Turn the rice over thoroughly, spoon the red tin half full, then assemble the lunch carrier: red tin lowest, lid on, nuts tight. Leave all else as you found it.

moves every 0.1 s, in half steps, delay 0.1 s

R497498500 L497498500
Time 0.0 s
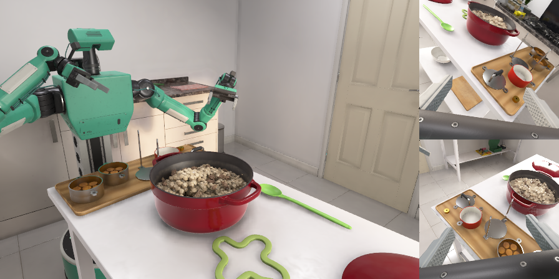C520 R400545510586550488503472404110e307572457 L511576575481538410403478512110e481623672

R496496501 L497496500
R496492501e500494500 L499490501e501492499
R497484500e500486500 L497482503e500484500
R497474500e500478500 L496474501e500476500
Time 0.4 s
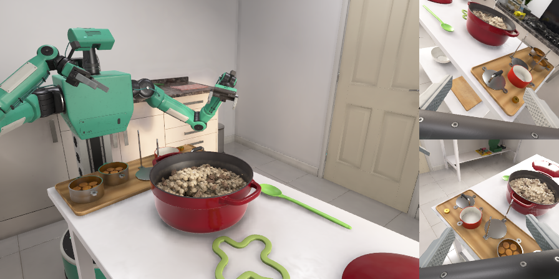C520 R400544510586550488503472404110e307571457 L512574575481538410403478512110e481623672

R496468501e500472500 L496466501e500468497
R497460503e500464500 L497458500e500460497
R499454501e500458500 L497454500e501454499
R497448500e503454500 L497448500e504452499
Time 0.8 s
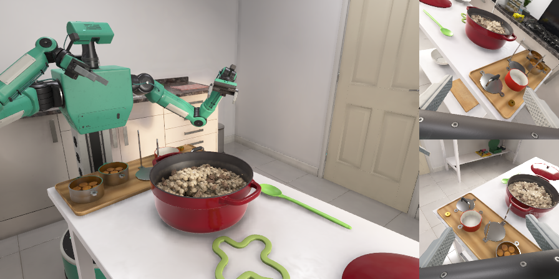C520 R400535510586550488503472404110e307562457 L511565575481538410403478512110e481613672

R496448501e503454500 L499448501e507452499
R496452501e501458499 L499452501e504456499
R497458500e500464500 L496458501e501460499
R497460500e500464500 L496458501e501460499
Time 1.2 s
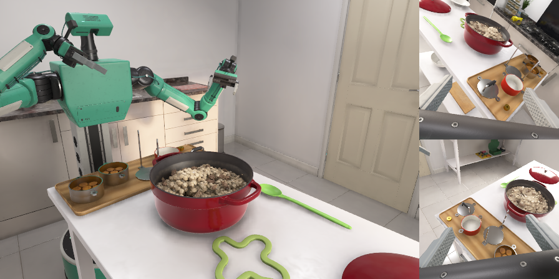C520 R400525510586550488503472404110e307552457 L511555575481538410403478512110e482604672

R497460500e500464500 L497460500e500460500
R496458501e500462500 L497458500e501458499
R496460501e499464501 L496458501e500460497
R496458501e500462500 L496456501e501458499
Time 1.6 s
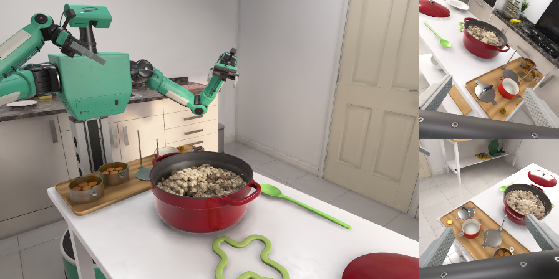C520 R400516510586550488503472404110e307544457 L511547575481538410403478512110e482595672

R497458500e500462500 L497458500e501458499
R497460500e500464500 L499460501e501460499
R497460500e500464500 L499460501e501460499
R496460501e500464500 L496458501e501460499
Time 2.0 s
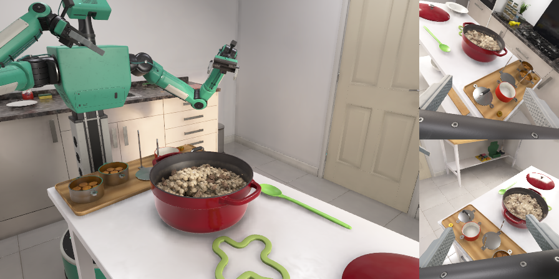C520 R400509510586550488503472404110e307537457 L511539575481538410403478512110e482588672

R497460503e500462500 L496458501e500460497
R496460501e499462501 L496458501e499460499
R497456500e499460501 L497456500e501456499
R497458500e500462500 L497458500e501458499
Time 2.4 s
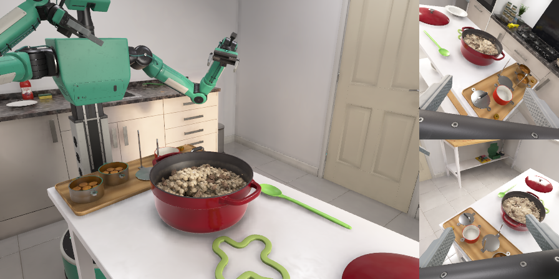C520 R400500510586550488503472404110e307528457 L511531575481538410403478512110e482580672

R496456501e500462500 L497456500e501458499
R496458501e500462500 L496458501e500460497
R496458501e500462500 L496456501e501458499
R496458501e500462500 L497456503e501458499
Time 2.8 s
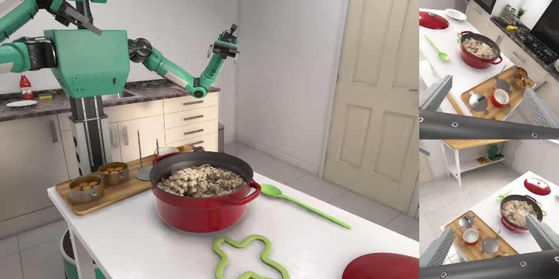C520 R400490510586550488503472404110e307517457 L511520575481538410403478512110e482569672

R496456501e500462500 L499456501e501458499
R497458500e500462500 L497458500e501458499
R497460500e499462501 L496458501e501460499
R496460501e500464500 L496458501e501460499
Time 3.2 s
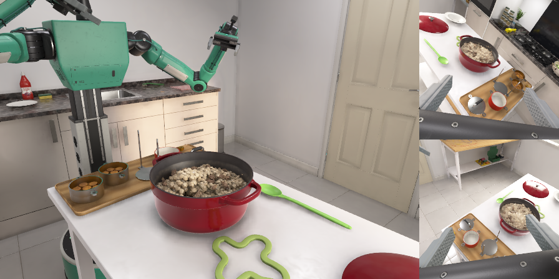C520 R400481510586550488503472404110e307508457 L511512575481538410403478512110e482560672

R496458501e500462500 L496458501e501460499
R496460501e500464500 L496460501e500460497
R496460501e500464500 L496458501e500460497
R496458501e500462500 L497456500e501458499
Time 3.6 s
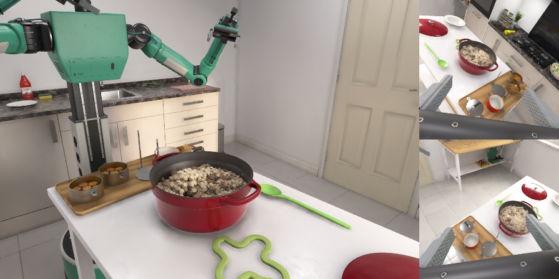C520 R400473510586550488503472404110e307500457 L511503575481538410403478512110e482551672

R497460500e497464500 L497460500e499460499
R497468500e494468500 L496468501e496466498
R496478501e496478501 L496476501e496474498
R496484501e500488500 L496484501e499484499
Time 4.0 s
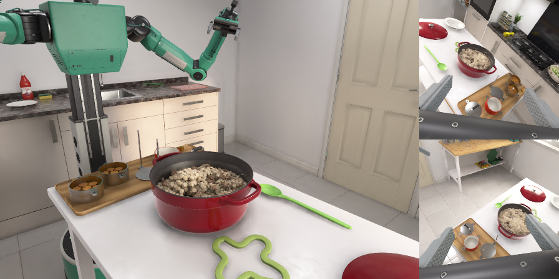C520 R400466510586550488503472404110e306493457 L511496575481538410403478512110e481544672

hold
hold
hold
hold
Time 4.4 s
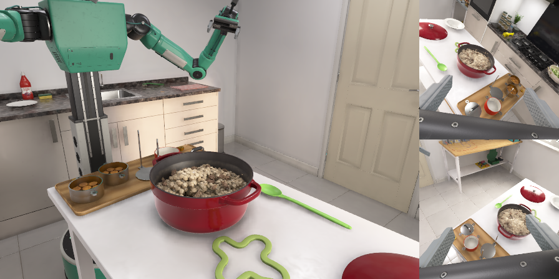C520 R400465510586550488503472404110e307492457 L511496575481538410403478512110e481543672

hold
R496498504
R500500506500496500500
R508506512501490501500 L497496500
R516512521504484502500e504508502
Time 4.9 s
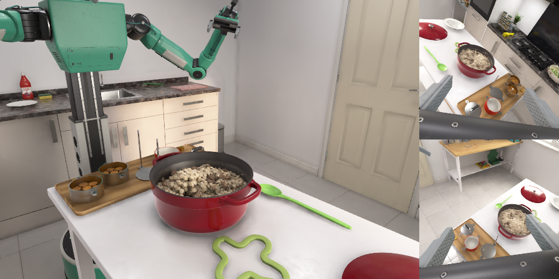C520 R401466511586550490505472404110e308493457 L511496575481538410403478512110e481543672

R522516531507478502500e506514500
R527518540507472502500e514518501
R533520549510466499500e515524502
R536522556514462498500e518530503
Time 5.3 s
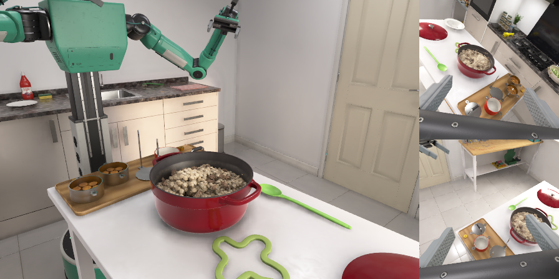C520 R407470518585552508523477405110e310496457 L511496575481538410403478512110e481543672

R539522562517458495500e520532504
R541520565520456490500e521540505
R543514566526456485500e524544508
R543508563532460482500e524548508
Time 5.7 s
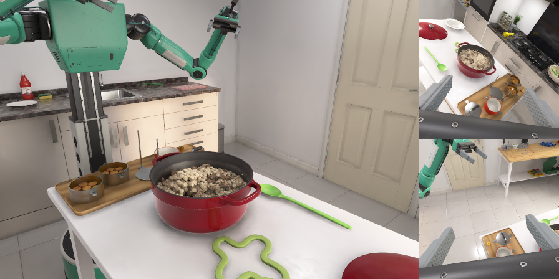C520 R415474530581546537547487413110e314501458 L511495575481538410403478512110e481543672

R548504557537464478500e530550513
R551500546540472475500e529554514
R558500532544482471500e526560517
R563502514546494470500e526558520
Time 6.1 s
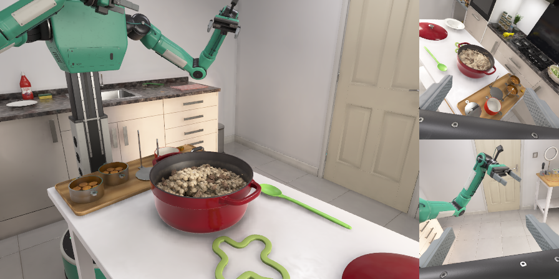C520 R426475542572521566568499427110e320511460 L511496575481538410403478512110e481543672

R570510497547504472500e526560523
R576524480545516476500e527562527
R582544462544528480500e524564530
R585566451539538487500
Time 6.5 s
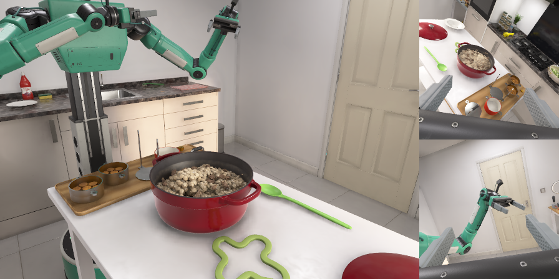C520 R442478542574483566567510427110e325523465 L511495575481538410403478512110e481543672

R583592443534546496500e522562534
R574616439528552505500e519560537
R566640439520556514500e518556538
R552660444513556523500e518552538
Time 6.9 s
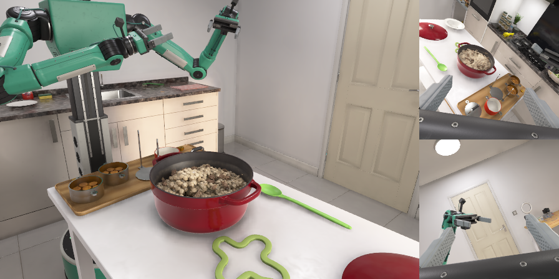C520 R460497530589467532542529414110e330536472 L512496575481538410403478512110e481543672

R536674450505556530500e516548536 L496498501
R518678460501552537500e516544536
R500678470496546541500e513540536
R486674481492542545500e512538535
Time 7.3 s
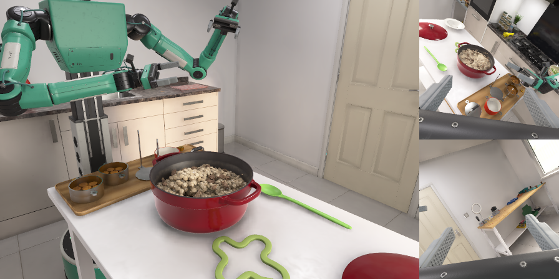C520 R470538518599490488492537407110e333549482 L512496575481538410403478512110e481543672

R472662490490536546500e511534533
R462650496490530546500
R457632500489524542500
R456612504489520539500
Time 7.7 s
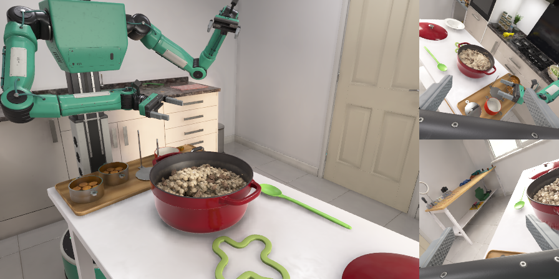C520 R464573516591520463460521411110e334556489 L511496575481538410403478512110e481543672

R456592507491516535500
R461572508493512528500
R468554507495508521500
R477534504495506515500
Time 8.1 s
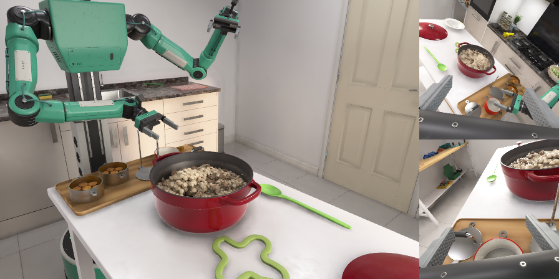C520 R456592517580537452447504415110e335560493 L512496575481538410403478512110e481543672

R486516502
R493504501500500503500
hold
hold
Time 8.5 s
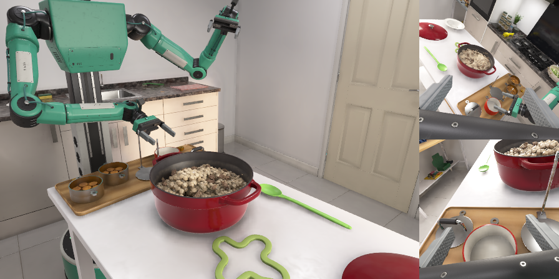C520 R454596518577541450446500416110e335561494 L511496575481538410403478512110e481543672

hold
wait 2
R496496501
hold
hold
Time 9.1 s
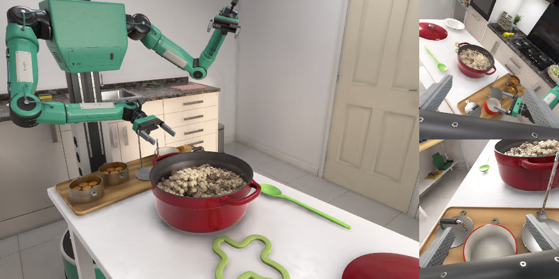C520 R454595518577541450446500416110e335561494 L511496575481538410403478512110e481543672

R501510501
R504524502
R508530503
R508530503
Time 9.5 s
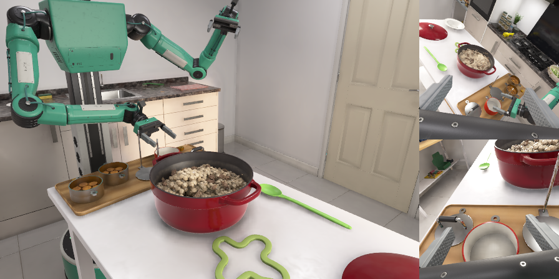C520 R455600518577541450446500416110e336562496 L511496575481538410403478512110e481543672

R505530503
R504530502
R501532501500498500500
R499534501
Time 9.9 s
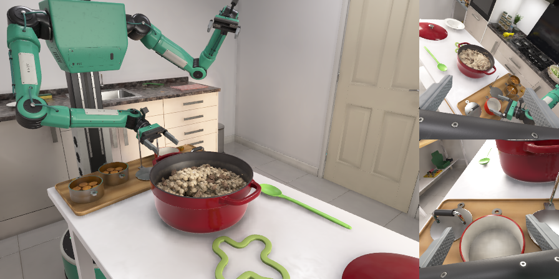C520 R457607518577541451446500416110e337564498 L512496575481538410403478512110e481543672

R496534501
R497530500
R497518500
hold
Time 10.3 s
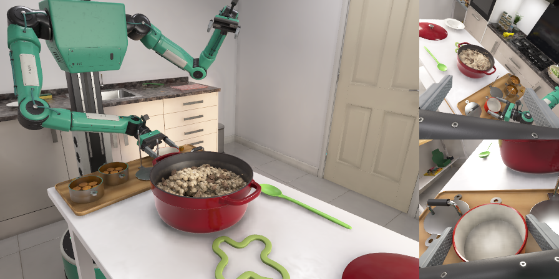C520 R457613518577541451446500416110e337565500 L511496575481538410403478512110e481543672

hold
R497498500500500500478
hold
hold
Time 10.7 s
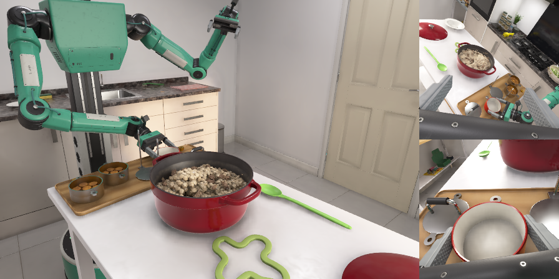C520 R457613518577541451446500416103e337565501 L511496575481538410403478512110e481543672

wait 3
R497478500
R497456500
R497436500e507480478
R497424500e509476474
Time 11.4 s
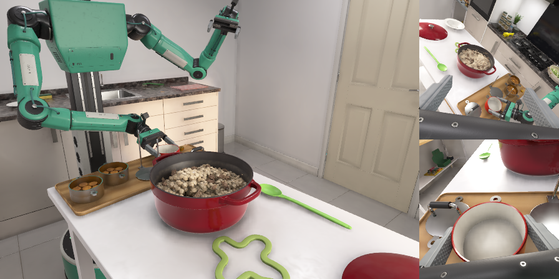C520 R457608518577541451446500416103e337563498 L512496575481538410403478512110e481543672

R499410501e509474474
R500402500e511474474
R500398500e514472474
R496394498e514468474
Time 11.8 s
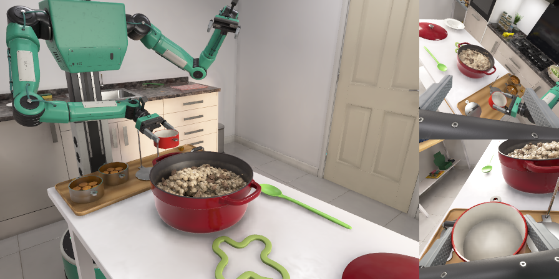C520 R457591518577541451447500415103e338559493 L511496575481538410403478512110e481543672

R485396492e503466468
R468404485501496499500
R444426473501490499500
R424450460499488499500
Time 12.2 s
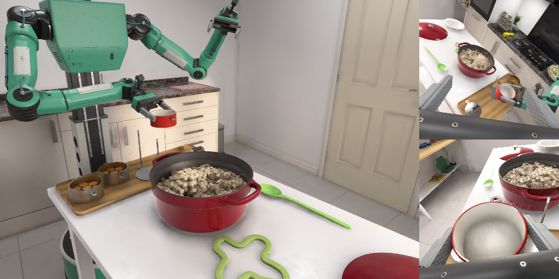C520 R454570517578541452448500415103e337552486 L512496575481538410403478512110e481543672

R412468455499486499500
R408476453499484499500
R408480453500484500500
R408482453500486500500
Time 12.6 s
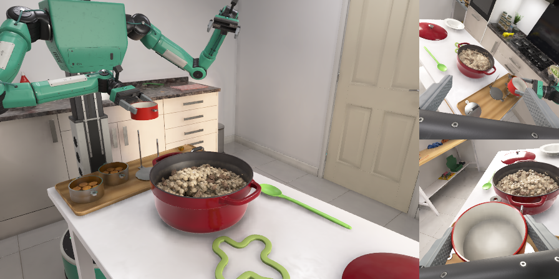C520 R434561507583541462459500409103e309540472 L511495575481538410403478512110e481543672

R408482453500486500500
R407482452500484500500
R406482455500484500500
R406482455499484499500
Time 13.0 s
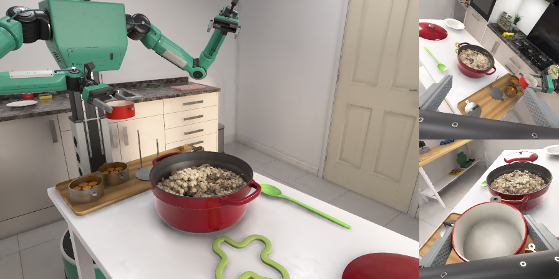C520 R415558497587541472469500405103e281525469 L512496575481538410403478512110e481543672

R406482455499484499500
R405482453500484500500
R406482455500486500500
R409482455500486500500
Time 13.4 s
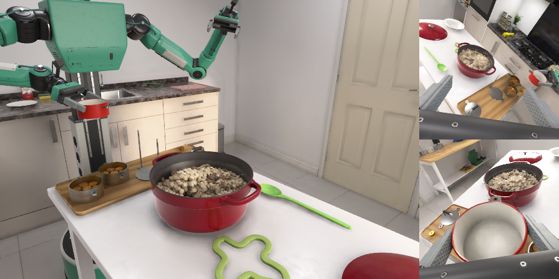C520 R395554487590541482480500402103e255507475 L511495575481538410403478512110e481543672

R417484461500486500500
R430484466500488500500
R461490481
R488496495
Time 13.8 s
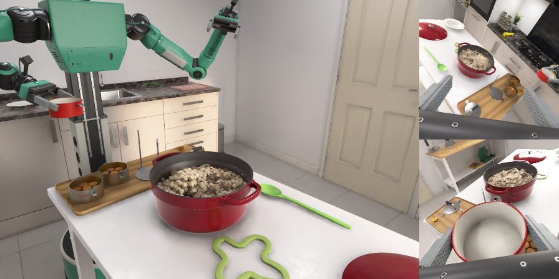C520 R380551479591541490489500401103e242496483 L511495575481538410403478512110e481543672

hold
hold
hold
hold
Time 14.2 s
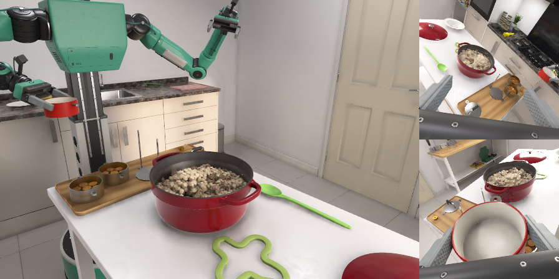C520 R378551478591541490489500401103e241495484 L511496575481538410403478512110e481543672

R497500503
R498502504
hold
hold
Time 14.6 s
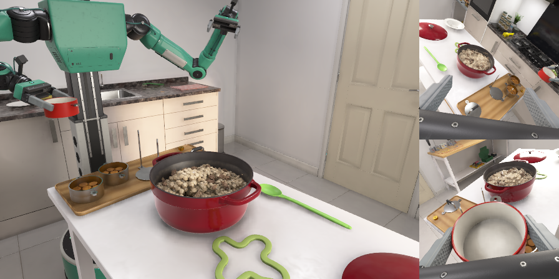C520 R378551479591541490489500401103e241495484 L511495575481538410403478512110e481543672

hold
hold
B500501499
B499504496
B497509491
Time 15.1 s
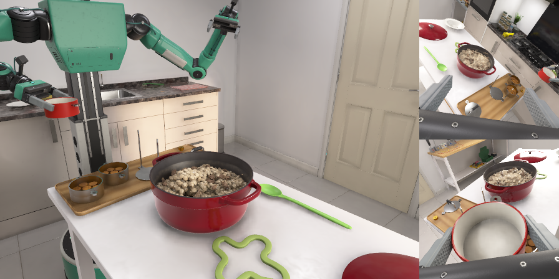C520 R378551479591541490489500401103e241496485 L511495575480538410403478512110e482543671

B495513486
B494518481
R500496506 B493523477
B492527472
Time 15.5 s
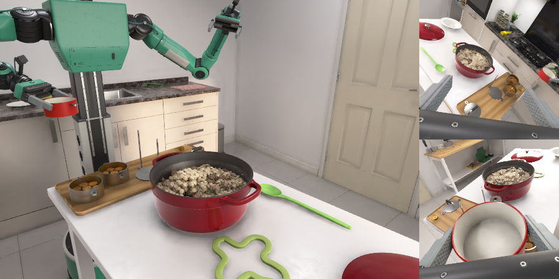C520 R375551483590541486484500401103e239495498 L513495573476539411404479516110e489543671

B491531467
B490535463
B489539459
B488543455
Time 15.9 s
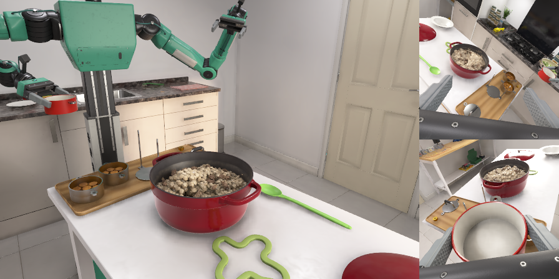C520 R371551492588541477474500403103e236496522 L517495568467539414406478526110e504543667

B487548450
B486551447
B485554444
B485557441
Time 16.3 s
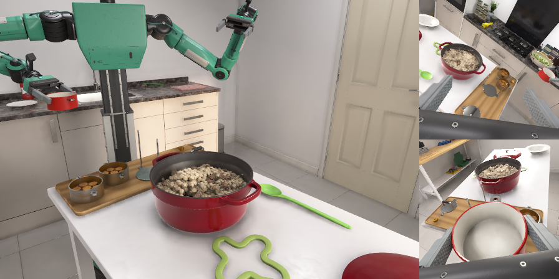C520 R366551505585541465462500408103e236496549 L520495561456539419410479538110e519543662

B484560437
B483563434
B483565433
B483567431
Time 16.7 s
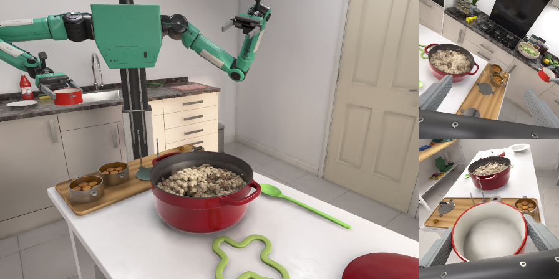C520 R362551527575541448443500418103e246496603 L525495549440539430420478556110e548543646

B482569428
B482570427
B482572426
B482572425
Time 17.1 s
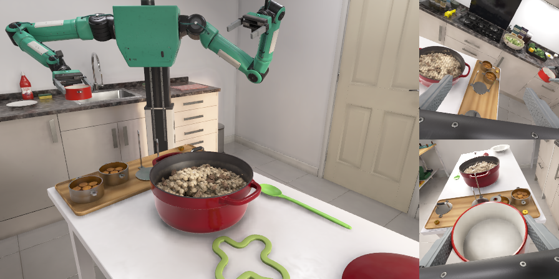C520 R364551550562541433427500432103e267496649 L527495536426538444434478572110e570543626

B482572425
B481574424
B481574424
B482572425
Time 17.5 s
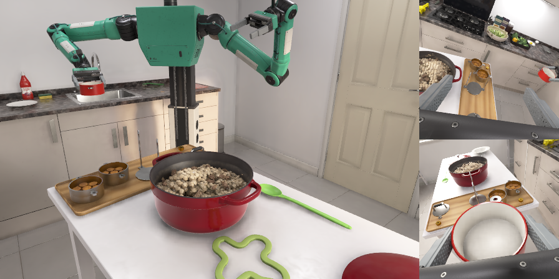C520 R370551573546541421413500450103e298496692 L526495522416539463452478585110e589543600

B482572425
B482572426
B482570427
B483568429
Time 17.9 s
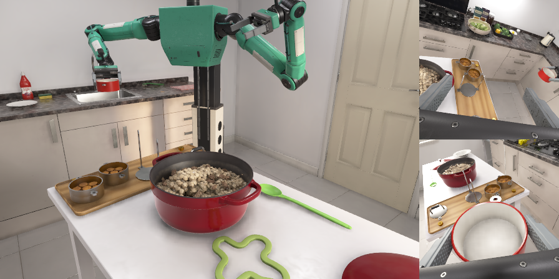C520 R381551593527541413404500471103e338496725 L522495509409538482473478594110e600543571

B483567430
B483565432
B483563435
B484560438
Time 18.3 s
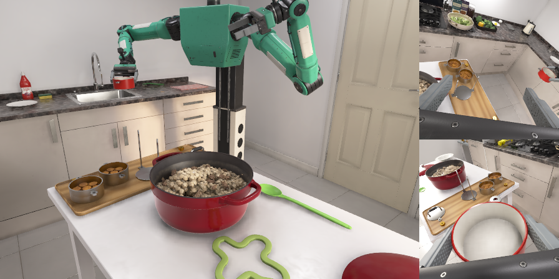C520 R394551608510541409401500489103e369496743 L516495499408538499490478597110e604543549

B485557440
B486554444
B486551448
B487547451
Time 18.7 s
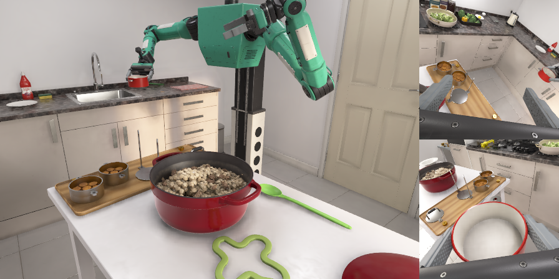C520 R410551621492541409400500509103e417496759 L509496490409538518510478597110e604543519

B488543454
B489539459
B489535463
B491531468
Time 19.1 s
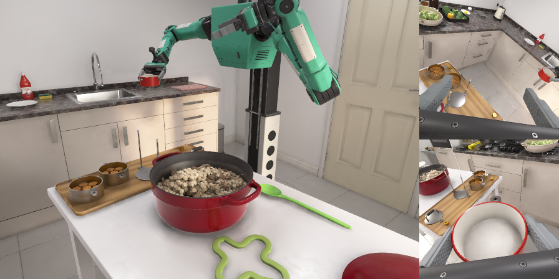C520 R422551628480541411402500522103e446496764 L503496484413538530523478595110e601543502

B492527472
B493522476
B494517481
B496513487
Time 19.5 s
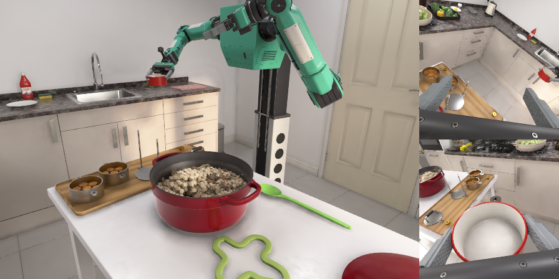C520 R430551631473541413405500530103e463496765 L499496482415538537530478593110e599543492

B498509491
hold
B499504498
B497508497
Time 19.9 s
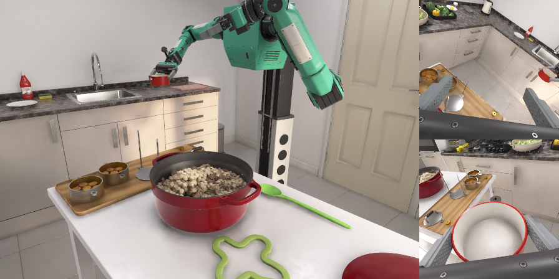C520 R432551632471541413405500532103e466496765 L498496481416538538532478592110e598543490

B495516495
B493523493
B492530490
B490537487
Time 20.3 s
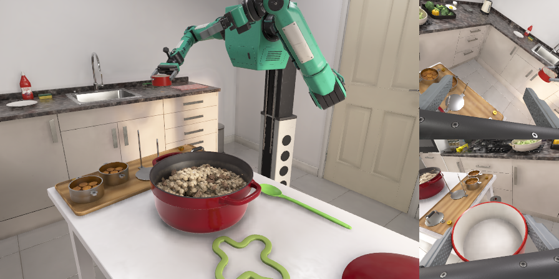C520 R437551629470541414406500534103e476496759 L500495477417539540534479592110e602543482

B488543485
B486549483
B485554482
B485558480
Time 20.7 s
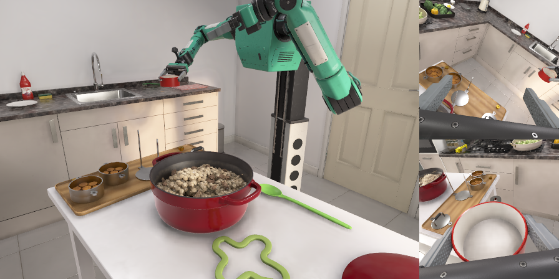C520 R450552620466541415407500538103e497495748 L506495465419539544538478590110e608543465

B484562478
B482565477
B481568477
B482569477
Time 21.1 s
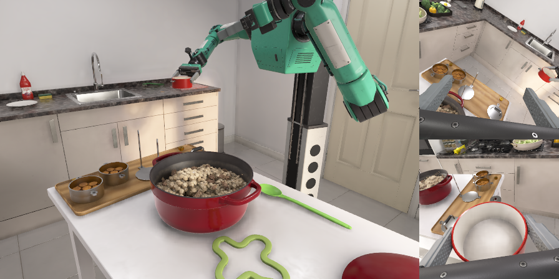C520 R468551606460541418410500544103e524496731 L514496448422539549544478587110e616543441

B482570476
B481570476
B481569476
B482568477
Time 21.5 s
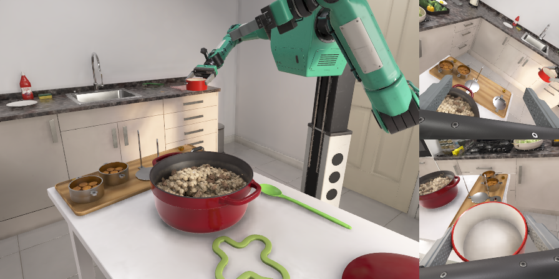C520 R487551590454541421414500550103e551496710 L521496429425538554550478584110e622543414

B483565478
B483562479
B484558480
B486553481
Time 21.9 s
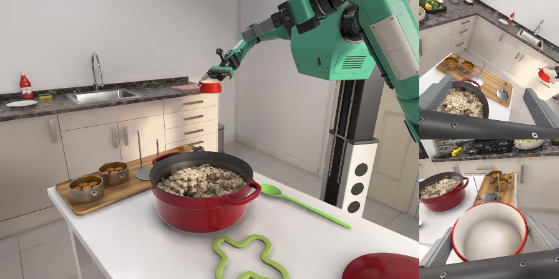C520 R504551573449541424417500556103e575496690 L527496410429538559556478580110e626543390

B487548483
B488543485
B490536488
B492529490
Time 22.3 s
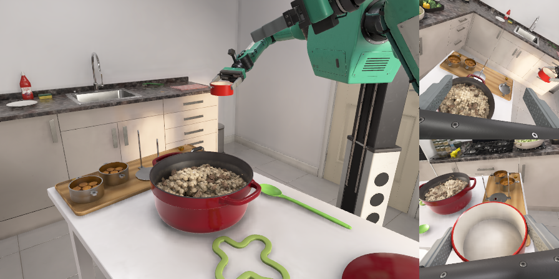C520 R513551562446541427420500560103e587496678 L529496398432538562559478578110e628543376

B493523492
B495516494
B498508497
hold
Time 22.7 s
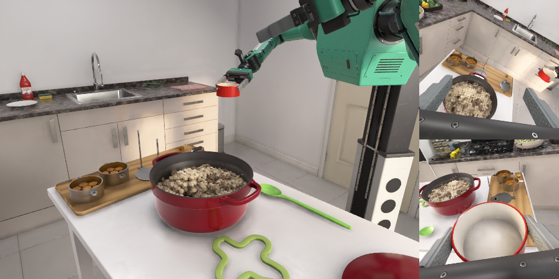C520 R519551555444541428421500562103e596496669 L531496391434538564561478576110e629543366

hold
hold
hold
hold
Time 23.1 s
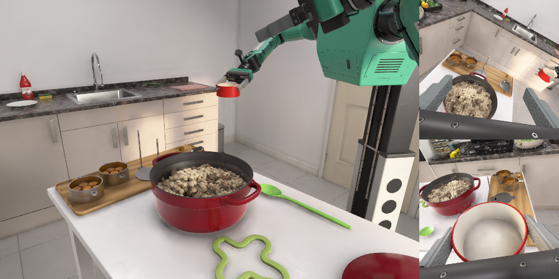C520 R519552556444541428421500562103e596496669 L530495392434539564561478576110e629543366

hold
hold
hold
hold
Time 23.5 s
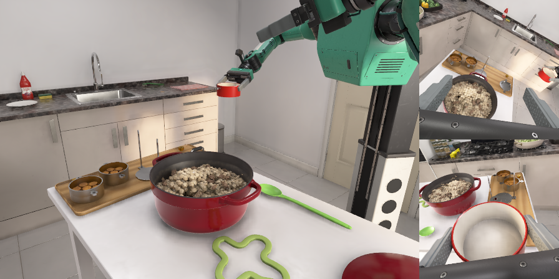C520 R519551555444541428421500562103e596496669 L531496392434538564561478576110e629543366

hold
L501500504
L495502509498500499500
L487504515e495490494
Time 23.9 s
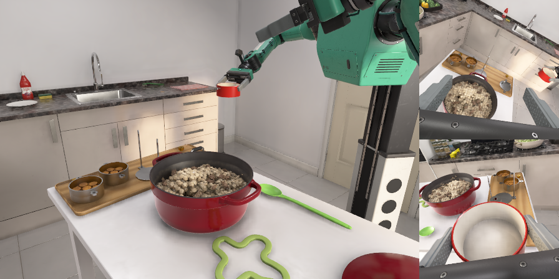C520 R519551555444541428421500562103e596496669 L530496392434539564561478576110e628543366

L479508521496500501500e498488491
L473512527496500501500e497486491
L469516533493500502500e495484490
L468520537493500502500e495482490
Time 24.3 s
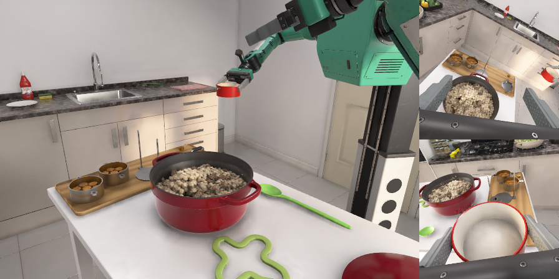C520 R519551555444541428421500562103e596496669 L526498396434540563561480577110e628541365

L467526542493500502500e495480490
L465532546491500502500e495476488
L464540550489502501500e496474486
L466548552489502503500e496472484
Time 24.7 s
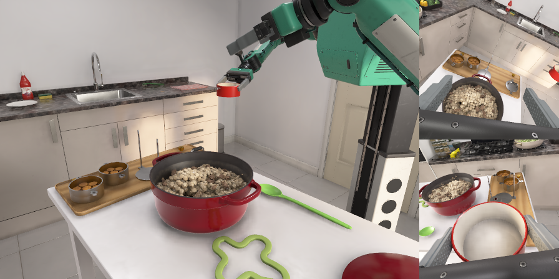C520 R519551555444541428421500562103e596495669 L517505407434544561562486577110e627535362

L471554554489502503500e498472485
L478562554489502503500e498470485
L482570553488502505500e500468485
L492576550488504505500e505468485
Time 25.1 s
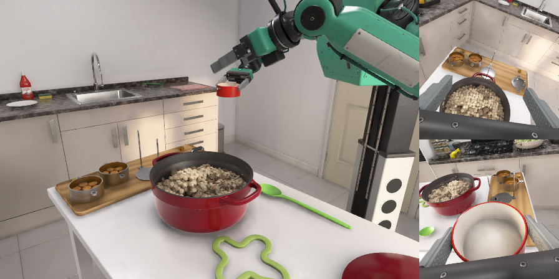C520 R519551556444541428421500562103e596495669 L511516417434547558563493577110e627530359

L500582548491506503500e505466485
L510588545491506503500e505464485
L520590539490504505500e508464486
L530590534491506503500e510466486
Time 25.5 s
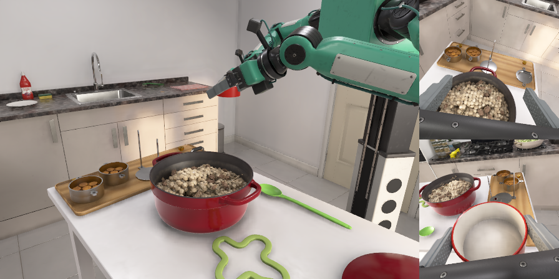C520 R519551556444541428421500562103e596496669 L510536428435550557566502575110e629520355

L541592529493506504500e510466488
L550590523495506503500e512466489
L559586518495506503500e515468490
L567580514497506503500e515464490
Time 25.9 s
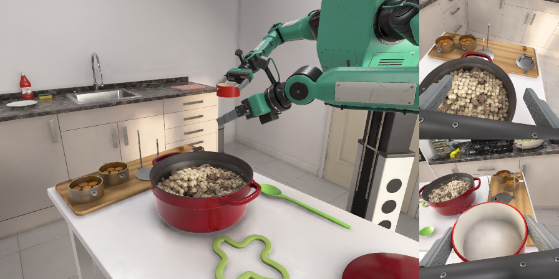C520 R519551556444541428421500562103e596496669 L517554434436551557569506572110e631515353

L574576511499506502500e517468491
L579568507500506500500e519470493
L582562504502504499500e519472493
L585554502504504499500e520472496
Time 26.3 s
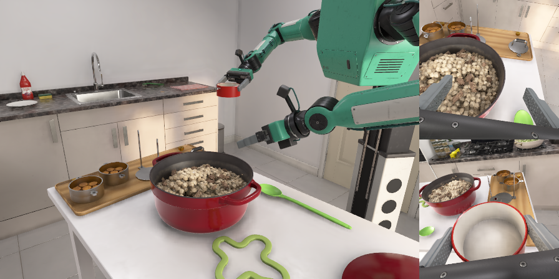C520 R519551556444541428421500562103e596496669 L532570436437551559572508569110e635507351

L583546502e521478494
L580536503504502499500e520480496
L580530503506502500500e518480497
L575522501506500500500e516476496
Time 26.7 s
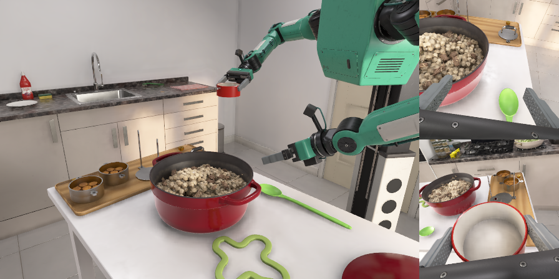C520 R519551555444541428421500562103e596495669 L550581436438549561573506568110e640501350

L568518501506500500500
L560512501506500500500
L555510504506500500500
L546506501504498499500
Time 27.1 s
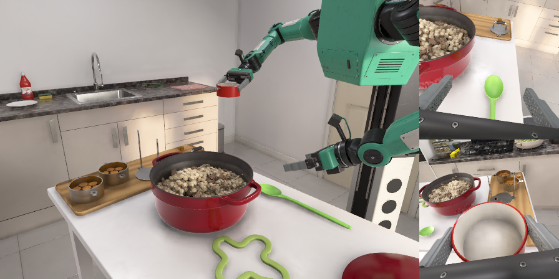C520 R519551555444541428421500562103e596496669 L565585436438546564573502569110e645496349

L537504501504498499500
L529502500
L518500501502500501500
L510500501
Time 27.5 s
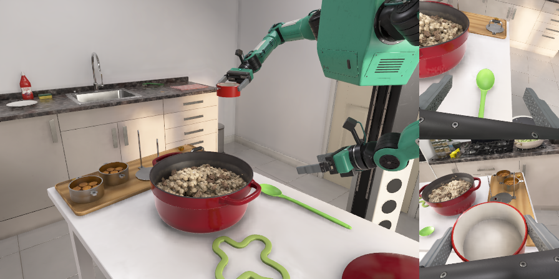C520 R519551556444541428421500562103e596496669 L572586436437544564572500570110e647495349

hold
hold
L502498501
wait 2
L504496501
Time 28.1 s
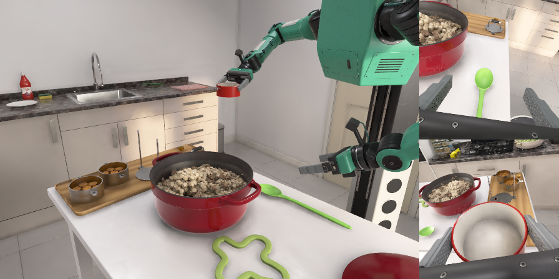C520 R519551555444541428421500562103e596496669 L573586436437544564572500570110e647495349

hold
hold
hold
L502518501500500500487
L502538501500500500471
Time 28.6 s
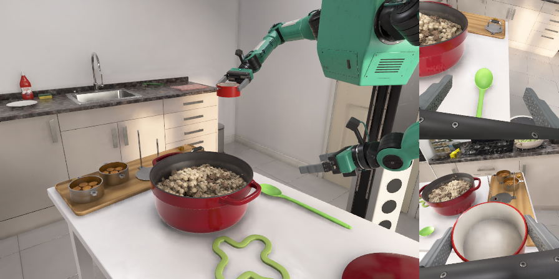C520 R519551556444541428421500562103e596496669 L573586436437544564572500570110e647496349

L502548501e468532501
L502552501500500500483
L500554500
L504556501501500498484
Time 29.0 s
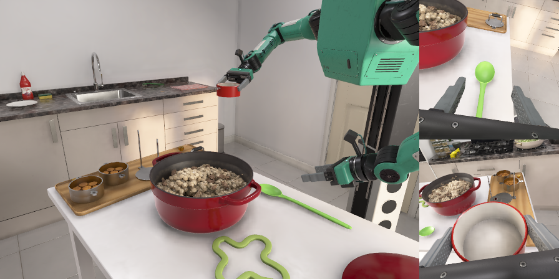C520 R519551555444541428421500562103e596495669 L573597436437544565572500570064e640503350

L504554499
L504552499500500500487
L502548501
L502542501
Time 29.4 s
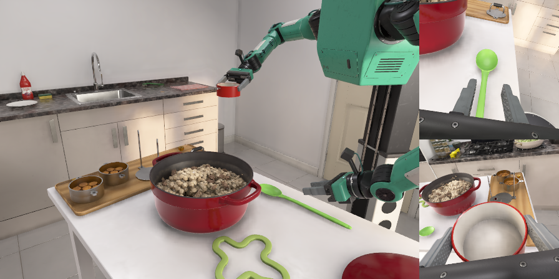C520 R519551556444541428421500562103e596495669 L573609436438544565572499570035e635512352

L502524501
hold
hold
hold
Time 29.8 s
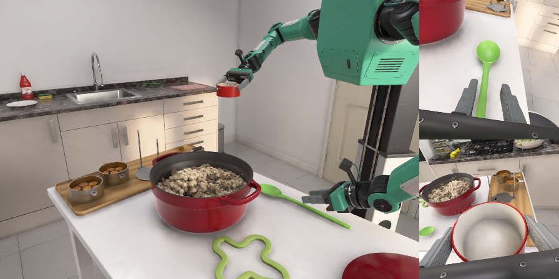C520 R519551555444541428421500562103e596495669 L573613436438544565572499570035e634514352

L500500500
L496504501
L493506502
L493506502498500501500
L496506501
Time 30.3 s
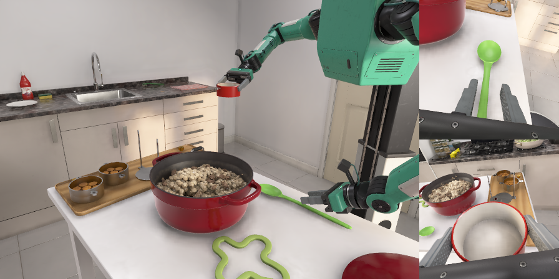C520 R519551556444541428421500562103e596495669 L572614436438544565572500570035e633515353

L496508501
L496508501500498500500
L498508501
L502510501
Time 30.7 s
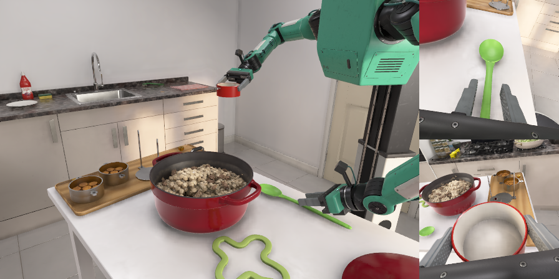C520 R519551556444541428421500562103e596495669 L571616436437544564571500570035e632517353

L502510501
L502510501
L502508501
L504508499
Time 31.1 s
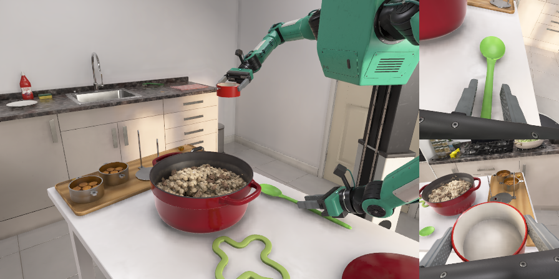C520 R519551556444541428421500562103e596495669 L571619436437544564571500570035e631519354

L502510499
L502510501
L501510502
L502498501
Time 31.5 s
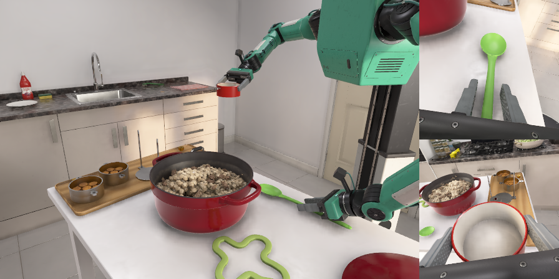C520 R519551556444541428421500562103e596495669 L571620436437544564571501570035e630520354

hold
hold
hold
hold
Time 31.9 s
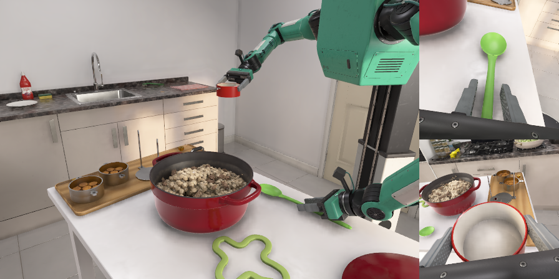C520 R519551555444541428421500562103e596495669 L571620436437544564571500570035e631520354

hold
L502498501500500500465
hold
hold
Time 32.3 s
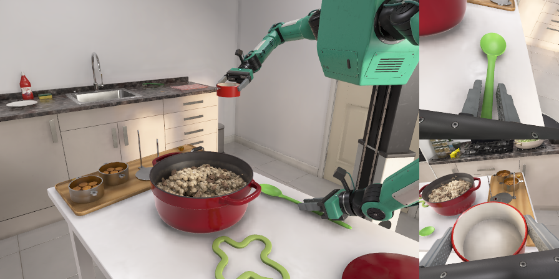C520 R519551556444541428421500562103e596495669 L571620436437544564571500570014e631520354

hold
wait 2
L502478501
L502454501
L504434501499496502500
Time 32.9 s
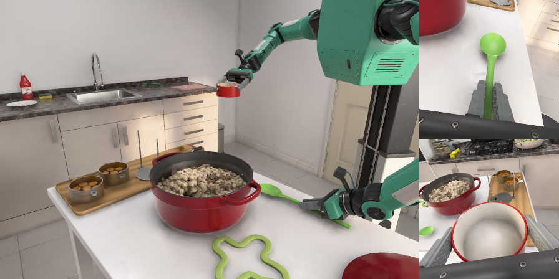C520 R519551555444541428421500562103e596495669 L571619436437544564571500570012e631518354

L505422504501492502500
L507410504502484501500
L501402504502476501500
L483398501500470500500
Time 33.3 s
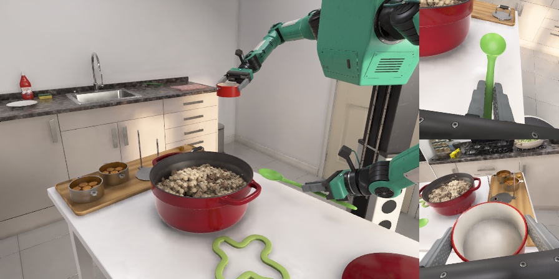C520 R519551555444541428421500562103e596495669 L571600436431544558565500576012e641505350

L462404495498468499500
L437426488497472495500
L414446481497476491500
L402458479495480488500
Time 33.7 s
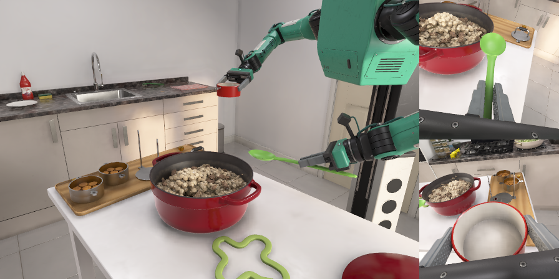C520 R519551556444541428421500562103e596495669 L563583435423546543549500587012e644500350

L402460479496480486500
L404462480496480486500e446506501
L406462479494482486500e439504503
L414460481493482481500e432496505
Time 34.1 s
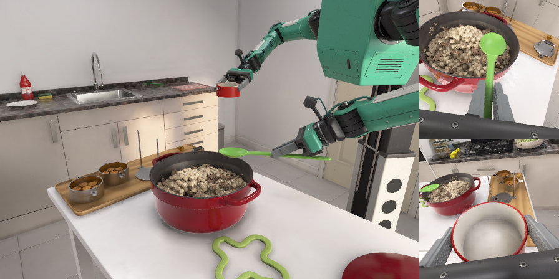C520 R519551555444541428421500562103e596496669 L542575431422555530536499593012e635501350

L429460487494482477500
L451458496494484471500
L475462501495486467500
L490464505496488465500
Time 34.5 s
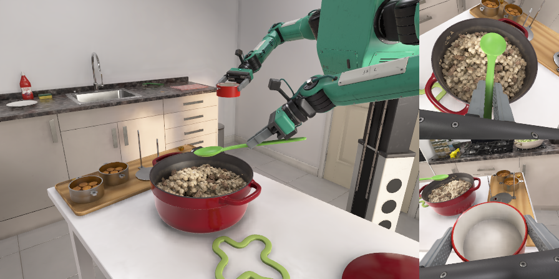C520 R519551555444541428421500562103e596495669 L526567428430569518524499597012e621499351

L500466508494490465500
L505466510494492465500
L508466509496492465500
L510466509496490465500
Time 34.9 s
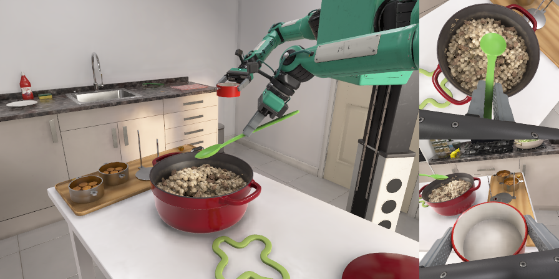C520 R519551556444541428421500562103e596495669 L525559430452587509516499599012e607494354

L512466510496490465500
L511466512496492465500
L509464511496492465500
L510466509496492465500e445476523
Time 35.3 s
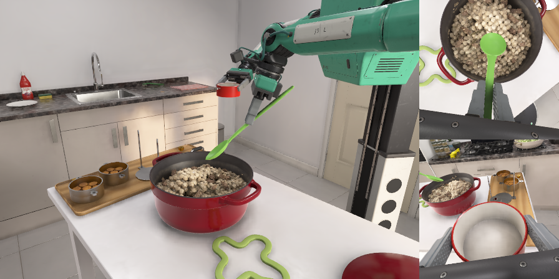C520 R519551556444541428421500562103e596495669 L526552432476597503509499600012e596490358

L512470510496492470500e453476524
L508480507497496482500
hold
hold
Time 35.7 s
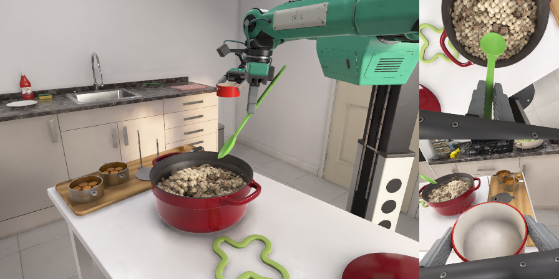C520 R519551556444541428421500562103e596495669 L528547434493600500505500600012e590486361

L503498497
hold
hold
hold
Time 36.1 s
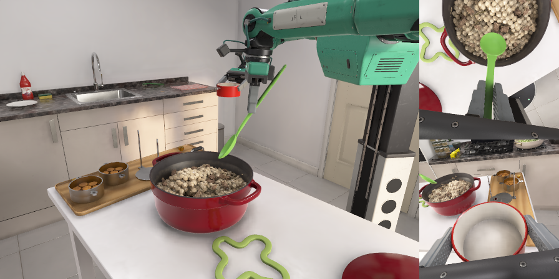C520 R519551556444541428421500562103e596495669 L528547433494600500505500600012e590486361

hold
hold
L501526498
L495554496502498501500
L484570497501498502500
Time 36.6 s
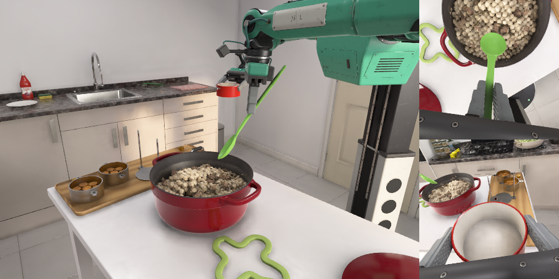C520 R519551556444541428421500562103e596495669 L527551433494600500505500600012e590489361

L473570500500500506500
L466570501500500506500
L466568501500500506500
L468564501500500508500e479522515
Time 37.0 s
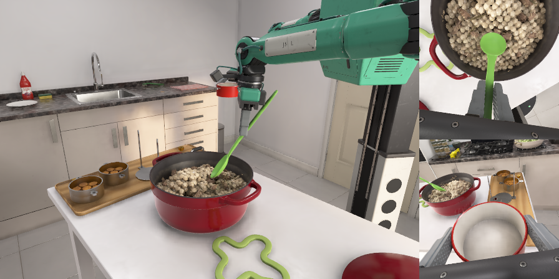C520 R519551556444541428421500562103e596495669 L522564433491600501504500600012e587494363

L471562500
L473554500500500506500
L475550499
L478550498499502504500
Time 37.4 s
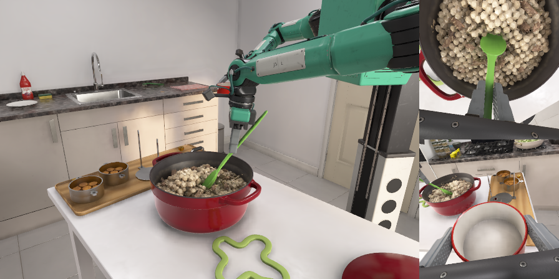C520 R520551556444541428421500562103e596495669 L515576434486599501504500600013e583499366

L480548498
L488540499500500506500
L494532498500500513500
L509522497501500523500
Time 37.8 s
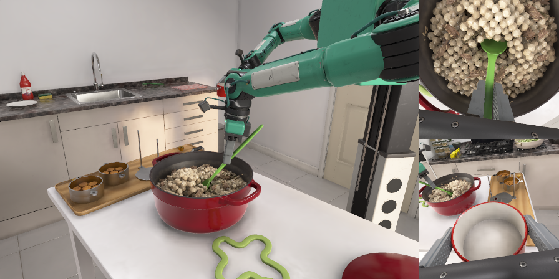C520 R519551556444541428421500562103e596496669 L512585434481598501504500600013e582504368

L524508497500500534500
L534492498503500545500
L535472502506498550500
L522442511511494541500
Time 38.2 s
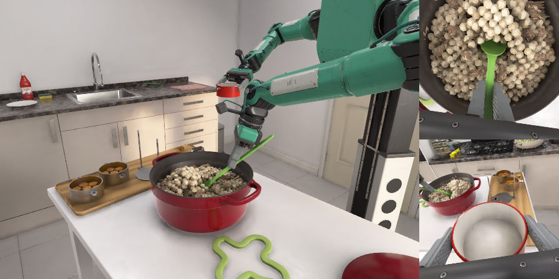C520 R519552556444541428421500562103e596496669 L517586434458591502504499600013e595506361

L506418516516490530500
L494416519527484516500
L489426517539476503500
L484446512550466492500
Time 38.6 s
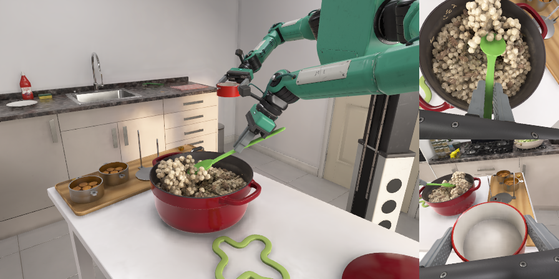C520 R519551556444541428421500562103e596495669 L518571437443582510495484599013e602503357

L483464508558460486500
L484472506561456483500
L484470506561456483500e514494494
L484470506561456483500
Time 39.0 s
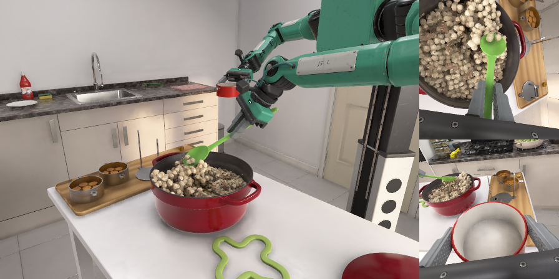C520 R519551556444541428421500562103e596495669 L514563439447580529463448576012e606502355

L486470506558460482500
L495472503539482482500
L506476500515510486500
L520480496490538491500
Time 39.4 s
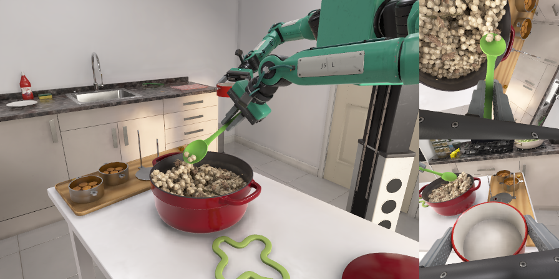C520 R519551556444541428421500562103e596495669 L511558440450574544441433546012e608502355

L529488492471558493500
L532490491462568495500
L532492491461570497500
L533492489461570497500
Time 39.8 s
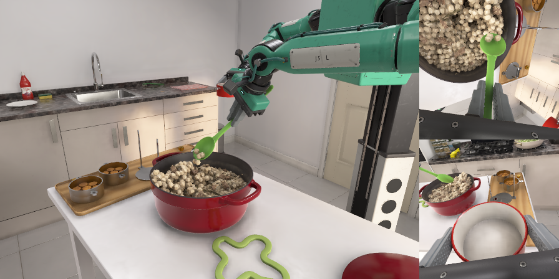C520 R519551556444541428421500562103e596495669 L517555438474586544466449579012e603498356

L531492486459568496500e456478516
L530490484459568496500e453478519
L528488483459568496500e458476517
L528490481459570496500
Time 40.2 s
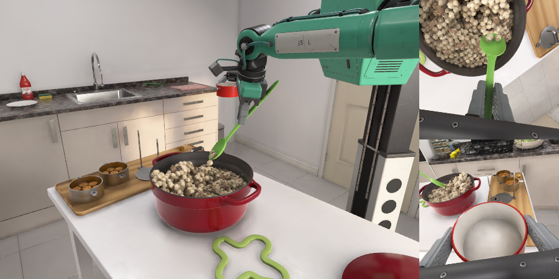C520 R519551556444541428421500562103e596495669 L522553435493596529505472596012e596495358

L528494483461566499500
L518520495470550502500
L508548507482532503500
L502568515494516505500
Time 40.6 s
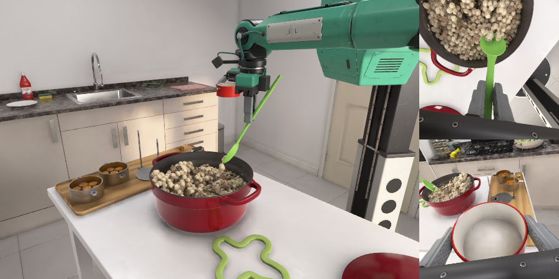C520 R519551556444541428421500562103e596495669 L527556433501600502551498586012e588493363

L498574520501504504500
L496570520503500505500
L497568518503500505500e486528513
L495560515503500503500e486522513
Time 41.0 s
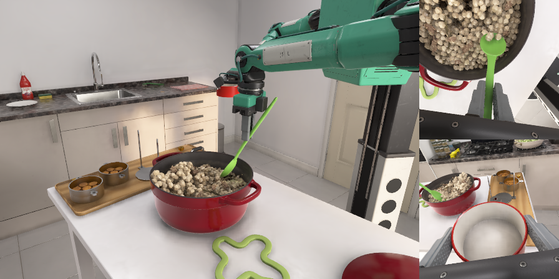C520 R519551556444541428421500562103e596495669 L526569437497600502554500584012e586498364

L494554515503500503500
L492550514
L492546512502500501500
L496538507505500506500
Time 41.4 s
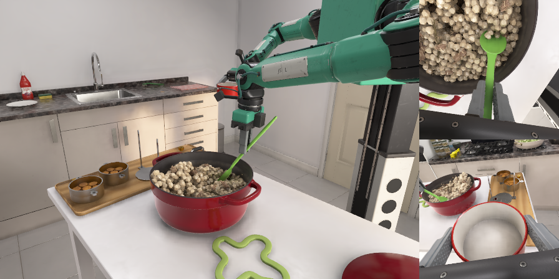C520 R519551556444541428421500562103e596495669 L525580440494600503554500584013e583504367

L502528501507500511500
L515510490514500517500
L522490482518500524500
L522472475521498527500
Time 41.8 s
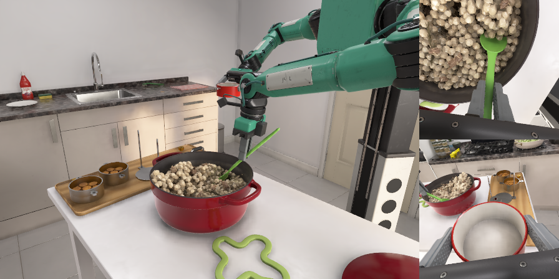C520 R519551556444541428421500562103e596495669 L526584439484598510554500584013e593505362

L515454471523496528500
L504442466523494521500
L487434461523490515500
L472432460525484507500
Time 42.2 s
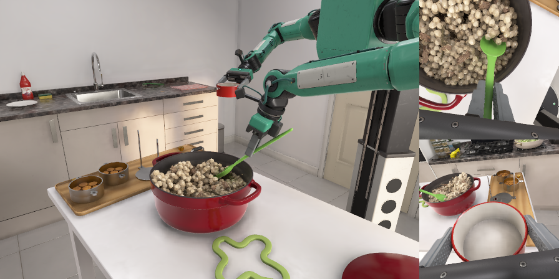C520 R519551556444541428421500562103e596495669 L528576434469592523552496585013e606502355

L468438466528476496500
L473452479535462479500
L477466493539452466500
L480474503541450460500
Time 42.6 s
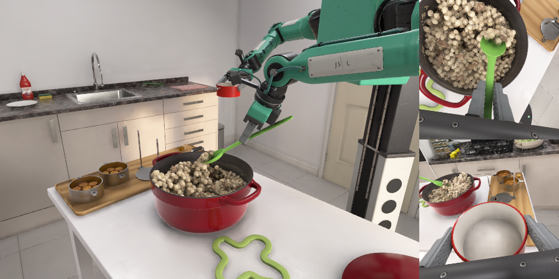C520 R519551555444541428421500562103e596495669 L521563427469587538529471591012e612498353

L480474504542450458500e475498507
L480474504542450458500
L480474504539452459500
L482476503536456463500
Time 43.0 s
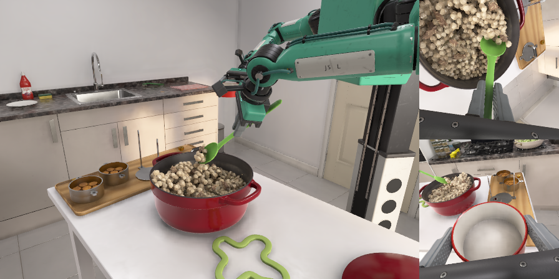C520 R519551556444541428421500562103e596495669 L516557428479581555482442579012e609498354

L485480502532462468500
L491488502518478482500
L499494502506492495500
hold
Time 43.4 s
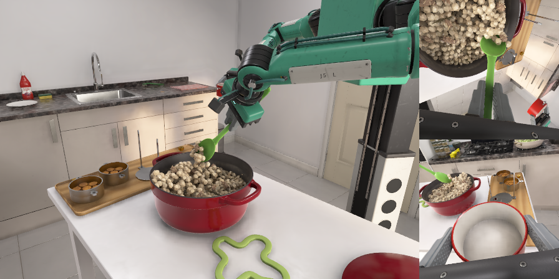C520 R519551555444541428421500562103e596495669 L513554428481574564454435561012e608499354

hold
hold
hold
hold
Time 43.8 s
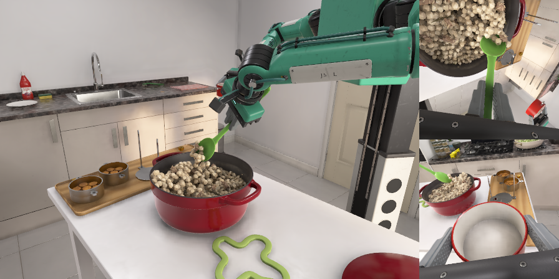C520 R519551556444541428421500562103e596495669 L513554428481574564454435561012e608499354

hold
hold
hold
hold
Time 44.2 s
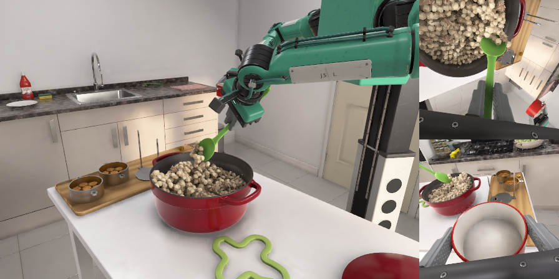C520 R519551556444541428421500562103e596495669 L513554428481574564454435561012e608499354

hold
hold
hold
hold
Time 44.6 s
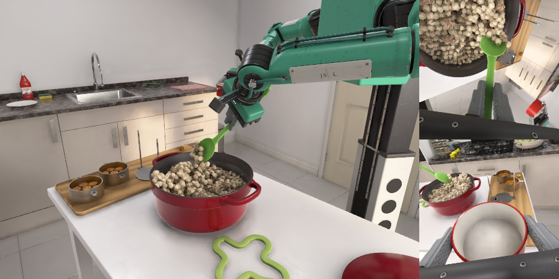C520 R519551556444541428421500562103e596495669 L513554428481574564454435561012e608499354

hold
hold
hold
hold
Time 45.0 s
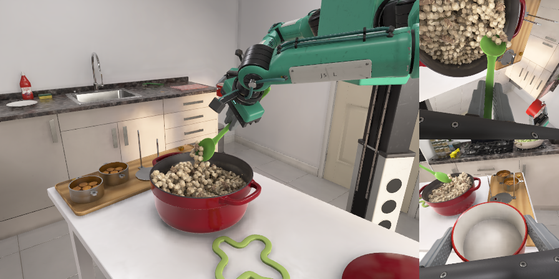C520 R519551556444541428421500562103e596495669 L513554428481574564454435561012e608499354

hold
hold
L510498507486520504500
L520498516471540508500
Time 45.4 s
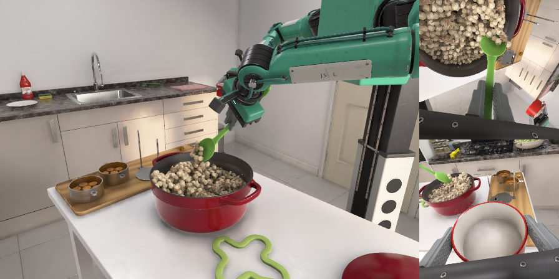C520 R519551556444541428421500562103e596495669 L513554428481574564454435561012e608499354

L525496522459552511500e452478515
L525496522455558512500
L525494520454560514500
L525494520454560514500
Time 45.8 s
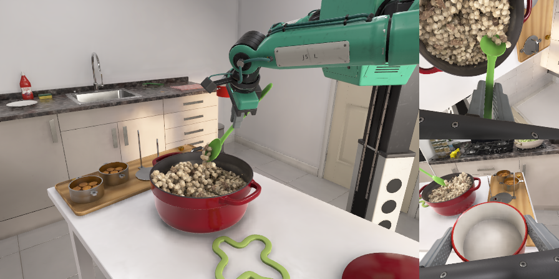C520 R519551556444541428421500562103e596495669 L518554432496590543491457590012e597495358

L526492518454560514500
L522496519454558514500
L508514521463548512500e450486527
L494536521474536511500
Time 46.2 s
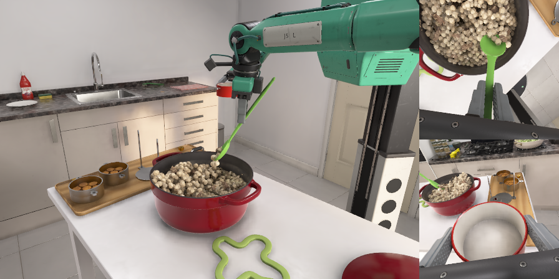C520 R519551556444541428421500562103e596495669 L523554437498599511535491593012e586491364

L482554520487520509500
L476564516498508506500
L473568513505502506500
L473566513504500507500
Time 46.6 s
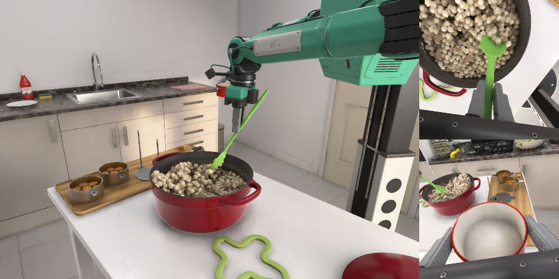C520 R519551556444541428421500562103e596495669 L519564440494600503547500588012e581494367

L475560513502498507500
L478554512
L481550509501500502500e482520518
L483548509503500503500
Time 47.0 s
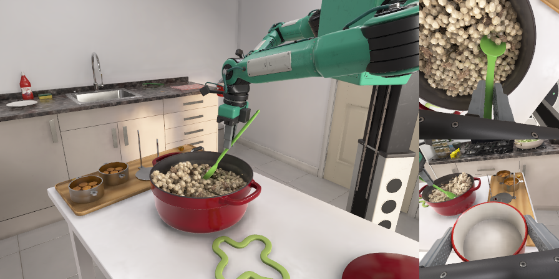C520 R519551556444541428421500562103e596495669 L513576443490599505547500588012e577501371

L483548508503500503500
L486546506503500505500
L498534501507500512500
L512518495511500520500
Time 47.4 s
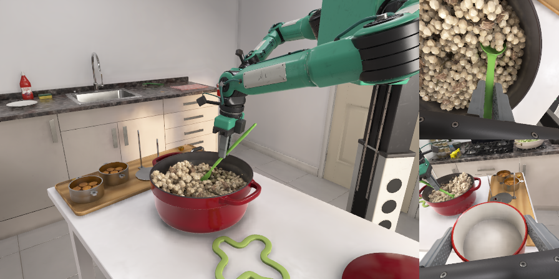C520 R519551556444541428421500562103e596495669 L510585445485599507547501588013e577505372

L525504487515500527500
L531492480519500535500
L533474474523498536500
L532456468523496530500
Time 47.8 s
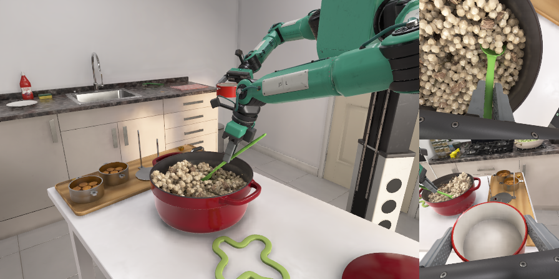C520 R519552556444541428421500562103e596495669 L514586442469594516547501588013e588507365

L523438463521494521500
L516428459520490510500
L509428461523482499500
L504434466531476488500
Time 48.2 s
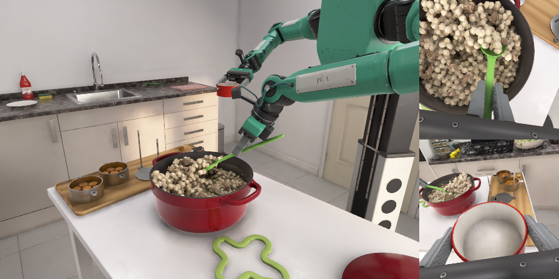C520 R519551556444541428421500562103e596495669 L520573434456585529542491590013e609500354

L500450479538466476500
L495464490544458465500
L492472500547456460500
L491474502547456460500
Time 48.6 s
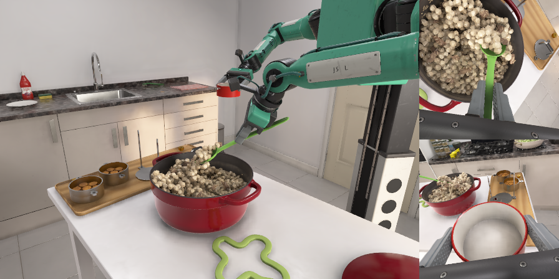C520 R519551556444541428421500562103e596495669 L519564430465583543511458590012e612498353

L494474500547454460500
L494472500542456462500e496496501
L493472504524472468500
L491474510503494476500
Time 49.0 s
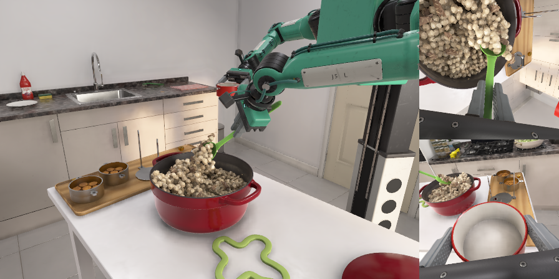C520 R519551555444541428421500562103e596495669 L517558430472576559468435569012e611497353

L493482517477520487500
L497488518456542500500
L497490518446552505500
L497490516444554506500
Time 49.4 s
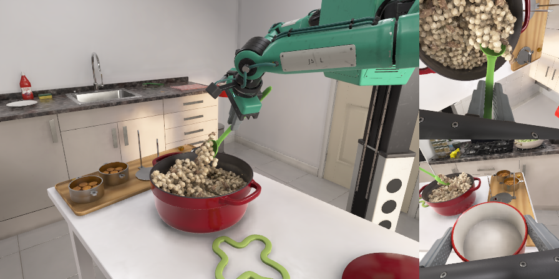C520 R519551555444541428421500562103e596495669 L515555433489589544478454586012e597494358

L496488513444556506500e417466542
L492492512448552506500e419466547
L481516513460540507500
L471544512475526507500
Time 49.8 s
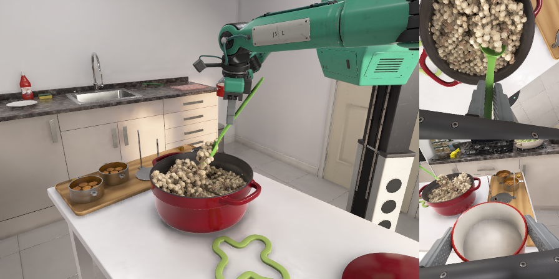C520 R519551556444541428421500562103e596495669 L513554436495599509516492598012e581489367

L468560509488514507500
L469566507498504508500
L471566506502500507500
L472566504502500507500
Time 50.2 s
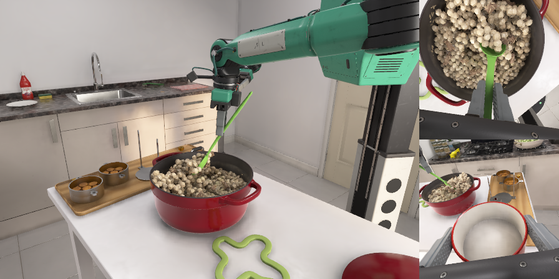C520 R519551556444541428421500562103e596495669 L506568438491600502524500597012e575495372

L472558504
L474552503500498506500e482522520
L476550503500498506500e482520520
L479548502500500506500
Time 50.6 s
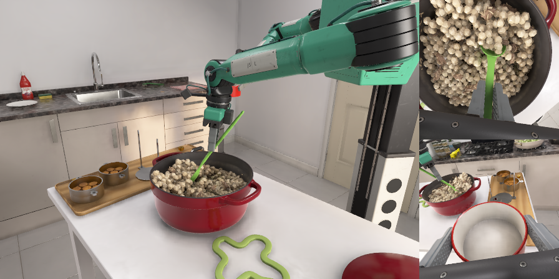C520 R520551556444541428421500562103e596495669 L501578440488599504524500597013e571499376

L481546501500500506500
L485544500502498509500
L499534498503498518500
L512524493505500526500
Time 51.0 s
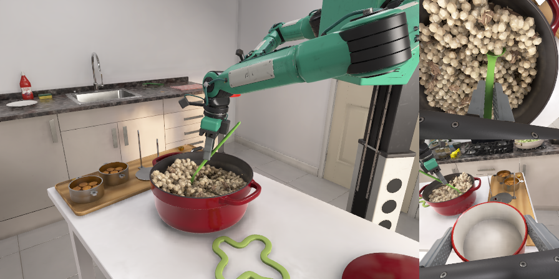C520 R520551556444541428421500562103e596496669 L498584440482598505524500597013e573503375

L524512488507500533500
L533498487509498540500
L539478489513498541500
L543458488515496536500
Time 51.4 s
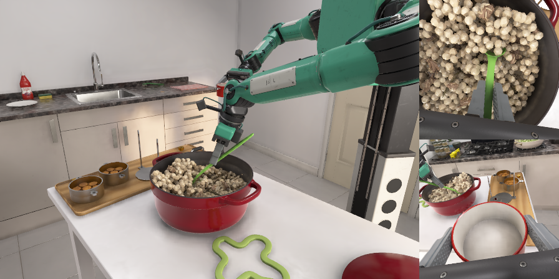C520 R519552556444541428421500562103e596496669 L505586438462592510524500597013e586505365

L546438486515492527500
L548428487518490518500
L543426488524486505500
L536432490533478495500
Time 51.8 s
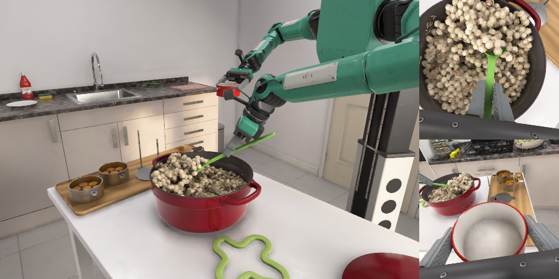C520 R519551556444541428421500562103e596495669 L513576436449584516520493598013e599503358

L523450494544468486500
L506464500552460478500
L499470502556456473500
L499472504555456470500
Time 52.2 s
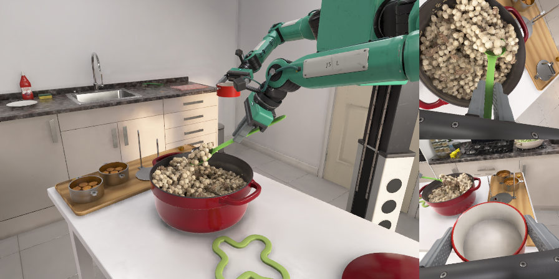C520 R519551556444541428421500562103e596495669 L518564435453582533491458590013e610499354

L499472502557456471500
L498472501556456473500e516492494
L498472501549462477500e514494496
L498474501539468480500
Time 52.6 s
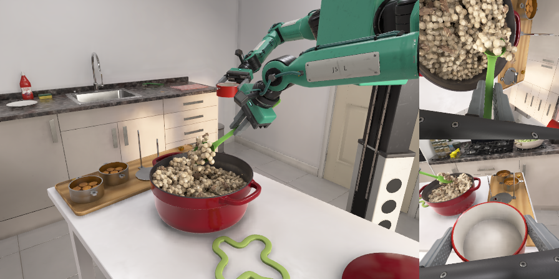C520 R519551556444541428421500562103e596495669 L517559435457574551453433558013e614498352

L499486502524480488500
hold
hold
hold
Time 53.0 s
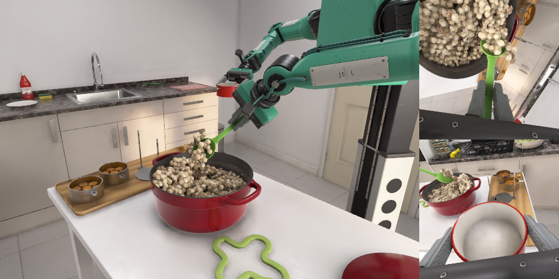C520 R519551556444541428421500562103e596495669 L516557435456570557442430541012e615498352

hold
L504496501
L506496502
hold
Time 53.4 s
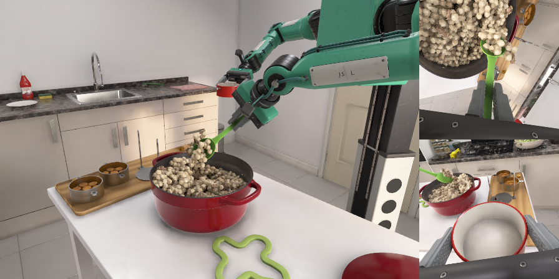C520 R519551556444541428421500562103e596495669 L516556435456570557442430541012e615498352

hold
hold
L498496506481512494500
L492494512462526489500
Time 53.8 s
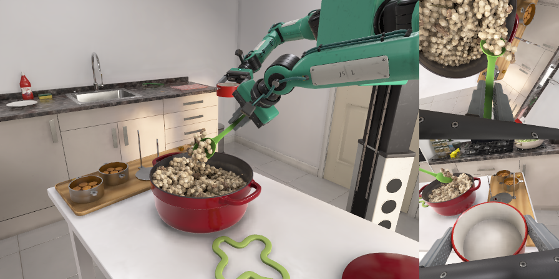C520 R519551555444541428421500562103e596495669 L517557435457571556442431543012e615498352

L485490516448536485500
L484490518441540482500
L485486516437542481500e374466559
L483488514437542481500e378458566
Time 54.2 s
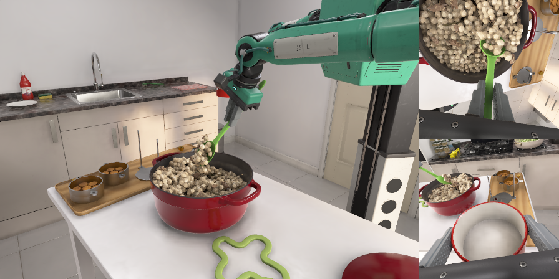C520 R519551555444541428421500562103e596495669 L513555438480593531452463580012e597495358

L477504508446536486500e395470567
L471528500461526492500e420490560
L469550493477514500500
L468562488490506505500
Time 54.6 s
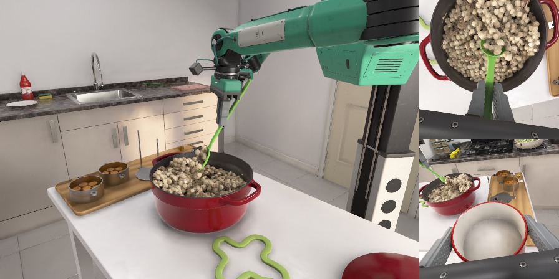C520 R519551556444541428421500562103e596495669 L506561439493600498471500596012e573490373

L469568487498502508500
L469566485498500508500
L470560487498498508500
L472556490
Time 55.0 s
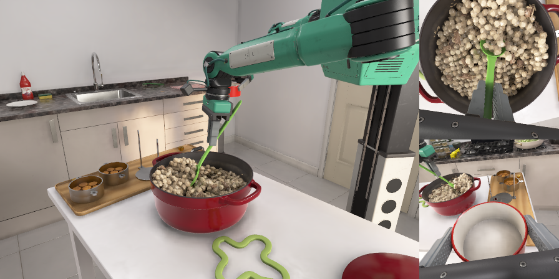C520 R519551556444541428421500562103e596495669 L501573438489599497473500596012e571495375

L476550489496498505500
L477548487496498507500
L477548485496498507500
L482548484495498509500e493518510
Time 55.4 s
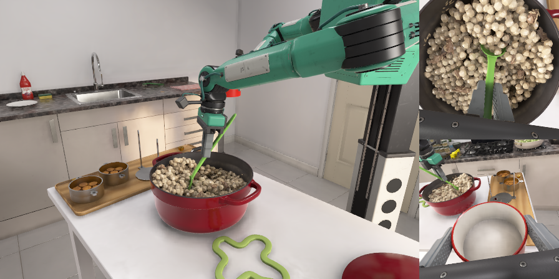C520 R520551556444540428421500562103e596495669 L496582437486599497473499596013e569501378

L493540488494498515500e499508502
L508528494491498522500e511508491
L521518498488498532500
L531508501486498540500
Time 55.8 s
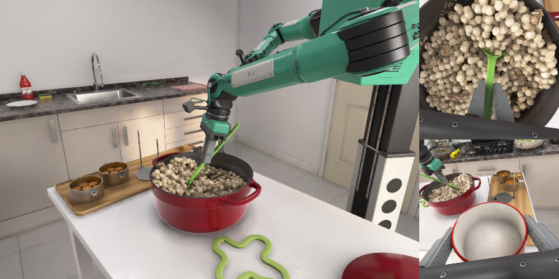C520 R519552556444541428421500562103e596496669 L498586438471595492472499596013e572502376

L538490507488498542500
L542468512491496539500
L544444521499494533500
L545430526507492525500
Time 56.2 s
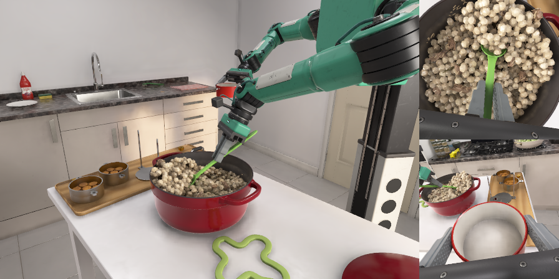C520 R518552555444541428421500562103e596495669 L506583440452587487471498596013e576504372

L545426526515488519500
L541430525523482515500
L526446518539472509500
L509460511557462506500
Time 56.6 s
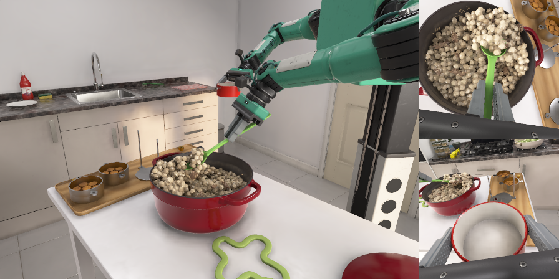C520 R519551556444541428421500562103e596495669 L514568445443582494458477588013e584503366

L501468504565456505500e547506474
L499470504565456505500
L497470503565456505500
L495470503562458504500
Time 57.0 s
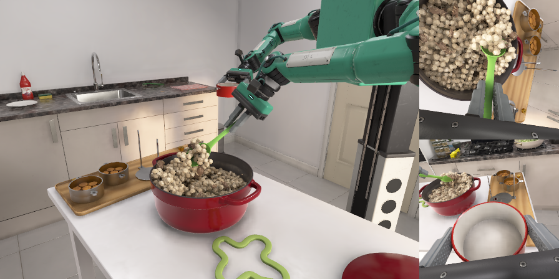C520 R519551556444541428421500562103e596495669 L514561447440578515435441548013e595505360

L491470503552462494500
L484470506537470482500
L471476506504492466500
L467484507475516451500
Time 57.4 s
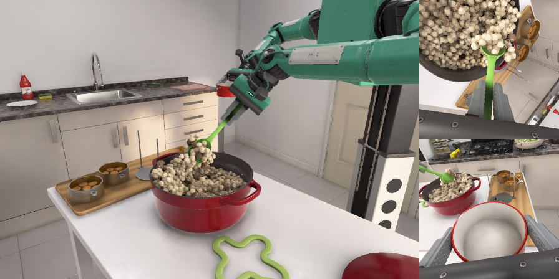C520 R519551555444541428421500562103e596495669 L510556447448583522419444519012e593504361

L465484506461526442500
L467486505459528442500
L472502496464526452500
L475526484471520464500
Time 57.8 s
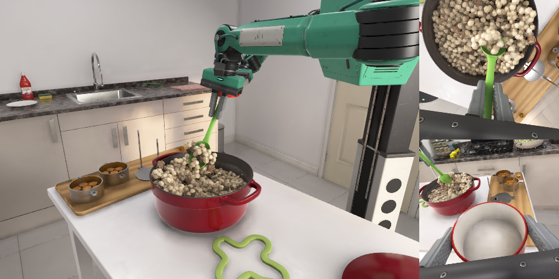C520 R519552556444541428421500562103e596495669 L502555448489599503412489545012e570495376

L481550473480510482500
L485562466488504497500e487518517
L487568465494500505500e498524506
L487568467494500505500e498524506
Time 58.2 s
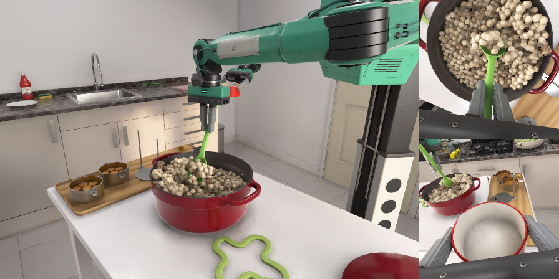C520 R519551556444541428421500562103e596495669 L497568442496600493413500550012e566499381

L488562469495500503500
L491556474496500501500
L493552475496500501500
L495550474496500501500
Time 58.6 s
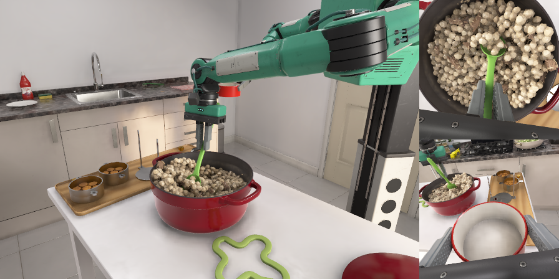C520 R519551556444541428421500562103e596495669 L494578439493599490414499550013e565503382

L495552474494500500500
L496548478493498502500
L503534490486498506500
L512520503478498510500
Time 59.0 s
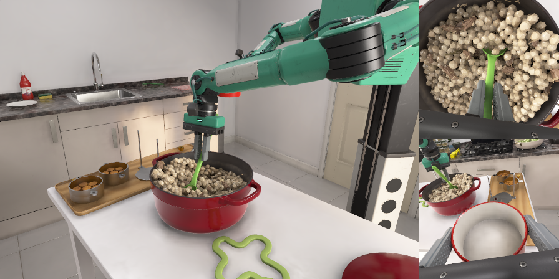C520 R519551556444541428421500562103e596496669 L493584437491599487413499550013e565505383

L517506513471498514500
L521492521466500517500
L527474529466502515500
L532456534467502511500
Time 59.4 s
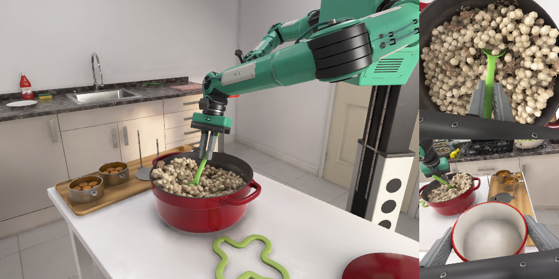C520 R519552556444541428421500562103e596496669 L498583442480592466414500551013e561504388

L537440536474504505500e465466540
L539434537480508498500e472462531
L538430534483514487500
L535436529484520476500
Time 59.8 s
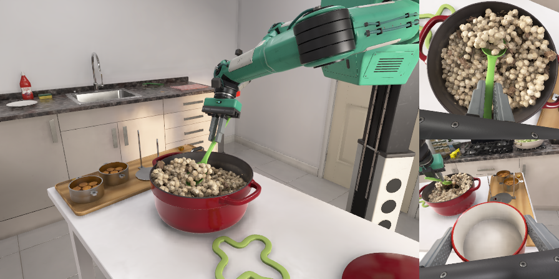C520 R519551556444541428421500562103e596495669 L504572449479586454416508554013e556499393

L524450518482532461500
L513466504482542447500e474452538
L507474496482546440500e474440545
L506472493482548442500e474430553
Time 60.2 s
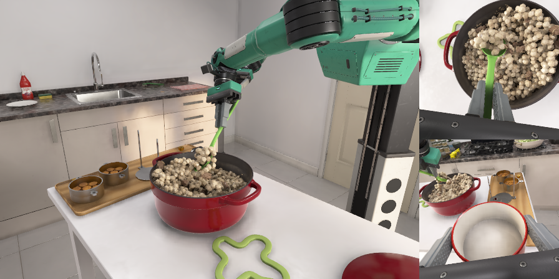C520 R519551556444541428421500562103e596495669 L508563452494584447441540570012e551491400

L508472494482548442500e474438559
L506472493482546442500e478446560
L504474493484542447500e483464551
L504478493488534457500
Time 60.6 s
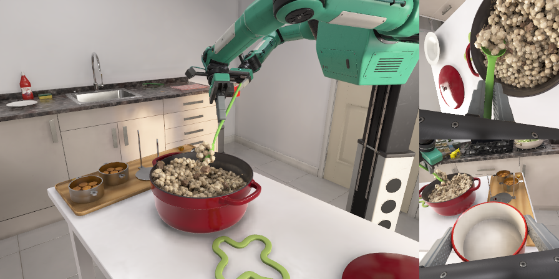C520 R519551556444541428421500562103e596495669 L509557451510575434498566575012e546475414

L504486495492520477500
L503494497496508493500
hold
hold
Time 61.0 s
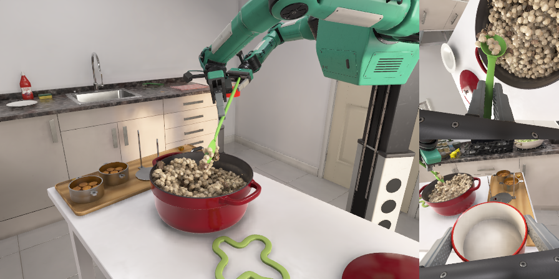C520 R519551556444541428421500562103e596495669 L509556450511571430512569572012e545475416

hold
hold
L503498497
hold
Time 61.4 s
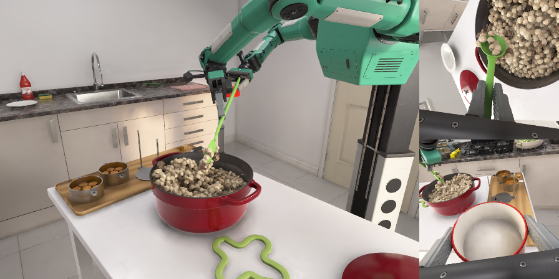C520 R519551556444541428421500562103e596495669 L509556451511571430512569572012e545475416

hold
L503498497
hold
hold
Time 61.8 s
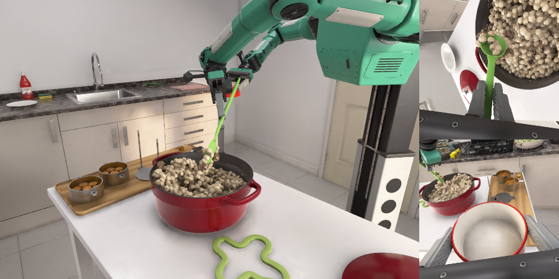C520 R519551556444541428421500562103e596495669 L509556450511571430512569572012e545475416

hold
hold
hold
hold
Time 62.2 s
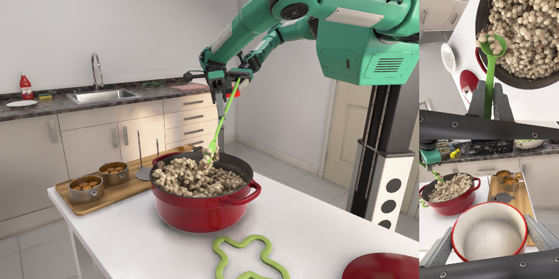C520 R519551556444541428421500562103e596495669 L509556450511571430512569572012e545475416

hold
hold
hold
hold
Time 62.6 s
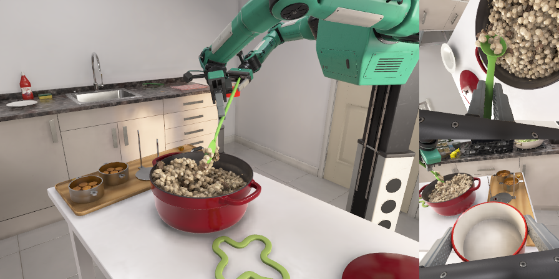C520 R519551556444541428421500562103e596495669 L509556450511571430512569572012e545475416

hold
hold
hold
hold
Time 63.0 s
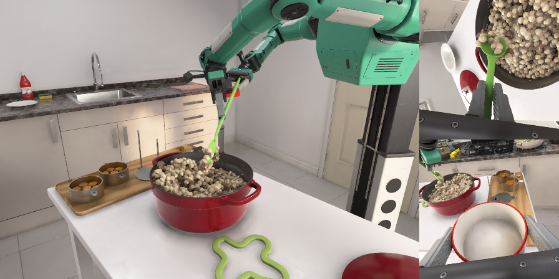C520 R519551556444541428421500562103e596495669 L509556450511571430512569572012e545475416

hold
hold
hold
hold
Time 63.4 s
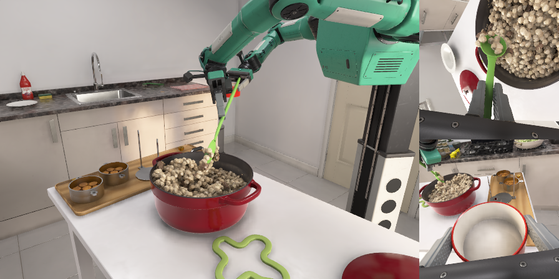C520 R519551556444541428421500562103e596495669 L509556450511571430512569572012e545475416

hold
hold
hold
L499496498505476510500e500482508
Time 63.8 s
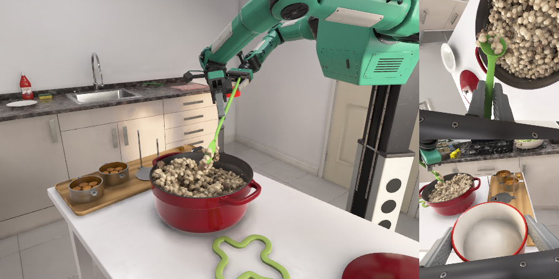C520 R519551556444541428421500562103e596495669 L509556450511571430512569572012e545475416

L493496496512454522500
L488492497516440530500e508494481
L491496495518436532500e512506468
L488492497519432533500e516504461
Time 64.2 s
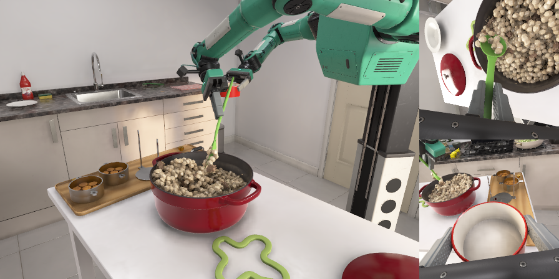C520 R519551556444541428421500562103e596495669 L507555450522581446468558575012e547473411

L488494499518434532500e515506463
L485494500518434532500e518504461
L485494500518434532500e522510454
L484492497518432532500e525518449
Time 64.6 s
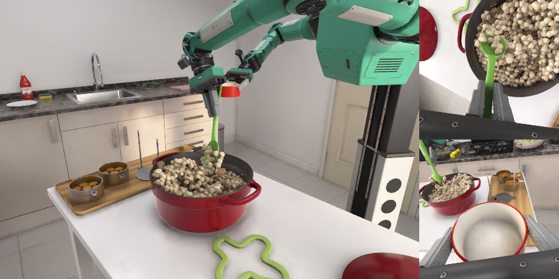C520 R519551556444541428421500562103e596495669 L503554450524591467428539557012e550473405

L484494497519432533500e527514450
L482494497519434533500
L480492496518436532500
L483512487513444527500
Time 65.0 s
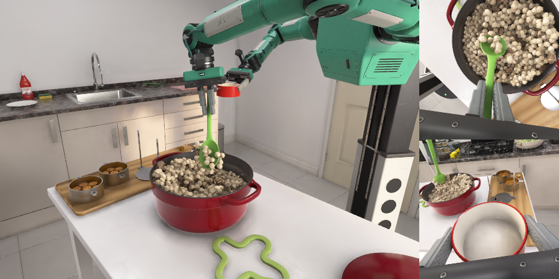C520 R519551556444541428421500562103e596495669 L499553450509599492401510511012e558476390

L488534478508458521500
L496554470501476511500e508522486
L501562467495492503500e501524496
L504566466494500500500e498528499
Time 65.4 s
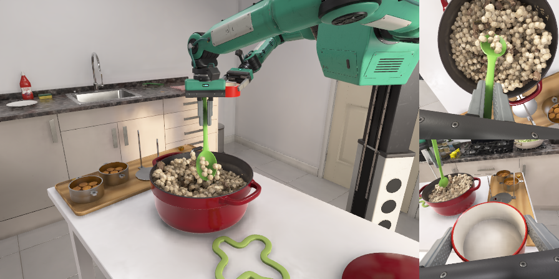C520 R519551556444541428421500562103e596495669 L497564445500600495400500490012e561480386

L508566467494502498500e498534499
L509560471496500499500e498530501
L508556473496500499500e495530503
L505550475496500499500e497526503
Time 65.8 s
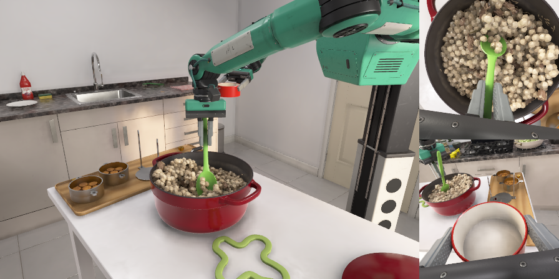C520 R519551556444541428421500562103e596495669 L497575440500600491400499491013e561484386

L507548477e497524503
L507546477497500497500
L508542479495500496500
L507532490488498497500
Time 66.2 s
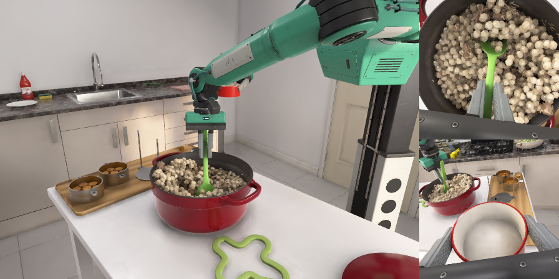C520 R519551556444541428421500562103e596495669 L497582437500599488400499491013e560488386

L505520504480498496500
L504506516471500493500
L503488526466500494500
L502470534466500494500
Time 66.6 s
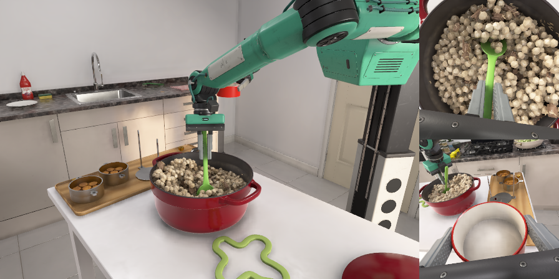C520 R519552556444541428421500562103e596496669 L497584441502596470400500492013e553488397

L503454538469502491500
L504440543476504489500e463472575
L503434547485508487500e473466563
L502432549492512483500
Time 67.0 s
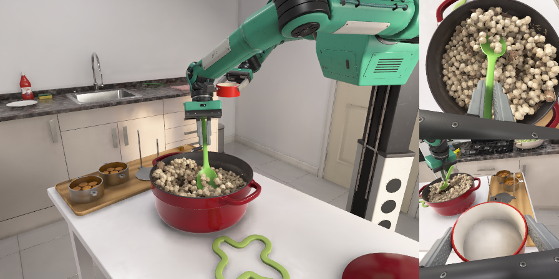C520 R519551556444541428421500562103e596495669 L496573450507589456400506495012e546482410

L502436542499518477500
L503450526505530462500e486488540
L503468509513542450500e490492533
L506476500516548444500
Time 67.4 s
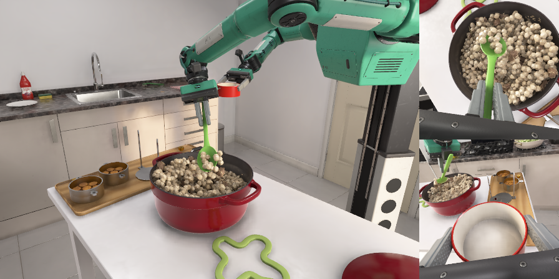C520 R519551556444541428421500562103e596495669 L497562457522587455407532517012e544478418

L507478498516548444500
L507480498516548444500
L507478496518548445500
L509476498518538453500
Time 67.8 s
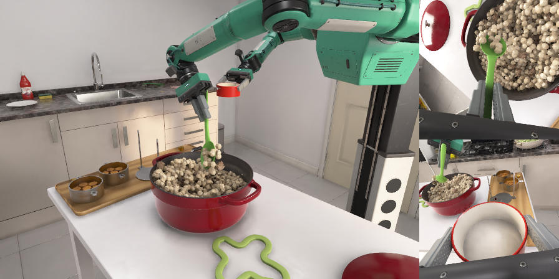C520 R519551556444541428421500562103e596495669 L497558456541579455440561552012e542482423

L513478500518520468500
L518484503513486500500
L520490504508454529500
L519494506506440542500
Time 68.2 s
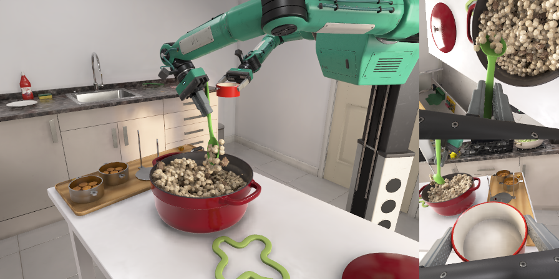C520 R519551556444541428421500562103e596495669 L500555458546582466438557554012e543482418

L517494507506436543500
L514494508506436543500e531480432
L512492510506436543500e537474432
L510490509506438543500
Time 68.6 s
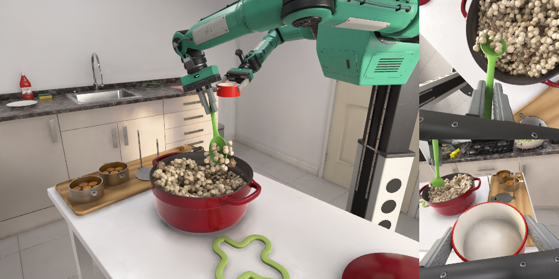C520 R519551556444541428421500562103e596495669 L502554459530594486408533523012e549479405

L511492505506438543500
L514510494504448537500
L516532482502460528500
L512552474498476514500e512516481
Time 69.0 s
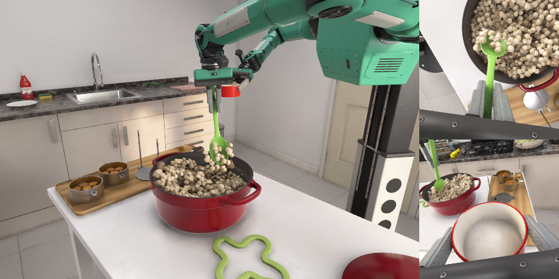C520 R519551556444541428421500562103e596495669 L505556459502600497402501480012e559477389

L509562469495492503500e502522494
L510568467492500498500e499532498
L510566467494500498500e498532499
L511562470494500498500e498526501
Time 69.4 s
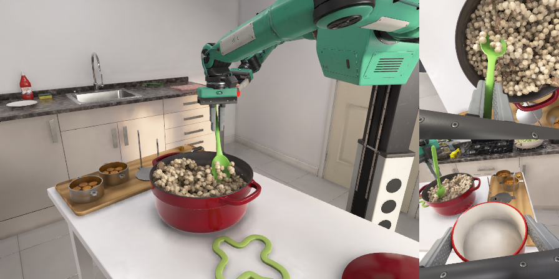C520 R519551556444541428421500562103e596495669 L506569454501600494403500477012e559481388

L513558470
L512554472497500497500
L510552474497498497500
L509548476497498497500
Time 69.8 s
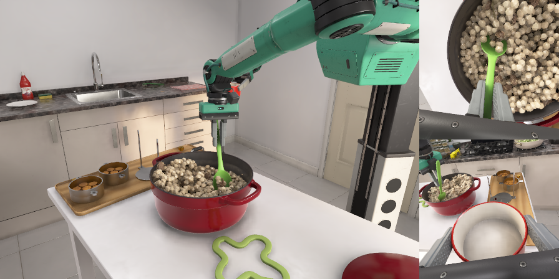C520 R519551556444541428421500562103e596495669 L507580449501599490403499477013e559486388

L510546480495500496500
L507532492489500495500
L505516506481498492500
L499498518474498490500
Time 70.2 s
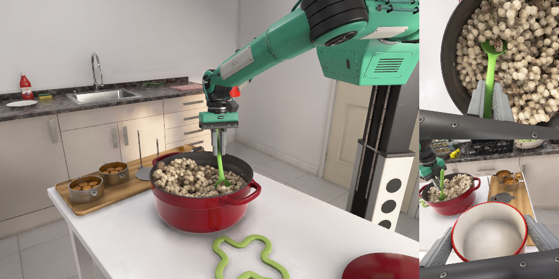C520 R519551556444541428421500562103e596495669 L507585449503598482403499477013e556488392

L495480526468498488500e447486587
L489462530468500488500e450478592
L484446533472504488500e461476582
L477436529481506486500e472478567
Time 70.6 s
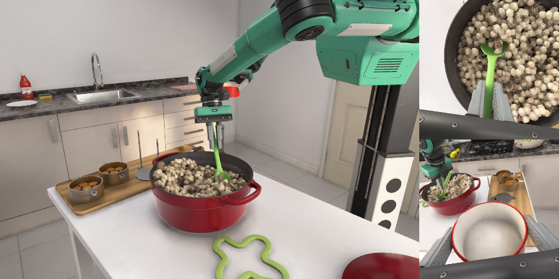C520 R519551556444541428421500562103e596495669 L504579455511592462403502477013e547484408

L470430522490510485500e480476554
L468430516498516479500
L472438510504524472500e487478542
L480454503511536462500e489490536
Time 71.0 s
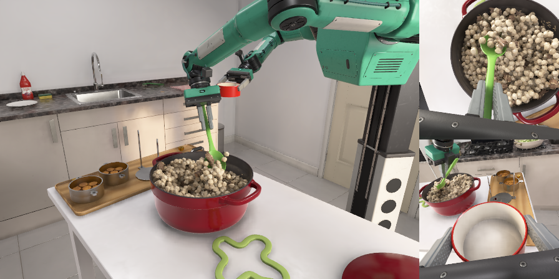C520 R519551556444541428421500562103e596495669 L498566459519589458402514486012e544481416

L493470496521546452500e490508528
L500480492524548449500
L501480490524548447500
L501480490524550447500
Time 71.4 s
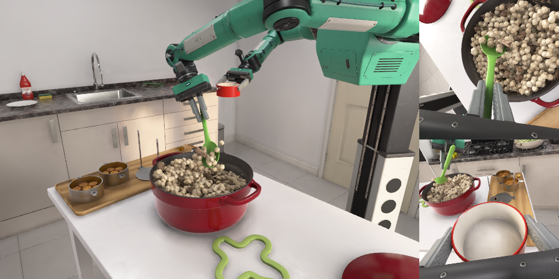C520 R519551556444541428421500562103e596495669 L495559458540584462418551527012e542482423

L499480489524550447500
L500480492522544452500e488514555
L500482492518536461500e490502553
L500486494511522478500e496502534
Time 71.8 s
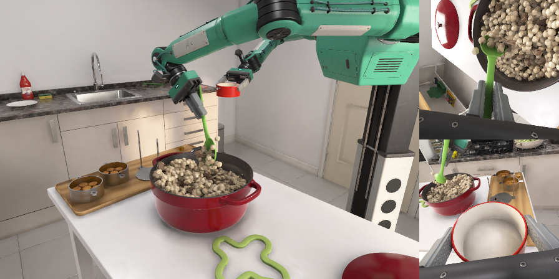C520 R519551556444541428421500562103e596495669 L494556457554574460450566556012e540485429

Le497506518
hold
hold
hold
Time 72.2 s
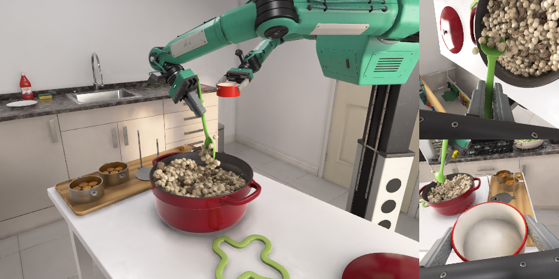C520 R519551556444541428421500562103e596495669 L494555456556572459458567561012e540485433

L504498499500500500500
hold
hold
hold
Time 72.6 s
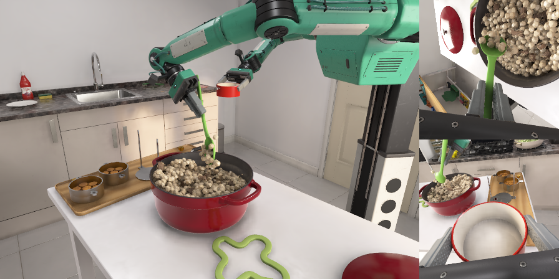C520 R519551556444541428421500562103e596495669 L494555456556572459458567561012e540485433

hold
hold
hold
hold
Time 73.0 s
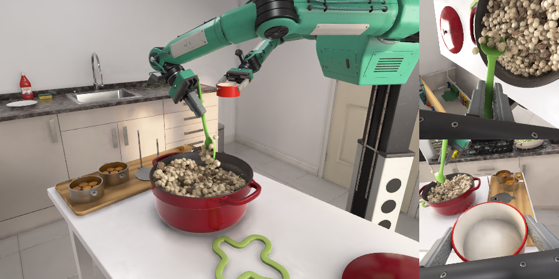C520 R519551556444541428421500562103e596495669 L494555456556572459458567561012e540485433

hold
hold
hold
hold
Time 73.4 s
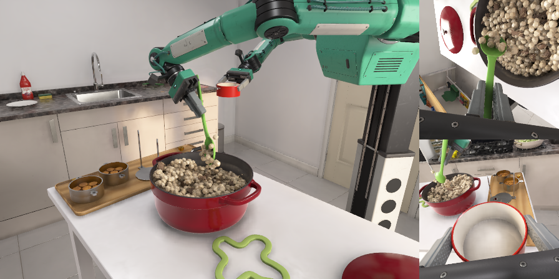C520 R519551556444541428421500562103e596495669 L494555456556572459458567561012e540485433

hold
hold
hold
hold
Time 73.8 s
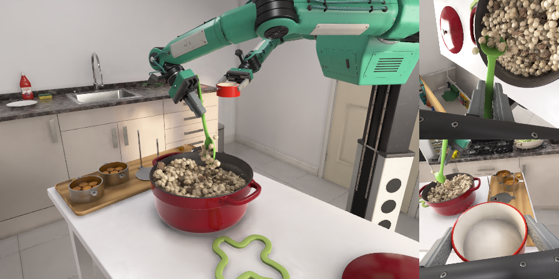C520 R519551556444541428421500562103e596495669 L494555456556572459458567561012e540485433

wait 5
L509496505502480513500
L515492513504458528500
L519490514507444540500e521466421
L518490516508436544500e527462414
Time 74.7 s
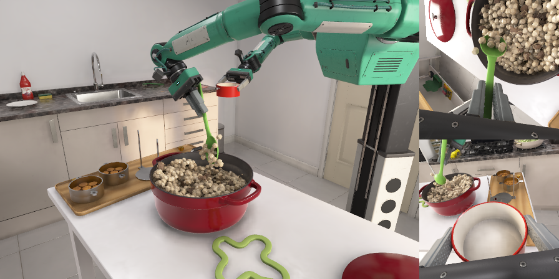C520 R519551556444541428421500562103e596495669 L496555459550583475433556549012e542481422

L516488517508434544500
L513486519508434544500
L511486518508434544500e539470424
L511488518508434544500e541468433
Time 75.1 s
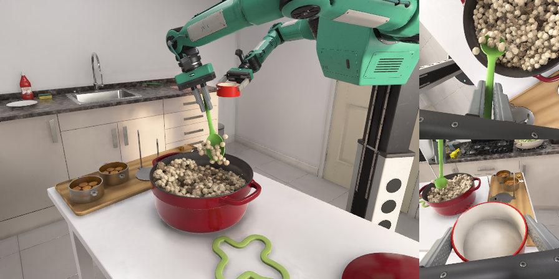C520 R519551556444541428421500562103e596495669 L499552463526596499404526509012e551473403

L513494514506436542500e540468443
L516504511505442539500
L518532503501462525500
L522560496498484508500
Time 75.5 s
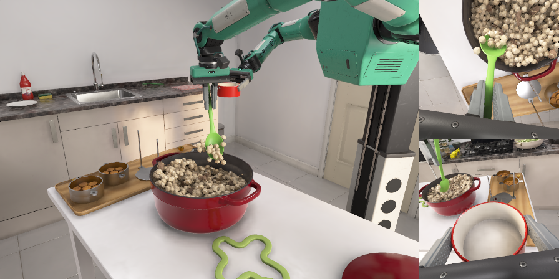C520 R519551556444541428421500562103e596495669 L501553466499600507404501473012e557468394

L521576492494496498500
L519574491494500498500e486530513
L517568491494500498500e488526511
L517556491494500498500e488528511
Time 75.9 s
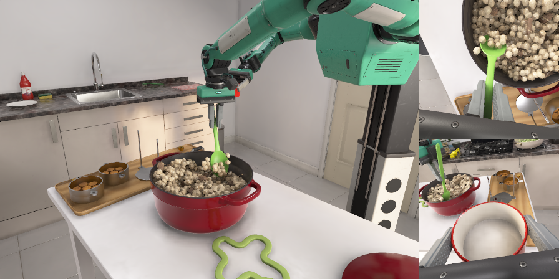C520 R519551556444541428421500562103e596495669 L505569464499600503405500469012e556473394

L517550491496500499500e491526508
L516548488498500499500
L515546490497500497500
L514544489495500494500
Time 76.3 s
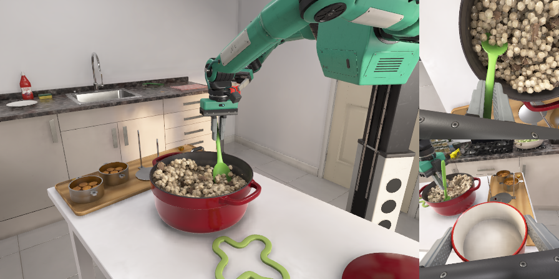C520 R519551556444541428421500562103e596495669 L507578463498600499405498469013e554477396

L509530498490498491500
L505514506483498489500
L497494516475498486500
L493476523471498485500
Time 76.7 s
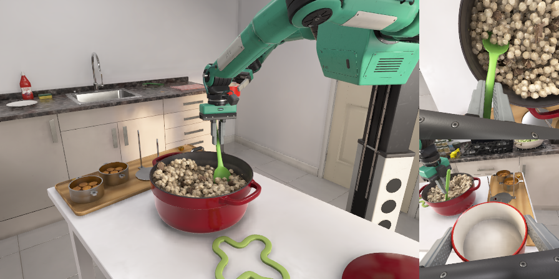C520 R519552556444541428421500562103e596495669 L506581465503599486405499470013e549479405

L486456519471500485500e467480584
L479440508475504484500e478474568
L471430491484506485500e490474541
L468430476491512487500e496478520
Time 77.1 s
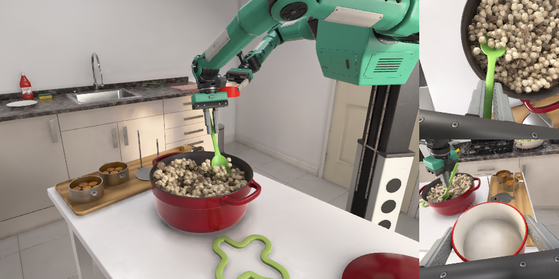C520 R519551556444541428421500562103e596495669 L501571467513594470404505472013e544474418

L468434468501520482500e501486504
L473442465508528473500e499498502
L484458470515540465500e498512501
L494472477523552459500e495524503
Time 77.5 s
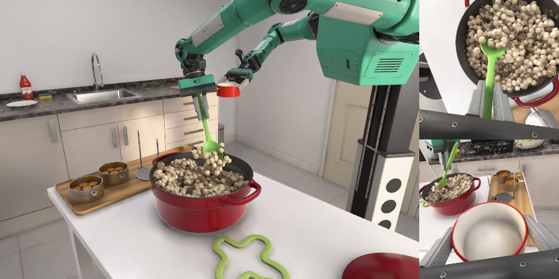C520 R519551556444541428421500562103e596495669 L495559461525592471403524494012e545472418

L500480479526556454500e493532510
L503482476527556452500e490534520
L503482476526556454500e490532526
L503480476530554457500e493528525
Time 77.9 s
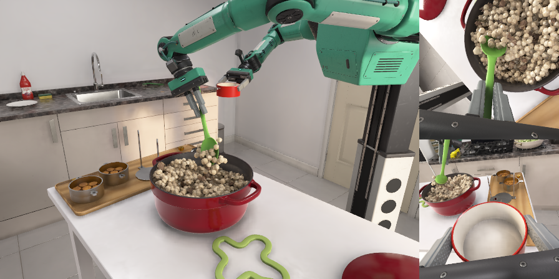C520 R519551556444541428421500562103e596495669 L494555457543586474420550534012e543477419

L513474479538540472500
L527472485547520489500
L542468492555494510500
L550466500558472523500e572496356
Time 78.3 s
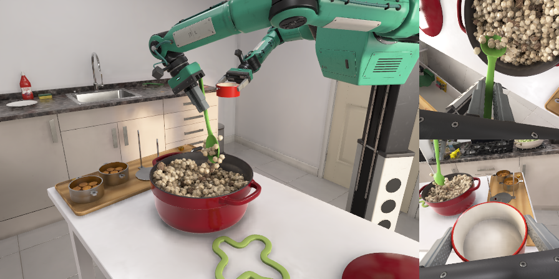C520 R519551556444541428421500562103e596495669 L498550454550586495438540567012e548479407

L551464503560462530500e590502351
L546474507556464529500e595520370
L531506509536476519500e563530423
L517544507514488508500e526532470
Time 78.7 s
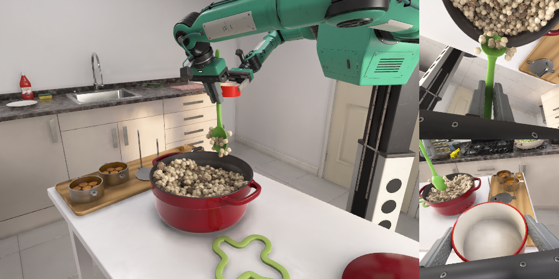C520 R520551555444541428421500562103e596495669 L508546455529588538419502558012e566482380

L505564510501496502500e501530498
L504566507499498502500e494528505
L505562504497500503500e494526507
L507558498496500505500e494524507
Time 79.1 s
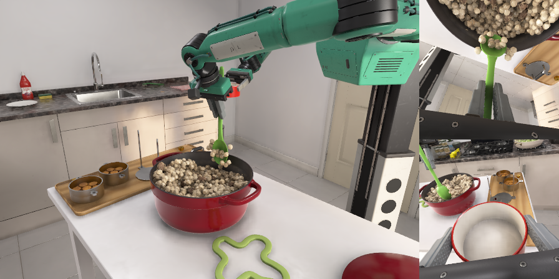C520 R519552556444541428421500562103e596495669 L508560457526589538418500557012e566488380

L497542482492500506500
L483524466489500507500
L471502456487500509500
L469486451485498510500
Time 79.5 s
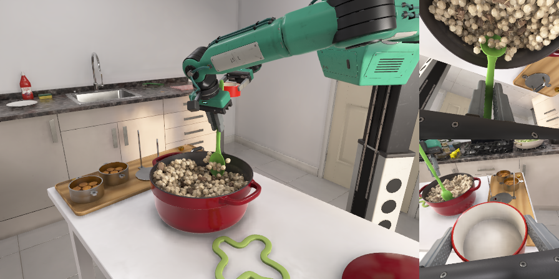C520 R519551556444541428421500562103e596495669 L505566451522592533418500557012e566489380

L473462457487498509500
L480440463489500507500e502460499
L488424471e502458499
L491416481e507462496
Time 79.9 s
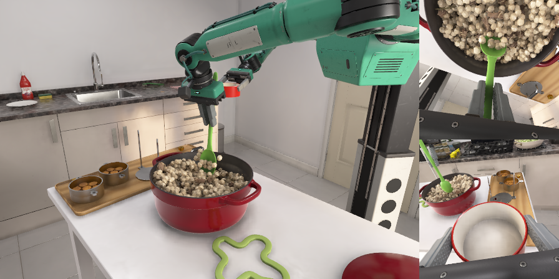C520 R519551556444541428421500562103e596495669 L500557444519594527418500557012e566485380

L494422486e504468499
L495432490e501472502
L499460496e499484504
L502486499
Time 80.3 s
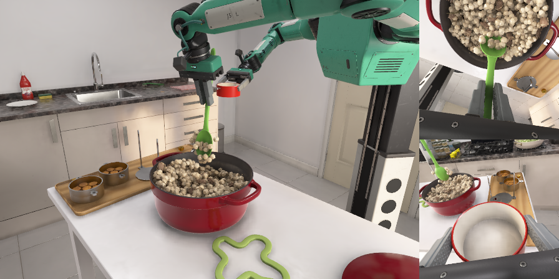C520 R519551556444541428421500562103e596495669 L498542441518595526418500557012e568477379

hold
hold
hold
L502498499502500501500
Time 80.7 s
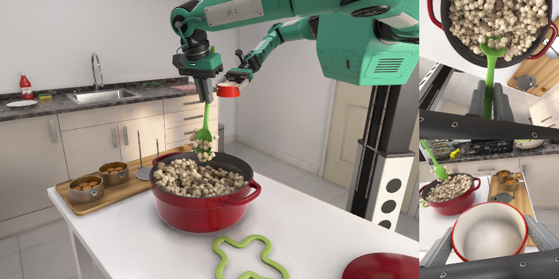C520 R519551556444541428421500562103e596495669 L498541441518595526418500557012e568476379

hold
hold
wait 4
L498500499510476501500
L494504500522452502500
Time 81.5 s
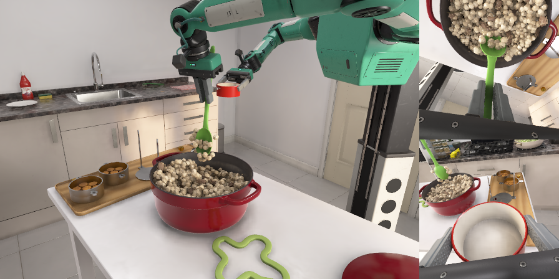C520 R519551556444541428421500562103e596495669 L498541441518595527418500557012e568476379

L490506499530438505500e544530457
L487506496534434506500e548524458
L485506495536430506500e552524457
L484506497536428504500e554528460
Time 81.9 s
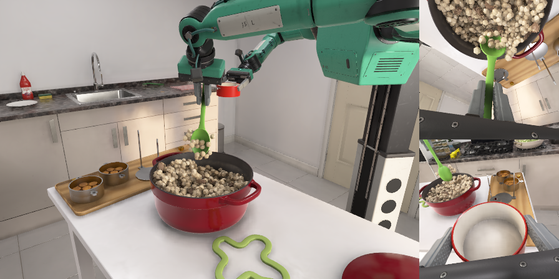C520 R519551556444541428421500562103e596495669 L495543442500587549402490517012e577481370

L482502497534430504500e550524465
L483504495534430504500e548518471
L481504492534430506500e543508475
L484508489532434505500e530500484
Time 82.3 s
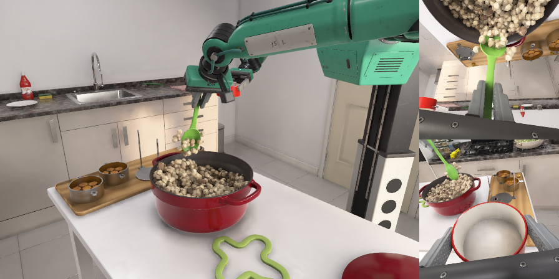C520 R519551556444541428421500562103e596495669 L490545441463570561410491456012e591486361

L487524494524448503500e507498496
L489544501515466500500e488498507
L490558505507484498500e472508517
L492562506501496498500e470516516
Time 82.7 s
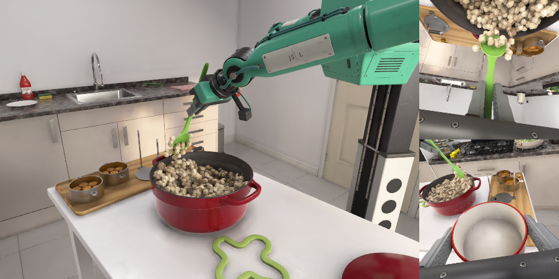C520 R519551556444541428421500562103e596495669 L487552440443561555430499428012e590486361

L496562507497500497500e472522517
L499558504495500496500e475522515
L511550493493500494500e482512511
L522538482490500491500e495496503
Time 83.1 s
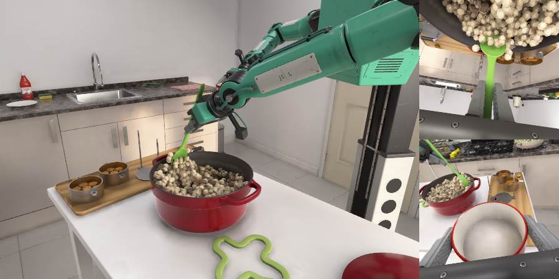C520 R519551556444541428421500562103e596495669 L485564441444563554430499428012e586490364

L532516470487498488500
L541500460486498483500
L542478456486500483500
L542460458486500485500
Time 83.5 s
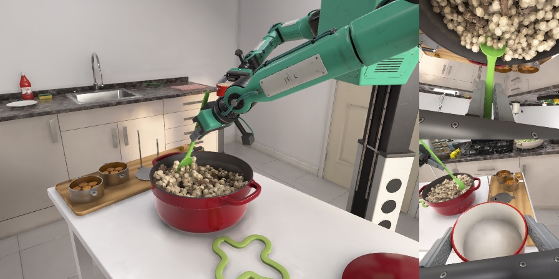C520 R519551556444541428421500562103e596495669 L491566436447568551431500428012e592486360

L532438470
L522424482e528464490
L516418488
L509420490500494500500
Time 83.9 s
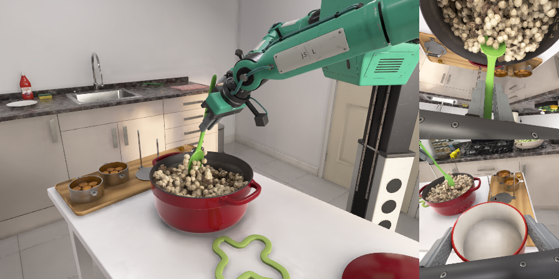C520 R519551555444541428421500562103e596495669 L497555430451574546431499428012e597480358

L496442493500476500500
L483468493499458502500e489474507
L476482495501446502500e481504507
L474492496501440502500e475538505
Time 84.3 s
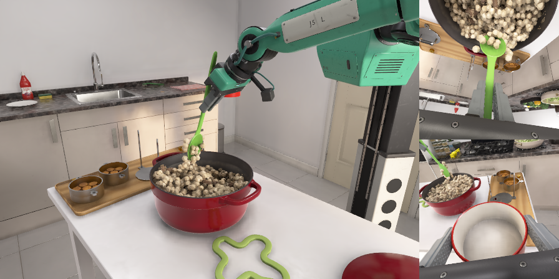C520 R519551556444541428421500562103e596495669 L495543428442574534448498415012e599475357

L472498496501436502500e461550513
L469498493501428504500
L471498493501424504500
L473500494501422504500
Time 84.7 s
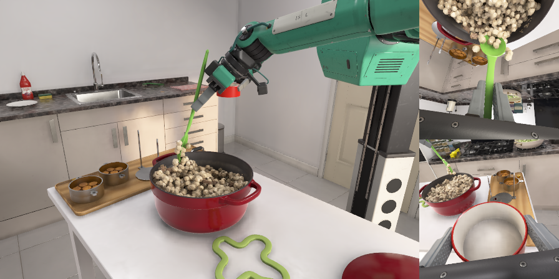C520 R519551555444541428421500562103e596495669 L488543427432573502495498400012e588483362

L473502494501422502500e409508561
L475510495501428502500e412506566
L479522494500436500500e423514563
L487540494501460498500e449524545
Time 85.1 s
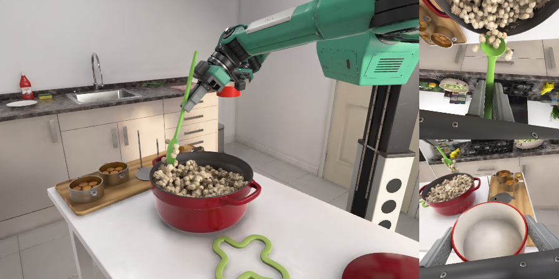C520 R519551556444541428421500562103e596495669 L483544425438572470543499410012e575484372

L493556494e477528522
L498562491502498499500e491530510
L500562492503500497500e494528507
L500562494504500495500e493528508
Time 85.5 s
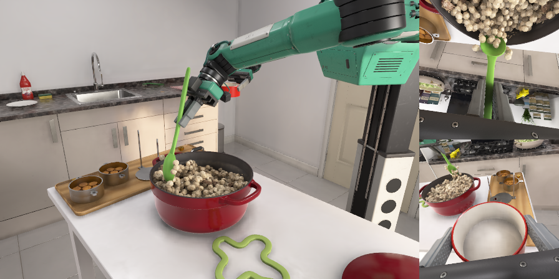C520 R519551556444541428421500562103e596495669 L480555424445573459559499419012e568490378

L502560499504500495500e493532510
L519538514507500492500e496518505
L538516526510500486500e500504500
L551496534513502483500e503494497
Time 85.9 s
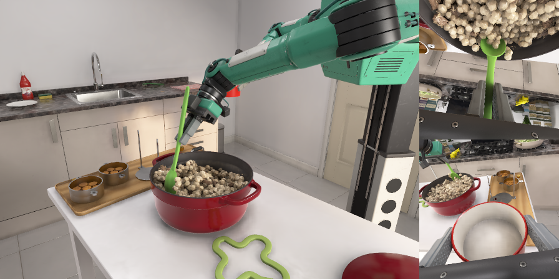C520 R519551556444541428421500562103e596495669 L480566425447575461559499419012e567495379

L552480534514502481500e507484492
L547458531511500483500
L537438523
L525424516504500493500
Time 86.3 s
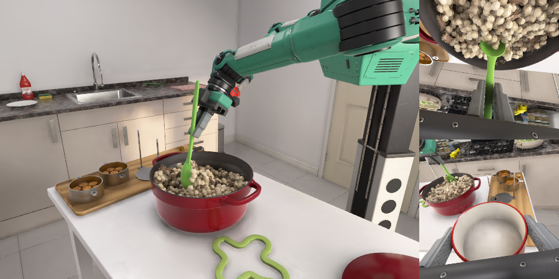C520 R519551556444541428421500562103e596495669 L489561431454582466559499419012e568492377

L518420510503498497500e506462493
L512426487504490499500e508464494
L508440459505480497500
L503464426509468492500
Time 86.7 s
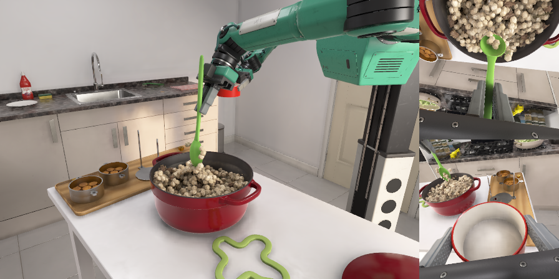C520 R519551556444541428421500562103e596495669 L493544431459585467563500422012e572483374

L498488401511458491500
L496510393511454491500e520506483
L495520403509458490500e511506491
L497536439506474493500
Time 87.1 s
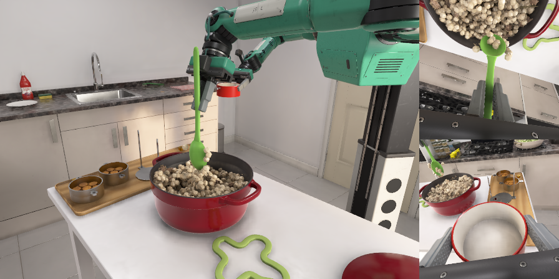C520 R519551556444541428421500562103e596495669 L492542414474589464581500441012e576484371

L499552475505490497500
L500560494
L501560498502500499500
L501562498502500499500
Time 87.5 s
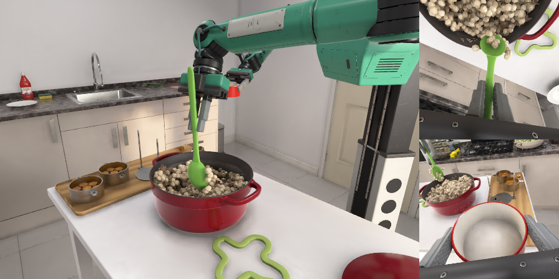C520 R519551556444541428421500562103e596495669 L491553405481592465587499452012e576488370

L501560498504500499500e491522508
L496544513509502497500
L492526533512502493500
L491510552514500494500
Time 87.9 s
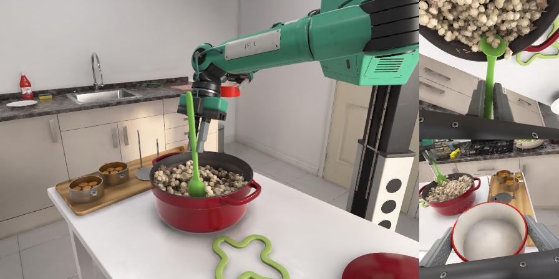C520 R519551556444541428421500562103e596495669 L490565407484594469587499451012e574494373

L490492562517500492500
L494466557517500492500
L498442548514500494500
L502426534511500497500e492472506
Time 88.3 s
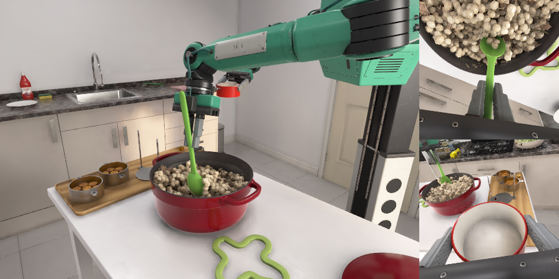C520 R519551555444541428421500562103e596495669 L488562417488596475587498451012e569493377

L503416526e492462506
L504420516e494466507
L502430513e494474507
L502458507e494484507
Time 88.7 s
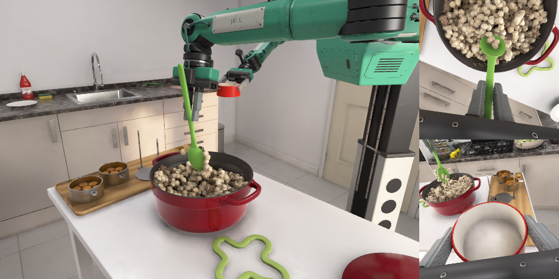C520 R519551556444541428421500562103e596495669 L488547422489597479587499451012e568487377

L501484502
hold
hold
L505498497
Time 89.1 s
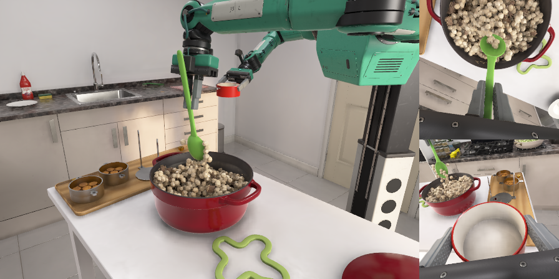C520 R519551556444541428421500562103e596495669 L488542423489597479587499451012e568485378

hold
hold
L505498497
hold
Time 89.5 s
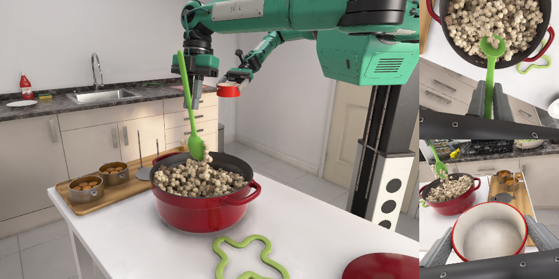C520 R519551556444541428421500562103e596495669 L488542423489597479587499451012e568485378

hold
hold
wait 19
L500500506494520513500
L499504512486542525500
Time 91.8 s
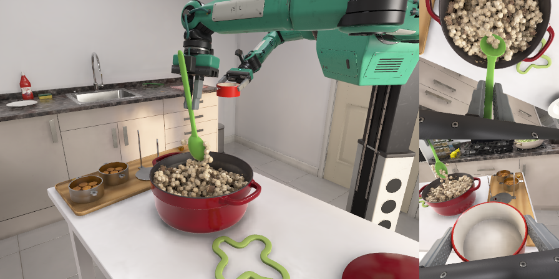C520 R519551556444541428421500562103e596495669 L488542423488597478586500450012e568485377

L497506516482558532500
L497504518481564536500e534506470
L496504522480566538500e536508469
L497504524480566538500e541512468
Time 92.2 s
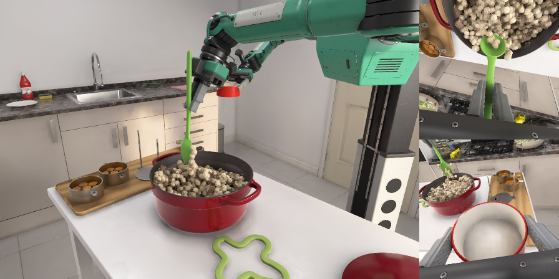C520 R519551556444541428421500562103e596495669 L486544427450584480550509414012e577486370

L497504524480566538500e544518471
L499506525481564536500e541518473
L499518525483556530500
L498534520487544523500
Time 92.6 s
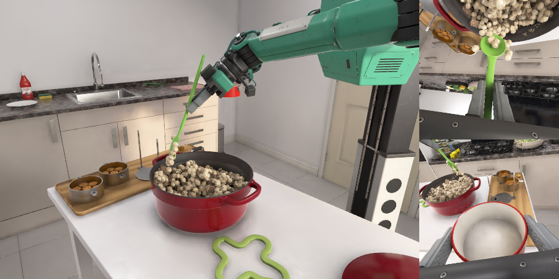C520 R519551556444541428421500562103e596495669 L486546433424566499504503400012e586490364

L495548511492526512500
L493560502498508501500
L492564500499500496500
L494562500499500496500e481524515
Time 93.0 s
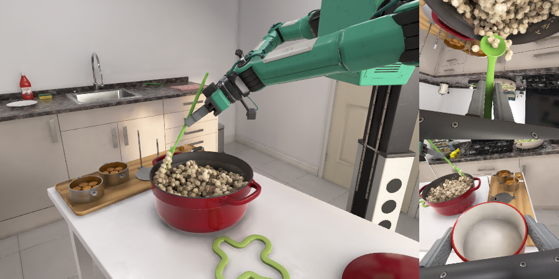C520 R519551556444541428421500562103e596495669 L484557435422562506492500400012e586495364

L501558498500500494500e483520514
L513550498500500492500e489512509
L532528497500500485500e500498500
L552506494499498481500e509480492
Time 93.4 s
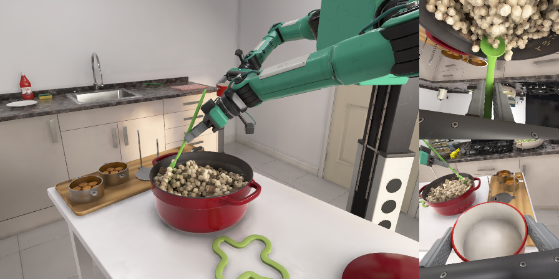C520 R519551556444541428421500562103e596495669 L485567435424565506492500400013e585500365

L562488493500500477500
L562472495499500477500
L551450496
L536432498499500489500
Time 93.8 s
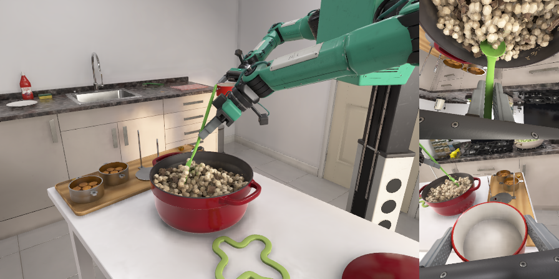C520 R519551556444541428421500562103e596495669 L495563434431572505493500400012e589495362

L527420500
L518418501501504498500e517458492
L506432508502522501500
L497450518502544501500
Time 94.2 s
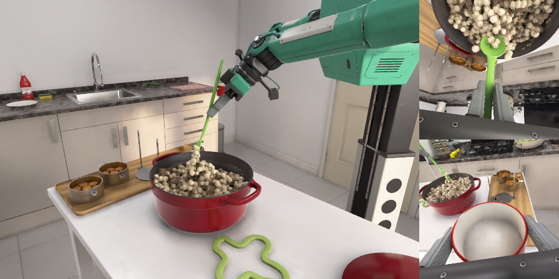C520 R519551556444541428421500562103e596495669 L500547434434575507489500401012e593487360

L489472522500558500500
L486492525499564502500e497474503
L484500525501564502500e485476510
L487498523501560502500
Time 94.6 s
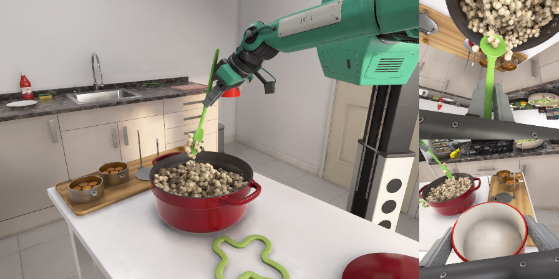C520 R519551555444541428421500562103e596495669 L497542439443574535448501415012e596481358

L489500522501558502500e479526508
L491500524501564502500e469560514
L491502524502570501500e455564524
L490506526501572502500e442552535
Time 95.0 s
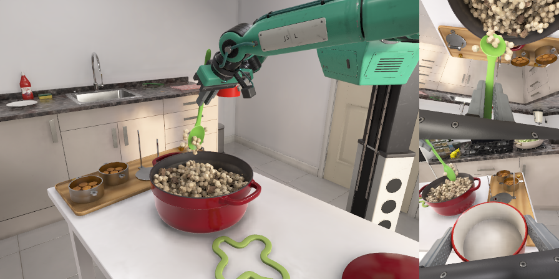C520 R519551556444541428421500562103e596495669 L494543445469573560412501453012e589489362

L490510526501572502500e433538545
L493528523499554502500e441534543
L497546516498526501500e464528529
L503560509496508501500e480522517
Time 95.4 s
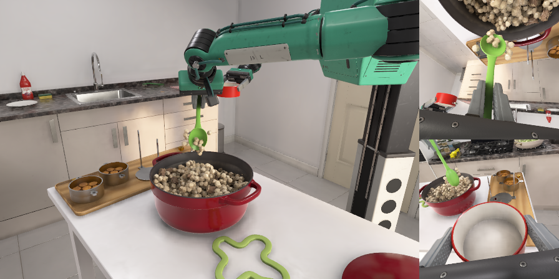C520 R519551556444541428421500562103e596495669 L491547449493573568401501489012e579495368

L507564506496502501500
L502562507496500501500
L500562506
L501546488492498500500
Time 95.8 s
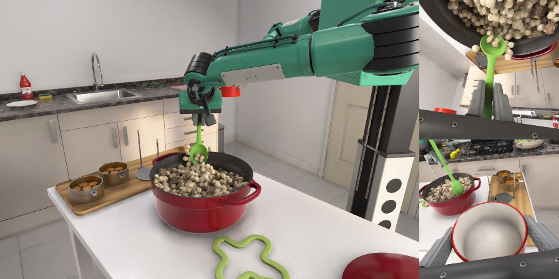C520 R519551556444541428421500562103e596495669 L492563451494575566400500491012e576502372

L506526464486498498500e498488499
L510504447482500499500
L510488438480500498500
L509468440480500498500
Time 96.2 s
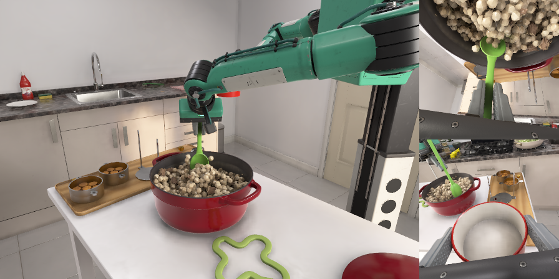C520 R519551556444541428421500562103e596495669 L493565445495579561400500491013e577500371

L505448447484498499500
L504432459487498500500
L506420473e507458492
L514418481495510503500e504460495
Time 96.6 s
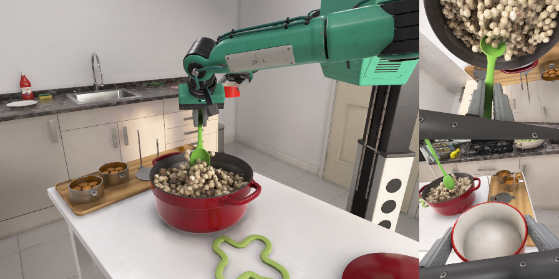C520 R519551556444541428421500562103e596495669 L493554436494584555401500490012e580494368

L523424486495522503500e503468497
L537448494494544507500e498480501
L551480498491564510500e492492506
L556500500488574511500e487498509
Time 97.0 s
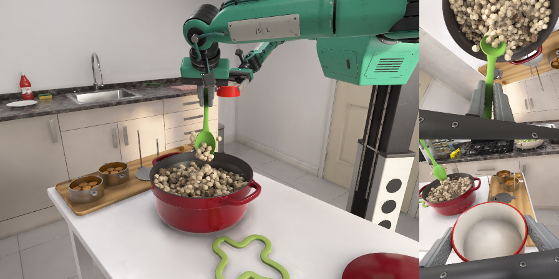C520 R519551556444541428421500562103e596495669 L499541433504586551401496514012e582487366

L554502499486576511500e485496510
L552500499486576511500e484494512
L552500499488576511500e487494509
L552502499488576511500e492494506
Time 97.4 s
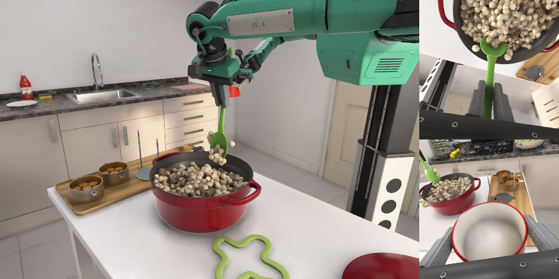C520 R519551556444541428421500562103e596495669 L512542433522592532430492571012e580485368

L551502496488576511500e492492506
L549502496489576509500e494492505
L549502496486576511500e494492505
L544514498488566511500e500496500
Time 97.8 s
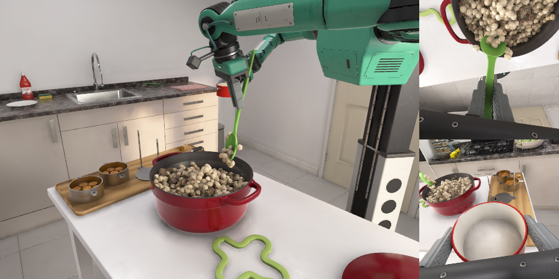C520 R519551556444541428421500562103e596495669 L521543432527596512474495596012e580484368

L538530499491552508500
L526546497496532505500
L511558497499512504500
L505562497501502504500
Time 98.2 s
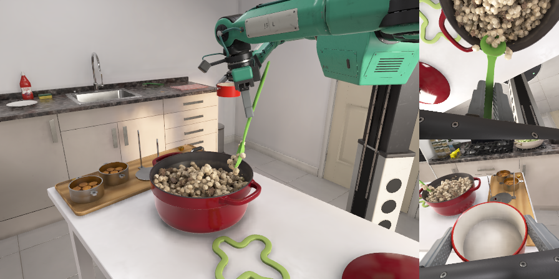C520 R519551556444541428421500562103e596495669 L527552432522598498507500600012e580486367

L502562499501500504500
L502562499500500506500e497524503
L498560499500500508500e494518505
L479542500500500513500
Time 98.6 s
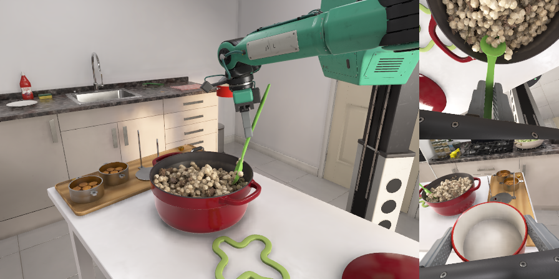C520 R519551556444541428421500562103e596495669 L527566432517599498508500600012e581491367

L458516502501500519500
L449484502501500519500
L454452501501498517500
L462428501500498515500
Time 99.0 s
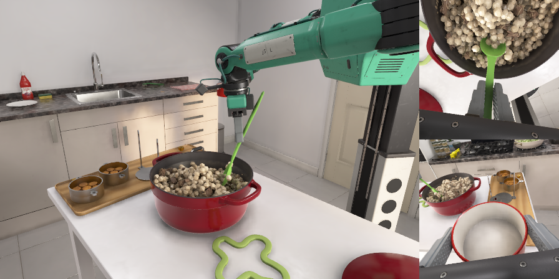C520 R519551556444541428421500562103e596495669 L518564432509600500508500600012e579491369

L475416501
L485418502
L489424501501500502500e494464505
L494450500e491474508
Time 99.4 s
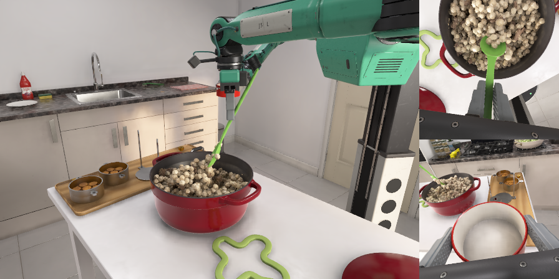C520 R519551556444541428421500562103e596495669 L514549433505600499507500600012e579486369

L498478499
hold
hold
hold
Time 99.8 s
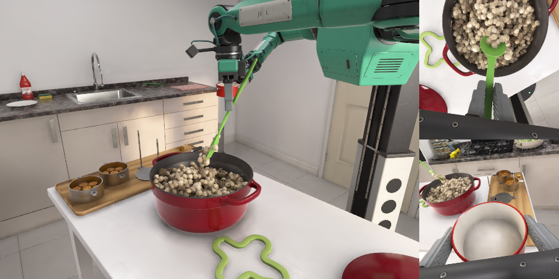C520 R519551556444541428421500562103e596495669 L513545433504600499507500600012e578483369

hold
hold
L502498501
L502498501
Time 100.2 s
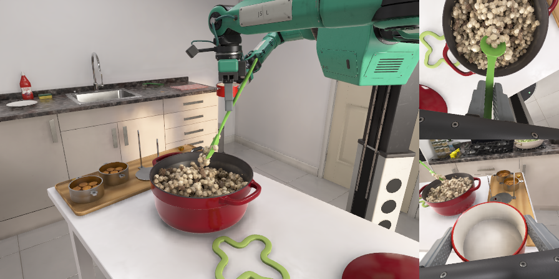C520 R519551556444541428421500562103e596495669 L513545433504600499507500600012e578483369

hold
hold
hold
hold
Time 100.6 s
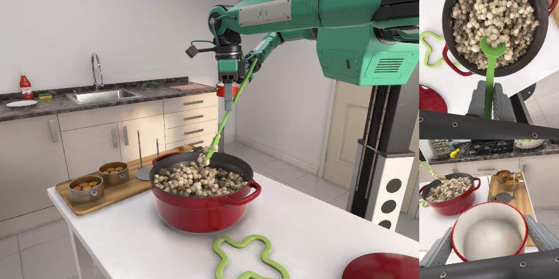C520 R519551556444541428421500562103e596495669 L513545433505600499507500600012e578483369

hold
hold
hold
hold
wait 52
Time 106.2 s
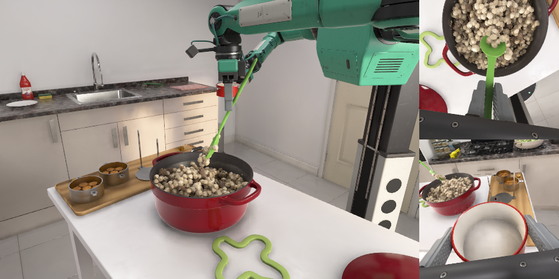C520 R519551556444541428421500562103e596495669 L513545433504600499507500600012e578483369

L532508497501502504500
L562518493500502508500
L587526488501504511500
L591532487502504513500
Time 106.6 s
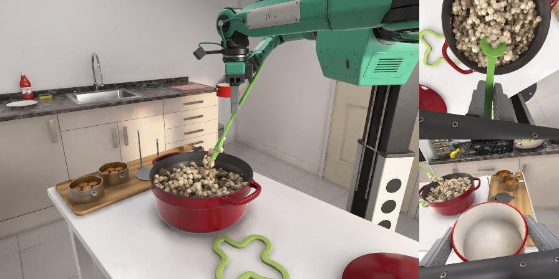C520 R519551556444541428421500562103e596495669 L521548432500600499508501600012e587485363

L564548490503502511500
L525564495502502509500e519522491
L490570499500502506500
L472568504500500506500
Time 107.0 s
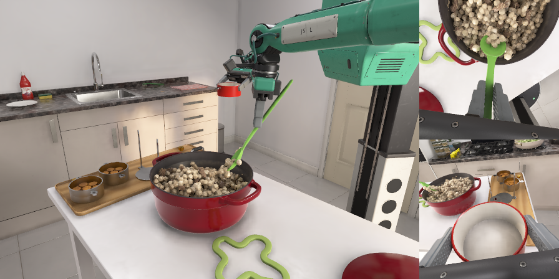C520 R520551555444541428421500562103e596495669 L532560430492600501511500599012e594490359

L467566505500500506500
L470562504500500506500
L475554501500500506500
L477550500500500506500
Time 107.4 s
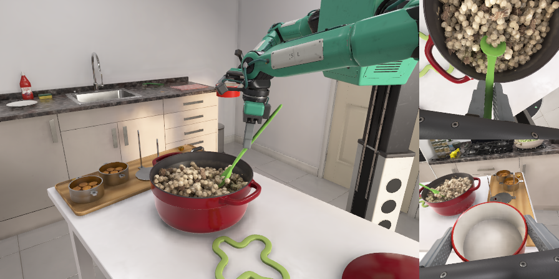C520 R519551556444541428421500562103e596495669 L525572431489599501511500599012e590495362

L477548500500500506500
L477544499
L479544500499500502500e481516513
L482544499500500506500e486514511
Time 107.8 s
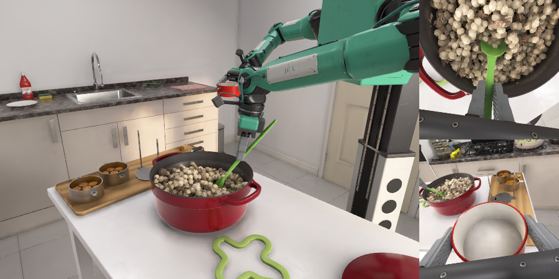C520 R520551556444541428421500562103e596495669 L520582432484599502511500599013e586499364

L494534498500500513500
L509520497502500521500
L525504495504500535500
L530486496506498543500
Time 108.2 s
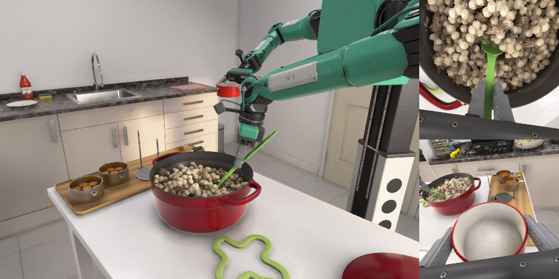C520 R519551556444541428421500562103e596496669 L521586432473596502511501599013e592501361

L521460506510496543500
L502434515515492540500
L483418522520488531500
L474420524527484516500
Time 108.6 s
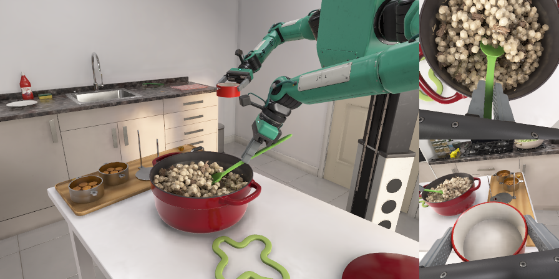C520 R519551555444541428421500562103e596495669 L524579433451587507507496600013e602502357

L471436521540472499500
L475456514553462489500
L477468508559458484500
L481470507560458482500
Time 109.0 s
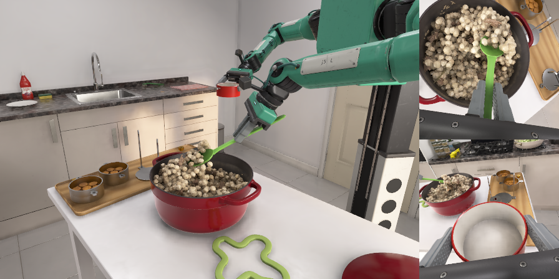C520 R519551556444541428421500562103e596495669 L518566437447582520487469594012e605500355

L481470509560456480500
L481470509558456480500
L480470511553458476500e498500501
L485470516541466475500e486496504
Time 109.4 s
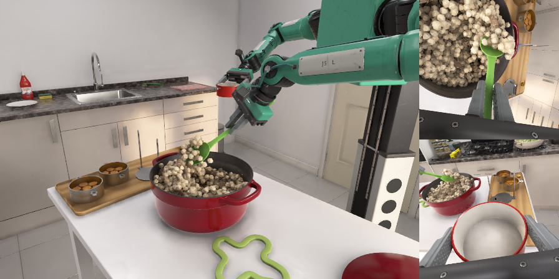C520 R519551555444541428421500562103e596495669 L513560439450577539453438562012e608500355

L501476525502492471500e454484514
L520484531463520470500
L530486534443532468500
L533488531439536467500
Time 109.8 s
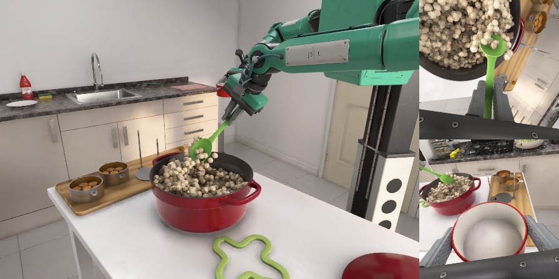C520 R519551555444541428421500562103e596495669 L514555444468588534435453560012e593495360

L528494525441536468500
L520506518444534471500
L499530502463522485500e430486554
L483556487482510497500
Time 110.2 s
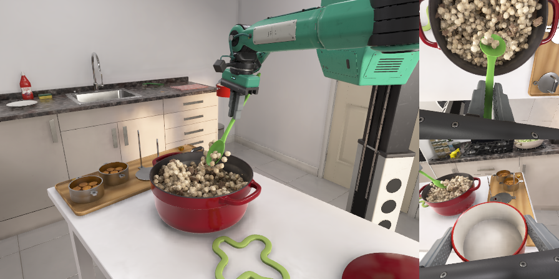C520 R519551556444541428421500562103e596495669 L518556449493600500448497585012e573490373

L475566478493502504500
L475568478496500507500
L477564481
L476558482498500506500
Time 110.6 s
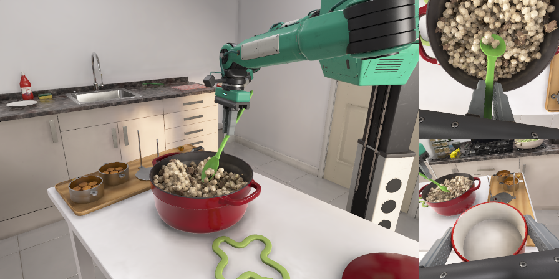C520 R519551556444541428421500562103e596495669 L512571445491599494449500586012e571496375

L479550486496500505500
L483546487496500505500
L483542487
L484542485499502504500
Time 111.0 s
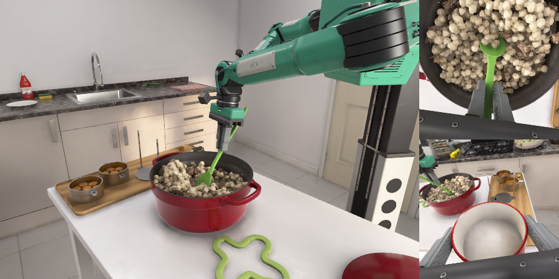C520 R519551556444541428421500562103e596495669 L508579443488599492449501586012e570500377

L491538487496502507500
L497534491493500510500
L509524498488500519500
L519510506483500530500e496502505
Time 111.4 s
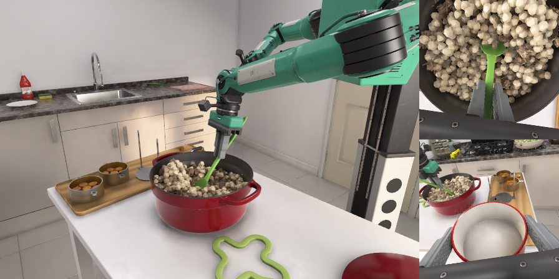C520 R520551556444541428421500562103e596496669 L507585443482598489449500586013e570503378

L526492512478498537500e494500507
L524472518479496542500
L513444519486494540500
L503422520497492532500
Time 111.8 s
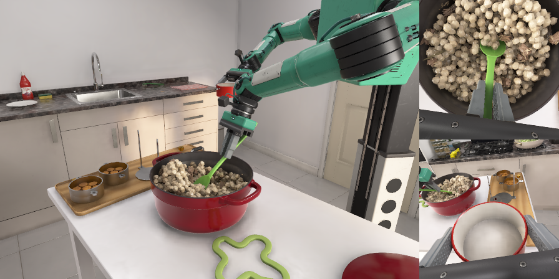C520 R519552556444541428421500562103e596495669 L512583446460588476447499585013e569503379

L493416517513484527500
L486424513528476525500
L484444506543468523500
L485464500554462520500
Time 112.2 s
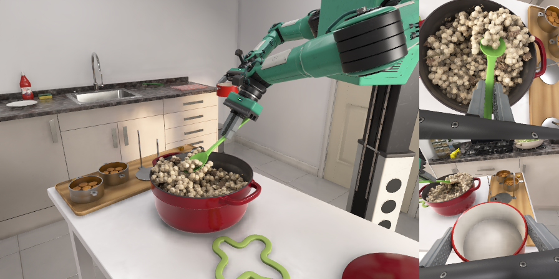C520 R519551556444541428421500562103e596495669 L510568450449583479439482577012e571501376

L487474494559458520500
L485474494559456520500e544518471
L485472495559456520500
L485472495557458519500
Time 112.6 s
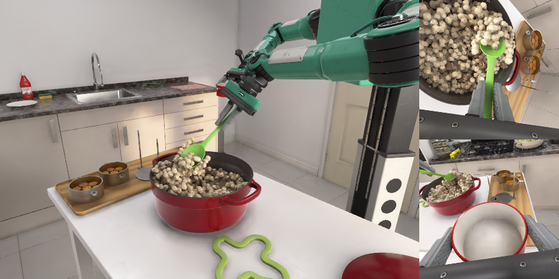C520 R519551556444541428421500562103e596495669 L507562449441580497425446539012e581505369

L487474496553462518500
L489478495544468515500
L495486496524480509500
hold
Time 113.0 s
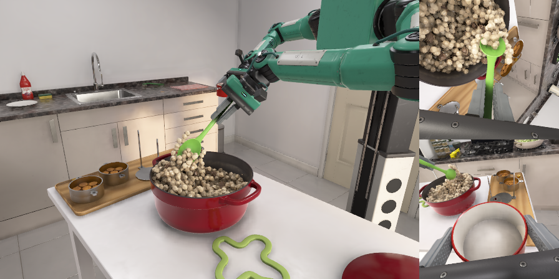C520 R519551556444541428421500562103e596495669 L503557449431572509428431493012e589510365

hold
L502498501499500502500
hold
hold
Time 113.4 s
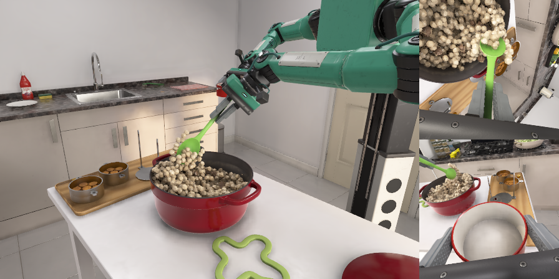C520 R519551556444541428421500562103e596495669 L503556449429570509429430488012e590511365

hold
hold
hold
hold
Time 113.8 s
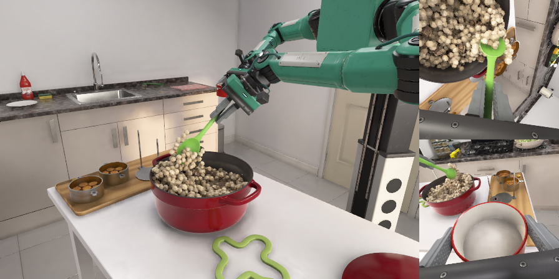C520 R519551556444541428421500562103e596495669 L503556449429570509429430489012e590511365

hold
hold
hold
hold
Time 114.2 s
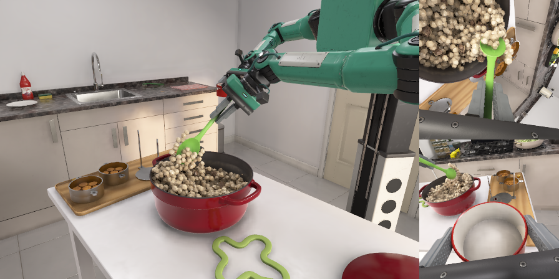C520 R519551556444541428421500562103e596495669 L503556449429570509429430489012e590511365

hold
hold
hold
hold
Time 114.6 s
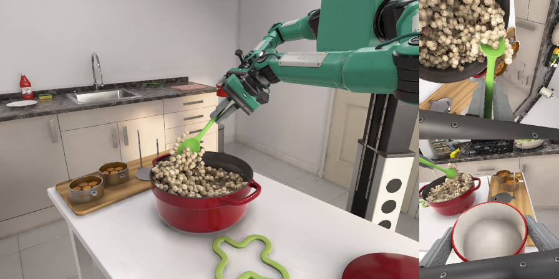C520 R519551556444541428421500562103e596495669 L503556449429570509429430489012e590511365

hold
hold
hold
hold
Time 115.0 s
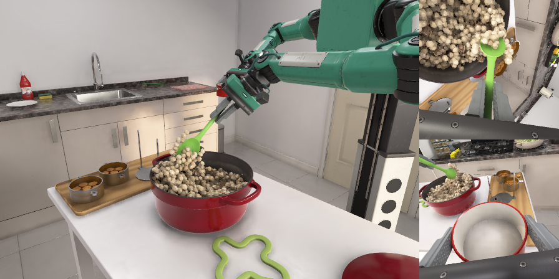C520 R519551556444541428421500562103e596495669 L503556449429570509429430489012e590511365

hold
hold
hold
L514496494488524497500
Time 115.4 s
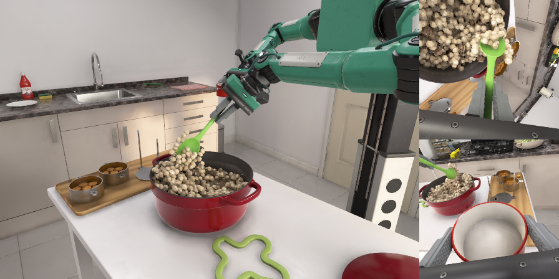C520 R519551556444541428421500562103e596495669 L503556449429570509429430489012e590511365

L526494489477550493500
L533492487471562491500
L535492487469568491500
L533492487468570488500
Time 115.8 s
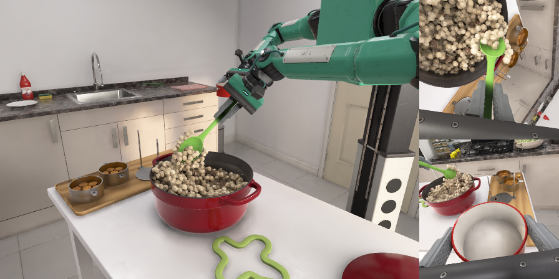C520 R519551556444541428421500562103e596495669 L507556447437575519428434520012e594504361

L531494486468570488500
L531494486467570490500
L534494485467570490500
L534494485467570490500e489470503
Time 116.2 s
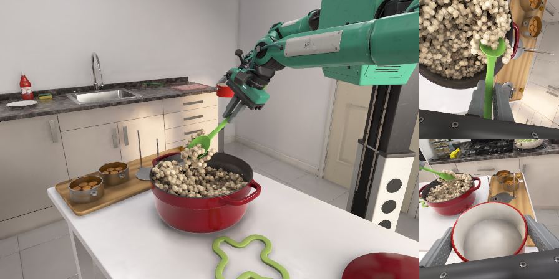C520 R519551556444541428421500562103e596495669 L514555444459587529451453573012e597494358

L532494482467570490500e484472506
L532494482467570490500e481476507
L532494482467570490500
L533492481467572490500
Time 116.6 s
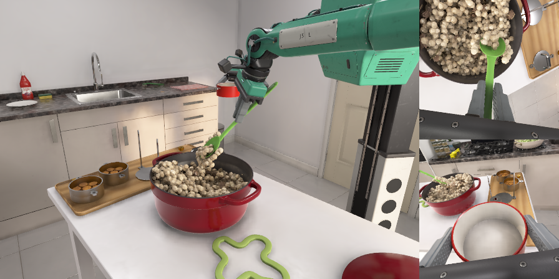C520 R519551556444541428421500562103e596495669 L520554441477594524488473595012e595489359

L533494479467570490500
L528504481469566493500
L520520489475556495500
L501542502486534498500e470506518
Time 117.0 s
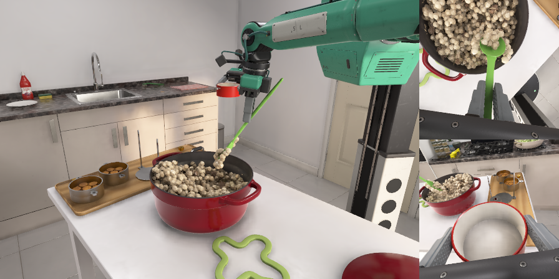C520 R519551556444541428421500562103e596495669 L527554437493599508538495592012e590486361

L485560514497512503500e470518518
L479570521502502507500e472530519
L479570521504500507500e473534519
L480562519505500506500
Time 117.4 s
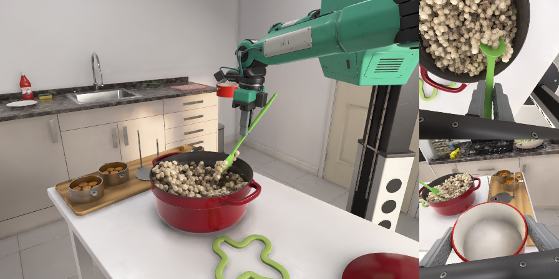C520 R519551556444541428421500562103e596495669 L524566439493600504552501586012e584490365

L482556518503500505500
L483552514503500505500
L485548510
L485546510501500502500
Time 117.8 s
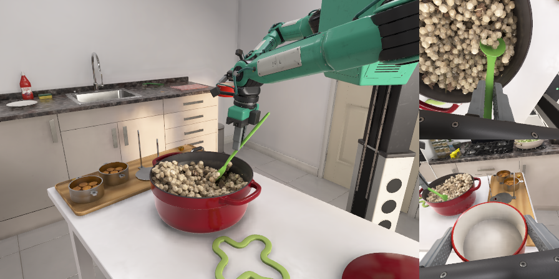C520 R519551556444541428421500562103e596495669 L520579443488599506552501586013e579497369

L486546511503500503500
L494536505506500508500
L505526497511500514500
L519512487516500524500
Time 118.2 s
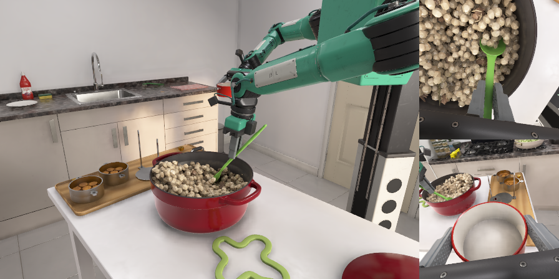C520 R519551556444541428421500562103e596495669 L518584444485599508551501586013e579500369

L527498479521500533500
L529480473525498537500
L524462468524496532500
L511442462521494521500
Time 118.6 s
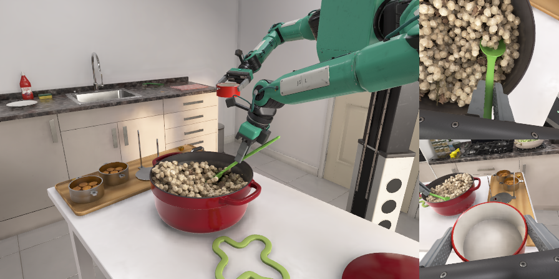C520 R519551556444541428421500562103e596495669 L523585440466592521551500586013e595502360

L500430458520492510500
L491428460523484499500
L487434465526478489500
L486448477535468475500
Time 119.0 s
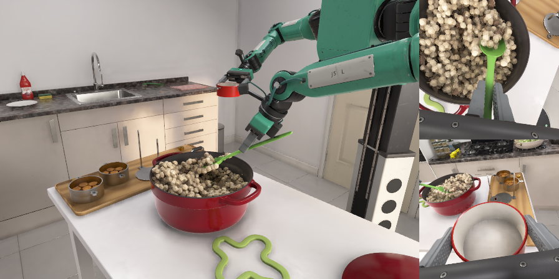C520 R519551556444541428421500562103e596495669 L523570431458584533543486589012e613495352

L488464490542458464500
L488474499545454459500e489494503
L487474500545454459500e489498503
L487472500546454457500e489500503
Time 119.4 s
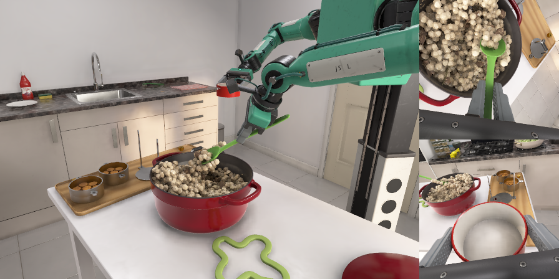C520 R519551555444541428421500562103e596495669 L519562428469582548506451587012e612494353

L489472503542458458500
L488470507527470464500
L493474510508488473500
L497482518481518488500
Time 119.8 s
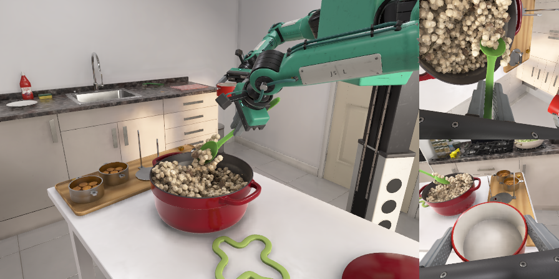C520 R519551555444541428421500562103e596495669 L517557429477576560470436570012e610494353

L502490521458544502500
L504490522447554509500e424468530
L503488520447556509500e425464534
L503488518447556509500e424468540
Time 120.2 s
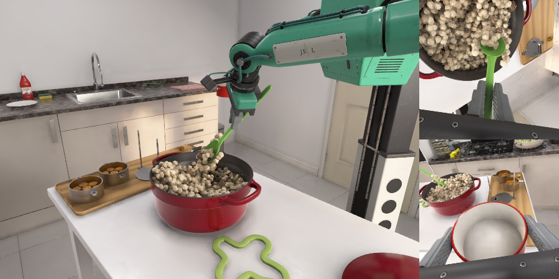C520 R519551556444541428421500562103e596495669 L516555433493592538493461592012e593488360

L499492516447556509500e424468544
L491512516457546510500
L480534517470534510500
L473554515485518508500
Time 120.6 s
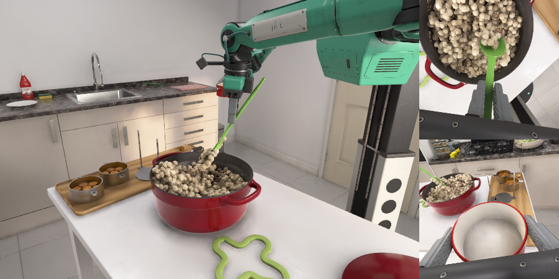C520 R519551556444541428421500562103e596495669 L515555436495600508527493596012e582483366

L469564512
L470568510502500507500
L472566510504500507500e475530522
L475560507502500507500
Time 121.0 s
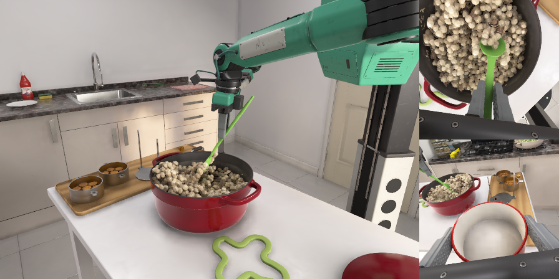C520 R519551556444541428421500562103e596495669 L508570440490599503535500594012e573490373

L475552507
L479550506501500504500
L481546507503500503500
L484546506503500503500
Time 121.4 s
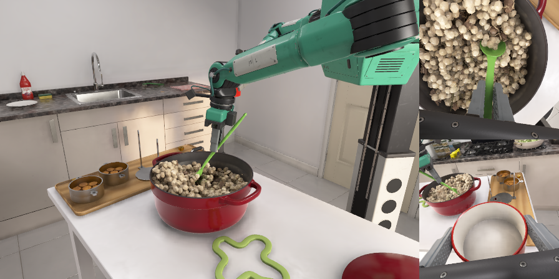C520 R519551556444541428421500562103e596495669 L503580442486599504535501594013e570495376

L487546502502500507500
L496538499504500514500
L506524493510500522500
L520512489514500531500
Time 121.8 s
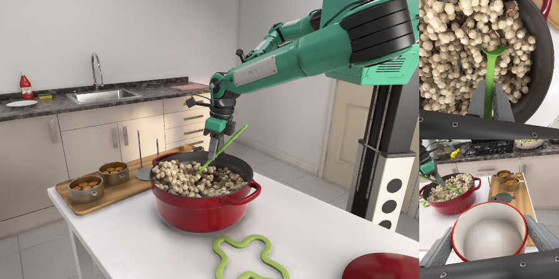C520 R520551556444541428421500562103e596496669 L502585442480598506535501594013e573498374

L532498484516500538500
L541478483518498539500
L544458480519496535500
L542438477517494526500
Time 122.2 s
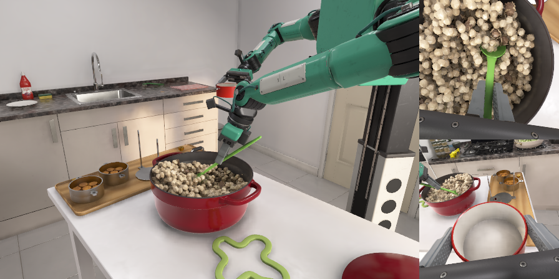C520 R519552556444541428421500562103e596495669 L508585439461591515535500594013e586500365

L541430475519490514500
L536428475524484503500
L532434478529478492500
L517450486539468480500
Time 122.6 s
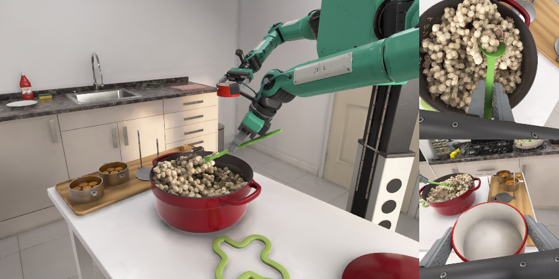C520 R519551556444541428421500562103e596495669 L517570433451583525525486596012e607495354

L504464495550460471500
L498472501553456468500e509490497
L498472501553454468500
L498470501554454466500
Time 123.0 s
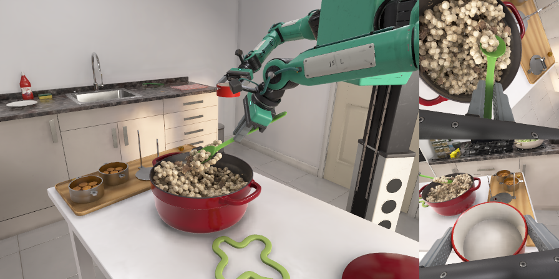C520 R519551555444541428421500562103e596495669 L518563432459581542490451586012e611493353

L498472501552456465500
L498472501546460470500
L498478501538468476500
L498486499523482486500
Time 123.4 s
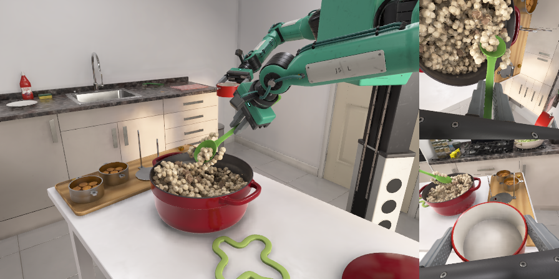C520 R519551556444541428421500562103e596495669 L517557433463573558452432555012e614494352

hold
hold
hold
hold
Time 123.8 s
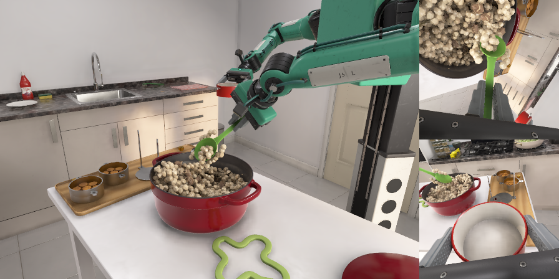C520 R519551556444541428421500562103e596495669 L516556433463570561446430548012e614495352

hold
hold
L500496508482512497500
L495494515461526492500
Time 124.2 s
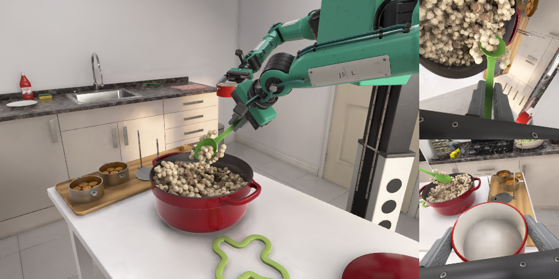C520 R519551555444541428421500562103e596495669 L516556433464571560447431549012e612494353

L488490519447538490500e405466530
L488490519440542491500e394458540
L489488517436544491500
L487488515436544491500
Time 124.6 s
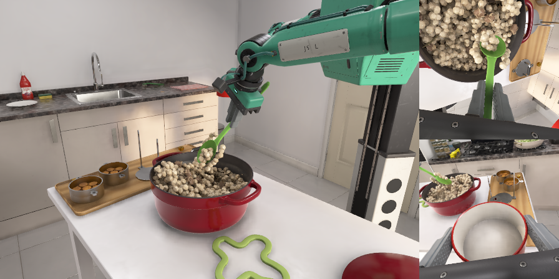C520 R519551555444541428421500562103e596495669 L514555436481590539459457581012e597488358

L480504511444538492500
L473526507456528495500
L468550501475516501500e443504544
L466562496492506506500e467520526
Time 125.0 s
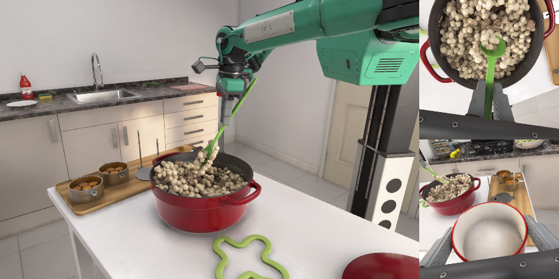C520 R519551556444541428421500562103e596495669 L509559438492600500485499599012e574483372

L467568490498502508500e476530518
L469566491500500508500
L471560493500500506500
L471556493498500508500
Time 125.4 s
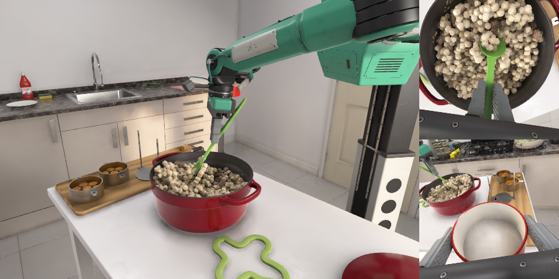C520 R519551556444541428421500562103e596495669 L502573438488599499486499599012e570490376

L471554491
L473550492498500506500
L476548491500500506500
L480548490500500508500
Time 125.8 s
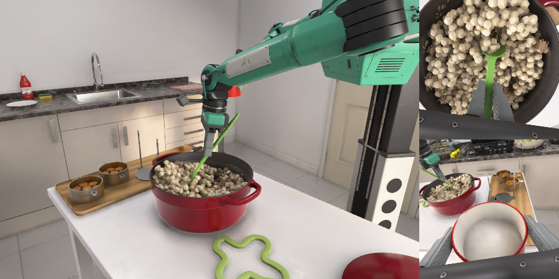C520 R520551556444541428421500562103e596495669 L497580437486599498486500599013e568493378

L492538493498500514500
L508528494498500522500
L525516499497500532500
L537502503494500542500
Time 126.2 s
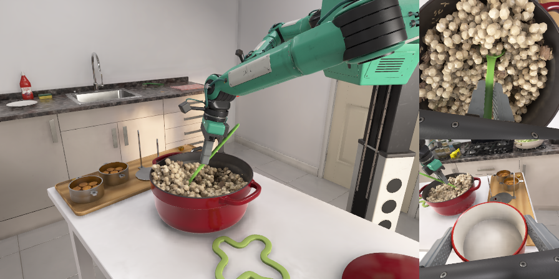C520 R519552556444541428421500562103e596496669 L497586437473596496486500599013e571497375

L544486507495500544500
L547468510500498542500e546508464
L550448515505496533500
L551434519510494524500
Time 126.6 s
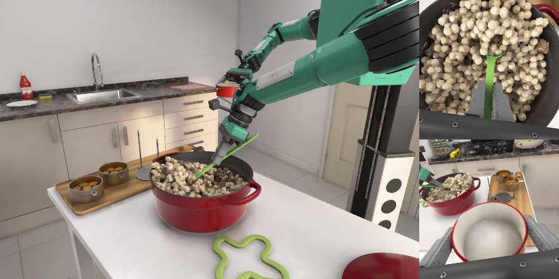C520 R519551556444541428421500562103e596495669 L506584438449586494485498599013e580498368

L549428519516490517500
L543432517524484511500
L528446512541474504500
L512460508556464496500
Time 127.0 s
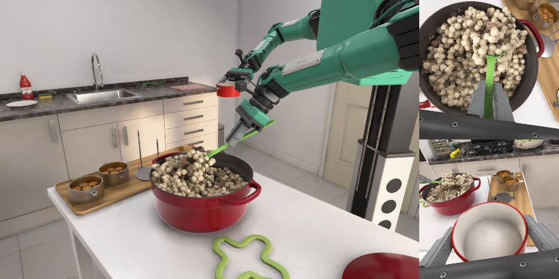C520 R519551556444541428421500562103e596495669 L515571442441581499478485596012e587497363

L503468505562458493500
L499470504566456495500
L497470503564456494500e543506481
L497470503562456493500e538504484
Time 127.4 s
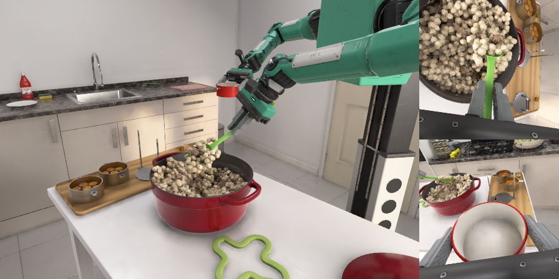C520 R519551556444541428421500562103e596495669 L516563444442579520447445565012e600498357

L492468506556460487500
L485470508542468479500
L472476510504488466500
L464484515469510451500
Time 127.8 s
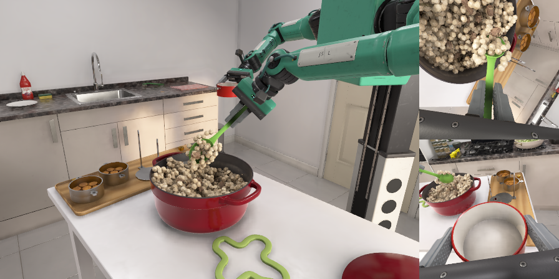C520 R519551555444541428421500562103e596495669 L513557445446578532426438526012e598497358

L462484516452522444500
L464484515451524446500
L470502504457520454500
L472524490464516466500
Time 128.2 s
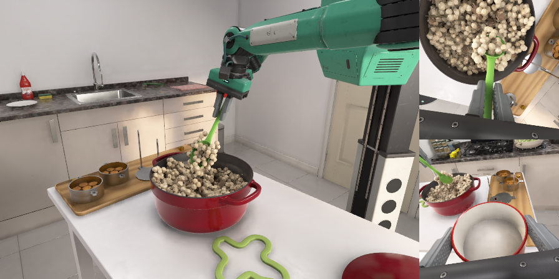C520 R519552556444541428421500562103e596495669 L505555447480597511416477549012e576489370

L478548477477510485500
L482562470488504499500e479518523
L485570466493500504500
L484568468494500505500
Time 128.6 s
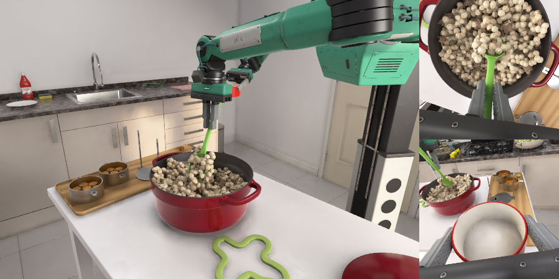C520 R519551556444541428421500562103e596495669 L499564444496600494418500557012e565490381

L485562473495500503500
L486556475
L490552476498500501500
L492548477498500501500
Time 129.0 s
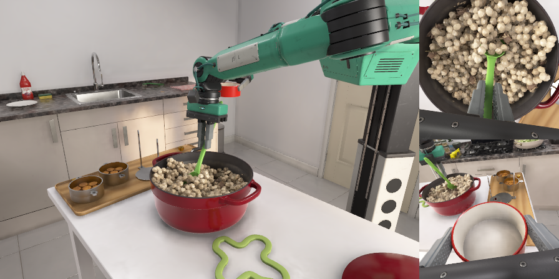C520 R519551556444541428421500562103e596495669 L495576439493599491418499557013e564495382

L494546477495500503500
L496544480493500504500
L501532490488500507500
L510518501480498513500e485494516
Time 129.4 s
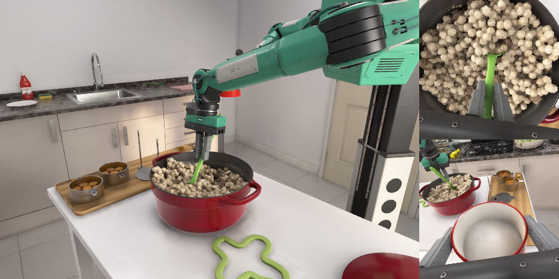C520 R519551556444541428421500562103e596495669 L494584437490599487418499557013e564499384

L517504513472498519500e479486523
L523490521467500519500
L531472530468502518500
L536456534471504514500
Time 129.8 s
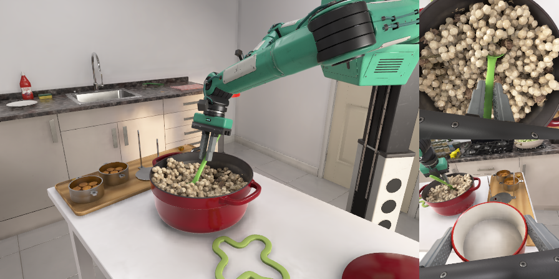C520 R519552556444541428421500562103e596496669 L498584441478592469418500557013e559496389

L538442534475504507500
L540434533480508498500
L541434531483514487500
L536436527482520478500
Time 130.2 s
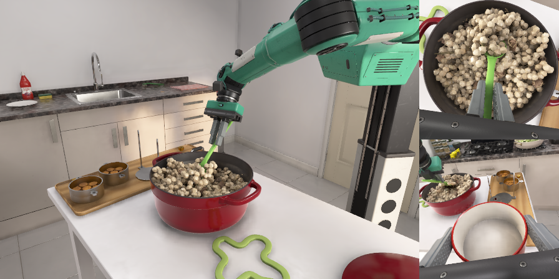C520 R519551556444541428421500562103e596495669 L506572449474586456421508561012e555489394

L525452514480532463500
L516466503478542448500
L510474495478546441500
L506474493476546441500
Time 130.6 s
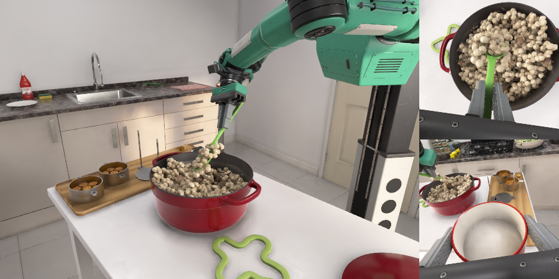C520 R519551556444541428421500562103e596495669 L510563451488584447447539575012e551483401

L507474492475546443500e478474548
L506472493477546443500e478460554
L504474493480542448500e482454553
L504478495483534458500e484472547
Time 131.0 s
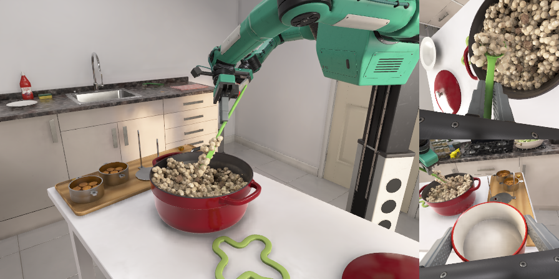C520 R519551556444541428421500562103e596495669 L511559450502577436491564577012e547477408

L504486495490520476500
L503492497
hold
hold
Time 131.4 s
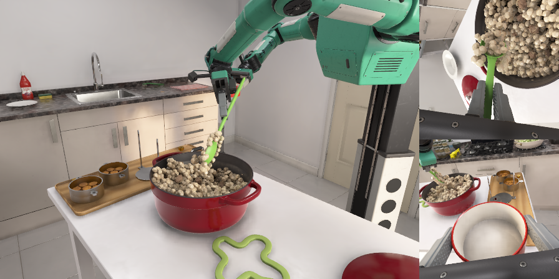C520 R519551556444541428421500562103e596495669 L511556449505571430517568571012e546473414

hold
hold
hold
hold
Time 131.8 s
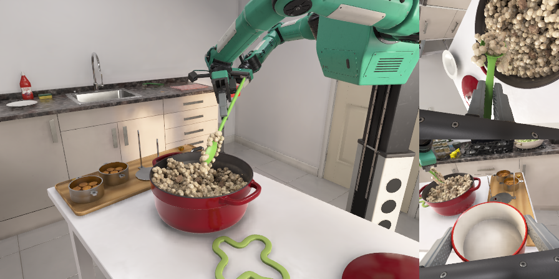C520 R519551556444541428421500562103e596495669 L511556449505571430517568571012e546473414

hold
L503498497498500499500
hold
hold
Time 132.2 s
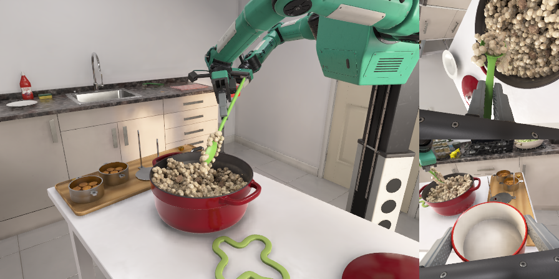C520 R519551556444541428421500562103e596495669 L511556449506571430517569571012e546473414

hold
hold
hold
hold
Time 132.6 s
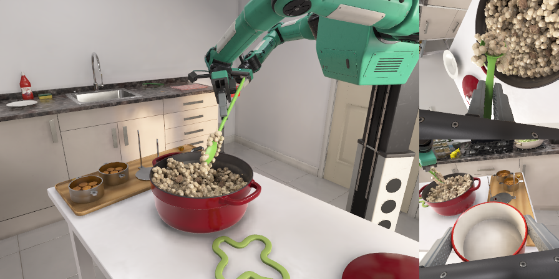C520 R519551556444541428421500562103e596495669 L511556449506571430517569570012e546473414

L499496498507478512500
L492494498512454522500
L490494497515440527500
L490496499516434530500e509510478
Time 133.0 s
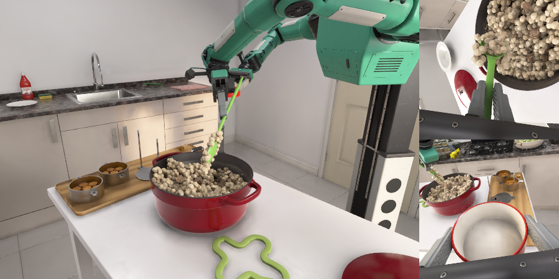C520 R519551556444541428421500562103e596495669 L510555450513576436494565576012e547475411

L487496500518432530500e512504472
L487494500518432530500
L487492500518432530500
L489494503516432530500
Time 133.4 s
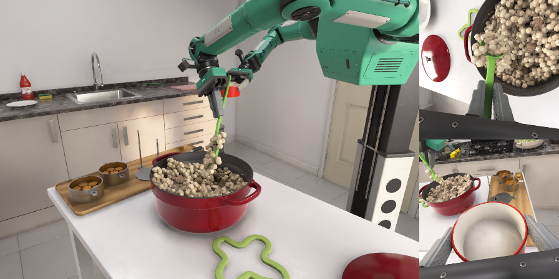C520 R519551556444541428421500562103e596495669 L506555450523587457443548567012e550477403

L485494502516432532500e518504466
L483494501518432532500e522502463
L481492501518434530500e525506459
L482492499516434530500e523506463
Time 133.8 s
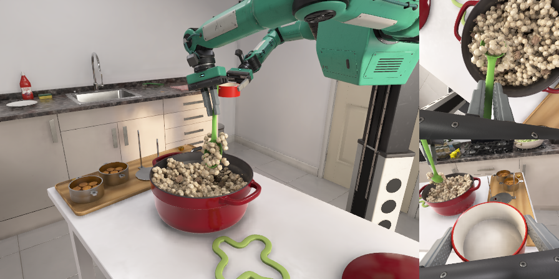C520 R519551556444541428421500562103e596495669 L503554451519595477411527537012e554477397

L480496496516432530500e526506462
L481504494515438527500e525508466
L489530482507458519500e518520474
L500556471500480508500e508530486
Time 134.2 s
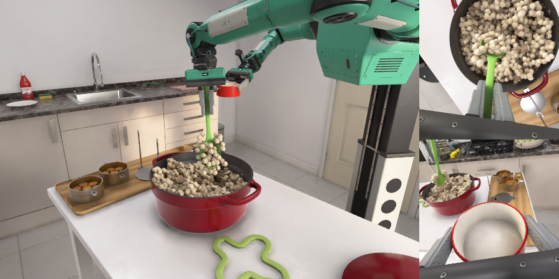C520 R519551556444541428421500562103e596495669 L497554450503600496401502487012e560480387

L506570464496494501500e504530493
L508568465494500500500e501530496
L509564469494500500500e500528500
L509560471494500498500
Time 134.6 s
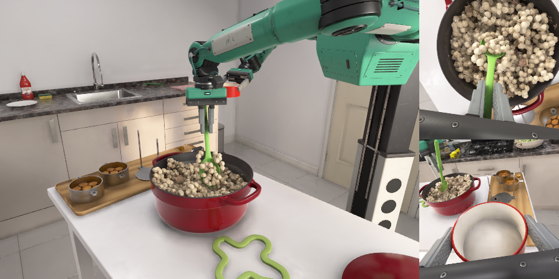C520 R519551556444541428421500562103e596495669 L498567444502600494402500482012e561485385

L508554473496500499500
L508550473496500499500
L508550473496500499500
L507548475496500499500
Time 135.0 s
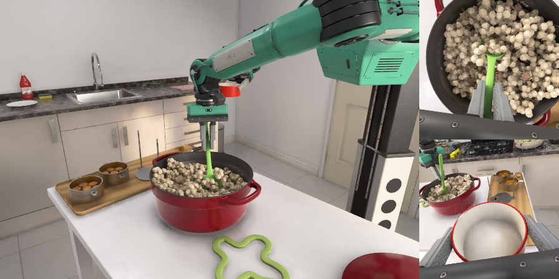C520 R519551556444541428421500562103e596495669 L499578440502599490402500482013e561489385

L508542481492500498500
L506534487487500496500
L504520501479500494500
L502502515473500492500e458492558
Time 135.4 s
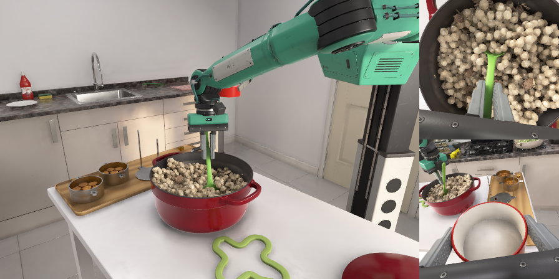C520 R519551556444541428421500562103e596495669 L499584439503599483402500483013e558492389

L499486525467500492500e451482575
L497470532467500492500
L496454541474502490500
L496440543479506487500
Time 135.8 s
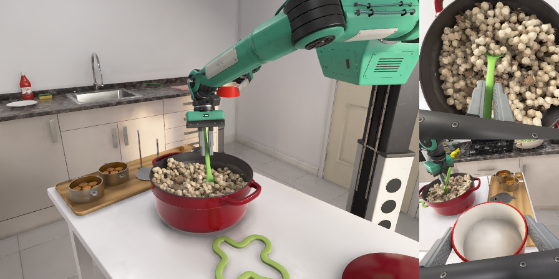C520 R519551556444541428421500562103e596495669 L497581445508593464401501483013e549488404

L494434542485508487500
L492434541494512486500
L494440536503522476500
L496450526509532461500e489488538
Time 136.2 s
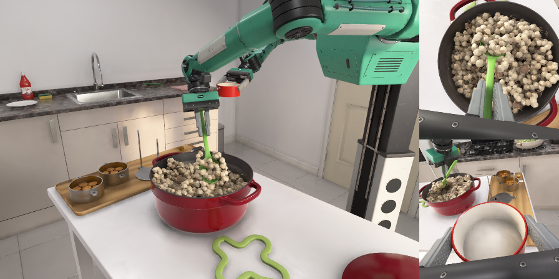C520 R519551556444541428421500562103e596495669 L496568454515589456401512490012e545484414

L501462511514542452500e487500536
L503474503520546447500e491508531
L507480498522548446500
L506480495522548446500e487508544
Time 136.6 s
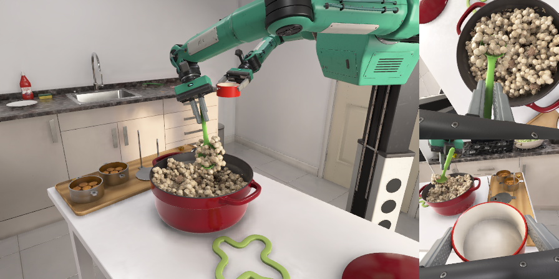C520 R519551556444541428421500562103e596495669 L495560457533585459414545524012e543484420

L506478495520548446500e486504554
L507476498521544452500e487516544
L513480506519516478500
L521486513514484508500
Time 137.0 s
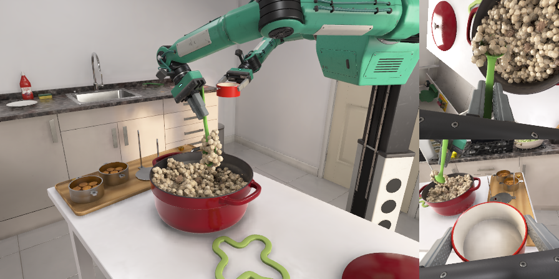C520 R519551556444541428421500562103e596495669 L496557457549577458446564554012e541485427

L524488518510458530500
L523492519506444542500e522480432
L520494523505438545500e530474427
L518492524505438545500
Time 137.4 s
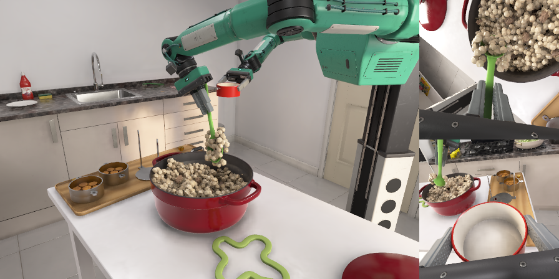C520 R519551555444541428421500562103e596495669 L500554461540589479419545538012e547481410

L516490524505438545500
L517492520505440545500
L519506512504444543500
L522522502502454536500e523494463
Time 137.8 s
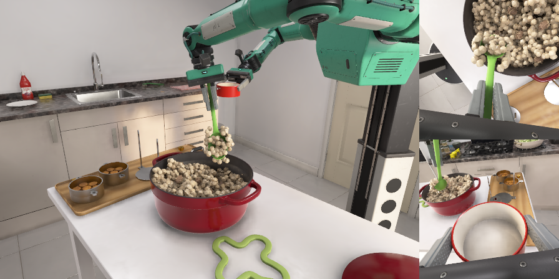C520 R519551556444541428421500562103e596495669 L503553466516598494401517503012e552478399

L523544492498472520500e512504481
L522562482496490505500e502520494
L519570477494500498500
L519568477494500498500
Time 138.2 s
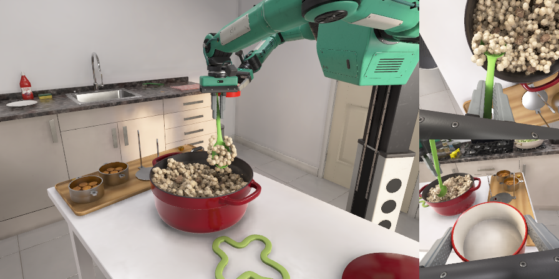C520 R519551556444541428421500562103e596495669 L508565464501600495402500480012e556480393

L517562478494500498500
L515554477494500498500
L513548479496500499500
L510544480498500499500
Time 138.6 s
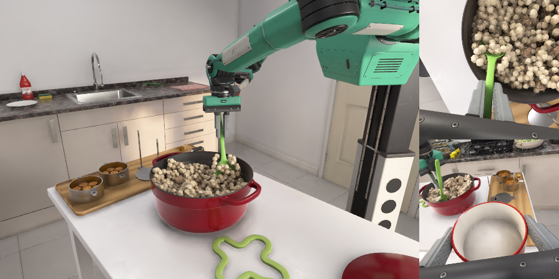C520 R519551556444541428421500562103e596495669 L510577460502599490402500480013e555486393

L508542479498500499500e500518500
L506540479496500499500e496516507
L503530488488500497500
L502518501481500494500
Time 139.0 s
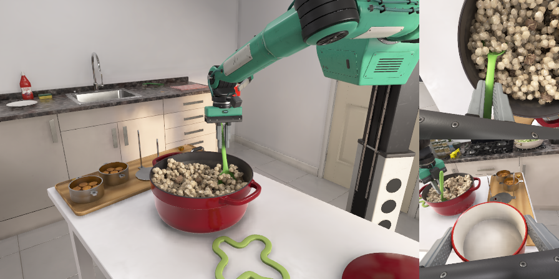C520 R519551556444541428421500562103e596495669 L511584458502599487402500481013e554489395

L498500514473500494500
L494482521465500492500
L485462523465502490500
L477446520472504490500
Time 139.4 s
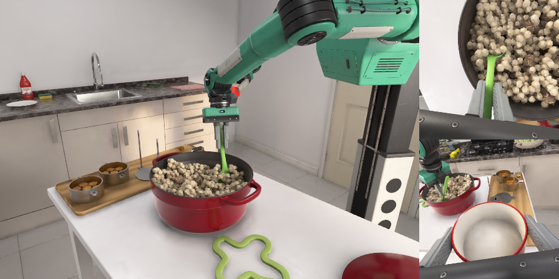C520 R519552556444541428421500562103e596495669 L509583462507594468402501481013e546487410

L471434508481506488500e479470558
L465432498489510486500e485470544
L461432491497516480500e491476531
L466438488504524472500e495474525
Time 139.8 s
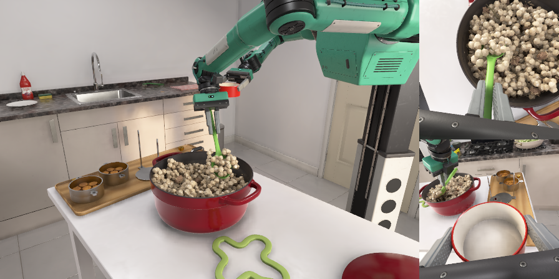C520 R519551556444541428421500562103e596495669 L502570464514589456401509486012e543481419

L477454485512536460500e496488520
L490470485519544451500e495508515
L498480485522548448500e492522519
L498480485522548448500e493522525
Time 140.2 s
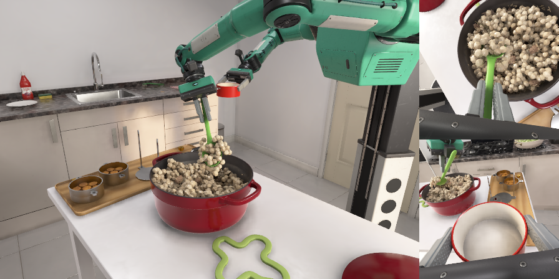C520 R519551556444541428421500562103e596495669 L497562461528587459407536511012e543480421

L499478483522550446500e490524535
L499478483522548446500e487524544
L498480485519544451500e489512551
L498482485516536461500e490508547
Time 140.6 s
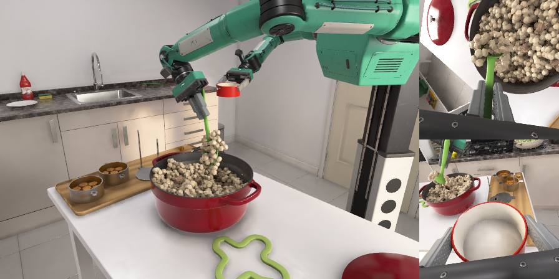C520 R519551556444541428421500562103e596495669 L496557458549577459444564552012e540484429

L501486490509522478500e495504530
hold
hold
L503498497500500500500
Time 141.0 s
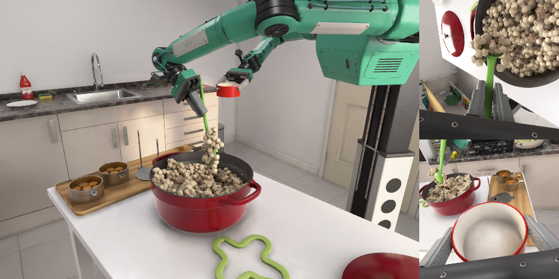C520 R519551556444541428421500562103e596495669 L495555456554572456461568563012e540484432

hold
hold
L507492496515482506500
L512484493531464515500
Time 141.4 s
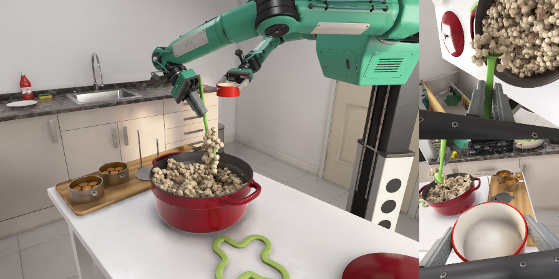C520 R519551556444541428421500562103e596495669 L495555457554572458460567563012e540484429

L514478487544452521500
L514476489548448522500e547488378
L511472493550444523500e558496375
L507468496550444523500e567504378
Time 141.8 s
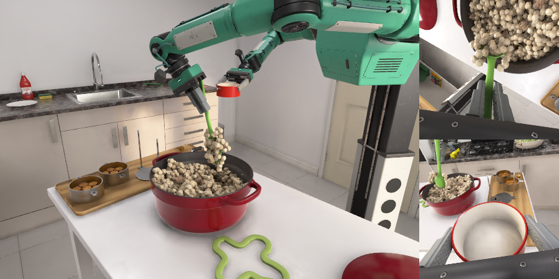C520 R519551556444541428421500562103e596495669 L497552455551586497433542562012e547481409

L506466495550444523500
L506470493548446522500
L506492493538456520500
L506520495525470514500
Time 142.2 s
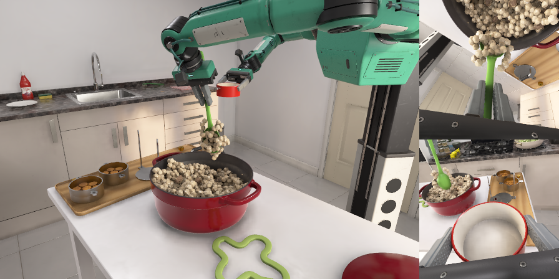C520 R519551556444541428421500562103e596495669 L498545455523584549406506534012e567486379

L504544501511486505500e515530486
L503558505501494502500e494524505
L502562509498498501500e491524510
L505562506496500501500e488526513
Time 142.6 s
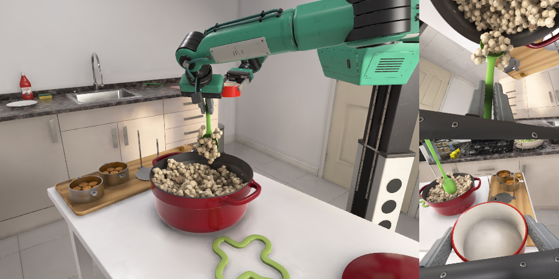C520 R519551556444541428421500562103e596495669 L498556455514582556403500524012e569491377

L502552492493500502500e493520508
L500540479491500503500e496512505
L495520461486500504500e497498503
L491498447484500506500e498482499
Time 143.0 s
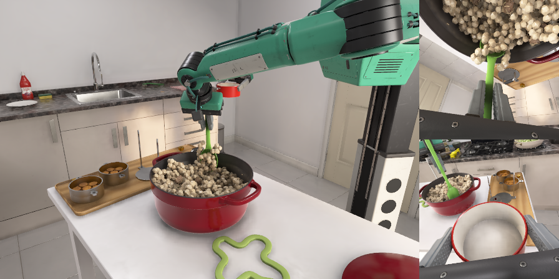C520 R519551556444541428421500562103e596495669 L498566453514584552403500525012e568494378

L486478442482500505500
L487462444482498505500
L492442456
L496424472494500505500
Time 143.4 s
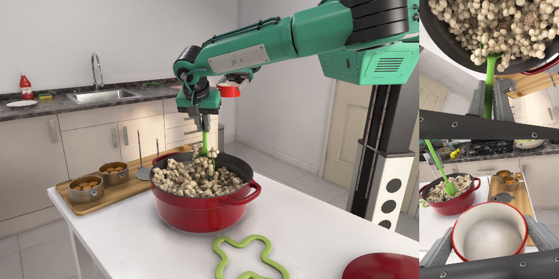C520 R519551556444541428421500562103e596495669 L495561442511589544403500524012e570488376

L497414480e506462495
L500420485502494501500e508466494
L496444493511470505500e528486477
L490472497520446510500e547502462
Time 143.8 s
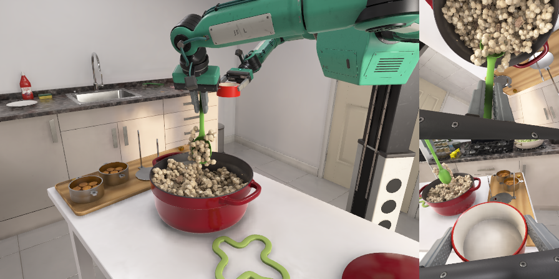C520 R519551556444541428421500562103e596495669 L494544439508589544402498520012e575481372

L488492499526432512500e557512456
L490502499528428512500e558514459
L490508499527428514500e554512464
L488506499525430514500e543500475
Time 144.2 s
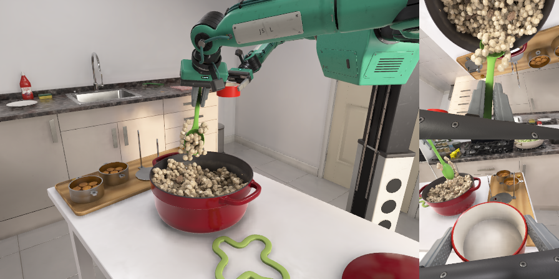C520 R519551556444541428421500562103e596495669 L491543439479581555403491476012e584483365

L490506499522438511500e527492485
L492504498518448510500e517484492
L495504496516454509500e512494493
L497506497517456507500e511524493
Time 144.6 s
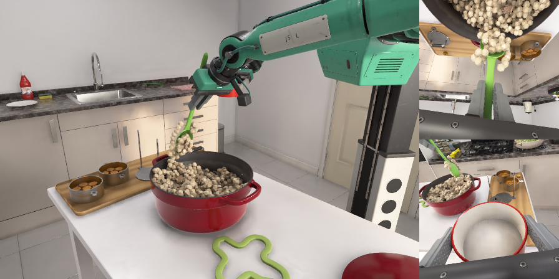C520 R519551556444541428421500562103e596495669 L489545438448569549426491433012e592481360

Re496500499 L499508498517456507500e513554491
L497512495516456509500e512570495
L495528496513468506500
L492548500506484502500
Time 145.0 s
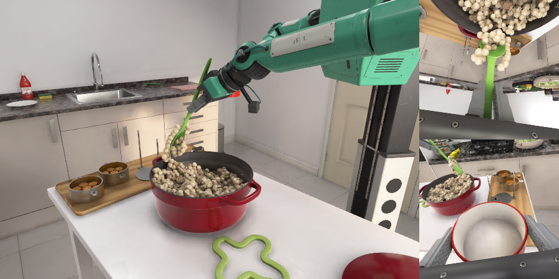C520 R519551556444541428421500562103e596495669 L487547437428560535455497411012e595493359

L491560503501494498500
L493562504
L494562505499500498500
L497562503499500496500
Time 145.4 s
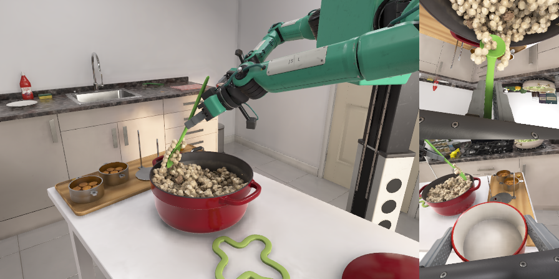C520 R519551556444541428421500562103e596495669 L485560438427560532459499409012e592501361

L514544496497500491500
L533526487496500486500e501482496
L546506480494500484500e509466490
L553494476491500481500
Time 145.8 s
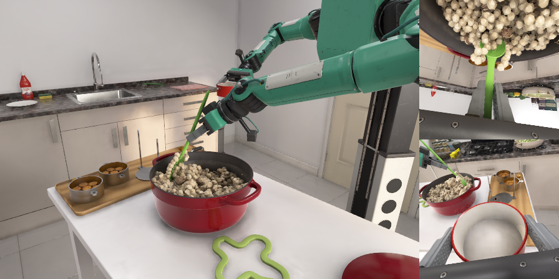C520 R519551556444541428421500562103e596495669 L488567437430564531459499409013e593501360

L553472476491500481500
L547450481494500486500
L536432485497498491500
L524422490
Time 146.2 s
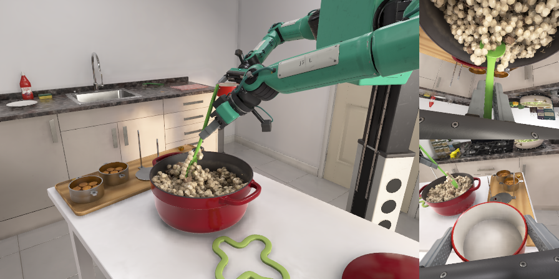C520 R519551556444541428421500562103e596495669 L496562433436571529458499409012e598494358

L513418491501494498500e515466492
L506418487500486500500e512468495
L492442479501464496500e491482503
L477472472504440495500e457494519
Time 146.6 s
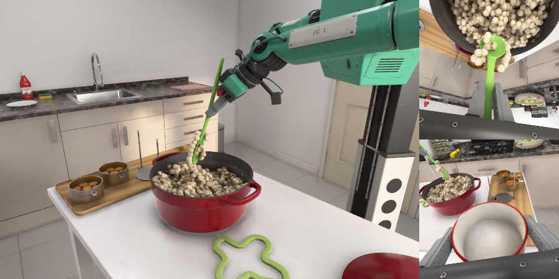C520 R519551556444541428421500562103e596495669 L500544429436574522467500406012e602486356

L468492468504426493500
L466496467504422493500
L470500468502422492500
L474498469502422492500e421496548
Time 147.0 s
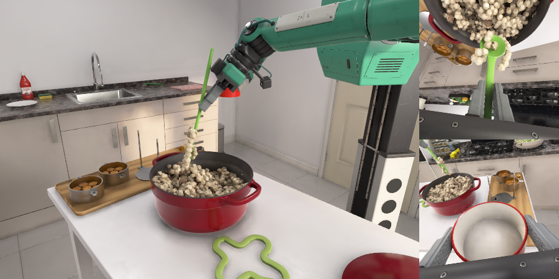C520 R519551556444541428421500562103e596495669 L494542423437577494513503401012e592486360

L476498470502422492500e423494550
L477496470502422492500e423498556
L479506473504426493500e432504555
L478516475504432493500e439510553
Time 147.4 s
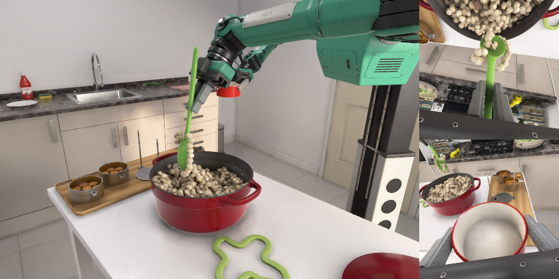C520 R519551556444541428421500562103e596495669 L487542416459582460571501430012e573485373

L485534479504456495500
L493552488503482497500
L501562490
L502560492502500499500
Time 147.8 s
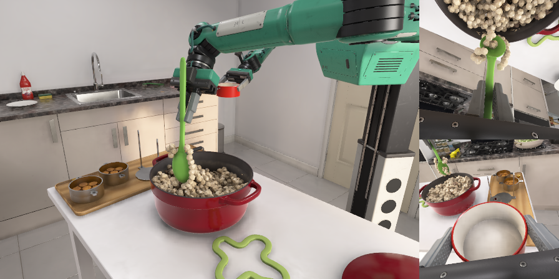C520 R519551556444541428421500562103e596495669 L483551412475585453587499451012e568491378

L502562494e493526508
L501562498504502499500e493524508
L506544514509502497500
L516526536515500492500
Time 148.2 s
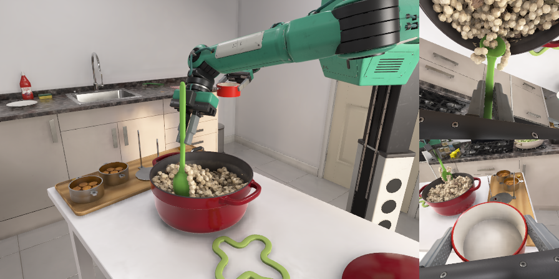C520 R519551556444541428421500562103e596495669 L483564412475586455587499451012e567496379

L525508551517500491500
L527490558520502489500
L524464553517502491500
L520442544512500493500
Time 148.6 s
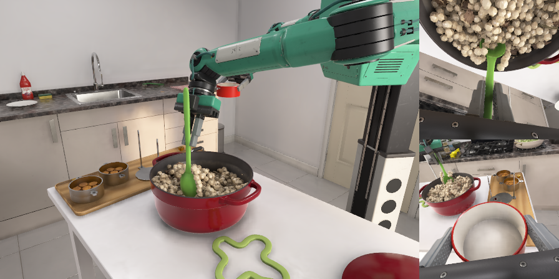C520 R519551555444541428421500562103e596495669 L487564421480590462587499451012e566496380

L516424532509500497500e496460501
L512418522e496448501
L511420514e495454503
L509432511e494470507
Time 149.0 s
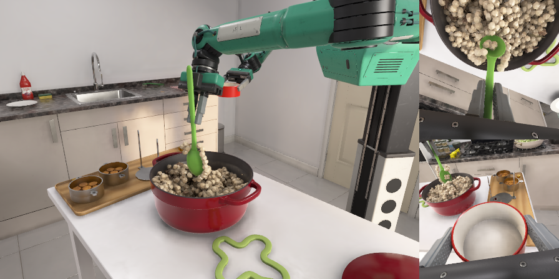C520 R519551556444541428421500562103e596495669 L489551427481592466587500451012e566489380

L505454506e494482507
hold
L502496499
hold
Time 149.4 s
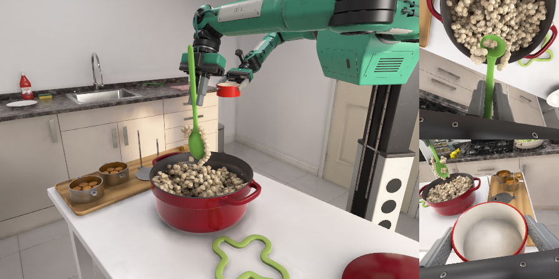C520 R519551556444541428421500562103e596495669 L490541429482592466587499451012e566484380

hold
hold
hold
hold
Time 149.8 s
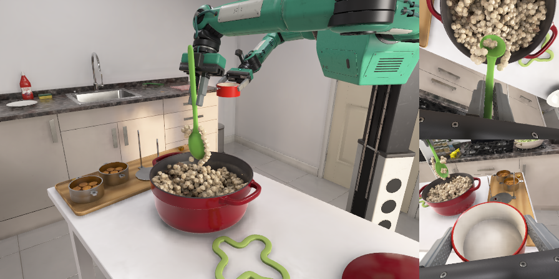C520 R519551556444541428421500562103e596495669 L490541429482592466587499451012e566484380

hold
hold
hold
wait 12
L499500504502526507500
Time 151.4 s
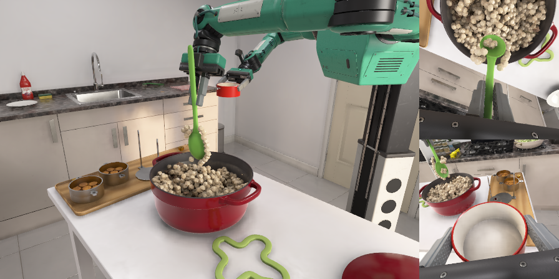C520 R519551556444541428421500562103e596495669 L490541429482592466587499451012e566484380

L495502509502552513500
L495502511501566517500
L494502513501572519500e545508461
L494502515500574521500e547506460
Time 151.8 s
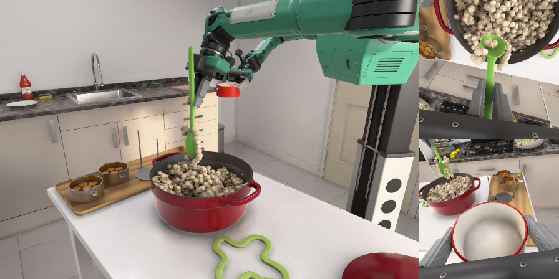C520 R519551556444541428421500562103e596495669 L489542431462590478562507422012e571486375

L495502515500574521500e549510460
L497502518501574519500e551512463
L499502518501574519500e547514468
L501502517503574520500e541512475
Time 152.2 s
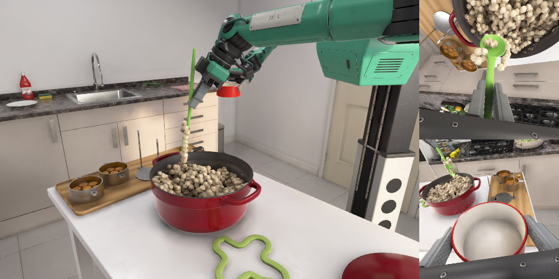C520 R519551556444541428421500562103e596495669 L487543436443581510502513401012e584488365

L501502517503574520500
L504502516501572519500
L504502516501570519500
L506500516501566517500
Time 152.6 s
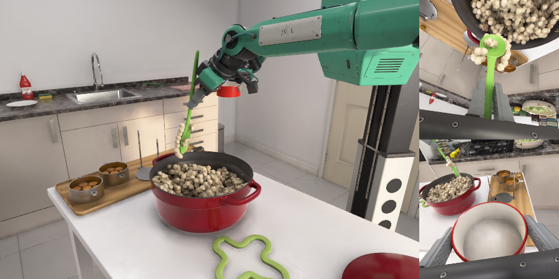C520 R519551556444541428421500562103e596495669 L487544439445574538454512412012e590490361

L506500516501564517500
L508506517501564519500e491554510
L508520517499562516500e482562518
L506536514499546512500e477550520
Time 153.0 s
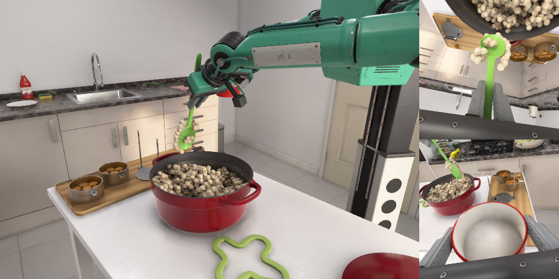C520 R519551556444541428421500562103e596495669 L488546443463567564415503448012e590501362

L502548513498524506500e480532517
L501558511498506501500
L499562510496500499500
L500560506494498498500
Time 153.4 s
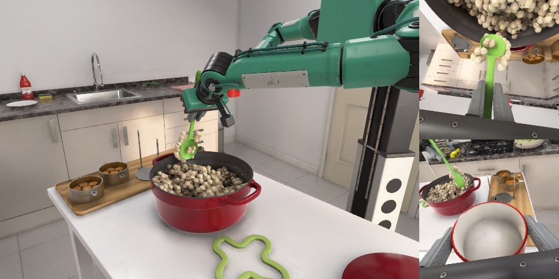C520 R519551556444541428421500562103e596495669 L488558445468567567410501457012e587507365

L501560504494500498500
L507546490492500498500
L518524468487500494500
L525500449482500490500e510468486
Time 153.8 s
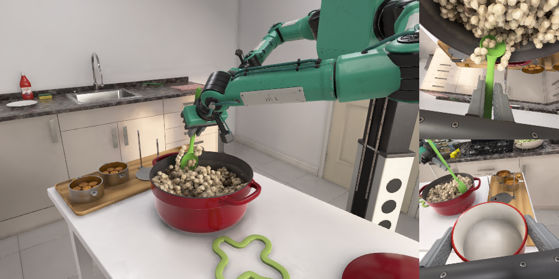C520 R519551556444541428421500562103e596495669 L489566444469570565410500457013e587510366

L530488442480498490500
L529470446480498490500
L524452455484500491500
L519432464
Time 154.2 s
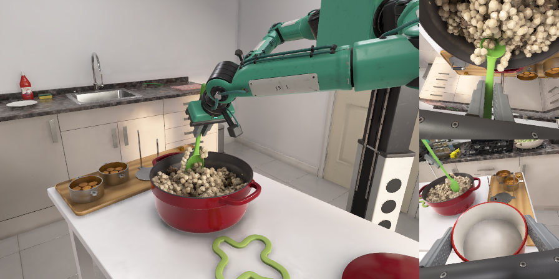C520 R519551556444541428421500562103e596495669 L493561434472576558410500456012e592503362

L514420475493500496500
L515420486494508498500e504464493
L521424500496520501500e494466498
L530444519493540502500
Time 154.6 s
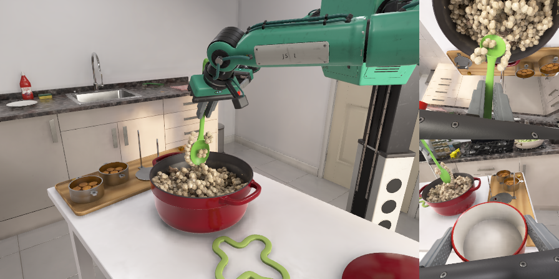C520 R519551555444541428421500562103e596495669 L497545431477580556407500463012e593496360

L538472534489560503500
L541494544486572504500
L541502544484574504500
L541500544484576504500e444490535
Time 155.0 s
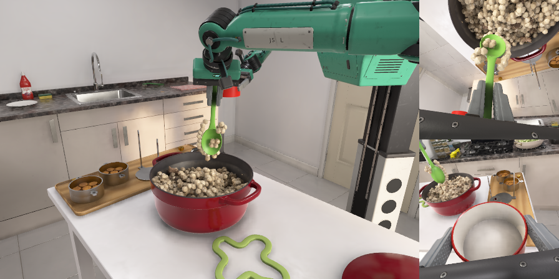C520 R519551556444541428421500562103e596495669 L505542439502585553401496512012e585495365

L542498540484576504500
L544498540484576504500
L542500540484574504500
L536510534487566502500e453494540
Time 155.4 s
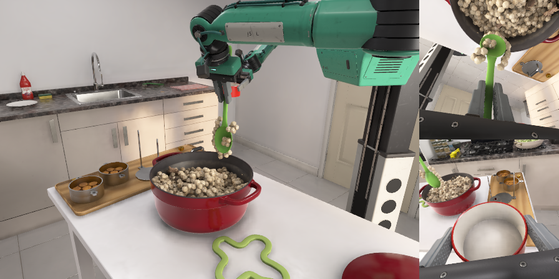C520 R519551556444541428421500562103e596495669 L513542448525591534423497564012e574493372

L528530525489548503500e463500533
L519546514493530504500
L511556505497512503500
L508562500497502503500
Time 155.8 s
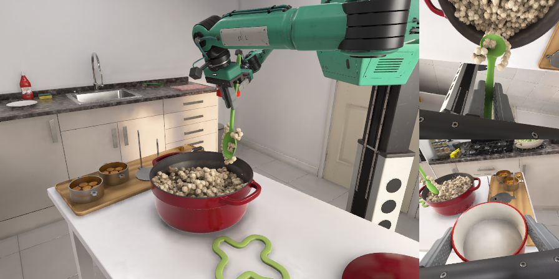C520 R519551556444541428421500562103e596495669 L517551452530593521442500581012e570495377

L506562500
L502560499499500504500
L497556495496500507500e499514504
L486540485493500510500e496506505
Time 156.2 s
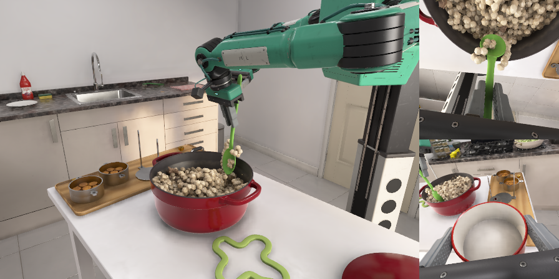C520 R519551556444541428421500562103e596495669 L517565451527594519442500581012e570500377

L466514473490500514500e494496505
L458488465489498516500
L458462465489498516500
L465442471492500514500
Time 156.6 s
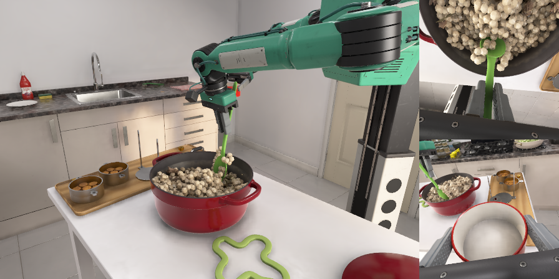C520 R519551556444541428421500562103e596495669 L510564446521597514441501581012e569498378

L475428480
L488418484496502505500
L495416482498506501500e496454501
L510432472500524500500e504452493
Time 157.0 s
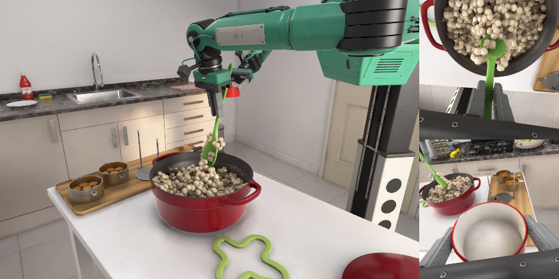C520 R519551556444541428421500562103e596495669 L505548442517598511443500582012e569490377

L533462458500552500500e518470482
L549486448500570500500e528490475
L554498443501576498500e533498472
L555500441499578498500e536500471
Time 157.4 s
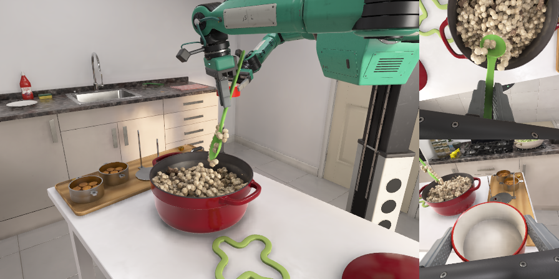C520 R519551556444541428421500562103e596495669 L514543432520598502487500599012e575486371

L554502443499576498500e538500472
L548510452501566498500e537502473
L536528463500552500500
L524546476501532502500
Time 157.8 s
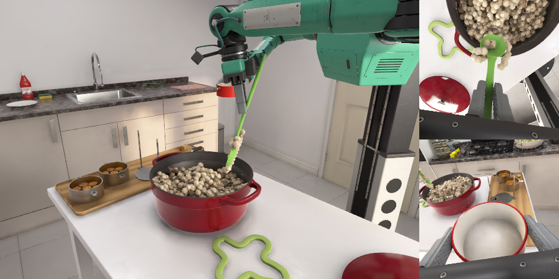C520 R519551556444541428421500562103e596495669 L523545422519598493531500595012e582486366

L512558489501514502500
L505562497501504502500
L502560499501500504500
L502558501503498505500
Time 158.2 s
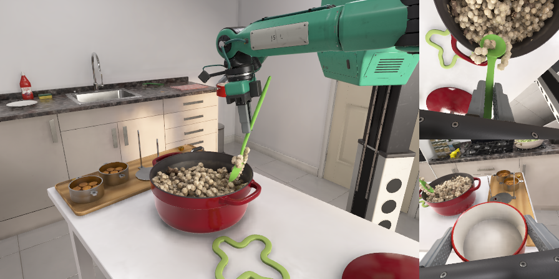C520 R519551556444541428421500562103e596495669 L524560420516598492541500591012e586492364

L499558502502500507500
L485544508505500512500
L464518516508500517500
L454486520509500519500
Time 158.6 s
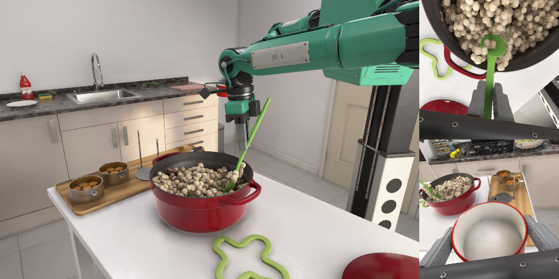C520 R519551556444541428421500562103e596495669 L521569422510599496541500591012e585497365

L459454517507500519500
L469430514
L478418512
L485418510
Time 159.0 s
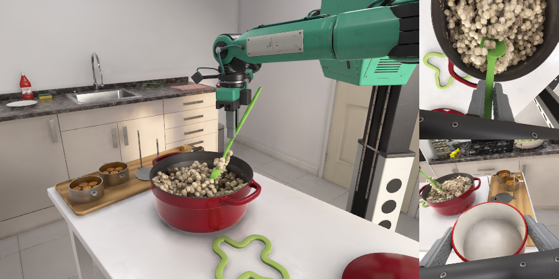C520 R519551556444541428421500562103e596495669 L514557425503600499541500591012e584493365

L488424507
L493444504
L500474500
L502492499
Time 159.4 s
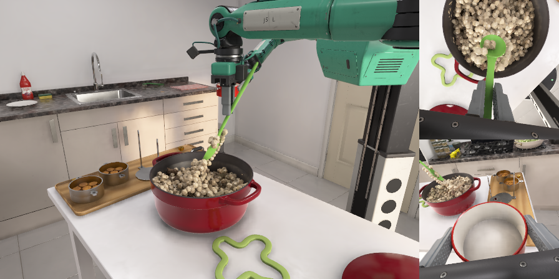C520 R519551556444541428421500562103e596495669 L512545426502600499541501591012e582490366

hold
hold
hold
hold
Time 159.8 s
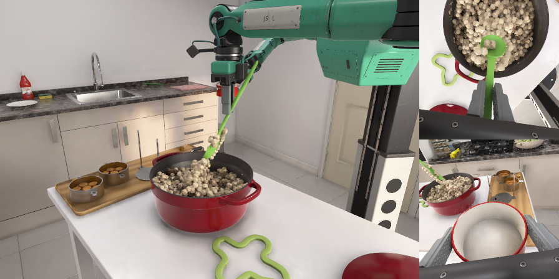C520 R519551556444541428421500562103e596495669 L512545426502600499541500591012e582490366

hold
hold
hold
hold
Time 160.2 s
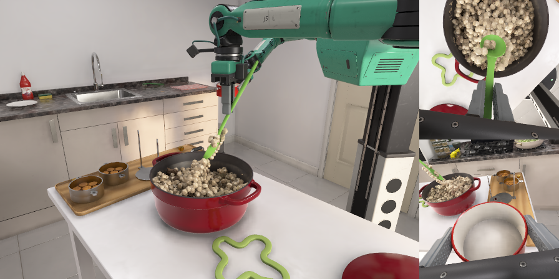C520 R519551556444541428421500562103e596495669 L512545426502600499541500591012e582490366

hold
hold
hold
hold
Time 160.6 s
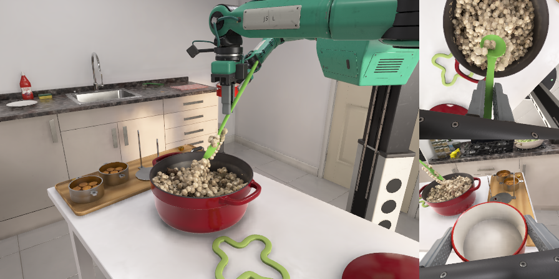C520 R519551556444541428421500562103e596495669 L512545426502600499541500591012e582490366

hold
hold
hold
hold
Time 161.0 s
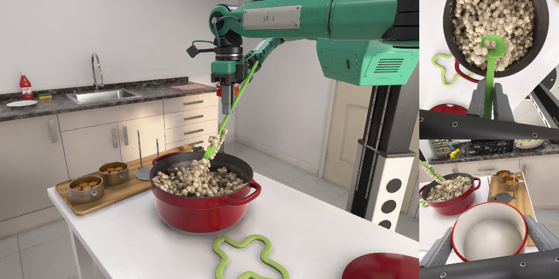C520 R519551556444541428421500562103e596495669 L512545426502600499541500591012e582490366

hold
hold
hold
hold
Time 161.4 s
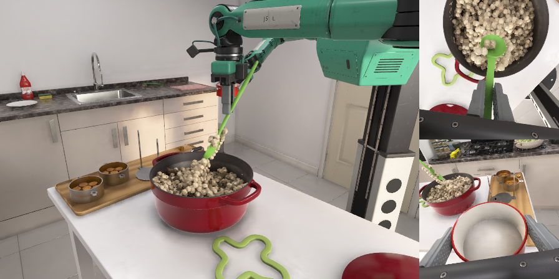C520 R519551556444541428421500562103e596495669 L512545426502600499541500591012e582490366

hold
hold
hold
hold
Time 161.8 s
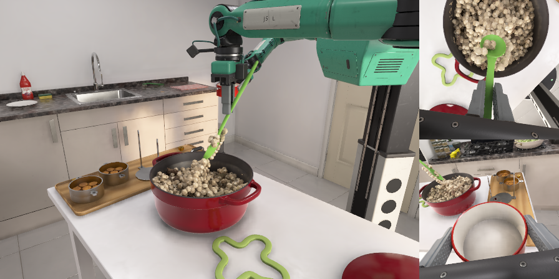C520 R519551556444541428421500562103e596495669 L512545426502600499541500591012e582490366

hold
hold
hold
hold
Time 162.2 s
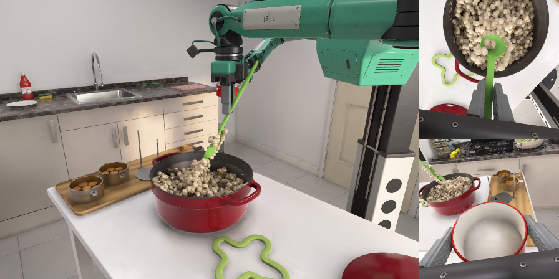C520 R519551556444541428421500562103e596495669 L512545426502600499541500591012e582490366

hold
hold
hold
hold
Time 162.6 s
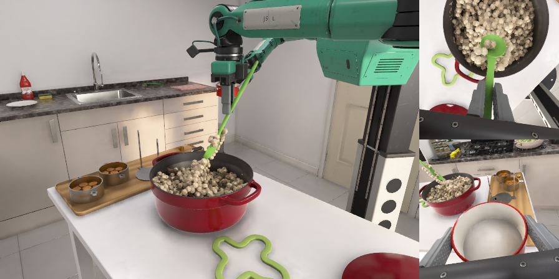C520 R519551556444541428421500562103e596495669 L512545426502600499541500591012e582490366

hold
hold
hold
hold
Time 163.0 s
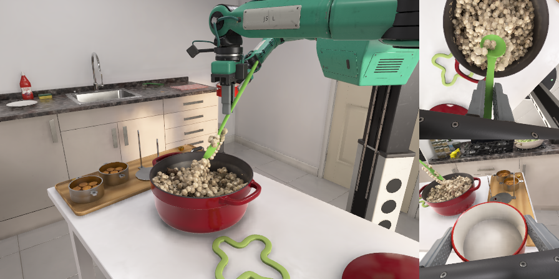C520 R519551556444541428421500562103e596495669 L512545426502600499541500591012e582490366

hold
hold
hold
hold
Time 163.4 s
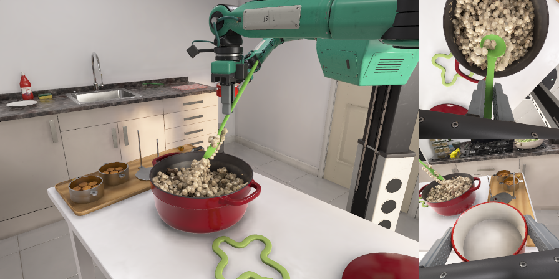C520 R519551556444541428421500562103e596495669 L512545426502600499541500591012e582490366

hold
hold
hold
hold
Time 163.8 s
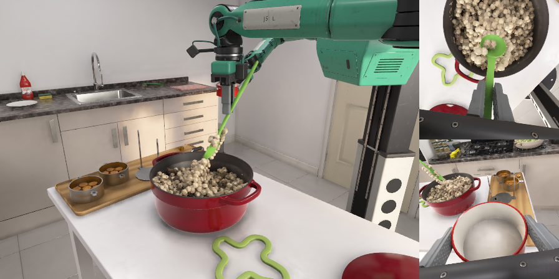C520 R519551556444541428421500562103e596495669 L512545426502600499541500591012e582490366

hold
hold
hold
hold
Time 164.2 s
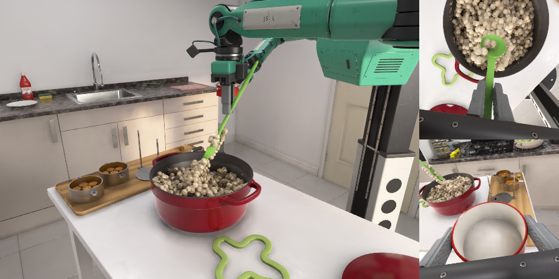C520 R519551556444541428421500562103e596495669 L512545426502600499541500591012e582490366

hold
hold
hold
hold
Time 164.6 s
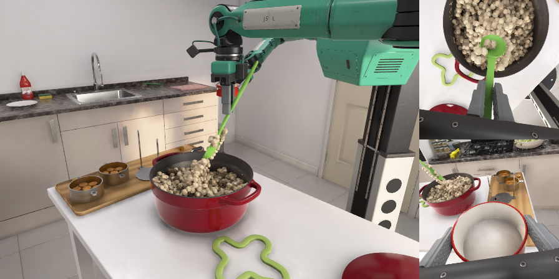C520 R519551556444541428421500562103e596495669 L512545426502600499541500591012e582490366

hold
hold
hold
hold
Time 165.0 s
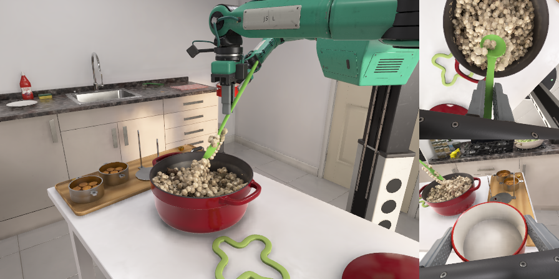C520 R519551556444541428421500562103e596495669 L512545426502600499541500591012e582490366

hold
hold
hold
hold
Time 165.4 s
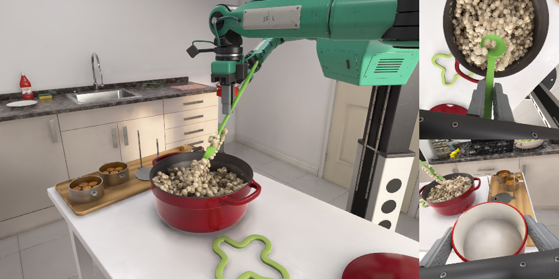C520 R519551556444541428421500562103e596495669 L512545426502600499541500591012e582490366

hold
hold
hold
hold
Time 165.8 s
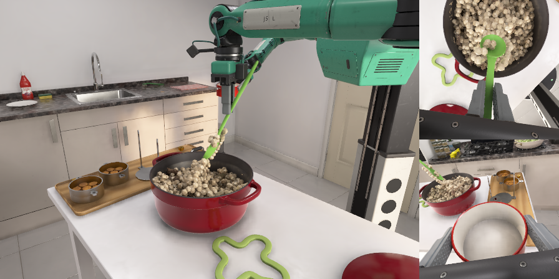C520 R519551556444541428421500562103e596495669 L512545426502600499541500591012e582490366

hold
hold
hold
hold
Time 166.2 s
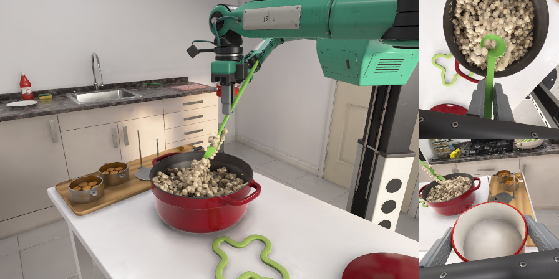C520 R519551556444541428421500562103e596495669 L512545426502600499541500591012e582490366

hold
hold
hold
hold
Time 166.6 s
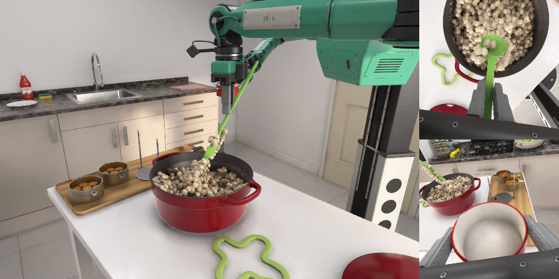C520 R519551556444541428421500562103e596495669 L512545426502600499541500591012e582490366

hold
hold
hold
hold
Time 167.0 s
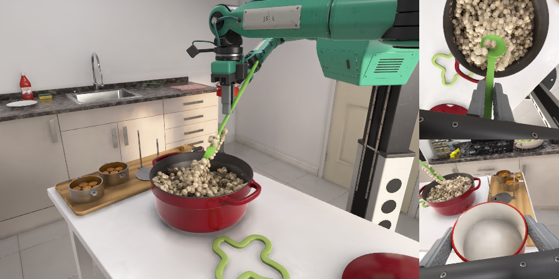C520 R519551556444541428421500562103e596495669 L512545426502600499541500591012e582490366

hold
hold
hold
hold
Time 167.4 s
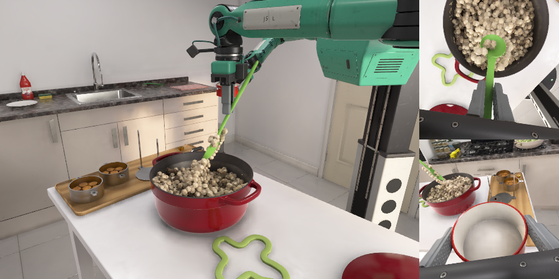C520 R519551556444541428421500562103e596495669 L512545426502600499541500591012e582490366

hold
hold
hold
hold
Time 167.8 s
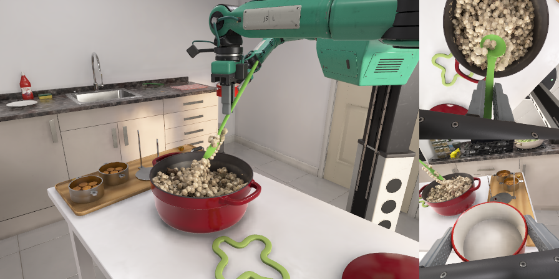C520 R519551556444541428421500562103e596495669 L512545426502600499541500591012e582490366

hold
hold
hold
hold
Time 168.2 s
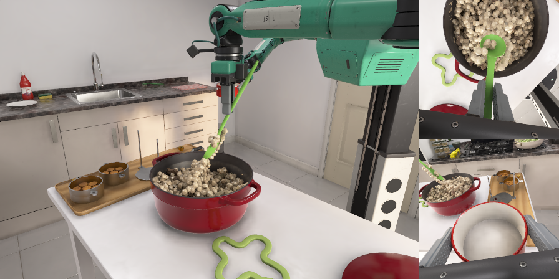C520 R519551556444541428421500562103e596495669 L512545426502600499541500591012e582490366

hold
hold
hold
hold
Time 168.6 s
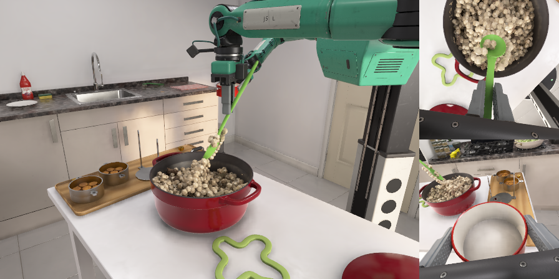C520 R519551556444541428421500562103e596495669 L512545426502600499541500591012e582490366

hold
hold
hold
hold
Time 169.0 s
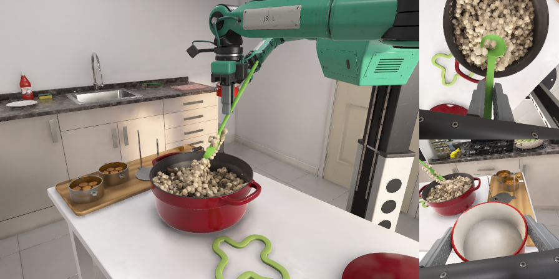C520 R519551556444541428421500562103e596495669 L512545426502600499541500591012e582490366

hold
hold
hold
hold
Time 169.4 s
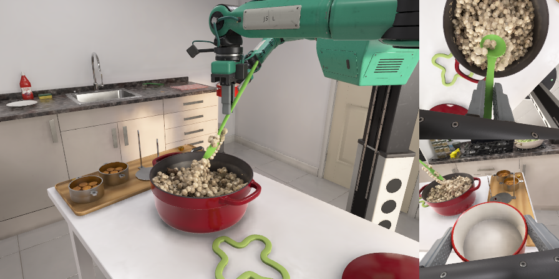C520 R519551556444541428421500562103e596495669 L512545426502600499541500591012e582490366

hold
hold
hold
hold
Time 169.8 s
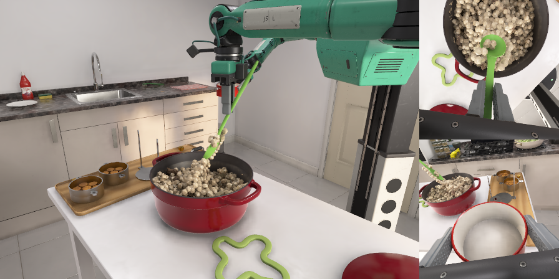C520 R519551556444541428421500562103e596495669 L512545426502600499541500591012e582490366

hold
hold
hold
hold
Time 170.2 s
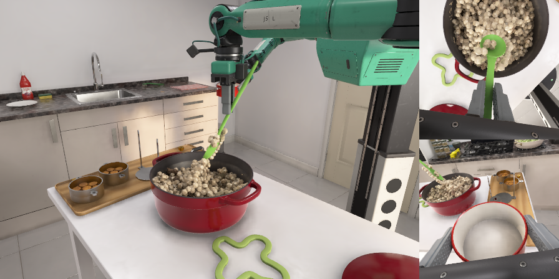C520 R519551556444541428421500562103e596495669 L512545426502600499541500591012e582490366

hold
hold
hold
hold
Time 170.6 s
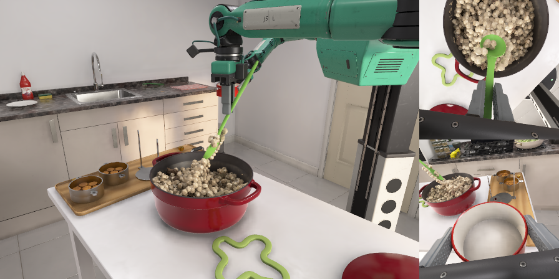C520 R519551556444541428421500562103e596495669 L512545426502600499541500591012e582490366

hold
hold
hold
hold
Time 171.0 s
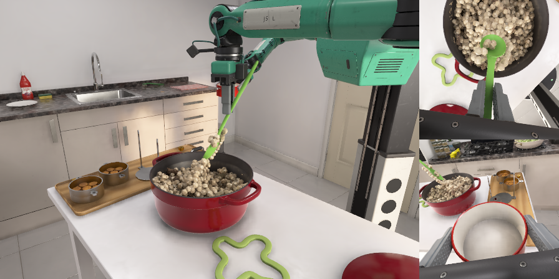C520 R519551556444541428421500562103e596495669 L512545426502600499541500591012e582490366

hold
hold
hold
hold
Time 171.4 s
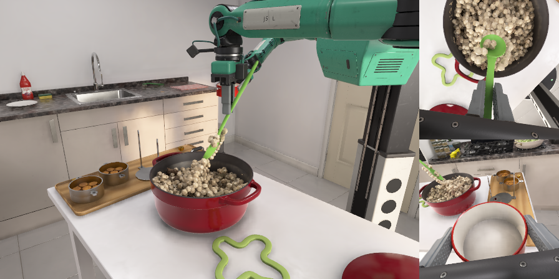C520 R519551556444541428421500562103e596495669 L512545426502600499541500591012e582490366

hold
hold
hold
hold
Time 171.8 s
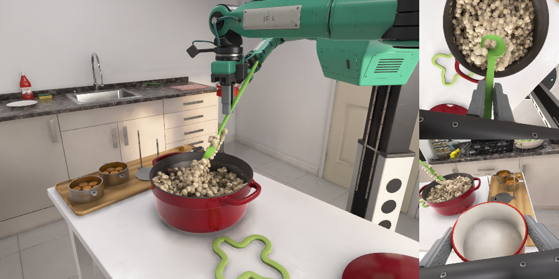C520 R519551556444541428421500562103e596495669 L512545426502600499541500591012e582490366

hold
hold
hold
hold
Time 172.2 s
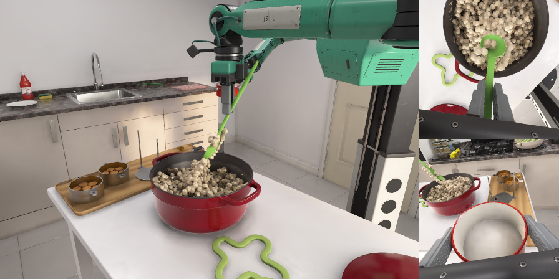C520 R519551556444541428421500562103e596495669 L512545426502600499541500591012e582490366

hold
hold
hold
hold
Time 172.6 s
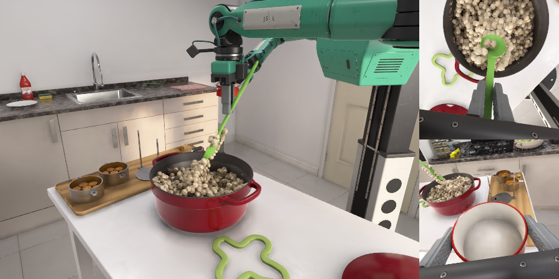C520 R519551556444541428421500562103e596495669 L512545426502600499541500591012e582490366

hold
hold
hold
hold
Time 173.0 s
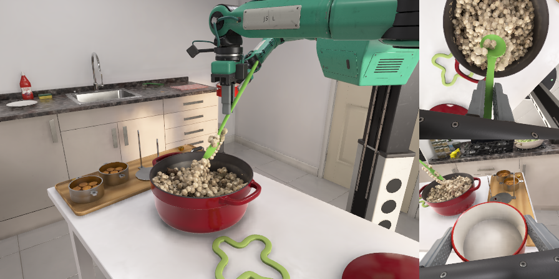C520 R519551556444541428421500562103e596495669 L512545426502600499541500591012e582490366

hold
hold
hold
hold
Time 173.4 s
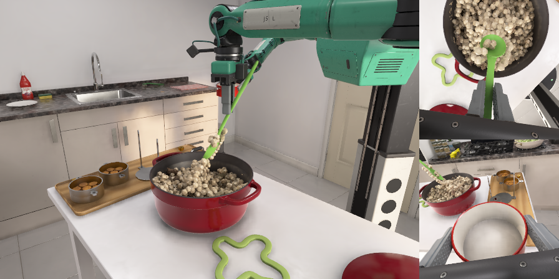C520 R519551556444541428421500562103e596495669 L512545426502600499541500591012e582490366

hold
hold
hold
hold
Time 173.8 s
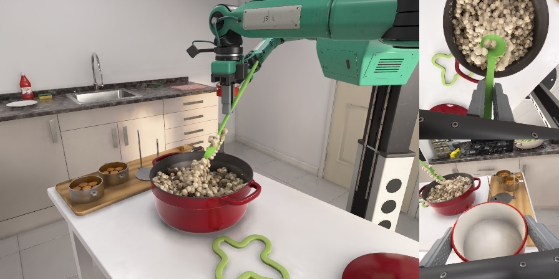C520 R519551556444541428421500562103e596495669 L512545426502600499541500591012e582490366

hold
R491506474500492500500 L521506498502496507500
R476514447500482500500 L545516497506490516500
R470516433500478500500 L562526493508484521500
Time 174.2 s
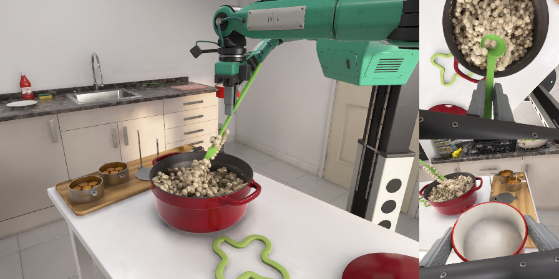C520 R517553552447541426419501558103e594496668 L515547426498600500539501592012e584490365

R470514433502478501500 L571532494510482524500e586508455
R471514435501478502500 L566542495510484524500
R473516438499478502500 L551552498507488519500
R471518437500478500500 L525558501505494512500
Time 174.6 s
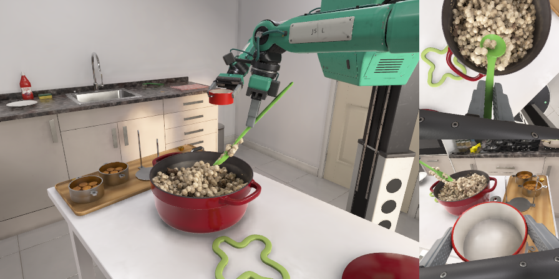C520 R510557536462541417409500542103e570496658 L529557425479598505526501597012e604494355

R468516438500478500500 L503558503
R466516438500478500500 L493560502501500502500
R469516437500478500500 L491558502501500504500
R473516438500476500500 L489552503500500506500
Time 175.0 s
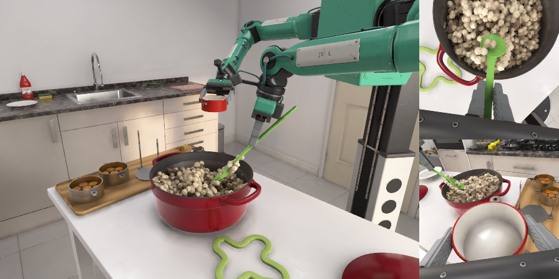C520 R502561523477541412403500526103e552493644 L528570425476597507525500597012e605499355

R474514438502478501500e430484421 L484544506502500509500
R472514440502478501500e435484418 L479540506502500509500
R472516440500478500500e437492410 L475536507502500509500
R470518439500478500500 L471536508501500511500
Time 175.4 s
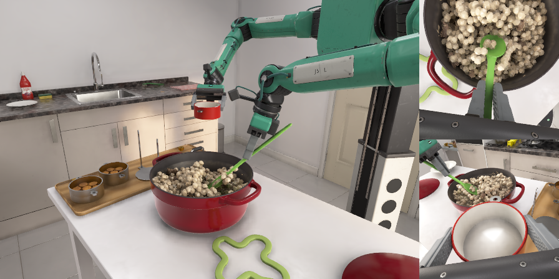C520 R496565509493541409400500508103e538490626 L524578426469595508525500597012e603502357

R468516440499478502500 L469538507501500511500
R468518440500478500500 L467538507503500511500
R470518441500478500500 L468536509503500509500
R470516441500478500500 L467536511503502509500
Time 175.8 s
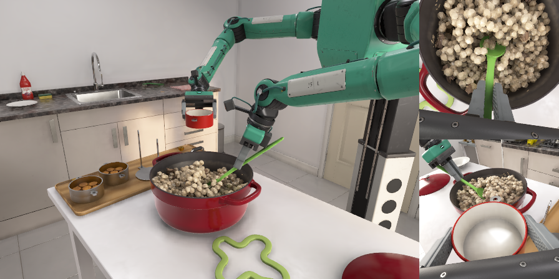C520 R489569496508541409400500491103e528492607 L518585427462592509524500597013e600507359

R469516443500478500500 L469536512503502511500
R469518443500478500500e477522393 L476528510504500520500
R469518443499480502500e484532393 L486514504507500527500
R470516441499480502500e495552398 L498498501507502531500
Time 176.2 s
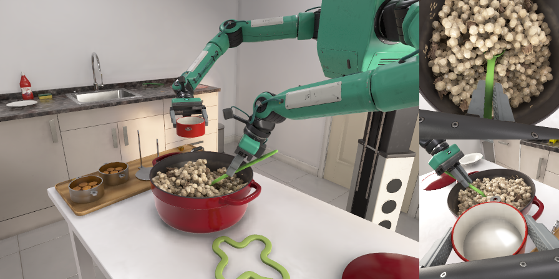C520 R482573483524541412403500474103e523497585 L514591428451586512524500597013e602511359

R474514448502482501500e502558402 L506482500508502536500
R487508473502490501500 L513470500509500540500
R500498494 L515460500510500543500
L523456500509500540500
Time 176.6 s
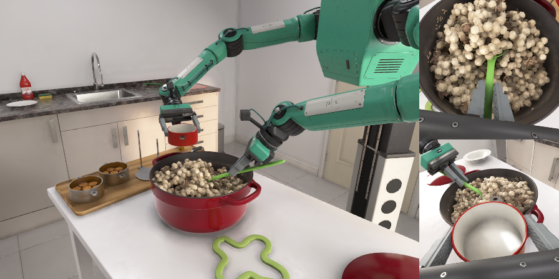C520 R477576475531542415406500466103e524504574 L516587428432571518525500597013e613513355

R504496507 L527456500507502533500
L522452496505504526500
L516450494504508520500
L510448495503512511500
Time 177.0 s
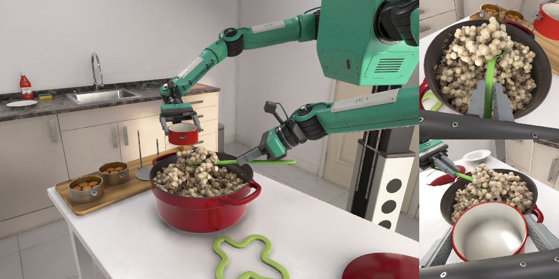C520 R478575476531542414406500466103e524504574 L520578427420556522527501596012e623513353

L507446498503516505500
L507444498501516504500
R504496499 L509444498501516504500
R513496479 L507442498501516504500
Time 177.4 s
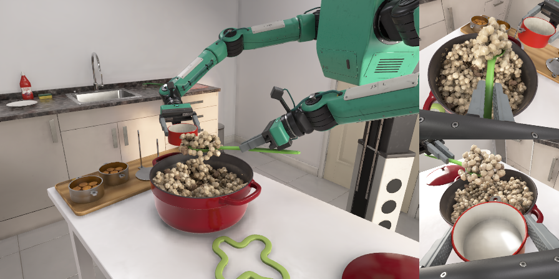C520 R478576476531542415406500466103e524504573 L522568426421553532538500593012e629505351

R522496454 L507444496501516502500
R528498435 L508448494501514502500
R530496426 L506452495501512504500
R530496426 L504468499501508504500
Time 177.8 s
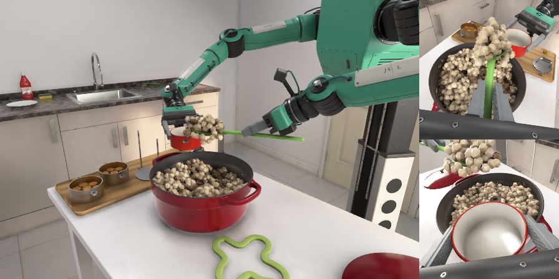C520 R483576462531542415406500466103e524506566 L523556424425552542549500587012e635495349

R530496427498500499500e508510438
R532498428
R530496427
R528496435
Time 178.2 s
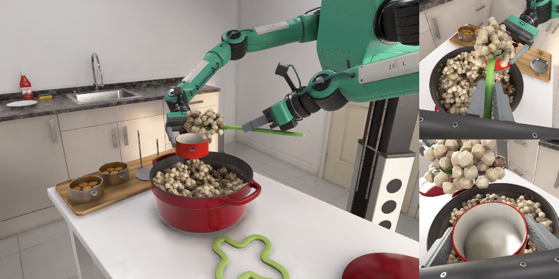C520 R488576446531541414406500466103e526507554 L523554424426551543550501586012e635494349

R524496447
R515496471
R509496492
hold
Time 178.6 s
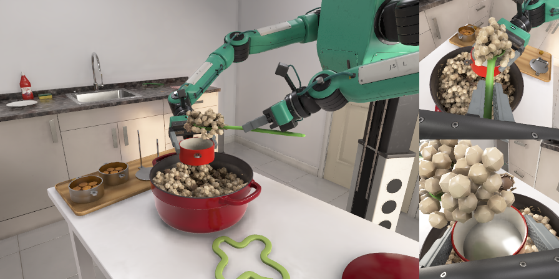C520 R491576438531541414406500466103e527508549 L523554424426551543550501586012e635494349

hold
hold
hold
R503496503 L501496502
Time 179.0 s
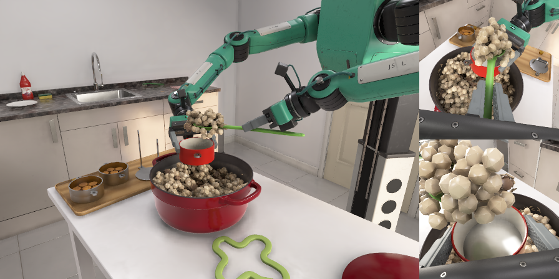C520 R491576438531541414406500466103e527508549 L523554424426551543550501586013e635494349

R503494505
hold
R503496505 L503496505
hold
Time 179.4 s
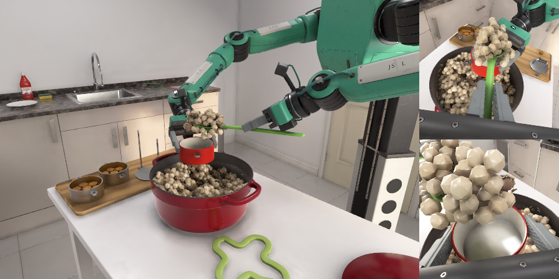C520 R491575438531541414406500466103e527508549 L523554424426551543550501586013e635494349

hold
L504484501501498488500
L508470502506496473500
L510460507508496465500
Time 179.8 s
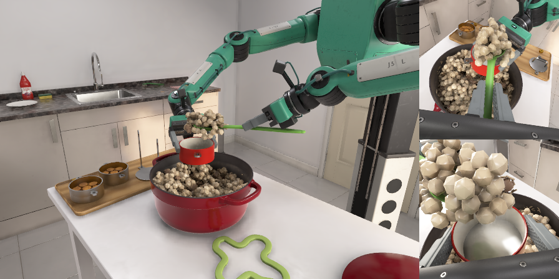C520 R491575438531541414406500466103e527508549 L523553424429556542549496587012e634493349

L512462508509496463500
L509464511513492462500
L507468512520488462500
L500474515526484462500
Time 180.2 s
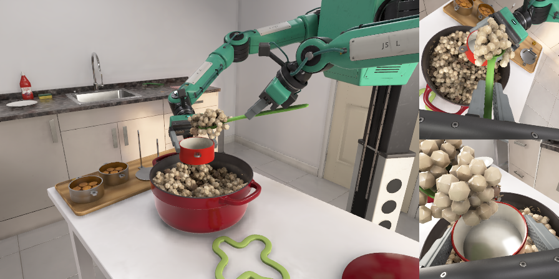C520 R491575438531541414406500466103e527508549 L525545426448573546539472588012e630490349

L493480517529480465500
L490484518531478465500e463494504
L491484516531478467500
L491484516532476468500
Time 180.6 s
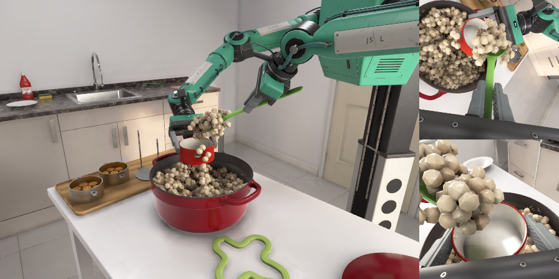C520 R491575438531541414406500466103e527508549 L523542428461574555514445583012e623489350

L494486515532476468500
L494488513531474472500
L493488510531472474500
L495488509533470474500
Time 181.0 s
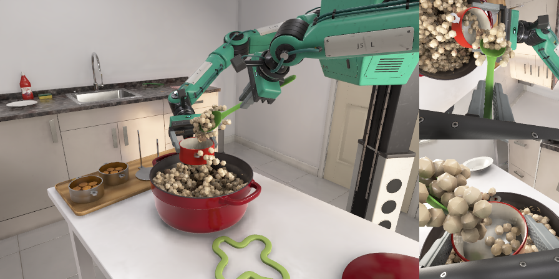C520 R491575438531541414406500466103e527508549 L521540431466569564487429569012e621489350

L495490509533470474500
L495492509533470474500
L495490509533470474500
L494490507533470474500
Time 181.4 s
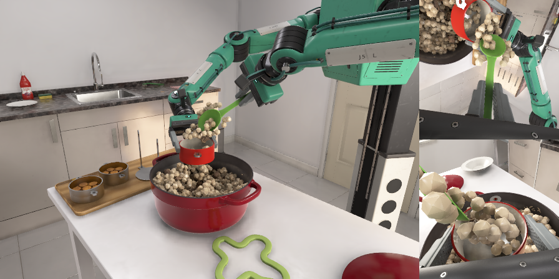C520 R491575438531541414406500466103e527508549 L519538432463558573455420540012e622491350

L494490507531470474500e498498499
L494490507528474477500
L496490507525478480500
L498494506516486488500
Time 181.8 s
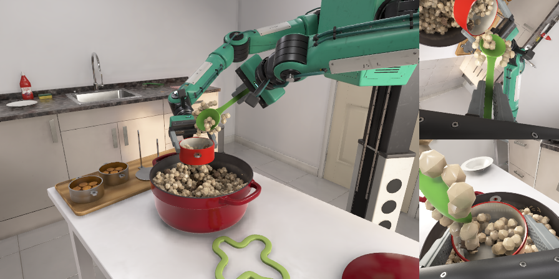C520 R491575438531541414406500466103e527508549 L518536433459550576437424516012e623491350

hold
L503496503
L503498503498502501500
L506496502489510509500
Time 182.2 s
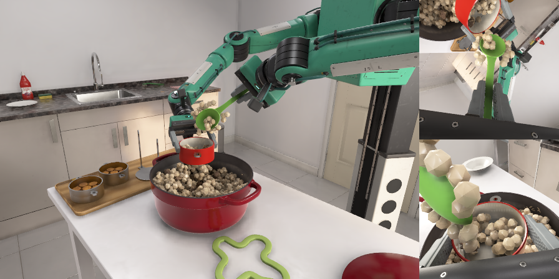C520 R491575438531541414406500466103e527508549 L518536433457548577434426510012e623491350

L508496502478520518500
L508494502467530526500
L510494501460536530500
L511496499455540533500
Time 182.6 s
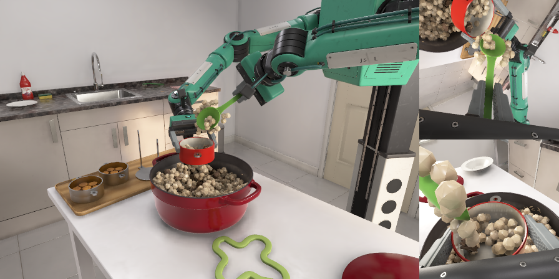C520 R491575438531541414406500466103e527508549 L519536432464558573453421539012e621490350

L509494498454540534500
L509494498454542534500
L509494498454542534500e483486501
L509492497454540534500e489482503
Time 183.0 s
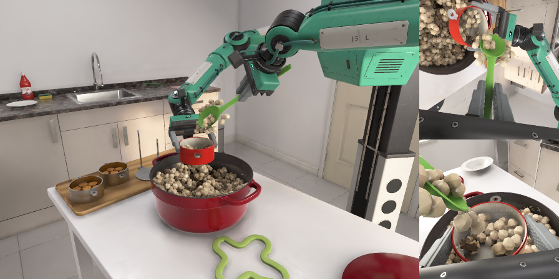C520 R491575438531541414406500466103e527508549 L520535431468573561491434574012e618488351

L511488493454540534500
L517482484453540532500
L522474475452538529500
L525468472452536529500
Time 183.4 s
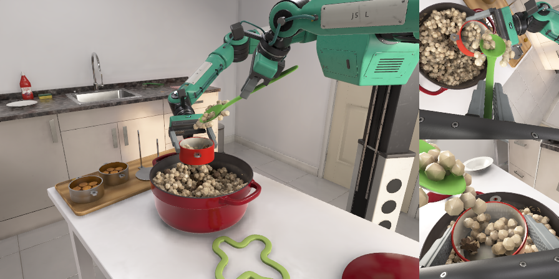C520 R491575438531541414406500466103e527508549 L523532427464583543529466590012e620485350

L525468472455534526500
L521472477462526522500
L515480484473518515500
L508488494487510509500
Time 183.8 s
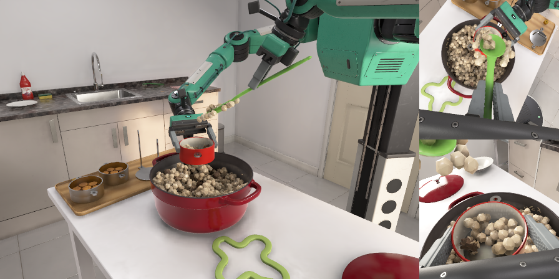C520 R491575438531541414406500466103e527508549 L527527422457586527550498587012e624484350

hold
L503498503
L503498503500500500500
hold
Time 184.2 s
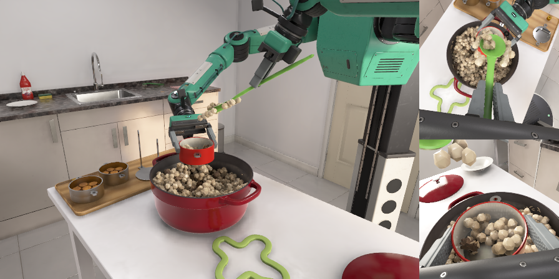C520 R491575438531541414406500466103e527508549 L527527421456586526551500586012e625484350

hold
hold
hold
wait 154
R495496524 L503512518499486496500
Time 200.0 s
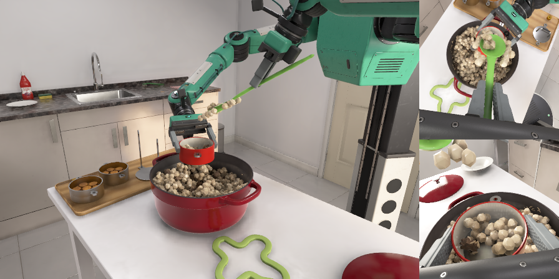C520 R491575438531541414406500466103e527508549 L527527421456586526551500586012e625484350

R488496547 L504528530498474491500
R481496563e491492531 L501536538499468489500
R478498567e493494531 L501536540499466489500e440494513
R481498565 L503536538499468489500
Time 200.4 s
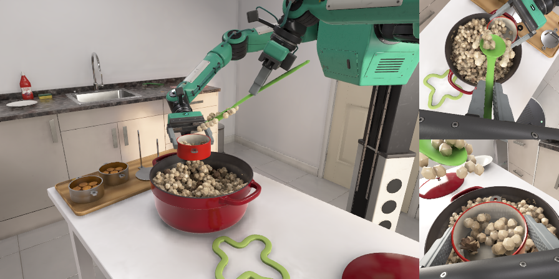C520 R487576449531541414406500466103e525506557 L527534428458590515530498595012e614483352

R483496564 L506534535499468489500
R481494563 L507536533497466489500
R481496563 L504536535497466489500
R480498567 L504536537499466489500
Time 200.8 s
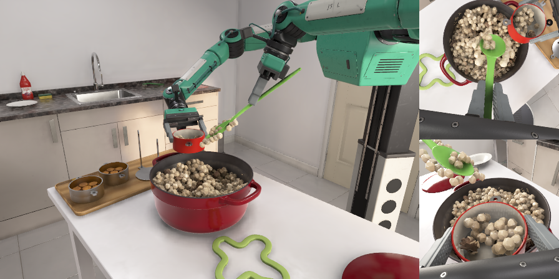C520 R483575462531541414406500466103e524505566 L528543435464593504505498600012e600483356

R481498565 L505536539499466489500
R482498559e502500521 L505536539499468489500
R487498550e500498513 L506538535499468489500
R493496531e501504504 L504548530500472492500
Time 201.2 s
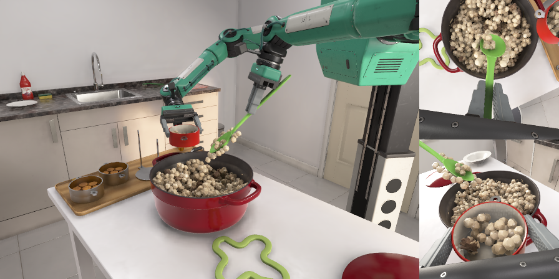C520 R478576475531541414406500466103e524504573 L528551442472596495480499598012e587486363

L500560523499480496500
L497562512498490499500
L496560501499496502500e483522514
L494558498499500504500e488524511
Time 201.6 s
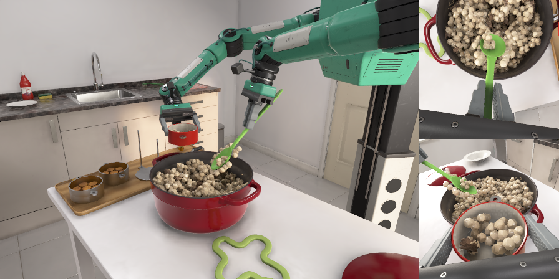C520 R478576476531541414406500466103e524505574 L527563445475596492471501596012e581491367

L492554498498500506500e491528510
L487548496498500508500
L481542494498500508500
L475536493497500510500
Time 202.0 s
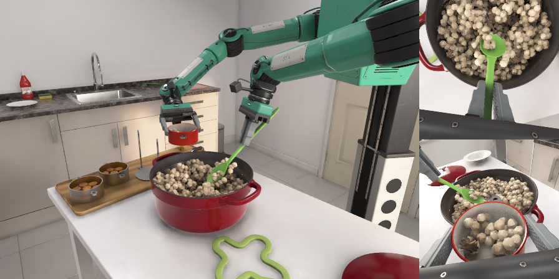C520 R478576476531541414406500466103e524505574 L524575444470595491470500596012e579496368

L475534493497500510500
L473532492495500509500
L473532492495500509500
L473532492497500512500
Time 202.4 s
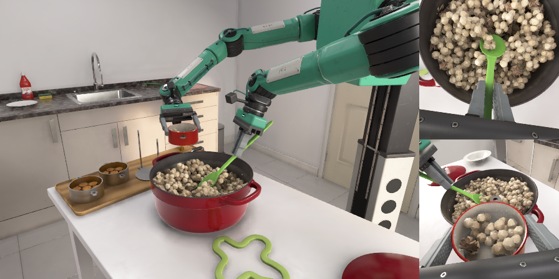C520 R478576476531541414406500466103e524505574 L518583442463592488470501595012e578501371

L471534491497502512500
L469534491497502512500
L472534490494500513500
L481520492492500521500
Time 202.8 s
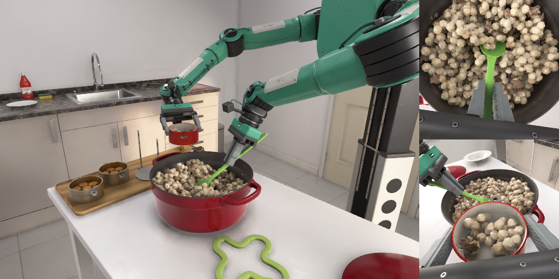C520 R478575476531541414406500466103e524505574 L512590440455588486470500596012e577506372

L495500496490500528500
L504484499488500534500
L512470503489500538500
L519462508488500540500
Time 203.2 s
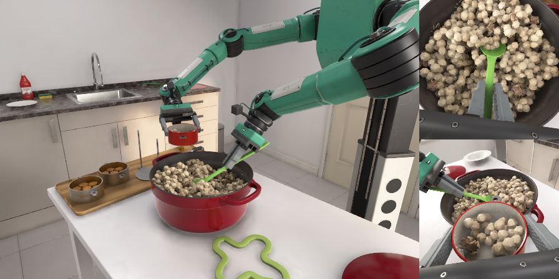C520 R478576476531541414406500466103e524505574 L513589440440578481471501596013e578509372

L528460510487500536500
L532460512491502531500
L529458507493508523500e511496493
L523460494495516515500
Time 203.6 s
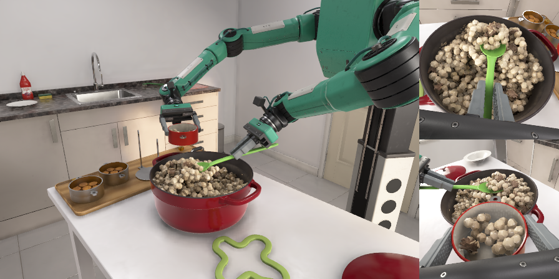C520 R478576476531541414406500466103e524505574 L518581442423560477472500596012e580513371

L515460486497524510500
L510462480498530506500
L506464479499530504500
L504464478499530502500
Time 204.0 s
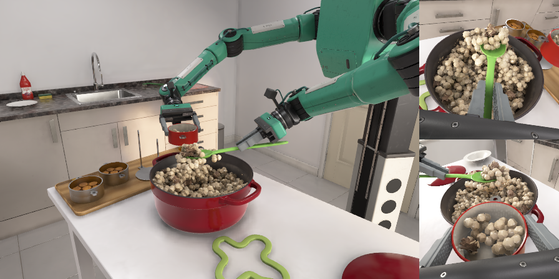C520 R478576476531541414406500466103e524505574 L521573437416554494493501600012e593504361

L506464479499530502500
L506464479499530502500
R504496499 L506464479499530502500
R513496479 L506466479501530502500
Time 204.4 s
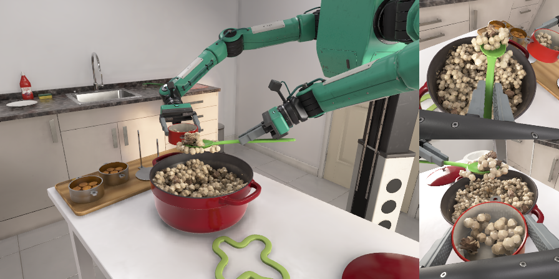C520 R478576476531541414406500466103e524505574 L521566433417554513516501599012e610495353

R522496454 L507464477501532502500
R528498435 L507464475499532502500
R530496427 L509466478499530502500
R530496427 L508466479499528502500
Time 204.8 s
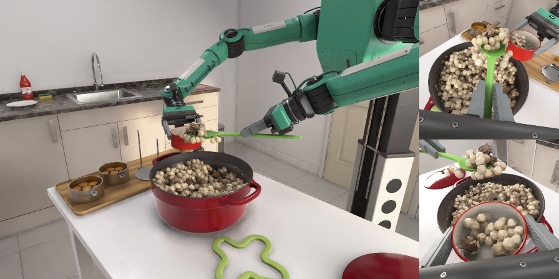C520 R483576463531541415406500466103e524506566 L523559427422553533539500592012e625489350

R530496427e507508442 L508466481499526502500e538478497
R530496427e510508438 L505474491501516502500e521488498
R530496427e512510437 L502486499501506502500e504498499
R528496433e515512442
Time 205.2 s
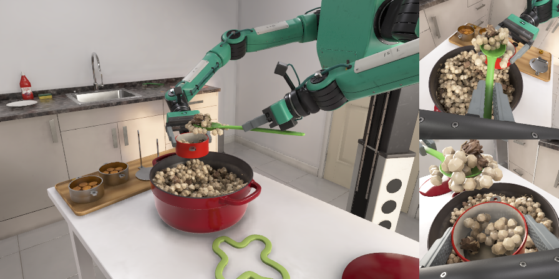C520 R489576446531541415406500466103e526507555 L523554425426552543551500586012e631486349

R524496447e513512450
R515496471
hold
R503496503
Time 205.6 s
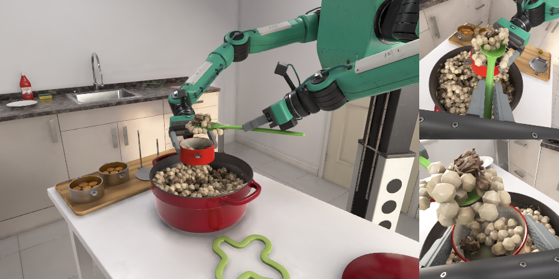C520 R492576438531541414406500466103e527508549 L523554424426552543551500586012e631486349

L501496502
hold
hold
hold
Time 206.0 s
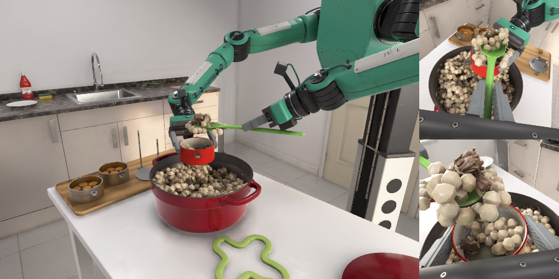C520 R491576438531541414406500466103e527508549 L523554424426552543551500586012e631486349

hold
hold
hold
hold
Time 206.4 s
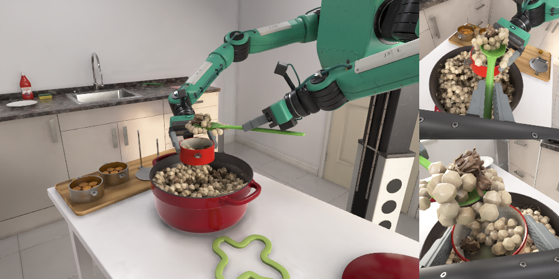C520 R491576438531541414406500466103e527508549 L523554424426552543551500586012e631486349

hold
hold
hold
hold
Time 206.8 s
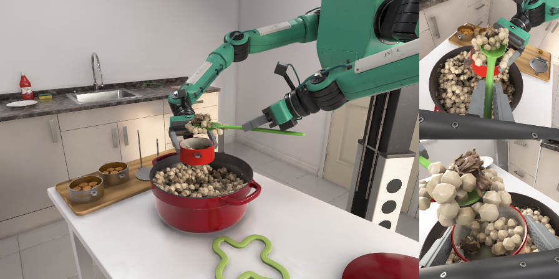C520 R491576438531541414406500466103e527508549 L523554424426552543551500586012e631486349

hold
hold
hold
hold
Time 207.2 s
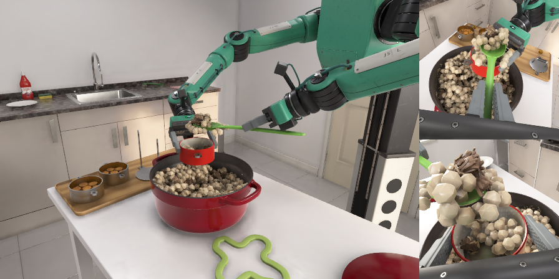C520 R491576438531541414406500466103e527508549 L523554424426552543551500586012e631486349

hold
hold
hold
hold
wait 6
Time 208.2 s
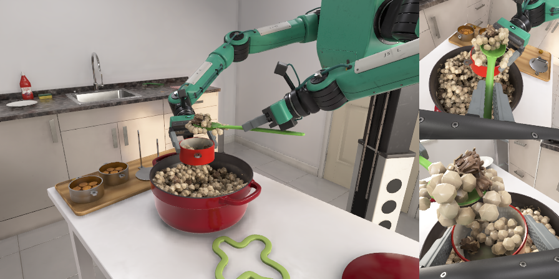C520 R491576438531541414406500466103e527508549 L523554424426552543551500586012e631486349

hold
hold
hold
hold
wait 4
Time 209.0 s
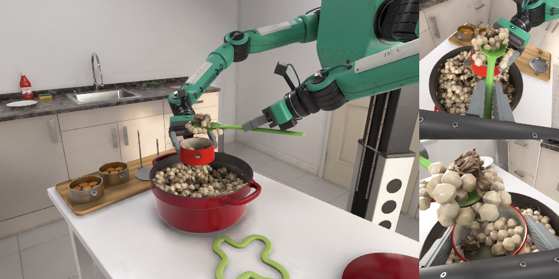C520 R491576438531541414406500466103e527508549 L523554424426552543551500586012e631486349

hold
hold
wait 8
L505488506503498490500
L505478510504496478500e476454503
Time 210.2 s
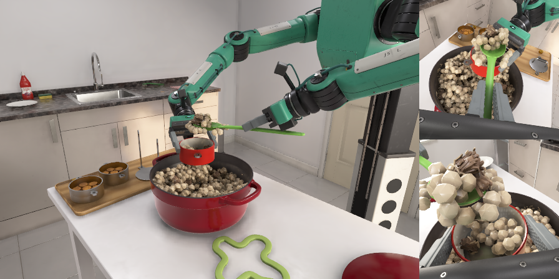C520 R491576438531541414406500466103e527508549 L523554424427553543551500586012e631486349

L505468512504496472500e471442506
R503496505 L507468511505496468500e475446507
L509466511510494465500e479460508
L506468514517490463500e477478508
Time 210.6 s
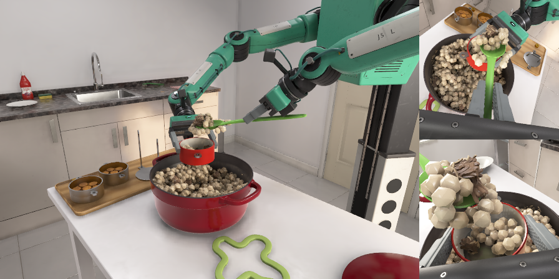C520 R491576438531541414406500466103e527508549 L524549426439567543546485588012e626475350

L503472518523484463500e478496504
L498478520528482462500e474510503
L496484520529480465500e474516503
L494484519531478465500e476522503
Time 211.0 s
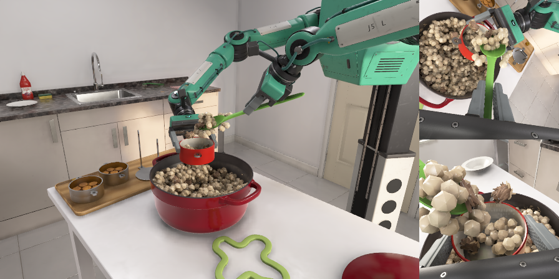C520 R492576438531541414406500466103e527508549 L524544430456574551525456586012e621474351

L494484519531478465500e479522502
L495484517532478468500e481526501
L495484515532474470500e485524502
L497488510531472472500
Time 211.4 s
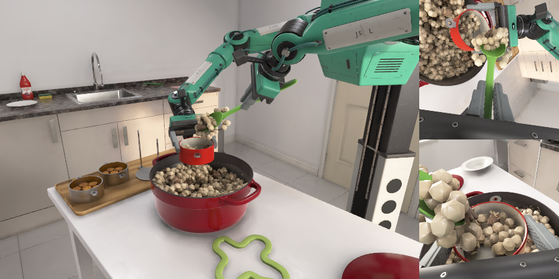C520 R491575438531541414406500466103e527508549 L522541432465572560500436577012e619478351

L497490510533472474500
L495488509533470474500
L495490509533470474500
L496488507532470476500
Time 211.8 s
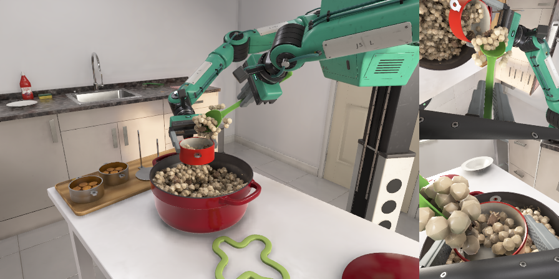C520 R491576438531541414406500466103e527508549 L521539434465562570466422553012e619482351

L496490507532470476500
L496490507533470474500
L496490507531472474500
L496490505528474477500
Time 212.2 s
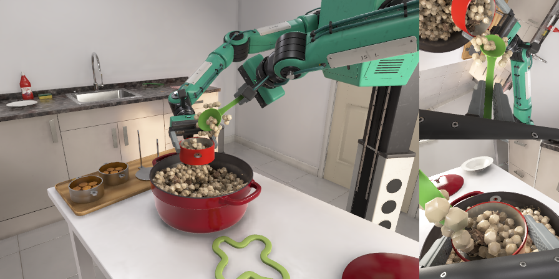C520 R491576438531541414406500466103e527508549 L519537435460552575442422523012e620484350

L498492506522480483500
L501494504511490491500
hold
hold
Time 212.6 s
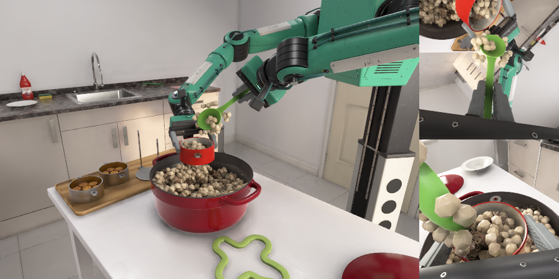C520 R491576438531541414406500466103e527508549 L518537435457548577434426510012e621485350

L503496503494504505500e489492503
L506496502486512513500
L508496502475522520500
L510496501465532527500
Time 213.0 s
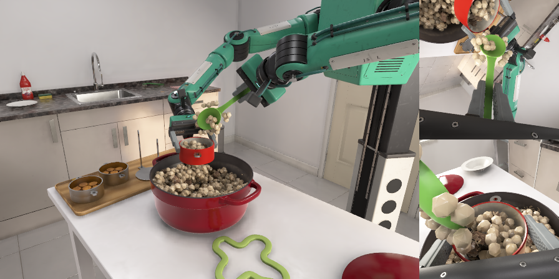C520 R491576438531541414406500466103e527507549 L519537435459551575439423519012e621483350

L510494501457538531500
L510494501455540533500
L509494498454542534500e479480506
L507494498454542534500e484480504
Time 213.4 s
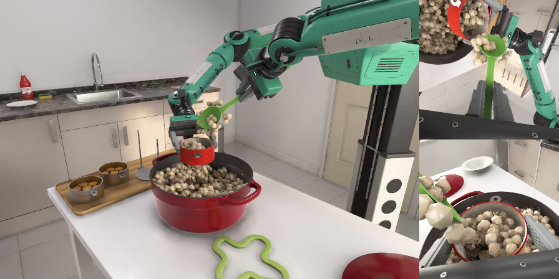C520 R491576438531541414406500466103e527508549 L521536434466567566474426562012e618480351

L509494497454542534500
L510492495454540534500
L512486489455540533500e497480503
L517478478453540532500
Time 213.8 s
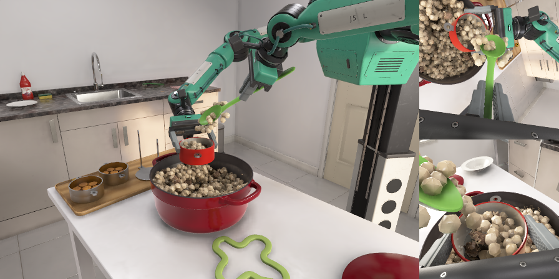C520 R491576438531541414406500466103e527508549 L522535432466579551513450586012e617476352

L522470469451538531500
L525466464452534529500
L523468465457530525500
L519474472465524519500
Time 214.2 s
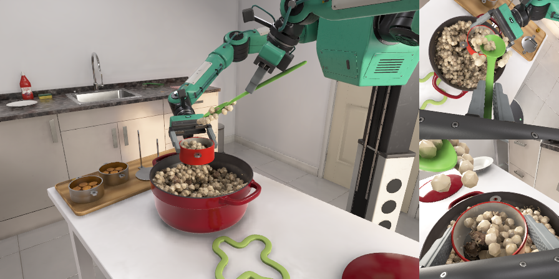C520 R492576438531541414406500466103e527508549 L526529424458585532544488589012e624475351

L511482483477516514500
L506490495488508507500
L504496501
hold
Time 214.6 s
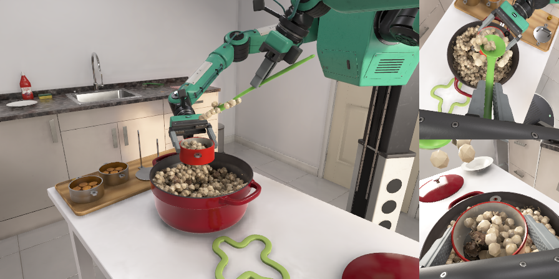C520 R491576438531541414406500466103e527508549 L528527421456586525551501586012e626476350

hold
hold
hold
L503498505
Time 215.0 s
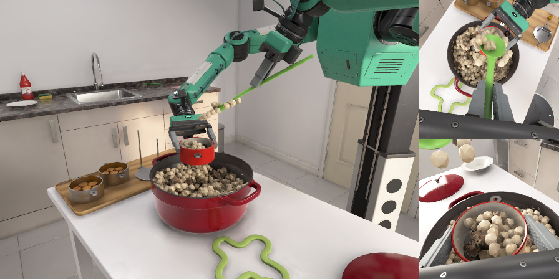C520 R491576438531541414406500466103e527508549 L528527421456586525551501586012e626476350

hold
L503498505
hold
hold
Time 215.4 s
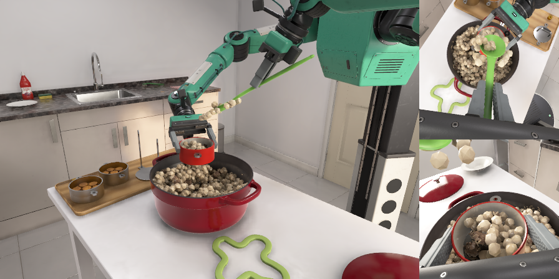C520 R491576438531541414406500466103e527508549 L528527421456586526551501586012e626476350

hold
L503496503
hold
hold
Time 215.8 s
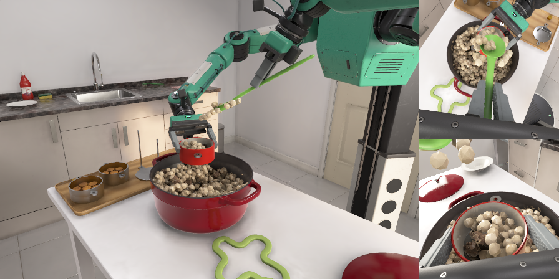C520 R491576438531541414406500466103e527508549 L528527421456586526551501586012e626476350

hold
hold
hold
hold
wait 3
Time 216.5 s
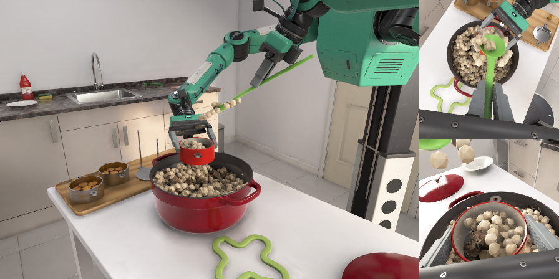C520 R491576438531541414406500466103e527508549 L528527421456586526551501586012e626476350

hold
hold
hold
hold
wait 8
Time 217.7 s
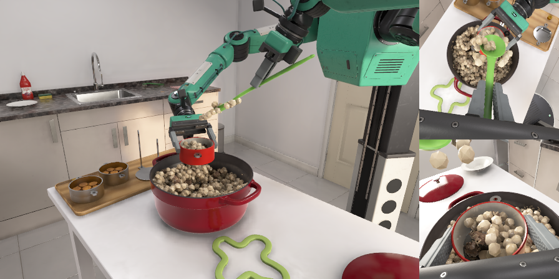C520 R491576438531541414406500466103e527508549 L528527421456586526551501586012e626476350

hold
hold
hold
hold
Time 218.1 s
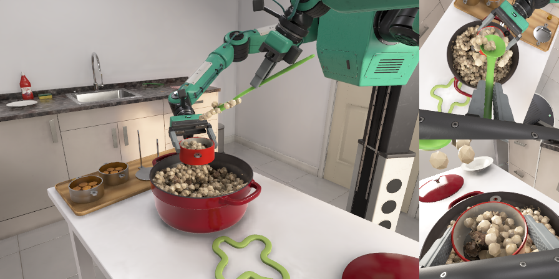C520 R491576438531541414406500466103e527508549 L528527421456586526551501586012e626476350

hold
hold
hold
hold
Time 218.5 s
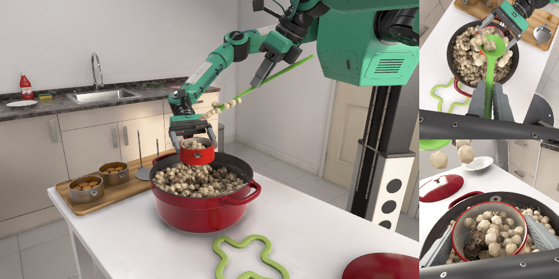C520 R491576438531541414406500466103e527508549 L528527421456586526551501586012e626476350

hold
hold
hold
hold
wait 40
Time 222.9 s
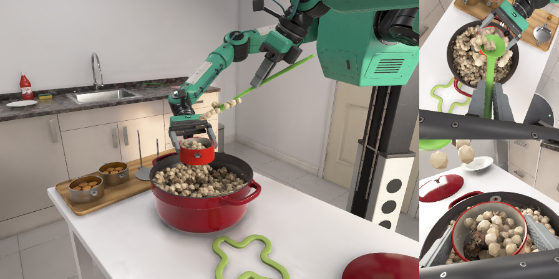C520 R491576438531541414406500466103e527508549 L528527421456586526551501586012e626476350

hold
hold
hold
hold
hold
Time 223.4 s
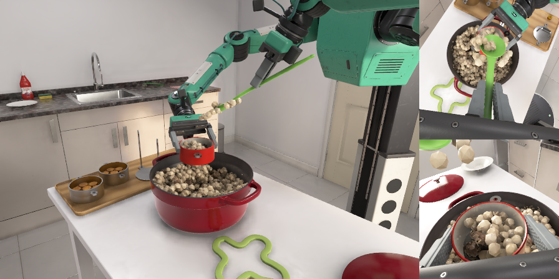C520 R491576438531541414406500466103e527508549 L528527421456586526551501586012e626476350

hold
hold
hold
hold
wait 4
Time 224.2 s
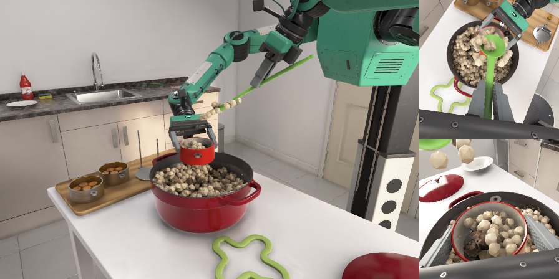C520 R491576438531541414406500466103e527508549 L528527421456586526551501586012e626476350

hold
hold
hold
hold
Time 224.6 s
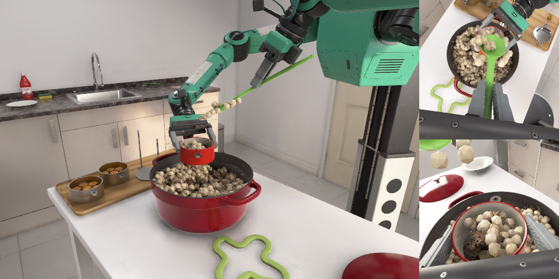C520 R491576438531541414406500466103e527508549 L528527421456586526551501586012e626476350

hold
hold
hold
hold
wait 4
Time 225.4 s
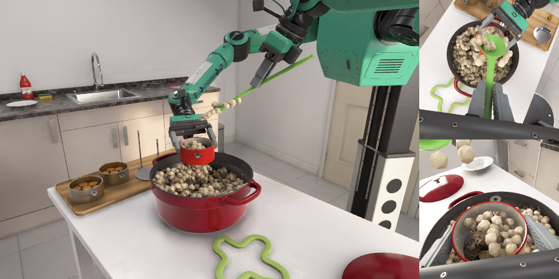C520 R491576438531541414406500466103e527508549 L528527421456586526551501586012e626476350

hold
hold
hold
hold
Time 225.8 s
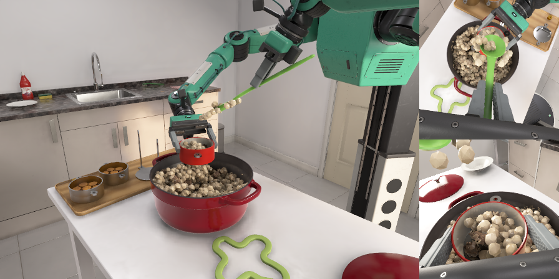C520 R491576438531541414406500466103e527508549 L528527421456586526551501586012e626476350

hold
hold
hold
hold
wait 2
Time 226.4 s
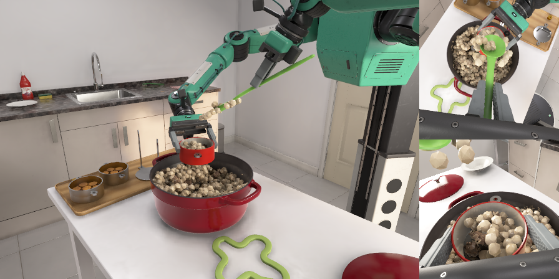C520 R491576438531541414406500466103e527508549 L528527421456586526551501586012e626476350

hold
hold
hold
hold
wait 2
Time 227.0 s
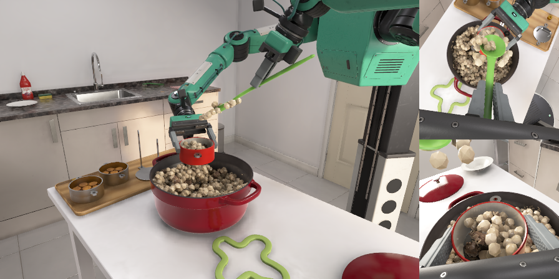C520 R491576438531541414406500466103e527508549 L528527421456586526551501586012e626476350

hold
hold
hold
hold
hold
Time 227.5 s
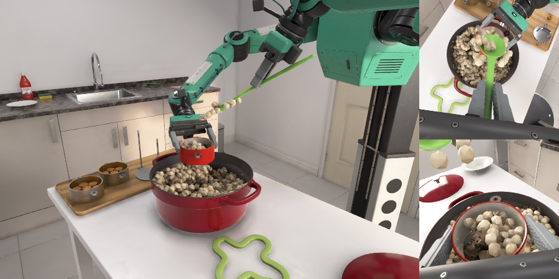C520 R491576438531541414406500466103e527508549 L528527421456586526551501586012e626476350

hold
hold
hold
hold
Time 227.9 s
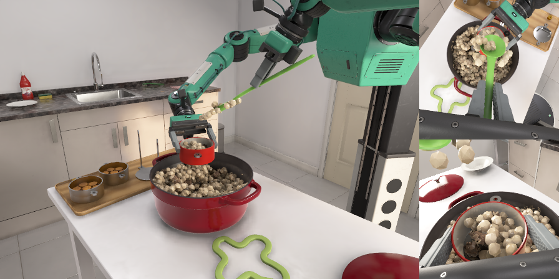C520 R491576438531541414406500466103e527508549 L528527421456586526551501586012e626476350

hold
hold
hold
hold
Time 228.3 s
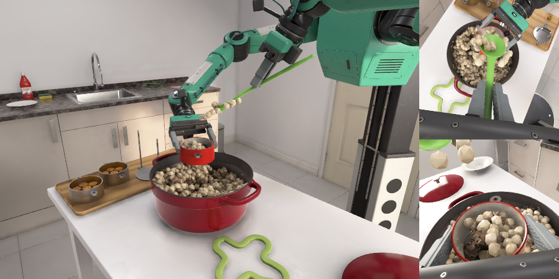C520 R491576438531541414406500466103e527508549 L528527421456586526551501586012e626476350

hold
hold
hold
hold
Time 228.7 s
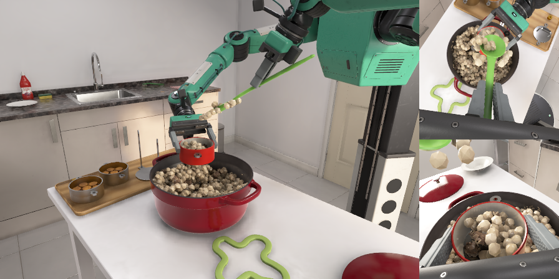C520 R491576438531541414406500466103e527508549 L528527421456586526551501586012e626476350

hold
hold
hold
hold
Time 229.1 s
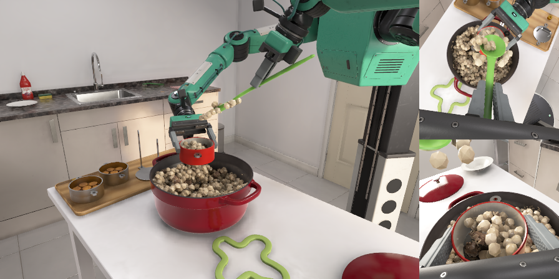C520 R491576438531541414406500466103e527508549 L528527421456586526551501586012e626476350

hold
hold
hold
hold
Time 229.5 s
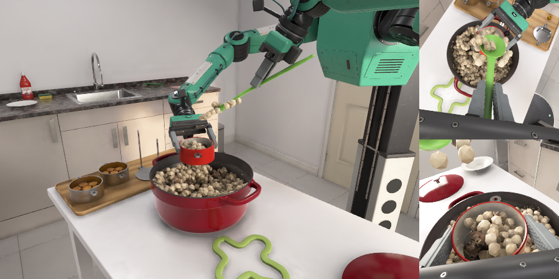C520 R491576438531541414406500466103e527508549 L528527421456586526551501586012e626476350

hold
hold
hold
hold
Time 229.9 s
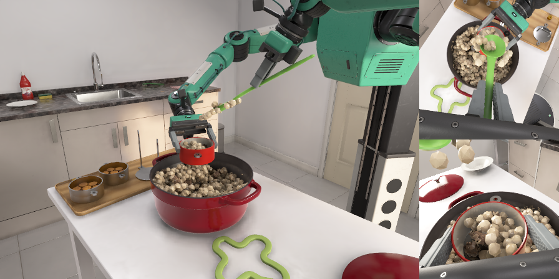C520 R491576438531541414406500466103e527508549 L528527421456586526551501586012e626476350

hold
hold
hold
hold
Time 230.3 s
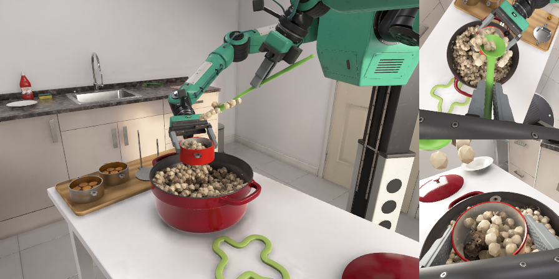C520 R491576438531541414406500466103e527508549 L528527421456586526551501586012e626476350

hold
hold
hold
hold
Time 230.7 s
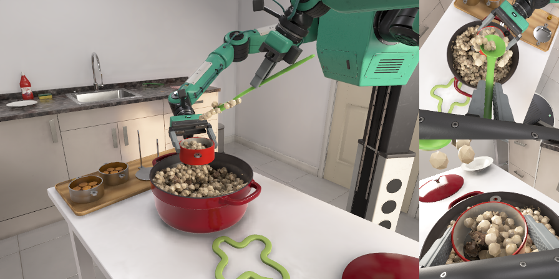C520 R491576438531541414406500466103e527508549 L528527421456586526551501586012e626476350

hold
hold
hold
hold
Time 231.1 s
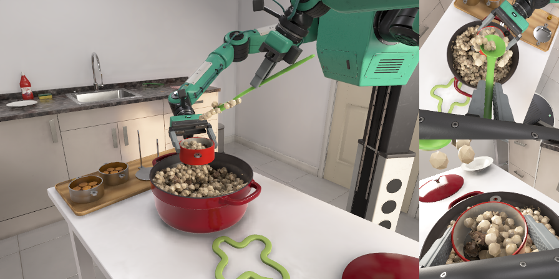C520 R491576438531541414406500466103e527508549 L528527421456586526551501586012e626476350

hold
hold
hold
hold
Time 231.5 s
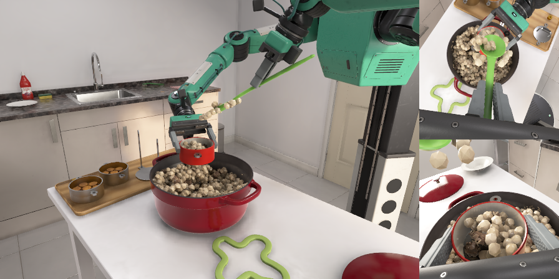C520 R491576438531541414406500466103e527508549 L528527421456586526551501586012e626476350

hold
hold
hold
hold
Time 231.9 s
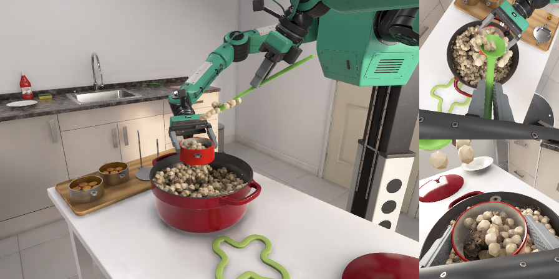C520 R491576438531541414406500466103e527508549 L528527421456586526551501586012e626476350

hold
hold
hold
hold
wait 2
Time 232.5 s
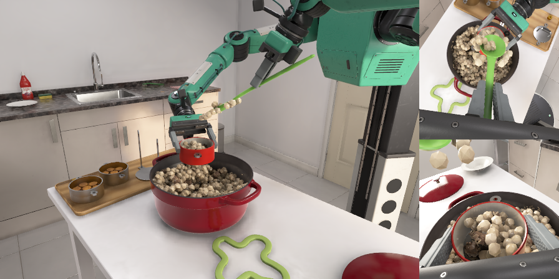C520 R491576438531541414406500466103e527508549 L528527421456586526551501586012e626476350

hold
hold
hold
hold
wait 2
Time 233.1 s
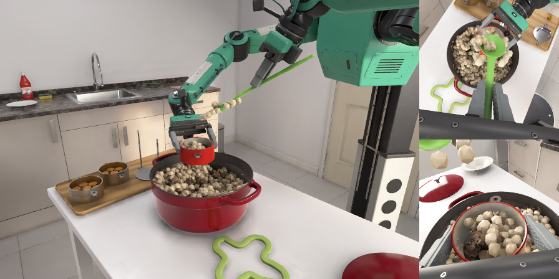C520 R491576438531541414406500466103e527508549 L528527421456586526551501586012e626476350

hold
hold
hold
hold
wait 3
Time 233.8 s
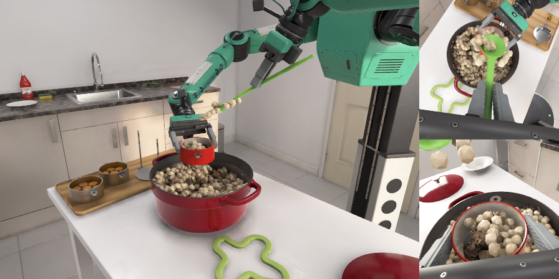C520 R491576438531541414406500466103e527508549 L528527421456586526551501586012e626476350

hold
hold
hold
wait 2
R497496524 L502522499497502495500
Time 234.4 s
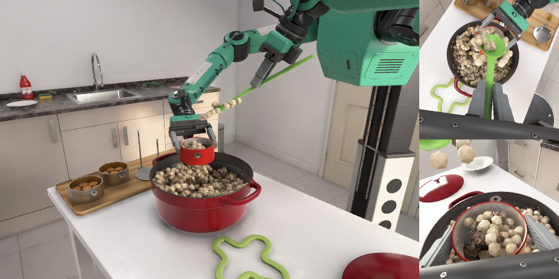C520 R491576438531541414406500466103e527508549 L528527421456586526551501586012e626476350

R488496547 L500552494493502489500e472494504
R480496561 L497580491490502485500e458492506
R479496565 L493594488489504480500e447494509
R480498567 L494602484487504480500e440500513
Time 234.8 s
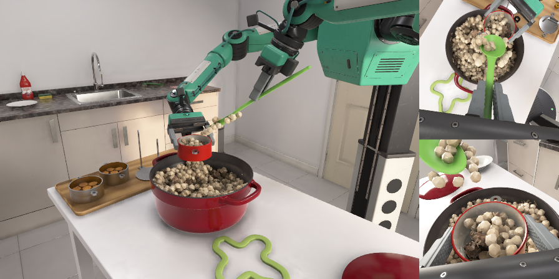C520 R488576448531541414406500466103e525506557 L527540419464591522553500585012e618475352

R481496563 L496596486489502482500e437506517
R483496564 L497582495e450512514
R481494565 L498568501
R483496566498500501500 L498562506
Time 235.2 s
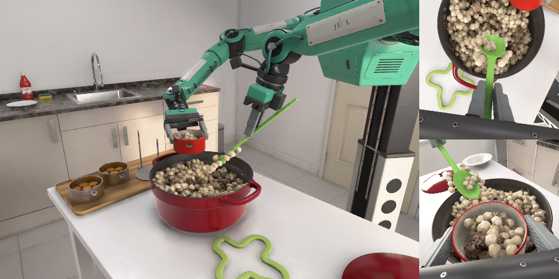C520 R483576461531541414406500466103e524505567 L525561417475595517554500584012e609477354

R483496564 L495558509501502504500
R484498560e499502518 L491554510503502505500
R485496550 L486550511503500505500
R491496529 L481542515504500507500
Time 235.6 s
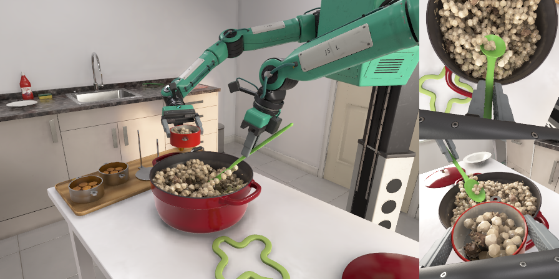C520 R480576473531541414406499466103e524505573 L523572418473594518555500584012e605480355

R499498512 L478536517505500510500
L478530518505500510500
L478530518505500510500
L478532518503500509500
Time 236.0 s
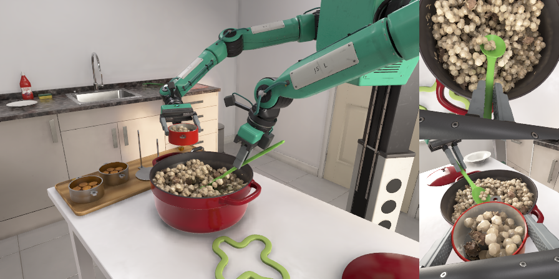C520 R478576476531541414406499466103e524505574 L518582421466591522555500584012e598485357

L476534518503500509500
L473534519504498507500e463520518
L473534519506498508500e468520516
L478526518509500513500
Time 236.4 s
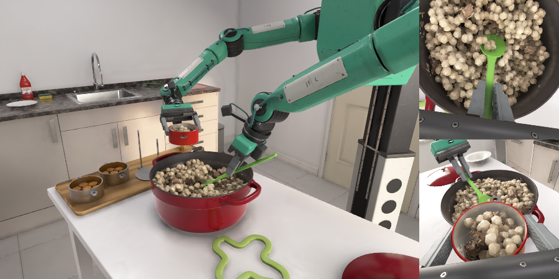C520 R478575476531541414406499466103e524505574 L513588425460588526554500584012e593489360

L483516514511502520500
L493496508515500525500
L504476501520500531500
L511462497521500533500
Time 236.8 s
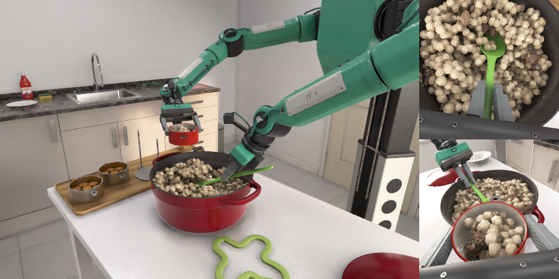C520 R478576476531541414406499466103e524505574 L511591426449579533554500584013e601496357

L519456491519500533500
L529460486517500528500
L532462484514500523500
L529460486509500517500
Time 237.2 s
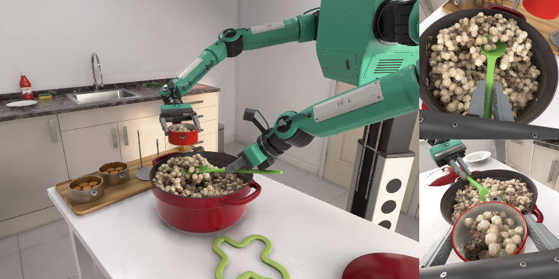C520 R478576476531541414406499466103e524505575 L515583423433562542554501584012e619502352

L525456493507500512500
L518450501506500508500
L514446508503498505500
L513446512501498502500
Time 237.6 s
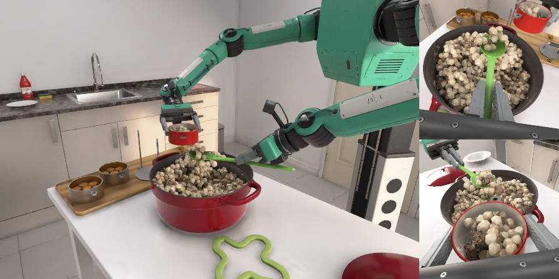C520 R478576476531541414406499466103e524505574 L519575421429554545554501584012e626500350

R504496499 L513446512501498502500
R513496479 L513444512501498502500
R522496454 L513446512503498503500
R528496435 L512446510503498505500
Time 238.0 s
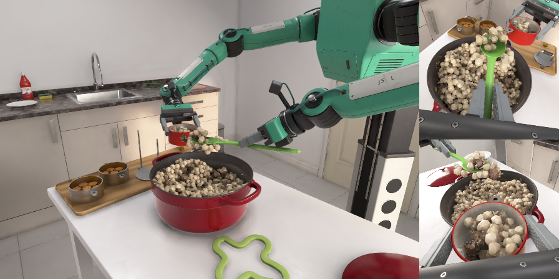C520 R479576473531541414406499466103e524505572 L522562423427553544552501585012e632495349

R530496427 L512452510
R533496424e505508441 L508468509
R530498426e509504436
R530496427500500500500e510510438
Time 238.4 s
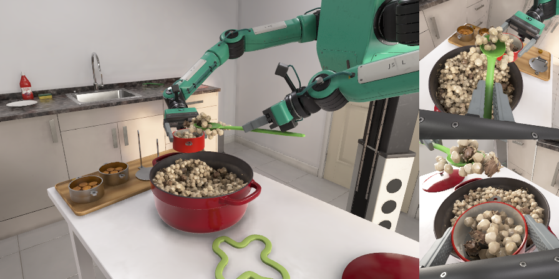C520 R485576456531541414406499466103e525506561 L524554424426552544551501586012e635493349

R529496429e513516443
R528496435e515514444
R524496447
R517496472
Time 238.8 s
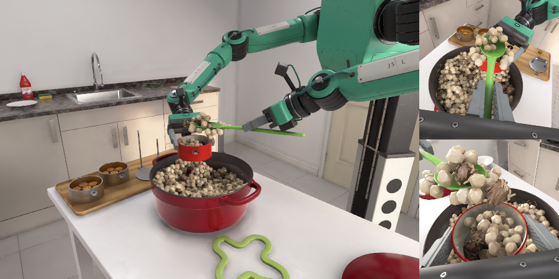C520 R491576441531541414406499466103e527508550 L523554424426552544551501586012e634493349

R506496493
hold
hold
hold
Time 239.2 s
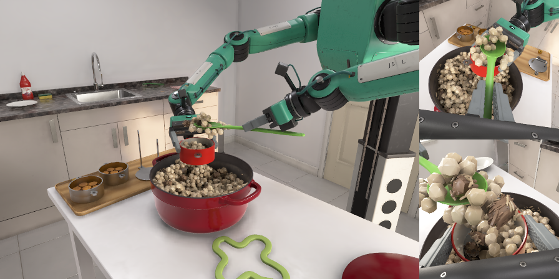C520 R492576438531541414406499466103e527508549 L523554425426552544551501586012e634493349

hold
hold
L502496501
hold
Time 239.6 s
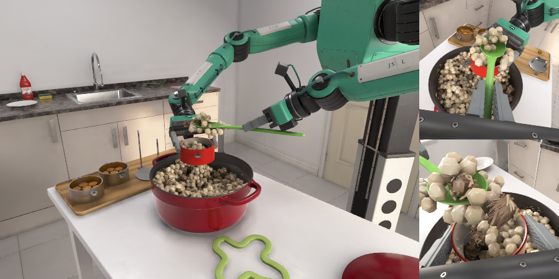C520 R492576438531541414406499466103e527508549 L523554424426551544551501586012e634493349

hold
hold
hold
hold
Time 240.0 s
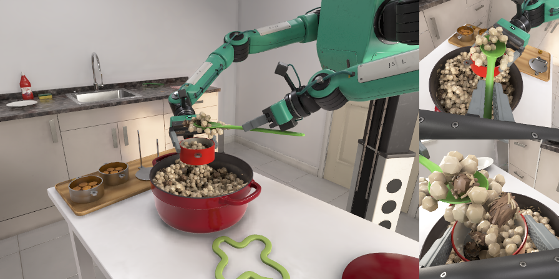C520 R492576438531541414406499466103e527508549 L523554424426551544551501586012e634493349

hold
hold
hold
hold
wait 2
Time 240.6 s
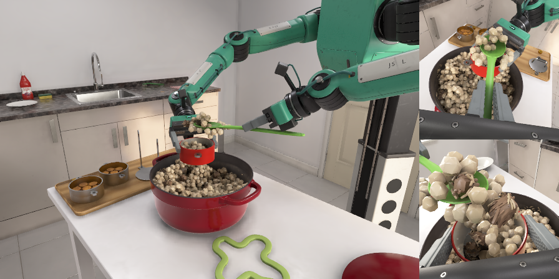C520 R492576438531541414406499466103e527508549 L523554424426552544551501586012e634493349

hold
hold
hold
hold
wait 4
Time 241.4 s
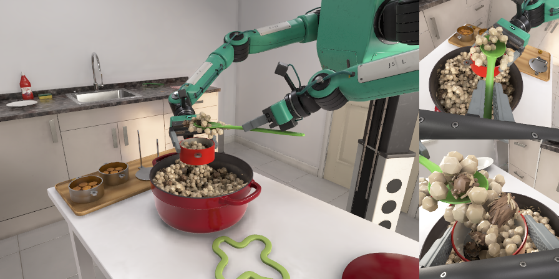C520 R492576438531541414406499466103e527508549 L523554424426552544551501586012e634493349

hold
hold
hold
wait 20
L507484506503496488500
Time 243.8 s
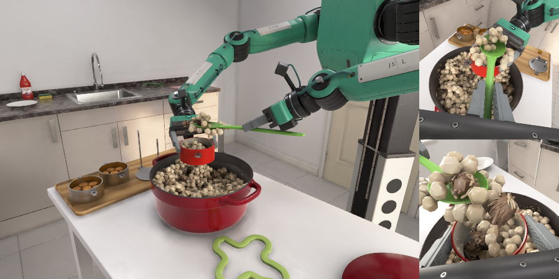C520 R492576438531541414406499466103e527508549 L523554424426552544551501586012e634493349

L511472512505494475500
L516464515506494466500
L518462518508494465500
L517462520513492464500
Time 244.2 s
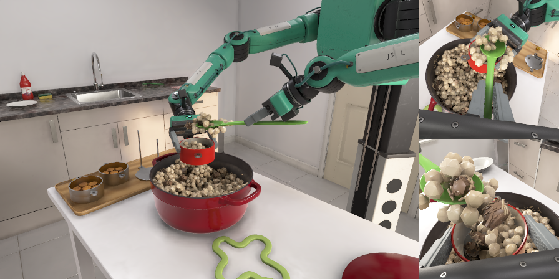C520 R492576438531541414406499466103e527508549 L526549426436564543547488588012e633489349

L513464519518490461500
L507470519523486463500
R503496503 L500476521529480465500
L498482520532478463500
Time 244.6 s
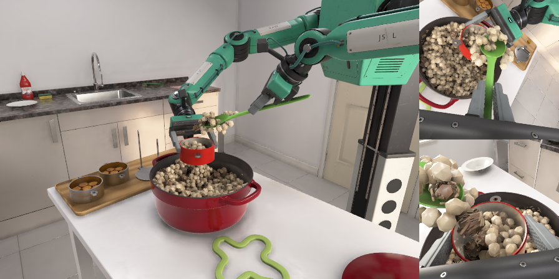C520 R492576438531541414406499466103e527508549 L527543429453574548532463587012e628487349

L498480520531478465500
L499480518531476465500
L497482518531476467500
L495482515532474470500
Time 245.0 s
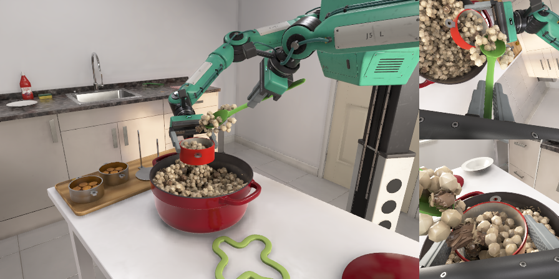C520 R492576438531541414406499466103e527508549 L527539433464573558503439579012e623487350

L497486512533472472500
L498488508533470474500
L498488508533470474500
L496488507533468474500
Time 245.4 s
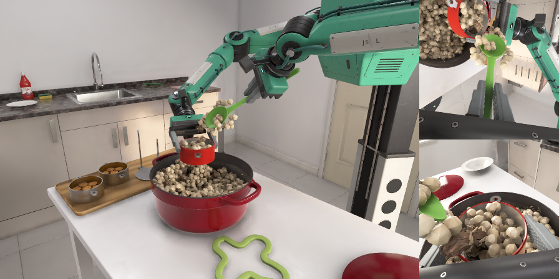C520 R492576438531541414406499466103e527508549 L525537434466566567477425562012e623488350

L496488507533468474500
L496488507533470474500
L496488507533470474500
L496488507530472476500
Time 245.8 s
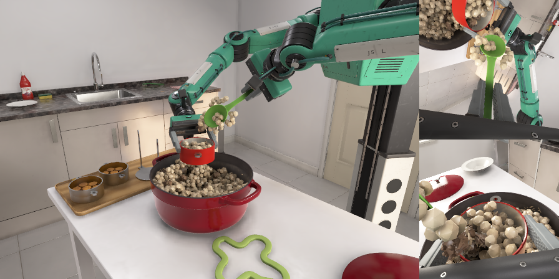C520 R492576438531541414406499466103e527508549 L524535435462556574449421534012e625489350

L498490508527476479500
L498492506516486488500
hold
hold
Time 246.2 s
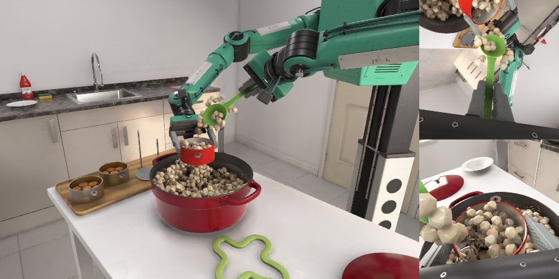C520 R492576438531541414406499466103e527508549 L523533436457548576433426509012e626490349

L503498503498502501500
L506498502489510509500
L508498502478520518500e485490500
L510496501467530526500
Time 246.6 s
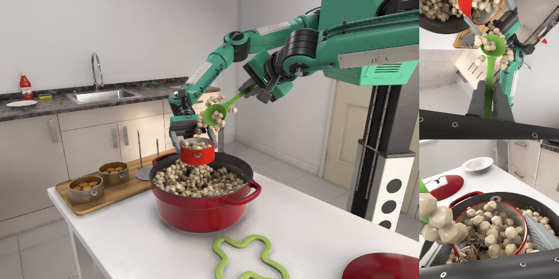C520 R492576438531541414406499466103e527508549 L523534436459551576437424517012e626489350

L510496501460536530500
L511498499455540533500
L509498498454542534500
L509496497454542534500
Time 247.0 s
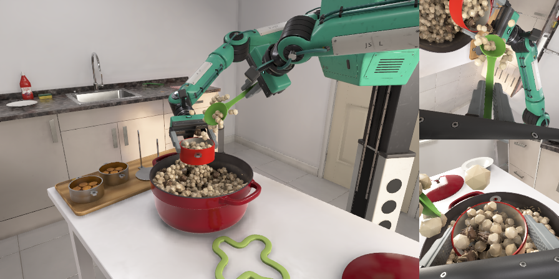C520 R492576438531541414406499466103e527508549 L525534435466564569465424554012e623487350

L509496497454540534500
L507494496454540534500
L509492492454540534500
L508486479453540532500e495482503
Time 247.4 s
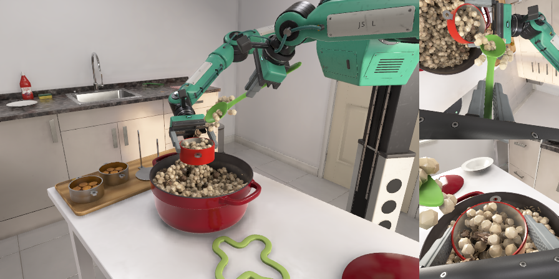C520 R492576438531541414406499466103e527508549 L526533433466577554505444583012e621485350

L510480467451538531500
L509474461452536529500
L509474461453534526500
L507478469463526520500
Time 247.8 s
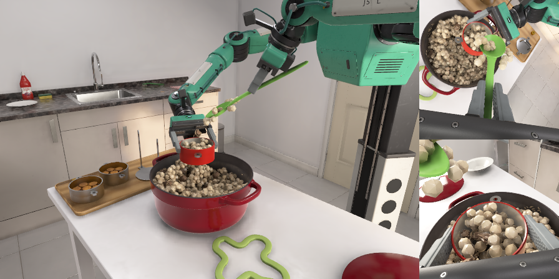C520 R492576438531541414406499466103e527508549 L527530427461584538536476590012e623483350

L506484479475518515500
L503490490485510508500
L502494501
hold
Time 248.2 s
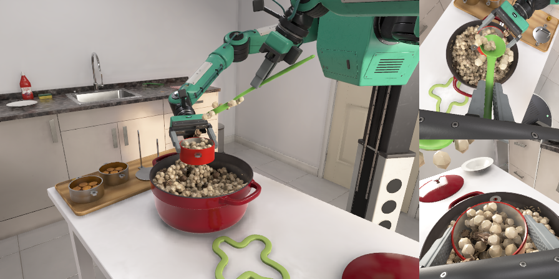C520 R492576438531541414406499466103e527508549 L528527421456586526551500586012e625482350

hold
hold
hold
hold
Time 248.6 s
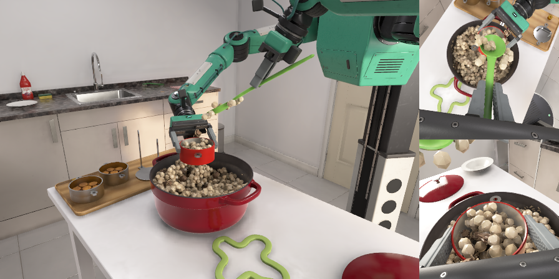C520 R492576438531541414406499466103e527508549 L528527421456586525551500586012e625482350

hold
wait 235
R495492525 L507522504499496502500
R487486550 L510550503499492502500
R478484567 L512576503500488500500
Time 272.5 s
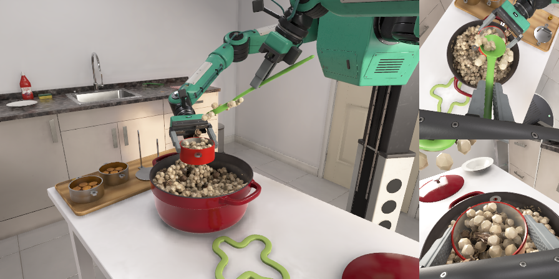C520 R491575441531541414406499466103e526507554 L528531421455586524549501587012e626484350

R479484571 L512592503500486500500
R478482573e491482539 L514600502499486502500
R477482570 L515600500499484502500
R478484568 L510594501500486500500
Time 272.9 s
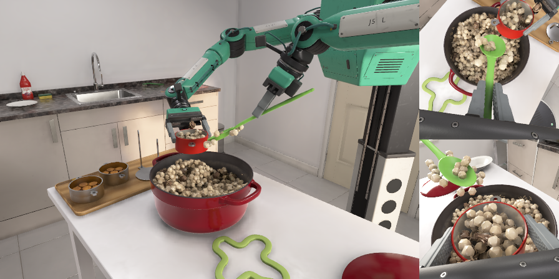C520 R485572456531541414406499466103e524503564 L530551421452586520540501592012e625488350

R479484571 L503586503500490500500
R484482575500502500500 L494572507e463512506
R491482579500506500500 L487560509e458510508
R501480580500512500500 L483550508499500502500e464518508
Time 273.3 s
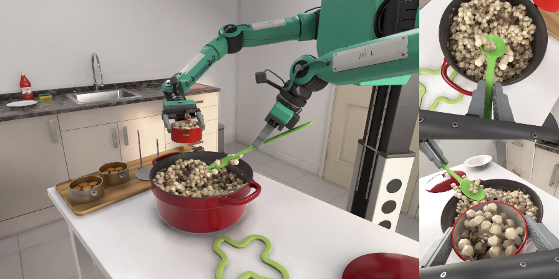C520 R481569471530541414405499467103e523499578 L529569422451586517534501594012e618492351

R514480581500516500500 L485548510501500502500e466520509
R527478579498520499500 L485540510501500504500
R536480575498524499500 L483532509500500506500
R539480574500526500500e527476600 L483528509502500507500
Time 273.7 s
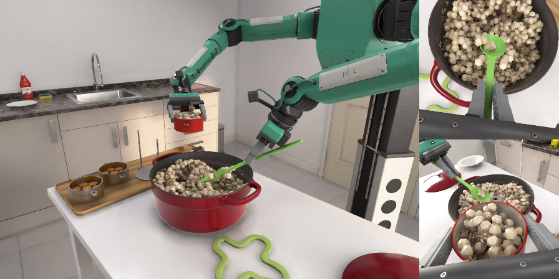C520 R484566488517541410402499481103e526492601 L525579423450585517534501594012e612496353

R538480576500526500500 L481524509502500507500
R538480576498526499500 L481522509502500507500
R540480576498526499500 L481524509502500507500
R540482576500526500500 L483524509502500507500
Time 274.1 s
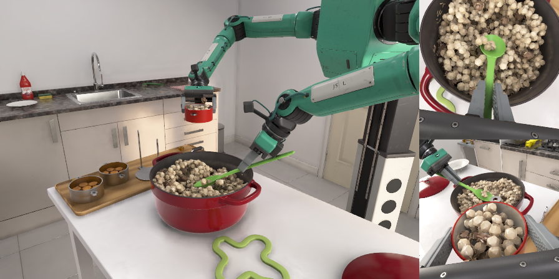C520 R492562503499541409400499501103e536489624 L521585425446582519534501594012e609500354

R540482576500526500500 L483526509502500507500
R539482574498526499500 L483526508502500507500
R538482576498528499500 L481524507503500505500
R538482576500528500500 L488516507501500502500
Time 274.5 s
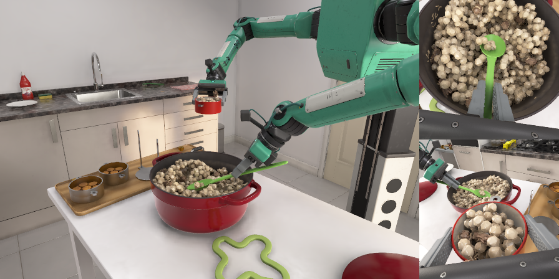C520 R499559517483541410402499519103e547490639 L517590426441578520534501594012e607504355

R540482576500526500500
R540482576498526499500
R540482576498526499500
R539482578500526500500
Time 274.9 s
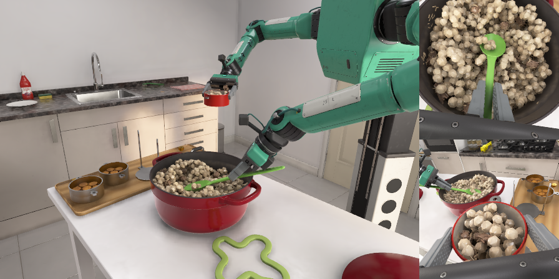C520 R508555536462541417409500541103e571494659 L515592427440577521534500594012e605505356

R538482576500526500500
R537482572500526500500
R534484562500522500500 L500502500499500498520
R520490537500512500500
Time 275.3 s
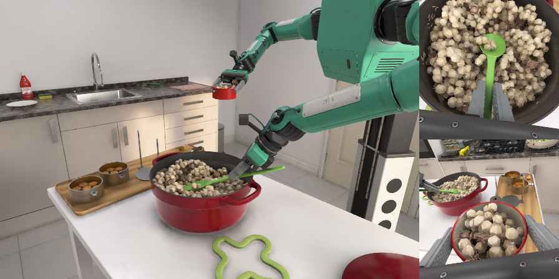C520 R516551552447541426419500558103e592494668 L515592427440577521534501594012e605505356

hold
L501498498500500500500
hold
R504496499
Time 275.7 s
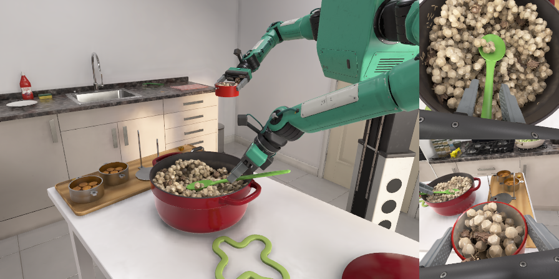C520 R517551555445541428421500561103e594494668 L515592427441578521534501594032e605505356

hold
hold
hold
hold
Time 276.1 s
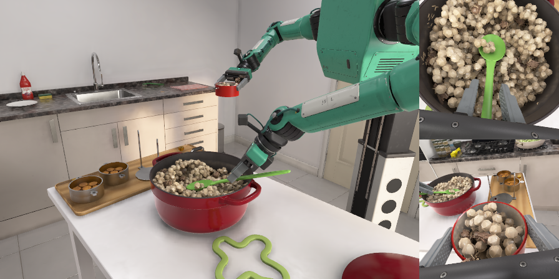C520 R518551555445541428421500561103e594494669 L515592427441578521534501594032e605505356

hold
R502498499 L501500498
R503500497 L501500496
L501498496
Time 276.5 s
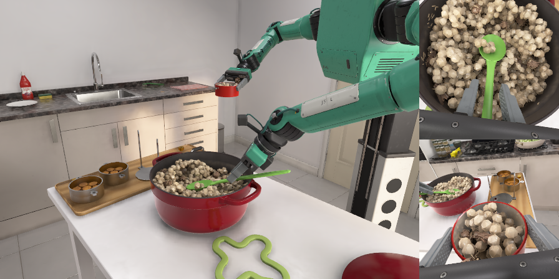C520 R517551555445541428421500561103e593494668 L515592427441578521534501594032e605505356

hold
hold
hold
hold
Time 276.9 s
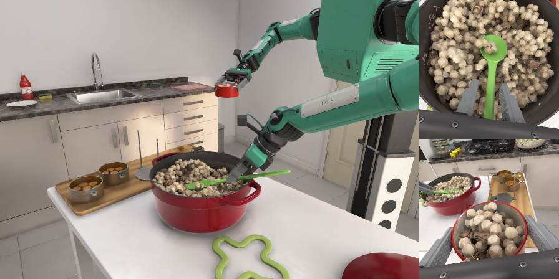C520 R517551554445541428421500561103e593494668 L515592426441578521534501594032e605505356

hold
hold
hold
hold
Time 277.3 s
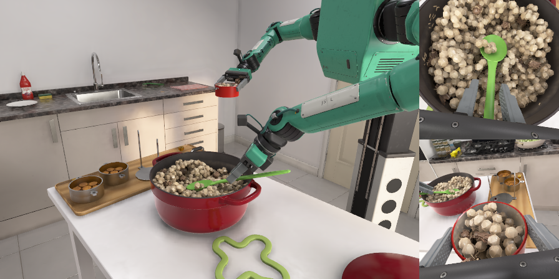C520 R517551554445541428421500561103e593494668 L515592426441578521534501594032e605505356

hold
hold
hold
L506480500
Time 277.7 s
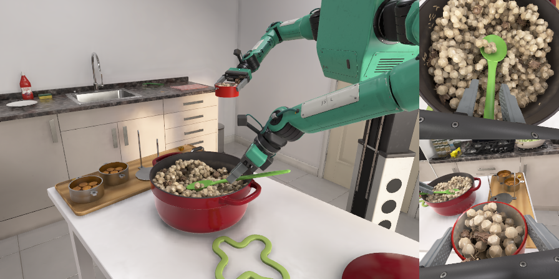C520 R517551554445541428421500561103e593494668 L515592426441578521534501594032e605505356

L513462498
L516448494
L516438496500500500507
L516428496
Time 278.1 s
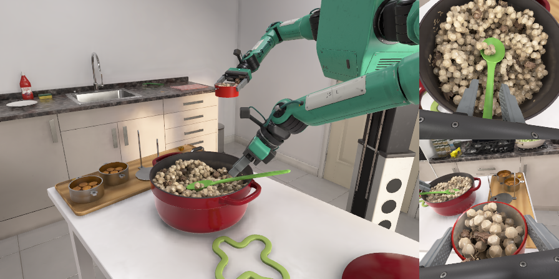C520 R517551554445541428421500561103e593494668 L517584426441578521534501594032e609500354

L515420498500500500522
L516414501502498501500
L519408508502498501522
L529412521500498500500
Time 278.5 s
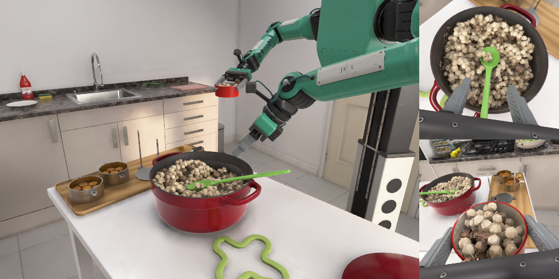C520 R517551554445541428421500561103e593494668 L520567426440577521533500594065e616493351

L540418533499498502523
L548428541501498502500
L548438543502496501512
L539452537
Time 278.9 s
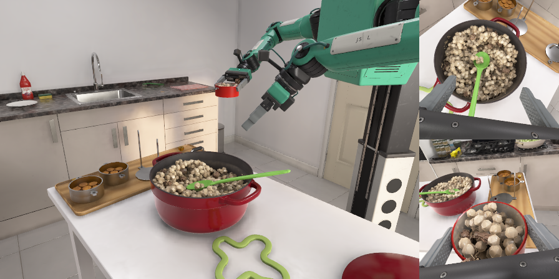C520 R518551554445541428421500561103e593494668 L529550433439577520531500595108e620490351

L530466526
L517482513501500502500
hold
R502496499 L502500499500500500500
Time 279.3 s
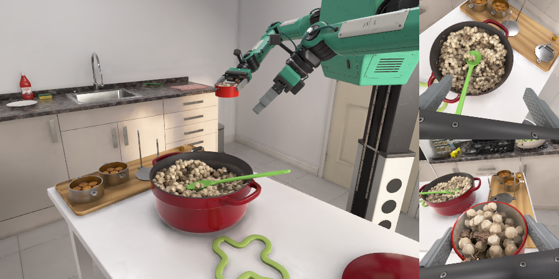C520 R517551555445541428421500561103e593494668 L534544437438576519530500595110e620489350

L502500499
hold
hold
hold
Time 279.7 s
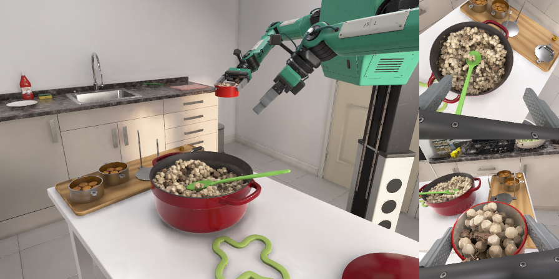C520 R517551554445541428421500561103e593494668 L534544437439577519530500595110e620489351

L504498501
hold
hold
hold
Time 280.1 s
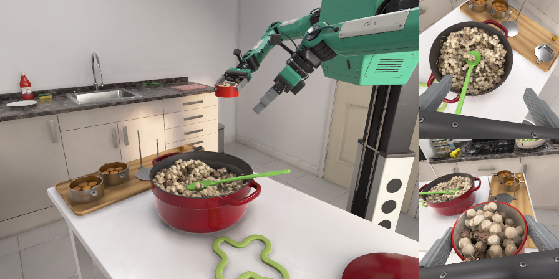C520 R517551554445541428421500561103e593494668 L534544437439577519530500595110e620489351

hold
hold
hold
hold
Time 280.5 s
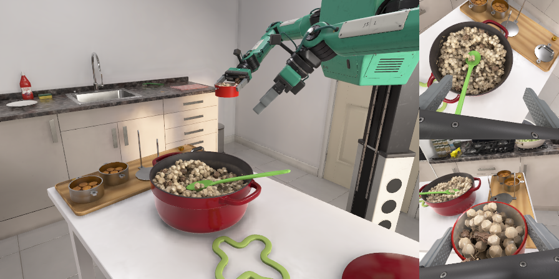C520 R517551554445541428421500561103e593494668 L534544437439577519530500595110e620489351

hold
hold
hold
hold
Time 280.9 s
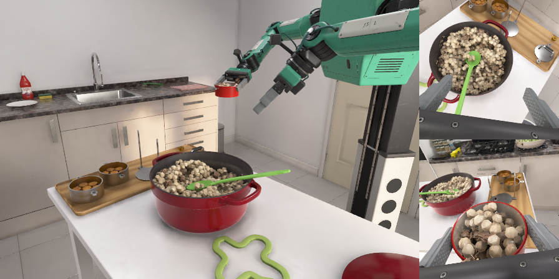C520 R517551554445541428421500561103e593494668 L534544437439577519530500595110e620489351

hold
hold
hold
hold
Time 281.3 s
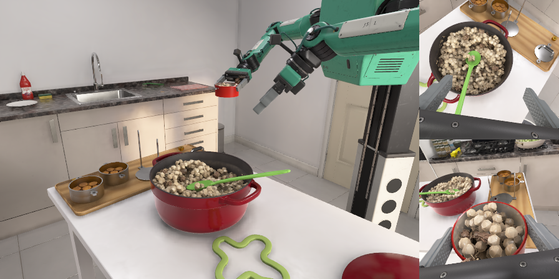C520 R517551554445541428421500561103e593494668 L534544437439577519530500595110e620489351

hold
hold
hold
hold
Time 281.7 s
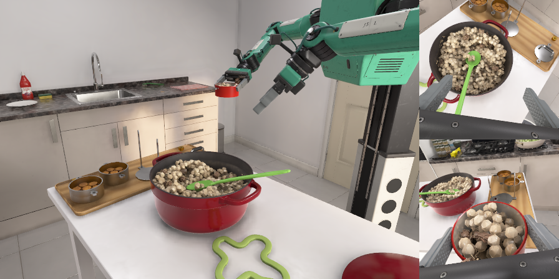C520 R517551554445541428421500561103e593494668 L534544437439577519530500595110e620489351

hold
hold
hold
hold
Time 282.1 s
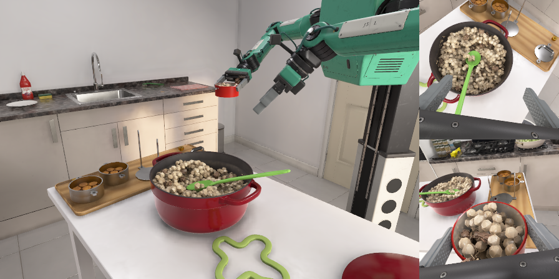C520 R517551554445541428421500561103e593494668 L534544437439577519530500595110e620489351

hold
hold
hold
hold
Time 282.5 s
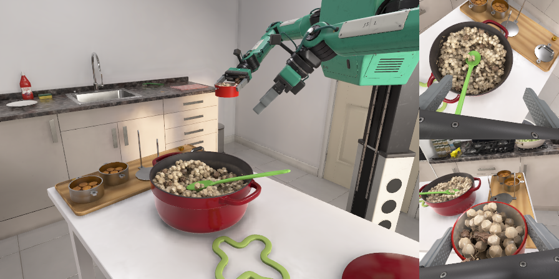C520 R517551554445541428421500561103e593494668 L534544437439577519530500595110e620489351

hold
hold
hold
hold
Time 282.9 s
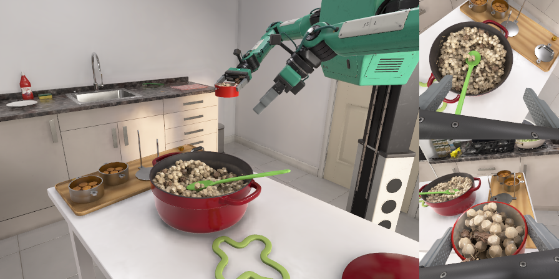C520 R517551554445541428421500561103e593494668 L534544437439577519530500595110e620489351

hold
hold
hold
hold
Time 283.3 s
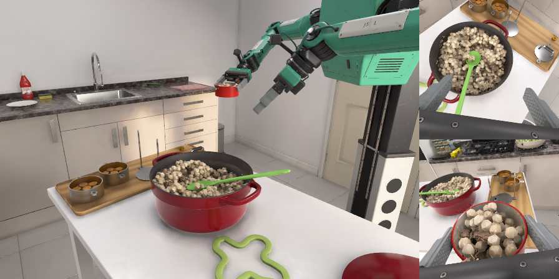C520 R517551554445541428421500561103e593494668 L534544437439577519530500595110e620489351

hold
hold
hold
hold
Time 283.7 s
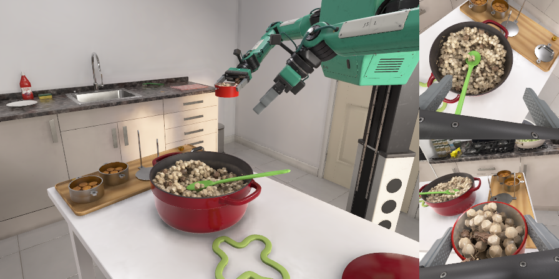C520 R517551554445541428421500561103e593494668 L534544437439577519530500595110e620489351

hold
hold
hold
hold
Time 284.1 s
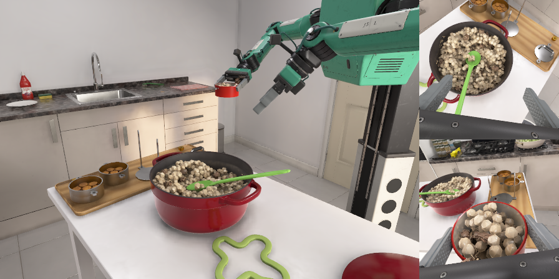C520 R517551554445541428421500561103e593494668 L534544437439577519530500595110e620489351

hold
hold
hold
hold
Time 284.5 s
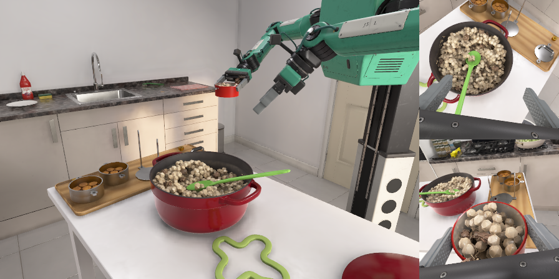C520 R517551554445541428421500561103e593494668 L534544437439577519530500595110e620489351

hold
hold
hold
hold
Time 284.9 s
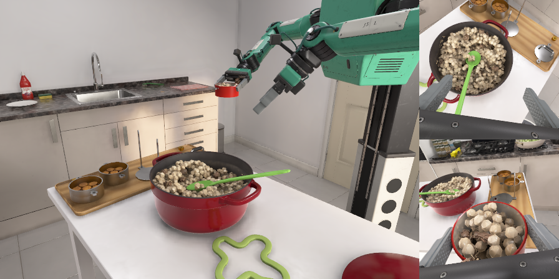C520 R517551554445541428421500561103e593494668 L534544437439577519530500595110e620489351

hold
hold
hold
hold
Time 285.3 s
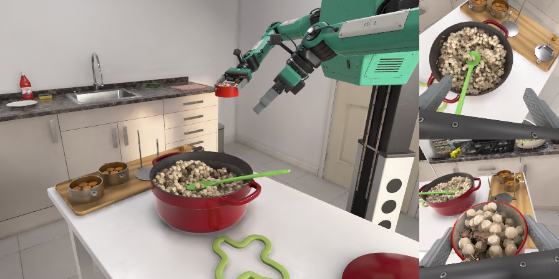C520 R517551554445541428421500561103e593494668 L534544437439577519530500595110e620489351

hold
hold
hold
hold
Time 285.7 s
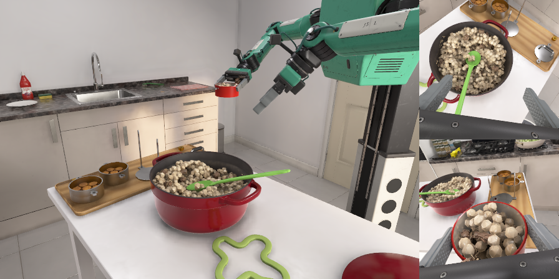C520 R517551554445541428421500561103e593494668 L534544437439577519530500595110e620489351

hold
hold
hold
B501498501
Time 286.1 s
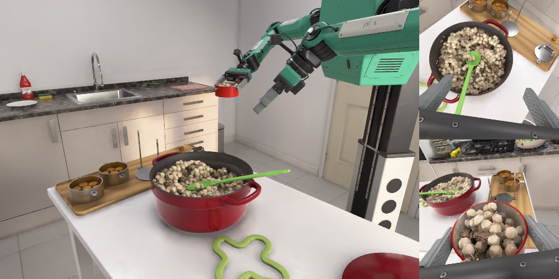C520 R517551554445541428421500561103e593494668 L534544437439577519530500595110e620489351

B503493502
B505487503
B507482504
B510476506
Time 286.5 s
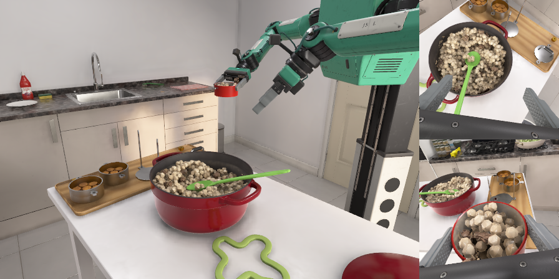C520 R515551556445541427420499560103e589494672 L533544439438576519530500596110e618489355

B512471508
B514466509
B517461510
B519456512
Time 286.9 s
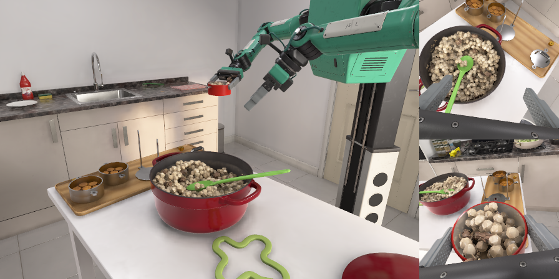C520 R507551566447541426419500558103e577494684 L527544449438576518527500596110e614489368

B520452513
B522448514
B524445515
B525442515
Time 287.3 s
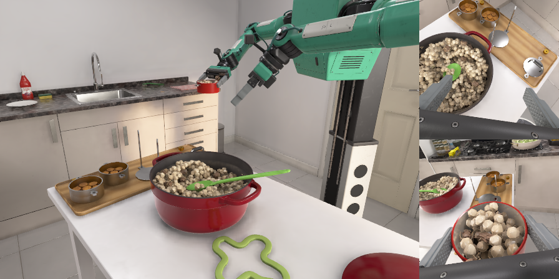C520 R493551580450541424416500555103e557494702 L518544465437576515523500597110e608489387

B526439516
B527436517
B528434518
B528433518
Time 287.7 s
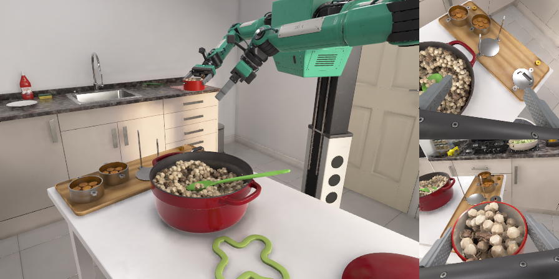C520 R477551595453541422414500551103e539494717 L507544481437576512519500598110e602489404

B529433518
B529432518
B529432518
B529432518
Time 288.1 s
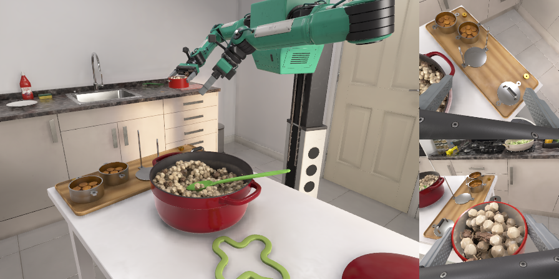C520 R454551615458541419411500546103e505494743 L490544503436577508513500599110e588489435

B529433517
B527435517
B526438517
L505498498 B526440516
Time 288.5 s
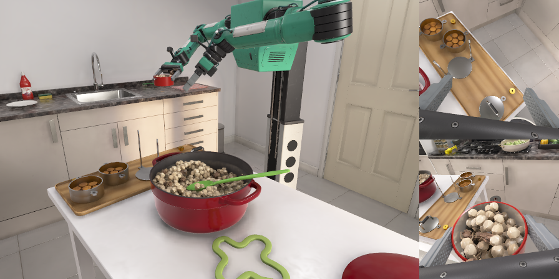C520 R435551630462541417409500542103e484494757 L476544519436577505509500600110e580489453

B525442515
B523445515
B521450514
B520454512
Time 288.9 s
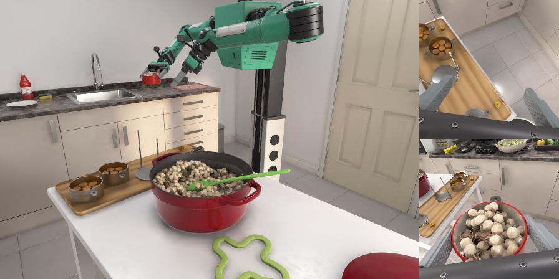C520 R413551644466541415407500537103e453494776 L461544536436577502503500600110e566489478

B518458511
B515462510
B513468508
B512473507
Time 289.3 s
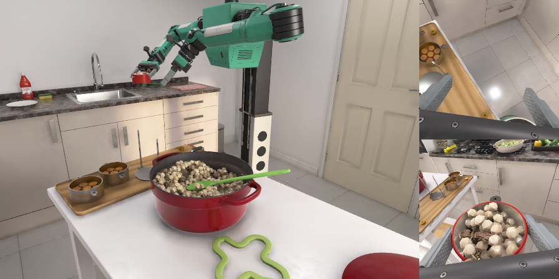C520 R401551652469541414406500534103e439494783 L451544546436577500500500600110e560489488

B509478506
B506484504
B504490503
B502495502
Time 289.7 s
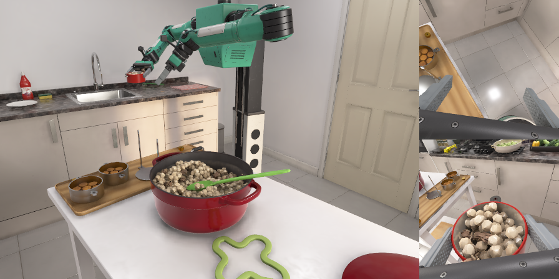C520 R392551658470541414405500532103e428494789 L445544552436577499499500600110e554489496

B502497503
B503495506
B506490513
B509485519
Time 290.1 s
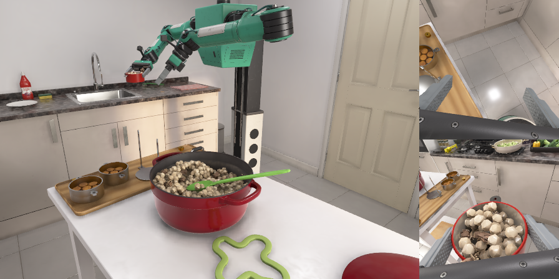C520 R392551656471541414405499531103e423494789 L446544551436576498497500600110e555489498

B512481525
B515477531
B517472538
B520468543
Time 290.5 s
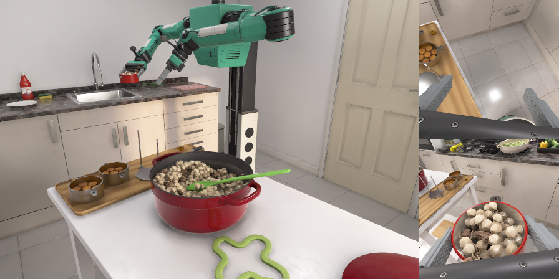C520 R383551650479541411403500523103e402494784 L445544550436577493489500599110e560489507

B523465548
B525461552
B528457558
B530455562
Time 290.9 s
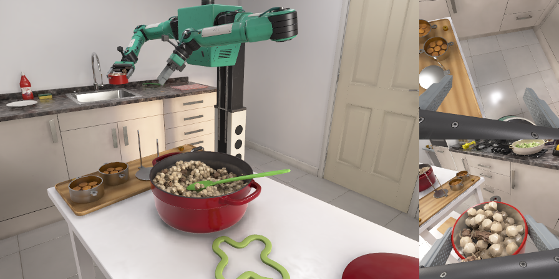C520 R370551638492541409400500508103e366494773 L446544548438576483474500597110e566489524

B532452566
B534449569
B536446573
B537445575
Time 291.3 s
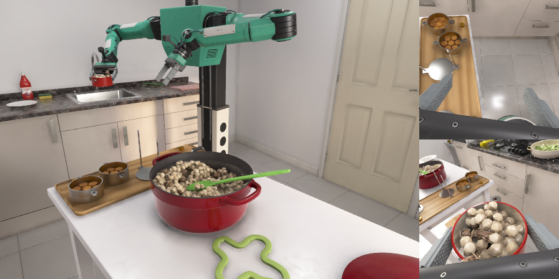C520 R354551618511541410401500488103e323494749 L448544546443576471455500589110e570489547

B539443579
B541441581
B541440583
B542439584
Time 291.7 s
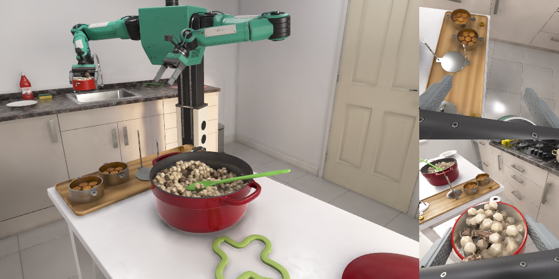C520 R342551592532541415406500465103e281494710 L450544544451576458435500576110e568489573

B542438585
B543438585
B543438585
B542439584
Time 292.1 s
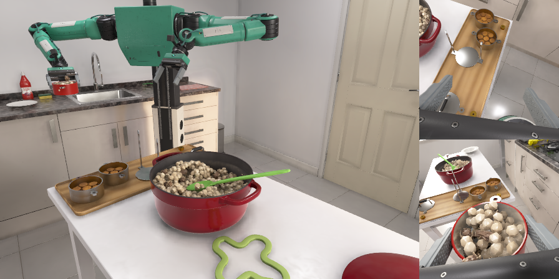C520 R337551565550541424417500445103e254494673 L453544542462576448420500560110e563489594

B542440584
B542440583
B540441580
B538443577
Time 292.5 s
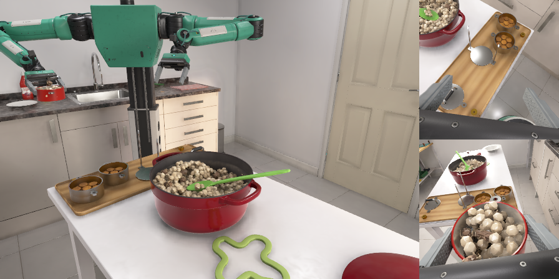C520 R339551530569541441435500424103e227494605 L456544540478577440406500535110e545489624

B537445576
B536448573
B534450569
B532452565
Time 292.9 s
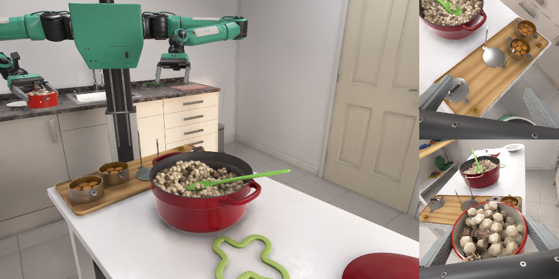C520 R347551504581541458454500411103e222494553 L459544540492577436401500513110e528489642

B529455561
B527459556
B524462551
B522465546
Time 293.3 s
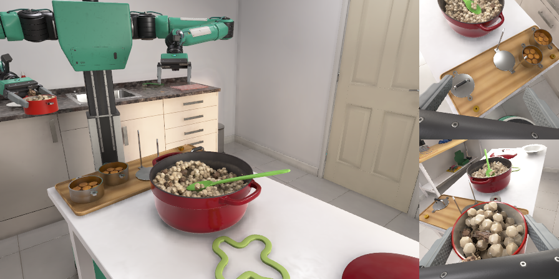C520 R356551486587541472469500405103e224494521 L461544540502577436400500497110e516489650

B520469541
B517474535
B514478530
B511482524
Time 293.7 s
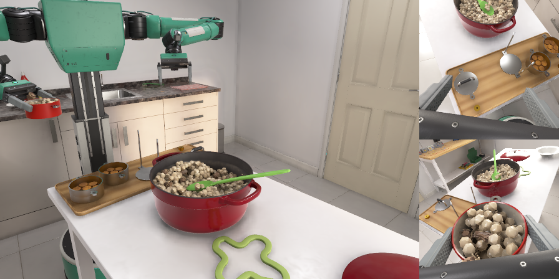C520 R367551473590541484482500402103e232494487 L463544541511577437401500484110e501489657

B508486518
B505491512
B502496506
hold
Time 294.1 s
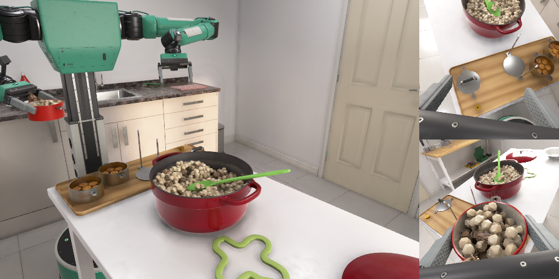C520 R371551469590541488487500401103e234494478 L464544541514577437402500479110e497489659

hold
hold
hold
hold
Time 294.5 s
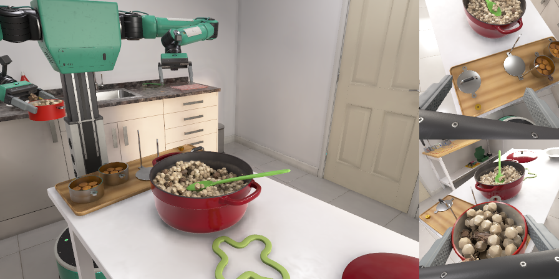C520 R371551469590541488487500401103e235494478 L464544542514576437402500479110e497489659

hold
hold
hold
hold
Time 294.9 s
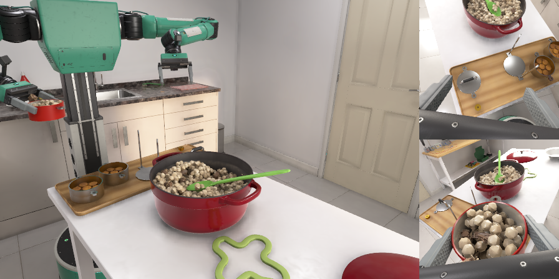C520 R371551469590541488487500401103e235494478 L464544541514577437402500479110e497489659

hold
hold
hold
hold
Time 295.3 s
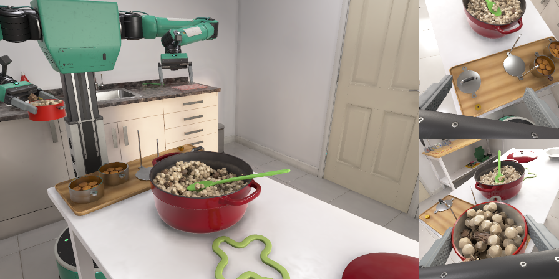C520 R371551469590541488487500401103e235494478 L464544542514577437402500479110e497489659

hold
hold
hold
hold
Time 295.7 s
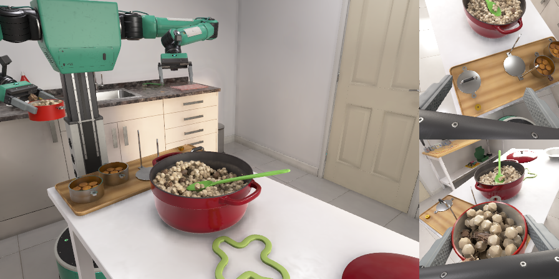C520 R371551469590541488487500401103e235494478 L464544542514577437402500479110e497489659

hold
hold
hold
hold
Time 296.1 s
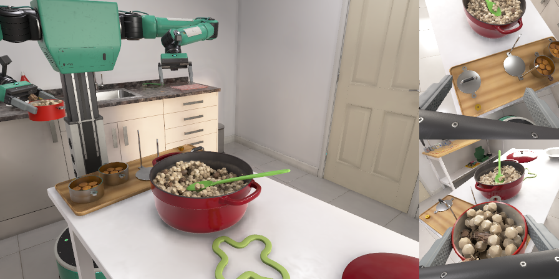C520 R371551469590541488487500401103e235494478 L464544542514577437402500479110e497489659

hold
hold
hold
hold
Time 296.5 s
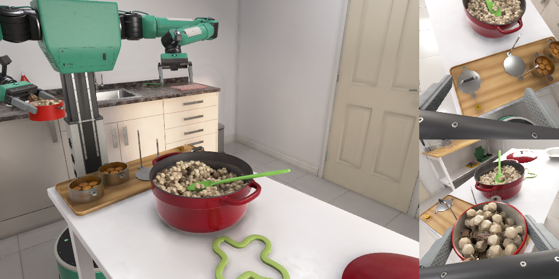C520 R371551469590541488487500401103e235494478 L464544542514577437402500479110e497489659

hold
hold
hold
hold
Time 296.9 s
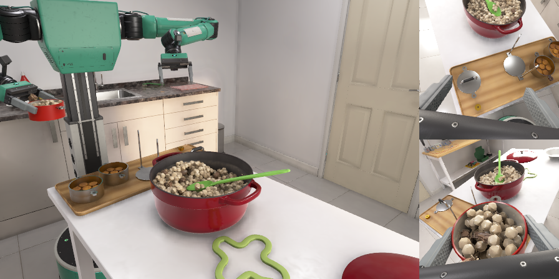C520 R371551469590541488487500401103e235494478 L464544542514577437402500479110e497489659

hold
hold
hold
hold
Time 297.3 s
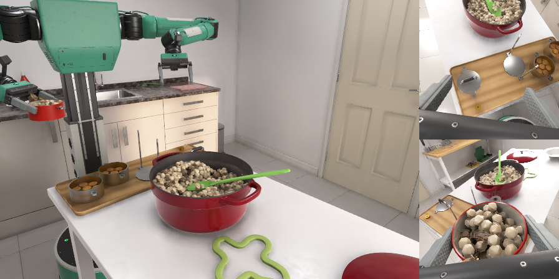C520 R371551469590541488487500401103e235494478 L464544542514577437402500479110e497489659

hold
hold
hold
hold
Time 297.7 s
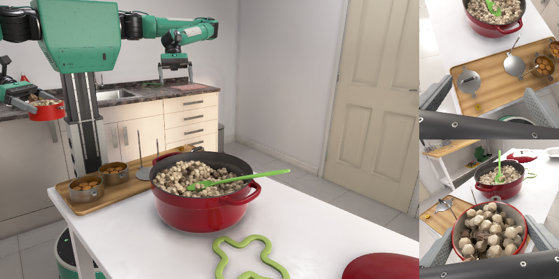C520 R371551469590541488487500401103e235494478 L464544542514577437402500479110e497489659

hold
hold
hold
hold
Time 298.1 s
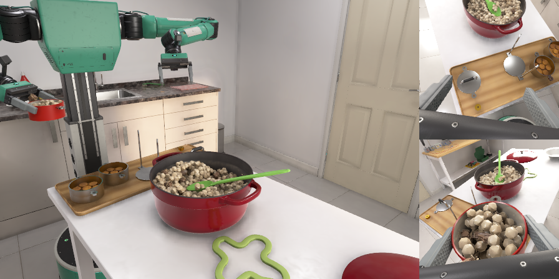C520 R371551469590541488487500401103e235494478 L464544542514577437402500479110e497489659

hold
hold
hold
hold
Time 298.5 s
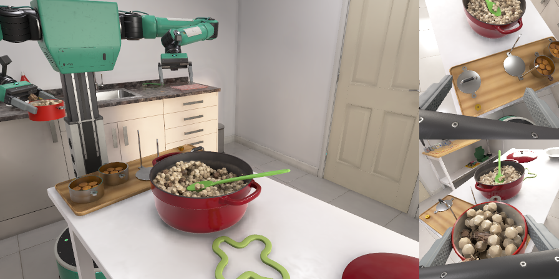C520 R371551469590541488487500401103e235494478 L464544542514577437402500479110e497489659

hold
hold
hold
hold
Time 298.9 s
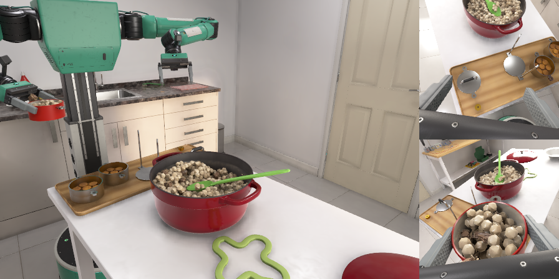C520 R371551469590541488487500401103e235494478 L464544542514577437402500479110e497489659

hold
hold
hold
hold
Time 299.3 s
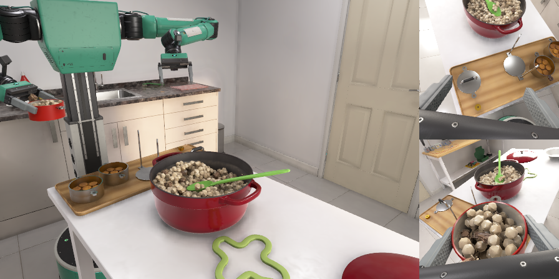C520 R371551469590541488487500401103e235494478 L464544542514577437402500479110e497489659

hold
hold
hold
hold
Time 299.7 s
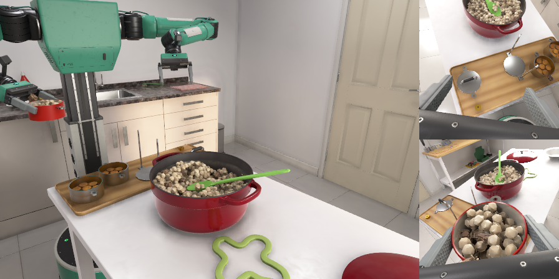C520 R371551469590541488487500401103e235494478 L464544542514577437402500479110e497489659

hold
hold
hold
hold
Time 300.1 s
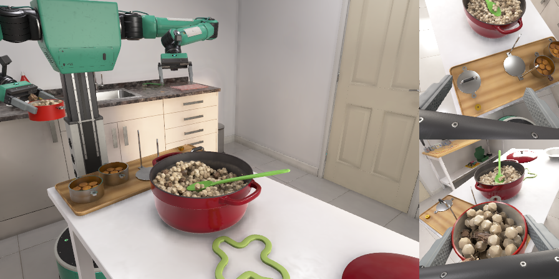C520 R371551469590541488487500401103e235494478 L464544542514577437402500479110e497489659

hold
hold
hold
hold
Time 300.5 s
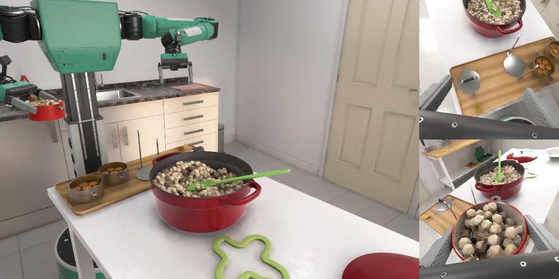C520 R371551469590541488487500401103e235494478 L464544542514577437402500479110e497489659

hold
hold
hold
hold
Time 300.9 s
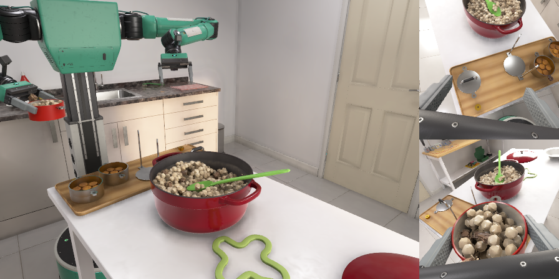C520 R371551469590541488487500401103e235494478 L464544542514577437402500479110e497489659

hold
hold
hold
hold
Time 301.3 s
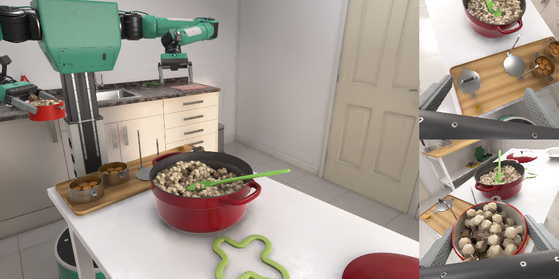C520 R371551469590541488487500401103e235494478 L464544542514577437402500479110e497489659

hold
hold
hold
hold
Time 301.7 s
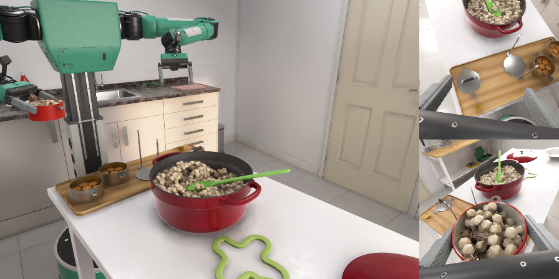C520 R371551469590541488487500401103e235494478 L464544542514577437402500479110e497489659

hold
hold
hold
hold
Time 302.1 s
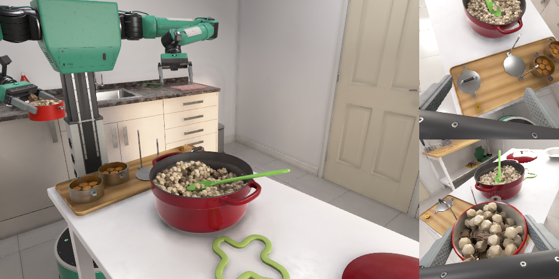C520 R371551469590541488487500401103e235494478 L464544542514577437402500479110e497489659

hold
hold
hold
hold
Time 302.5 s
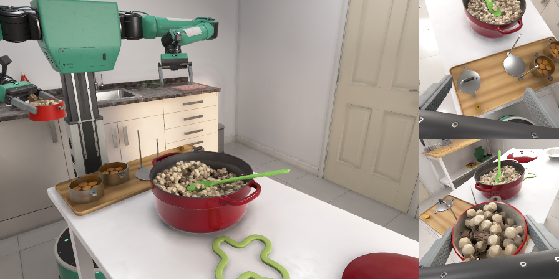C520 R371551469590541488487500401103e235494478 L464544542514577437402500479110e497489659

hold
hold
hold
hold
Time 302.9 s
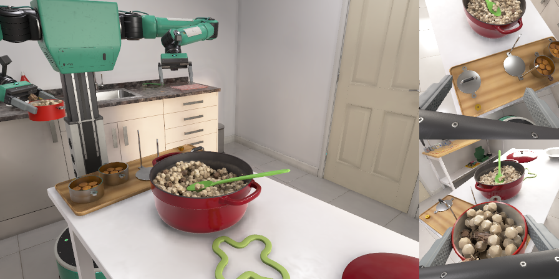C520 R371551469590541488487500401103e235494478 L464544542514577437402500479110e497489659

hold
hold
hold
hold
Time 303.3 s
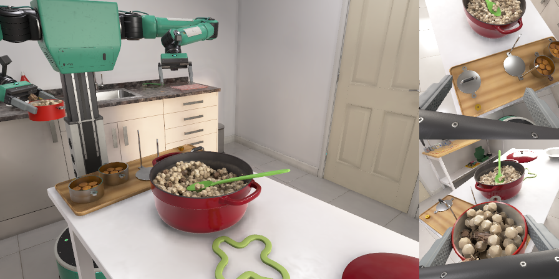C520 R371551469590541488487500401103e235494478 L464544542514577437402500479110e497489659

hold
hold
hold
hold
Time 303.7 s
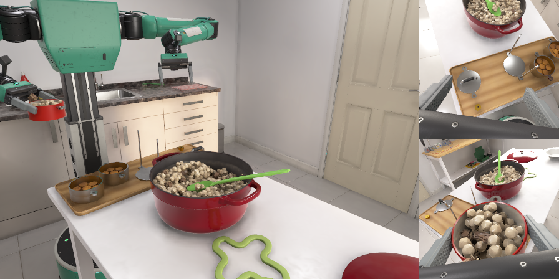C520 R371551469590541488487500401103e235494478 L464544542514577437402500479110e497489659

hold
hold
hold
hold
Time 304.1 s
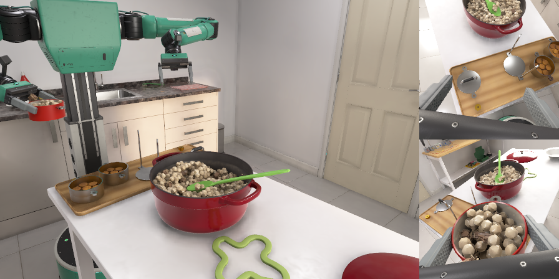C520 R371551469590541488487500401103e235494478 L464544542514577437402500479110e497489659

hold
hold
hold
hold
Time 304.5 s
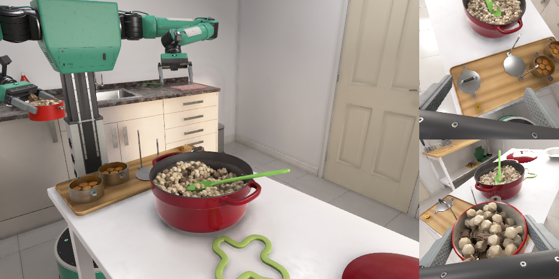C520 R371551469590541488487500401103e235494478 L464544542514577437402500479110e497489659

hold
hold
hold
hold
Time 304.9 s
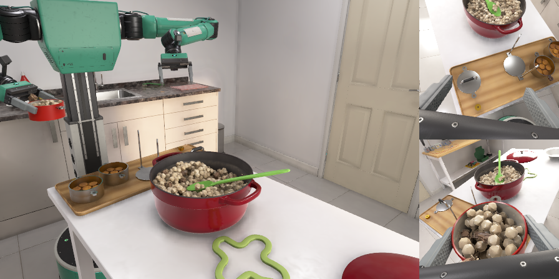C520 R371551469590541488487500401103e235494478 L464544542514577437402500479110e497489659

hold
hold
hold
hold
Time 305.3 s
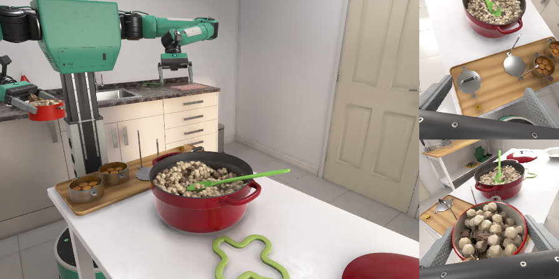C520 R371551469590541488487500401103e235494478 L464544542514577437402500479110e497489659

hold
hold
hold
hold
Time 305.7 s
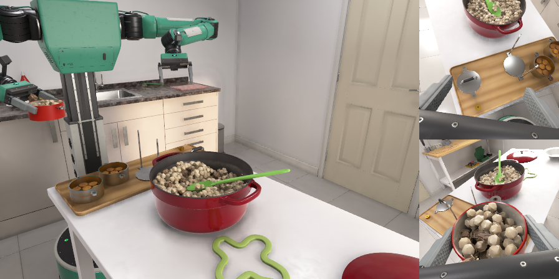C520 R371551469590541488487500401103e235494478 L464544542514577437402500479110e497489659

hold
hold
hold
hold
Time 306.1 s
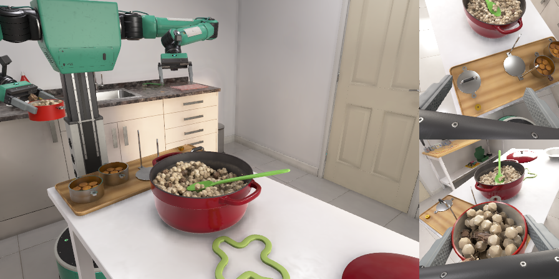C520 R371551469590541488487500401103e235494478 L464544542514577437402500479110e497489659

hold
hold
hold
hold
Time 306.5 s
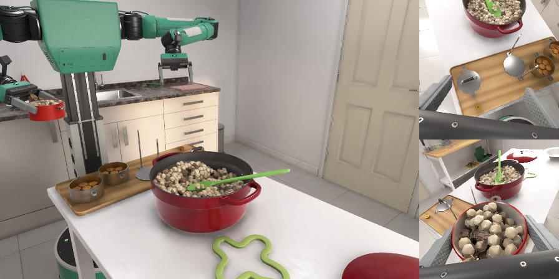C520 R371551469590541488487500401103e235494478 L464544542514577437402500479110e497489659

hold
hold
hold
hold
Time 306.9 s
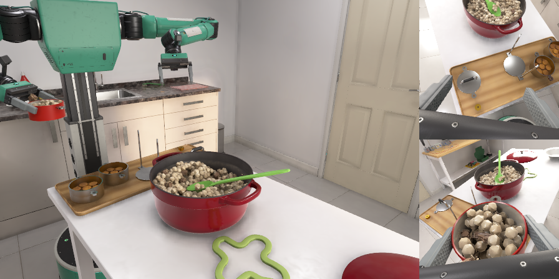C520 R371551469590541488487500401103e235494478 L464544542514577437402500479110e497489659

hold
hold
hold
hold
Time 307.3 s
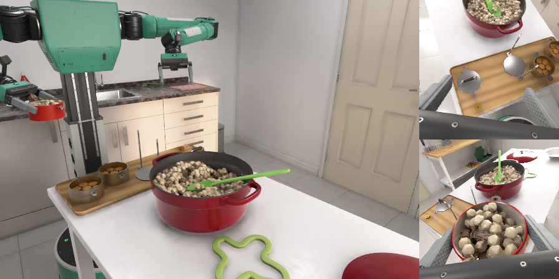C520 R371551469590541488487500401103e235494478 L464544542514577437402500479110e497489659

hold
hold
hold
hold
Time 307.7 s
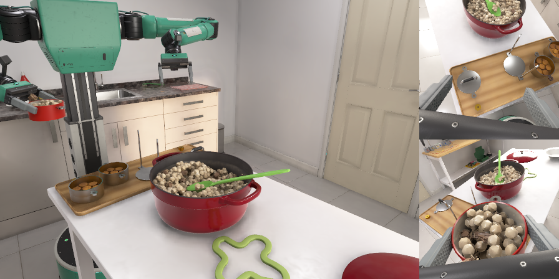C520 R371551469590541488487500401103e235494478 L464544542514577437402500479110e497489659

hold
hold
hold
hold
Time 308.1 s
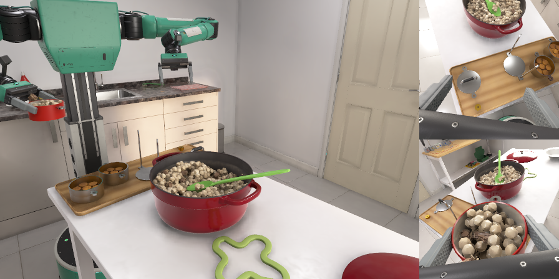C520 R371551469590541488487500401103e235494478 L464544542514577437402500479110e497489659

hold
hold
hold
hold
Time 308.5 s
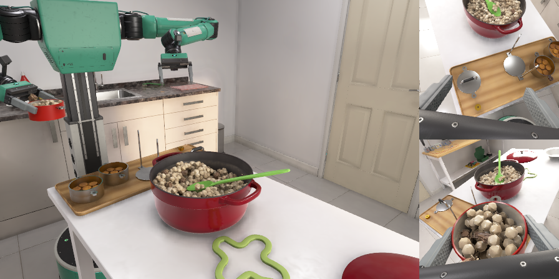C520 R371551469590541488487500401103e235494478 L464544542514577437402500479110e497489659

hold
hold
hold
hold
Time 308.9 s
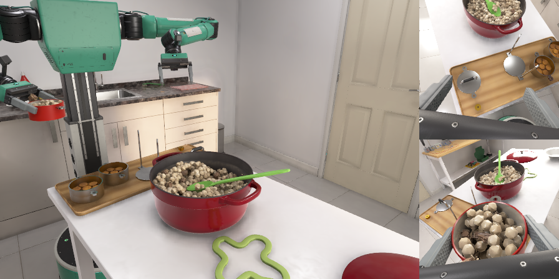C520 R371551469590541488487500401103e235494478 L464544542514577437402500479110e497489659

hold
hold
hold
hold
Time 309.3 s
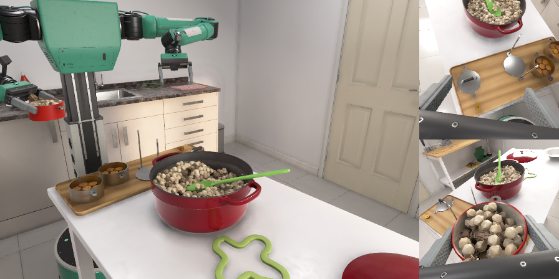C520 R371551469590541488487500401103e235494478 L464544542514577437402500479110e497489659

hold
hold
hold
hold
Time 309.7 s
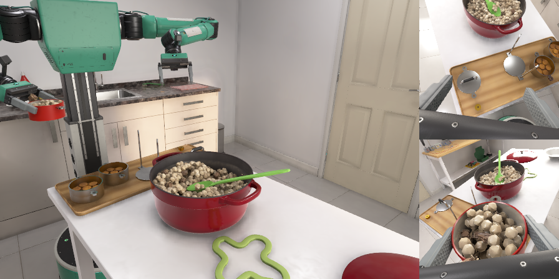C520 R371551469590541488487500401103e235494478 L464544542514577437402500479110e497489659

hold
hold
hold
hold
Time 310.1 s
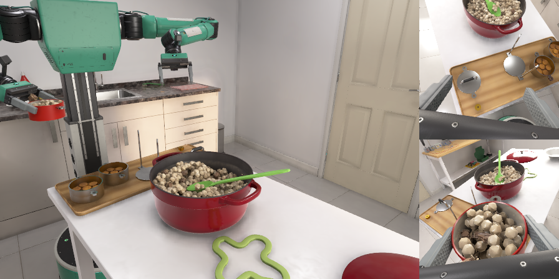C520 R371551469590541488487500401103e235494478 L464544542514577437402500479110e497489659

hold
hold
hold
hold
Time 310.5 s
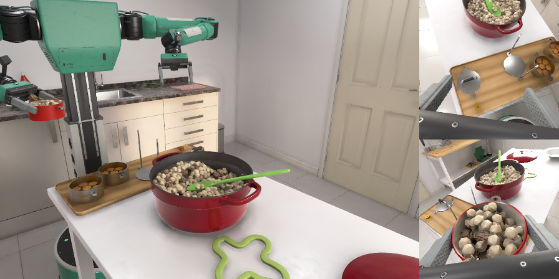C520 R371551469590541488487500401103e235494478 L464544542514577437402500479110e497489659

hold
hold
hold
hold
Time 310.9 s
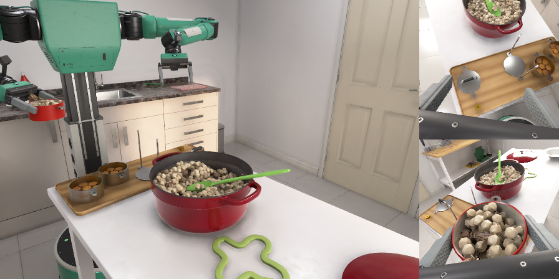C520 R371551469590541488487500401103e235494478 L464544542514577437402500479110e497489659

hold
hold
hold
hold
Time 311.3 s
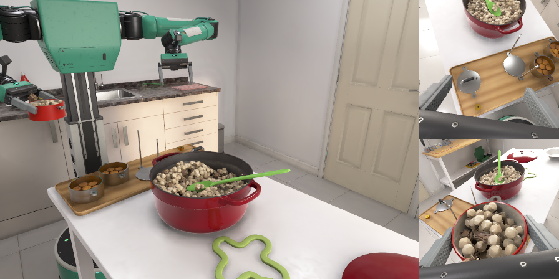C520 R371551469590541488487500401103e235494478 L464544542514577437402500479110e497489659

hold
hold
hold
hold
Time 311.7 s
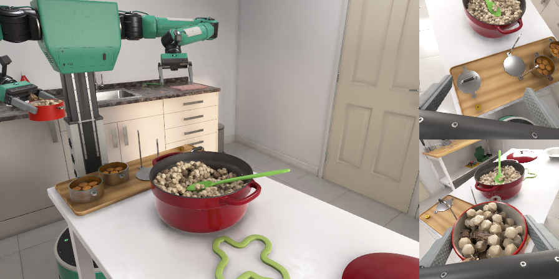C520 R371551469590541488487500401103e235494478 L464544542514577437402500479110e497489659

hold
hold
hold
hold
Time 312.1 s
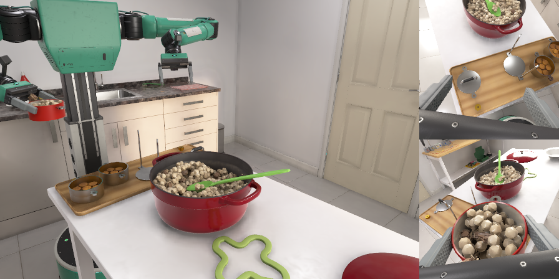C520 R371551469590541488487500401103e235494478 L464544542514577437402500479110e497489659

hold
hold
hold
hold
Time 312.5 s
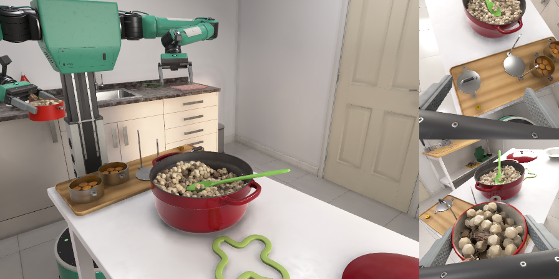C520 R371551469590541488487500401103e235494478 L464544542514577437402500479110e497489659

hold
hold
hold
hold
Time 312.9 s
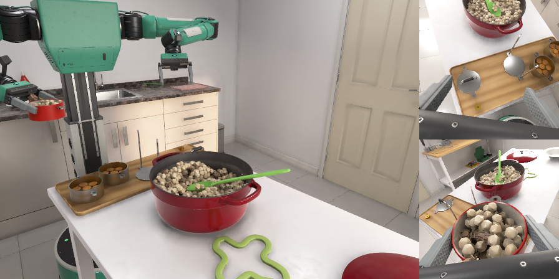C520 R371551469590541488487500401103e235494478 L464544542514577437402500479110e497489659

hold
hold
hold
hold
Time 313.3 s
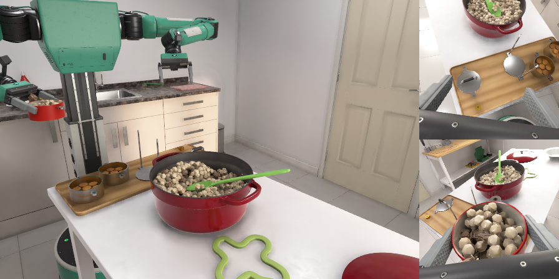C520 R371551469590541488487500401103e235494478 L464544542514577437402500479110e497489659

hold
hold
hold
hold
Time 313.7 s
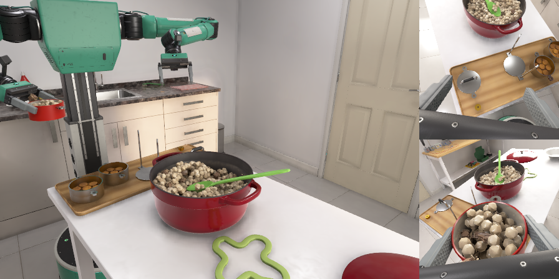C520 R371551469590541488487500401103e235494478 L464544542514577437402500479110e497489659

hold
hold
hold
hold
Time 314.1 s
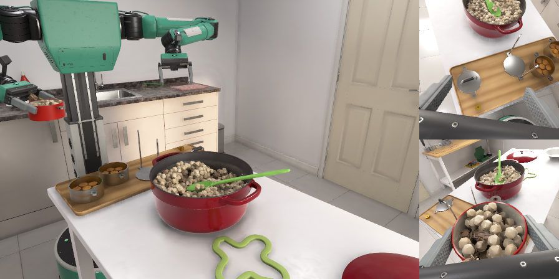C520 R371551469590541488487500401103e235494478 L464544542514577437402500479110e497489659

hold
hold
hold
hold
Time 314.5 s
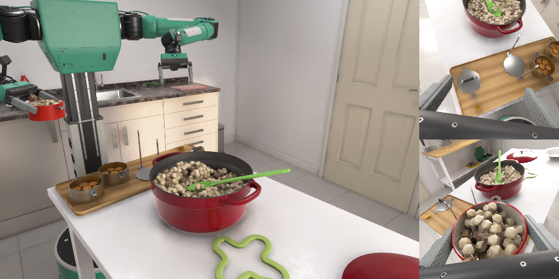C520 R371551469590541488487500401103e235494478 L464544542514577437402500479110e497489659

hold
hold
hold
hold
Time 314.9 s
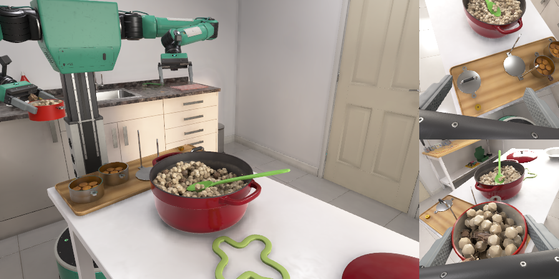C520 R371551469590541488487500401103e235494478 L464544542514577437402500479110e497489659

hold
hold
hold
hold
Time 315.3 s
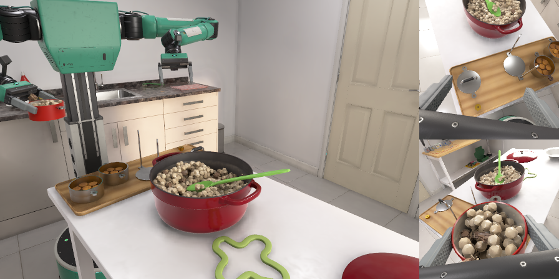C520 R371551469590541488487500401103e235494478 L464544542514577437402500479110e497489659

hold
hold
hold
hold
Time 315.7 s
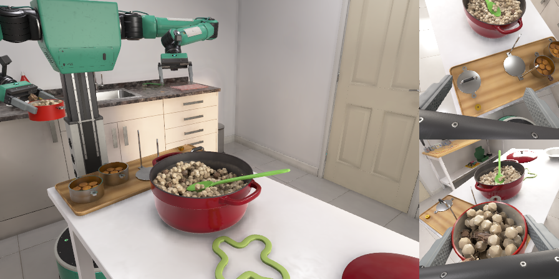C520 R371551469590541488487500401103e235494478 L464544542514577437402500479110e497489659

hold
hold
hold
hold
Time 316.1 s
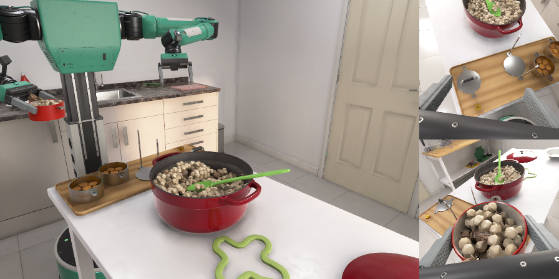C520 R371551469590541488487500401103e235494478 L464544542514577437402500479110e497489659

hold
hold
hold
hold
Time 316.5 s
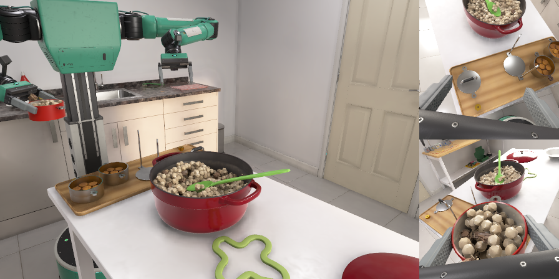C520 R371551469590541488487500401103e235494478 L464544542514577437402500479110e497489659

hold
hold
hold
hold
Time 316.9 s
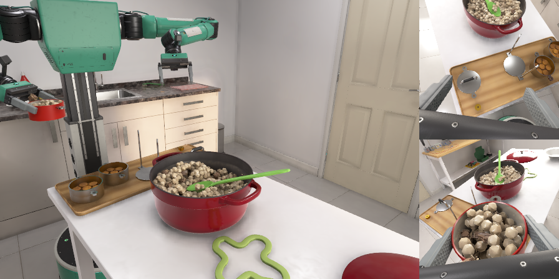C520 R371551469590541488487500401103e235494478 L464544542514577437402500479110e497489659

hold
hold
hold
hold
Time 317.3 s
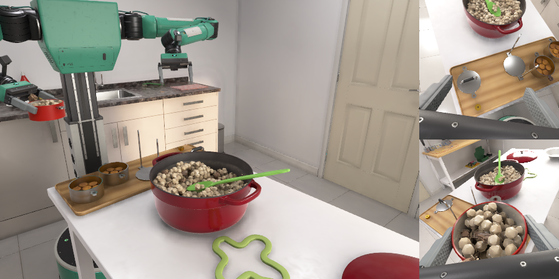C520 R371551469590541488487500401103e235494478 L464544542514577437402500479110e497489659

hold
hold
hold
hold
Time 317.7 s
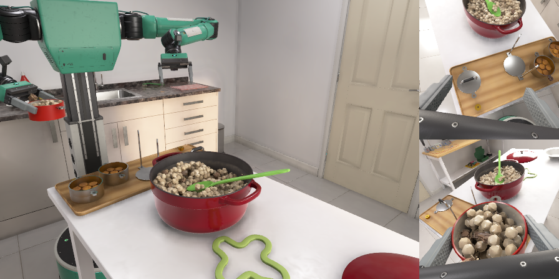C520 R371551469590541488487500401103e235494478 L464544542514577437402500479110e497489659

hold
hold
hold
hold
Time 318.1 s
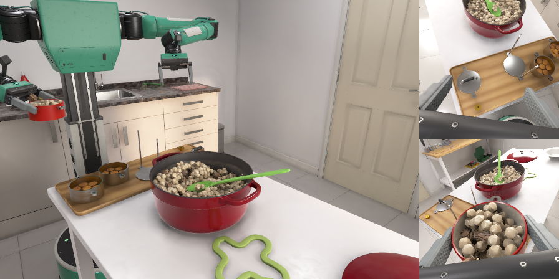C520 R371551469590541488487500401103e235494478 L464544542514577437402500479110e497489659

hold
hold
hold
hold
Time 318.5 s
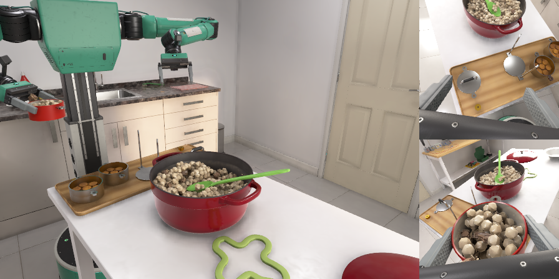C520 R371551469590541488487500401103e235494478 L464544542514577437402500479110e497489659

hold
hold
hold
hold
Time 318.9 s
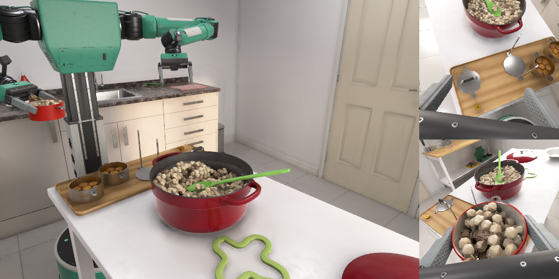C520 R371551469590541488487500401103e235494478 L464544542514577437402500479110e497489659

hold
hold
hold
hold
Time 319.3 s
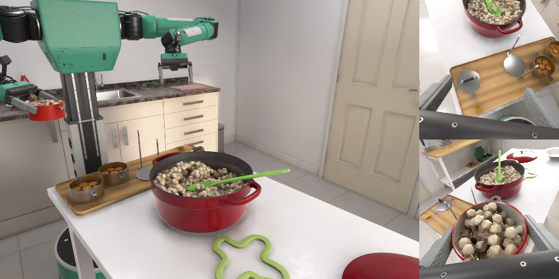C520 R371551469590541488487500401103e235494478 L464544542514577437402500479110e497489659

hold
hold
R528504518500504500500
R559512535500508500500
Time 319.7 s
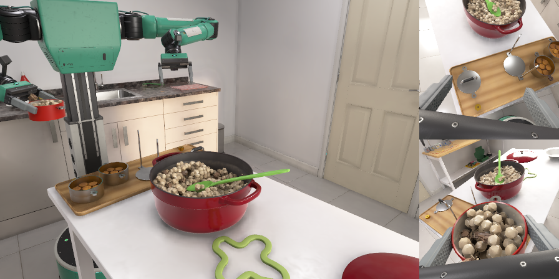C520 R371551469590541487486500401103e237496476 L464544542514577437402500479110e497489659

R579516549500512500500
R589516553500514500500
R591516557500514500500
R589516556499512499500
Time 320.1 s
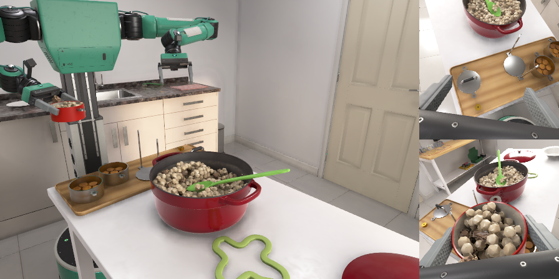C520 R389555479588542479478499403103e257510465 L464544541514577437402500479110e497489659

R586518556500512497500
R586518556501514499500
R588518554500514500500
R588516554500512500500e637560502
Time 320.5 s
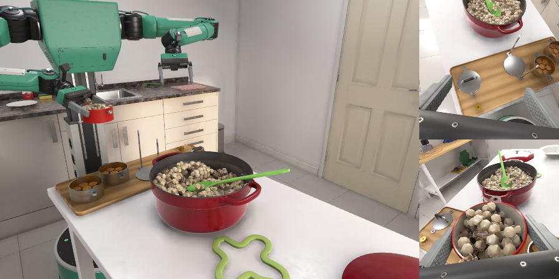C520 R408560490586541471468500405103e285527461 L464544542514577437402500479110e497489659

R588516554500512500500
R586516553500512500500
R585518554500514500500
R585518554500514500500
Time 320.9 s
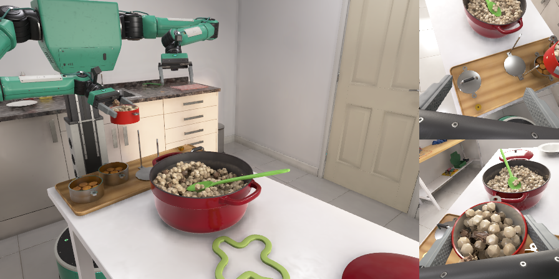C520 R428564501583542463459499409103e313539466 L465544542514577437402500479110e497489659

R585516554499512499500
R584518553499512499500
R579530551500512500500
R571544546500510500500
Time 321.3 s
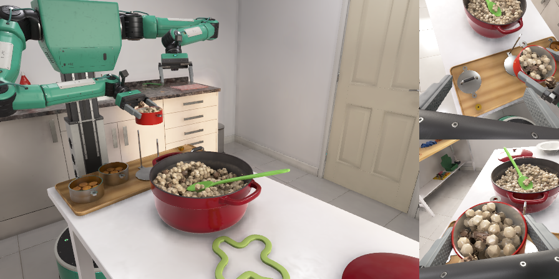C520 R448569513579541454450499413103e337548479 L465544542514577437402500479110e497489659

R549570534501508499500
R525590518
R506604506500500500500
R496604501
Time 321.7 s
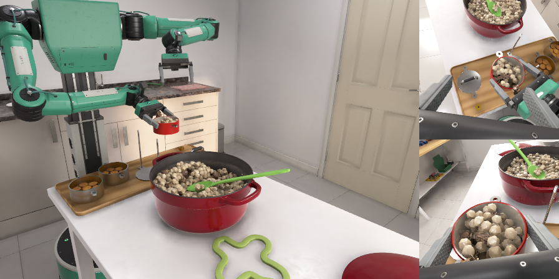C520 R458585519576541450445500416103e343555489 L465544542514577437402500479110e497489659

R493596498
R494586500
R494572500e501516521
R493558501e502512517
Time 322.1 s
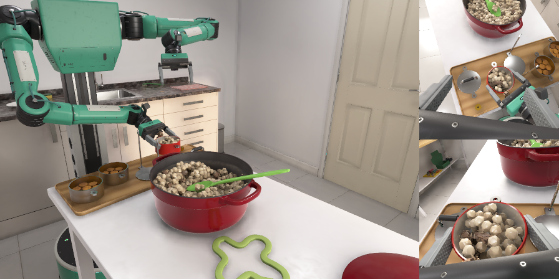C520 R458605519576541450445499416103e341561495 L465544542514577437402500479110e497489659

R494538500
R496522498
hold
R496502501500500500510
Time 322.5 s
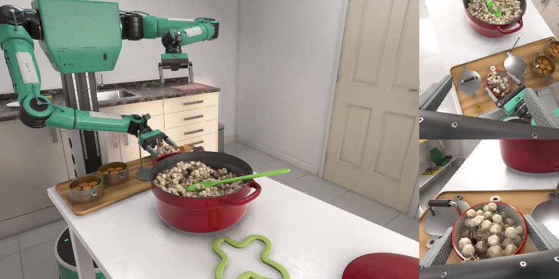C520 R458613519576542450446499416103e341562497 L465544542514577437402500479110e497489659

hold
hold
hold
hold
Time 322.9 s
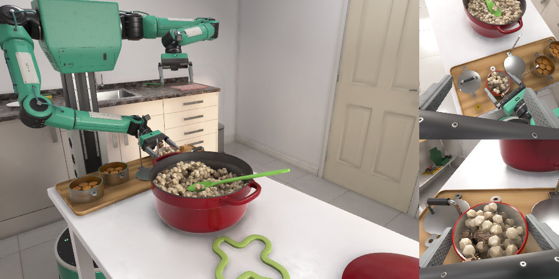C520 R458613519576542450446499416110e341562497 L465544542514576437402500479110e497489659

hold
hold
hold
R496496498
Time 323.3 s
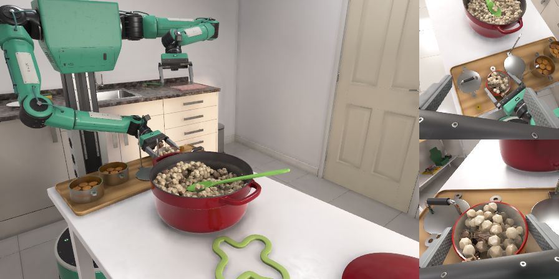C520 R458613519576542450446499416110e341562497 L465544542514577437402500479110e497489659

hold
R496498498
hold
hold
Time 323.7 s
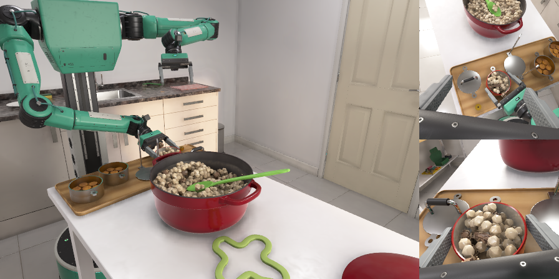C520 R457613518576542450446499416110e341562497 L465544542514576437402500479110e497489659

hold
hold
hold
hold
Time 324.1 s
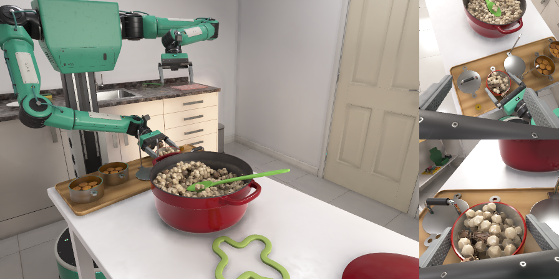C520 R457613518576542450446499416110e341562497 L465544542514576437402500479110e497489659

hold
hold
hold
hold
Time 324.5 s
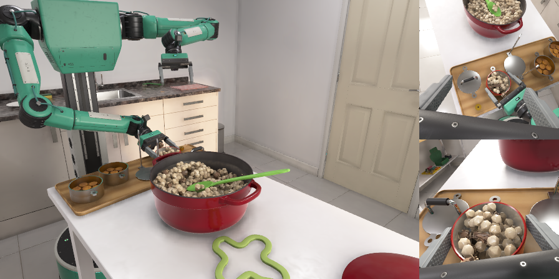C520 R457613518576542450446499416110e341562497 L465544542514576437402500479110e497489659

hold
hold
hold
hold
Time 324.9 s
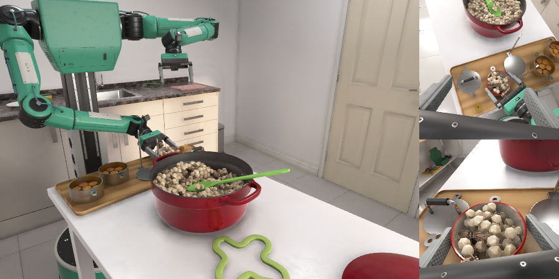C520 R457613518576542450446499416110e341562497 L465544542514576437402500479110e497489659

hold
hold
hold
hold
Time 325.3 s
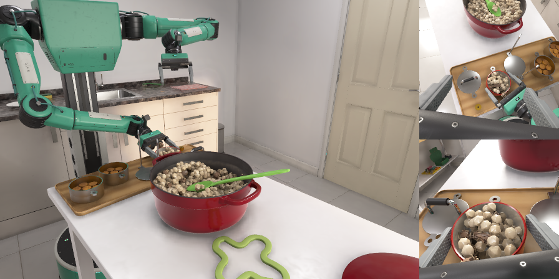C520 R457613518576542450446499416110e341562497 L465544542514576437402500479110e497489659

hold
hold
hold
hold
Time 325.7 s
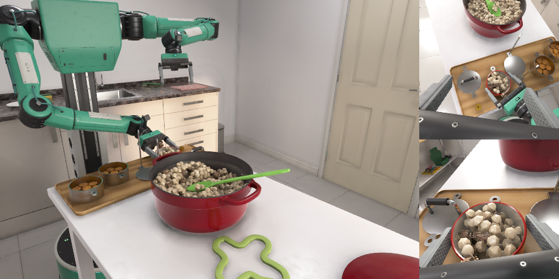C520 R457613518576542450446499416110e341562497 L465544542514576437402500479110e497489659

hold
hold
hold
hold
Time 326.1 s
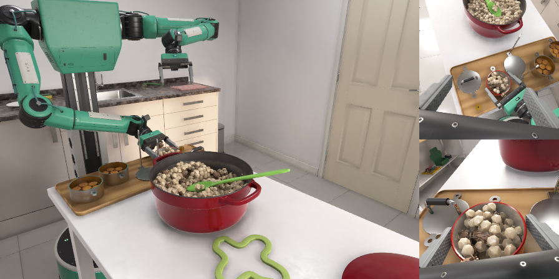C520 R457613518576542450446499416110e341562497 L465544542514576437402500479110e497489659

hold
hold
hold
hold
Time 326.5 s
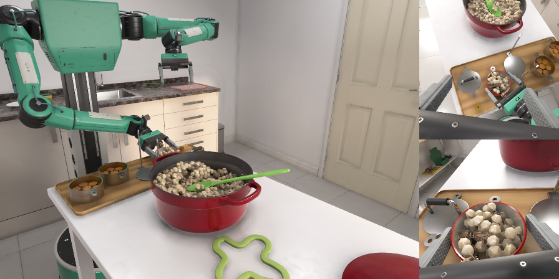C520 R457613518576542450446499416110e341562497 L465544542514576437402500479110e497489659

hold
hold
hold
hold
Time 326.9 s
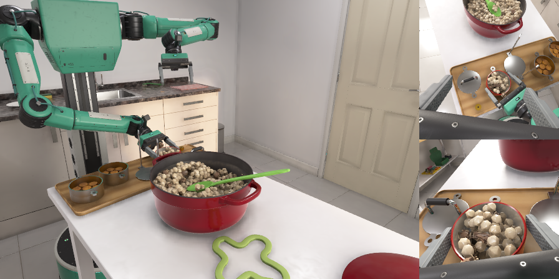C520 R457613518576542450446499416110e341562497 L465544542514576437402500479110e497489659

hold
R496476501
R499454501
R500432500
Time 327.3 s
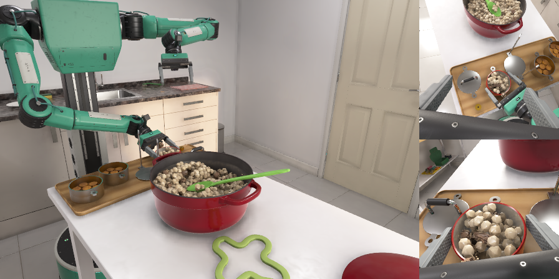C520 R457610519576542450446499416110e341561495 L465544542514576437402500479110e497489659

R500414500
R497400500
R497394500
R494394497501502501500e515462469
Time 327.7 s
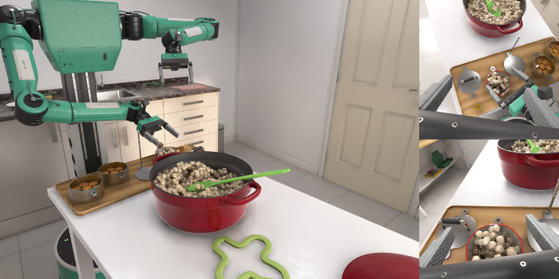C520 R457594519576542450446499416110e341557491 L465544542514576437402500479110e497489659

R488398490503504503500
R467418474510508507500
R444444456518512513500 L496502498501498501500
R432472446522514517500 L492522488507490504500
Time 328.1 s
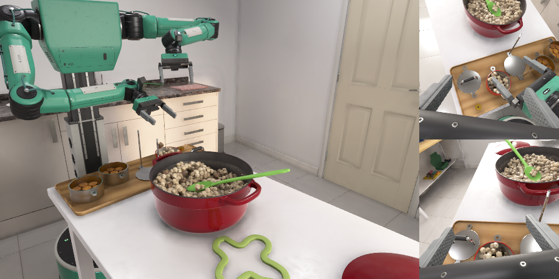C520 R454574516573546450443500418110e342550484 L465544542514576437402500479110e497489659

R428494442525514520500 L486546477514480509500
R429506440525516520500 L487558471518474513500
R428506442525516520500 L488560470519472515500
R428504445525516520500 L486560474519472515500
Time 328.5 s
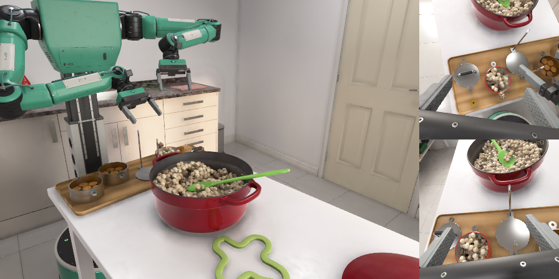C520 R438571502558567453433506426110e328547475 L463554537516584448407495464110e501493642

R428504447525516520500 L485558476519472515500
R426504449525516520500 L484558474519472515500
R428502447525516520500 L484558474518472513500
R426502446525516520500 L484558474518472513500
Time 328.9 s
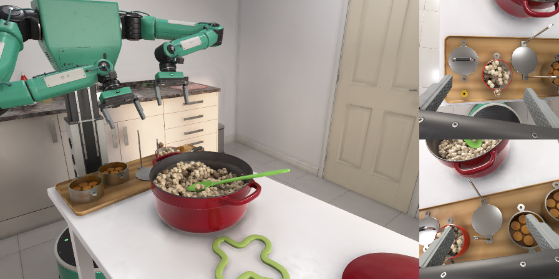C520 R422572491542582462424509435110e316543469 L460568531515592464417492444110e502499625

R426504446525516520500 L485558473519472515500e492524425
R425504447525516520500 L484558471519472515500e490524429
R425504447525514520500 L484556474519474515500e486528433
R426506449525514520500 L482556476519474515500
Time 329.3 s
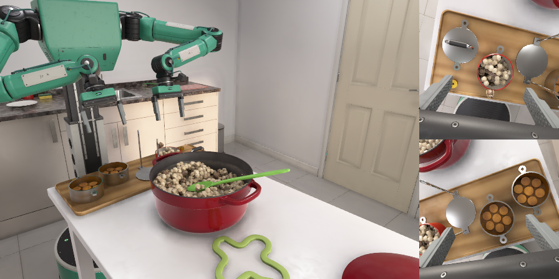C520 R407573479525593475416508446110e304539466 L457581525511598481432494427110e499505610

R426510449525516520500 L484560474518472513500
R426510449525516520500 L485564473518474513500
R430512450524514519500 L486566477515476513500
R442510459519512517500 L490560487510486507500
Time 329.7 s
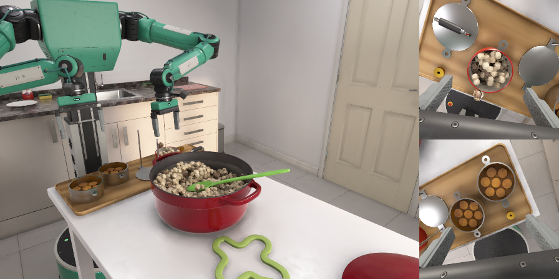C520 R391576467508599491410504457110e294536464 L454595519502600497448499415110e494513598

R455508471515510513500 L494548497503494503500
R475502485507506507500 L499526501
L501508504
L500498503
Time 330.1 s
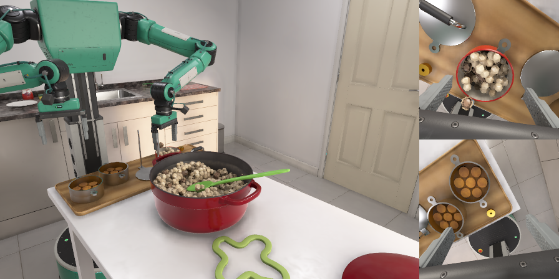C520 R384577461500600500407500462110e291534463 L453603517500600501453500412110e493517596

hold
hold
hold
R500498503
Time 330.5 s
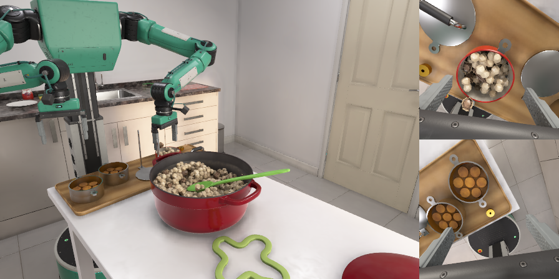C520 R384577462500600500407500462110e291534463 L453603517500600500452500412110e493517596

hold
R500498503
hold
hold
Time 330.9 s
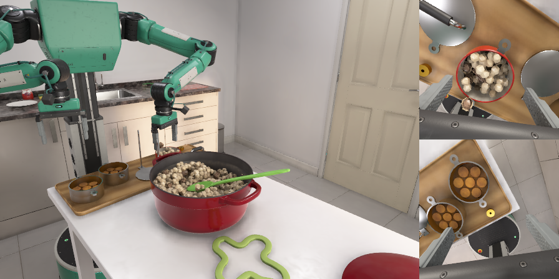C520 R384577462500600500407500462110e291534463 L453603518500600500452500412110e493517596

hold
hold
hold
hold
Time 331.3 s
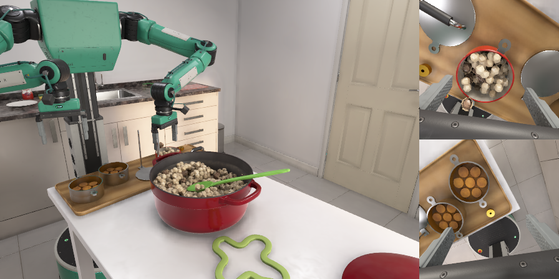C520 R384577462500600500407500462110e291534463 L453603517500600500452500412110e493517596

hold
hold
hold
hold
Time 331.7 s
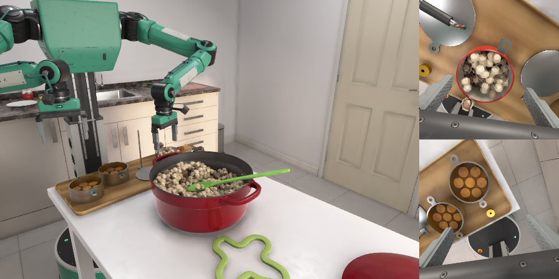C520 R384577462500600500407500462110e291534463 L453603517500600500452500412110e493517596

hold
hold
hold
hold
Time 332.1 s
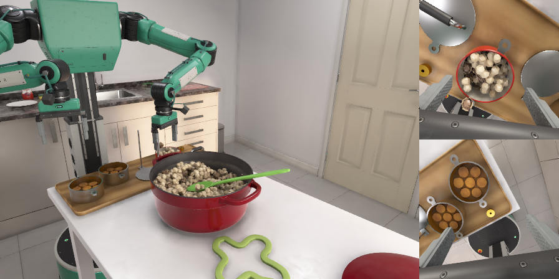C520 R384577462500600500407500462110e291534463 L453603517500600500452500412110e493517596

hold
hold
hold
hold
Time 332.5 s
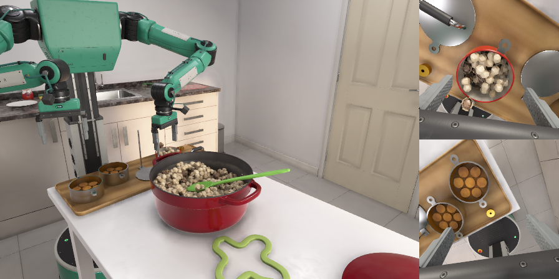C520 R384577462500600500407500462110e291534463 L453603517500600500452500412110e493517596

hold
hold
hold
hold
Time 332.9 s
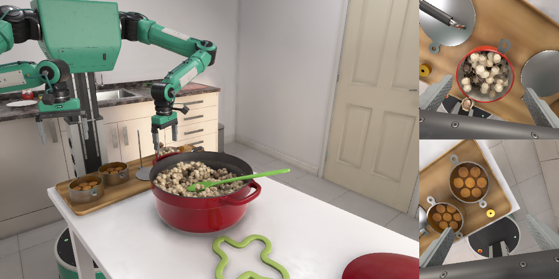C520 R384577462500600500407500462110e291534463 L453603517500600500452500412110e493517596

hold
hold
hold
hold
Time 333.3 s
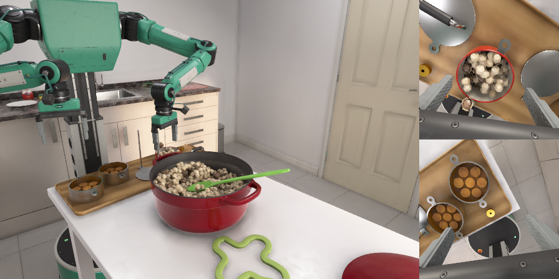C520 R384577462500600500407500462110e291534463 L453603517500600500452500412110e493517596

hold
hold
hold
hold
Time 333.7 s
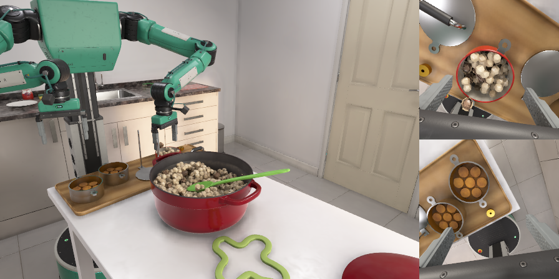C520 R384577462500600500407500462110e291534463 L453603517500600500452500412110e493517596

hold
hold
hold
hold
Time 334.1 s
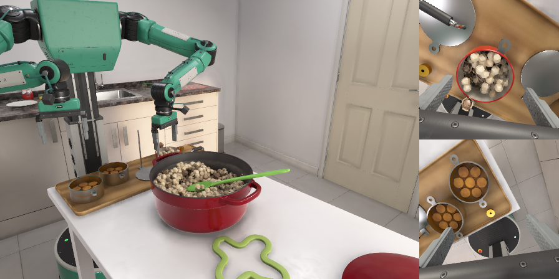C520 R384577462500600500407500462110e291534463 L453603517500600500452500412110e493517596

hold
hold
hold
hold
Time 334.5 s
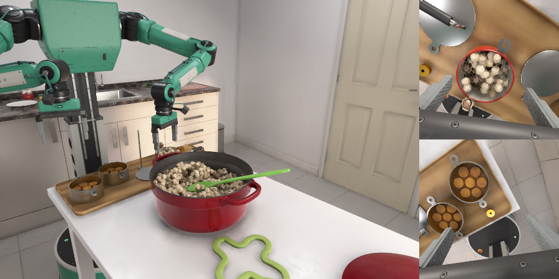C520 R384577462500600500407500462110e291534463 L453603517500600500452500412110e493517596

hold
hold
hold
hold
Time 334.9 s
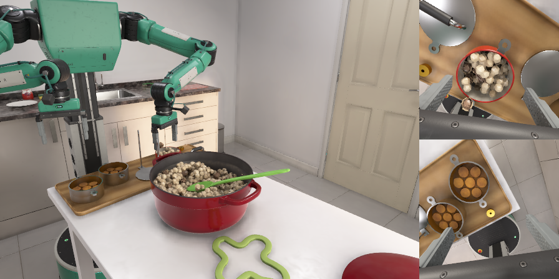C520 R384577462500600500407500462110e291534463 L453603517500600500452500412110e493517596

hold
hold
hold
hold
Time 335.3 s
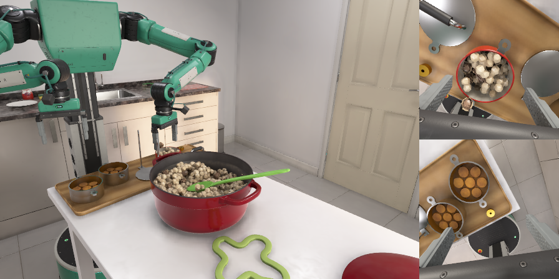C520 R384577462500600500407500462110e291534463 L453603517500600500452500412110e493517596

hold
hold
hold
hold
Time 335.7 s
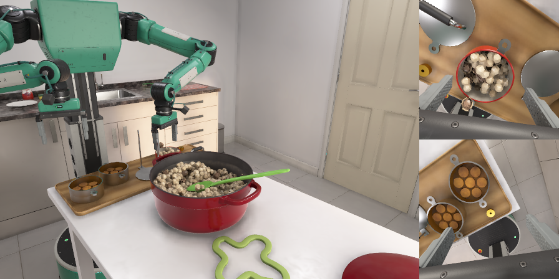C520 R384577462500600500407500462110e291534463 L453603517500600500452500412110e493517596

hold
hold
hold
hold
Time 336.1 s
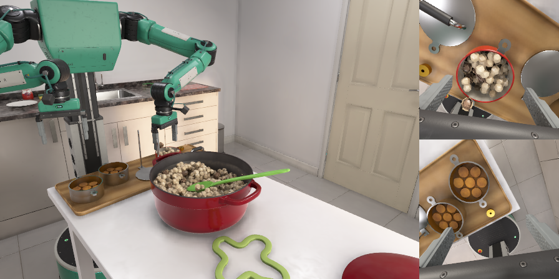C520 R384577462500600500407500462110e291534463 L453603517500600500452500412110e493517596

hold
hold
hold
hold
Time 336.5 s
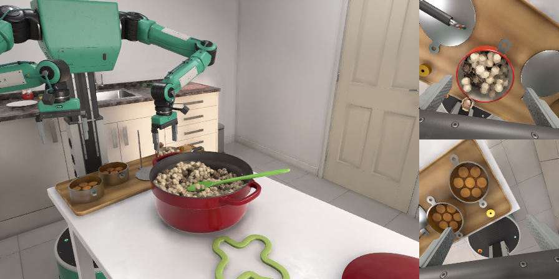C520 R384577462500600500407500462110e291534463 L453603517500600500452500412110e493517596

hold
hold
hold
hold
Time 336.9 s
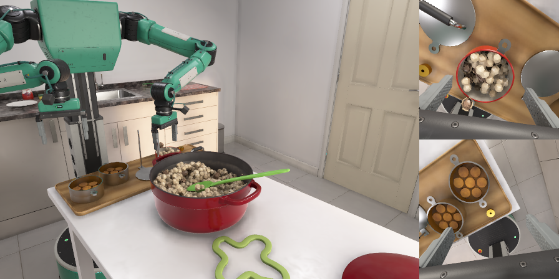C520 R384577462500600500407500462110e291534463 L453603517500600500452500412110e493517596

hold
hold
hold
hold
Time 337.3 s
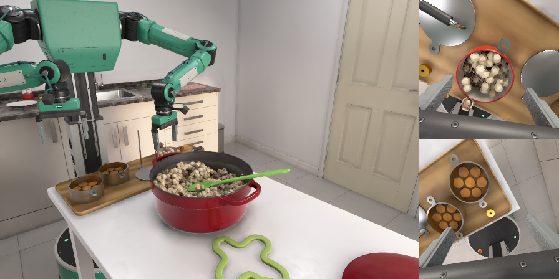C520 R384577462500600500407500462110e291534463 L453603517500600500452500412110e493517596

hold
hold
hold
hold
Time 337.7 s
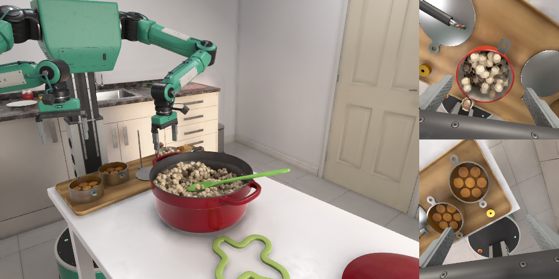C520 R384577462500600500407500462110e291534463 L453603517500600500452500412110e493517596

hold
hold
hold
hold
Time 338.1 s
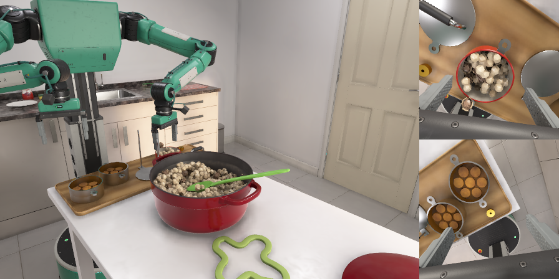C520 R384577462500600500407500462110e291534463 L453603517500600500452500412110e493517596

hold
hold
hold
hold
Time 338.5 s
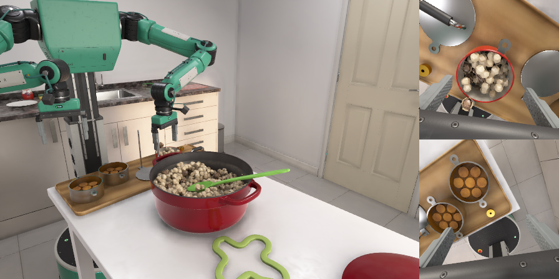C520 R384577462500600500407500462110e291534463 L453603517500600500452500412110e493517596

hold
hold
hold
hold
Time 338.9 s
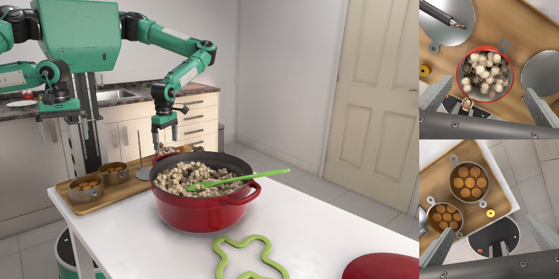C520 R384577462500600500407500462110e291534463 L453603517500600500452500412110e493517596

hold
hold
hold
hold
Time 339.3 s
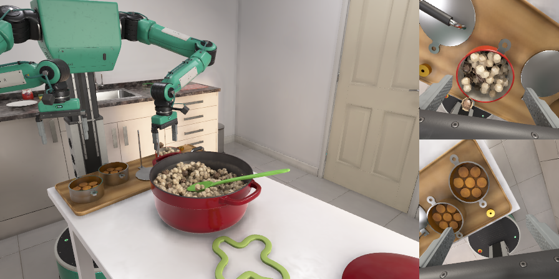C520 R384577462500600500407500462110e291534463 L453603517500600500452500412110e493517596

hold
hold
hold
hold
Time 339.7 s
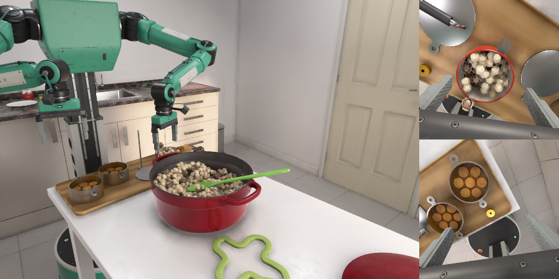C520 R384577462500600500407500462110e291534463 L453603517500600500452500412110e493517596

hold
hold
hold
hold
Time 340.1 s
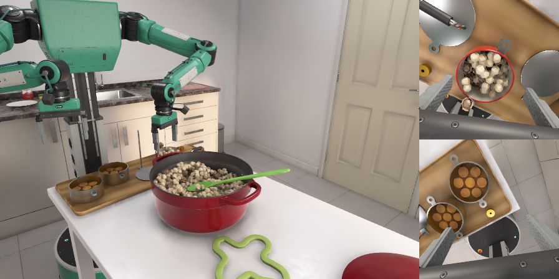C520 R384577462500600500407500462110e291534463 L453603517500600500452500412110e493517596

hold
hold
hold
hold
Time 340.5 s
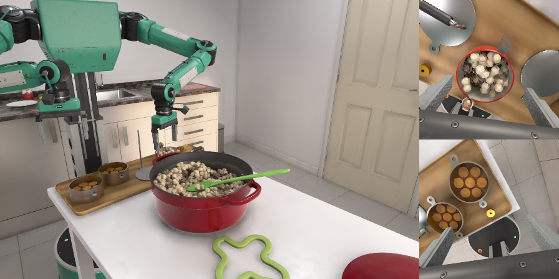C520 R384577462500600500407500462110e291534463 L453603517500600500452500412110e493517596

hold
hold
hold
hold
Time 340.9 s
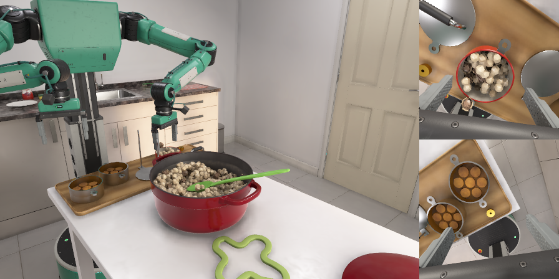C520 R384577462500600500407500462110e291534463 L453603517500600500452500412110e493517596

hold
hold
hold
hold
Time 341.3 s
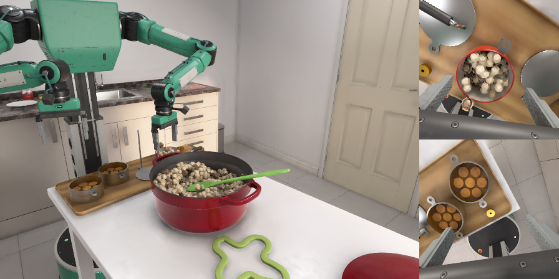C520 R384577462500600500407500462110e291534463 L453603517500600500452500412110e493517596

hold
hold
hold
hold
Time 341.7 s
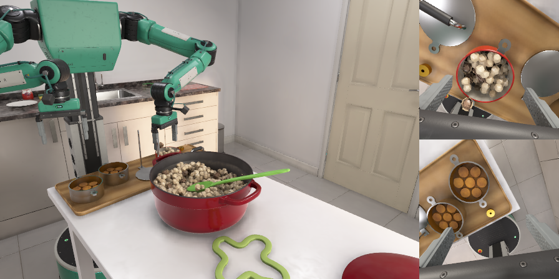C520 R384577462500600500407500462110e291534463 L453603517500600500452500412110e493517596

hold
hold
hold
hold
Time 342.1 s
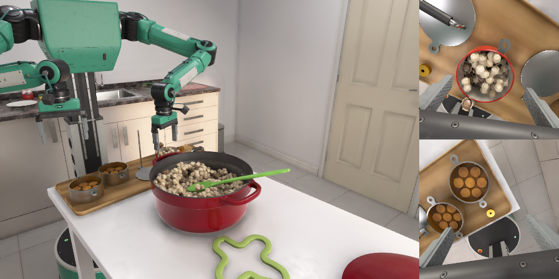C520 R384577462500600500407500462110e291534463 L453603517500600500452500412110e493517596

hold
hold
hold
hold
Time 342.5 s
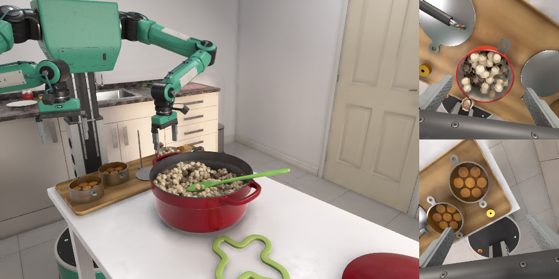C520 R384577462500600500407500462110e291534463 L453603517500600500452500412110e493517596

hold
hold
hold
hold
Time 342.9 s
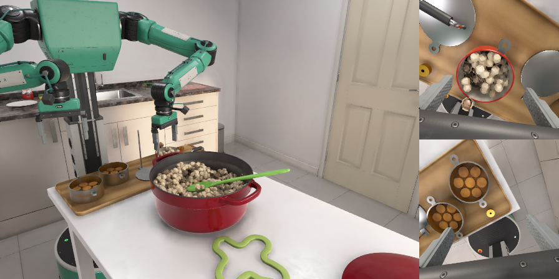C520 R384577462500600500407500462110e291534463 L453603517500600500452500412110e493517596

hold
hold
hold
hold
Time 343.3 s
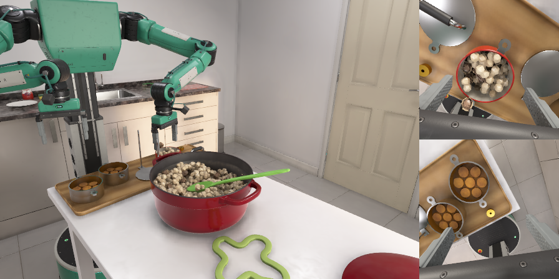C520 R384577462500600500407500462110e291534463 L453603517500600500452500412110e493517596

hold
hold
hold
hold
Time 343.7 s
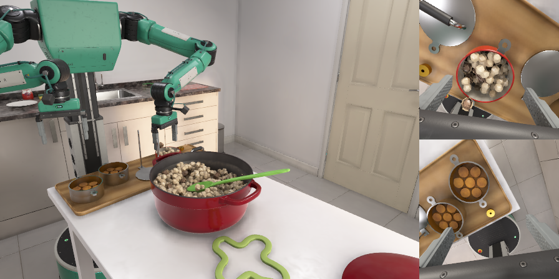C520 R384577462500600500407500462110e291534463 L453603517500600500452500412110e493517596

hold
hold
hold
hold
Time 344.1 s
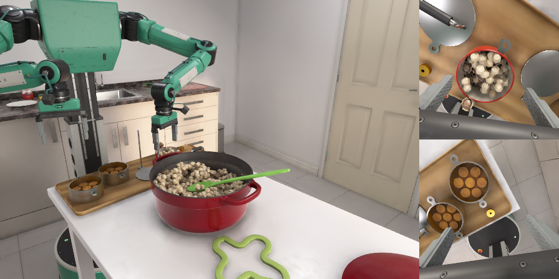C520 R384577462500600500407500462110e291534463 L453603517500600500452500412110e493517596

hold
hold
hold
hold
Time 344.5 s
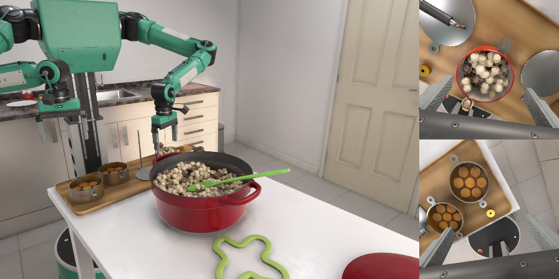C520 R384577462500600500407500462110e291534463 L453603517500600500452500412110e493517596

hold
hold
hold
hold
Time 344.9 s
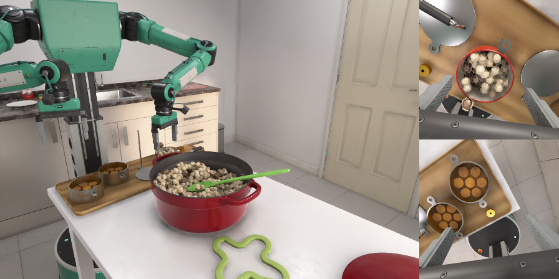C520 R384577462500600500407500462110e291534463 L453603517500600500452500412110e493517596

hold
L490494518500506500478
L479490533500514500460
R500498503 L475488543500518500467
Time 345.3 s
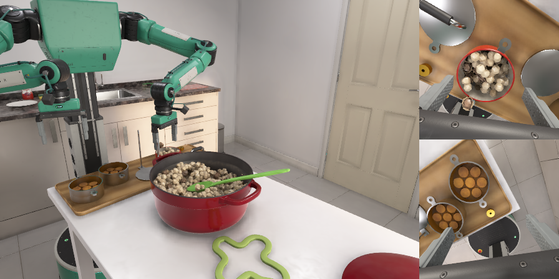C520 R384577462500600500407500462110e291534463 L452603520500600500450500414085e494517598

L473488545500518500464e508488514
L473494545501518499500
L475500540500518500500
L484512524
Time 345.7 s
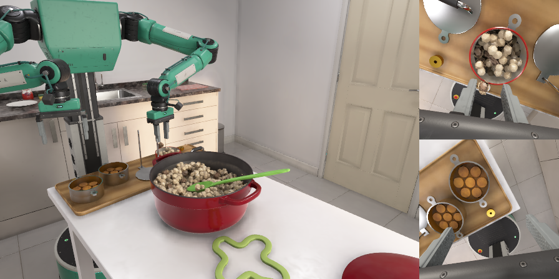C520 R384577462500600500407500462110e291535463 L447601529500600500438500421038e495515602

L496524510500504500500
L498528504
L499526501
L499524501
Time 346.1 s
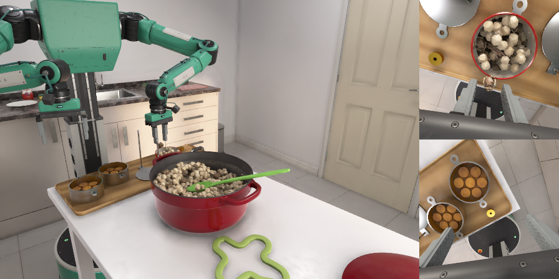C520 R384577462500600500407500462110e291535463 L446606531500600500435500424038e494518602

L499522501
L499512501
hold
hold
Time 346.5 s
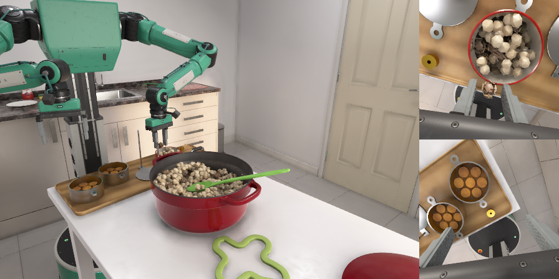C520 R384577462500600500407500462110e291535463 L445610531500600500436500424038e494519602

L500498503500500500497
L500498503500498500496
hold
L499498501500500500497
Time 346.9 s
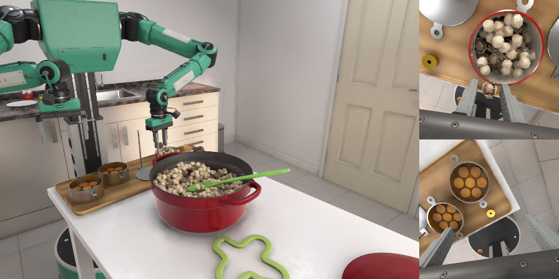C520 R384577462500600500407500462110e291535463 L446610531500600500436500423034e494519602

hold
L499498501500500500497
hold
L500498503500500500497
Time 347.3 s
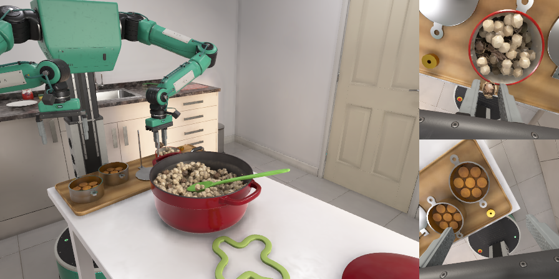C520 R384577462500600500407500462110e291535463 L446610531500600500436500423028e494519602

hold
L499498501500500500497
hold
L499500501500500500497
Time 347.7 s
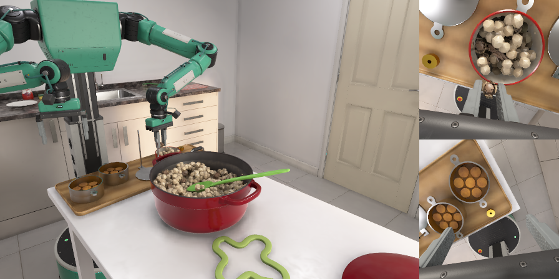C520 R384577462500600500407500462110e291535463 L446610531500600500436500423022e494519602

hold
L500498503500500500497
hold
L499498501499500499497
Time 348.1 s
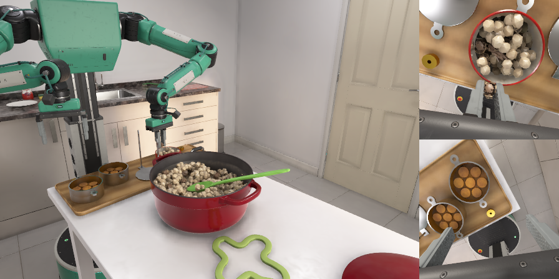C520 R384577462500600500407500462110e291535463 L446610531500600500436500423016e494519602

hold
hold
L500498503500500500496
hold
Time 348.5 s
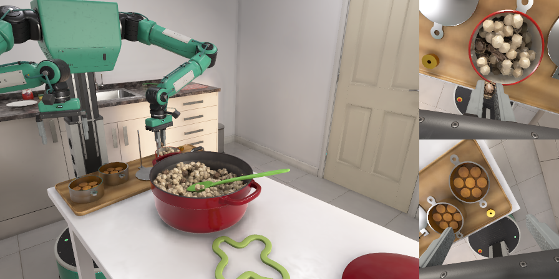C520 R384577462500600500407500462110e291535463 L446610531500600500436500423015e494519602

hold
hold
L499500501500500500509
hold
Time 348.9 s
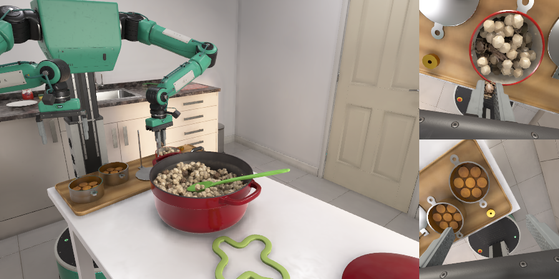C520 R384577462500600500407500462110e291535463 L446610531500600500436500423016e494519602

L499496501
L499486501
L499474501
L500464500
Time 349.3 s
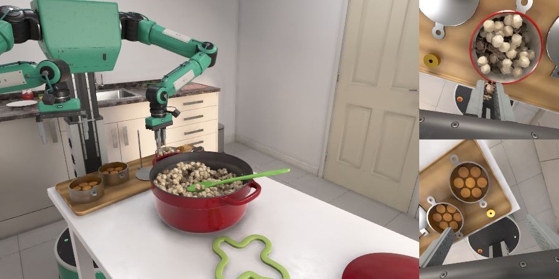C520 R384577462500600500407500462110e291535463 L446608531500600500436500423016e494519602

L504458493499502499500
L519454468494502497500
L534452443490500496500
L544454427487500493500e501472475
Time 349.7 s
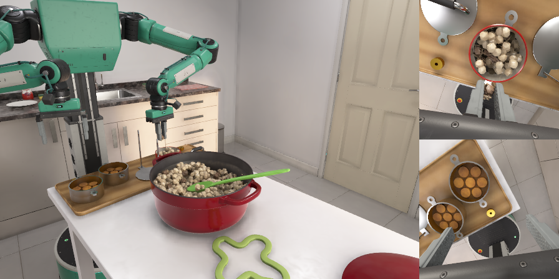C520 R384577462500600499407500462110e291535463 L450598524502600496435499424016e495514601

L550458419485500493500e497474467
L550466416485500493500
L550472419485500493500
L547478422485500493500
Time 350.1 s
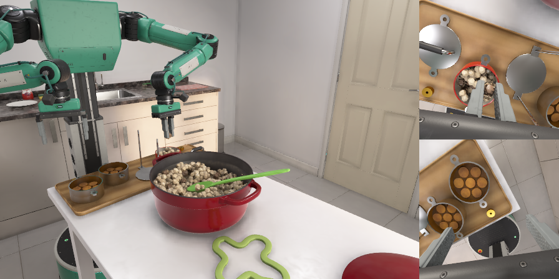C520 R384577462500600500407500462110e291534463 L461591506507599486435494424016e494509595

L548482423485500493500
L548486423486500491500
L548488423486500491500
L546488423485500493500
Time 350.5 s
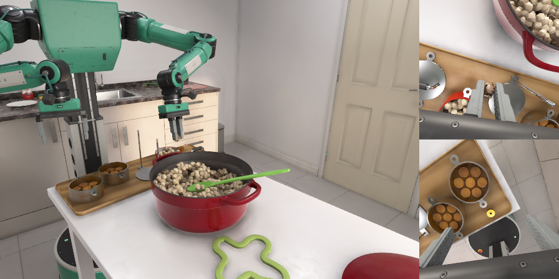C520 R384577462500600499407500462110e291534463 L471588489513596476435490425016e492509587

L547488425483500491500e481502460
L547486425483500491500e478498454
L546486423485500493500
L546486423485500493500
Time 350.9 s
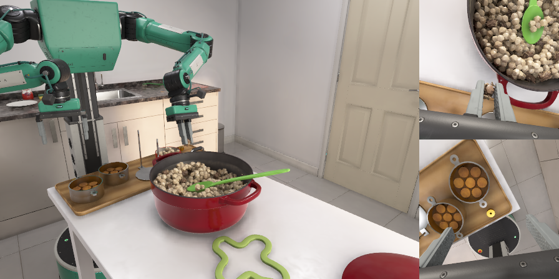C520 R384577462500600499407500462110e291534463 L482585471518592466434485426016e487509579

L546488426486500491500
L546492429487500493500
L540502434487500493500
L528518454490498496500
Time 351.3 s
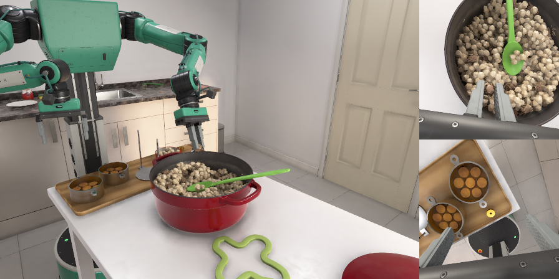C520 R384577462500600500407500462110e291534463 L491584455522588458433482428016e480511569

L516534474
L510538485
L506534492
L503520497
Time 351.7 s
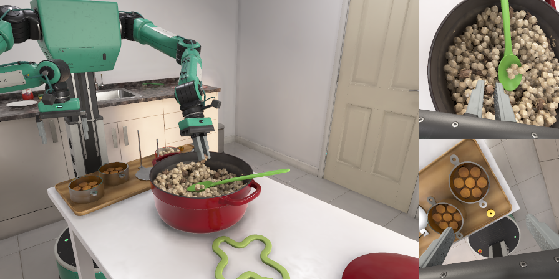C520 R384577462500600500407500462110e291534463 L494591450523587456434481428016e475515564

L500506503499500499524
hold
hold
hold
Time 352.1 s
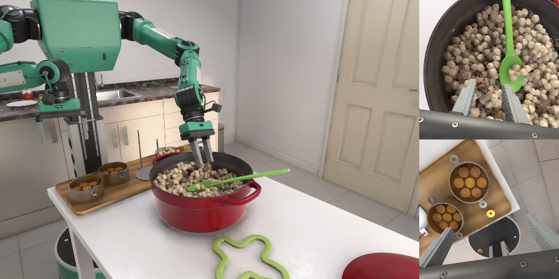C520 R384577462500600500407500462110e291534463 L494593450524586456434481428040e474517563

hold
hold
hold
hold
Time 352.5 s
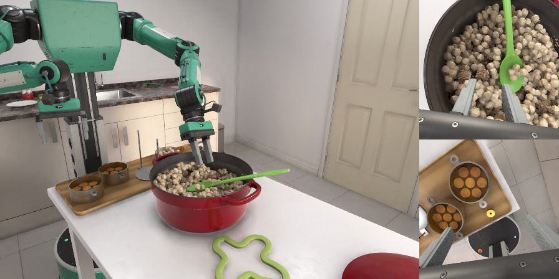C520 R384577462500600500407500462110e291534463 L494593450524586456434481428040e474517563

hold
L494476508500500500493
L487454515500500500483e521472510
L481438529503500503500
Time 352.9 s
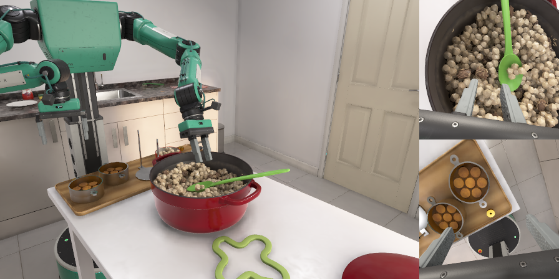C520 R384578462500600500407500462110e291534463 L493589451524586456434481428023e477514565

L473438545507498504496
L466460569514492509500
L457488591521490516496
L454508605526488519500
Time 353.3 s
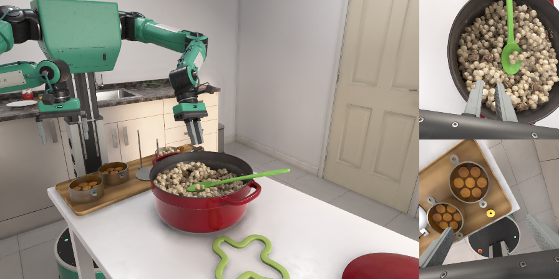C520 R384577462500600500407500462110e291535463 L486580464520592465438484423015e485508574

L452516609528488520497e523496536
L452520609528488520500
L451520608528486520500
L449524606528488518500
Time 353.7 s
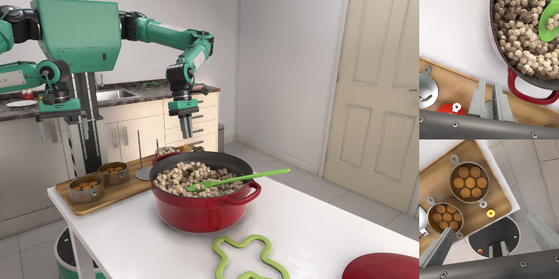C520 R384577462500600500407500462110e291535463 L476584487509598485447492415012e491507584

L451528599524490516497
L450538589518492513500e509516530
L450548578514494509500
L455556565
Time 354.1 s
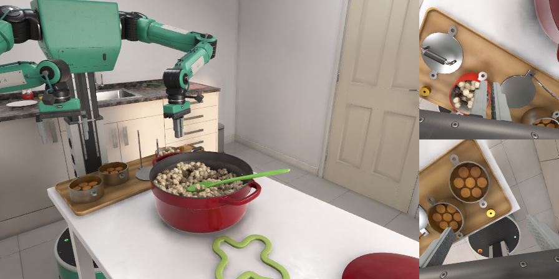C520 R384577462500600500407500462110e291535463 L467591504501600498452499412007e493510591

L456560558
L456560553
L461556546
L475546529
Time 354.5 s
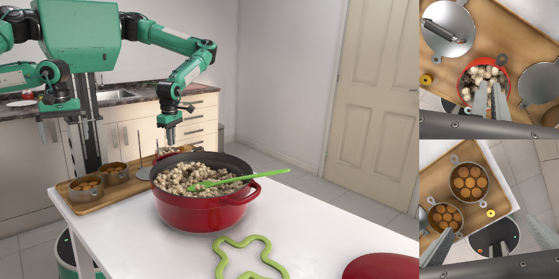C520 R384577462500600500407500462110e291535463 L457605517500600500453500412007e493518597

L490536512
L497526503
L499520501
L500516503
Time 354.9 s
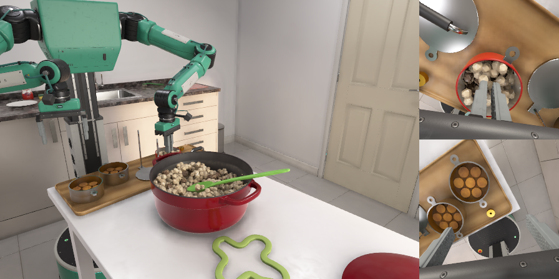C520 R384577462500600500407500462110e291535463 L456611518500600500453500412007e492521597

L500512503
L500494503
L499476501
L503466494e504480493
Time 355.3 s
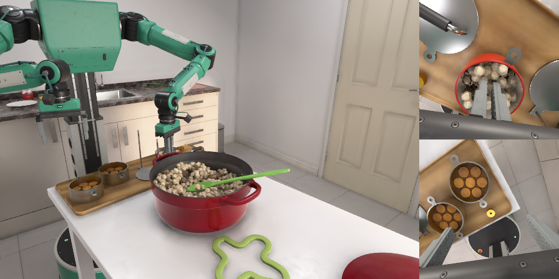C520 R384577462500600500407500462110e291535463 L456611519500600500453500412007e492521598

L509468489
L513486482
L515506478
L510516485
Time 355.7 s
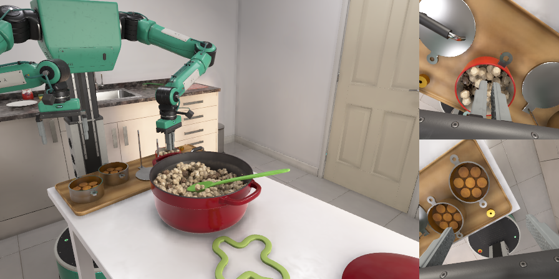C520 R384577462500600500407500462110e291534463 L459608515500600500453500412007e492519595

L502520496
L500520503
L500514503
hold
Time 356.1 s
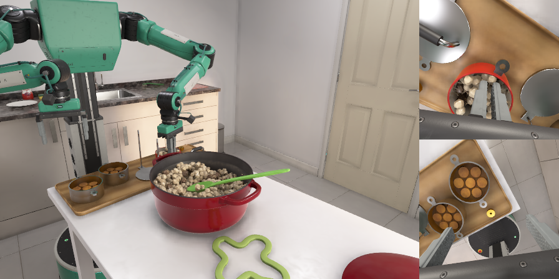C520 R384577462500600500407500462110e291534463 L459612514500600500453500412007e491521594

L499498501
L499482501
L501468504
L507468519
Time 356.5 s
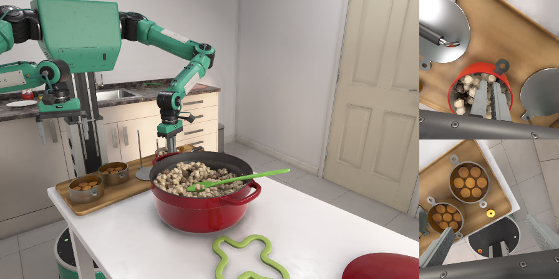C520 R384577462500600500407500462110e291534463 L459609514500600500453500412007e491520595

L511480531
L509502530
L505520520
L501524510
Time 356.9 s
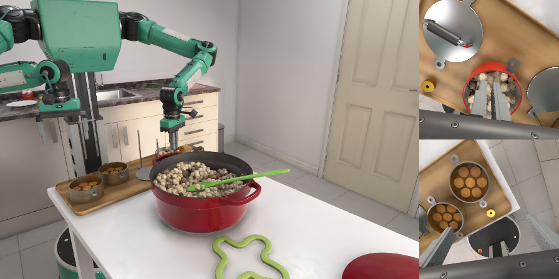C520 R384577462500600499407500462110e291534463 L461608519500600500453500412007e493518599

L500518503
L499516501
L499514501
L499498501
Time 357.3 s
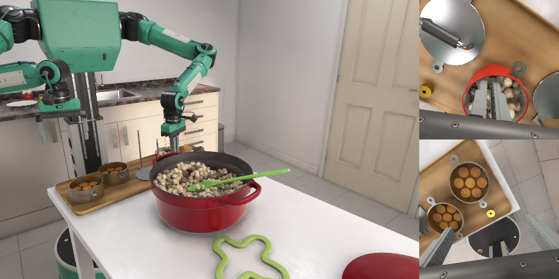C520 R384577462500600500407500462110e291534463 L462613519500600500453500412007e492521599

L497480503e504486496
L499466501
L499464501
L499476501
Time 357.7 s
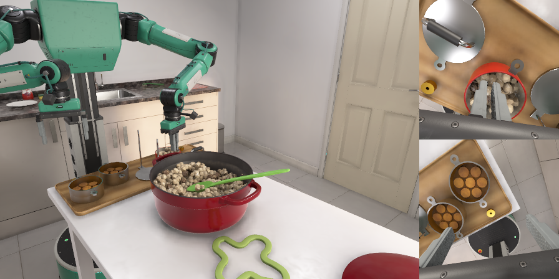C520 R384577462500600500407500462110e291535463 L462608519500600500453500412007e493518600

hold
hold
hold
hold
L486498514
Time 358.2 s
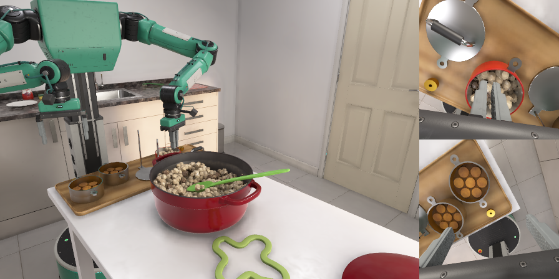C520 R384577462500600500407500462110e291535463 L461606519500600500453500412007e494517600

L470498526
L464498532
L465500530
L480510519
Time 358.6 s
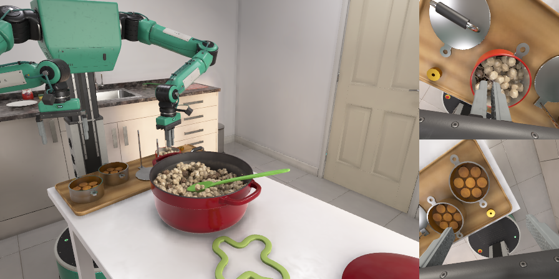C520 R384577462500600500407500462110e291535463 L456606524500600500453500412007e494518602

L494520508
L499526501
L499528501
L497526503
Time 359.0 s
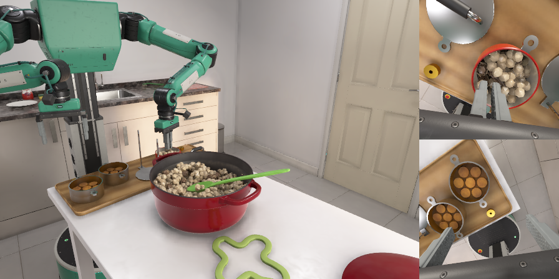C520 R384577462500600500407500462110e291535463 L454612526500600500453500412007e493521602

L497522503
L500514503
L500504503
L500486503
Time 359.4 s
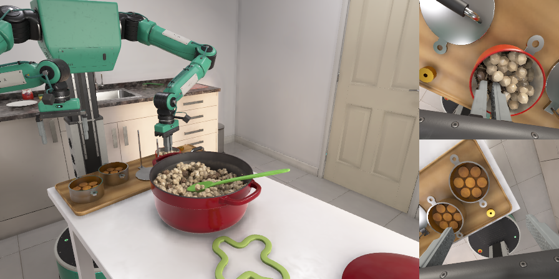C520 R384577462500600499407500462110e291535463 L454614526500600500453500412007e493522602

L499468501
L499462501
L496464501
L487476493e500488486
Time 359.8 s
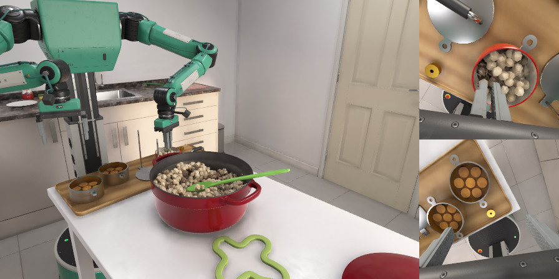C520 R384577462500600500407500462110e291535463 L454607526500600500453500412007e494519603

L478488482e494496473
L474496478e488504467
L472502480
L483510488
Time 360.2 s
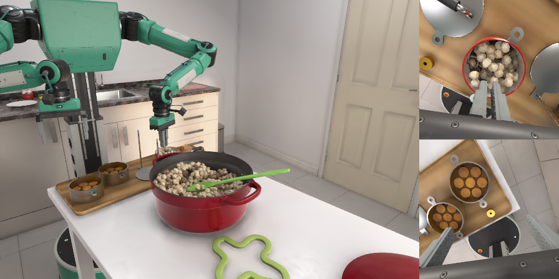C520 R384577462500600500407500462110e291534463 L449606521500600500453500412007e492519597

L493518498
L500524503
L500528503
L500528503
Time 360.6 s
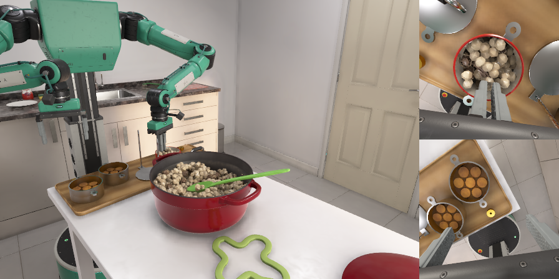C520 R384577462500600500407500462110e291534463 L448611521500600500453500412007e491521596

L499522501
L499512501
L500500503
L500480503
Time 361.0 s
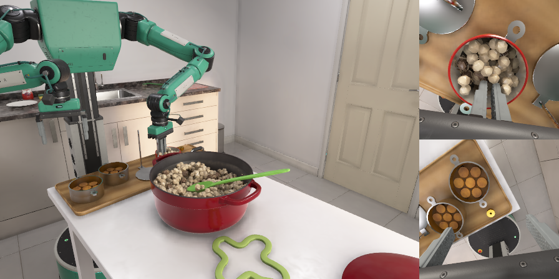C520 R384577462500600500407500462110e291534463 L448615521500600500453500412007e490524596

L499464501
L499460501
L499464499
L502478479
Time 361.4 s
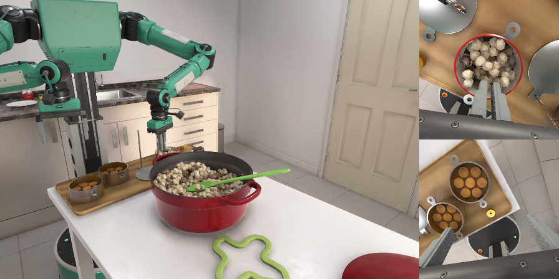C520 R384577462500600500407500462110e291534463 L448607521500600500453500412007e492520597

L505492462
L504506469
L502518490
L499526501
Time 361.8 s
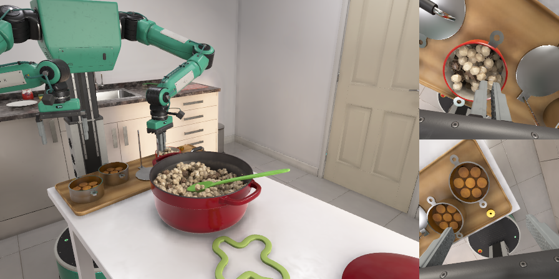C520 R384578461500600500407500462110e291534463 L449608515500600500453500412007e490521592

L501528504e493512493
L500526503e495508491
L499522501
L500514503
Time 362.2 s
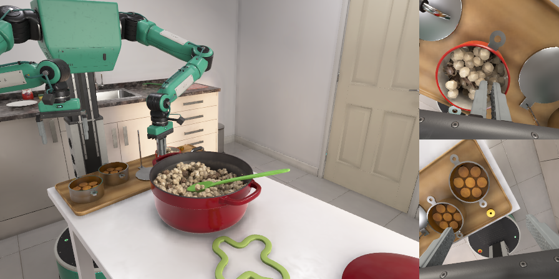C520 R384577462500600499407500462110e291535463 L449614515500600500453500412007e489523591

L500502503
L500482503
L497464503
L499460501
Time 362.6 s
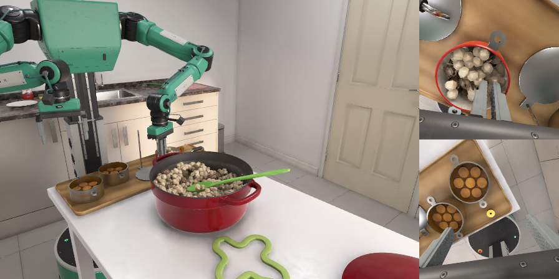C520 R384577462500600500407500462110e291535463 L449611515500600500453500412007e489522592

L504464504
L527476513
L545492521
L534508518
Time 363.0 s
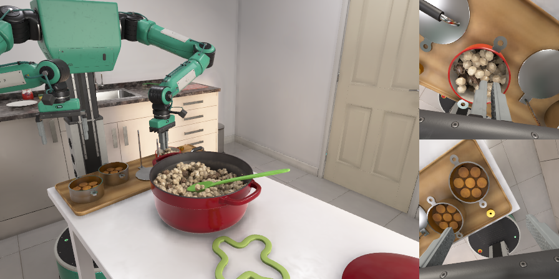C520 R384577462500600500407500462110e291535463 L454606517500600500453500412007e492519596

L513520507
L500526503
L497526500
L497524500
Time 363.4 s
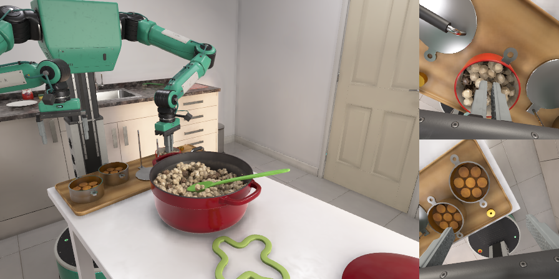C520 R384577462500600500407500462110e291535463 L456612518500600500453500412007e491521596

L499522501
L500514503
L500502503
L500482503
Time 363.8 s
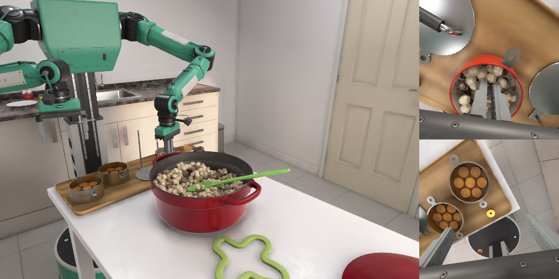C520 R384577462500600500407500462110e291535463 L456615518500600500453500412007e491523596

L499464501
L499458501e507478499
L499464501500500500526e506478497
L497476503
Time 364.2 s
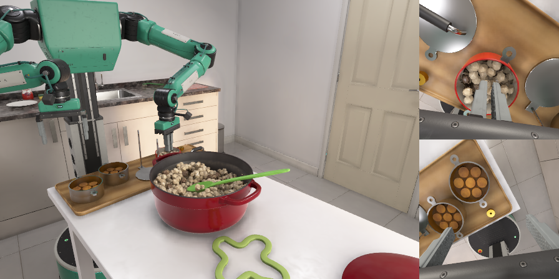C520 R384577462500600500407500462110e291535463 L456608518500600500453500412009e492520597

L497488506500500500540
L497494506
L497494506500500500530
L496494504
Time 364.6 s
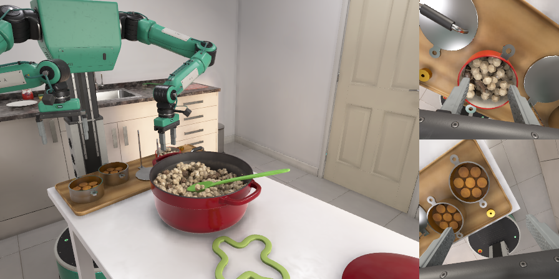C520 R384577462500600500407500462110e291534463 L455605518500600500453500412080e493518597

L496492504500502500530
L494492506
L496494507
hold
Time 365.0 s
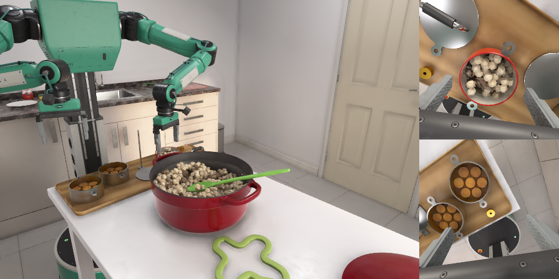C520 R384577462500600500407500462110e291534463 L455604519500600500452500412110e493517598

hold
L499498501
hold
L499498501500502500481
L503498503500512500500
L504498504500522500465
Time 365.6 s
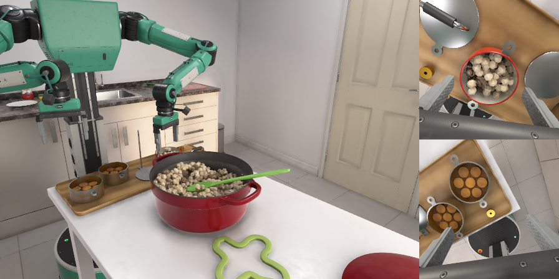C520 R384577462500600500407500462110e291534463 L455604519500600500449500414091e493517598

L506500506500528500500
L506502506500532500479
L507508504500532500500
L506516503500528500500
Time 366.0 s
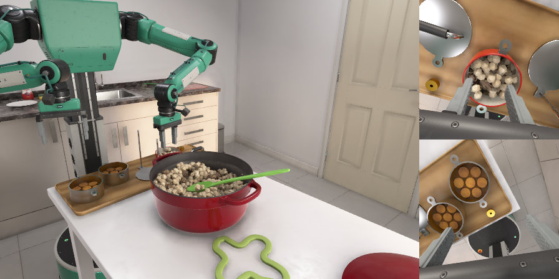C520 R384577462500600500407500462110e291534463 L456605520500600500431500428050e494516598

L503524503500516500500
L500528503
L497524503
L497520503500500500500
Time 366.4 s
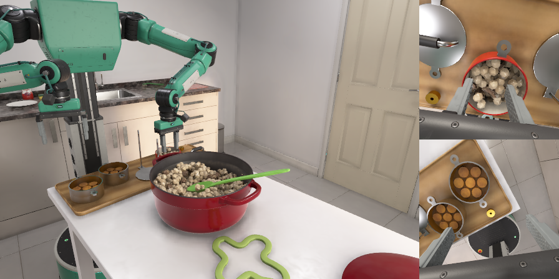C520 R384577462500600500407500462110e291534463 L457611520500600500426500433050e493519598

L500520503
L500518503
L499510501
hold
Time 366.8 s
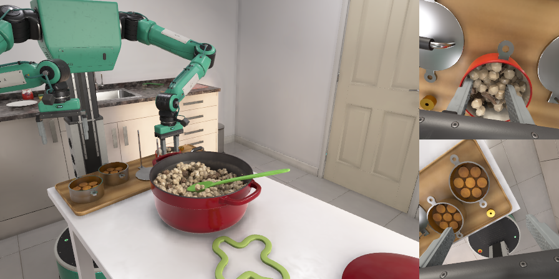C520 R384577462500600500407500462110e291534463 L457614520500600500426500433050e492520597

hold
hold
hold
hold
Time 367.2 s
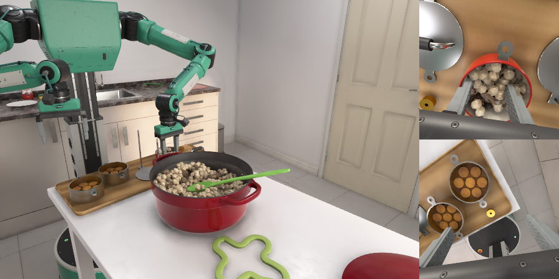C520 R384577462500600500407500462110e291534463 L457614520500600501426500433050e492521597

hold
L500504503500500500497
L500506503497500500496
L497506503
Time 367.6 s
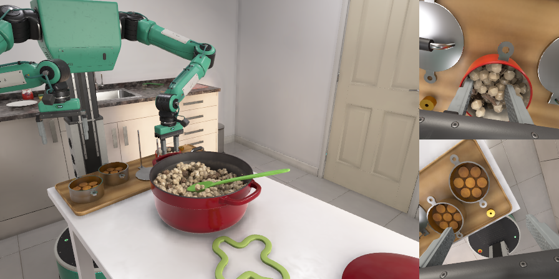C520 R384577462500600500407500462110e291534463 L457615520500600500426500433046e492521597

L497504503500500500497
hold
L498504504499500501497
L498504504499500501500
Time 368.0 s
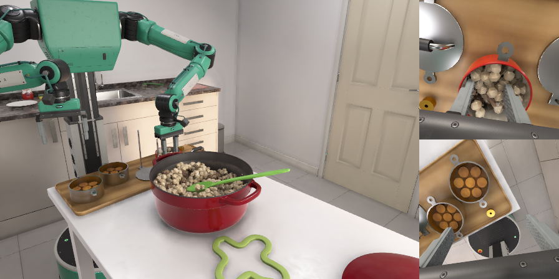C520 R384577462500600500407500462110e291534463 L457615520500600500426500433041e492521597

L497504506500500500497
L497504503
L497504503499500501497
hold
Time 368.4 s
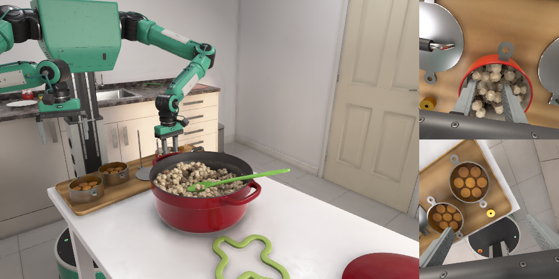C520 R384577462500600500407500462110e291534463 L457615520501600500426500433036e492521597

L497504503499500501497
hold
L496504504501500501497
hold
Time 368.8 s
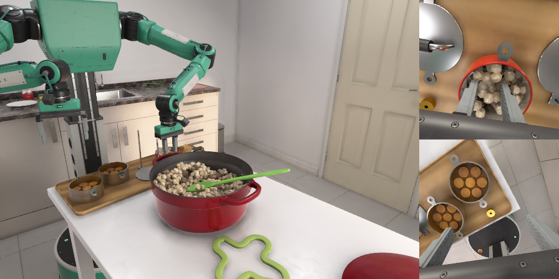C520 R384577462500600500407500462110e291534463 L457615520500600500426500433031e492521597

L497504503500498500497
hold
L498504504499500501497
hold
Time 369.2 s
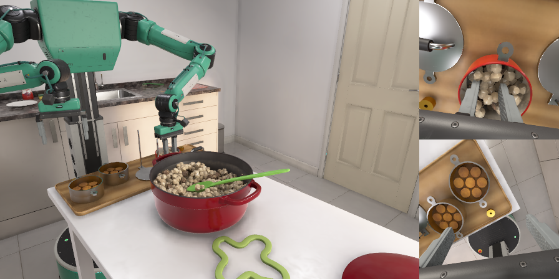C520 R384577462500600500407500462110e291534463 L457615520501600500426500433026e492521597

L497504506499500501497
L496496504
L496488504500500500497
L497482503
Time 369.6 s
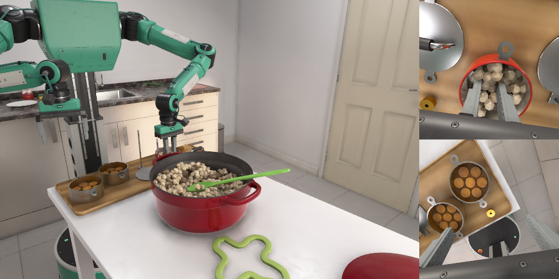C520 R384577462500600500407500462110e291534463 L457614520500600500426500433021e492520598

L497476503500500500497e504484496
L499472501
L499470501500500500497
L496468501
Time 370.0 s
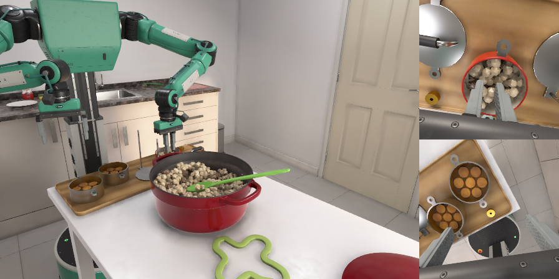C520 R384577462500600500407500462110e291534463 L457608520501600500426500433015e493517598

L494464500500500500497
L493464498
L493466498500500500497
L494476500
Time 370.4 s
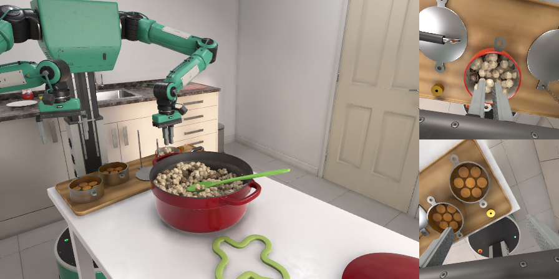C520 R384577462500600500407500462110e291534463 L455601519501600500426500433007e494514598

L497488503500500500497
hold
hold
L497504506501512501509
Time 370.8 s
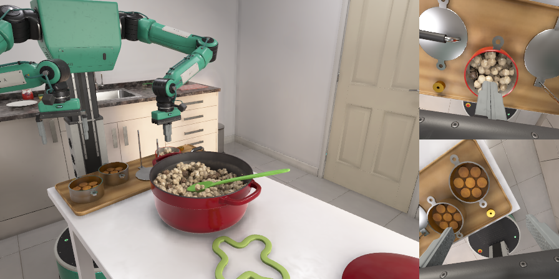C520 R384577462500600500407500462110e291534463 L455600520501600500426500433000e495513598

L496510510501524501517
L495512513500530500500
L497512514500532500510
L497512514500532500500
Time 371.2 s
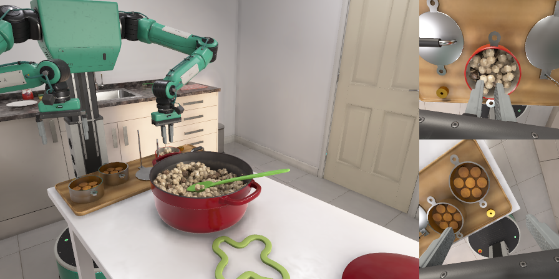C520 R384577462500600500407500462110e291534463 L455602521500600500415500447026e495514599

L497514514500530500505
L498520513500526500500
L498526510500520500500
L497526506
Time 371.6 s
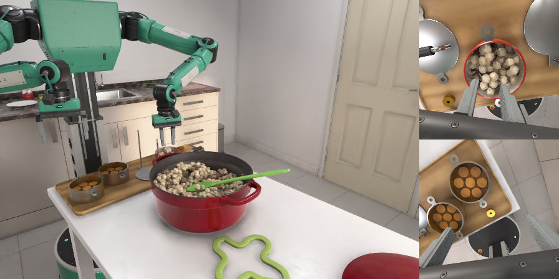C520 R384577462500600500407500462110e291534463 L454607524500600500405500468032e494515599

L497524503
L499522501500500500500
L500520503e496506490
L499518501
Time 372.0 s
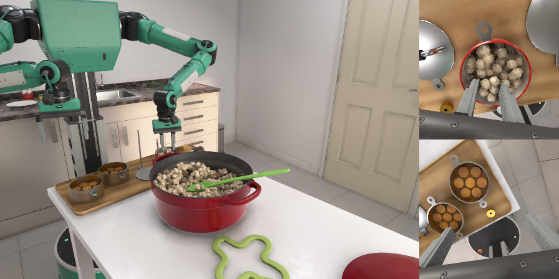C520 R384577462500600500407500462110e291534463 L454612524500600500405500469032e494517599

L499514501
L499510501
hold
L500502503
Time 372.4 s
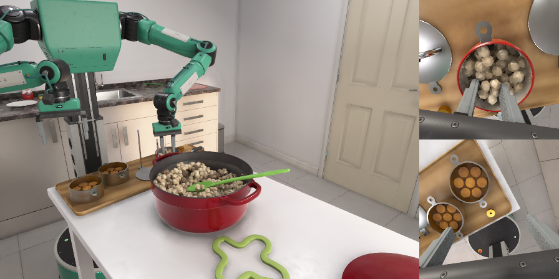C520 R384577462500600499407500462110e291535463 L454614524500600500405500469032e493518598

hold
hold
hold
hold
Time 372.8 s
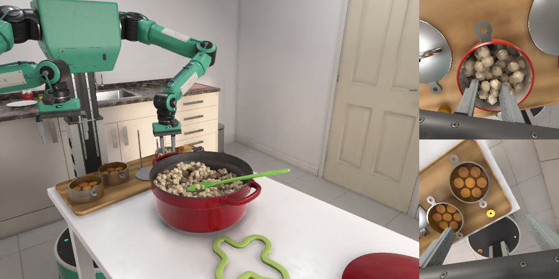C520 R384577462500600500407500462110e291535463 L454614524500600500405500469032e493518598

hold
L500504503500500500497
hold
L501504504500500500497
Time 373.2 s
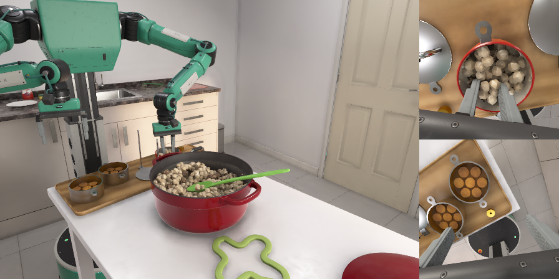C520 R384577462500600500407500462110e291535463 L454614524500600500405500469029e493518598

hold
L500504503500500500497
hold
L500502503499500501497
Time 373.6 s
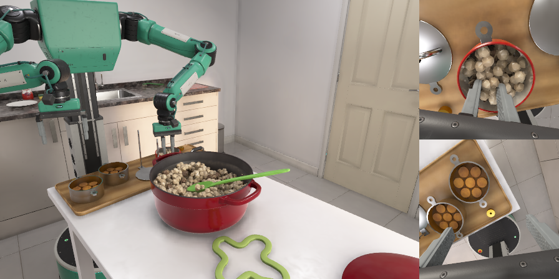C520 R384577462500600500407500462110e291535463 L454614524500600500405500469023e493518598

hold
L498504504500500500497
L498504504
hold
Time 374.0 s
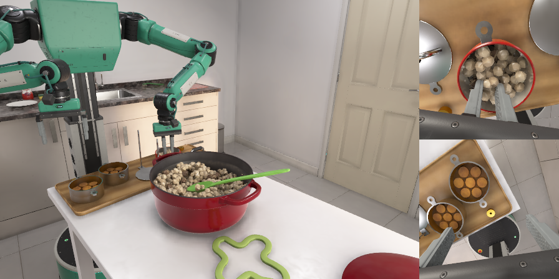C520 R384577462500600500407500462110e291535463 L454615524500600500405500469018e493518598

L500502503
hold
hold
hold
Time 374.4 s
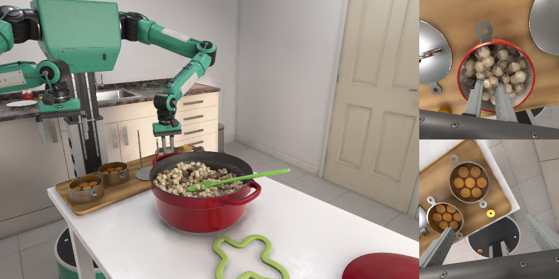C520 R384577462500600500407500462110e291535463 L454614524500600500405500469018e493518598

L500502503500500500497
hold
hold
hold
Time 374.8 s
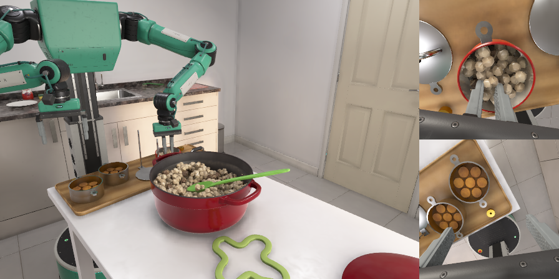C520 R384577462500600500407500462110e291535463 L454614524500600500405500469016e493518598

L498492504
L498484504
L499478501
L497474500500500500497
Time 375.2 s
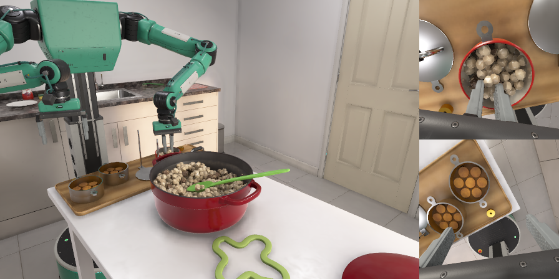C520 R384577462500600500407500462110e291535463 L454612524500600500405500469016e494517599

L497472500500500500496
L497472500
L499468496
L500464492
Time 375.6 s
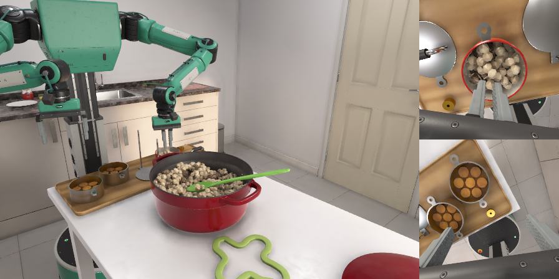C520 R384577462500600500407500462110e291535463 L454606523500600500405500469012e495514599

L500466489
L499470490
L500480494
hold
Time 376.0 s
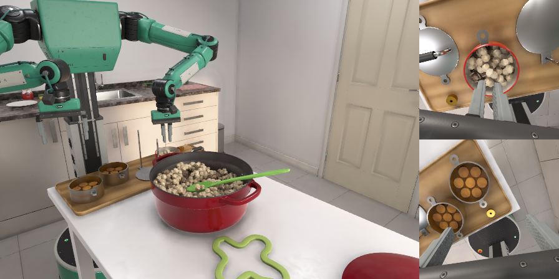C520 R384577462500600500407500462110e291535463 L454600521500600500405500469012e495512598

hold
hold
L499500501499486501503
L499504501499472501504
L500504500500466500500
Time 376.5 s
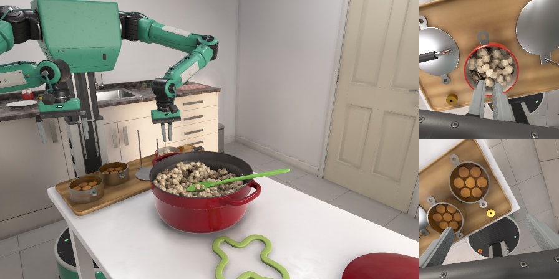C520 R384577462500600500407500462110e291535463 L454600521499600500407499462016e495512598

L500504500500466500500
L500504500500466500500e497504494
L500504500499466499503
L499504499499466499500
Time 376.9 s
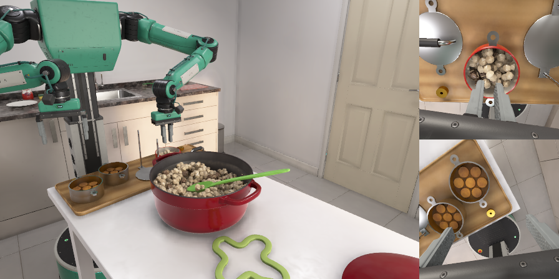C520 R384577462500600500407500462110e291535463 L455601521500600500420500440019e495513598

L499506501500466500500
L499504501500466500500
L500502500500466500504
L500504500500466500500
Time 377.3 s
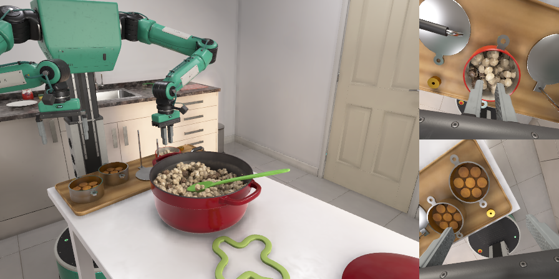C520 R384577462500600500407500462110e291535463 L455603520500600500438500421023e494516599

L499504501499466499500
L499504501499466499500
L500504500500466500503
L500512500500470500500
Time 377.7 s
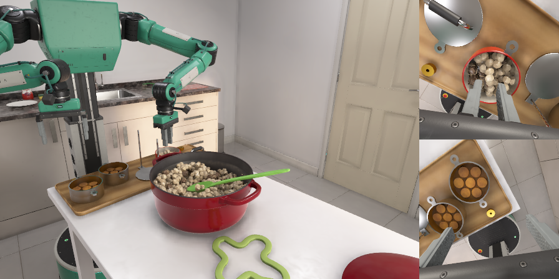C520 R384577462500600500407500462110e291535463 L455604520500600500460500408026e493518599

L500518500500474500500
L499522501499484501500
L499524501
L500524503e495506491
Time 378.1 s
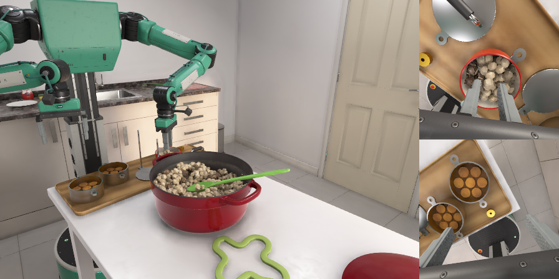C520 R384577462500600500407500462110e291535463 L455607520500600500475500403026e493521599

L499520501
L499518501
L498518504
L500510503
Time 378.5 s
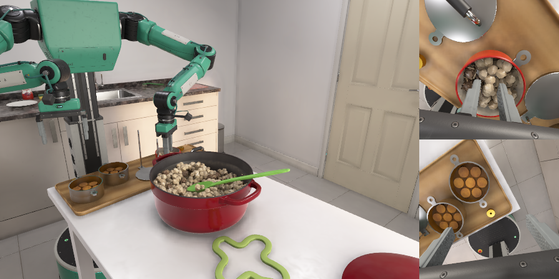C520 R384577462500600500407500462110e291534463 L455613520499600500475499403026e492522598

hold
hold
hold
hold
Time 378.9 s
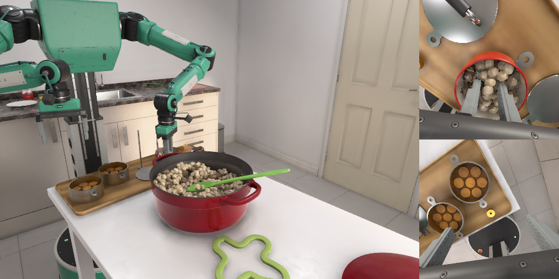C520 R384577462500600500407500462110e291534463 L455614520499600500475499403026e491523598

hold
hold
L499500501500500497497
L497500500500500497496
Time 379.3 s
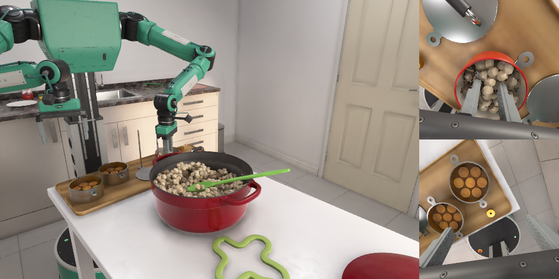C520 R384577462500600500407500462110e291534463 L455614520500600500475499403026e491523598

hold
L500498500500500500497
hold
L499500501500500500497
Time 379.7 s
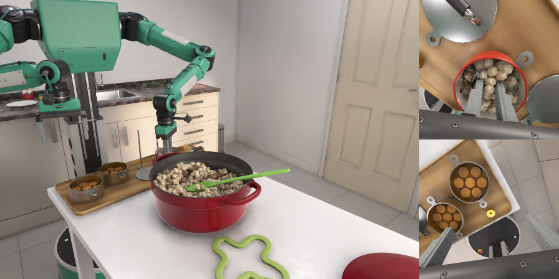C520 R384577462500600500407500462110e291534463 L455614519501600500475500403019e491523598

hold
L500498503500500500497
L500498503
L499498501500500500497
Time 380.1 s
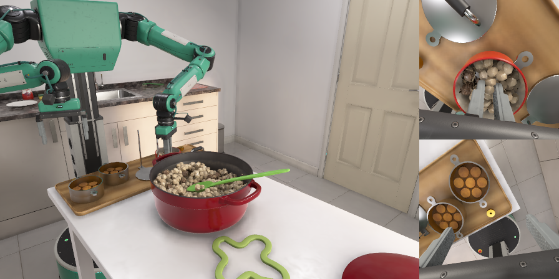C520 R384577462500600500407500462110e291534463 L455614519501600500475500403014e491523598

hold
hold
hold
hold
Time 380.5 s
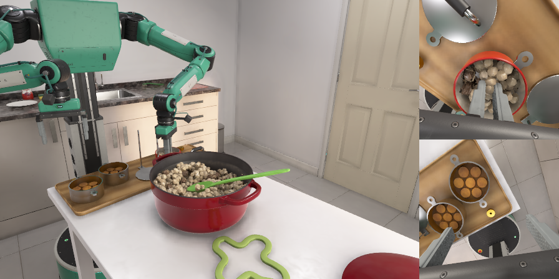C520 R384577462500600500407500462110e291534463 L455614519501600500475500403011e491523597

hold
hold
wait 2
L499490501
L500480503
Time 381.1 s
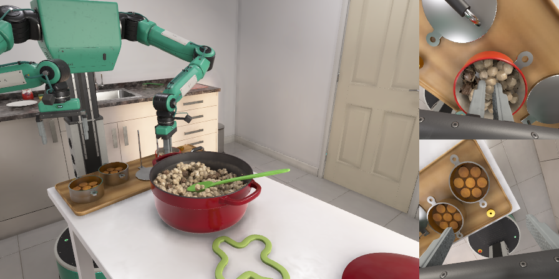C520 R384577462500600500407500462110e291534463 L455614519501600500475500403011e491523597

L500476503
L500476503
L499474501
L499472501
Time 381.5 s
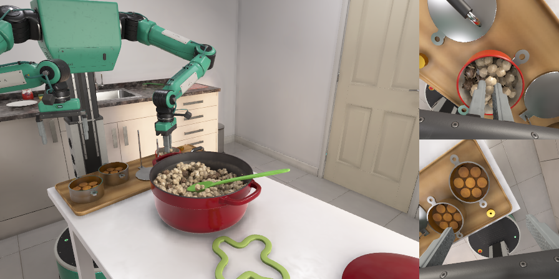C520 R384577462500600500407500462110e291534463 L455609519501600500475500403011e492521598

L499470501
L499468501
L497464500
L497466500
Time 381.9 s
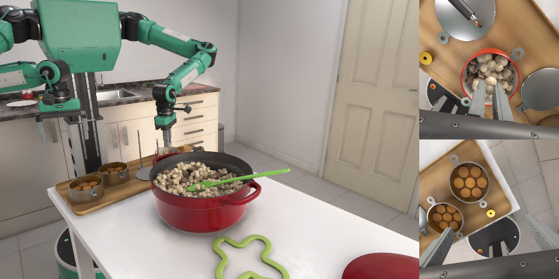C520 R384577462500600500407500462110e291534463 L455604519501600500475500403011e493518599

L497480500
hold
hold
hold
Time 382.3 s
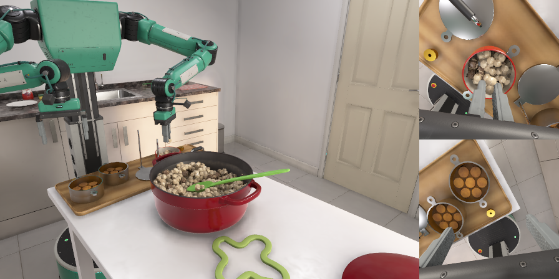C520 R384577462500600500407500462110e291534463 L454600519501600500475500403011e494517599

hold
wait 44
L507484487497502497500
L519468471493506496500
L528454454492508494500
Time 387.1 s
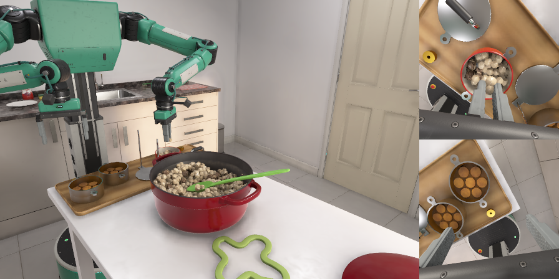C520 R384577462500600500407500462110e291534463 L456597517502600498474499403011e494516598

L534446440490510493500
L540446429488512490500e495470463
L543456426486512488500e494474464
L544468425486512488500e490484463
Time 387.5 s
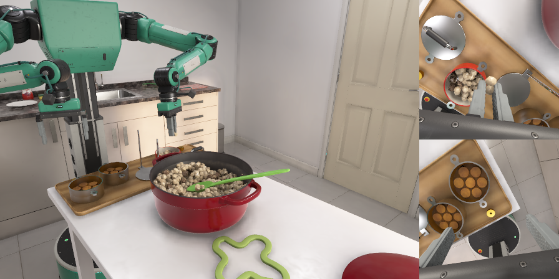C520 R384577462500600500407500462110e291534463 L465586501508599489465492407011e493509592

L544480425485512490500e487492463
L544488427485514490500
L544492427485514487500
L543492426485512487500
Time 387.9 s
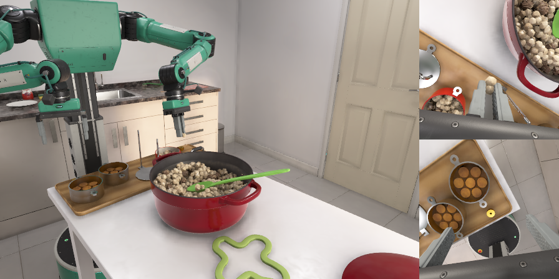C520 R384577462500600499407500462110e291534463 L475584484514596478455486412011e490508584

L544494425483512488500
L544494425485512490500
L543494426486512488500
L541492427485512487500
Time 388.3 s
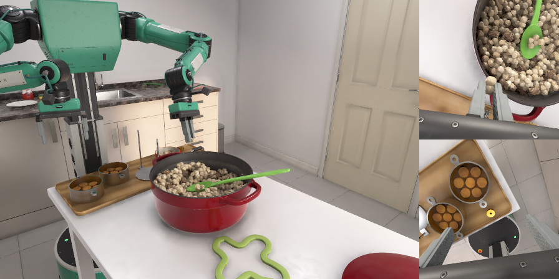C520 R384577462500600499407500462110e291534463 L483583470519593468448482417011e487509579

L541496430485512490500
L535506439488510490500e466510455
L529520450490508493500
L519530468
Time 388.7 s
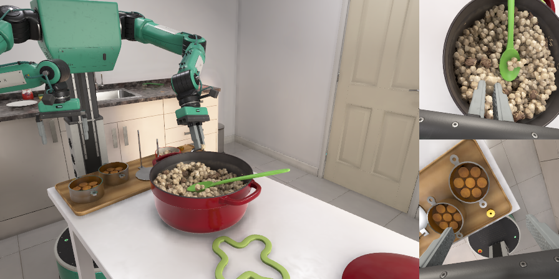C520 R384577462500600500407500462110e291534463 L491583454522588458439479423011e481511570

L510536485
L506536492499500499500
L503532494499500499500
L501520499
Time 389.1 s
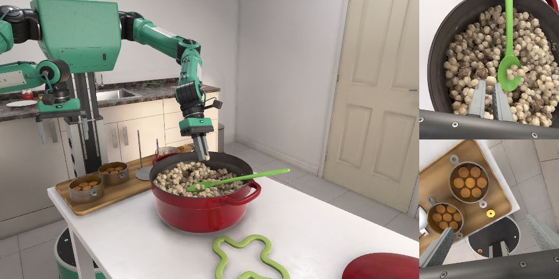C520 R384577462500600500407500462110e291534463 L494591450523587456438478424011e475515564

L500504503499500499525
L498498504
hold
hold
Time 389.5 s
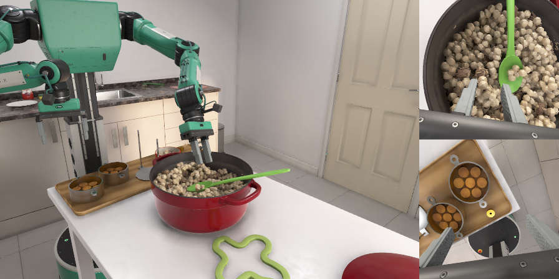C520 R384577462500600500407500462110e291535463 L494593450523587456438478425036e474517563

hold
hold
hold
hold
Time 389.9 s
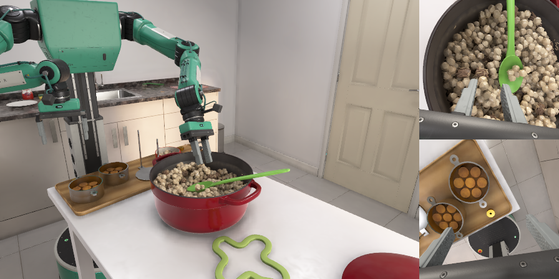C520 R384577462500600500407500462110e291535463 L494593450523587456438478425036e474517563

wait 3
L500496506
hold
hold
L500498503
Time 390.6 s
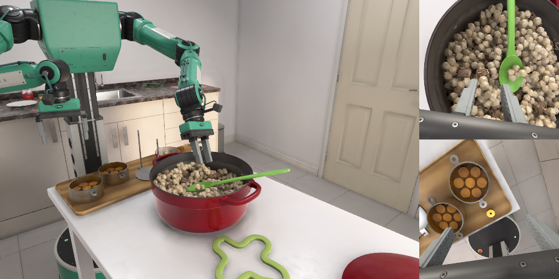C520 R384577462500600500407500462110e291535463 L494593450523587456438478425036e474517564

hold
hold
hold
hold
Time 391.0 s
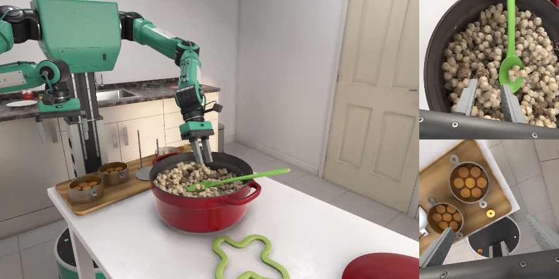C520 R384577462500600500407500462110e291535463 L494593450523587456438478425036e474517563

hold
L494478508
L490456515
L485440525501500501500
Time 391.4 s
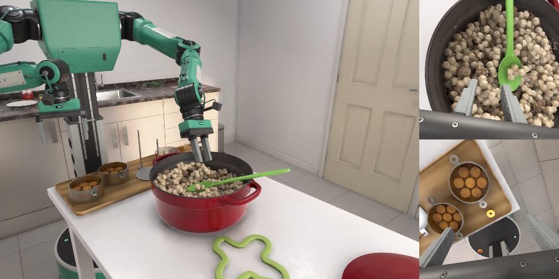C520 R384577461500600500407500462110e291535463 L493589451523587456438478425036e477515566

L477438536504500504500e531464523
L466458560513500507500e532468530
L460482583521500510500e530480535
L457504597527502513500e527492540
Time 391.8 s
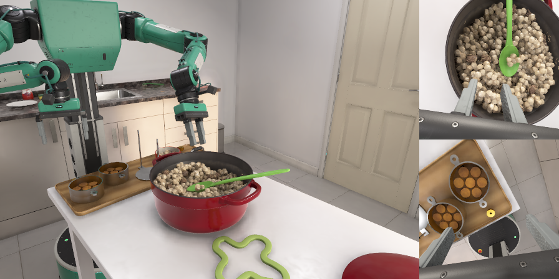C520 R384577462500600500407500462110e291534463 L488580460520590461439481423036e483509571

L455514601528502515500e523496536
L454518602529502516500
L454518602529502516500
L454520602528502515500
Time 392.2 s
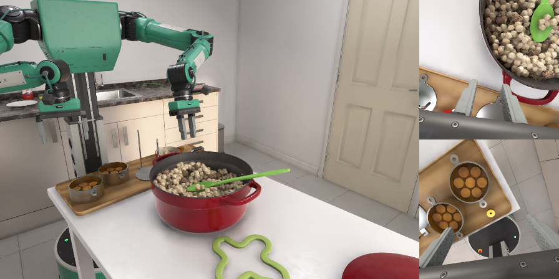C520 R384577462500600500407500462110e291535463 L478583484509598482439491421036e490507583

L451522599527500513497
L450524592522500512496e511506529
L449528582517502509500e509508527
L447534575511502506500e507514524
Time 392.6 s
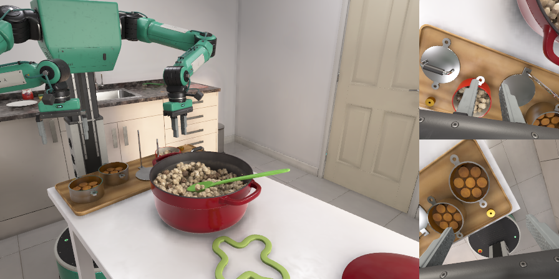C520 R384577462500600500407500462110e291534463 L469588501502600496439498421032e493508589

L447538567506500503497
L448538561503500503496
L448538555501500501500
L456534547500500500497
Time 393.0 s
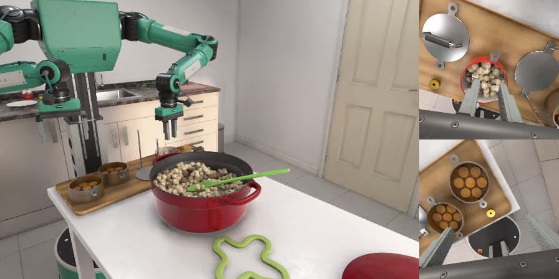C520 R384577462500600500407500462110e291535463 L458596515500600500439500421028e494511596

L465524536500500500500
L478512521
hold
hold
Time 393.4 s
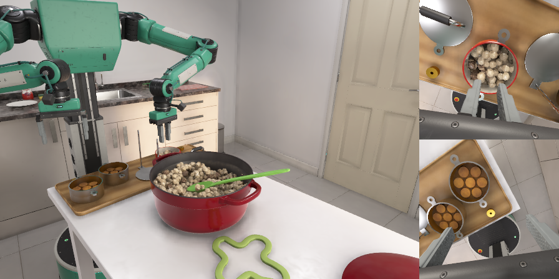C520 R384577462500600500407500462110e291535463 L452600521500600500439500421025e494515599

hold
L500498503
L500500503500502500500
L500502506500512500500
L500506508500526500500
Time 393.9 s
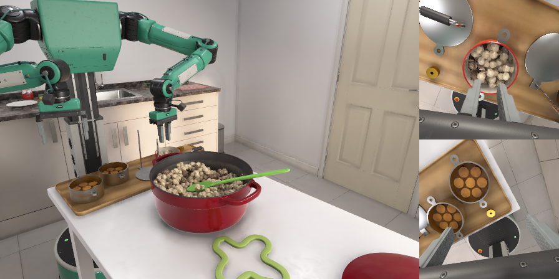C520 R384577462500600500407500462110e291535463 L452600521500600500438500421025e494515599

L500508508500532500500
L501510510500534500500
L500510511500534500500
L500508511500536500500e500492494
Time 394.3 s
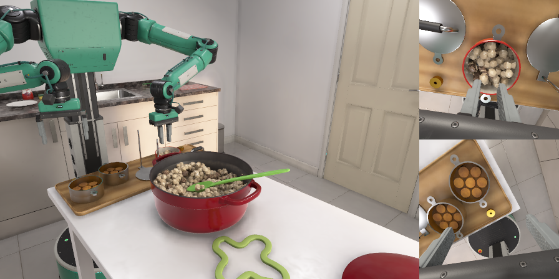C520 R384577462500600500407500462110e291535463 L452602523500600500423500436025e494515599

L498508510500534500500
L500510508500534500500
L501516510501532499500
L501522510500526500500
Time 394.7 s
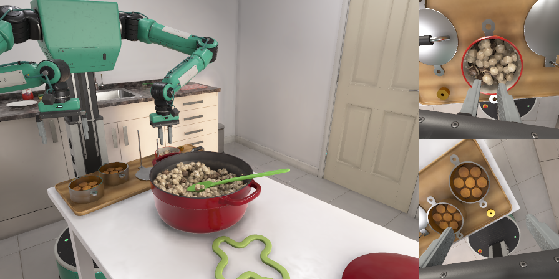C520 R384577462500600500407500462110e291534463 L452605524500600500409500459025e495514599

L498524507500516500500
L498526504
L499524501
L499520501
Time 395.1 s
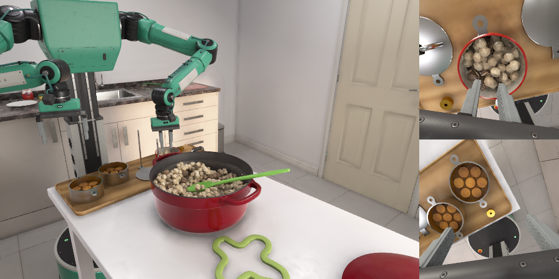C520 R384577462500600500407500462110e291534463 L452611525500600501404500471025e494516599

L499518501
L499518501
L499512501
hold
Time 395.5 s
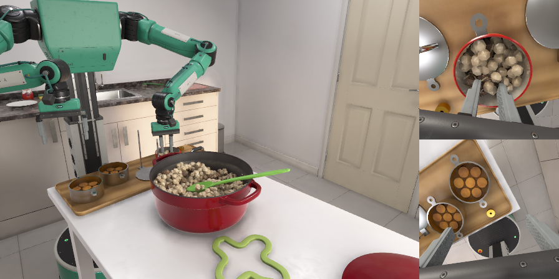C520 R384577462500600499407500462110e291534463 L452614525500600500404500471025e493518598

hold
hold
hold
hold
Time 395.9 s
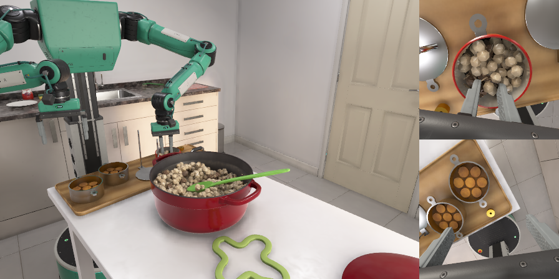C520 R384577462500600500407500462110e291534463 L452614525500600501404501471025e493518598

hold
L498508504499500501497
L498512504
L498512504499500501497
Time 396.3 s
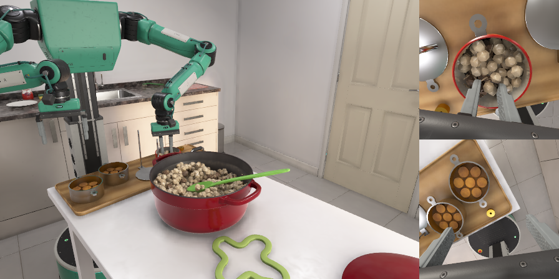C520 R384577462500600500407500462110e291534463 L452615525500600500404500471023e493518598

L498510504
L498510504500498503497
hold
L498510504499500501497
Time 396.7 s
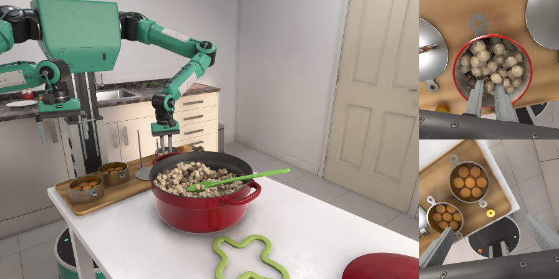C520 R384577462500600499407500462110e291534463 L452615525500600500404500470018e493518598

hold
L497510506501500501497
hold
hold
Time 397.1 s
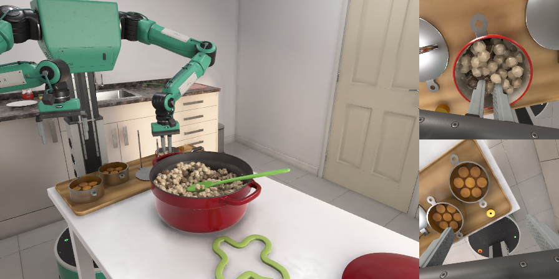C520 R384577462500600500407500462110e291535463 L452615525500600500404500471013e493518598

L498510504499500501500
hold
L497510506499500501497
L497506506500500500503
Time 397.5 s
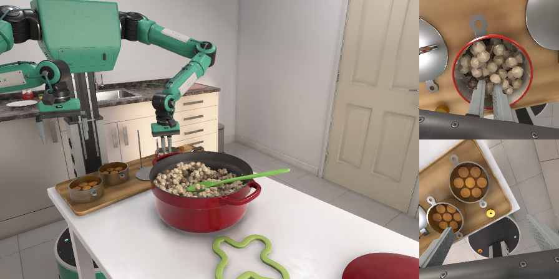C520 R384577462500600500407500462110e291535463 L452616525500600500404500471010e493519598

hold
L498502504500500500497
hold
L497500506
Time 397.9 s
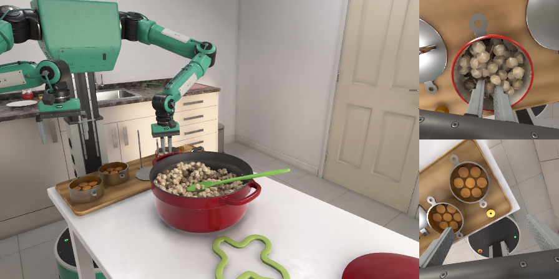C520 R384577462500600500407500462110e291534463 L452616525500600500404500471012e493519598

L497494506
L498486504
L497482503
L497478503
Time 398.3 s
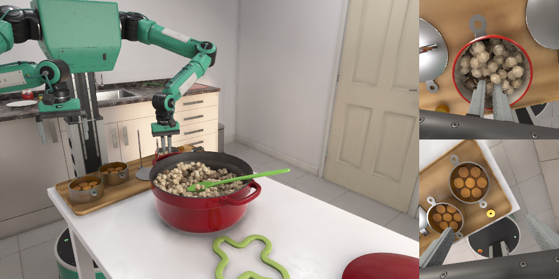C520 R384577462500600500407500462110e291534463 L452615525500600500404500471012e493518599

L497478503
L500476500
L502474496
L502472493
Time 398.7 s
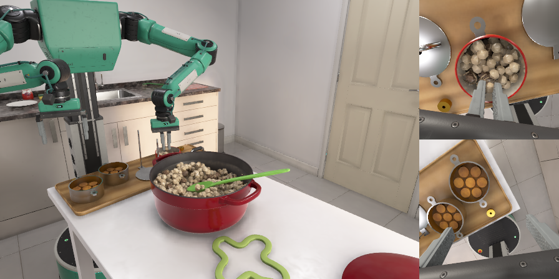C520 R384577462500600500407500462110e291534463 L452609525500600500404500471012e494515599

L502472493
L503470492
L503470489
L502474490
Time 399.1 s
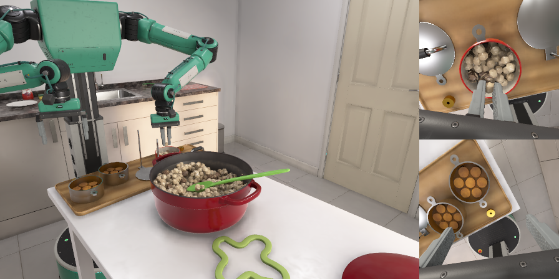C520 R384577462500600500407500462110e291534463 L453603523500600500404500471012e495513599

L502484496e500488492
hold
hold
hold
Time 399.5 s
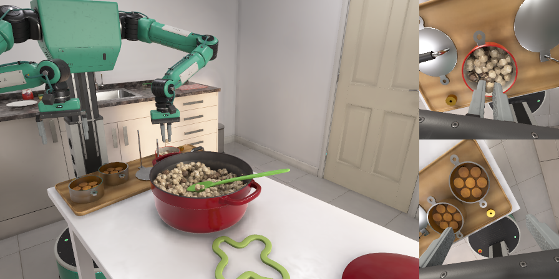C520 R384577462500600500407500462110e291534463 L453601522500600500404500471012e495511598

hold
L499498501
hold
L499498499
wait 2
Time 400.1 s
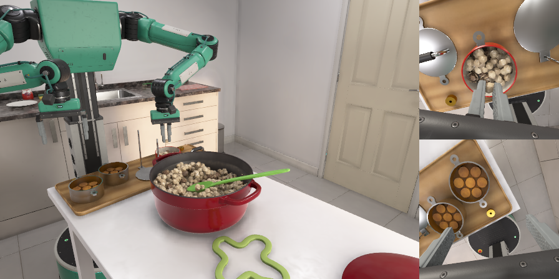C520 R384577462500600500407500462110e291534463 L453601521500600500404500471012e495511597

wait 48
L507486487497496500500
L518470469493492498500
L529454450489488497500
L535444436486486497500
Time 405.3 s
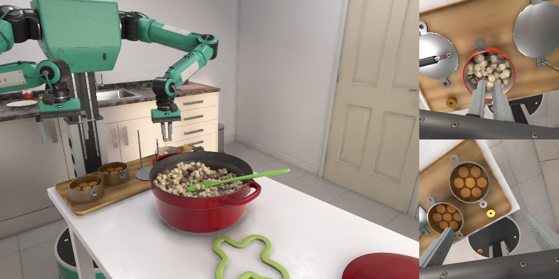C520 R384577462500600500407500462110e291534463 L455598518500600497405500468012e495510597

L540446426483484497500
L543454423483484497500
L546468423482484495500e492488472
L546478423482482495500
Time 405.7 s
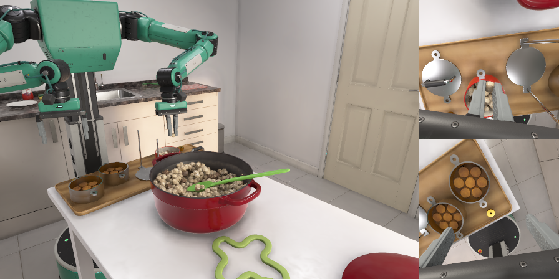C520 R384577462500600500407500462110e291534463 L465587500504599485410497456012e494506592

L543486423482482495500
L544490425482484495500
L544492425482484495500
L544494425482482495500
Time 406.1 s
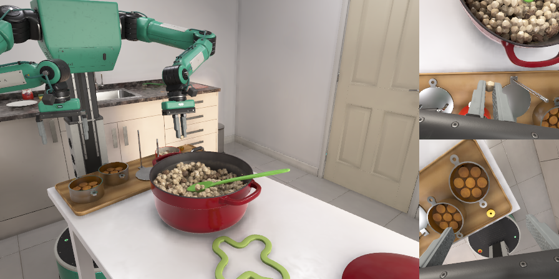C520 R384577462500600500407500462110e291534463 L475584483510596473416493446012e491507584

L543492426482482495500
L544490425482484495500
L544492425482484495500e469508453
L544494427482484495500e465508445
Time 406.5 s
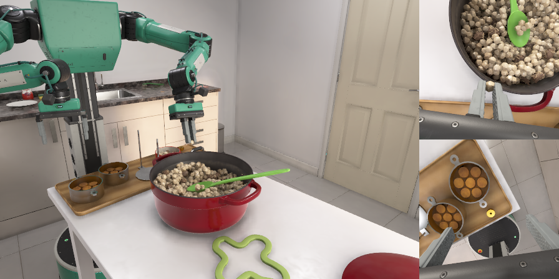C520 R384577462500600499407500462110e291534463 L484583468515592464423489438012e487509578

L540502434485486495500
L531514448487488495500
L521528467
L510536482496498498500
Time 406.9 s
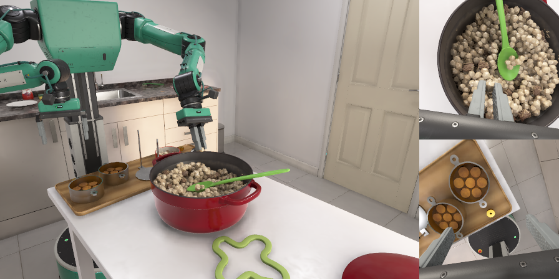C520 R384577462500600500407500462110e291534463 L493585452522587457430483431012e478513566

L504538490
L504534496
L501518499
L500504503499500499524
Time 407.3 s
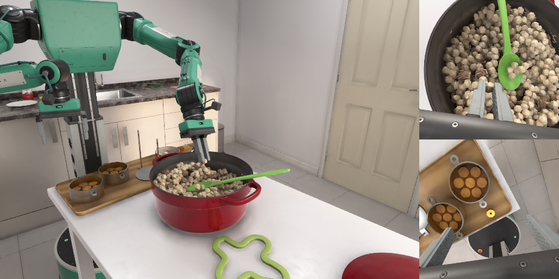C520 R384577462500600500407500462110e291534463 L494592450522587456430483431012e474516564

hold
hold
L500498503
hold
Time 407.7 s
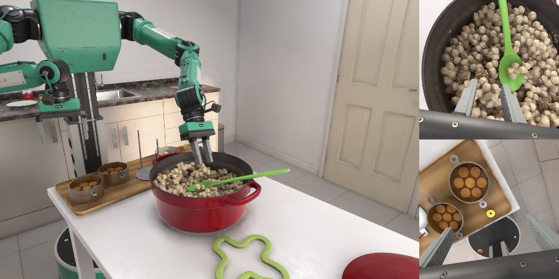C520 R384577462500600500407500462110e291534463 L494593450523586455430483431036e474517563

hold
hold
hold
hold
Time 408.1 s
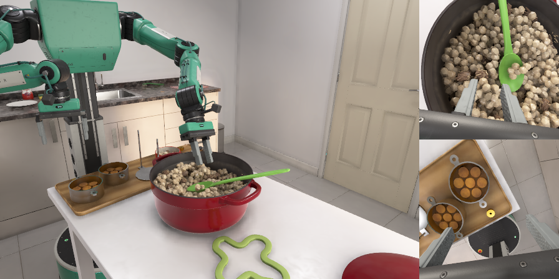C520 R384577462500600500407500462110e291534463 L494593449523587455430483431036e474517563

hold
L500496506
hold
hold
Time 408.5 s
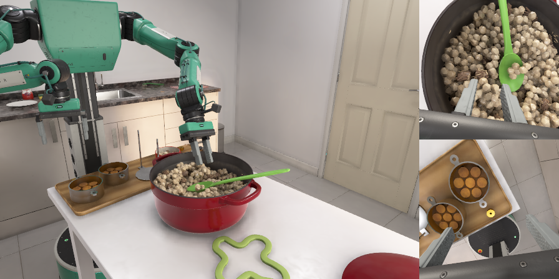C520 R384577462500600500407500462110e291534463 L494593450523587455430483431036e474517563

hold
hold
hold
hold
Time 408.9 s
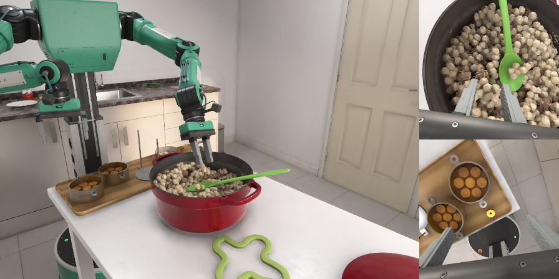C520 R384577462500600500407500462110e291534463 L494593450523586455430483431036e474517564

hold
hold
hold
L493476510
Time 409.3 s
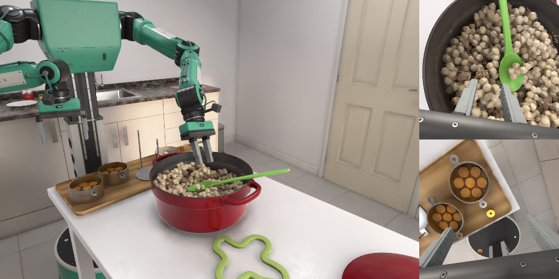C520 R384577462500600500407500462110e291534463 L494593450523586455430483431036e474517564

L488454517500500500503
L482438528503498503500
L474438542507496504505e532460528
L464458567514492509500
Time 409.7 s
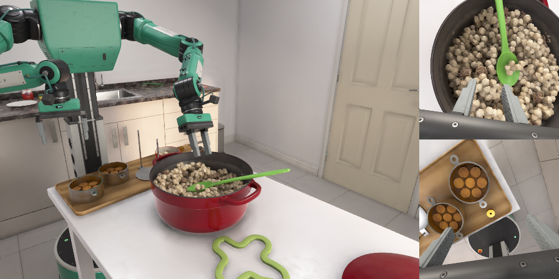C520 R384577462500600500407500462110e291534463 L491583454522587457431483430044e481510569

L457484588519488515506
L454504602522486518500
L452512606525484518507
L451516608526484519500e520498536
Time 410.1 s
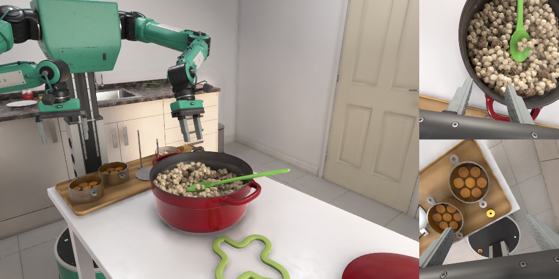C520 R384577462500600500407500462110e291534463 L484580470518593468437486423050e487508577

L449516606528484520507e518498533
L449516606526484519500e516504534
L448518602525486518514e513512537
L447524595519488515500e511514534
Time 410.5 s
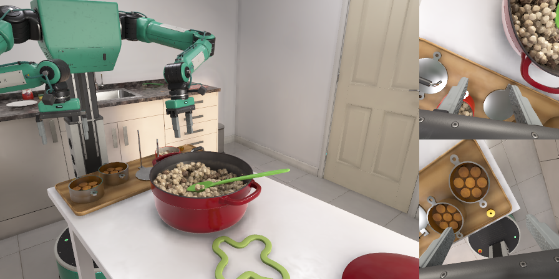C520 R384577462500600500407500462110e291535463 L473584492508599488448494415064e492507587

L447530586515492510517e509516533
L446538577510496507500e506520530
L447542567506498503514
L452548557
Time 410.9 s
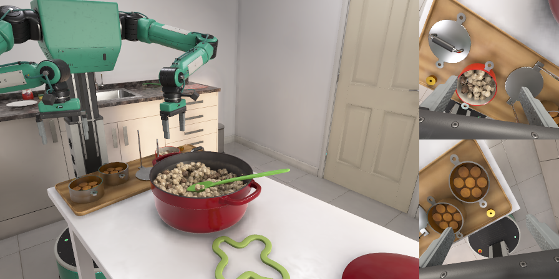C520 R384577462500600500407500462110e291535463 L463590510500600499454499411095e494510595

L458552546501500501500
L474550528
L491542511
L498526504
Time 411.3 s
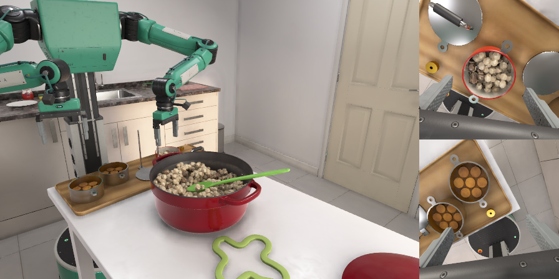C520 R384577462500600500407500462110e291535463 L454602520500600500454500411109e493517599

hold
hold
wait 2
L499498501
hold
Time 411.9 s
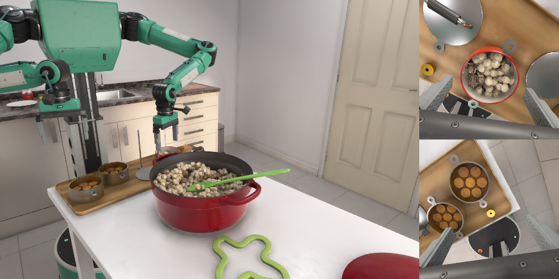C520 R384577462500600500407500462110e291535463 L454604520500600501454500411109e493518599

L497500500
hold
L499498501
hold
L500500503
L500512503
L501526501499500499500
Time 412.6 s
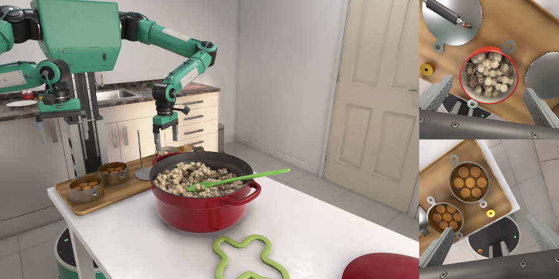C520 R384577462500600500407500462110e291535463 L454605520500600500454500411109e493519598

L501534501
L501536501
L500536503
L498530504
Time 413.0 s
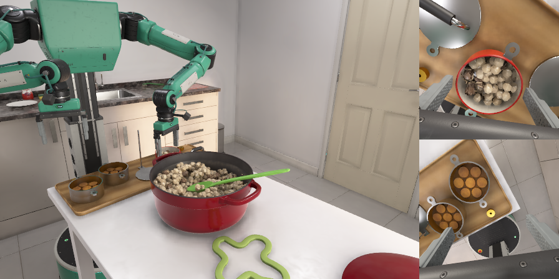C520 R384577462500600500407500462110e291535463 L455611520500600500454500411109e492522598

L500518503
hold
hold
L499496501500500500479
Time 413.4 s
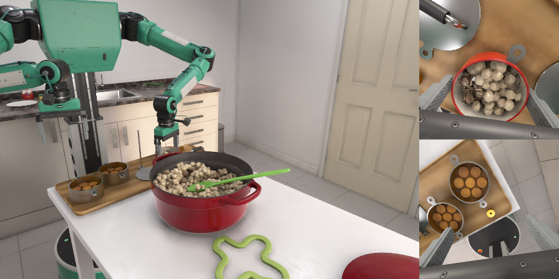C520 R384577462500600500407500462110e291535463 L455616520500600500454500411109e491524598

hold
L499498501
hold
hold
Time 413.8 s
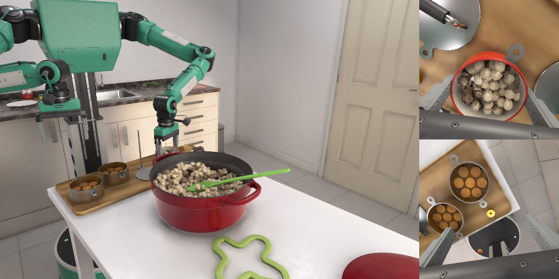C520 R384577462500600500407500462110e291535463 L454616520500600500454500411103e491524598

hold
hold
hold
hold
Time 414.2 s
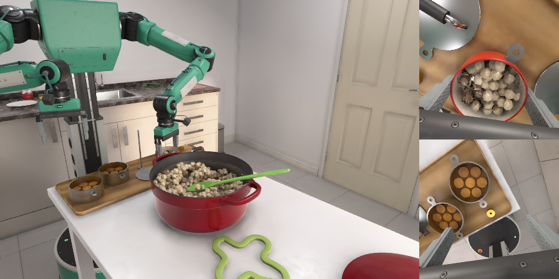C520 R384577462500600500407500462110e291535463 L454616520500600500454500411103e491524598

hold
L499478501
L497454497e509474497
L496432482e507466485
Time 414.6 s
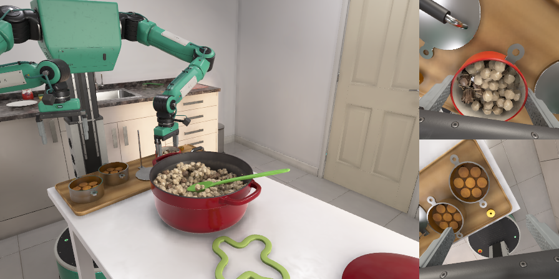C520 R384577462500600500407500462110e291535463 L454615520500600500454500411103e491523598

L494418464e503464472
L490412449e498466460
L489412442500502500500e493466452
L489412439e489464447
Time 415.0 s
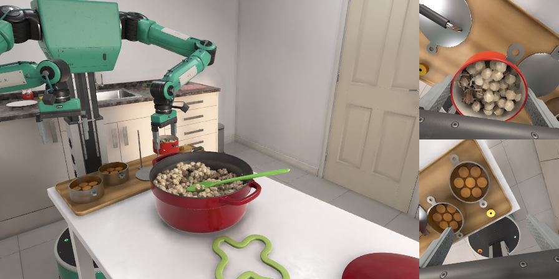C520 R384577462500600500407500462110e291535463 L453596511500600500454500411103e492514590

L487414437e486464447
L482430440e480474444
L474454447e476486446
L471482458e474498453
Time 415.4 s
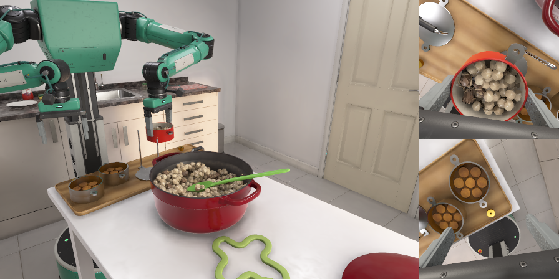C520 R384577462500600500407500462110e291534463 L451582499500600500454500411103e489509582

L472500471e478504466
L482506487
hold
hold
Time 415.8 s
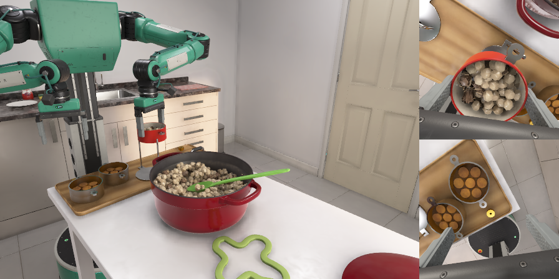C520 R384577461500600500407500462110e291535463 L445581492500600500453500411103e485509575

hold
hold
hold
L499498501
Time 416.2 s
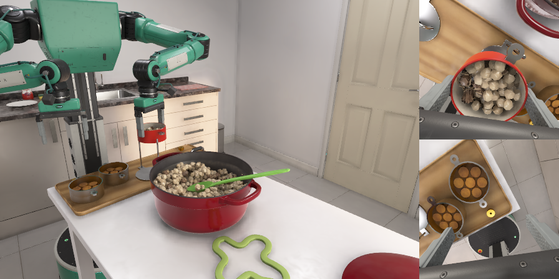C520 R384577462500600500407500462110e291535463 L445581492500600500454500411103e485509575

L494500500
L492500497500502500500
L492500497
L492500497
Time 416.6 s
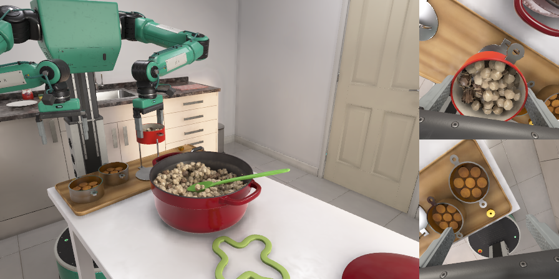C520 R384577462500600500407500462110e291535463 L444581491500600500453500412103e484509574

L490500496
L490500496
L493500496
L494502497
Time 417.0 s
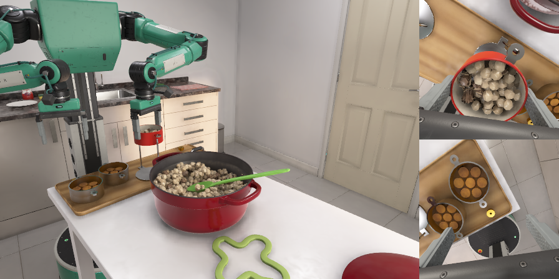C520 R384577462500600500407500462110e291535463 L442582489500600500453500412103e483510572

L496504498
L496506501
L497506503
L500506503500502500500
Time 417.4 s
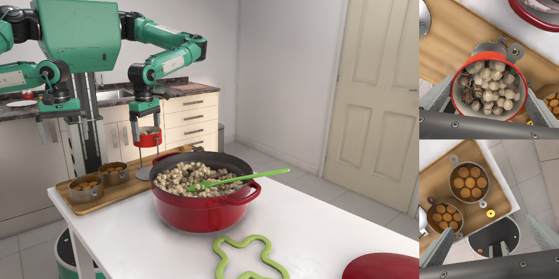C520 R384577462500600500407500462110e291535463 L442584489500600500453500412103e482511571

L500506503
L500504503
hold
L500498503
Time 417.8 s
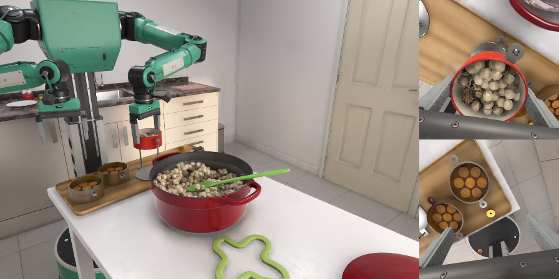C520 R384577462500600500407500462110e291535463 L442586489500600501452500412103e482512571

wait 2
L499518501
L499542501
L498560504
L500564506
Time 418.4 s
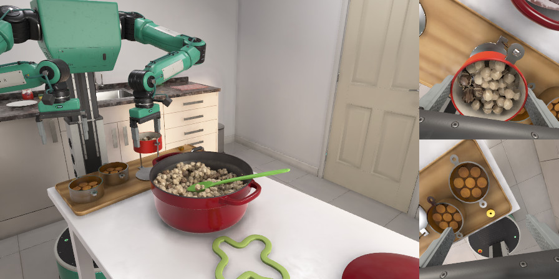C520 R384577462500600500407500462110e291535463 L442592489500600501452500412103e480516571

L501564504e483530494
L500562503500498500500e480528491
L499558501e479530490
L498552504
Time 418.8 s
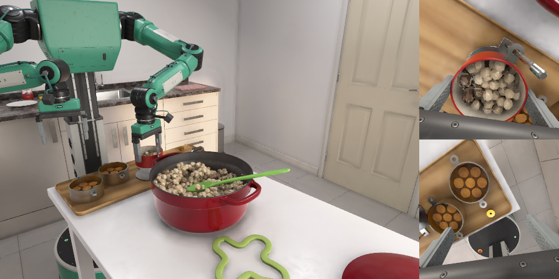C520 R384577462500600500407500462110e291534463 L442607489500600501453501412103e476523570

L500536503
L500524503497500500510
hold
L498500504500500500500
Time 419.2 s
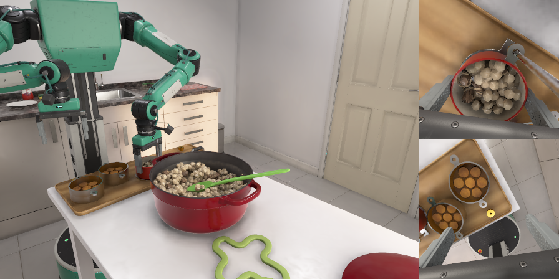C520 R384577462500600500407500462110e291534463 L442615489500600500453500412110e475526570

hold
hold
hold
hold
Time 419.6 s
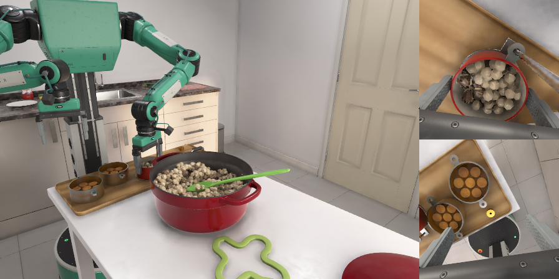C520 R384577462500600500407500462110e291534463 L441614489500600500453500412110e475526570

hold
hold
R503500506 L500496503
R518512516 L501476501
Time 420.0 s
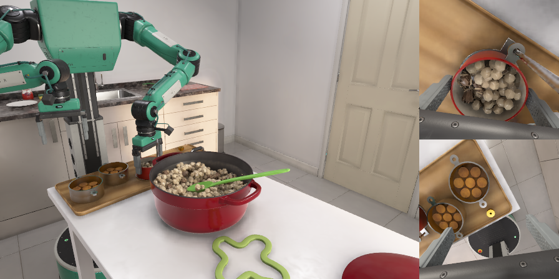C520 R384577462500600500407500462110e291535463 L441614489500600500453500412110e475526570

R538524528501500501500 L503454503
R558536541 L507432507499502499500
R571544551 L517422515497502497500
R576550557 L539434538493508490500e543456536
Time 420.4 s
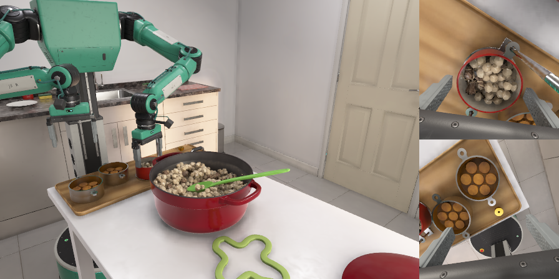C520 R393584468499600501407500462110e303540466 L443604489501600499452500412110e480520572

R577550554 L559452559489512486497e555458564
R570552550 L570462571486514483500e556464579
R557554542 L573464574486516483497e552466586
R533550526 L572464572486516483500e546466589
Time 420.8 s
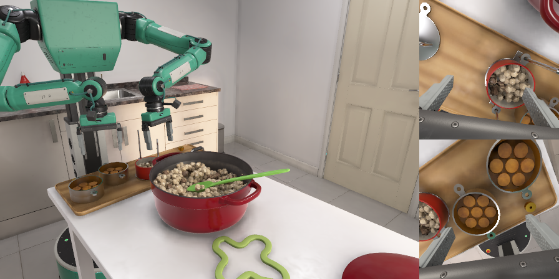C520 R408594477499600501407499462110e315545470 L453594499510599492446498416107e489513584

R510542510 L569464570488516481500
R499524501 L568464568486516480500
R496508498 L569464570486516480497
L569464570486514483500
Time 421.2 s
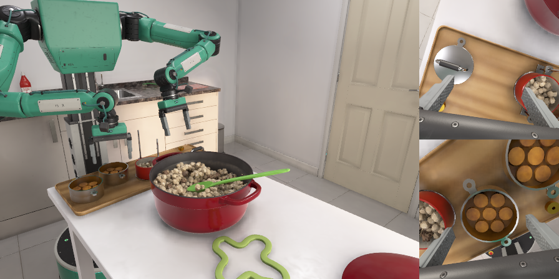C520 R412603481499600500407500462110e319549473 L471586516523595477434498425102e500504611

L568464568486514483500
L559468562488514484500
L546474548490510487500
L525484526496506493500
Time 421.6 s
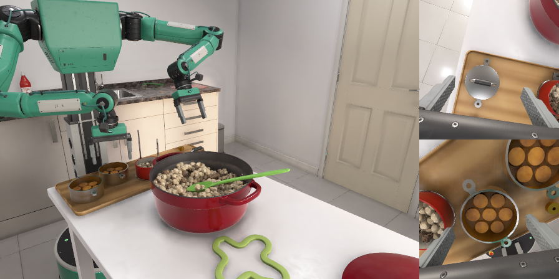C520 R412603481499600500407500462110e319549473 L484580529530589466427499431102e501500628

hold
hold
R497498500
hold
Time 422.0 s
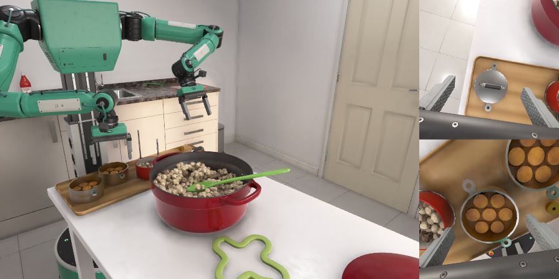C520 R412603480500600500407500462110e319549473 L487578532532588464425500433102e501499634

hold
hold
R494496503 L496498501
L496498501
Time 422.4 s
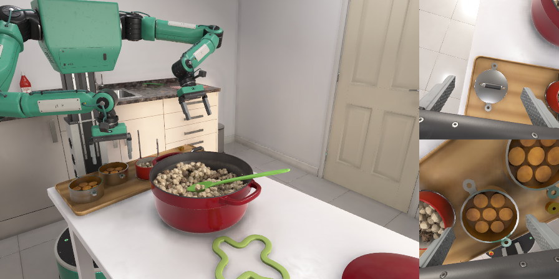C520 R412603481500600500407500462110e319549473 L487578532532588464426500433102e501499634

hold
hold
R499510499500498500500
R500522497
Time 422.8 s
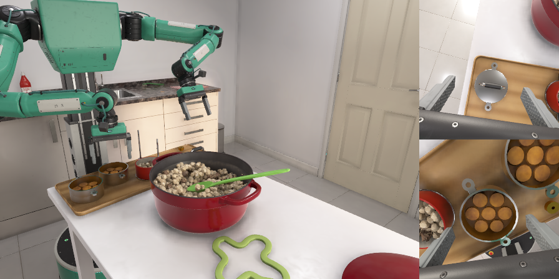C520 R412603481500600500407500462110e319549473 L487578532532588464426500433102e501499634

R499528499
R497528497499498499500
R496528498
R497530500
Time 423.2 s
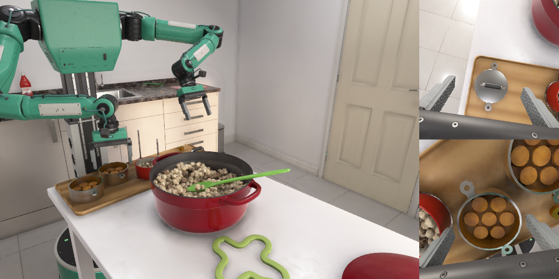C520 R412609480500600500408500461110e319550475 L487578532532588464426500433102e501499634

R499530501
R499524501
R497514500
hold
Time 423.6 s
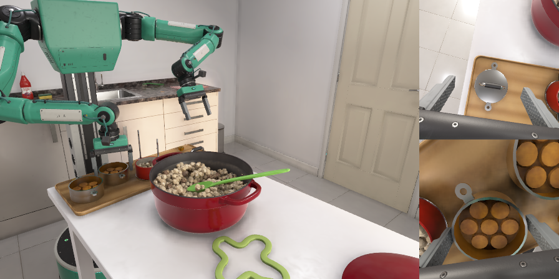C520 R412615480500600500408500461110e319552476 L487578532532588464426500433102e501499634

hold
R497498503500500500478
hold
hold
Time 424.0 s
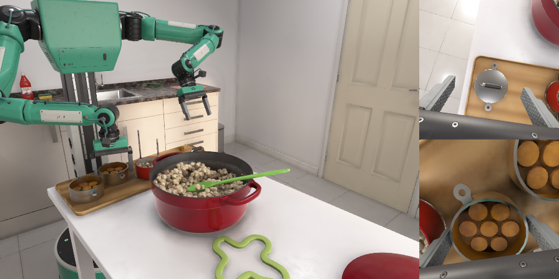C520 R412616480500600500408500461104e319552476 L487578532532588464426500433102e501499634

R497498500
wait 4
R497498497
hold
hold
hold
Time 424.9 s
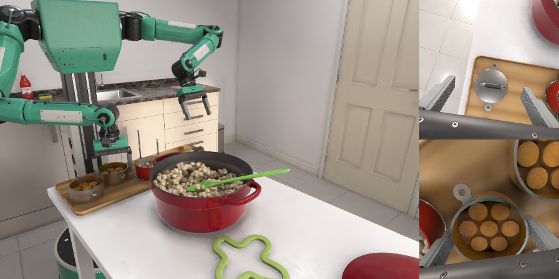C520 R412616480500600500408500461104e319552476 L487578532532588464426500433102e501499634

R499478499
R500454500
R510428502
R521410502
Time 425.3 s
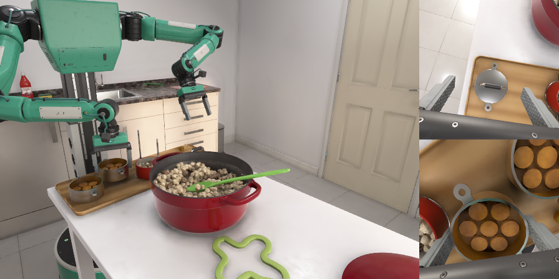C520 R413610480500600500408500461104e319551475 L487578532532588464426500433102e501499634

R535404502
R549406503501502499500
R564412503
R569420506
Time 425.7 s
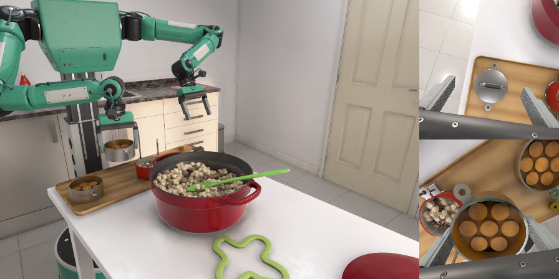C520 R422590480500600500408500462104e327544472 L487578532532588464426500433102e501499634

R568440513
R563460520
R548484524
R531502523
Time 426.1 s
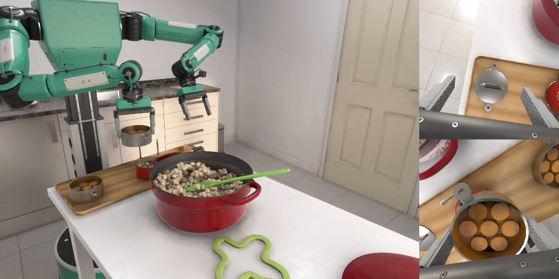C520 R438580484500600500408500462104e345537475 L488578532532588464426500433102e501499634

R512506516 L494498500499500499500
hold
hold
hold
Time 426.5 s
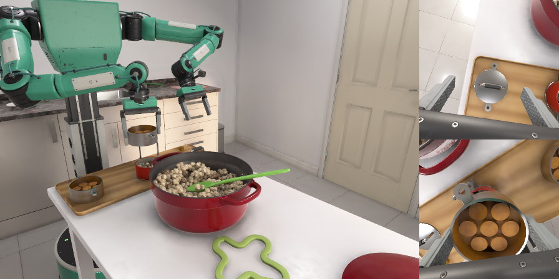C520 R440581485500600500408500462104e347538476 L487578532532587464426500433102e501499634

R499496501
R501498504
R503498506501500501500
R503500509
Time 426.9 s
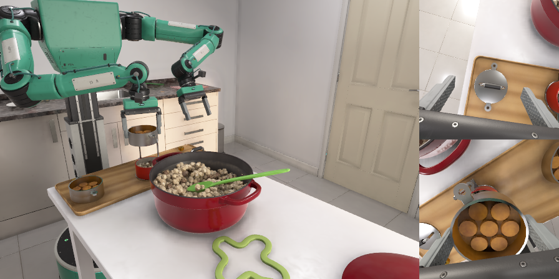C520 R440581486500600500408500462104e347538477 L487578532532587464426500433102e501499634

R503500509
R503500509500498500500
R503500509
R504500510
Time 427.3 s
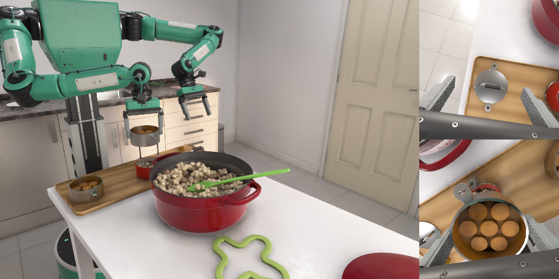C520 R442582488499600501408500461104e349538478 L487578532532587464426500433102e501499634

R503500509500500503500
R501502507
R501502504
R500504503
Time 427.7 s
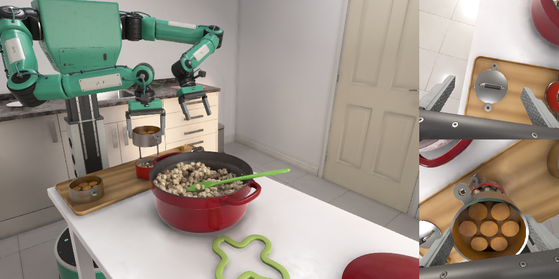C520 R443583489498600501408498461104e351538479 L487578532532587464426500433102e501499634

R496506501
R496508501
R497506500
R497502500
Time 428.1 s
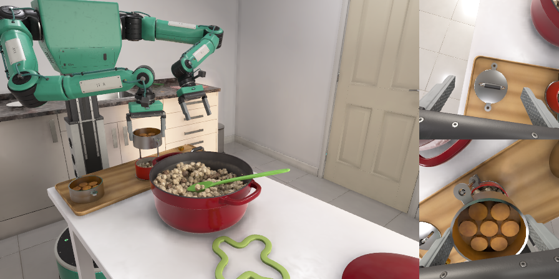C520 R443585489498600501408498461104e351538480 L487578532532587464426500433102e501499634

hold
hold
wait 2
R496516501501498499500
R496534501
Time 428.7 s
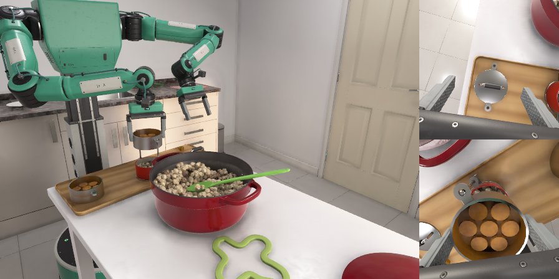C520 R443587489498600501408499460104e351539480 L487578532532587464426500433102e501499634

R496548501
R497552503
R496550504
R496538501
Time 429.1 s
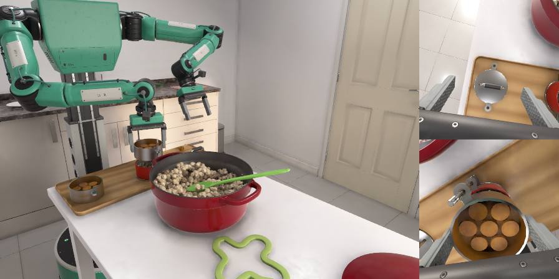C520 R443597489498600502408499460104e350542482 L487578532532587464426500433102e501499634

R496526498
R496518501500498500510
R496508501
hold
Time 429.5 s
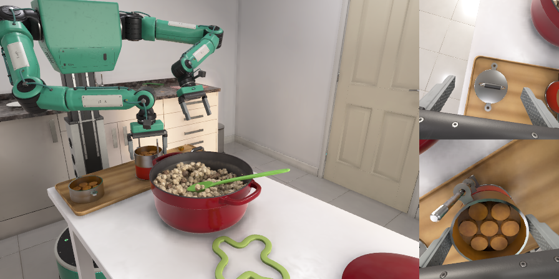C520 R443603489498600502409499459110e350545484 L487578532532587464426500433102e501499634

hold
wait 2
R497476500
R496452498
R490432493
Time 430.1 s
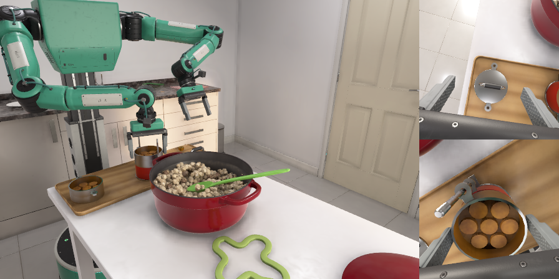C520 R443598489498600501409499459110e350543483 L487578532532587464426500433102e501499634

R478430482
R453460462499502499500 L497496500
R428496442
R415514432501502499500
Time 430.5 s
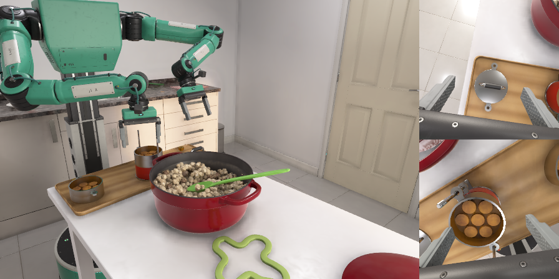C520 R436590484499600501408499460110e345541478 L487578532532587463426500433102e501499634

R414516430501502499500
R417514433499502499500
R417514433
R415514432
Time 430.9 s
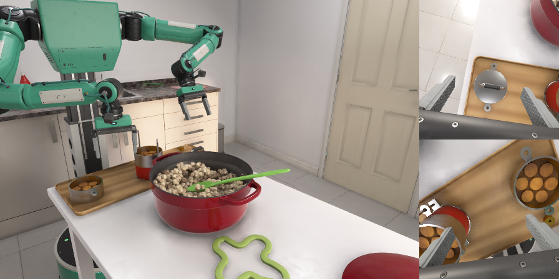C520 R416594467500600501408500461110e322542469 L487578532532587464426500433102e501499634

R418516432500502500500
R421522437499502499500
R432530446
R457536466
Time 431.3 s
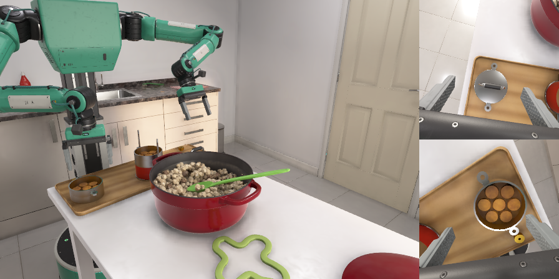C520 R402598454501600500407501462110e310541467 L487578532532587464426500433102e501499634

R483538488
R497524500
R499506501
hold
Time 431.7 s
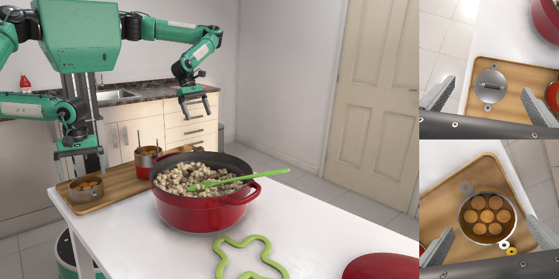C520 R398604451501600500407501462110e306543467 L487578532532587464426500433102e501499634

hold
R501512501
R504526502499500501500
R504534504
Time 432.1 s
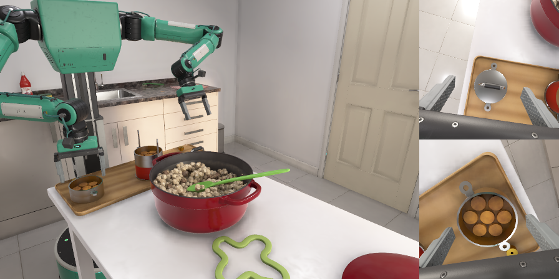C520 R399606451500600500407500462110e306543468 L487578532532587464426500433102e501499634

R501534504
R497534503
R496532501
R497518500
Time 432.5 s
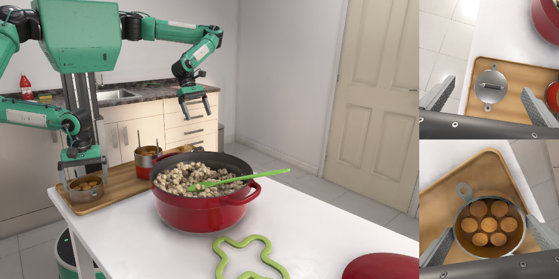C520 R399615452500600500407500462110e308546470 L487578532532587464426500433102e501499634

hold
R499498501
R499498501500500500478
hold
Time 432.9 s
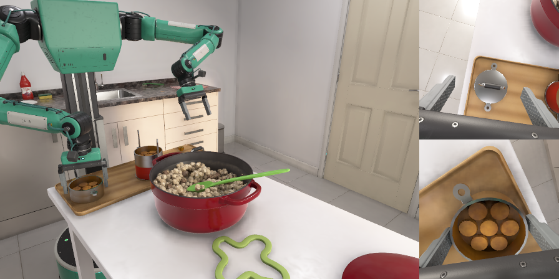C520 R399616452500600500407500462110e308546470 L487578532532587464426500433102e501499634

hold
hold
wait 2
R499480501
R501460504
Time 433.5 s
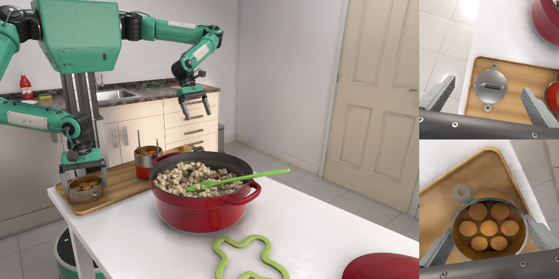C520 R399615452500600500407499462104e308546470 L487578532532587464426500433102e501499634

R518442516
R535434531
R551434545
R561438552
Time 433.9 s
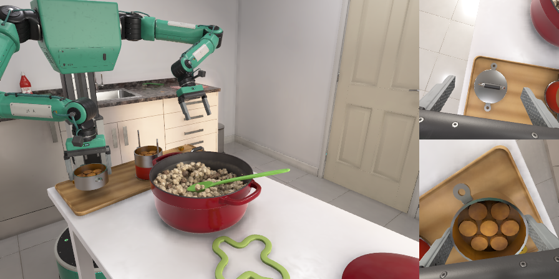C520 R406602457500600500407500462104e313543468 L487578532533587464426500433102e501499634

R562442557
R561442555
R560442554
R561442552
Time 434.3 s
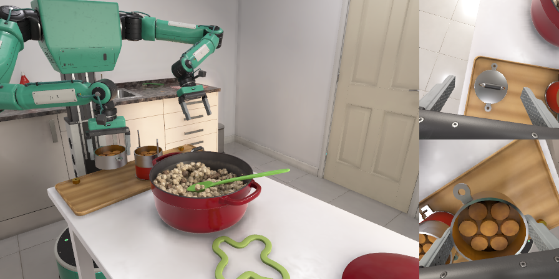C520 R420590469499600499407499462104e327541470 L487578532532587464426500433102e501499634

R562442554
R562446554
R555462552
R548480545
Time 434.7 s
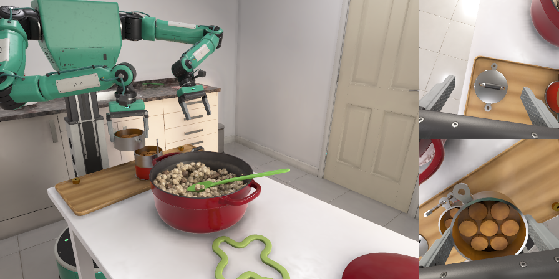C520 R434580480499600499408499462104e341538473 L487578532532587464426500433102e501499634

R535496536
R525504526
R511504514
hold
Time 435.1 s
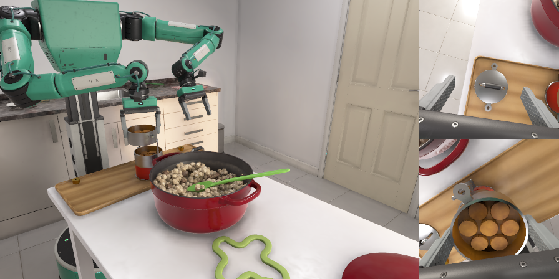C520 R440580486499600499408499462104e348538477 L487578532532587464426500433102e501499634

hold
hold
hold
hold
R500498503
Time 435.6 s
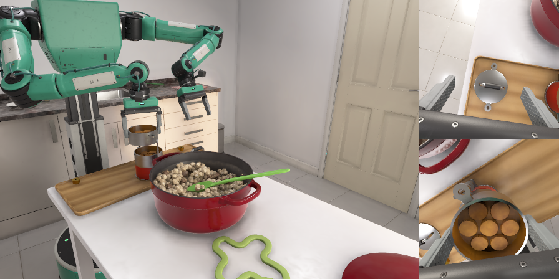C520 R440580486499600499408499462104e348538477 L487578532532587464426500433102e501499634

R503500506
R503502509503498500500
R503500509
R503500509
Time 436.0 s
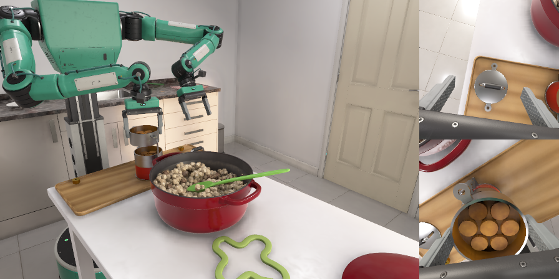C520 R441581487499600501408500461104e349538478 L487578532532587464426500433102e501499634

R503500509500500500500
R503500509
R504500507
R501502504
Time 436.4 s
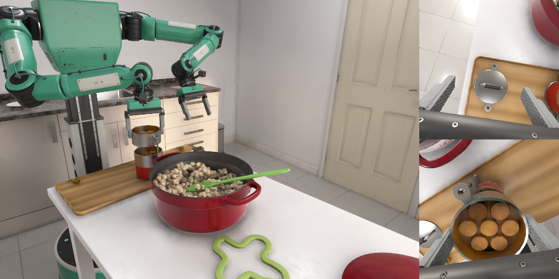C520 R443582489499600501408499461104e350538479 L487578532532587464426500433102e501499634

R498504504501500501500
R497506503
R499508501
R497508500
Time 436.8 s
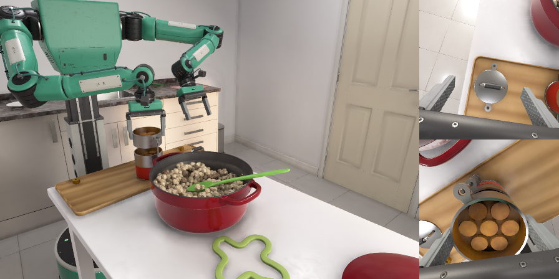C520 R443584489498600501408499461104e351539480 L487578532532587464426500433102e501499634

R496506501
hold
hold
hold
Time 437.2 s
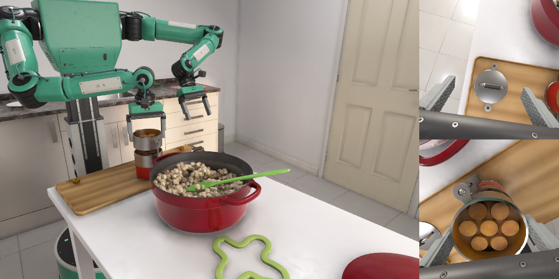C520 R443586489498600501408499461104e351539480 L487578532532587464426500433102e501499634

hold
R496510501499500499500
R496524501
R496526501
R499520501500500500510
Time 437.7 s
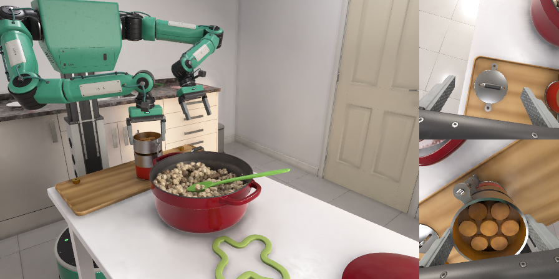C520 R443590489499600501408499461104e350541481 L487578532532587464426500433102e501499634

hold
R496502501
hold
hold
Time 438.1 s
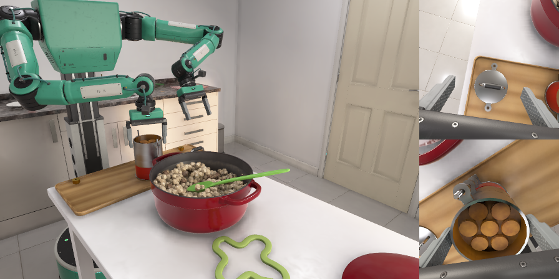C520 R443592490499600501408499461110e350541481 L487578532532587464426500433102e501499634

R497498500
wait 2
R499474501 L496520496
R499450501 L496544490
R497428500 L495568483e497528459
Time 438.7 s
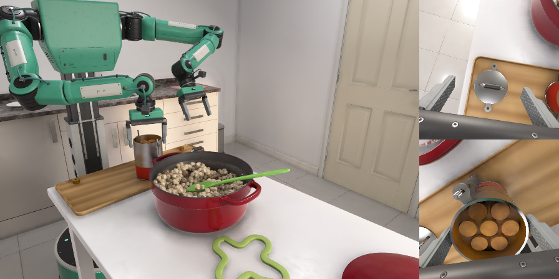C520 R443590490498600501408499461110e351541481 L487580532532587464426500433102e501500633

R490420498500500500490 L493582479
R461436491500494500500 L492586480
R425462483500490500490 L492582486
R403482477500488500500e416488447 L495562491
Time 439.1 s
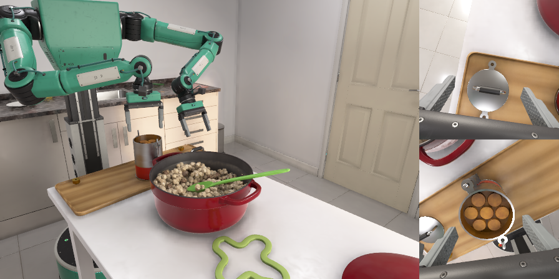C520 R438574488499600500409499459091e345536474 L487599527532587464426500433102e500510623

R393494475500486500489e405484447 L496542498
R393498475500486500500 L496522501500500500500
R393500478501484499489
R394500476500484500500
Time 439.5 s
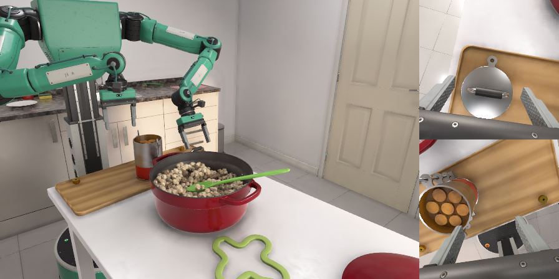C520 R416573483500600500414500450070e323534465 L486608526532588464426500433102e499514622

R393500475500486500489
R394504476501486501500 L500496500
R394508476501486501490
R397516476500486500500
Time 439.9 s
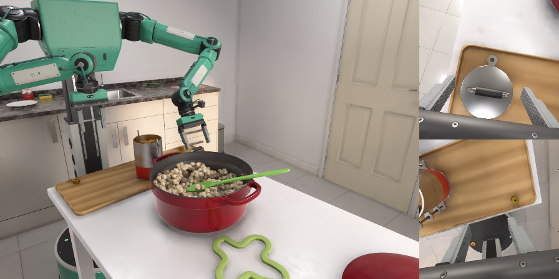C520 R394574478500600500420500440048e300533462 L486607526532588464426500433102e499513622

R404520478500488500495
R423516483500490500500
R447512487500492500500
R473508495
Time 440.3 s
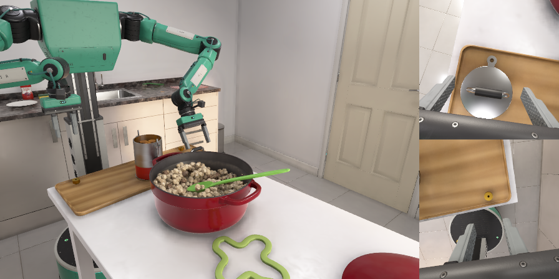C520 R376577473501600500425500434042e282530463 L486607526532587464426500433102e499513622

R492502500
hold
hold
hold
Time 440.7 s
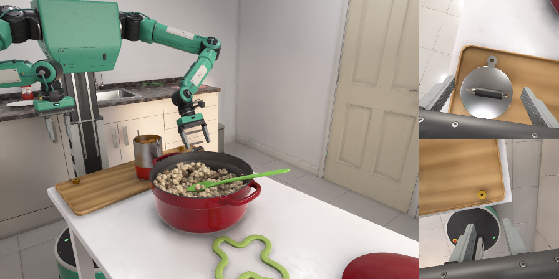C520 R374578473500600500426500433042e281529463 L486607526532588464426500433102e499514622

hold
R497498503
R498498504
hold
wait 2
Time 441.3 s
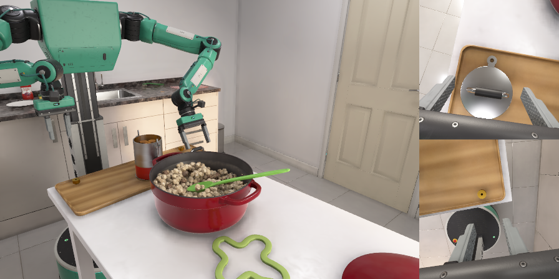C520 R374578473500600500426500433042e281530463 L486607526532588464426500433102e499514622

L497512500
L496526498501500499500
L497534500
L497536500
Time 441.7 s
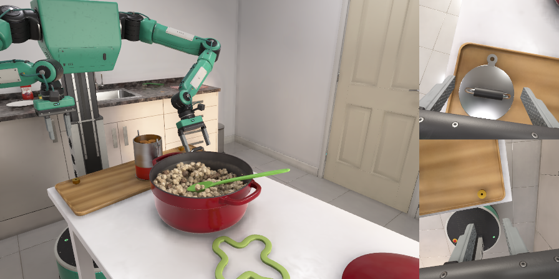C520 R374578473500600500426500433042e281530463 L486611526533588464426501433102e498515620

L497536503
L499530501
L499518501
hold
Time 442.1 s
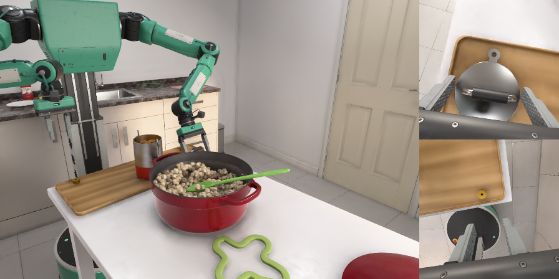C520 R374578473500600500426500433042e281530463 L486619526533588465426501433102e496520618

L499498501
L499498501500500500464
hold
hold
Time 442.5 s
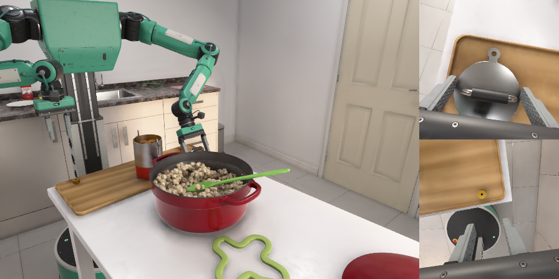C520 R374578473500600500426500433042e281530463 L486619526533588465426501433079e496520618

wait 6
L500498500
hold
hold
hold
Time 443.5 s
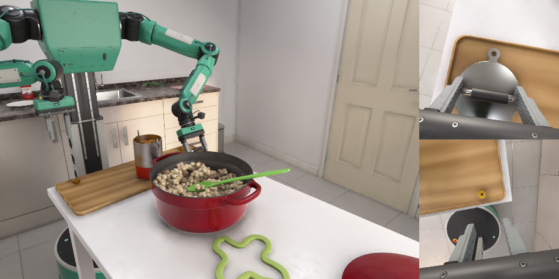C520 R374578473500600500426500433042e281530463 L486619526533588465426501433078e496520618

L499476501
L496452498
L486430491
L474416481
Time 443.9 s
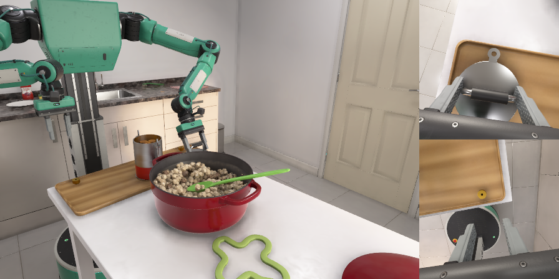C520 R374578473500600500426500433042e281530463 L486613525533588465426501433078e497518619

L464410468e508464473
L456412459e505464459
L447418453500498500500
L439426448
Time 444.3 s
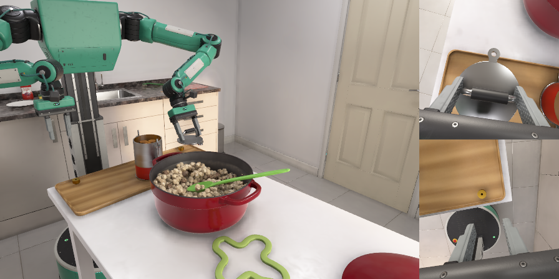C520 R374578473500600500426500433042e281530463 L476592516533588465426501433078e499509612

L433434442
L431442439
L429446438
L429448437
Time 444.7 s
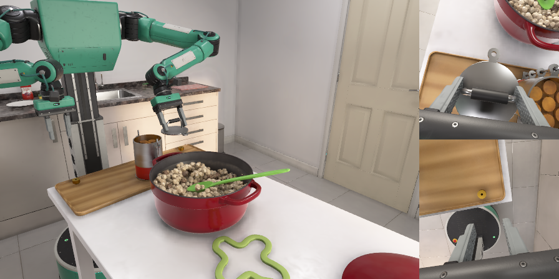C520 R374578473500600500426500433042e281530463 L462580503533588465426501433078e495507596

L433460442
L440478449
L454496461
L468506472e478504460
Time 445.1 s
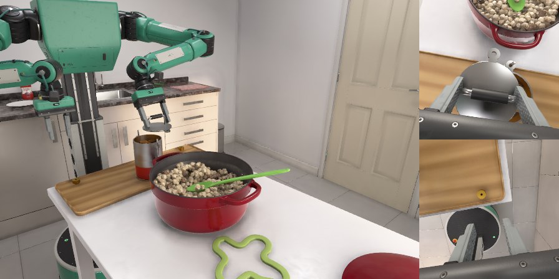C520 R374578473500600500426500433042e281530463 L449575492533588465426501433078e489507581

L483506488
L493500498
hold
hold
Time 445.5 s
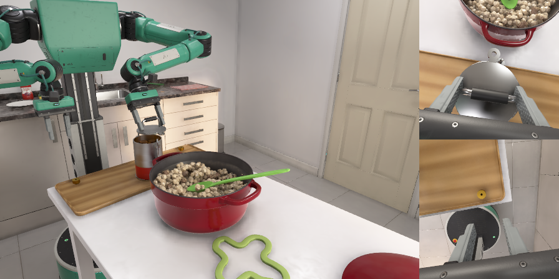C520 R374578473500600500426500433042e281530463 L447576490533588465426501433078e488507578

hold
hold
L501498504
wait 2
R500498503
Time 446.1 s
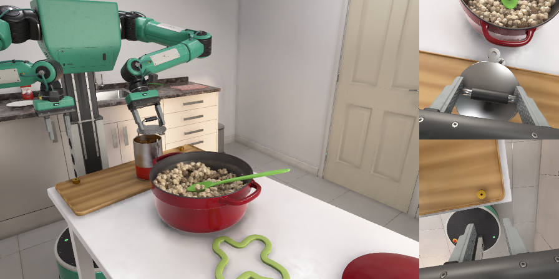C520 R374578473500600500426500433042e281530463 L447576490533588465426501433078e488507579

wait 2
L499498501
L496500498
L492500497
L492500497
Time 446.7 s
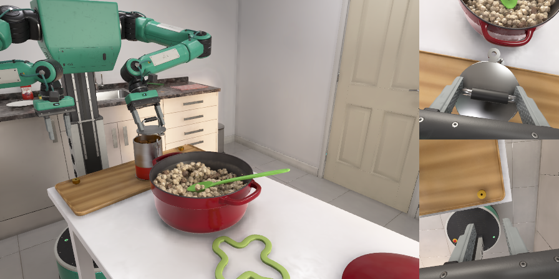C520 R374578473500600500426500433042e281530463 L446576489533588465426501433078e487507578

L492502497
L492502497
L490502498
L490500498
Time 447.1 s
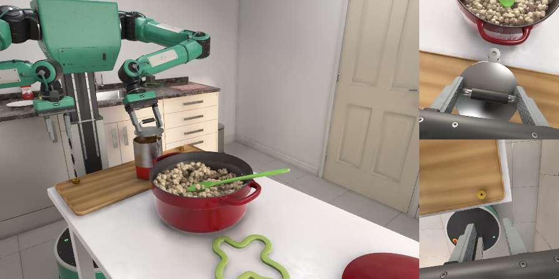C520 R374578473500600500426500433042e281530463 L445577488533588465426501433078e486508576

L492502497499502501500
L494504497
L497506500
L500506503
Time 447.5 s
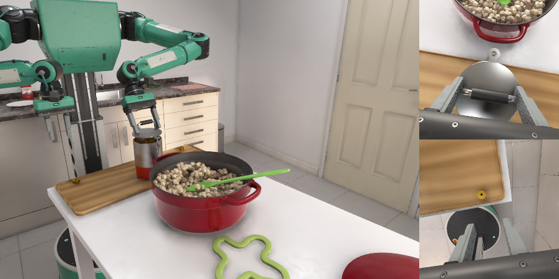C520 R374578473500600500426500433042e281530463 L443578487532588464426500433078e485509575

L500508503
L500508503
L498506504
hold
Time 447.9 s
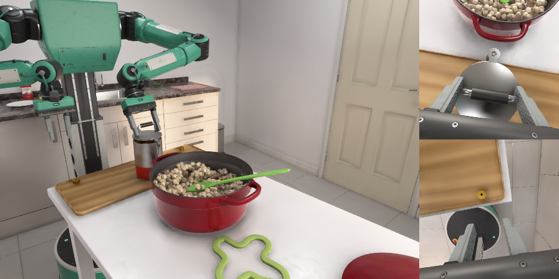C520 R374578473500600500426500433042e281530463 L443580487532588464426500433078e485510575

hold
hold
L500508503500500497500
L500516503500500497523
L500514503
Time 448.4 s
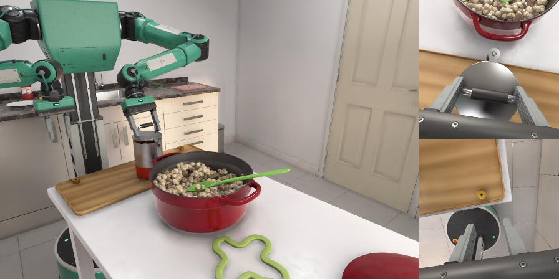C520 R374578473500600500426500433042e281530463 L443581487533587464426501433078e485510575

hold
hold
hold
hold
R507520502 L500476503
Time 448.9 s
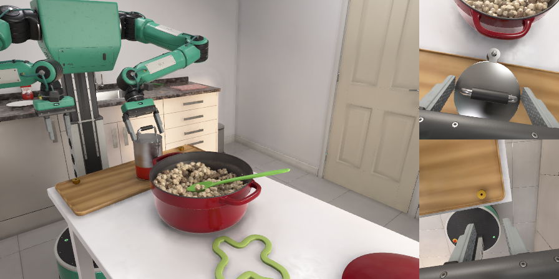C520 R374578473500600500426500433042e281530463 L443583487533587464426501433101e484511575

R514544500 L500452503
R521566499 L500430503
R527582499 L503418506
R524586499499498501500 L516426526500502500500
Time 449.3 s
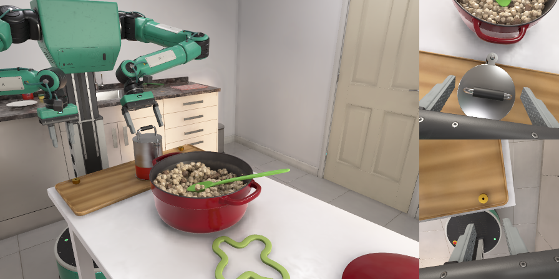C520 R376587472500600500426500433042e283533464 L443575487533587464426501433101e486507575

R514578500 L534446550500506500503
R506562503 L549470572500510500500
R501546504 L556490585500512500500
R501524504 L560498589500512500500
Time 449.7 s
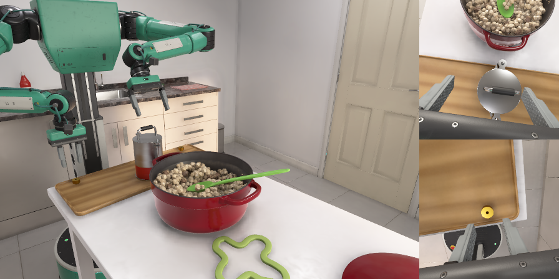C520 R380604472499600500426500433042e288540467 L450563496532587463423501436104e493500586

L560500586499512501500e533482610
L559502585500512500500e528484617
L556504585500512500504e517490614
L555516583500512500500
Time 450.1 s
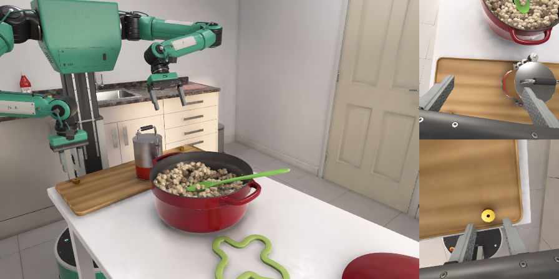C520 R380607472500600500426499433042e288541468 L464563517528587459417500445104e502496618

R499498501 L553532579500510500505
L549548575500510500500
L541554563500508500500
L531550550500506500500
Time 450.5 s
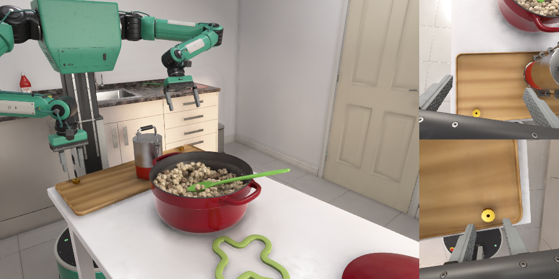C520 R380607472500600500426499433042e288541468 L476571533524587457412500452109e501498639

L520536533500504500500
L511520517
hold
hold
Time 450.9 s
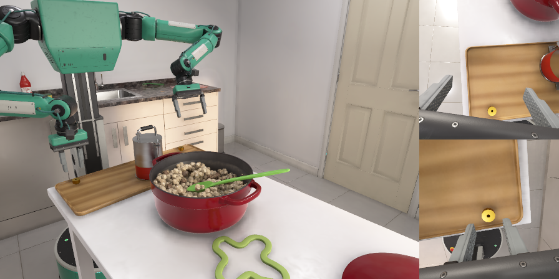C520 R380607472500600500426499433042e288541468 L480578539523587456411500454109e500499644

hold
hold
hold
L496496501
hold
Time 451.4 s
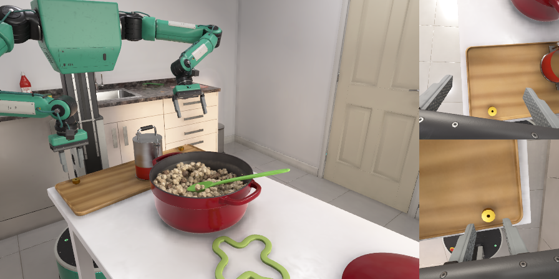C520 R380607472500600500426499433042e288541468 L480578539523587456411500454109e500499644

L497498500
hold
hold
R499518501
R500536500
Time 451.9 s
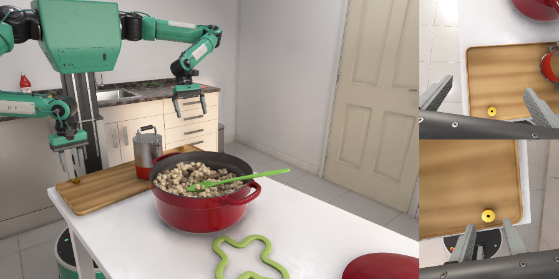C520 R380609472500600500426500433042e288542468 L480578538523587456411500454109e500499644

R500544500501502499500
R500542500
R499538501499500499500
R497530503
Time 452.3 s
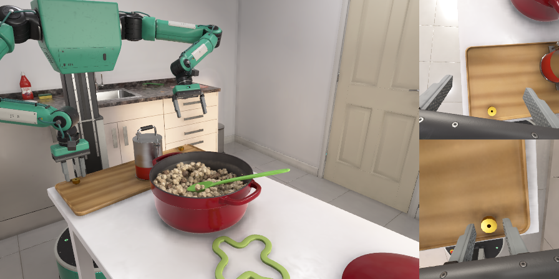C520 R381618472500600500426500433042e289545470 L480578538523587456411500454109e500499644

R496518501
R499504501
hold
R500498500500500500469
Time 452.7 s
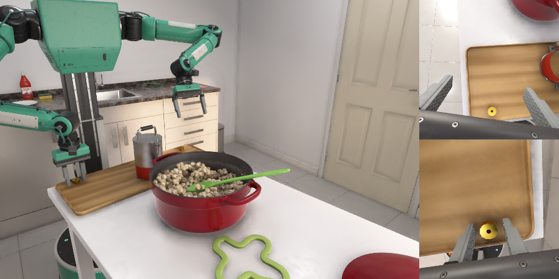C520 R381621472500600500426500433042e289546471 L480578538523587456411500454109e500499644

hold
hold
hold
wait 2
R499478501
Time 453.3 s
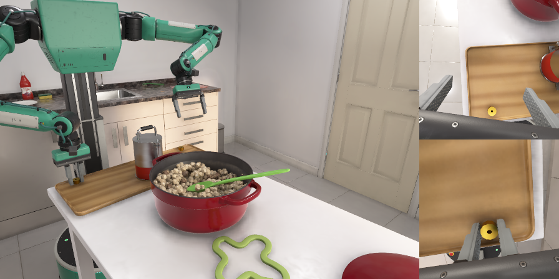C520 R381621472500600500426500433025e289546471 L480578538523587456411500454109e500499644

R501458504500498500500
R518444513500492500500
R536438523500484500500
R554436534500478500500
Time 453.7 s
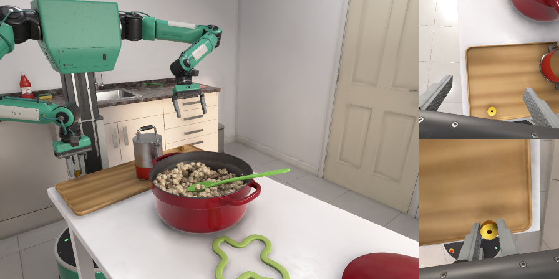C520 R385610474501600500430500428025e292543468 L480578538523587456411500454109e500499644

R564438541501474501500 L499498501500502500500
R568438543500472500500
R568438543500470500500
R565438543500470500500
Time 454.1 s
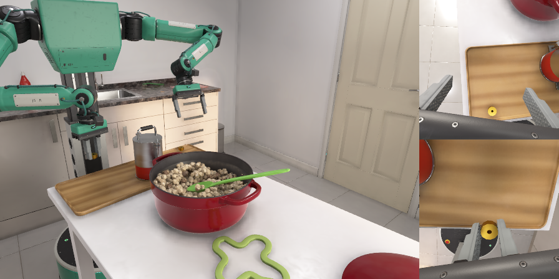C520 R399597483500600500446500416025e307541466 L480578538522587456411500454109e500499644

R565438543501472499500
R565438543501472499500
R568438543500470500500
R568438543500470500500
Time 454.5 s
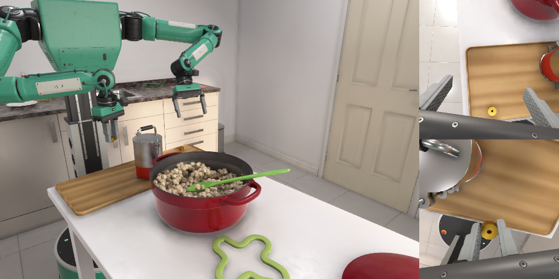C520 R414584492500600500466500406025e325536466 L480578538522587456411500454109e500499644

R567438541500472500500
R563442540500474500500
R559452538501474499500e572462512
R538482525501482499500e545464504
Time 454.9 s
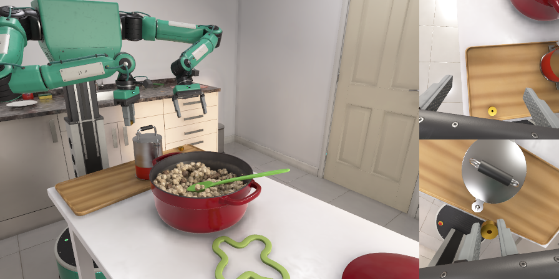C520 R429572500500600500486500401025e341529468 L480578539522587456411500454109e500499644

R514512512e520482500
R500518503e504500502
hold
R497498500499500499500
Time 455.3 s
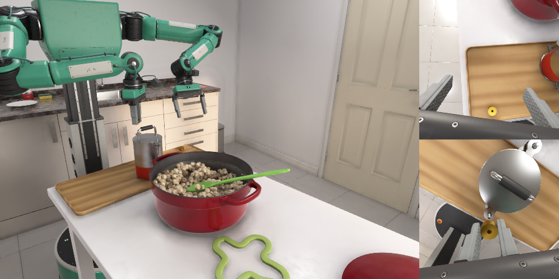C520 R431574502500600501489501401025e344527468 L480578538522587456411500454109e500499644

hold
hold
R500506500
R501516499
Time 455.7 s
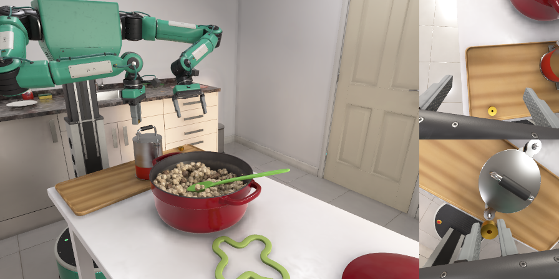C520 R431575502500600500489500401025e344527468 L480578539522587456411500454109e500498644

R501520499500498500500
R503518500
R501510501
hold
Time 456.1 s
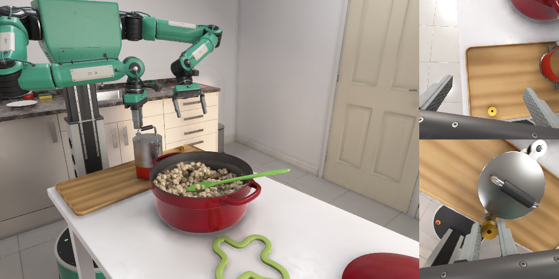C520 R432579502500600500490500400025e344528469 L480578538522587456411500454109e500498644

hold
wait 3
R496498498
hold
hold
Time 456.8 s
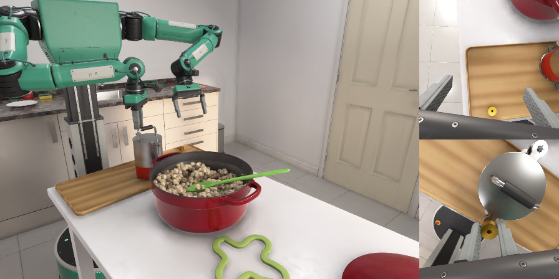C520 R432579501500600500490500400025e344528470 L480578538522587456411500454109e500498644

hold
R497500500
R497504500
R496508501
R496508501
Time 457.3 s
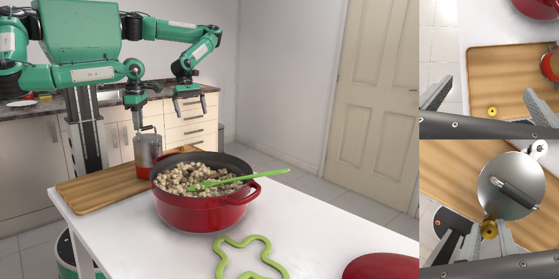C520 R432580501500600500490500400025e344529470 L480578538522587456411500454109e500498644

R497508500
R497512500
R497498500
hold
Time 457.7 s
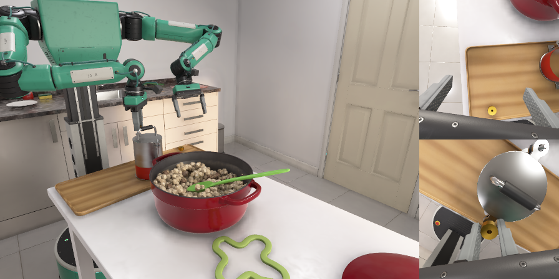C520 R432580501500600500490500400025e344529470 L480578539522587456411500454109e500499644

hold
hold
hold
hold
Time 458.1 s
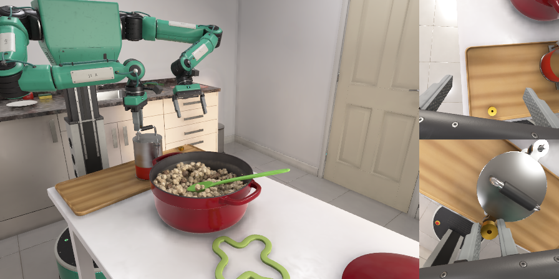C520 R432580501500600500490500400025e344529470 L480578538522587456411500454109e500499644

R496498501500484500500
R497498500500470500500
R497498500500464500500
R497500500500468500500
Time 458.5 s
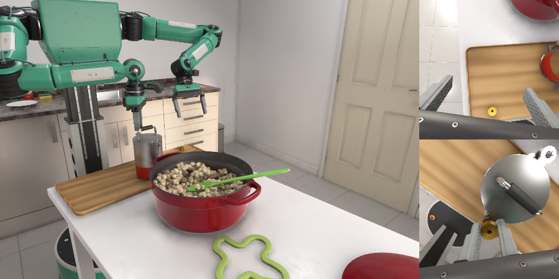C520 R432580501500600500508500400025e344528469 L480578538522587456411500454109e500498644

R496500501500494500500
R496500501500522500500
R497500500500534500500
R497502500500536500500
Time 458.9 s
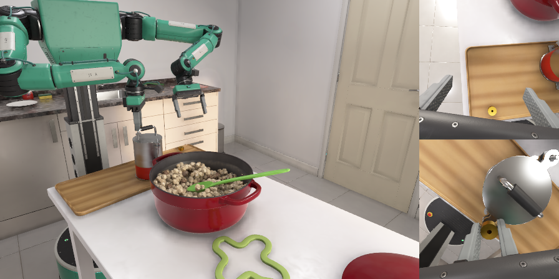C520 R432580501500600500500500400025e344528469 L480578538522587456411500454109e500498644

R499502501500538500500
R497502503500534500500
R496502501500506500500
R497504500500480500500
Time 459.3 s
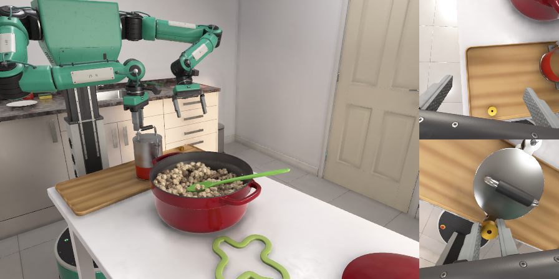C520 R432580501500600500482500402025e344530470 L480578538522587456411500454109e500498644

R497504500500482500500
hold
hold
R497504500501498499500
R497508500
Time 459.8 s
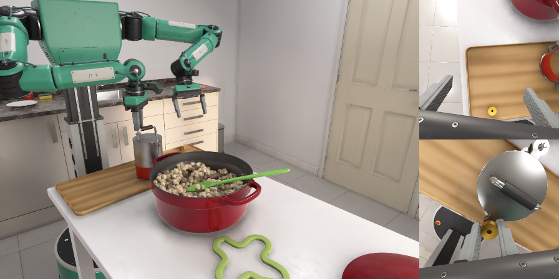C520 R432580501499600500489500401025e345529470 L480578539522587456411500454109e500499644

R497512500
R496516498
R494518500
R497498500
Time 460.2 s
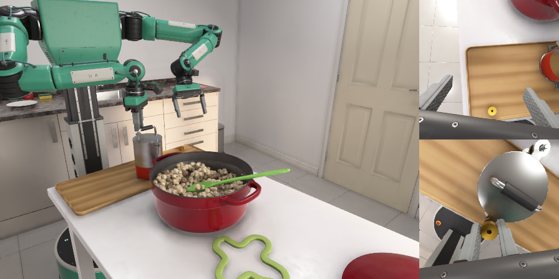C520 R433581502500600501490501401026e344530470 L480578539522587456411500454109e500499644

R499486499
hold
hold
hold
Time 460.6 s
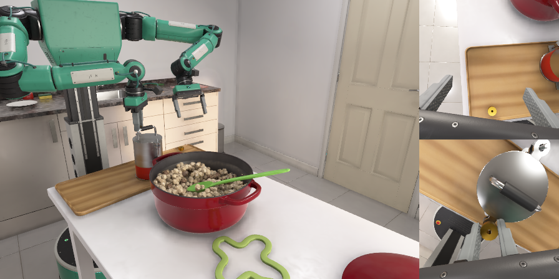C520 R432581501500600501490501401025e344529470 L480578538522587456411500454109e500499644

hold
R494486503
R491474503
R486468502497500500500
R483472502
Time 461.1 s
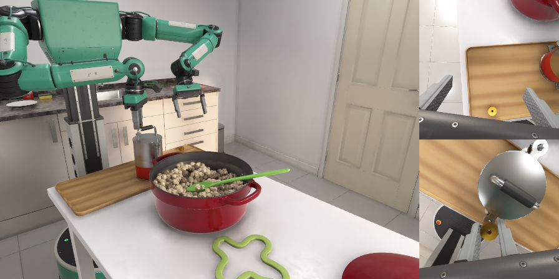C520 R432578502500600501490501401025e344528469 L480578538522587456411500454109e500498644

R486482502
hold
hold
hold
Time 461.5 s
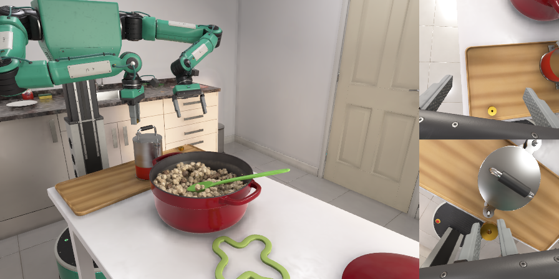C520 R430574502500600499490499401025e343527468 L480578539522587456411500454109e500498644

R496502501500500489500
R493508501498500477500
R492512500496500473500
R492510500498500474500
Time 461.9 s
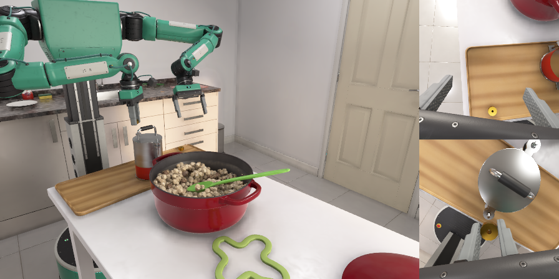C520 R429576502510599498490499401025e337529467 L480578539522587456411500454109e500498644

R494506500499500484500
R497502500500500494500
hold
R499498501
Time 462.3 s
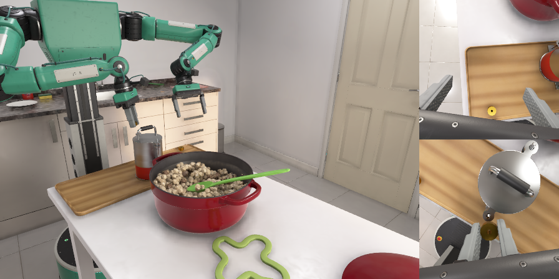C520 R429577502520598498490500401025e333531466 L480577538522587456411500454109e500498644

hold
R503502500
R508508500
R511512500
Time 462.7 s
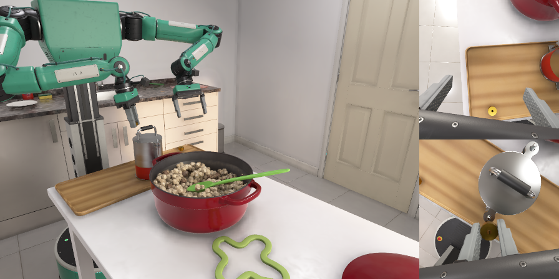C520 R430578502520598498490500401025e334531467 L480578539522587456411500454109e500498644

R511510500
R506504500
hold
hold
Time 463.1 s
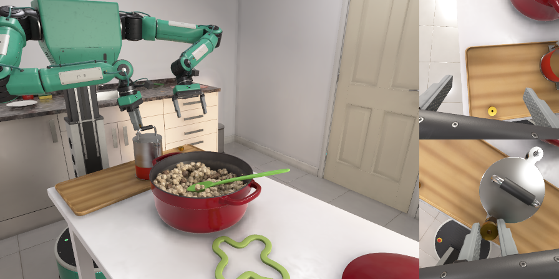C520 R432580502519598498490500401025e335532467 L480578538522587456411500454109e500498644

hold
hold
R497500500
R497504500
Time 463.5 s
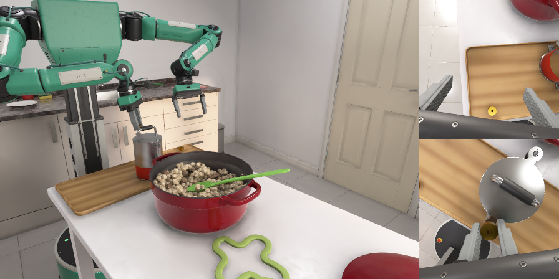C520 R432580502520598498490500401025e335532467 L480578538522587456411500454109e500498644

R497508500
R496508501
R496508501
R497508500
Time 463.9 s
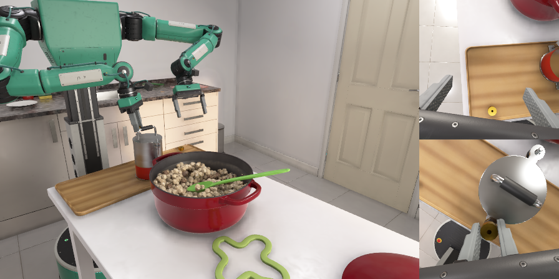C520 R432582502520598498490500401025e335533468 L480578538522587456411500454109e500498644

R497508500
R499508501
R497506500
R497498500
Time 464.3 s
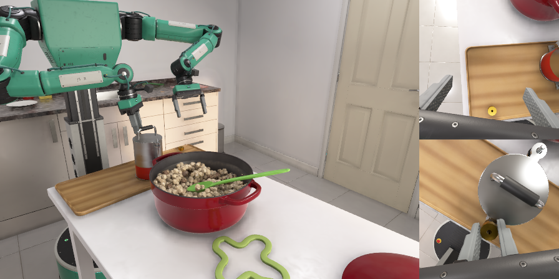C520 R432583502520598498490500401025e335533468 L480577539522587456411500454109e500498644

hold
hold
hold
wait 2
R497498500500500500511
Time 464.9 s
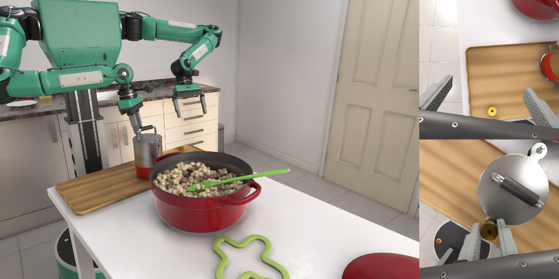C520 R432583502520598498490500401025e335533468 L480578539522587456411500454109e500498644

hold
hold
hold
R497498503501500501500
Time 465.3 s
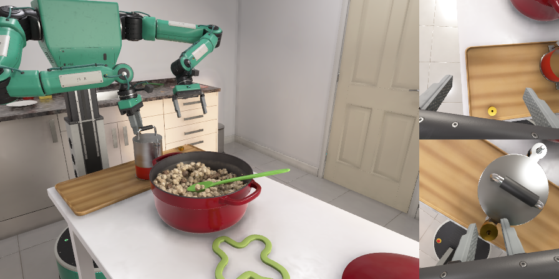C520 R432583502519598498490500401036e335533468 L480578538522587456411500454109e500498644

R496498501503500511500
R496496501501500521500
R496496501502500526500
R494494503504500524500
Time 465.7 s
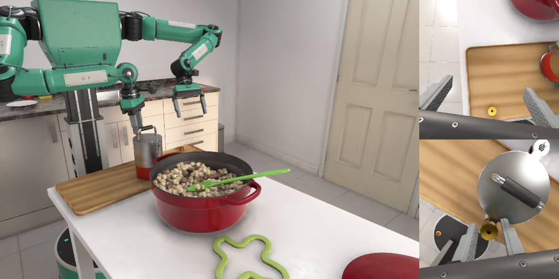C520 R432583502507600499490500401036e341531469 L480578538522587456411500454109e500498644

R494496503502500514500
hold
hold
hold
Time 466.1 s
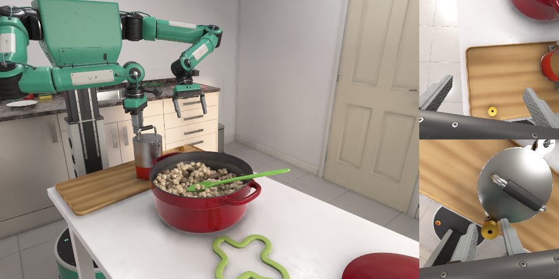C520 R432583502500600501490501401036e344530470 L480578538522587456411500454109e500499644

R497498497
R497498497497500500475
hold
hold
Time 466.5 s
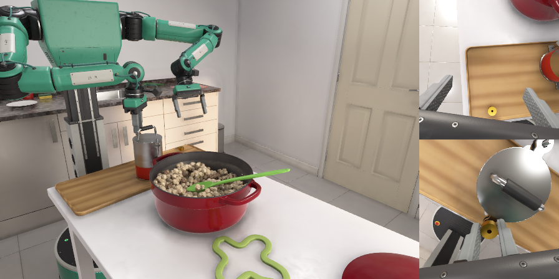C520 R432583502500600499490499401025e344530470 L480578539522587456411500454109e500498644

hold
R497498500500506500500
R497498500500544500500
R497498500500582500500
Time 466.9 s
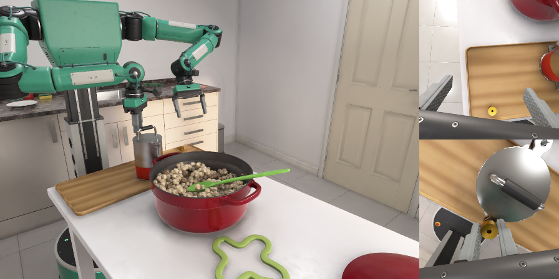C520 R432583502500600500477500403025e344531471 L480578539522587456411500454109e500498644

R497498500500600500500
R497498500500604500500
R497498500500606500500
R496498501500604500500
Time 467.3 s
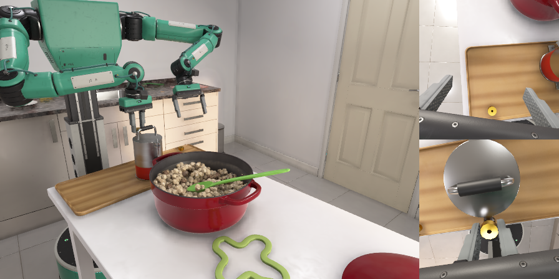C520 R432582501500600500416500446025e343538474 L480578538522587456411500454109e500498644

R496500501500604500500
R496500501500606500500
R496500501500604500500
R497500503500604500500e504516516
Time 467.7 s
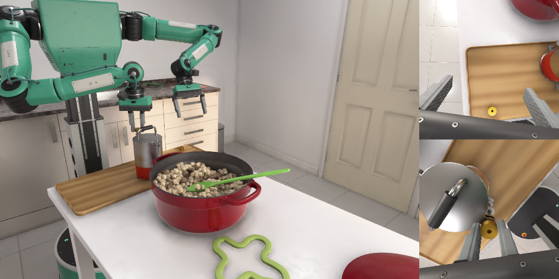C520 R432582501500600500402500521025e342545479 L480578538522587456411500454109e500498644

R499500501500604500500e504506507
R499500501500604500500e504498502
R499500501500604500500e504502504
R499500501500604500500e504502502
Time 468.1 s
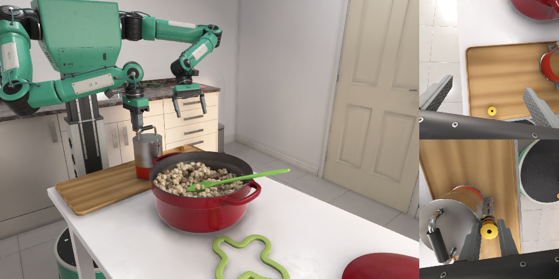C520 R431582502500600500445500584025e342546480 L480577538522587456411500454109e500498644

R499500501500606500500e504498499
R500500500500606500500e503500503
R500500500500604500500e503500503
R499500499500604500500e501504504
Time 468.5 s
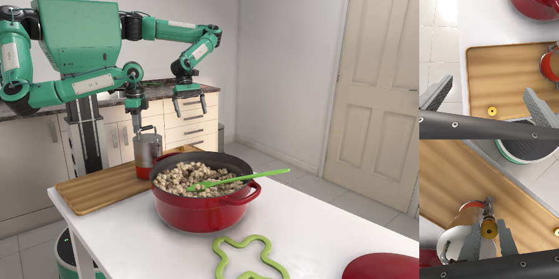C520 R431582502500600501521500598025e343546480 L480577539522587456411500454109e500498644

R499500499500604500500e501498499
R499500499500606500500e501504504
R499500499499604499500e501502501
R499500499497604500500e503502503
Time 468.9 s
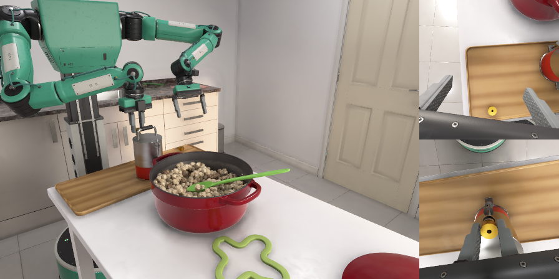C520 R432582502500600501584500555025e342547481 L480578539522587456411500454109e500499644

R499500499500606500500e503498500
R499500499500604500500e501502504
R497500497499604501500e503502503
R497500497497604500500e501498499
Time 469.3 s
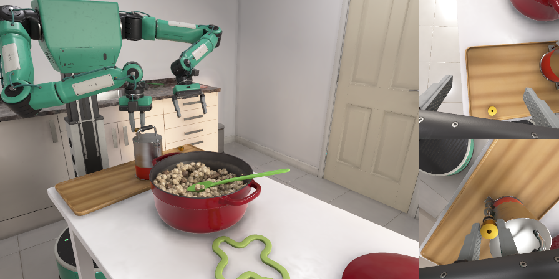C520 R432582502500600501598500480025e342548481 L480578539522587456411500454109e500498644

R497500497497604500500e501502501
R497500497500598500511
R496500498500562500500
hold
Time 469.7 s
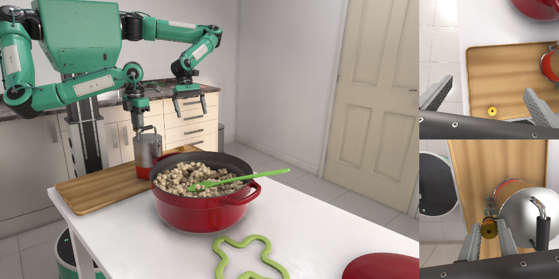C520 R432583502500600501566500425036e342550484 L480578538522587456411500454109e500499644

hold
R497498500499492499500
R497498500499456499500e502478482
R497498500500414500500
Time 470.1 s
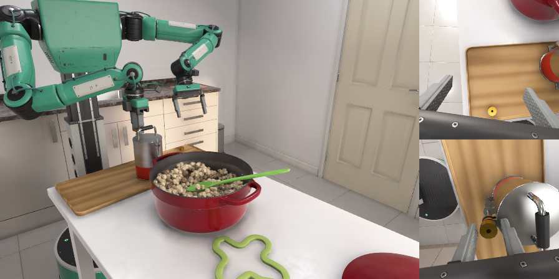C520 R432583502501600500574499433036e342549482 L480578538522587456411500454109e500499644

R497496500500394500500
R497498500500392500500
R497498500500392500500e505460473
R497498503501390501500
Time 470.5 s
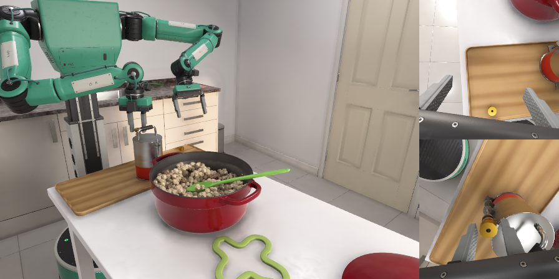C520 R432583501500600500600500507036e342541476 L480578538522587456411500454109e500498644

R497496503503392500500
R497498500501392499500
R497498500500392500500e506464480
R497496500500392500500
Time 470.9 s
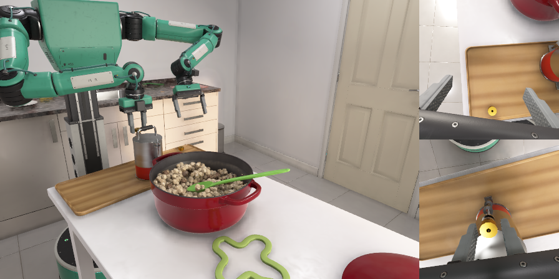C520 R432583502500600500564500577036e343533472 L480578538522587456411500454109e500499644

R497496500500392500500
R497498500500390500500
R496498501500392500500
R497496500500392500500e509468489
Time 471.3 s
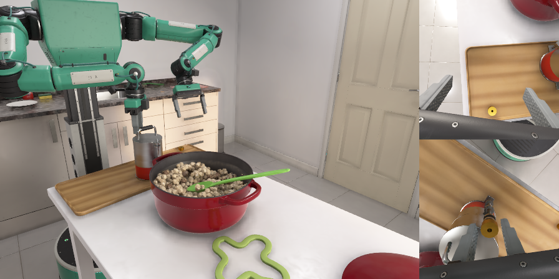C520 R432583502500600500488500599036e344527469 L480578538522587456411500454109e500499644

R497498500500392500500
R499498501500392500500
R499498501500392500500
R497498500500390500500e507472493
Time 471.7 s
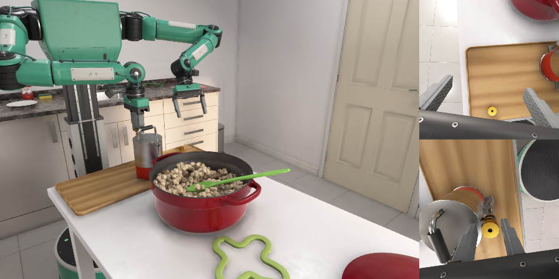C520 R432583502499600500420500560036e346521467 L480578538522587456411500454109e500499644

R497496500500390500500
R497496500500390500500
R496498501500392500500
R497498503501392499500
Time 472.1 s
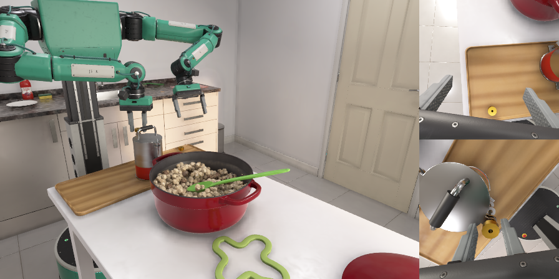C520 R432583502499600499402499483036e347516466 L480578538522587456411500454109e500498644

R497498500500390500500e507476496
R497498500500392500500
R497498500500394500500
R497498500500392500500
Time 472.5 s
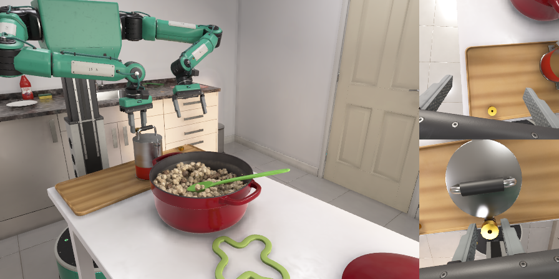C520 R432583501500600499445499416036e348512465 L480578538522587456411500454109e500499644

R497498503500392500500e507480499
R499496501501398499500
R497496500501436499500
R494498500500478500500
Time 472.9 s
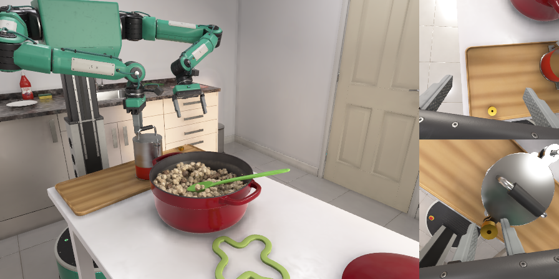C520 R432583502500600500510500400036e348508464 L480578539522587456411500454109e500498644

hold
hold
R499500501
R500500503501500499475
hold
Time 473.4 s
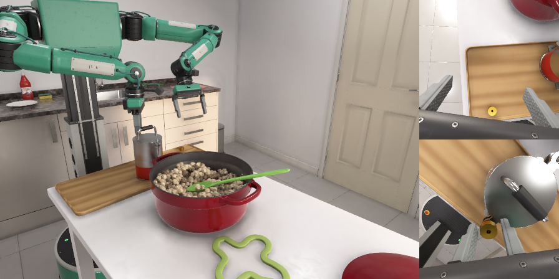C520 R432583502500600500511500401033e348509464 L480578538522587456411500454109e500498644

R496498501
hold
R496498501500508500500
R494498500500546500500
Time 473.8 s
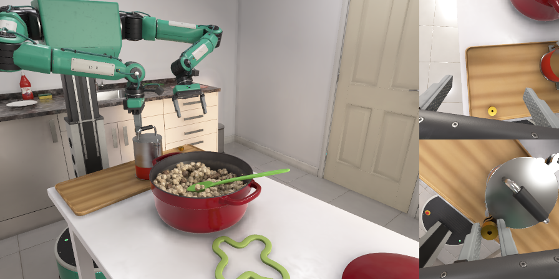C520 R432583502500600500511500401025e348509464 L480578538522587456411500454109e500498644

R494498500500584500500
R496498501500604500500e501514504
R496498501500606500500
R496498504500608500500
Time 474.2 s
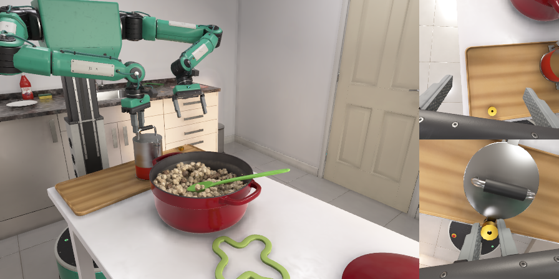C520 R432583501500600500451500413025e347511464 L480578538522587456411500454109e500498644

R496498504500608500500
R496498504500608500500e500520506
R497498506501608499500
R498498504501608499500
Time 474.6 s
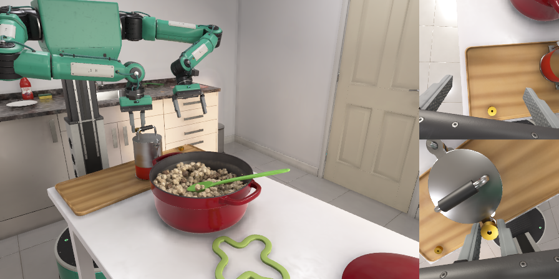C520 R432583501500600499403500474025e347515465 L480578538522587456411500454109e500499644

R498500504501608499500e500522508
R499500501501608499500
R501500501501608499500
R501500501500608500500
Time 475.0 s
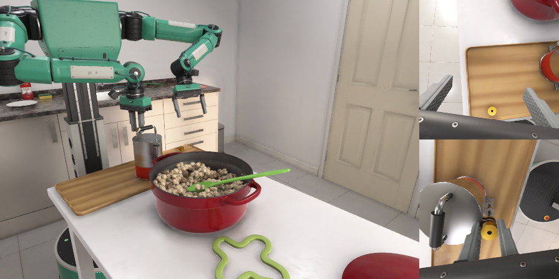C520 R431583502499600500415500552025e346520466 L480577539522587456411500454109e500498644

R500500500500606500500
R501500499500608497500e497524508
R501502499499608499500
R501502499499608499500
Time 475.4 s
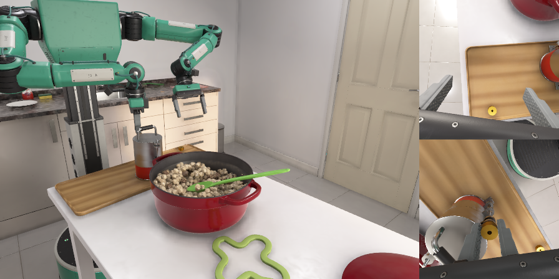C520 R431583502499600500477500597025e345525468 L480578539522587456411500454109e500498644

R502500496499608499500
R502500493499608499500e495528513
R502502493499608499500
R499502493499608499500
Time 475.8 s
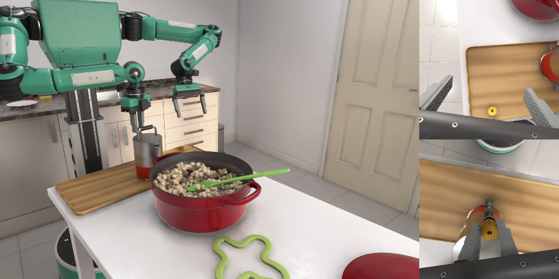C520 R431583503499600501562500578025e344533472 L480577539522587456411500454109e500499644

R499502493497608500500e497530517
R497502494497610500500
R497502494497608500500
R497502494499608499500e499532523
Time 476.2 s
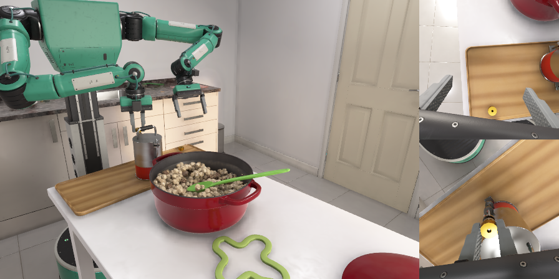C520 R432583503500600501598500520024e343539475 L480578539522587456411500454109e500499644

R497502494499608499500
R496502496499608501500
R496502496499602501513e501532527
R496502496500566500500
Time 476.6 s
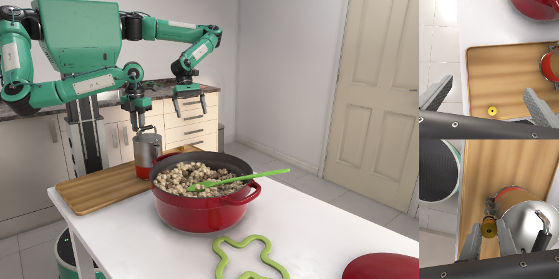C520 R432583503500600501583500444024e343546480 L480578539522587456411500454109e500499644

hold
hold
R497498503497492500500
R499498501499454499500
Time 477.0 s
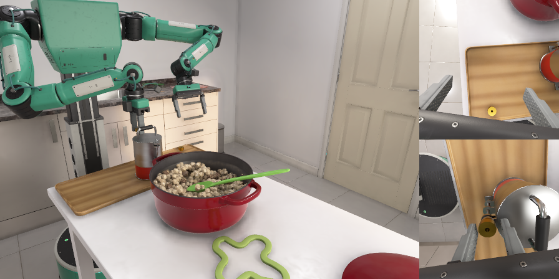C520 R432583502500600501571500429037e342549482 L480578538522587456411500454109e500499644

R497498500500414500500
R496498498500396500500e504460469
R497496500500392500500
R497496500500392500500
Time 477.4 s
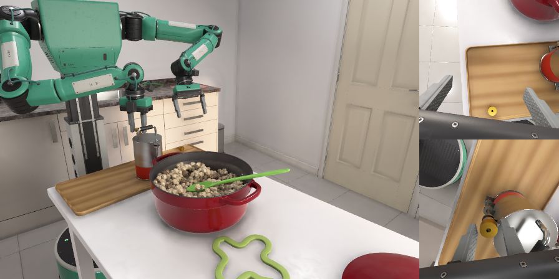C520 R432583502500600500600500494037e343541477 L480578538522587456411500454109e500499644

R497498500503392500500
R497498500503392500500
R497496500500392500500e506462480
R497496500499392499500
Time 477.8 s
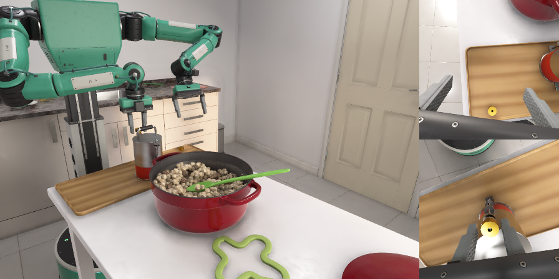C520 R432583502499600500573500569037e343534472 L480578539522587456411500454109e500499644

R497498500500392500500
R496498501500390500500
R497496500500390500500e507466487
R497498500500392500500
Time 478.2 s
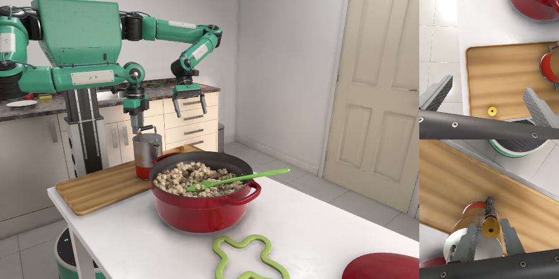C520 R432583502500600500500500600037e344527469 L480578538522587456411500454109e500498644

R499498501500392500500
R499498501500392500500
R497496500500392500500
R497498500500392500500e506474492
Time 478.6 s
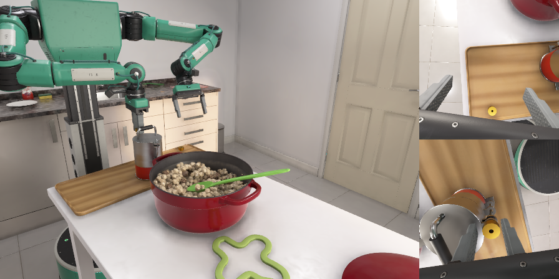C520 R432583502500600499428500569037e345522467 L480578538522587456411500454109e500498644

R497498500500390500500
R497498500500392500500
R496498501500392500500
R497496503500392500500e506474494
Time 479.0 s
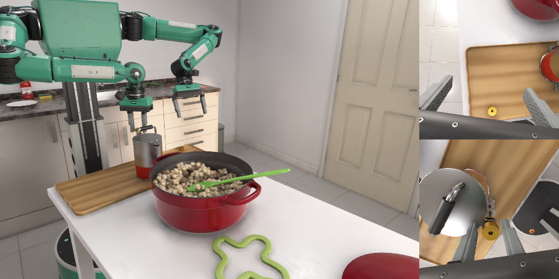C520 R432583502500600499400500495037e346517466 L480578538522587456411500454109e500498644

R499498501500392500500
R497496500500392500500
R496498501500392500500
R497498500501392499500e506480497
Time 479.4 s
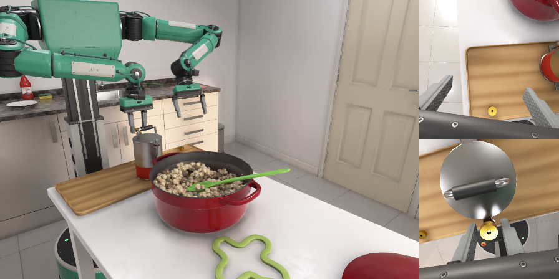C520 R432583502500600499435499424037e347512465 L480578538522587456411500454109e500498644

R497498500501390499500
R497498500500392500500
R497498500499398499500
R499498501500438500500
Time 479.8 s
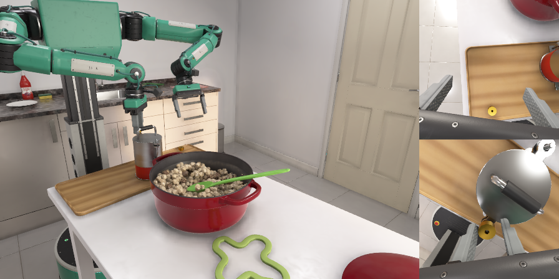C520 R432583502500600500509500400037e348509464 L480578538522587456411500454109e500498644

R496498501500478500500
R496498501
hold
hold
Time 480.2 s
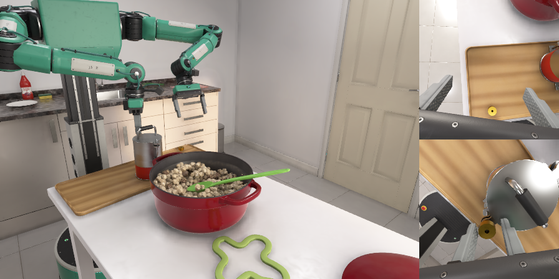C520 R432583502500600500519500402037e348508464 L480578538522587456411500454109e500498644

R497498503
R497498506500500500475
R497498506
hold
hold
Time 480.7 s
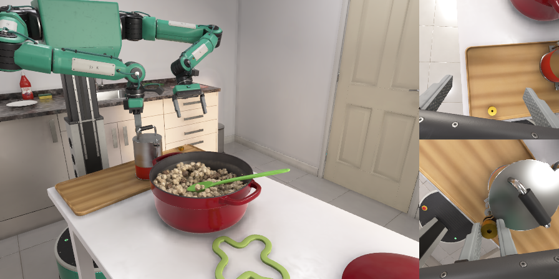C520 R432583503500600500519500402024e349508464 L480578539522587456411500454109e500498644

R497498500500508500500
R497498500500544500500e501502501
R497498500500584500500
R497498500500604500500
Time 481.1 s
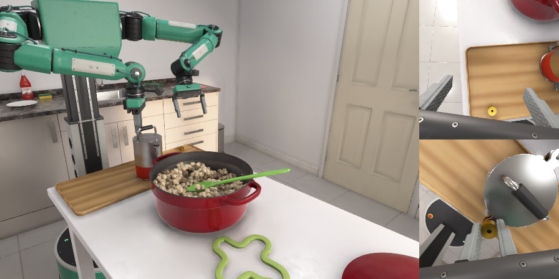C520 R432583503500600500496500400023e348509464 L480578538522587456411500454109e500498644

R497498500500610500500
R497498500500610500500e498518504
R499498501501608499500
R499498501501608499500
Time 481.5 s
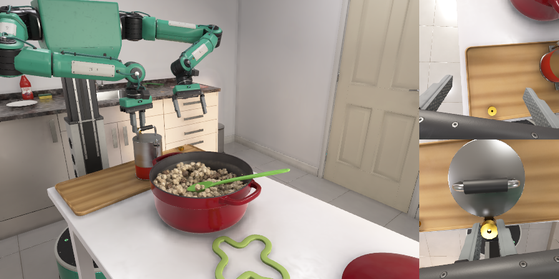C520 R432583502500600500425500434023e348512465 L480578538522587456411500454109e500498644

R499498501500608500500e500518506
R499498501500608500500
R499498501501610499500
R499498501501610499500
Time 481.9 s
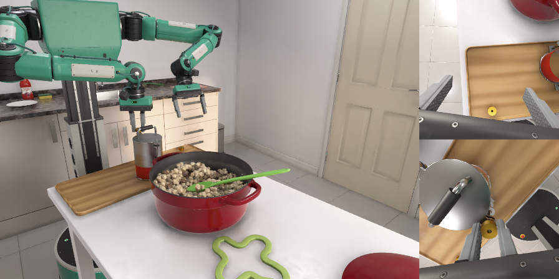C520 R432583502500600500402500519023e346518466 L480578538522587456411500454109e500499644

R499498501500608500500e498520507
R499498501500608500500
R499500501500608500500
R499500501499608499500
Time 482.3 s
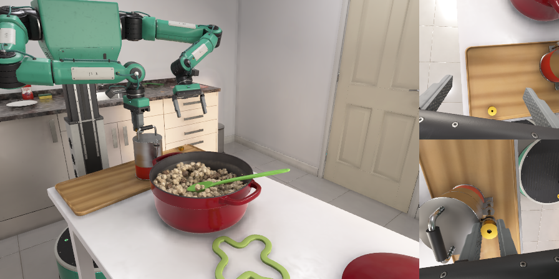C520 R431583502499600500446500584023e345523468 L480578539522587456411500454109e500498644

R500500500499610499500
R500500500500608500500e500524511
R500500500500608500500
R500500500499608499500
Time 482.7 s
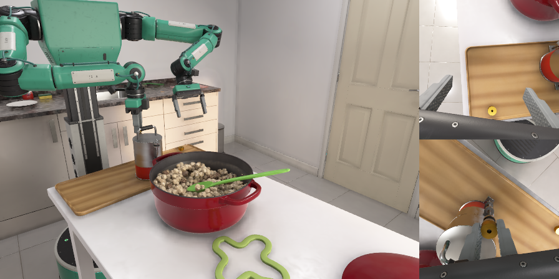C520 R431583503499600500513500599023e345528469 L480577539522587456411500454109e500498644

R499500499499610499500
R499500499499610499500e498530516
R499500499500608500500
R499500499500608500500
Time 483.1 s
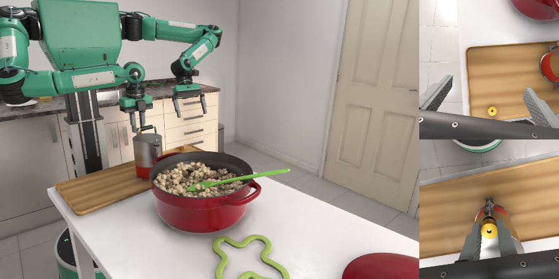C520 R432583503499600500582500558023e344534472 L480578539522587456411500454109e500499644

R497500497499608499500
R497500497499610499500e499532523
R497500497500610500500
R496502498500608500500
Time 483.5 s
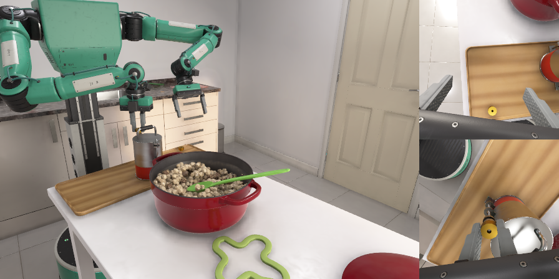C520 R432583503500600501596500471023e343544478 L480578539522587456411500454109e500499644

R496502498499600501513e501532527
R496502498499564501500
R496500498500524500500
hold
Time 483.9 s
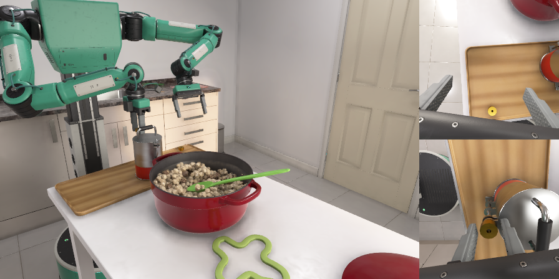C520 R432583502500600501571501429036e343548482 L480578538522587456411500454109e500499644

R497498503500492500500
R497498503500454500500
R499496501499414499500
R497496500499396499500e502460470
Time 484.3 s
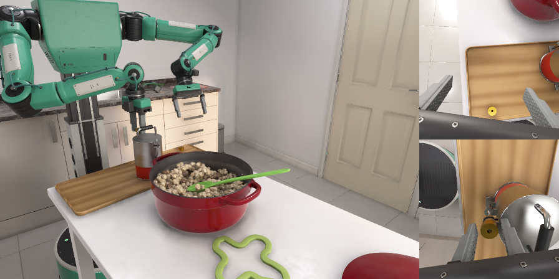C520 R432583502500600500590500456036e343545480 L480578539522587456411500454109e500499644

R497498500500390500500
R496498498501392501500
R497498500503392500500
R499496501501390499500e506462478
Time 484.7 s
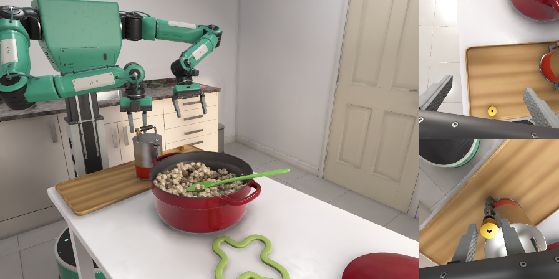C520 R432583502500600500594500535036e343538474 L480578538522587456411500454109e500498644

R496498501500392500500
R497496500500392500500
R497498500500392500500
R497498500500392500500
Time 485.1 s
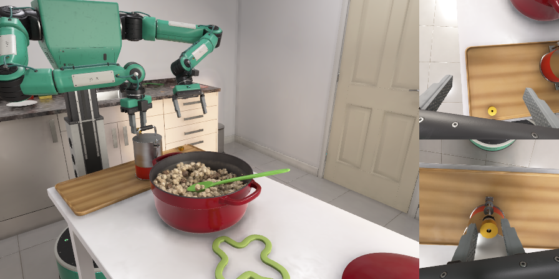C520 R432583502500600500539500592036e344530471 L480578538522587456411500454109e500499644

R497498500500392500500e507466487
R497496500500392500500
R497496500500392500500
R497498503500392500500
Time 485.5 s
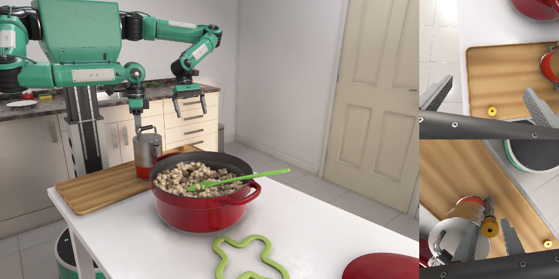C520 R432583502500600500460500592036e345524468 L480578538522587456411500454109e500498644

R499498501500390500500
R497498500500390500500
R497498500500390500500e507472493
R496498501500392500500
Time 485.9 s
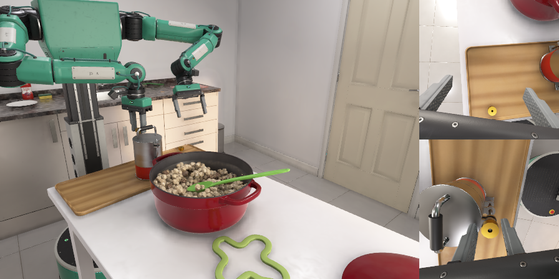C520 R432583502500600500406500534036e346519466 L480578538522587456411500454109e500498644

R497498500500392500500
R499498501500392500500
R499496501500392500500
R497496500500390500500e507476496
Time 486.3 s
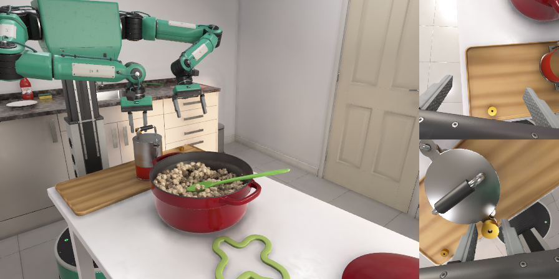C520 R432583502500600499407500465036e347515466 L480578538522587456411500454109e500498644

R496498501500392500500
R497498500501392499500
R496498501501390499500
R497498500500392500500e507480499
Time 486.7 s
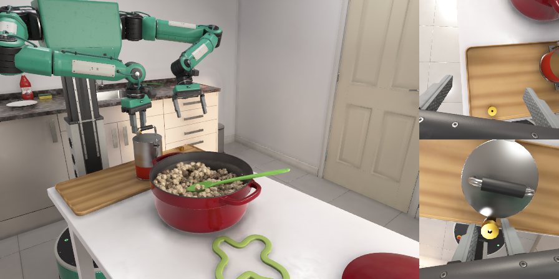C520 R432583502500600500471500404036e348510465 L480578538522587456411500454109e500499644

R497498500499400499500
R499496501500436500500
R496498501500476500500
hold
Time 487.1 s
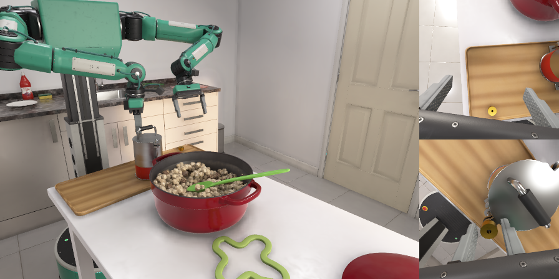C520 R432583503500600500520500402036e349508464 L480578539522587456411500454109e500498644

hold
R497498500
R497498500500502500475
hold
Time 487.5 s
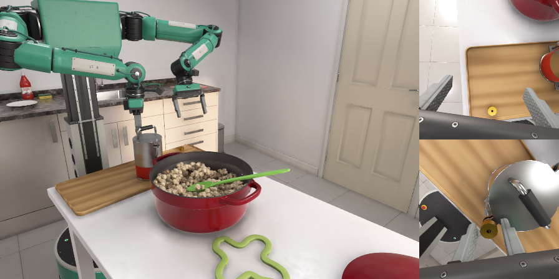C520 R432583503500600500520500402024e349508464 L480578538522587456411500454109e500498644

hold
hold
R499498499500506500500
R499498499500544500500
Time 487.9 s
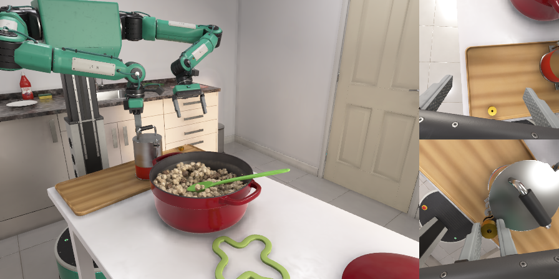C520 R432583503500600500518500402023e349508464 L480578539522587456411500454109e500499644

R499498499500586500500
R497498500500606500500e497514503
R497498500500610500500
R497498500500610500500
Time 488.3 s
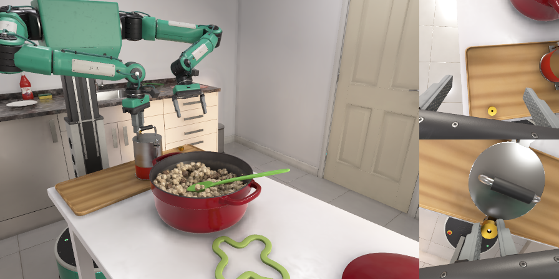C520 R432583502500600500449500414023e348511465 L480578538522587456411500454109e500498644

R497498500500610500500
R499498501500610500500e498518504
R499500501500608500500
R499500501500608500500
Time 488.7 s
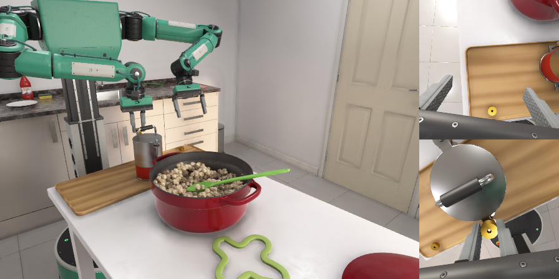C520 R432583502500600500405500469023e347514465 L480578538522587456411500454109e500498644

R499500501500608500500
R499500501500608500500e498520507
R499500501499610499500
R499500501499610499500
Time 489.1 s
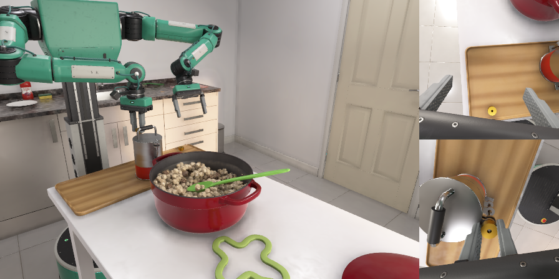C520 R432583502499600500412500547023e346519466 L480577538522587456411500454109e500498644

R500500500500608500500
R500500500501608499500e497524508
R500500500500608497500
R499500499500608500500
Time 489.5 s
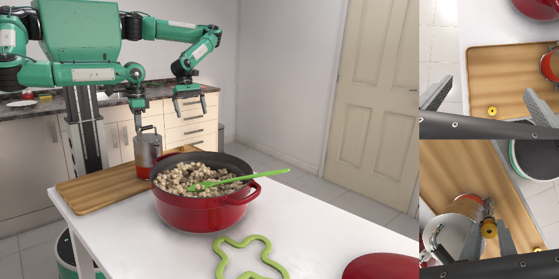C520 R432583503499600500484500599023e345525468 L480578539522587456411500454109e500498644

R499500499500608500500
R499500499499610499500
R499500499499610499500e497528514
R497500497500608500500
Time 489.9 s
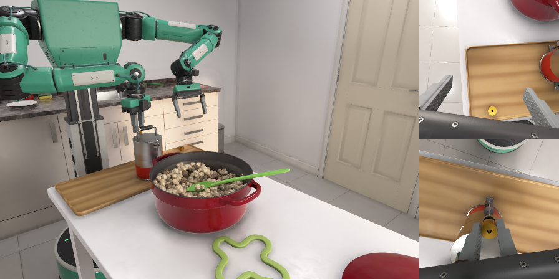C520 R432583503499600500551500586023e344531471 L480578539522587456411500454109e500498644

R497500497500610500500
R497502497499608499500
R497502497500610500500e498530518
R496502496500610500500
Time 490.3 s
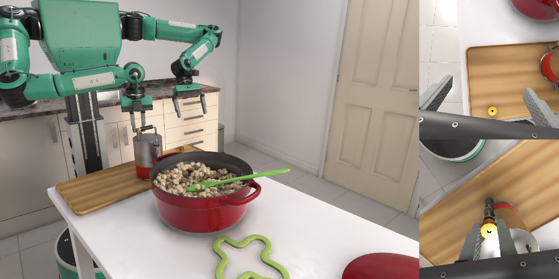C520 R432583503500600501599500511023e343539475 L480578539522587456411500454109e500498644

R496502496499608501500
R494502497499608501500
R494502497499602501500
R494502497499566501500e501518516
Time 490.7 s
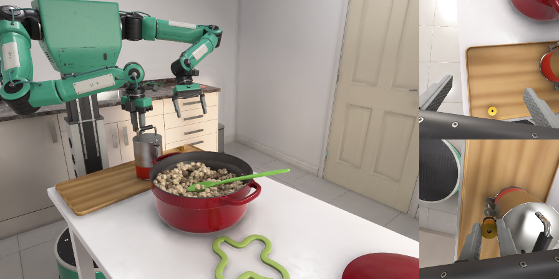C520 R432583503500600501578500438023e343547481 L480578539522587456411500454109e500498644

hold
hold
hold
R494500497499498501510 L486514508508494506487
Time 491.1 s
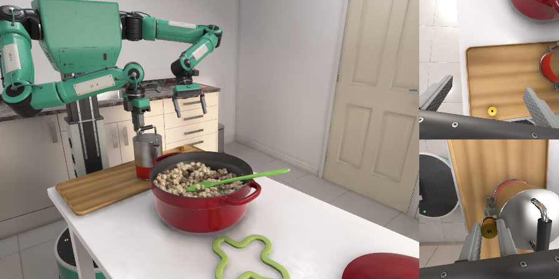C520 R432583503500600501571500430023e343547481 L480578539522587456411500454109e500499644

R494498497499492501500 L474530516518488513472
R494490497499476501500 L470538521524486516500
R497480500500458500500 L468538522525486518485
R497472503500436500500 L467538523525484518500
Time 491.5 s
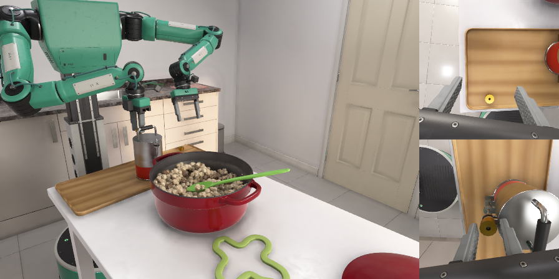C520 R432582502500600500579500438033e343546481 L475584542517594470415498447071e501500639

R497466503500420500503 L467538523525484518485
R492464497500408500500e502452468 L467540523526486516500
R488468490500402500500e495450463 L467544523526486516491
R482476484501398499500 L470554518522488515500
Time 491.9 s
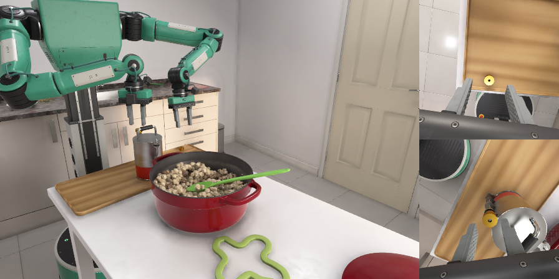C520 R431575502500600499600500505036e343536473 L468595547505600492423499437042e501504630

R476482481501398499500 L477562514517490512500
R475484480500398500500 L487556510508494506500
R474484481500398500500 L494542506
R475484482500400500500 L497522503
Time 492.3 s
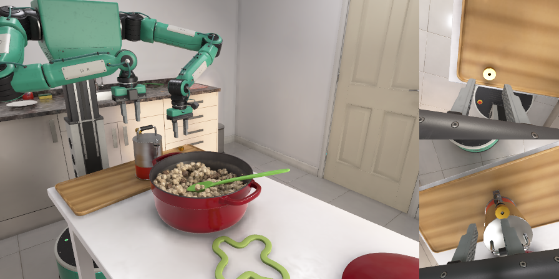C520 R426571497500600500569500573036e338529467 L465607549500600500426500433042e500510625

R475486482500400500500e479464475
R474486478500398500500e479460475
R471486475500398500500 L497498500
R468490475500400500500
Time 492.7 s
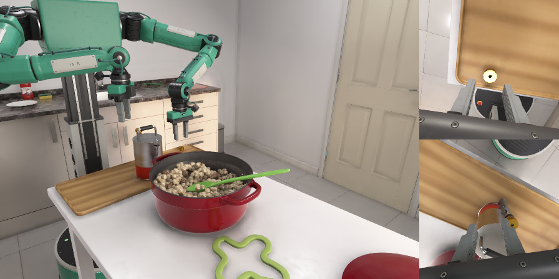C520 R421569493501600500500500600036e333521462 L465608549500600500426500433042e500511625

R467494474500398500500 L497498500
R465498472500398500500
R468498472500400500500
R469498474499400501500e472474485
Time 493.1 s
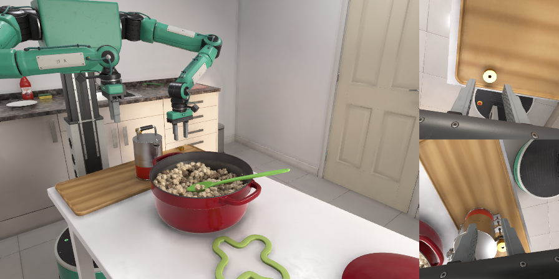C520 R414568487500600501431500573036e325516458 L465608549500600500426500433042e500511625

R471498478500398500500e472472485
R471498478500398500500
R471498475499398499500
R471498475500398500500
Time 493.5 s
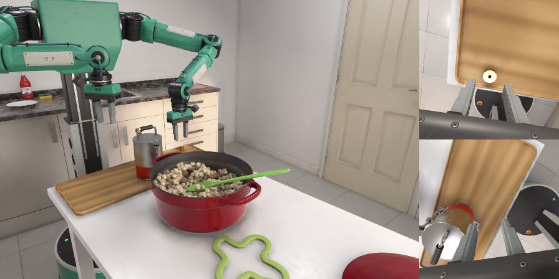C520 R409568482500600500401500515036e321512455 L465608549500600500426500433042e500511625

R469498477500400500500
R471498478500408500500
R472498480499418499503
R476500481499434499500e475484494
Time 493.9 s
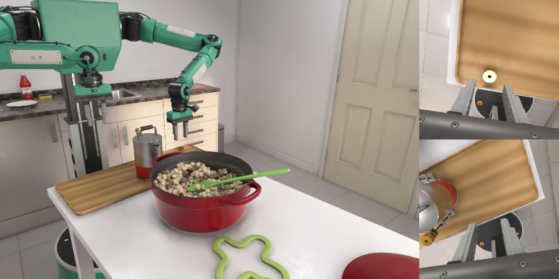C520 R403568476500600500420500440040e312508453 L465608549500600500426500433042e500511625

R478502480496452496515
R478508471489468488500
R474514464484478480519
R473518460481486474500
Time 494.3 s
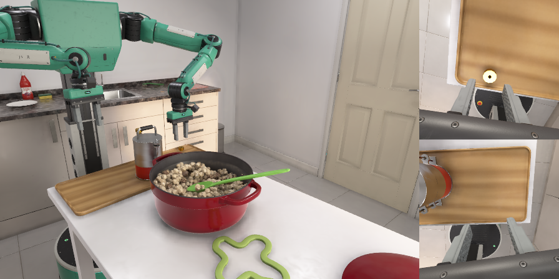C520 R399570470509599494439500420073e303507453 L465608549500600500426500433042e500511625

R473520457479492473520
R473520457478496471500
R476518457479494470517
R477518461481494471500
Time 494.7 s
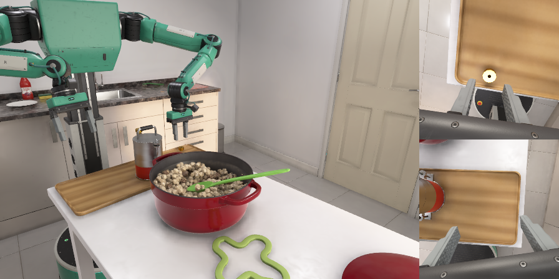C520 R393575461530593480444501417110e286509455 L465608549500600500426500433042e500511625

R478516466481496474500
R485508481488498484500
R493500496
hold
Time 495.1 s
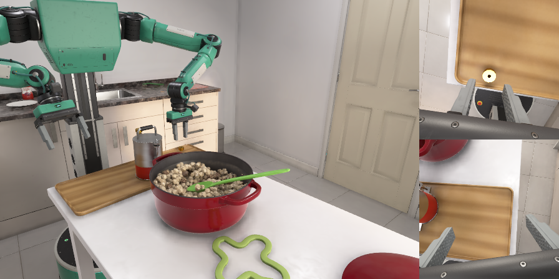C520 R390577456542587473446500416110e277511457 L465608549500600500426500433042e500511625

R501500501
hold
hold
hold
R498498504
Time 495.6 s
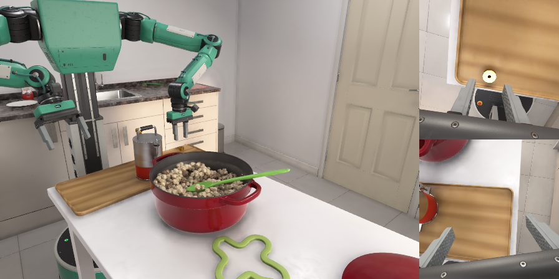C520 R391577456542587473446500416110e277511457 L465608549500600500426500433042e500511625

hold
hold
hold
L499518501e499504487
L500536500
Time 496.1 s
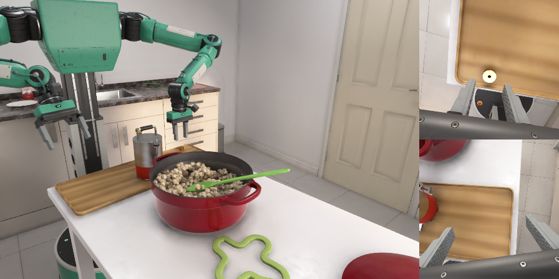C520 R391577456542587473446500416110e277511457 L465608549500600500426500433042e500511624

L500542500
L500540500
L500536503
L500530503
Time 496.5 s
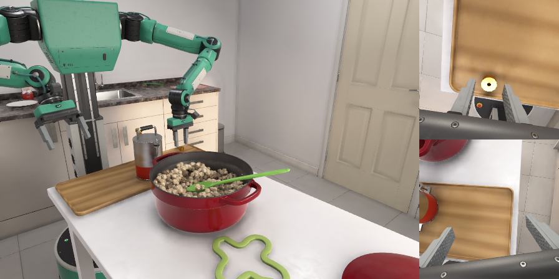C520 R391577456542587473446500416110e277511457 L465616549500600500426500433042e499514622

L499518501500500500500
hold
hold
L500496503500500500469
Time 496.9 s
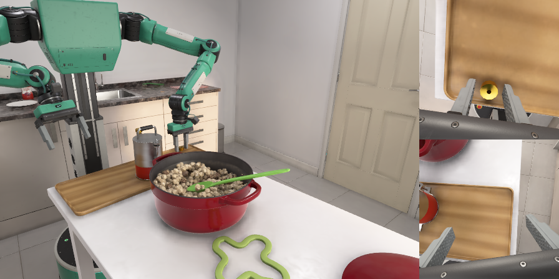C520 R391577456542587473446500416110e277511457 L465621549500600500426500433042e498517621

hold
L499498501
hold
hold
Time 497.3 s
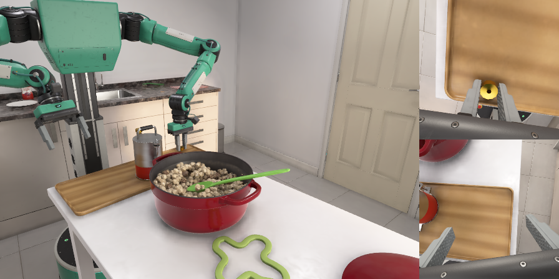C520 R391577456542587473446500416110e277511457 L465621549500600500426500433025e498516621

hold
L500478500
L499454499
L496430490500504500500
L493416479500506500500
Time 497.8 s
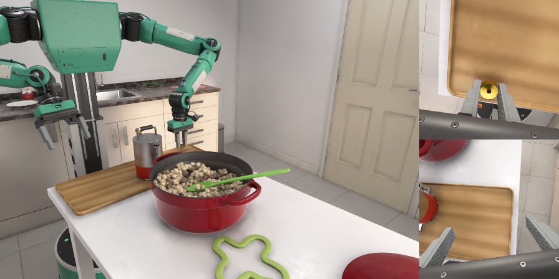C520 R391577456542587473446500416110e277511457 L465616549500600500426500433025e499514622

L492406469500510500500e509458483
L491402464500512500500e508454476
L491400462500510500500
L491400462500510500500
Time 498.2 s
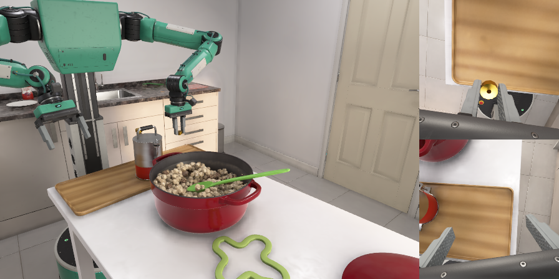C520 R391577456542587473446500416110e277511457 L464597543500600500421500438025e500506620

L490402460500512500500
L490406454500516500500
L487422437500520500500
L484442419501524501500
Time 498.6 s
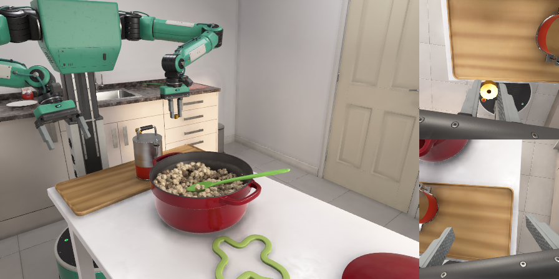C520 R391577456542587473446500416110e277511457 L462574532500600500415500448025e501496612

L481468405500526500500e481482405
L480486398499528499500e474490400
L478496399499530499500
L478496399500532500500
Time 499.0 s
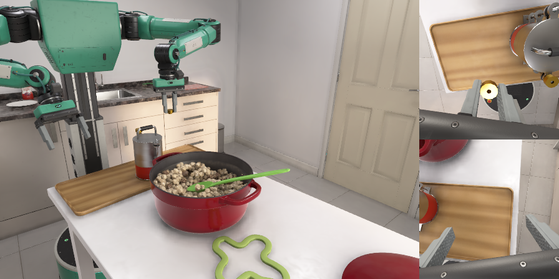C520 R391578456541587473446500416110e277511457 L458569511500600500406500466025e495494591

L480498400499532501500
L481500399497530500500
L482502403497528500500
L484506413499526499500
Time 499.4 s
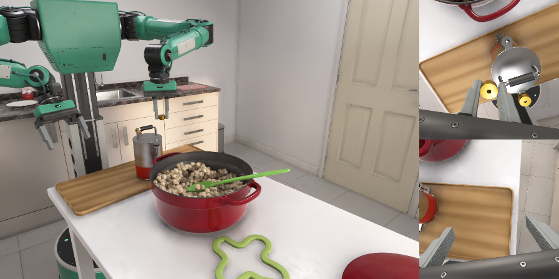C520 R391577456542587473446500416110e277511457 L454569488499600500401499489025e485496572

L489520445499518499500
L496530479e478514474
L501522499497502500500
hold
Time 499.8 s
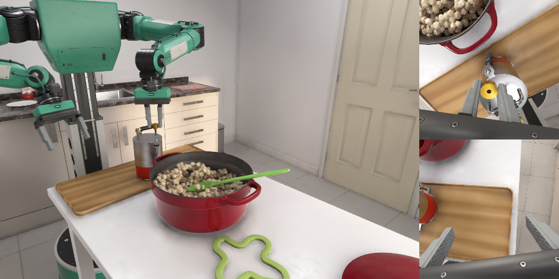C520 R390577456542587473446500416110e277511457 L452573477500600500400500499025e480498565

hold
hold
hold
hold
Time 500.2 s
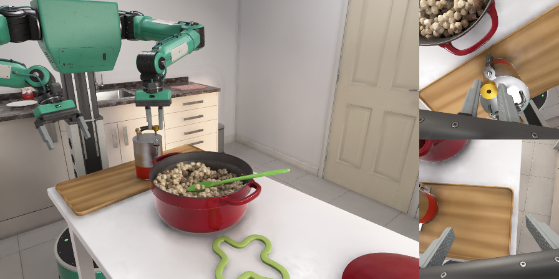C520 R390577456542587473446500416110e277511457 L452574477500600499400500500025e480498565

L501498504
L503498506
hold
hold
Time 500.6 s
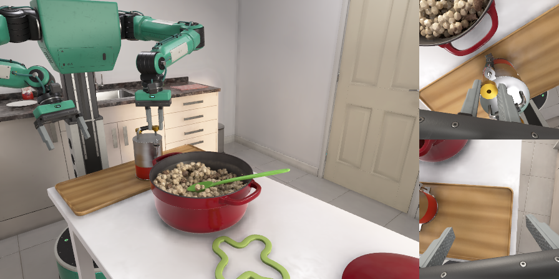C520 R390577456542587473446500416110e277511457 L452574478500600500400500500025e480498565

hold
L500510500
L500522500
L499526499
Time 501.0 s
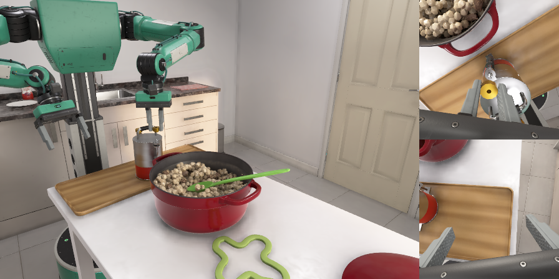C520 R390577456542587473446500416110e277511457 L452576477500600500400500500025e480500565

L499522499501500499500
L500512500
hold
hold
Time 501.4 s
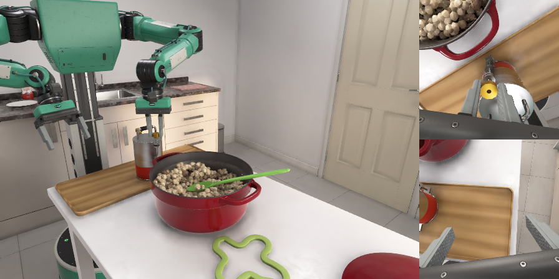C520 R390577456542587473446500416110e277511457 L452580476500600500400500500025e478502563

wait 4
L501498504
hold
hold
hold
L500500503
L500504503
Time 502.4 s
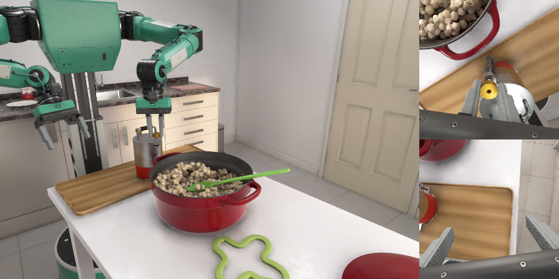C520 R390577456542587473446500416110e277511457 L452580477500600500400500500025e478502564

L500508503
L498510504
L500510506
L501510504
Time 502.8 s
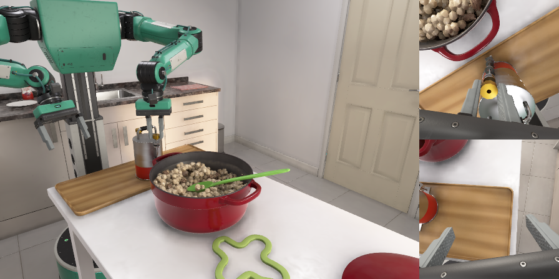C520 R390577456542587473446500416110e277511457 L452582477500600500400500500025e478503563

L503508503
L501508504
L501508504
L501498504
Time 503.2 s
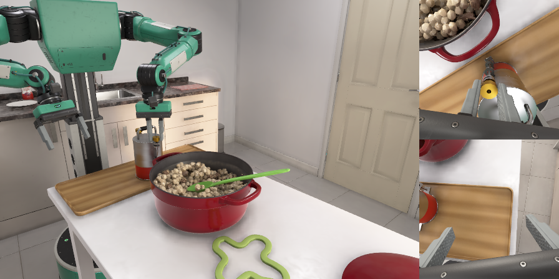C520 R390577456542587473446500416110e277511457 L452583476500600500400500500025e478504563

hold
hold
hold
hold
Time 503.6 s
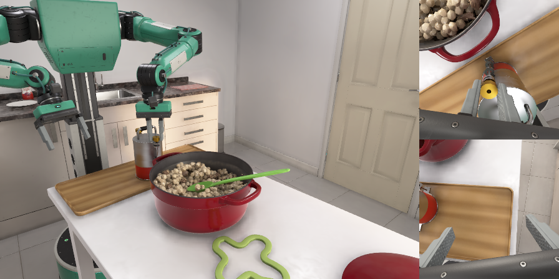C520 R390577456542587473446500416110e277511457 L452583476500600500400500500025e478504563

hold
L501498504500500500511
hold
hold
hold
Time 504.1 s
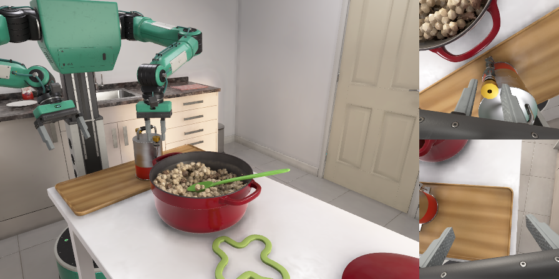C520 R390577456542587473446500416110e277511457 L452583477500600500400500500036e478504564

L500498503499490499500
L500498503499452499500
L500498503500414500500
L500498503500396500500e494508497
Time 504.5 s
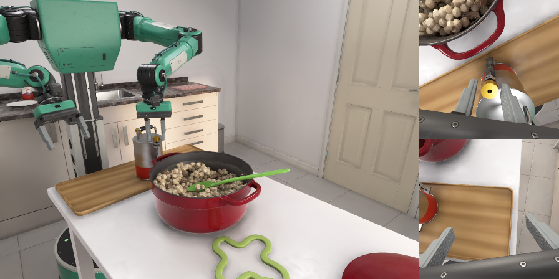C520 R390577456542587473446500416110e277511457 L452583477500600500401500485036e478504564

L498498504497392500500
L498498504497392500500e497504497
L501500504500392500500
L500498503500392500500
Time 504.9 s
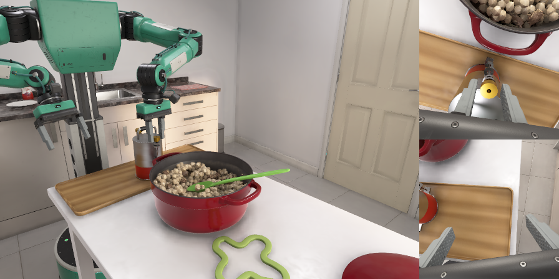C520 R390577456542587473446500416110e277511457 L452583477500600500450500413036e478506564

L498500504500394500500e496508498
L500498503499394499500
L501496501499392499500
L500498503500392500500e494506497
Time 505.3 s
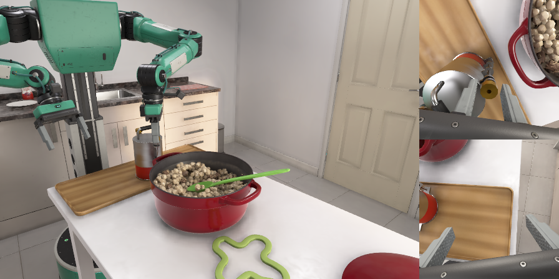C520 R390577456542587473446500416110e277511457 L452583477500600500528500404036e478508564

L500498506500394500500
L498498504499392499500
L500500503497392500500e496510496
L500498503499394501500
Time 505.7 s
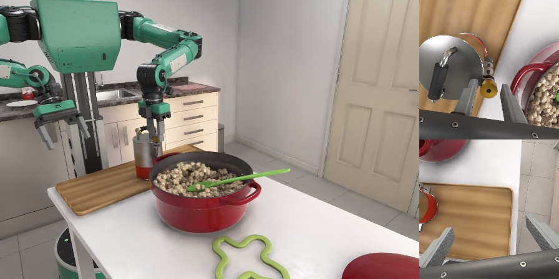C520 R390577456542587473446500416110e277511457 L452583477500600501588500453036e478509565

L501496504499392501500
L501498504500392500500e496510498
L500498503500392500500
L500498503499394499500
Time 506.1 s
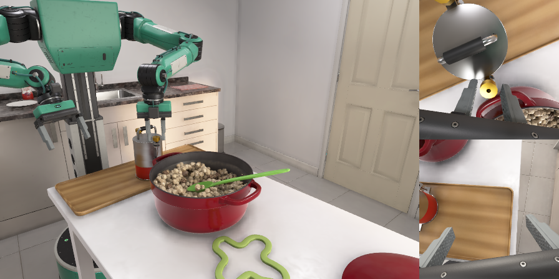C520 R390577456542587473446500416110e277511457 L452583477500600501595500532036e477511565

L498500504499394499500e494510497
L498500504500392500500
L500498503499392501500
L500498503497392500500e496510498
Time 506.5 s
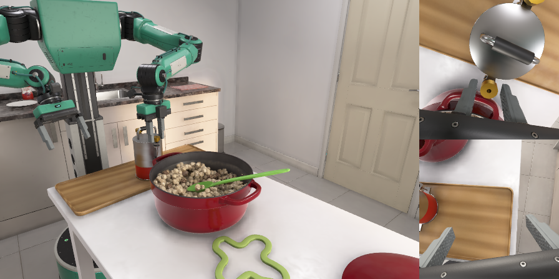C520 R390577456542587473446500416110e277511457 L452583477500600501543500590036e477513566

L501498504499394499500
L500498503500392500500
L500500503500392500500e493514498
L500498503499394499500
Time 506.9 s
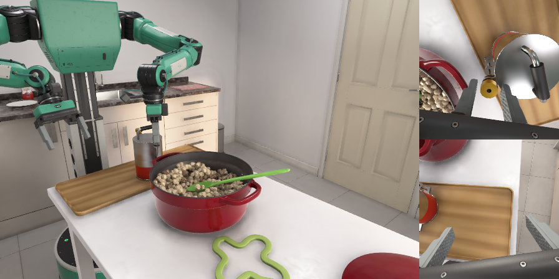C520 R390577456542587473446500416110e277511457 L452583476499600500465499594036e476515566

L500498506499402499500
L498498504500442500500
L500498503500480500500
hold
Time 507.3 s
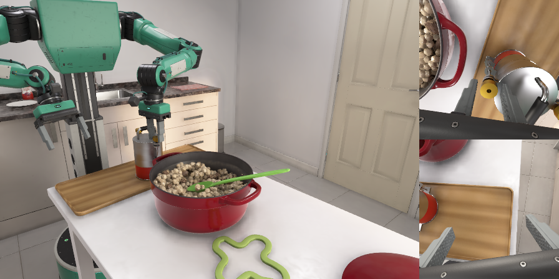C520 R390577456542587473446500416110e277511457 L452583477500600501421500561036e476518566

hold
L501496501
L501496501497502500475
hold
hold
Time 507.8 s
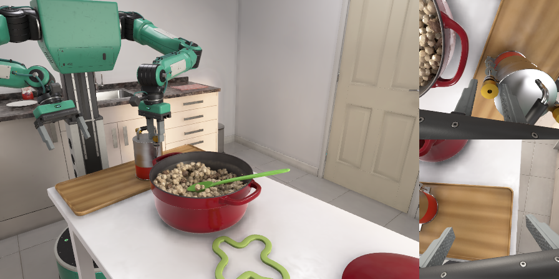C520 R390577456542587473446500416110e277511457 L452583476500600500421500561025e476518567

L501498501
L501498501500506500500
L501498501500544500500e499488493
L501498501500586500500
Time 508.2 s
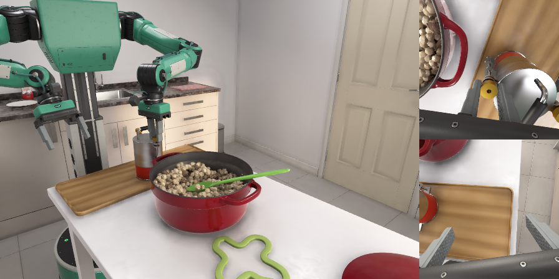C520 R390577456542587473446500416110e277511457 L452583476500600500424500566025e476517566

L501498501500604500500
L501498501500608500500e499486490
L501498501500608500500
L501498501500610500500
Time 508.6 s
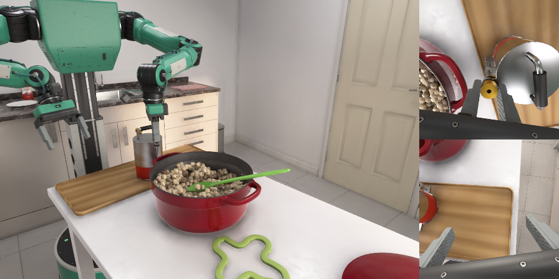C520 R390577456542587473446500416110e277511457 L452583477499600500481500598025e477515566

L501498501500610500500e497488491
L501498501501610499500
L501498501501610499500
L501498501500610500500e497488491
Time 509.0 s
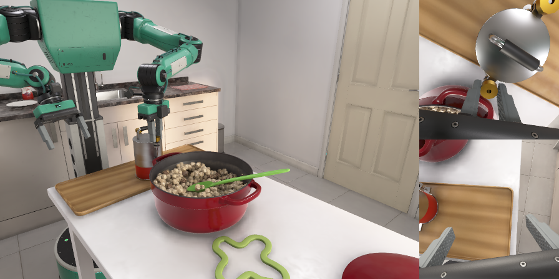C520 R390577456542587473446500416110e277511457 L452583477499600500558501582025e477512565

L500498500500608500500
L500498500500610500500
L500498500500608500500
L500498500500608500500e496488490
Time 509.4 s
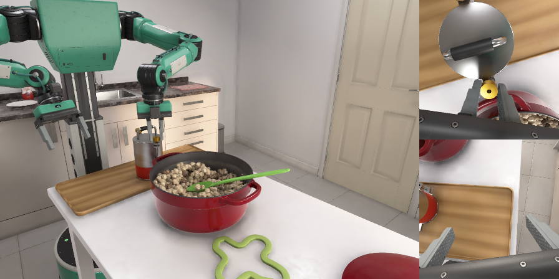C520 R390577456542587473446500416110e277511457 L452583477499600501600501504025e477510565

L500498500500610500500
L500498500500610500500
L500498500500610500500
L500498500500610500500e497490494
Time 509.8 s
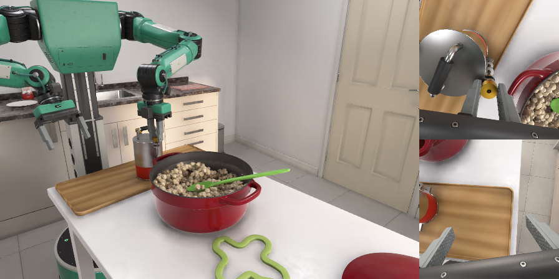C520 R390577456542587473446500416110e277511457 L452583477500600501579501439025e477508564

L500498500500610500500
L499498501500610500500
L499498501500610500500e496496493
L499498501500610500500
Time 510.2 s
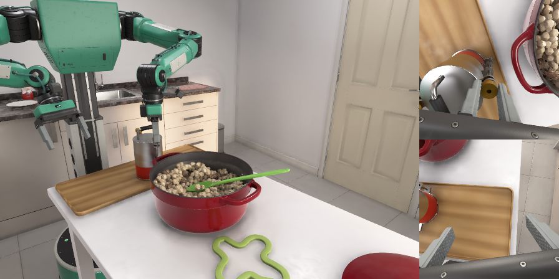C520 R390577456542587473446500416110e277511457 L452583477500600500510500401025e478507564

L499496501500610500500
L499496501500608500500e497490494
L499496501501608499500
L500496503501610499500
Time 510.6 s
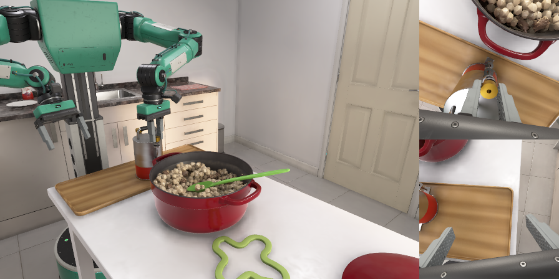C520 R391577456542587473446500416110e277511457 L452583476500600500428500431025e478505564

L500496503500608500500
L500496503500600500512e497492494
L501496501500564500500
hold
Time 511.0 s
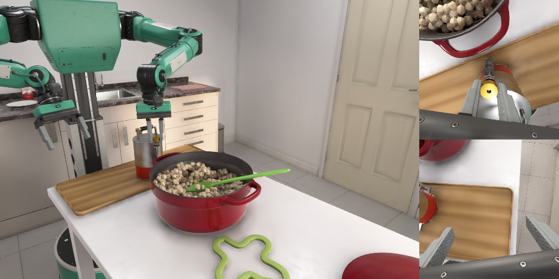C520 R390577456542587473446500416110e277511457 L452583476500600500400500493026e478504564

hold
L498500504500492500500
L498500504500456500500
L500498503500414500500
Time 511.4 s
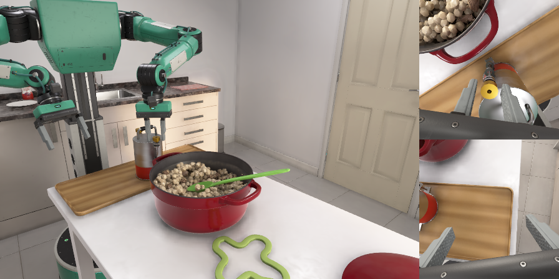C520 R390577456542587473446500416110e277511457 L452583476500600500400500497037e478504563

L501498504499394499500
L500498506499392499500e496504496
L498498504499392501500
L500498503499392501500
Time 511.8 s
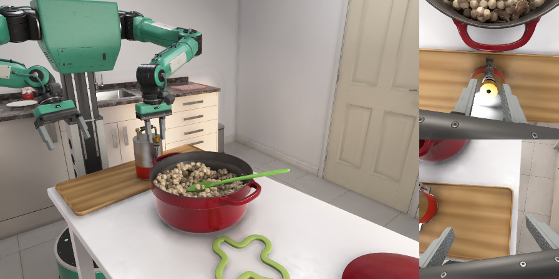C520 R390577456542587473446500416110e277511457 L452583476501600500430501428037e478505564

L501500504500392500500e496508498
L501498504500392500500
L500496503499392499500
L500498503499392499500e496504498
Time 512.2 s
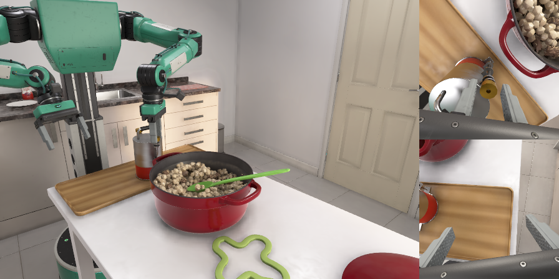C520 R390577456542587473446500416110e277511457 L452583476500600500504500400037e478507564

L500498503500390500500
L500498503500390500500
L498500504500392500500e494510497
L498500504497392500500
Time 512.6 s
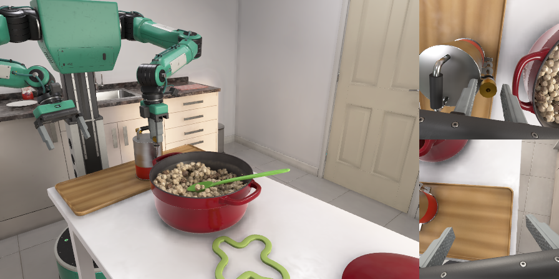C520 R390577456542587473446500416110e277511457 L452583476500600501576500435037e477508564

L500498503497392500500
L500498503499392501500e496510498
L501498504500390500500
L500498503500392500500
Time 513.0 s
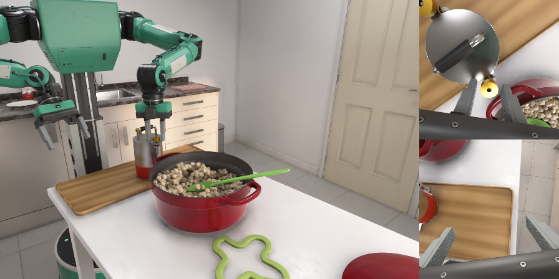C520 R390577456542587473446500416110e277511457 L452583476499600500599500510037e477510565

L498498504500392500500e496510498
L500498503499392499500
L500498503497392500500
L498498504499392501500e497510503
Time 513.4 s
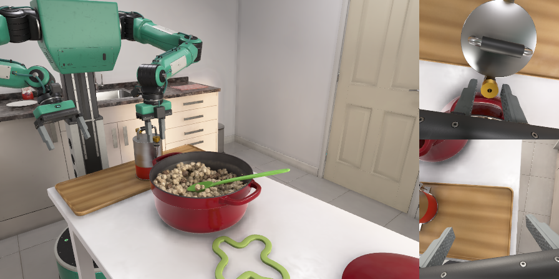C520 R390577456542587473446500416110e277511457 L452583476500600500569500573037e477512565

L501498504500392500500
L501498501499390499500
L500500503499390499500e494512500
L498498504499392501500
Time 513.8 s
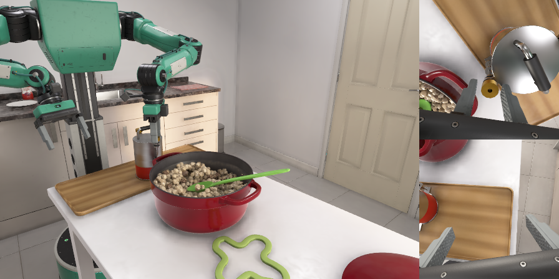C520 R390577456542587473446500416110e277511457 L452583476500600500484500599037e477515566

L500496503497392500500
L501500504499400499500e494512497
L501500504500436500500
L500498503
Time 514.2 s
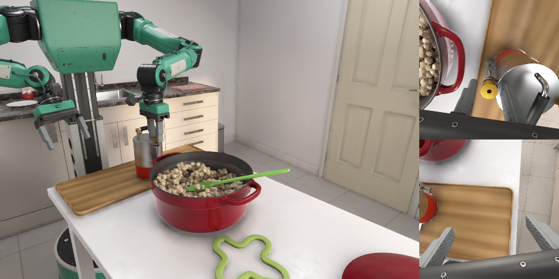C520 R390577456542587473446500416110e277511457 L452583476500600499425500566037e476517566

hold
hold
hold
hold
L500498503500500500474
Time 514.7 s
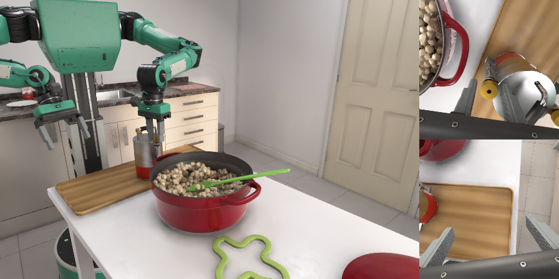C520 R390577456542587473446500416110e277511457 L452583476500600500419500559037e476517566

hold
hold
hold
L500498503500508500500
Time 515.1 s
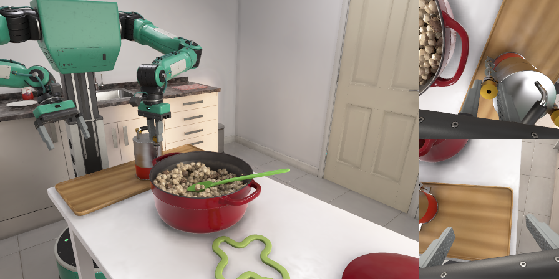C520 R390577456542587473446500416110e277511457 L452583476500600500419500558024e476517566

L500498503500546500500
L500498503500586500500
L500498503500604500500e499484490
L501498501500606500500
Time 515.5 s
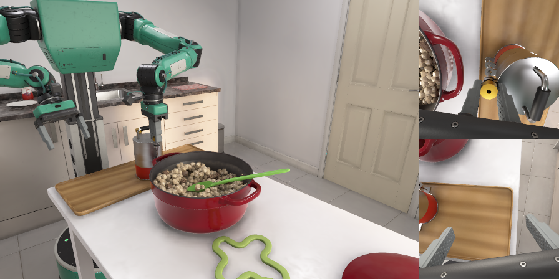C520 R390577456542587473446500416110e277511457 L452583476500600500460500591024e477515566

L501498501500608500500
L501498501501608499500
L501498501501608499500e497486491
L501498501500608500500
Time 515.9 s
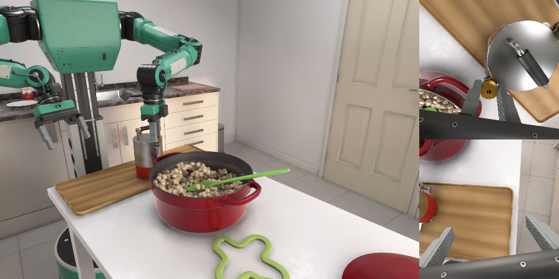C520 R390577456542587473446500416110e277511457 L452583477500600500529500596024e477514566

L501498501500608500500
L501498501500610500500e497488491
L500496500500610500500
L500496500500608500500
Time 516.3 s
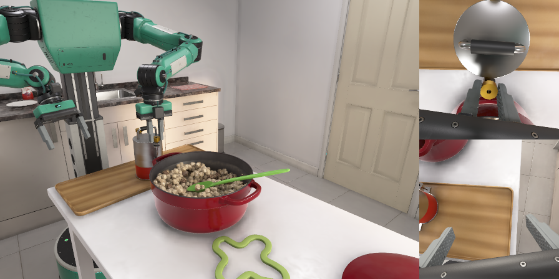C520 R390577456542587473446500416110e277511457 L452583477499600500593501536024e477510565

L500496500500608500500e496490490
L500496500500608500500
L500496500500610500500
L500496500500608500500
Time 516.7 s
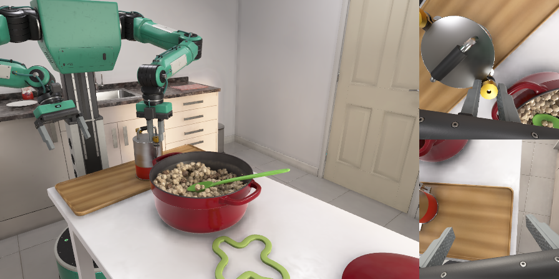C520 R391577456542587473446500416110e277511457 L452583477500600501590501457024e477509564

L500496500500608500500e496490493
L500496500500608500500
L499496501500608500500
L499496501500608500500e497492494
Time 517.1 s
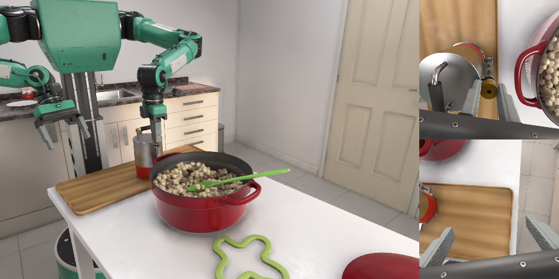C520 R390577456542587473446500416110e277511457 L452583477500600500532500405024e478507564

L499496501500610500500
L499496501500608500500
L499496501500608500500e496494493
L499496501500610500500
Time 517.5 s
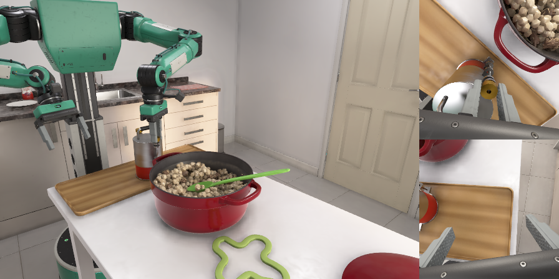C520 R391577456542587473446500416110e277511457 L452583476500600500453500412024e478506564

L499496501501608499500
L500496503501608499500e495496491
L500496503500610500500
L500496503500602500512
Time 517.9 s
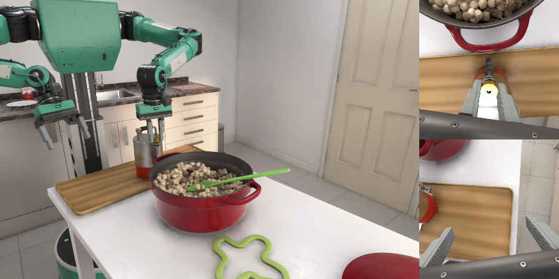C520 R390577456542587473446500416110e277511457 L452583476500600500404500474024e478505563

L500496503500564500500
hold
L500500503500504500500
L500500503500492500500
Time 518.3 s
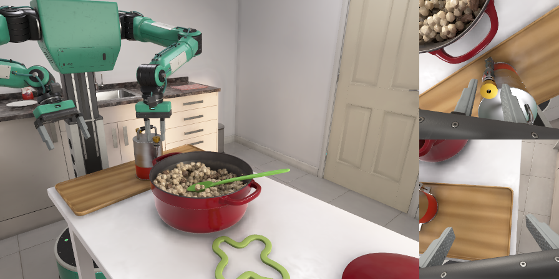C520 R390577456542587473446500416110e277511457 L452583476500600500400500502036e478505563

L501498504500454500500e497496497
L500498506500414500500
L500498503499394499500
L500498503497392500500e496508496
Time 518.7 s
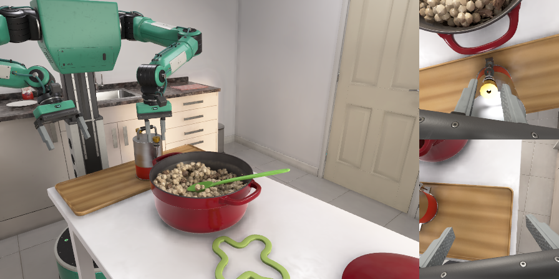C520 R390577456542587473446500416110e277511457 L452583476500600500408500460036e478504563

L500498503499392501500
L500498506500392500500
L500500506500392500500e494506494
L500498503499392499500
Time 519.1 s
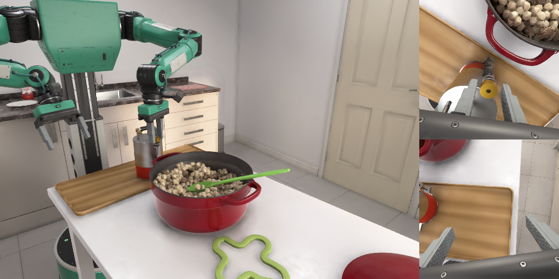C520 R390577456542587473446500416110e277511457 L452583476500600501475501403036e478506564

L500496503499390499500
L498498504499392501500e497510500
L500498503499392501500
L500498503500392500500
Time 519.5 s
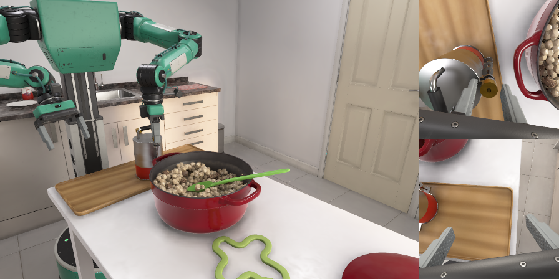C520 R390577456542587473446500416110e277511457 L452583476500600500553500415036e478507564

L500500503500392500500e494508497
L500500503499392499500
L500498503499392499500
L500498506499390501500e497510500
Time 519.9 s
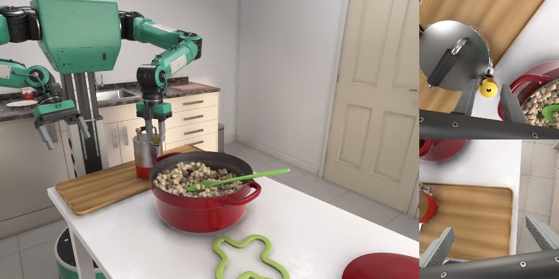C520 R390577456542587473446500416110e277511457 L452583476500600500598500480036e477509564

L501498504499392501500
L500496503500392500500
L498498504500390500500e494510497
L500500503499392499500
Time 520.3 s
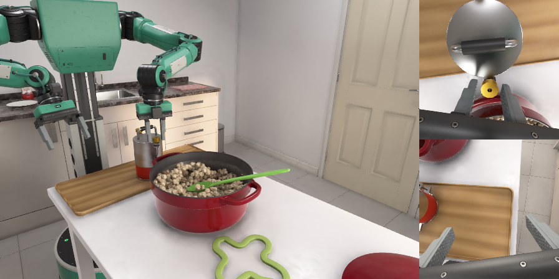C520 R390577456542587473446500416110e277511457 L452583476500600501582500558036e477511565

L500498503499392499500
L500498503497392500500e497510500
L501498504497392500500
L501498504500392500500
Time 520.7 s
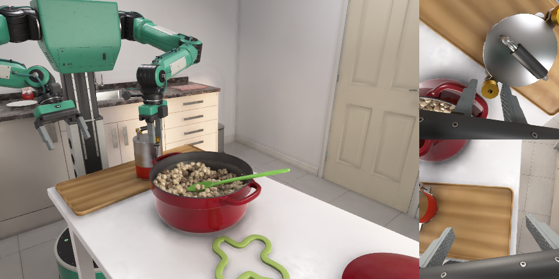C520 R390577456542587473446500416110e277511457 L452583476500600500515500599036e477513566

L500498503500392500500e493512498
L500498503497392500500
L500498503497392500500e496510498
L498498504500398500500
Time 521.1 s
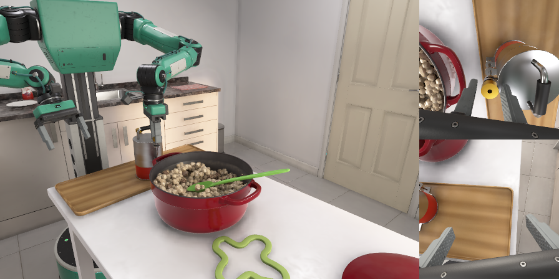C520 R390577456542587473446500416110e277511457 L452583476500600499447500585036e477515566

L498498504500436500500
hold
hold
hold
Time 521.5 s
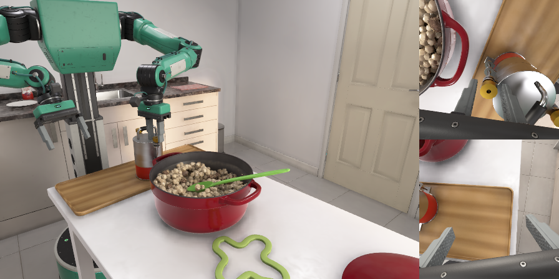C520 R390577456542587473446500416110e277511457 L452583476500600500419500558036e476517566

hold
L501498501500500500475
hold
hold
hold
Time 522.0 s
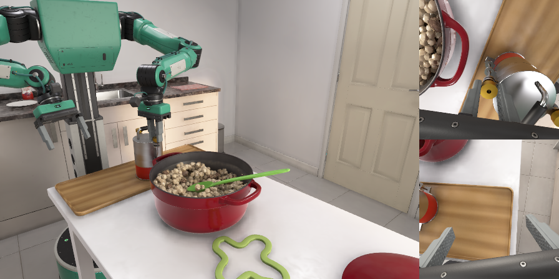C520 R390577456542587473446500416110e277511457 L452583476500600500419500558024e476517566

L501498501500508500500
L501498501500546500500
L501498501500586500500e499488493
L501498501500604500500
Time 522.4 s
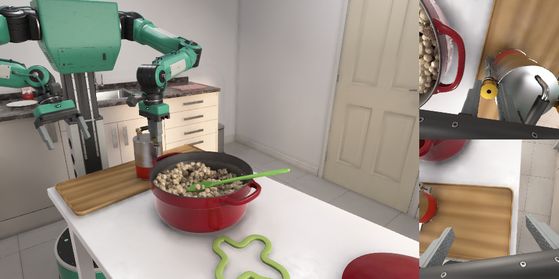C520 R390577456542587473446500416110e277511457 L452583476500600500442500581024e476516566

L501498501500608500500
L501498501500610500500e500486494
L501498501500610500500
L501498501500610500500
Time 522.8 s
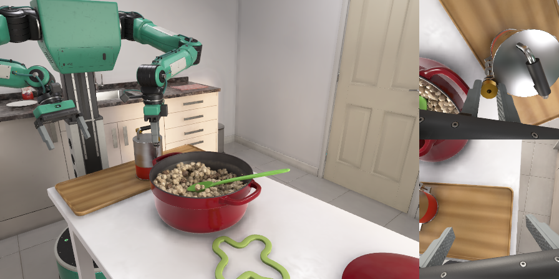C520 R390577456542587473446500416110e277511457 L452583476500600500518500598023e477513565

L501498501500610500500e499490493
L501498501501610501500
L501498501501610501500
L500498500500610500500e496486490
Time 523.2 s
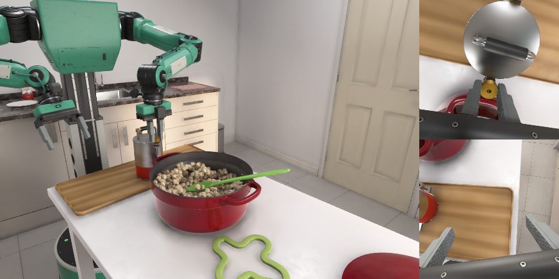C520 R390577456542587473446500416110e277511457 L452583476499600500584500555023e477511565

L500498500500610500500
L500498500500610500500
L500498500500610500500
L500498500500610500500e496492493
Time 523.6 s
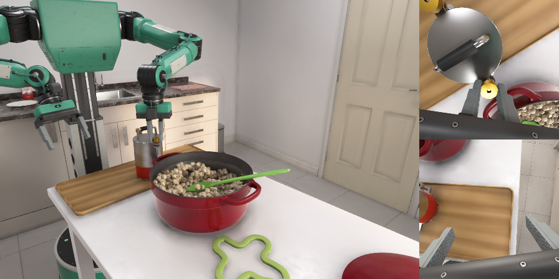C520 R390577456542587473446500416110e277511457 L452583476500600500597500476023e477509564

L501498501500608500500
L501498501500610500500
L501498501500610500500e497494494
L500498500501610499500
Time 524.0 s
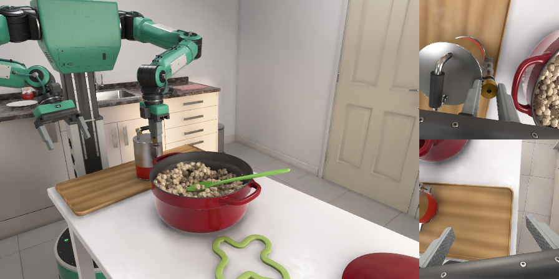C520 R390577456542587473446500416110e277511457 L452583476500600500550500414023e478508564

L500498500501610499500
L500498500500610500500e496492493
L501498501500610500500
L501498501500610500500
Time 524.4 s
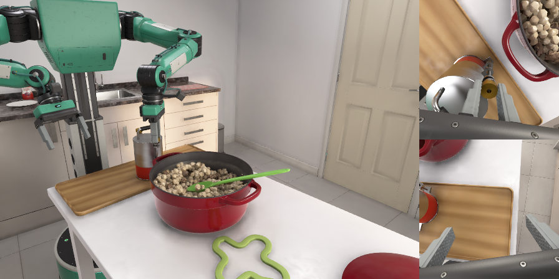C520 R390577456542587473446500416110e277511457 L452584476500600500482500402023e477506564

L501498501501610499500e496494493
L501498501501610499500
L501498501501610499500
L501498501500610500500e496494493
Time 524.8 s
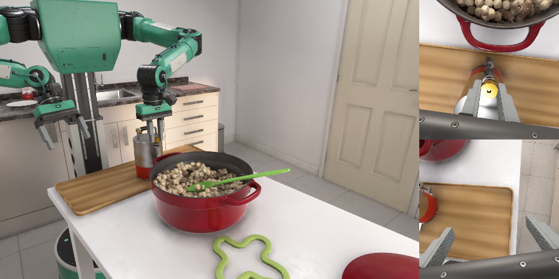C520 R390577456542587473446500416110e277511457 L452584476500600500411500455023e478505563

L501498501500602500513
L501498501500564500500
L500498503500524500500
hold
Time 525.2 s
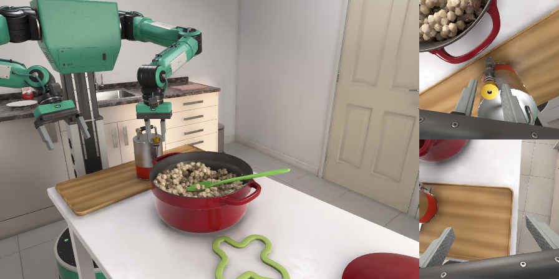C520 R390577456542587473446500416110e277511457 L452584476500600500400500502036e478504563

L498496504500494500500
L500496503499456499500
L500498503499414499500e494504494
L500500503500396500500
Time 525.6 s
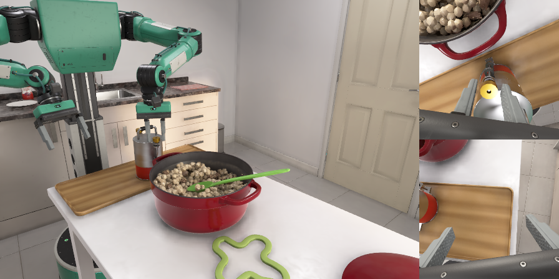C520 R390577456542587473446500416110e277511457 L452583476500600500402500479036e478504563

L500498503499392501500
L498498504499390501500e497504497
L500498506500392500500
L501498504499392499500
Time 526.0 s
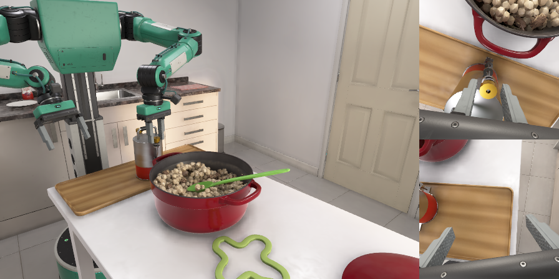C520 R390577456542587473446500416110e277511457 L452583476500600500447500415036e478505563

L500500503499392499500
L500498503500392500500e493508496
L500498503500392500500
L500498503500392500500
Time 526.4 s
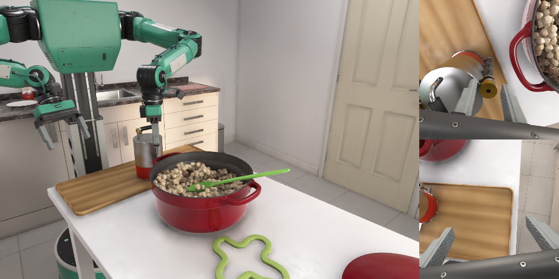C520 R390577456542587473446500416110e277510457 L452583476500600501535500406036e477507564

L498500504499390501500e496510496
L501498504497392500500
L501496504499392499500
L498498504500392500500e494508497
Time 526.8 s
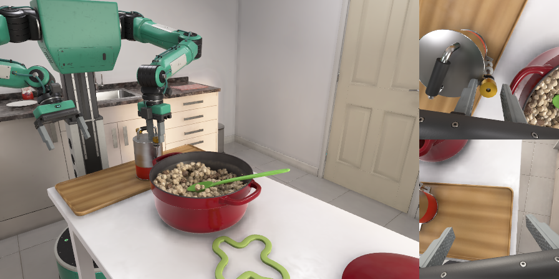C520 R390577456542587473446500416110e277511457 L452583476500600500587500452036e477508564

L500498503500392500500
L500498503500392500500
L500500503497392500500e497510500
L500498503497392500500
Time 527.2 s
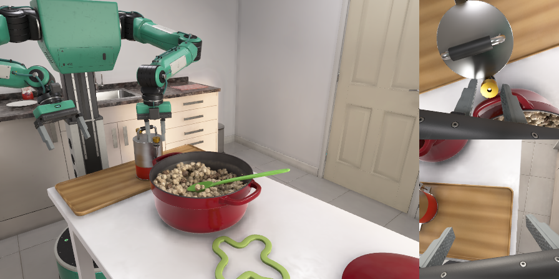C520 R390577456542587473446500416110e277511457 L452584476500600500592500540036e477511565

L501498504500392500500
L500498506500392500500e494510497
L500498503497390500500
L500498503497392500500
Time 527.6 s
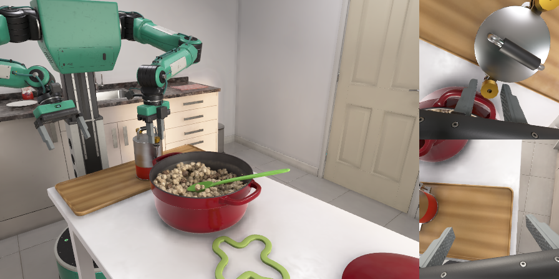C520 R390577456542587473446500416110e277511457 L452583476500600500535500594036e477513565

L500500503500392500500e494510500
L500498503500392500500
L500498503499390499500
L498500504497390500500e496510498
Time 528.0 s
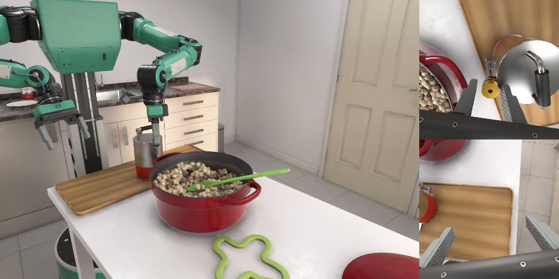C520 R390577456542587473446500416110e277511457 L452584476500600500455500589036e476515566

L500498503497400500500
L501496504500438500500
hold
L500498503500496500500
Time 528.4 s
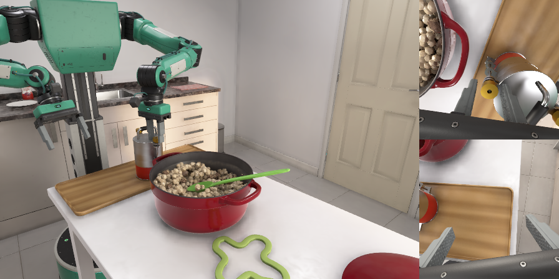C520 R390577456542587473446500416110e277511457 L452583476500600500419500559036e476516566

hold
hold
hold
L498498504499502501475
hold
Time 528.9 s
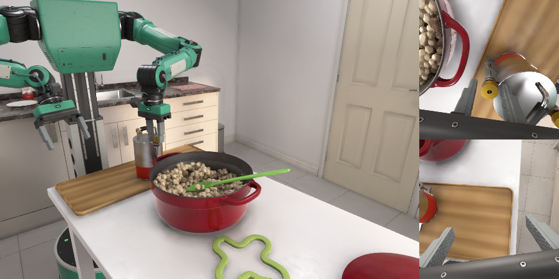C520 R390577456542587473446500416110e277511457 L452583476500600500419500558035e476516566

L500498503500500500500
L500498503
L500498503500508500500
L500498503500544500500
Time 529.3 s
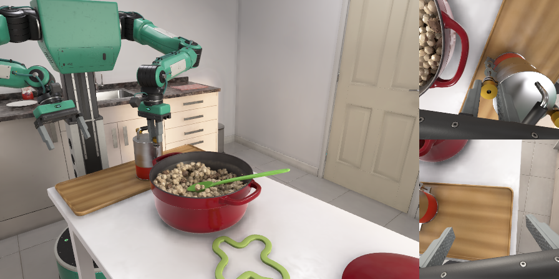C520 R390577456542587473446500416110e277511457 L452583476500600500419500559023e476516566

L500498503500584500500
L500498503500604500500e500486494
L500498503500608500500
L501498501500608500500
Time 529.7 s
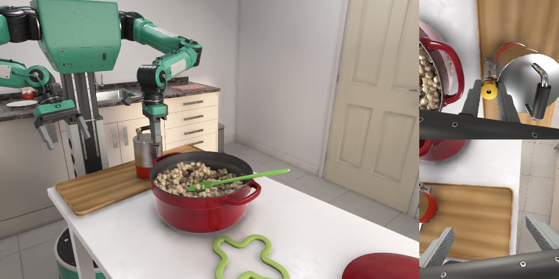C520 R390577456542587473446500416110e277511457 L452584476500600500459500591023e477515566

L501498501500608500500e497488491
L501498501501608499500
L501498501501610499500
L501498501501608499500e496490490
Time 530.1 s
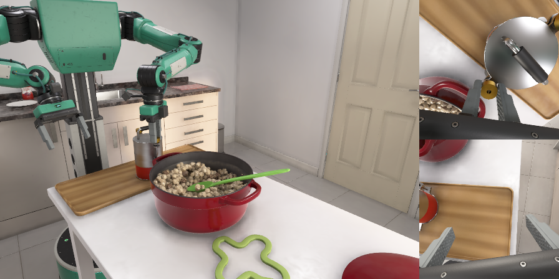C520 R390577456542587473446500416110e277511457 L452584476499600500548500588023e477512565

L501498501500608500500
L501498501500610500500
L500498500501610499500e495490491
L500498500501608499500
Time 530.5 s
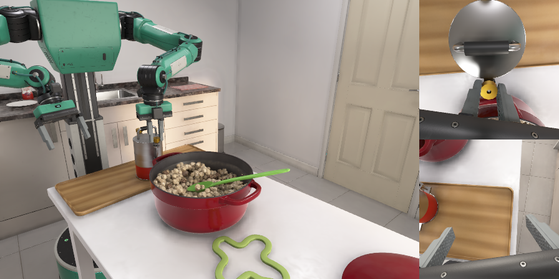C520 R390577456542587473446500416110e277511457 L452584477499600500597501526023e477510565

L500498500501608499500
L500498500500608500500e496492493
L499498501500608500500
L499498501500608500500
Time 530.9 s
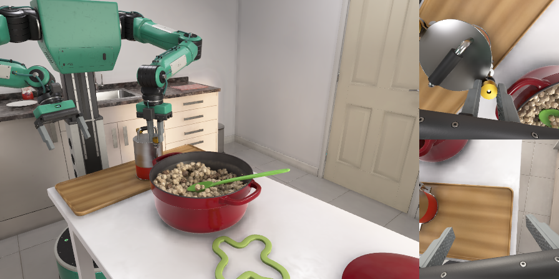C520 R391577456542587473446500416110e277511457 L452584476500600500586500448023e477508564

L499498501500608500500e496490490
L499498501501608499500
L499498501501610499500
L497498503501610499500
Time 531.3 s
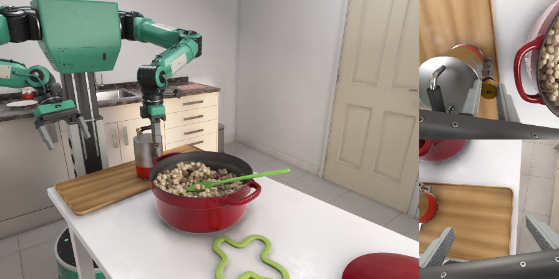C520 R391577456542587473446500416110e277511457 L452584476500600500522500402023e477507564

L497498503500610500500e496494493
L497498503501608501500
L497498503503608500500
L498496504501608499500
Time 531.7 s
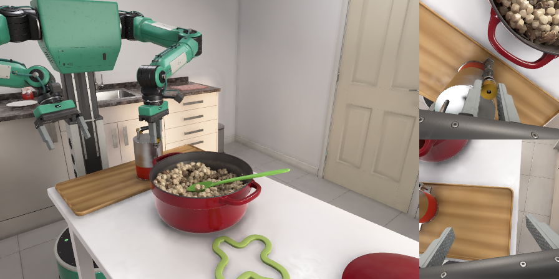C520 R391577456542587473446500416110e277511457 L452584476500600500444500417023e477505563

L498496504501608499500e496496493
L498498504501610499500
L498496504501602499513e495496491
L498496504500564500500
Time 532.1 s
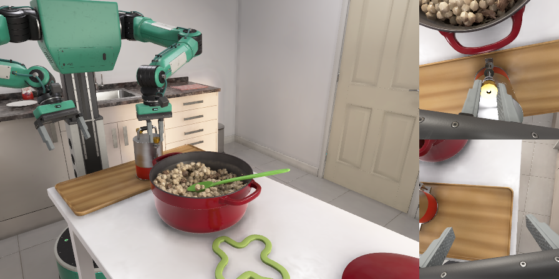C520 R390577456542587473446500416110e277511457 L452584476500600499401500483025e478504563

L500498503500524500500
hold
L503498503500492500500
L501498504500454500500
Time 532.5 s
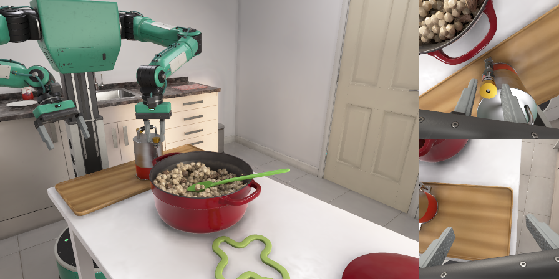C520 R390577456542587473446500416110e277511457 L452584476500600500400500502036e478504563

L501498504500414500500e496502496
L500498503500394500500
L500496503499390499500
L498498504499392499500e496506498
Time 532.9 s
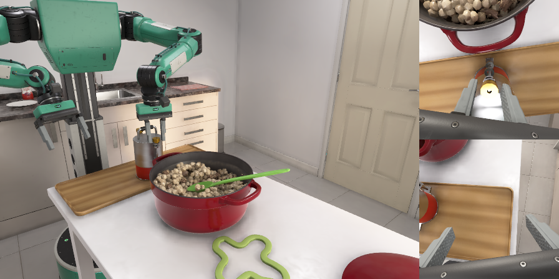C520 R390577456542587473446500416110e277511457 L452584476500600500413500452036e477505563

L500500506500392500500
L500498503499392501500
L500498503497390500500e496506496
L500498503499392499500
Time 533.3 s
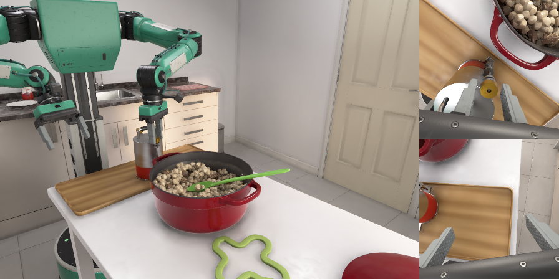C520 R390577456542587473446500416110e277511457 L452584476500600500475500403036e477507564

L500498503500392500500
L500500506500392500500e496508498
L501498504500392500500
L500498503499392501500
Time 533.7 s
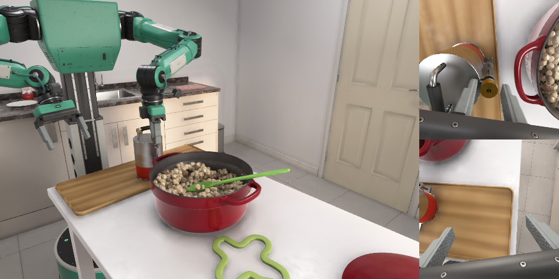C520 R390577456542587473446500416110e277511457 L452584476500600501553500415036e477507564

L500498503497390500500e497508500
L500498506499392499500
L500496503500392500500
L500498503499392501500e496510498
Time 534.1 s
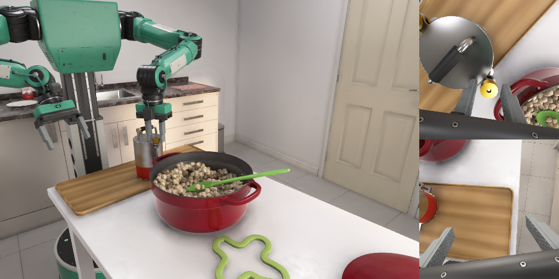C520 R390577456542587473446500416110e277511457 L452584476500600500598500480036e477509564

L500498503499390501500
L500498503500392500500
L498500504500392500500e494510497
L498500504499392499500
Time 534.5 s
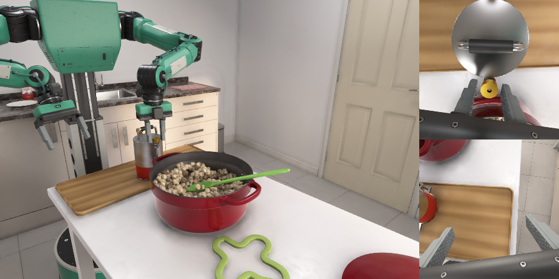C520 R390577456542587473446500416110e277511457 L452584476499600501576500565036e477511565

L500498503499392499500
L500498503499392501500e496510498
L501498504499392501500
L501498504499392499500
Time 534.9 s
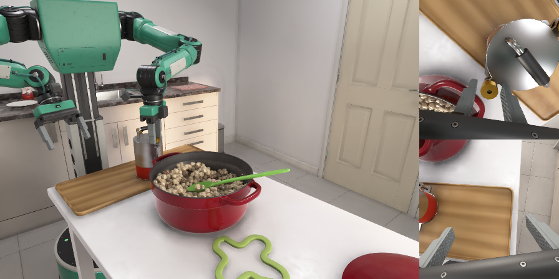C520 R390577456542587473446500416110e277511457 L452584476499600500505500600036e477513565

L500498503499390499500e494512500
L500498503499392499500
L500498503497400500500
L498498504499436501500
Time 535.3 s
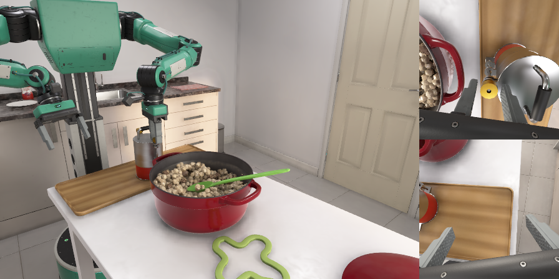C520 R390577456542587473446500416110e277511457 L452584476500600500431500573036e476517566

hold
hold
L500498503500500500500
hold
hold
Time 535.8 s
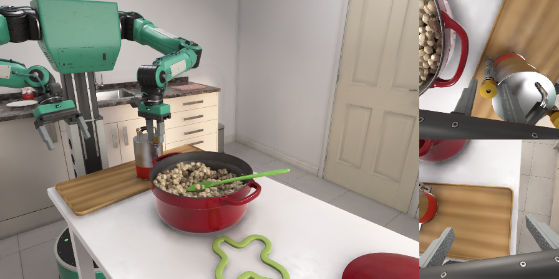C520 R390577456542587473446500416110e277511457 L452584476500600500419500558036e476517566

L501498501
L500500500501502499475
hold
L500498503
hold
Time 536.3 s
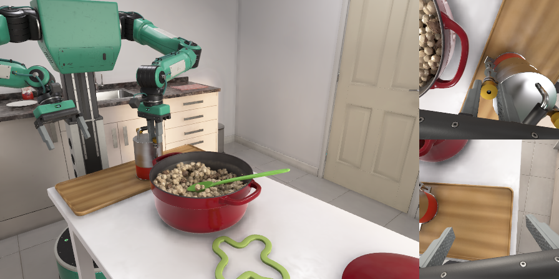C520 R390577456542587473446500416110e277511457 L452584476500600501419500559023e475517565

hold
hold
L501498501497544500500e502488496
L501496501499588501500
L501496501499606501500
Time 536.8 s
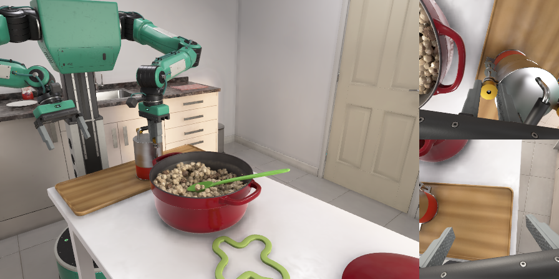C520 R390577456542587473446500416110e277511457 L452584476500600500442500581023e476515565

L501496501499608501500
L501496501500608500500e499486493
L503496500500608500500
L503496500500608500500
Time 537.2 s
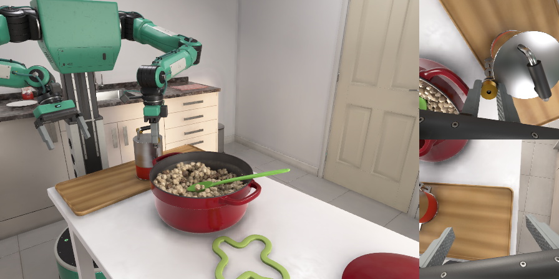C520 R390577456542587473446500416110e277511457 L452584476499600500508500600023e476514565

L503496500500608500500e497488491
L503496500500608500500
L503496500500608500500
L501496499500608500500e496488490
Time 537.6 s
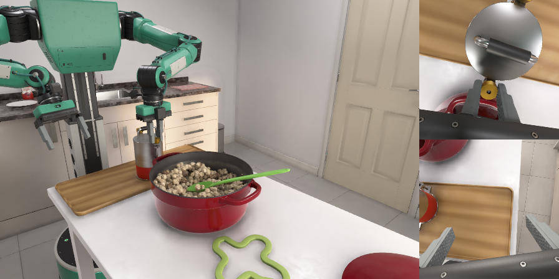C520 R390577456542587473446500416110e277511457 L452584476499600500577500564023e477511565

L500496500500604500500
L500496500500590500500
L500496500500572500500
L501496501500562500500
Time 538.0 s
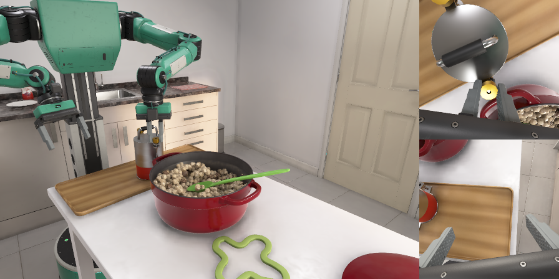C520 R391577456542587473446500416110e277511457 L452584476500600501600500498023e477510564

L501496501500560500500e496492493
L501496501500562500500
L499496501500560500500
L499496501500560500500
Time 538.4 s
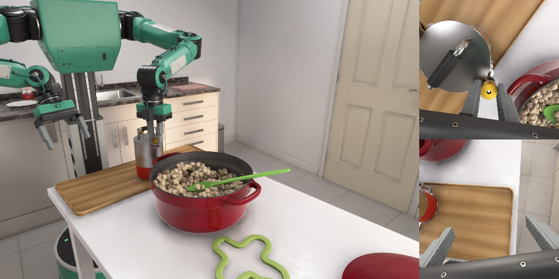C520 R390577456542587473446500416110e277511457 L452584476500600500586500450023e477508564

L499496501500562500500
L499496501500562500500e496494493
L499496501503560500500
L499496501503560500500
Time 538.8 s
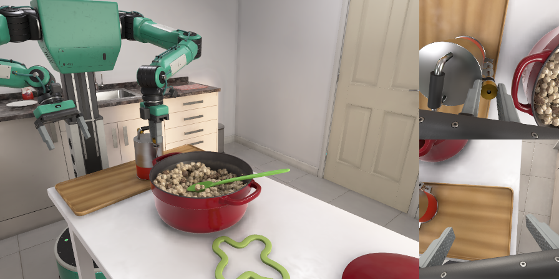C520 R391577456542587473446500416110e277511457 L452584476500600501556500417023e477507563

L500496503500562500500
L498496504500562500500
L498496504500560500500e497494494
L498496504500560500500
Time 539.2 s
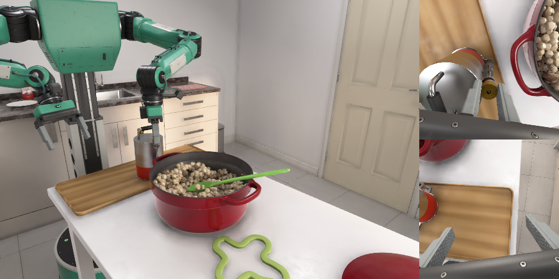C520 R391577456542587473446500416110e277511457 L452584476500600500514500401023e477507563

L498496504500558500500
L498496504500546500500
L498498504500490500500
hold
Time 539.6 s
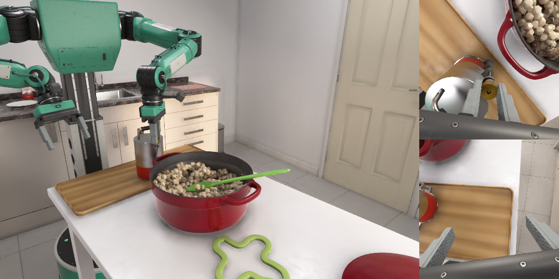C520 R390577456542587473446500416110e277511457 L452584475501600500491500400023e477507563

hold
hold
hold
L501498504500514500500
L501498504500528500500
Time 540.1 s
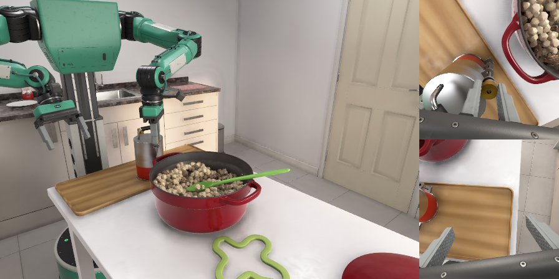C520 R390577456542587473446500416110e277511457 L452584475501600500493500400023e477507563

L500498506500522500500
hold
L500498506500504500500
hold
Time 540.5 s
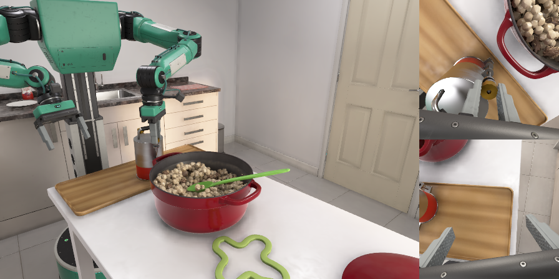C520 R390577456542587473446500416110e277511457 L452584475501600500484500401023e477507563

L500498506500502500510
L500496506
L500494503501496501500
L500488503500482503500e497494494
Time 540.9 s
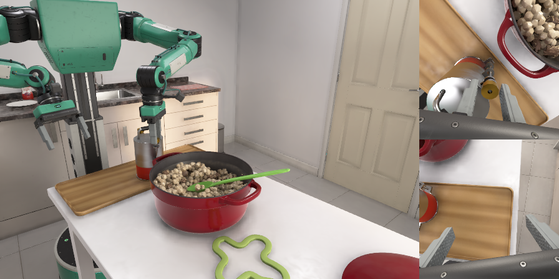C520 R390577456542587473446500416110e277511457 L452584476501600500483500401033e477507563

L500484503499466501503
L500476503499446499500
L498470504500430500500
L500464503500418500500e500488497
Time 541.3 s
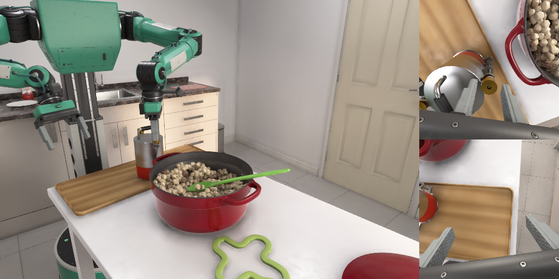C520 R390577456542587473446500416110e277511457 L452579476500600500522500402036e478505564

L501462504500410500500e501484499
L501462504500406500500e501486499
L500462506500404500500e501488499
L494466508499404501500e503492500
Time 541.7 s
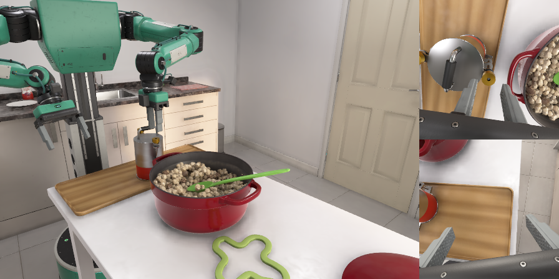C520 R390577456542587473446500416110e277511457 L452571476500600500579500439036e479501564

L490472515499404501500e507492507
L479484531500406500500
L472492543500406500500
L468498547500404500500
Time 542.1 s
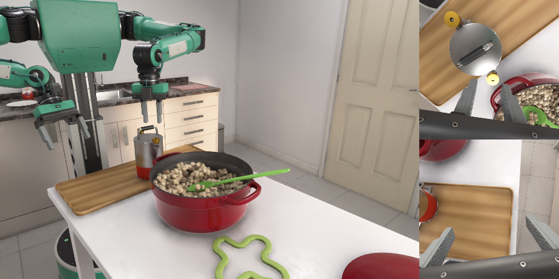C520 R390577456542587473446500416110e277511457 L449568480500600500600500497036e481500566

L468498547500404500500
L468500547500404500500e511506517
L468498545499406501500
L468498545499404501500
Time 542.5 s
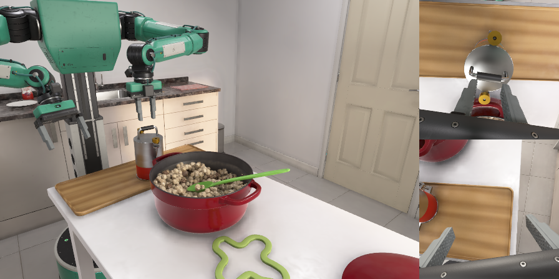C520 R390577456542587473446500416110e277511457 L441567491500600500572500570036e485503573

L468500547500404500500
L468500547500404500500e505516514
L469502546500404500500e505516514
L478512532500406500500e501520510
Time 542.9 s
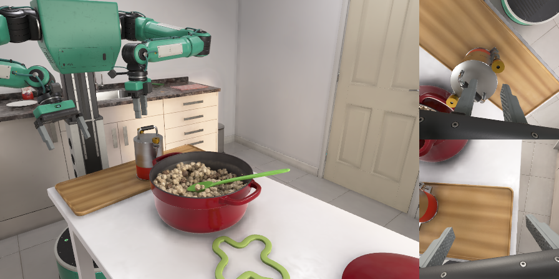C520 R390577456542587473446500416110e277511457 L434568500500600500508500600036e487506577

L490526518499406501500e497530508
L497530508499414501500e494532506
L500530506500424500500e493528501
L500522503500440500500
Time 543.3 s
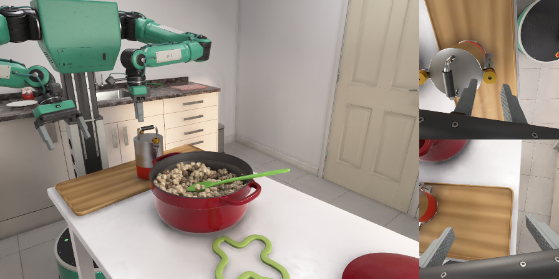C520 R391577456542587473446500416110e277511457 L433574502500600500447500585036e486512578

L500516503500458500500
L500506503500478500500
hold
hold
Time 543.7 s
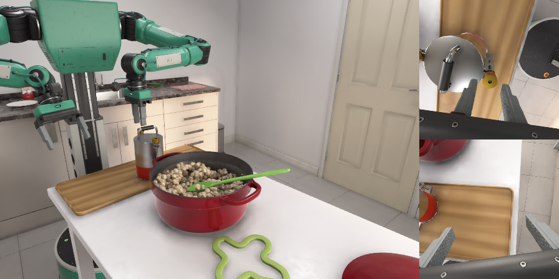C520 R390577456542587473446500416110e277511457 L433576502500600501431500573036e486515579

L498510504
L496520504
L497524506
L500522503
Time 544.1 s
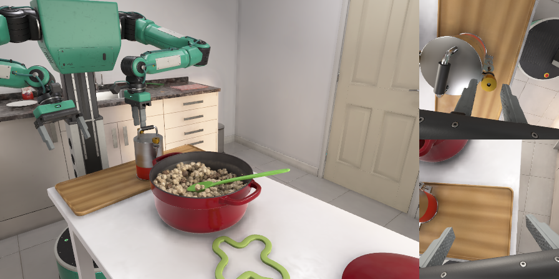C520 R390577456542587473446500416110e277511457 L432580502500600501432500573036e485517579

L500522503
L500518503497500500475
L500510503497498500500
L500504503
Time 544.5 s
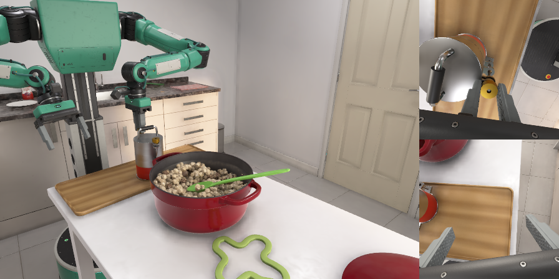C520 R390577456542587473446500416110e277511457 L432583502500600499431500573024e485518579

hold
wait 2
L500506503
L498508504501506501500
L498508504503544500500e500490494
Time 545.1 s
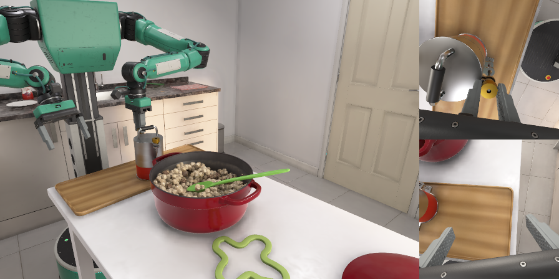C520 R390577456542587473446500416110e277511457 L432583502500600499431501572023e485519579

L500508503501584499500e502482490
L500508503500606500500e503480492
L500508503500610500500e502482493
L500508503500608500500e500482492
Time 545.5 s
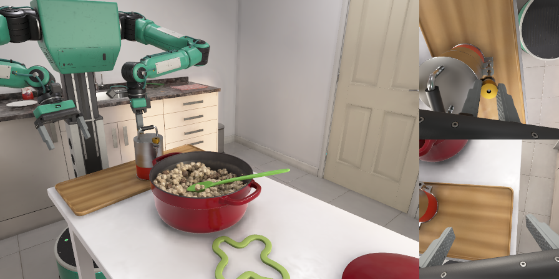C520 R390577456542587473446500416110e277511457 L432583502500600500486500599023e485514578

L500508503501608499500
L501508501501610499500
L501508501503610500500
L501506501501610501500e499482490
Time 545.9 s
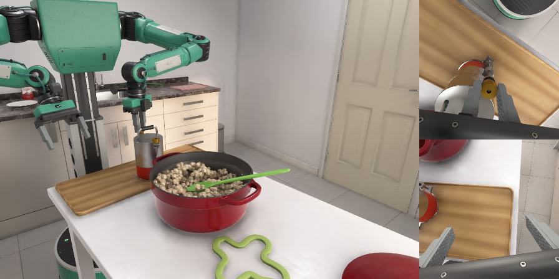C520 R390577456542587473446500416110e277511457 L432583503500600500552500585023e486511577

L500506500500608500500
L500506500500610500500
L500506500501610499500e496484487
L500506500501610499500
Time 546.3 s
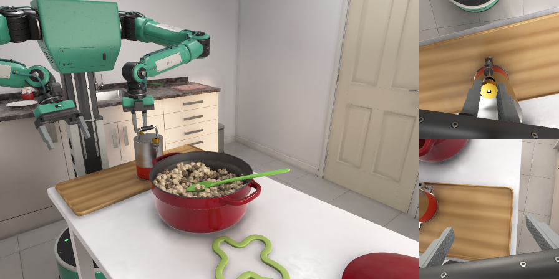C520 R391577456542587473446500416110e277511457 L432583503500600500598500522023e486507576

L499506499500606500500
L499506499500592500500
L497506500500574500500e496488490
L497506500499564499500
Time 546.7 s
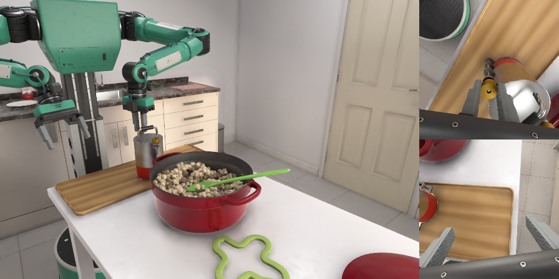C520 R391577456542587473446500416110e277511457 L433584503500600501583501445023e486503574

L497506500499564499500
L497506500500564500500
L497506500500564500500
L499506501500564500500
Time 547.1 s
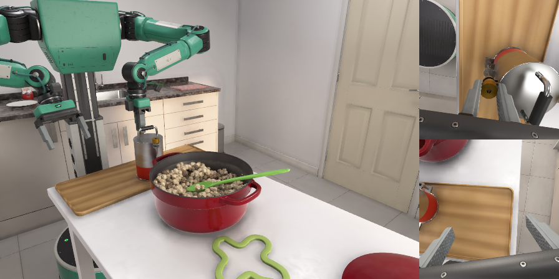C520 R391577456542587473446500416110e277511457 L433584503500600501556500417023e486502574

L499506501500564500500e497492494
L499504501500564500500
L500502503500562500500
L501502501500562500500
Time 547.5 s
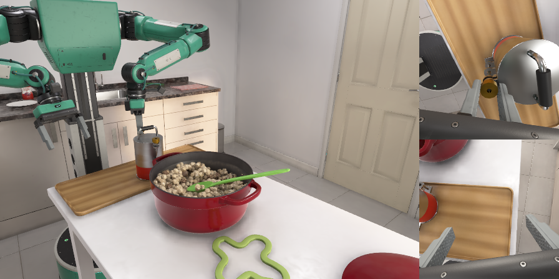C520 R390577456542587473445500416110e277511457 L432584502500600500513500401025e486500573

L501502501500562500500
L501500501500562500500
L500500500500562500500e499490496
L500500500500564500500
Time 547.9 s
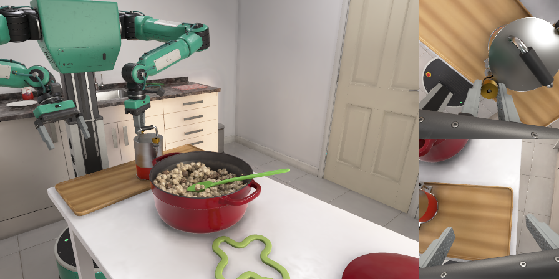C520 R390577456542587473446500416110e277511457 L432584503500600500463500407023e486498573

L500500500500564500500
L500500500500564500500
L500500500500564500500
L499500501500564500500e499490496
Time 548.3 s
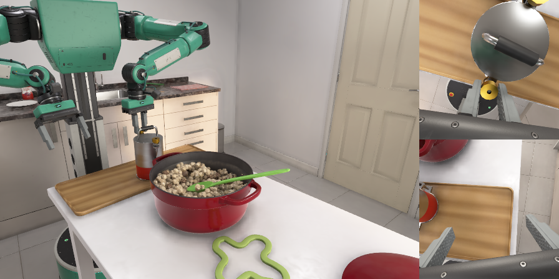C520 R391577456542587473446500416110e277511457 L433584502500600500427500432025e485498572

L497500503500564500500
L497498503500564500500
L497498503500562500500
L499498501500562500500
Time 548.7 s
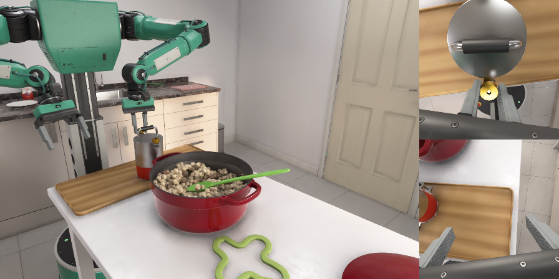C520 R390577456542587473446500416110e277511457 L433585503500600500405500467025e485496572

L499498501500560500500e496492493
L499498501500562500500
L499498501500558500500
L498498504500538500500
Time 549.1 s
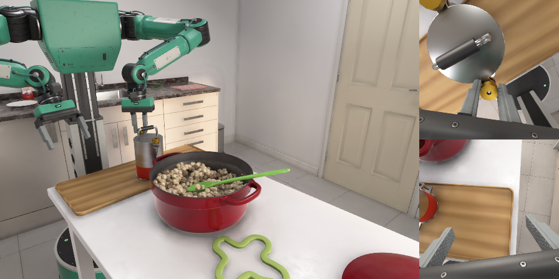C520 R391577456542587473446500416110e277511457 L433585502500600500401500517026e485494571

hold
hold
hold
L500498503500500500511
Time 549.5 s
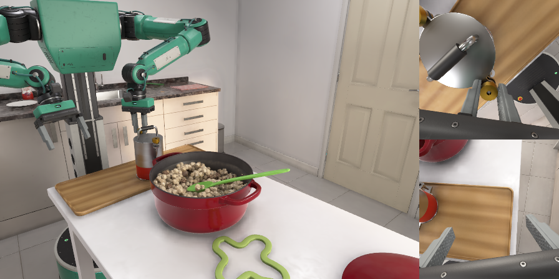C520 R391577456542587473446500416110e277511457 L432585502500600500404500528025e485494571

L500498503500492500500
L500498503500454500500
L500498503500412500500e499508499
L500500503499392501500
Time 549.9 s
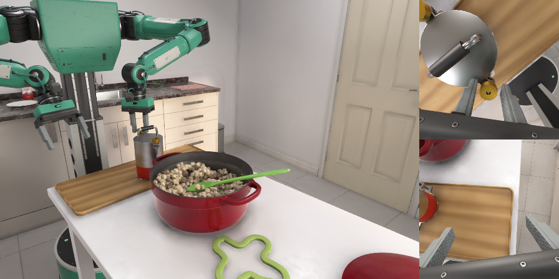C520 R390577456542587473446500416110e277511457 L432585502500600500401500514036e485495571

L500498503499388501500
L501498504500388500500e501512504
L500498503499388499500
L500500503499388499500e497508497
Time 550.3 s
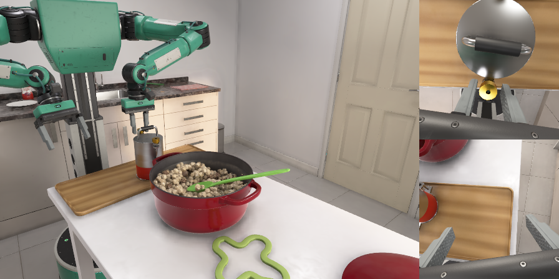C520 R391577456542587473446500416110e277511457 L432584502499600500423500437036e486497572

L498500504500388500500
L500498503499388501500
L500498503499388501500
L501498504499390499500e499512501
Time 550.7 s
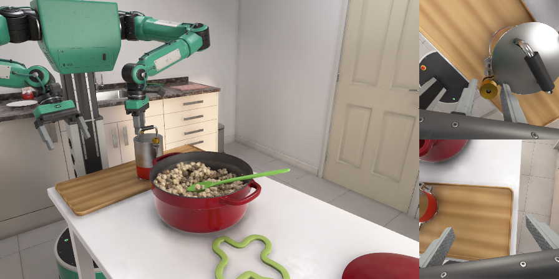C520 R390577456542587473446500416110e277511457 L432585502500600500495500400036e486500573

L501498504500388500500
L500498503500388500500e499514501
L500500503500388500500
L499500501499388499500e497514500
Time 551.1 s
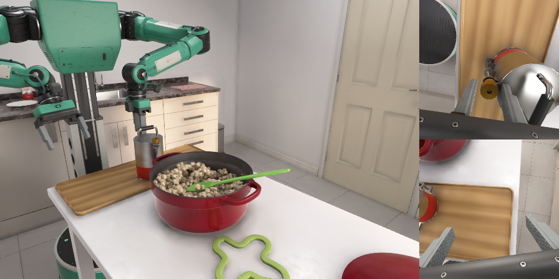C520 R390577456542587473446500416110e277511457 L432585502500600500578500437036e486504574

L500500503497388500500
L500498503497388500500
L501498504499394501500e498518504
L500498503500434500500
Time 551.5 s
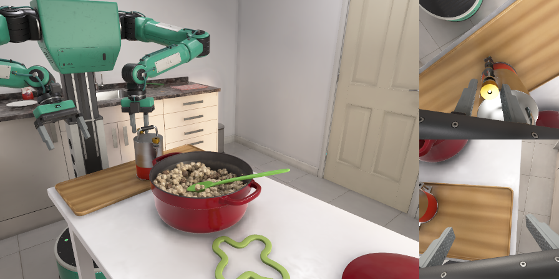C520 R390577456542587473446500416110e277511457 L432585502500600500599500515036e486507576

L499498501500476500500
hold
hold
L500496506
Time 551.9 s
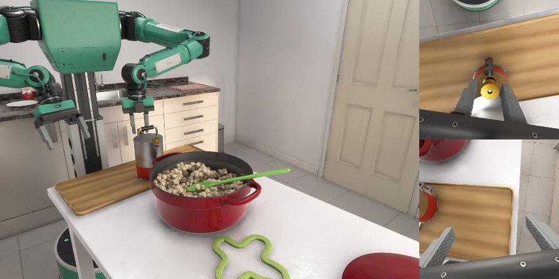C520 R390577456542587473446500416110e277511457 L432585502500600500594500534036e486507575

L500494508499502501475
hold
hold
hold
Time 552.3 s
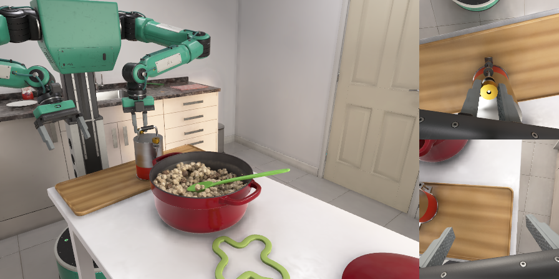C520 R391577456542587473446500416110e277511457 L432584503500600500594500534024e486507576

hold
hold
hold
hold
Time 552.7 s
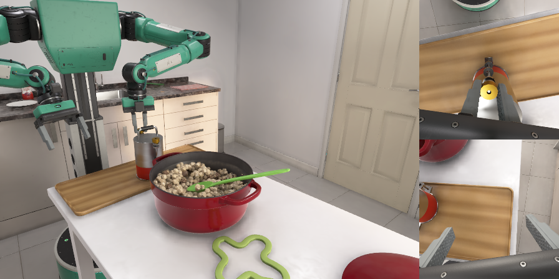C520 R390577456542587473446500416110e277511457 L432584503500600500594500534024e486507576

hold
L500498503501524501500
L500496503503550500500
L501496501501560499500
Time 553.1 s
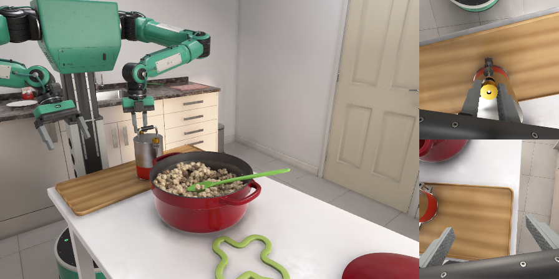C520 R390577456542587473446500416110e277511457 L432584503499600500598501522024e486507576

L501496501499560499500
L498498504500482500500
hold
hold
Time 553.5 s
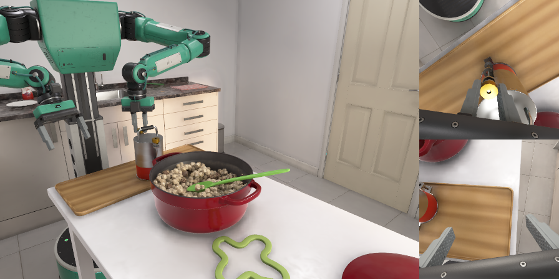C520 R390577456542587473446500416110e277511457 L433584503500600501600500506025e486507576

hold
hold
L500500503500516500500e499494496
L500498503500530500500
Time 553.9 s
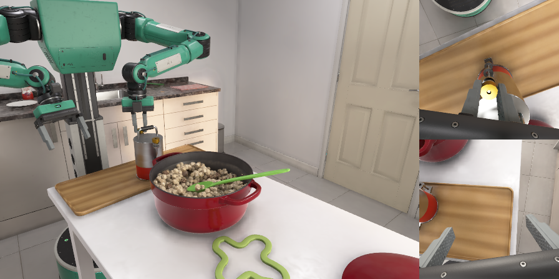C520 R390577456542587473446500416110e277511457 L433584503500600501599500511023e486507576

L500498503500524500500
hold
hold
L500498503499504501510
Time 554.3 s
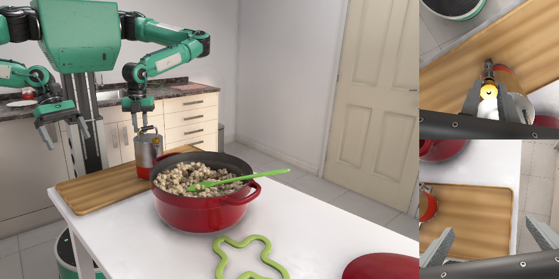C520 R390577456542587473446500416110e277511457 L433584503500600501600500501024e486506576

L499494501497508500500
L500484503499518499500
L500474503500532500500
L503462506500552500500
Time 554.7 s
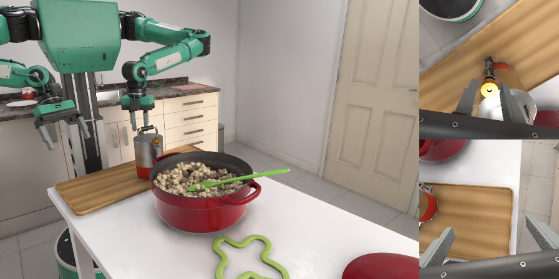C520 R390577456542587473446500416110e277511457 L432581503500600500599500487034e487505576

L508454512500570500500e510462504
L521458522500584500503
L533468532501590501500
L540474539501596501500
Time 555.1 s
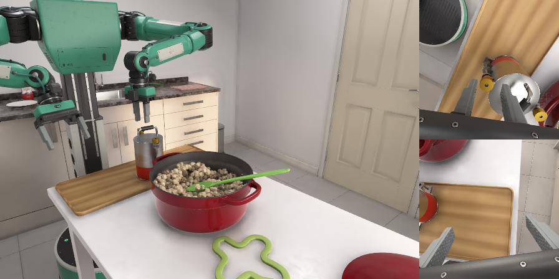C520 R390577456542587473446500416110e277511457 L436573507499600500575501434037e490498580

L543476542500598500500e524474546
L546482545501598499500e524472549
L547488546501596499500e523482553
L548494548500596500500e520486553
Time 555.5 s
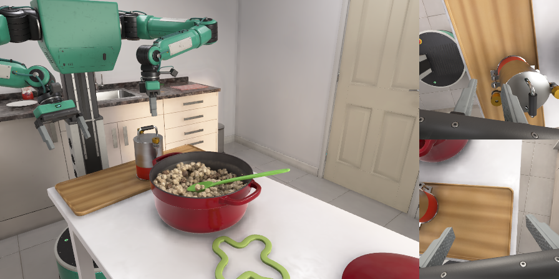C520 R391577456542587473446500416110e277511457 L446569515500600500512500401037e496492591

L550498549500598500500
L550498549501596499500
L547496546501590499500
L540498539500576500500
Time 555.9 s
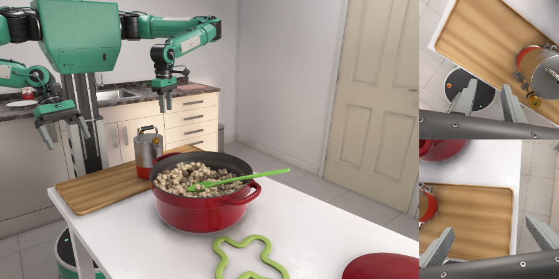C520 R391577456542587473446500416110e277511457 L457569525500600500445500416037e500490604

L535500533500562500504e508490537
L529502528497548497500
L528504523494536494517
L532510522486526488500
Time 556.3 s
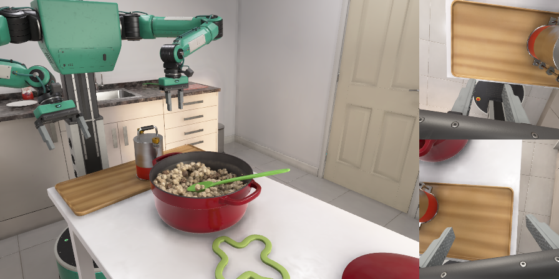C520 R391577456542587473446500416110e277511457 L464570531502600498418500443058e501489614

L536514521478518485518
L538518522474512484500
L536518521471506484518
L535518519469504482500
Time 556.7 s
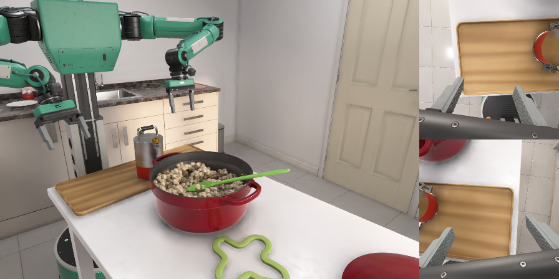C520 R391577456542587473446500416110e277511457 L472574535512597479412500452094e502491628

L535518516469506482516
L534516515471506484500
L528514515475504485500
L517508512485502490500
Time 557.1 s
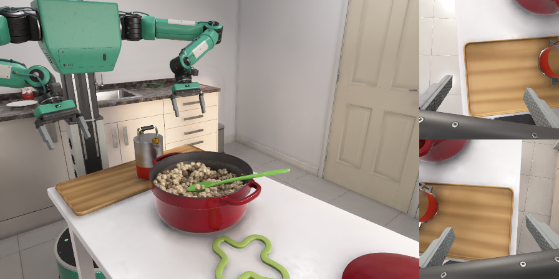C520 R391577456542587473446500416110e277511457 L479577538521589460411501455110e501494639

hold
hold
hold
hold
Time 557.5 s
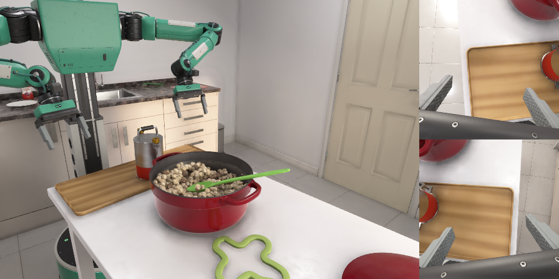C520 R391577456542587473446500416110e277511457 L480578538523587456411501455110e501496643

hold
L496498501
hold
hold
hold
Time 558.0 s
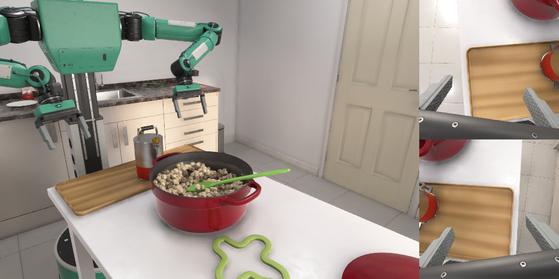C520 R391577456542587473446500416110e277511457 L480578538523587456411501455110e501496643

hold
hold
hold
hold
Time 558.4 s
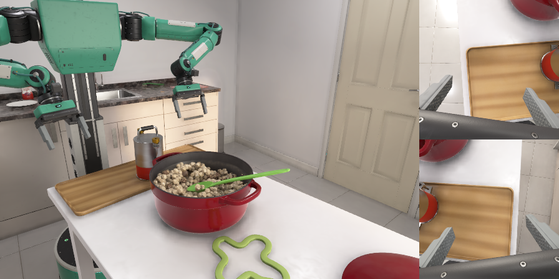C520 R391577456542587473446500416110e277511457 L480578538523587456411501455110e501496643

hold
hold
hold
hold
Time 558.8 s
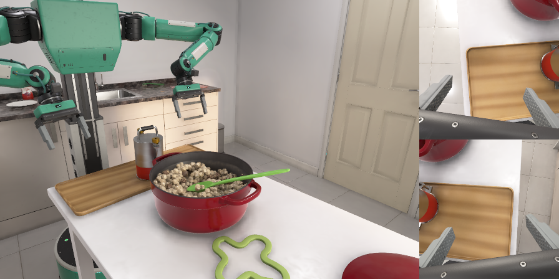C520 R391577456542587473446500416110e277511457 L480578538523587456411501455110e501496643

done
